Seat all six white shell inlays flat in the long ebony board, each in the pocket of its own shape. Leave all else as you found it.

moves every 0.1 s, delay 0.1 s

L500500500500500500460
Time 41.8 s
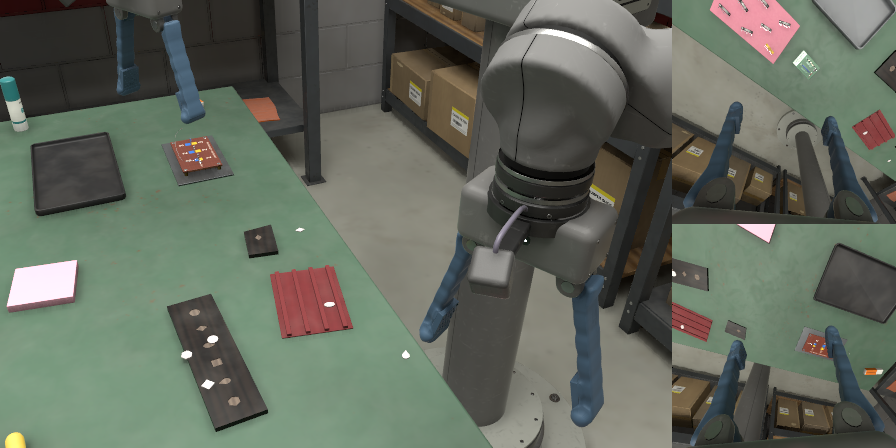C534 R441596459500600500424500565124e442534543 L536607350500600500424500565124e615557370

L491501505500496500460
L478503512500490500460
L462507520500483500460
L451511526500477500471
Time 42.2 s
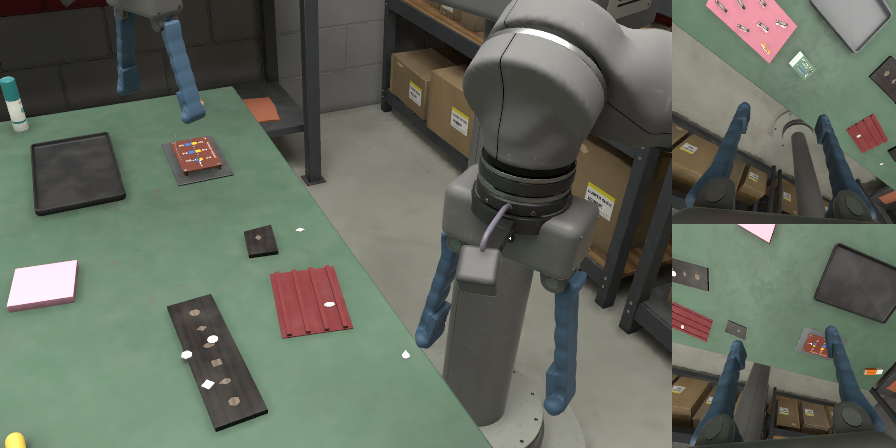C534 R441596459500600500424500565124e442534543 L532608352500600500419500559090e613558370

L445514529500474500500
L443515531500473500500
L442516531499473500500e447510510
L443518531499473501500
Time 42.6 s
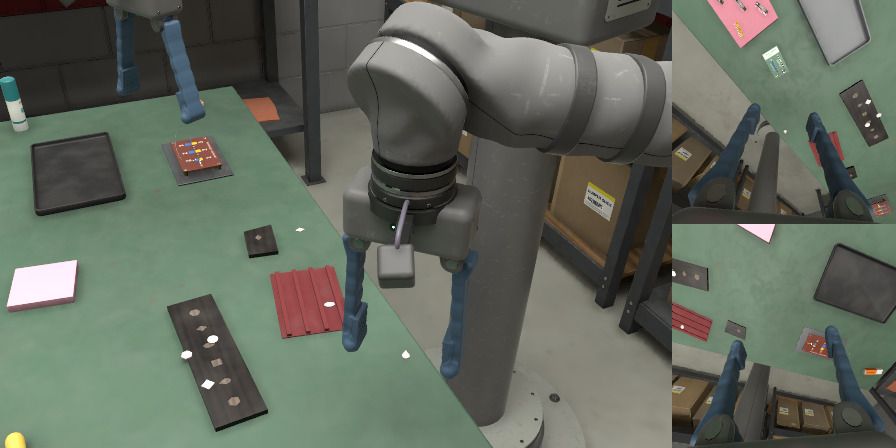C534 R441596459500600500424500565124e442533543 L513613362501600501405500532074e597559371

L443519531499474501500
L443520530500474501500
L443520530500474501500
L443522530499473501500
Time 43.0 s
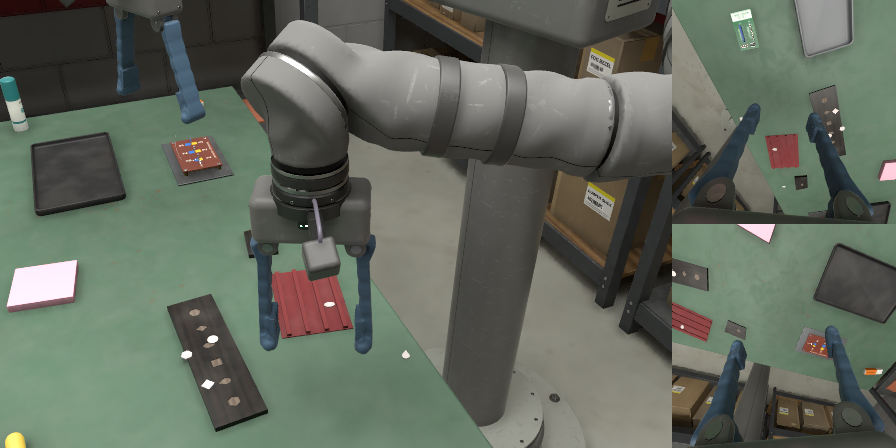C534 R441596459500600500424500565124e442533542 L493619372501600501400501501074e578562376

L444523530499474501500
L444524530499474501500
L451523526499477501500
L460520521499481501500
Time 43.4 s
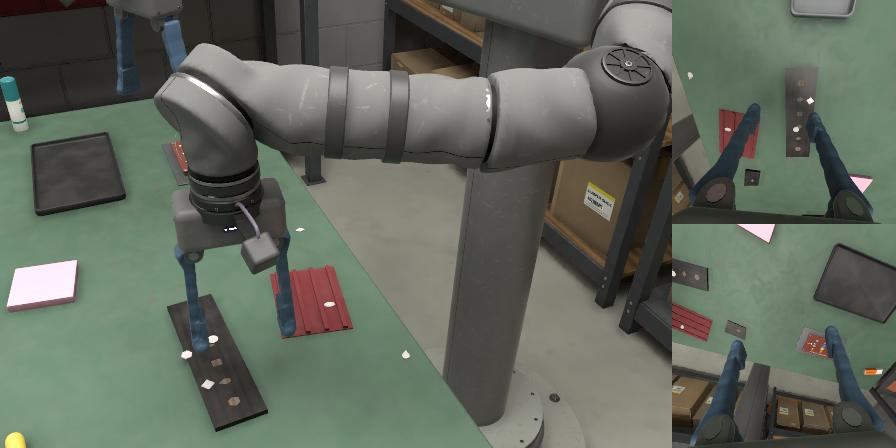C534 R441596459500600500424500565124e442533543 L474627382501600501405501470074e559564386

L474514514499488501500
L487508507
hold
hold
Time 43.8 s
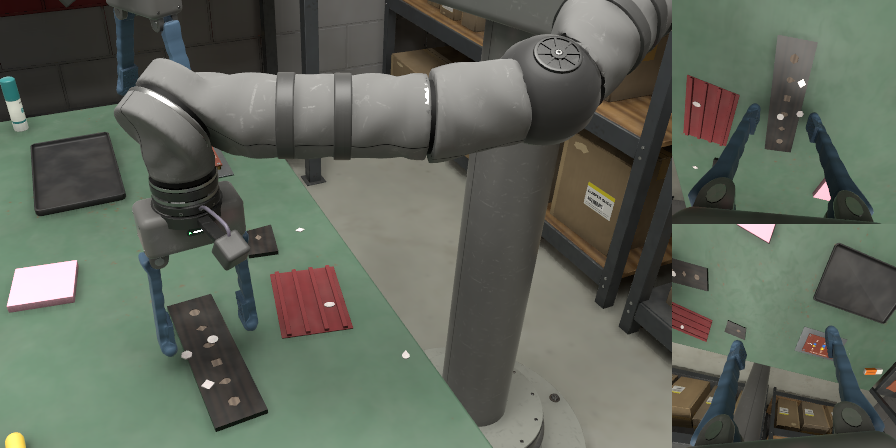C534 R441596459500600500424500565124e442533543 L465632387501600500410501457074e548564395

hold
L500505499
L499510499
L500513499
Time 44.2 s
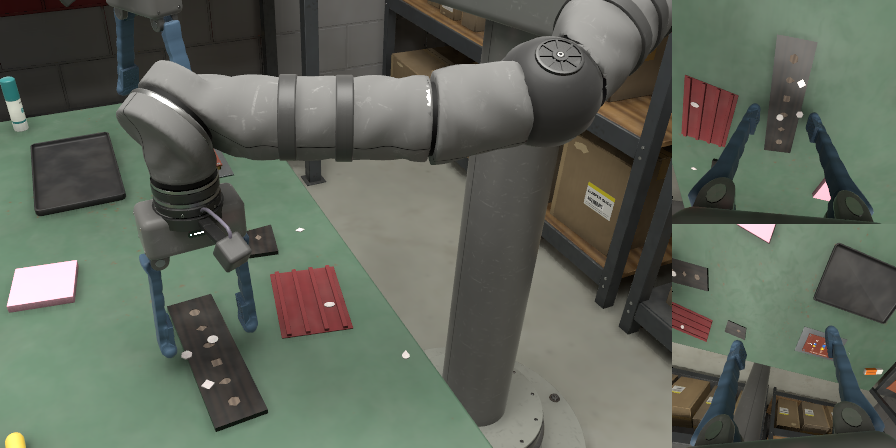C534 R441596459500600500424500565124e442534543 L465632387500600500410500457074e548564395

L500512500
L501508500500500501500
L502505501
L503502501
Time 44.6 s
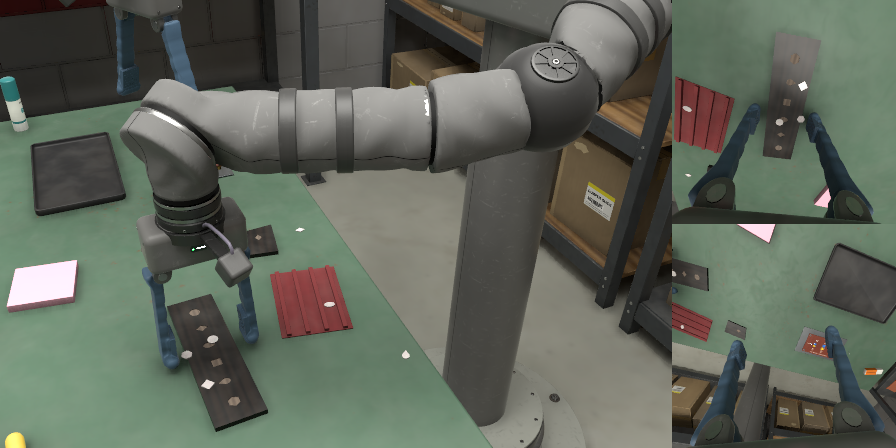C534 R441596459500600500424500565124e442534543 L465636387500600500410500457074e548566396

L504501502
L504501502
L504500503
L504499502
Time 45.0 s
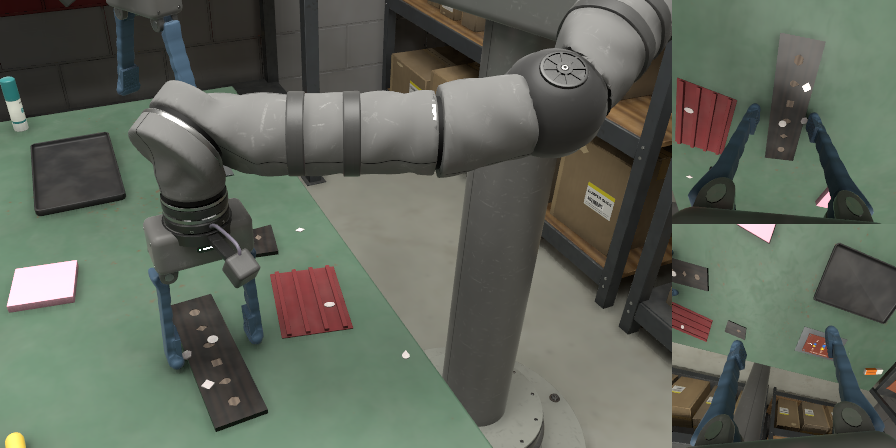C534 R441596459500600500424500565124e442534543 L467637387500600500410499457074e550567395

L503498501
L503497501
L503497502
L503498502
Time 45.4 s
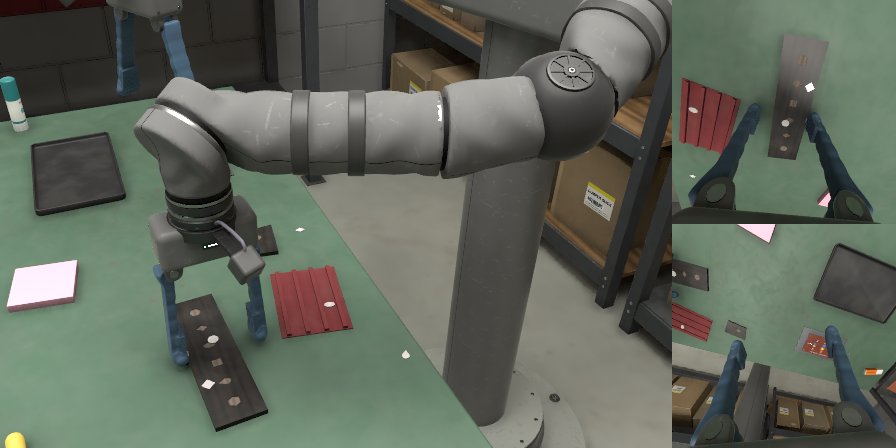C534 R441596459500600500424500565124e442534543 L468636388500600500410499457074e551567394

L503498501
L502497501
L501495500500500500476
L502492501
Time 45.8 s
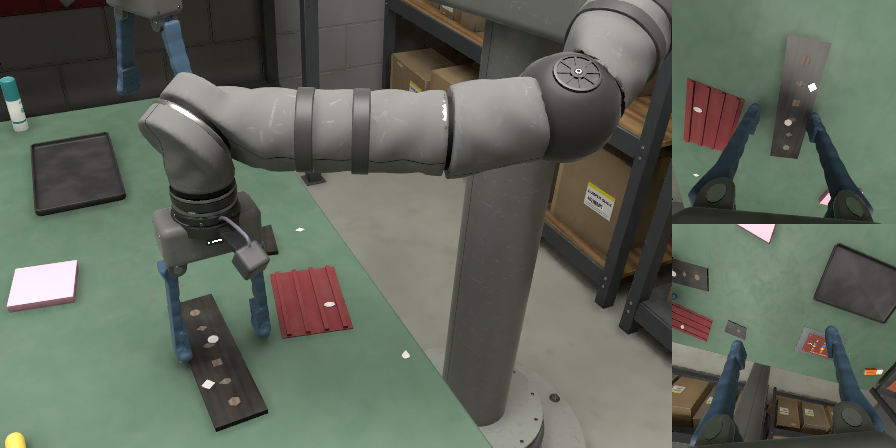C534 R441596459500600500424500565124e442534543 L469635388500600500410499457074e552567393

L502490500500500500460
L497492495500500500460
L488495487500499499460
L481498481501499499461
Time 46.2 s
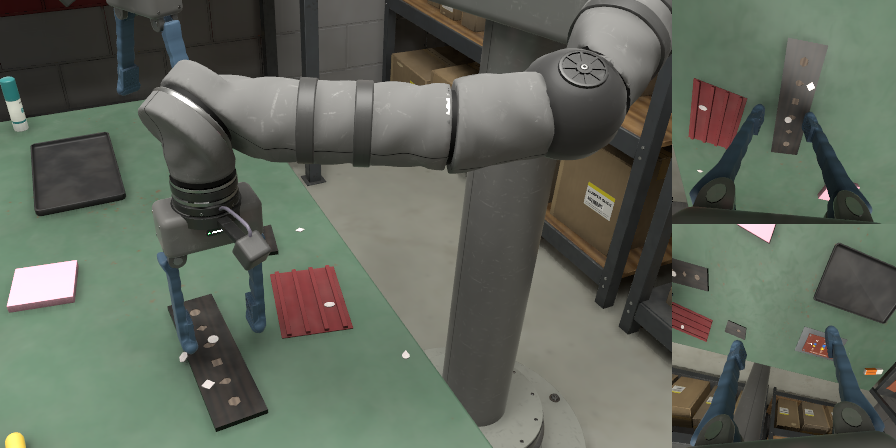C534 R441596459500600500424500565124e442534543 L469632388499600500410499457048e553566392

L480498480500500500500
L487499486
L493499493
hold
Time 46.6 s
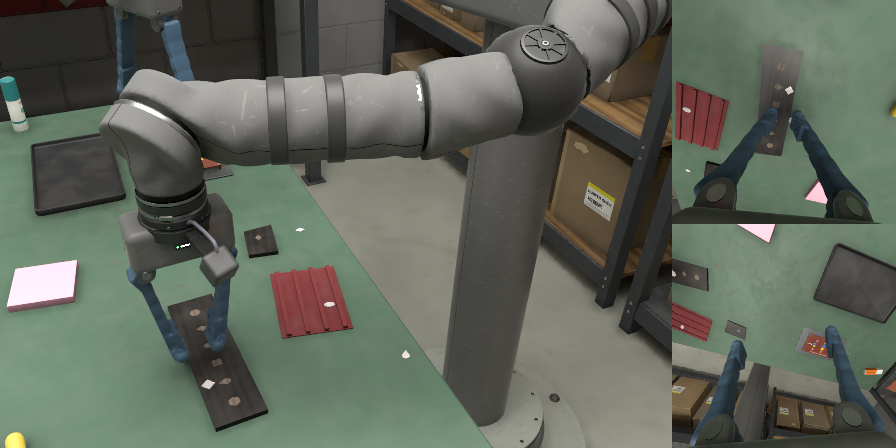C534 R441596459500600500424500565124e442533543 L463632382500600501410500457022e545563397

hold
hold
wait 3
L506499498500500500540
L512498497500500500540
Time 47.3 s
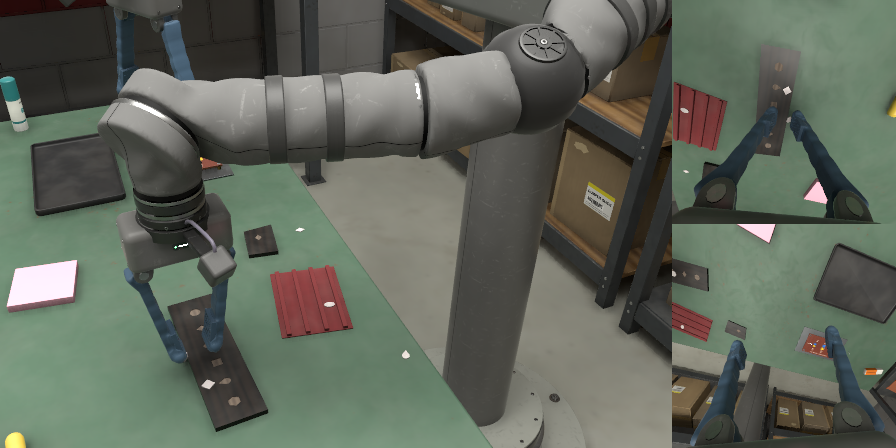C534 R441596459500600500424500565124e442534543 L462632382500600500410500457022e545562397

L517501496500500500540
L516504496501500500540
L511505498501500499540
L505503499501500499530
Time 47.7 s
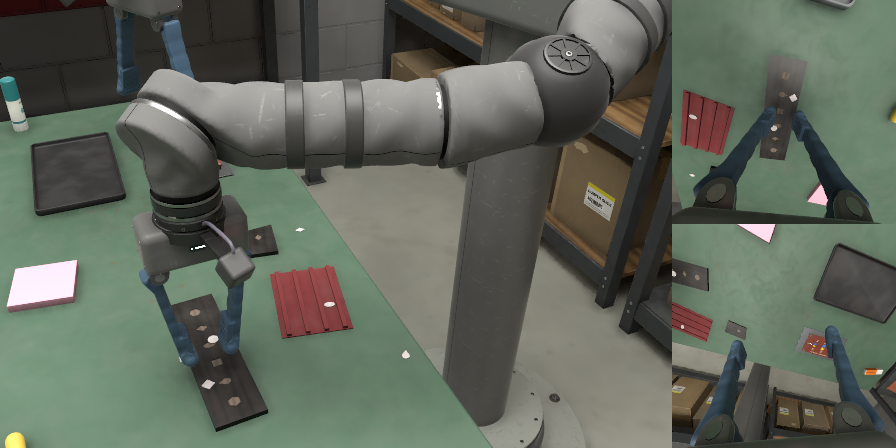C534 R441596459500600500424500565124e442534543 L467632380499600500410499457038e550564393

hold
L500500500500500500500
hold
hold
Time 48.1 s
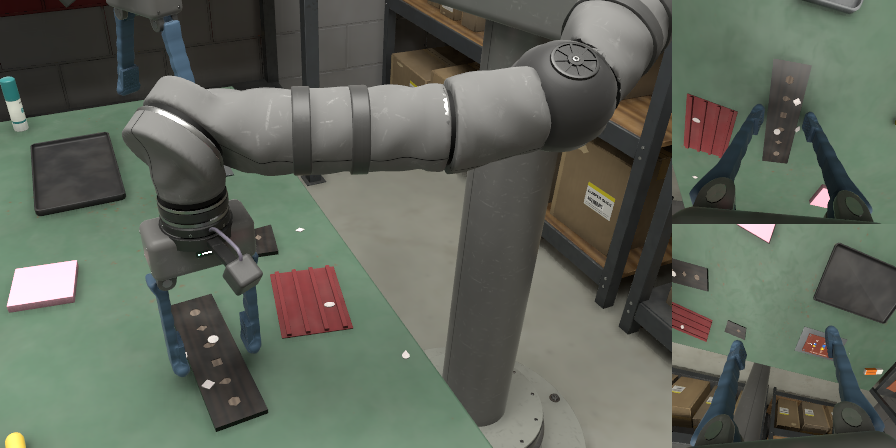C534 R441596459500600500424500565124e442534543 L468633380500600500410500457062e551565393

hold
hold
L500505500
L500510500
L500513500
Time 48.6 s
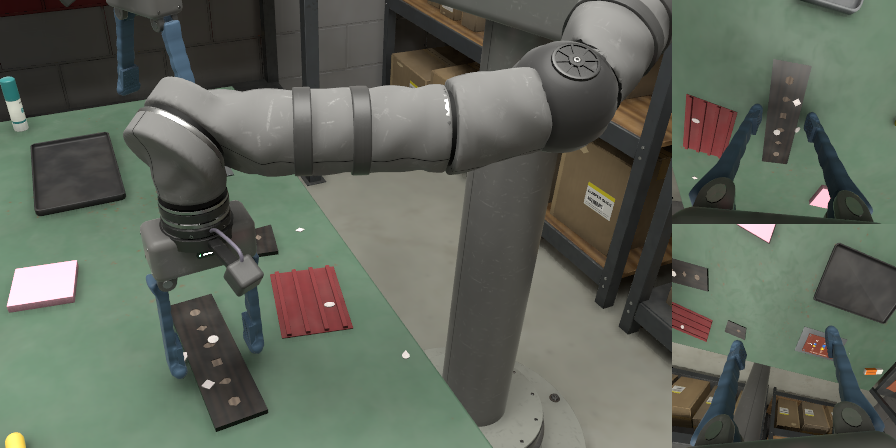C534 R441596459500600500424500565124e442534543 L468633380500600500410500457068e551565393

L500511500
hold
hold
hold
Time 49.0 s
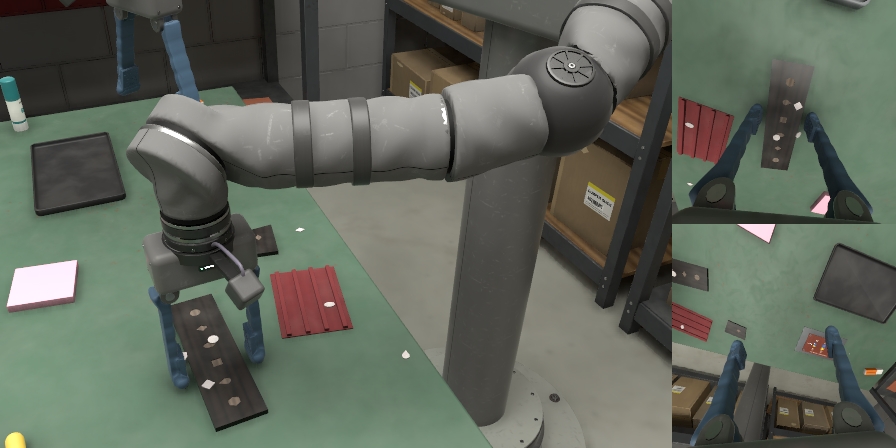C534 R441596459500600500424500565124e442534543 L468637380500600500410500457068e550566394

L500500500500500500484
hold
L500501500
hold
hold
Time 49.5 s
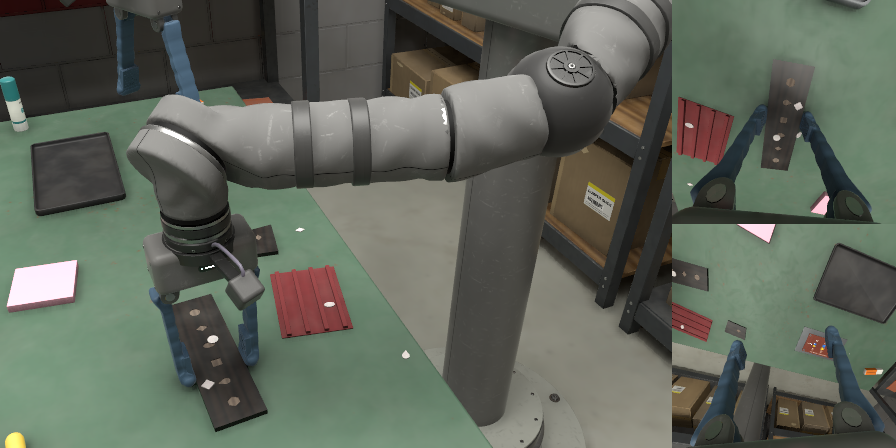C534 R441596459500600500424500565124e442534543 L468637380500600500410500457053e550566394

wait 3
L501501501
L505501502
L509501505
L513502506
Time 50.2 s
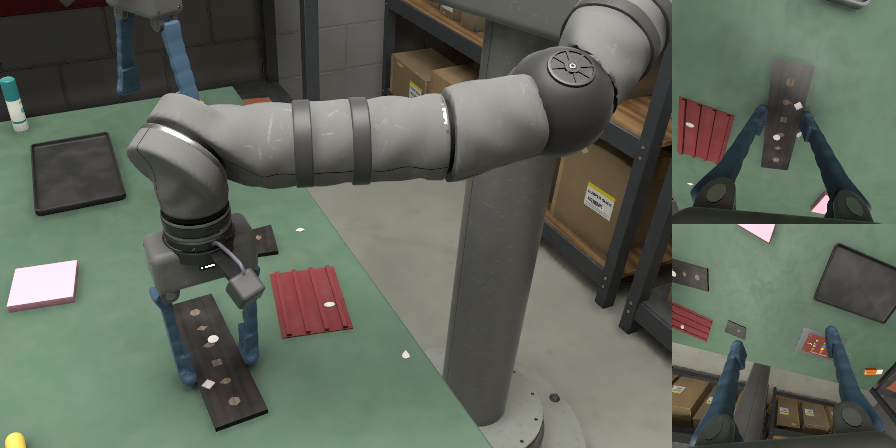C534 R441596459500600500424500565124e442534543 L469636380500600500410500457052e551566393

L513502507500500500516
L511503504
hold
hold
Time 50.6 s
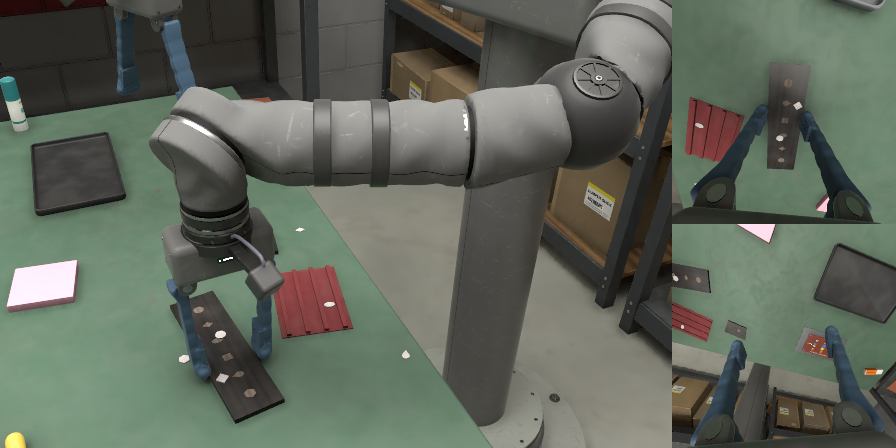C534 R441596459500600500424500565124e442534543 L472636382499600500410499457056e556568390

L500501501
hold
hold
L500498500
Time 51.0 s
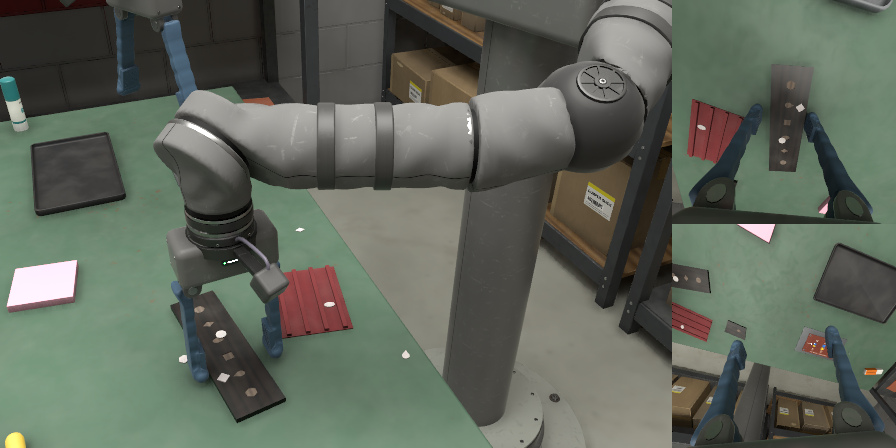C534 R441596459500600500424500565124e442534543 L473637382500600500410500457068e556568390

L500496500
L500492500
L500489500
L500485500
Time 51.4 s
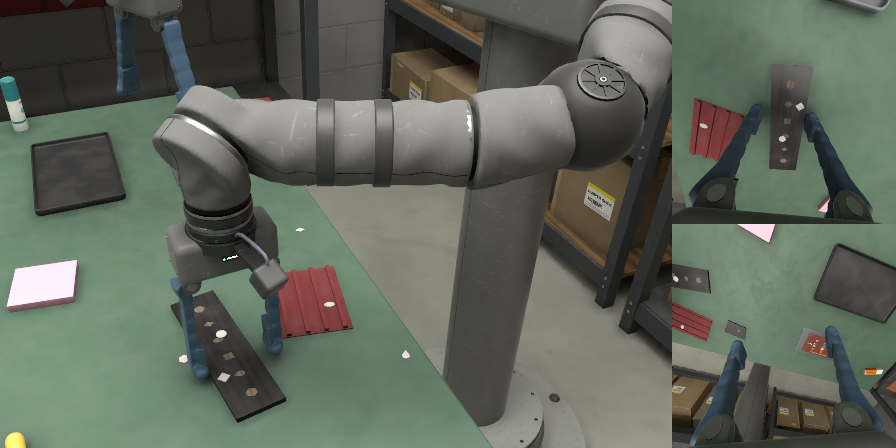C534 R441596459500600500424500565124e442534543 L473635383500600500410500457068e556568390

L500484499
L500488499
hold
hold
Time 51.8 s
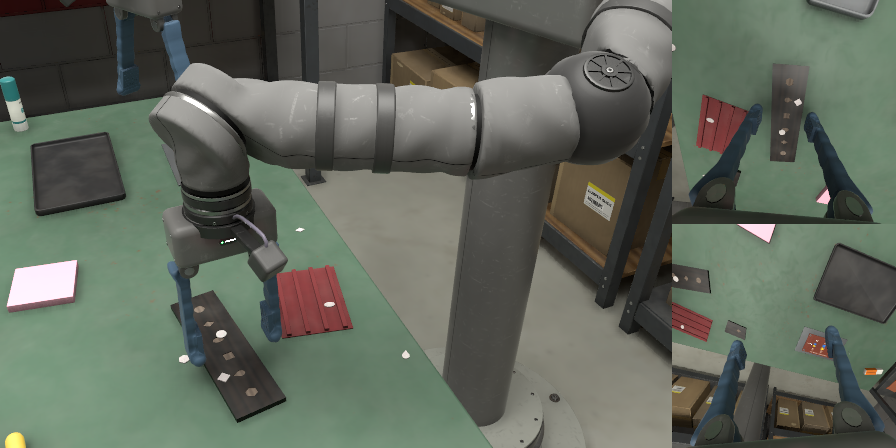C534 R441596459500600500424500565124e442534543 L473631382500600500410500457068e557566388

L500500500
hold
L499500501500500500460
L496500506500500500460
L492500513500500500460
L489503517
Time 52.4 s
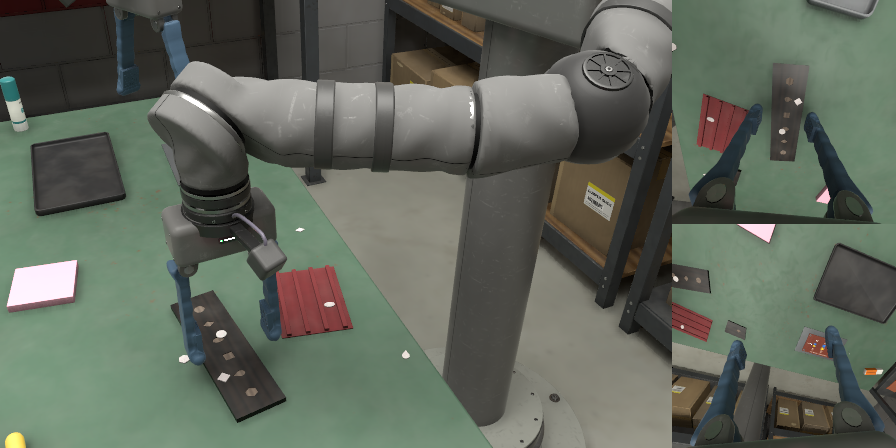C534 R441596459500600500424500565124e442534543 L473631383500600500410500457068e556565389

L489505517
L492505511500500499468
hold
L499500502
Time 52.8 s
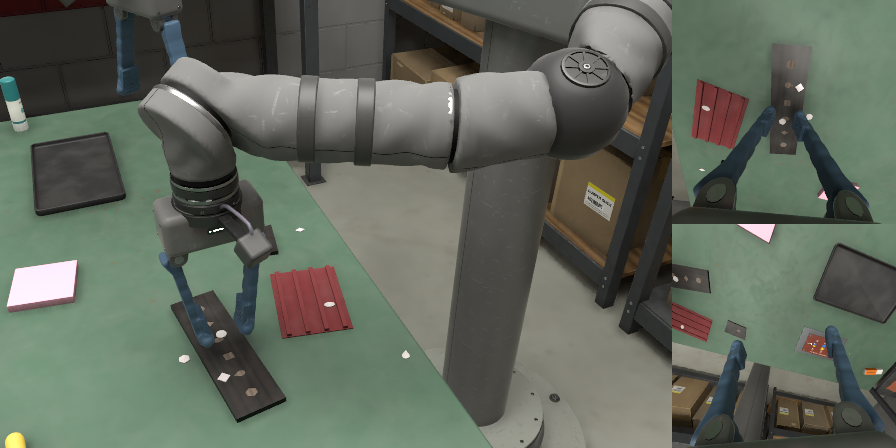C534 R441596459500600500424500565124e442533543 L469632388500600500410500457028e553566392

hold
hold
hold
hold
L499500505500500501487
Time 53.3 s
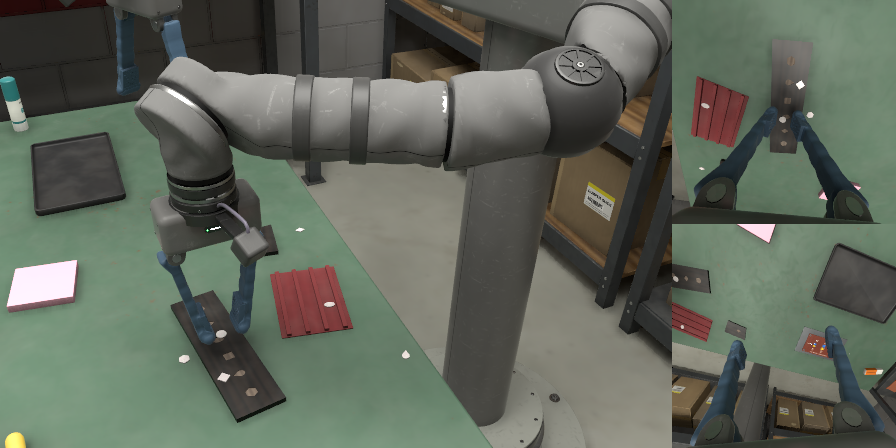C534 R441596459500600500424500565124e442533543 L469632389501600500410501457022e552566392

L498500510
L497504511
L498508509
L499510505
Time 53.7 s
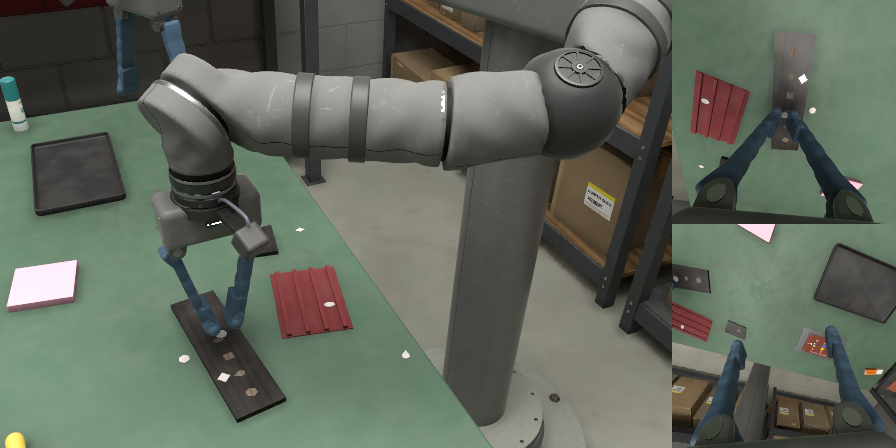C534 R441596459500600500424500565124e442534543 L468632391500600500410500457009e552566392

L499509503
L500506501
L500505500
L500504500
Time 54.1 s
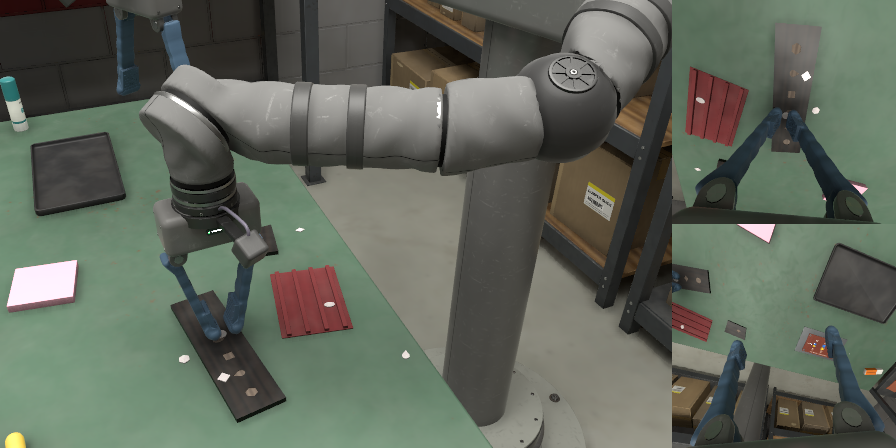C534 R441596459500600500424500565124e442534543 L468635392500600500410500457009e552568393

hold
L499502500
L500502500
hold
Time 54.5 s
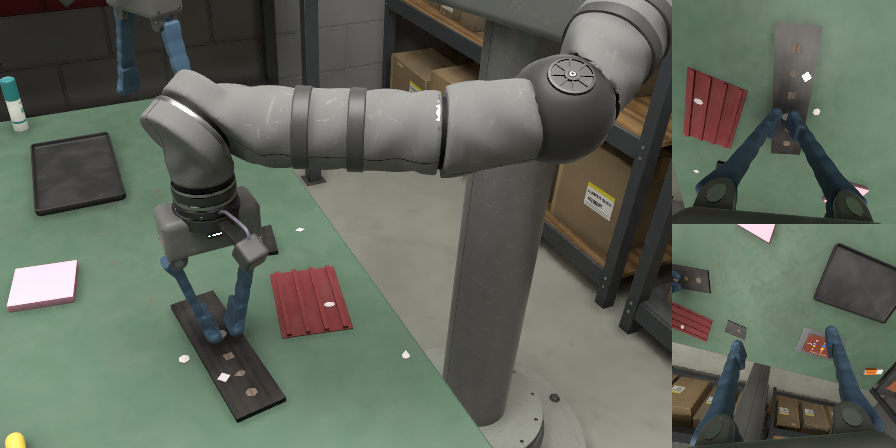C534 R441596459500600500424500565124e442534543 L468636392500600500410500457009e552568394

L500501500
L499501499
hold
hold
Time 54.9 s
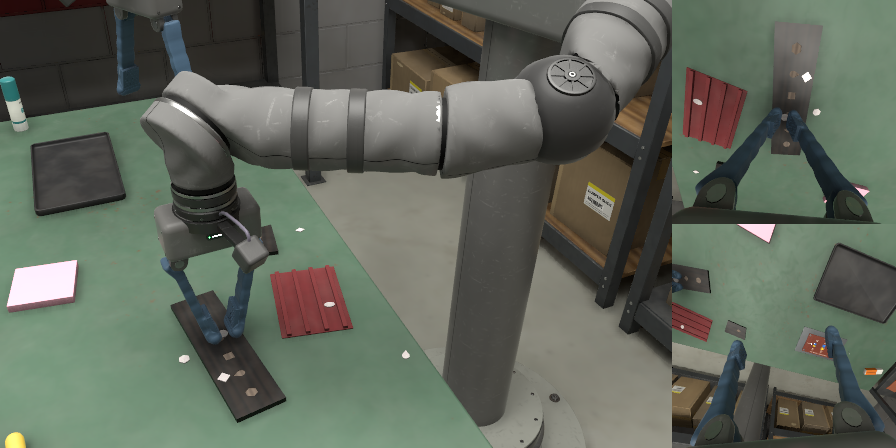C534 R441596459500600500424500565124e442534543 L468636392500600500410500457009e552568394

L499502500
L499502500500499500491
hold
hold
hold
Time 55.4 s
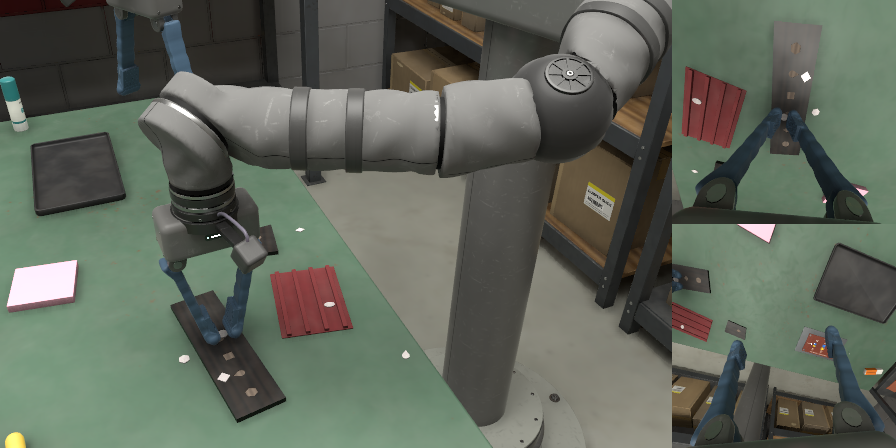C534 R441596459500600500424500565124e442534543 L468636392500600500410500456005e551568394

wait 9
L500500500
L500498500500500500510
L500495500500500500506
L500492499
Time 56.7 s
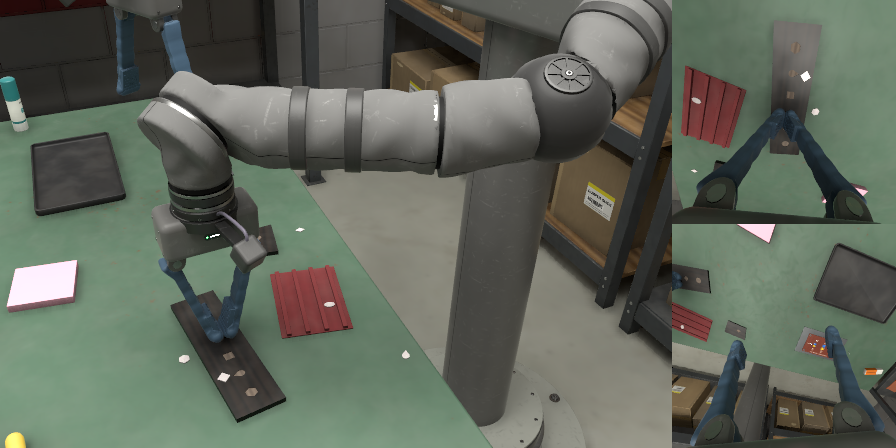C534 R441596459500600500424500565124e442534543 L468636392500600500410500456000e551568394

L500491499
L500492500
hold
hold
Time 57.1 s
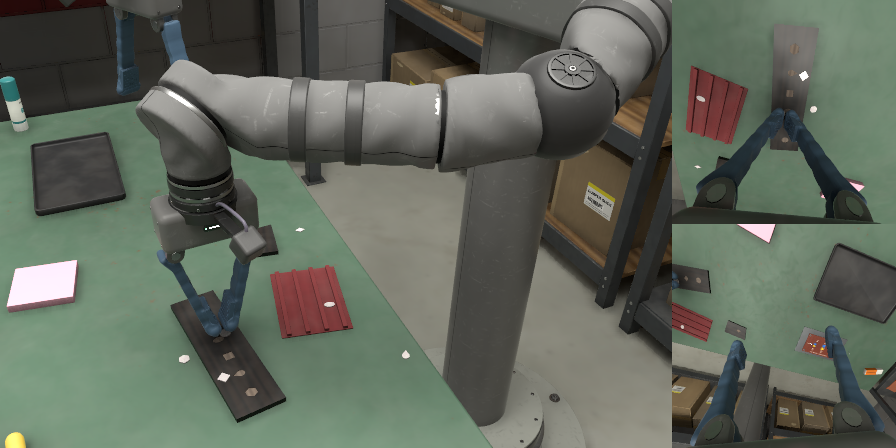C534 R441596459500600500424500565124e442534543 L468633392500600500410500456002e551567393

hold
hold
L500500500
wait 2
L502498497500500500520
L503497493
L504496491
L503496491500501500500
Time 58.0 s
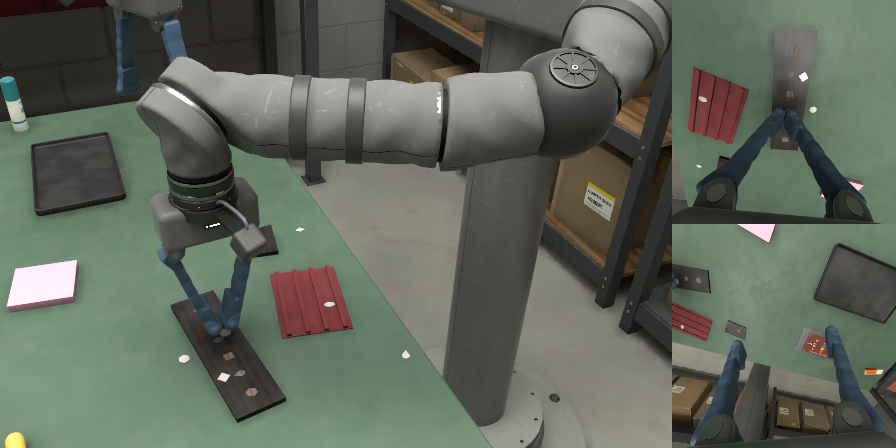C534 R441596459500600500424500565124e442534543 L468633391500600500410500456007e552566393

L502497494
hold
hold
hold
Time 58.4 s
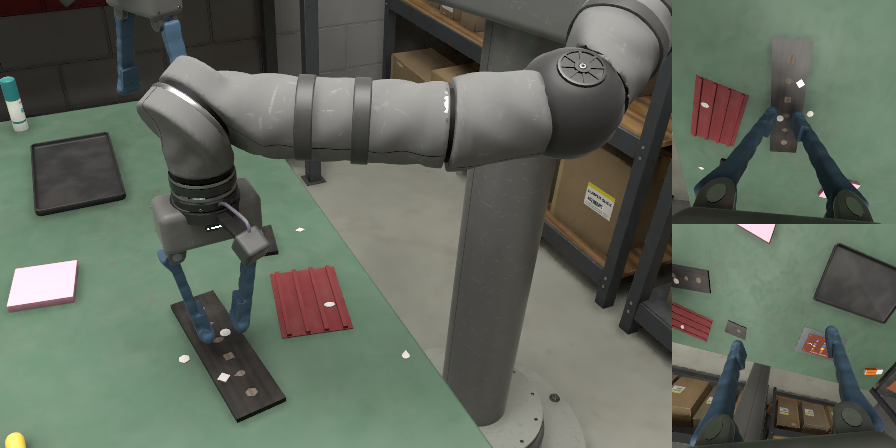C534 R441596459500600500424500565124e442534543 L469632389500600500410500457022e552566392

L499499503499507500487
L498499507499513500500
L497504510500518500500
L497510509500517499500
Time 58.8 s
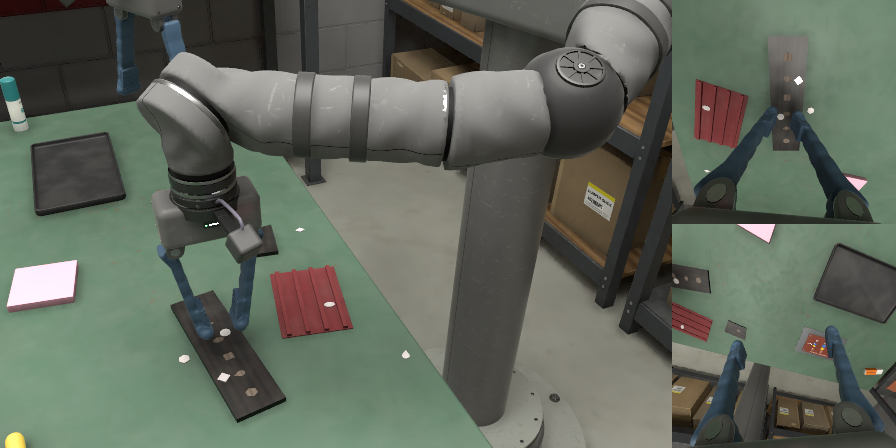C534 R441596459500600500424500565124e442534543 L468631390500600499406499466017e552566392

L498512506500512499500
L499509503
L500506501
L500504500
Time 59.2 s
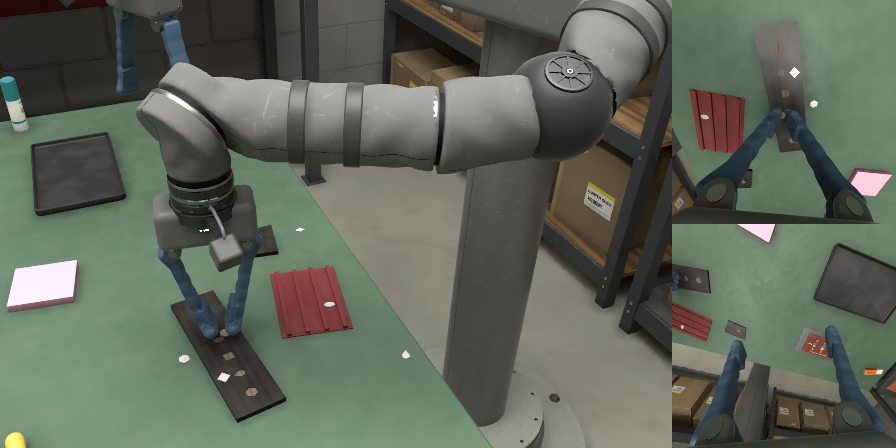C534 R441596459500600500424500565124e442534543 L468635392501600499402500478008e551568394

L500504500
L500503500
L500503500
hold
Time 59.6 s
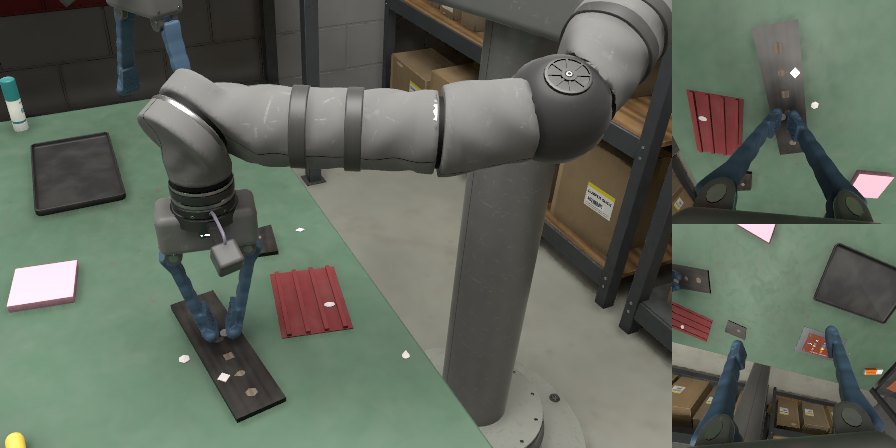C534 R441596459500600500424500565124e442533543 L468636392500600499402500478008e551568394

hold
L501501500
hold
hold
L501502500
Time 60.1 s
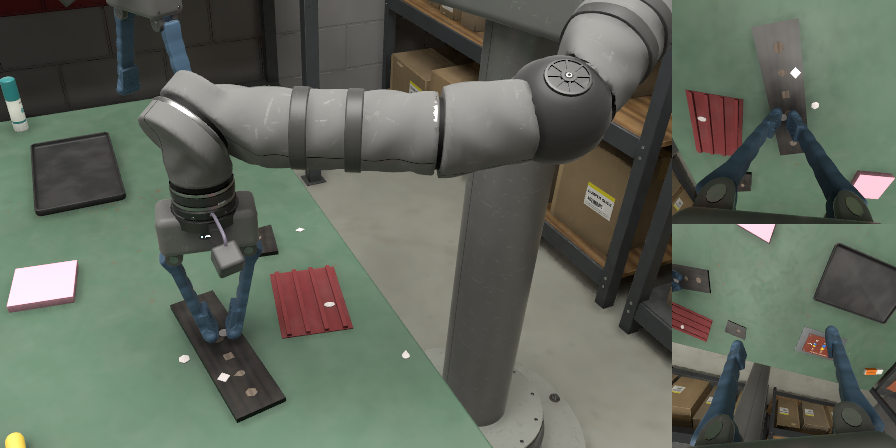C534 R441596459500600500424500565124e442534543 L468636392500600499402500478008e551569394

L501502500500500500492
hold
hold
hold
hold
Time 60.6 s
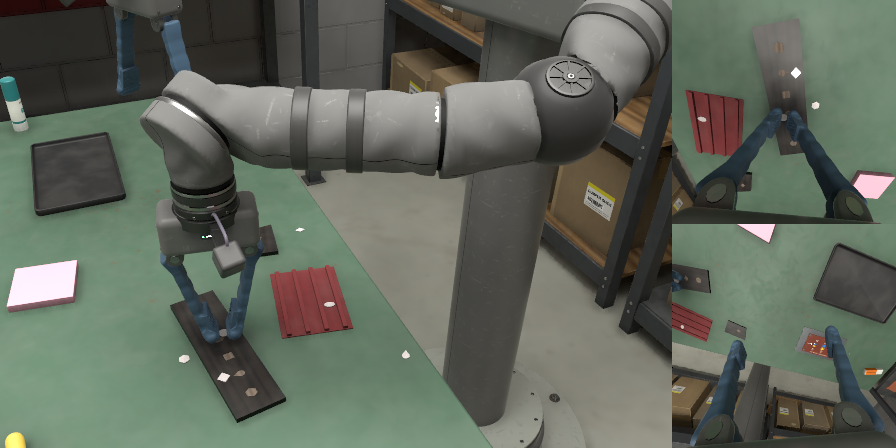C534 R441596459500600500424500565124e442534543 L468637392500600499402500478006e551569394

hold
hold
hold
hold
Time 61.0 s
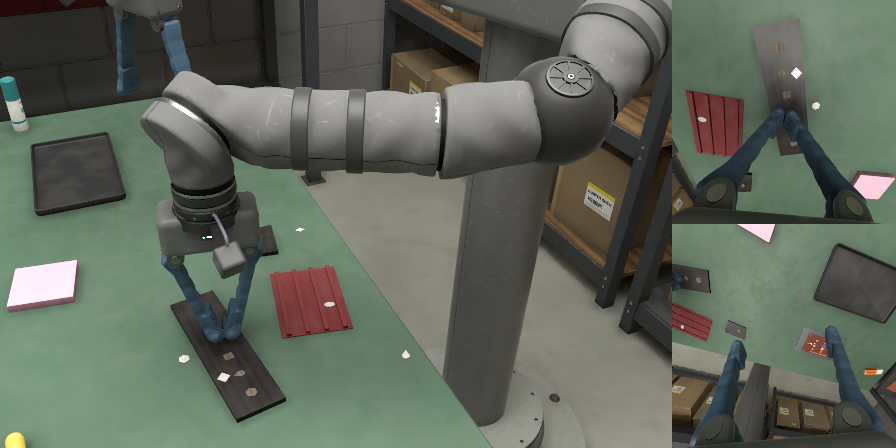C534 R441596459500600500424500565124e442534543 L468637392500600499402500478001e551569394

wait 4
L500499500
L500497500500500500506
L500494500
L500492500
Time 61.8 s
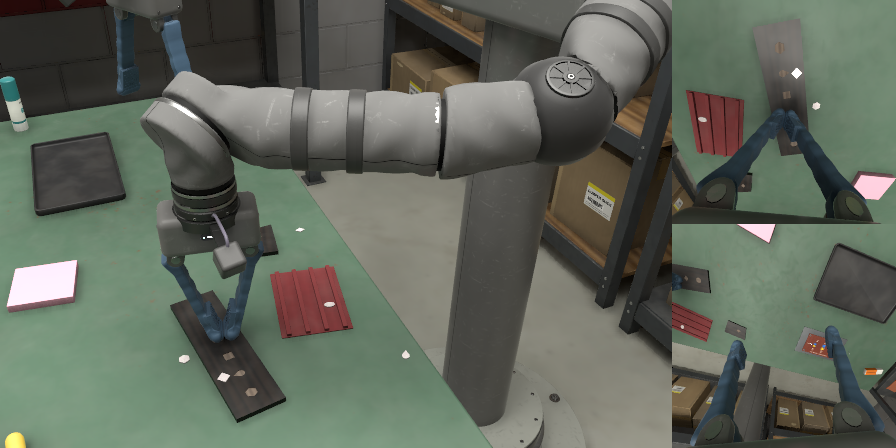C534 R441596459500600500424500565124e442534543 L468637392500600499402500478000e551569394

L500491500
L500492500
hold
hold
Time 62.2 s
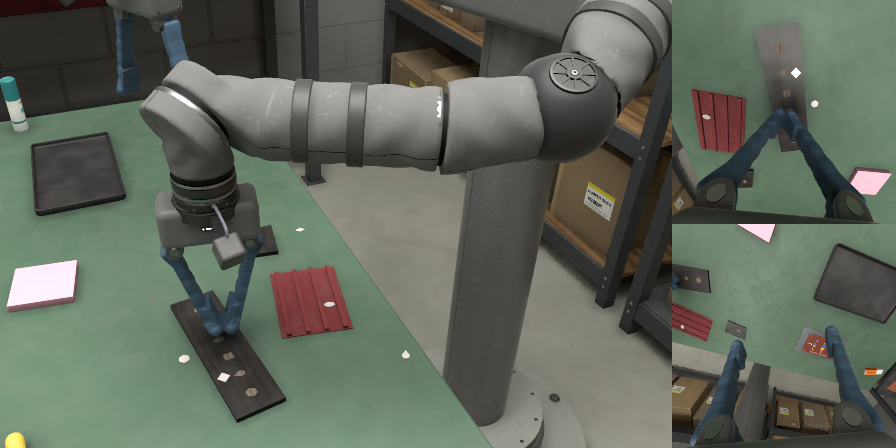C534 R441596459500600500424500565124e442534543 L468634392500600499402500478000e552568393

hold
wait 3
L496495506500504500500
L492491513500508500500
L487492522500512500500
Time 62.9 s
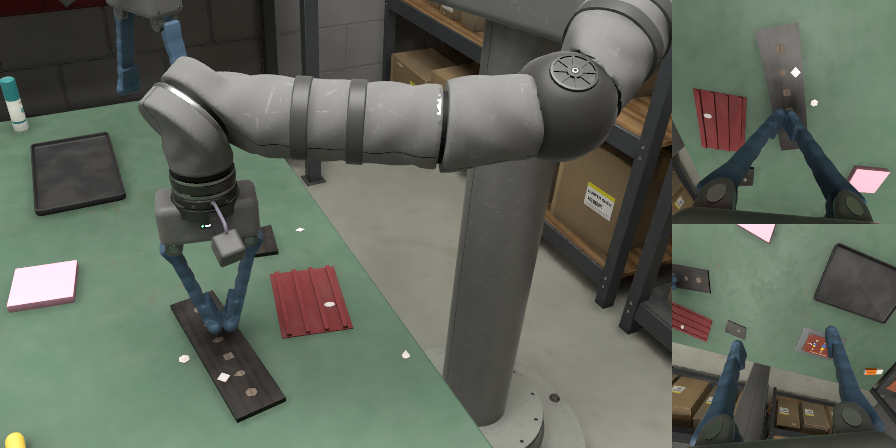C534 R441596459500600500424500565124e442534543 L468633393500600500402500479000e551567393

L485498527500514500500
L486505525500513500500
L489509518500510500500
L495508509
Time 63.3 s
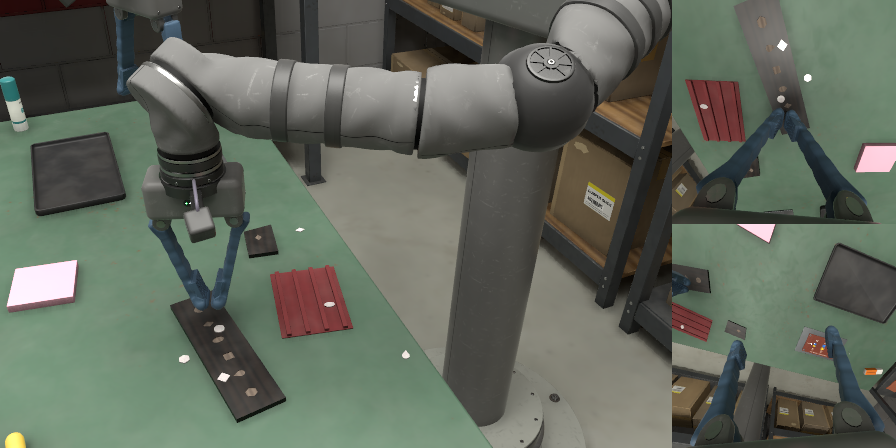C534 R441596459500600500424500565124e442533543 L463632401500600499400500494002e547567397

hold
L500501501
hold
L501498497500500500520
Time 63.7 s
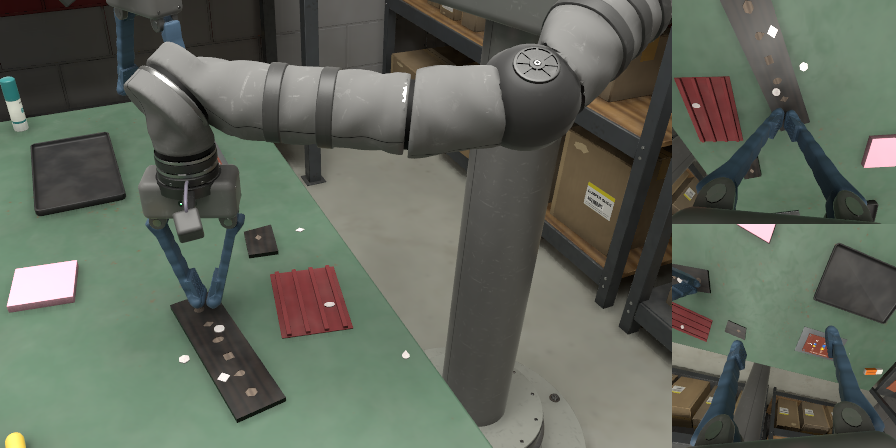C534 R441596459500600500424500565124e442533543 L462634403500600499400500499002e545568399

L505493487
L509490477
L512493468
L512499469
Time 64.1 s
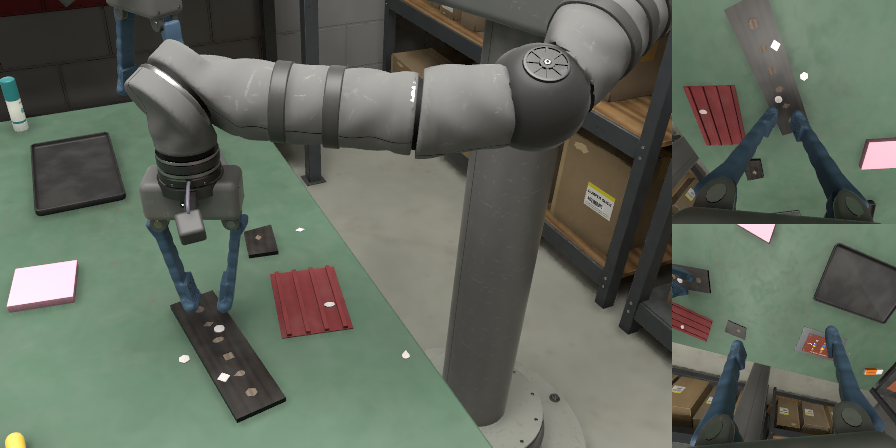C534 R441596459500600500424500565124e442534543 L464631398500600499400500499022e547567397

L508502478501500500500
hold
L501501497
hold
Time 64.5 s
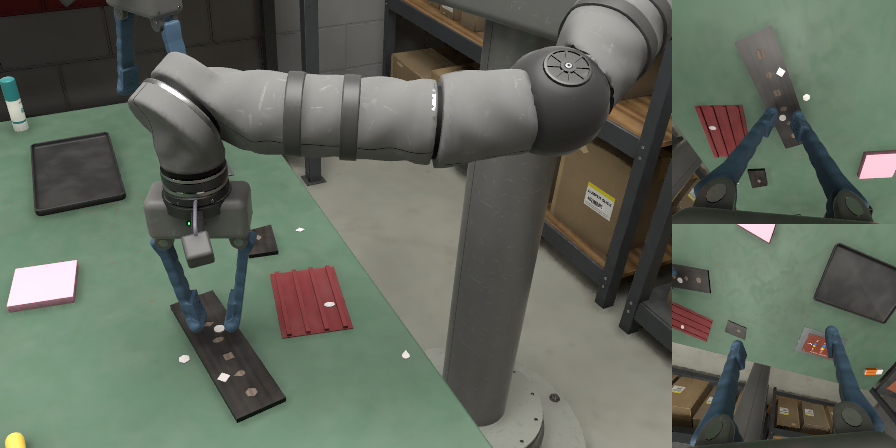C534 R441596459500600500424500565124e442534543 L467632391500600500400500499022e550566394

hold
L501500504499500500487
L502501508
L503505510
L502509507
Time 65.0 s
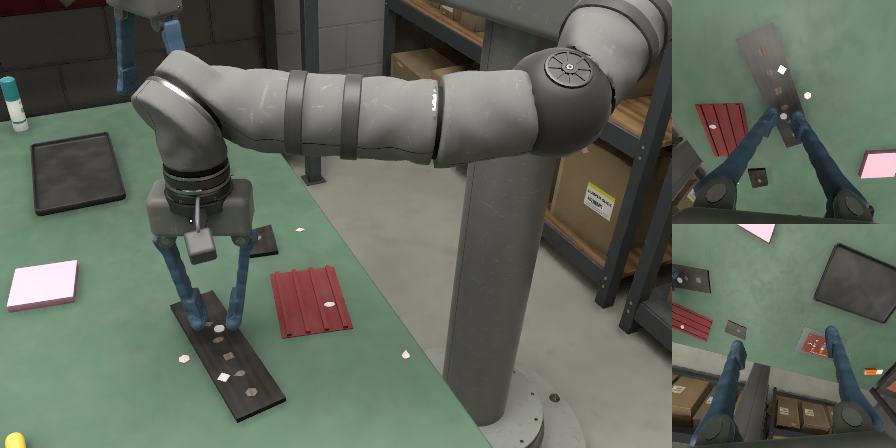C534 R441596459500600500424500565124e442534543 L467632393500600499400500499022e550567394

L501510504
L500508502
L500506501
L500504500
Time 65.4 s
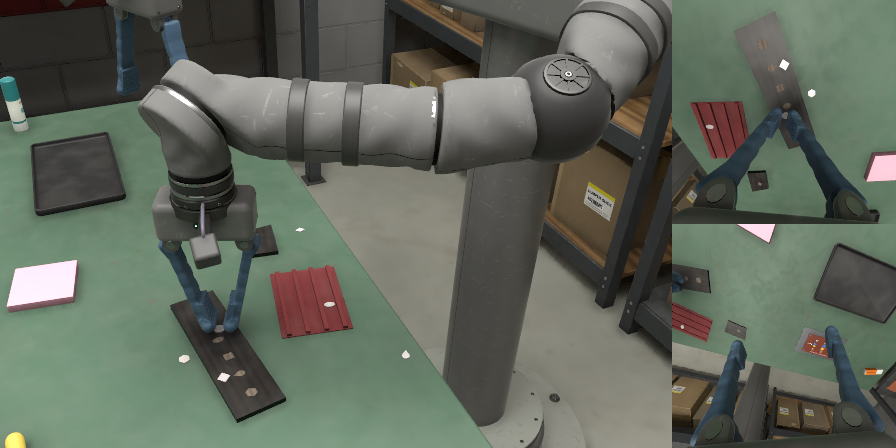C534 R441596459500600500424500565124e442534543 L467635394500600499400500499008e551568394

L500504500
L500503500
L500503500
hold
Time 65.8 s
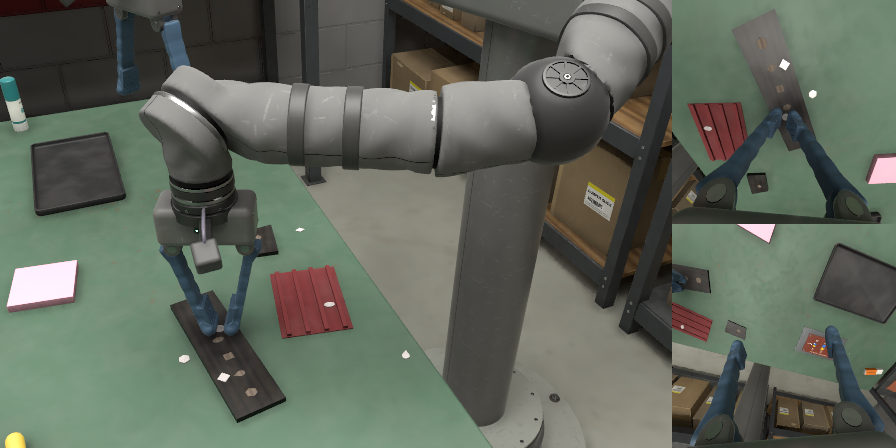C534 R441596459500600500424500565124e442534543 L467636394500600500400500499008e551569395

hold
L500502500
hold
L499502500
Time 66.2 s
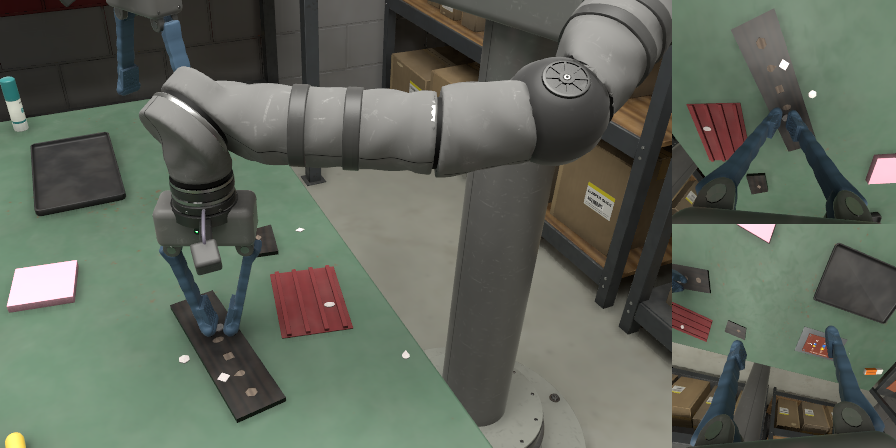C534 R441596459500600500424500565124e442534543 L467636394500600500400500499008e551569395

hold
L499503500500500500492
hold
hold
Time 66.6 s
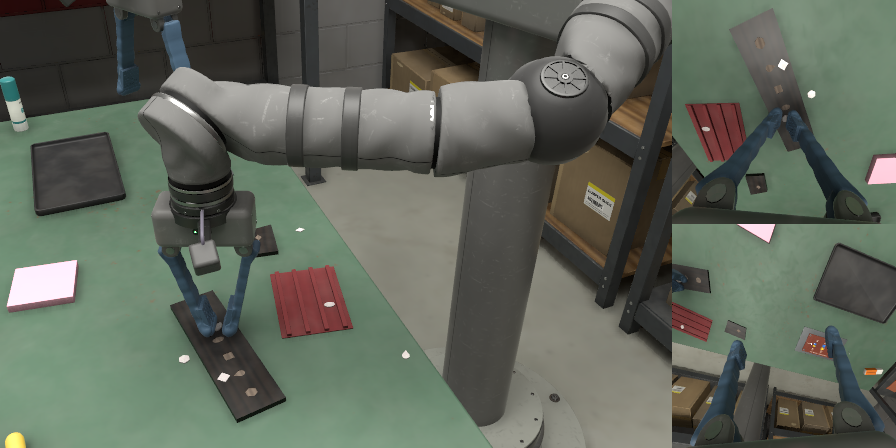C534 R441596459500600500424500565124e442534543 L467636394500600500400500499008e550569395

hold
hold
hold
hold
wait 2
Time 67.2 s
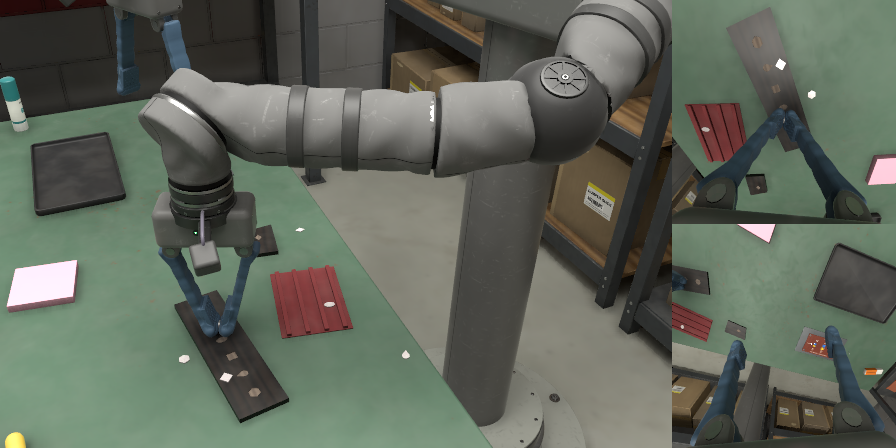C534 R441596459500600500424500565124e442534543 L467637394500600499400500499000e550569395

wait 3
L500501500
L500499500
L500497500500500500506
L500495500
L500492500
L500492500
L500492500
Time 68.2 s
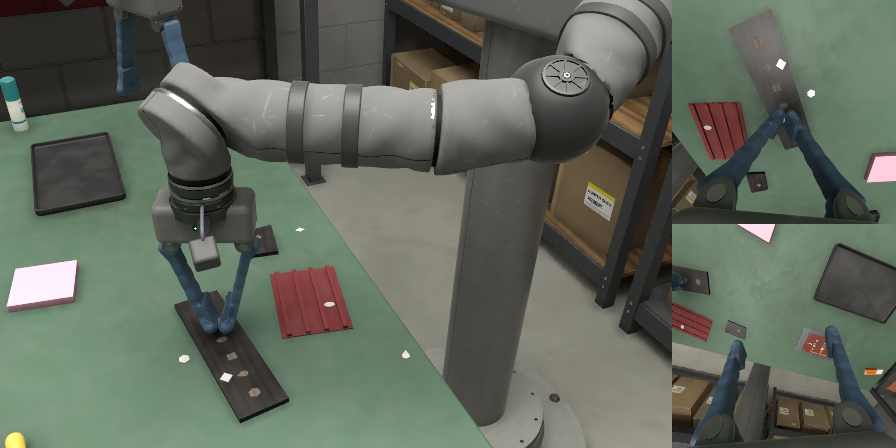C534 R441596459500600500424500565124e442534543 L467635394500600499400500499001e551569395

hold
L500497500
hold
hold
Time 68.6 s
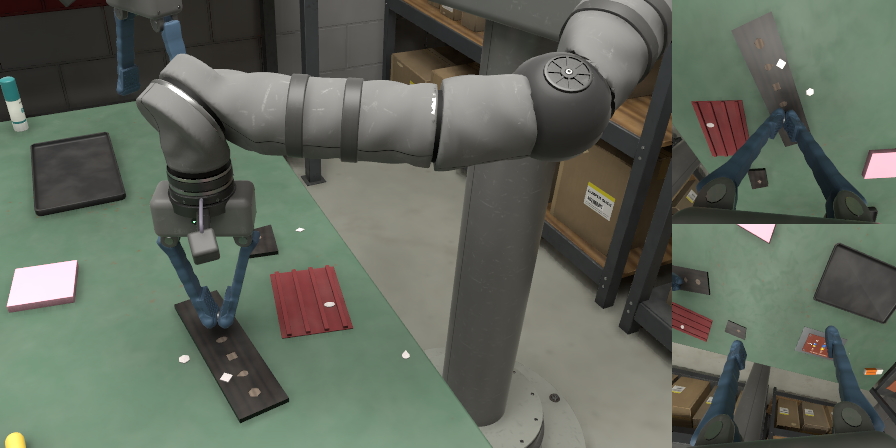C534 R441596459500600500424500565124e442534543 L467633394500600499400500499001e551568394

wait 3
R497497513 L494495505
R493496526 L487491511
R490505537 L478492519
R490518538 L474498523
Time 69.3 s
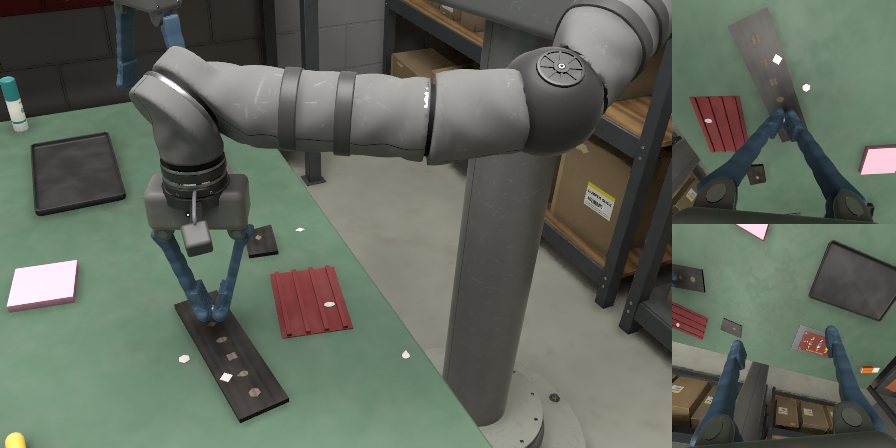C534 R440596464500600500424500565124e441533546 L464631396500600500400500499001e549567395

R493528529 L477506520
R496529518 L483509515500500500500
R498520508 L491508508
hold
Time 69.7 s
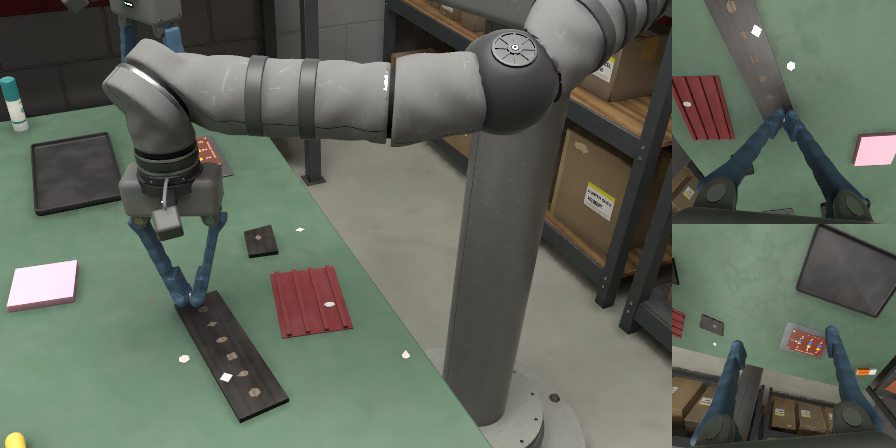C534 R438604473500600500424500565124e441537557 L457633403500600500400500499001e541565403

hold
hold
hold
L502504501
L504507501
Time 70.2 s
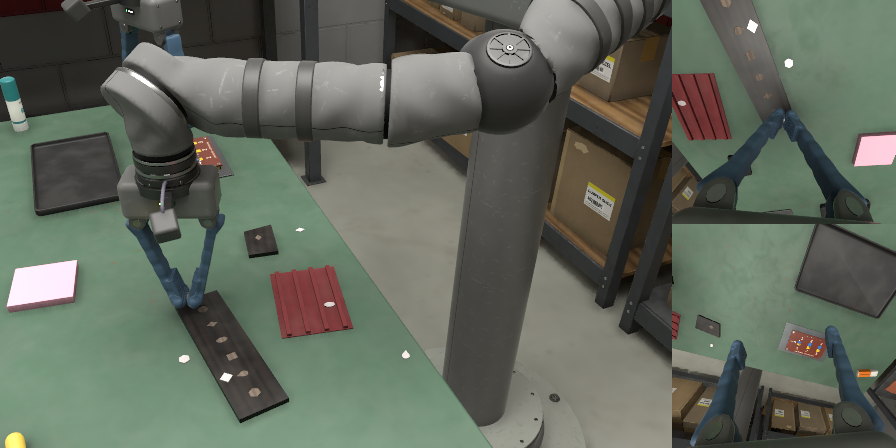C534 R437606474500600500424500565124e441539557 L457634403500600500400500499001e540566404

L504508500
L502506500500499500510
hold
L500502500
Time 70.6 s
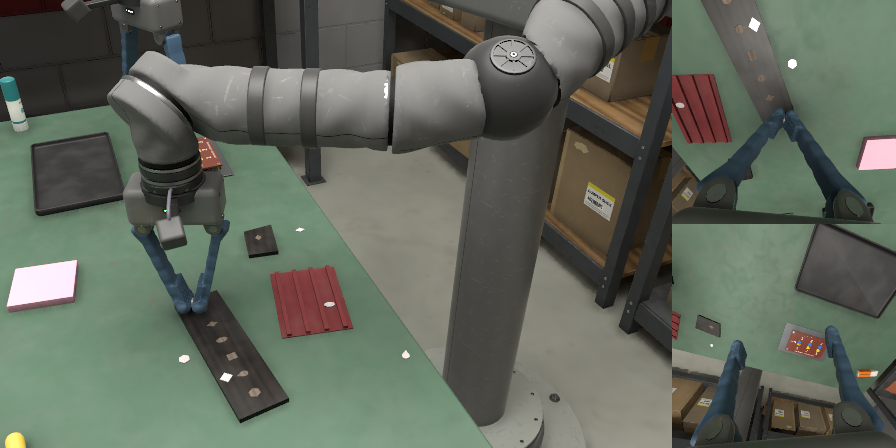C534 R437605474500600500424500565124e441539557 L458636403500600500400500498001e541567404

hold
hold
L500500500500500500492
hold
L501500500
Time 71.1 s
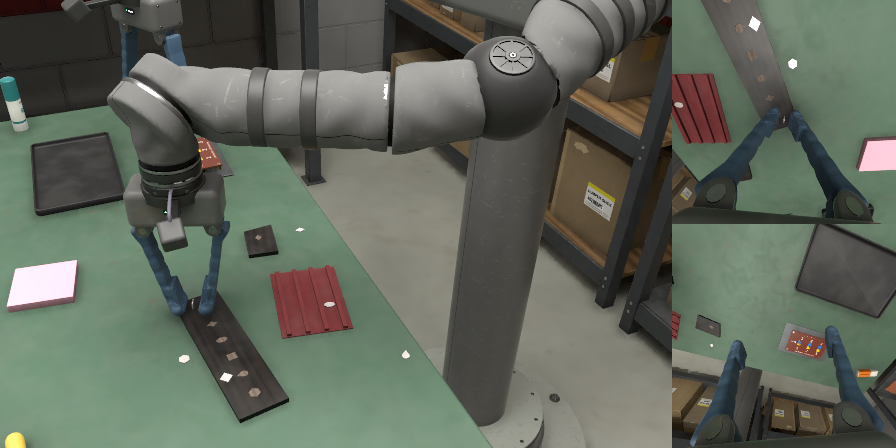C534 R437605474500600500424500565124e441539557 L458636403500600500400500498016e541567404

L502500500
L503500500
L503500500
L503499501
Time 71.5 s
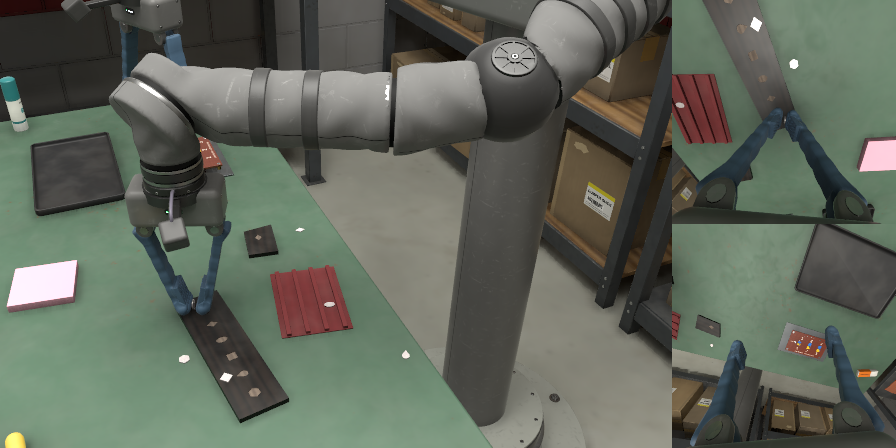C534 R437605474500600500424500565124e441539557 L458636403500600500400500498006e542568403

L503499500
L504499500
hold
L503498500
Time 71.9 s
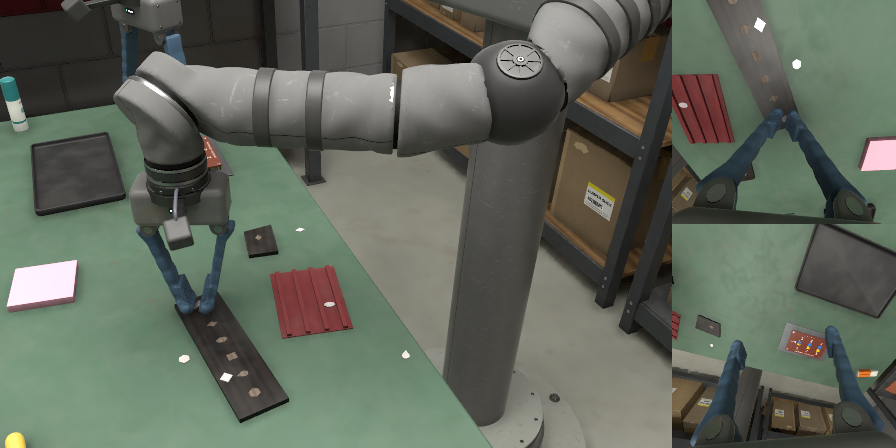C534 R437605474500600500424500565124e441539557 L459636403500600500400500498006e543568402

L503496500500500500516
L501493497
L499492493
L497491491
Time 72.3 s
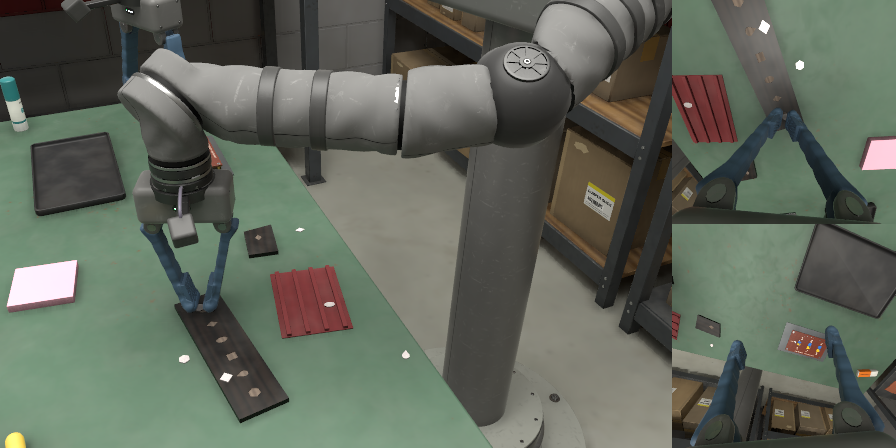C534 R437605474500600500424500565124e441539557 L460635403500600500400500498006e544568401

L497491491
L498493493
hold
hold
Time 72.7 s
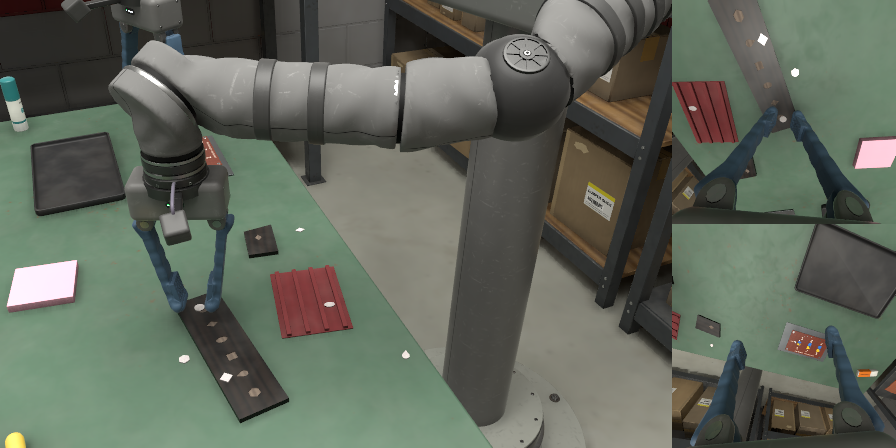C534 R437605474500600500424500565124e441539557 L459632400500600500400500498022e543566401

hold
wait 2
L502499503500510498500
L503499507500519496500
L504504509499525494500
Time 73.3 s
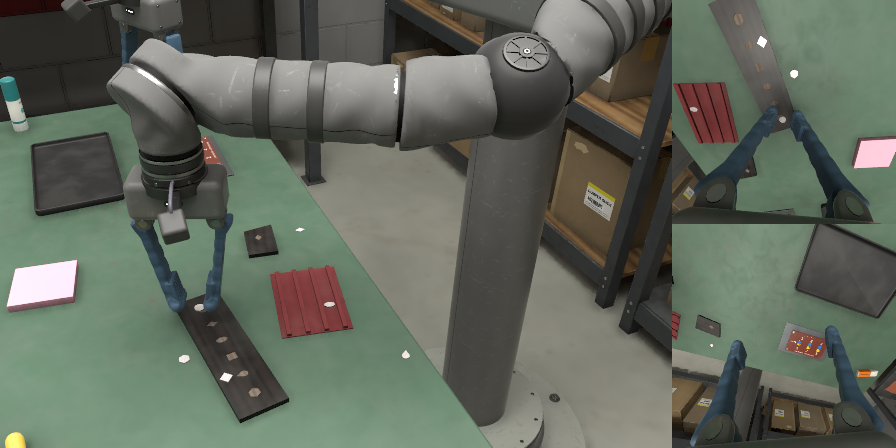C534 R437605474500600500424500565124e441539557 L460632400500600500400500500022e543565401

L504511509499525494500
L503513506499517496500
L502510503500509498500
L501505500
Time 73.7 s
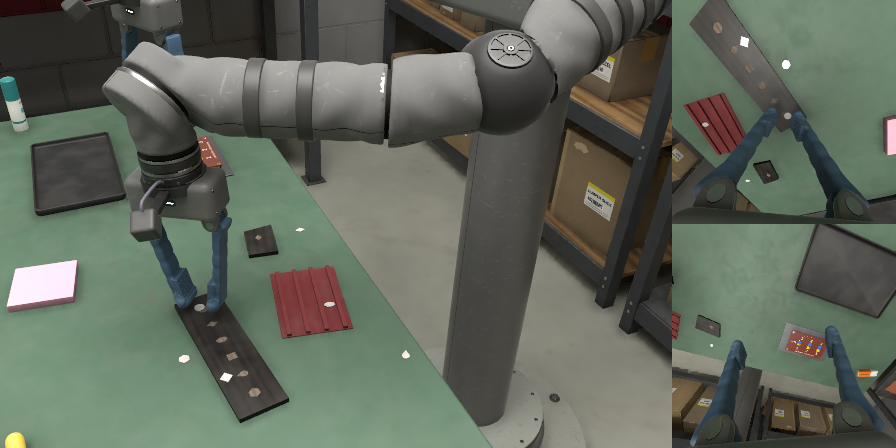C534 R437605474500600500424500565124e441539557 L461634403506600498404507528022e540566404

L501503500
L501501500
L502501500
L502500499
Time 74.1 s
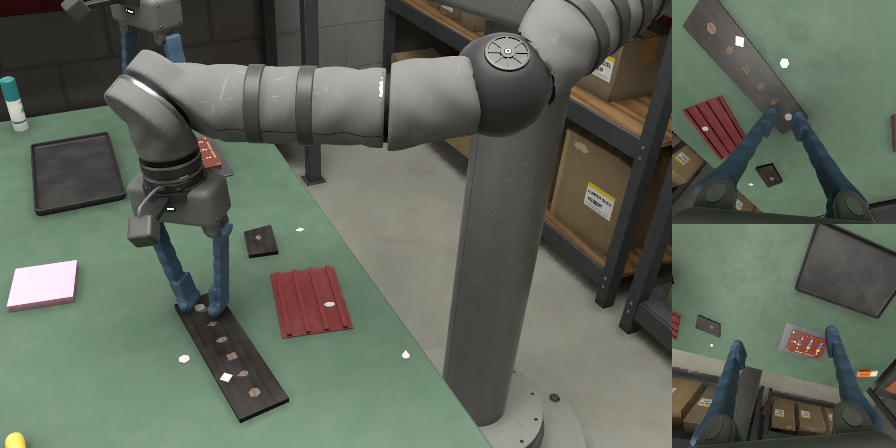C534 R437605474500600500424500565124e441539557 L461636403507600498405507530022e540567405

L502500499
L502500499
L503500499
L503500499
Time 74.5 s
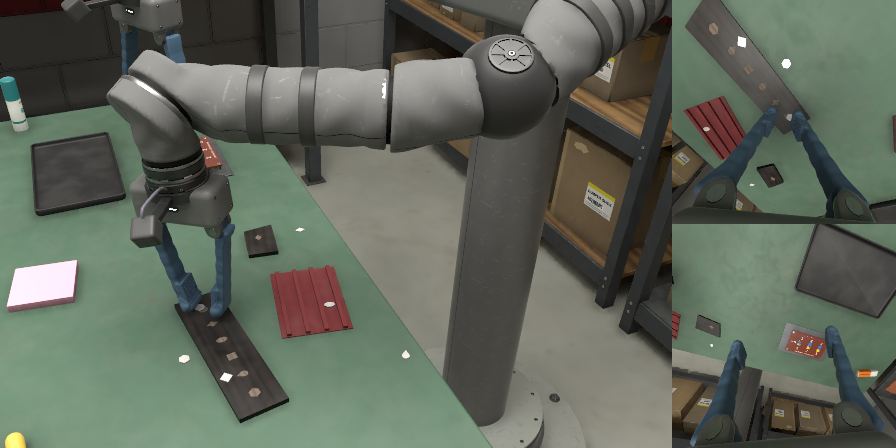C534 R437605474500600500424500565124e441539557 L462636403507600498405507530022e541567404

hold
hold
L499500501
L498500501
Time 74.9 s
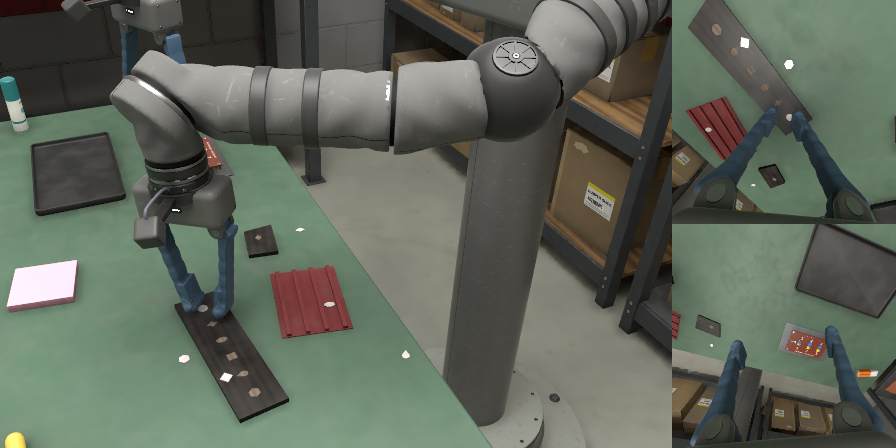C534 R437605474500600500424500565124e441539557 L463636402507600498405507530022e542567403

L497500501
hold
L499501500
hold
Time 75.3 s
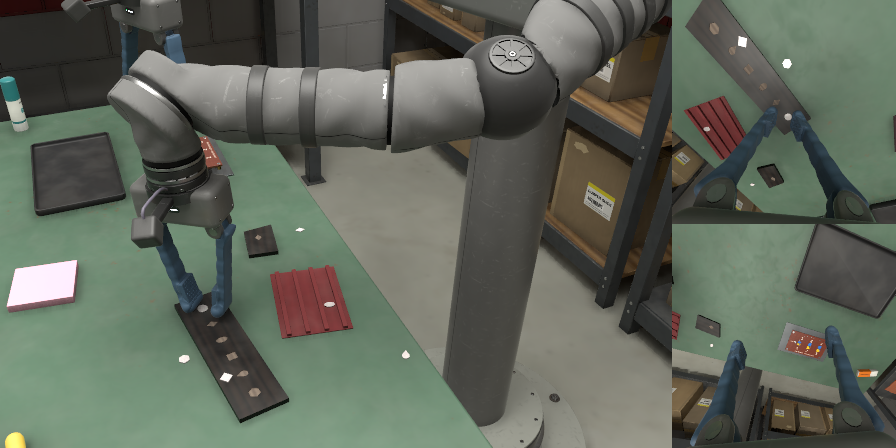C534 R437605474500600500424500565124e441539557 L462636403507600498405507530022e541567404

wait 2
L500499500
L501497500
L505497499
L508498497
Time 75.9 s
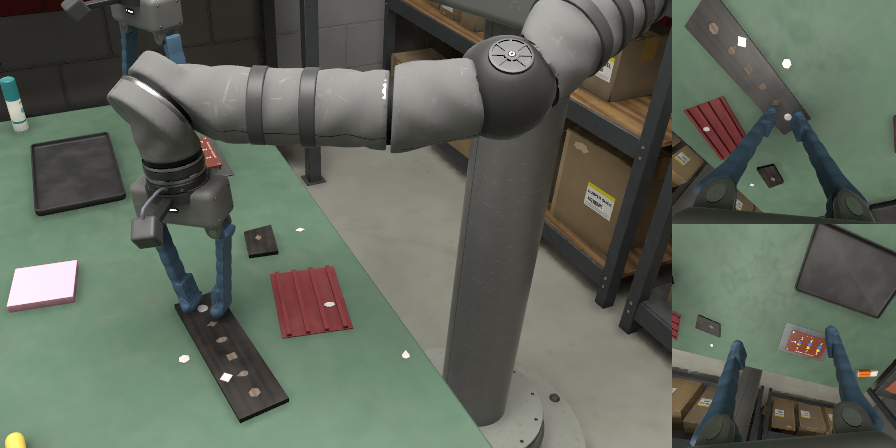C534 R437605474500600500424500565124e441539557 L462636403507600498405507530022e541567404

L507501498
L504503498
L502503500
hold
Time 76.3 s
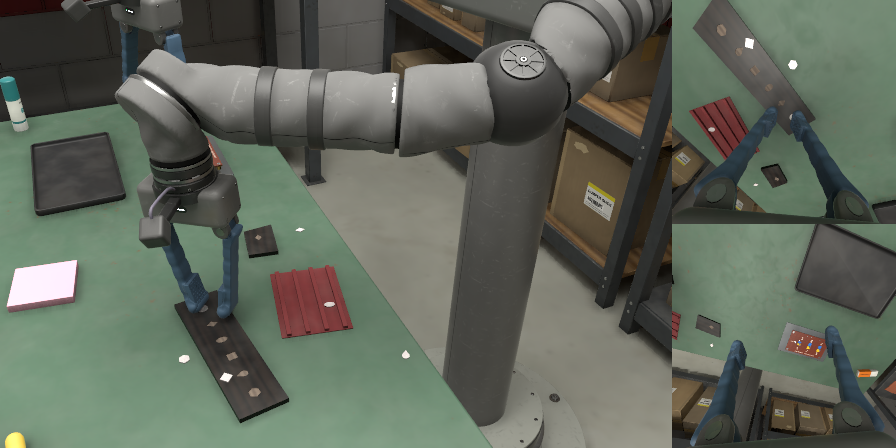C534 R437605474500600500424500565124e441539557 L464635402507600498405507530022e543568402

L502501499
L502502499
hold
L501501500
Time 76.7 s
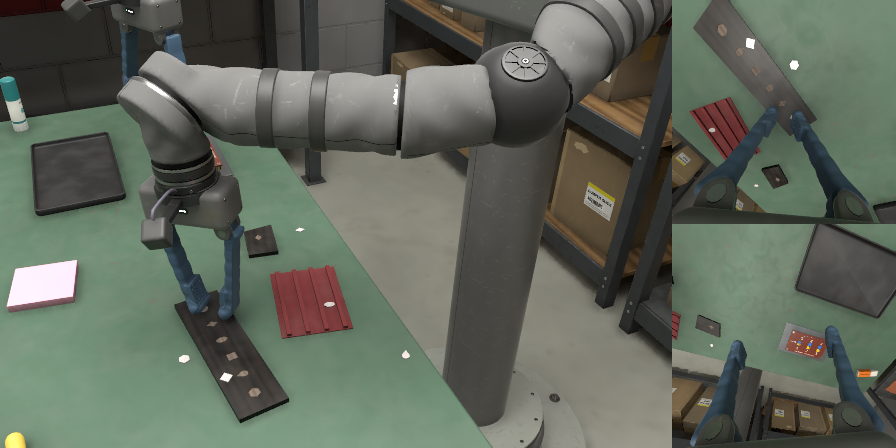C534 R437605474500600500424500565124e441539557 L464636402507600498405507530022e543568401

hold
L501501500
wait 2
L501498500
L500496499
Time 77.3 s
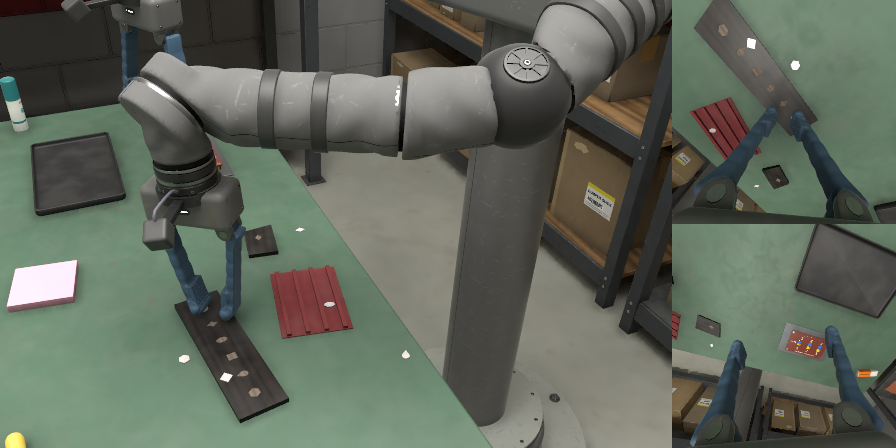C534 R437605474500600500424500565124e441539557 L465636402507600498405507530022e544568401

L495493498501500502500
L489492496501500504500
L485491495502500505500
L485492495502500505500
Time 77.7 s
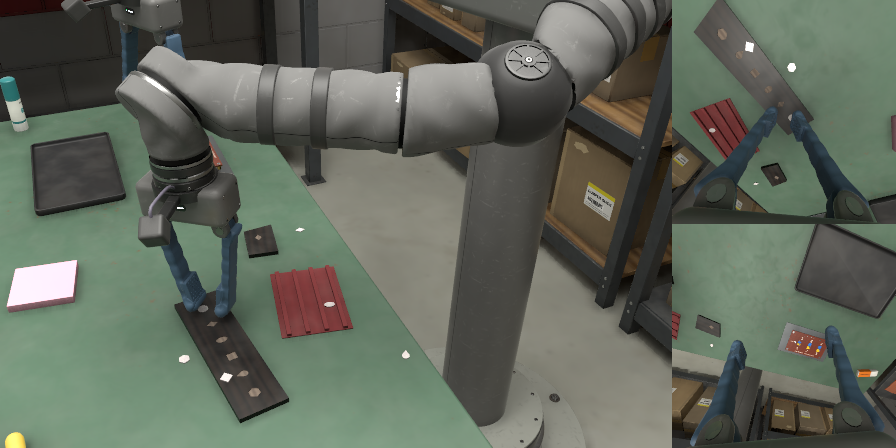C534 R437605474500600500424500565124e441539557 L463634401504600499405504530022e544567401

L489494497
hold
hold
hold
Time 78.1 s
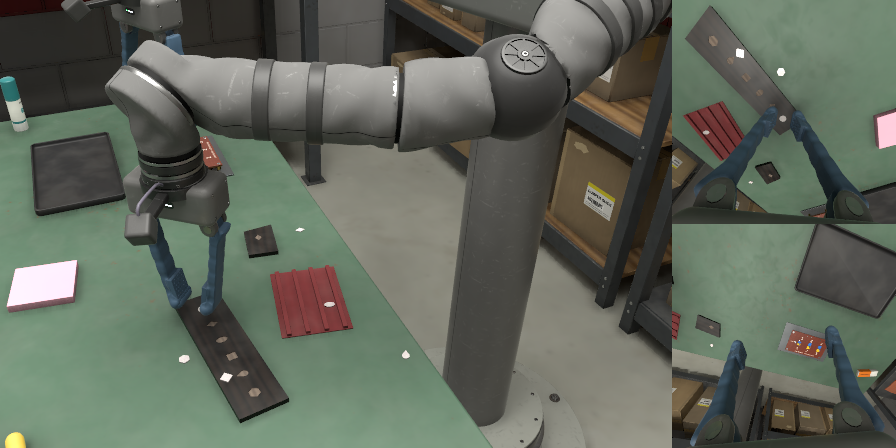C534 R437605474500600500424500565124e441539557 L459632400501600501405500530022e542566401

hold
L503495489500509500500
L507490478500518500500
L511488464500529500500
L514492457500536500500
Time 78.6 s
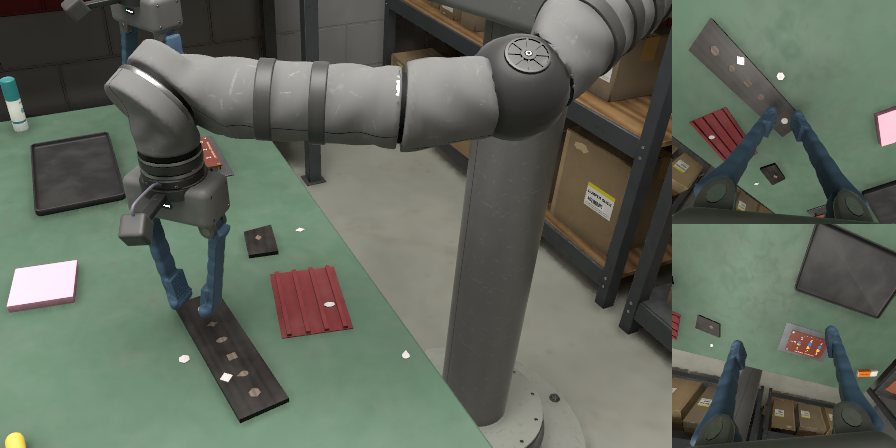C534 R437605474500600500424500565124e441539557 L460630397500600500408500538022e543565400

L516498452500540500500
L516504453500540500500
L514509460500533500500
L510512470499525500500
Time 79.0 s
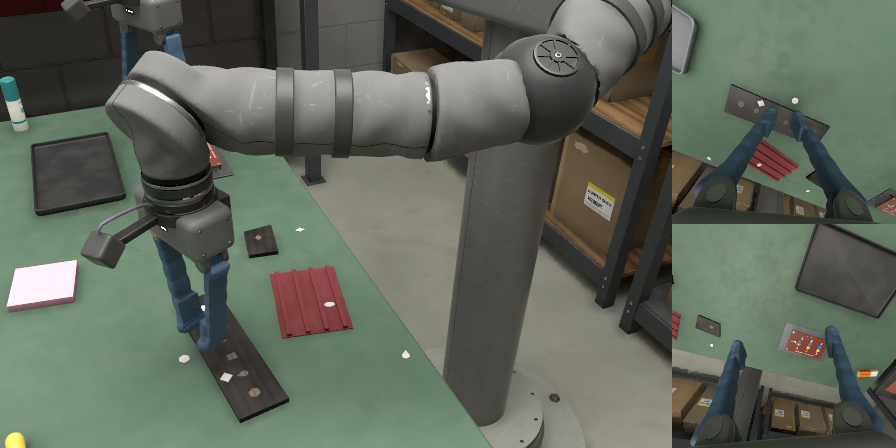C534 R437605474500600500424500565124e441539557 L465629382500600501433500574022e547564395

L506509483499514500500
L503505492499507500500
hold
hold
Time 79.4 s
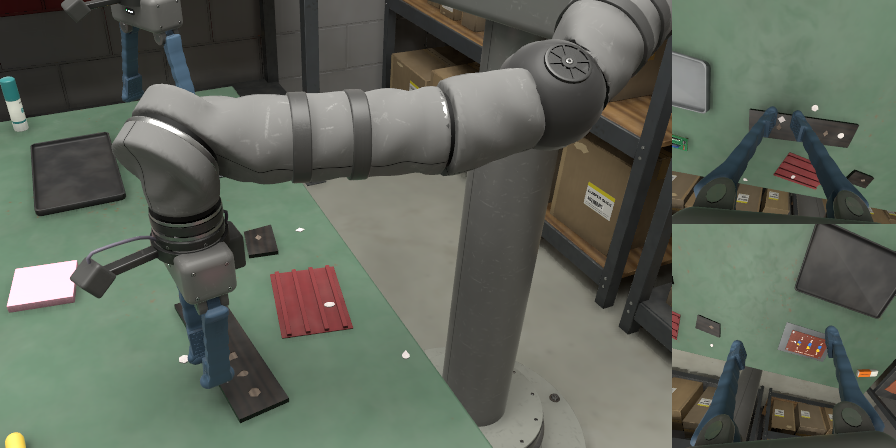C534 R437605474500600500424500565124e441539557 L468632374500600500451500587022e549565394

hold
L503500503500500501488
L507500506
L509504506
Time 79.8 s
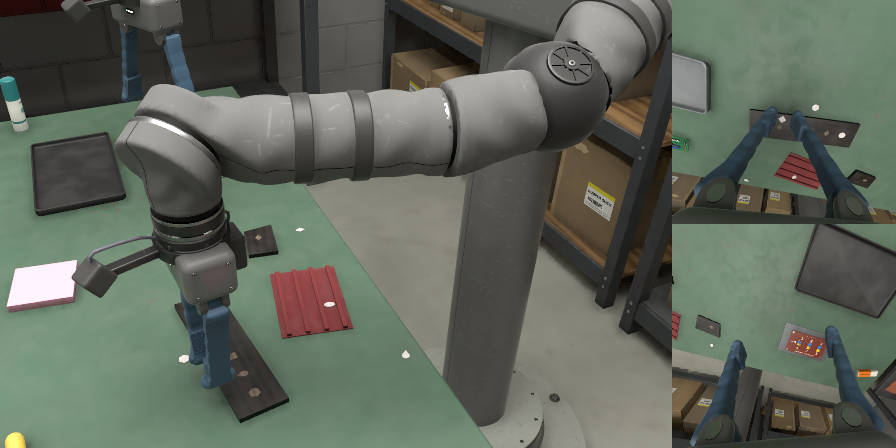C534 R437605474500600500424500565124e441539557 L469632374500600500451500587022e549565394

L508508505
L504510503
L502508502
L500506501
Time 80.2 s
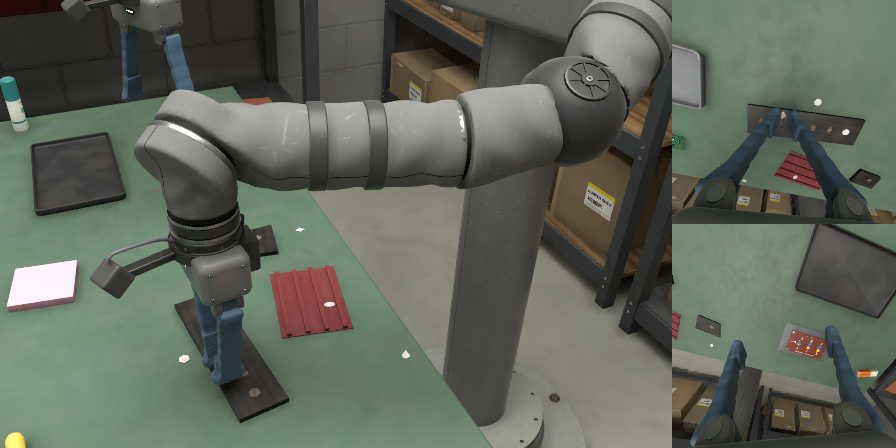C534 R437605474500600500424500565124e441539557 L471634376499600500452500587010e553568392

L500505500
L500504500
L500503500
L500503500
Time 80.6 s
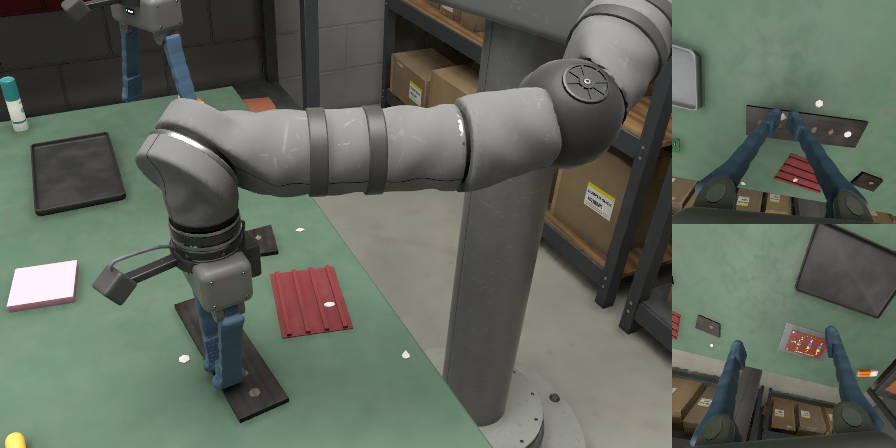C534 R437605474500600500424500565124e441539557 L471636376499600500451500587010e553569393

hold
hold
L501502499
hold
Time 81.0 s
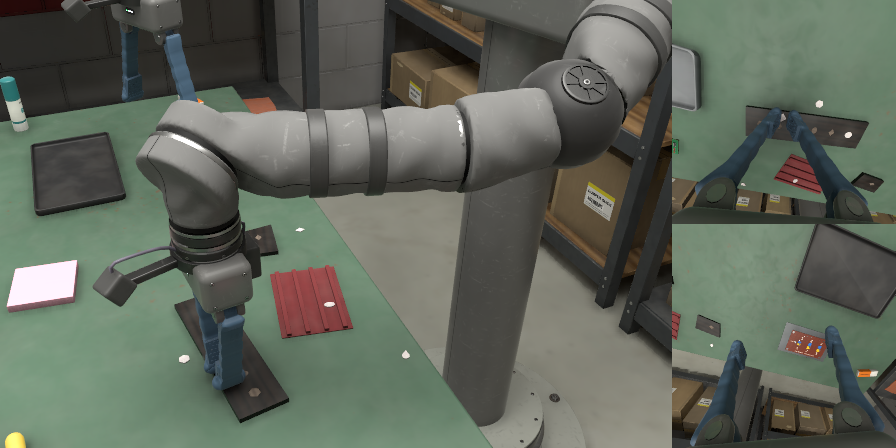C534 R437605474500600500424500565124e441539557 L471636376499600500451500587010e553569393

L501503499
hold
L501503499500500499490
hold
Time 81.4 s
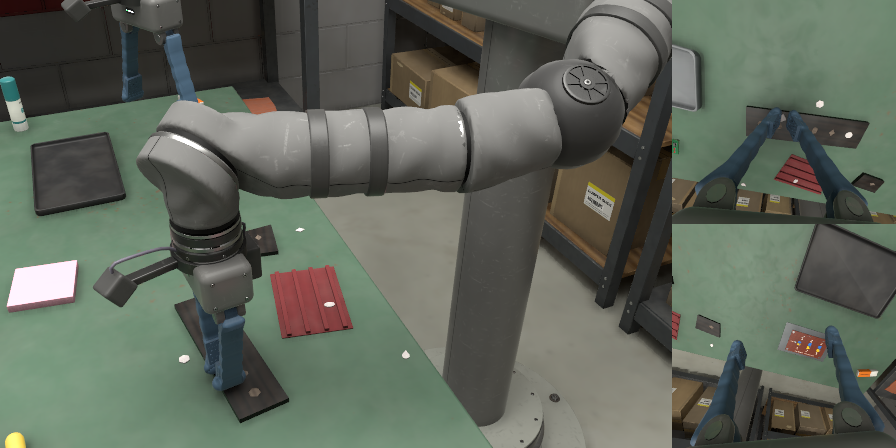C534 R437605474500600500424500565124e441539557 L471636376499600500451500587010e553569393

hold
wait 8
L500501500
L500498500500500500506
L500496500
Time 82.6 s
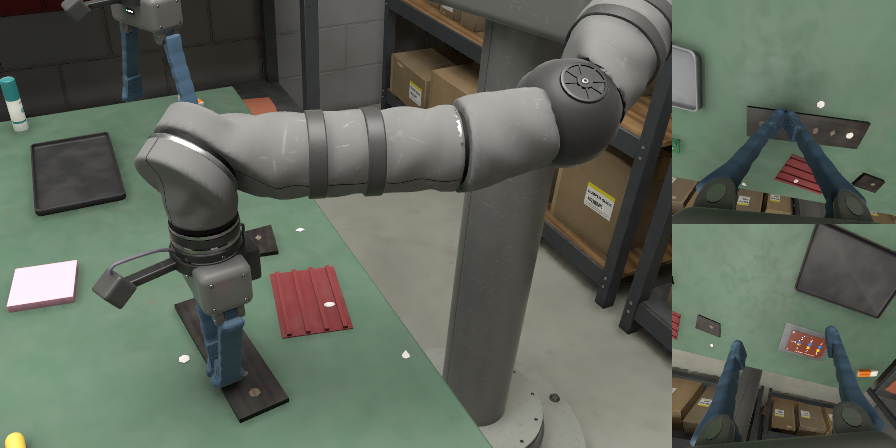C534 R437605474500600500424500565124e441539557 L471636376500600500451500587000e553569393

L500493500
L500492500
L500492500
hold
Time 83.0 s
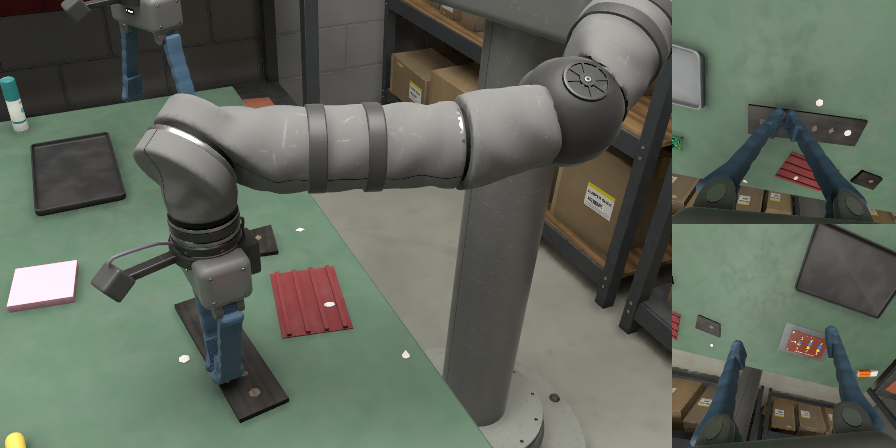C534 R437605474500600500424500565124e441539557 L471634376500600500452500587002e553568392

hold
hold
L497499498500500500520
L495497496
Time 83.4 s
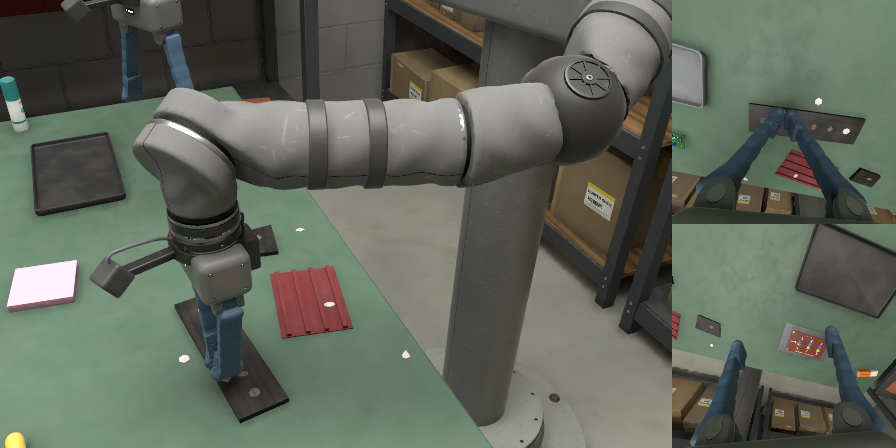C534 R437605474500600500424500565124e441539557 L471633376500600500451500587002e553568392

L492496495
L492495495
hold
hold
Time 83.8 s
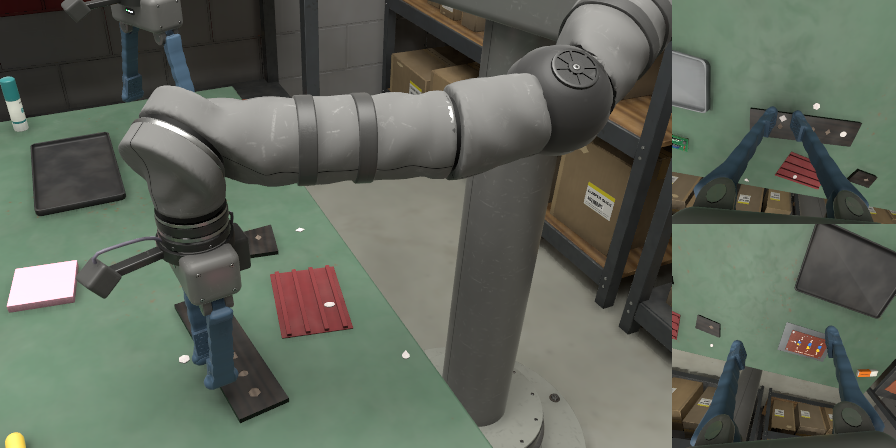C534 R437605474500600500424500565124e441539557 L469632374500600500452500587022e550566394

hold
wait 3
L504500501500501500489
L508500502500502500500
L510504503500503500500
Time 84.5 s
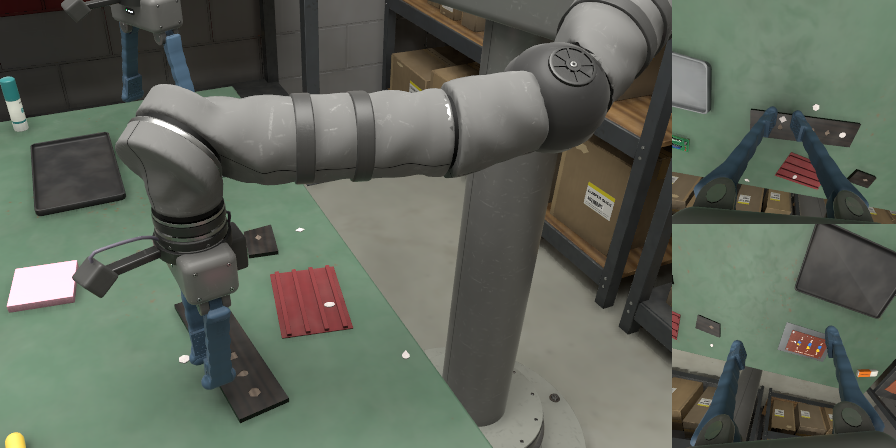C534 R437605474500600500424500565124e441539557 L469632374500600500452500588022e550565394

L508509502
L505511502
L502508500
L501506500
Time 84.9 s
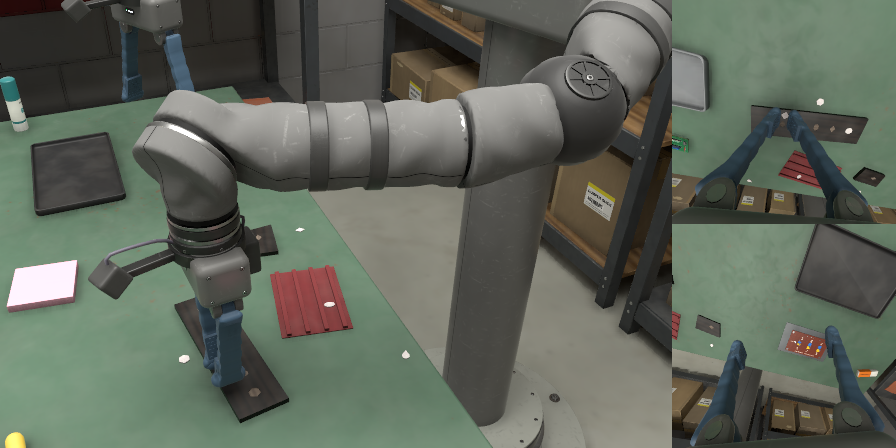C534 R437605474500600500424500565124e441539557 L471634375500600500454500589011e553568392

L500504500
L500504500
L500503500
L500503500
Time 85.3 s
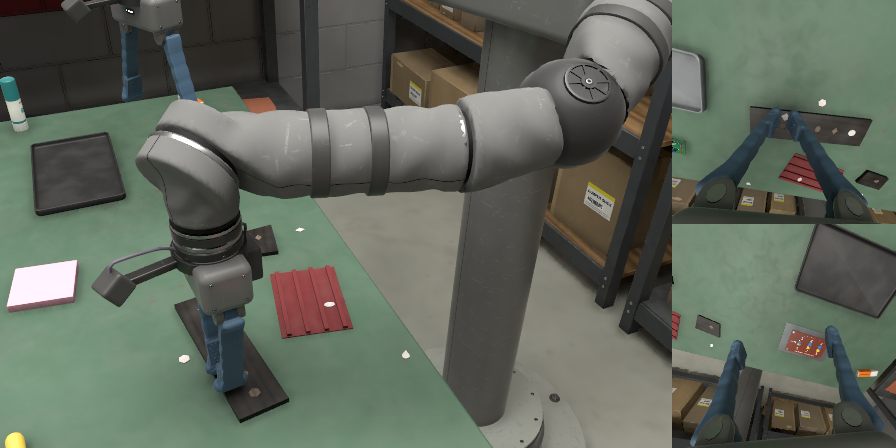C534 R437605474500600500424500565124e441539557 L472636375500600500454500589011e553569392

hold
L500502500
L500502501
hold
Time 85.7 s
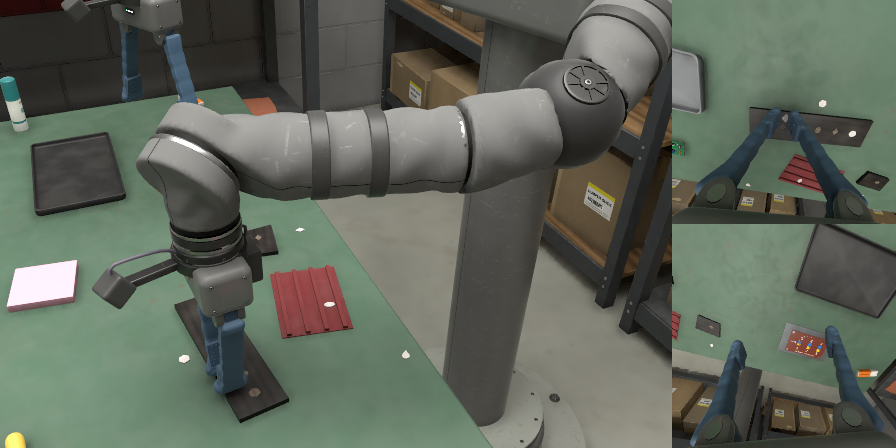C534 R437605474500600500424500565124e441539557 L472636375500600500454500589011e553569393

L500503501
L500503501
L500503501500500500489
hold
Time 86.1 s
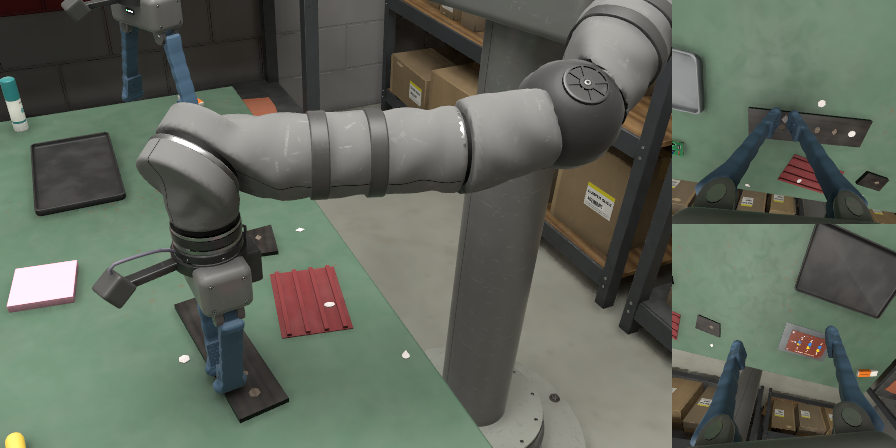C534 R437605474500600500424500565124e441539557 L471636375500600500454500589011e553569393

hold
hold
hold
hold
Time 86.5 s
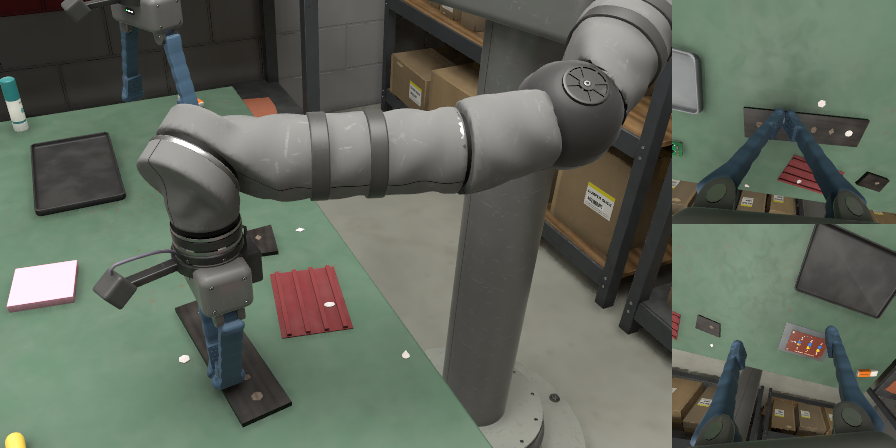C534 R437605474500600500424500565124e441539557 L471637375500600500454500589000e553569393

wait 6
L500501500
L500499500
L500497500500500499506
L500494500
L499492500
L499492500
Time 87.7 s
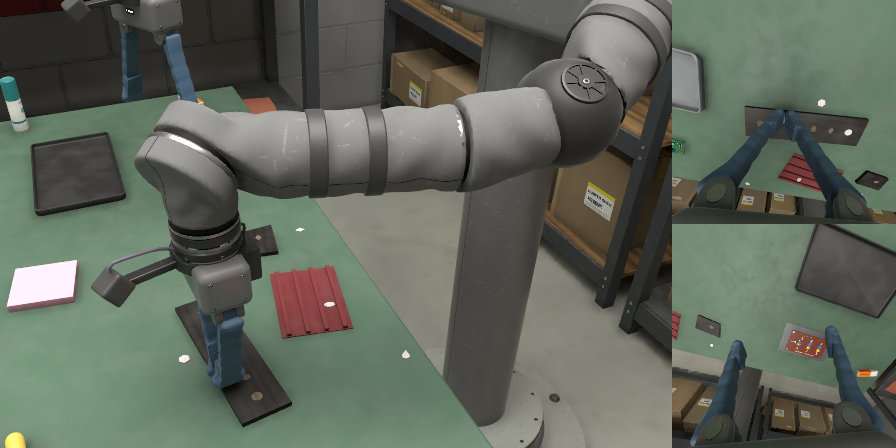C534 R437605474500600500424500565124e441539557 L471636375500600500454500589001e553569393

L500493500
L500495500
hold
L500499500
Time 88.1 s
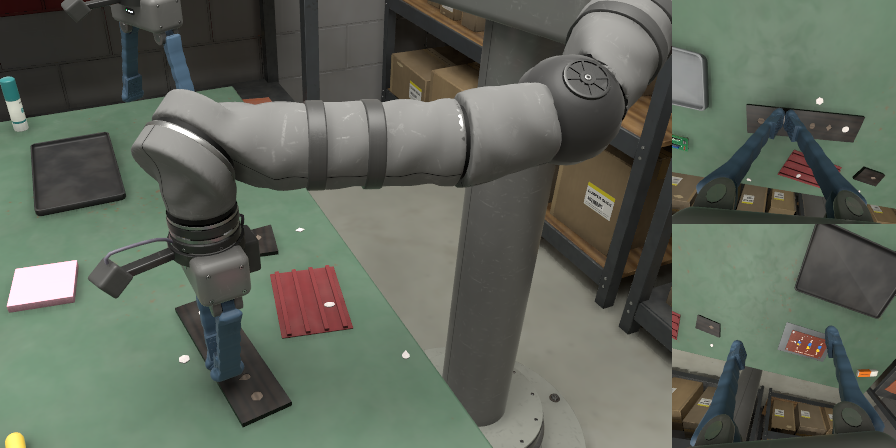C534 R437605474500600500424500565124e441539557 L471633375501600500454500589001e553568392

hold
hold
L500495511500499501500
L500492522500498501500
L500497530500497501500
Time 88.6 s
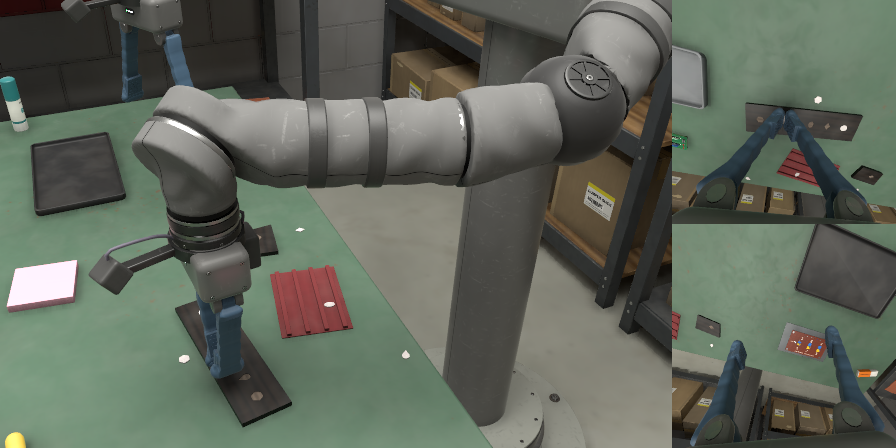C534 R437605474500600500424500565124e441539557 L471633377500600500453500588001e553568392

L501506530501496500500
L501509521
L500506511
hold
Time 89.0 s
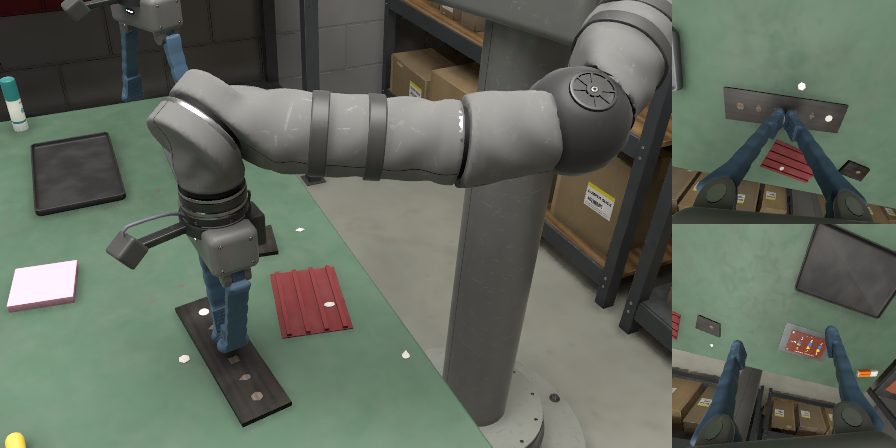C534 R437605474500600500424500565124e441539557 L471634386499600500450500587001e555570392

hold
hold
L501503498
L502506496499500499500
L502507496
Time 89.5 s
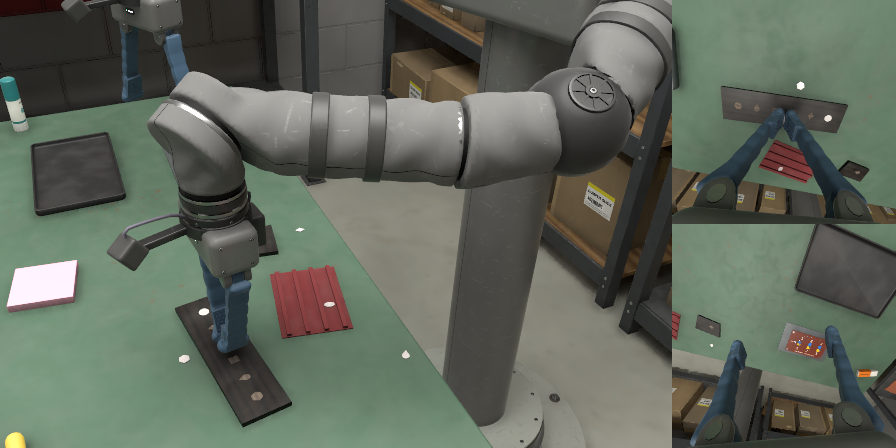C534 R437605474500600500424500565124e441539557 L471634386500600500450499587001e555571392

L501506498499499500510
hold
L500502499500500500500
L500501500
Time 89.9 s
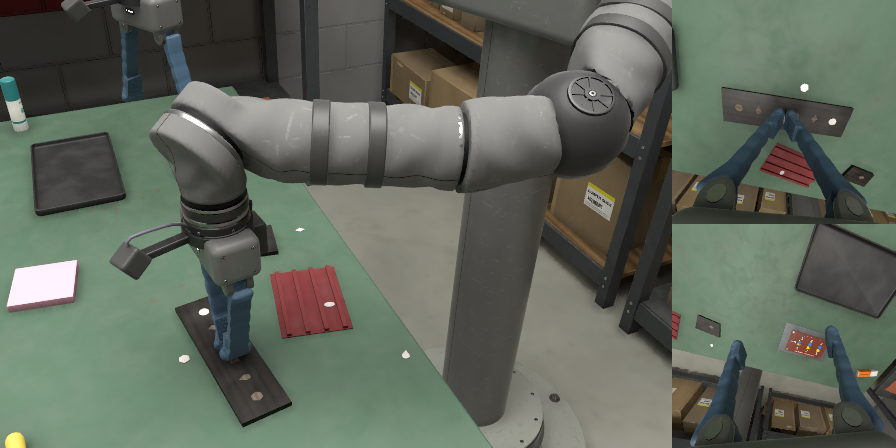C534 R437605474500600500424500565124e441539557 L472636385500600500449500586001e555571392

L500501500500500500504
L500501500500500500492
hold
hold
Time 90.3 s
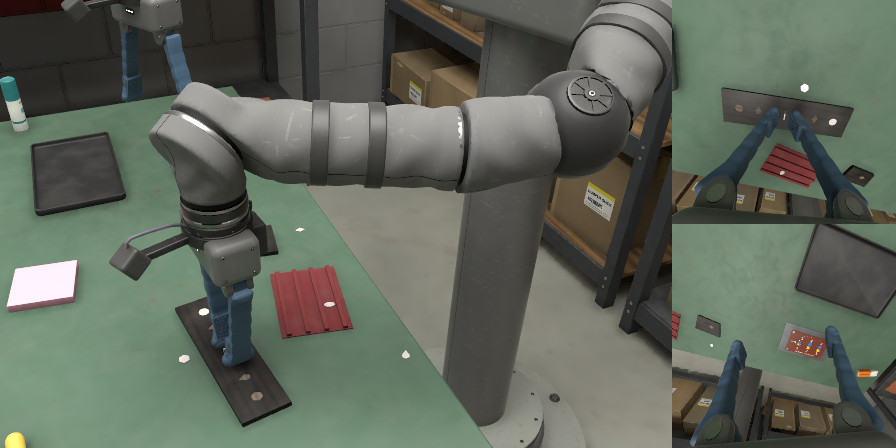C534 R437605474500600500424500565124e441539557 L472636385500600500450500586014e555571393

hold
L501499499
hold
L502499497
hold
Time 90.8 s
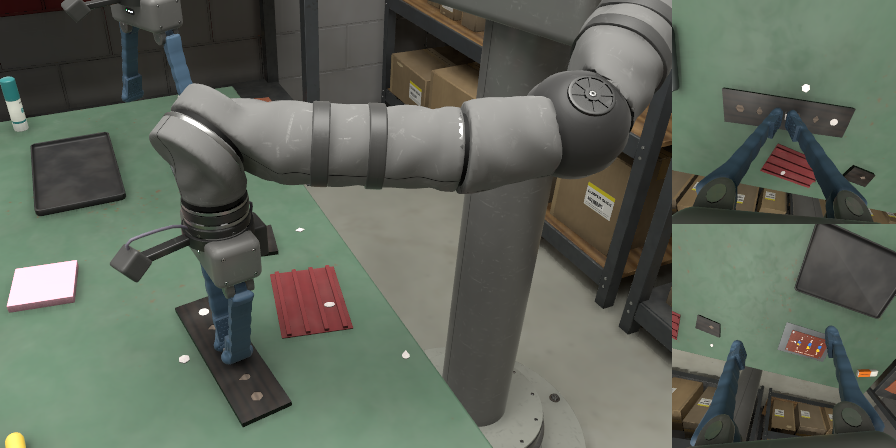C534 R437605474500600500424500565124e441539557 L472636385500600500450500586006e555571392

L502500497
L501500497
L502499497
L501499497
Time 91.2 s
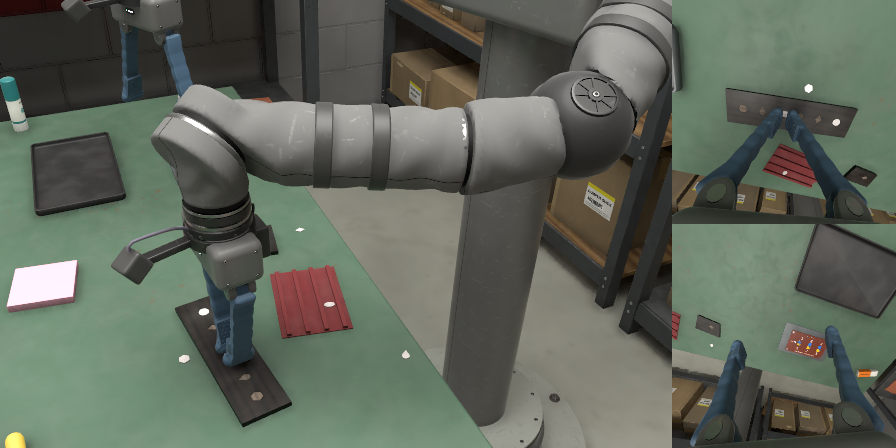C534 R437605474500600500424500565124e441539557 L473636384500600500450500586006e556571392

L502497497
L501496497500500500516
L497493497
L492492498
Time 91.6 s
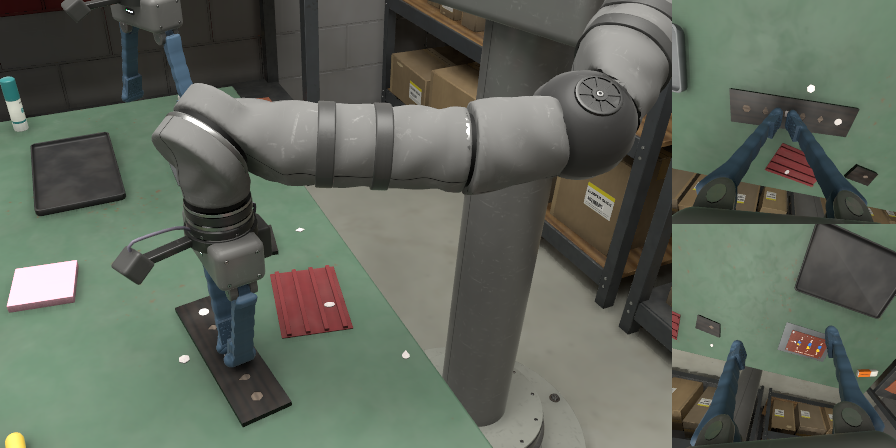C534 R437605474500600500424500565124e441539557 L473635383500600500450500586006e556571391

L488491498
L487491498
L491493498
hold
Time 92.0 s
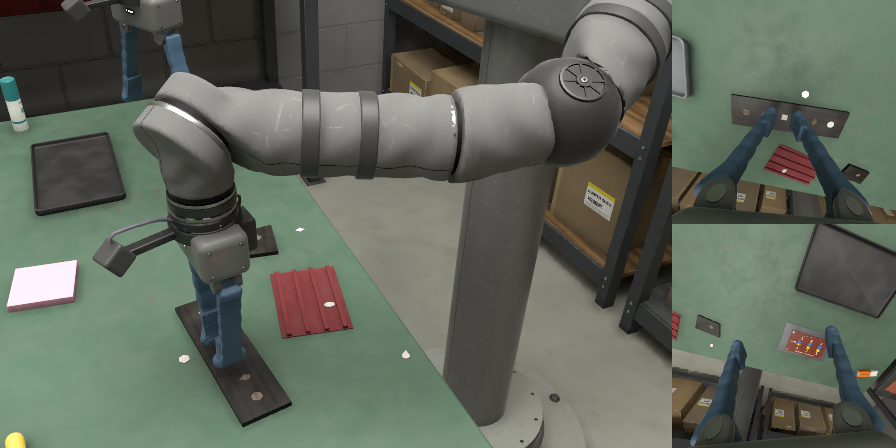C534 R437605474500600500424500565124e441539557 L469632382500600500450500586022e553568393

hold
hold
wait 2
L504499500498491499500
L507499501497482498500
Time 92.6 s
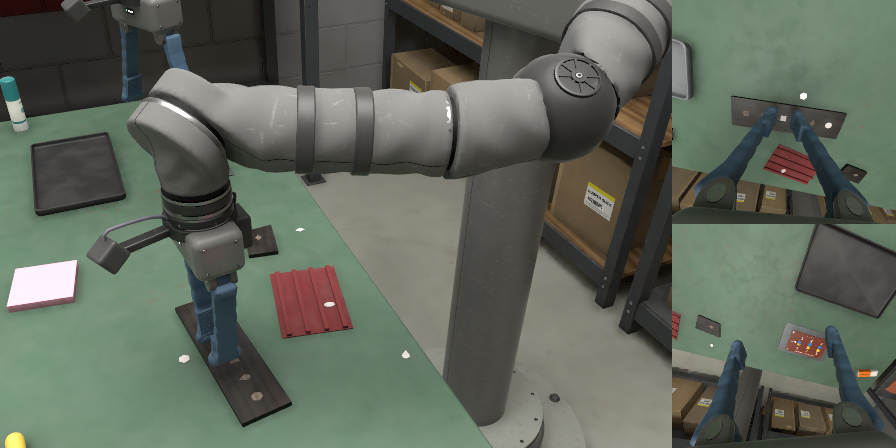C534 R437605474500600500424500565124e441539557 L469632382500600500449500586022e551568394

L510504501496475497500
L509511502496476497500
L507513501497483497500
L503510501
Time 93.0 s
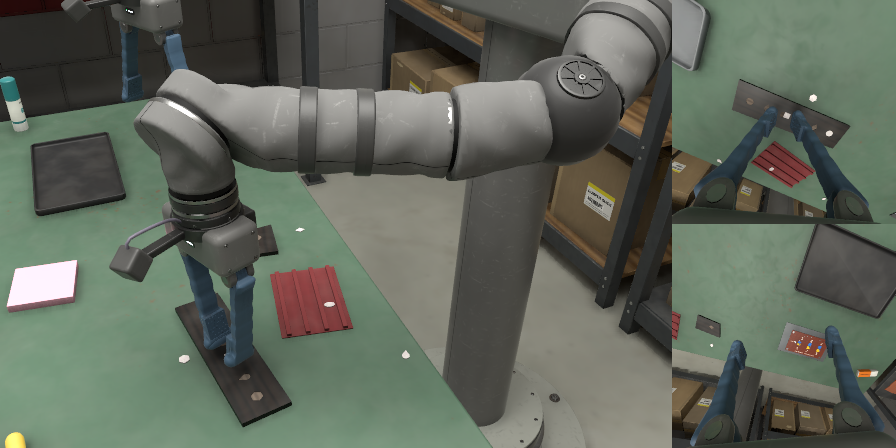C534 R437605474500600500424500565124e441539557 L472634382504600496429506570022e552568393

L501505500
L501503500
L501502499
L502501499
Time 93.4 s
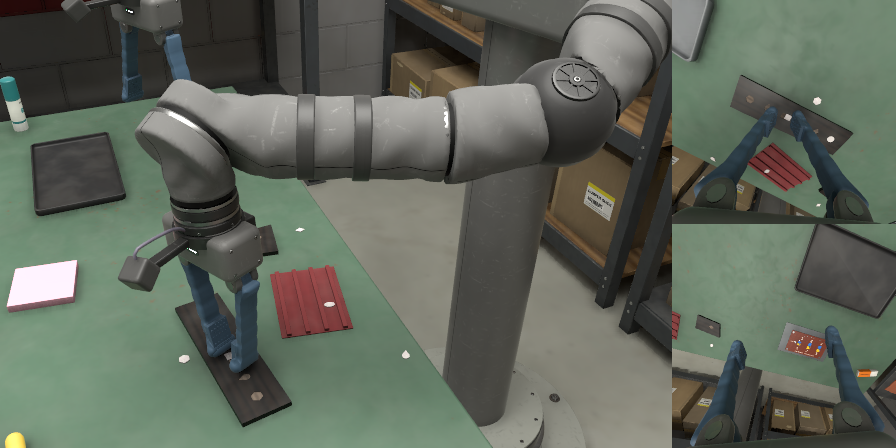C534 R437605474500600500424500565124e441539557 L472636382505600495426507566022e552569394

L502500498
L502500498
L502500498
L502500498
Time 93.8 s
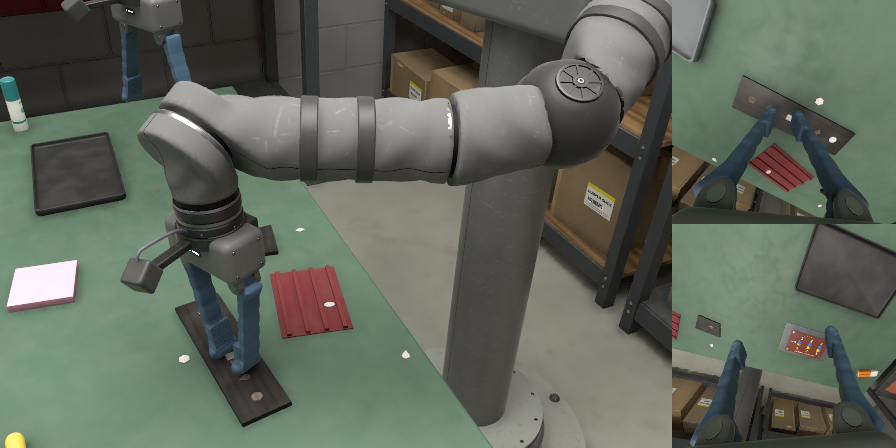C534 R437605474500600500424500565124e441539557 L473636382505600495426507567022e553569393

L502500498
L502500498
L502501498
hold
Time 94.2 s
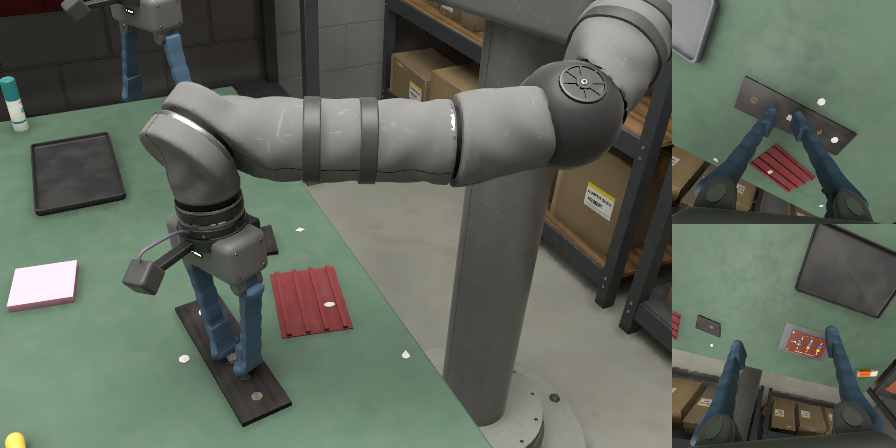C534 R437605474500600500424500565124e441539557 L474636381505600495426507567022e553569393

L501500499
L500500501
L499500501
L498501502
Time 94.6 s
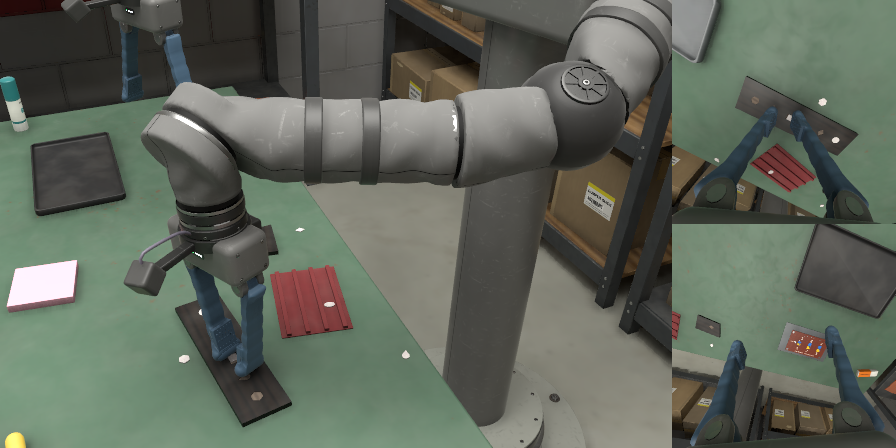C534 R437605474500600500424500565124e441539557 L474636381505600495426507567022e554569393

hold
L499501501
hold
hold
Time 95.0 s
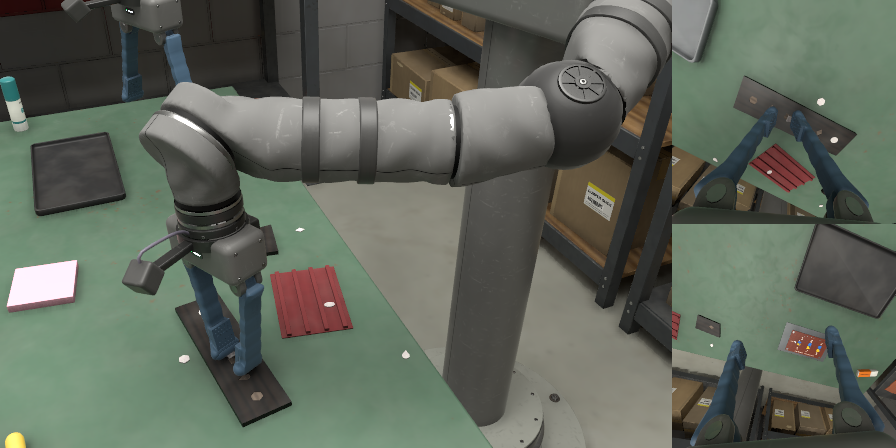C534 R437605474500600500424500565124e441539557 L473636381505600495426507567022e553569393

hold
hold
hold
L501499500
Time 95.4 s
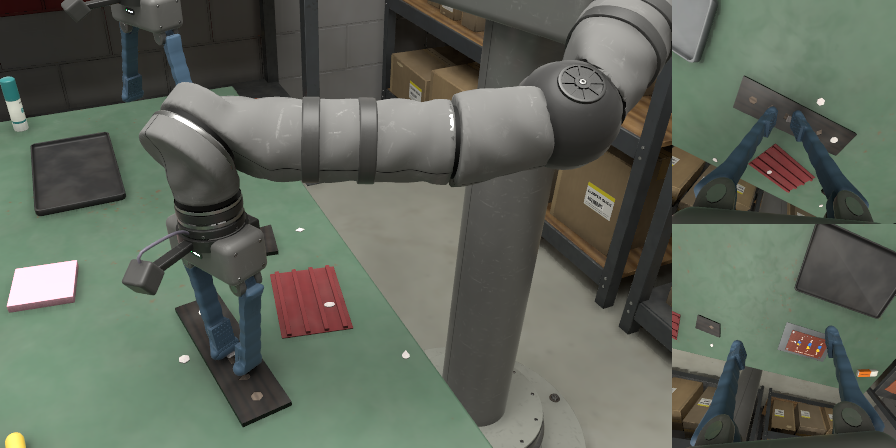C534 R437605474500600500424500565124e441539557 L473636381505600495426507567022e553569393

L501498499
L504497496
L506498494
L505500495
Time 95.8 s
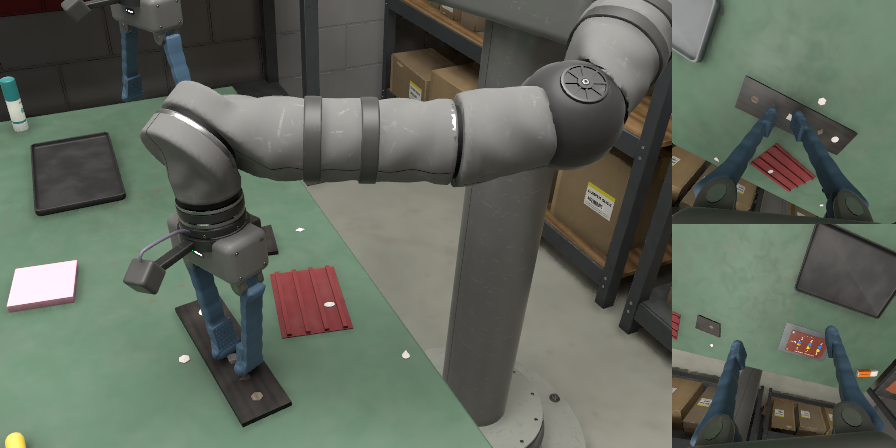C534 R437605474500600500424500565124e441539557 L474635381505600495426507567022e553569393

L503502498
L501502500
L502501499
L502501498
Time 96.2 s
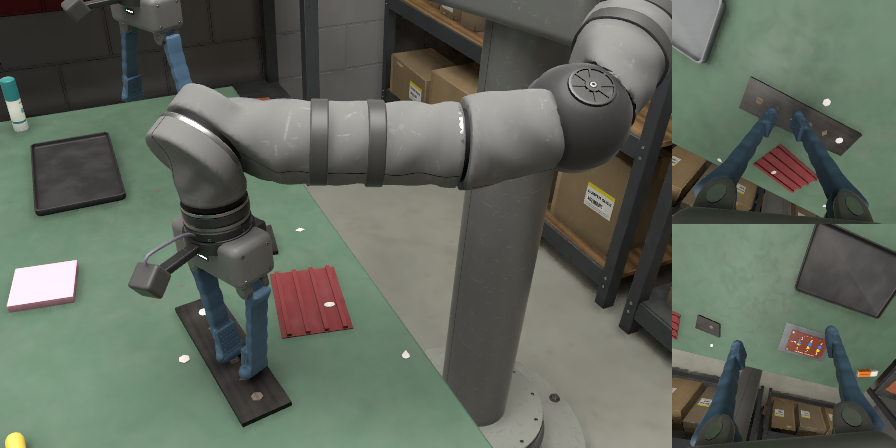C534 R437605474500600500424500565124e441539557 L475635380505600495426507567022e555569392

L501501498
L501501498
hold
L501501499
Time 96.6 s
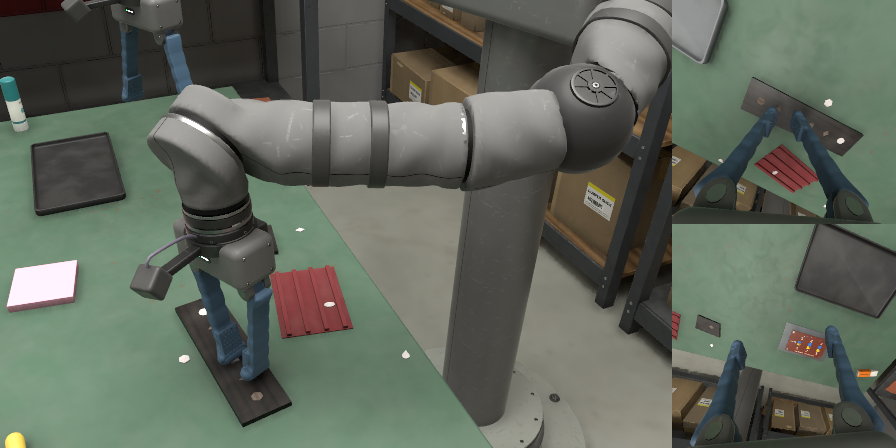C534 R437605474500600500424500565124e441539557 L476636379505600495426507567022e555569391

hold
hold
hold
L500498500
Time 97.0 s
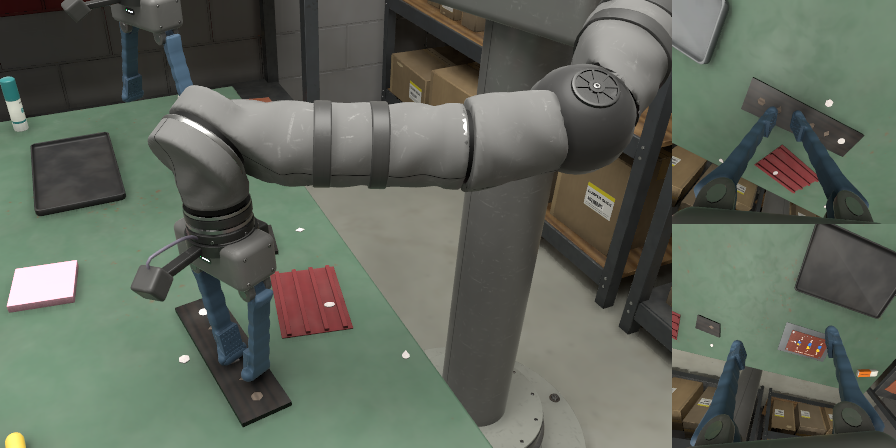C534 R437605474500600500424500565124e441539557 L476636379505600495426507567022e555569391

L499496500
L495493501501500502500
L489492501503500503500
L485492502504500504500
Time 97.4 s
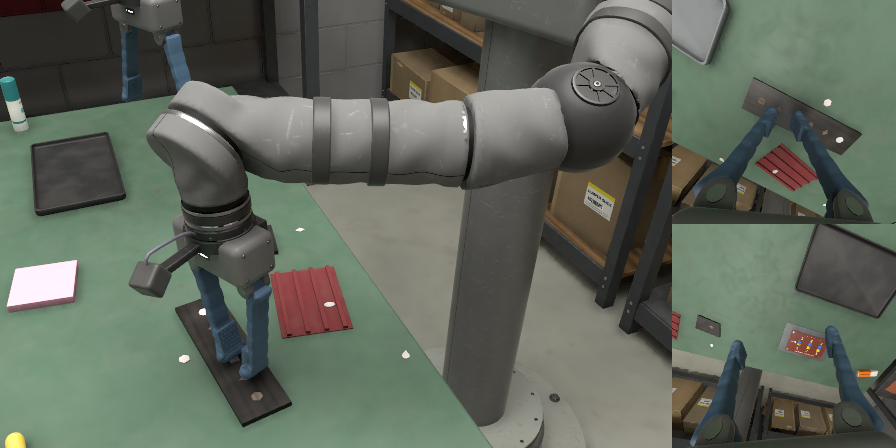C534 R437605474500600500424500565124e441539557 L475634379504600496426506567022e555569391

L484493502504500504500
L488495502
hold
hold
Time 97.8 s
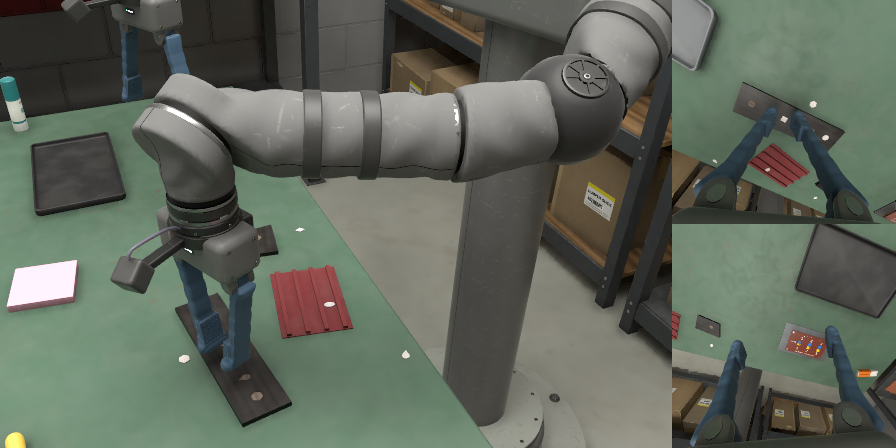C534 R437605474500600500424500565124e441539557 L470632380500600500425500567022e553568392

hold
hold
L503499501498507499500
L507499503497513498500
L509504504496517497500
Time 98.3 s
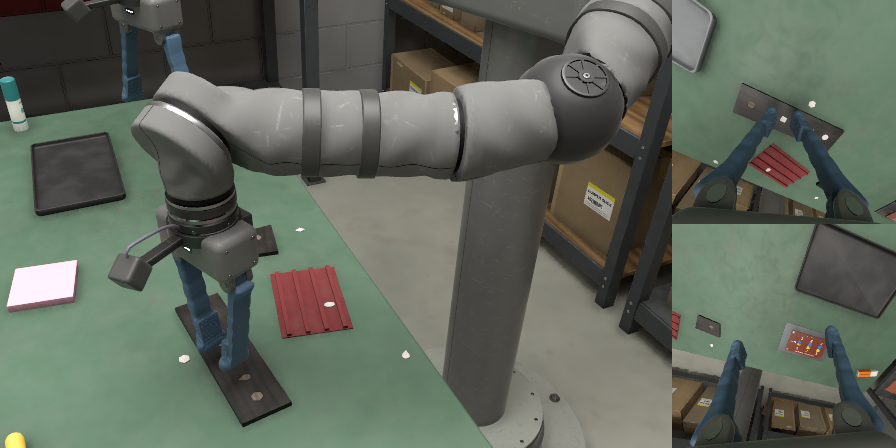C534 R437605474500600500424500565124e441539557 L471632380501600499428501569022e553567392

L508510503496515496500
L506513502497510497500
L503510501
L501506500500502500500
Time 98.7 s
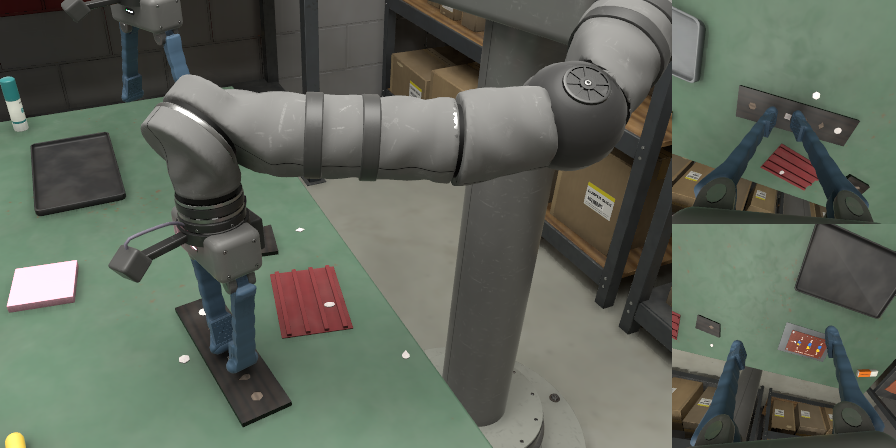C534 R437605474500600500424500565124e441539557 L473635381504600494440507580022e554569392

hold
L500501499
L501500499
L501500498
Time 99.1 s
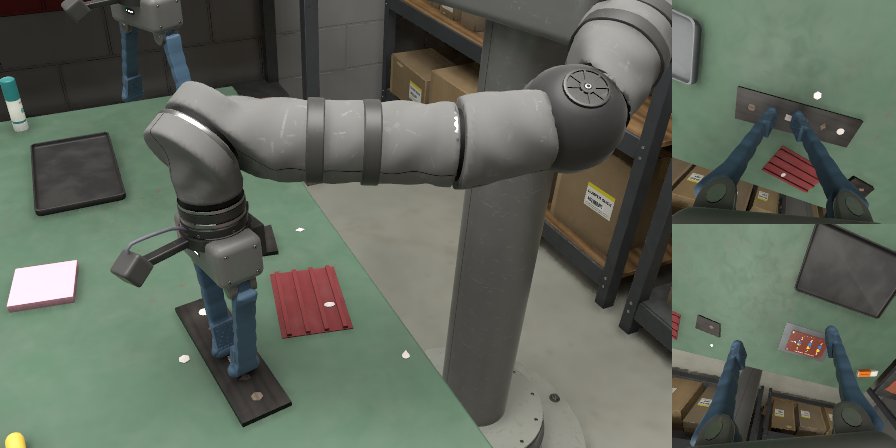C534 R437605474500600500424500565124e441539557 L473636381503600494441507581022e554570393

L501500498
hold
L501500499
hold
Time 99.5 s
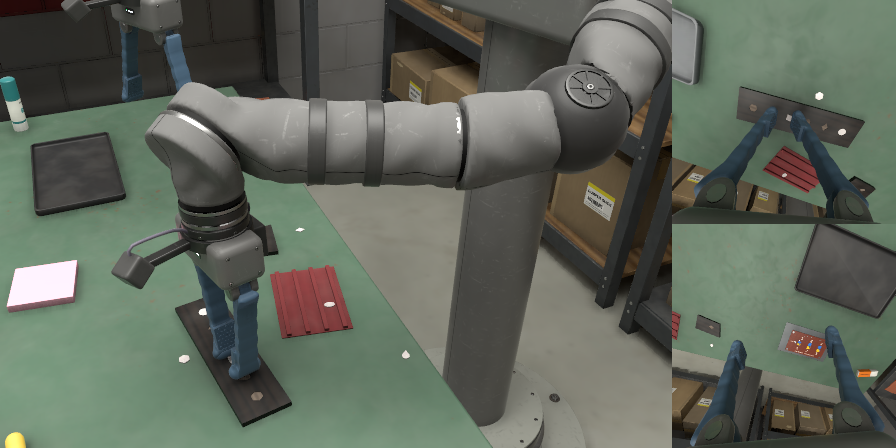C534 R437605474500600500424500565124e441539557 L474636380503600494441507581022e554570392

L500500501
L499500502
L498500503
L498501502
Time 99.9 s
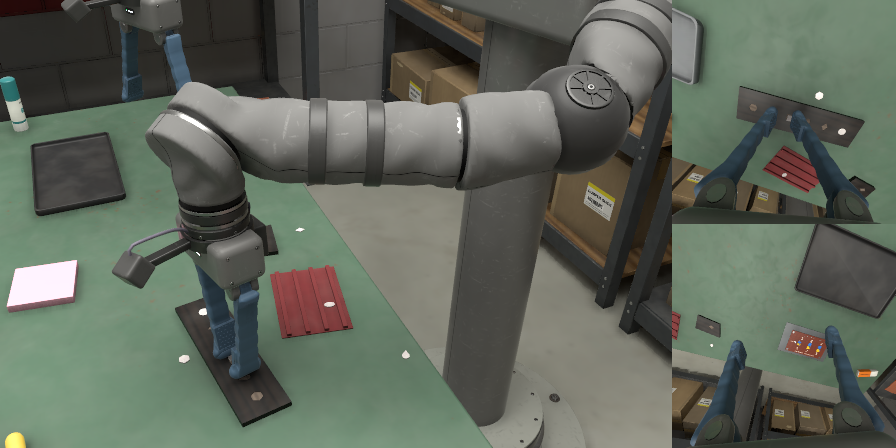C534 R437605474500600500424500565124e441539557 L474636381503600494441507581022e555570392

hold
L500501500
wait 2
L501499499
L501498499
L503497496
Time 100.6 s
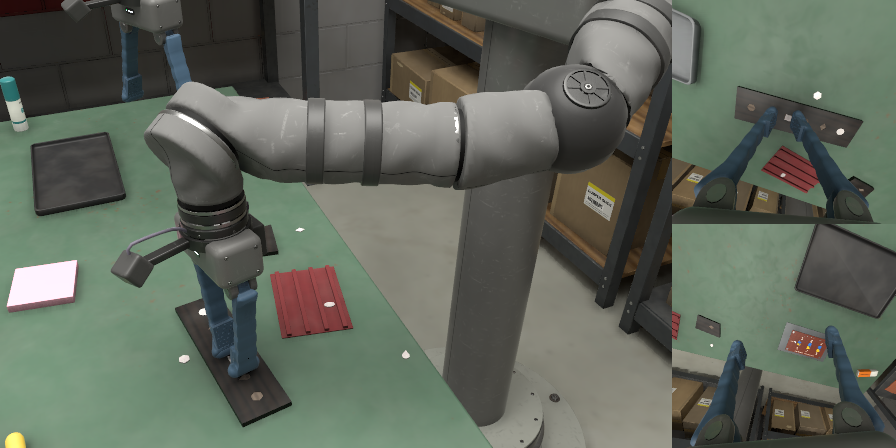C534 R437605474500600500424500565124e441539557 L473636381503600494441507581022e554570392

L504498494
L504500494
L502502497
L501502499
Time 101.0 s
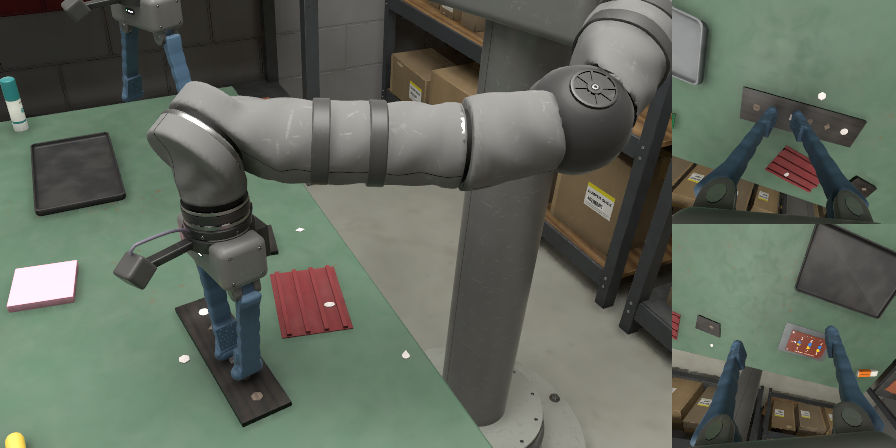C534 R437605474500600500424500565124e441539557 L474635379503600494441507581022e555570391

L502501499
L501501499
L499501498
L498501500
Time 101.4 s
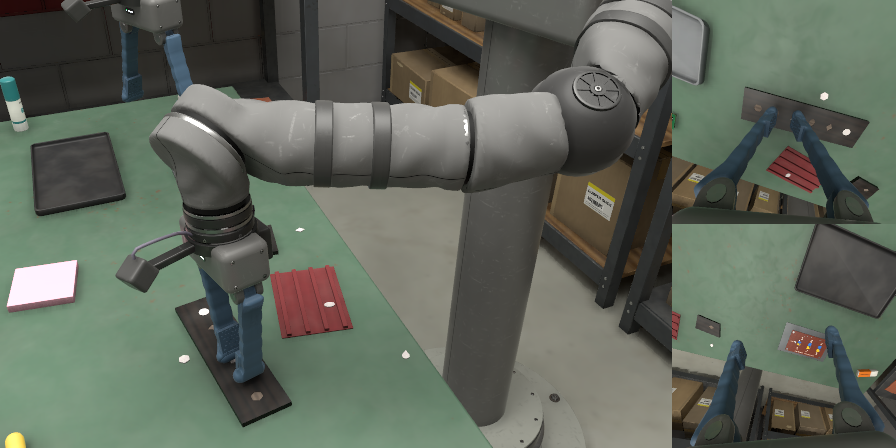C534 R437605474500600500424500565124e441539557 L475636379503600494441506581022e556570391

L499501501
L501501502
L502501501
L501501499
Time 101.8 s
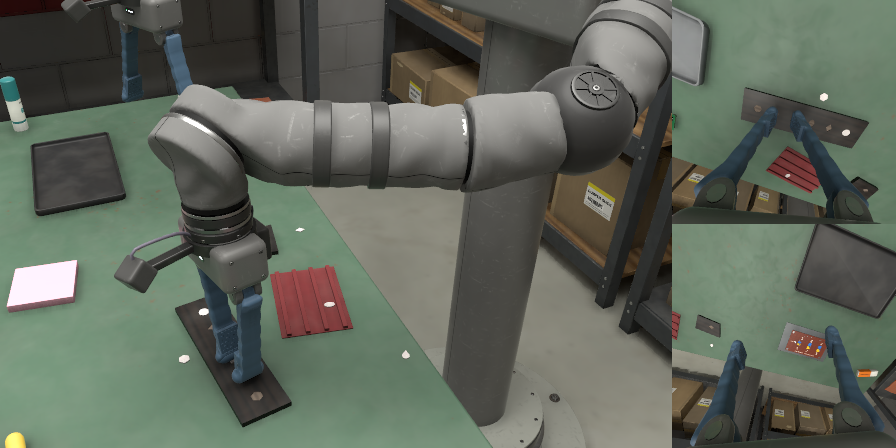C534 R437605474500600500424500565124e441539557 L475636379503600494441506581022e555570391

L500501497
hold
L501501498
hold
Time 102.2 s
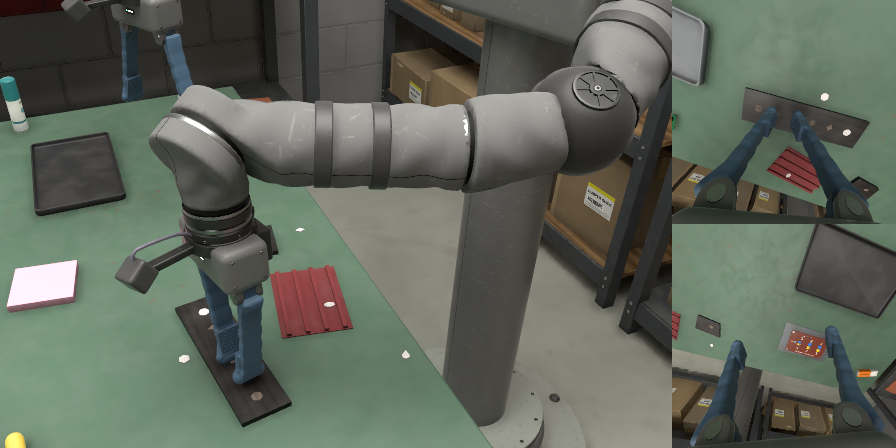C534 R437605474500600500424500565124e441539557 L475636379503600495441506581022e556570391

hold
hold
hold
hold
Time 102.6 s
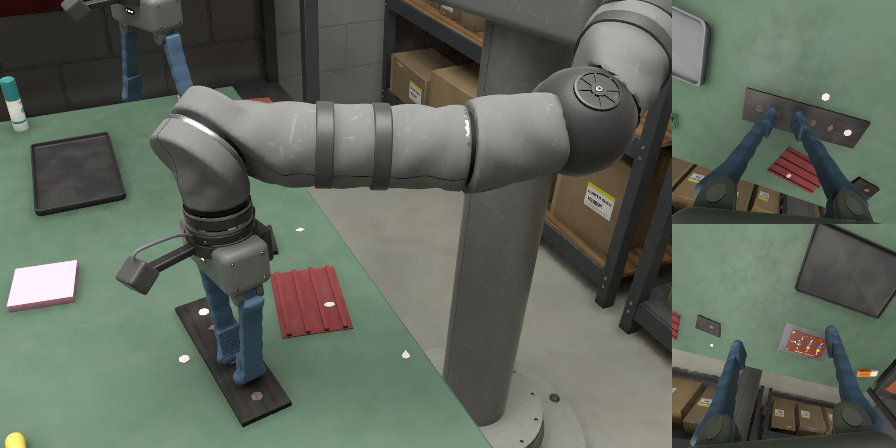C534 R437605474500600500424500565124e441539557 L475636378503600494441506581022e556570391

L500498500
L499496500
L494493502501500501500
L489492504503500502500
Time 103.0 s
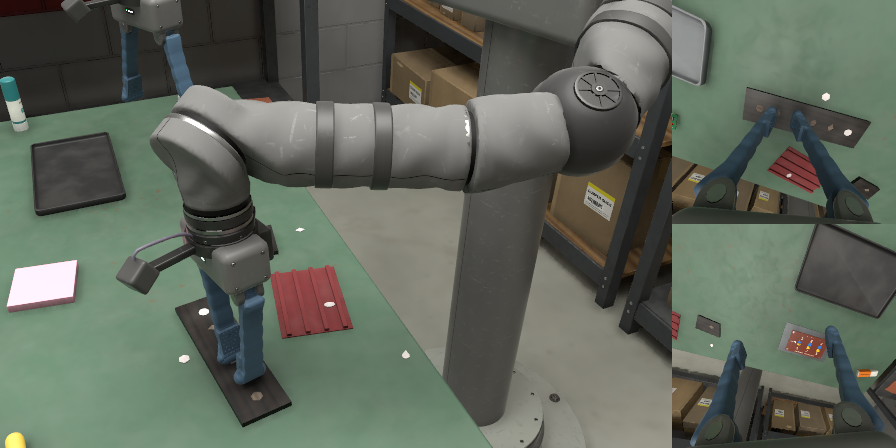C534 R437605474500600500424500565124e441539557 L475635378503600494441507581022e556570391

L485492505504500503500
L485493505505500503500
L489495504
hold
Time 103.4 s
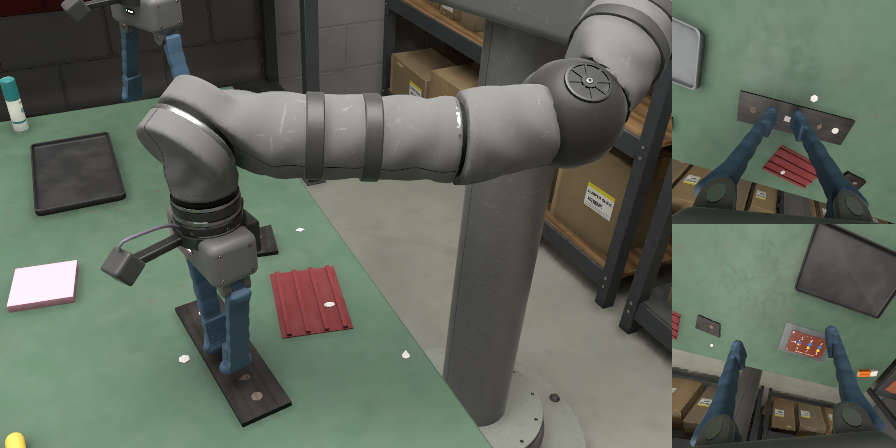C534 R437605474500600500424500565124e441539557 L471633380501600499441502581022e553568392

hold
hold
L504499501498494499500
L509499502496489497500
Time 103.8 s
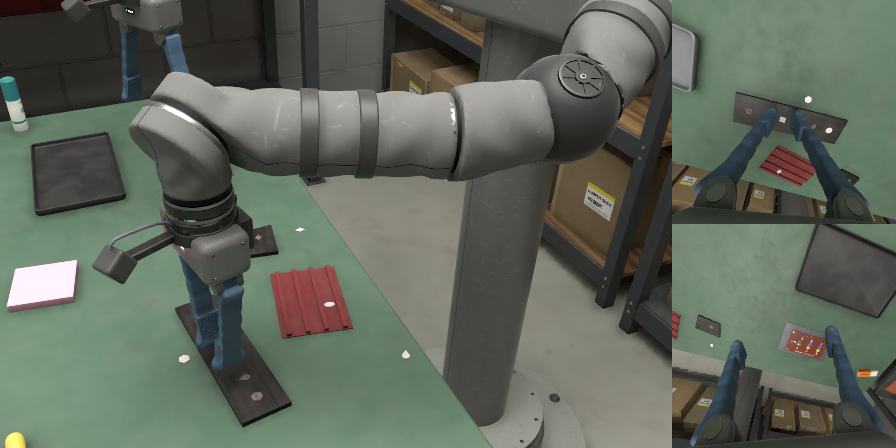C534 R437605474500600500424500565124e441539557 L469632380500600500441500581022e552568393

L511504503496487496500
L510510503496488497500
L507512502
L503510501499496499500
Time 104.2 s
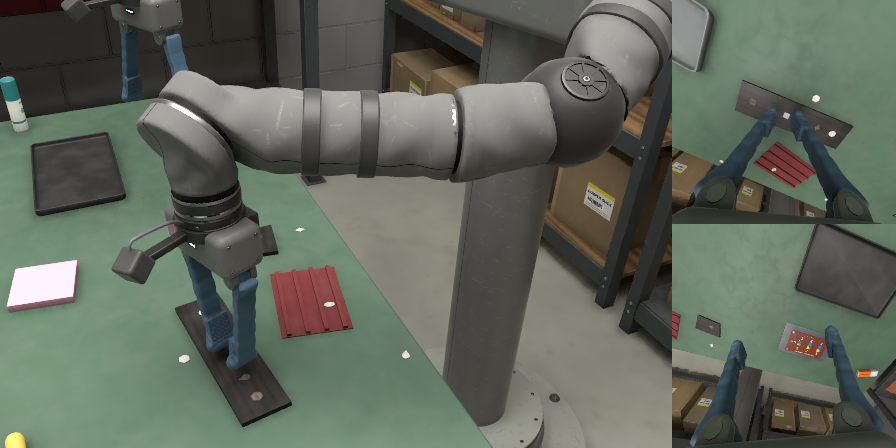C534 R437605474500600500424500565124e441539557 L473634381504600495430506571022e553568392

L501506500
hold
L501501499
hold
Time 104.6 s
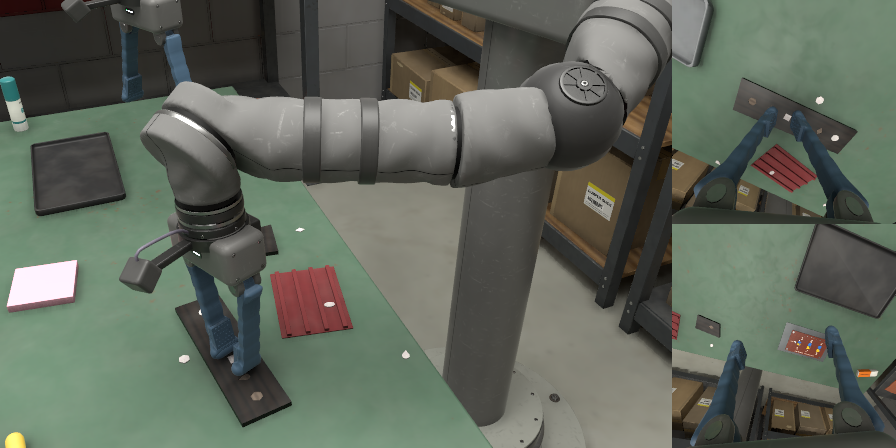C534 R437605474500600500424500565124e441539557 L473636381505600495429507570022e553569393

L501500498
L501500499
L501500499
L501500499
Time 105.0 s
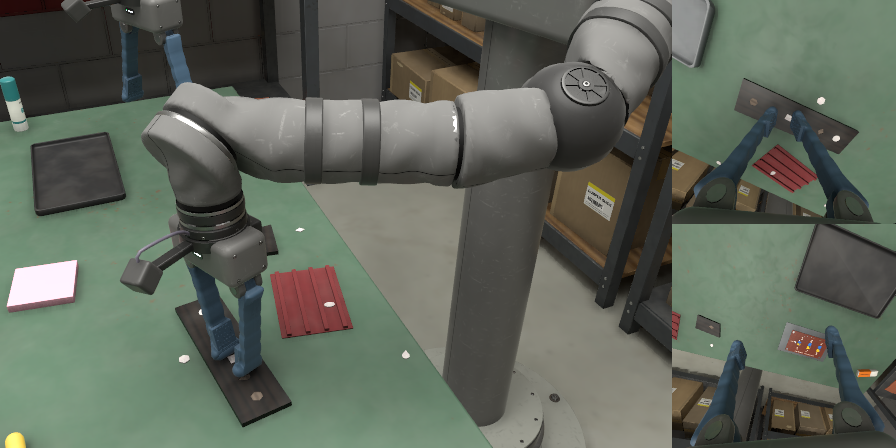C534 R437605474500600500424500565124e441539557 L474636381505600495429507570022e554569393

hold
L499500501
hold
L498500502
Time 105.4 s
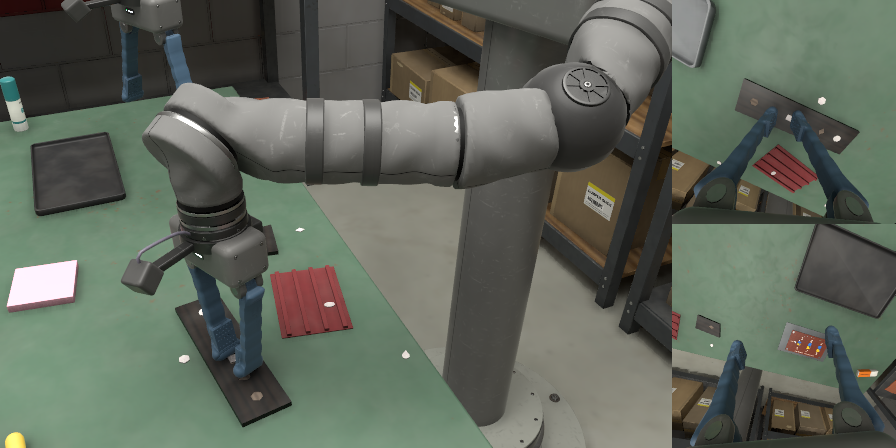C534 R437605474500600500424500565124e441539557 L474636381505600495429507570022e554570392

hold
L499501501
hold
hold
hold
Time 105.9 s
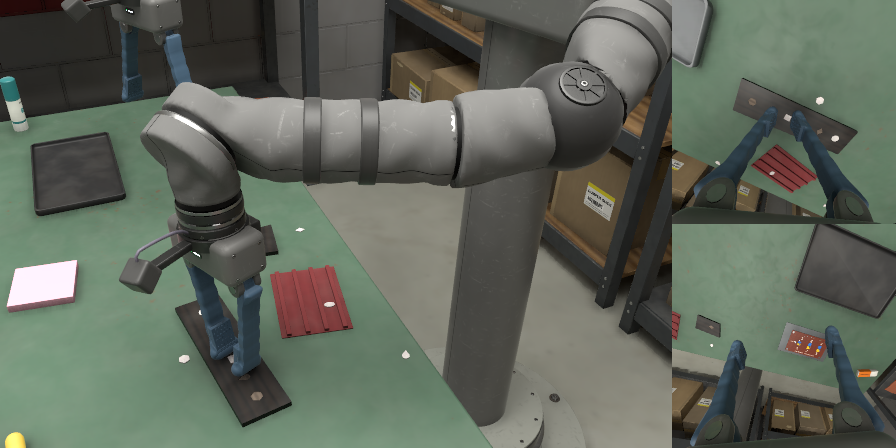C534 R437605474500600500424500565124e441539557 L473636381505600495429507570022e553570393

L500499500
L501498499
L503497497
L506498494
L505500495
L503502497
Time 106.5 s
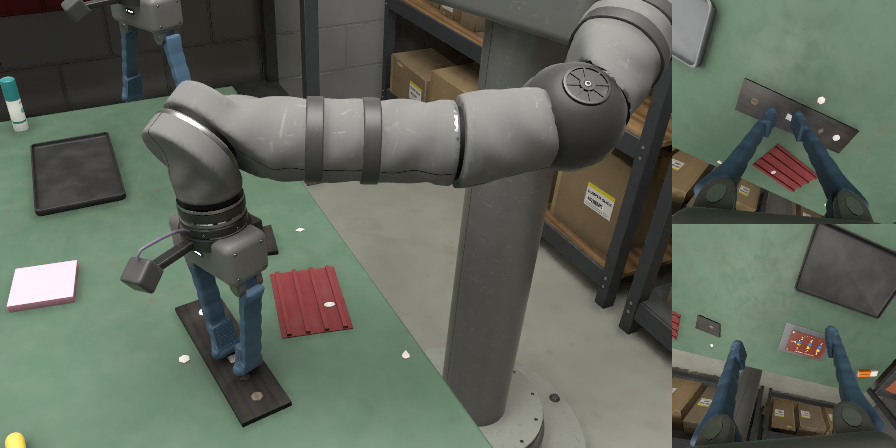C534 R437605474500600500424500565124e441539557 L474635381504600495429507570022e554569392

L502502499
hold
L501501498
hold
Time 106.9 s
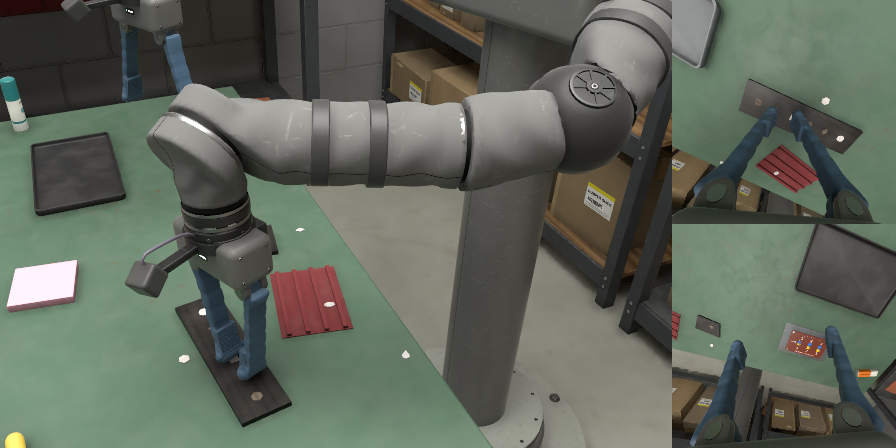C534 R437605474500600500424500565124e441539557 L475636380504600495429507570022e555570392

L498500500
L499500501
L500500502
L502500501
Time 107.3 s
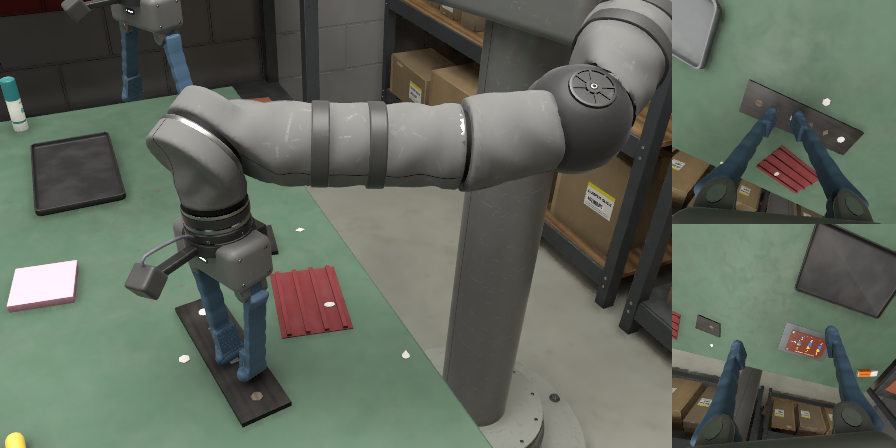C534 R437605474500600500424500565124e441539557 L475636379505600495429507570022e555570392

L502501499
L500501497
L500500497
L501500498
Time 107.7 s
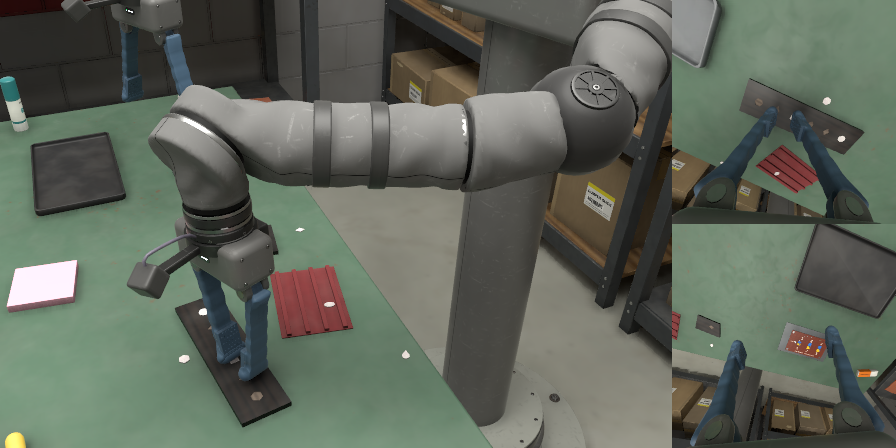C534 R437605474500600500424500565124e441539557 L475636380504600495429507570022e555570391

hold
hold
hold
L500498500
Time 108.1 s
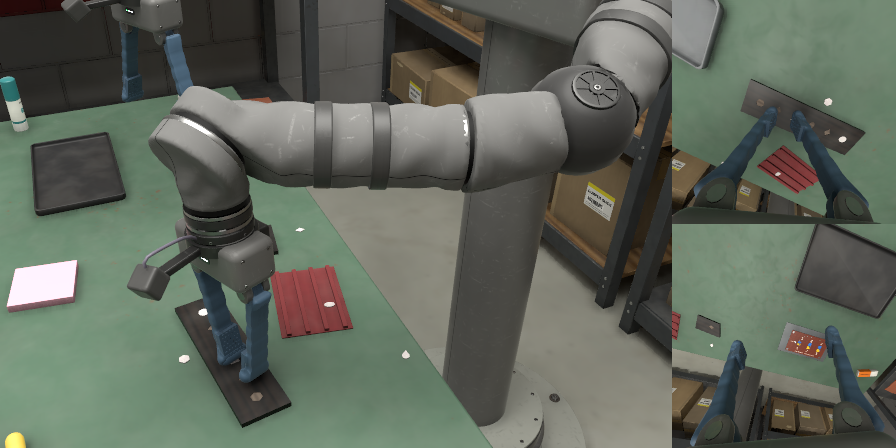C534 R437605474500600500424500565124e441539557 L476636379505600495429507570022e556570391

L499495500
L494493501501500501500
L489492502502500503500
L485492503504500504500
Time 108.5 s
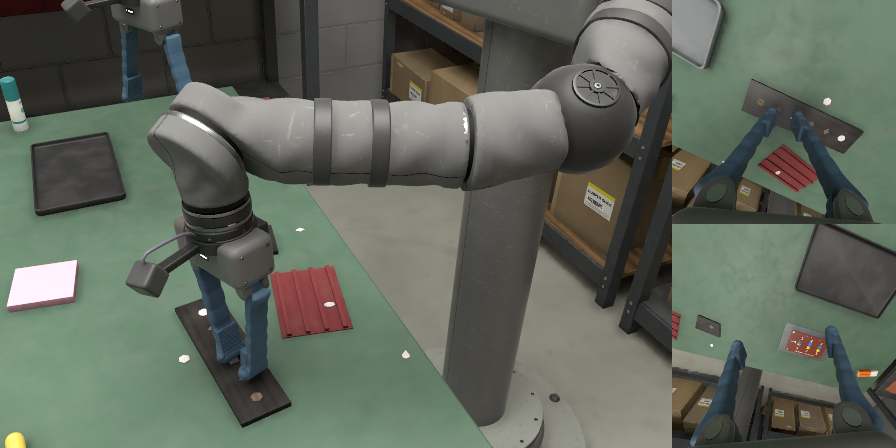C534 R437605474500600500424500565124e441539557 L475634379504600495429506570022e555569391

L484493503504500504500
L488495502
hold
hold
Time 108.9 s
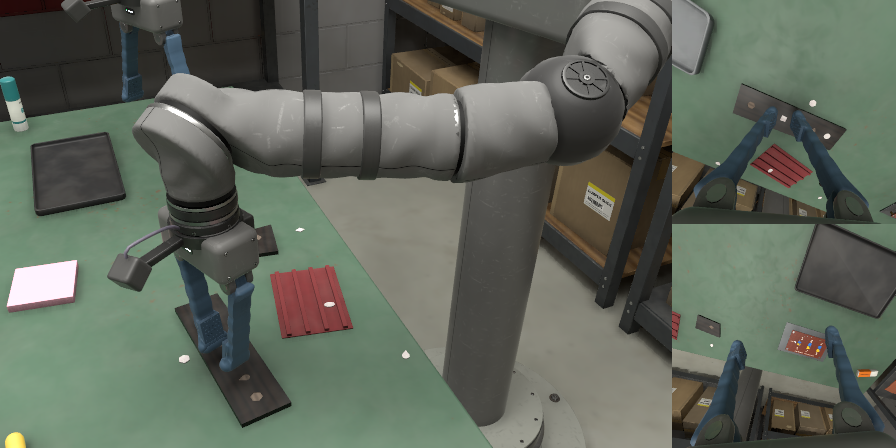C534 R437605474500600500424500565124e441539557 L470632380500600500429501570022e552568393

hold
L491497501499500502500
L482495502497500503500
L470495503496500505500
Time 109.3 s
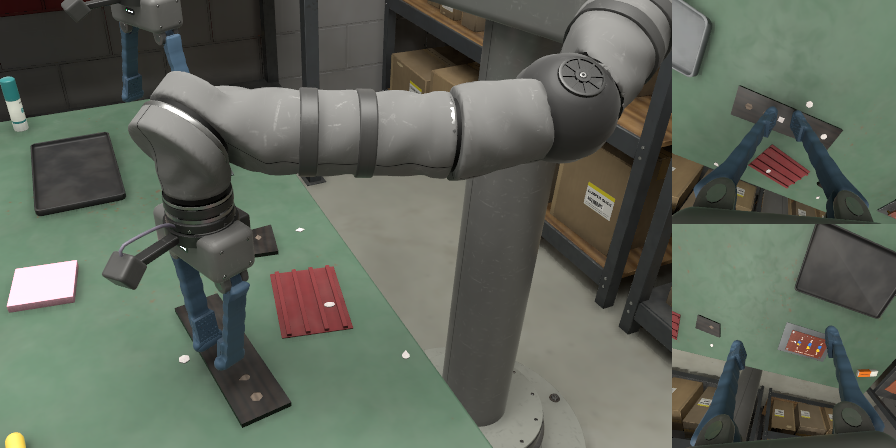C534 R437605474500600500424500565124e441539557 L468632380499600499429500570022e552567393

L466499503495500505500
L470505502495500505500
L477508502
L487507501
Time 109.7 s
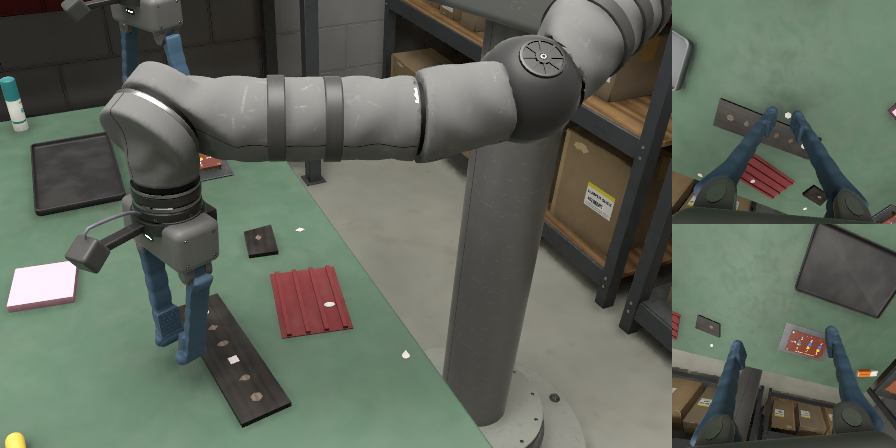C534 R437605474500600500424500565124e441539557 L458632381494600494428500570022e545565398

L494504500
L498502500499500501500
hold
hold
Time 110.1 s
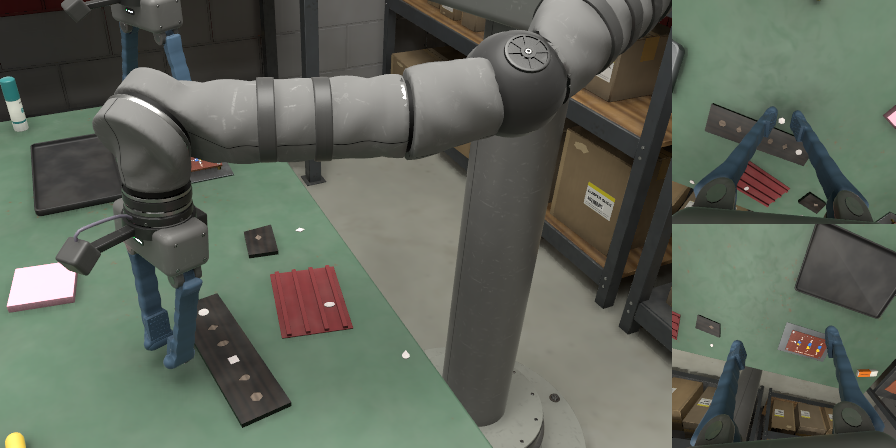C534 R437605474500600500424500565124e441539557 L456633381493599493428500570022e542565401

L502499501501508499488
L503499502502515497500
L505499502503523495500
L504502503504527494500
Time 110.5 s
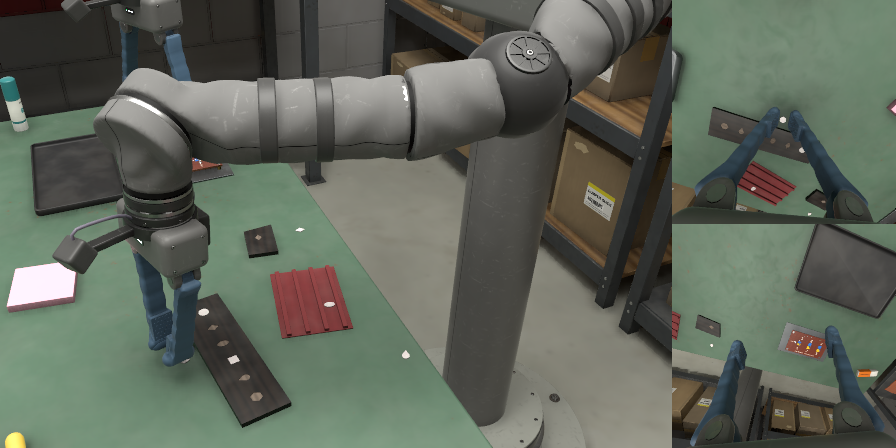C534 R437605474500600500424500565124e441539557 L456633381494600495436500577010e542565401

L504506503503525494500
L503510503503519495500
L502510502502511497500
L501508501501505499500
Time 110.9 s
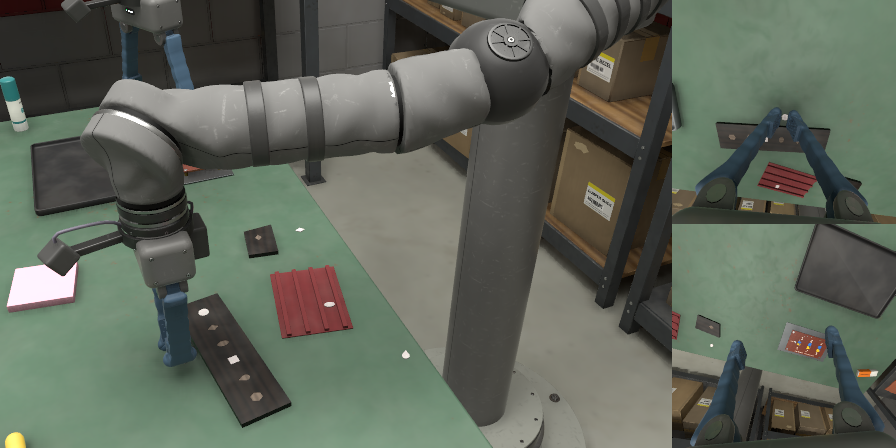C534 R437605474500600500424500565124e441539557 L457635382499600500459500591010e539563404

L500506500
L500505500
L500504500
L500503500
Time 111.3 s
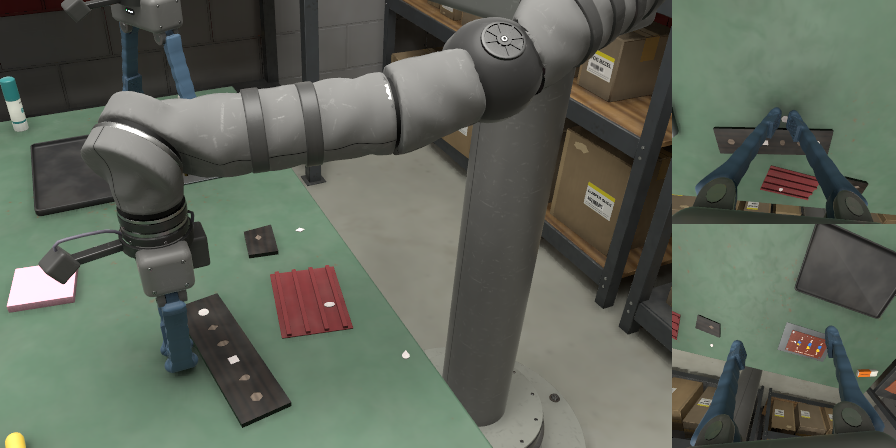C534 R437605474500600500424500565124e441539557 L458637383500600500462500592010e537563406

L500503500
hold
hold
L500502501
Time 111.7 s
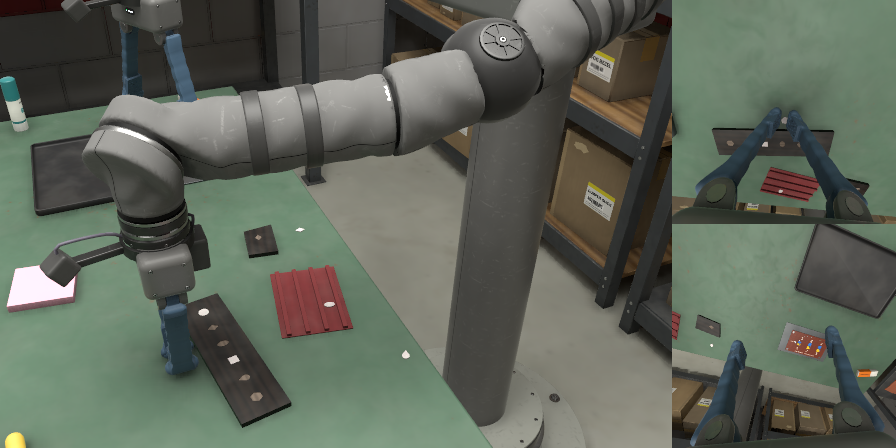C534 R437605474500600500424500565124e441539557 L458638383500600500462500592010e537564406

hold
hold
L500502501
L500502501500500500490
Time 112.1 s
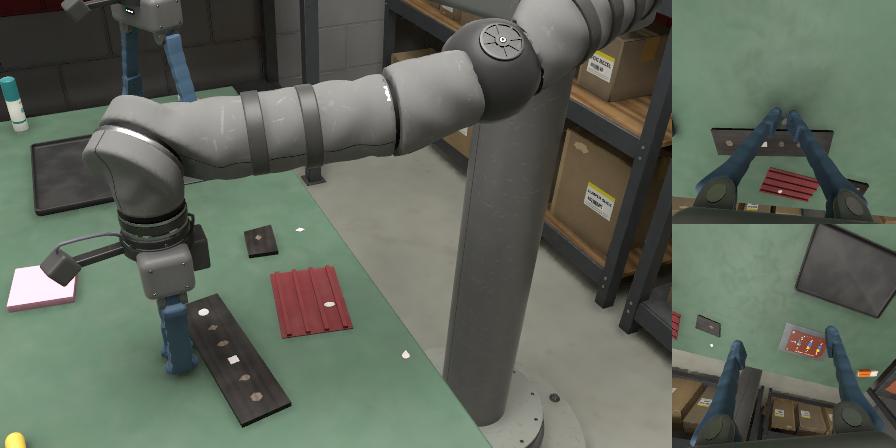C534 R437605474500600500424500565124e441539557 L457638383500600500462500592010e537564406

hold
L500502501
hold
hold
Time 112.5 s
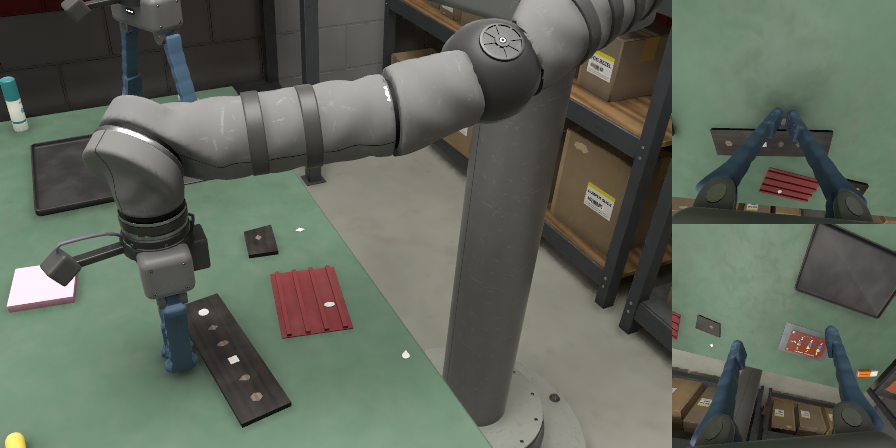C534 R437605474500600500424500565124e441539557 L457638383499600500462499592000e537564406

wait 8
L500499500
L500497500500500500506
L500495500
L500492500
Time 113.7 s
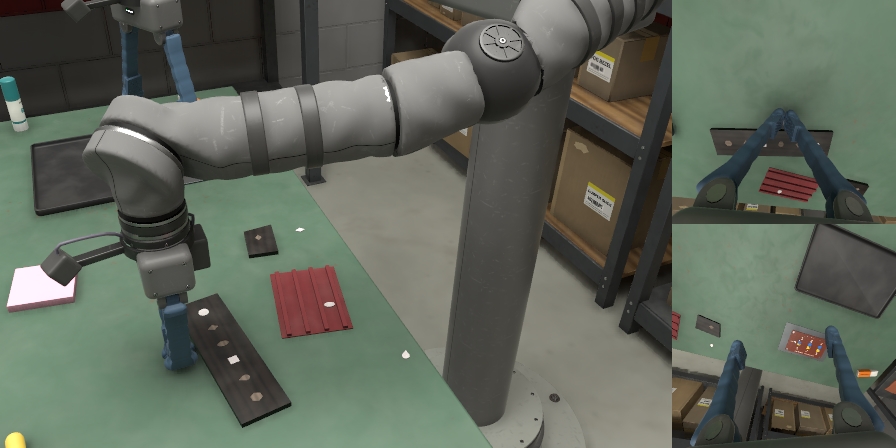C534 R437605474500600500424500565124e441539557 L457638383500600500462500592000e537564406

L500492500
L500492500
hold
hold
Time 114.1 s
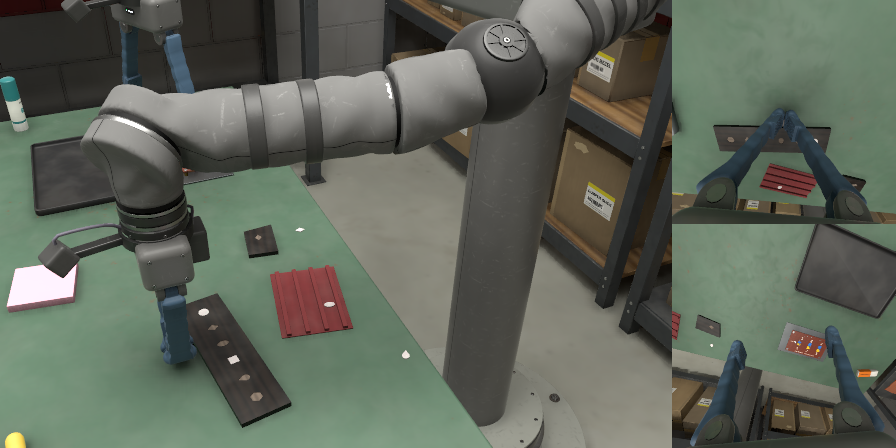C534 R437605474500600500424500565124e441539557 L457636383500600500462500592001e538563405

L500499500
hold
hold
L507491496500504500500
L516483492500508500500
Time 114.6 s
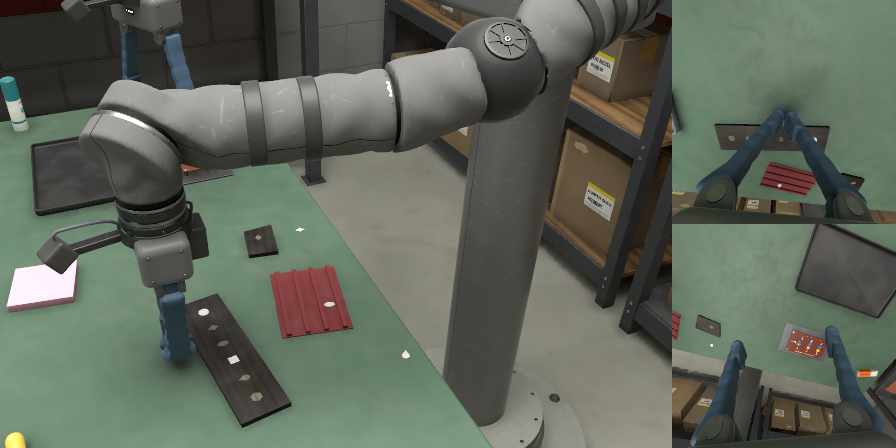C534 R437605474500600500424500565124e441539557 L457635383500600500462500592001e538563405

L529480484500514500500e533505466
L538485480500518499500e540506463
L543496477501521499500
L544506478501522499500
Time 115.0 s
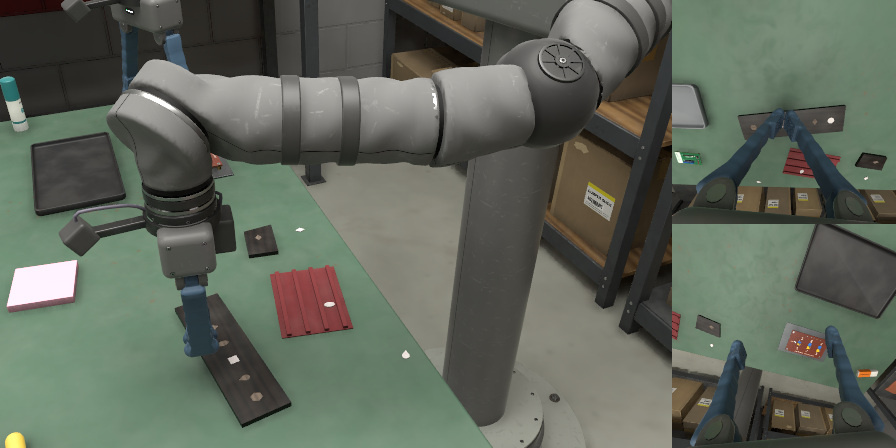C534 R437605474500600500424500565124e441539557 L467629378499600499478501597001e548565395

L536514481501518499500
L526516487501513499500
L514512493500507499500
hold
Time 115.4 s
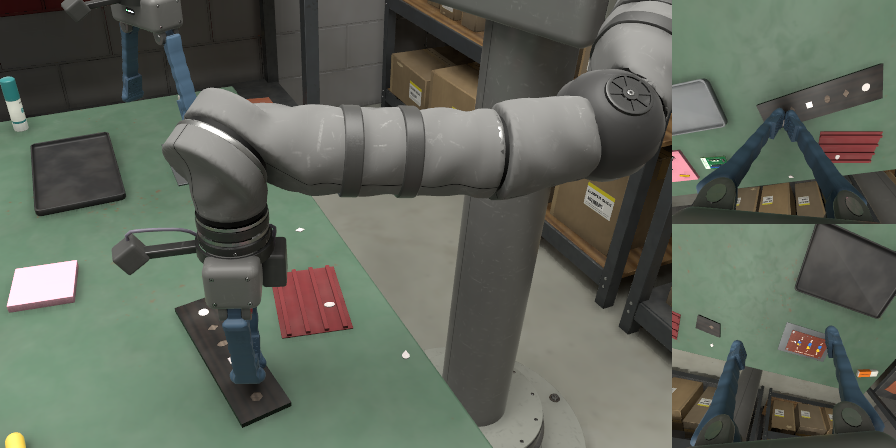C534 R437605474500600500424500565124e441539557 L479633372500600500498500600001e560569388

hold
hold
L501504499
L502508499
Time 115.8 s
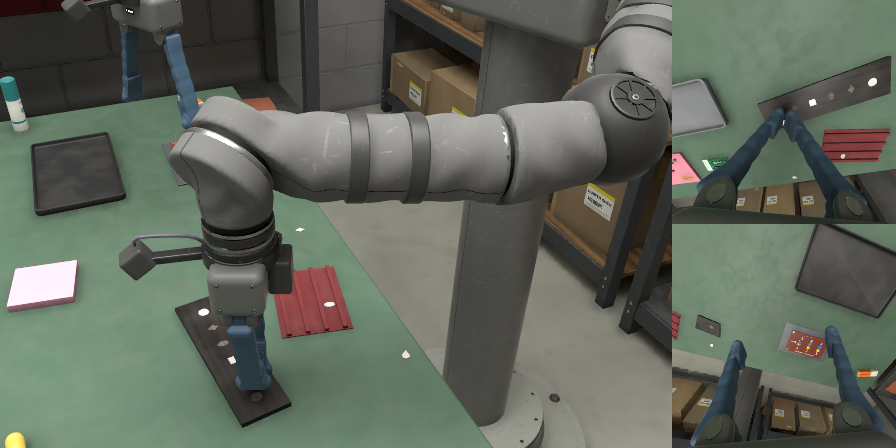C534 R437605474500600500424500565124e441539557 L479634372500600500499500600001e561570387

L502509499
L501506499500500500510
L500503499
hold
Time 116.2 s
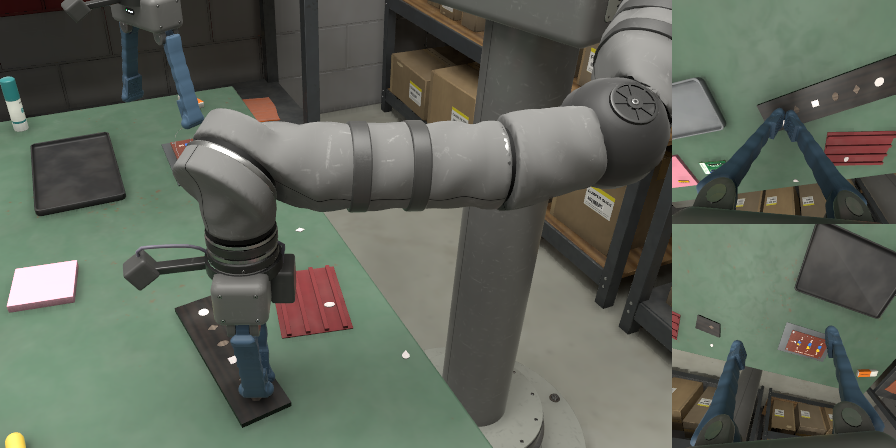C534 R437605474500600500424500565124e441539557 L480636371500600500499500600001e562571388

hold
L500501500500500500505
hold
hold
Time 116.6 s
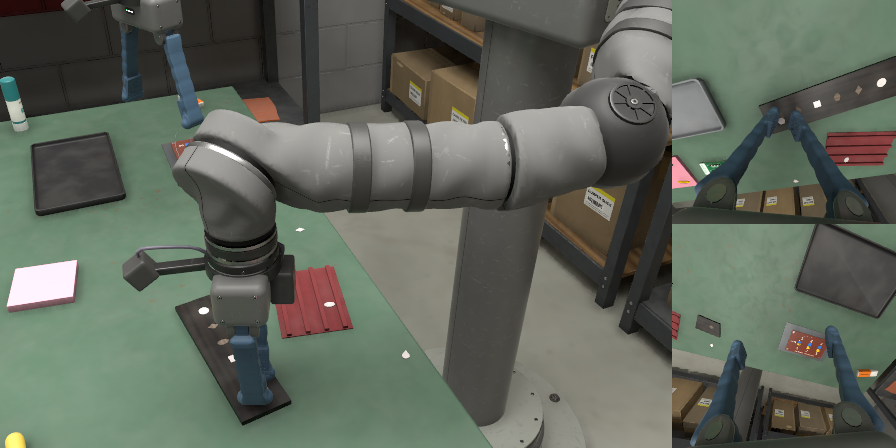C534 R437605474500600500424500565124e441539557 L480636371500600500499500600016e562571388

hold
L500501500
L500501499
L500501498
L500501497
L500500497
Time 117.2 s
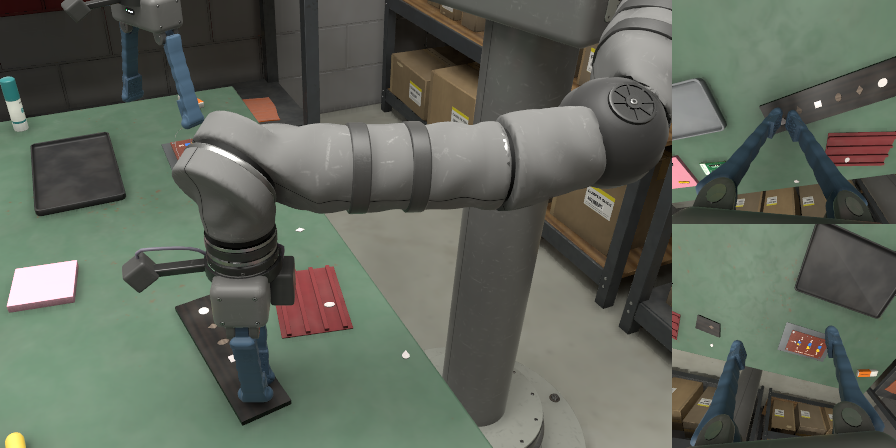C534 R437605474500600500424500565124e441539557 L480636371500600500499500600006e562571388

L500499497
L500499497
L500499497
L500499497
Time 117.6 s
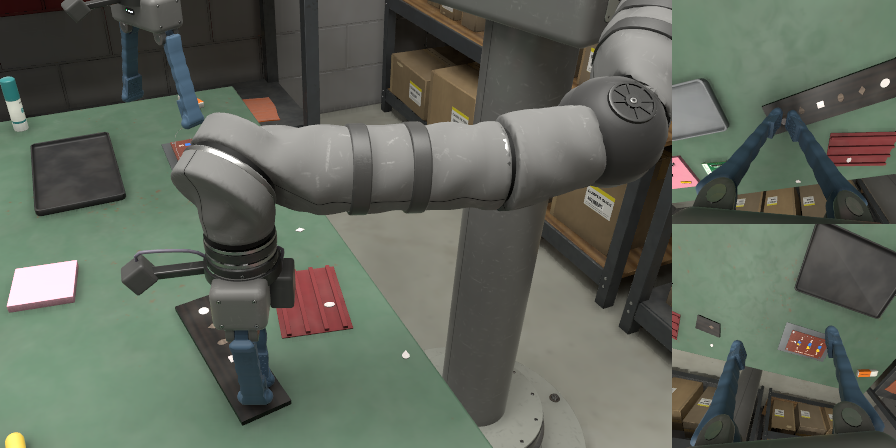C534 R437605474500600500424500565124e441539557 L480636370500600500499500600006e561571388

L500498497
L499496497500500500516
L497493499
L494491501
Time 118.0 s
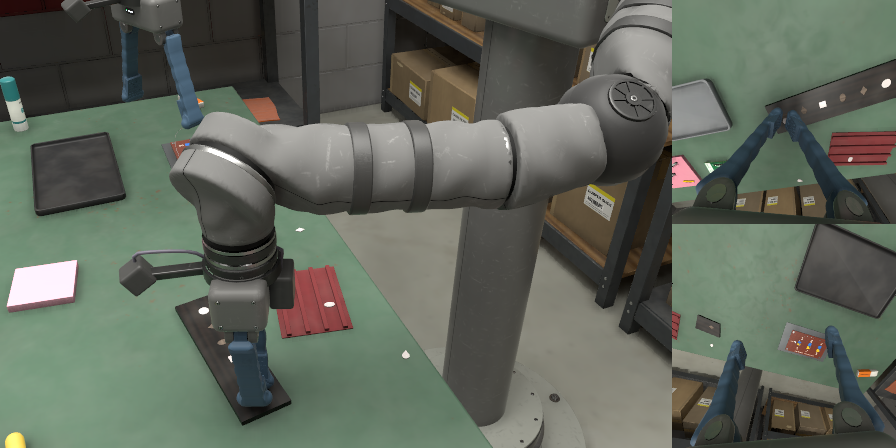C534 R437605474500600500424500565124e441539557 L480635369500600500499500600006e561570388

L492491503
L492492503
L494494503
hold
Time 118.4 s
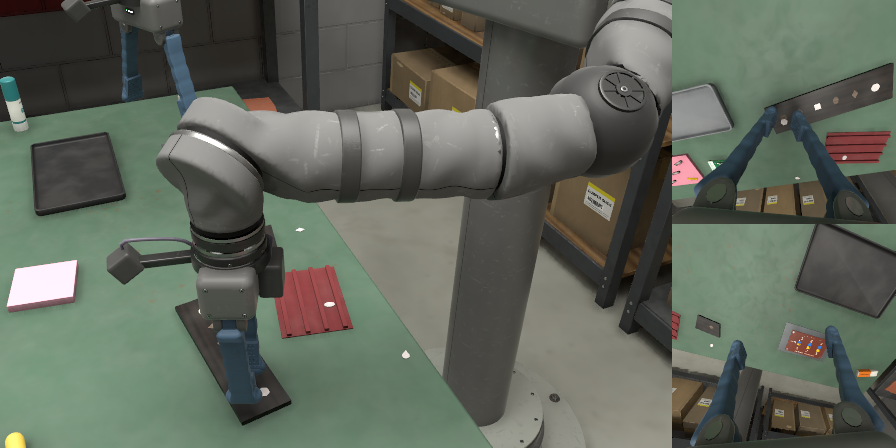C534 R437605474500600500424500565124e441539557 L477632370500600500499500600022e559569388

hold
hold
L501499500500512501500
L502497500500525502500
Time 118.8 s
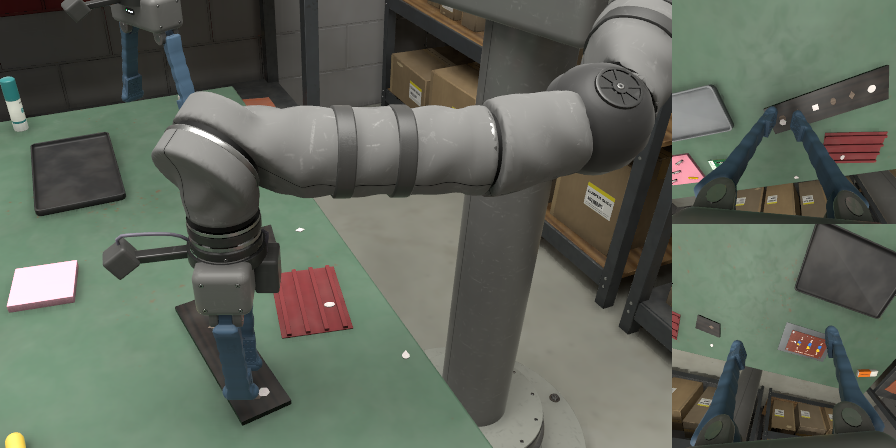C534 R437605474500600500424500565124e441539557 L477632370500600500500500600022e558568389

L504497499499538502500
L504497499499546502500
L504498500498550502500
L505500500498552502500
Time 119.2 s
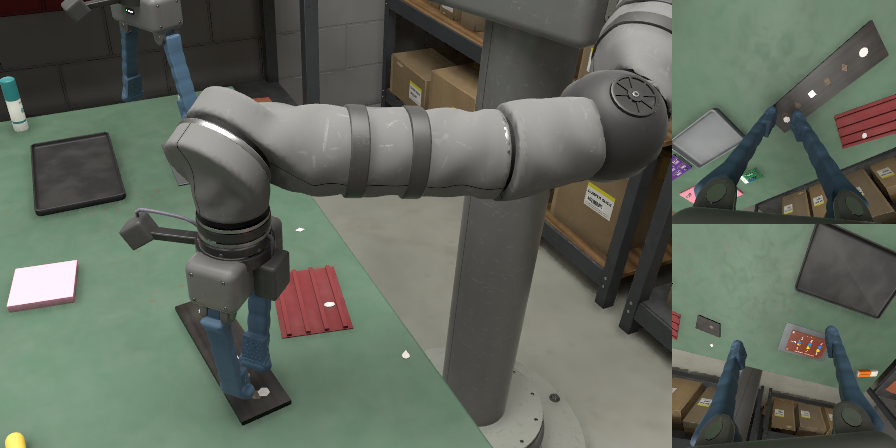C534 R437605474500600500424500565124e441539557 L478631370497600499543502590022e561569387

L505503500497552502500
L505506500497551502500
L504509500497543502500
L503512500497534501500
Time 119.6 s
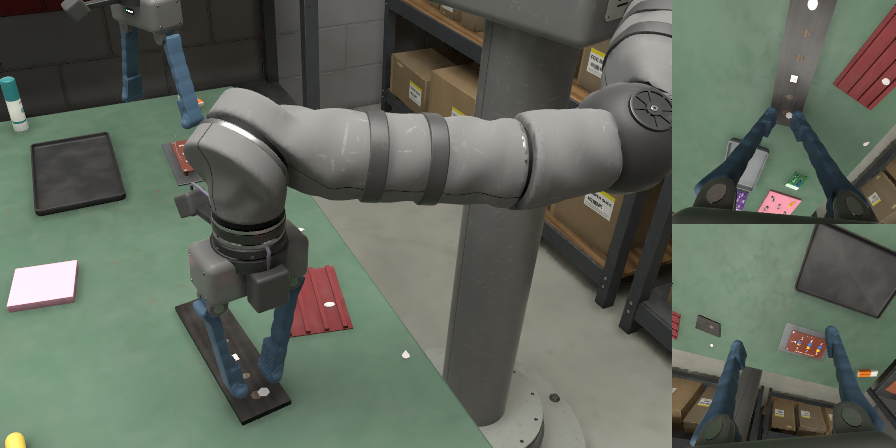C534 R437605474500600500424500565124e441539557 L480632370494600499587506549022e565572386

L501511500498520501500
L500508501
L500505500500503500500
hold
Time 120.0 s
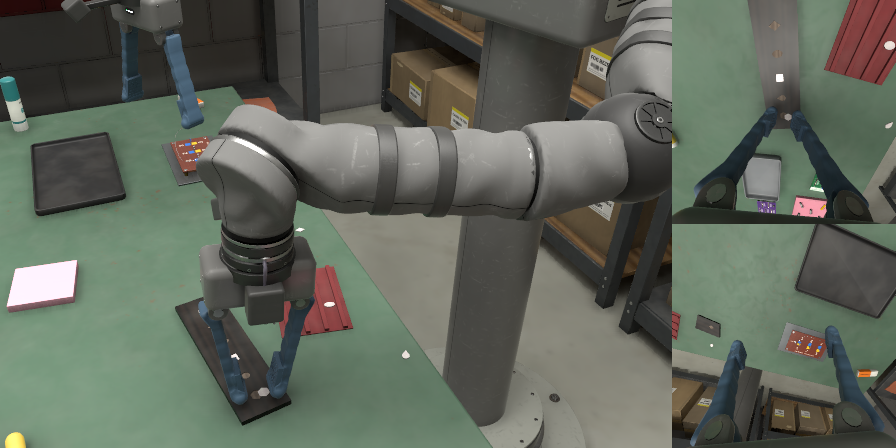C534 R437605474500600500424500565124e441539557 L480635370493600498596507527022e567574386

L498501500
hold
L498500499
L498500499
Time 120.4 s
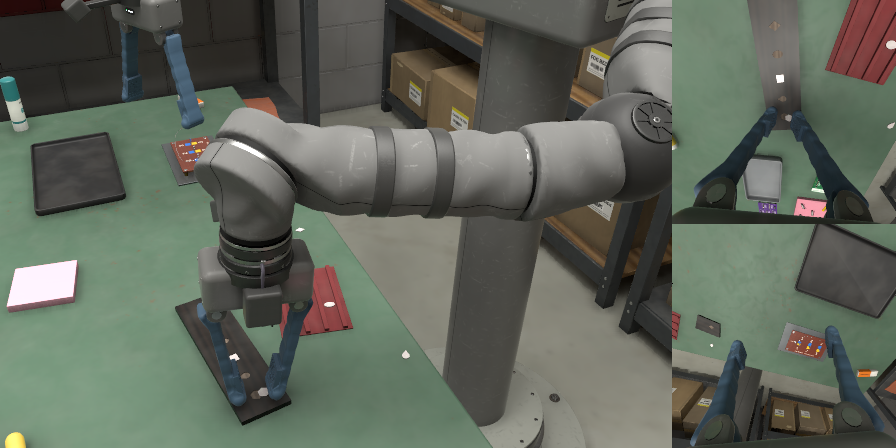C534 R437605474500600500424500565124e441539557 L480636370493600498596507527022e566574387

L498500499
L497500499
hold
L497501499
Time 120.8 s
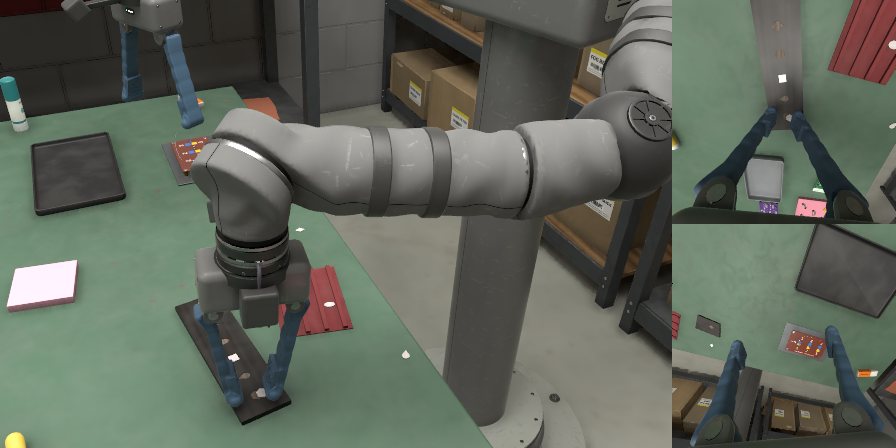C534 R437605474500600500424500565124e441539557 L479636369493600498596507527022e565574387

hold
L497501500
hold
L498500500
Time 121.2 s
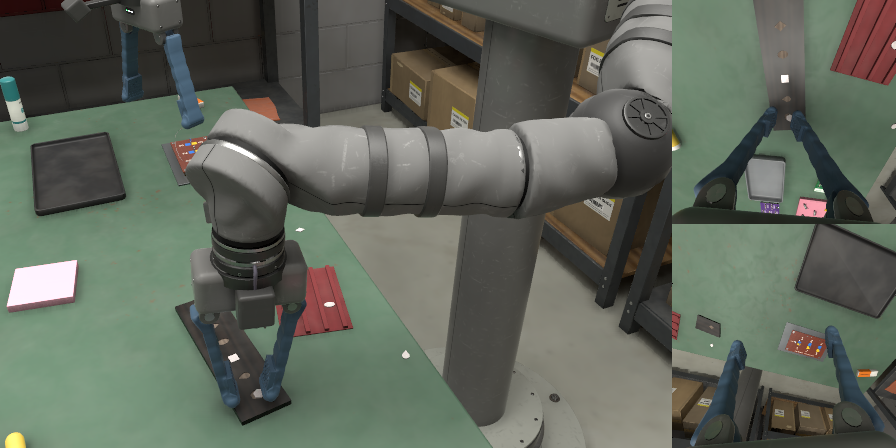C534 R437605474500600500424500565124e441539557 L478636369493600498596507527022e564574387

hold
L500500500
L502500500
L503501501
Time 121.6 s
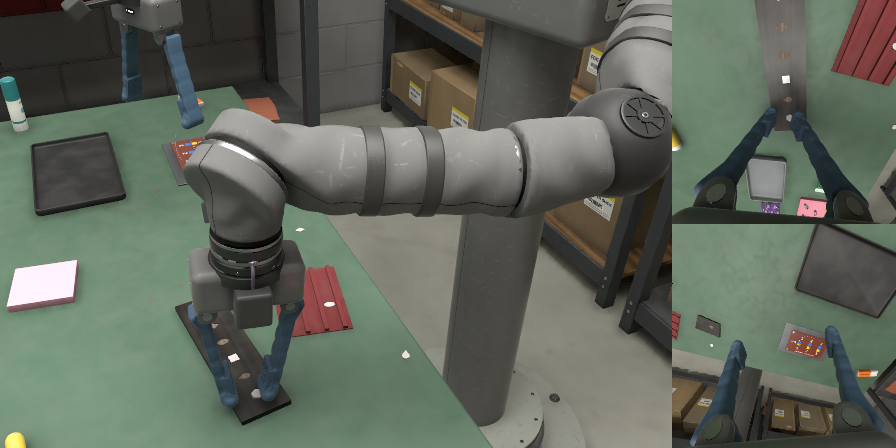C534 R437605474500600500424500565124e441539557 L478636369493600498596507527022e564574388

hold
hold
L500501500
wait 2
L500499499
L499498499
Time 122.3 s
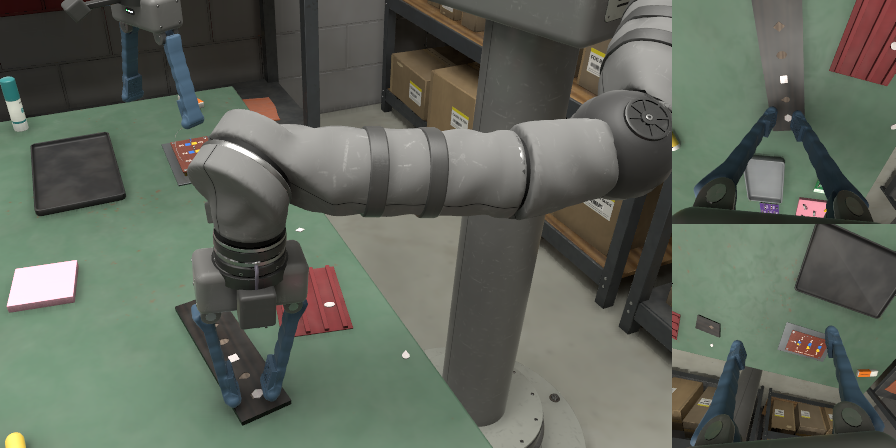C534 R437605474500600500424500565124e441539557 L479636370493600498596507527022e565574387

L495497498
L492498498
L493500499
L496502499
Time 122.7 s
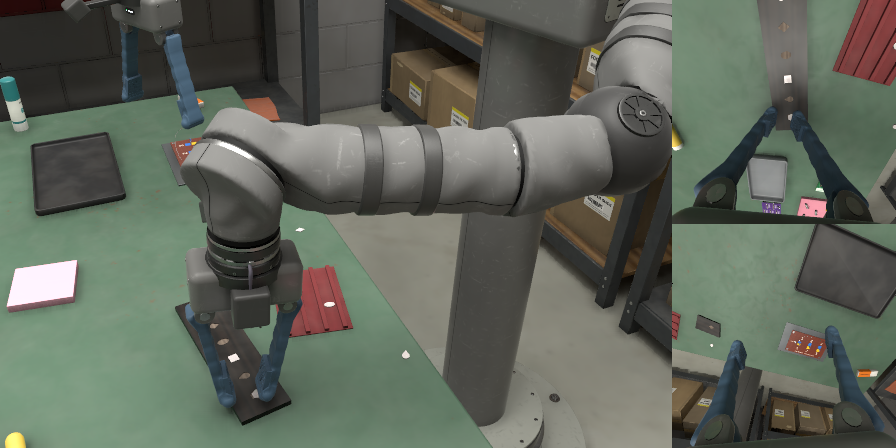C534 R437605474500600500424500565124e441539557 L477635369493600498596507527022e563573388

L498502498
hold
L498502499
L498502500
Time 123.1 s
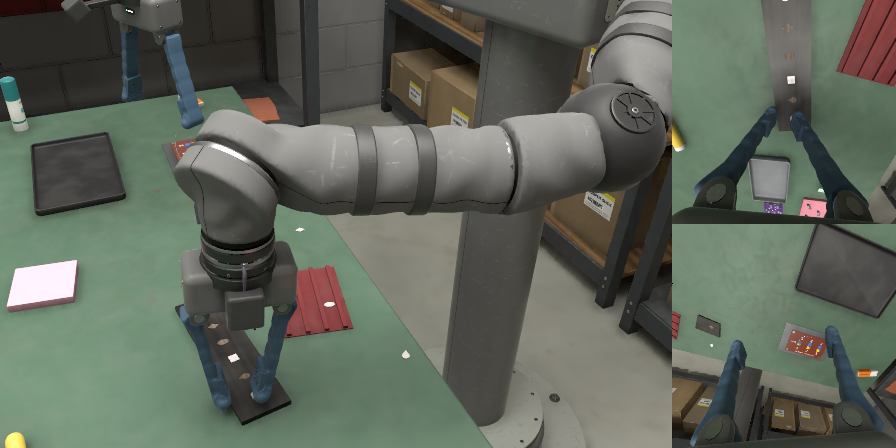C534 R437605474500600500424500565124e441539557 L476635369493600498596507527023e562573389

hold
L498502500
hold
hold
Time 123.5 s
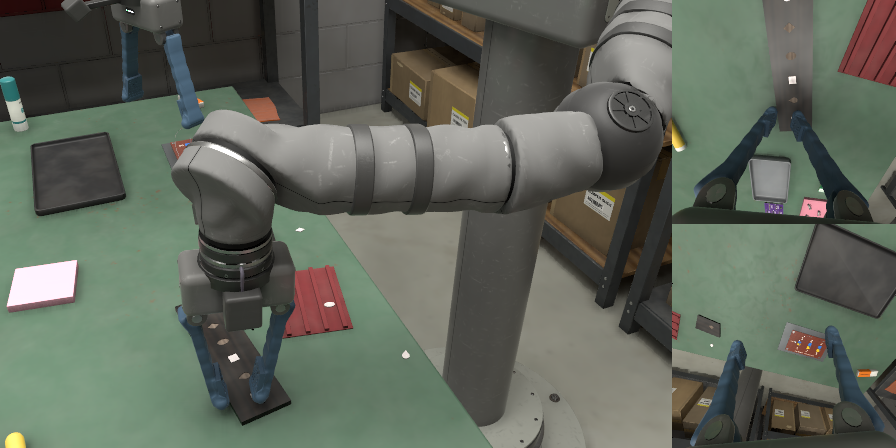C534 R437605474500600500424500565124e441539557 L476635368493600498596507527023e561573389

hold
L499499500
L500497501
L503494505500500499500
L507492509501500497500
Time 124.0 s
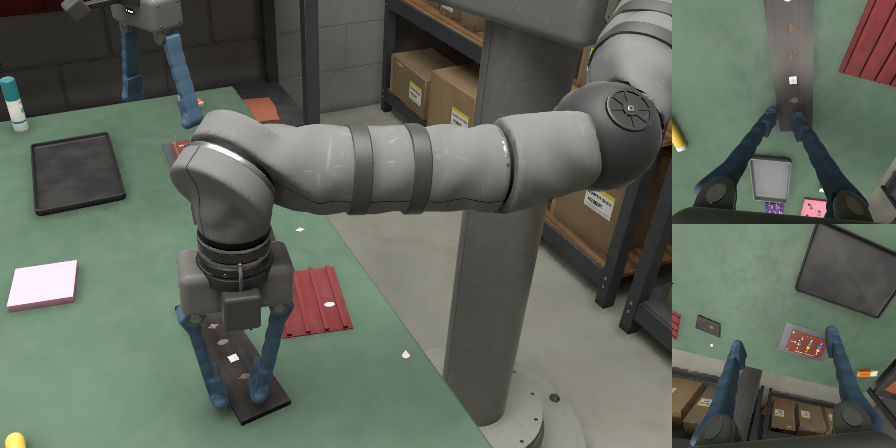C534 R437605474500600500424500565124e441539557 L475635369493600498596507527022e561573389

L510492512501500495500
L510493512502500494500
L507495509
hold
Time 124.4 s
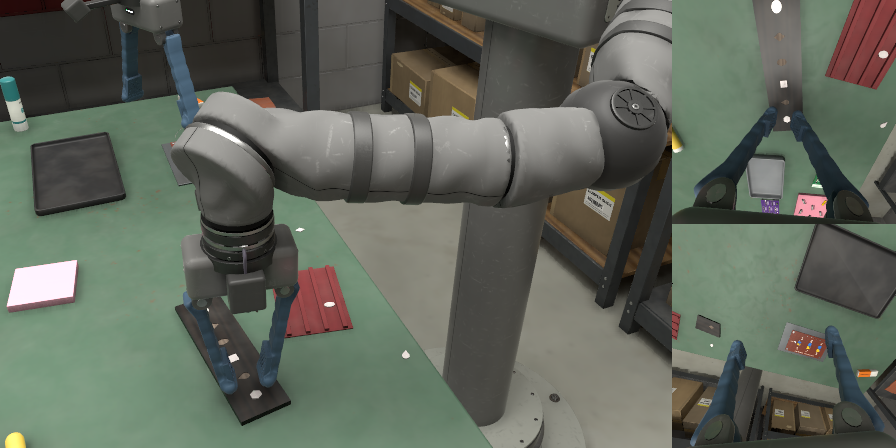C534 R437605474500600500424500565124e441539557 L478633372498600499596503527022e562572388

hold
hold
hold
L507498491495500496500
L514498483491500493500
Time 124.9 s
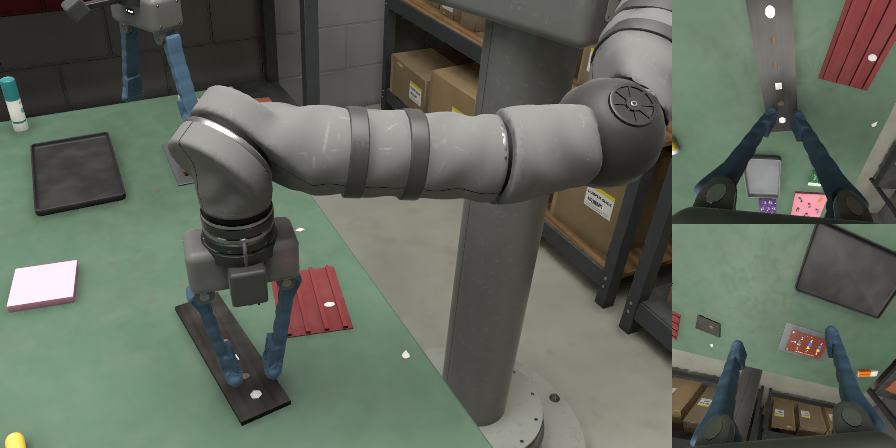C534 R437605474500600500424500565124e441539557 L479632373500600500596500527022e561571388

L518503478488500491500
L517509479489500491500
L511511486492500494500
L505509493
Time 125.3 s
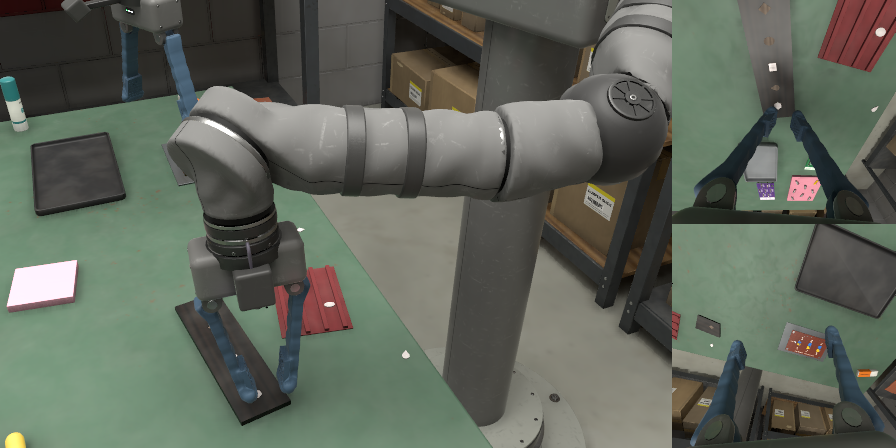C534 R437605474500600500424500565124e441539557 L484633367508599489596495527022e561570388

hold
L500503500
L500501501
L500501502
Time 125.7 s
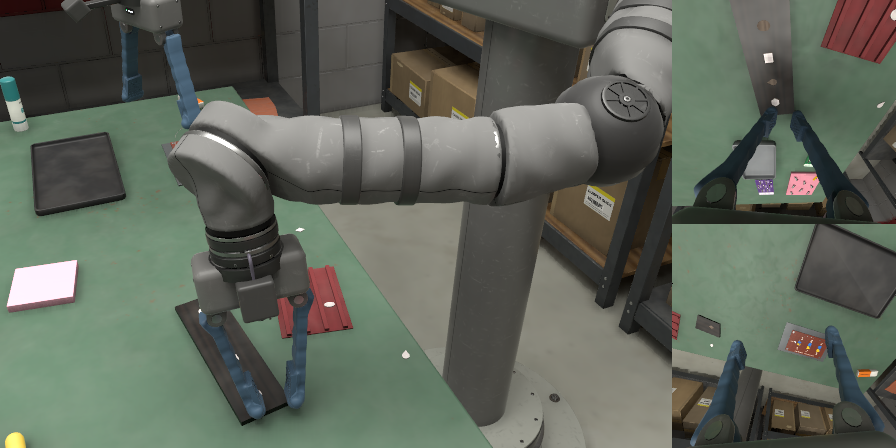C534 R437605474500600500424500565124e441539557 L485635365511598485596493527022e561571388

hold
L500500502
hold
hold
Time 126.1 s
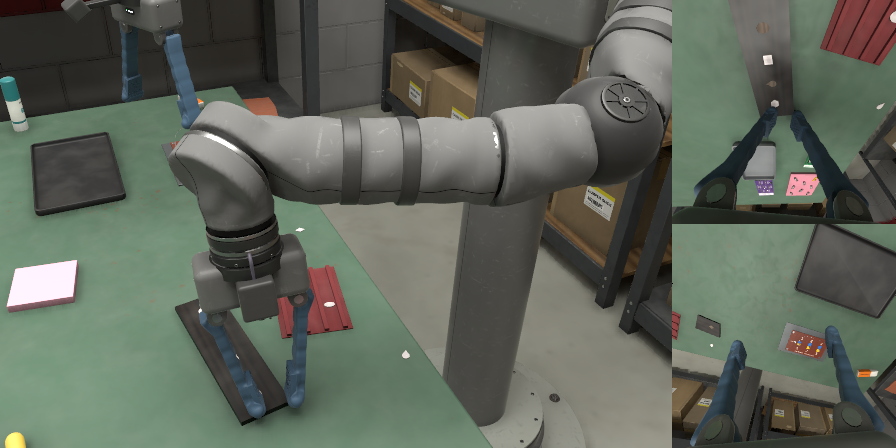C534 R437605474500600500424500565124e441539557 L485635366511598485596494527022e561571388

hold
L500500499
L500500498
L500500497
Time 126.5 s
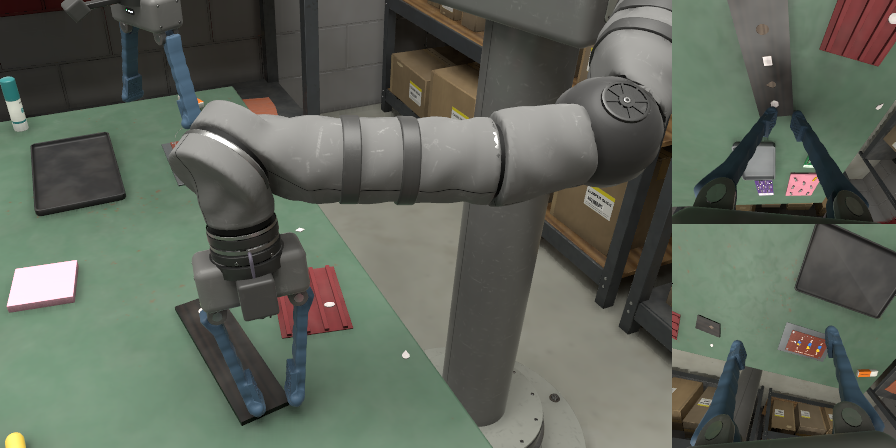C534 R437605474500600500424500565124e441539557 L485635366511598485596493527022e561571388

hold
L500501499
hold
hold
hold
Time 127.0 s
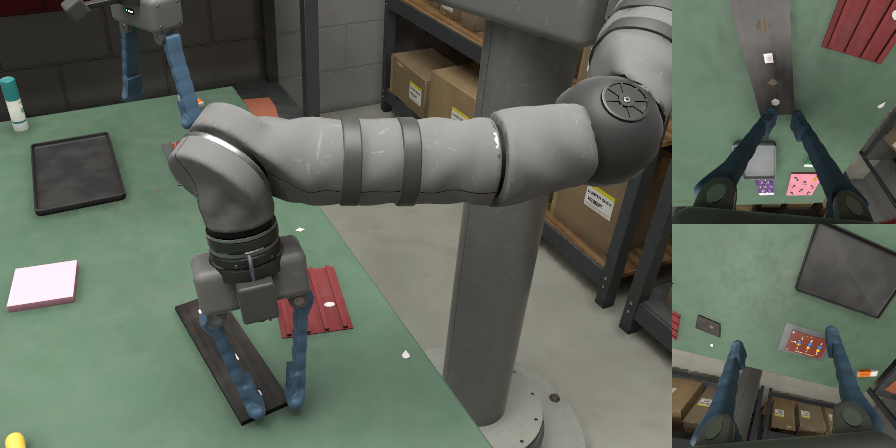C534 R437605474500600500424500565124e441539557 L485635365511598485596494527022e561571388

L500499501
L500497502
L500497505
L500498507
L500501506
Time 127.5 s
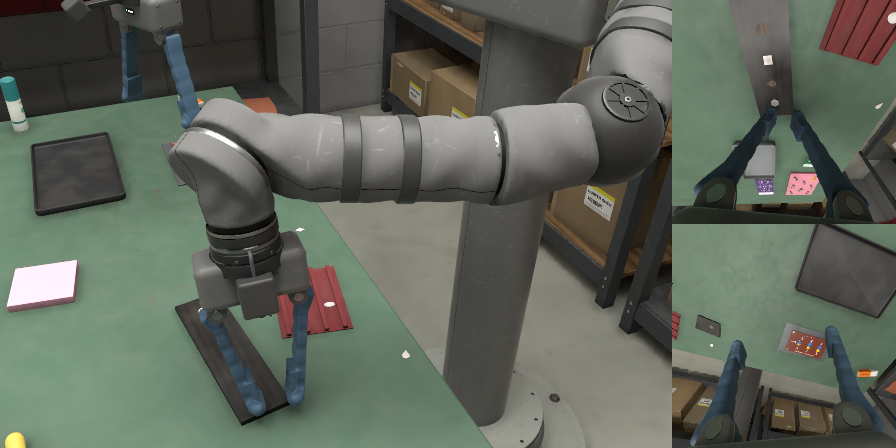C534 R437605474500600500424500565124e441539557 L485635366511598485596494527022e561571388

L499502504
L498502502
L498501502
L500501502
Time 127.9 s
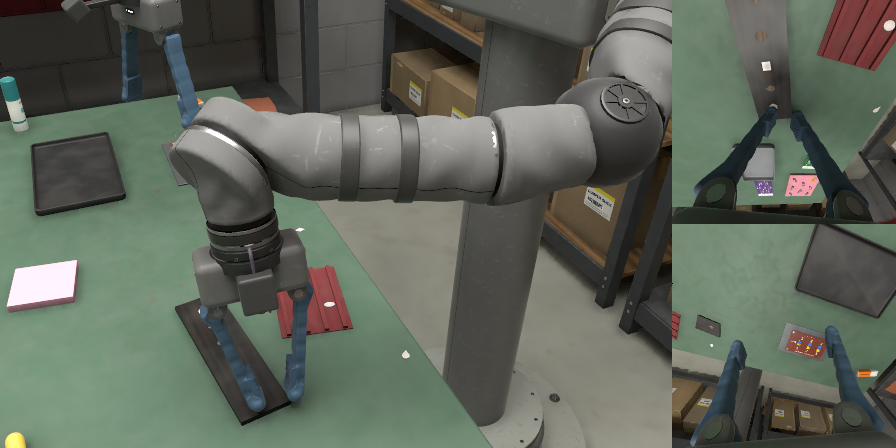C534 R437605474500600500424500565124e441539557 L485635368511598485596493527022e561571389

L502500501
hold
L500500498
L498501499
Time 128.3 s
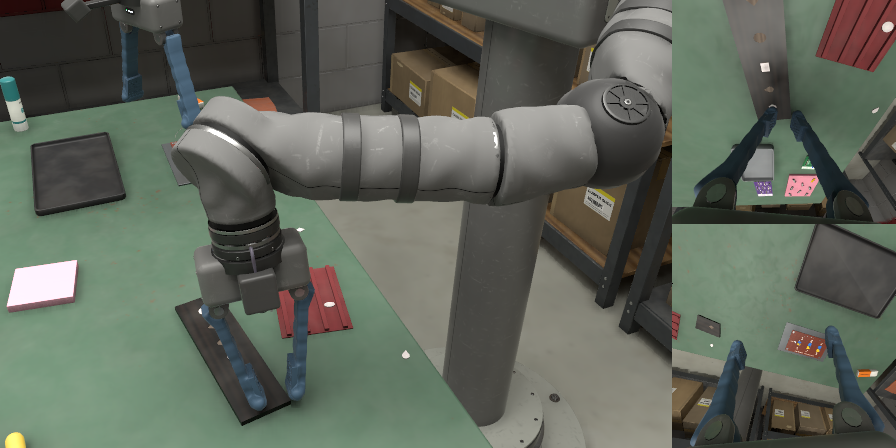C534 R437605474500600500424500565124e441539557 L485635368511598485596494527022e561572388

L498501500
L500500502
L501500503
hold
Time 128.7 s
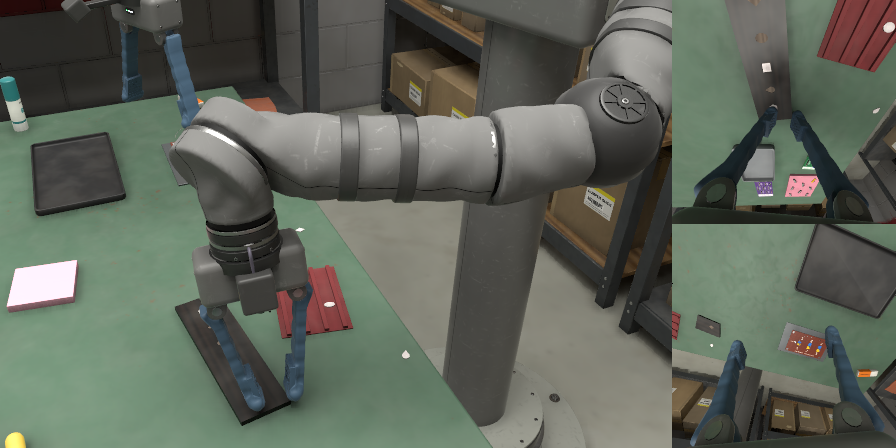C534 R437605474500600500424500565124e441539557 L485635368511598485596494527022e561572389

L500501501
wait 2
L500498500
L499495501501500500500
L494493504504500503500
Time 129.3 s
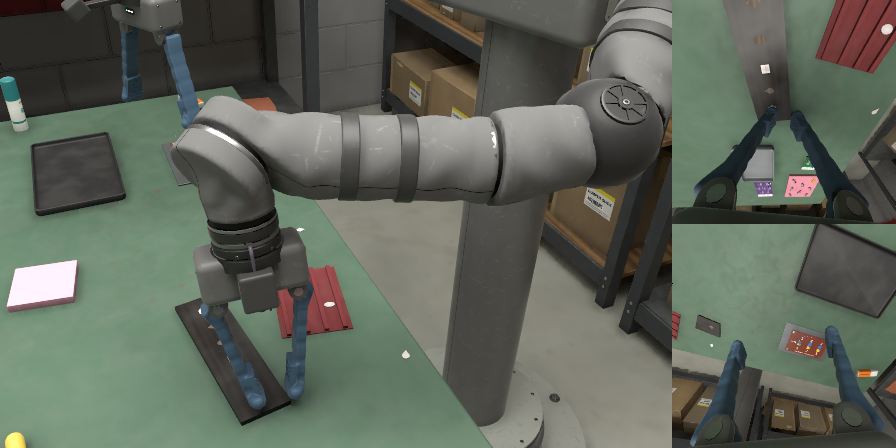C534 R437605474500600500424500565124e441539557 L485635369511598485596494527022e561572389

L488493508508500506500
L484494512511500508500
L484494512512499508500
L488495509509500506500
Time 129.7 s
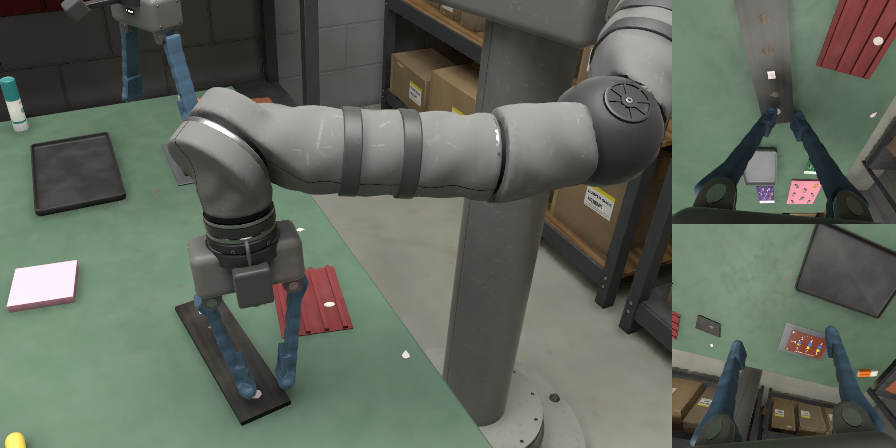C534 R437605474500600500424500565124e441539557 L482633371506600492596497527022e561571388

L494497505
hold
hold
hold
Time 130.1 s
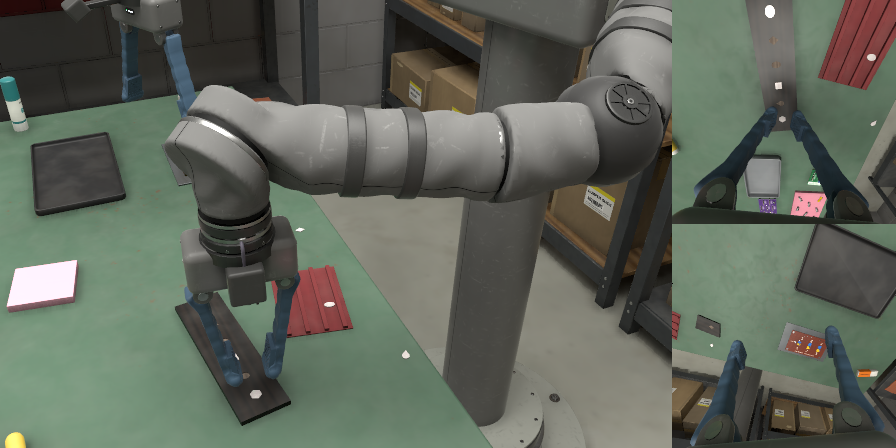C534 R437605474500600500424500565124e441539557 L479632373500600500596500527022e561571388

L510496502500488500500
L520492506500475500500
L532490509500461500500
L538492511500454500500
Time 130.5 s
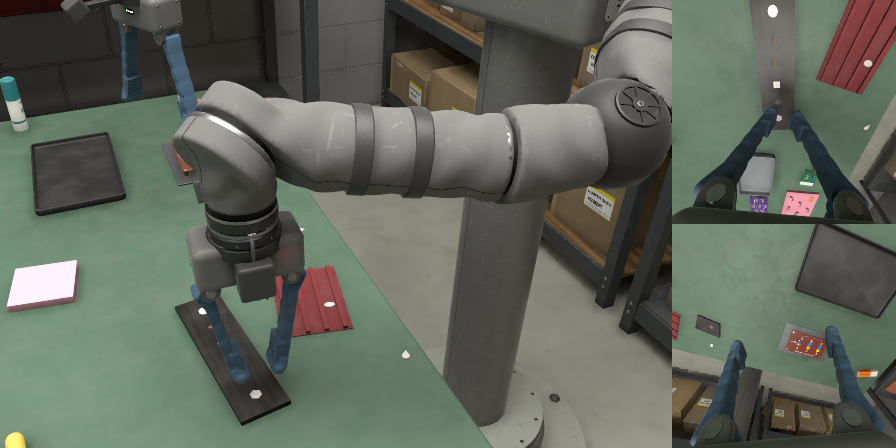C534 R437605474500600500424500565124e441539557 L481631374500600500593500538022e564571387

L542495512500450500500
L543497512501448500500
L543500512501447500500
L543503512501447499500
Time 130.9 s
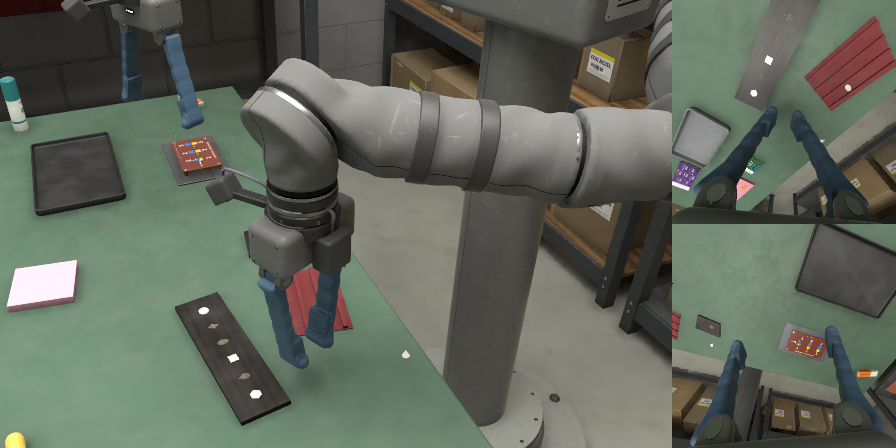C534 R437605474500600500424500565124e441539557 L495628378499600499558501581022e578571379

L543507513501447499500
L542510513501449499500
L536513511502457500500
L528514508501467500500
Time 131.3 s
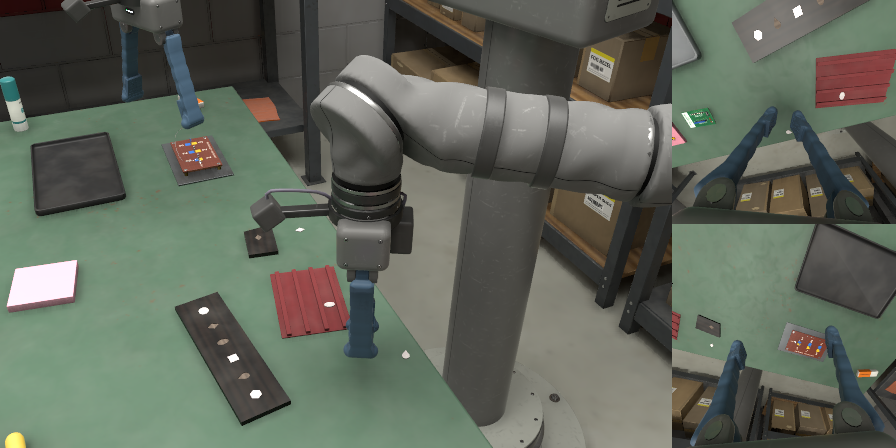C534 R437605474500600500424500565124e441539557 L509630382499600499500501600022e592568375

L516510504501480500500
L508506502
hold
hold
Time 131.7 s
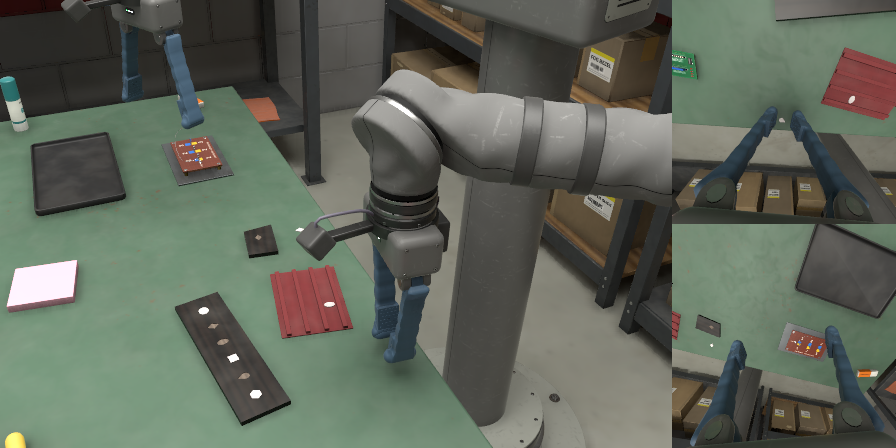C534 R437605474500600500424500565124e441539557 L516633384499600499470500595022e599568374

hold
L510495498499498489500
L520492497497495479500
L526496495495494472500
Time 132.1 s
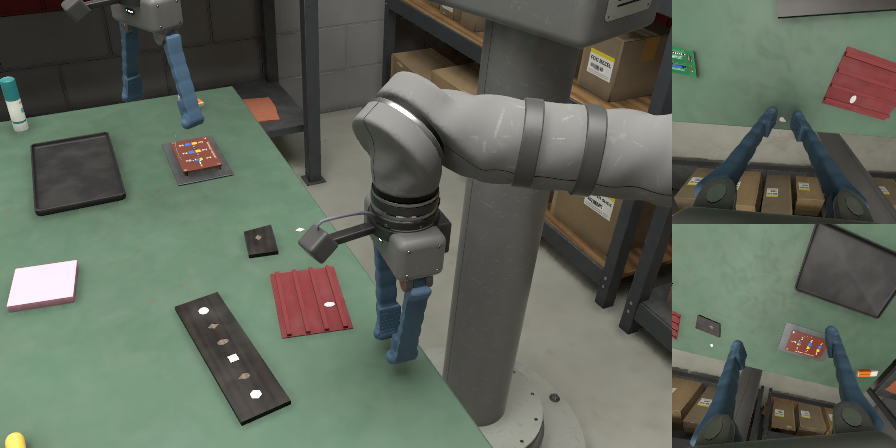C534 R437605474500600500424500565124e441539557 L517633384502600500469501595022e599567374

L527504495494494472500
L520509496496496479500
L511509497
L504507499499499496500
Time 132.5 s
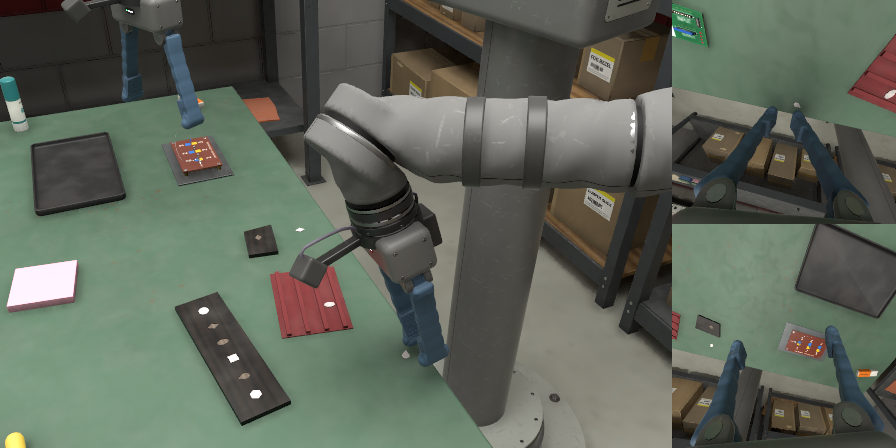C534 R437605474500600500424500565124e441539557 L526634383532595496465516592022e587562373

L501506500
hold
hold
hold
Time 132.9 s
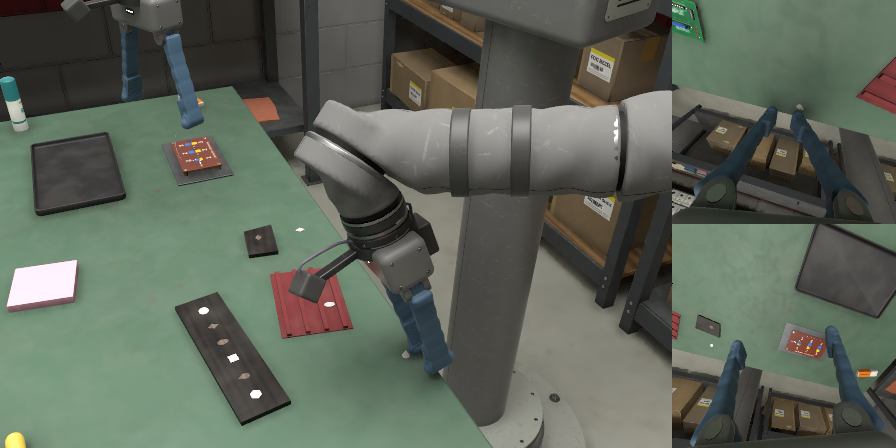C534 R437605474500600500424500565124e441539557 L527636383535593495465518592022e585562374

hold
L499500500500500500503
L499499499500500500503
L499499499500500500503
L498500499
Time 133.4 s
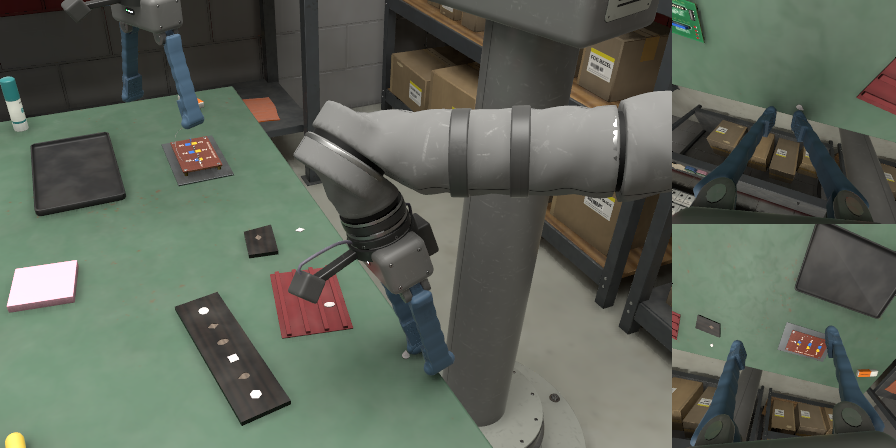C534 R437605474500600500424500565124e441539557 L526636383535593495465518592025e585562374

L497500499
L496500499e497504502
L496500498
L495500498
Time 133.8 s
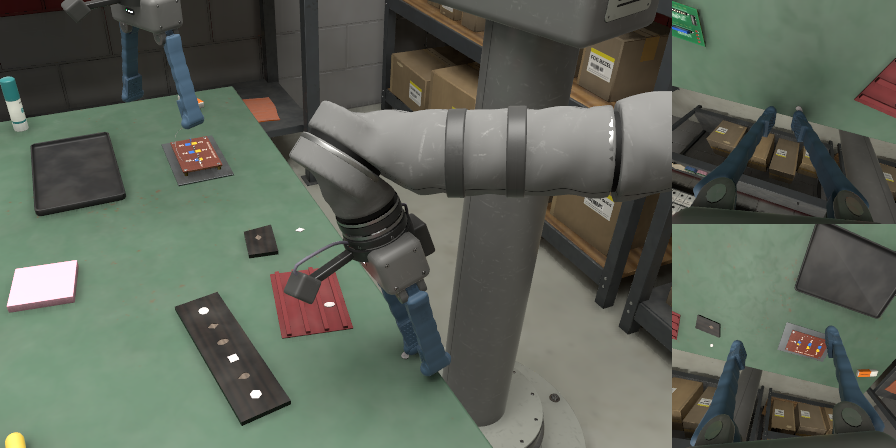C534 R437605474500600500424500565124e441539557 L525636382535593495465518592025e584562374

L494500497
L492501497
L492501497
L492501497
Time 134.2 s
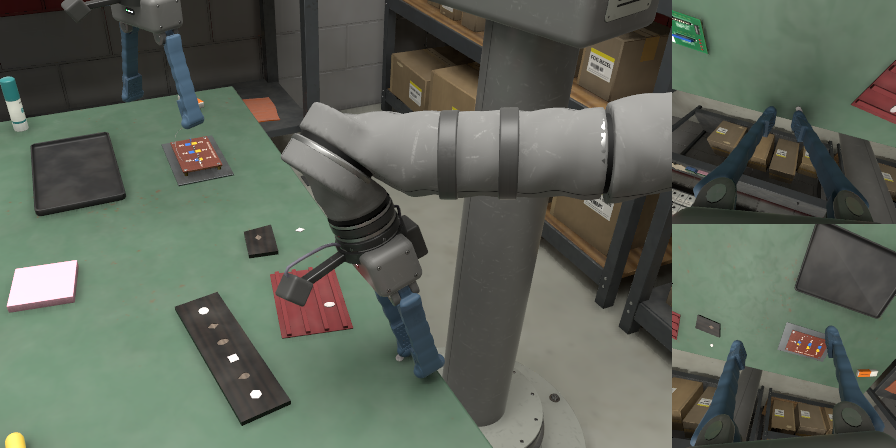C534 R437605474500600500424500565124e441539557 L523636381535593496465518592025e583563375

L492501496
L491501496
L491501496
L491501496
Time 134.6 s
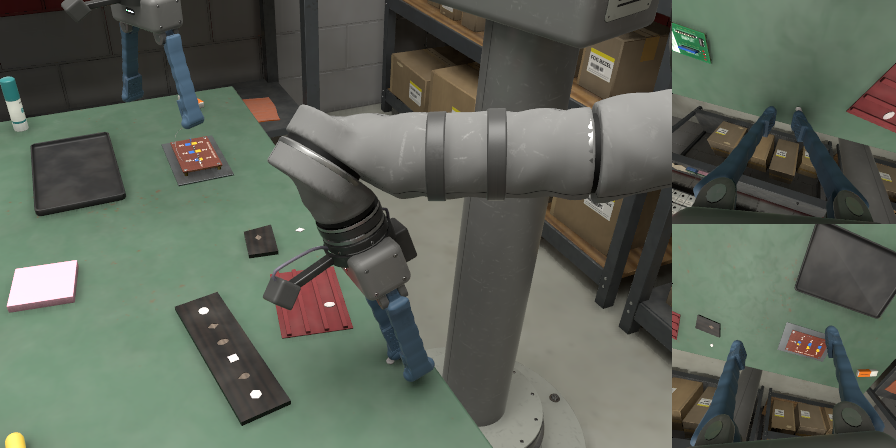C534 R437605474500600500424500565124e441539557 L520636380535593496465518592025e580563376

L492501496
L492501496
L491501497
L492500497
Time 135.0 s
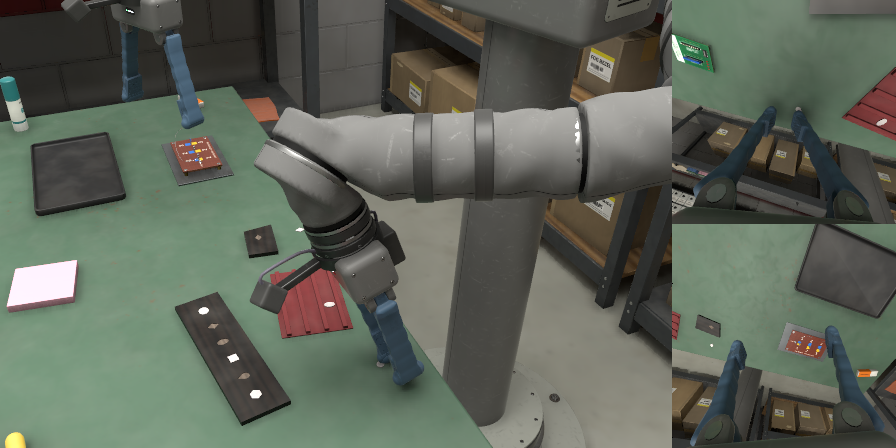C534 R437605474500600500424500565124e441539557 L518636379535593496465517592025e577563377

L494497497
L496494499500500501497
L493494501501500506500
L488495502502500513500
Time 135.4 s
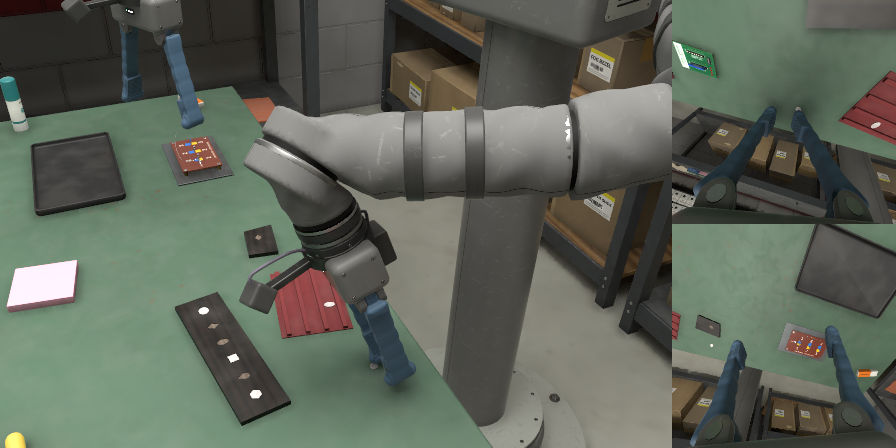C534 R437605474500600500424500565124e441539557 L516634378535594496465517592025e575563377

L483497503503500520500
L479497504503500524500
L480497504503500522500
L484497503502500518500
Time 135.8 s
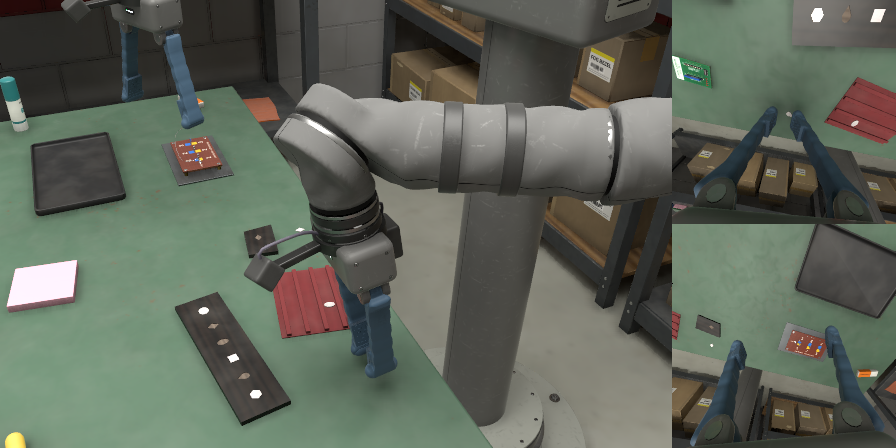C534 R437605474500600500424500565124e441539557 L510633379513599498462506592022e583565376

L490498501502500511500
Le509507501
hold
hold
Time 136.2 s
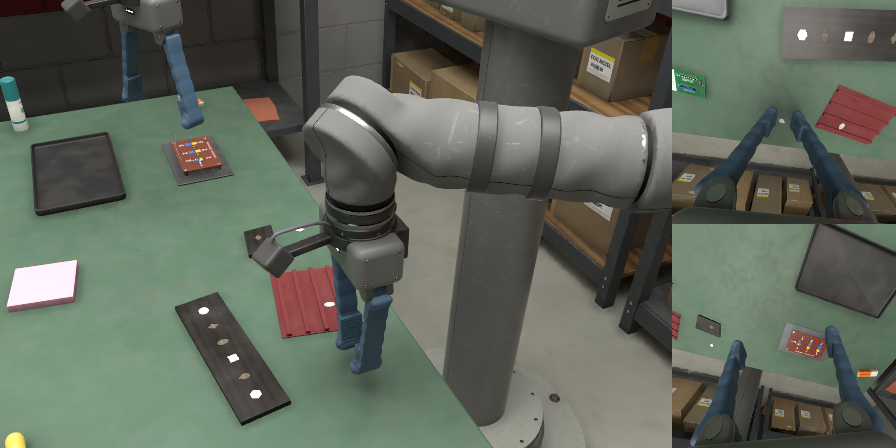C534 R437605474500600500424500565124e441539557 L506633380500600500462500592022e589568375

hold
L502498501500512500487
L504497503500526500500
L507496504500540500500
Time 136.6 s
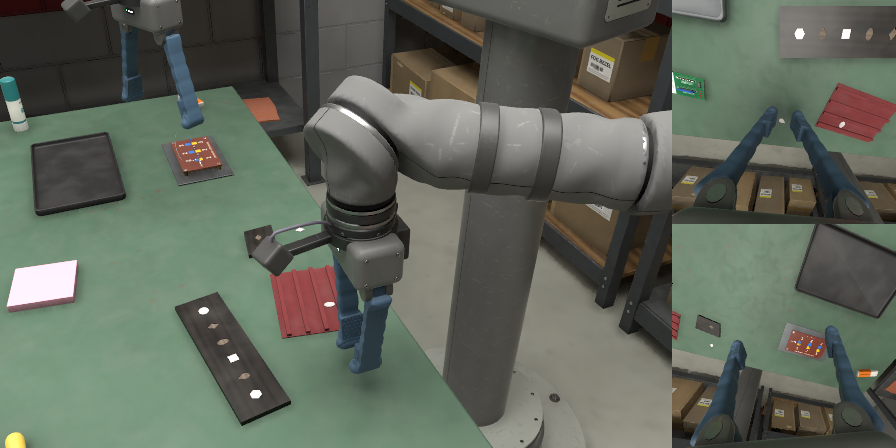C534 R437605474500600500424500565124e441539557 L507632380500600500468500595022e590569376

L509497504500548500500
L510501504500553500500
L510506504500553500500
L507511504500545500500
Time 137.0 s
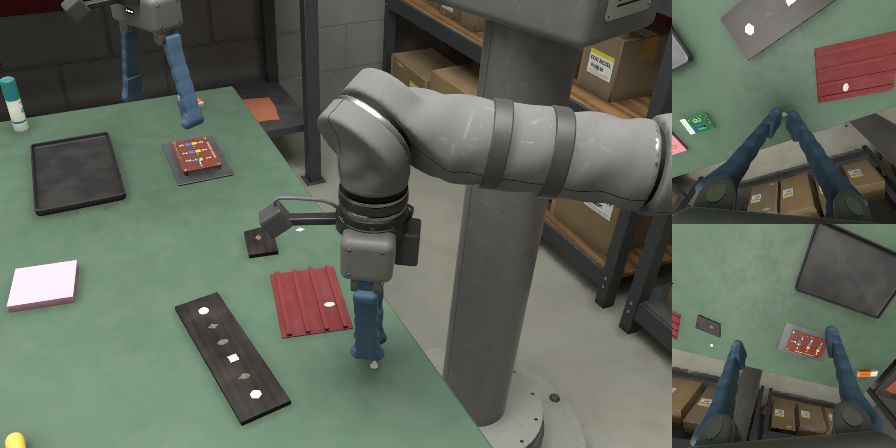C534 R437605474500600500424500565124e441539557 L510632381500600500524500597008e592570376

L505514503500534500500e505514506
L503513502500520500500
L502510501
L501506500499503500500
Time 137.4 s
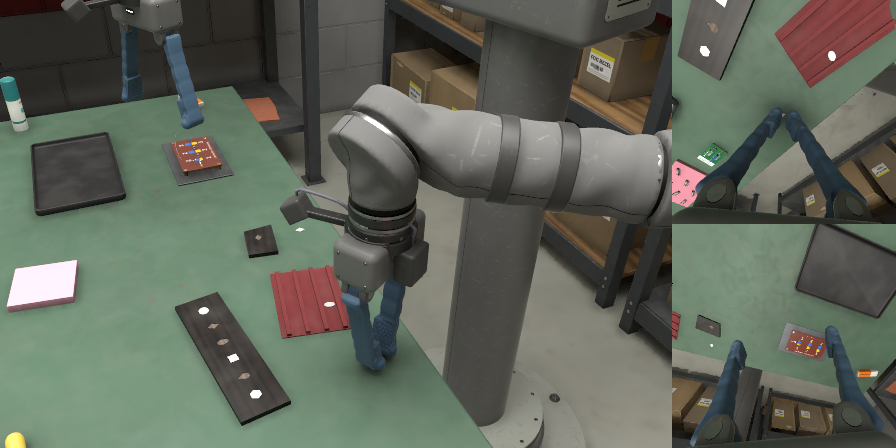C534 R437605474500600500424500565124e441539557 L511636382500600500558500581008e594574377

L500504500
L500504500
L500503500
L500503500
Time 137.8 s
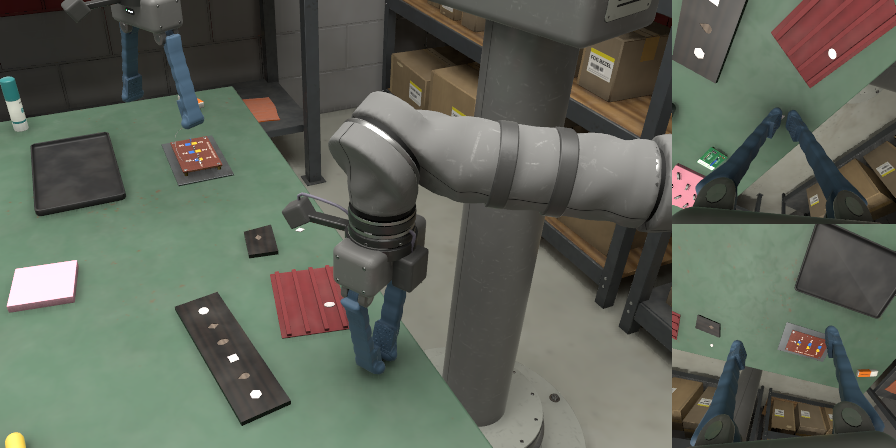C534 R437605474500600500424500565124e441539557 L511638382500600500560500580008e595576378

hold
hold
L500503499
L499503499
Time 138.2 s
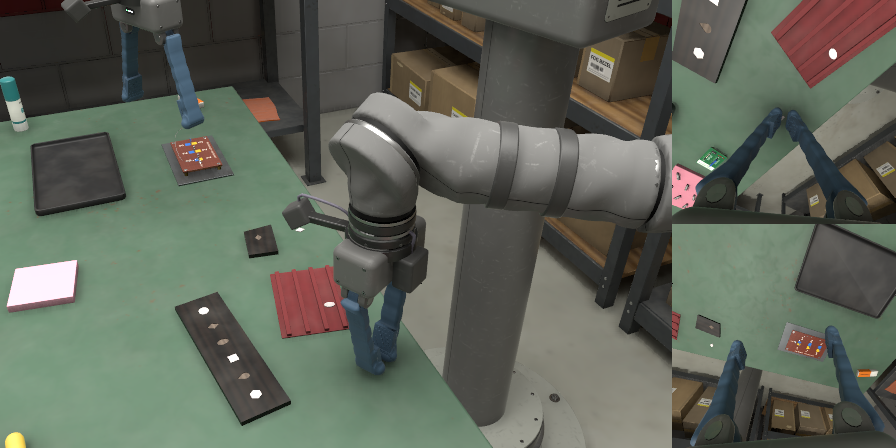C534 R437605474500600500424500565124e441539557 L511638382500600499559501580008e595576378

hold
L499503499
L500503499501500500493
L500503499
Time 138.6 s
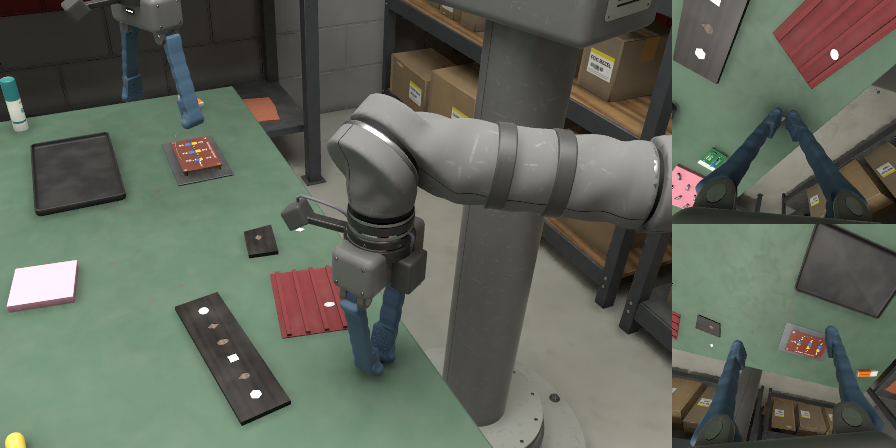C534 R437605474500600500424500565124e441539557 L511638382500600499559501580008e594576378

hold
hold
hold
hold
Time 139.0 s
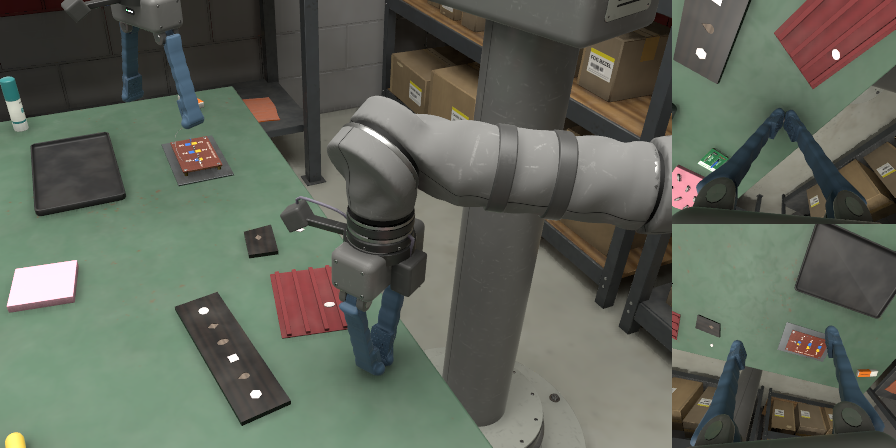C534 R437605474500600500424500565124e441539557 L511638382500600500559500580000e594576378

hold
hold
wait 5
L500501501
L500498501500500500506
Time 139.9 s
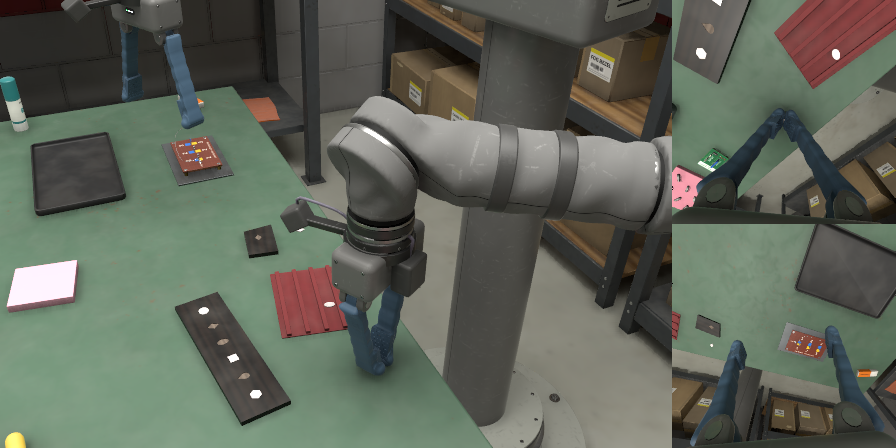C534 R437605474500600500424500565124e441539557 L511638382500600500559500580000e594576378

L500496500
L500493500
L500492499
L500492500
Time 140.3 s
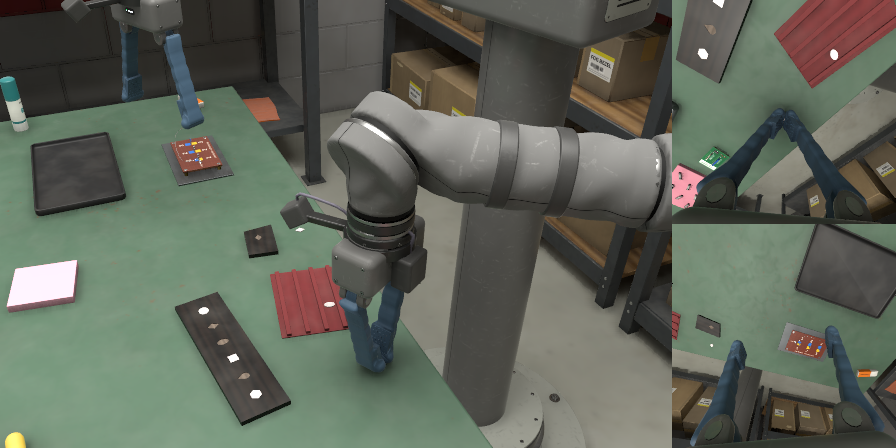C534 R437605474500600500424500565124e441539557 L511637382500600500560500580000e594575378

hold
hold
L500499500
hold
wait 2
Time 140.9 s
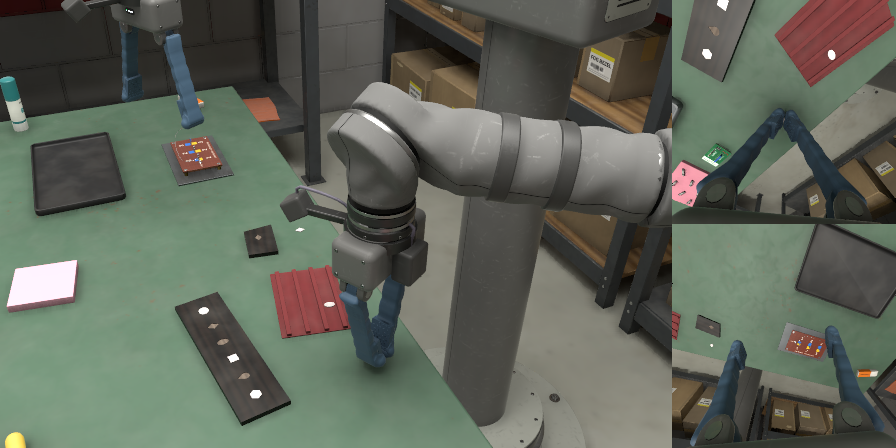C534 R437605474500600500424500565124e441539557 L511635382500600500559500580001e594574377

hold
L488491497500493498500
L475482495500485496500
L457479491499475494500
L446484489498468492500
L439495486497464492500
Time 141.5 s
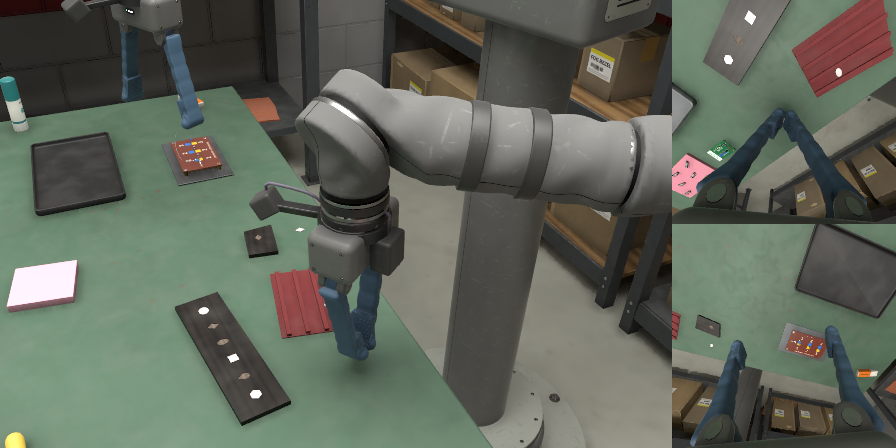C534 R437605474500600500424500565124e441539557 L504631380503600500547498588001e585571377

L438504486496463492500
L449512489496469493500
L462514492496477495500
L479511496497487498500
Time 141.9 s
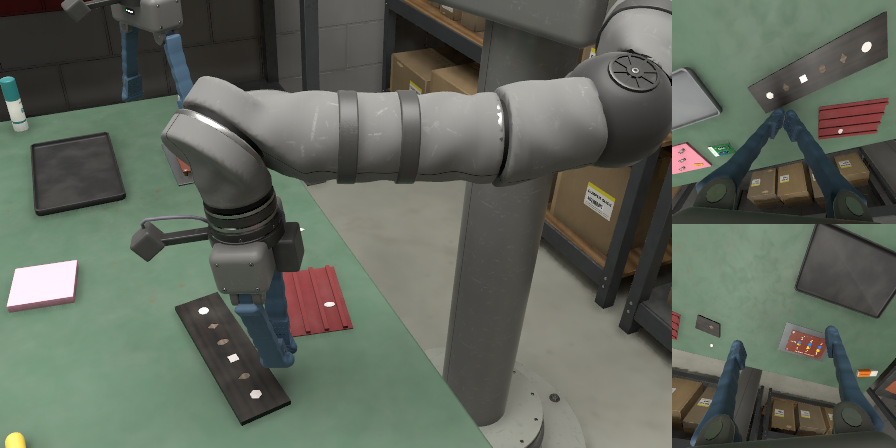C534 R437605474500600500424500565124e441539557 L484631376514599502507497600001e557564387

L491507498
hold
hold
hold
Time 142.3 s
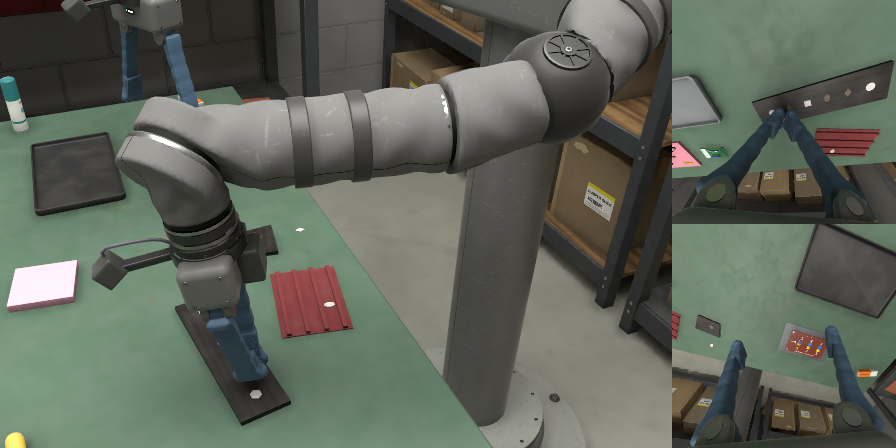C534 R437605474500600500424500565124e441539557 L479633375516599501495499600001e549563393

L500504499
L500507498
L500508499
L499506499499500500505
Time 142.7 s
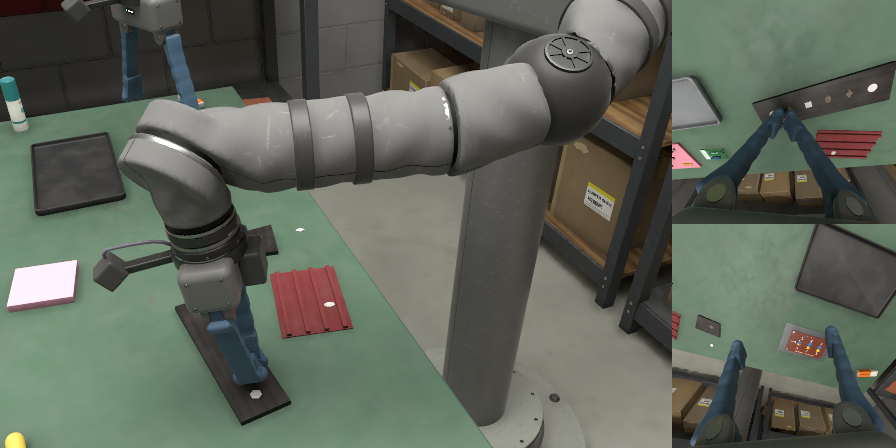C534 R437605474500600500424500565124e441539557 L479634374516599501496500600001e549563393

hold
L500502500
hold
hold
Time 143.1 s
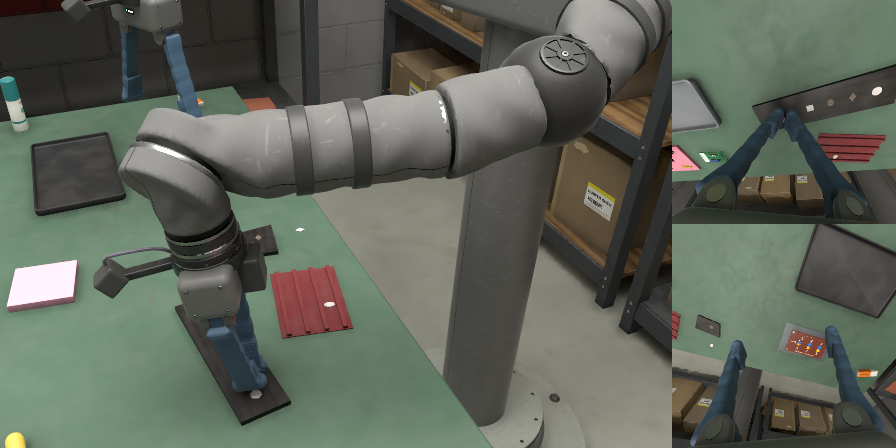C534 R437605474500600500424500565124e441539557 L478636374516599500496501600010e549564394

L500501500501500500497
hold
hold
hold
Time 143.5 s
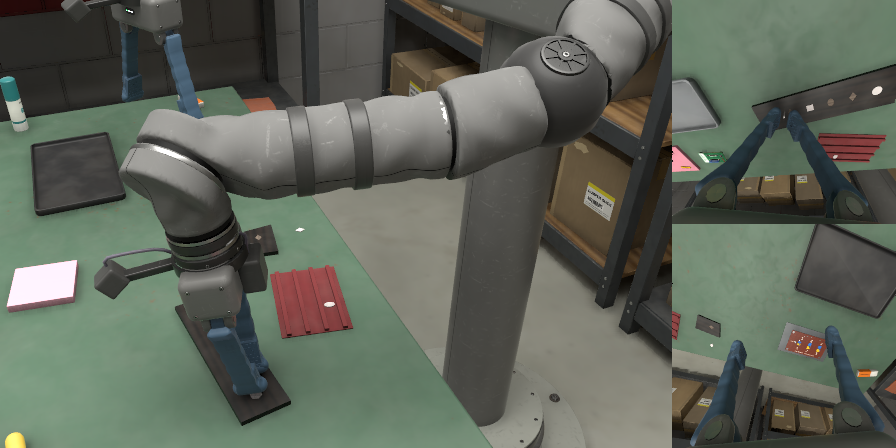C534 R437605474500600500424500565124e441539557 L478636374515599501496500600008e549564394

L500500502
hold
L500500503
L500499503
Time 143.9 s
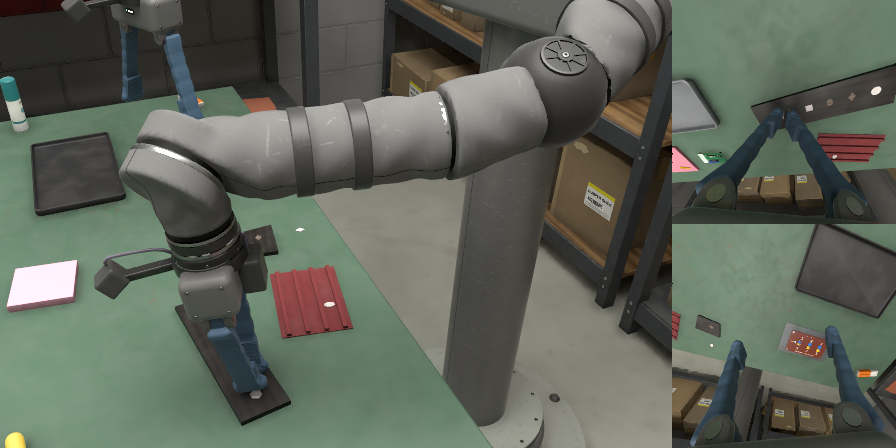C534 R437605474500600500424500565124e441539557 L478636374515599501496500600006e549564394

L500499504
L500499504
L500500503
L500499503
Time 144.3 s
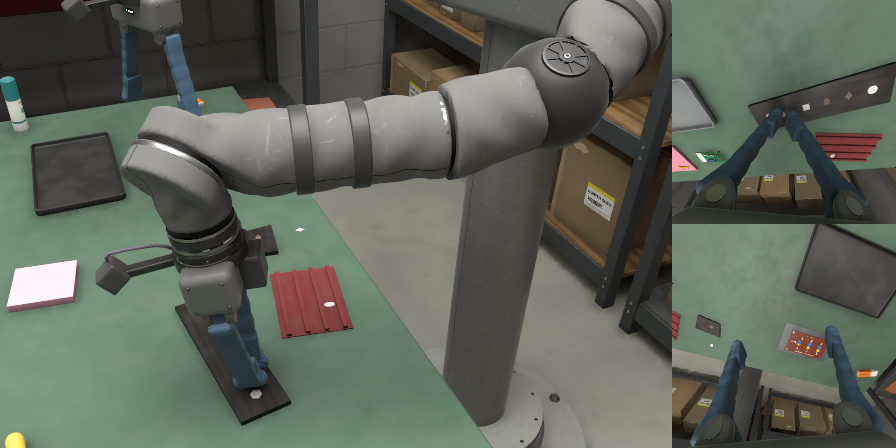C534 R437605474500600500424500565124e441539557 L478636376515599501496500600006e549564394

L500498503
L499496503500500500516
L494494500499500504500
L489492497499501508500
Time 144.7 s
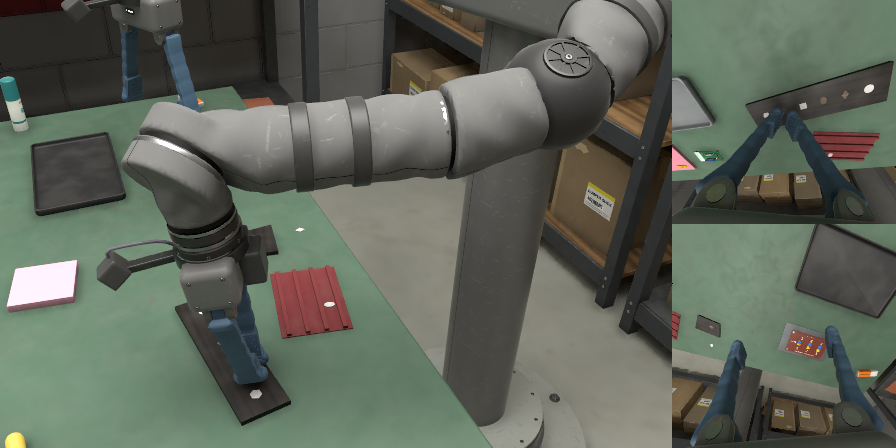C534 R437605474500600500424500565124e441539557 L478635377516599501496500600006e550564394

L485492495499500512500
L485492495500500512500
L488494497500500509500
L494497498
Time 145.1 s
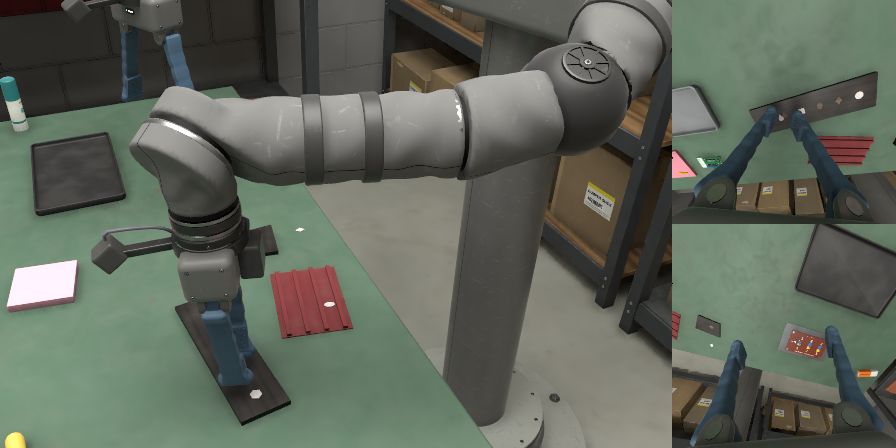C534 R437605474500600500424500565124e441539557 L474633375505600499496501600022e553565391

hold
hold
hold
L502499501501489501500
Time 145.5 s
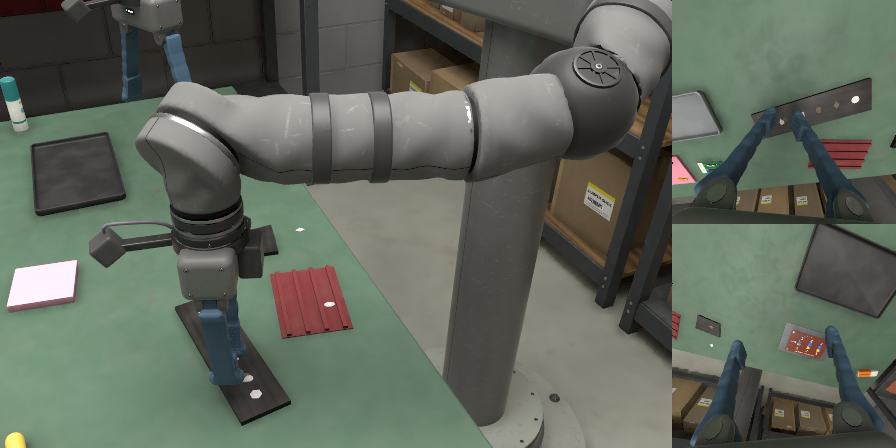C534 R437605474500600500424500565124e441539557 L473632375501600499496501600022e554565390

L504498502503477502500
L507499502504465503500
L508501503505460502500
L507507503505463502500
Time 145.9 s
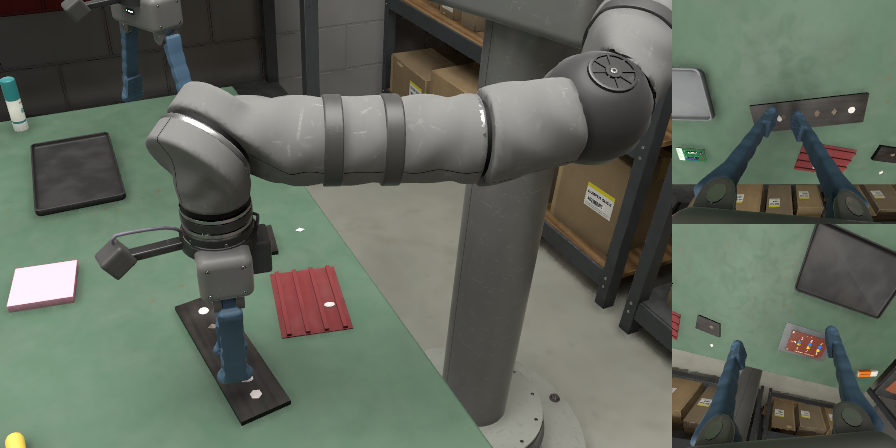C534 R437605474500600500424500565124e441539557 L474632376498600502469497595022e557565388

L505511503504471501500
L503512501502482500500
L501508500501492500500
L500505500
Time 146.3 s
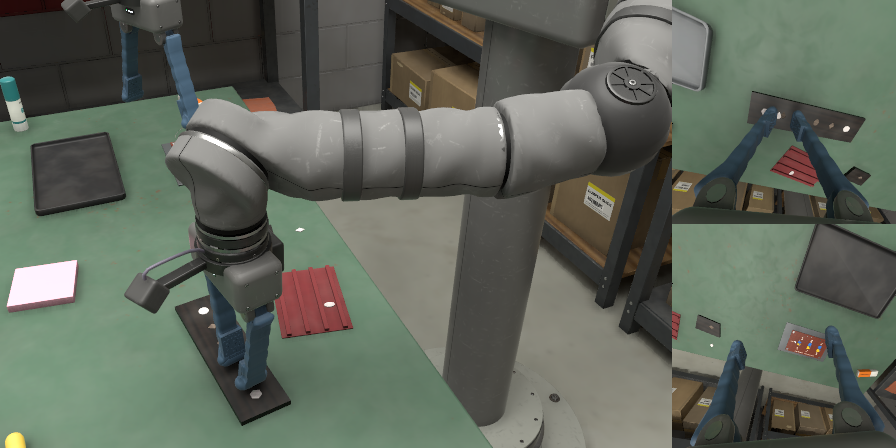C534 R437605474500600500424500565124e441539557 L476635376496600505440493580022e561567387

L500503501
hold
L499501502
L498500502
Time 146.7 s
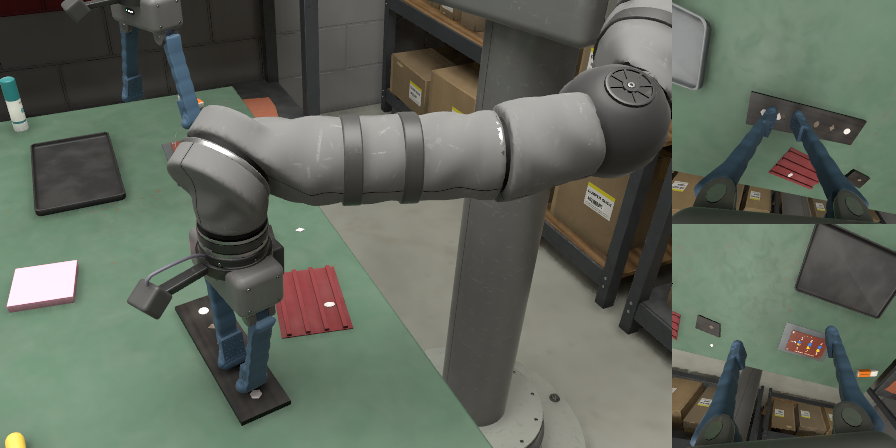C534 R437605474500600500424500565124e441539557 L476636376496600505440493579022e561568387

L498500502
L498500502
L499500502
L499500502
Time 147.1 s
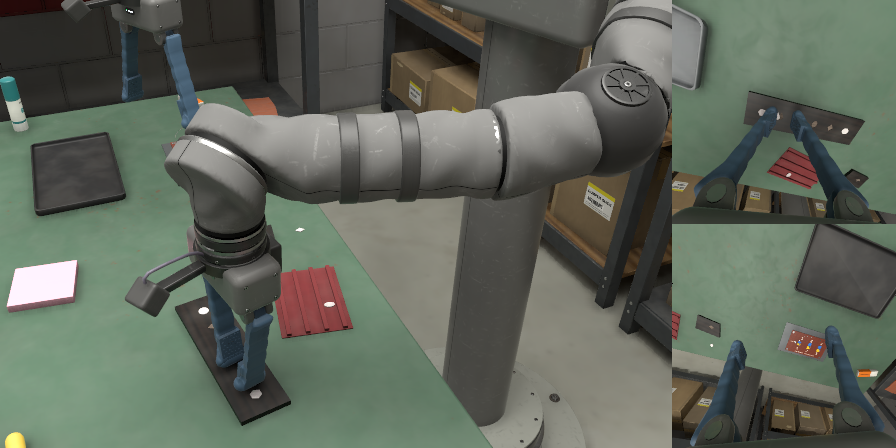C534 R437605474500600500424500565124e441539557 L475636377496600505440493579022e560568387

L499500502
L498501502
L498501502
L498501502
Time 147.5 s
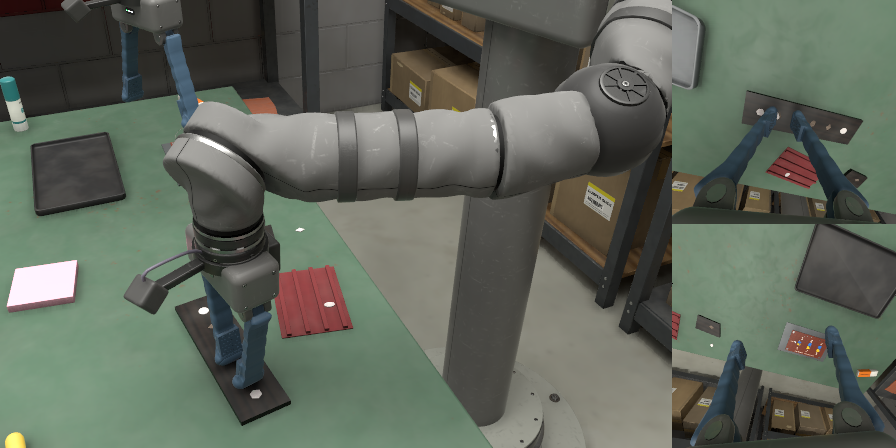C534 R437605474500600500424500565124e441539557 L474636378496600505440493579022e560568387

L499501502
L500500501
L501500500
L501500498
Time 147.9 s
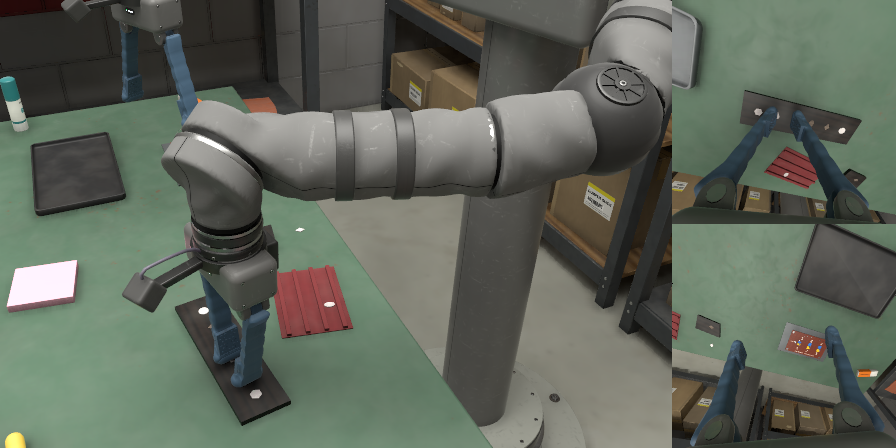C534 R437605474500600500424500565124e441539557 L474636378496600505440493580022e559568388

L501500498
L501501498
hold
hold
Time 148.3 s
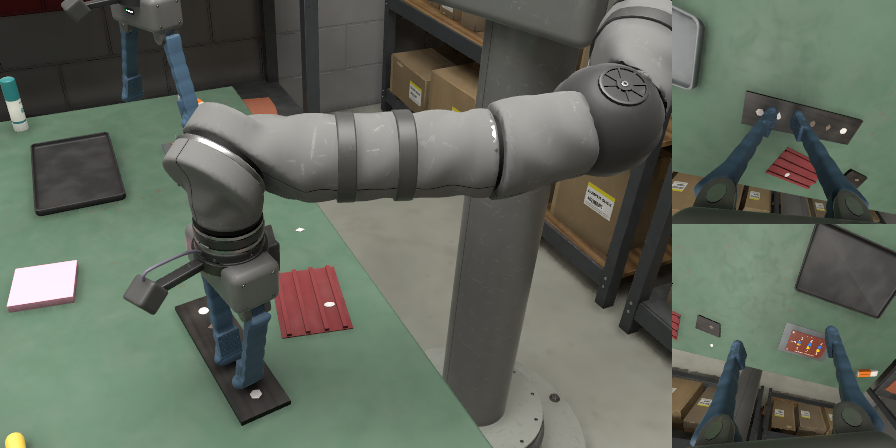C534 R437605474500600500424500565124e441539557 L475636378496600505440493579022e560568387

hold
L500499500
L499498501
L498498503
L496498505
L496500505
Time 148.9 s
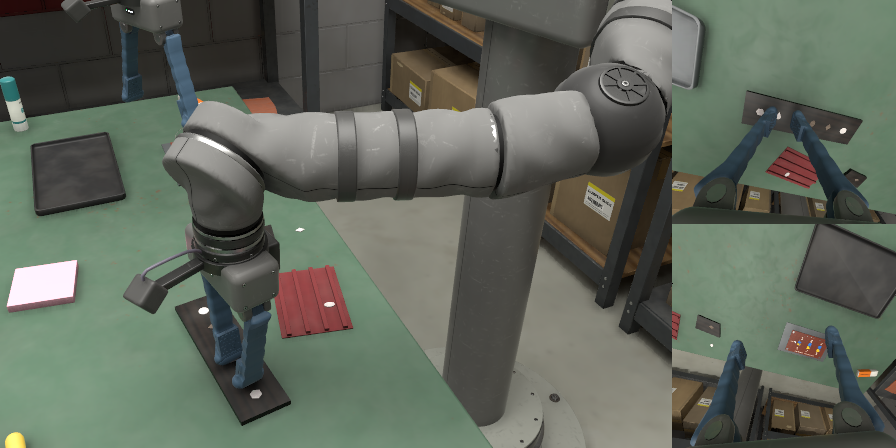C534 R437605474500600500424500565124e441539557 L474635378496600505440493579022e560568387

L497501503
L499502502
L499502501
hold
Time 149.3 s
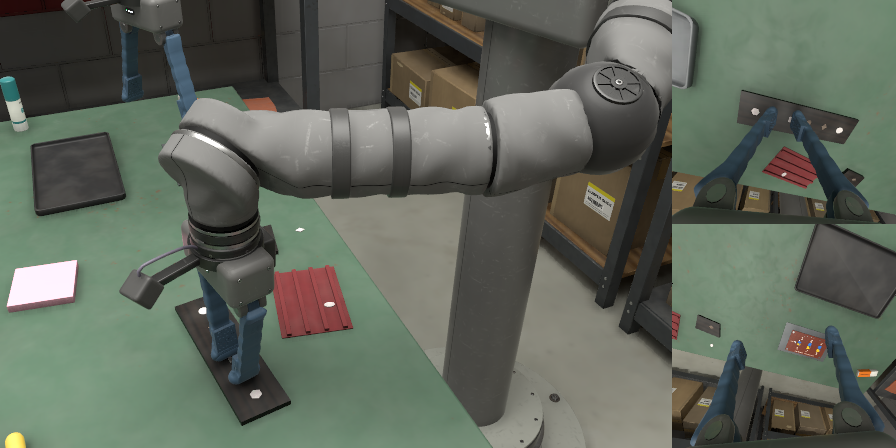C534 R437605474500600500424500565124e441539557 L473636379496600505440493579022e559568388

L499501502
hold
L499501502
hold
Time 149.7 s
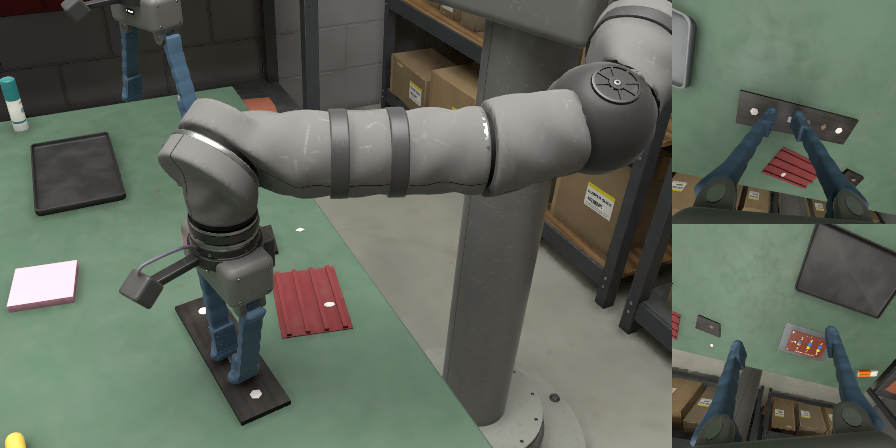C534 R437605474500600500424500565124e441539557 L473636380496600505440493579022e558568388

hold
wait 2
L500498500
L500496499
L500493494499500499500
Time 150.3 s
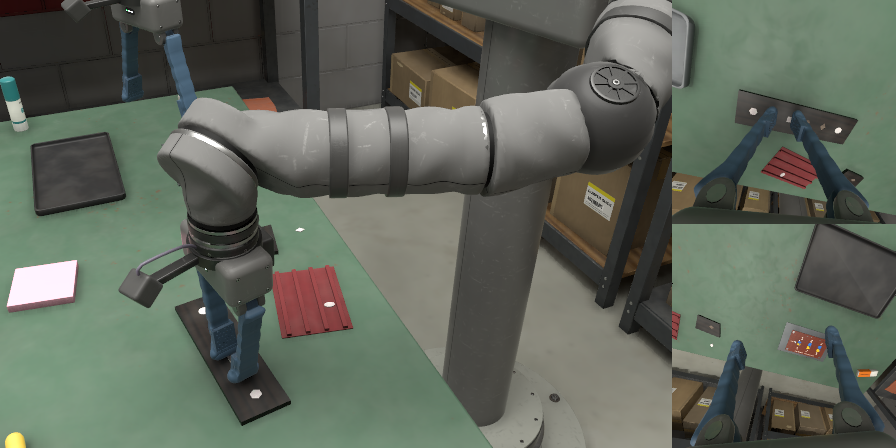C534 R437605474500600500424500565124e441539557 L473636380496600505440493580022e558568388

L500492489497500498500
L500492485496500497500
L500492484495500497500
L500495488
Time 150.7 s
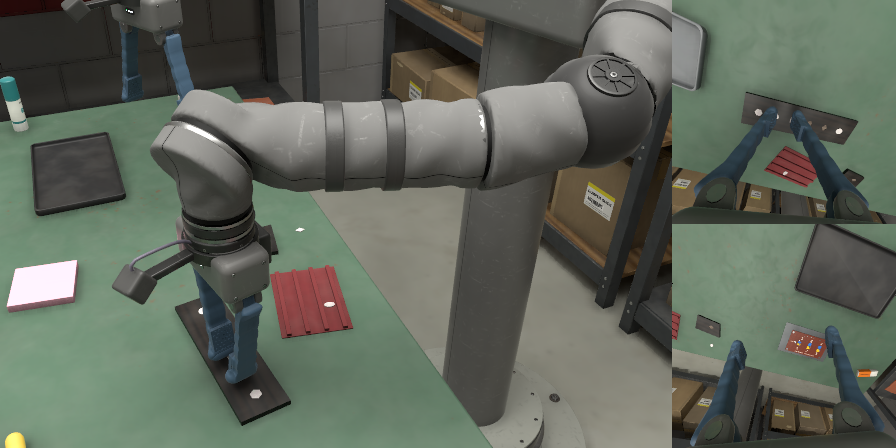C534 R437605474500600500424500565124e441539557 L473633377497600503440496580022e557566388

hold
hold
hold
R510502489495500500460 L506495512507490501508
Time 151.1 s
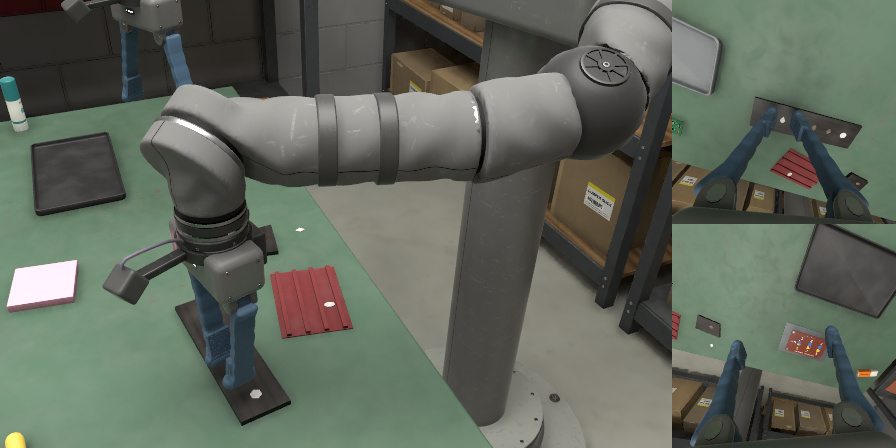C534 R437605474500600500424500565124e441539557 L473632374499600500440500580022e556564389

R521505476490500501460 L512490525514479502500
R533509463485500501460 L520488538523467502500
R540513456482500501500 L524490546528461501500
R543516453480500501500 L526494551533458498500
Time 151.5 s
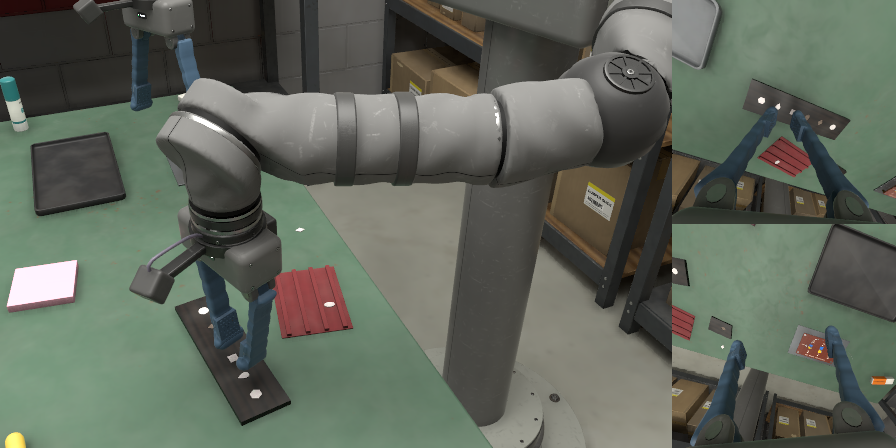C534 R443607467499600491424505565124e441541557 L476630381496599512425489566022e561565385

R544518452479500501460 L527497554535457494500
R544518452479500501460 L527500554537459490500
R543519453479500501460 L527503552537461487500
R544520453479500502460 L523506544533469487500
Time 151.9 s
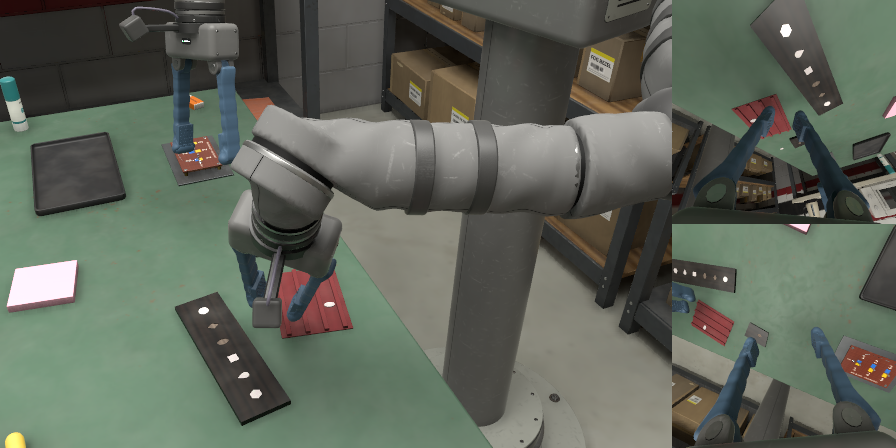C534 R458613452498595469424518562084e443551554 L485628398486589544404477515030e577571380

R543522453479500502500 L517508534526476489500
R543522453479500501460 L510506521516486493500
R542523453479500501464
R542524454479500501500
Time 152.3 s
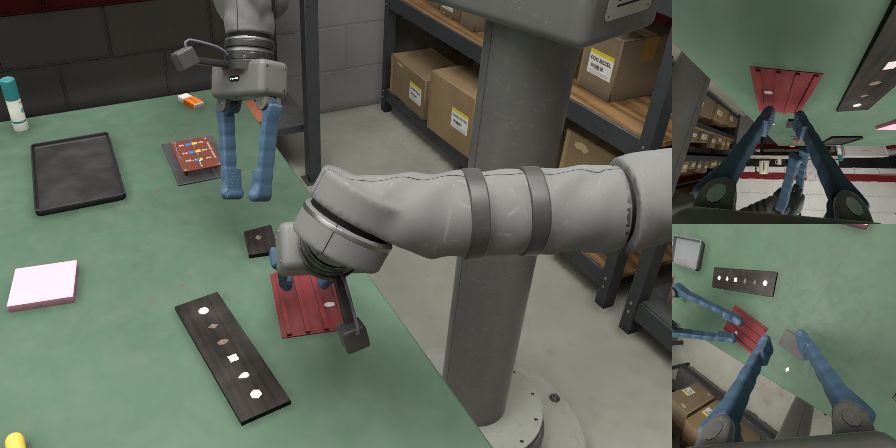C534 R472620435496585448423531556029e447565548 L491630411479573565403491479030e587577380

R541525456480500502500 L500500501501500500500
R534522463483500502500
R526518472487500501500 L500500500
R515512484492500501500
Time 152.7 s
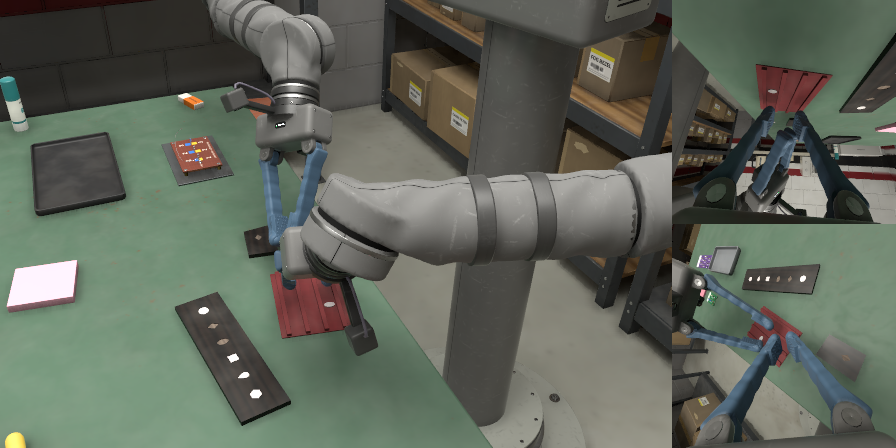C534 R486628421496572431423542548008e455582542 L491630412478572566403492477030e588577380

hold
R502502498
R500500500499500500500
R500500500
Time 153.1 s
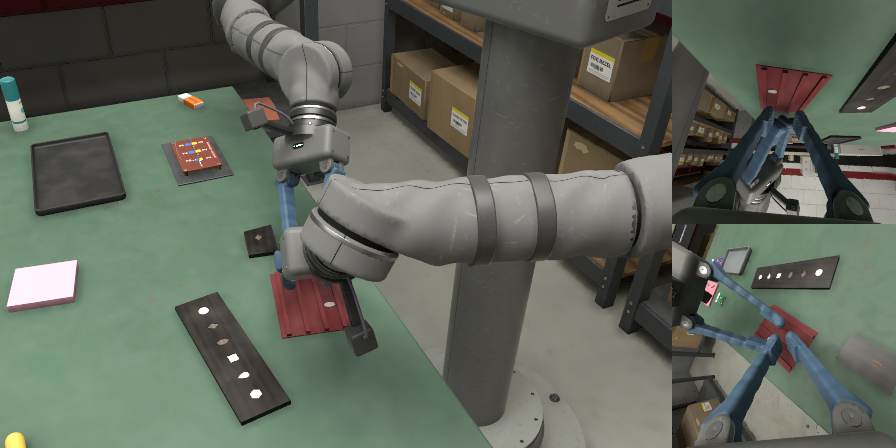C534 R490631417495567426422544545008e459588541 L491630412479572566403492477030e588577380

hold
R500501500 L500501500
R500505500 L501505497
R500509500 L502509494
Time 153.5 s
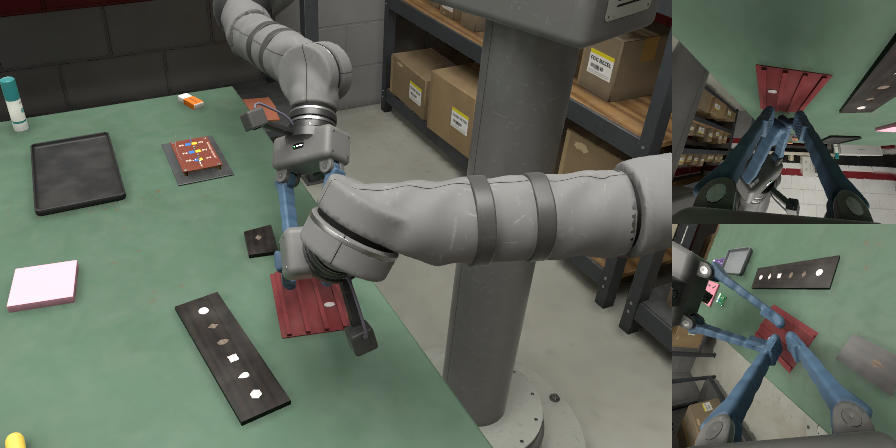C534 R490631416495566425422544545008e459588542 L491630412479572566403492477030e588577380

R500511499 L502510494
R499509499 L501509496
R500506500 L500507498
R500504500 L500505499
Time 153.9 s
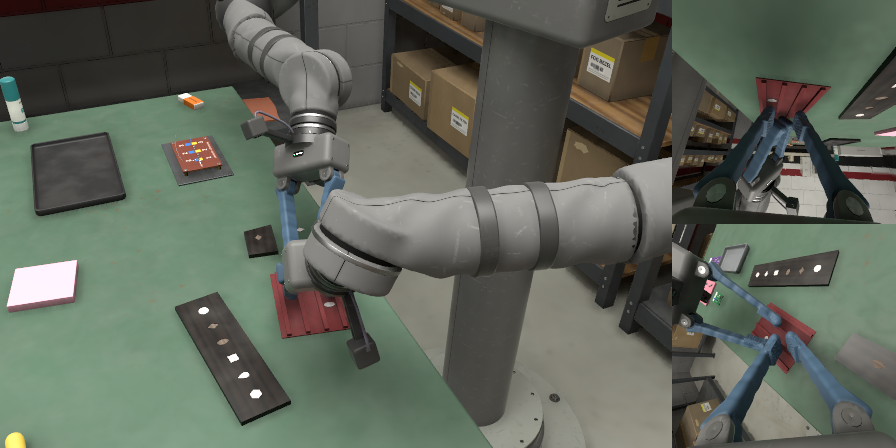C534 R490634416495566425422544545008e460589542 L492633410479572566403492477030e588578381

L500503498
L500502497
L501502495497500499500
L501502493494500499500
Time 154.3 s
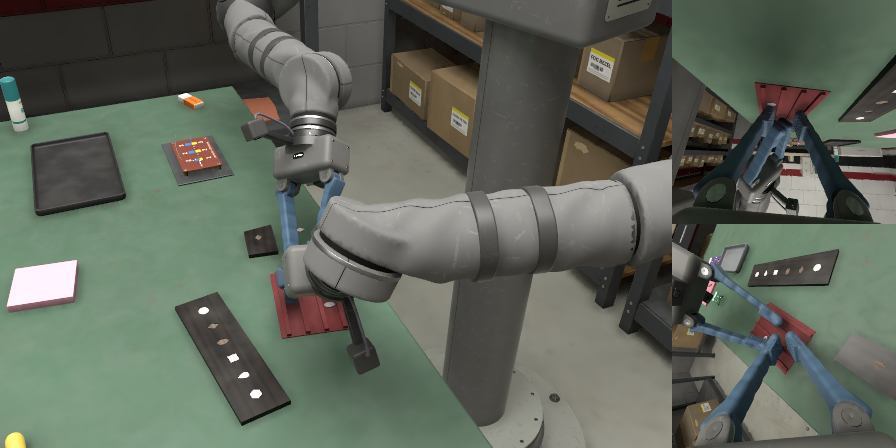C534 R490634416495566425422544545007e461590542 L492634410479572566403492477030e588579381

L501502491491500498500
L502502491490499498500
L502502491490499498500
L502502492490500499500
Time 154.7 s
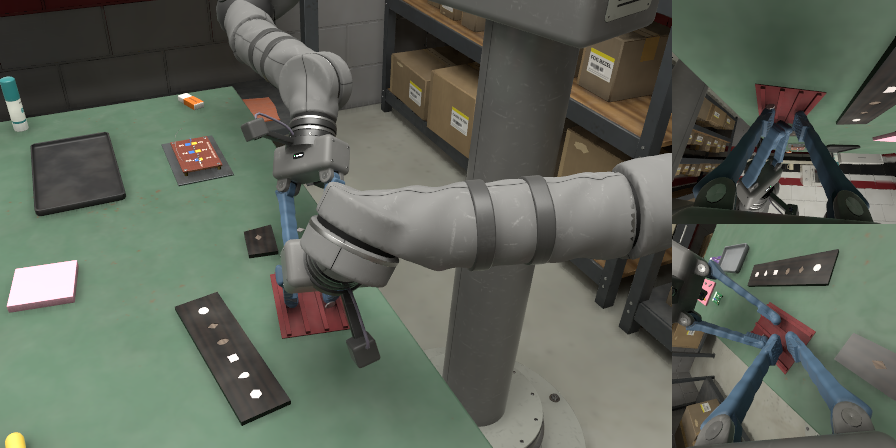C534 R490634416495566425422544545007e461590542 L492635408480577561403492477030e588577380

L502502492490500499500
L501502493491500498500
L501502496
L500502500497500499500
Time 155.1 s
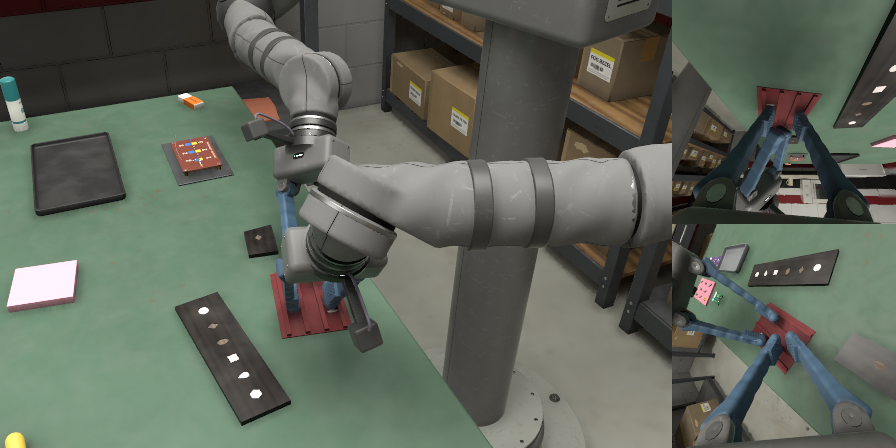C534 R490634416495566425422544545007e461590542 L493635406481584551403492478030e588575379

L500502500
L501501498499500500500
L501502496497500499500
L501502493494500499500
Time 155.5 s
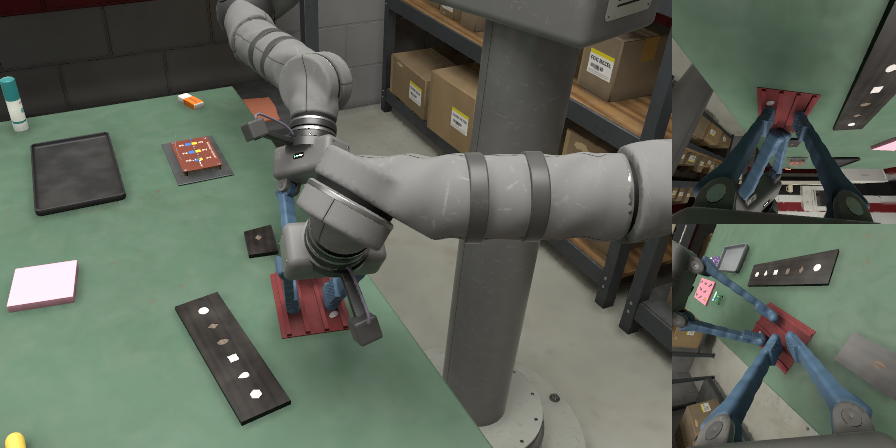C534 R490634416495566425422544545007e461590542 L493635405482585549403492478030e588574378

L502502492491500499500
L502502491490500499500
L502502492490500498500
L501502492490500498500
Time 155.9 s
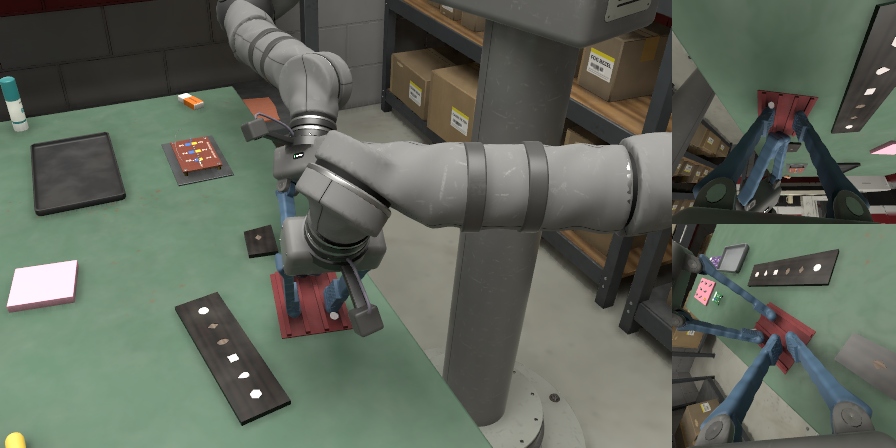C534 R490634416495566425422544545007e461590542 L493635404483589541403491478030e588573378

L501502492490500498500
L501502493491499498500
L501502497
L500502500497500499500
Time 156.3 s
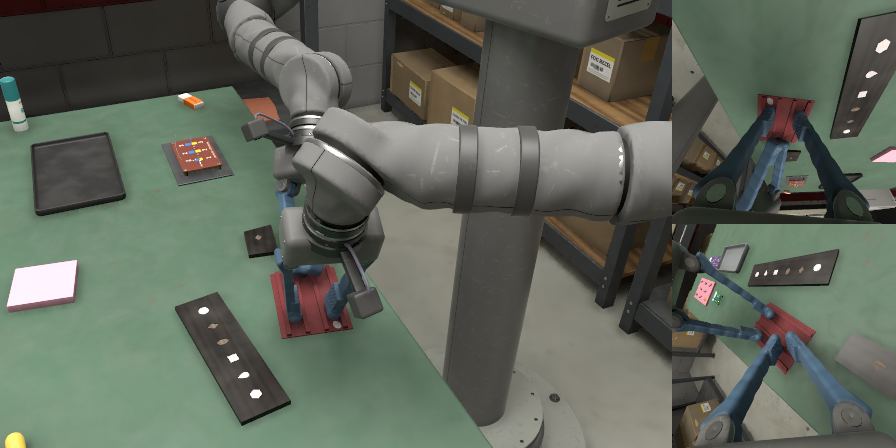C534 R490634416495566425422544545007e461590542 L493636401485594531403492478030e586571377

L500502499
L501501498499501500500
L501501495497500500500
L501502493494500499500
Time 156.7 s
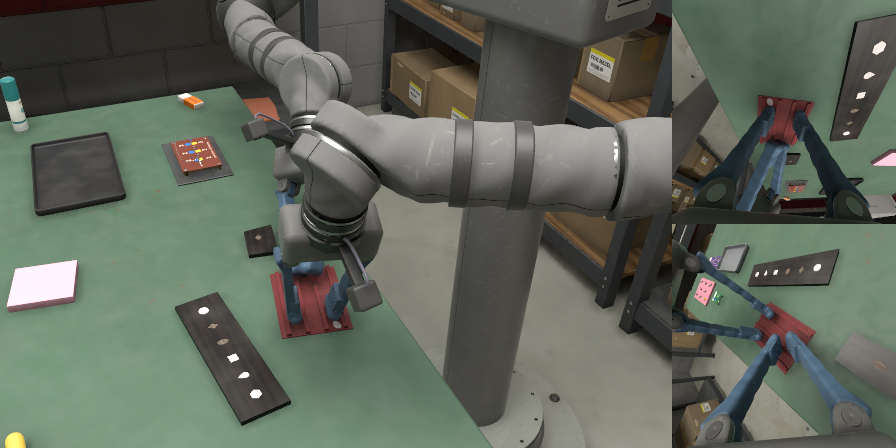C534 R490634416495566425422544545007e461590542 L493636401486595528403492479030e586570377

L501502493492500498500
L502502493490500498500
L502503492490500498500
L502502493490500499500
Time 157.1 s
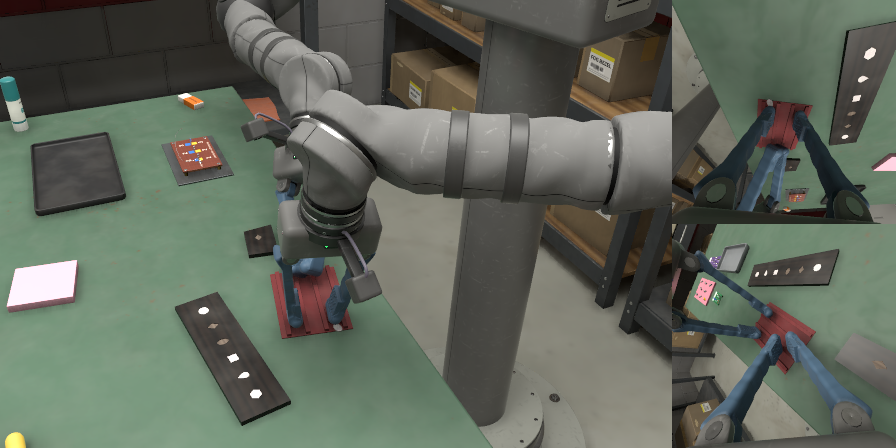C534 R490634416495566425422544545007e461590542 L494636399488597520403492479030e585569377

L501502493491500499500
L501502492492499499500
L500502496494500499500
L500501500497500499500
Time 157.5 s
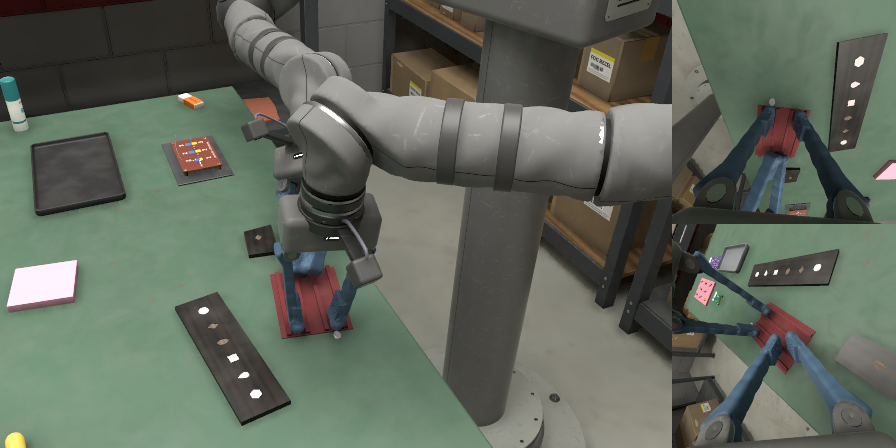C534 R490634416495566425422544545007e461590542 L494636397489599510403491479030e584568376

L500497501501500500500
L501493500503500500500
L506491494501500498500
L513491486497500495500
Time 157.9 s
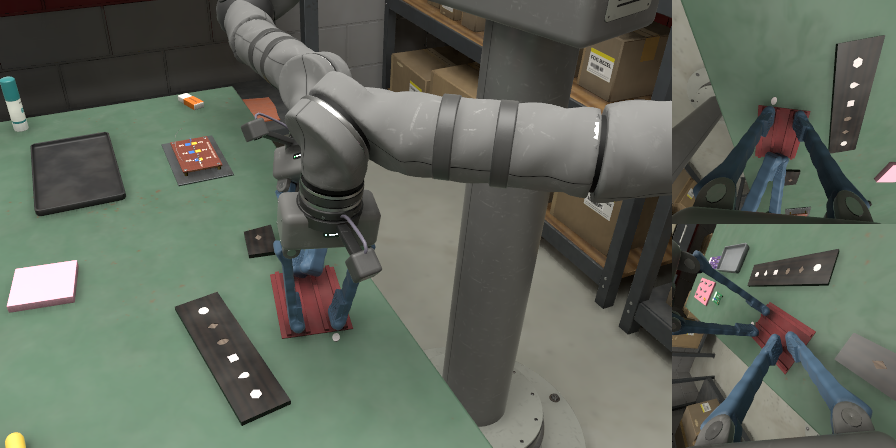C534 R490634416495566425422544545007e461590542 L495636397490599508403492479030e583567376

L518493481493500492500
L519494480492500491500
L513496487
L507497493
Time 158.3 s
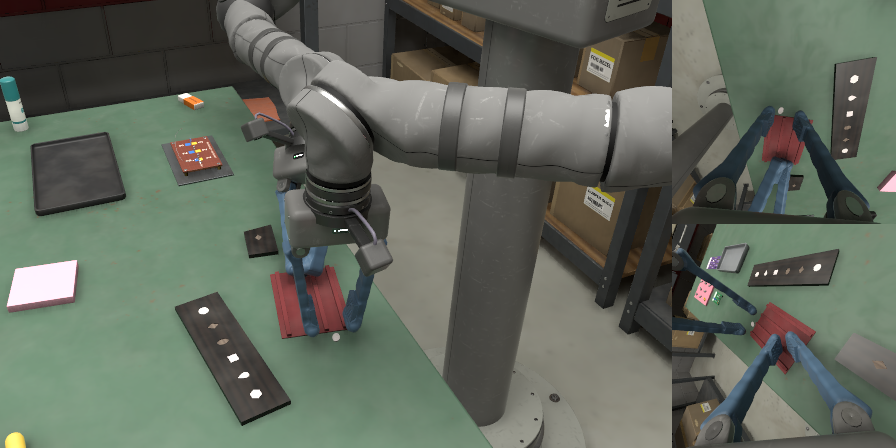C534 R490634416495566425422544545007e461590542 L500633392497600503402498480030e584563375

hold
hold
hold
R499503504
R498503508
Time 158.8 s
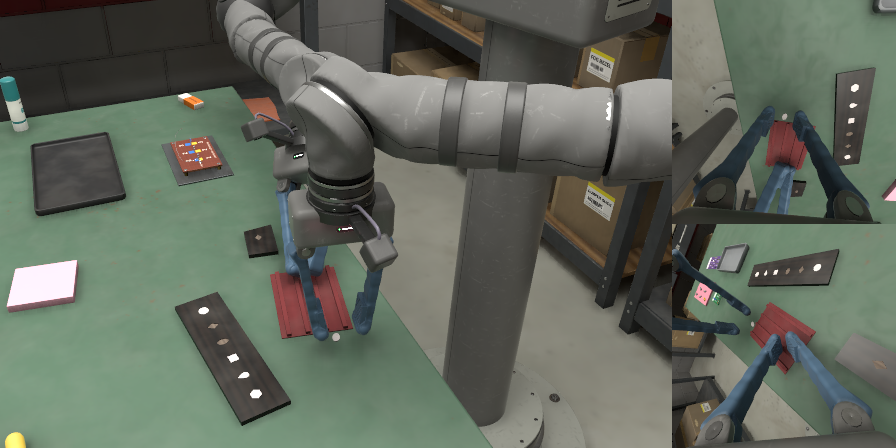C534 R490634416495566425422544545007e461590542 L502632390500600501402500480030e584562374

R498503511
R498502512
R498502511
R497501511
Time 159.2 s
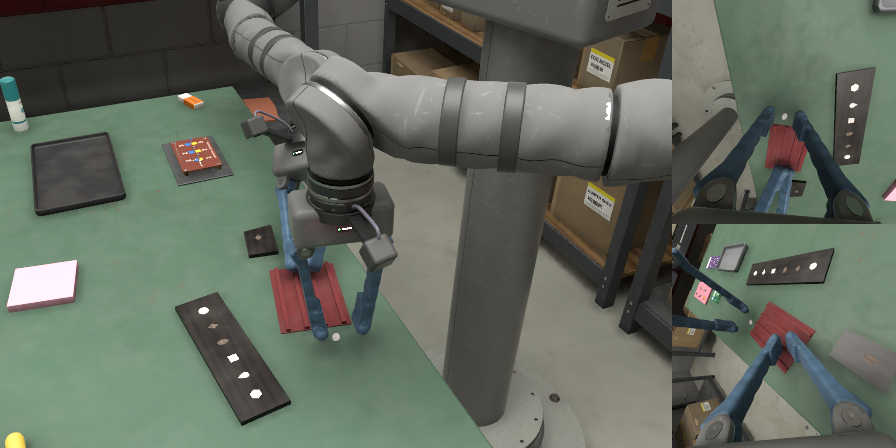C534 R490635419495566425422545544007e460590545 L502632390500600501402500480030e584562374

R498496506
R499490502
R499489499
R500493499
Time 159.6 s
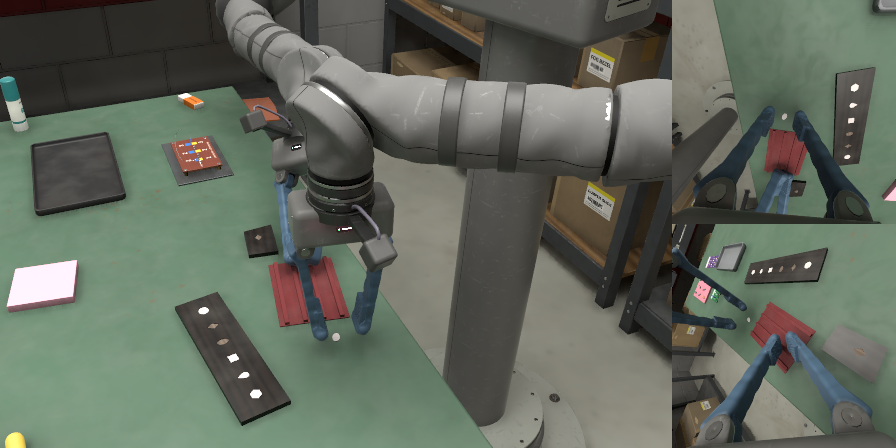C534 R489633421495566425422544545008e460589547 L501632390500600501402500480030e584562374

hold
hold
R492493510504500500514 L500499500499512500479
R484487521508500499500e482474509 L499498501499524500500e499505502
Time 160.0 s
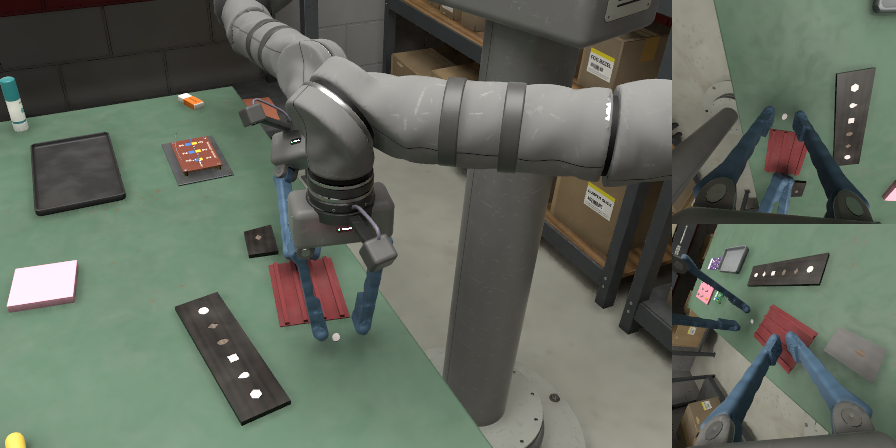C534 R489632421495566425422544545008e459588546 L502632390500600501402500480030e584562374

R474480534512500499500e474461515 L499498502500536500500e499507503
R470478541514500499500e473455519 L499498502500542499500e498508503
R467477545516500499500 L499498502500546499500
R466478547518500498500 L499498502500548500500
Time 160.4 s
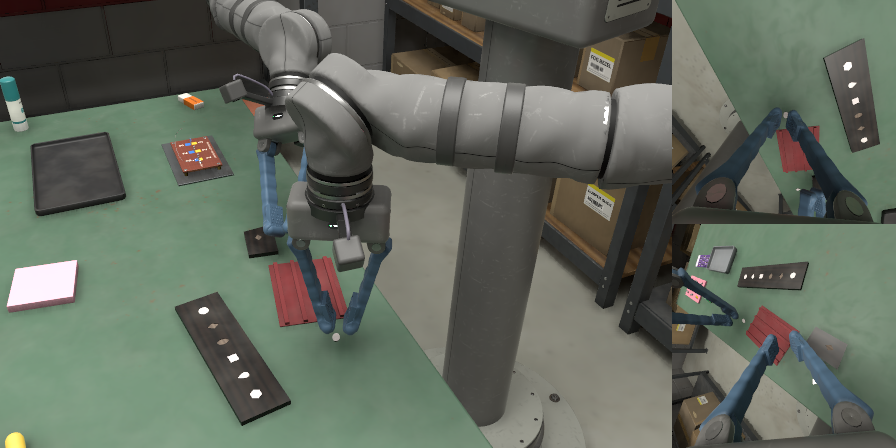C534 R482626430495574433423540550022e452578551 L501631390500600500401500515008e583564375

R466479548518500498500 L499500502500548500500
R465480549519500498500 L499502501500548500500
R465480550518499498500 L499505502500548500500
R464481550518499498500 L499508501500547500500
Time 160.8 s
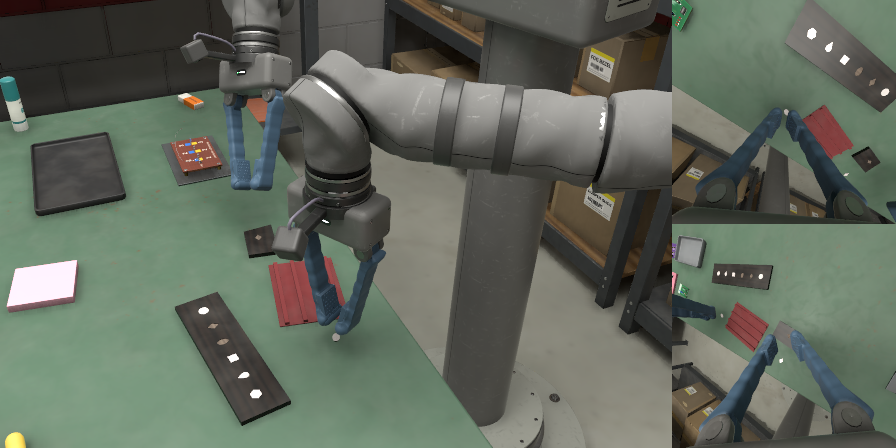C534 R470619446496586449423530557022e446563559 L501631391500600500425500566008e583566376

R464481550518500499500 L499512501500540499500
R464482549519500499500 L499513501499531500500
R464483549519500498500 L499511501499518500500
R464483550519500498500 L500509501
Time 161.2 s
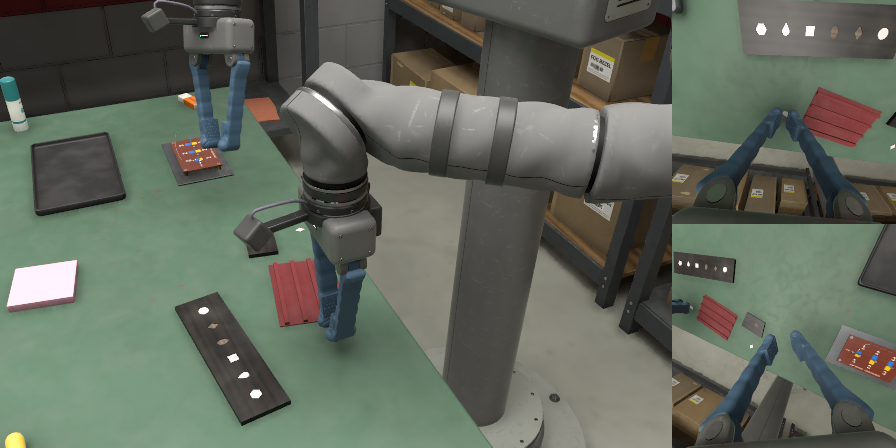C534 R458612463498594467423519561022e443551567 L500635391500600500465500594008e582569377

R463484551519500498500 L500506500500502500500
R464486550519500499500 L500505500
R470490543516500499500 L500504500
R476493534513500499500 L500503500
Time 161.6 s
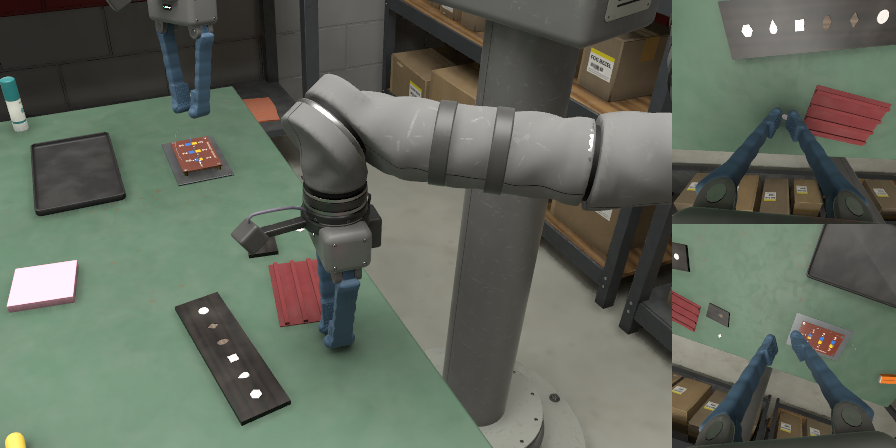C534 R445607480500599488424507564022e443542572 L501637391500600500472500596008e583571378

R485497521 L500502500
R493499509505500500500 L500502500
R498500502
L500503501
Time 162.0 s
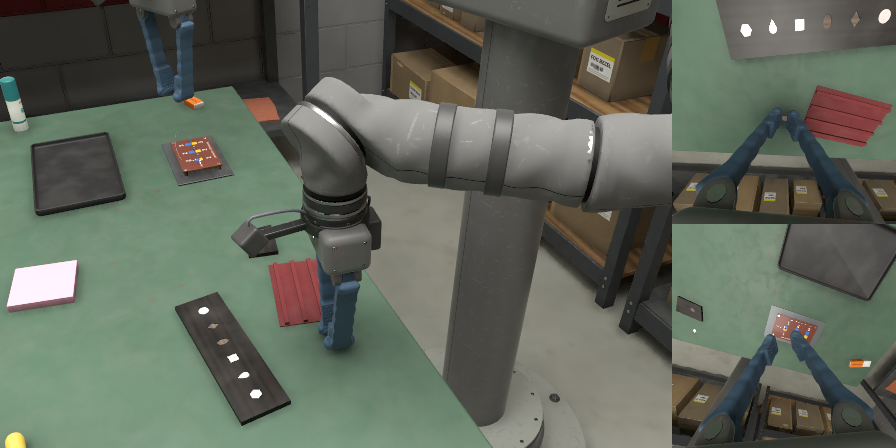C534 R439605489501600499424501564022e443538573 L500638392500600500472500596008e583571378

hold
hold
L500503501e500505502
L500503501500500500492
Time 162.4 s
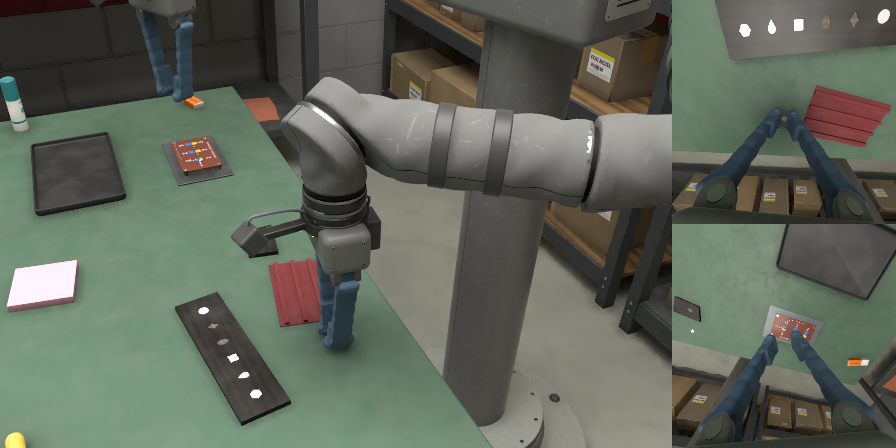C534 R439605489500600500424500565022e443538572 L500638392500600500472500596008e582571378

hold
hold
hold
hold
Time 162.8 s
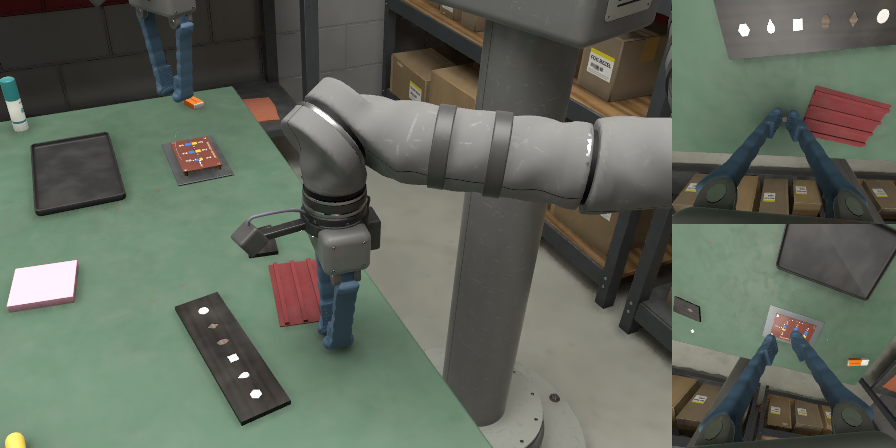C534 R439605489500600500424500565022e443538572 L500638392500600500472500596003e583572379

hold
hold
L501502500
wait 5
L500500500
L500498500500500500506
L500495500
L500492500
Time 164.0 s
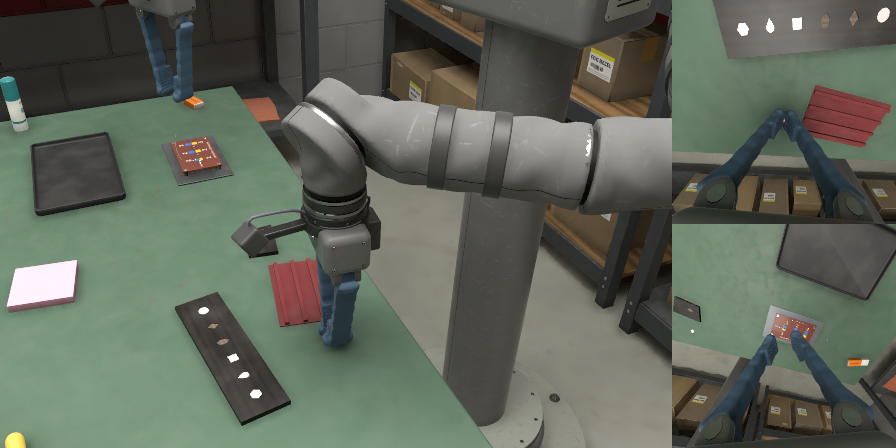C534 R439605489500600500424500565022e443538572 L500638392500600500472500596000e583572379

L500491500
L500492500
hold
hold
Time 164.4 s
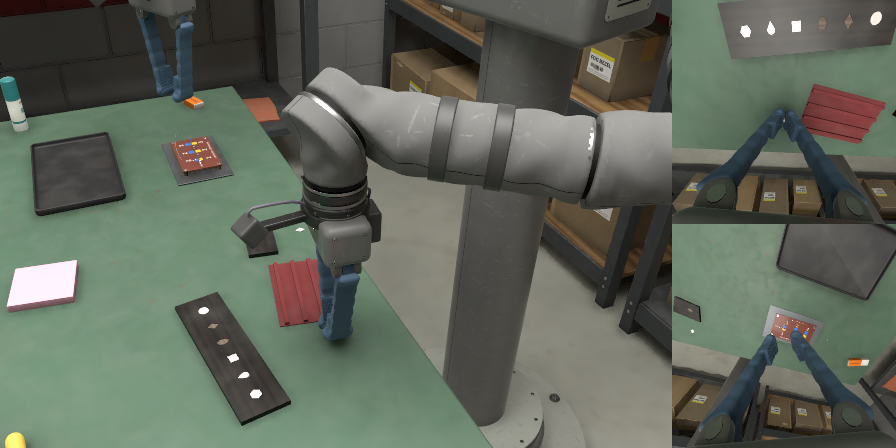C534 R439605489500600500424500565022e443538572 L500635392500600500472500596001e583571378

hold
L489491500500498499500
L476482500500495500500
L458479500500491500500
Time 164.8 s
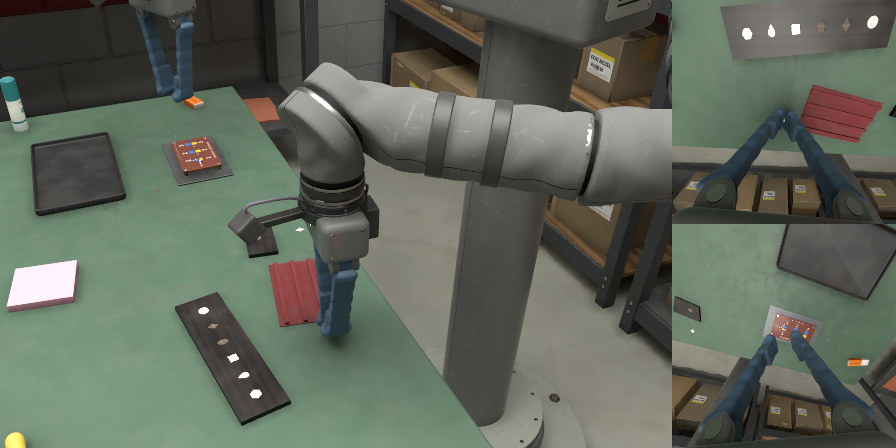C534 R439605489500600500424500565022e443538572 L499634392500600500471500596001e582570378

L447484500499488500500
L440495500500487500500
L439505500499487500500
L449513500499489501500
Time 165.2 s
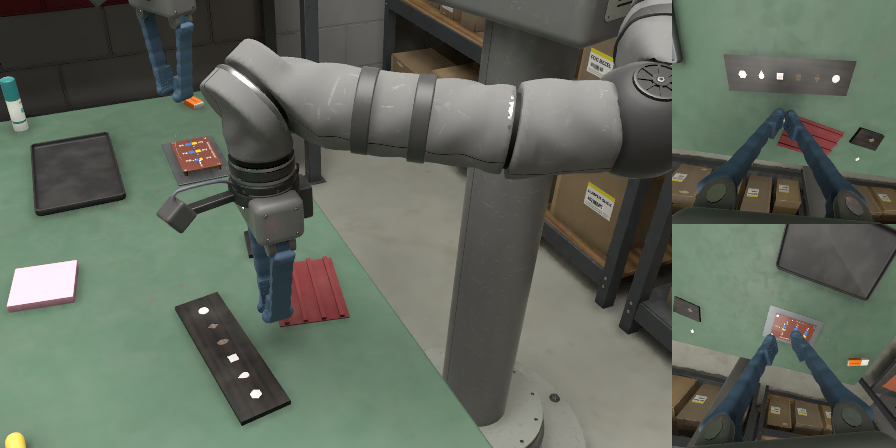C534 R439605489500600500424500565022e443538572 L481629392501600501458500591001e566566383

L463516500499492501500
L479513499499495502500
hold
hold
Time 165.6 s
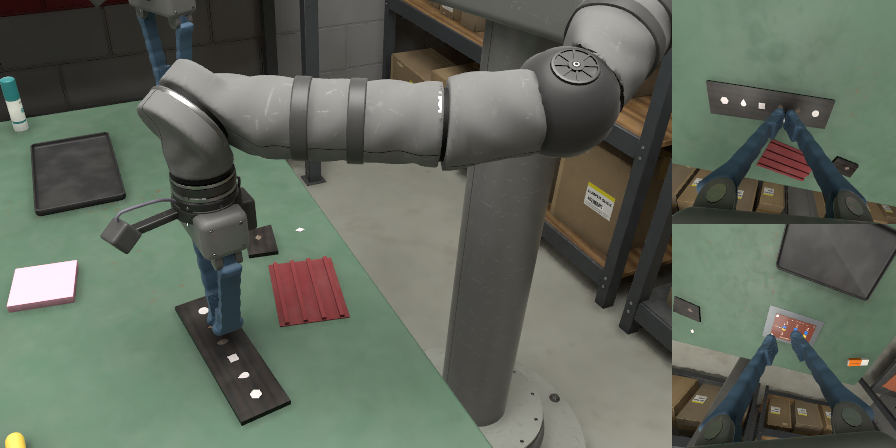C534 R439605489500600500424500565022e443538572 L469634392501600501450500586001e552566392

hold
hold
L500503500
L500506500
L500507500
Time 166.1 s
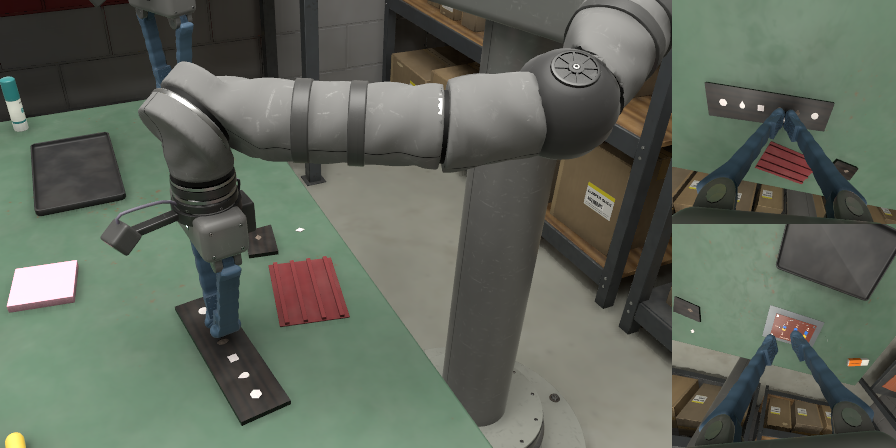C534 R439605489500600500424500565022e443538572 L468634392500600500449500586001e552566393

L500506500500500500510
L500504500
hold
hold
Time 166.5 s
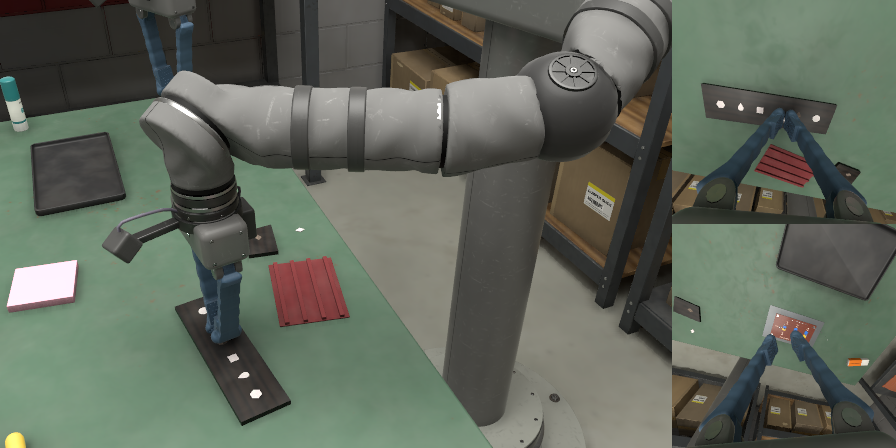C534 R439605489500600500424500565022e443538572 L468636392500600500449500586001e552567393

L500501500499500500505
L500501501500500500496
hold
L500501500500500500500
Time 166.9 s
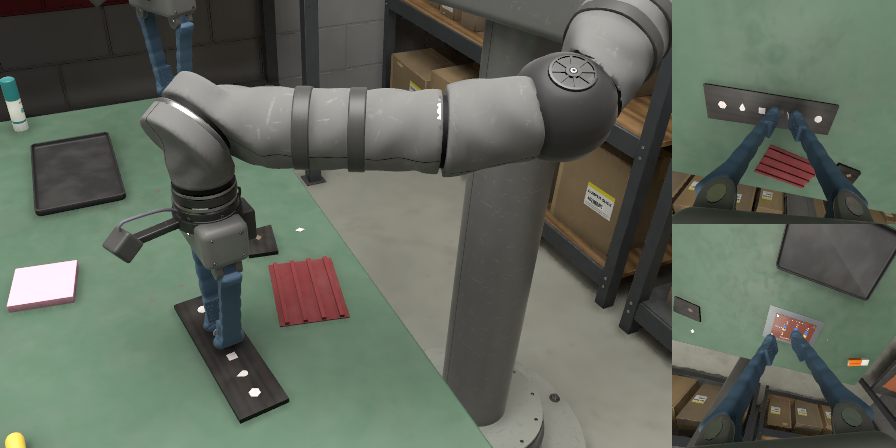C534 R439605489500600500424500565022e443538572 L468636392500600500450500586011e552567393

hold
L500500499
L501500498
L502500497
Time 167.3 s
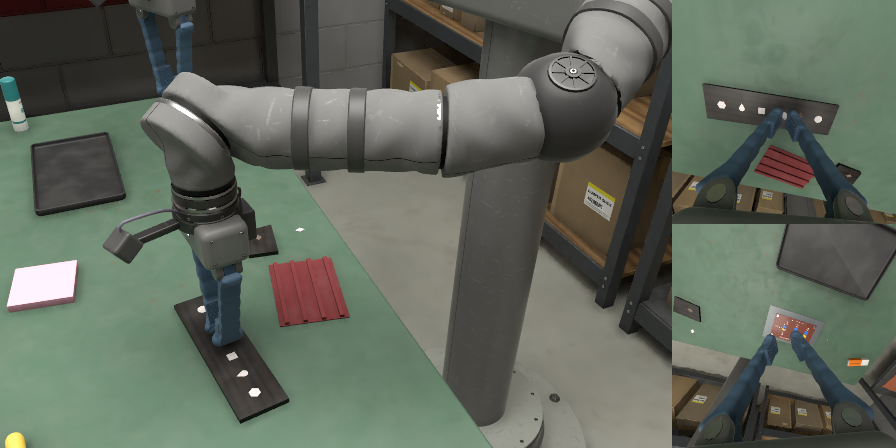C534 R439605489500600500424500565022e443538572 L468637392500600500450500586007e552568393

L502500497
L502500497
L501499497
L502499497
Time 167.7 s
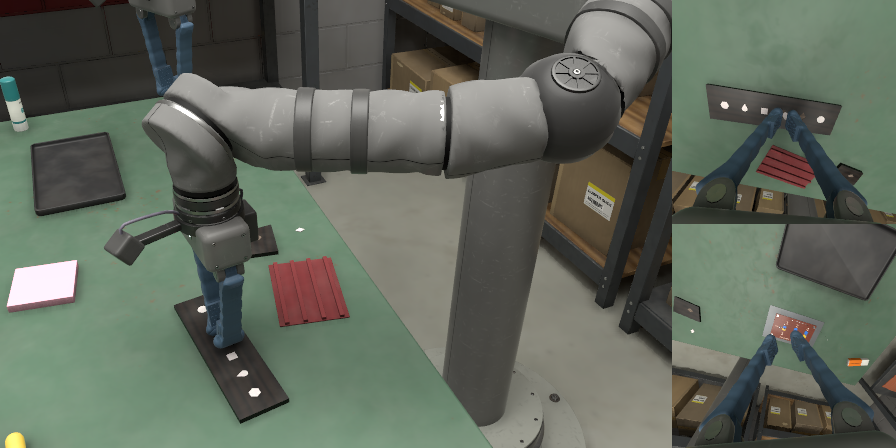C534 R439605489500600500424500565022e443538572 L469636391500600500450500586007e552568393

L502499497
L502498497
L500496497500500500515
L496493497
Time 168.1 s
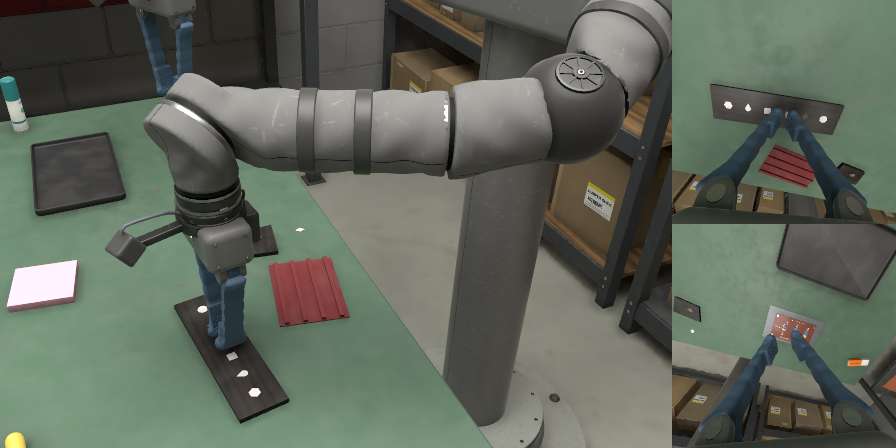C534 R439605489500600500424500565022e443538572 L470636390500600500450500586007e553567392

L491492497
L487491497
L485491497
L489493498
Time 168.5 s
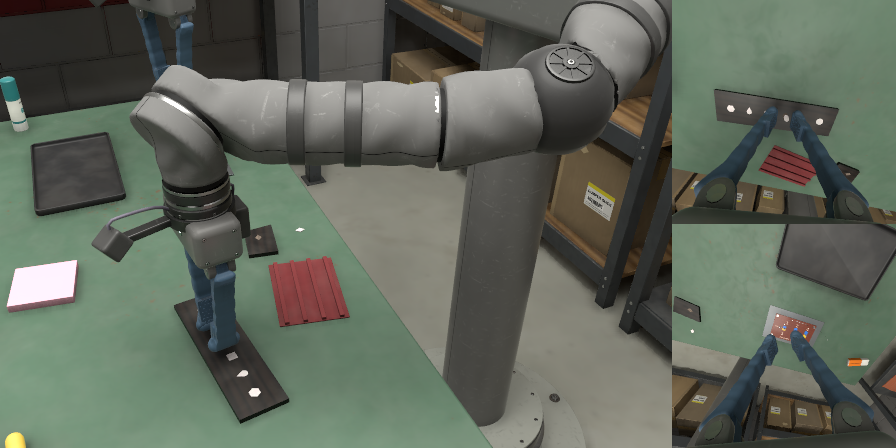C534 R439605489500600500424500565022e443538572 L467633389500600500450500586022e551566393

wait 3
L500500500
hold
hold
L505500503500497500486
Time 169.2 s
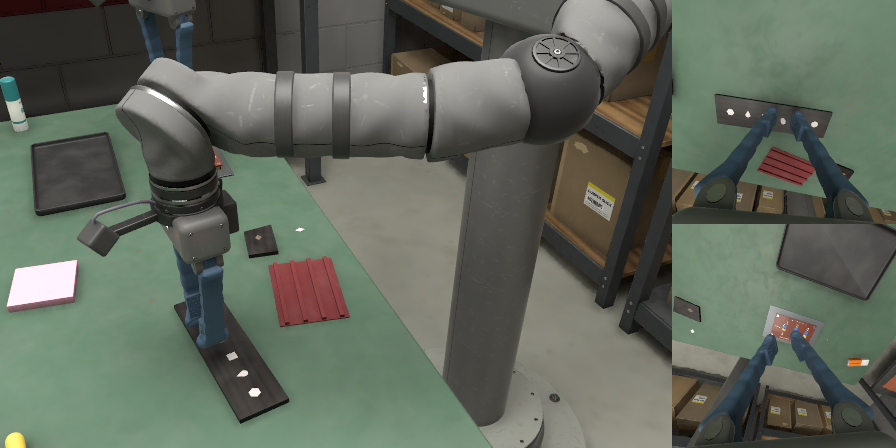C534 R439605489500600500424500565022e443538572 L465632388500600500450500586022e548564395

L509500506500494500500
L511505507500494500500
L509510507500495500500
L505512504
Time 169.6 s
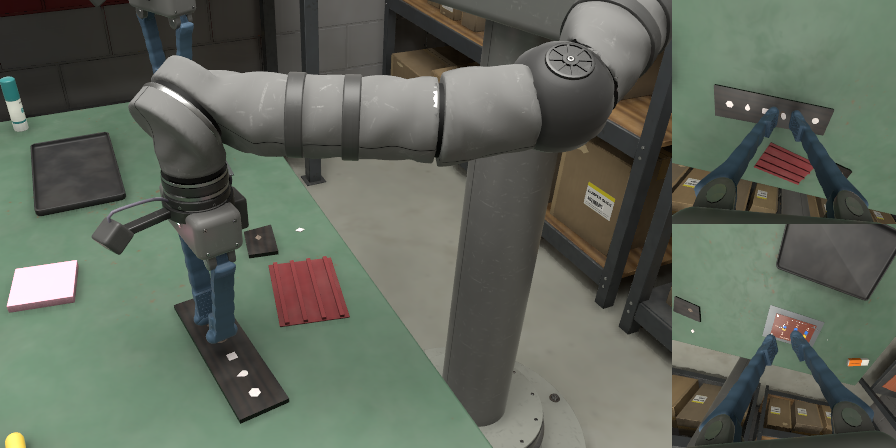C534 R439605489500600500424500565022e443538572 L467633390500600499445500583009e550565393

L502509502
L500506500
L500505500500500500495
L500504500
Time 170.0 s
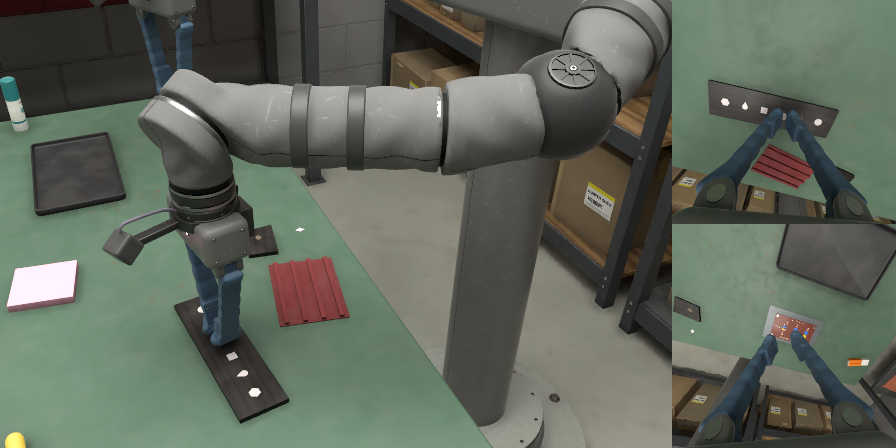C534 R439605489500600500424500565022e443538572 L468636391500600500443500582001e551567393

L500503500
L500502500
hold
hold
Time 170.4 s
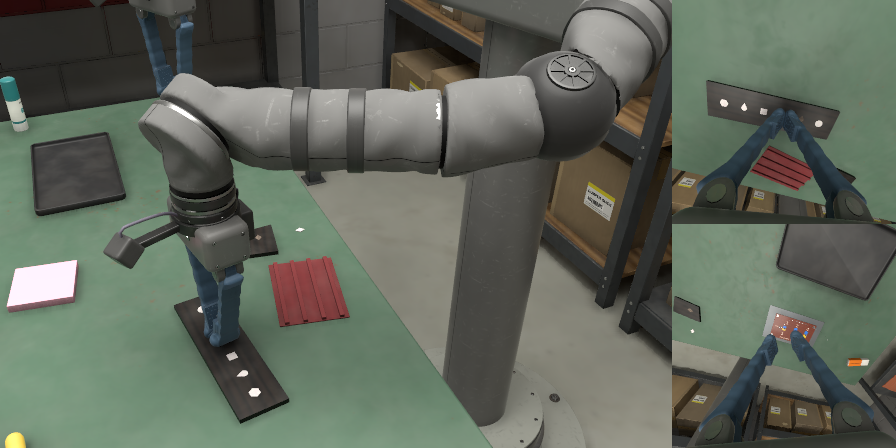C534 R439605489500600500424500565022e443538572 L468637391500600499443500582000e551567393

L500501500500501500500
L500501500500506500500
L500501500500511500500
L500501500500515500500
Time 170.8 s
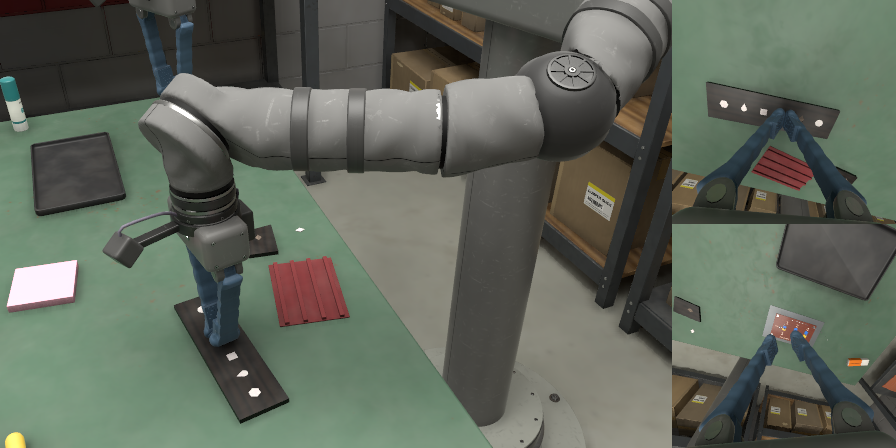C534 R439605489500600500424500565022e443538572 L468636391500600499446500584000e551567393

L500501500500516500500
L500501500500517500500
L500501500500517500500
L501501500500517500500
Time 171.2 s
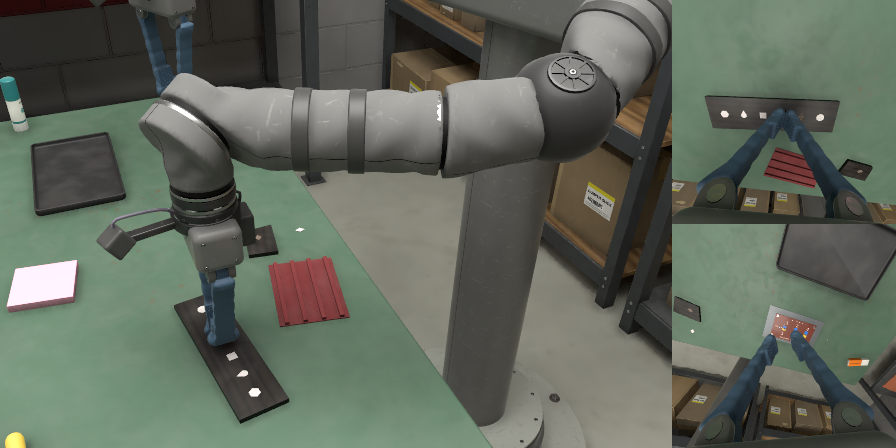C534 R439605489500600500424500565022e443538572 L468636391500600500463500593000e552568393

L501501500500516499504
L500501500500511499500
L500501500500506500500
L500500500
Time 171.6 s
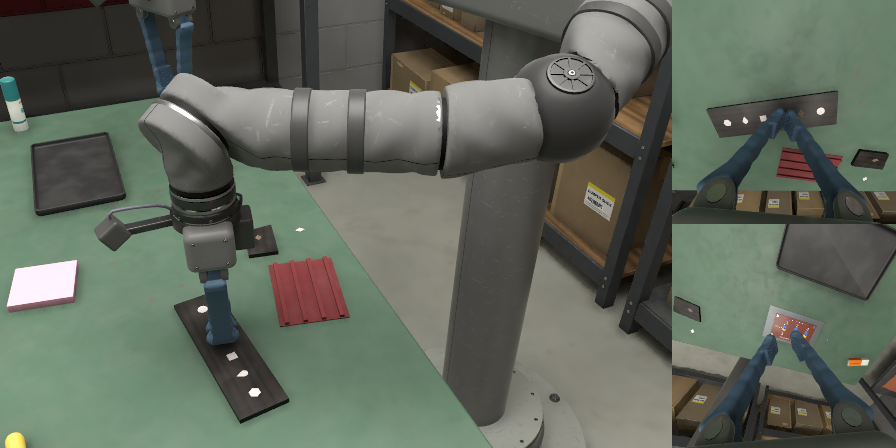C534 R439605489500600500424500565022e443538572 L468636391500600499479501598007e551568394

L500499500
L500497500
L499494500500500500512
L496492499
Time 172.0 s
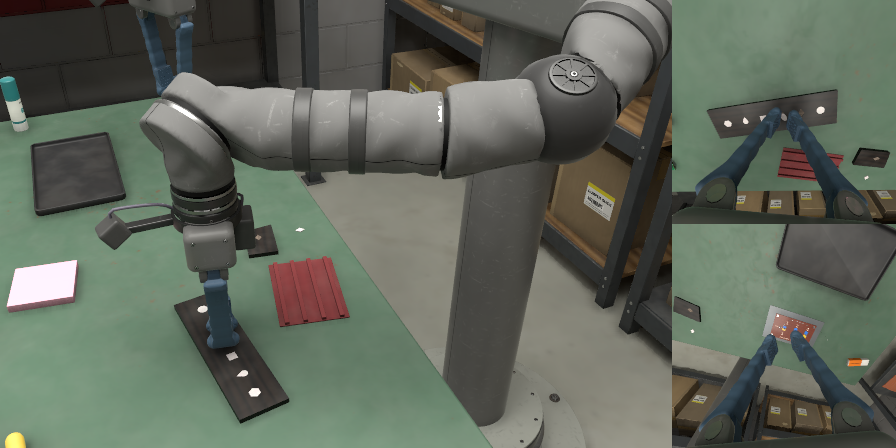C534 R439605489500600500424500565022e443538572 L468636391500600500480500598015e552568393

L493491499
L491491499
L491492498
L494494499
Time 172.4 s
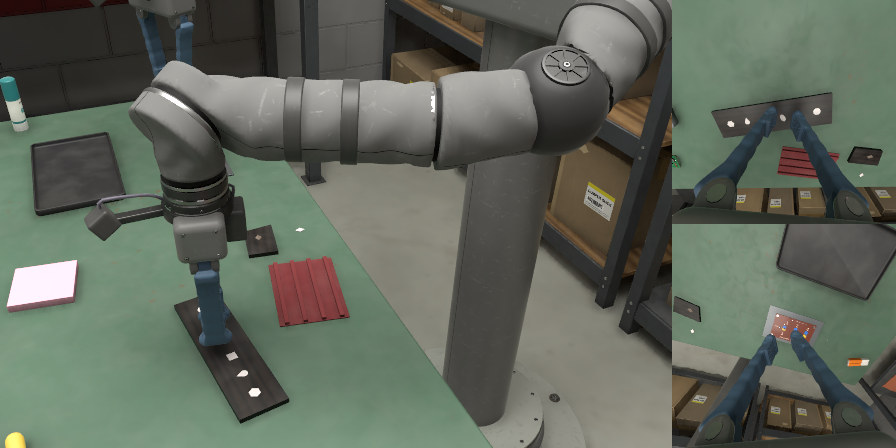C534 R439605489500600500424500565022e443538572 L466633390500600500480500598022e550566394

L496497499
L499499500
hold
hold
L502499499500510500487
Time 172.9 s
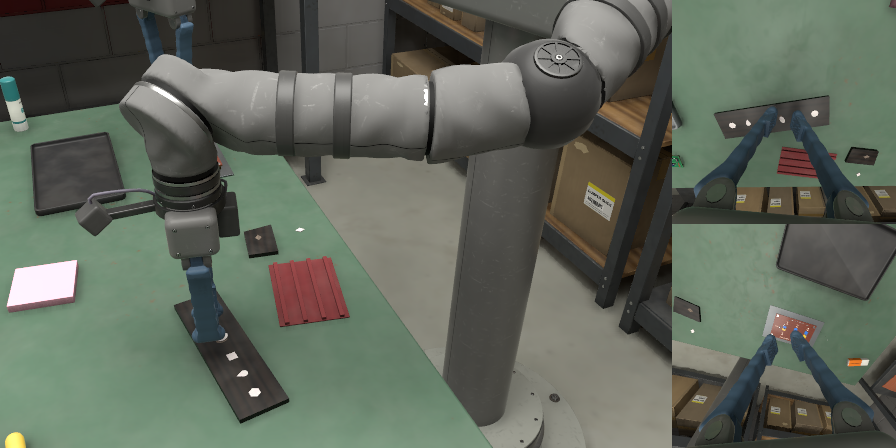C534 R439605489500600500424500565022e443538572 L465632390500600500480500598022e548565395

L504498499500522500500
L506499499500534499500
L507501500500539499500
L506506500500535499500
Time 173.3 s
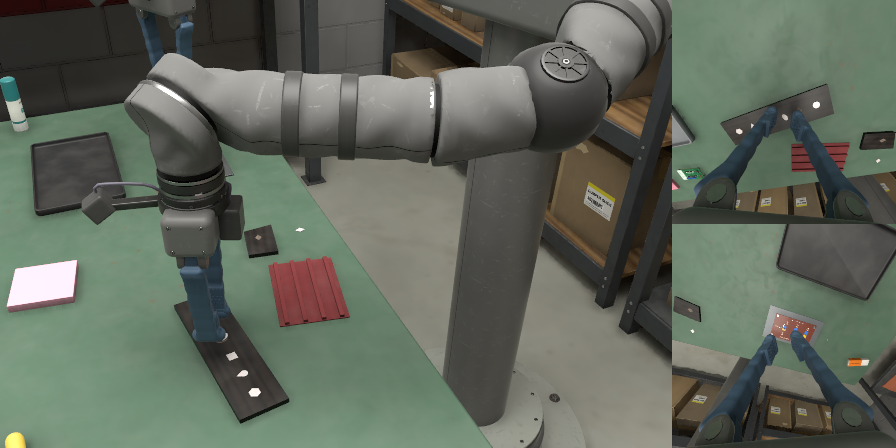C534 R439605489500600500424500565022e443538572 L466632390500600500507500600020e549566394

L505510500500528500500
L503511500501517500500
L502509500
L501506499500502500500
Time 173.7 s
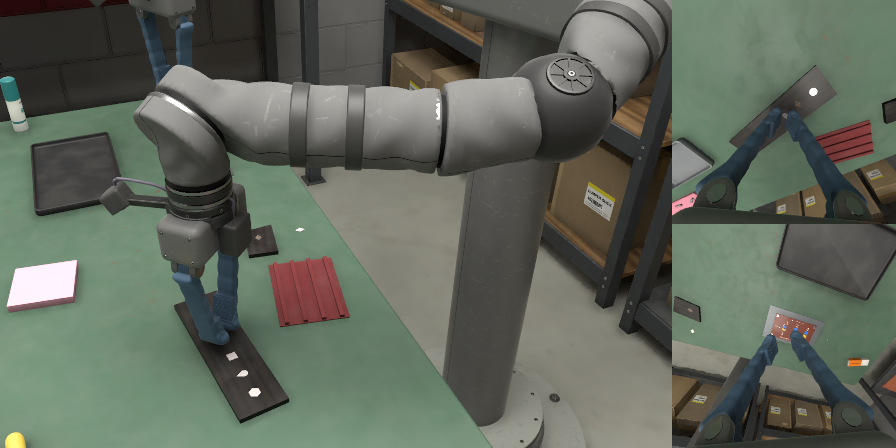C534 R439605489500600500424500565022e443538572 L468635390500600500537500593008e551568394

L500504500
L500504500
hold
L500503500
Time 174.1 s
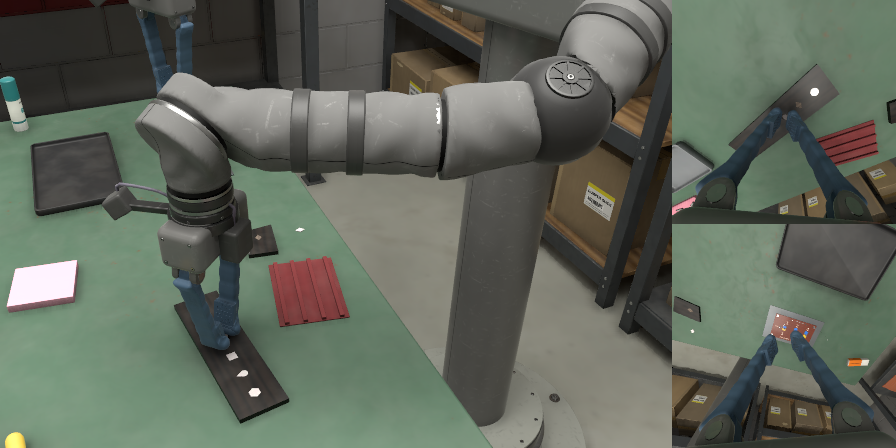C534 R439605489500600500424500565022e443538572 L468636390500600500538500593008e551569394

hold
hold
L500503501
hold
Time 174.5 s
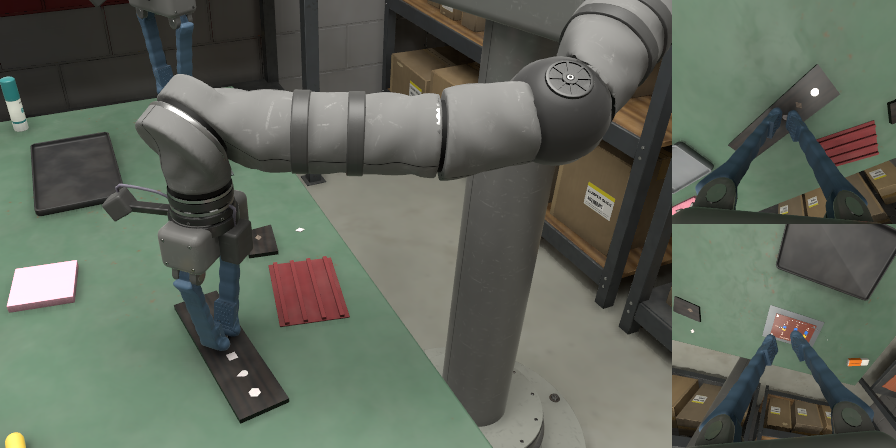C534 R439605489500600500424500565022e443538572 L468636390500600500538500593008e551569394

hold
L501503502
L501504502500500500492
hold
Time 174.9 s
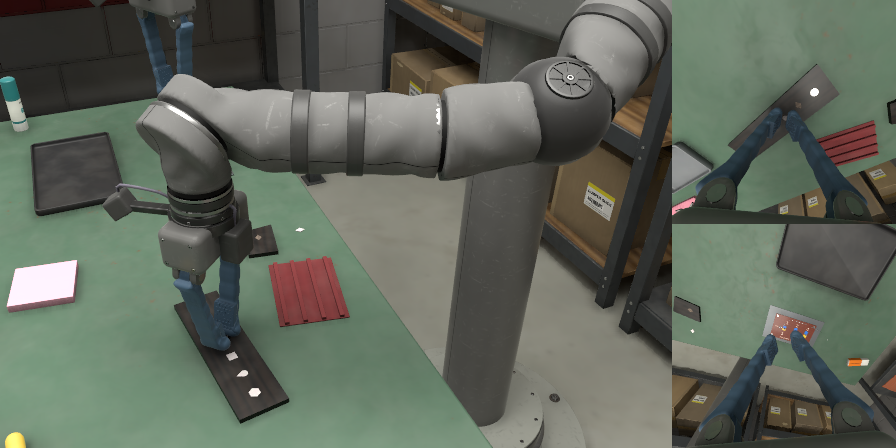C534 R439605489500600500424500565022e443538572 L468636390500600500538500593008e551569394

hold
hold
hold
hold
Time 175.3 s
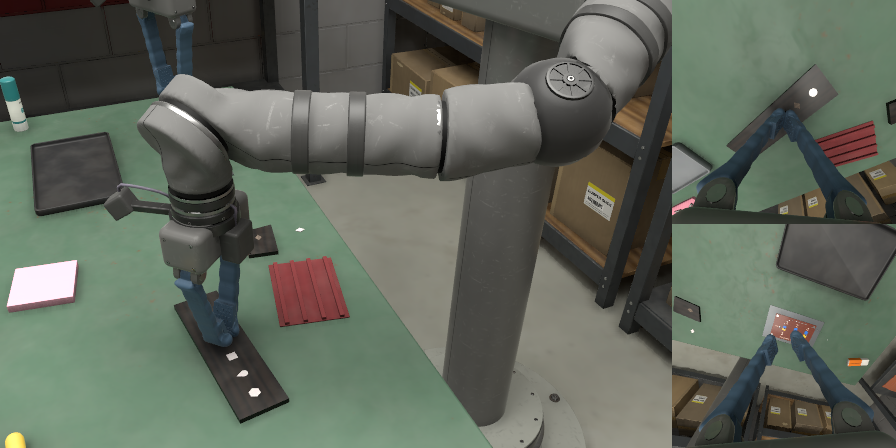C534 R439605489500600500424500565022e443538572 L468636390500600500538500593000e551569394

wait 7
L501501500
L501499500500500500506
L501496500
L500493500
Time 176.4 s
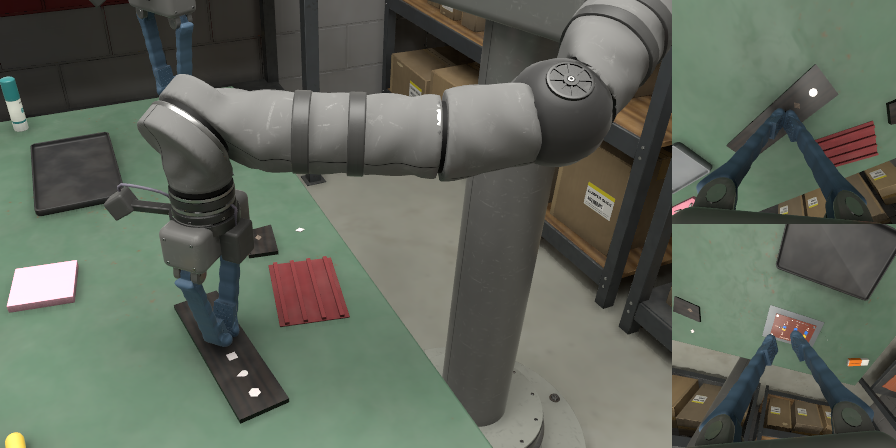C534 R439605489500600500424500565022e443538572 L468636390500600500538500593000e551569394

L499491499
L499492500
L500495500
hold
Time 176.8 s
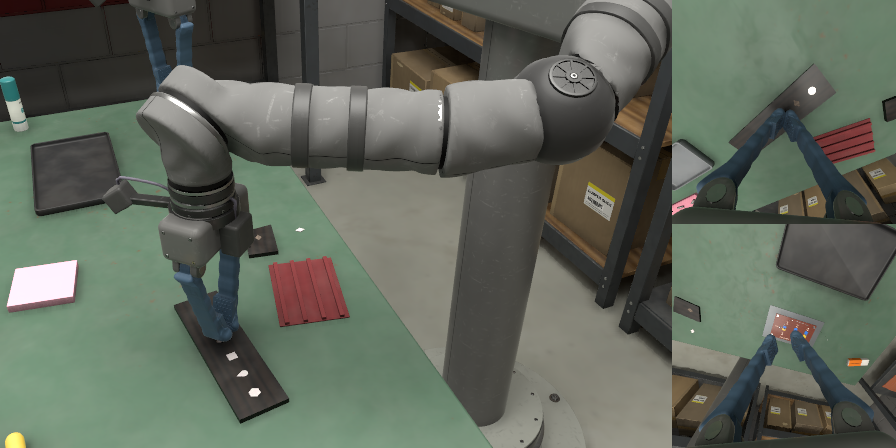C534 R439605489500600500424500565022e443538572 L468634390500600500538500593000e551568394

hold
L497498501500500500520
L494497503
L491496504
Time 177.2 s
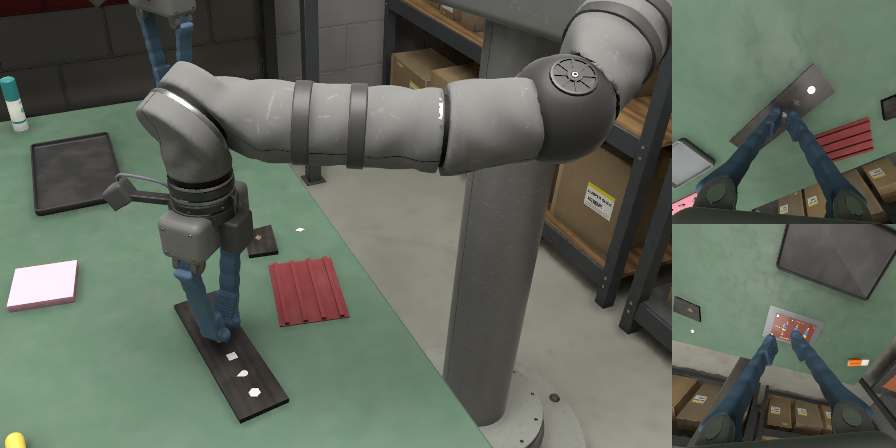C534 R439605489500600500424500565022e443538572 L468633390500600500538500593018e551568394

L491496504
L494497503
hold
hold
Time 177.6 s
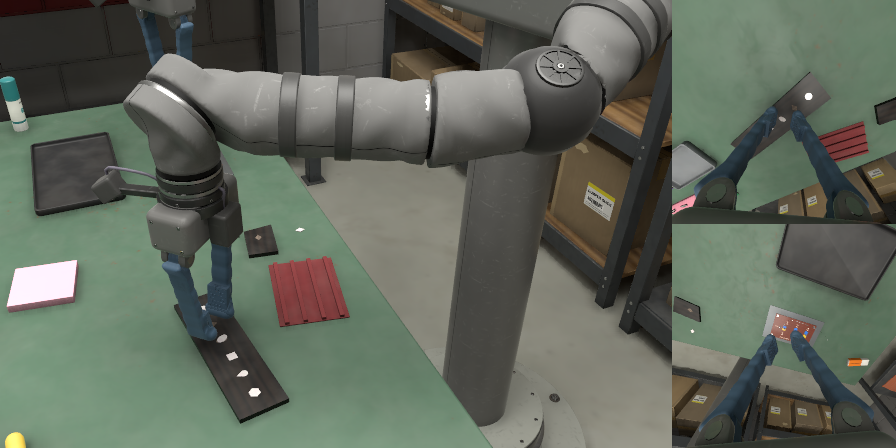C534 R439605489500600500424500565022e443538572 L465632392500600500538500593022e548567396

L500500500
hold
L500500500501499501503
L499500501505496505503
L498499502509492510503
L498499504514488514503
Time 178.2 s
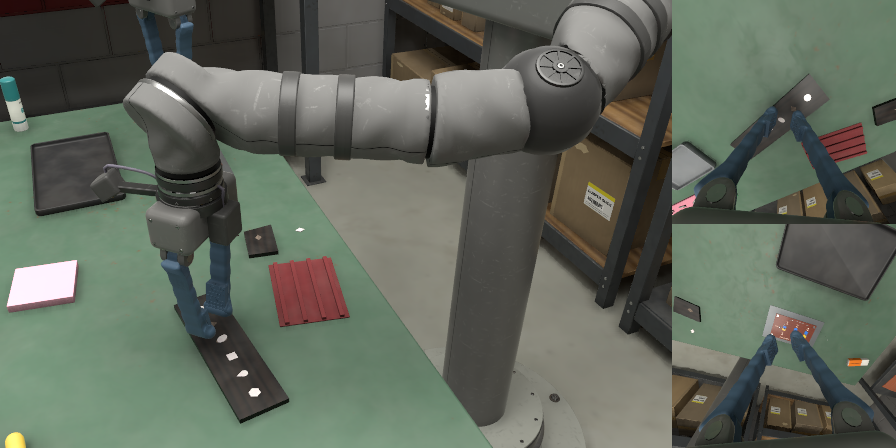C534 R439605489500600500424500565022e443538572 L465632392498600501536499593022e549567395

L497499505517486517503
L498501504517487515500
L498502502514490512500
L499504502509494507500
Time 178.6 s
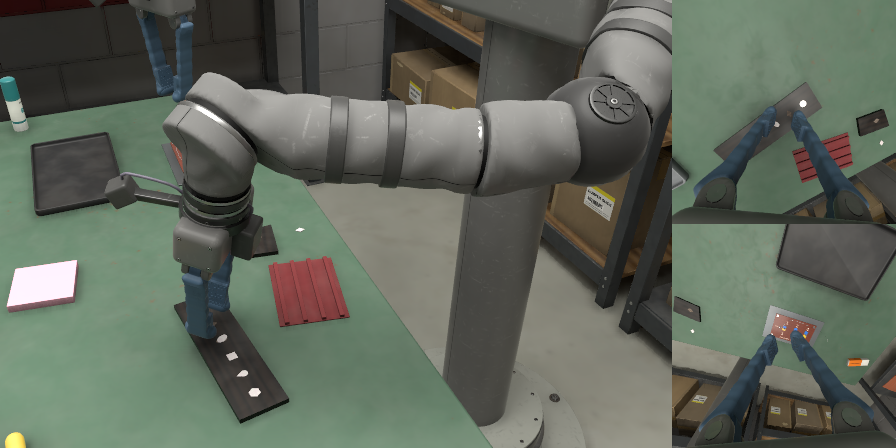C534 R439605489500600500424500565022e443538572 L464632393480597517523488597025e560573390

L499506501
L500508501
L500506500
L500504500
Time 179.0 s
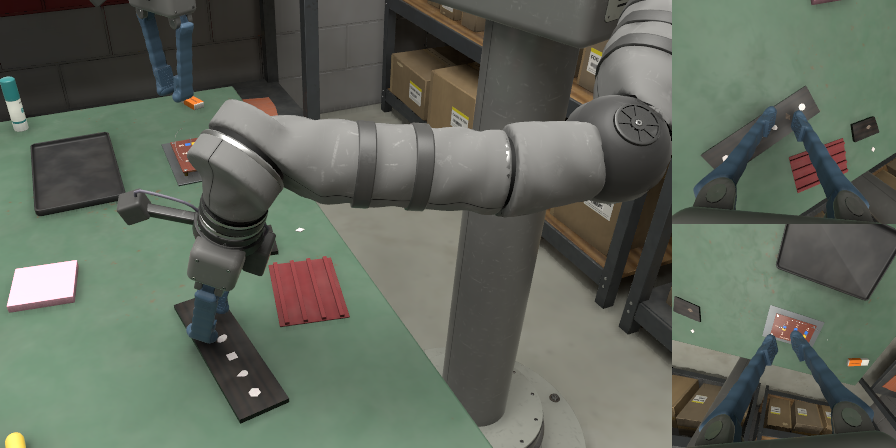C534 R439605489500600500424500565022e443538572 L464634394473594523519482597025e564576389

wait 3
L500500500
L501500501
hold
L503500502
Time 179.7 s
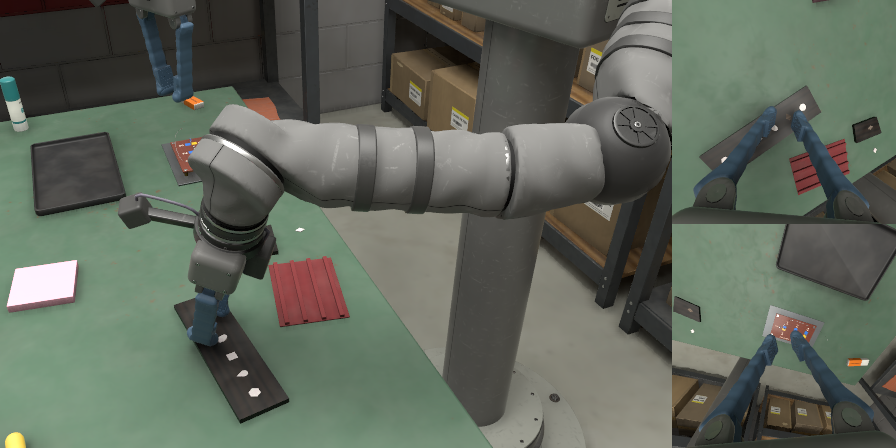C534 R439605489500600500424500565022e443538572 L464634394473594523519482597025e564576389

L503500502
L504500502
L505500503
L506500504
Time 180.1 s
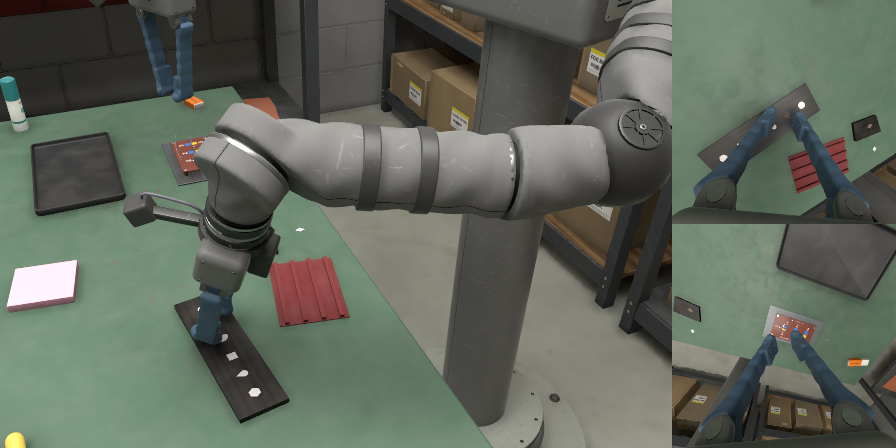C534 R439605489500600500424500565022e443538572 L465634394473594523519482597025e565577389

L507500505
L506497503
L504494501500500500497
L501494498496500496500
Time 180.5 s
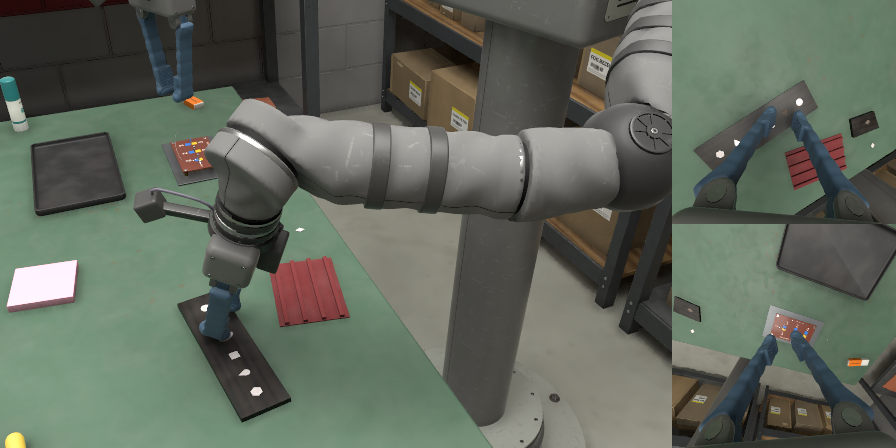C534 R439605489500600500424500565022e443538572 L467634396473594523519482597025e568577388

L500496496492500490500
L500499494487500484500
L501500492485500481500
L501499493485500483500
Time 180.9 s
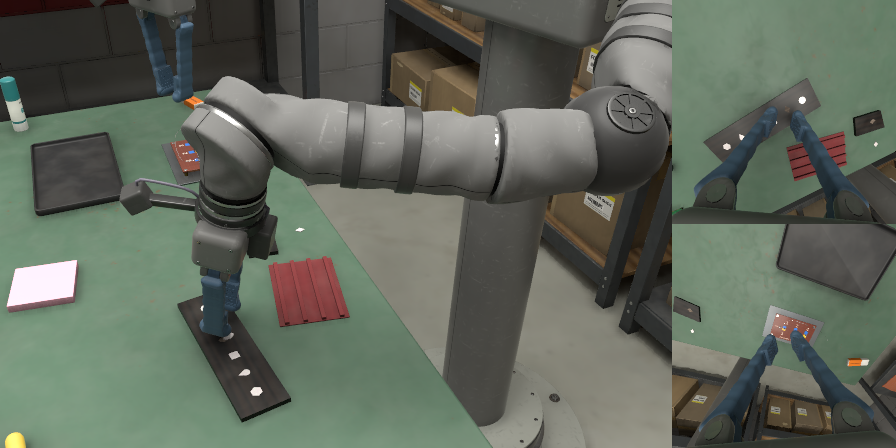C534 R439605489500600500424500565022e443538572 L467633394484598513517489598022e563574388

L501499494488500486500
L501499496492500492500
hold
hold
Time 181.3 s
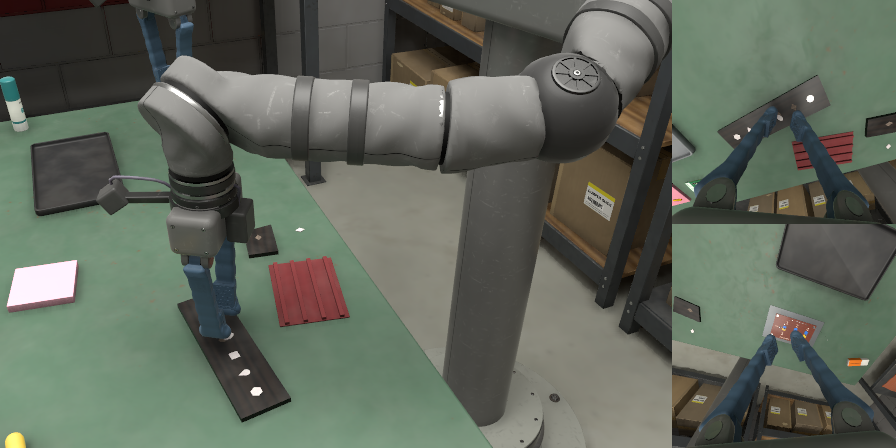C534 R439605489500600500424500565022e443538572 L468633393499600501516499599022e552568393

hold
hold
L500499499500490500485
L502498499500479500500
L503498498500468500500
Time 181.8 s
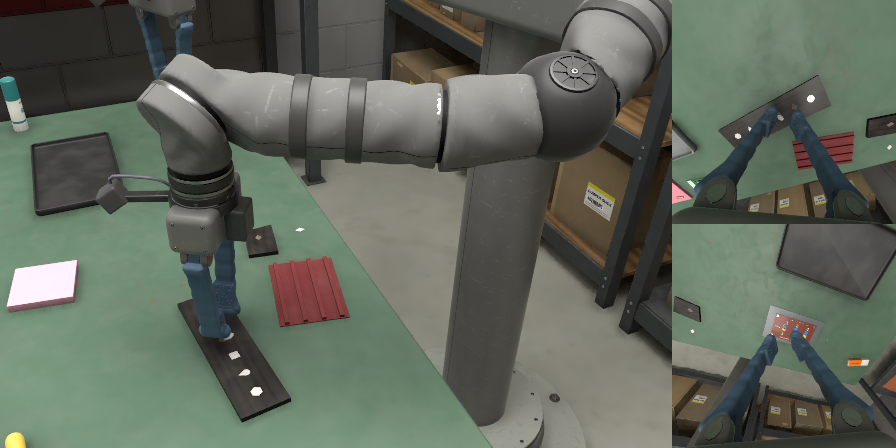C534 R439605489500600500424500565022e443538572 L468632392500600500514500599022e551567393

L504499497500462500500
L504501497500458500500
L504503497500458500500
L503506498500464500500
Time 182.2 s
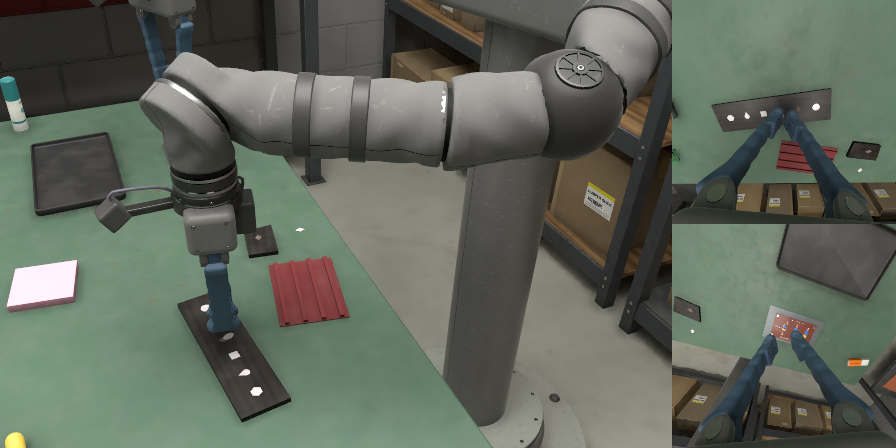C534 R439605489500600500424500565022e443538572 L469632392500600500473500596004e552566392

L502509498500472500500
L501509499500483500500
L501508500
L500506500
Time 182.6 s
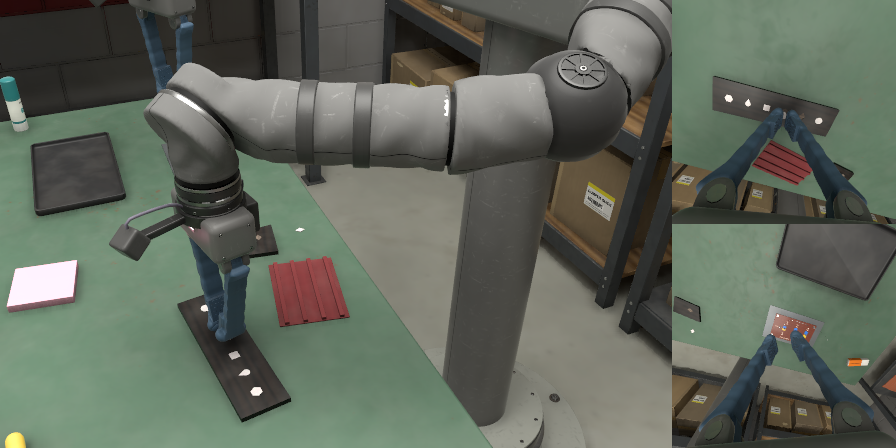C534 R439605489500600500424500565022e443538572 L470635391500600500440500580004e553567392

L500505500501500500495
L500503500
L500502500
L500502500
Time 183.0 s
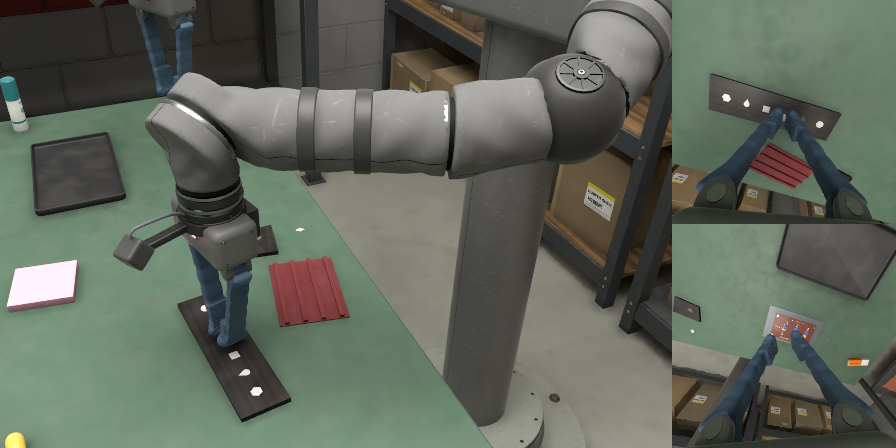C534 R439605489500600500424500565022e443538572 L470636391500600500439500579004e553567392

hold
hold
L500501500499501500500
L500501500499505500500
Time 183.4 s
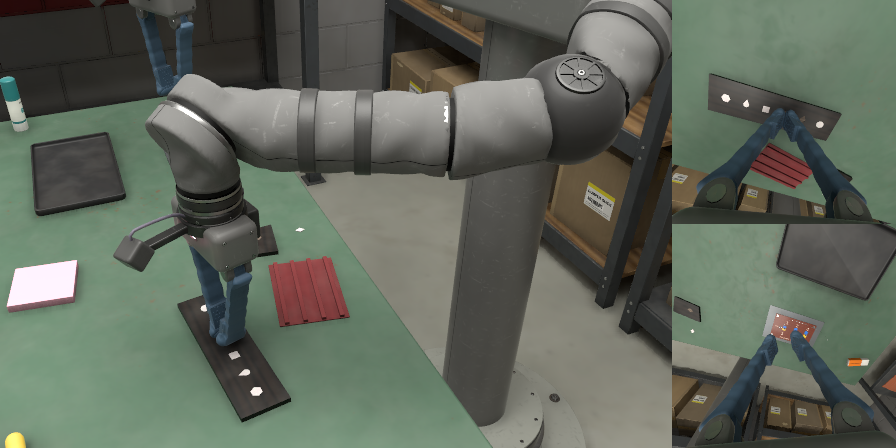C534 R439605489500600500424500565022e443538572 L470637391500600500439500579000e553568392

L500501500500510500500
L500501500500513500500
L500501500500515500500
L500501500500515500500
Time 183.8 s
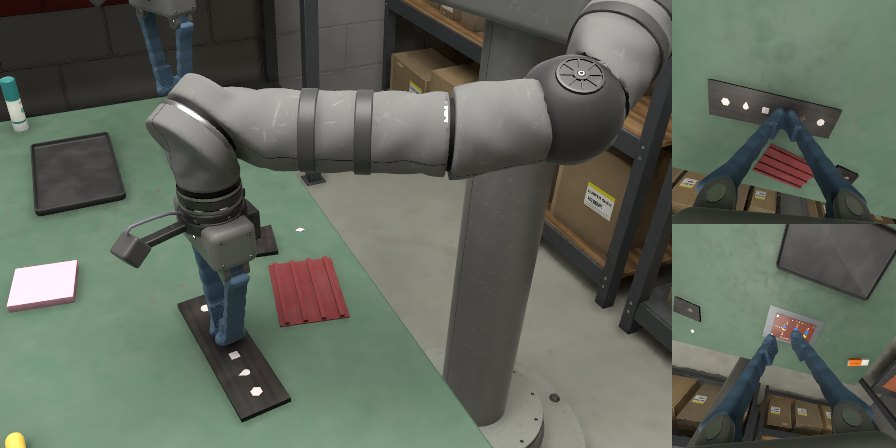C534 R439605489500600500424500565022e443538572 L470637391500600500446500584000e553568392

L500501500500514500510
L500501500500510500500
hold
L500500500
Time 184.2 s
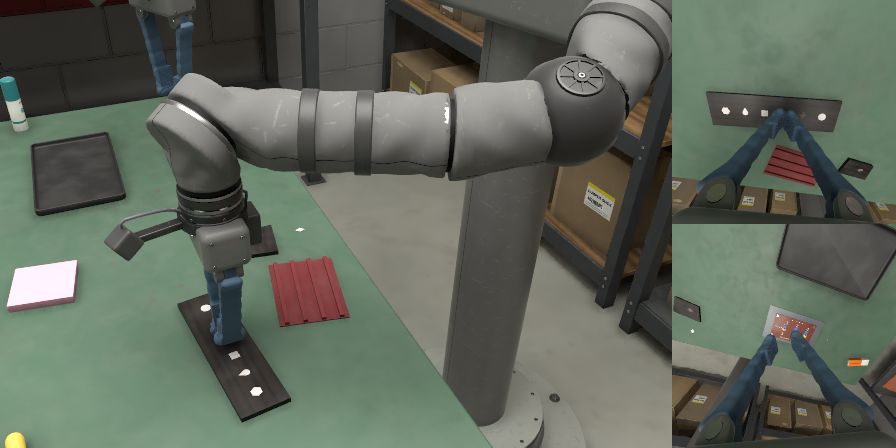C534 R439605489500600500424500565022e443538572 L470636391500600500460500592000e553568392

L500499500500500500503
L500497500
L500495500500500500510
L497492499
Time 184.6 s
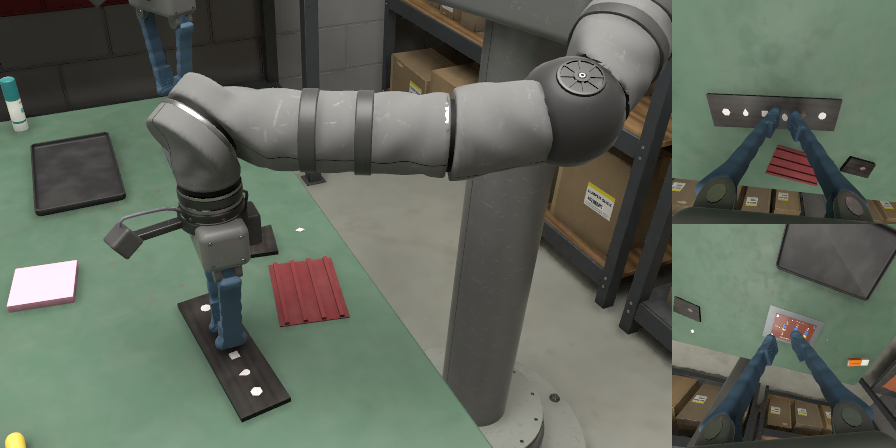C534 R439605489500600500424500565022e443538572 L470636391500600500461500592012e553568392

L494491498
L491491497
L491492496
L494494497
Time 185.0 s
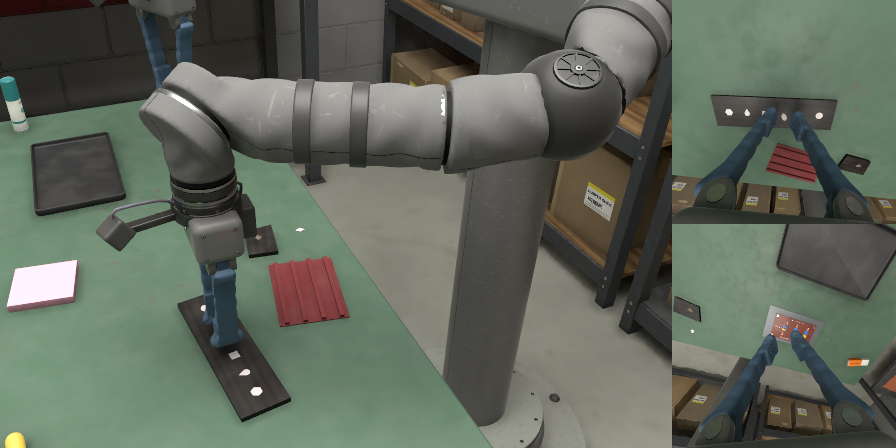C534 R439605489500600500424500565022e443538572 L468633390500600500461500592022e552566393

hold
hold
hold
L500499500500511500500
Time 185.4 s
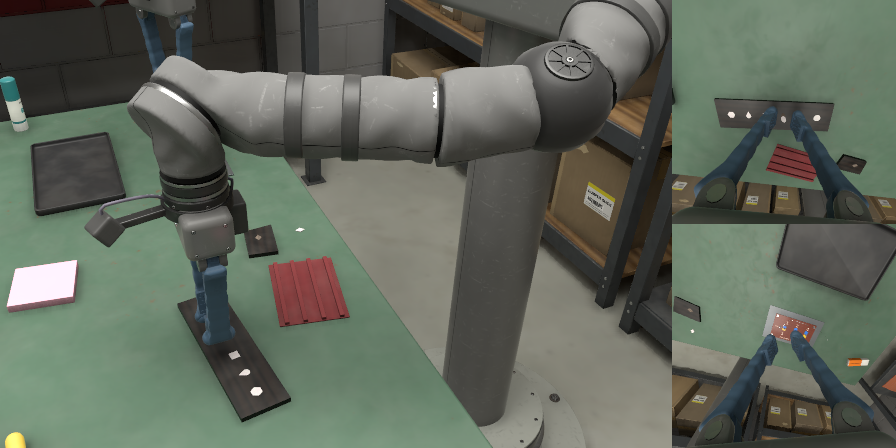C534 R439605489500600500424500565022e443538572 L467632390500600500461500592022e550565393

L501498500499523500500
L502497501499536501500
L502498501498543501500
L502499500497547501500
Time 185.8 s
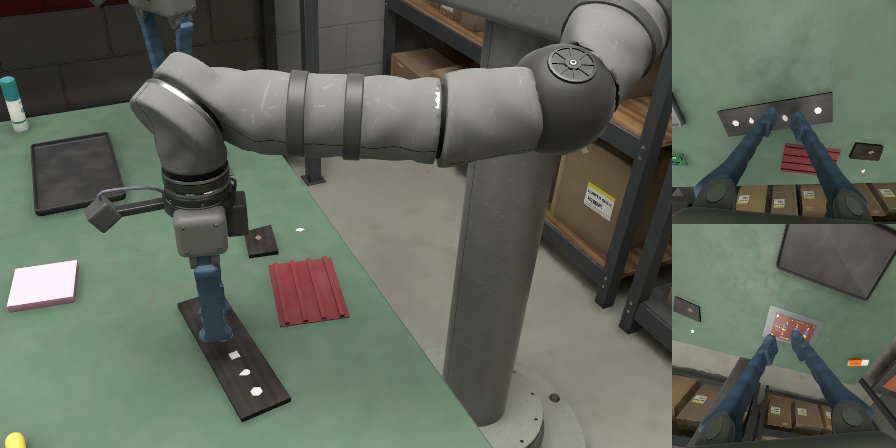C534 R439605489500600500424500565022e443538572 L467631390499600499489501599022e551566393

L502500501497548501500
L502503501497548501500
L502506501497547500500
L502509500497540500500
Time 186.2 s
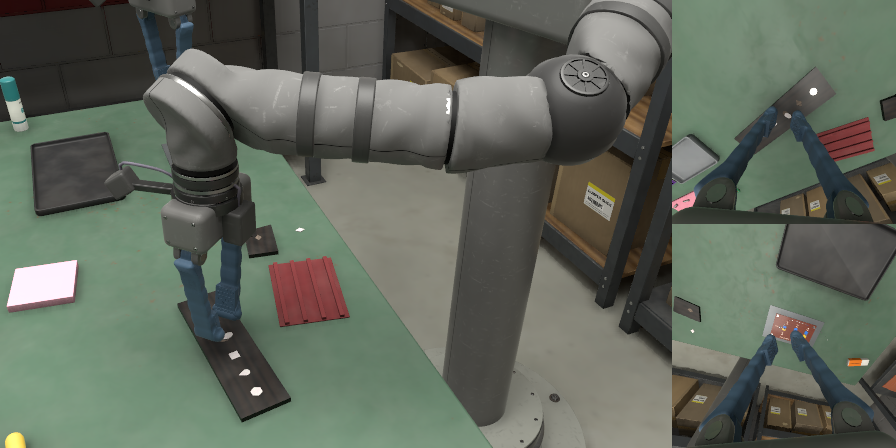C534 R439605489500600500424500565022e443538572 L468632390496600497544505590022e553568392

L502511500497531500500
L501510500498518500500
L500508501
L499504500
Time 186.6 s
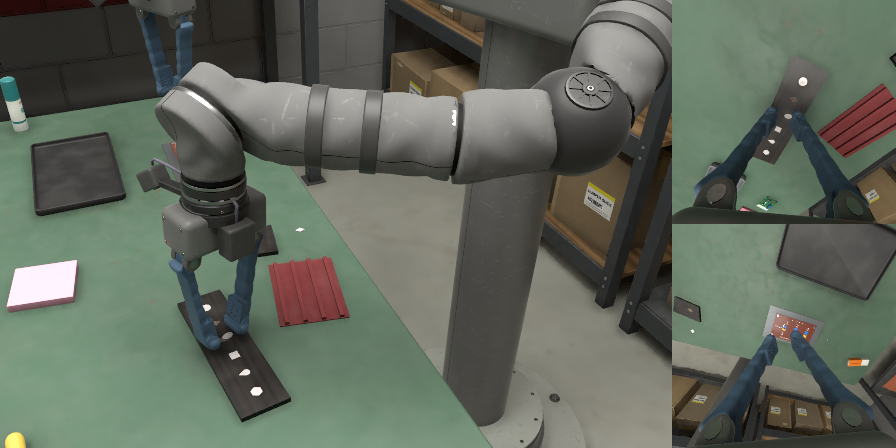C534 R439605489500600500424500565022e443538572 L468635390495600495572507569022e555570392

L500503500
L499501499
L499501499
L498500498
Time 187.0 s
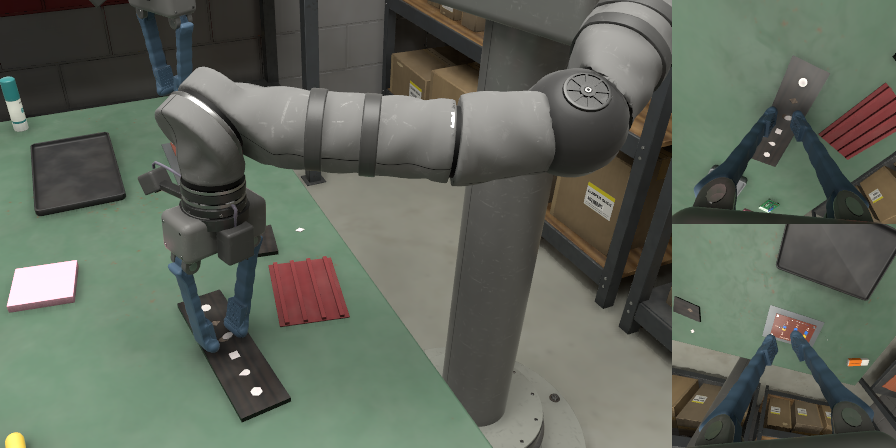C534 R439605489500600500424500565022e443538572 L468636390495600495572507569022e555571393

L498500498
L498500498
L498500498
L498500498
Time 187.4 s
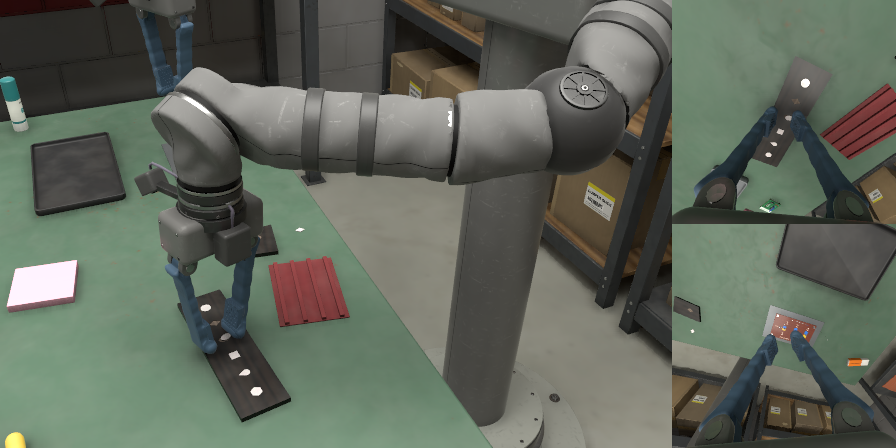C534 R439605489500600500424500565022e443538572 L467636389495600495572507569022e554571393

L498501498
L499500499
L501500500
L502500501
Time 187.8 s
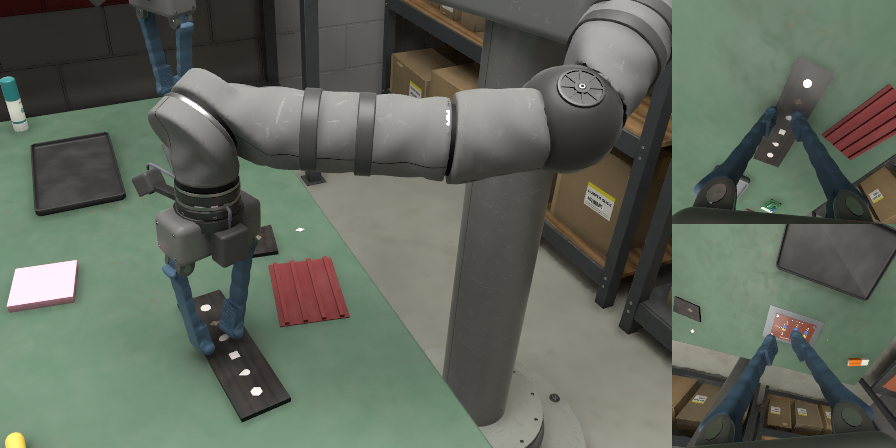C534 R439605489500600500424500565022e443538572 L467636389495600495572507569022e553570393

L502501502
hold
L501501501
L500501500
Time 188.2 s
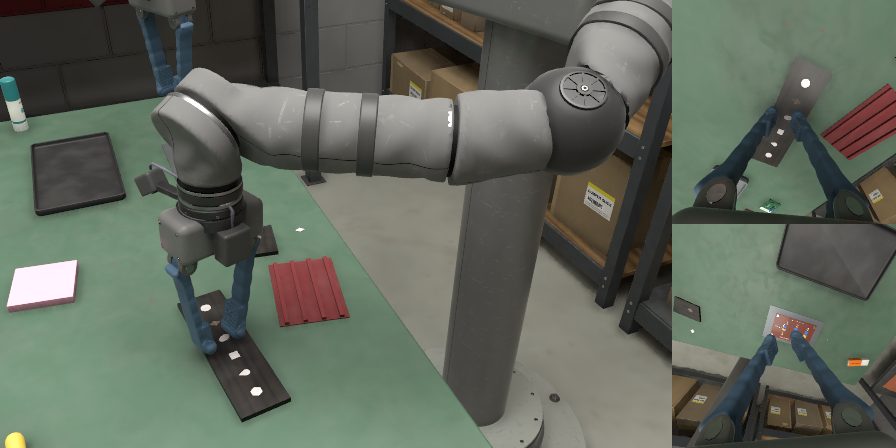C534 R439605489500600500424500565022e443538572 L467636389495600495572507569022e554571393

hold
L500501500
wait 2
L500499500
L499498499
L496498496
L494498494
L494500495
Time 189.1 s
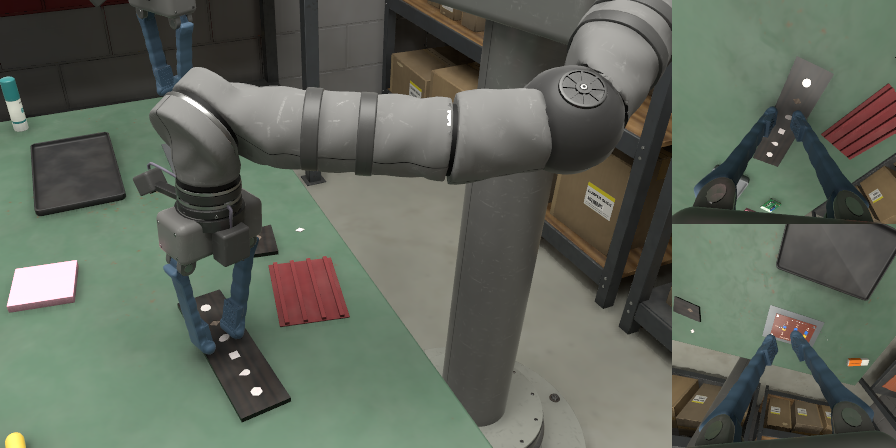C534 R439605489500600500424500565022e443538572 L467635389495600495572507569022e554570393

L497501497
L499502498
L499502498
hold
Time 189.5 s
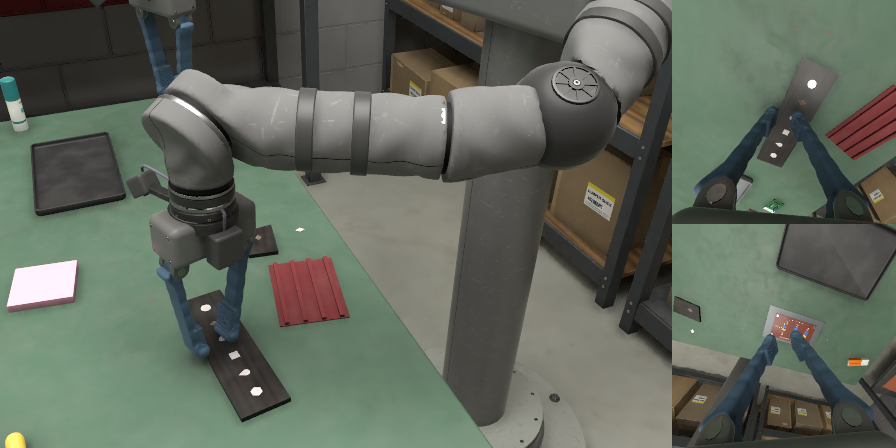C534 R439605489500600500424500565022e443538572 L466635388495600495572507569022e552570394

L498502500
L500502501
hold
L502501500
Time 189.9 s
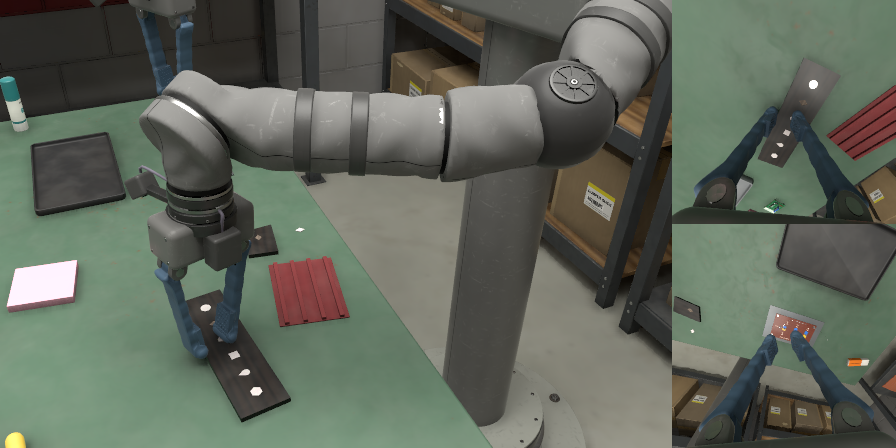C534 R439605489500600500424500565022e443538572 L465636388495600495572507569022e552570394

L501501498
L499501499
L498501499
hold
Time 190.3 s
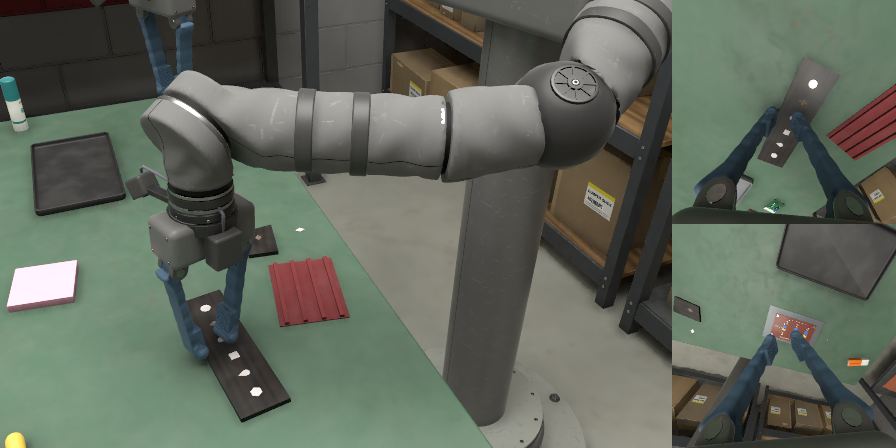C534 R439605489500600500424500565022e443538572 L465636387495600495572507569022e552570394

L499501499
hold
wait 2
L500499500
L500496501
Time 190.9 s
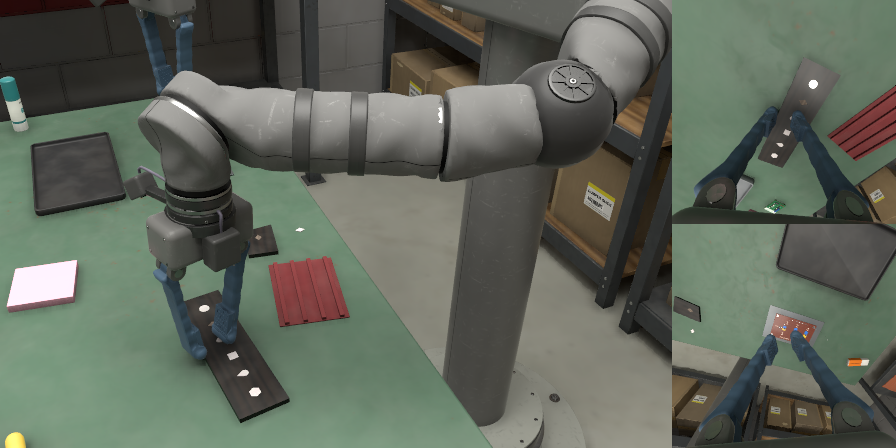C534 R439605489500600500424500565022e443538572 L465636387495600495572507569022e552570394

L501494505501500499500
L502492511503500497500
L503492515504501496500
L502492516504500496500
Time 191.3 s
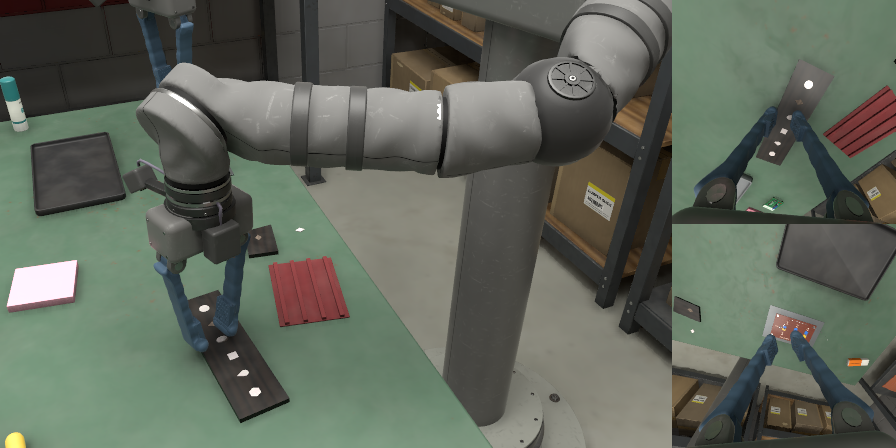C534 R439605489500600500424500565022e443538572 L466634389497600497572504569022e551569394

L502494511503500497500
L501497506
hold
hold
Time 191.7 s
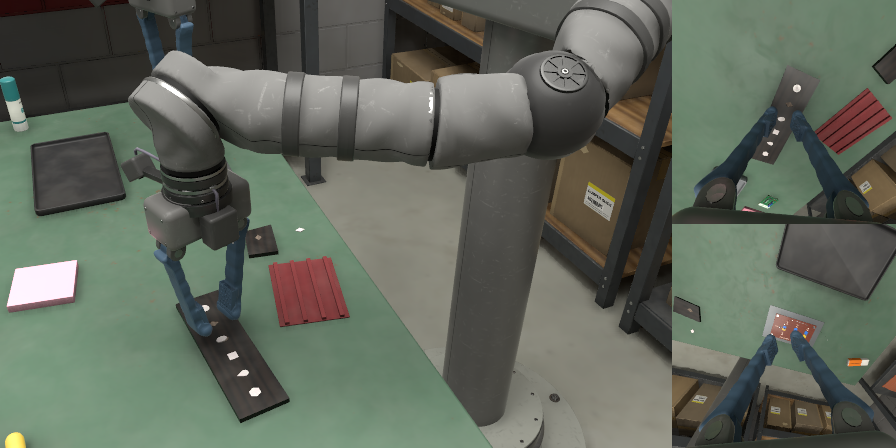C534 R439605489500600500424500565022e443538572 L466632393500600500572500569022e550568395

hold
L502499499500508499500
L504498497501517498500
L506499495502527496500
L508502494502531496500
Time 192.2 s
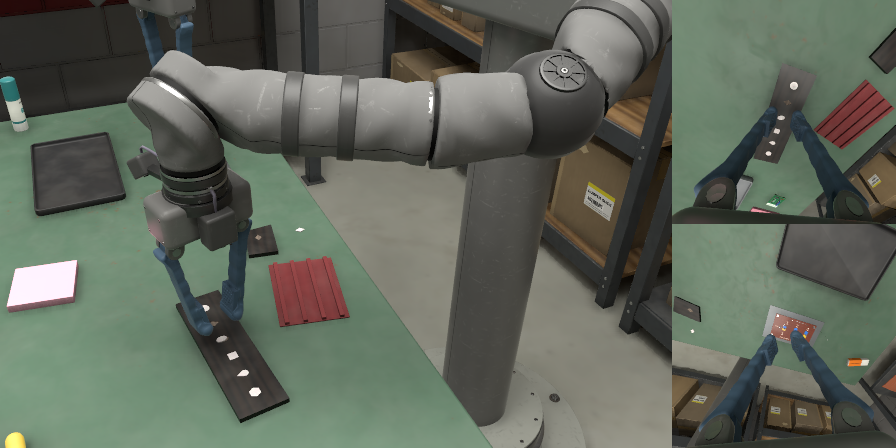C534 R439605489500600500424500565022e443538572 L467632392502600501580498560022e549568395

L507507495502528496500
L506511497502522497500
L503511498501513498500
L502508499
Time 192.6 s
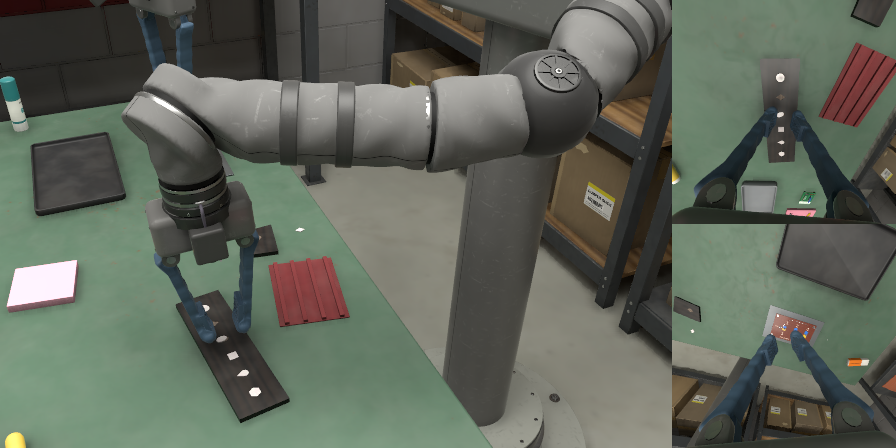C534 R439605489500600500424500565022e443538572 L469634391506600502594493532022e548568396

L501505500
hold
L501502500
L501501500
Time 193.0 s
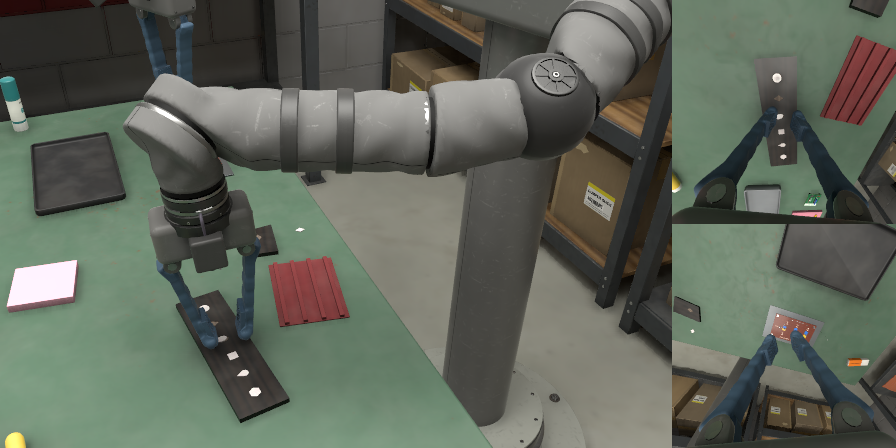C534 R439605489500600500424500565022e443538572 L470636391507600502595493529022e548569397

L502500500
L502500501
L502500501
hold
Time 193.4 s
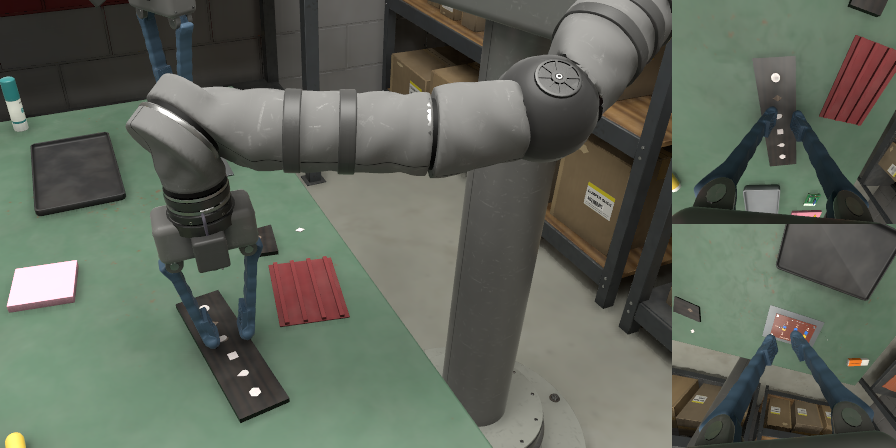C534 R439605489500600500424500565022e443538572 L470636391507600502595493529022e549569396

hold
L499500499
hold
L498501499
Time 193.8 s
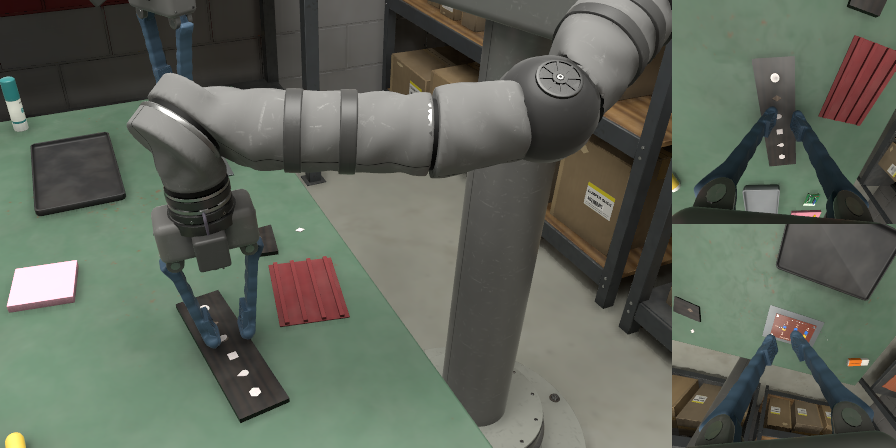C534 R439605489500600500424500565022e443538572 L470636391507600502595493529022e549569396

hold
L499501500
L499501500
hold
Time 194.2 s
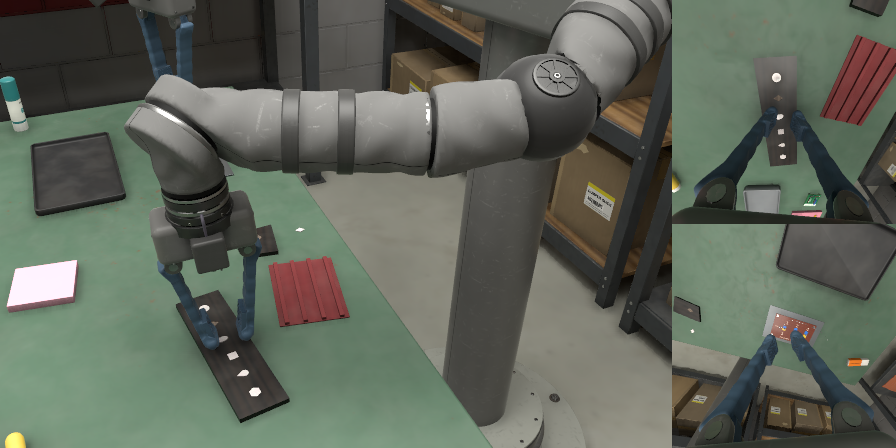C534 R439605489500600500424500565022e443538572 L470636391507600502595493530022e549569397

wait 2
L500499500
L501498501
L505498502
L508498502
L508500502
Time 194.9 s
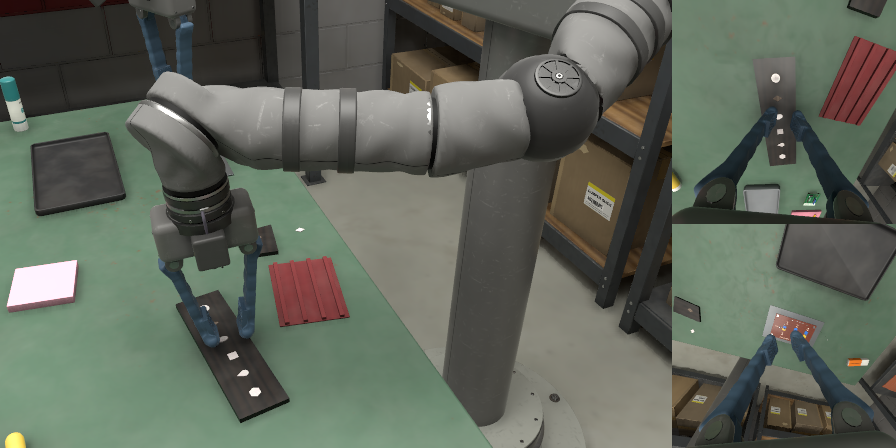C534 R439605489500600500424500565022e443538572 L470635391506600502595493529022e549569396

L504502501
L502502502
L501502502
L502501500
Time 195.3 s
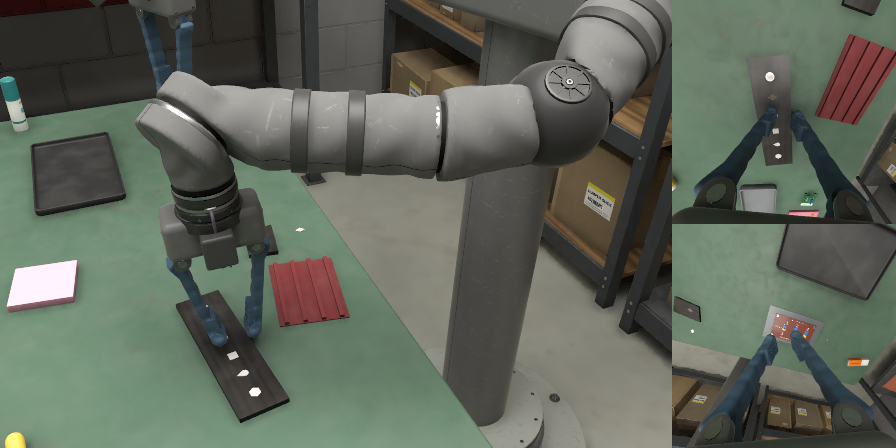C534 R439605489500600500424500565022e443538572 L472635392506600502595493530022e551570395

L502502499
L500502498
L499502499
L499502500
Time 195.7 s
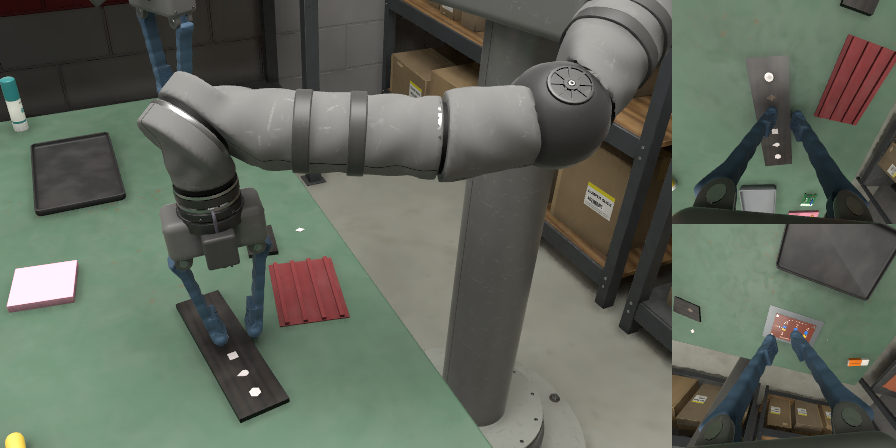C534 R439605489500600500424500565022e443538572 L472636392506600502595493529022e551570395

L501502501
L502501500
L503502499
L502502499
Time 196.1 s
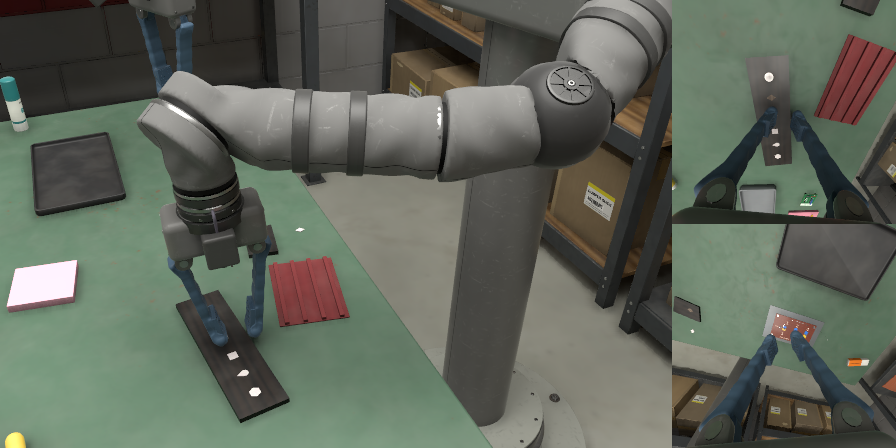C534 R439605489500600500424500565022e443538572 L472636392506600502595493529022e551570395

L502502500
hold
hold
hold
hold
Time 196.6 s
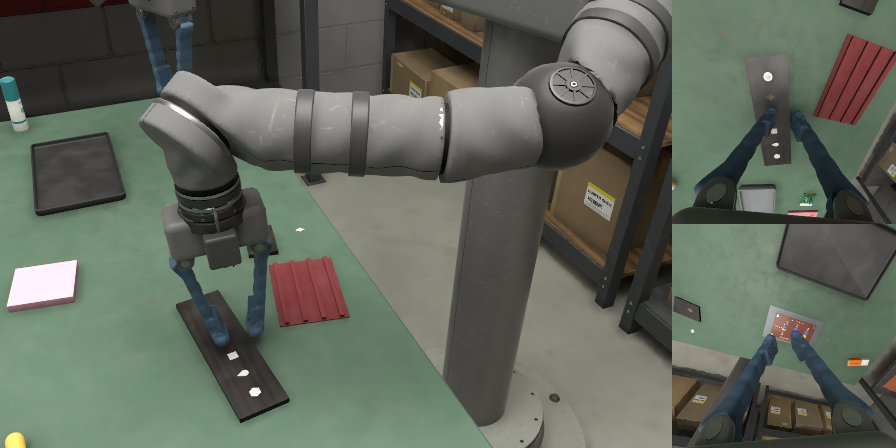C534 R439605489500600500424500565022e443538572 L473636392506600502595494529022e552570395

L501499500
L500497500
L495494502500500501500
L489492503499500503500
L485491505499500505500
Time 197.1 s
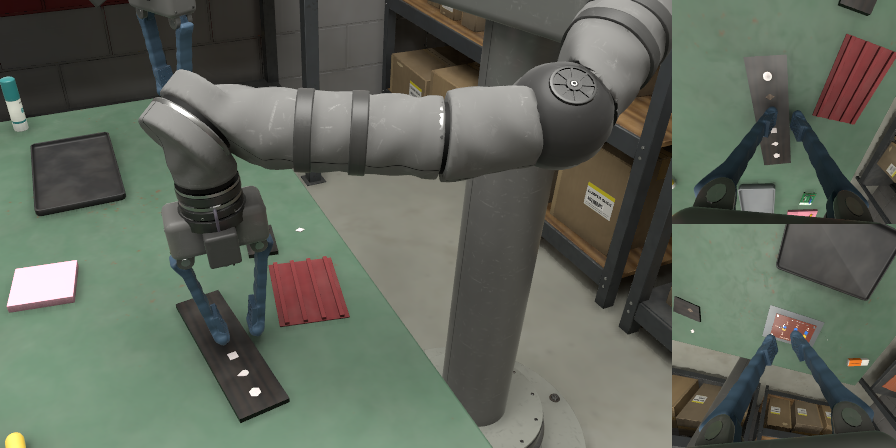C534 R439605489500600500424500565022e443538572 L472635392506600502595493530022e552570394

L485492505498500505500
L489495504499500504500
hold
hold
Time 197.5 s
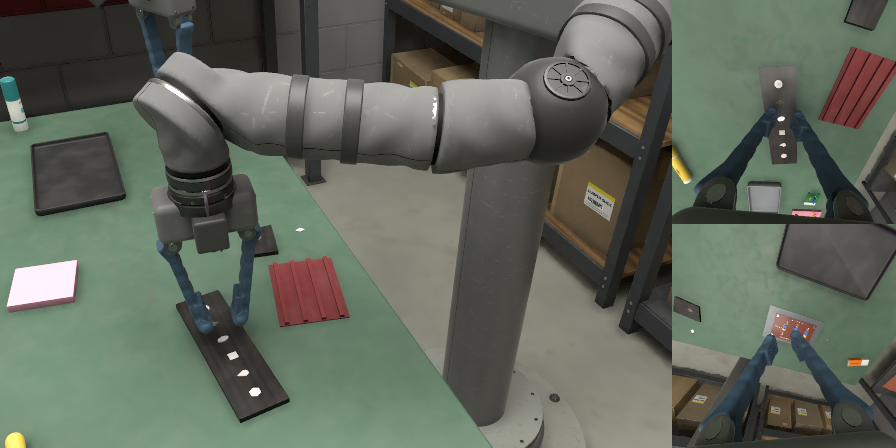C534 R439605489500600500424500565022e443538572 L468632393501600500596499530022e550569395

hold
L500498499500512500485
L501497498500525500500
L501496496500539500500
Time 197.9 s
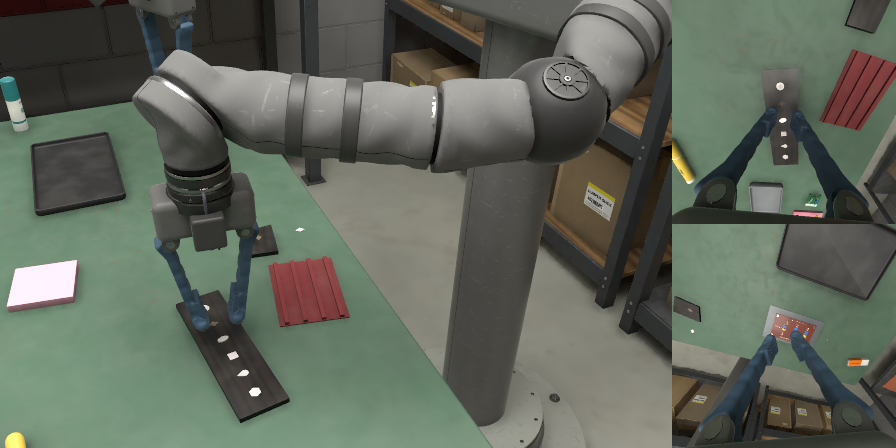C534 R439605489500600500424500565022e443538572 L467632394500600500596500527022e550569395

L502497496500547500500
L501498495500551500500
L501500495500553500500
L501503495500553500500
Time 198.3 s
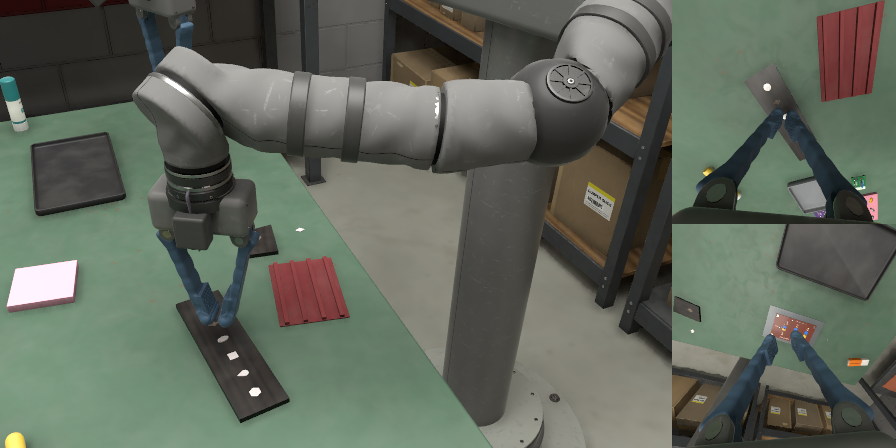C534 R439605489500600500424500565022e443538572 L468631392500600500597500477004e551570395

L501506495500551500500
L501510496500544500500
L501511497500534500500
L501511498500521500500
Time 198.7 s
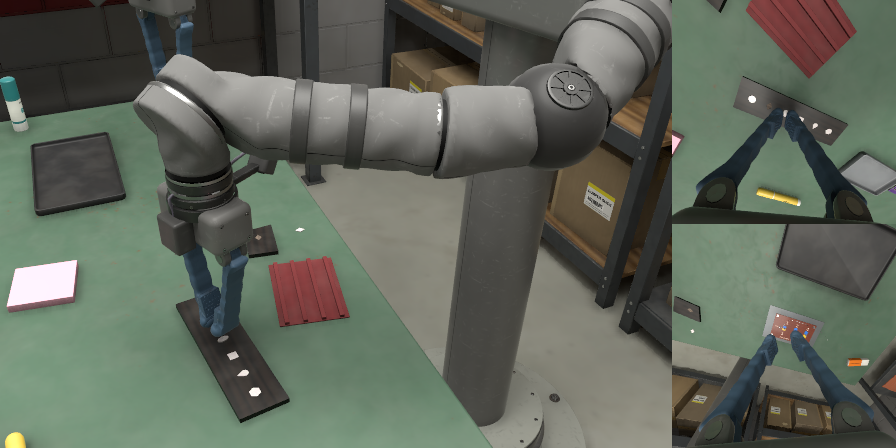C534 R439605489500600500424500565022e443538572 L468632390500600500567500426004e551571396

L500508499
L500506500
L500504500499500501495
L500503500
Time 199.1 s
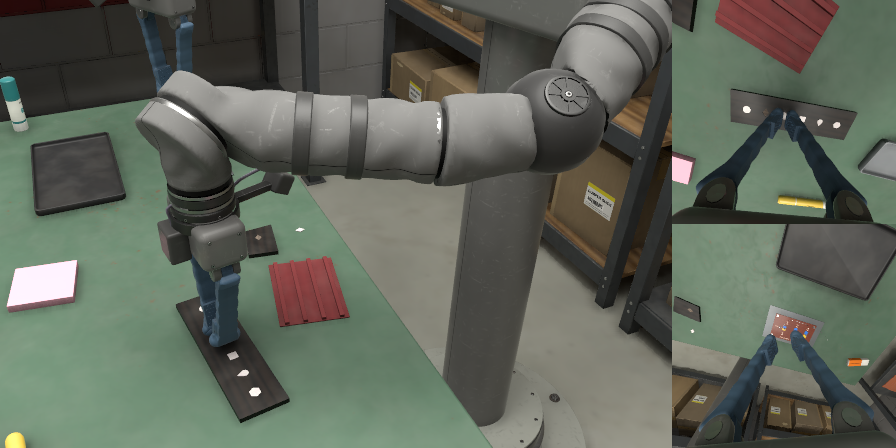C534 R439605489500600500424500565022e443538572 L468636390500600500552500415004e551573397

L500503500
hold
hold
hold
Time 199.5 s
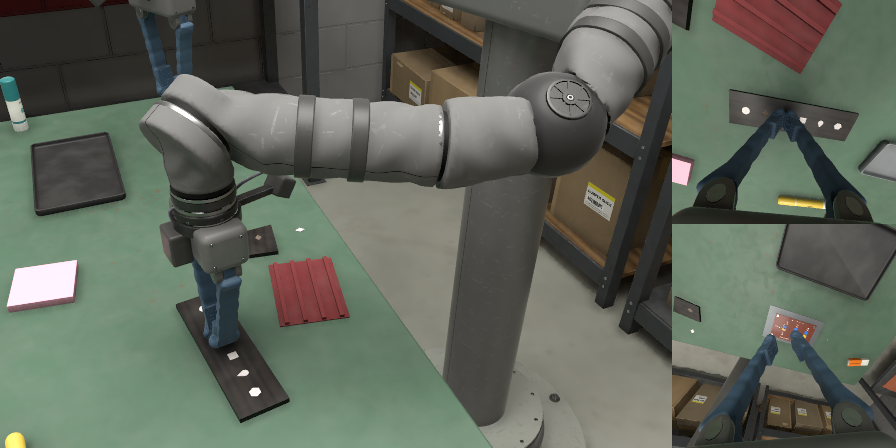C534 R439605489500600500424500565022e443538572 L468637390500600499552500415000e552573397

L500501500501501500500
L500501500501504500500
L500501500500507500500
L500501500500509500500
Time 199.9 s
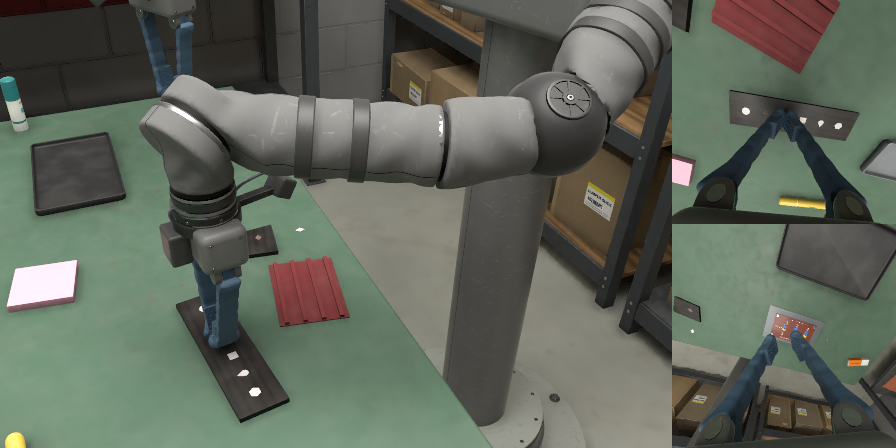C534 R439605489500600500424500565022e443538572 L468637390499600500550500414000e552573396

L500501500500510500500
L500501500500510500500
L500501500500510500504
hold
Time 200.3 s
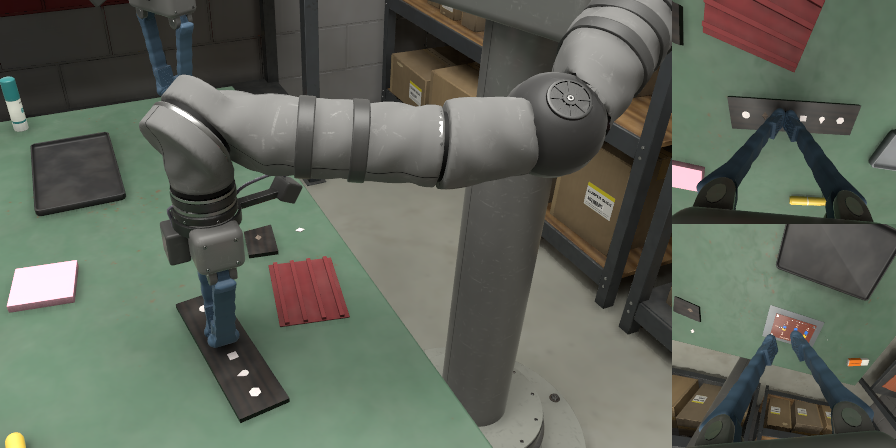C534 R439605489500600500424500565022e443538572 L468637390499600500540500408000e552573397

hold
hold
hold
hold
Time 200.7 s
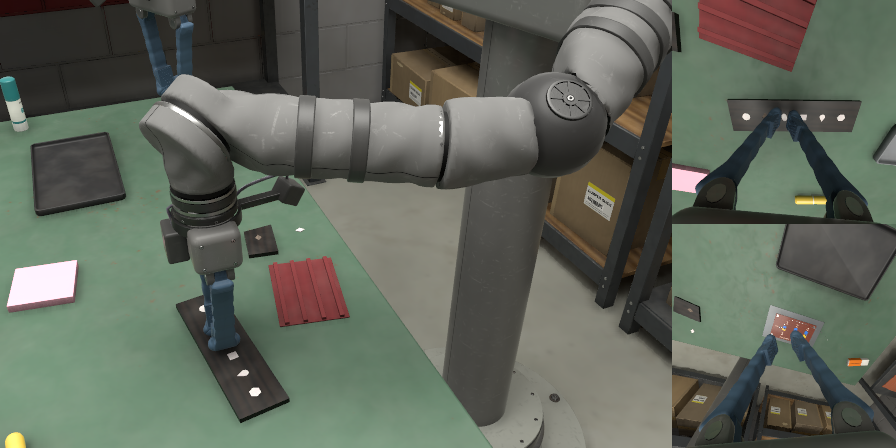C534 R439605489500600500424500565022e443538572 L468636390499600500536500407010e552573397

hold
L500500500
L500498500
L500496500500500500503
L501494500500500500512
L503493501
L506492502
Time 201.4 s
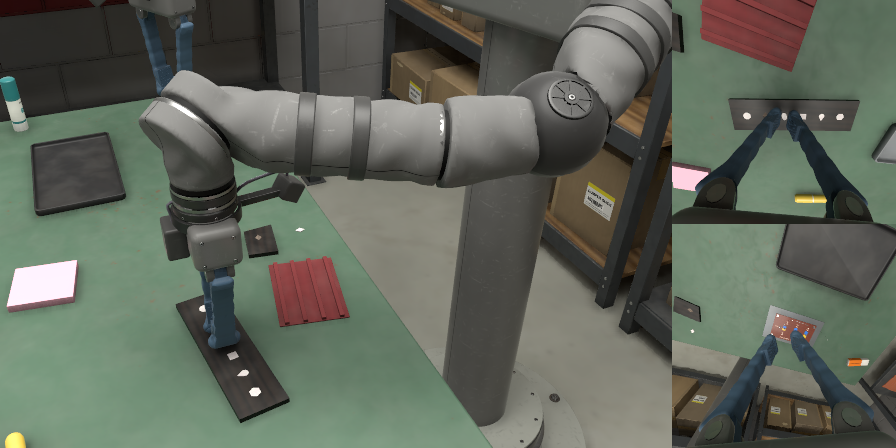C534 R439605489500600500424500565022e443538572 L468635390499600500536500407015e552573396

L508491503
L509492503
L507494502
hold
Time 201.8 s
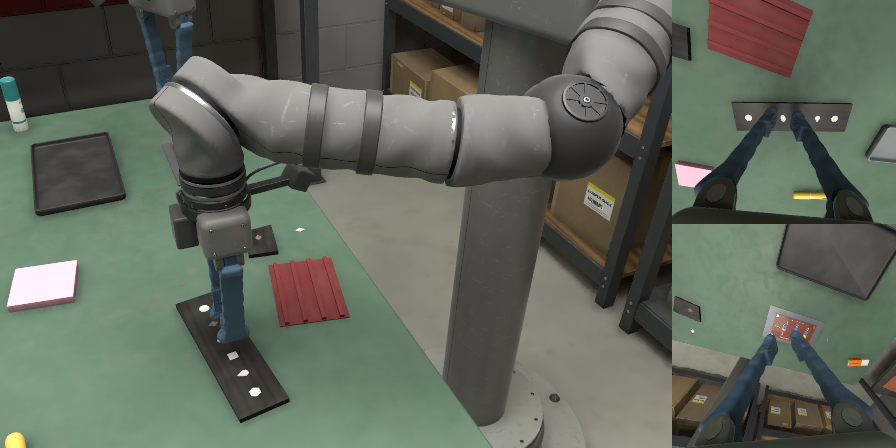C534 R439605489500600500424500565022e443538572 L471632391499600500536500407022e554573394

hold
hold
L495499501502495500500
L490500502504490501500
L487505502505488502500
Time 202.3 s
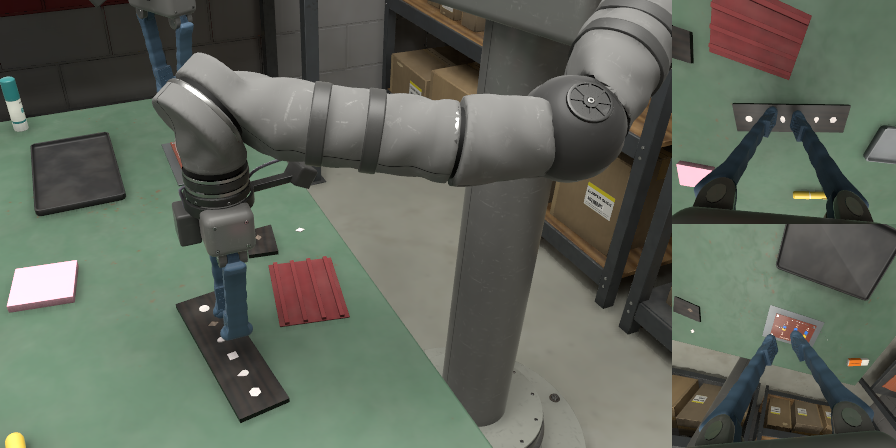C534 R439605489500600500424500565022e443538572 L471632391499600500537501407022e555573394

L489510502505489502500
L494512501
L497509500
L499505500500499501500
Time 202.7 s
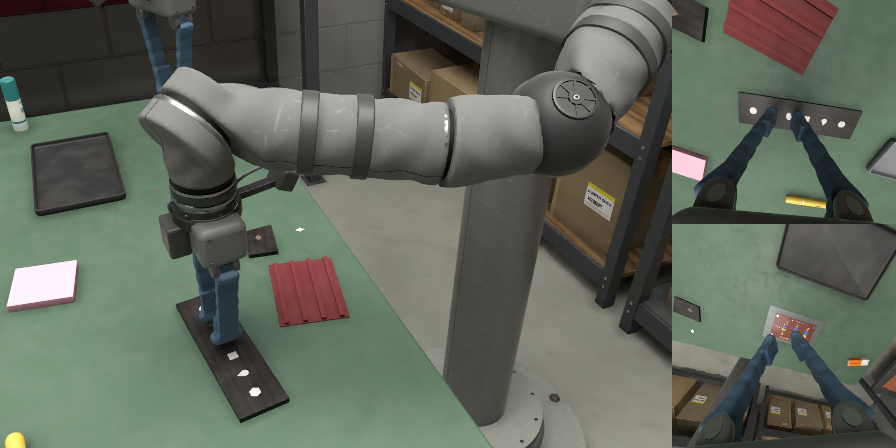C534 R439605489500600500424500565022e443538572 L468634392498600506549506413022e552573396

L499503501
hold
L499501502
L499500502
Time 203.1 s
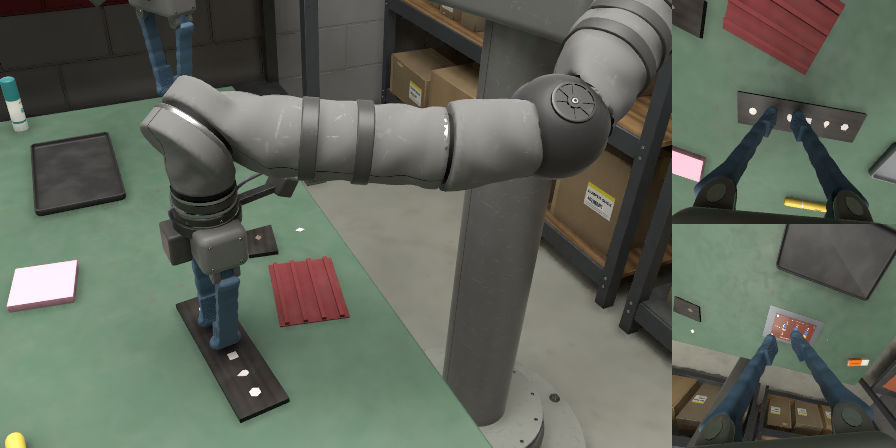C534 R439605489500600500424500565022e443538572 L467636392497600506549507413022e552574396

L499500502
L500500501
L501500499
hold
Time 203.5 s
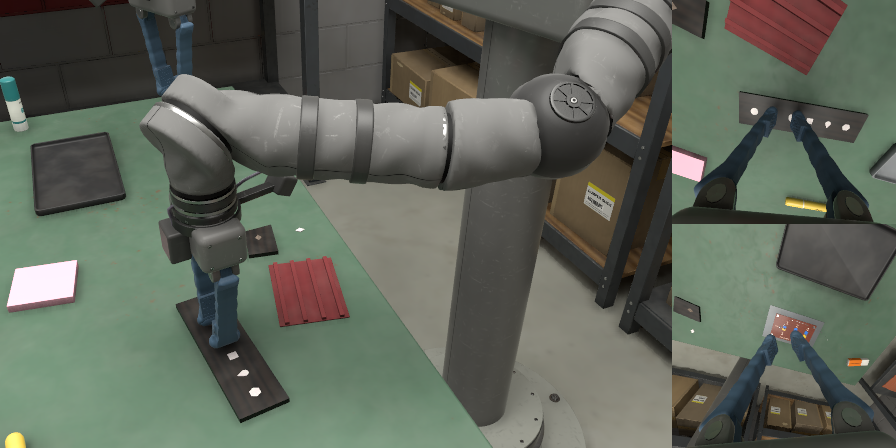C534 R439605489500600500424500565022e443538572 L467636393497600506549507413022e552574396

L501501497
hold
L500501499
hold
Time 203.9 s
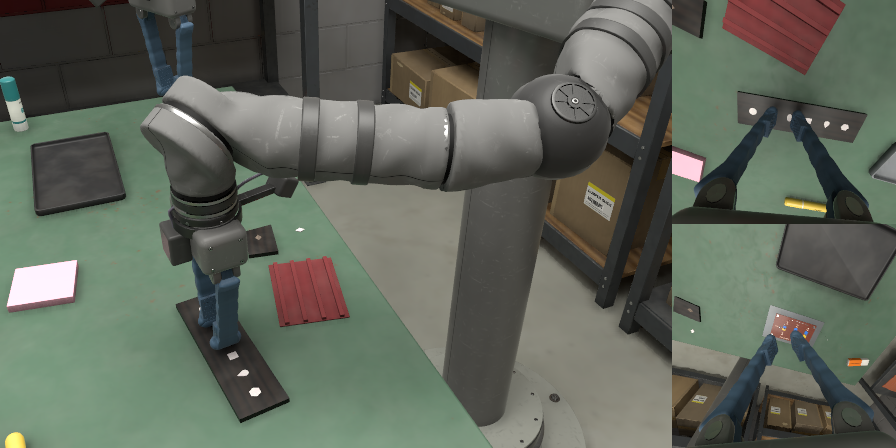C534 R439605489500600500424500565022e443538572 L467636392497600506549507413022e552574396

hold
L500499501
L500498501
L499498503
L497498504
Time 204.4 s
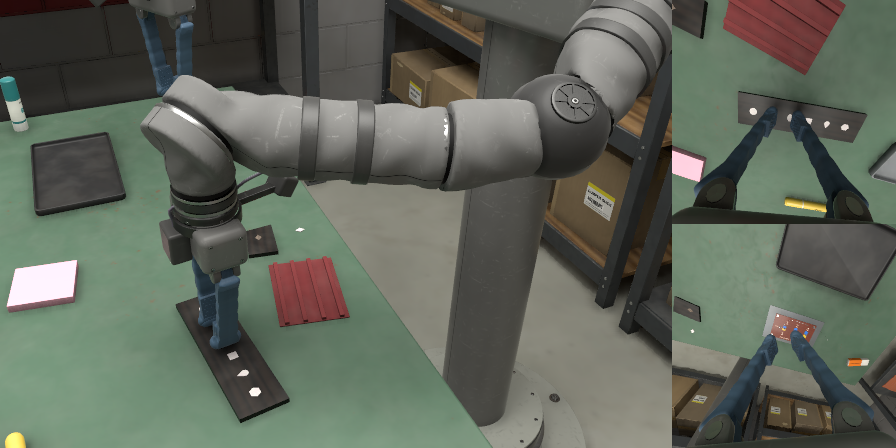C534 R439605489500600500424500565022e443538572 L467636392497600506549507413022e552574396

L497500505
L498501503
L499502501
L498502501
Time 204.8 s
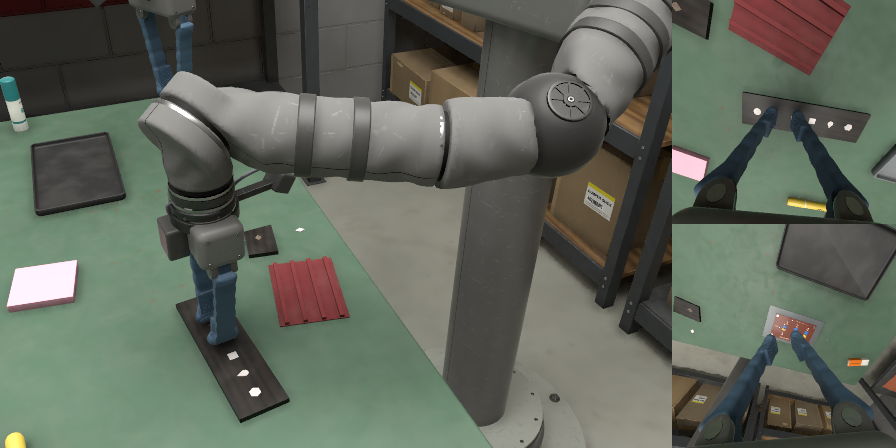C534 R439605489500600500424500565022e443538572 L466635394497600506549507413022e552574397

L499501502
L501501502
L502501500
L502501498
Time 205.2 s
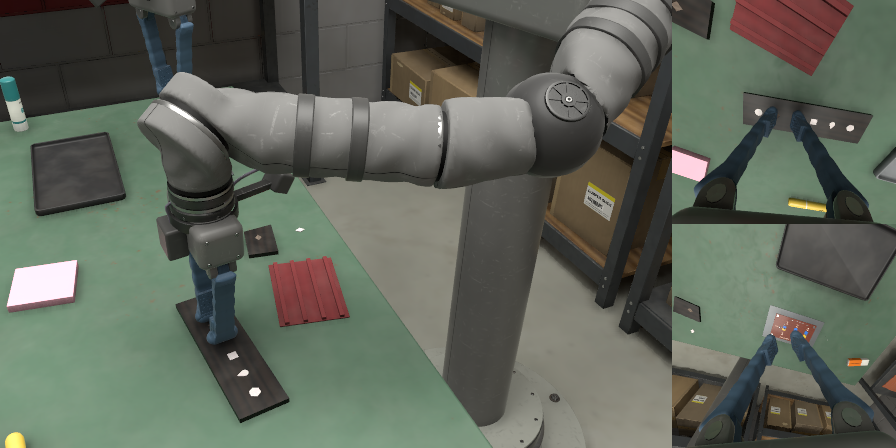C534 R439605489500600500424500565022e443538572 L466636394497600506549507413022e551574397

L500501498
L498501499
L499501501
L500501502
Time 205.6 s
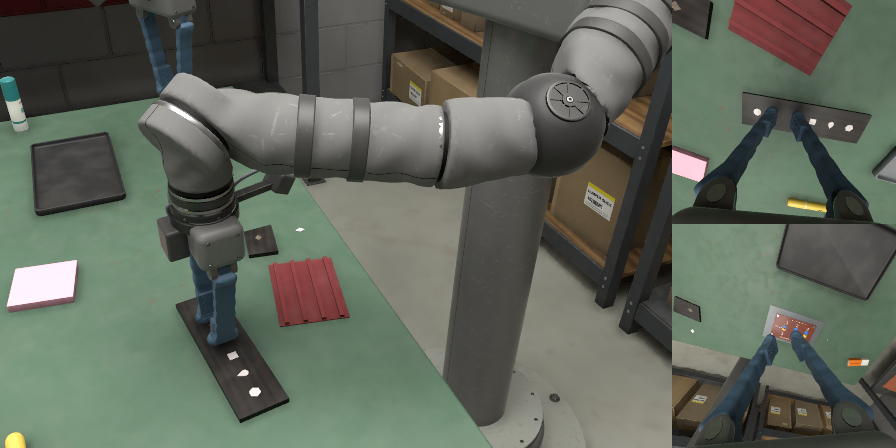C534 R439605489500600500424500565022e443538572 L466636394497600506549507413022e551574397

hold
L500501502
L499501501
hold
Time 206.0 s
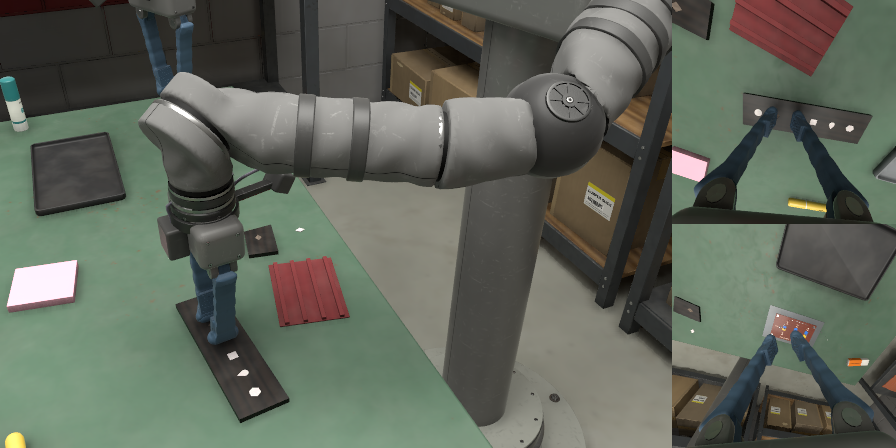C534 R439605489500600500424500565022e443538572 L466636394497600506549507413022e551574397

hold
L500498500
L501496500
L505493498499500499500
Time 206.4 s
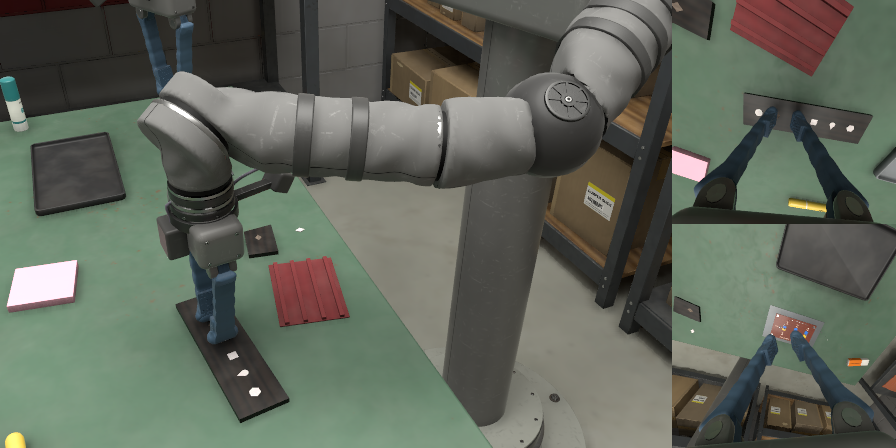C534 R439605489500600500424500565022e443538572 L466636394497600506549507413022e551574397

L510492495497500498500
L513492494495500497500
L514492493495500497500
L510494495
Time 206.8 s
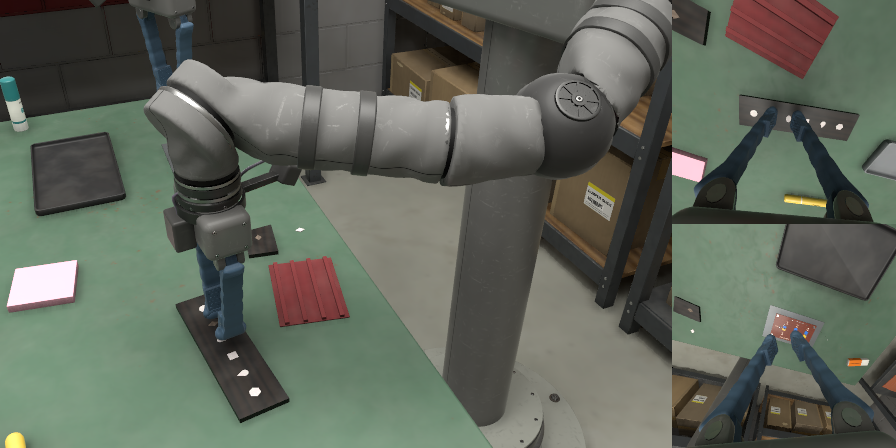C534 R439605489500600500424500565022e443538572 L469633393499600502549502413022e553573395

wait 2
L500500500
hold
L501500502500499500500
L503496513500493500500
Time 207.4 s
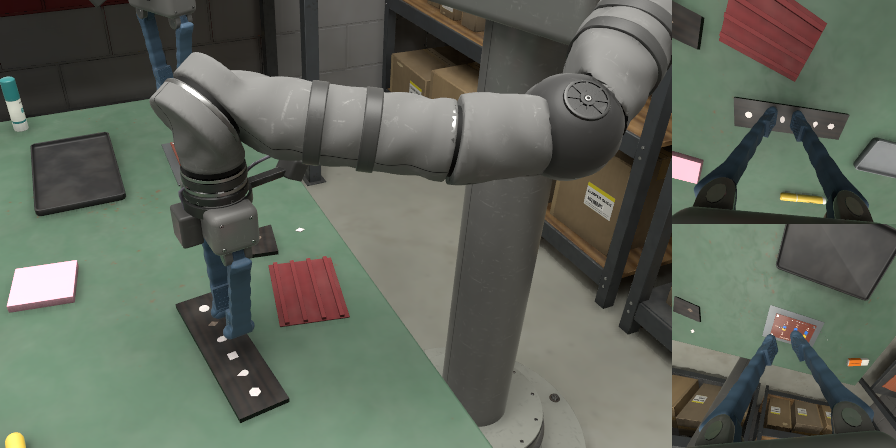C534 R439605489500600500424500565022e443538572 L471632392500600500549500413022e554573394

L507493526500486500500
L511491540500477500500
L514492549500472500500
L515494554500469500500
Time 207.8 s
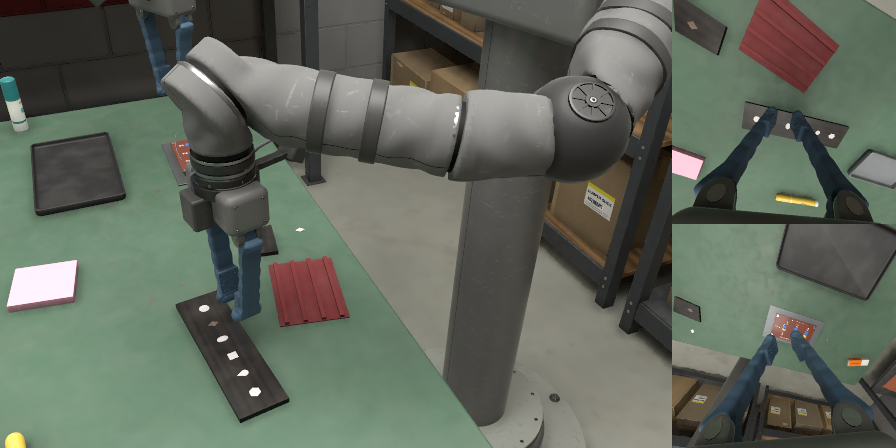C534 R439605489500600500424500565022e443538572 L473630399500600500561500421022e556573393

L516496556500467500500
L516498557501467499500
L516500557501467499500
L516502557501467499500
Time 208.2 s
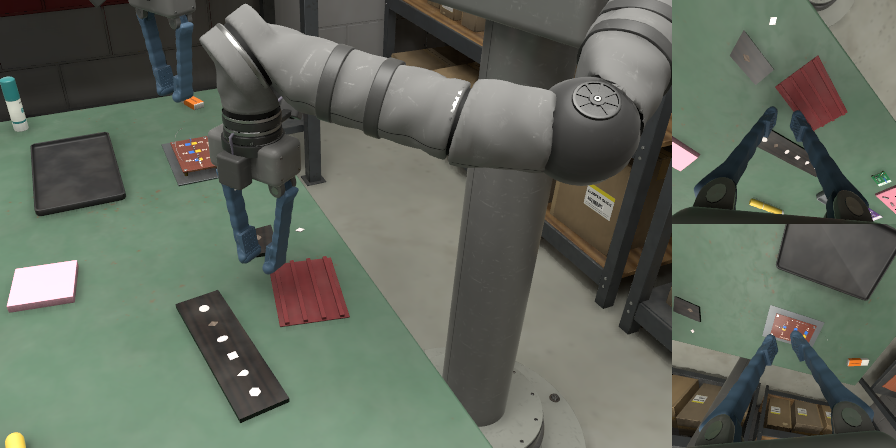C534 R439605489500600500424500565022e443538572 L478628418499600499586500449022e557572391

L516504557501467500500
L516507556501467500500
L515509555501469500500
L512512546501474499500
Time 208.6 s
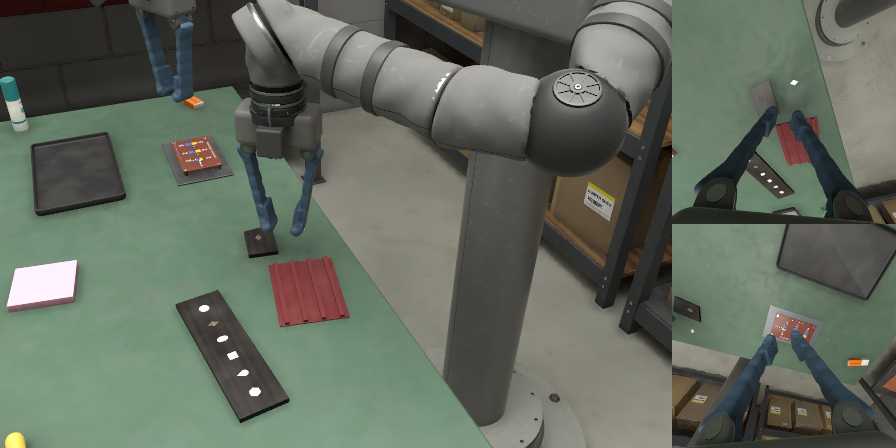C534 R439605489500600500424500565022e443538572 L483629437499600499599501485022e554571393

L509512534501480499500
L505509519501488500500
hold
hold
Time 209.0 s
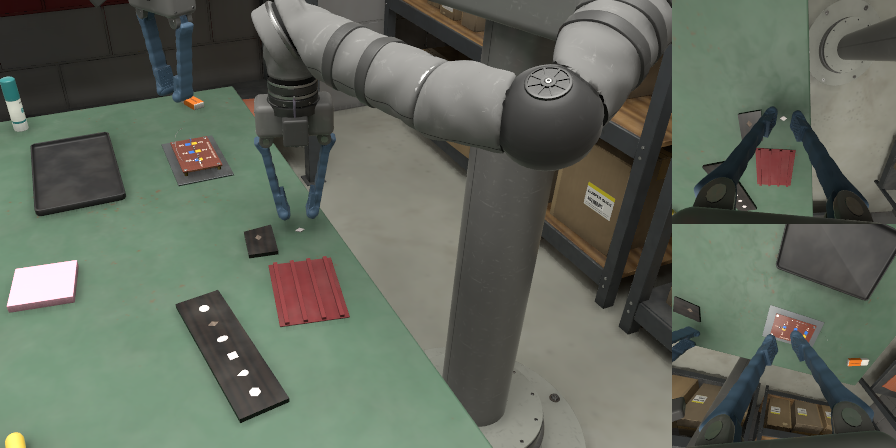C534 R439605489500600500424500565022e443538572 L487633450500600499599500512022e550572397

hold
L500500500
L501500499500500499488
L502499494
L502499489
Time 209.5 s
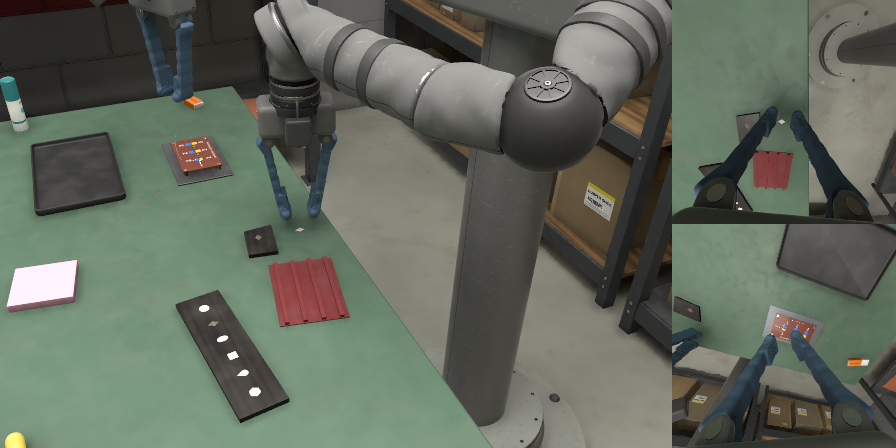C534 R439605489500600500424500565022e443538572 L487634451500600500599500513022e551572397

L503504487
L502509489
L502511493
L500508497
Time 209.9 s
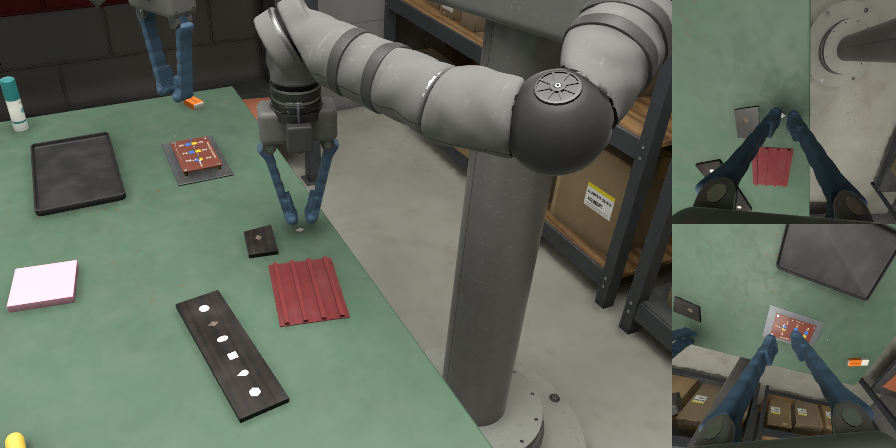C534 R439605489500600500424500565022e443538572 L488635447501600500599499513010e553572395

L500506499
L500505500
L500504500
L500503500
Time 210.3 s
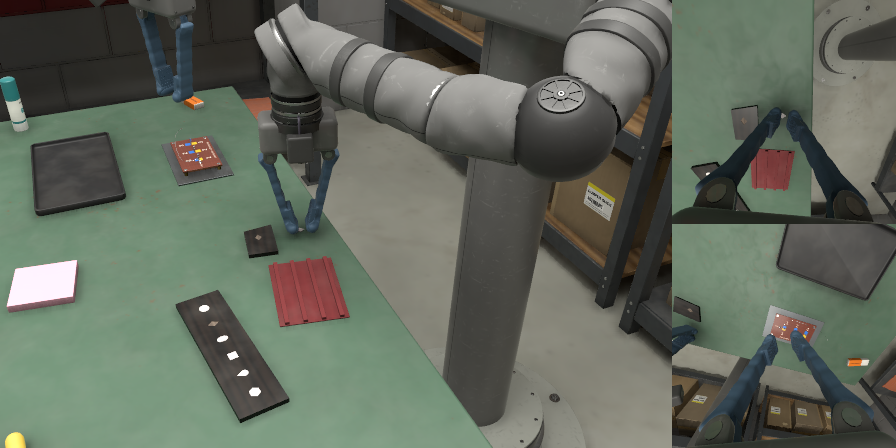C534 R439605489500600500424500565022e443538572 L488637446501600500599499513010e554574395

L500502501
L500502501
L500502500
L499502500
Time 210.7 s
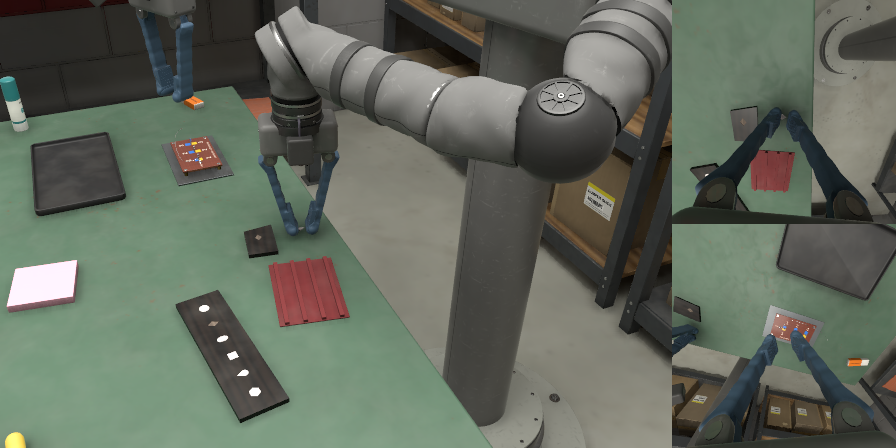C534 R439605489500600500424500565022e443538572 L488638446500600500599500513010e554574395

L499503500
hold
L499503500
L499503500500500500495e501505503
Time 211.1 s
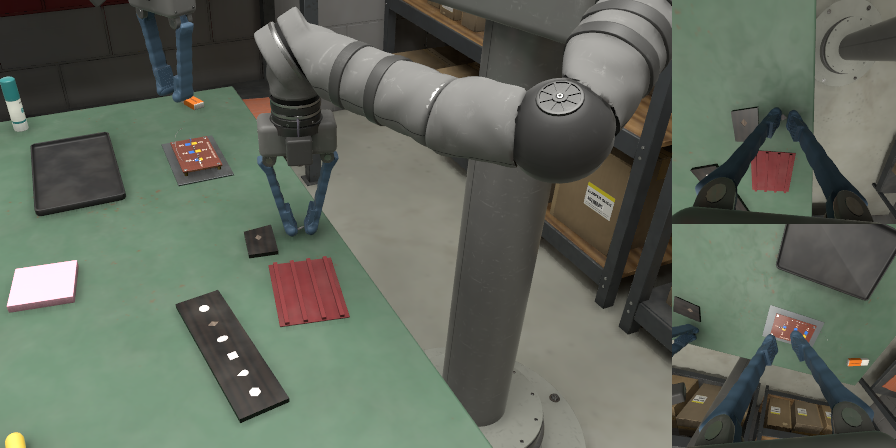C534 R439605489500600500424500565022e443538572 L488638446500600500599500513010e554575396

L499503500500500500495
L499503500500500500495
hold
hold
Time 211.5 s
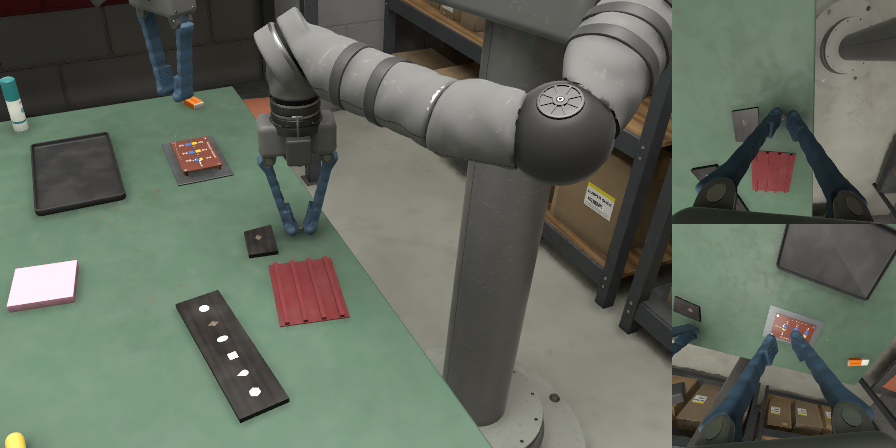C534 R439605489500600500424500565022e443538572 L487638446500600500599500513007e554575396

hold
hold
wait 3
L500500500
hold
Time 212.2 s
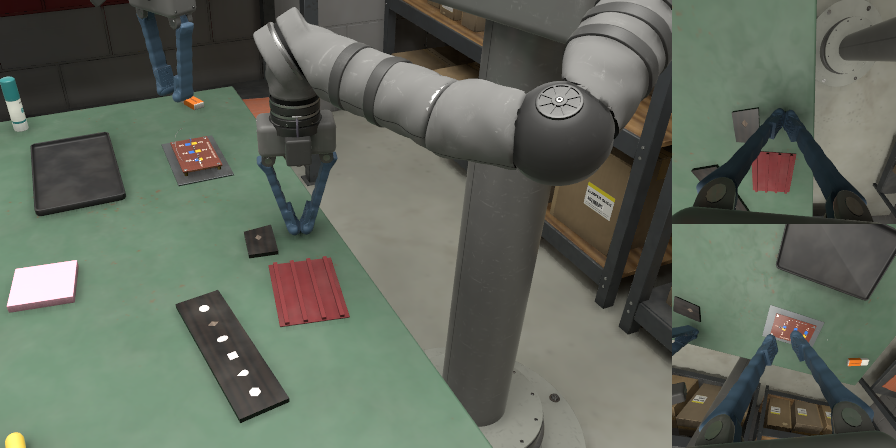C534 R439605489500600500424500565022e443538572 L487638446500600500599500513000e554576396

hold
hold
hold
L499496503500500500522
L499492506
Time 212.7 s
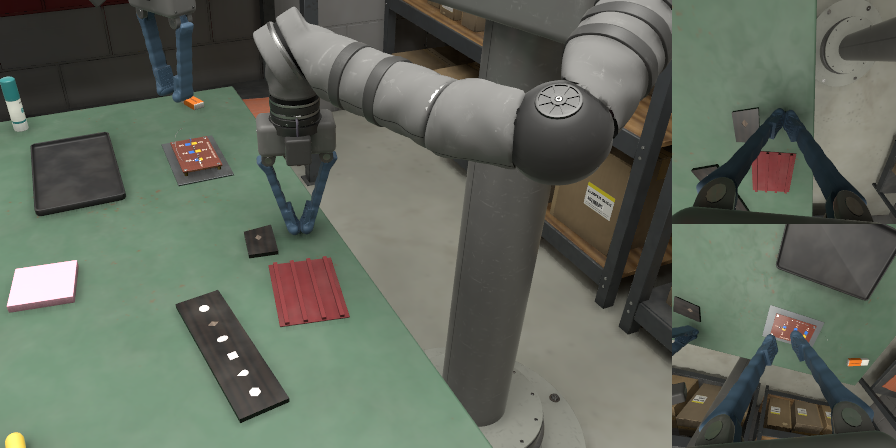C534 R439605489500600500424500565022e443538572 L487638447500600500599500513000e554575396

L499488508
L499488508
L499491506
hold
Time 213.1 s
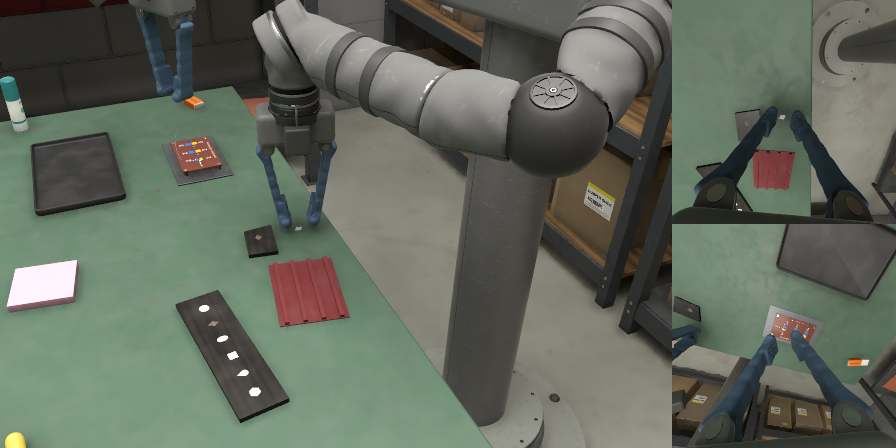C534 R439605489500600500424500565022e443538572 L487635449500600500599500513022e552573396

hold
hold
hold
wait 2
L500499499500487501488
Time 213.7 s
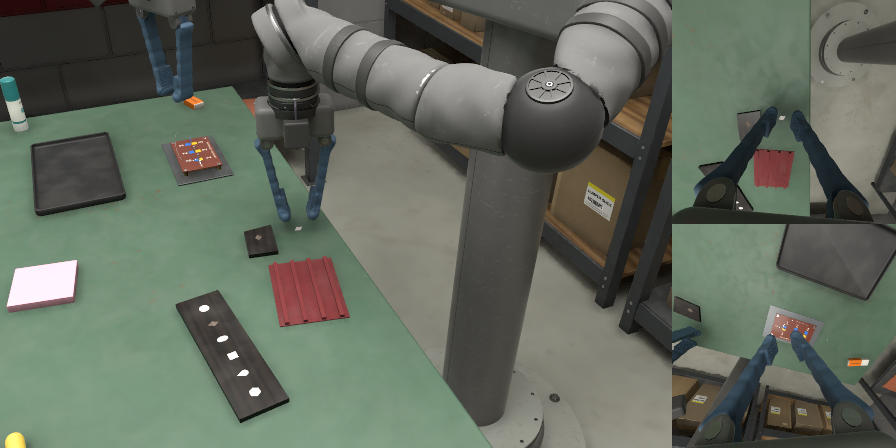C534 R439605489500600500424500565022e443538572 L487634450500600500599500513022e551572397

L501498497500474501500
L501498495500460501500
L501501495501454500500e502493495
L500506495501457500500e502498497
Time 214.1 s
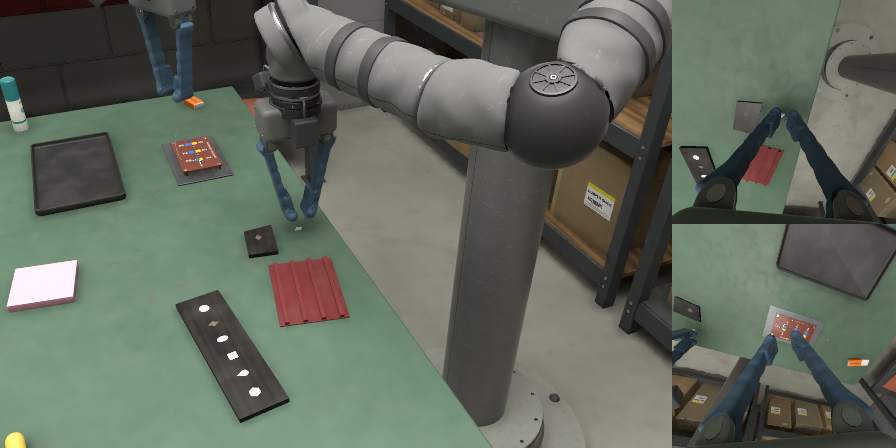C534 R439605489500600500424500565022e443538572 L487633449499600500590501543010e551570395

L500510496501466500500
L500510498500480500500
L500508499500491500500
L500506500
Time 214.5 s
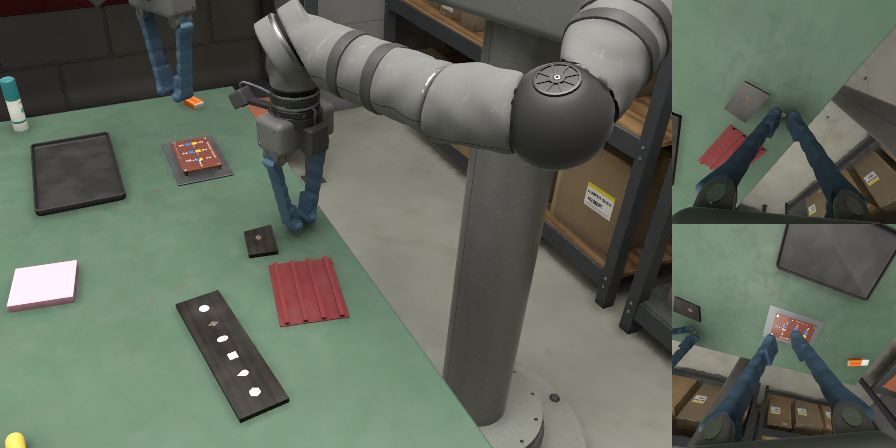C534 R439605489500600500424500565022e443538572 L487636447499600500568500573010e552570394

L500505500
L500504500
L500503500
hold
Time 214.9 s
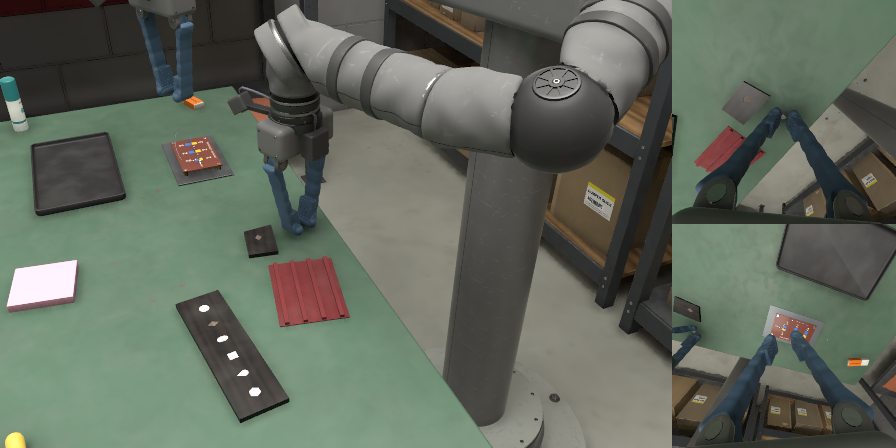C534 R439605489500600500424500565022e443538572 L487638447499600500567500574010e552571395

L500502500
hold
L500502499
hold
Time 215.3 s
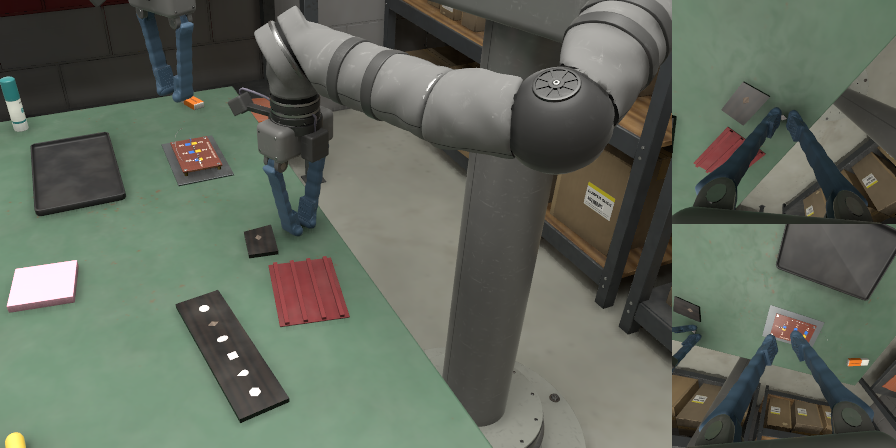C534 R439605489500600500424500565022e443538572 L487638447499600500568500574010e552572395

L499502499
L499503498
L499503498500500500490
hold
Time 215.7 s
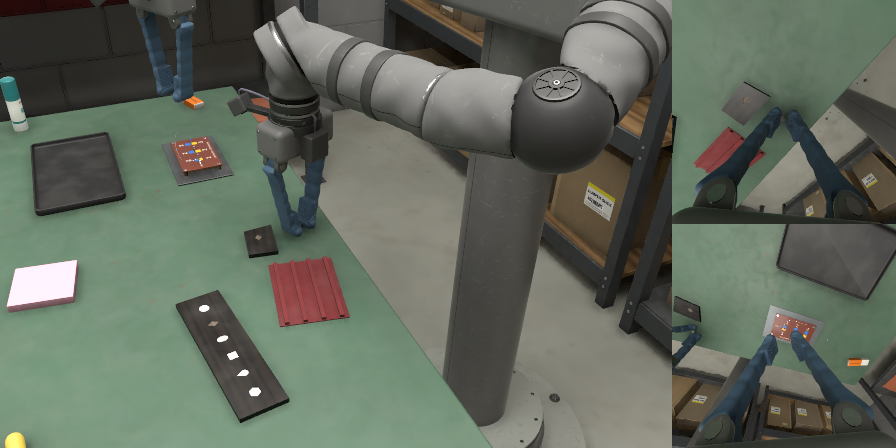C534 R439605489500600500424500565022e443538572 L487638447499600501568500574011e552572395

hold
L499503498
hold
hold
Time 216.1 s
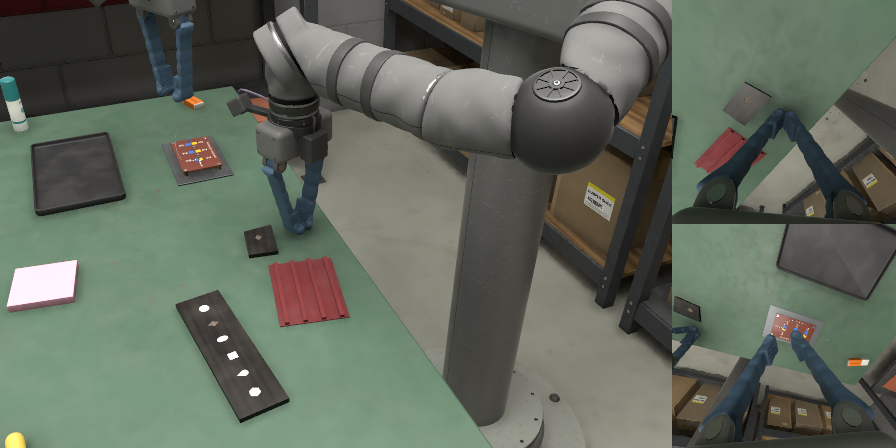C534 R439605489500600500424500565022e443538572 L487638447499600501568500574000e552572395

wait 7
L500501499
L500499499500500500506
L500496499
L500493499
L500491500
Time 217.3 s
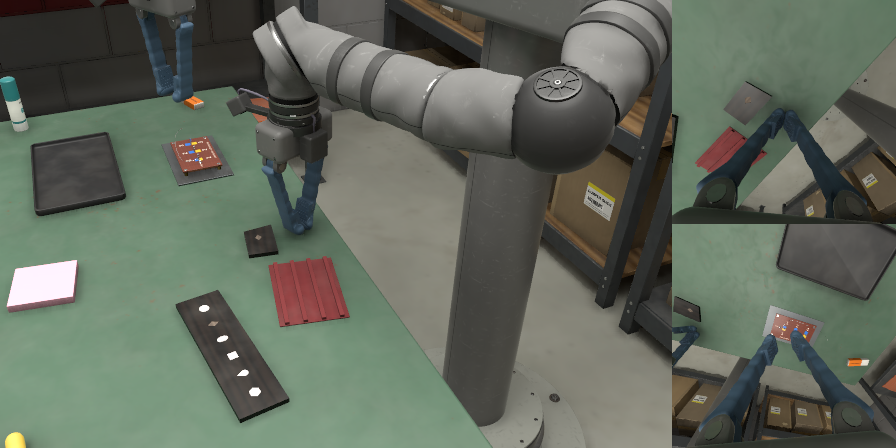C534 R439605489500600500424500565022e443538572 L487637447499600501568500574002e552571395

L500492500
hold
hold
hold
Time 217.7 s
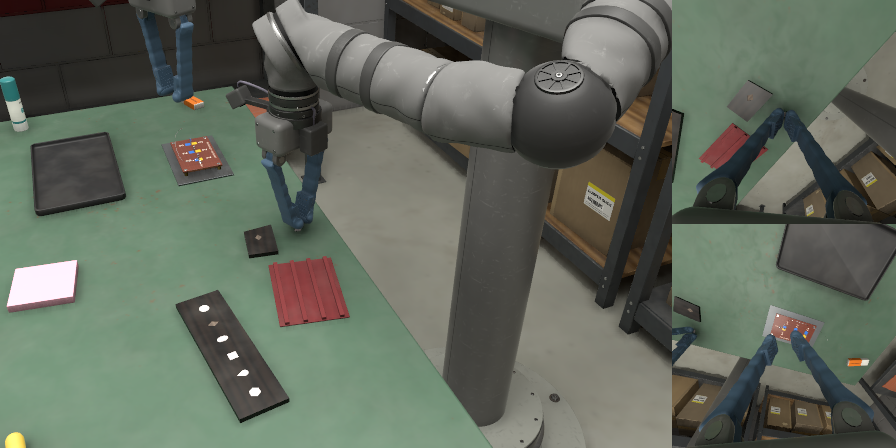C534 R439605489500600500424500565022e443538572 L487635447499600501568500574002e552570394

L498499503500500500520
L495497505
L493496507499500499500
L493496507
L495497505
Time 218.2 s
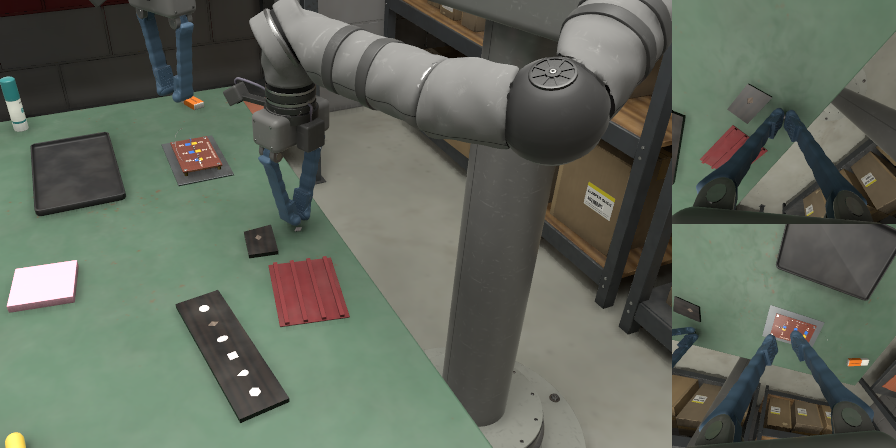C534 R439605489500600500424500565022e443538572 L485634448499600500568500574002e550569395

L498498503
hold
hold
hold
hold
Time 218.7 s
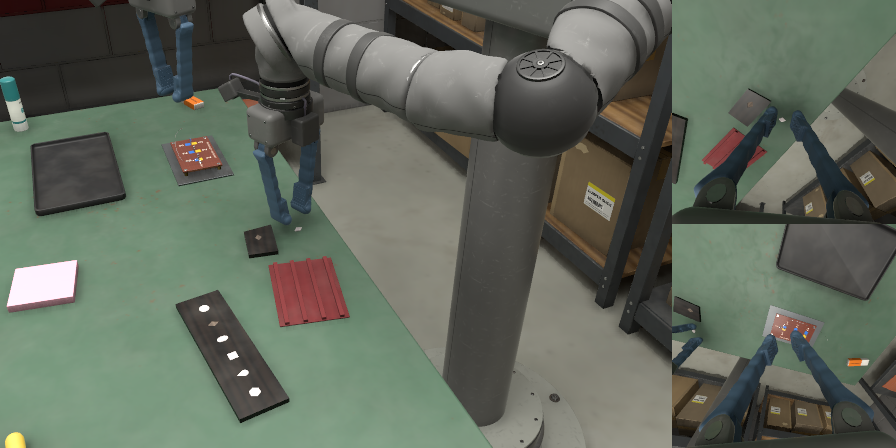C534 R439605489500600500424500565022e443538572 L484633449500600500568500574022e548568396

L504500497500501500488
L508500495
L509504494
L508508495500501500500
L504510497
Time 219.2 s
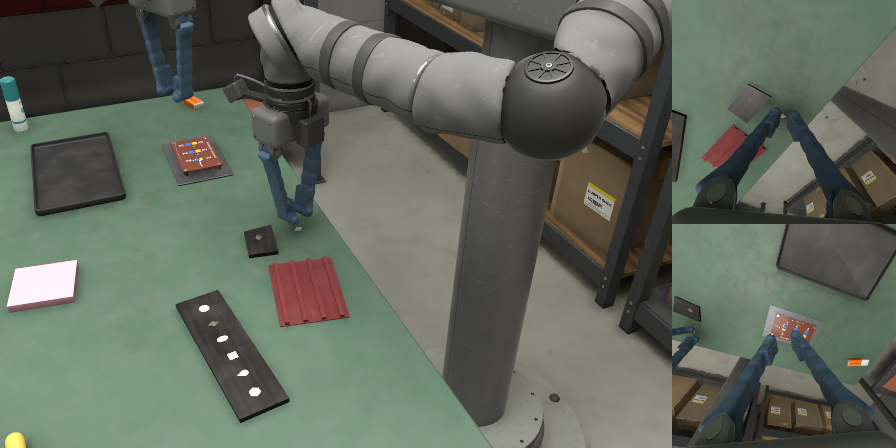C534 R439605489500600500424500565022e443538572 L486634448500600500568500573010e550568395

L502509499
L500506500
L500505500
L500504500
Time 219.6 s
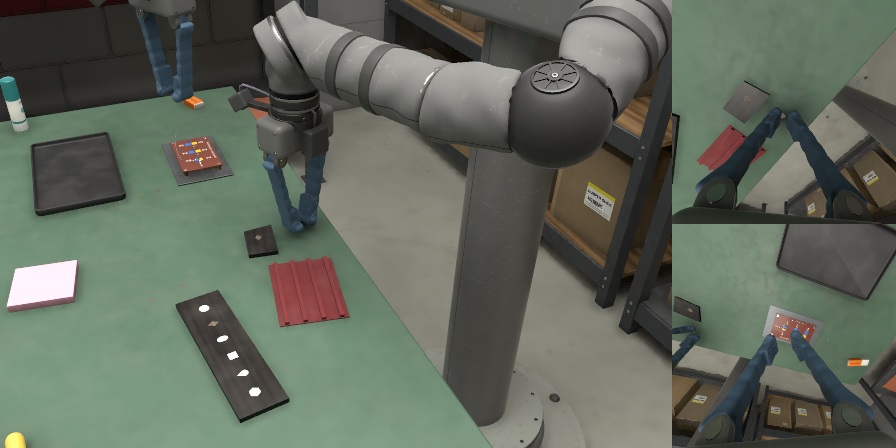C534 R439605489500600500424500565022e443538572 L487637447500600500569500573010e552570395

hold
L500502500
L500502500
hold
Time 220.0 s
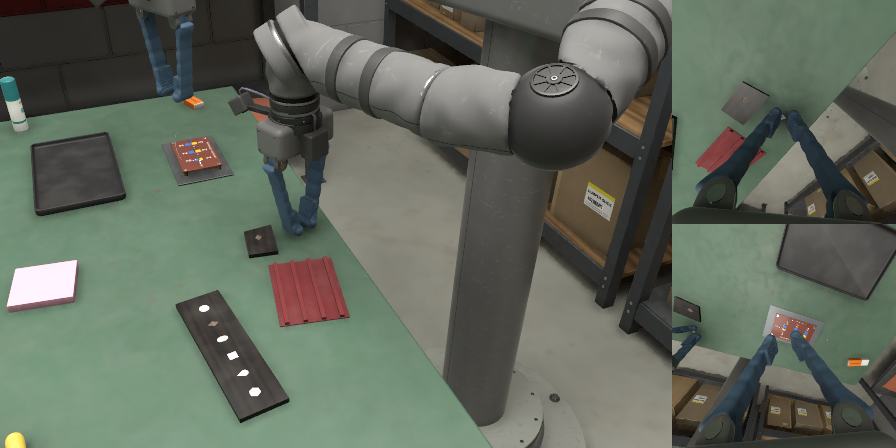C534 R439605489500600500424500565022e443538572 L487638447500600500569500573010e552571395

L500502499
L499502499
hold
L499503499
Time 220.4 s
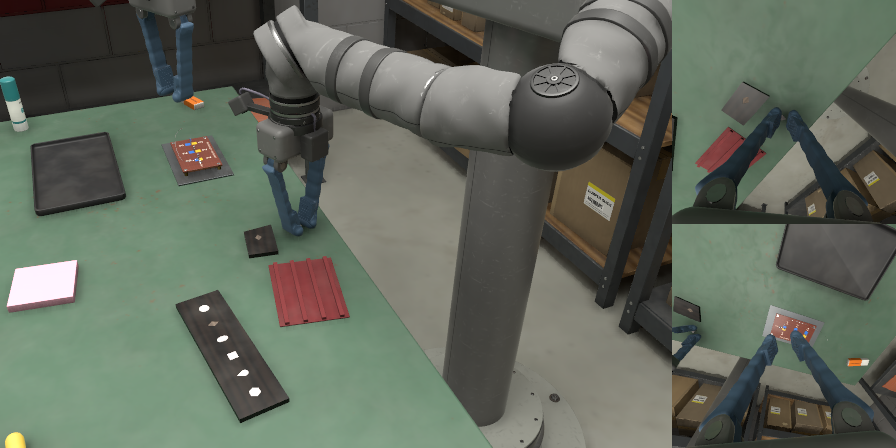C534 R439605489500600500424500565022e443538572 L487638447500600500569500573010e552571395

L500503499
L500503499500500500490
hold
hold
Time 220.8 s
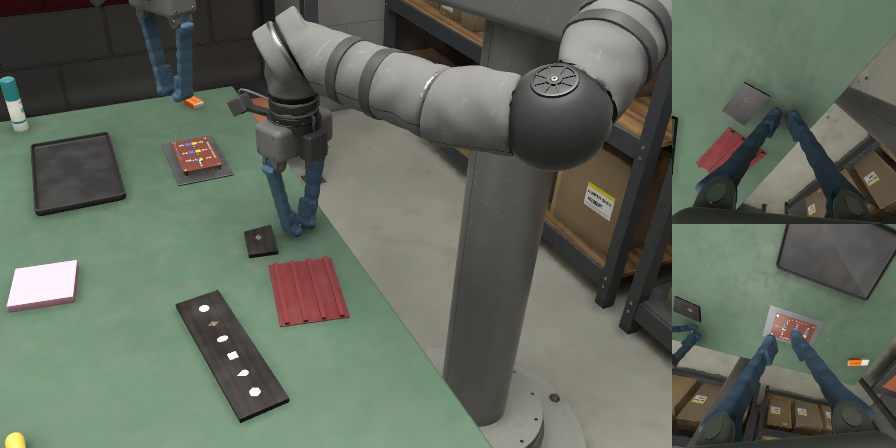C534 R439605489500600500424500565022e443538572 L487638447500600500569500573010e552571395

L500503499500500500500
hold
hold
hold
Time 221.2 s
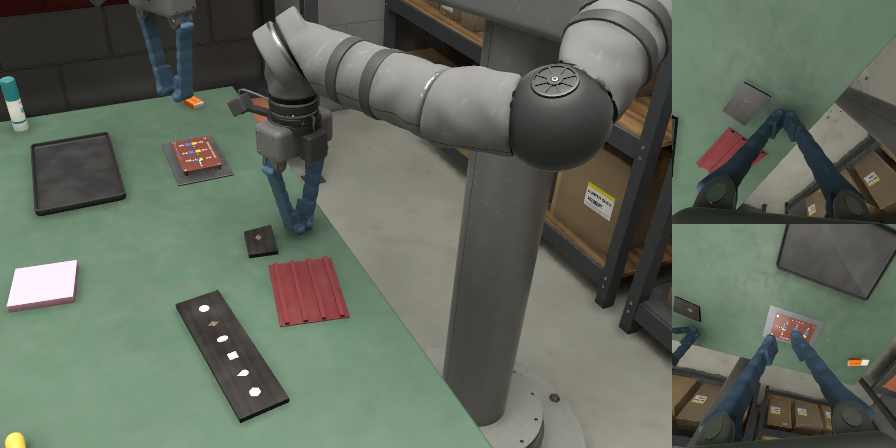C534 R439605489500600500424500565022e443538572 L487638447500600500569500573000e552571395

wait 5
L500502499
L500501499
L500498499500500500506
L500496499
L500493500
L500492500
L500492500
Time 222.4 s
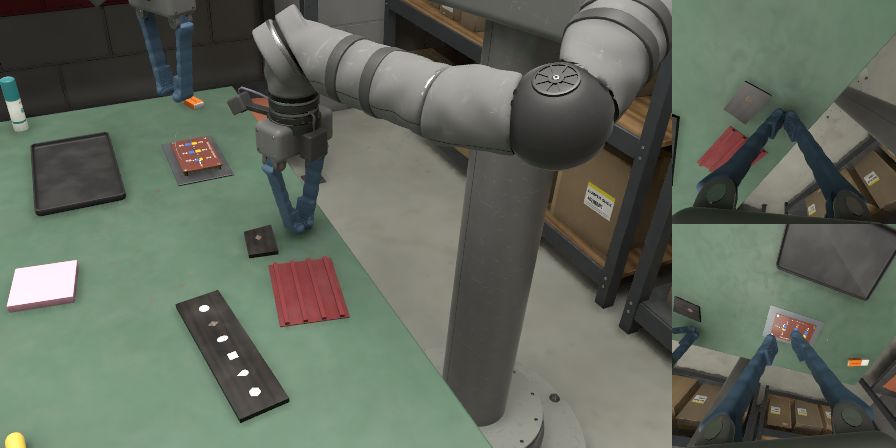C534 R439605489500600500424500565022e443538572 L487637447500600500569500573002e552570394

hold
hold
hold
L498499502500500500520
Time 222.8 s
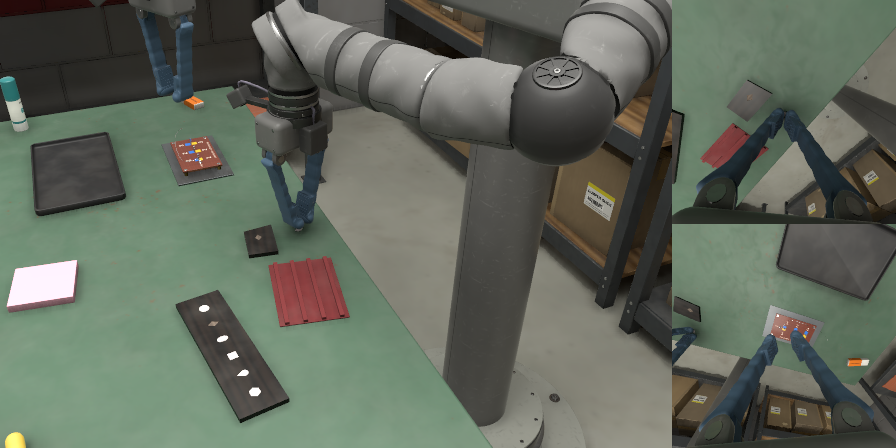C534 R439605489500600500424500565022e443538572 L487635447500600500569500573002e552569394

L495497505
L493496507
L493496507
L495497505
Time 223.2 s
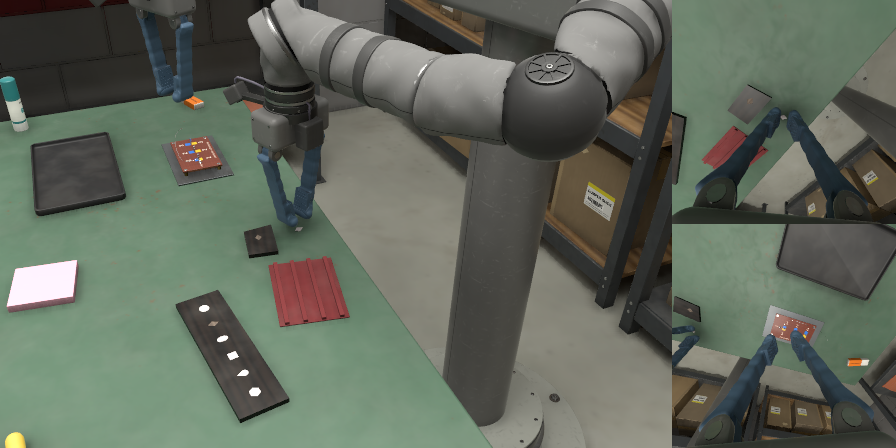C534 R439605489500600500424500565022e443538572 L485634448500600500569500573021e550568395

hold
hold
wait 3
L505500497500502500489
L509500495500504500500
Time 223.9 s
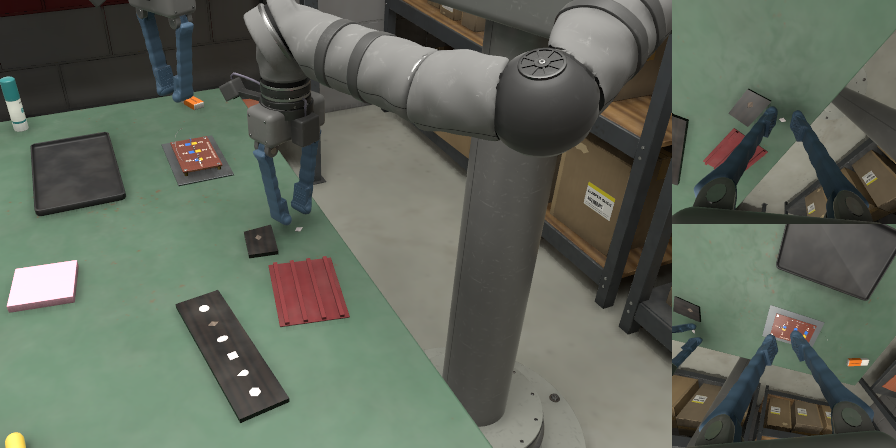C534 R439605489500600500424500565022e443538572 L484633449500600500569500573022e549568396

L510504494500504500500
L508509495500503500500
L504510497500502499500
L502509499
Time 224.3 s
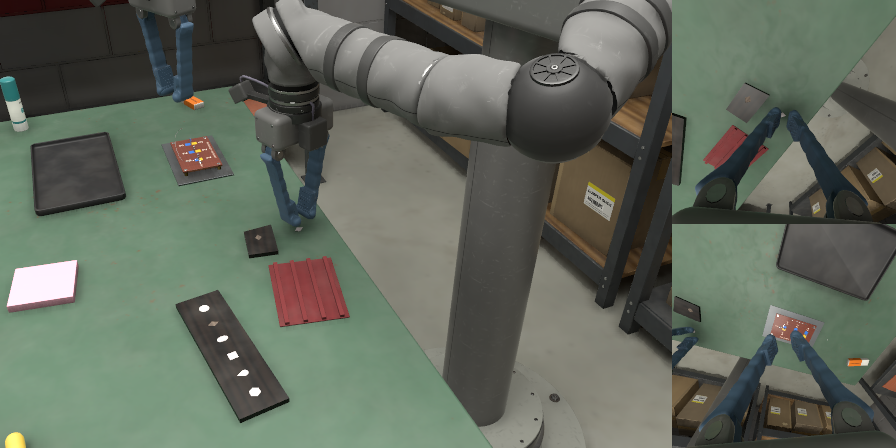C534 R439605489500600500424500565022e443538572 L487635448500600500572500570011e551568394

L500506500
L500505500
L500503500
L500503500
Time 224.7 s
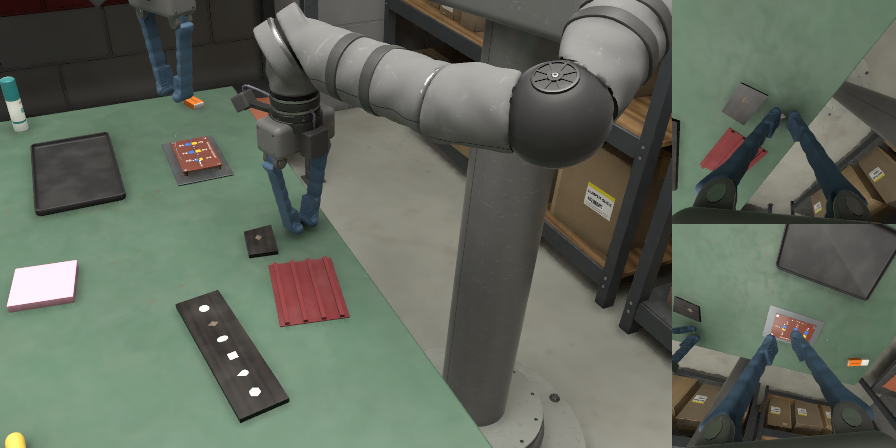C534 R439605489500600500424500565022e443538572 L488637447501600500572500569011e552570394

L500502500
L500502500
L500502499
L499502499
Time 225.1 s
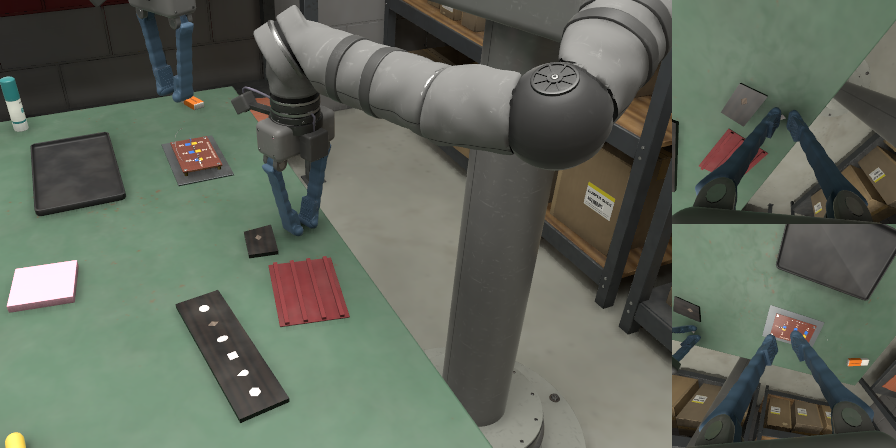C534 R439605489500600500424500565022e443538572 L487638447500600500572500569011e552570395

L499502499
L499503499
L499503499
hold
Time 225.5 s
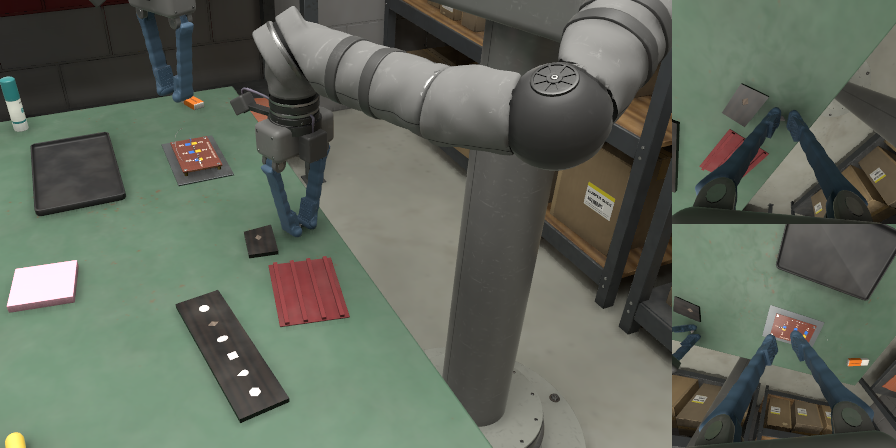C534 R439605489500600500424500565022e443538572 L487638447500600500572500569011e552570395

L499503499
L499503499500500500494
L499503499500500500494
L499503499500500500495
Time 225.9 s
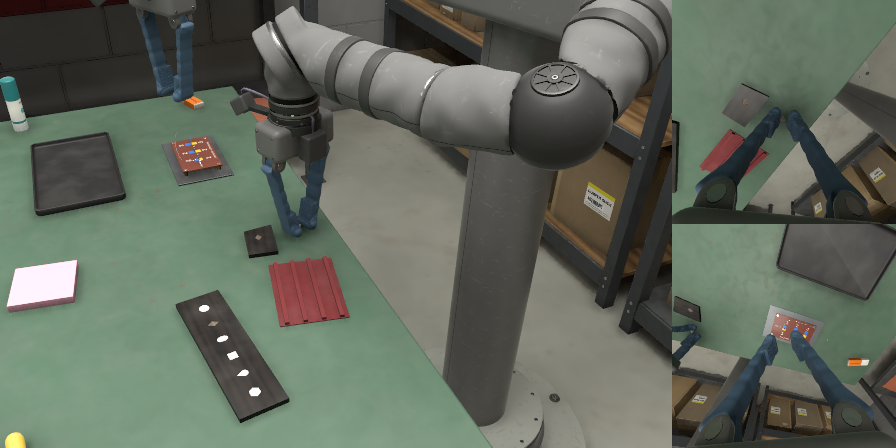C534 R439605489500600500424500565022e443538572 L487638447500600500572500569011e552570395

hold
hold
hold
hold
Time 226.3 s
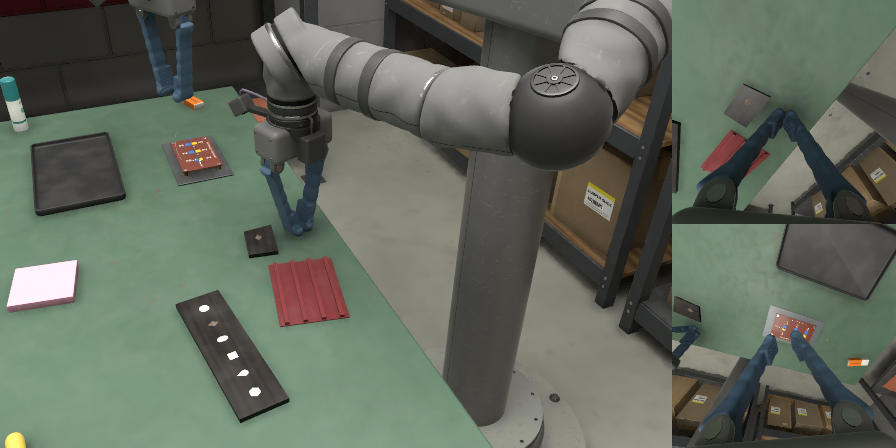C534 R439605489500600500424500565022e443538572 L487638447500600500572500569001e552571395

hold
hold
hold
hold
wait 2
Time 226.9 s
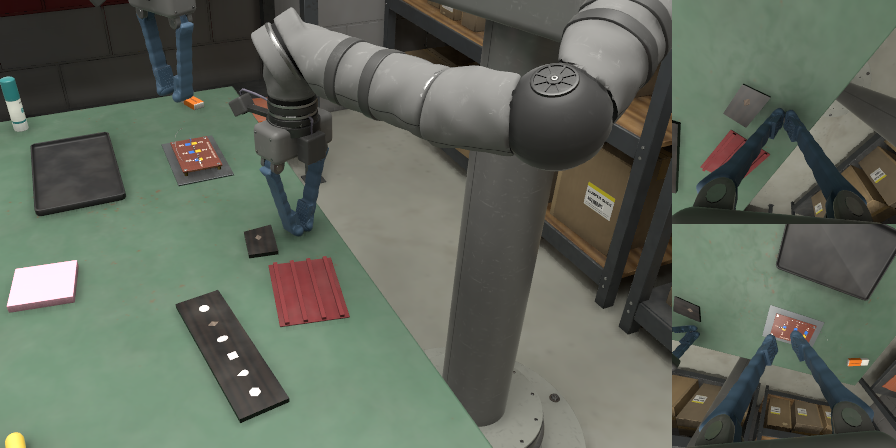C534 R439605489500600500424500565022e443538572 L487638447500600500572500569001e552571395

hold
hold
hold
hold
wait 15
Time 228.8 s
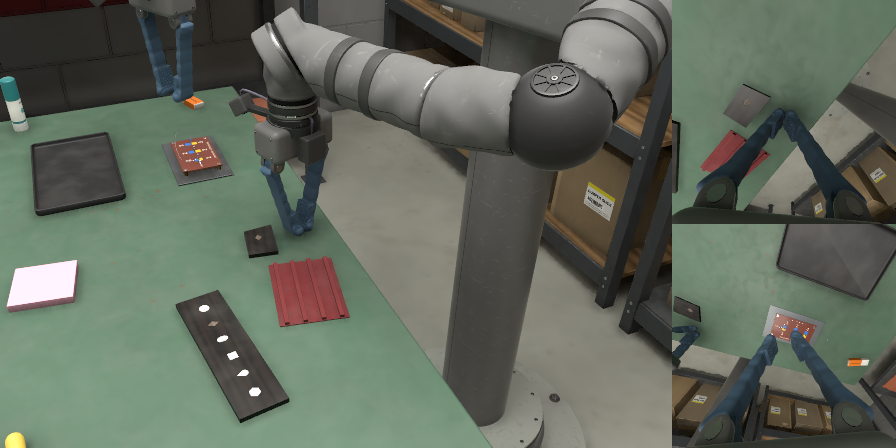C534 R439605489500600500424500565022e443538572 L487638447500600500572500569001e552571395

hold
hold
hold
hold
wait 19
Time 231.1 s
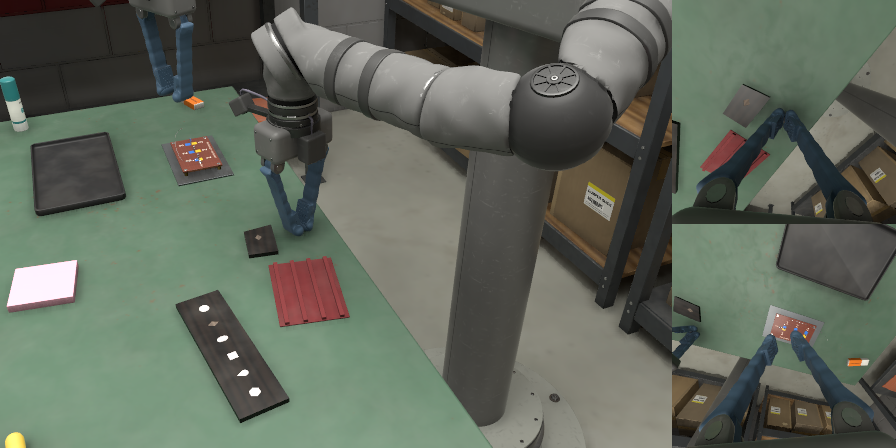C534 R439605489500600500424500565022e443538572 L487638447500600500572500569001e552571395

hold
L501501500
L501500500
L501498500
L501495500
L500492500
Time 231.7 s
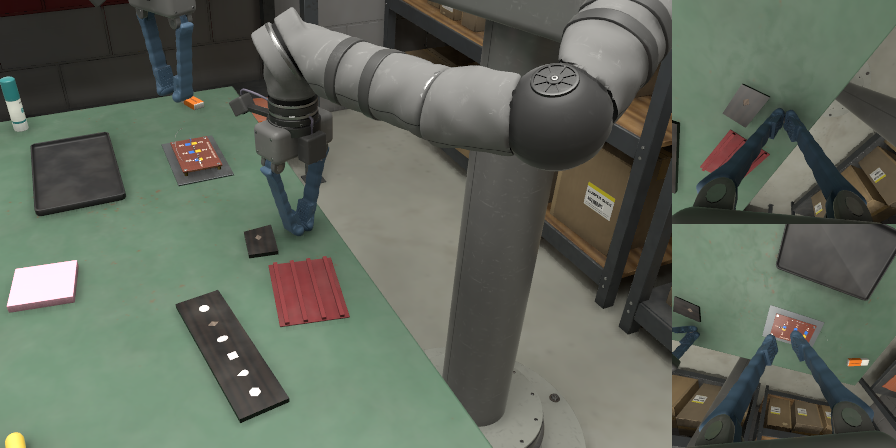C534 R439605489500600500424500565022e443538572 L487638447500600500572500569000e552571395

L499491500
L499492500
hold
L500498500
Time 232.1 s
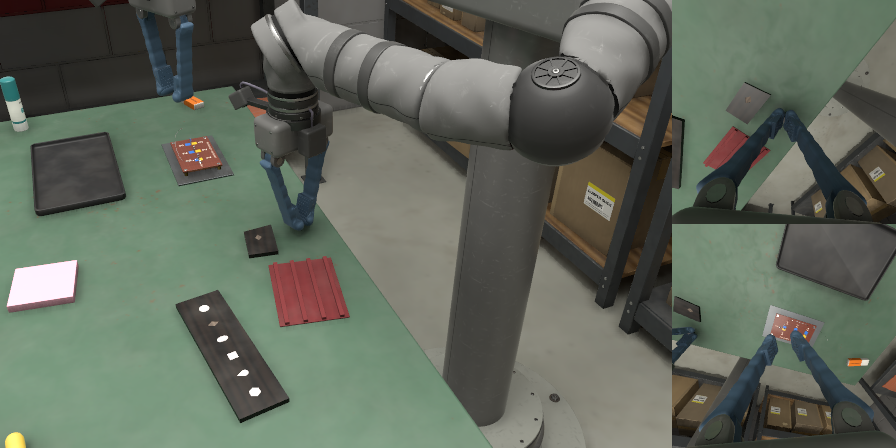C534 R439605489500600500424500565022e443538572 L487635447500600500572500569001e551569394

hold
hold
L495492488500495501500
L489485475500490502500
L481482458500483503500e509489487
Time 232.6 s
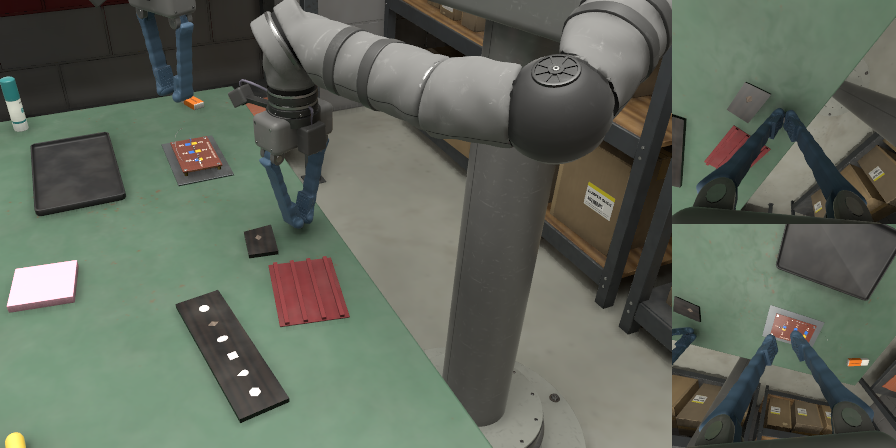C534 R439605489500600500424500565022e443538572 L487635446500600500572500570001e551568394

L477484449501480503500
L475489442501477503500
L474493440501477503500
L473498439501476504500
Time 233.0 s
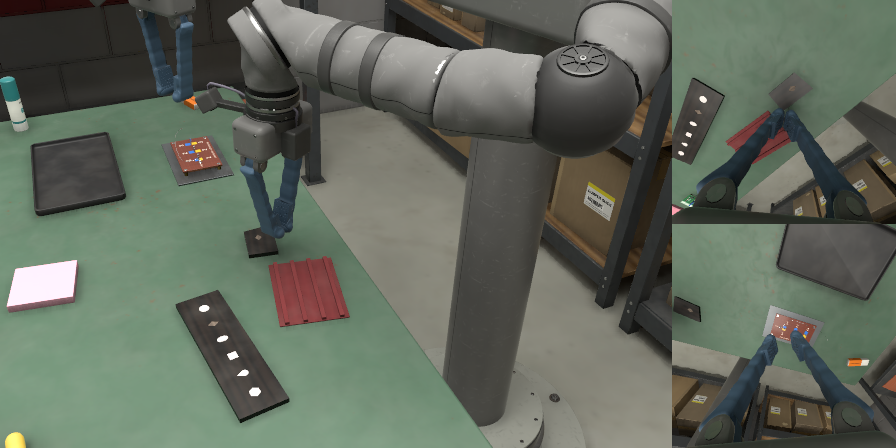C534 R439605489500600500424500565022e443538572 L480629430497600501555501584001e554564389

L473502440501476504500
L473507440501476504500
L475510442502477504500
L479513451501481504500
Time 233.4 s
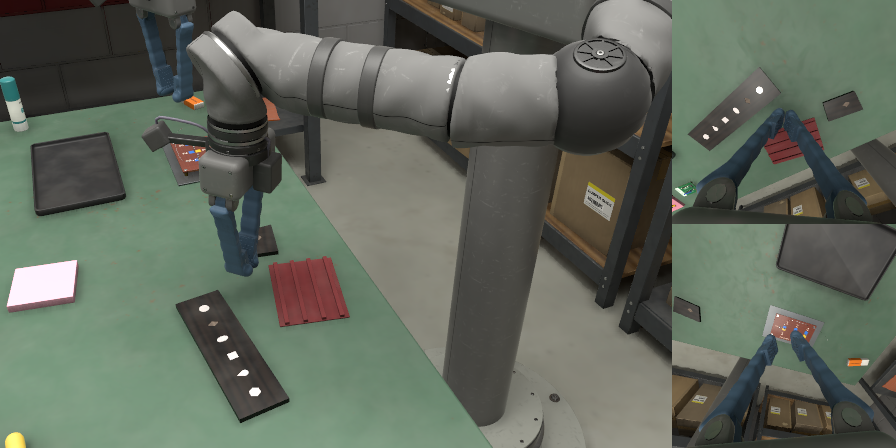C534 R439605489500600500424500565022e443538572 L470629409493600501529501596001e556563388

L484514463501485503500
L490510480
L495505491
L499502498499499501500
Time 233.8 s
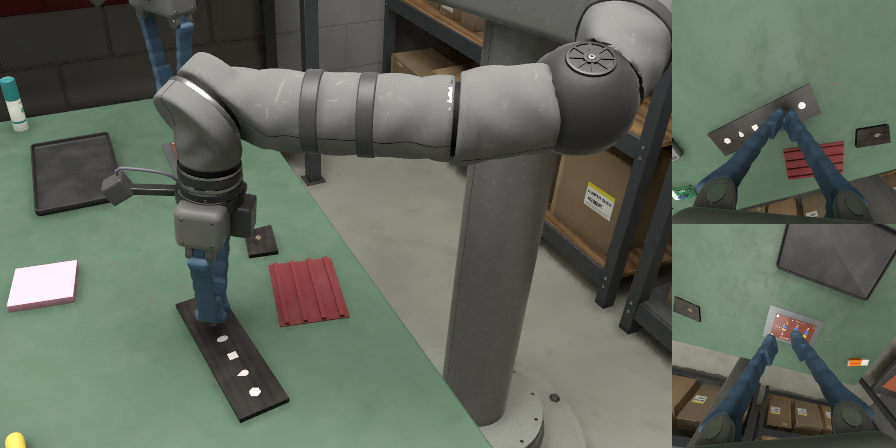C534 R439605489500600500424500565022e443538572 L464633395490600502510499600001e554564390

hold
hold
L499504500
L499507499
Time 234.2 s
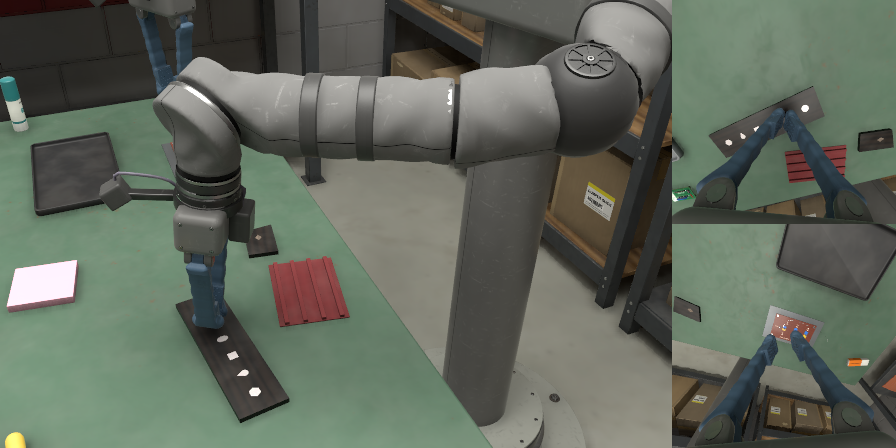C534 R439605489500600500424500565022e443538572 L464634395490599501509500600001e554564390

L499508499
L499506500500500500505
hold
hold
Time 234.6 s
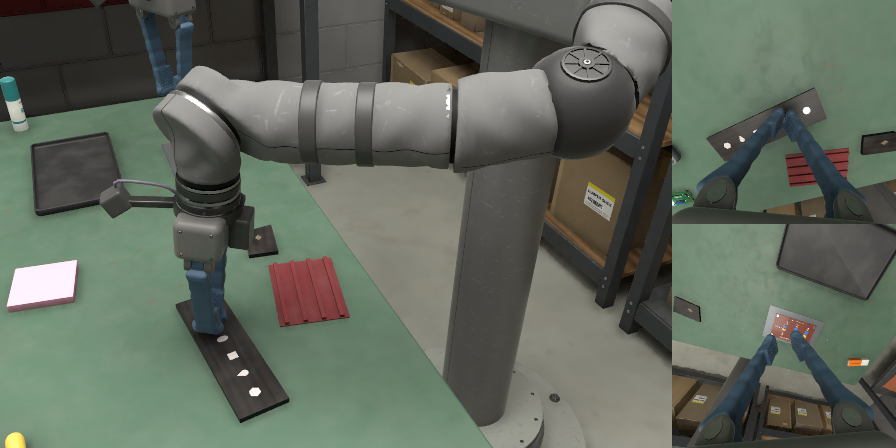C534 R439605489500600500424500565022e443538572 L464636394490599501509500600001e554565390

L500501500
hold
L500501500500500500497
hold
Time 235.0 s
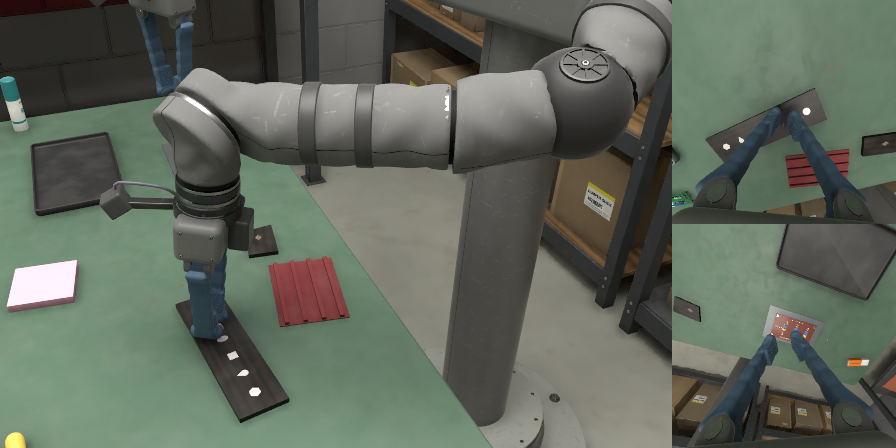C534 R439605489500600500424500565022e443538572 L464636394490599501509500600011e554565391

L500500500500500500497
hold
L500500501
L500500502
L500500503
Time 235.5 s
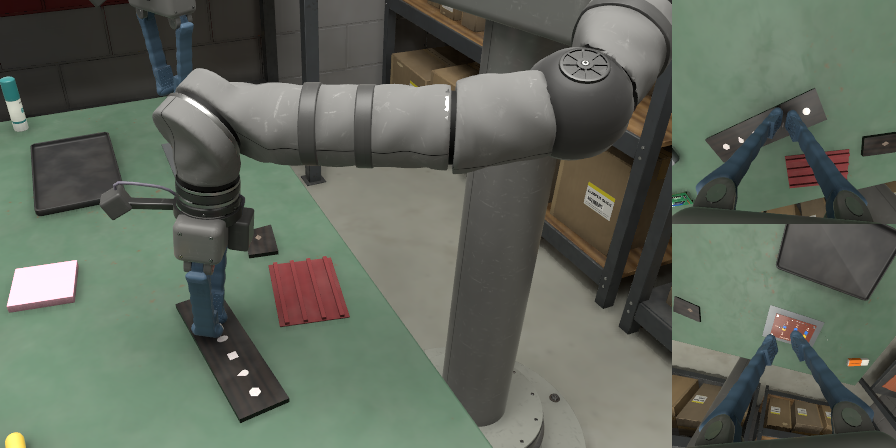C534 R439605489500600500424500565022e443538572 L464636395490599501509500600006e554565391

L501499503
L501499503
L501499503
L500499503
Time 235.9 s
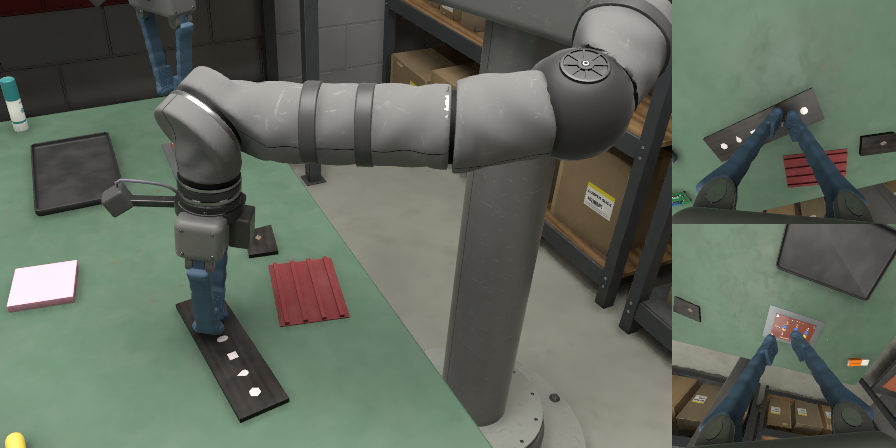C534 R439605489500600500424500565022e443538572 L464636396490599501509500600006e554565390

L500499503
L500498503
L500496503500500500516
L497494501500500497500
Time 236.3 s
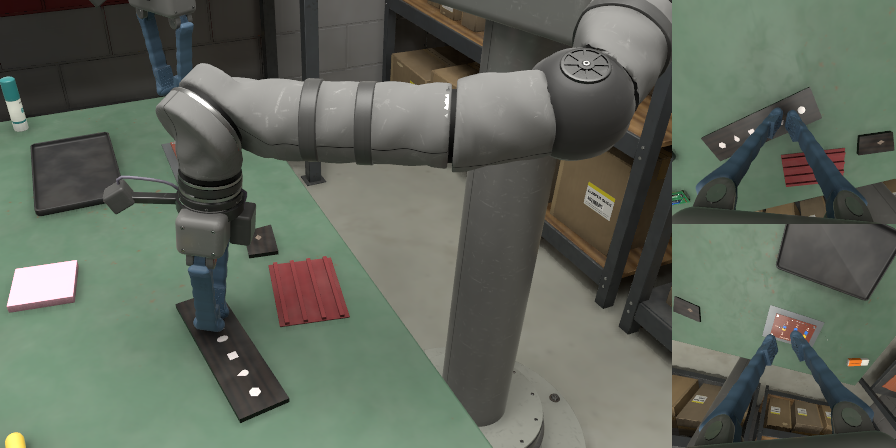C534 R439605489500600500424500565022e443538572 L464636397490599501509500600006e554565390

L494492498499500494500
L491492497499500492500
L491492497499500492500
L494494498
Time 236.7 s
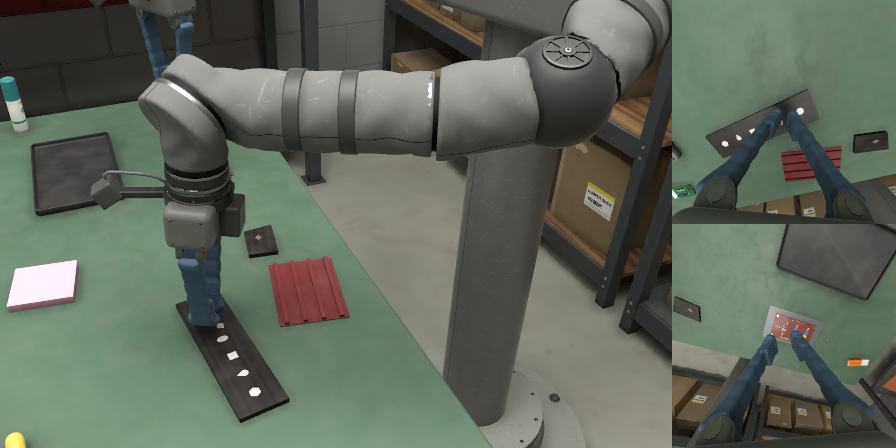C534 R439605489500600500424500565022e443538572 L462633396495600500509500600015e549563393

hold
hold
hold
hold
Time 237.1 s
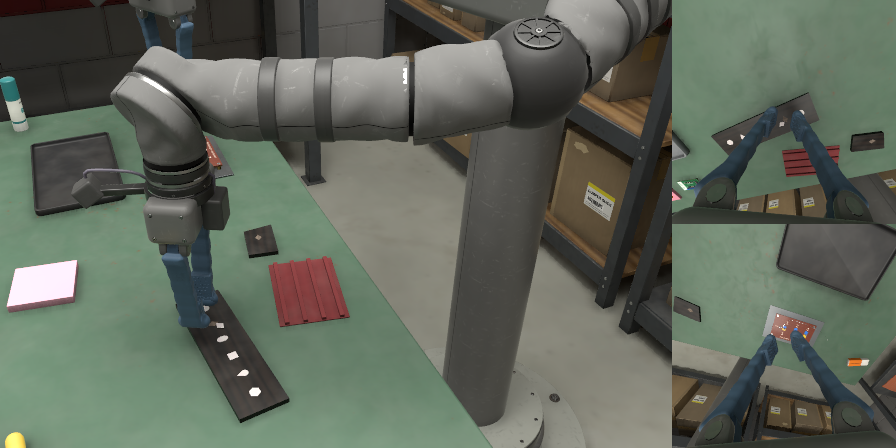C534 R439605489500600500424500565022e443538572 L461632396499600500509500600022e545561397

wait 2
L508499499500496499486
L515499499500492499500
L517504498500490499500
L514511499500492500500
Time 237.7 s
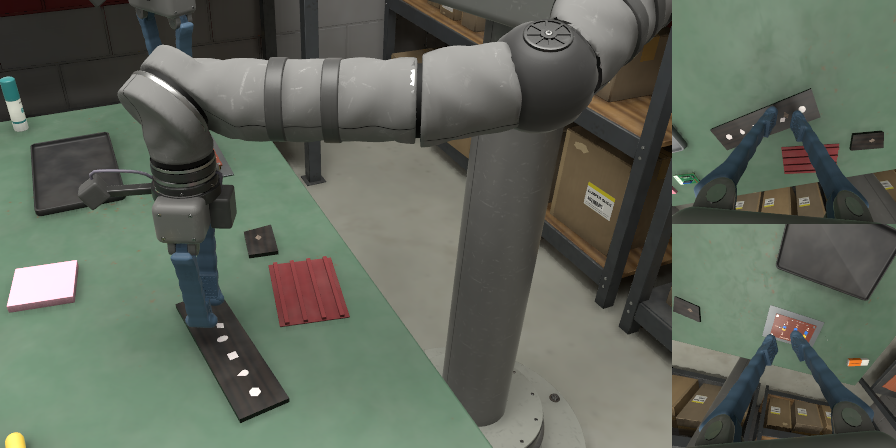C534 R439605489500600500424500565022e443538572 L464632396500600500503500600022e546561395

L508513500501495500500
L504510500
L501506500
L500504500500500500494
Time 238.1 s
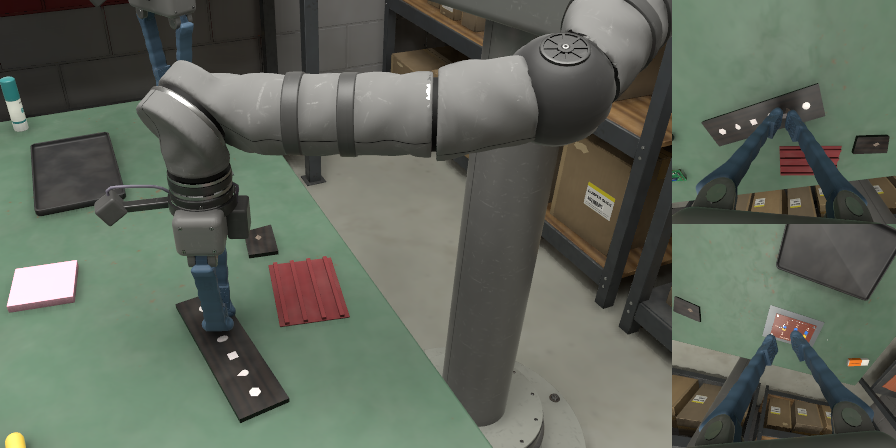C534 R439605489500600500424500565022e443538572 L467635395500600500497500600006e550563393

L500504500
hold
L500502500
hold
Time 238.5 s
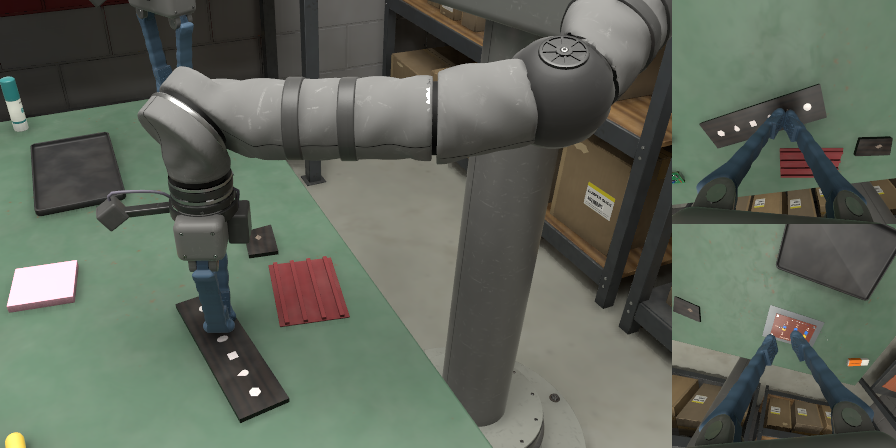C534 R439605489500600500424500565022e443538572 L467637395500600500497500600000e550564393

hold
L500501500500499500500
L500501500500492500500
L500501500500485500500
L500501500500479500500
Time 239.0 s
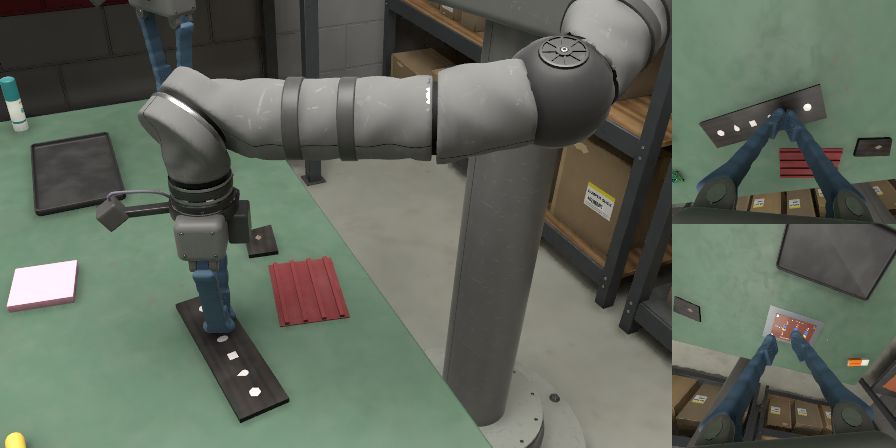C534 R439605489500600500424500565022e443538572 L467637395500600500495500600000e550564393

L500501500500478500500
L500501500500477500500
L500501500500477500500
L500501500500477500500
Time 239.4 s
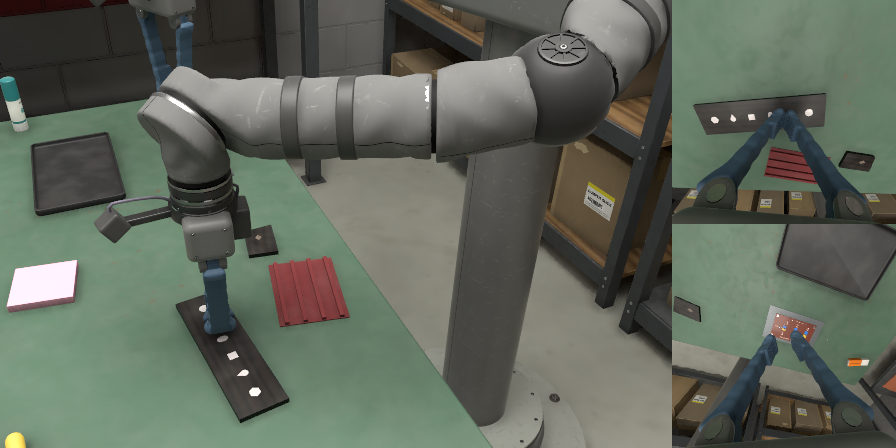C534 R439605489500600500424500565022e443538572 L467637395500600500470500596000e550563393

L500501500500477500500
L501501501500477500500
L501501501500477500500
L500501500500477500500
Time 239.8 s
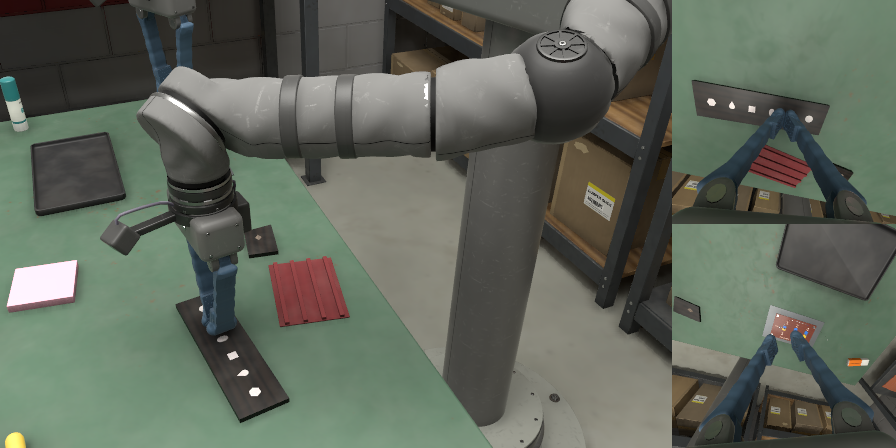C534 R439605489500600500424500565022e443538572 L467637395500600500445500584000e549562393

L500501500500477500500
L500501500500477500500
L500501500500478500500
L500501500500478500500
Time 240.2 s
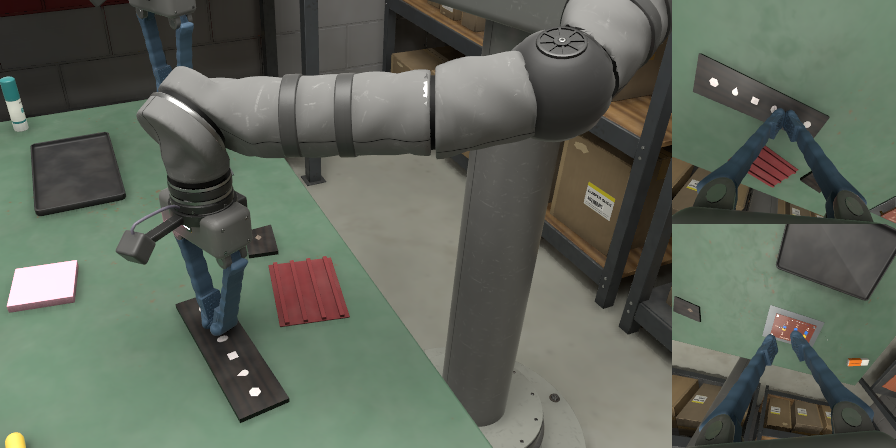C534 R439605489500600500424500565022e443538572 L467637395500600500425501566000e549562392

L500501500500477500500
L500501501500477501500
L500501501500478501510
L500501500500485501504
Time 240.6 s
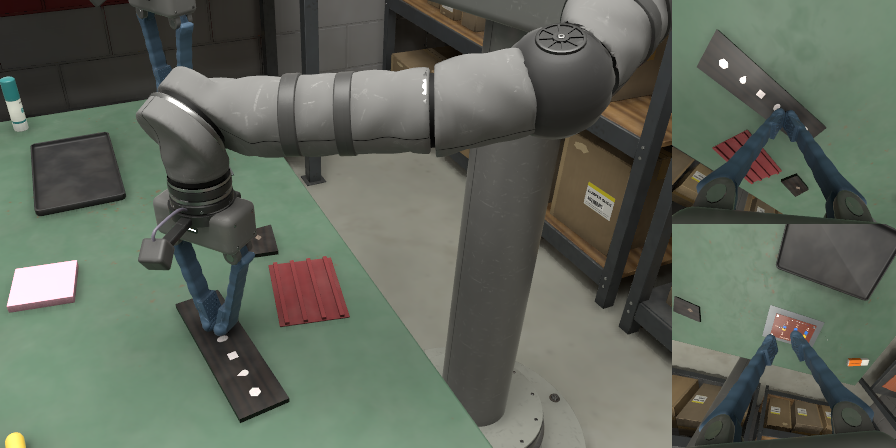C534 R439605489500600500424500565022e443538572 L467637395501600500410501543000e549561392

L500501500500492500500
L500500500
L500499500500500500508
L499497500
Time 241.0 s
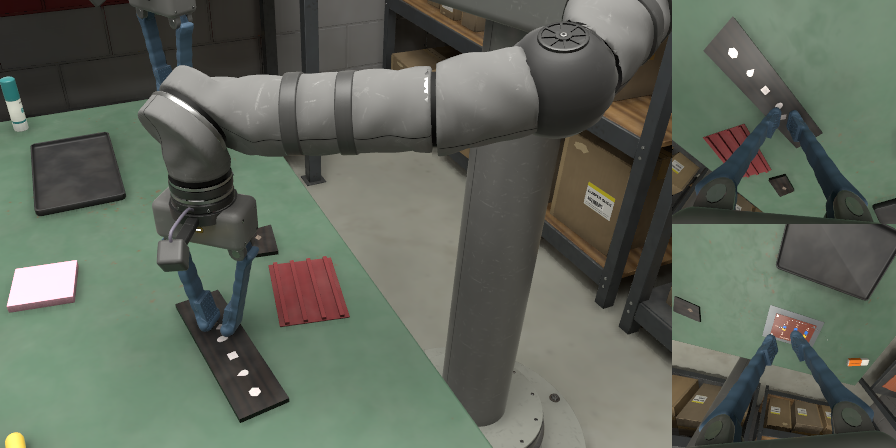C534 R439605489500600500424500565022e443538572 L467636395500600500405500530010e550561392

L499494500500500500512
L499492497
L498491494
L497491491
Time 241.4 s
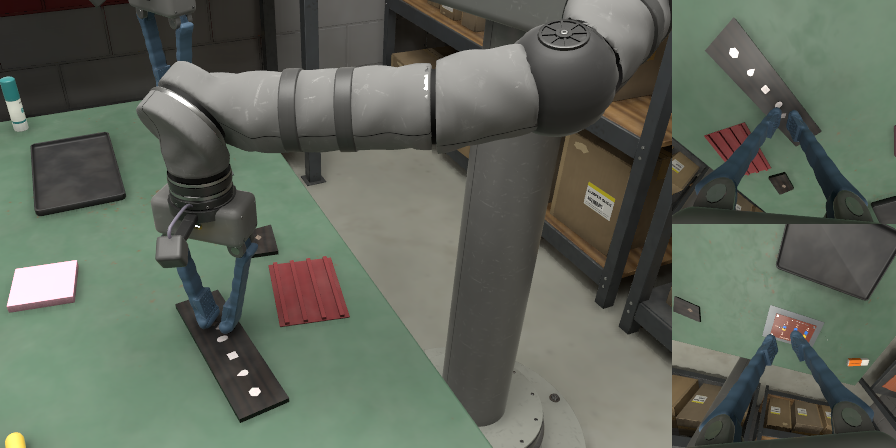C534 R439605489500600500424500565022e443538572 L467635395500600500405500530010e549560392

L497491491
L498494494
L499497496
hold
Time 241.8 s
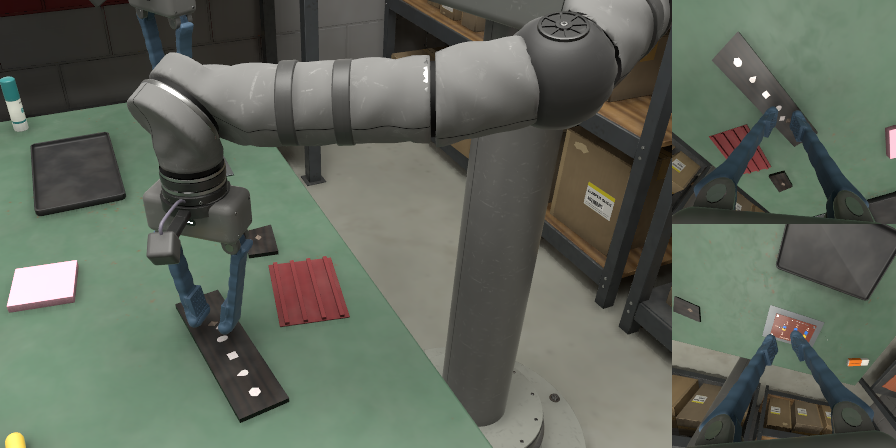C534 R439605489500600500424500565022e443538572 L466632392500600500405500530022e549558392

hold
hold
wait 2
L499499505501505502500
L498500510502509505500
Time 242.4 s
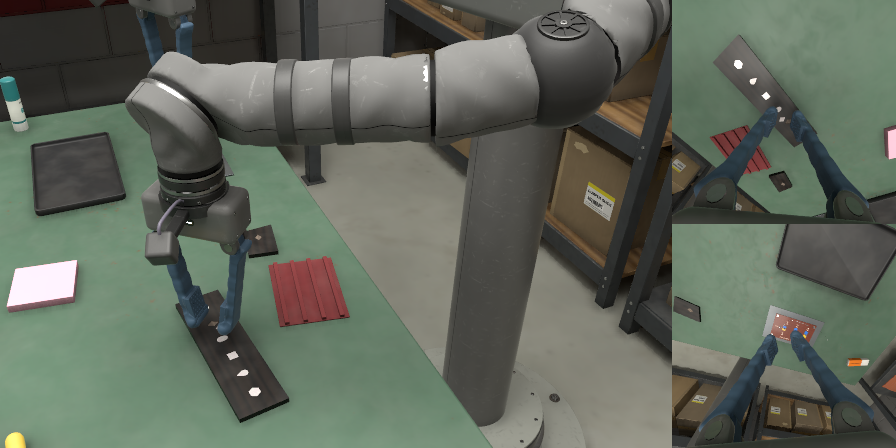C534 R439605489500600500424500565022e443538572 L466632392500600500405500530022e549558392

L498505511503511506500
L499511509502509505500
L499512505
L500509503
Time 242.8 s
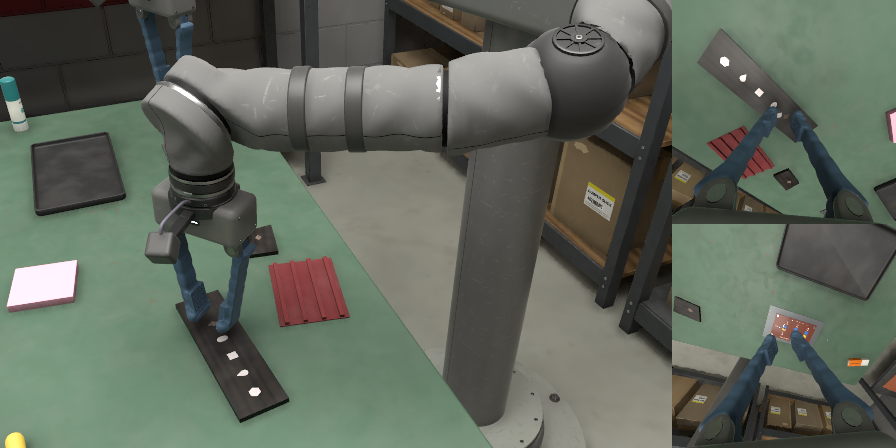C534 R439605489500600500424500565022e443538572 L465634395494600502409494541022e552560390

L499505501
hold
L499501501
L498500501
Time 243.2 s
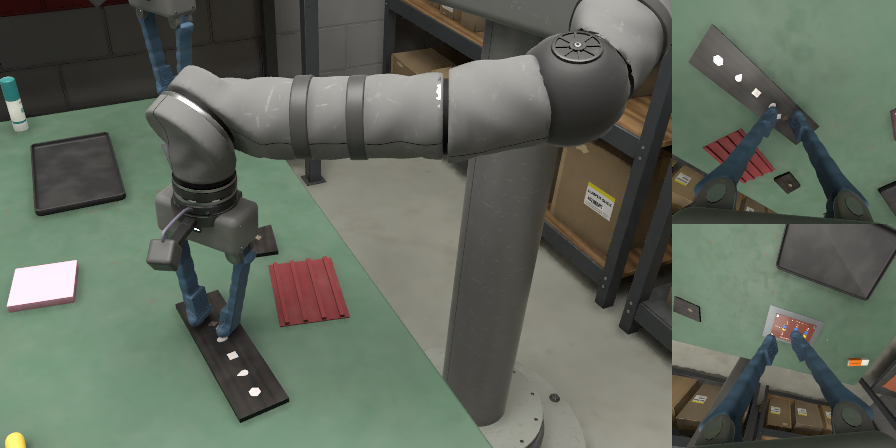C534 R439605489500600500424500565022e443538572 L465636396494600503409493542022e552562390

L498500502
L497500501
L498500502
L498500501
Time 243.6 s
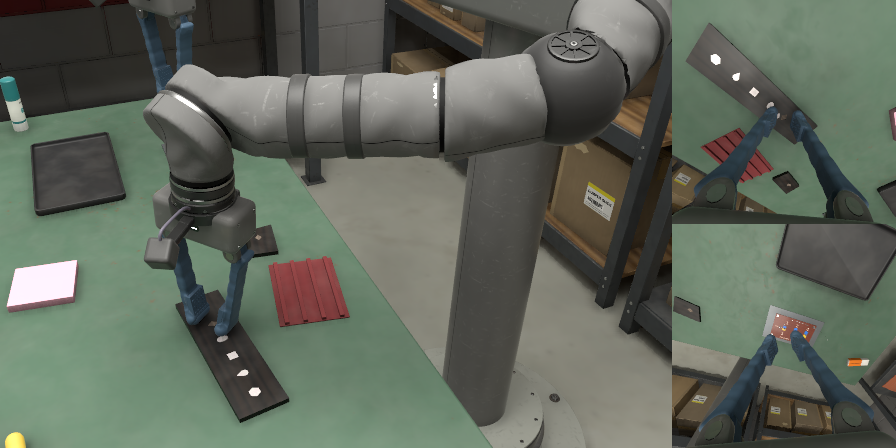C534 R439605489500600500424500565022e443538572 L464636396494600503409493542022e551562391

L498501502
L497501501
L497501502
L497500502
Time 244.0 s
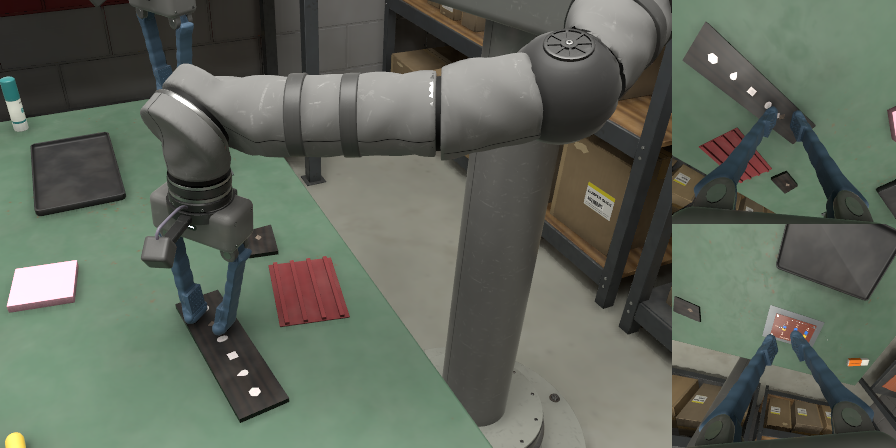C534 R439605489500600500424500565022e443538572 L463636397494600503409493542022e551562392

hold
L497501502
hold
L497501502
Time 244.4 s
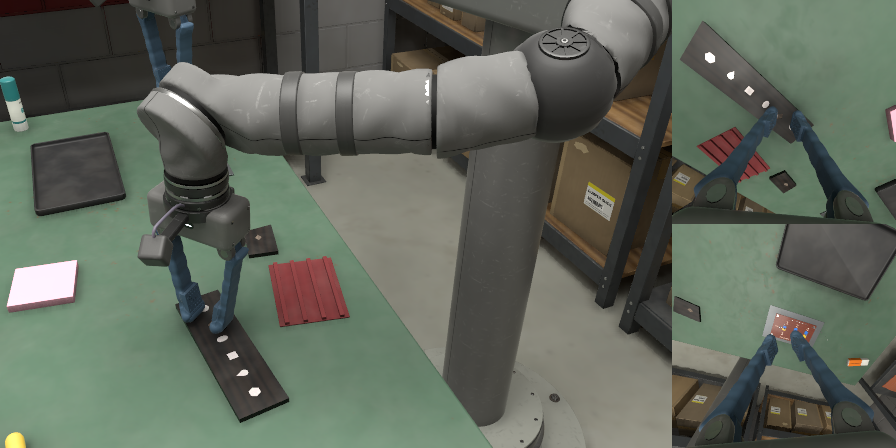C534 R439605489500600500424500565022e443538572 L463635397494600503409493542022e550562392

L497501502
hold
hold
L501501499
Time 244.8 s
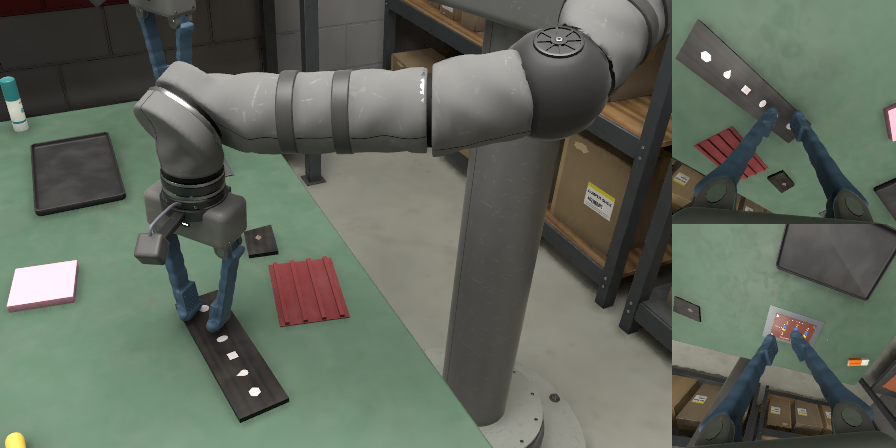C534 R439605489500600500424500565022e443538572 L462635398494600503409493542022e549562393

L502501499
L502501498
hold
L501502499
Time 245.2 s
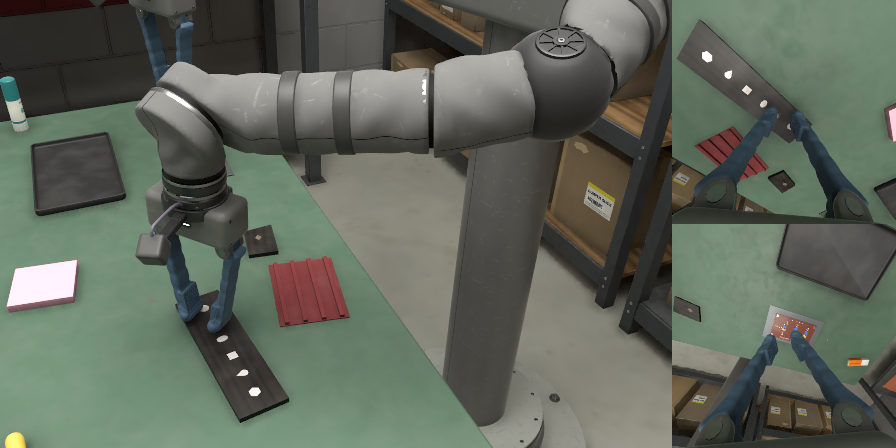C534 R439605489500600500424500565022e443538572 L462636397494600503409493542022e549562393

hold
hold
hold
hold
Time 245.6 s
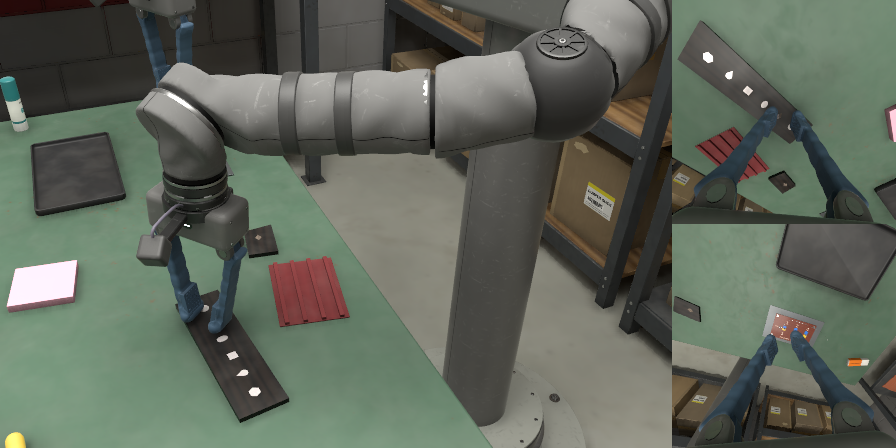C534 R439605489500600500424500565022e443538572 L462636397494600503409493542022e549562393

L500500500
L499498501
L497498502
L495498503
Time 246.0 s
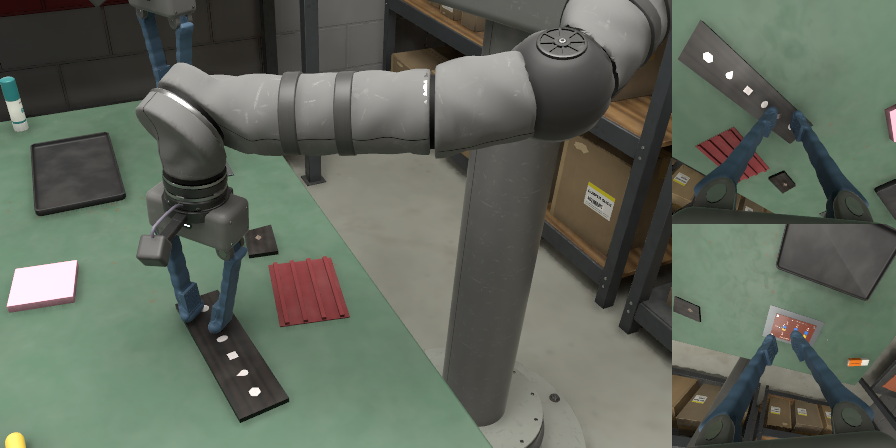C534 R439605489500600500424500565022e443538572 L462636397494600503409493542022e549562393

L495500503
hold
L498502501
hold
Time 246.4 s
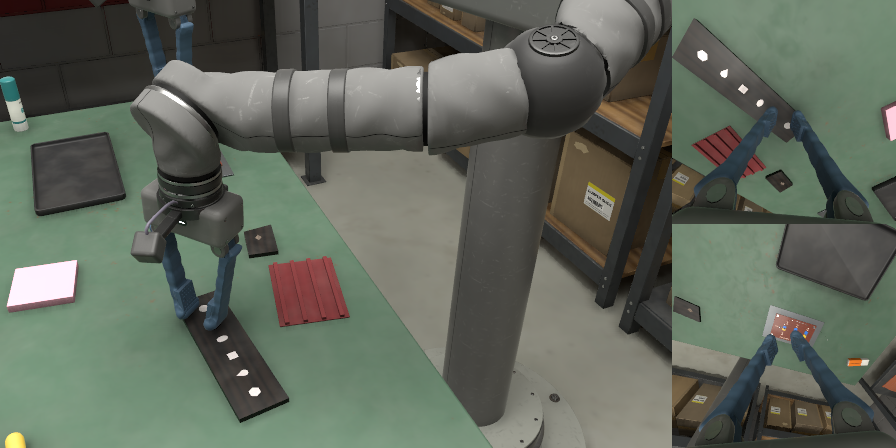C534 R439605489500600500424500565022e443538572 L461635398494600503409493542022e548562394

L498501501
L498501502
hold
hold
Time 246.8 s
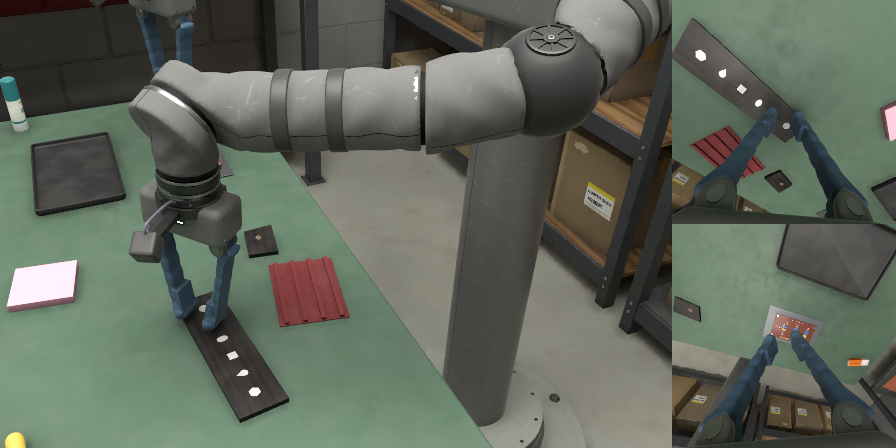C534 R439605489500600500424500565022e443538572 L460635398494600503409493542022e547562394

L499501500
hold
L499501500
hold
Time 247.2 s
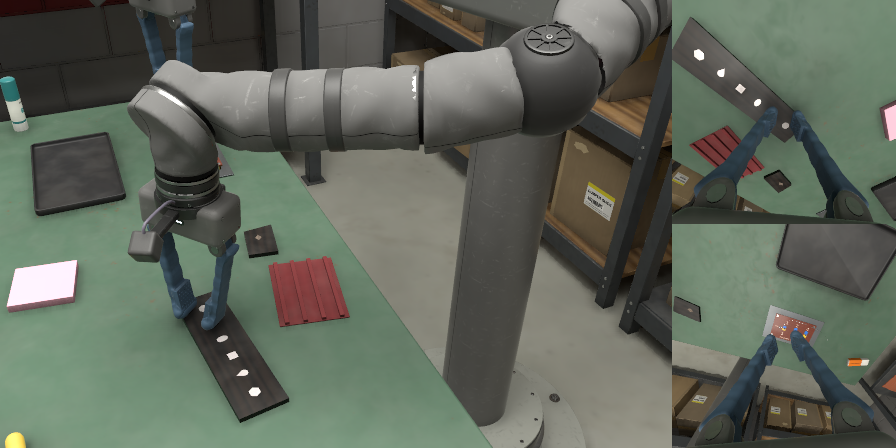C534 R439605489500600500424500565022e443538572 L460636399494600503409493542022e547562395

hold
L500501500
L500500500
L500497500
L501495497500500499500
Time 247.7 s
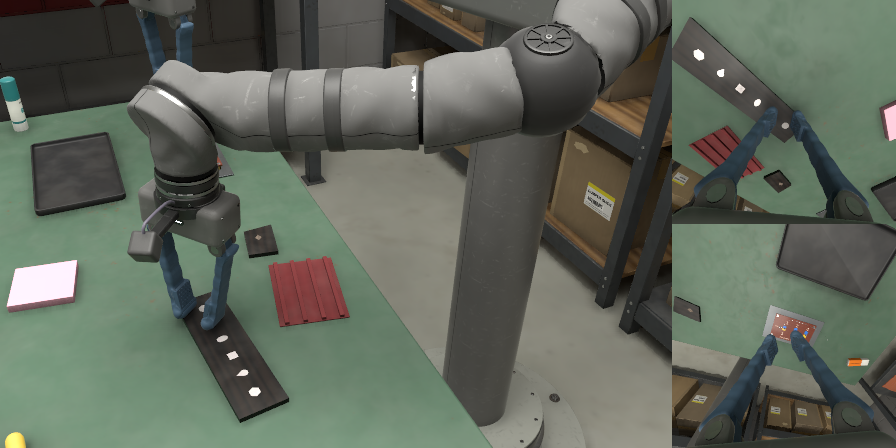C534 R439605489500600500424500565022e443538572 L460636399494600502409493542022e547562395

L504493492499500498500
L506492488499500496500
L508492486498500495500
L507493488498500495500
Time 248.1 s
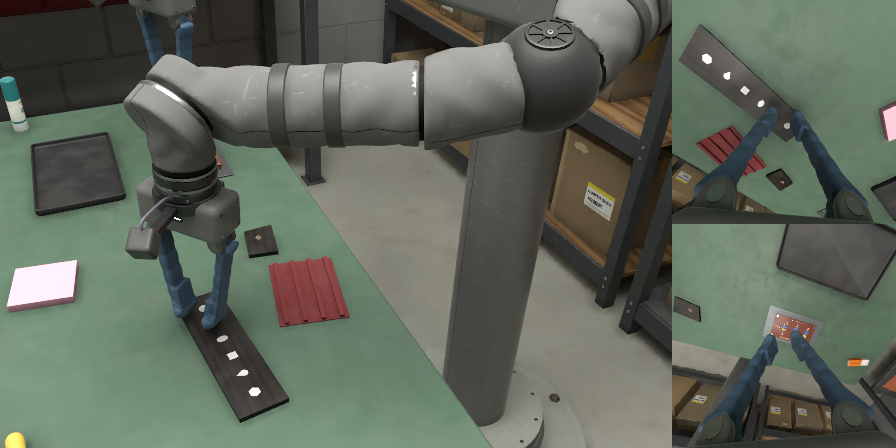C534 R439605489500600500424500565022e443538572 L461634397496600502409495542022e547560394

hold
hold
hold
hold
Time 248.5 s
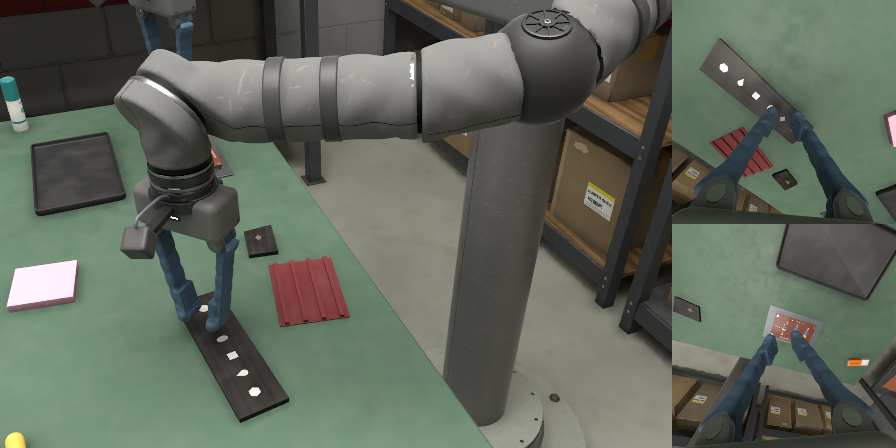C534 R439605489500600500424500565022e443538572 L463632394500600500409500542022e546559394

L505500503499500497500
L509501505498500495500
L510506507497500495500
L508510505497500496500
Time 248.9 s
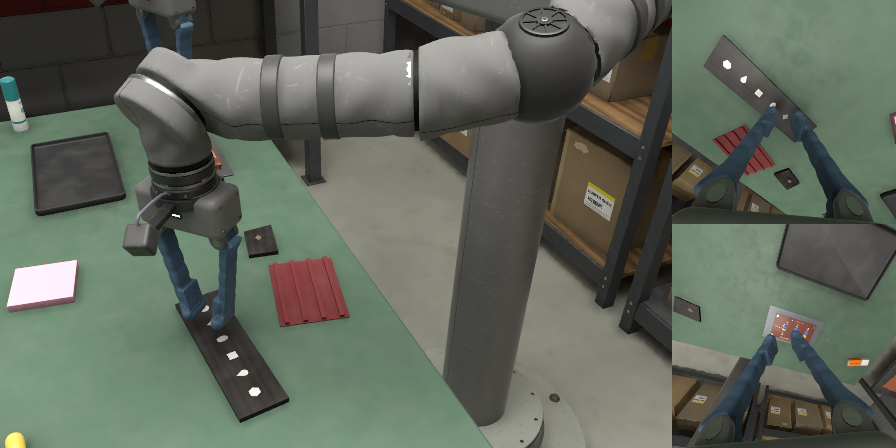C534 R439605489500600500424500565022e443538572 L465632395504600499409504542022e545558395

L505511503
L502509501
hold
L500503500
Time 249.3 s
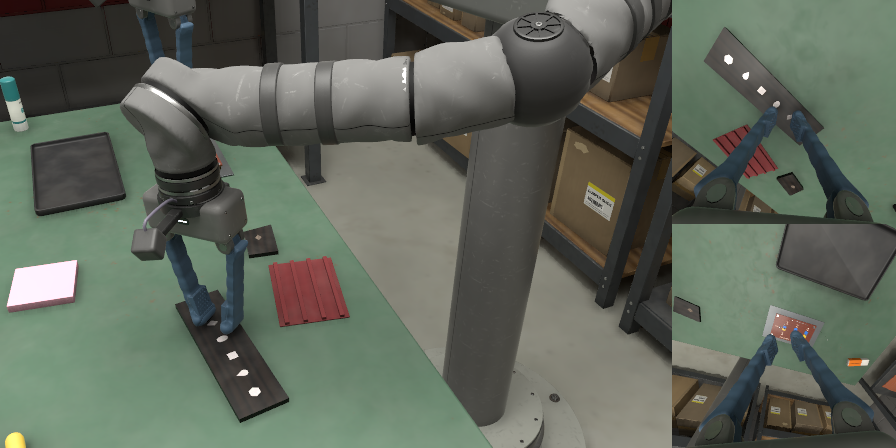C534 R439605489500600500424500565022e443538572 L466635396506600497409507542022e545560396

L501501500
hold
L502500499
L502500499
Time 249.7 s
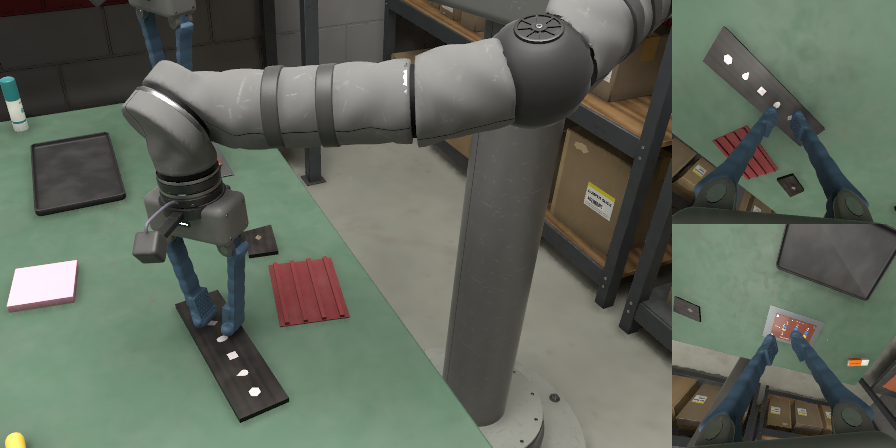C534 R439605489500600500424500565022e443538572 L467636396506600497409507542022e545560396

L501500500
L499500500
L498500501
L497500501
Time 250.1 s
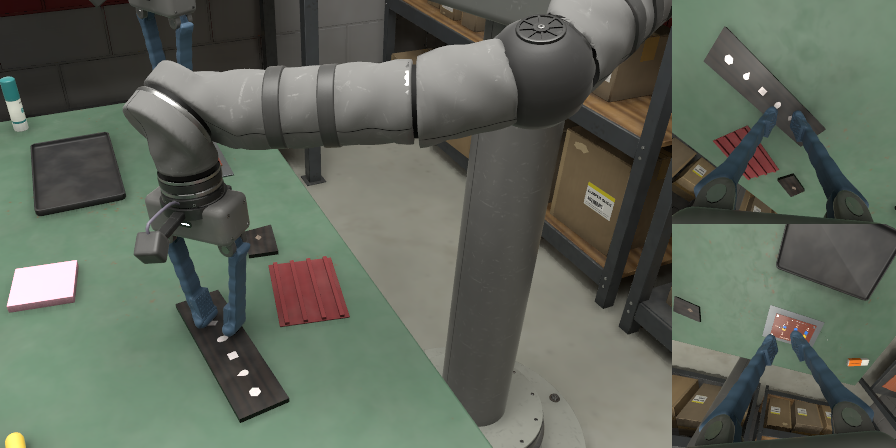C534 R439605489500600500424500565022e443538572 L467636395506600497409507542022e546560395

L498501501
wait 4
L500500500
L501498500
L504498499
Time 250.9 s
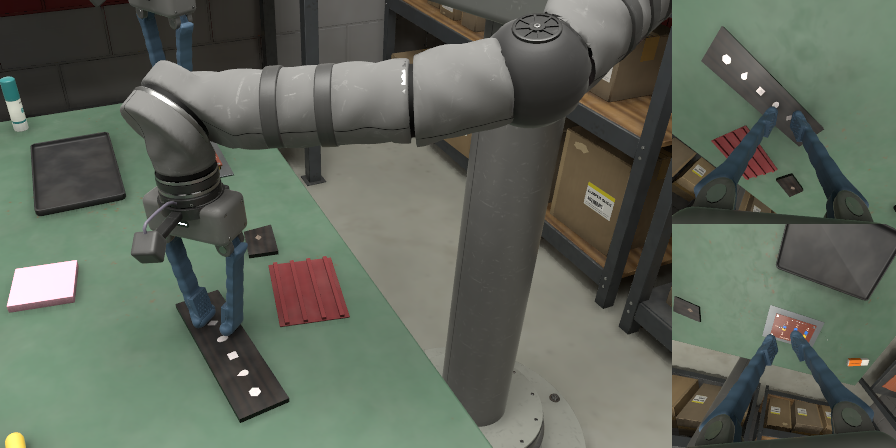C534 R439605489500600500424500565022e443538572 L466636396506600497409507542022e545560396

L506498497
L505500497
L503502498
L502502500
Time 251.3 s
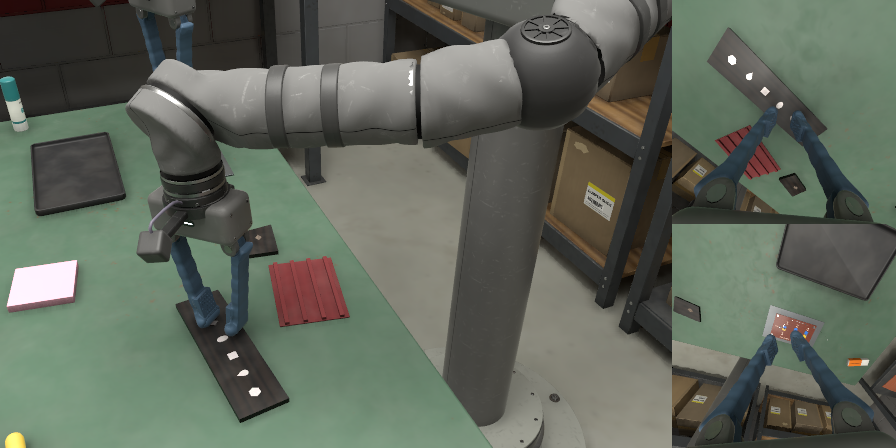C534 R439605489500600500424500565022e443538572 L468635395506600497409507542022e546560394

L503502500
L502502499
L501502498
L499502499
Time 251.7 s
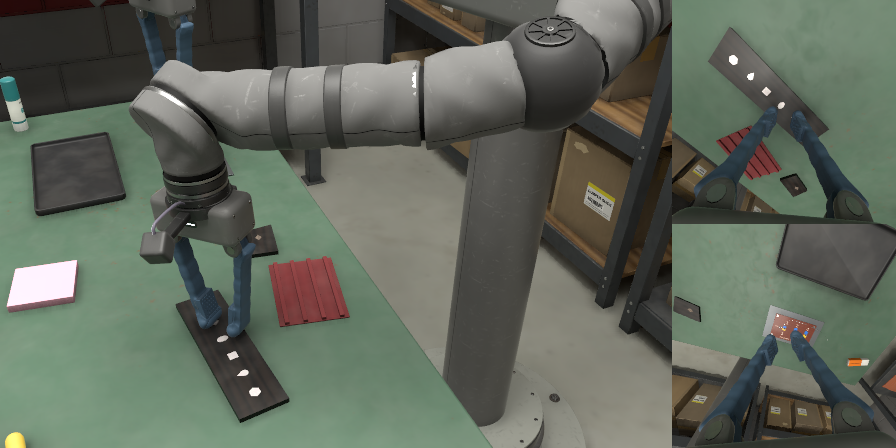C534 R439605489500600500424500565022e443538572 L468636395506600497409507542022e547560394

L499502501
L500502501
L501502501
L502502500
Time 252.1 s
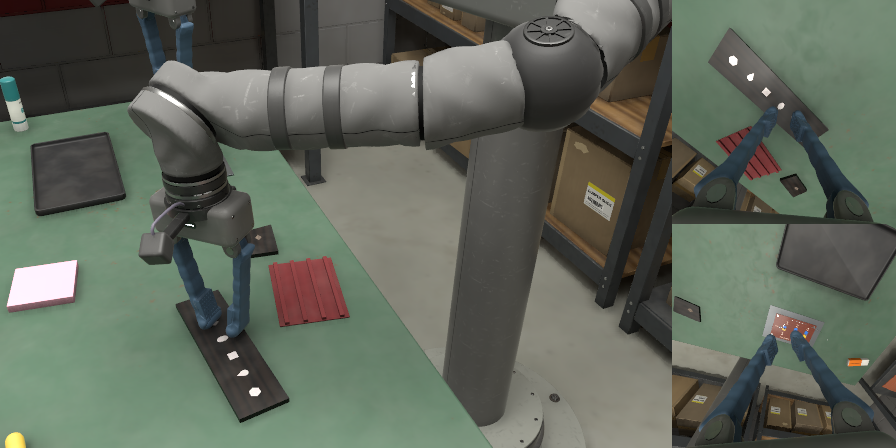C534 R439605489500600500424500565022e443538572 L468636395506600497409507542022e547560394

L501502499
L502502499
hold
hold
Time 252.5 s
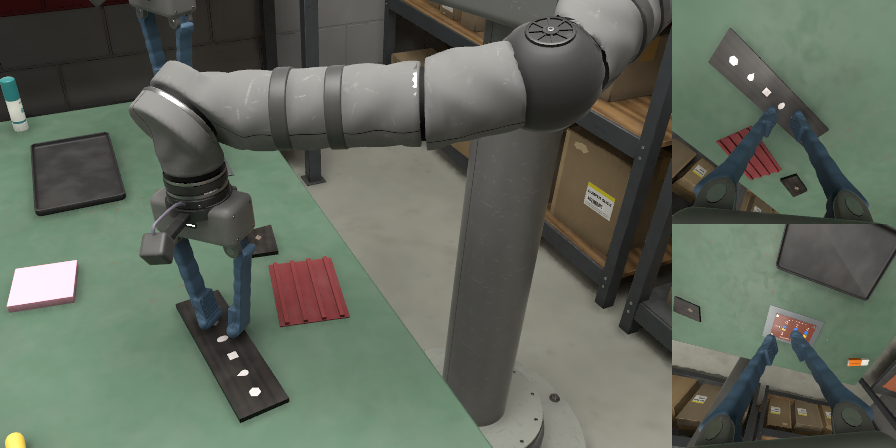C534 R439605489500600500424500565022e443538572 L468636395506600497409507542022e547560394

hold
L501499500
L500497500
L495494499501500501500
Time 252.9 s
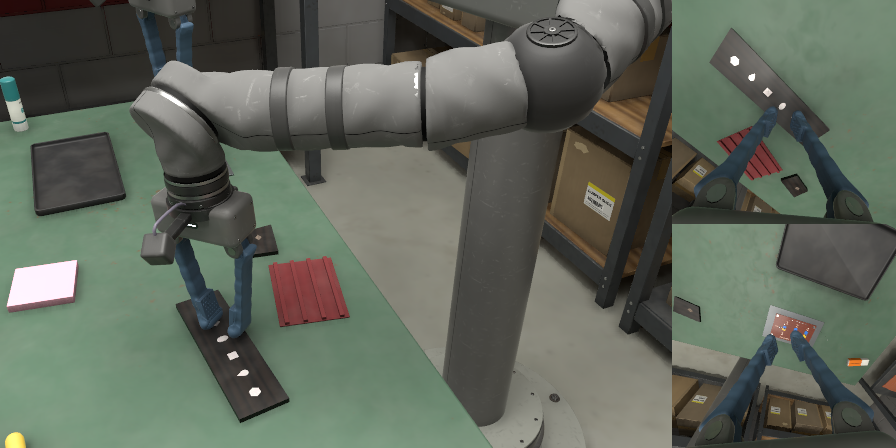C534 R439605489500600500424500565022e443538572 L469635395506600497409507542022e547560393

L489492498502500503500
L485492497503500505500
L484492497502500505500
L488495498
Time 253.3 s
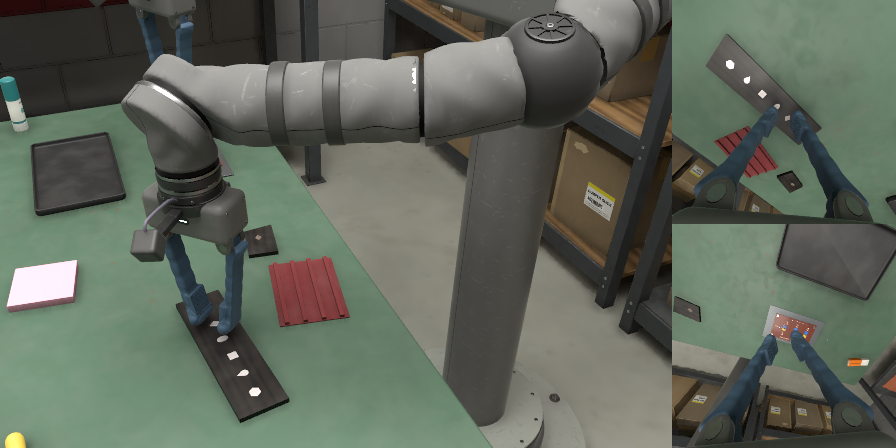C534 R439605489500600500424500565022e443538572 L465633394502600499409502542022e547559394

L494497499
L498499499500500501500
hold
hold
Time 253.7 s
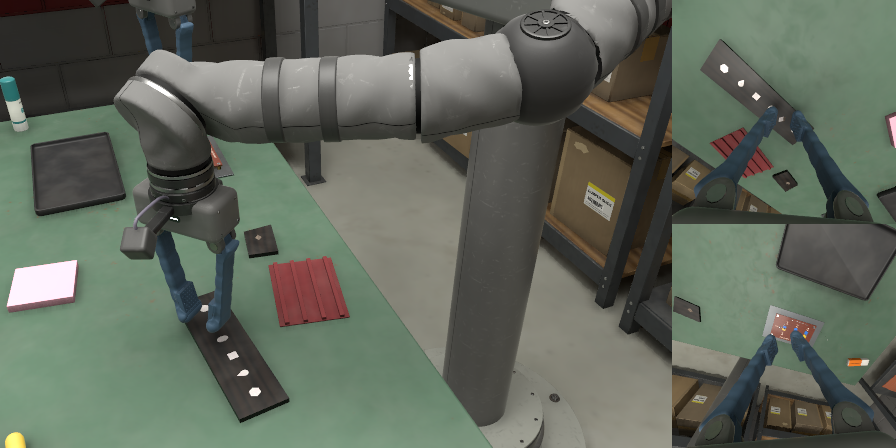C534 R439605489500600500424500565022e443538572 L463632393500600500409500542022e546559395

L503499500499509499500
L506498499499518498500
L509499499498528497500
L510502499497532496500
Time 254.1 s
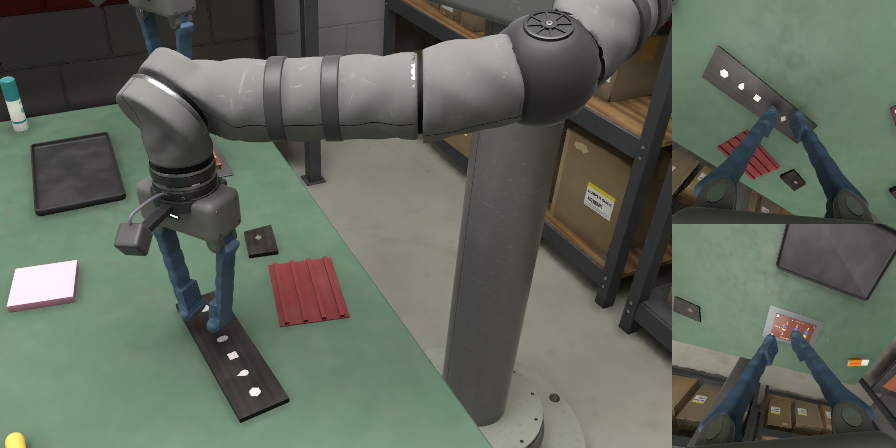C534 R439605489500600500424500565022e443538572 L464632393501600499415502553022e546559394

L509507499497529496500
L506510499498523497500
L504510500499513498500
L502508501
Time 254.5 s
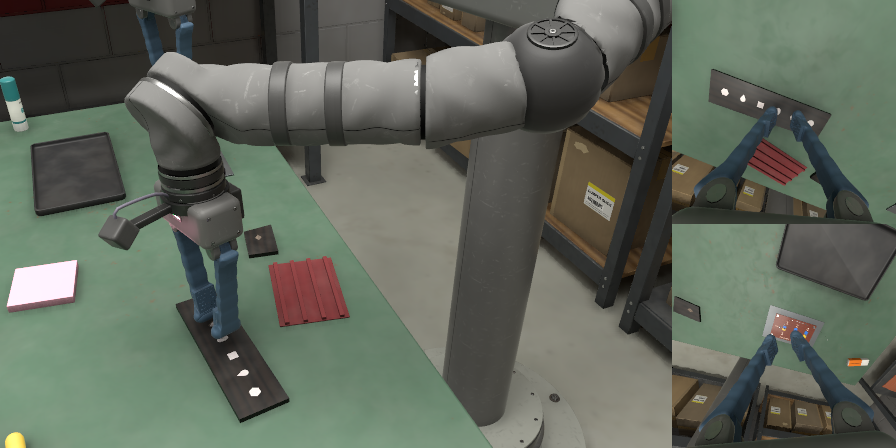C534 R439605489500600500424500565022e443538572 L467634393504600495437506577022e547560394

hold
L500503500
L500502500500500500500
L500502500
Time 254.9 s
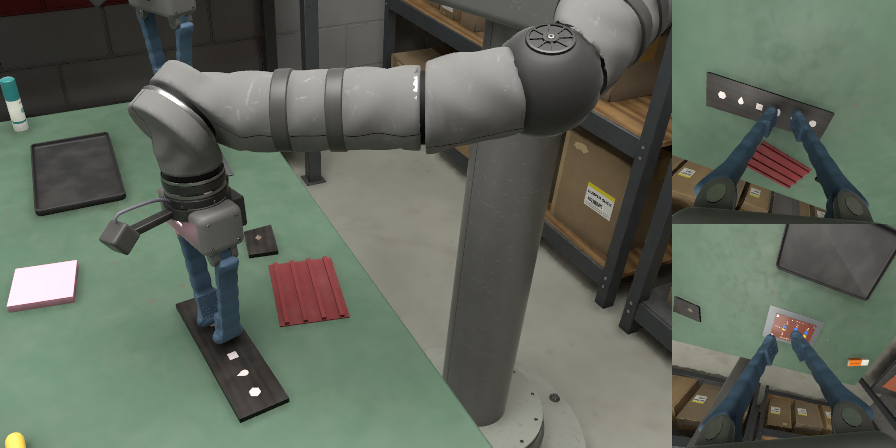C534 R439605489500600500424500565022e443538572 L467635393504600495439507579022e547561394

hold
L499501500
L499501501
L498501501
hold
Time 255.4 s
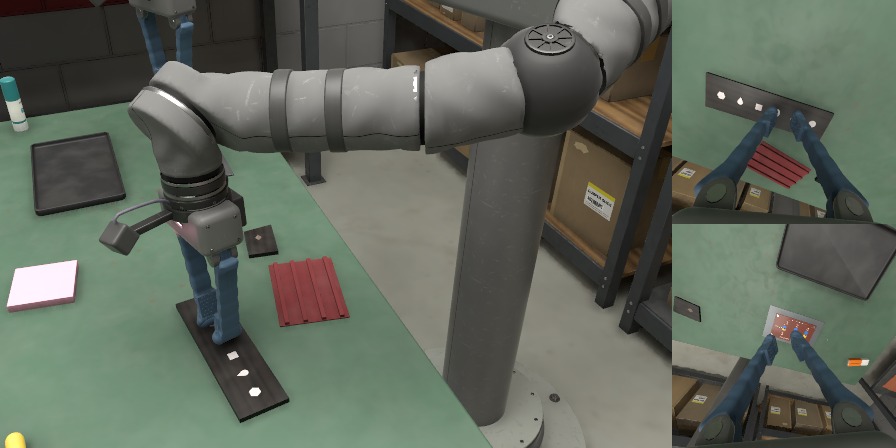C534 R439605489500600500424500565022e443538572 L467636393504600495439507579022e547562394

L499501501
L499501501
L499501501
hold
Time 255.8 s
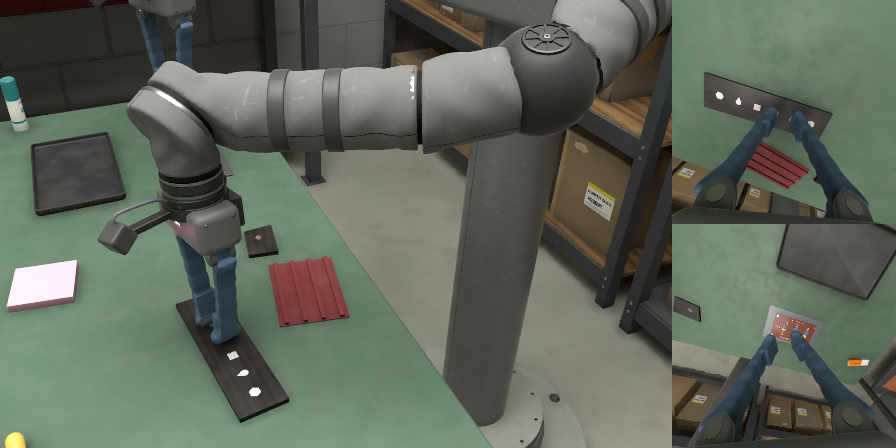C534 R439605489500600500424500565022e443538572 L467636394504600495439507579022e547562395

hold
hold
hold
L500500500
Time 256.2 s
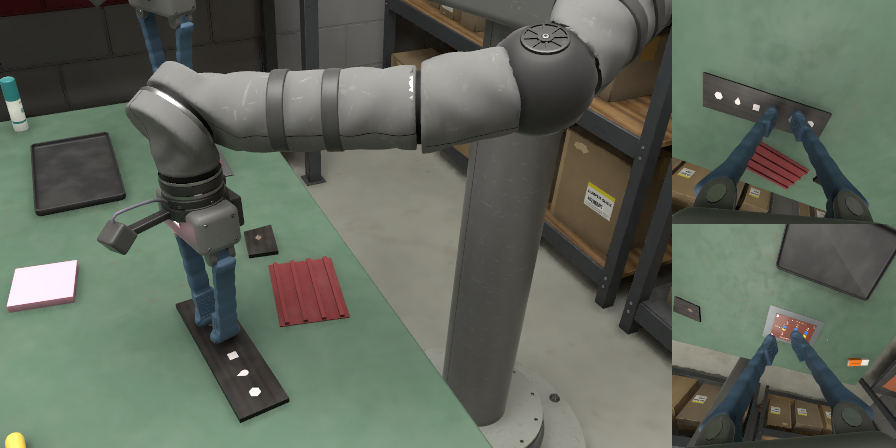C534 R439605489500600500424500565022e443538572 L466636394504600495439507579022e546562395

L500499500
L500498500
L501498499
L502498498
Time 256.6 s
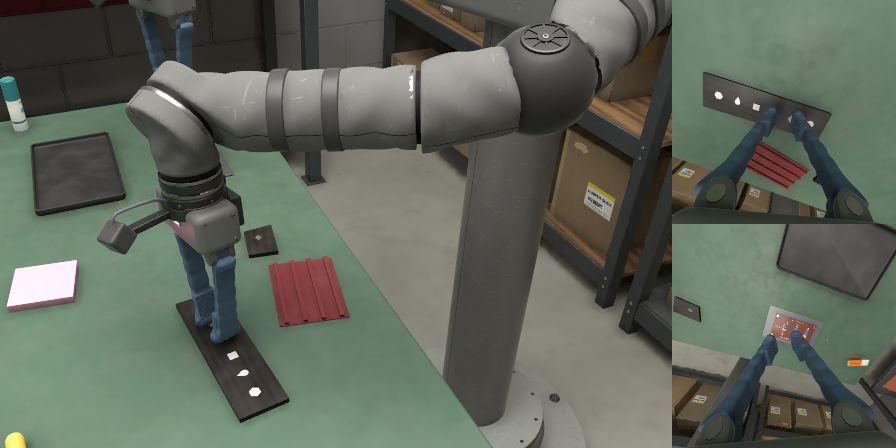C534 R439605489500600500424500565022e443538572 L466636394504600495439507579022e546562395

L503499496
L503501497
L502502498
hold
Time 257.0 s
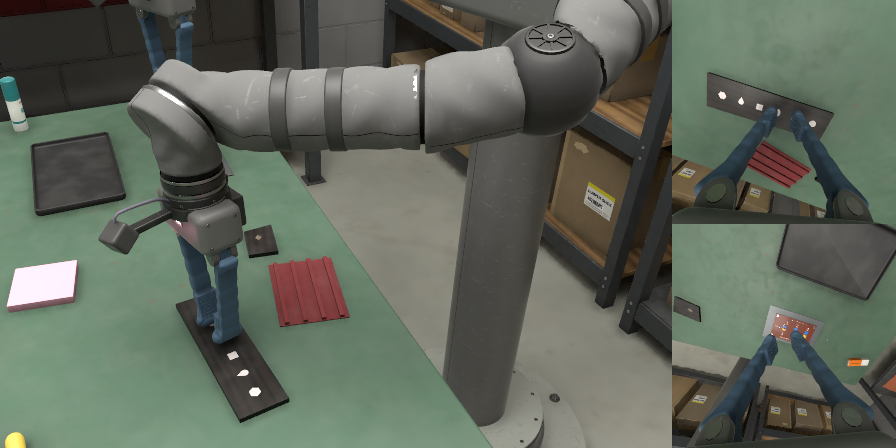C534 R439605489500600500424500565022e443538572 L467635393504600495439507579022e547561394

L500502500
L499502501
hold
hold
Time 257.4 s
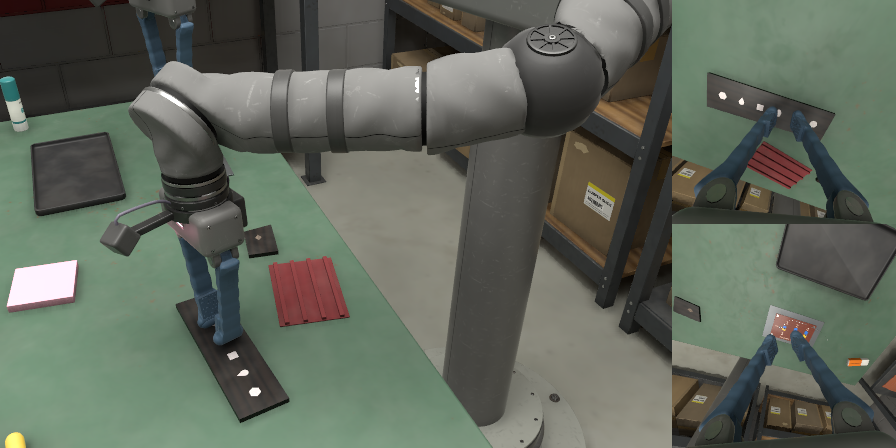C534 R439605489500600500424500565022e443538572 L467636393504600495439507579022e547562394

hold
hold
L500500501
L499497501e499495498
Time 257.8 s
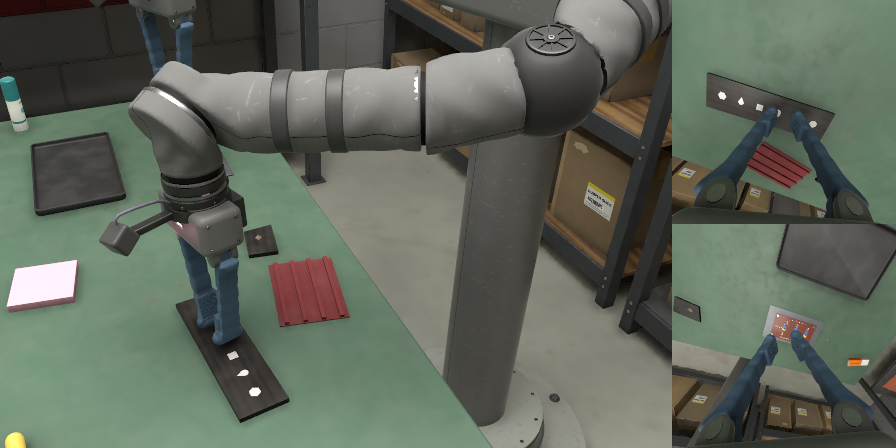C534 R439605489500600500424500565022e443538572 L467636393504600495439507579022e547562394

L494495502501500501500
L489492503503500503500
L486492504505500503500
L485492504505500503500
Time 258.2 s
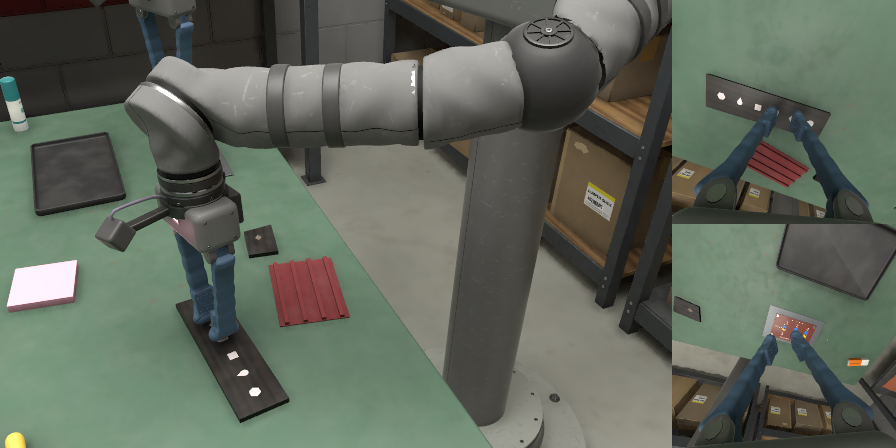C534 R439605489500600500424500565022e443538572 L466634393503600496439505579022e546560394

L489494503
hold
L498499500500500501500
hold
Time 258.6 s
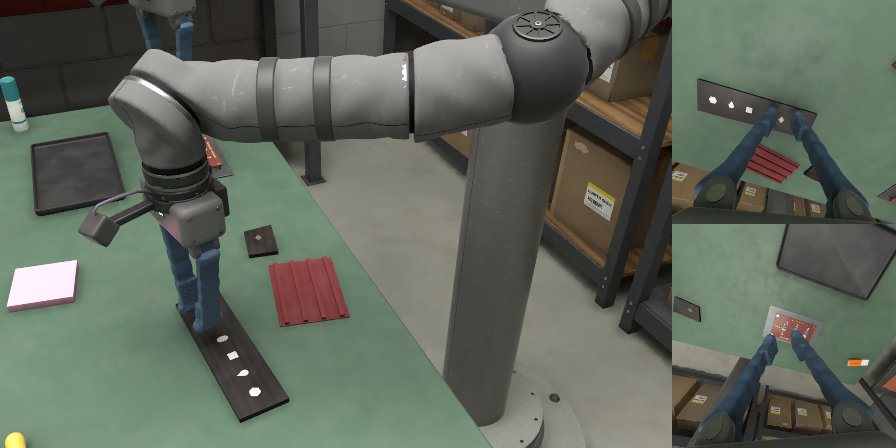C534 R439605489500600500424500565022e443538572 L462632395501600500439500579022e544559396

hold
L501499502501492501500
L502499503501483502500
L503500505502474504500
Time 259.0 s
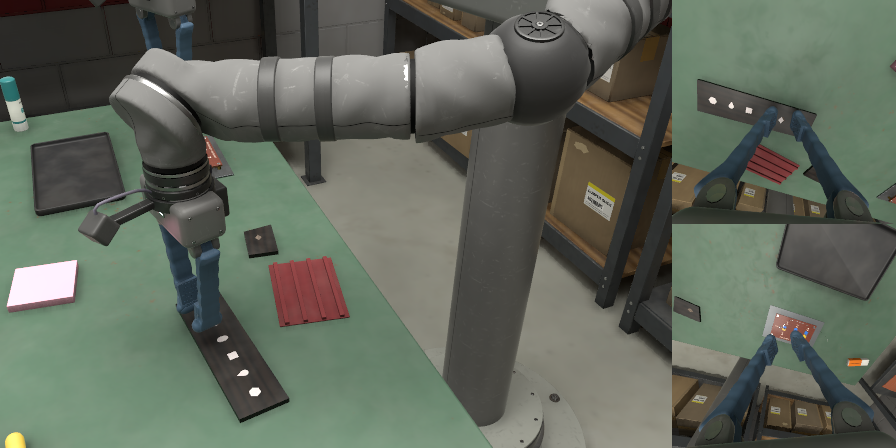C534 R439605489500600500424500565022e443538572 L462632395500600500437500578022e545559396

L504502506503471504500
L504507505503473504500
L503511505503479502500
L502511503502488501500
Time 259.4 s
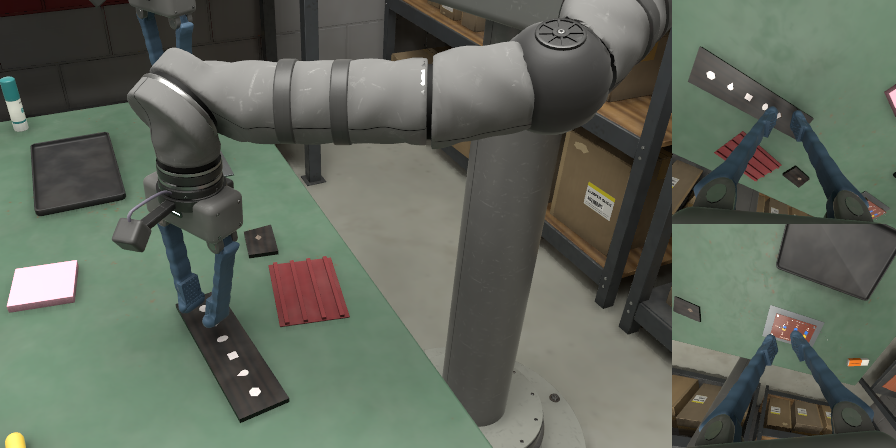C534 R439605489500600500424500565022e443538572 L463632396495600502416495555022e549560392

L500508501
L500505500
hold
hold
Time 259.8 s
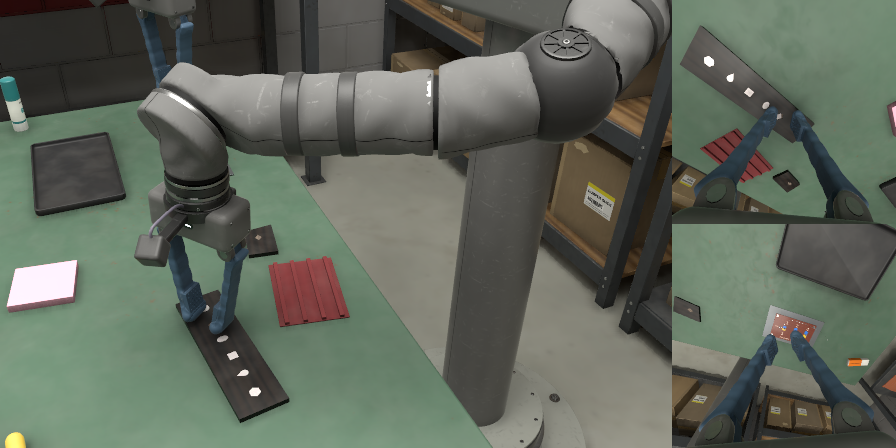C534 R439605489500600500424500565022e443538572 L463636397494600503411493545022e550562392

L499500501
hold
L498500501
L498500501
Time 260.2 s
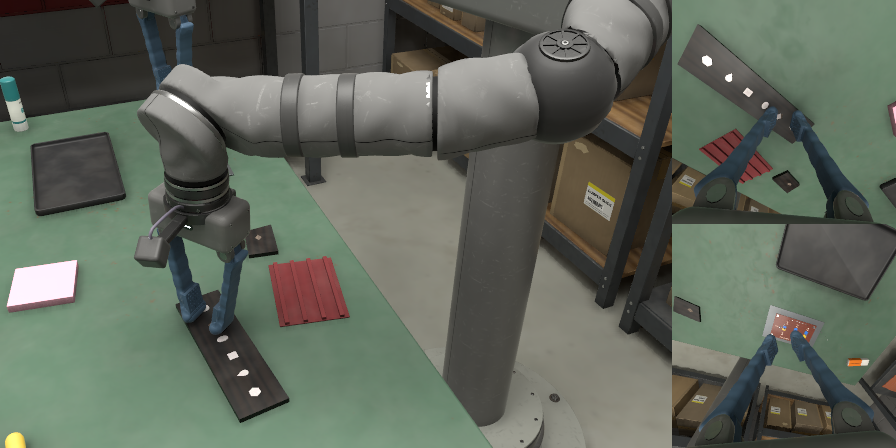C534 R439605489500600500424500565022e443538572 L463636397494600503411493545022e550562392

L498500501
hold
L499501501
L499501501
hold
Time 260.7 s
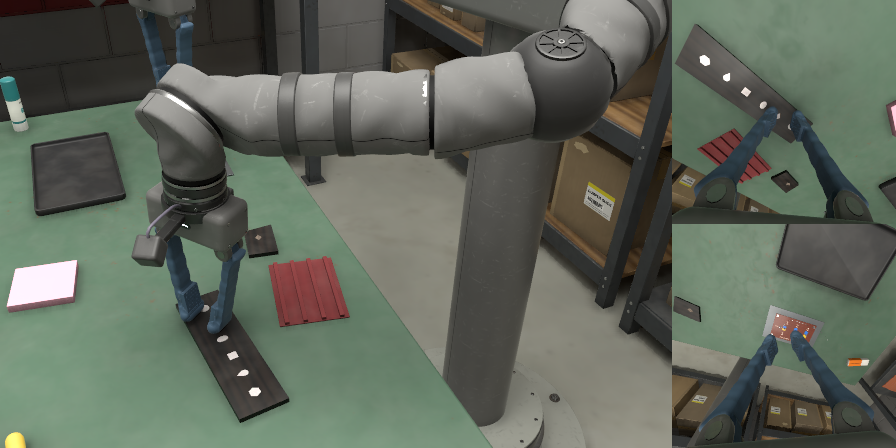C534 R439605489500600500424500565022e443538572 L462636397494600503411493545022e549562393

L499501501
hold
L500500500
L502500500
L503501499
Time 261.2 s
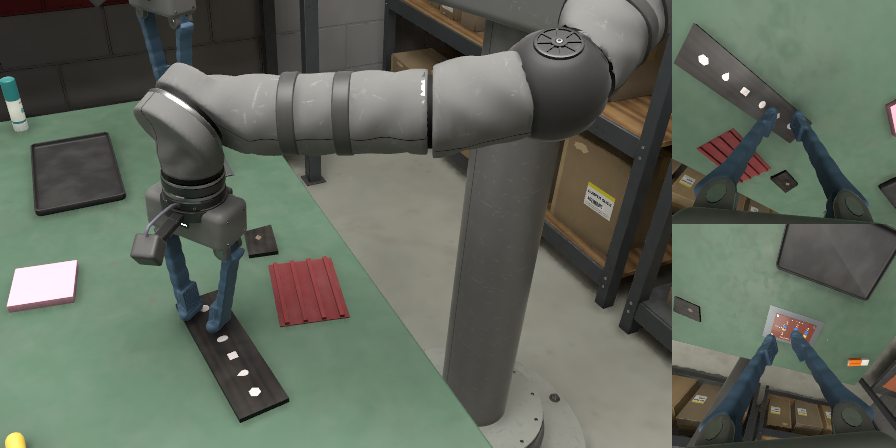C534 R439605489500600500424500565022e443538572 L462636398494600503411493546022e549562393

hold
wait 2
L501501500
hold
hold
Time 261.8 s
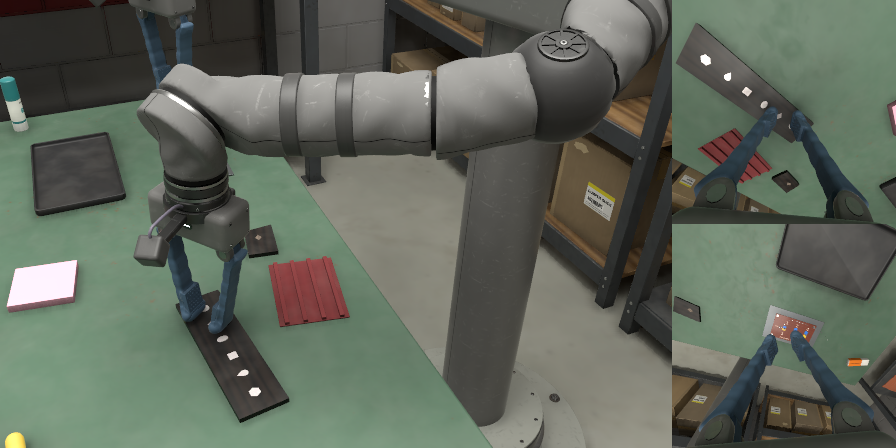C534 R439605489500600500424500565022e443538572 L463636398494600503411493545022e550562392

hold
L500500500
L499498500
L495498502
L492498504
L492500504
hold
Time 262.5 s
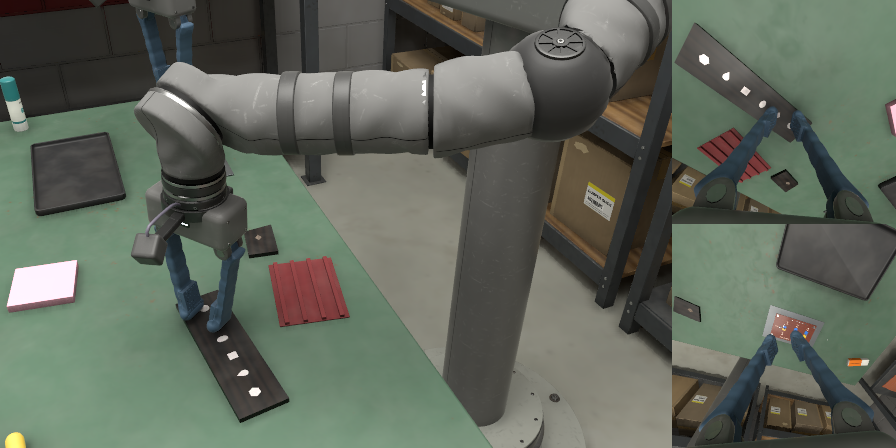C534 R439605489500600500424500565022e443538572 L462635398494600503411493545022e549562393

L498501501
L499502501
L500502502500502501500
L501502502500505500500
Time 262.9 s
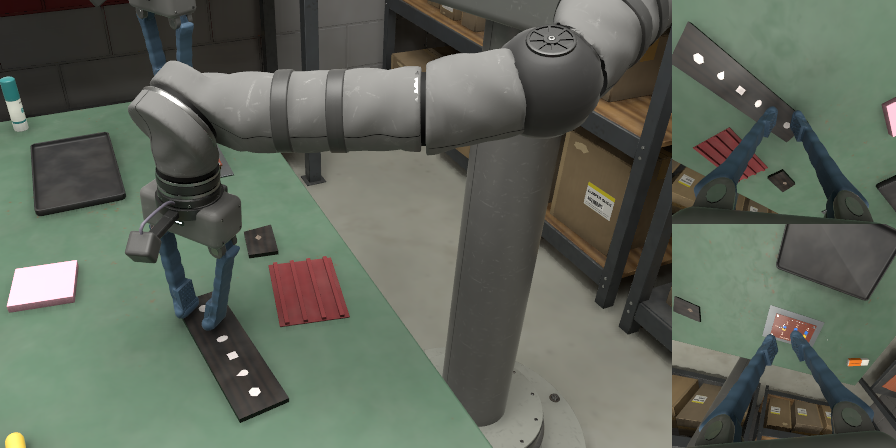C534 R439605489500600500424500565022e443538572 L461635399494600503411493545022e547562394

L501502503500508500500
L501502503500509500500
L501502503501508500500
L501502502501507500500
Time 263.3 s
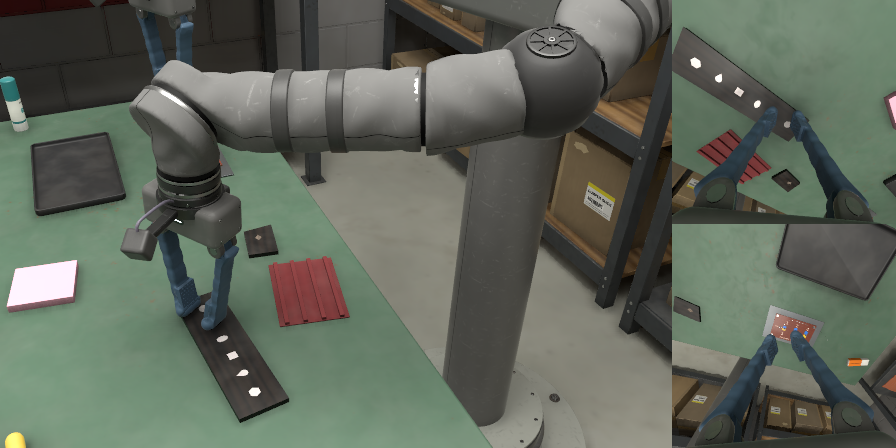C534 R439605489500600500424500565022e443538572 L461636399494600503415493552022e548562394

L501502501501505500500
L501502501500504500500
hold
L500502501
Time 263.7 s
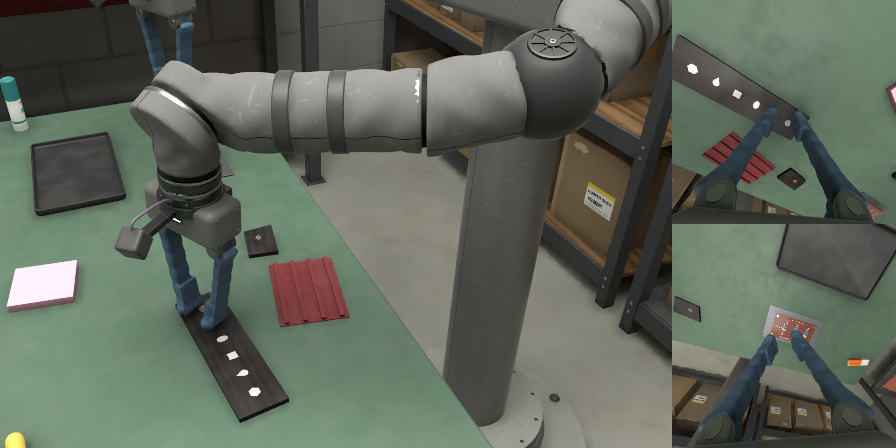C534 R439605489500600500424500565022e443538572 L461636399494600504418493557022e548562394

hold
hold
L500499500
L500497500
L501494495499500499500
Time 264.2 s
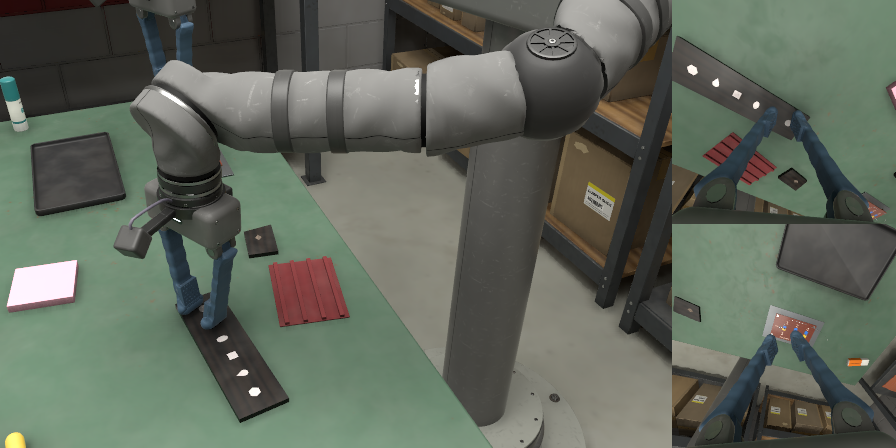C534 R439605489500600500424500565022e443538572 L461636399494600504419493558022e548562394

L503492489498500497500
L504492485497500496500
L505492485497500495500
L504495489
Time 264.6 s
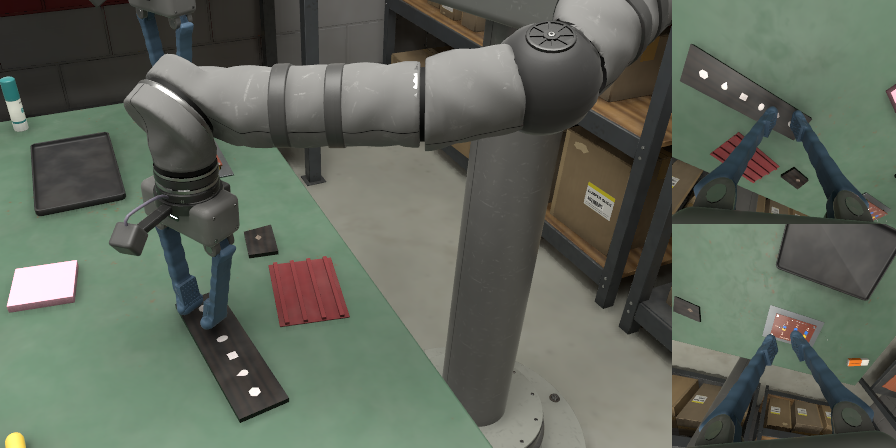C534 R439605489500600500424500565022e443538572 L462633397497600502419496558022e547561394

hold
hold
hold
hold
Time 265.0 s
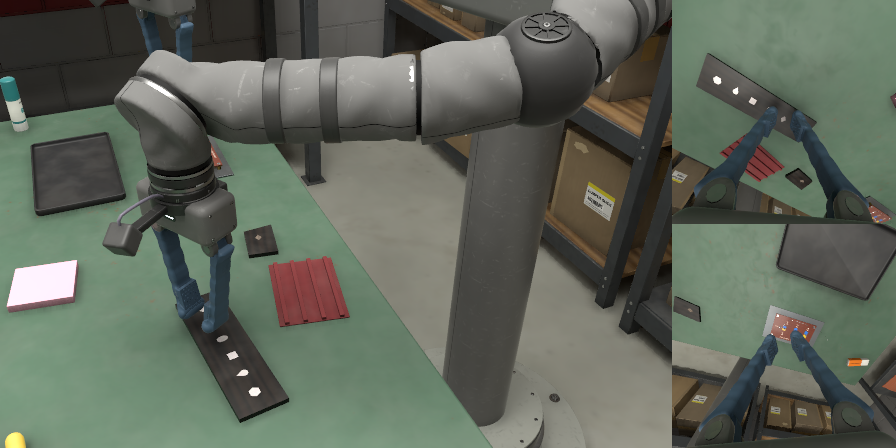C534 R439605489500600500424500565022e443538572 L463632394500600500419500558022e546559395

L500498501500513500486
L501497503500526500500
L502497504500540500500
L503498504500547500500
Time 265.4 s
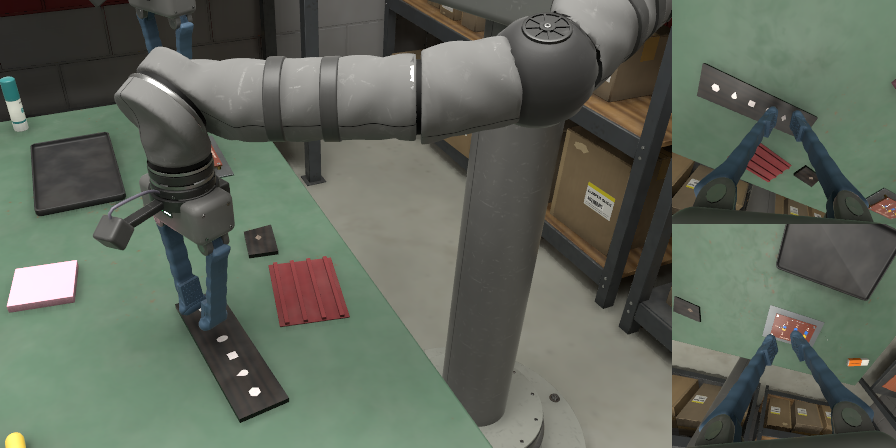C534 R439605489500600500424500565022e443538572 L463631395500600500431500572013e546559395

L504501504500552500500
L504505505500552500500
L503509504499545500500
L501511503499535500500
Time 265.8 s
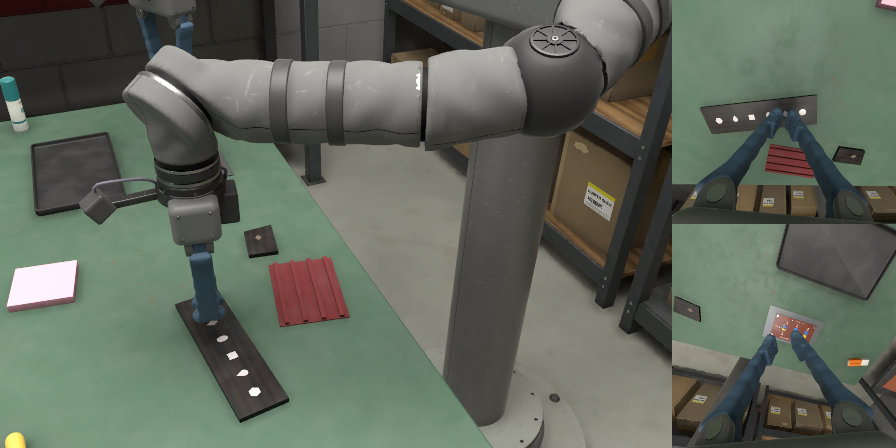C534 R439605489500600500424500565022e443538572 L464632396500600500483500599006e547562394

L501511502500521499500
L501509501
L500506500
L500504500500500500494
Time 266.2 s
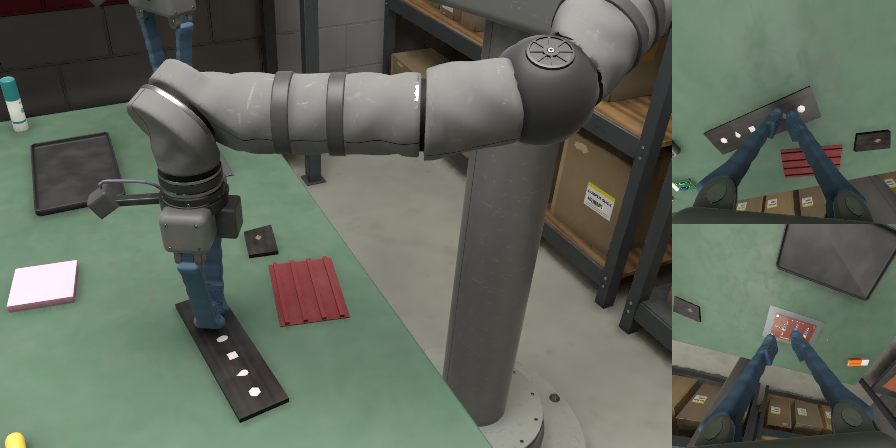C534 R439605489500600500424500565022e443538572 L464635397500600500508500600006e547564395

L500504500
L500503500
hold
hold
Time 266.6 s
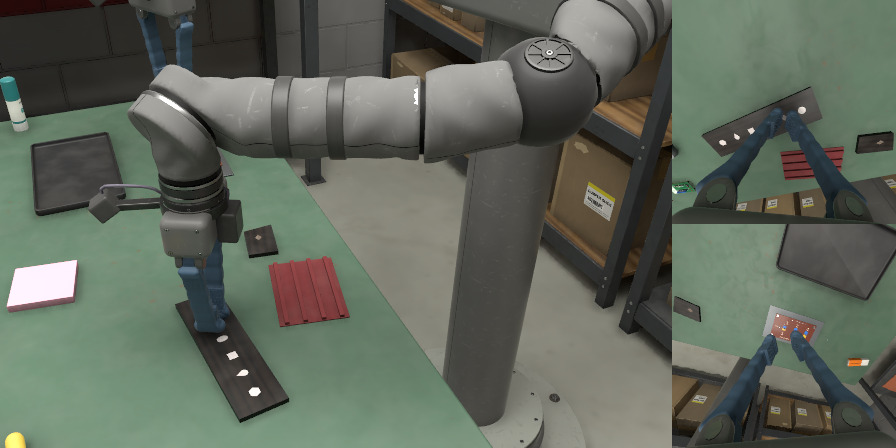C534 R439605489500600500424500565022e443538572 L464637397500600500508500600004e547565396

hold
hold
L500501500500503500500
L500501500500506500500
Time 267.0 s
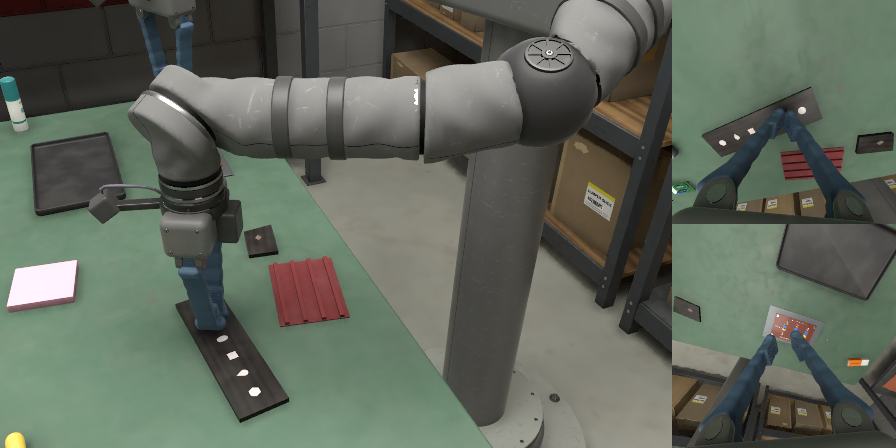C534 R439605489500600500424500565022e443538572 L464637397500600500508500600000e547565396

L500501500500508500500
L500501500500509500500
L500501500500509500500
L500501500500509500504
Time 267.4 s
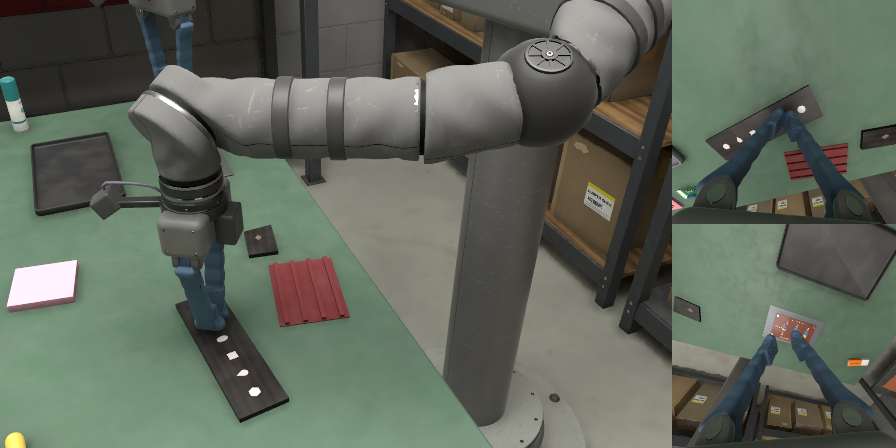C534 R439605489500600500424500565022e443538572 L464637397500600500517500599000e547565396

L500500500
hold
L500501501500501500500
hold
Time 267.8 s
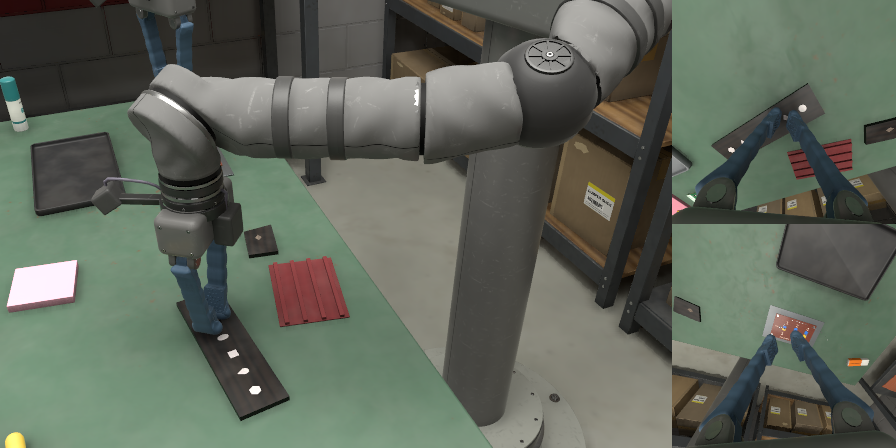C534 R439605489500600500424500565022e443538572 L464636397500600500524500597010e547565396

L500500501
L500499500
L500497500
L500494500500500500512
L497492501
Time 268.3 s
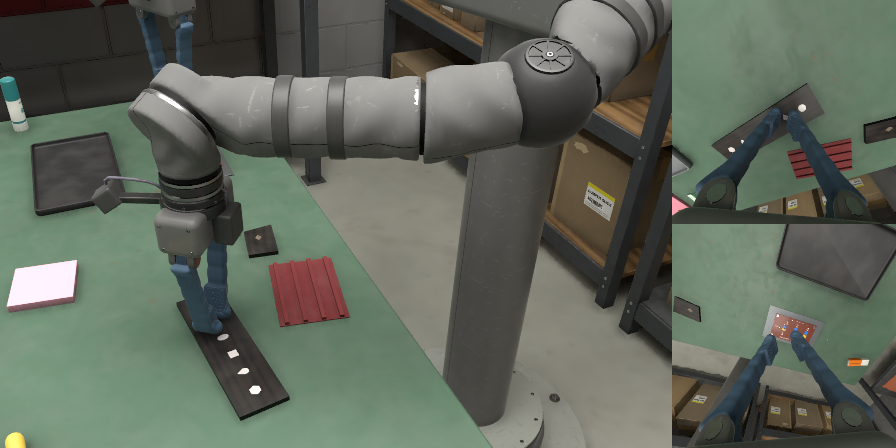C534 R439605489500600500424500565022e443538572 L464636397500600500524500597010e547565396

L494491502
L491491502
L490492502
L493494502
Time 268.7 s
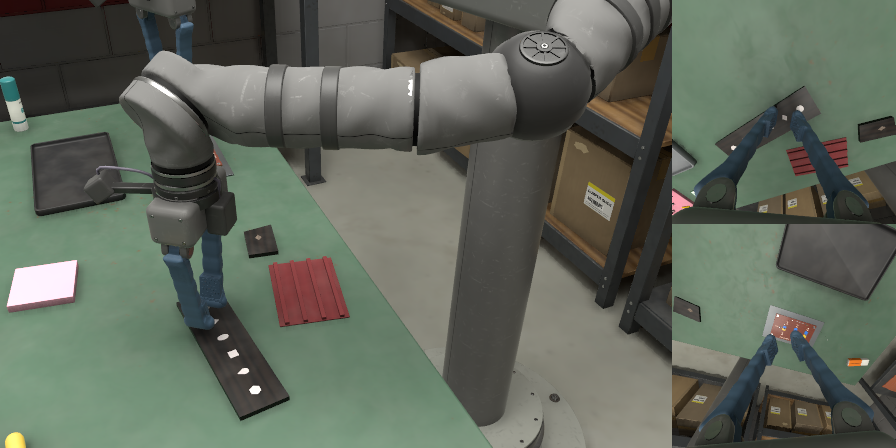C534 R439605489500600500424500565022e443538572 L462633397500600500524500597022e546564396

hold
hold
L500500500
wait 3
L503499494497500501500
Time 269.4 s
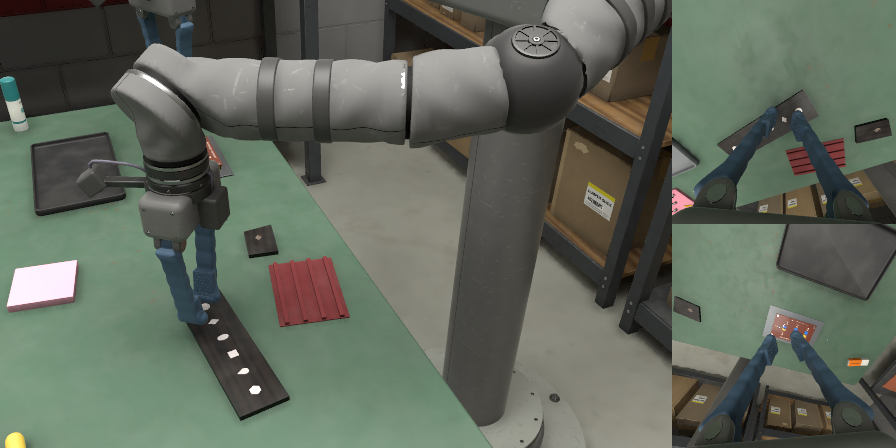C534 R439605489500600500424500565022e443538572 L461632397500600500524500597022e544563398

L506500488495500501500
L507505486494500502500e510500490
L506510488495500501500
L503511493497500501500
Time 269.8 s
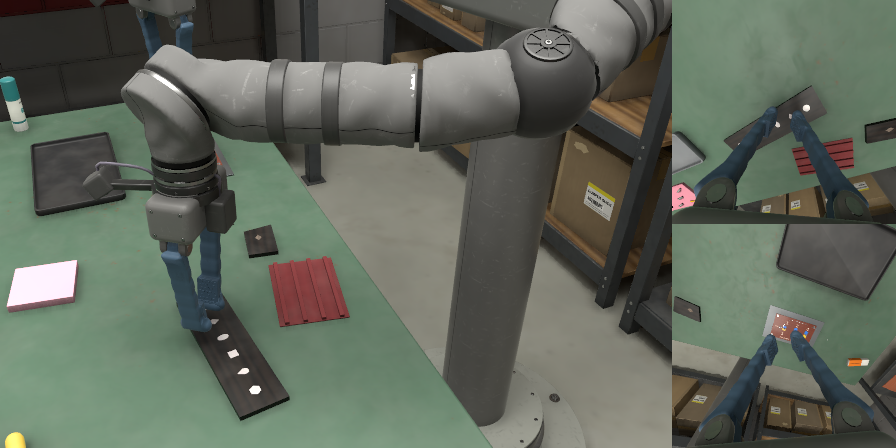C534 R439605489500600500424500565022e443538572 L463633394499600495524505597022e546563395

L502508497
L501505499
L500503500
L500502500
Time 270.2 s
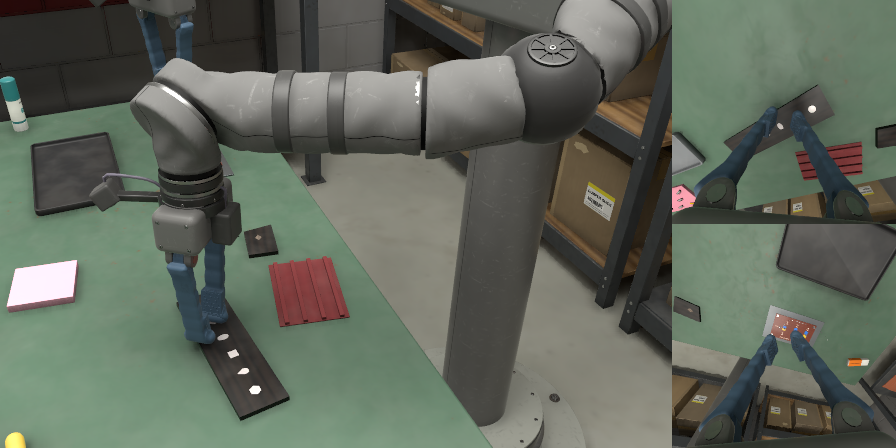C534 R439605489500600500424500565022e443538572 L463635393498600493524507597022e548564395

hold
L500501500
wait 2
L500497500
L500492500500499500540
L502480498501492500540
L504468496502484500540
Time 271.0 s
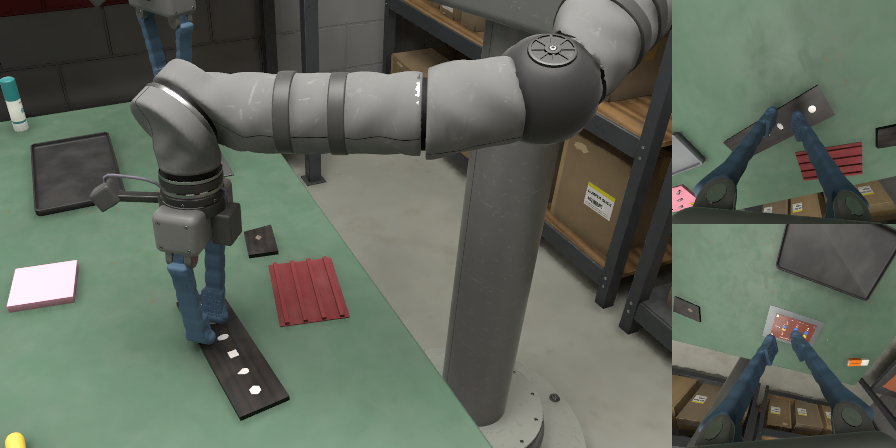C534 R439605489500600500424500565022e443538572 L463635393498600493524507597022e548563395

L507457493504473500540
L509451491505465500540
L510457490505465500540
L508468492504470500537
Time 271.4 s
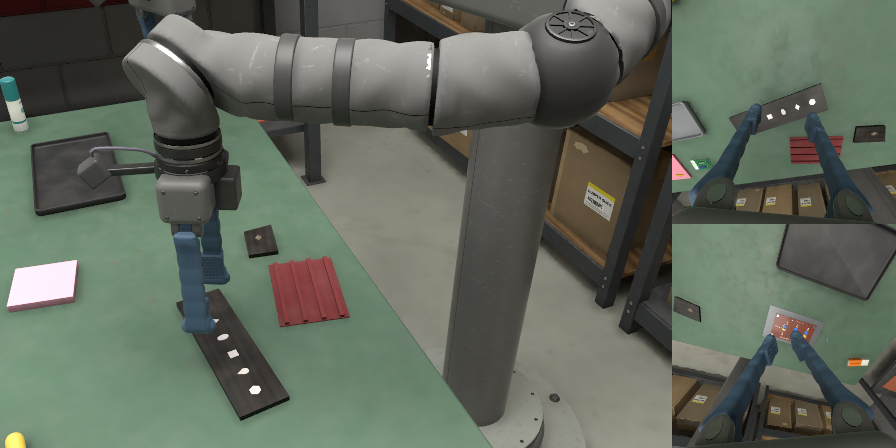C534 R439605489500600500424500565022e443538572 L465622391499600496497504600073e549557391

L505483495503481499500
hold
hold
hold
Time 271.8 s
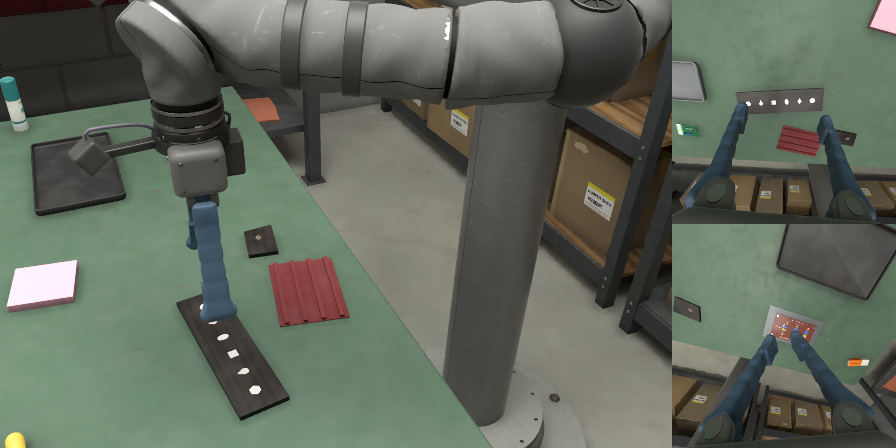C534 R439605489500600500424500565022e443538572 L467614389500600500470500595110e551551388

hold
hold
hold
hold
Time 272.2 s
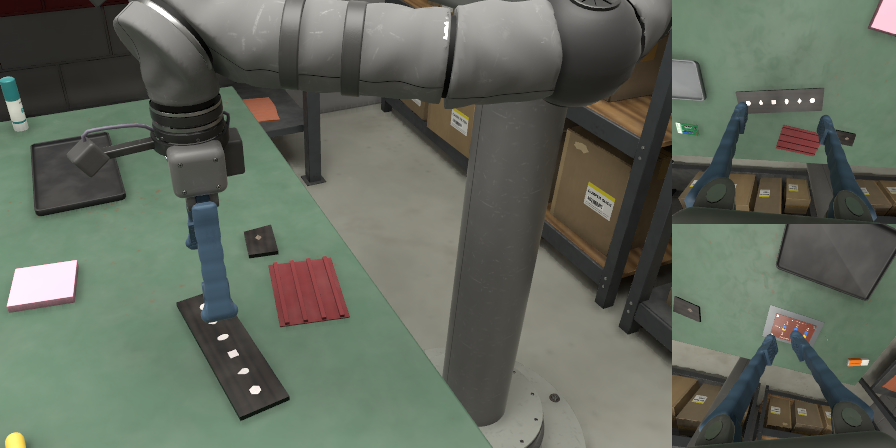C534 R439605489500600500424500565022e443538572 L467614389500600500470500595110e551551388

hold
hold
hold
hold
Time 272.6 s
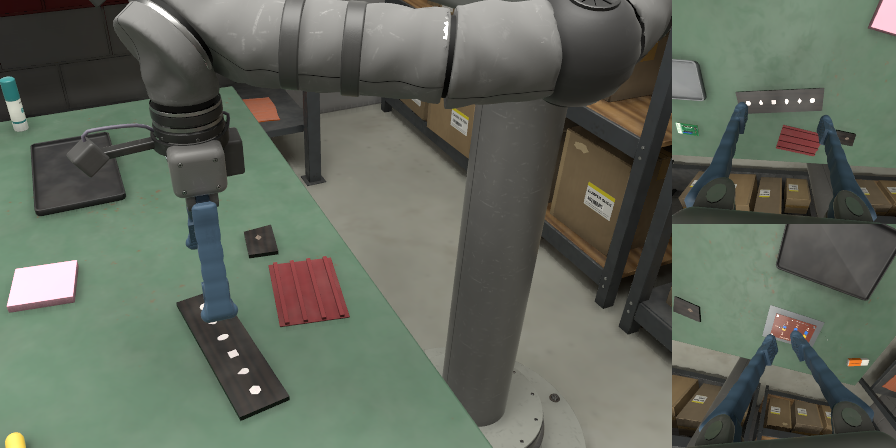C534 R439605489500600500424500565022e443538572 L467614389500600500470500595110e551551388

done
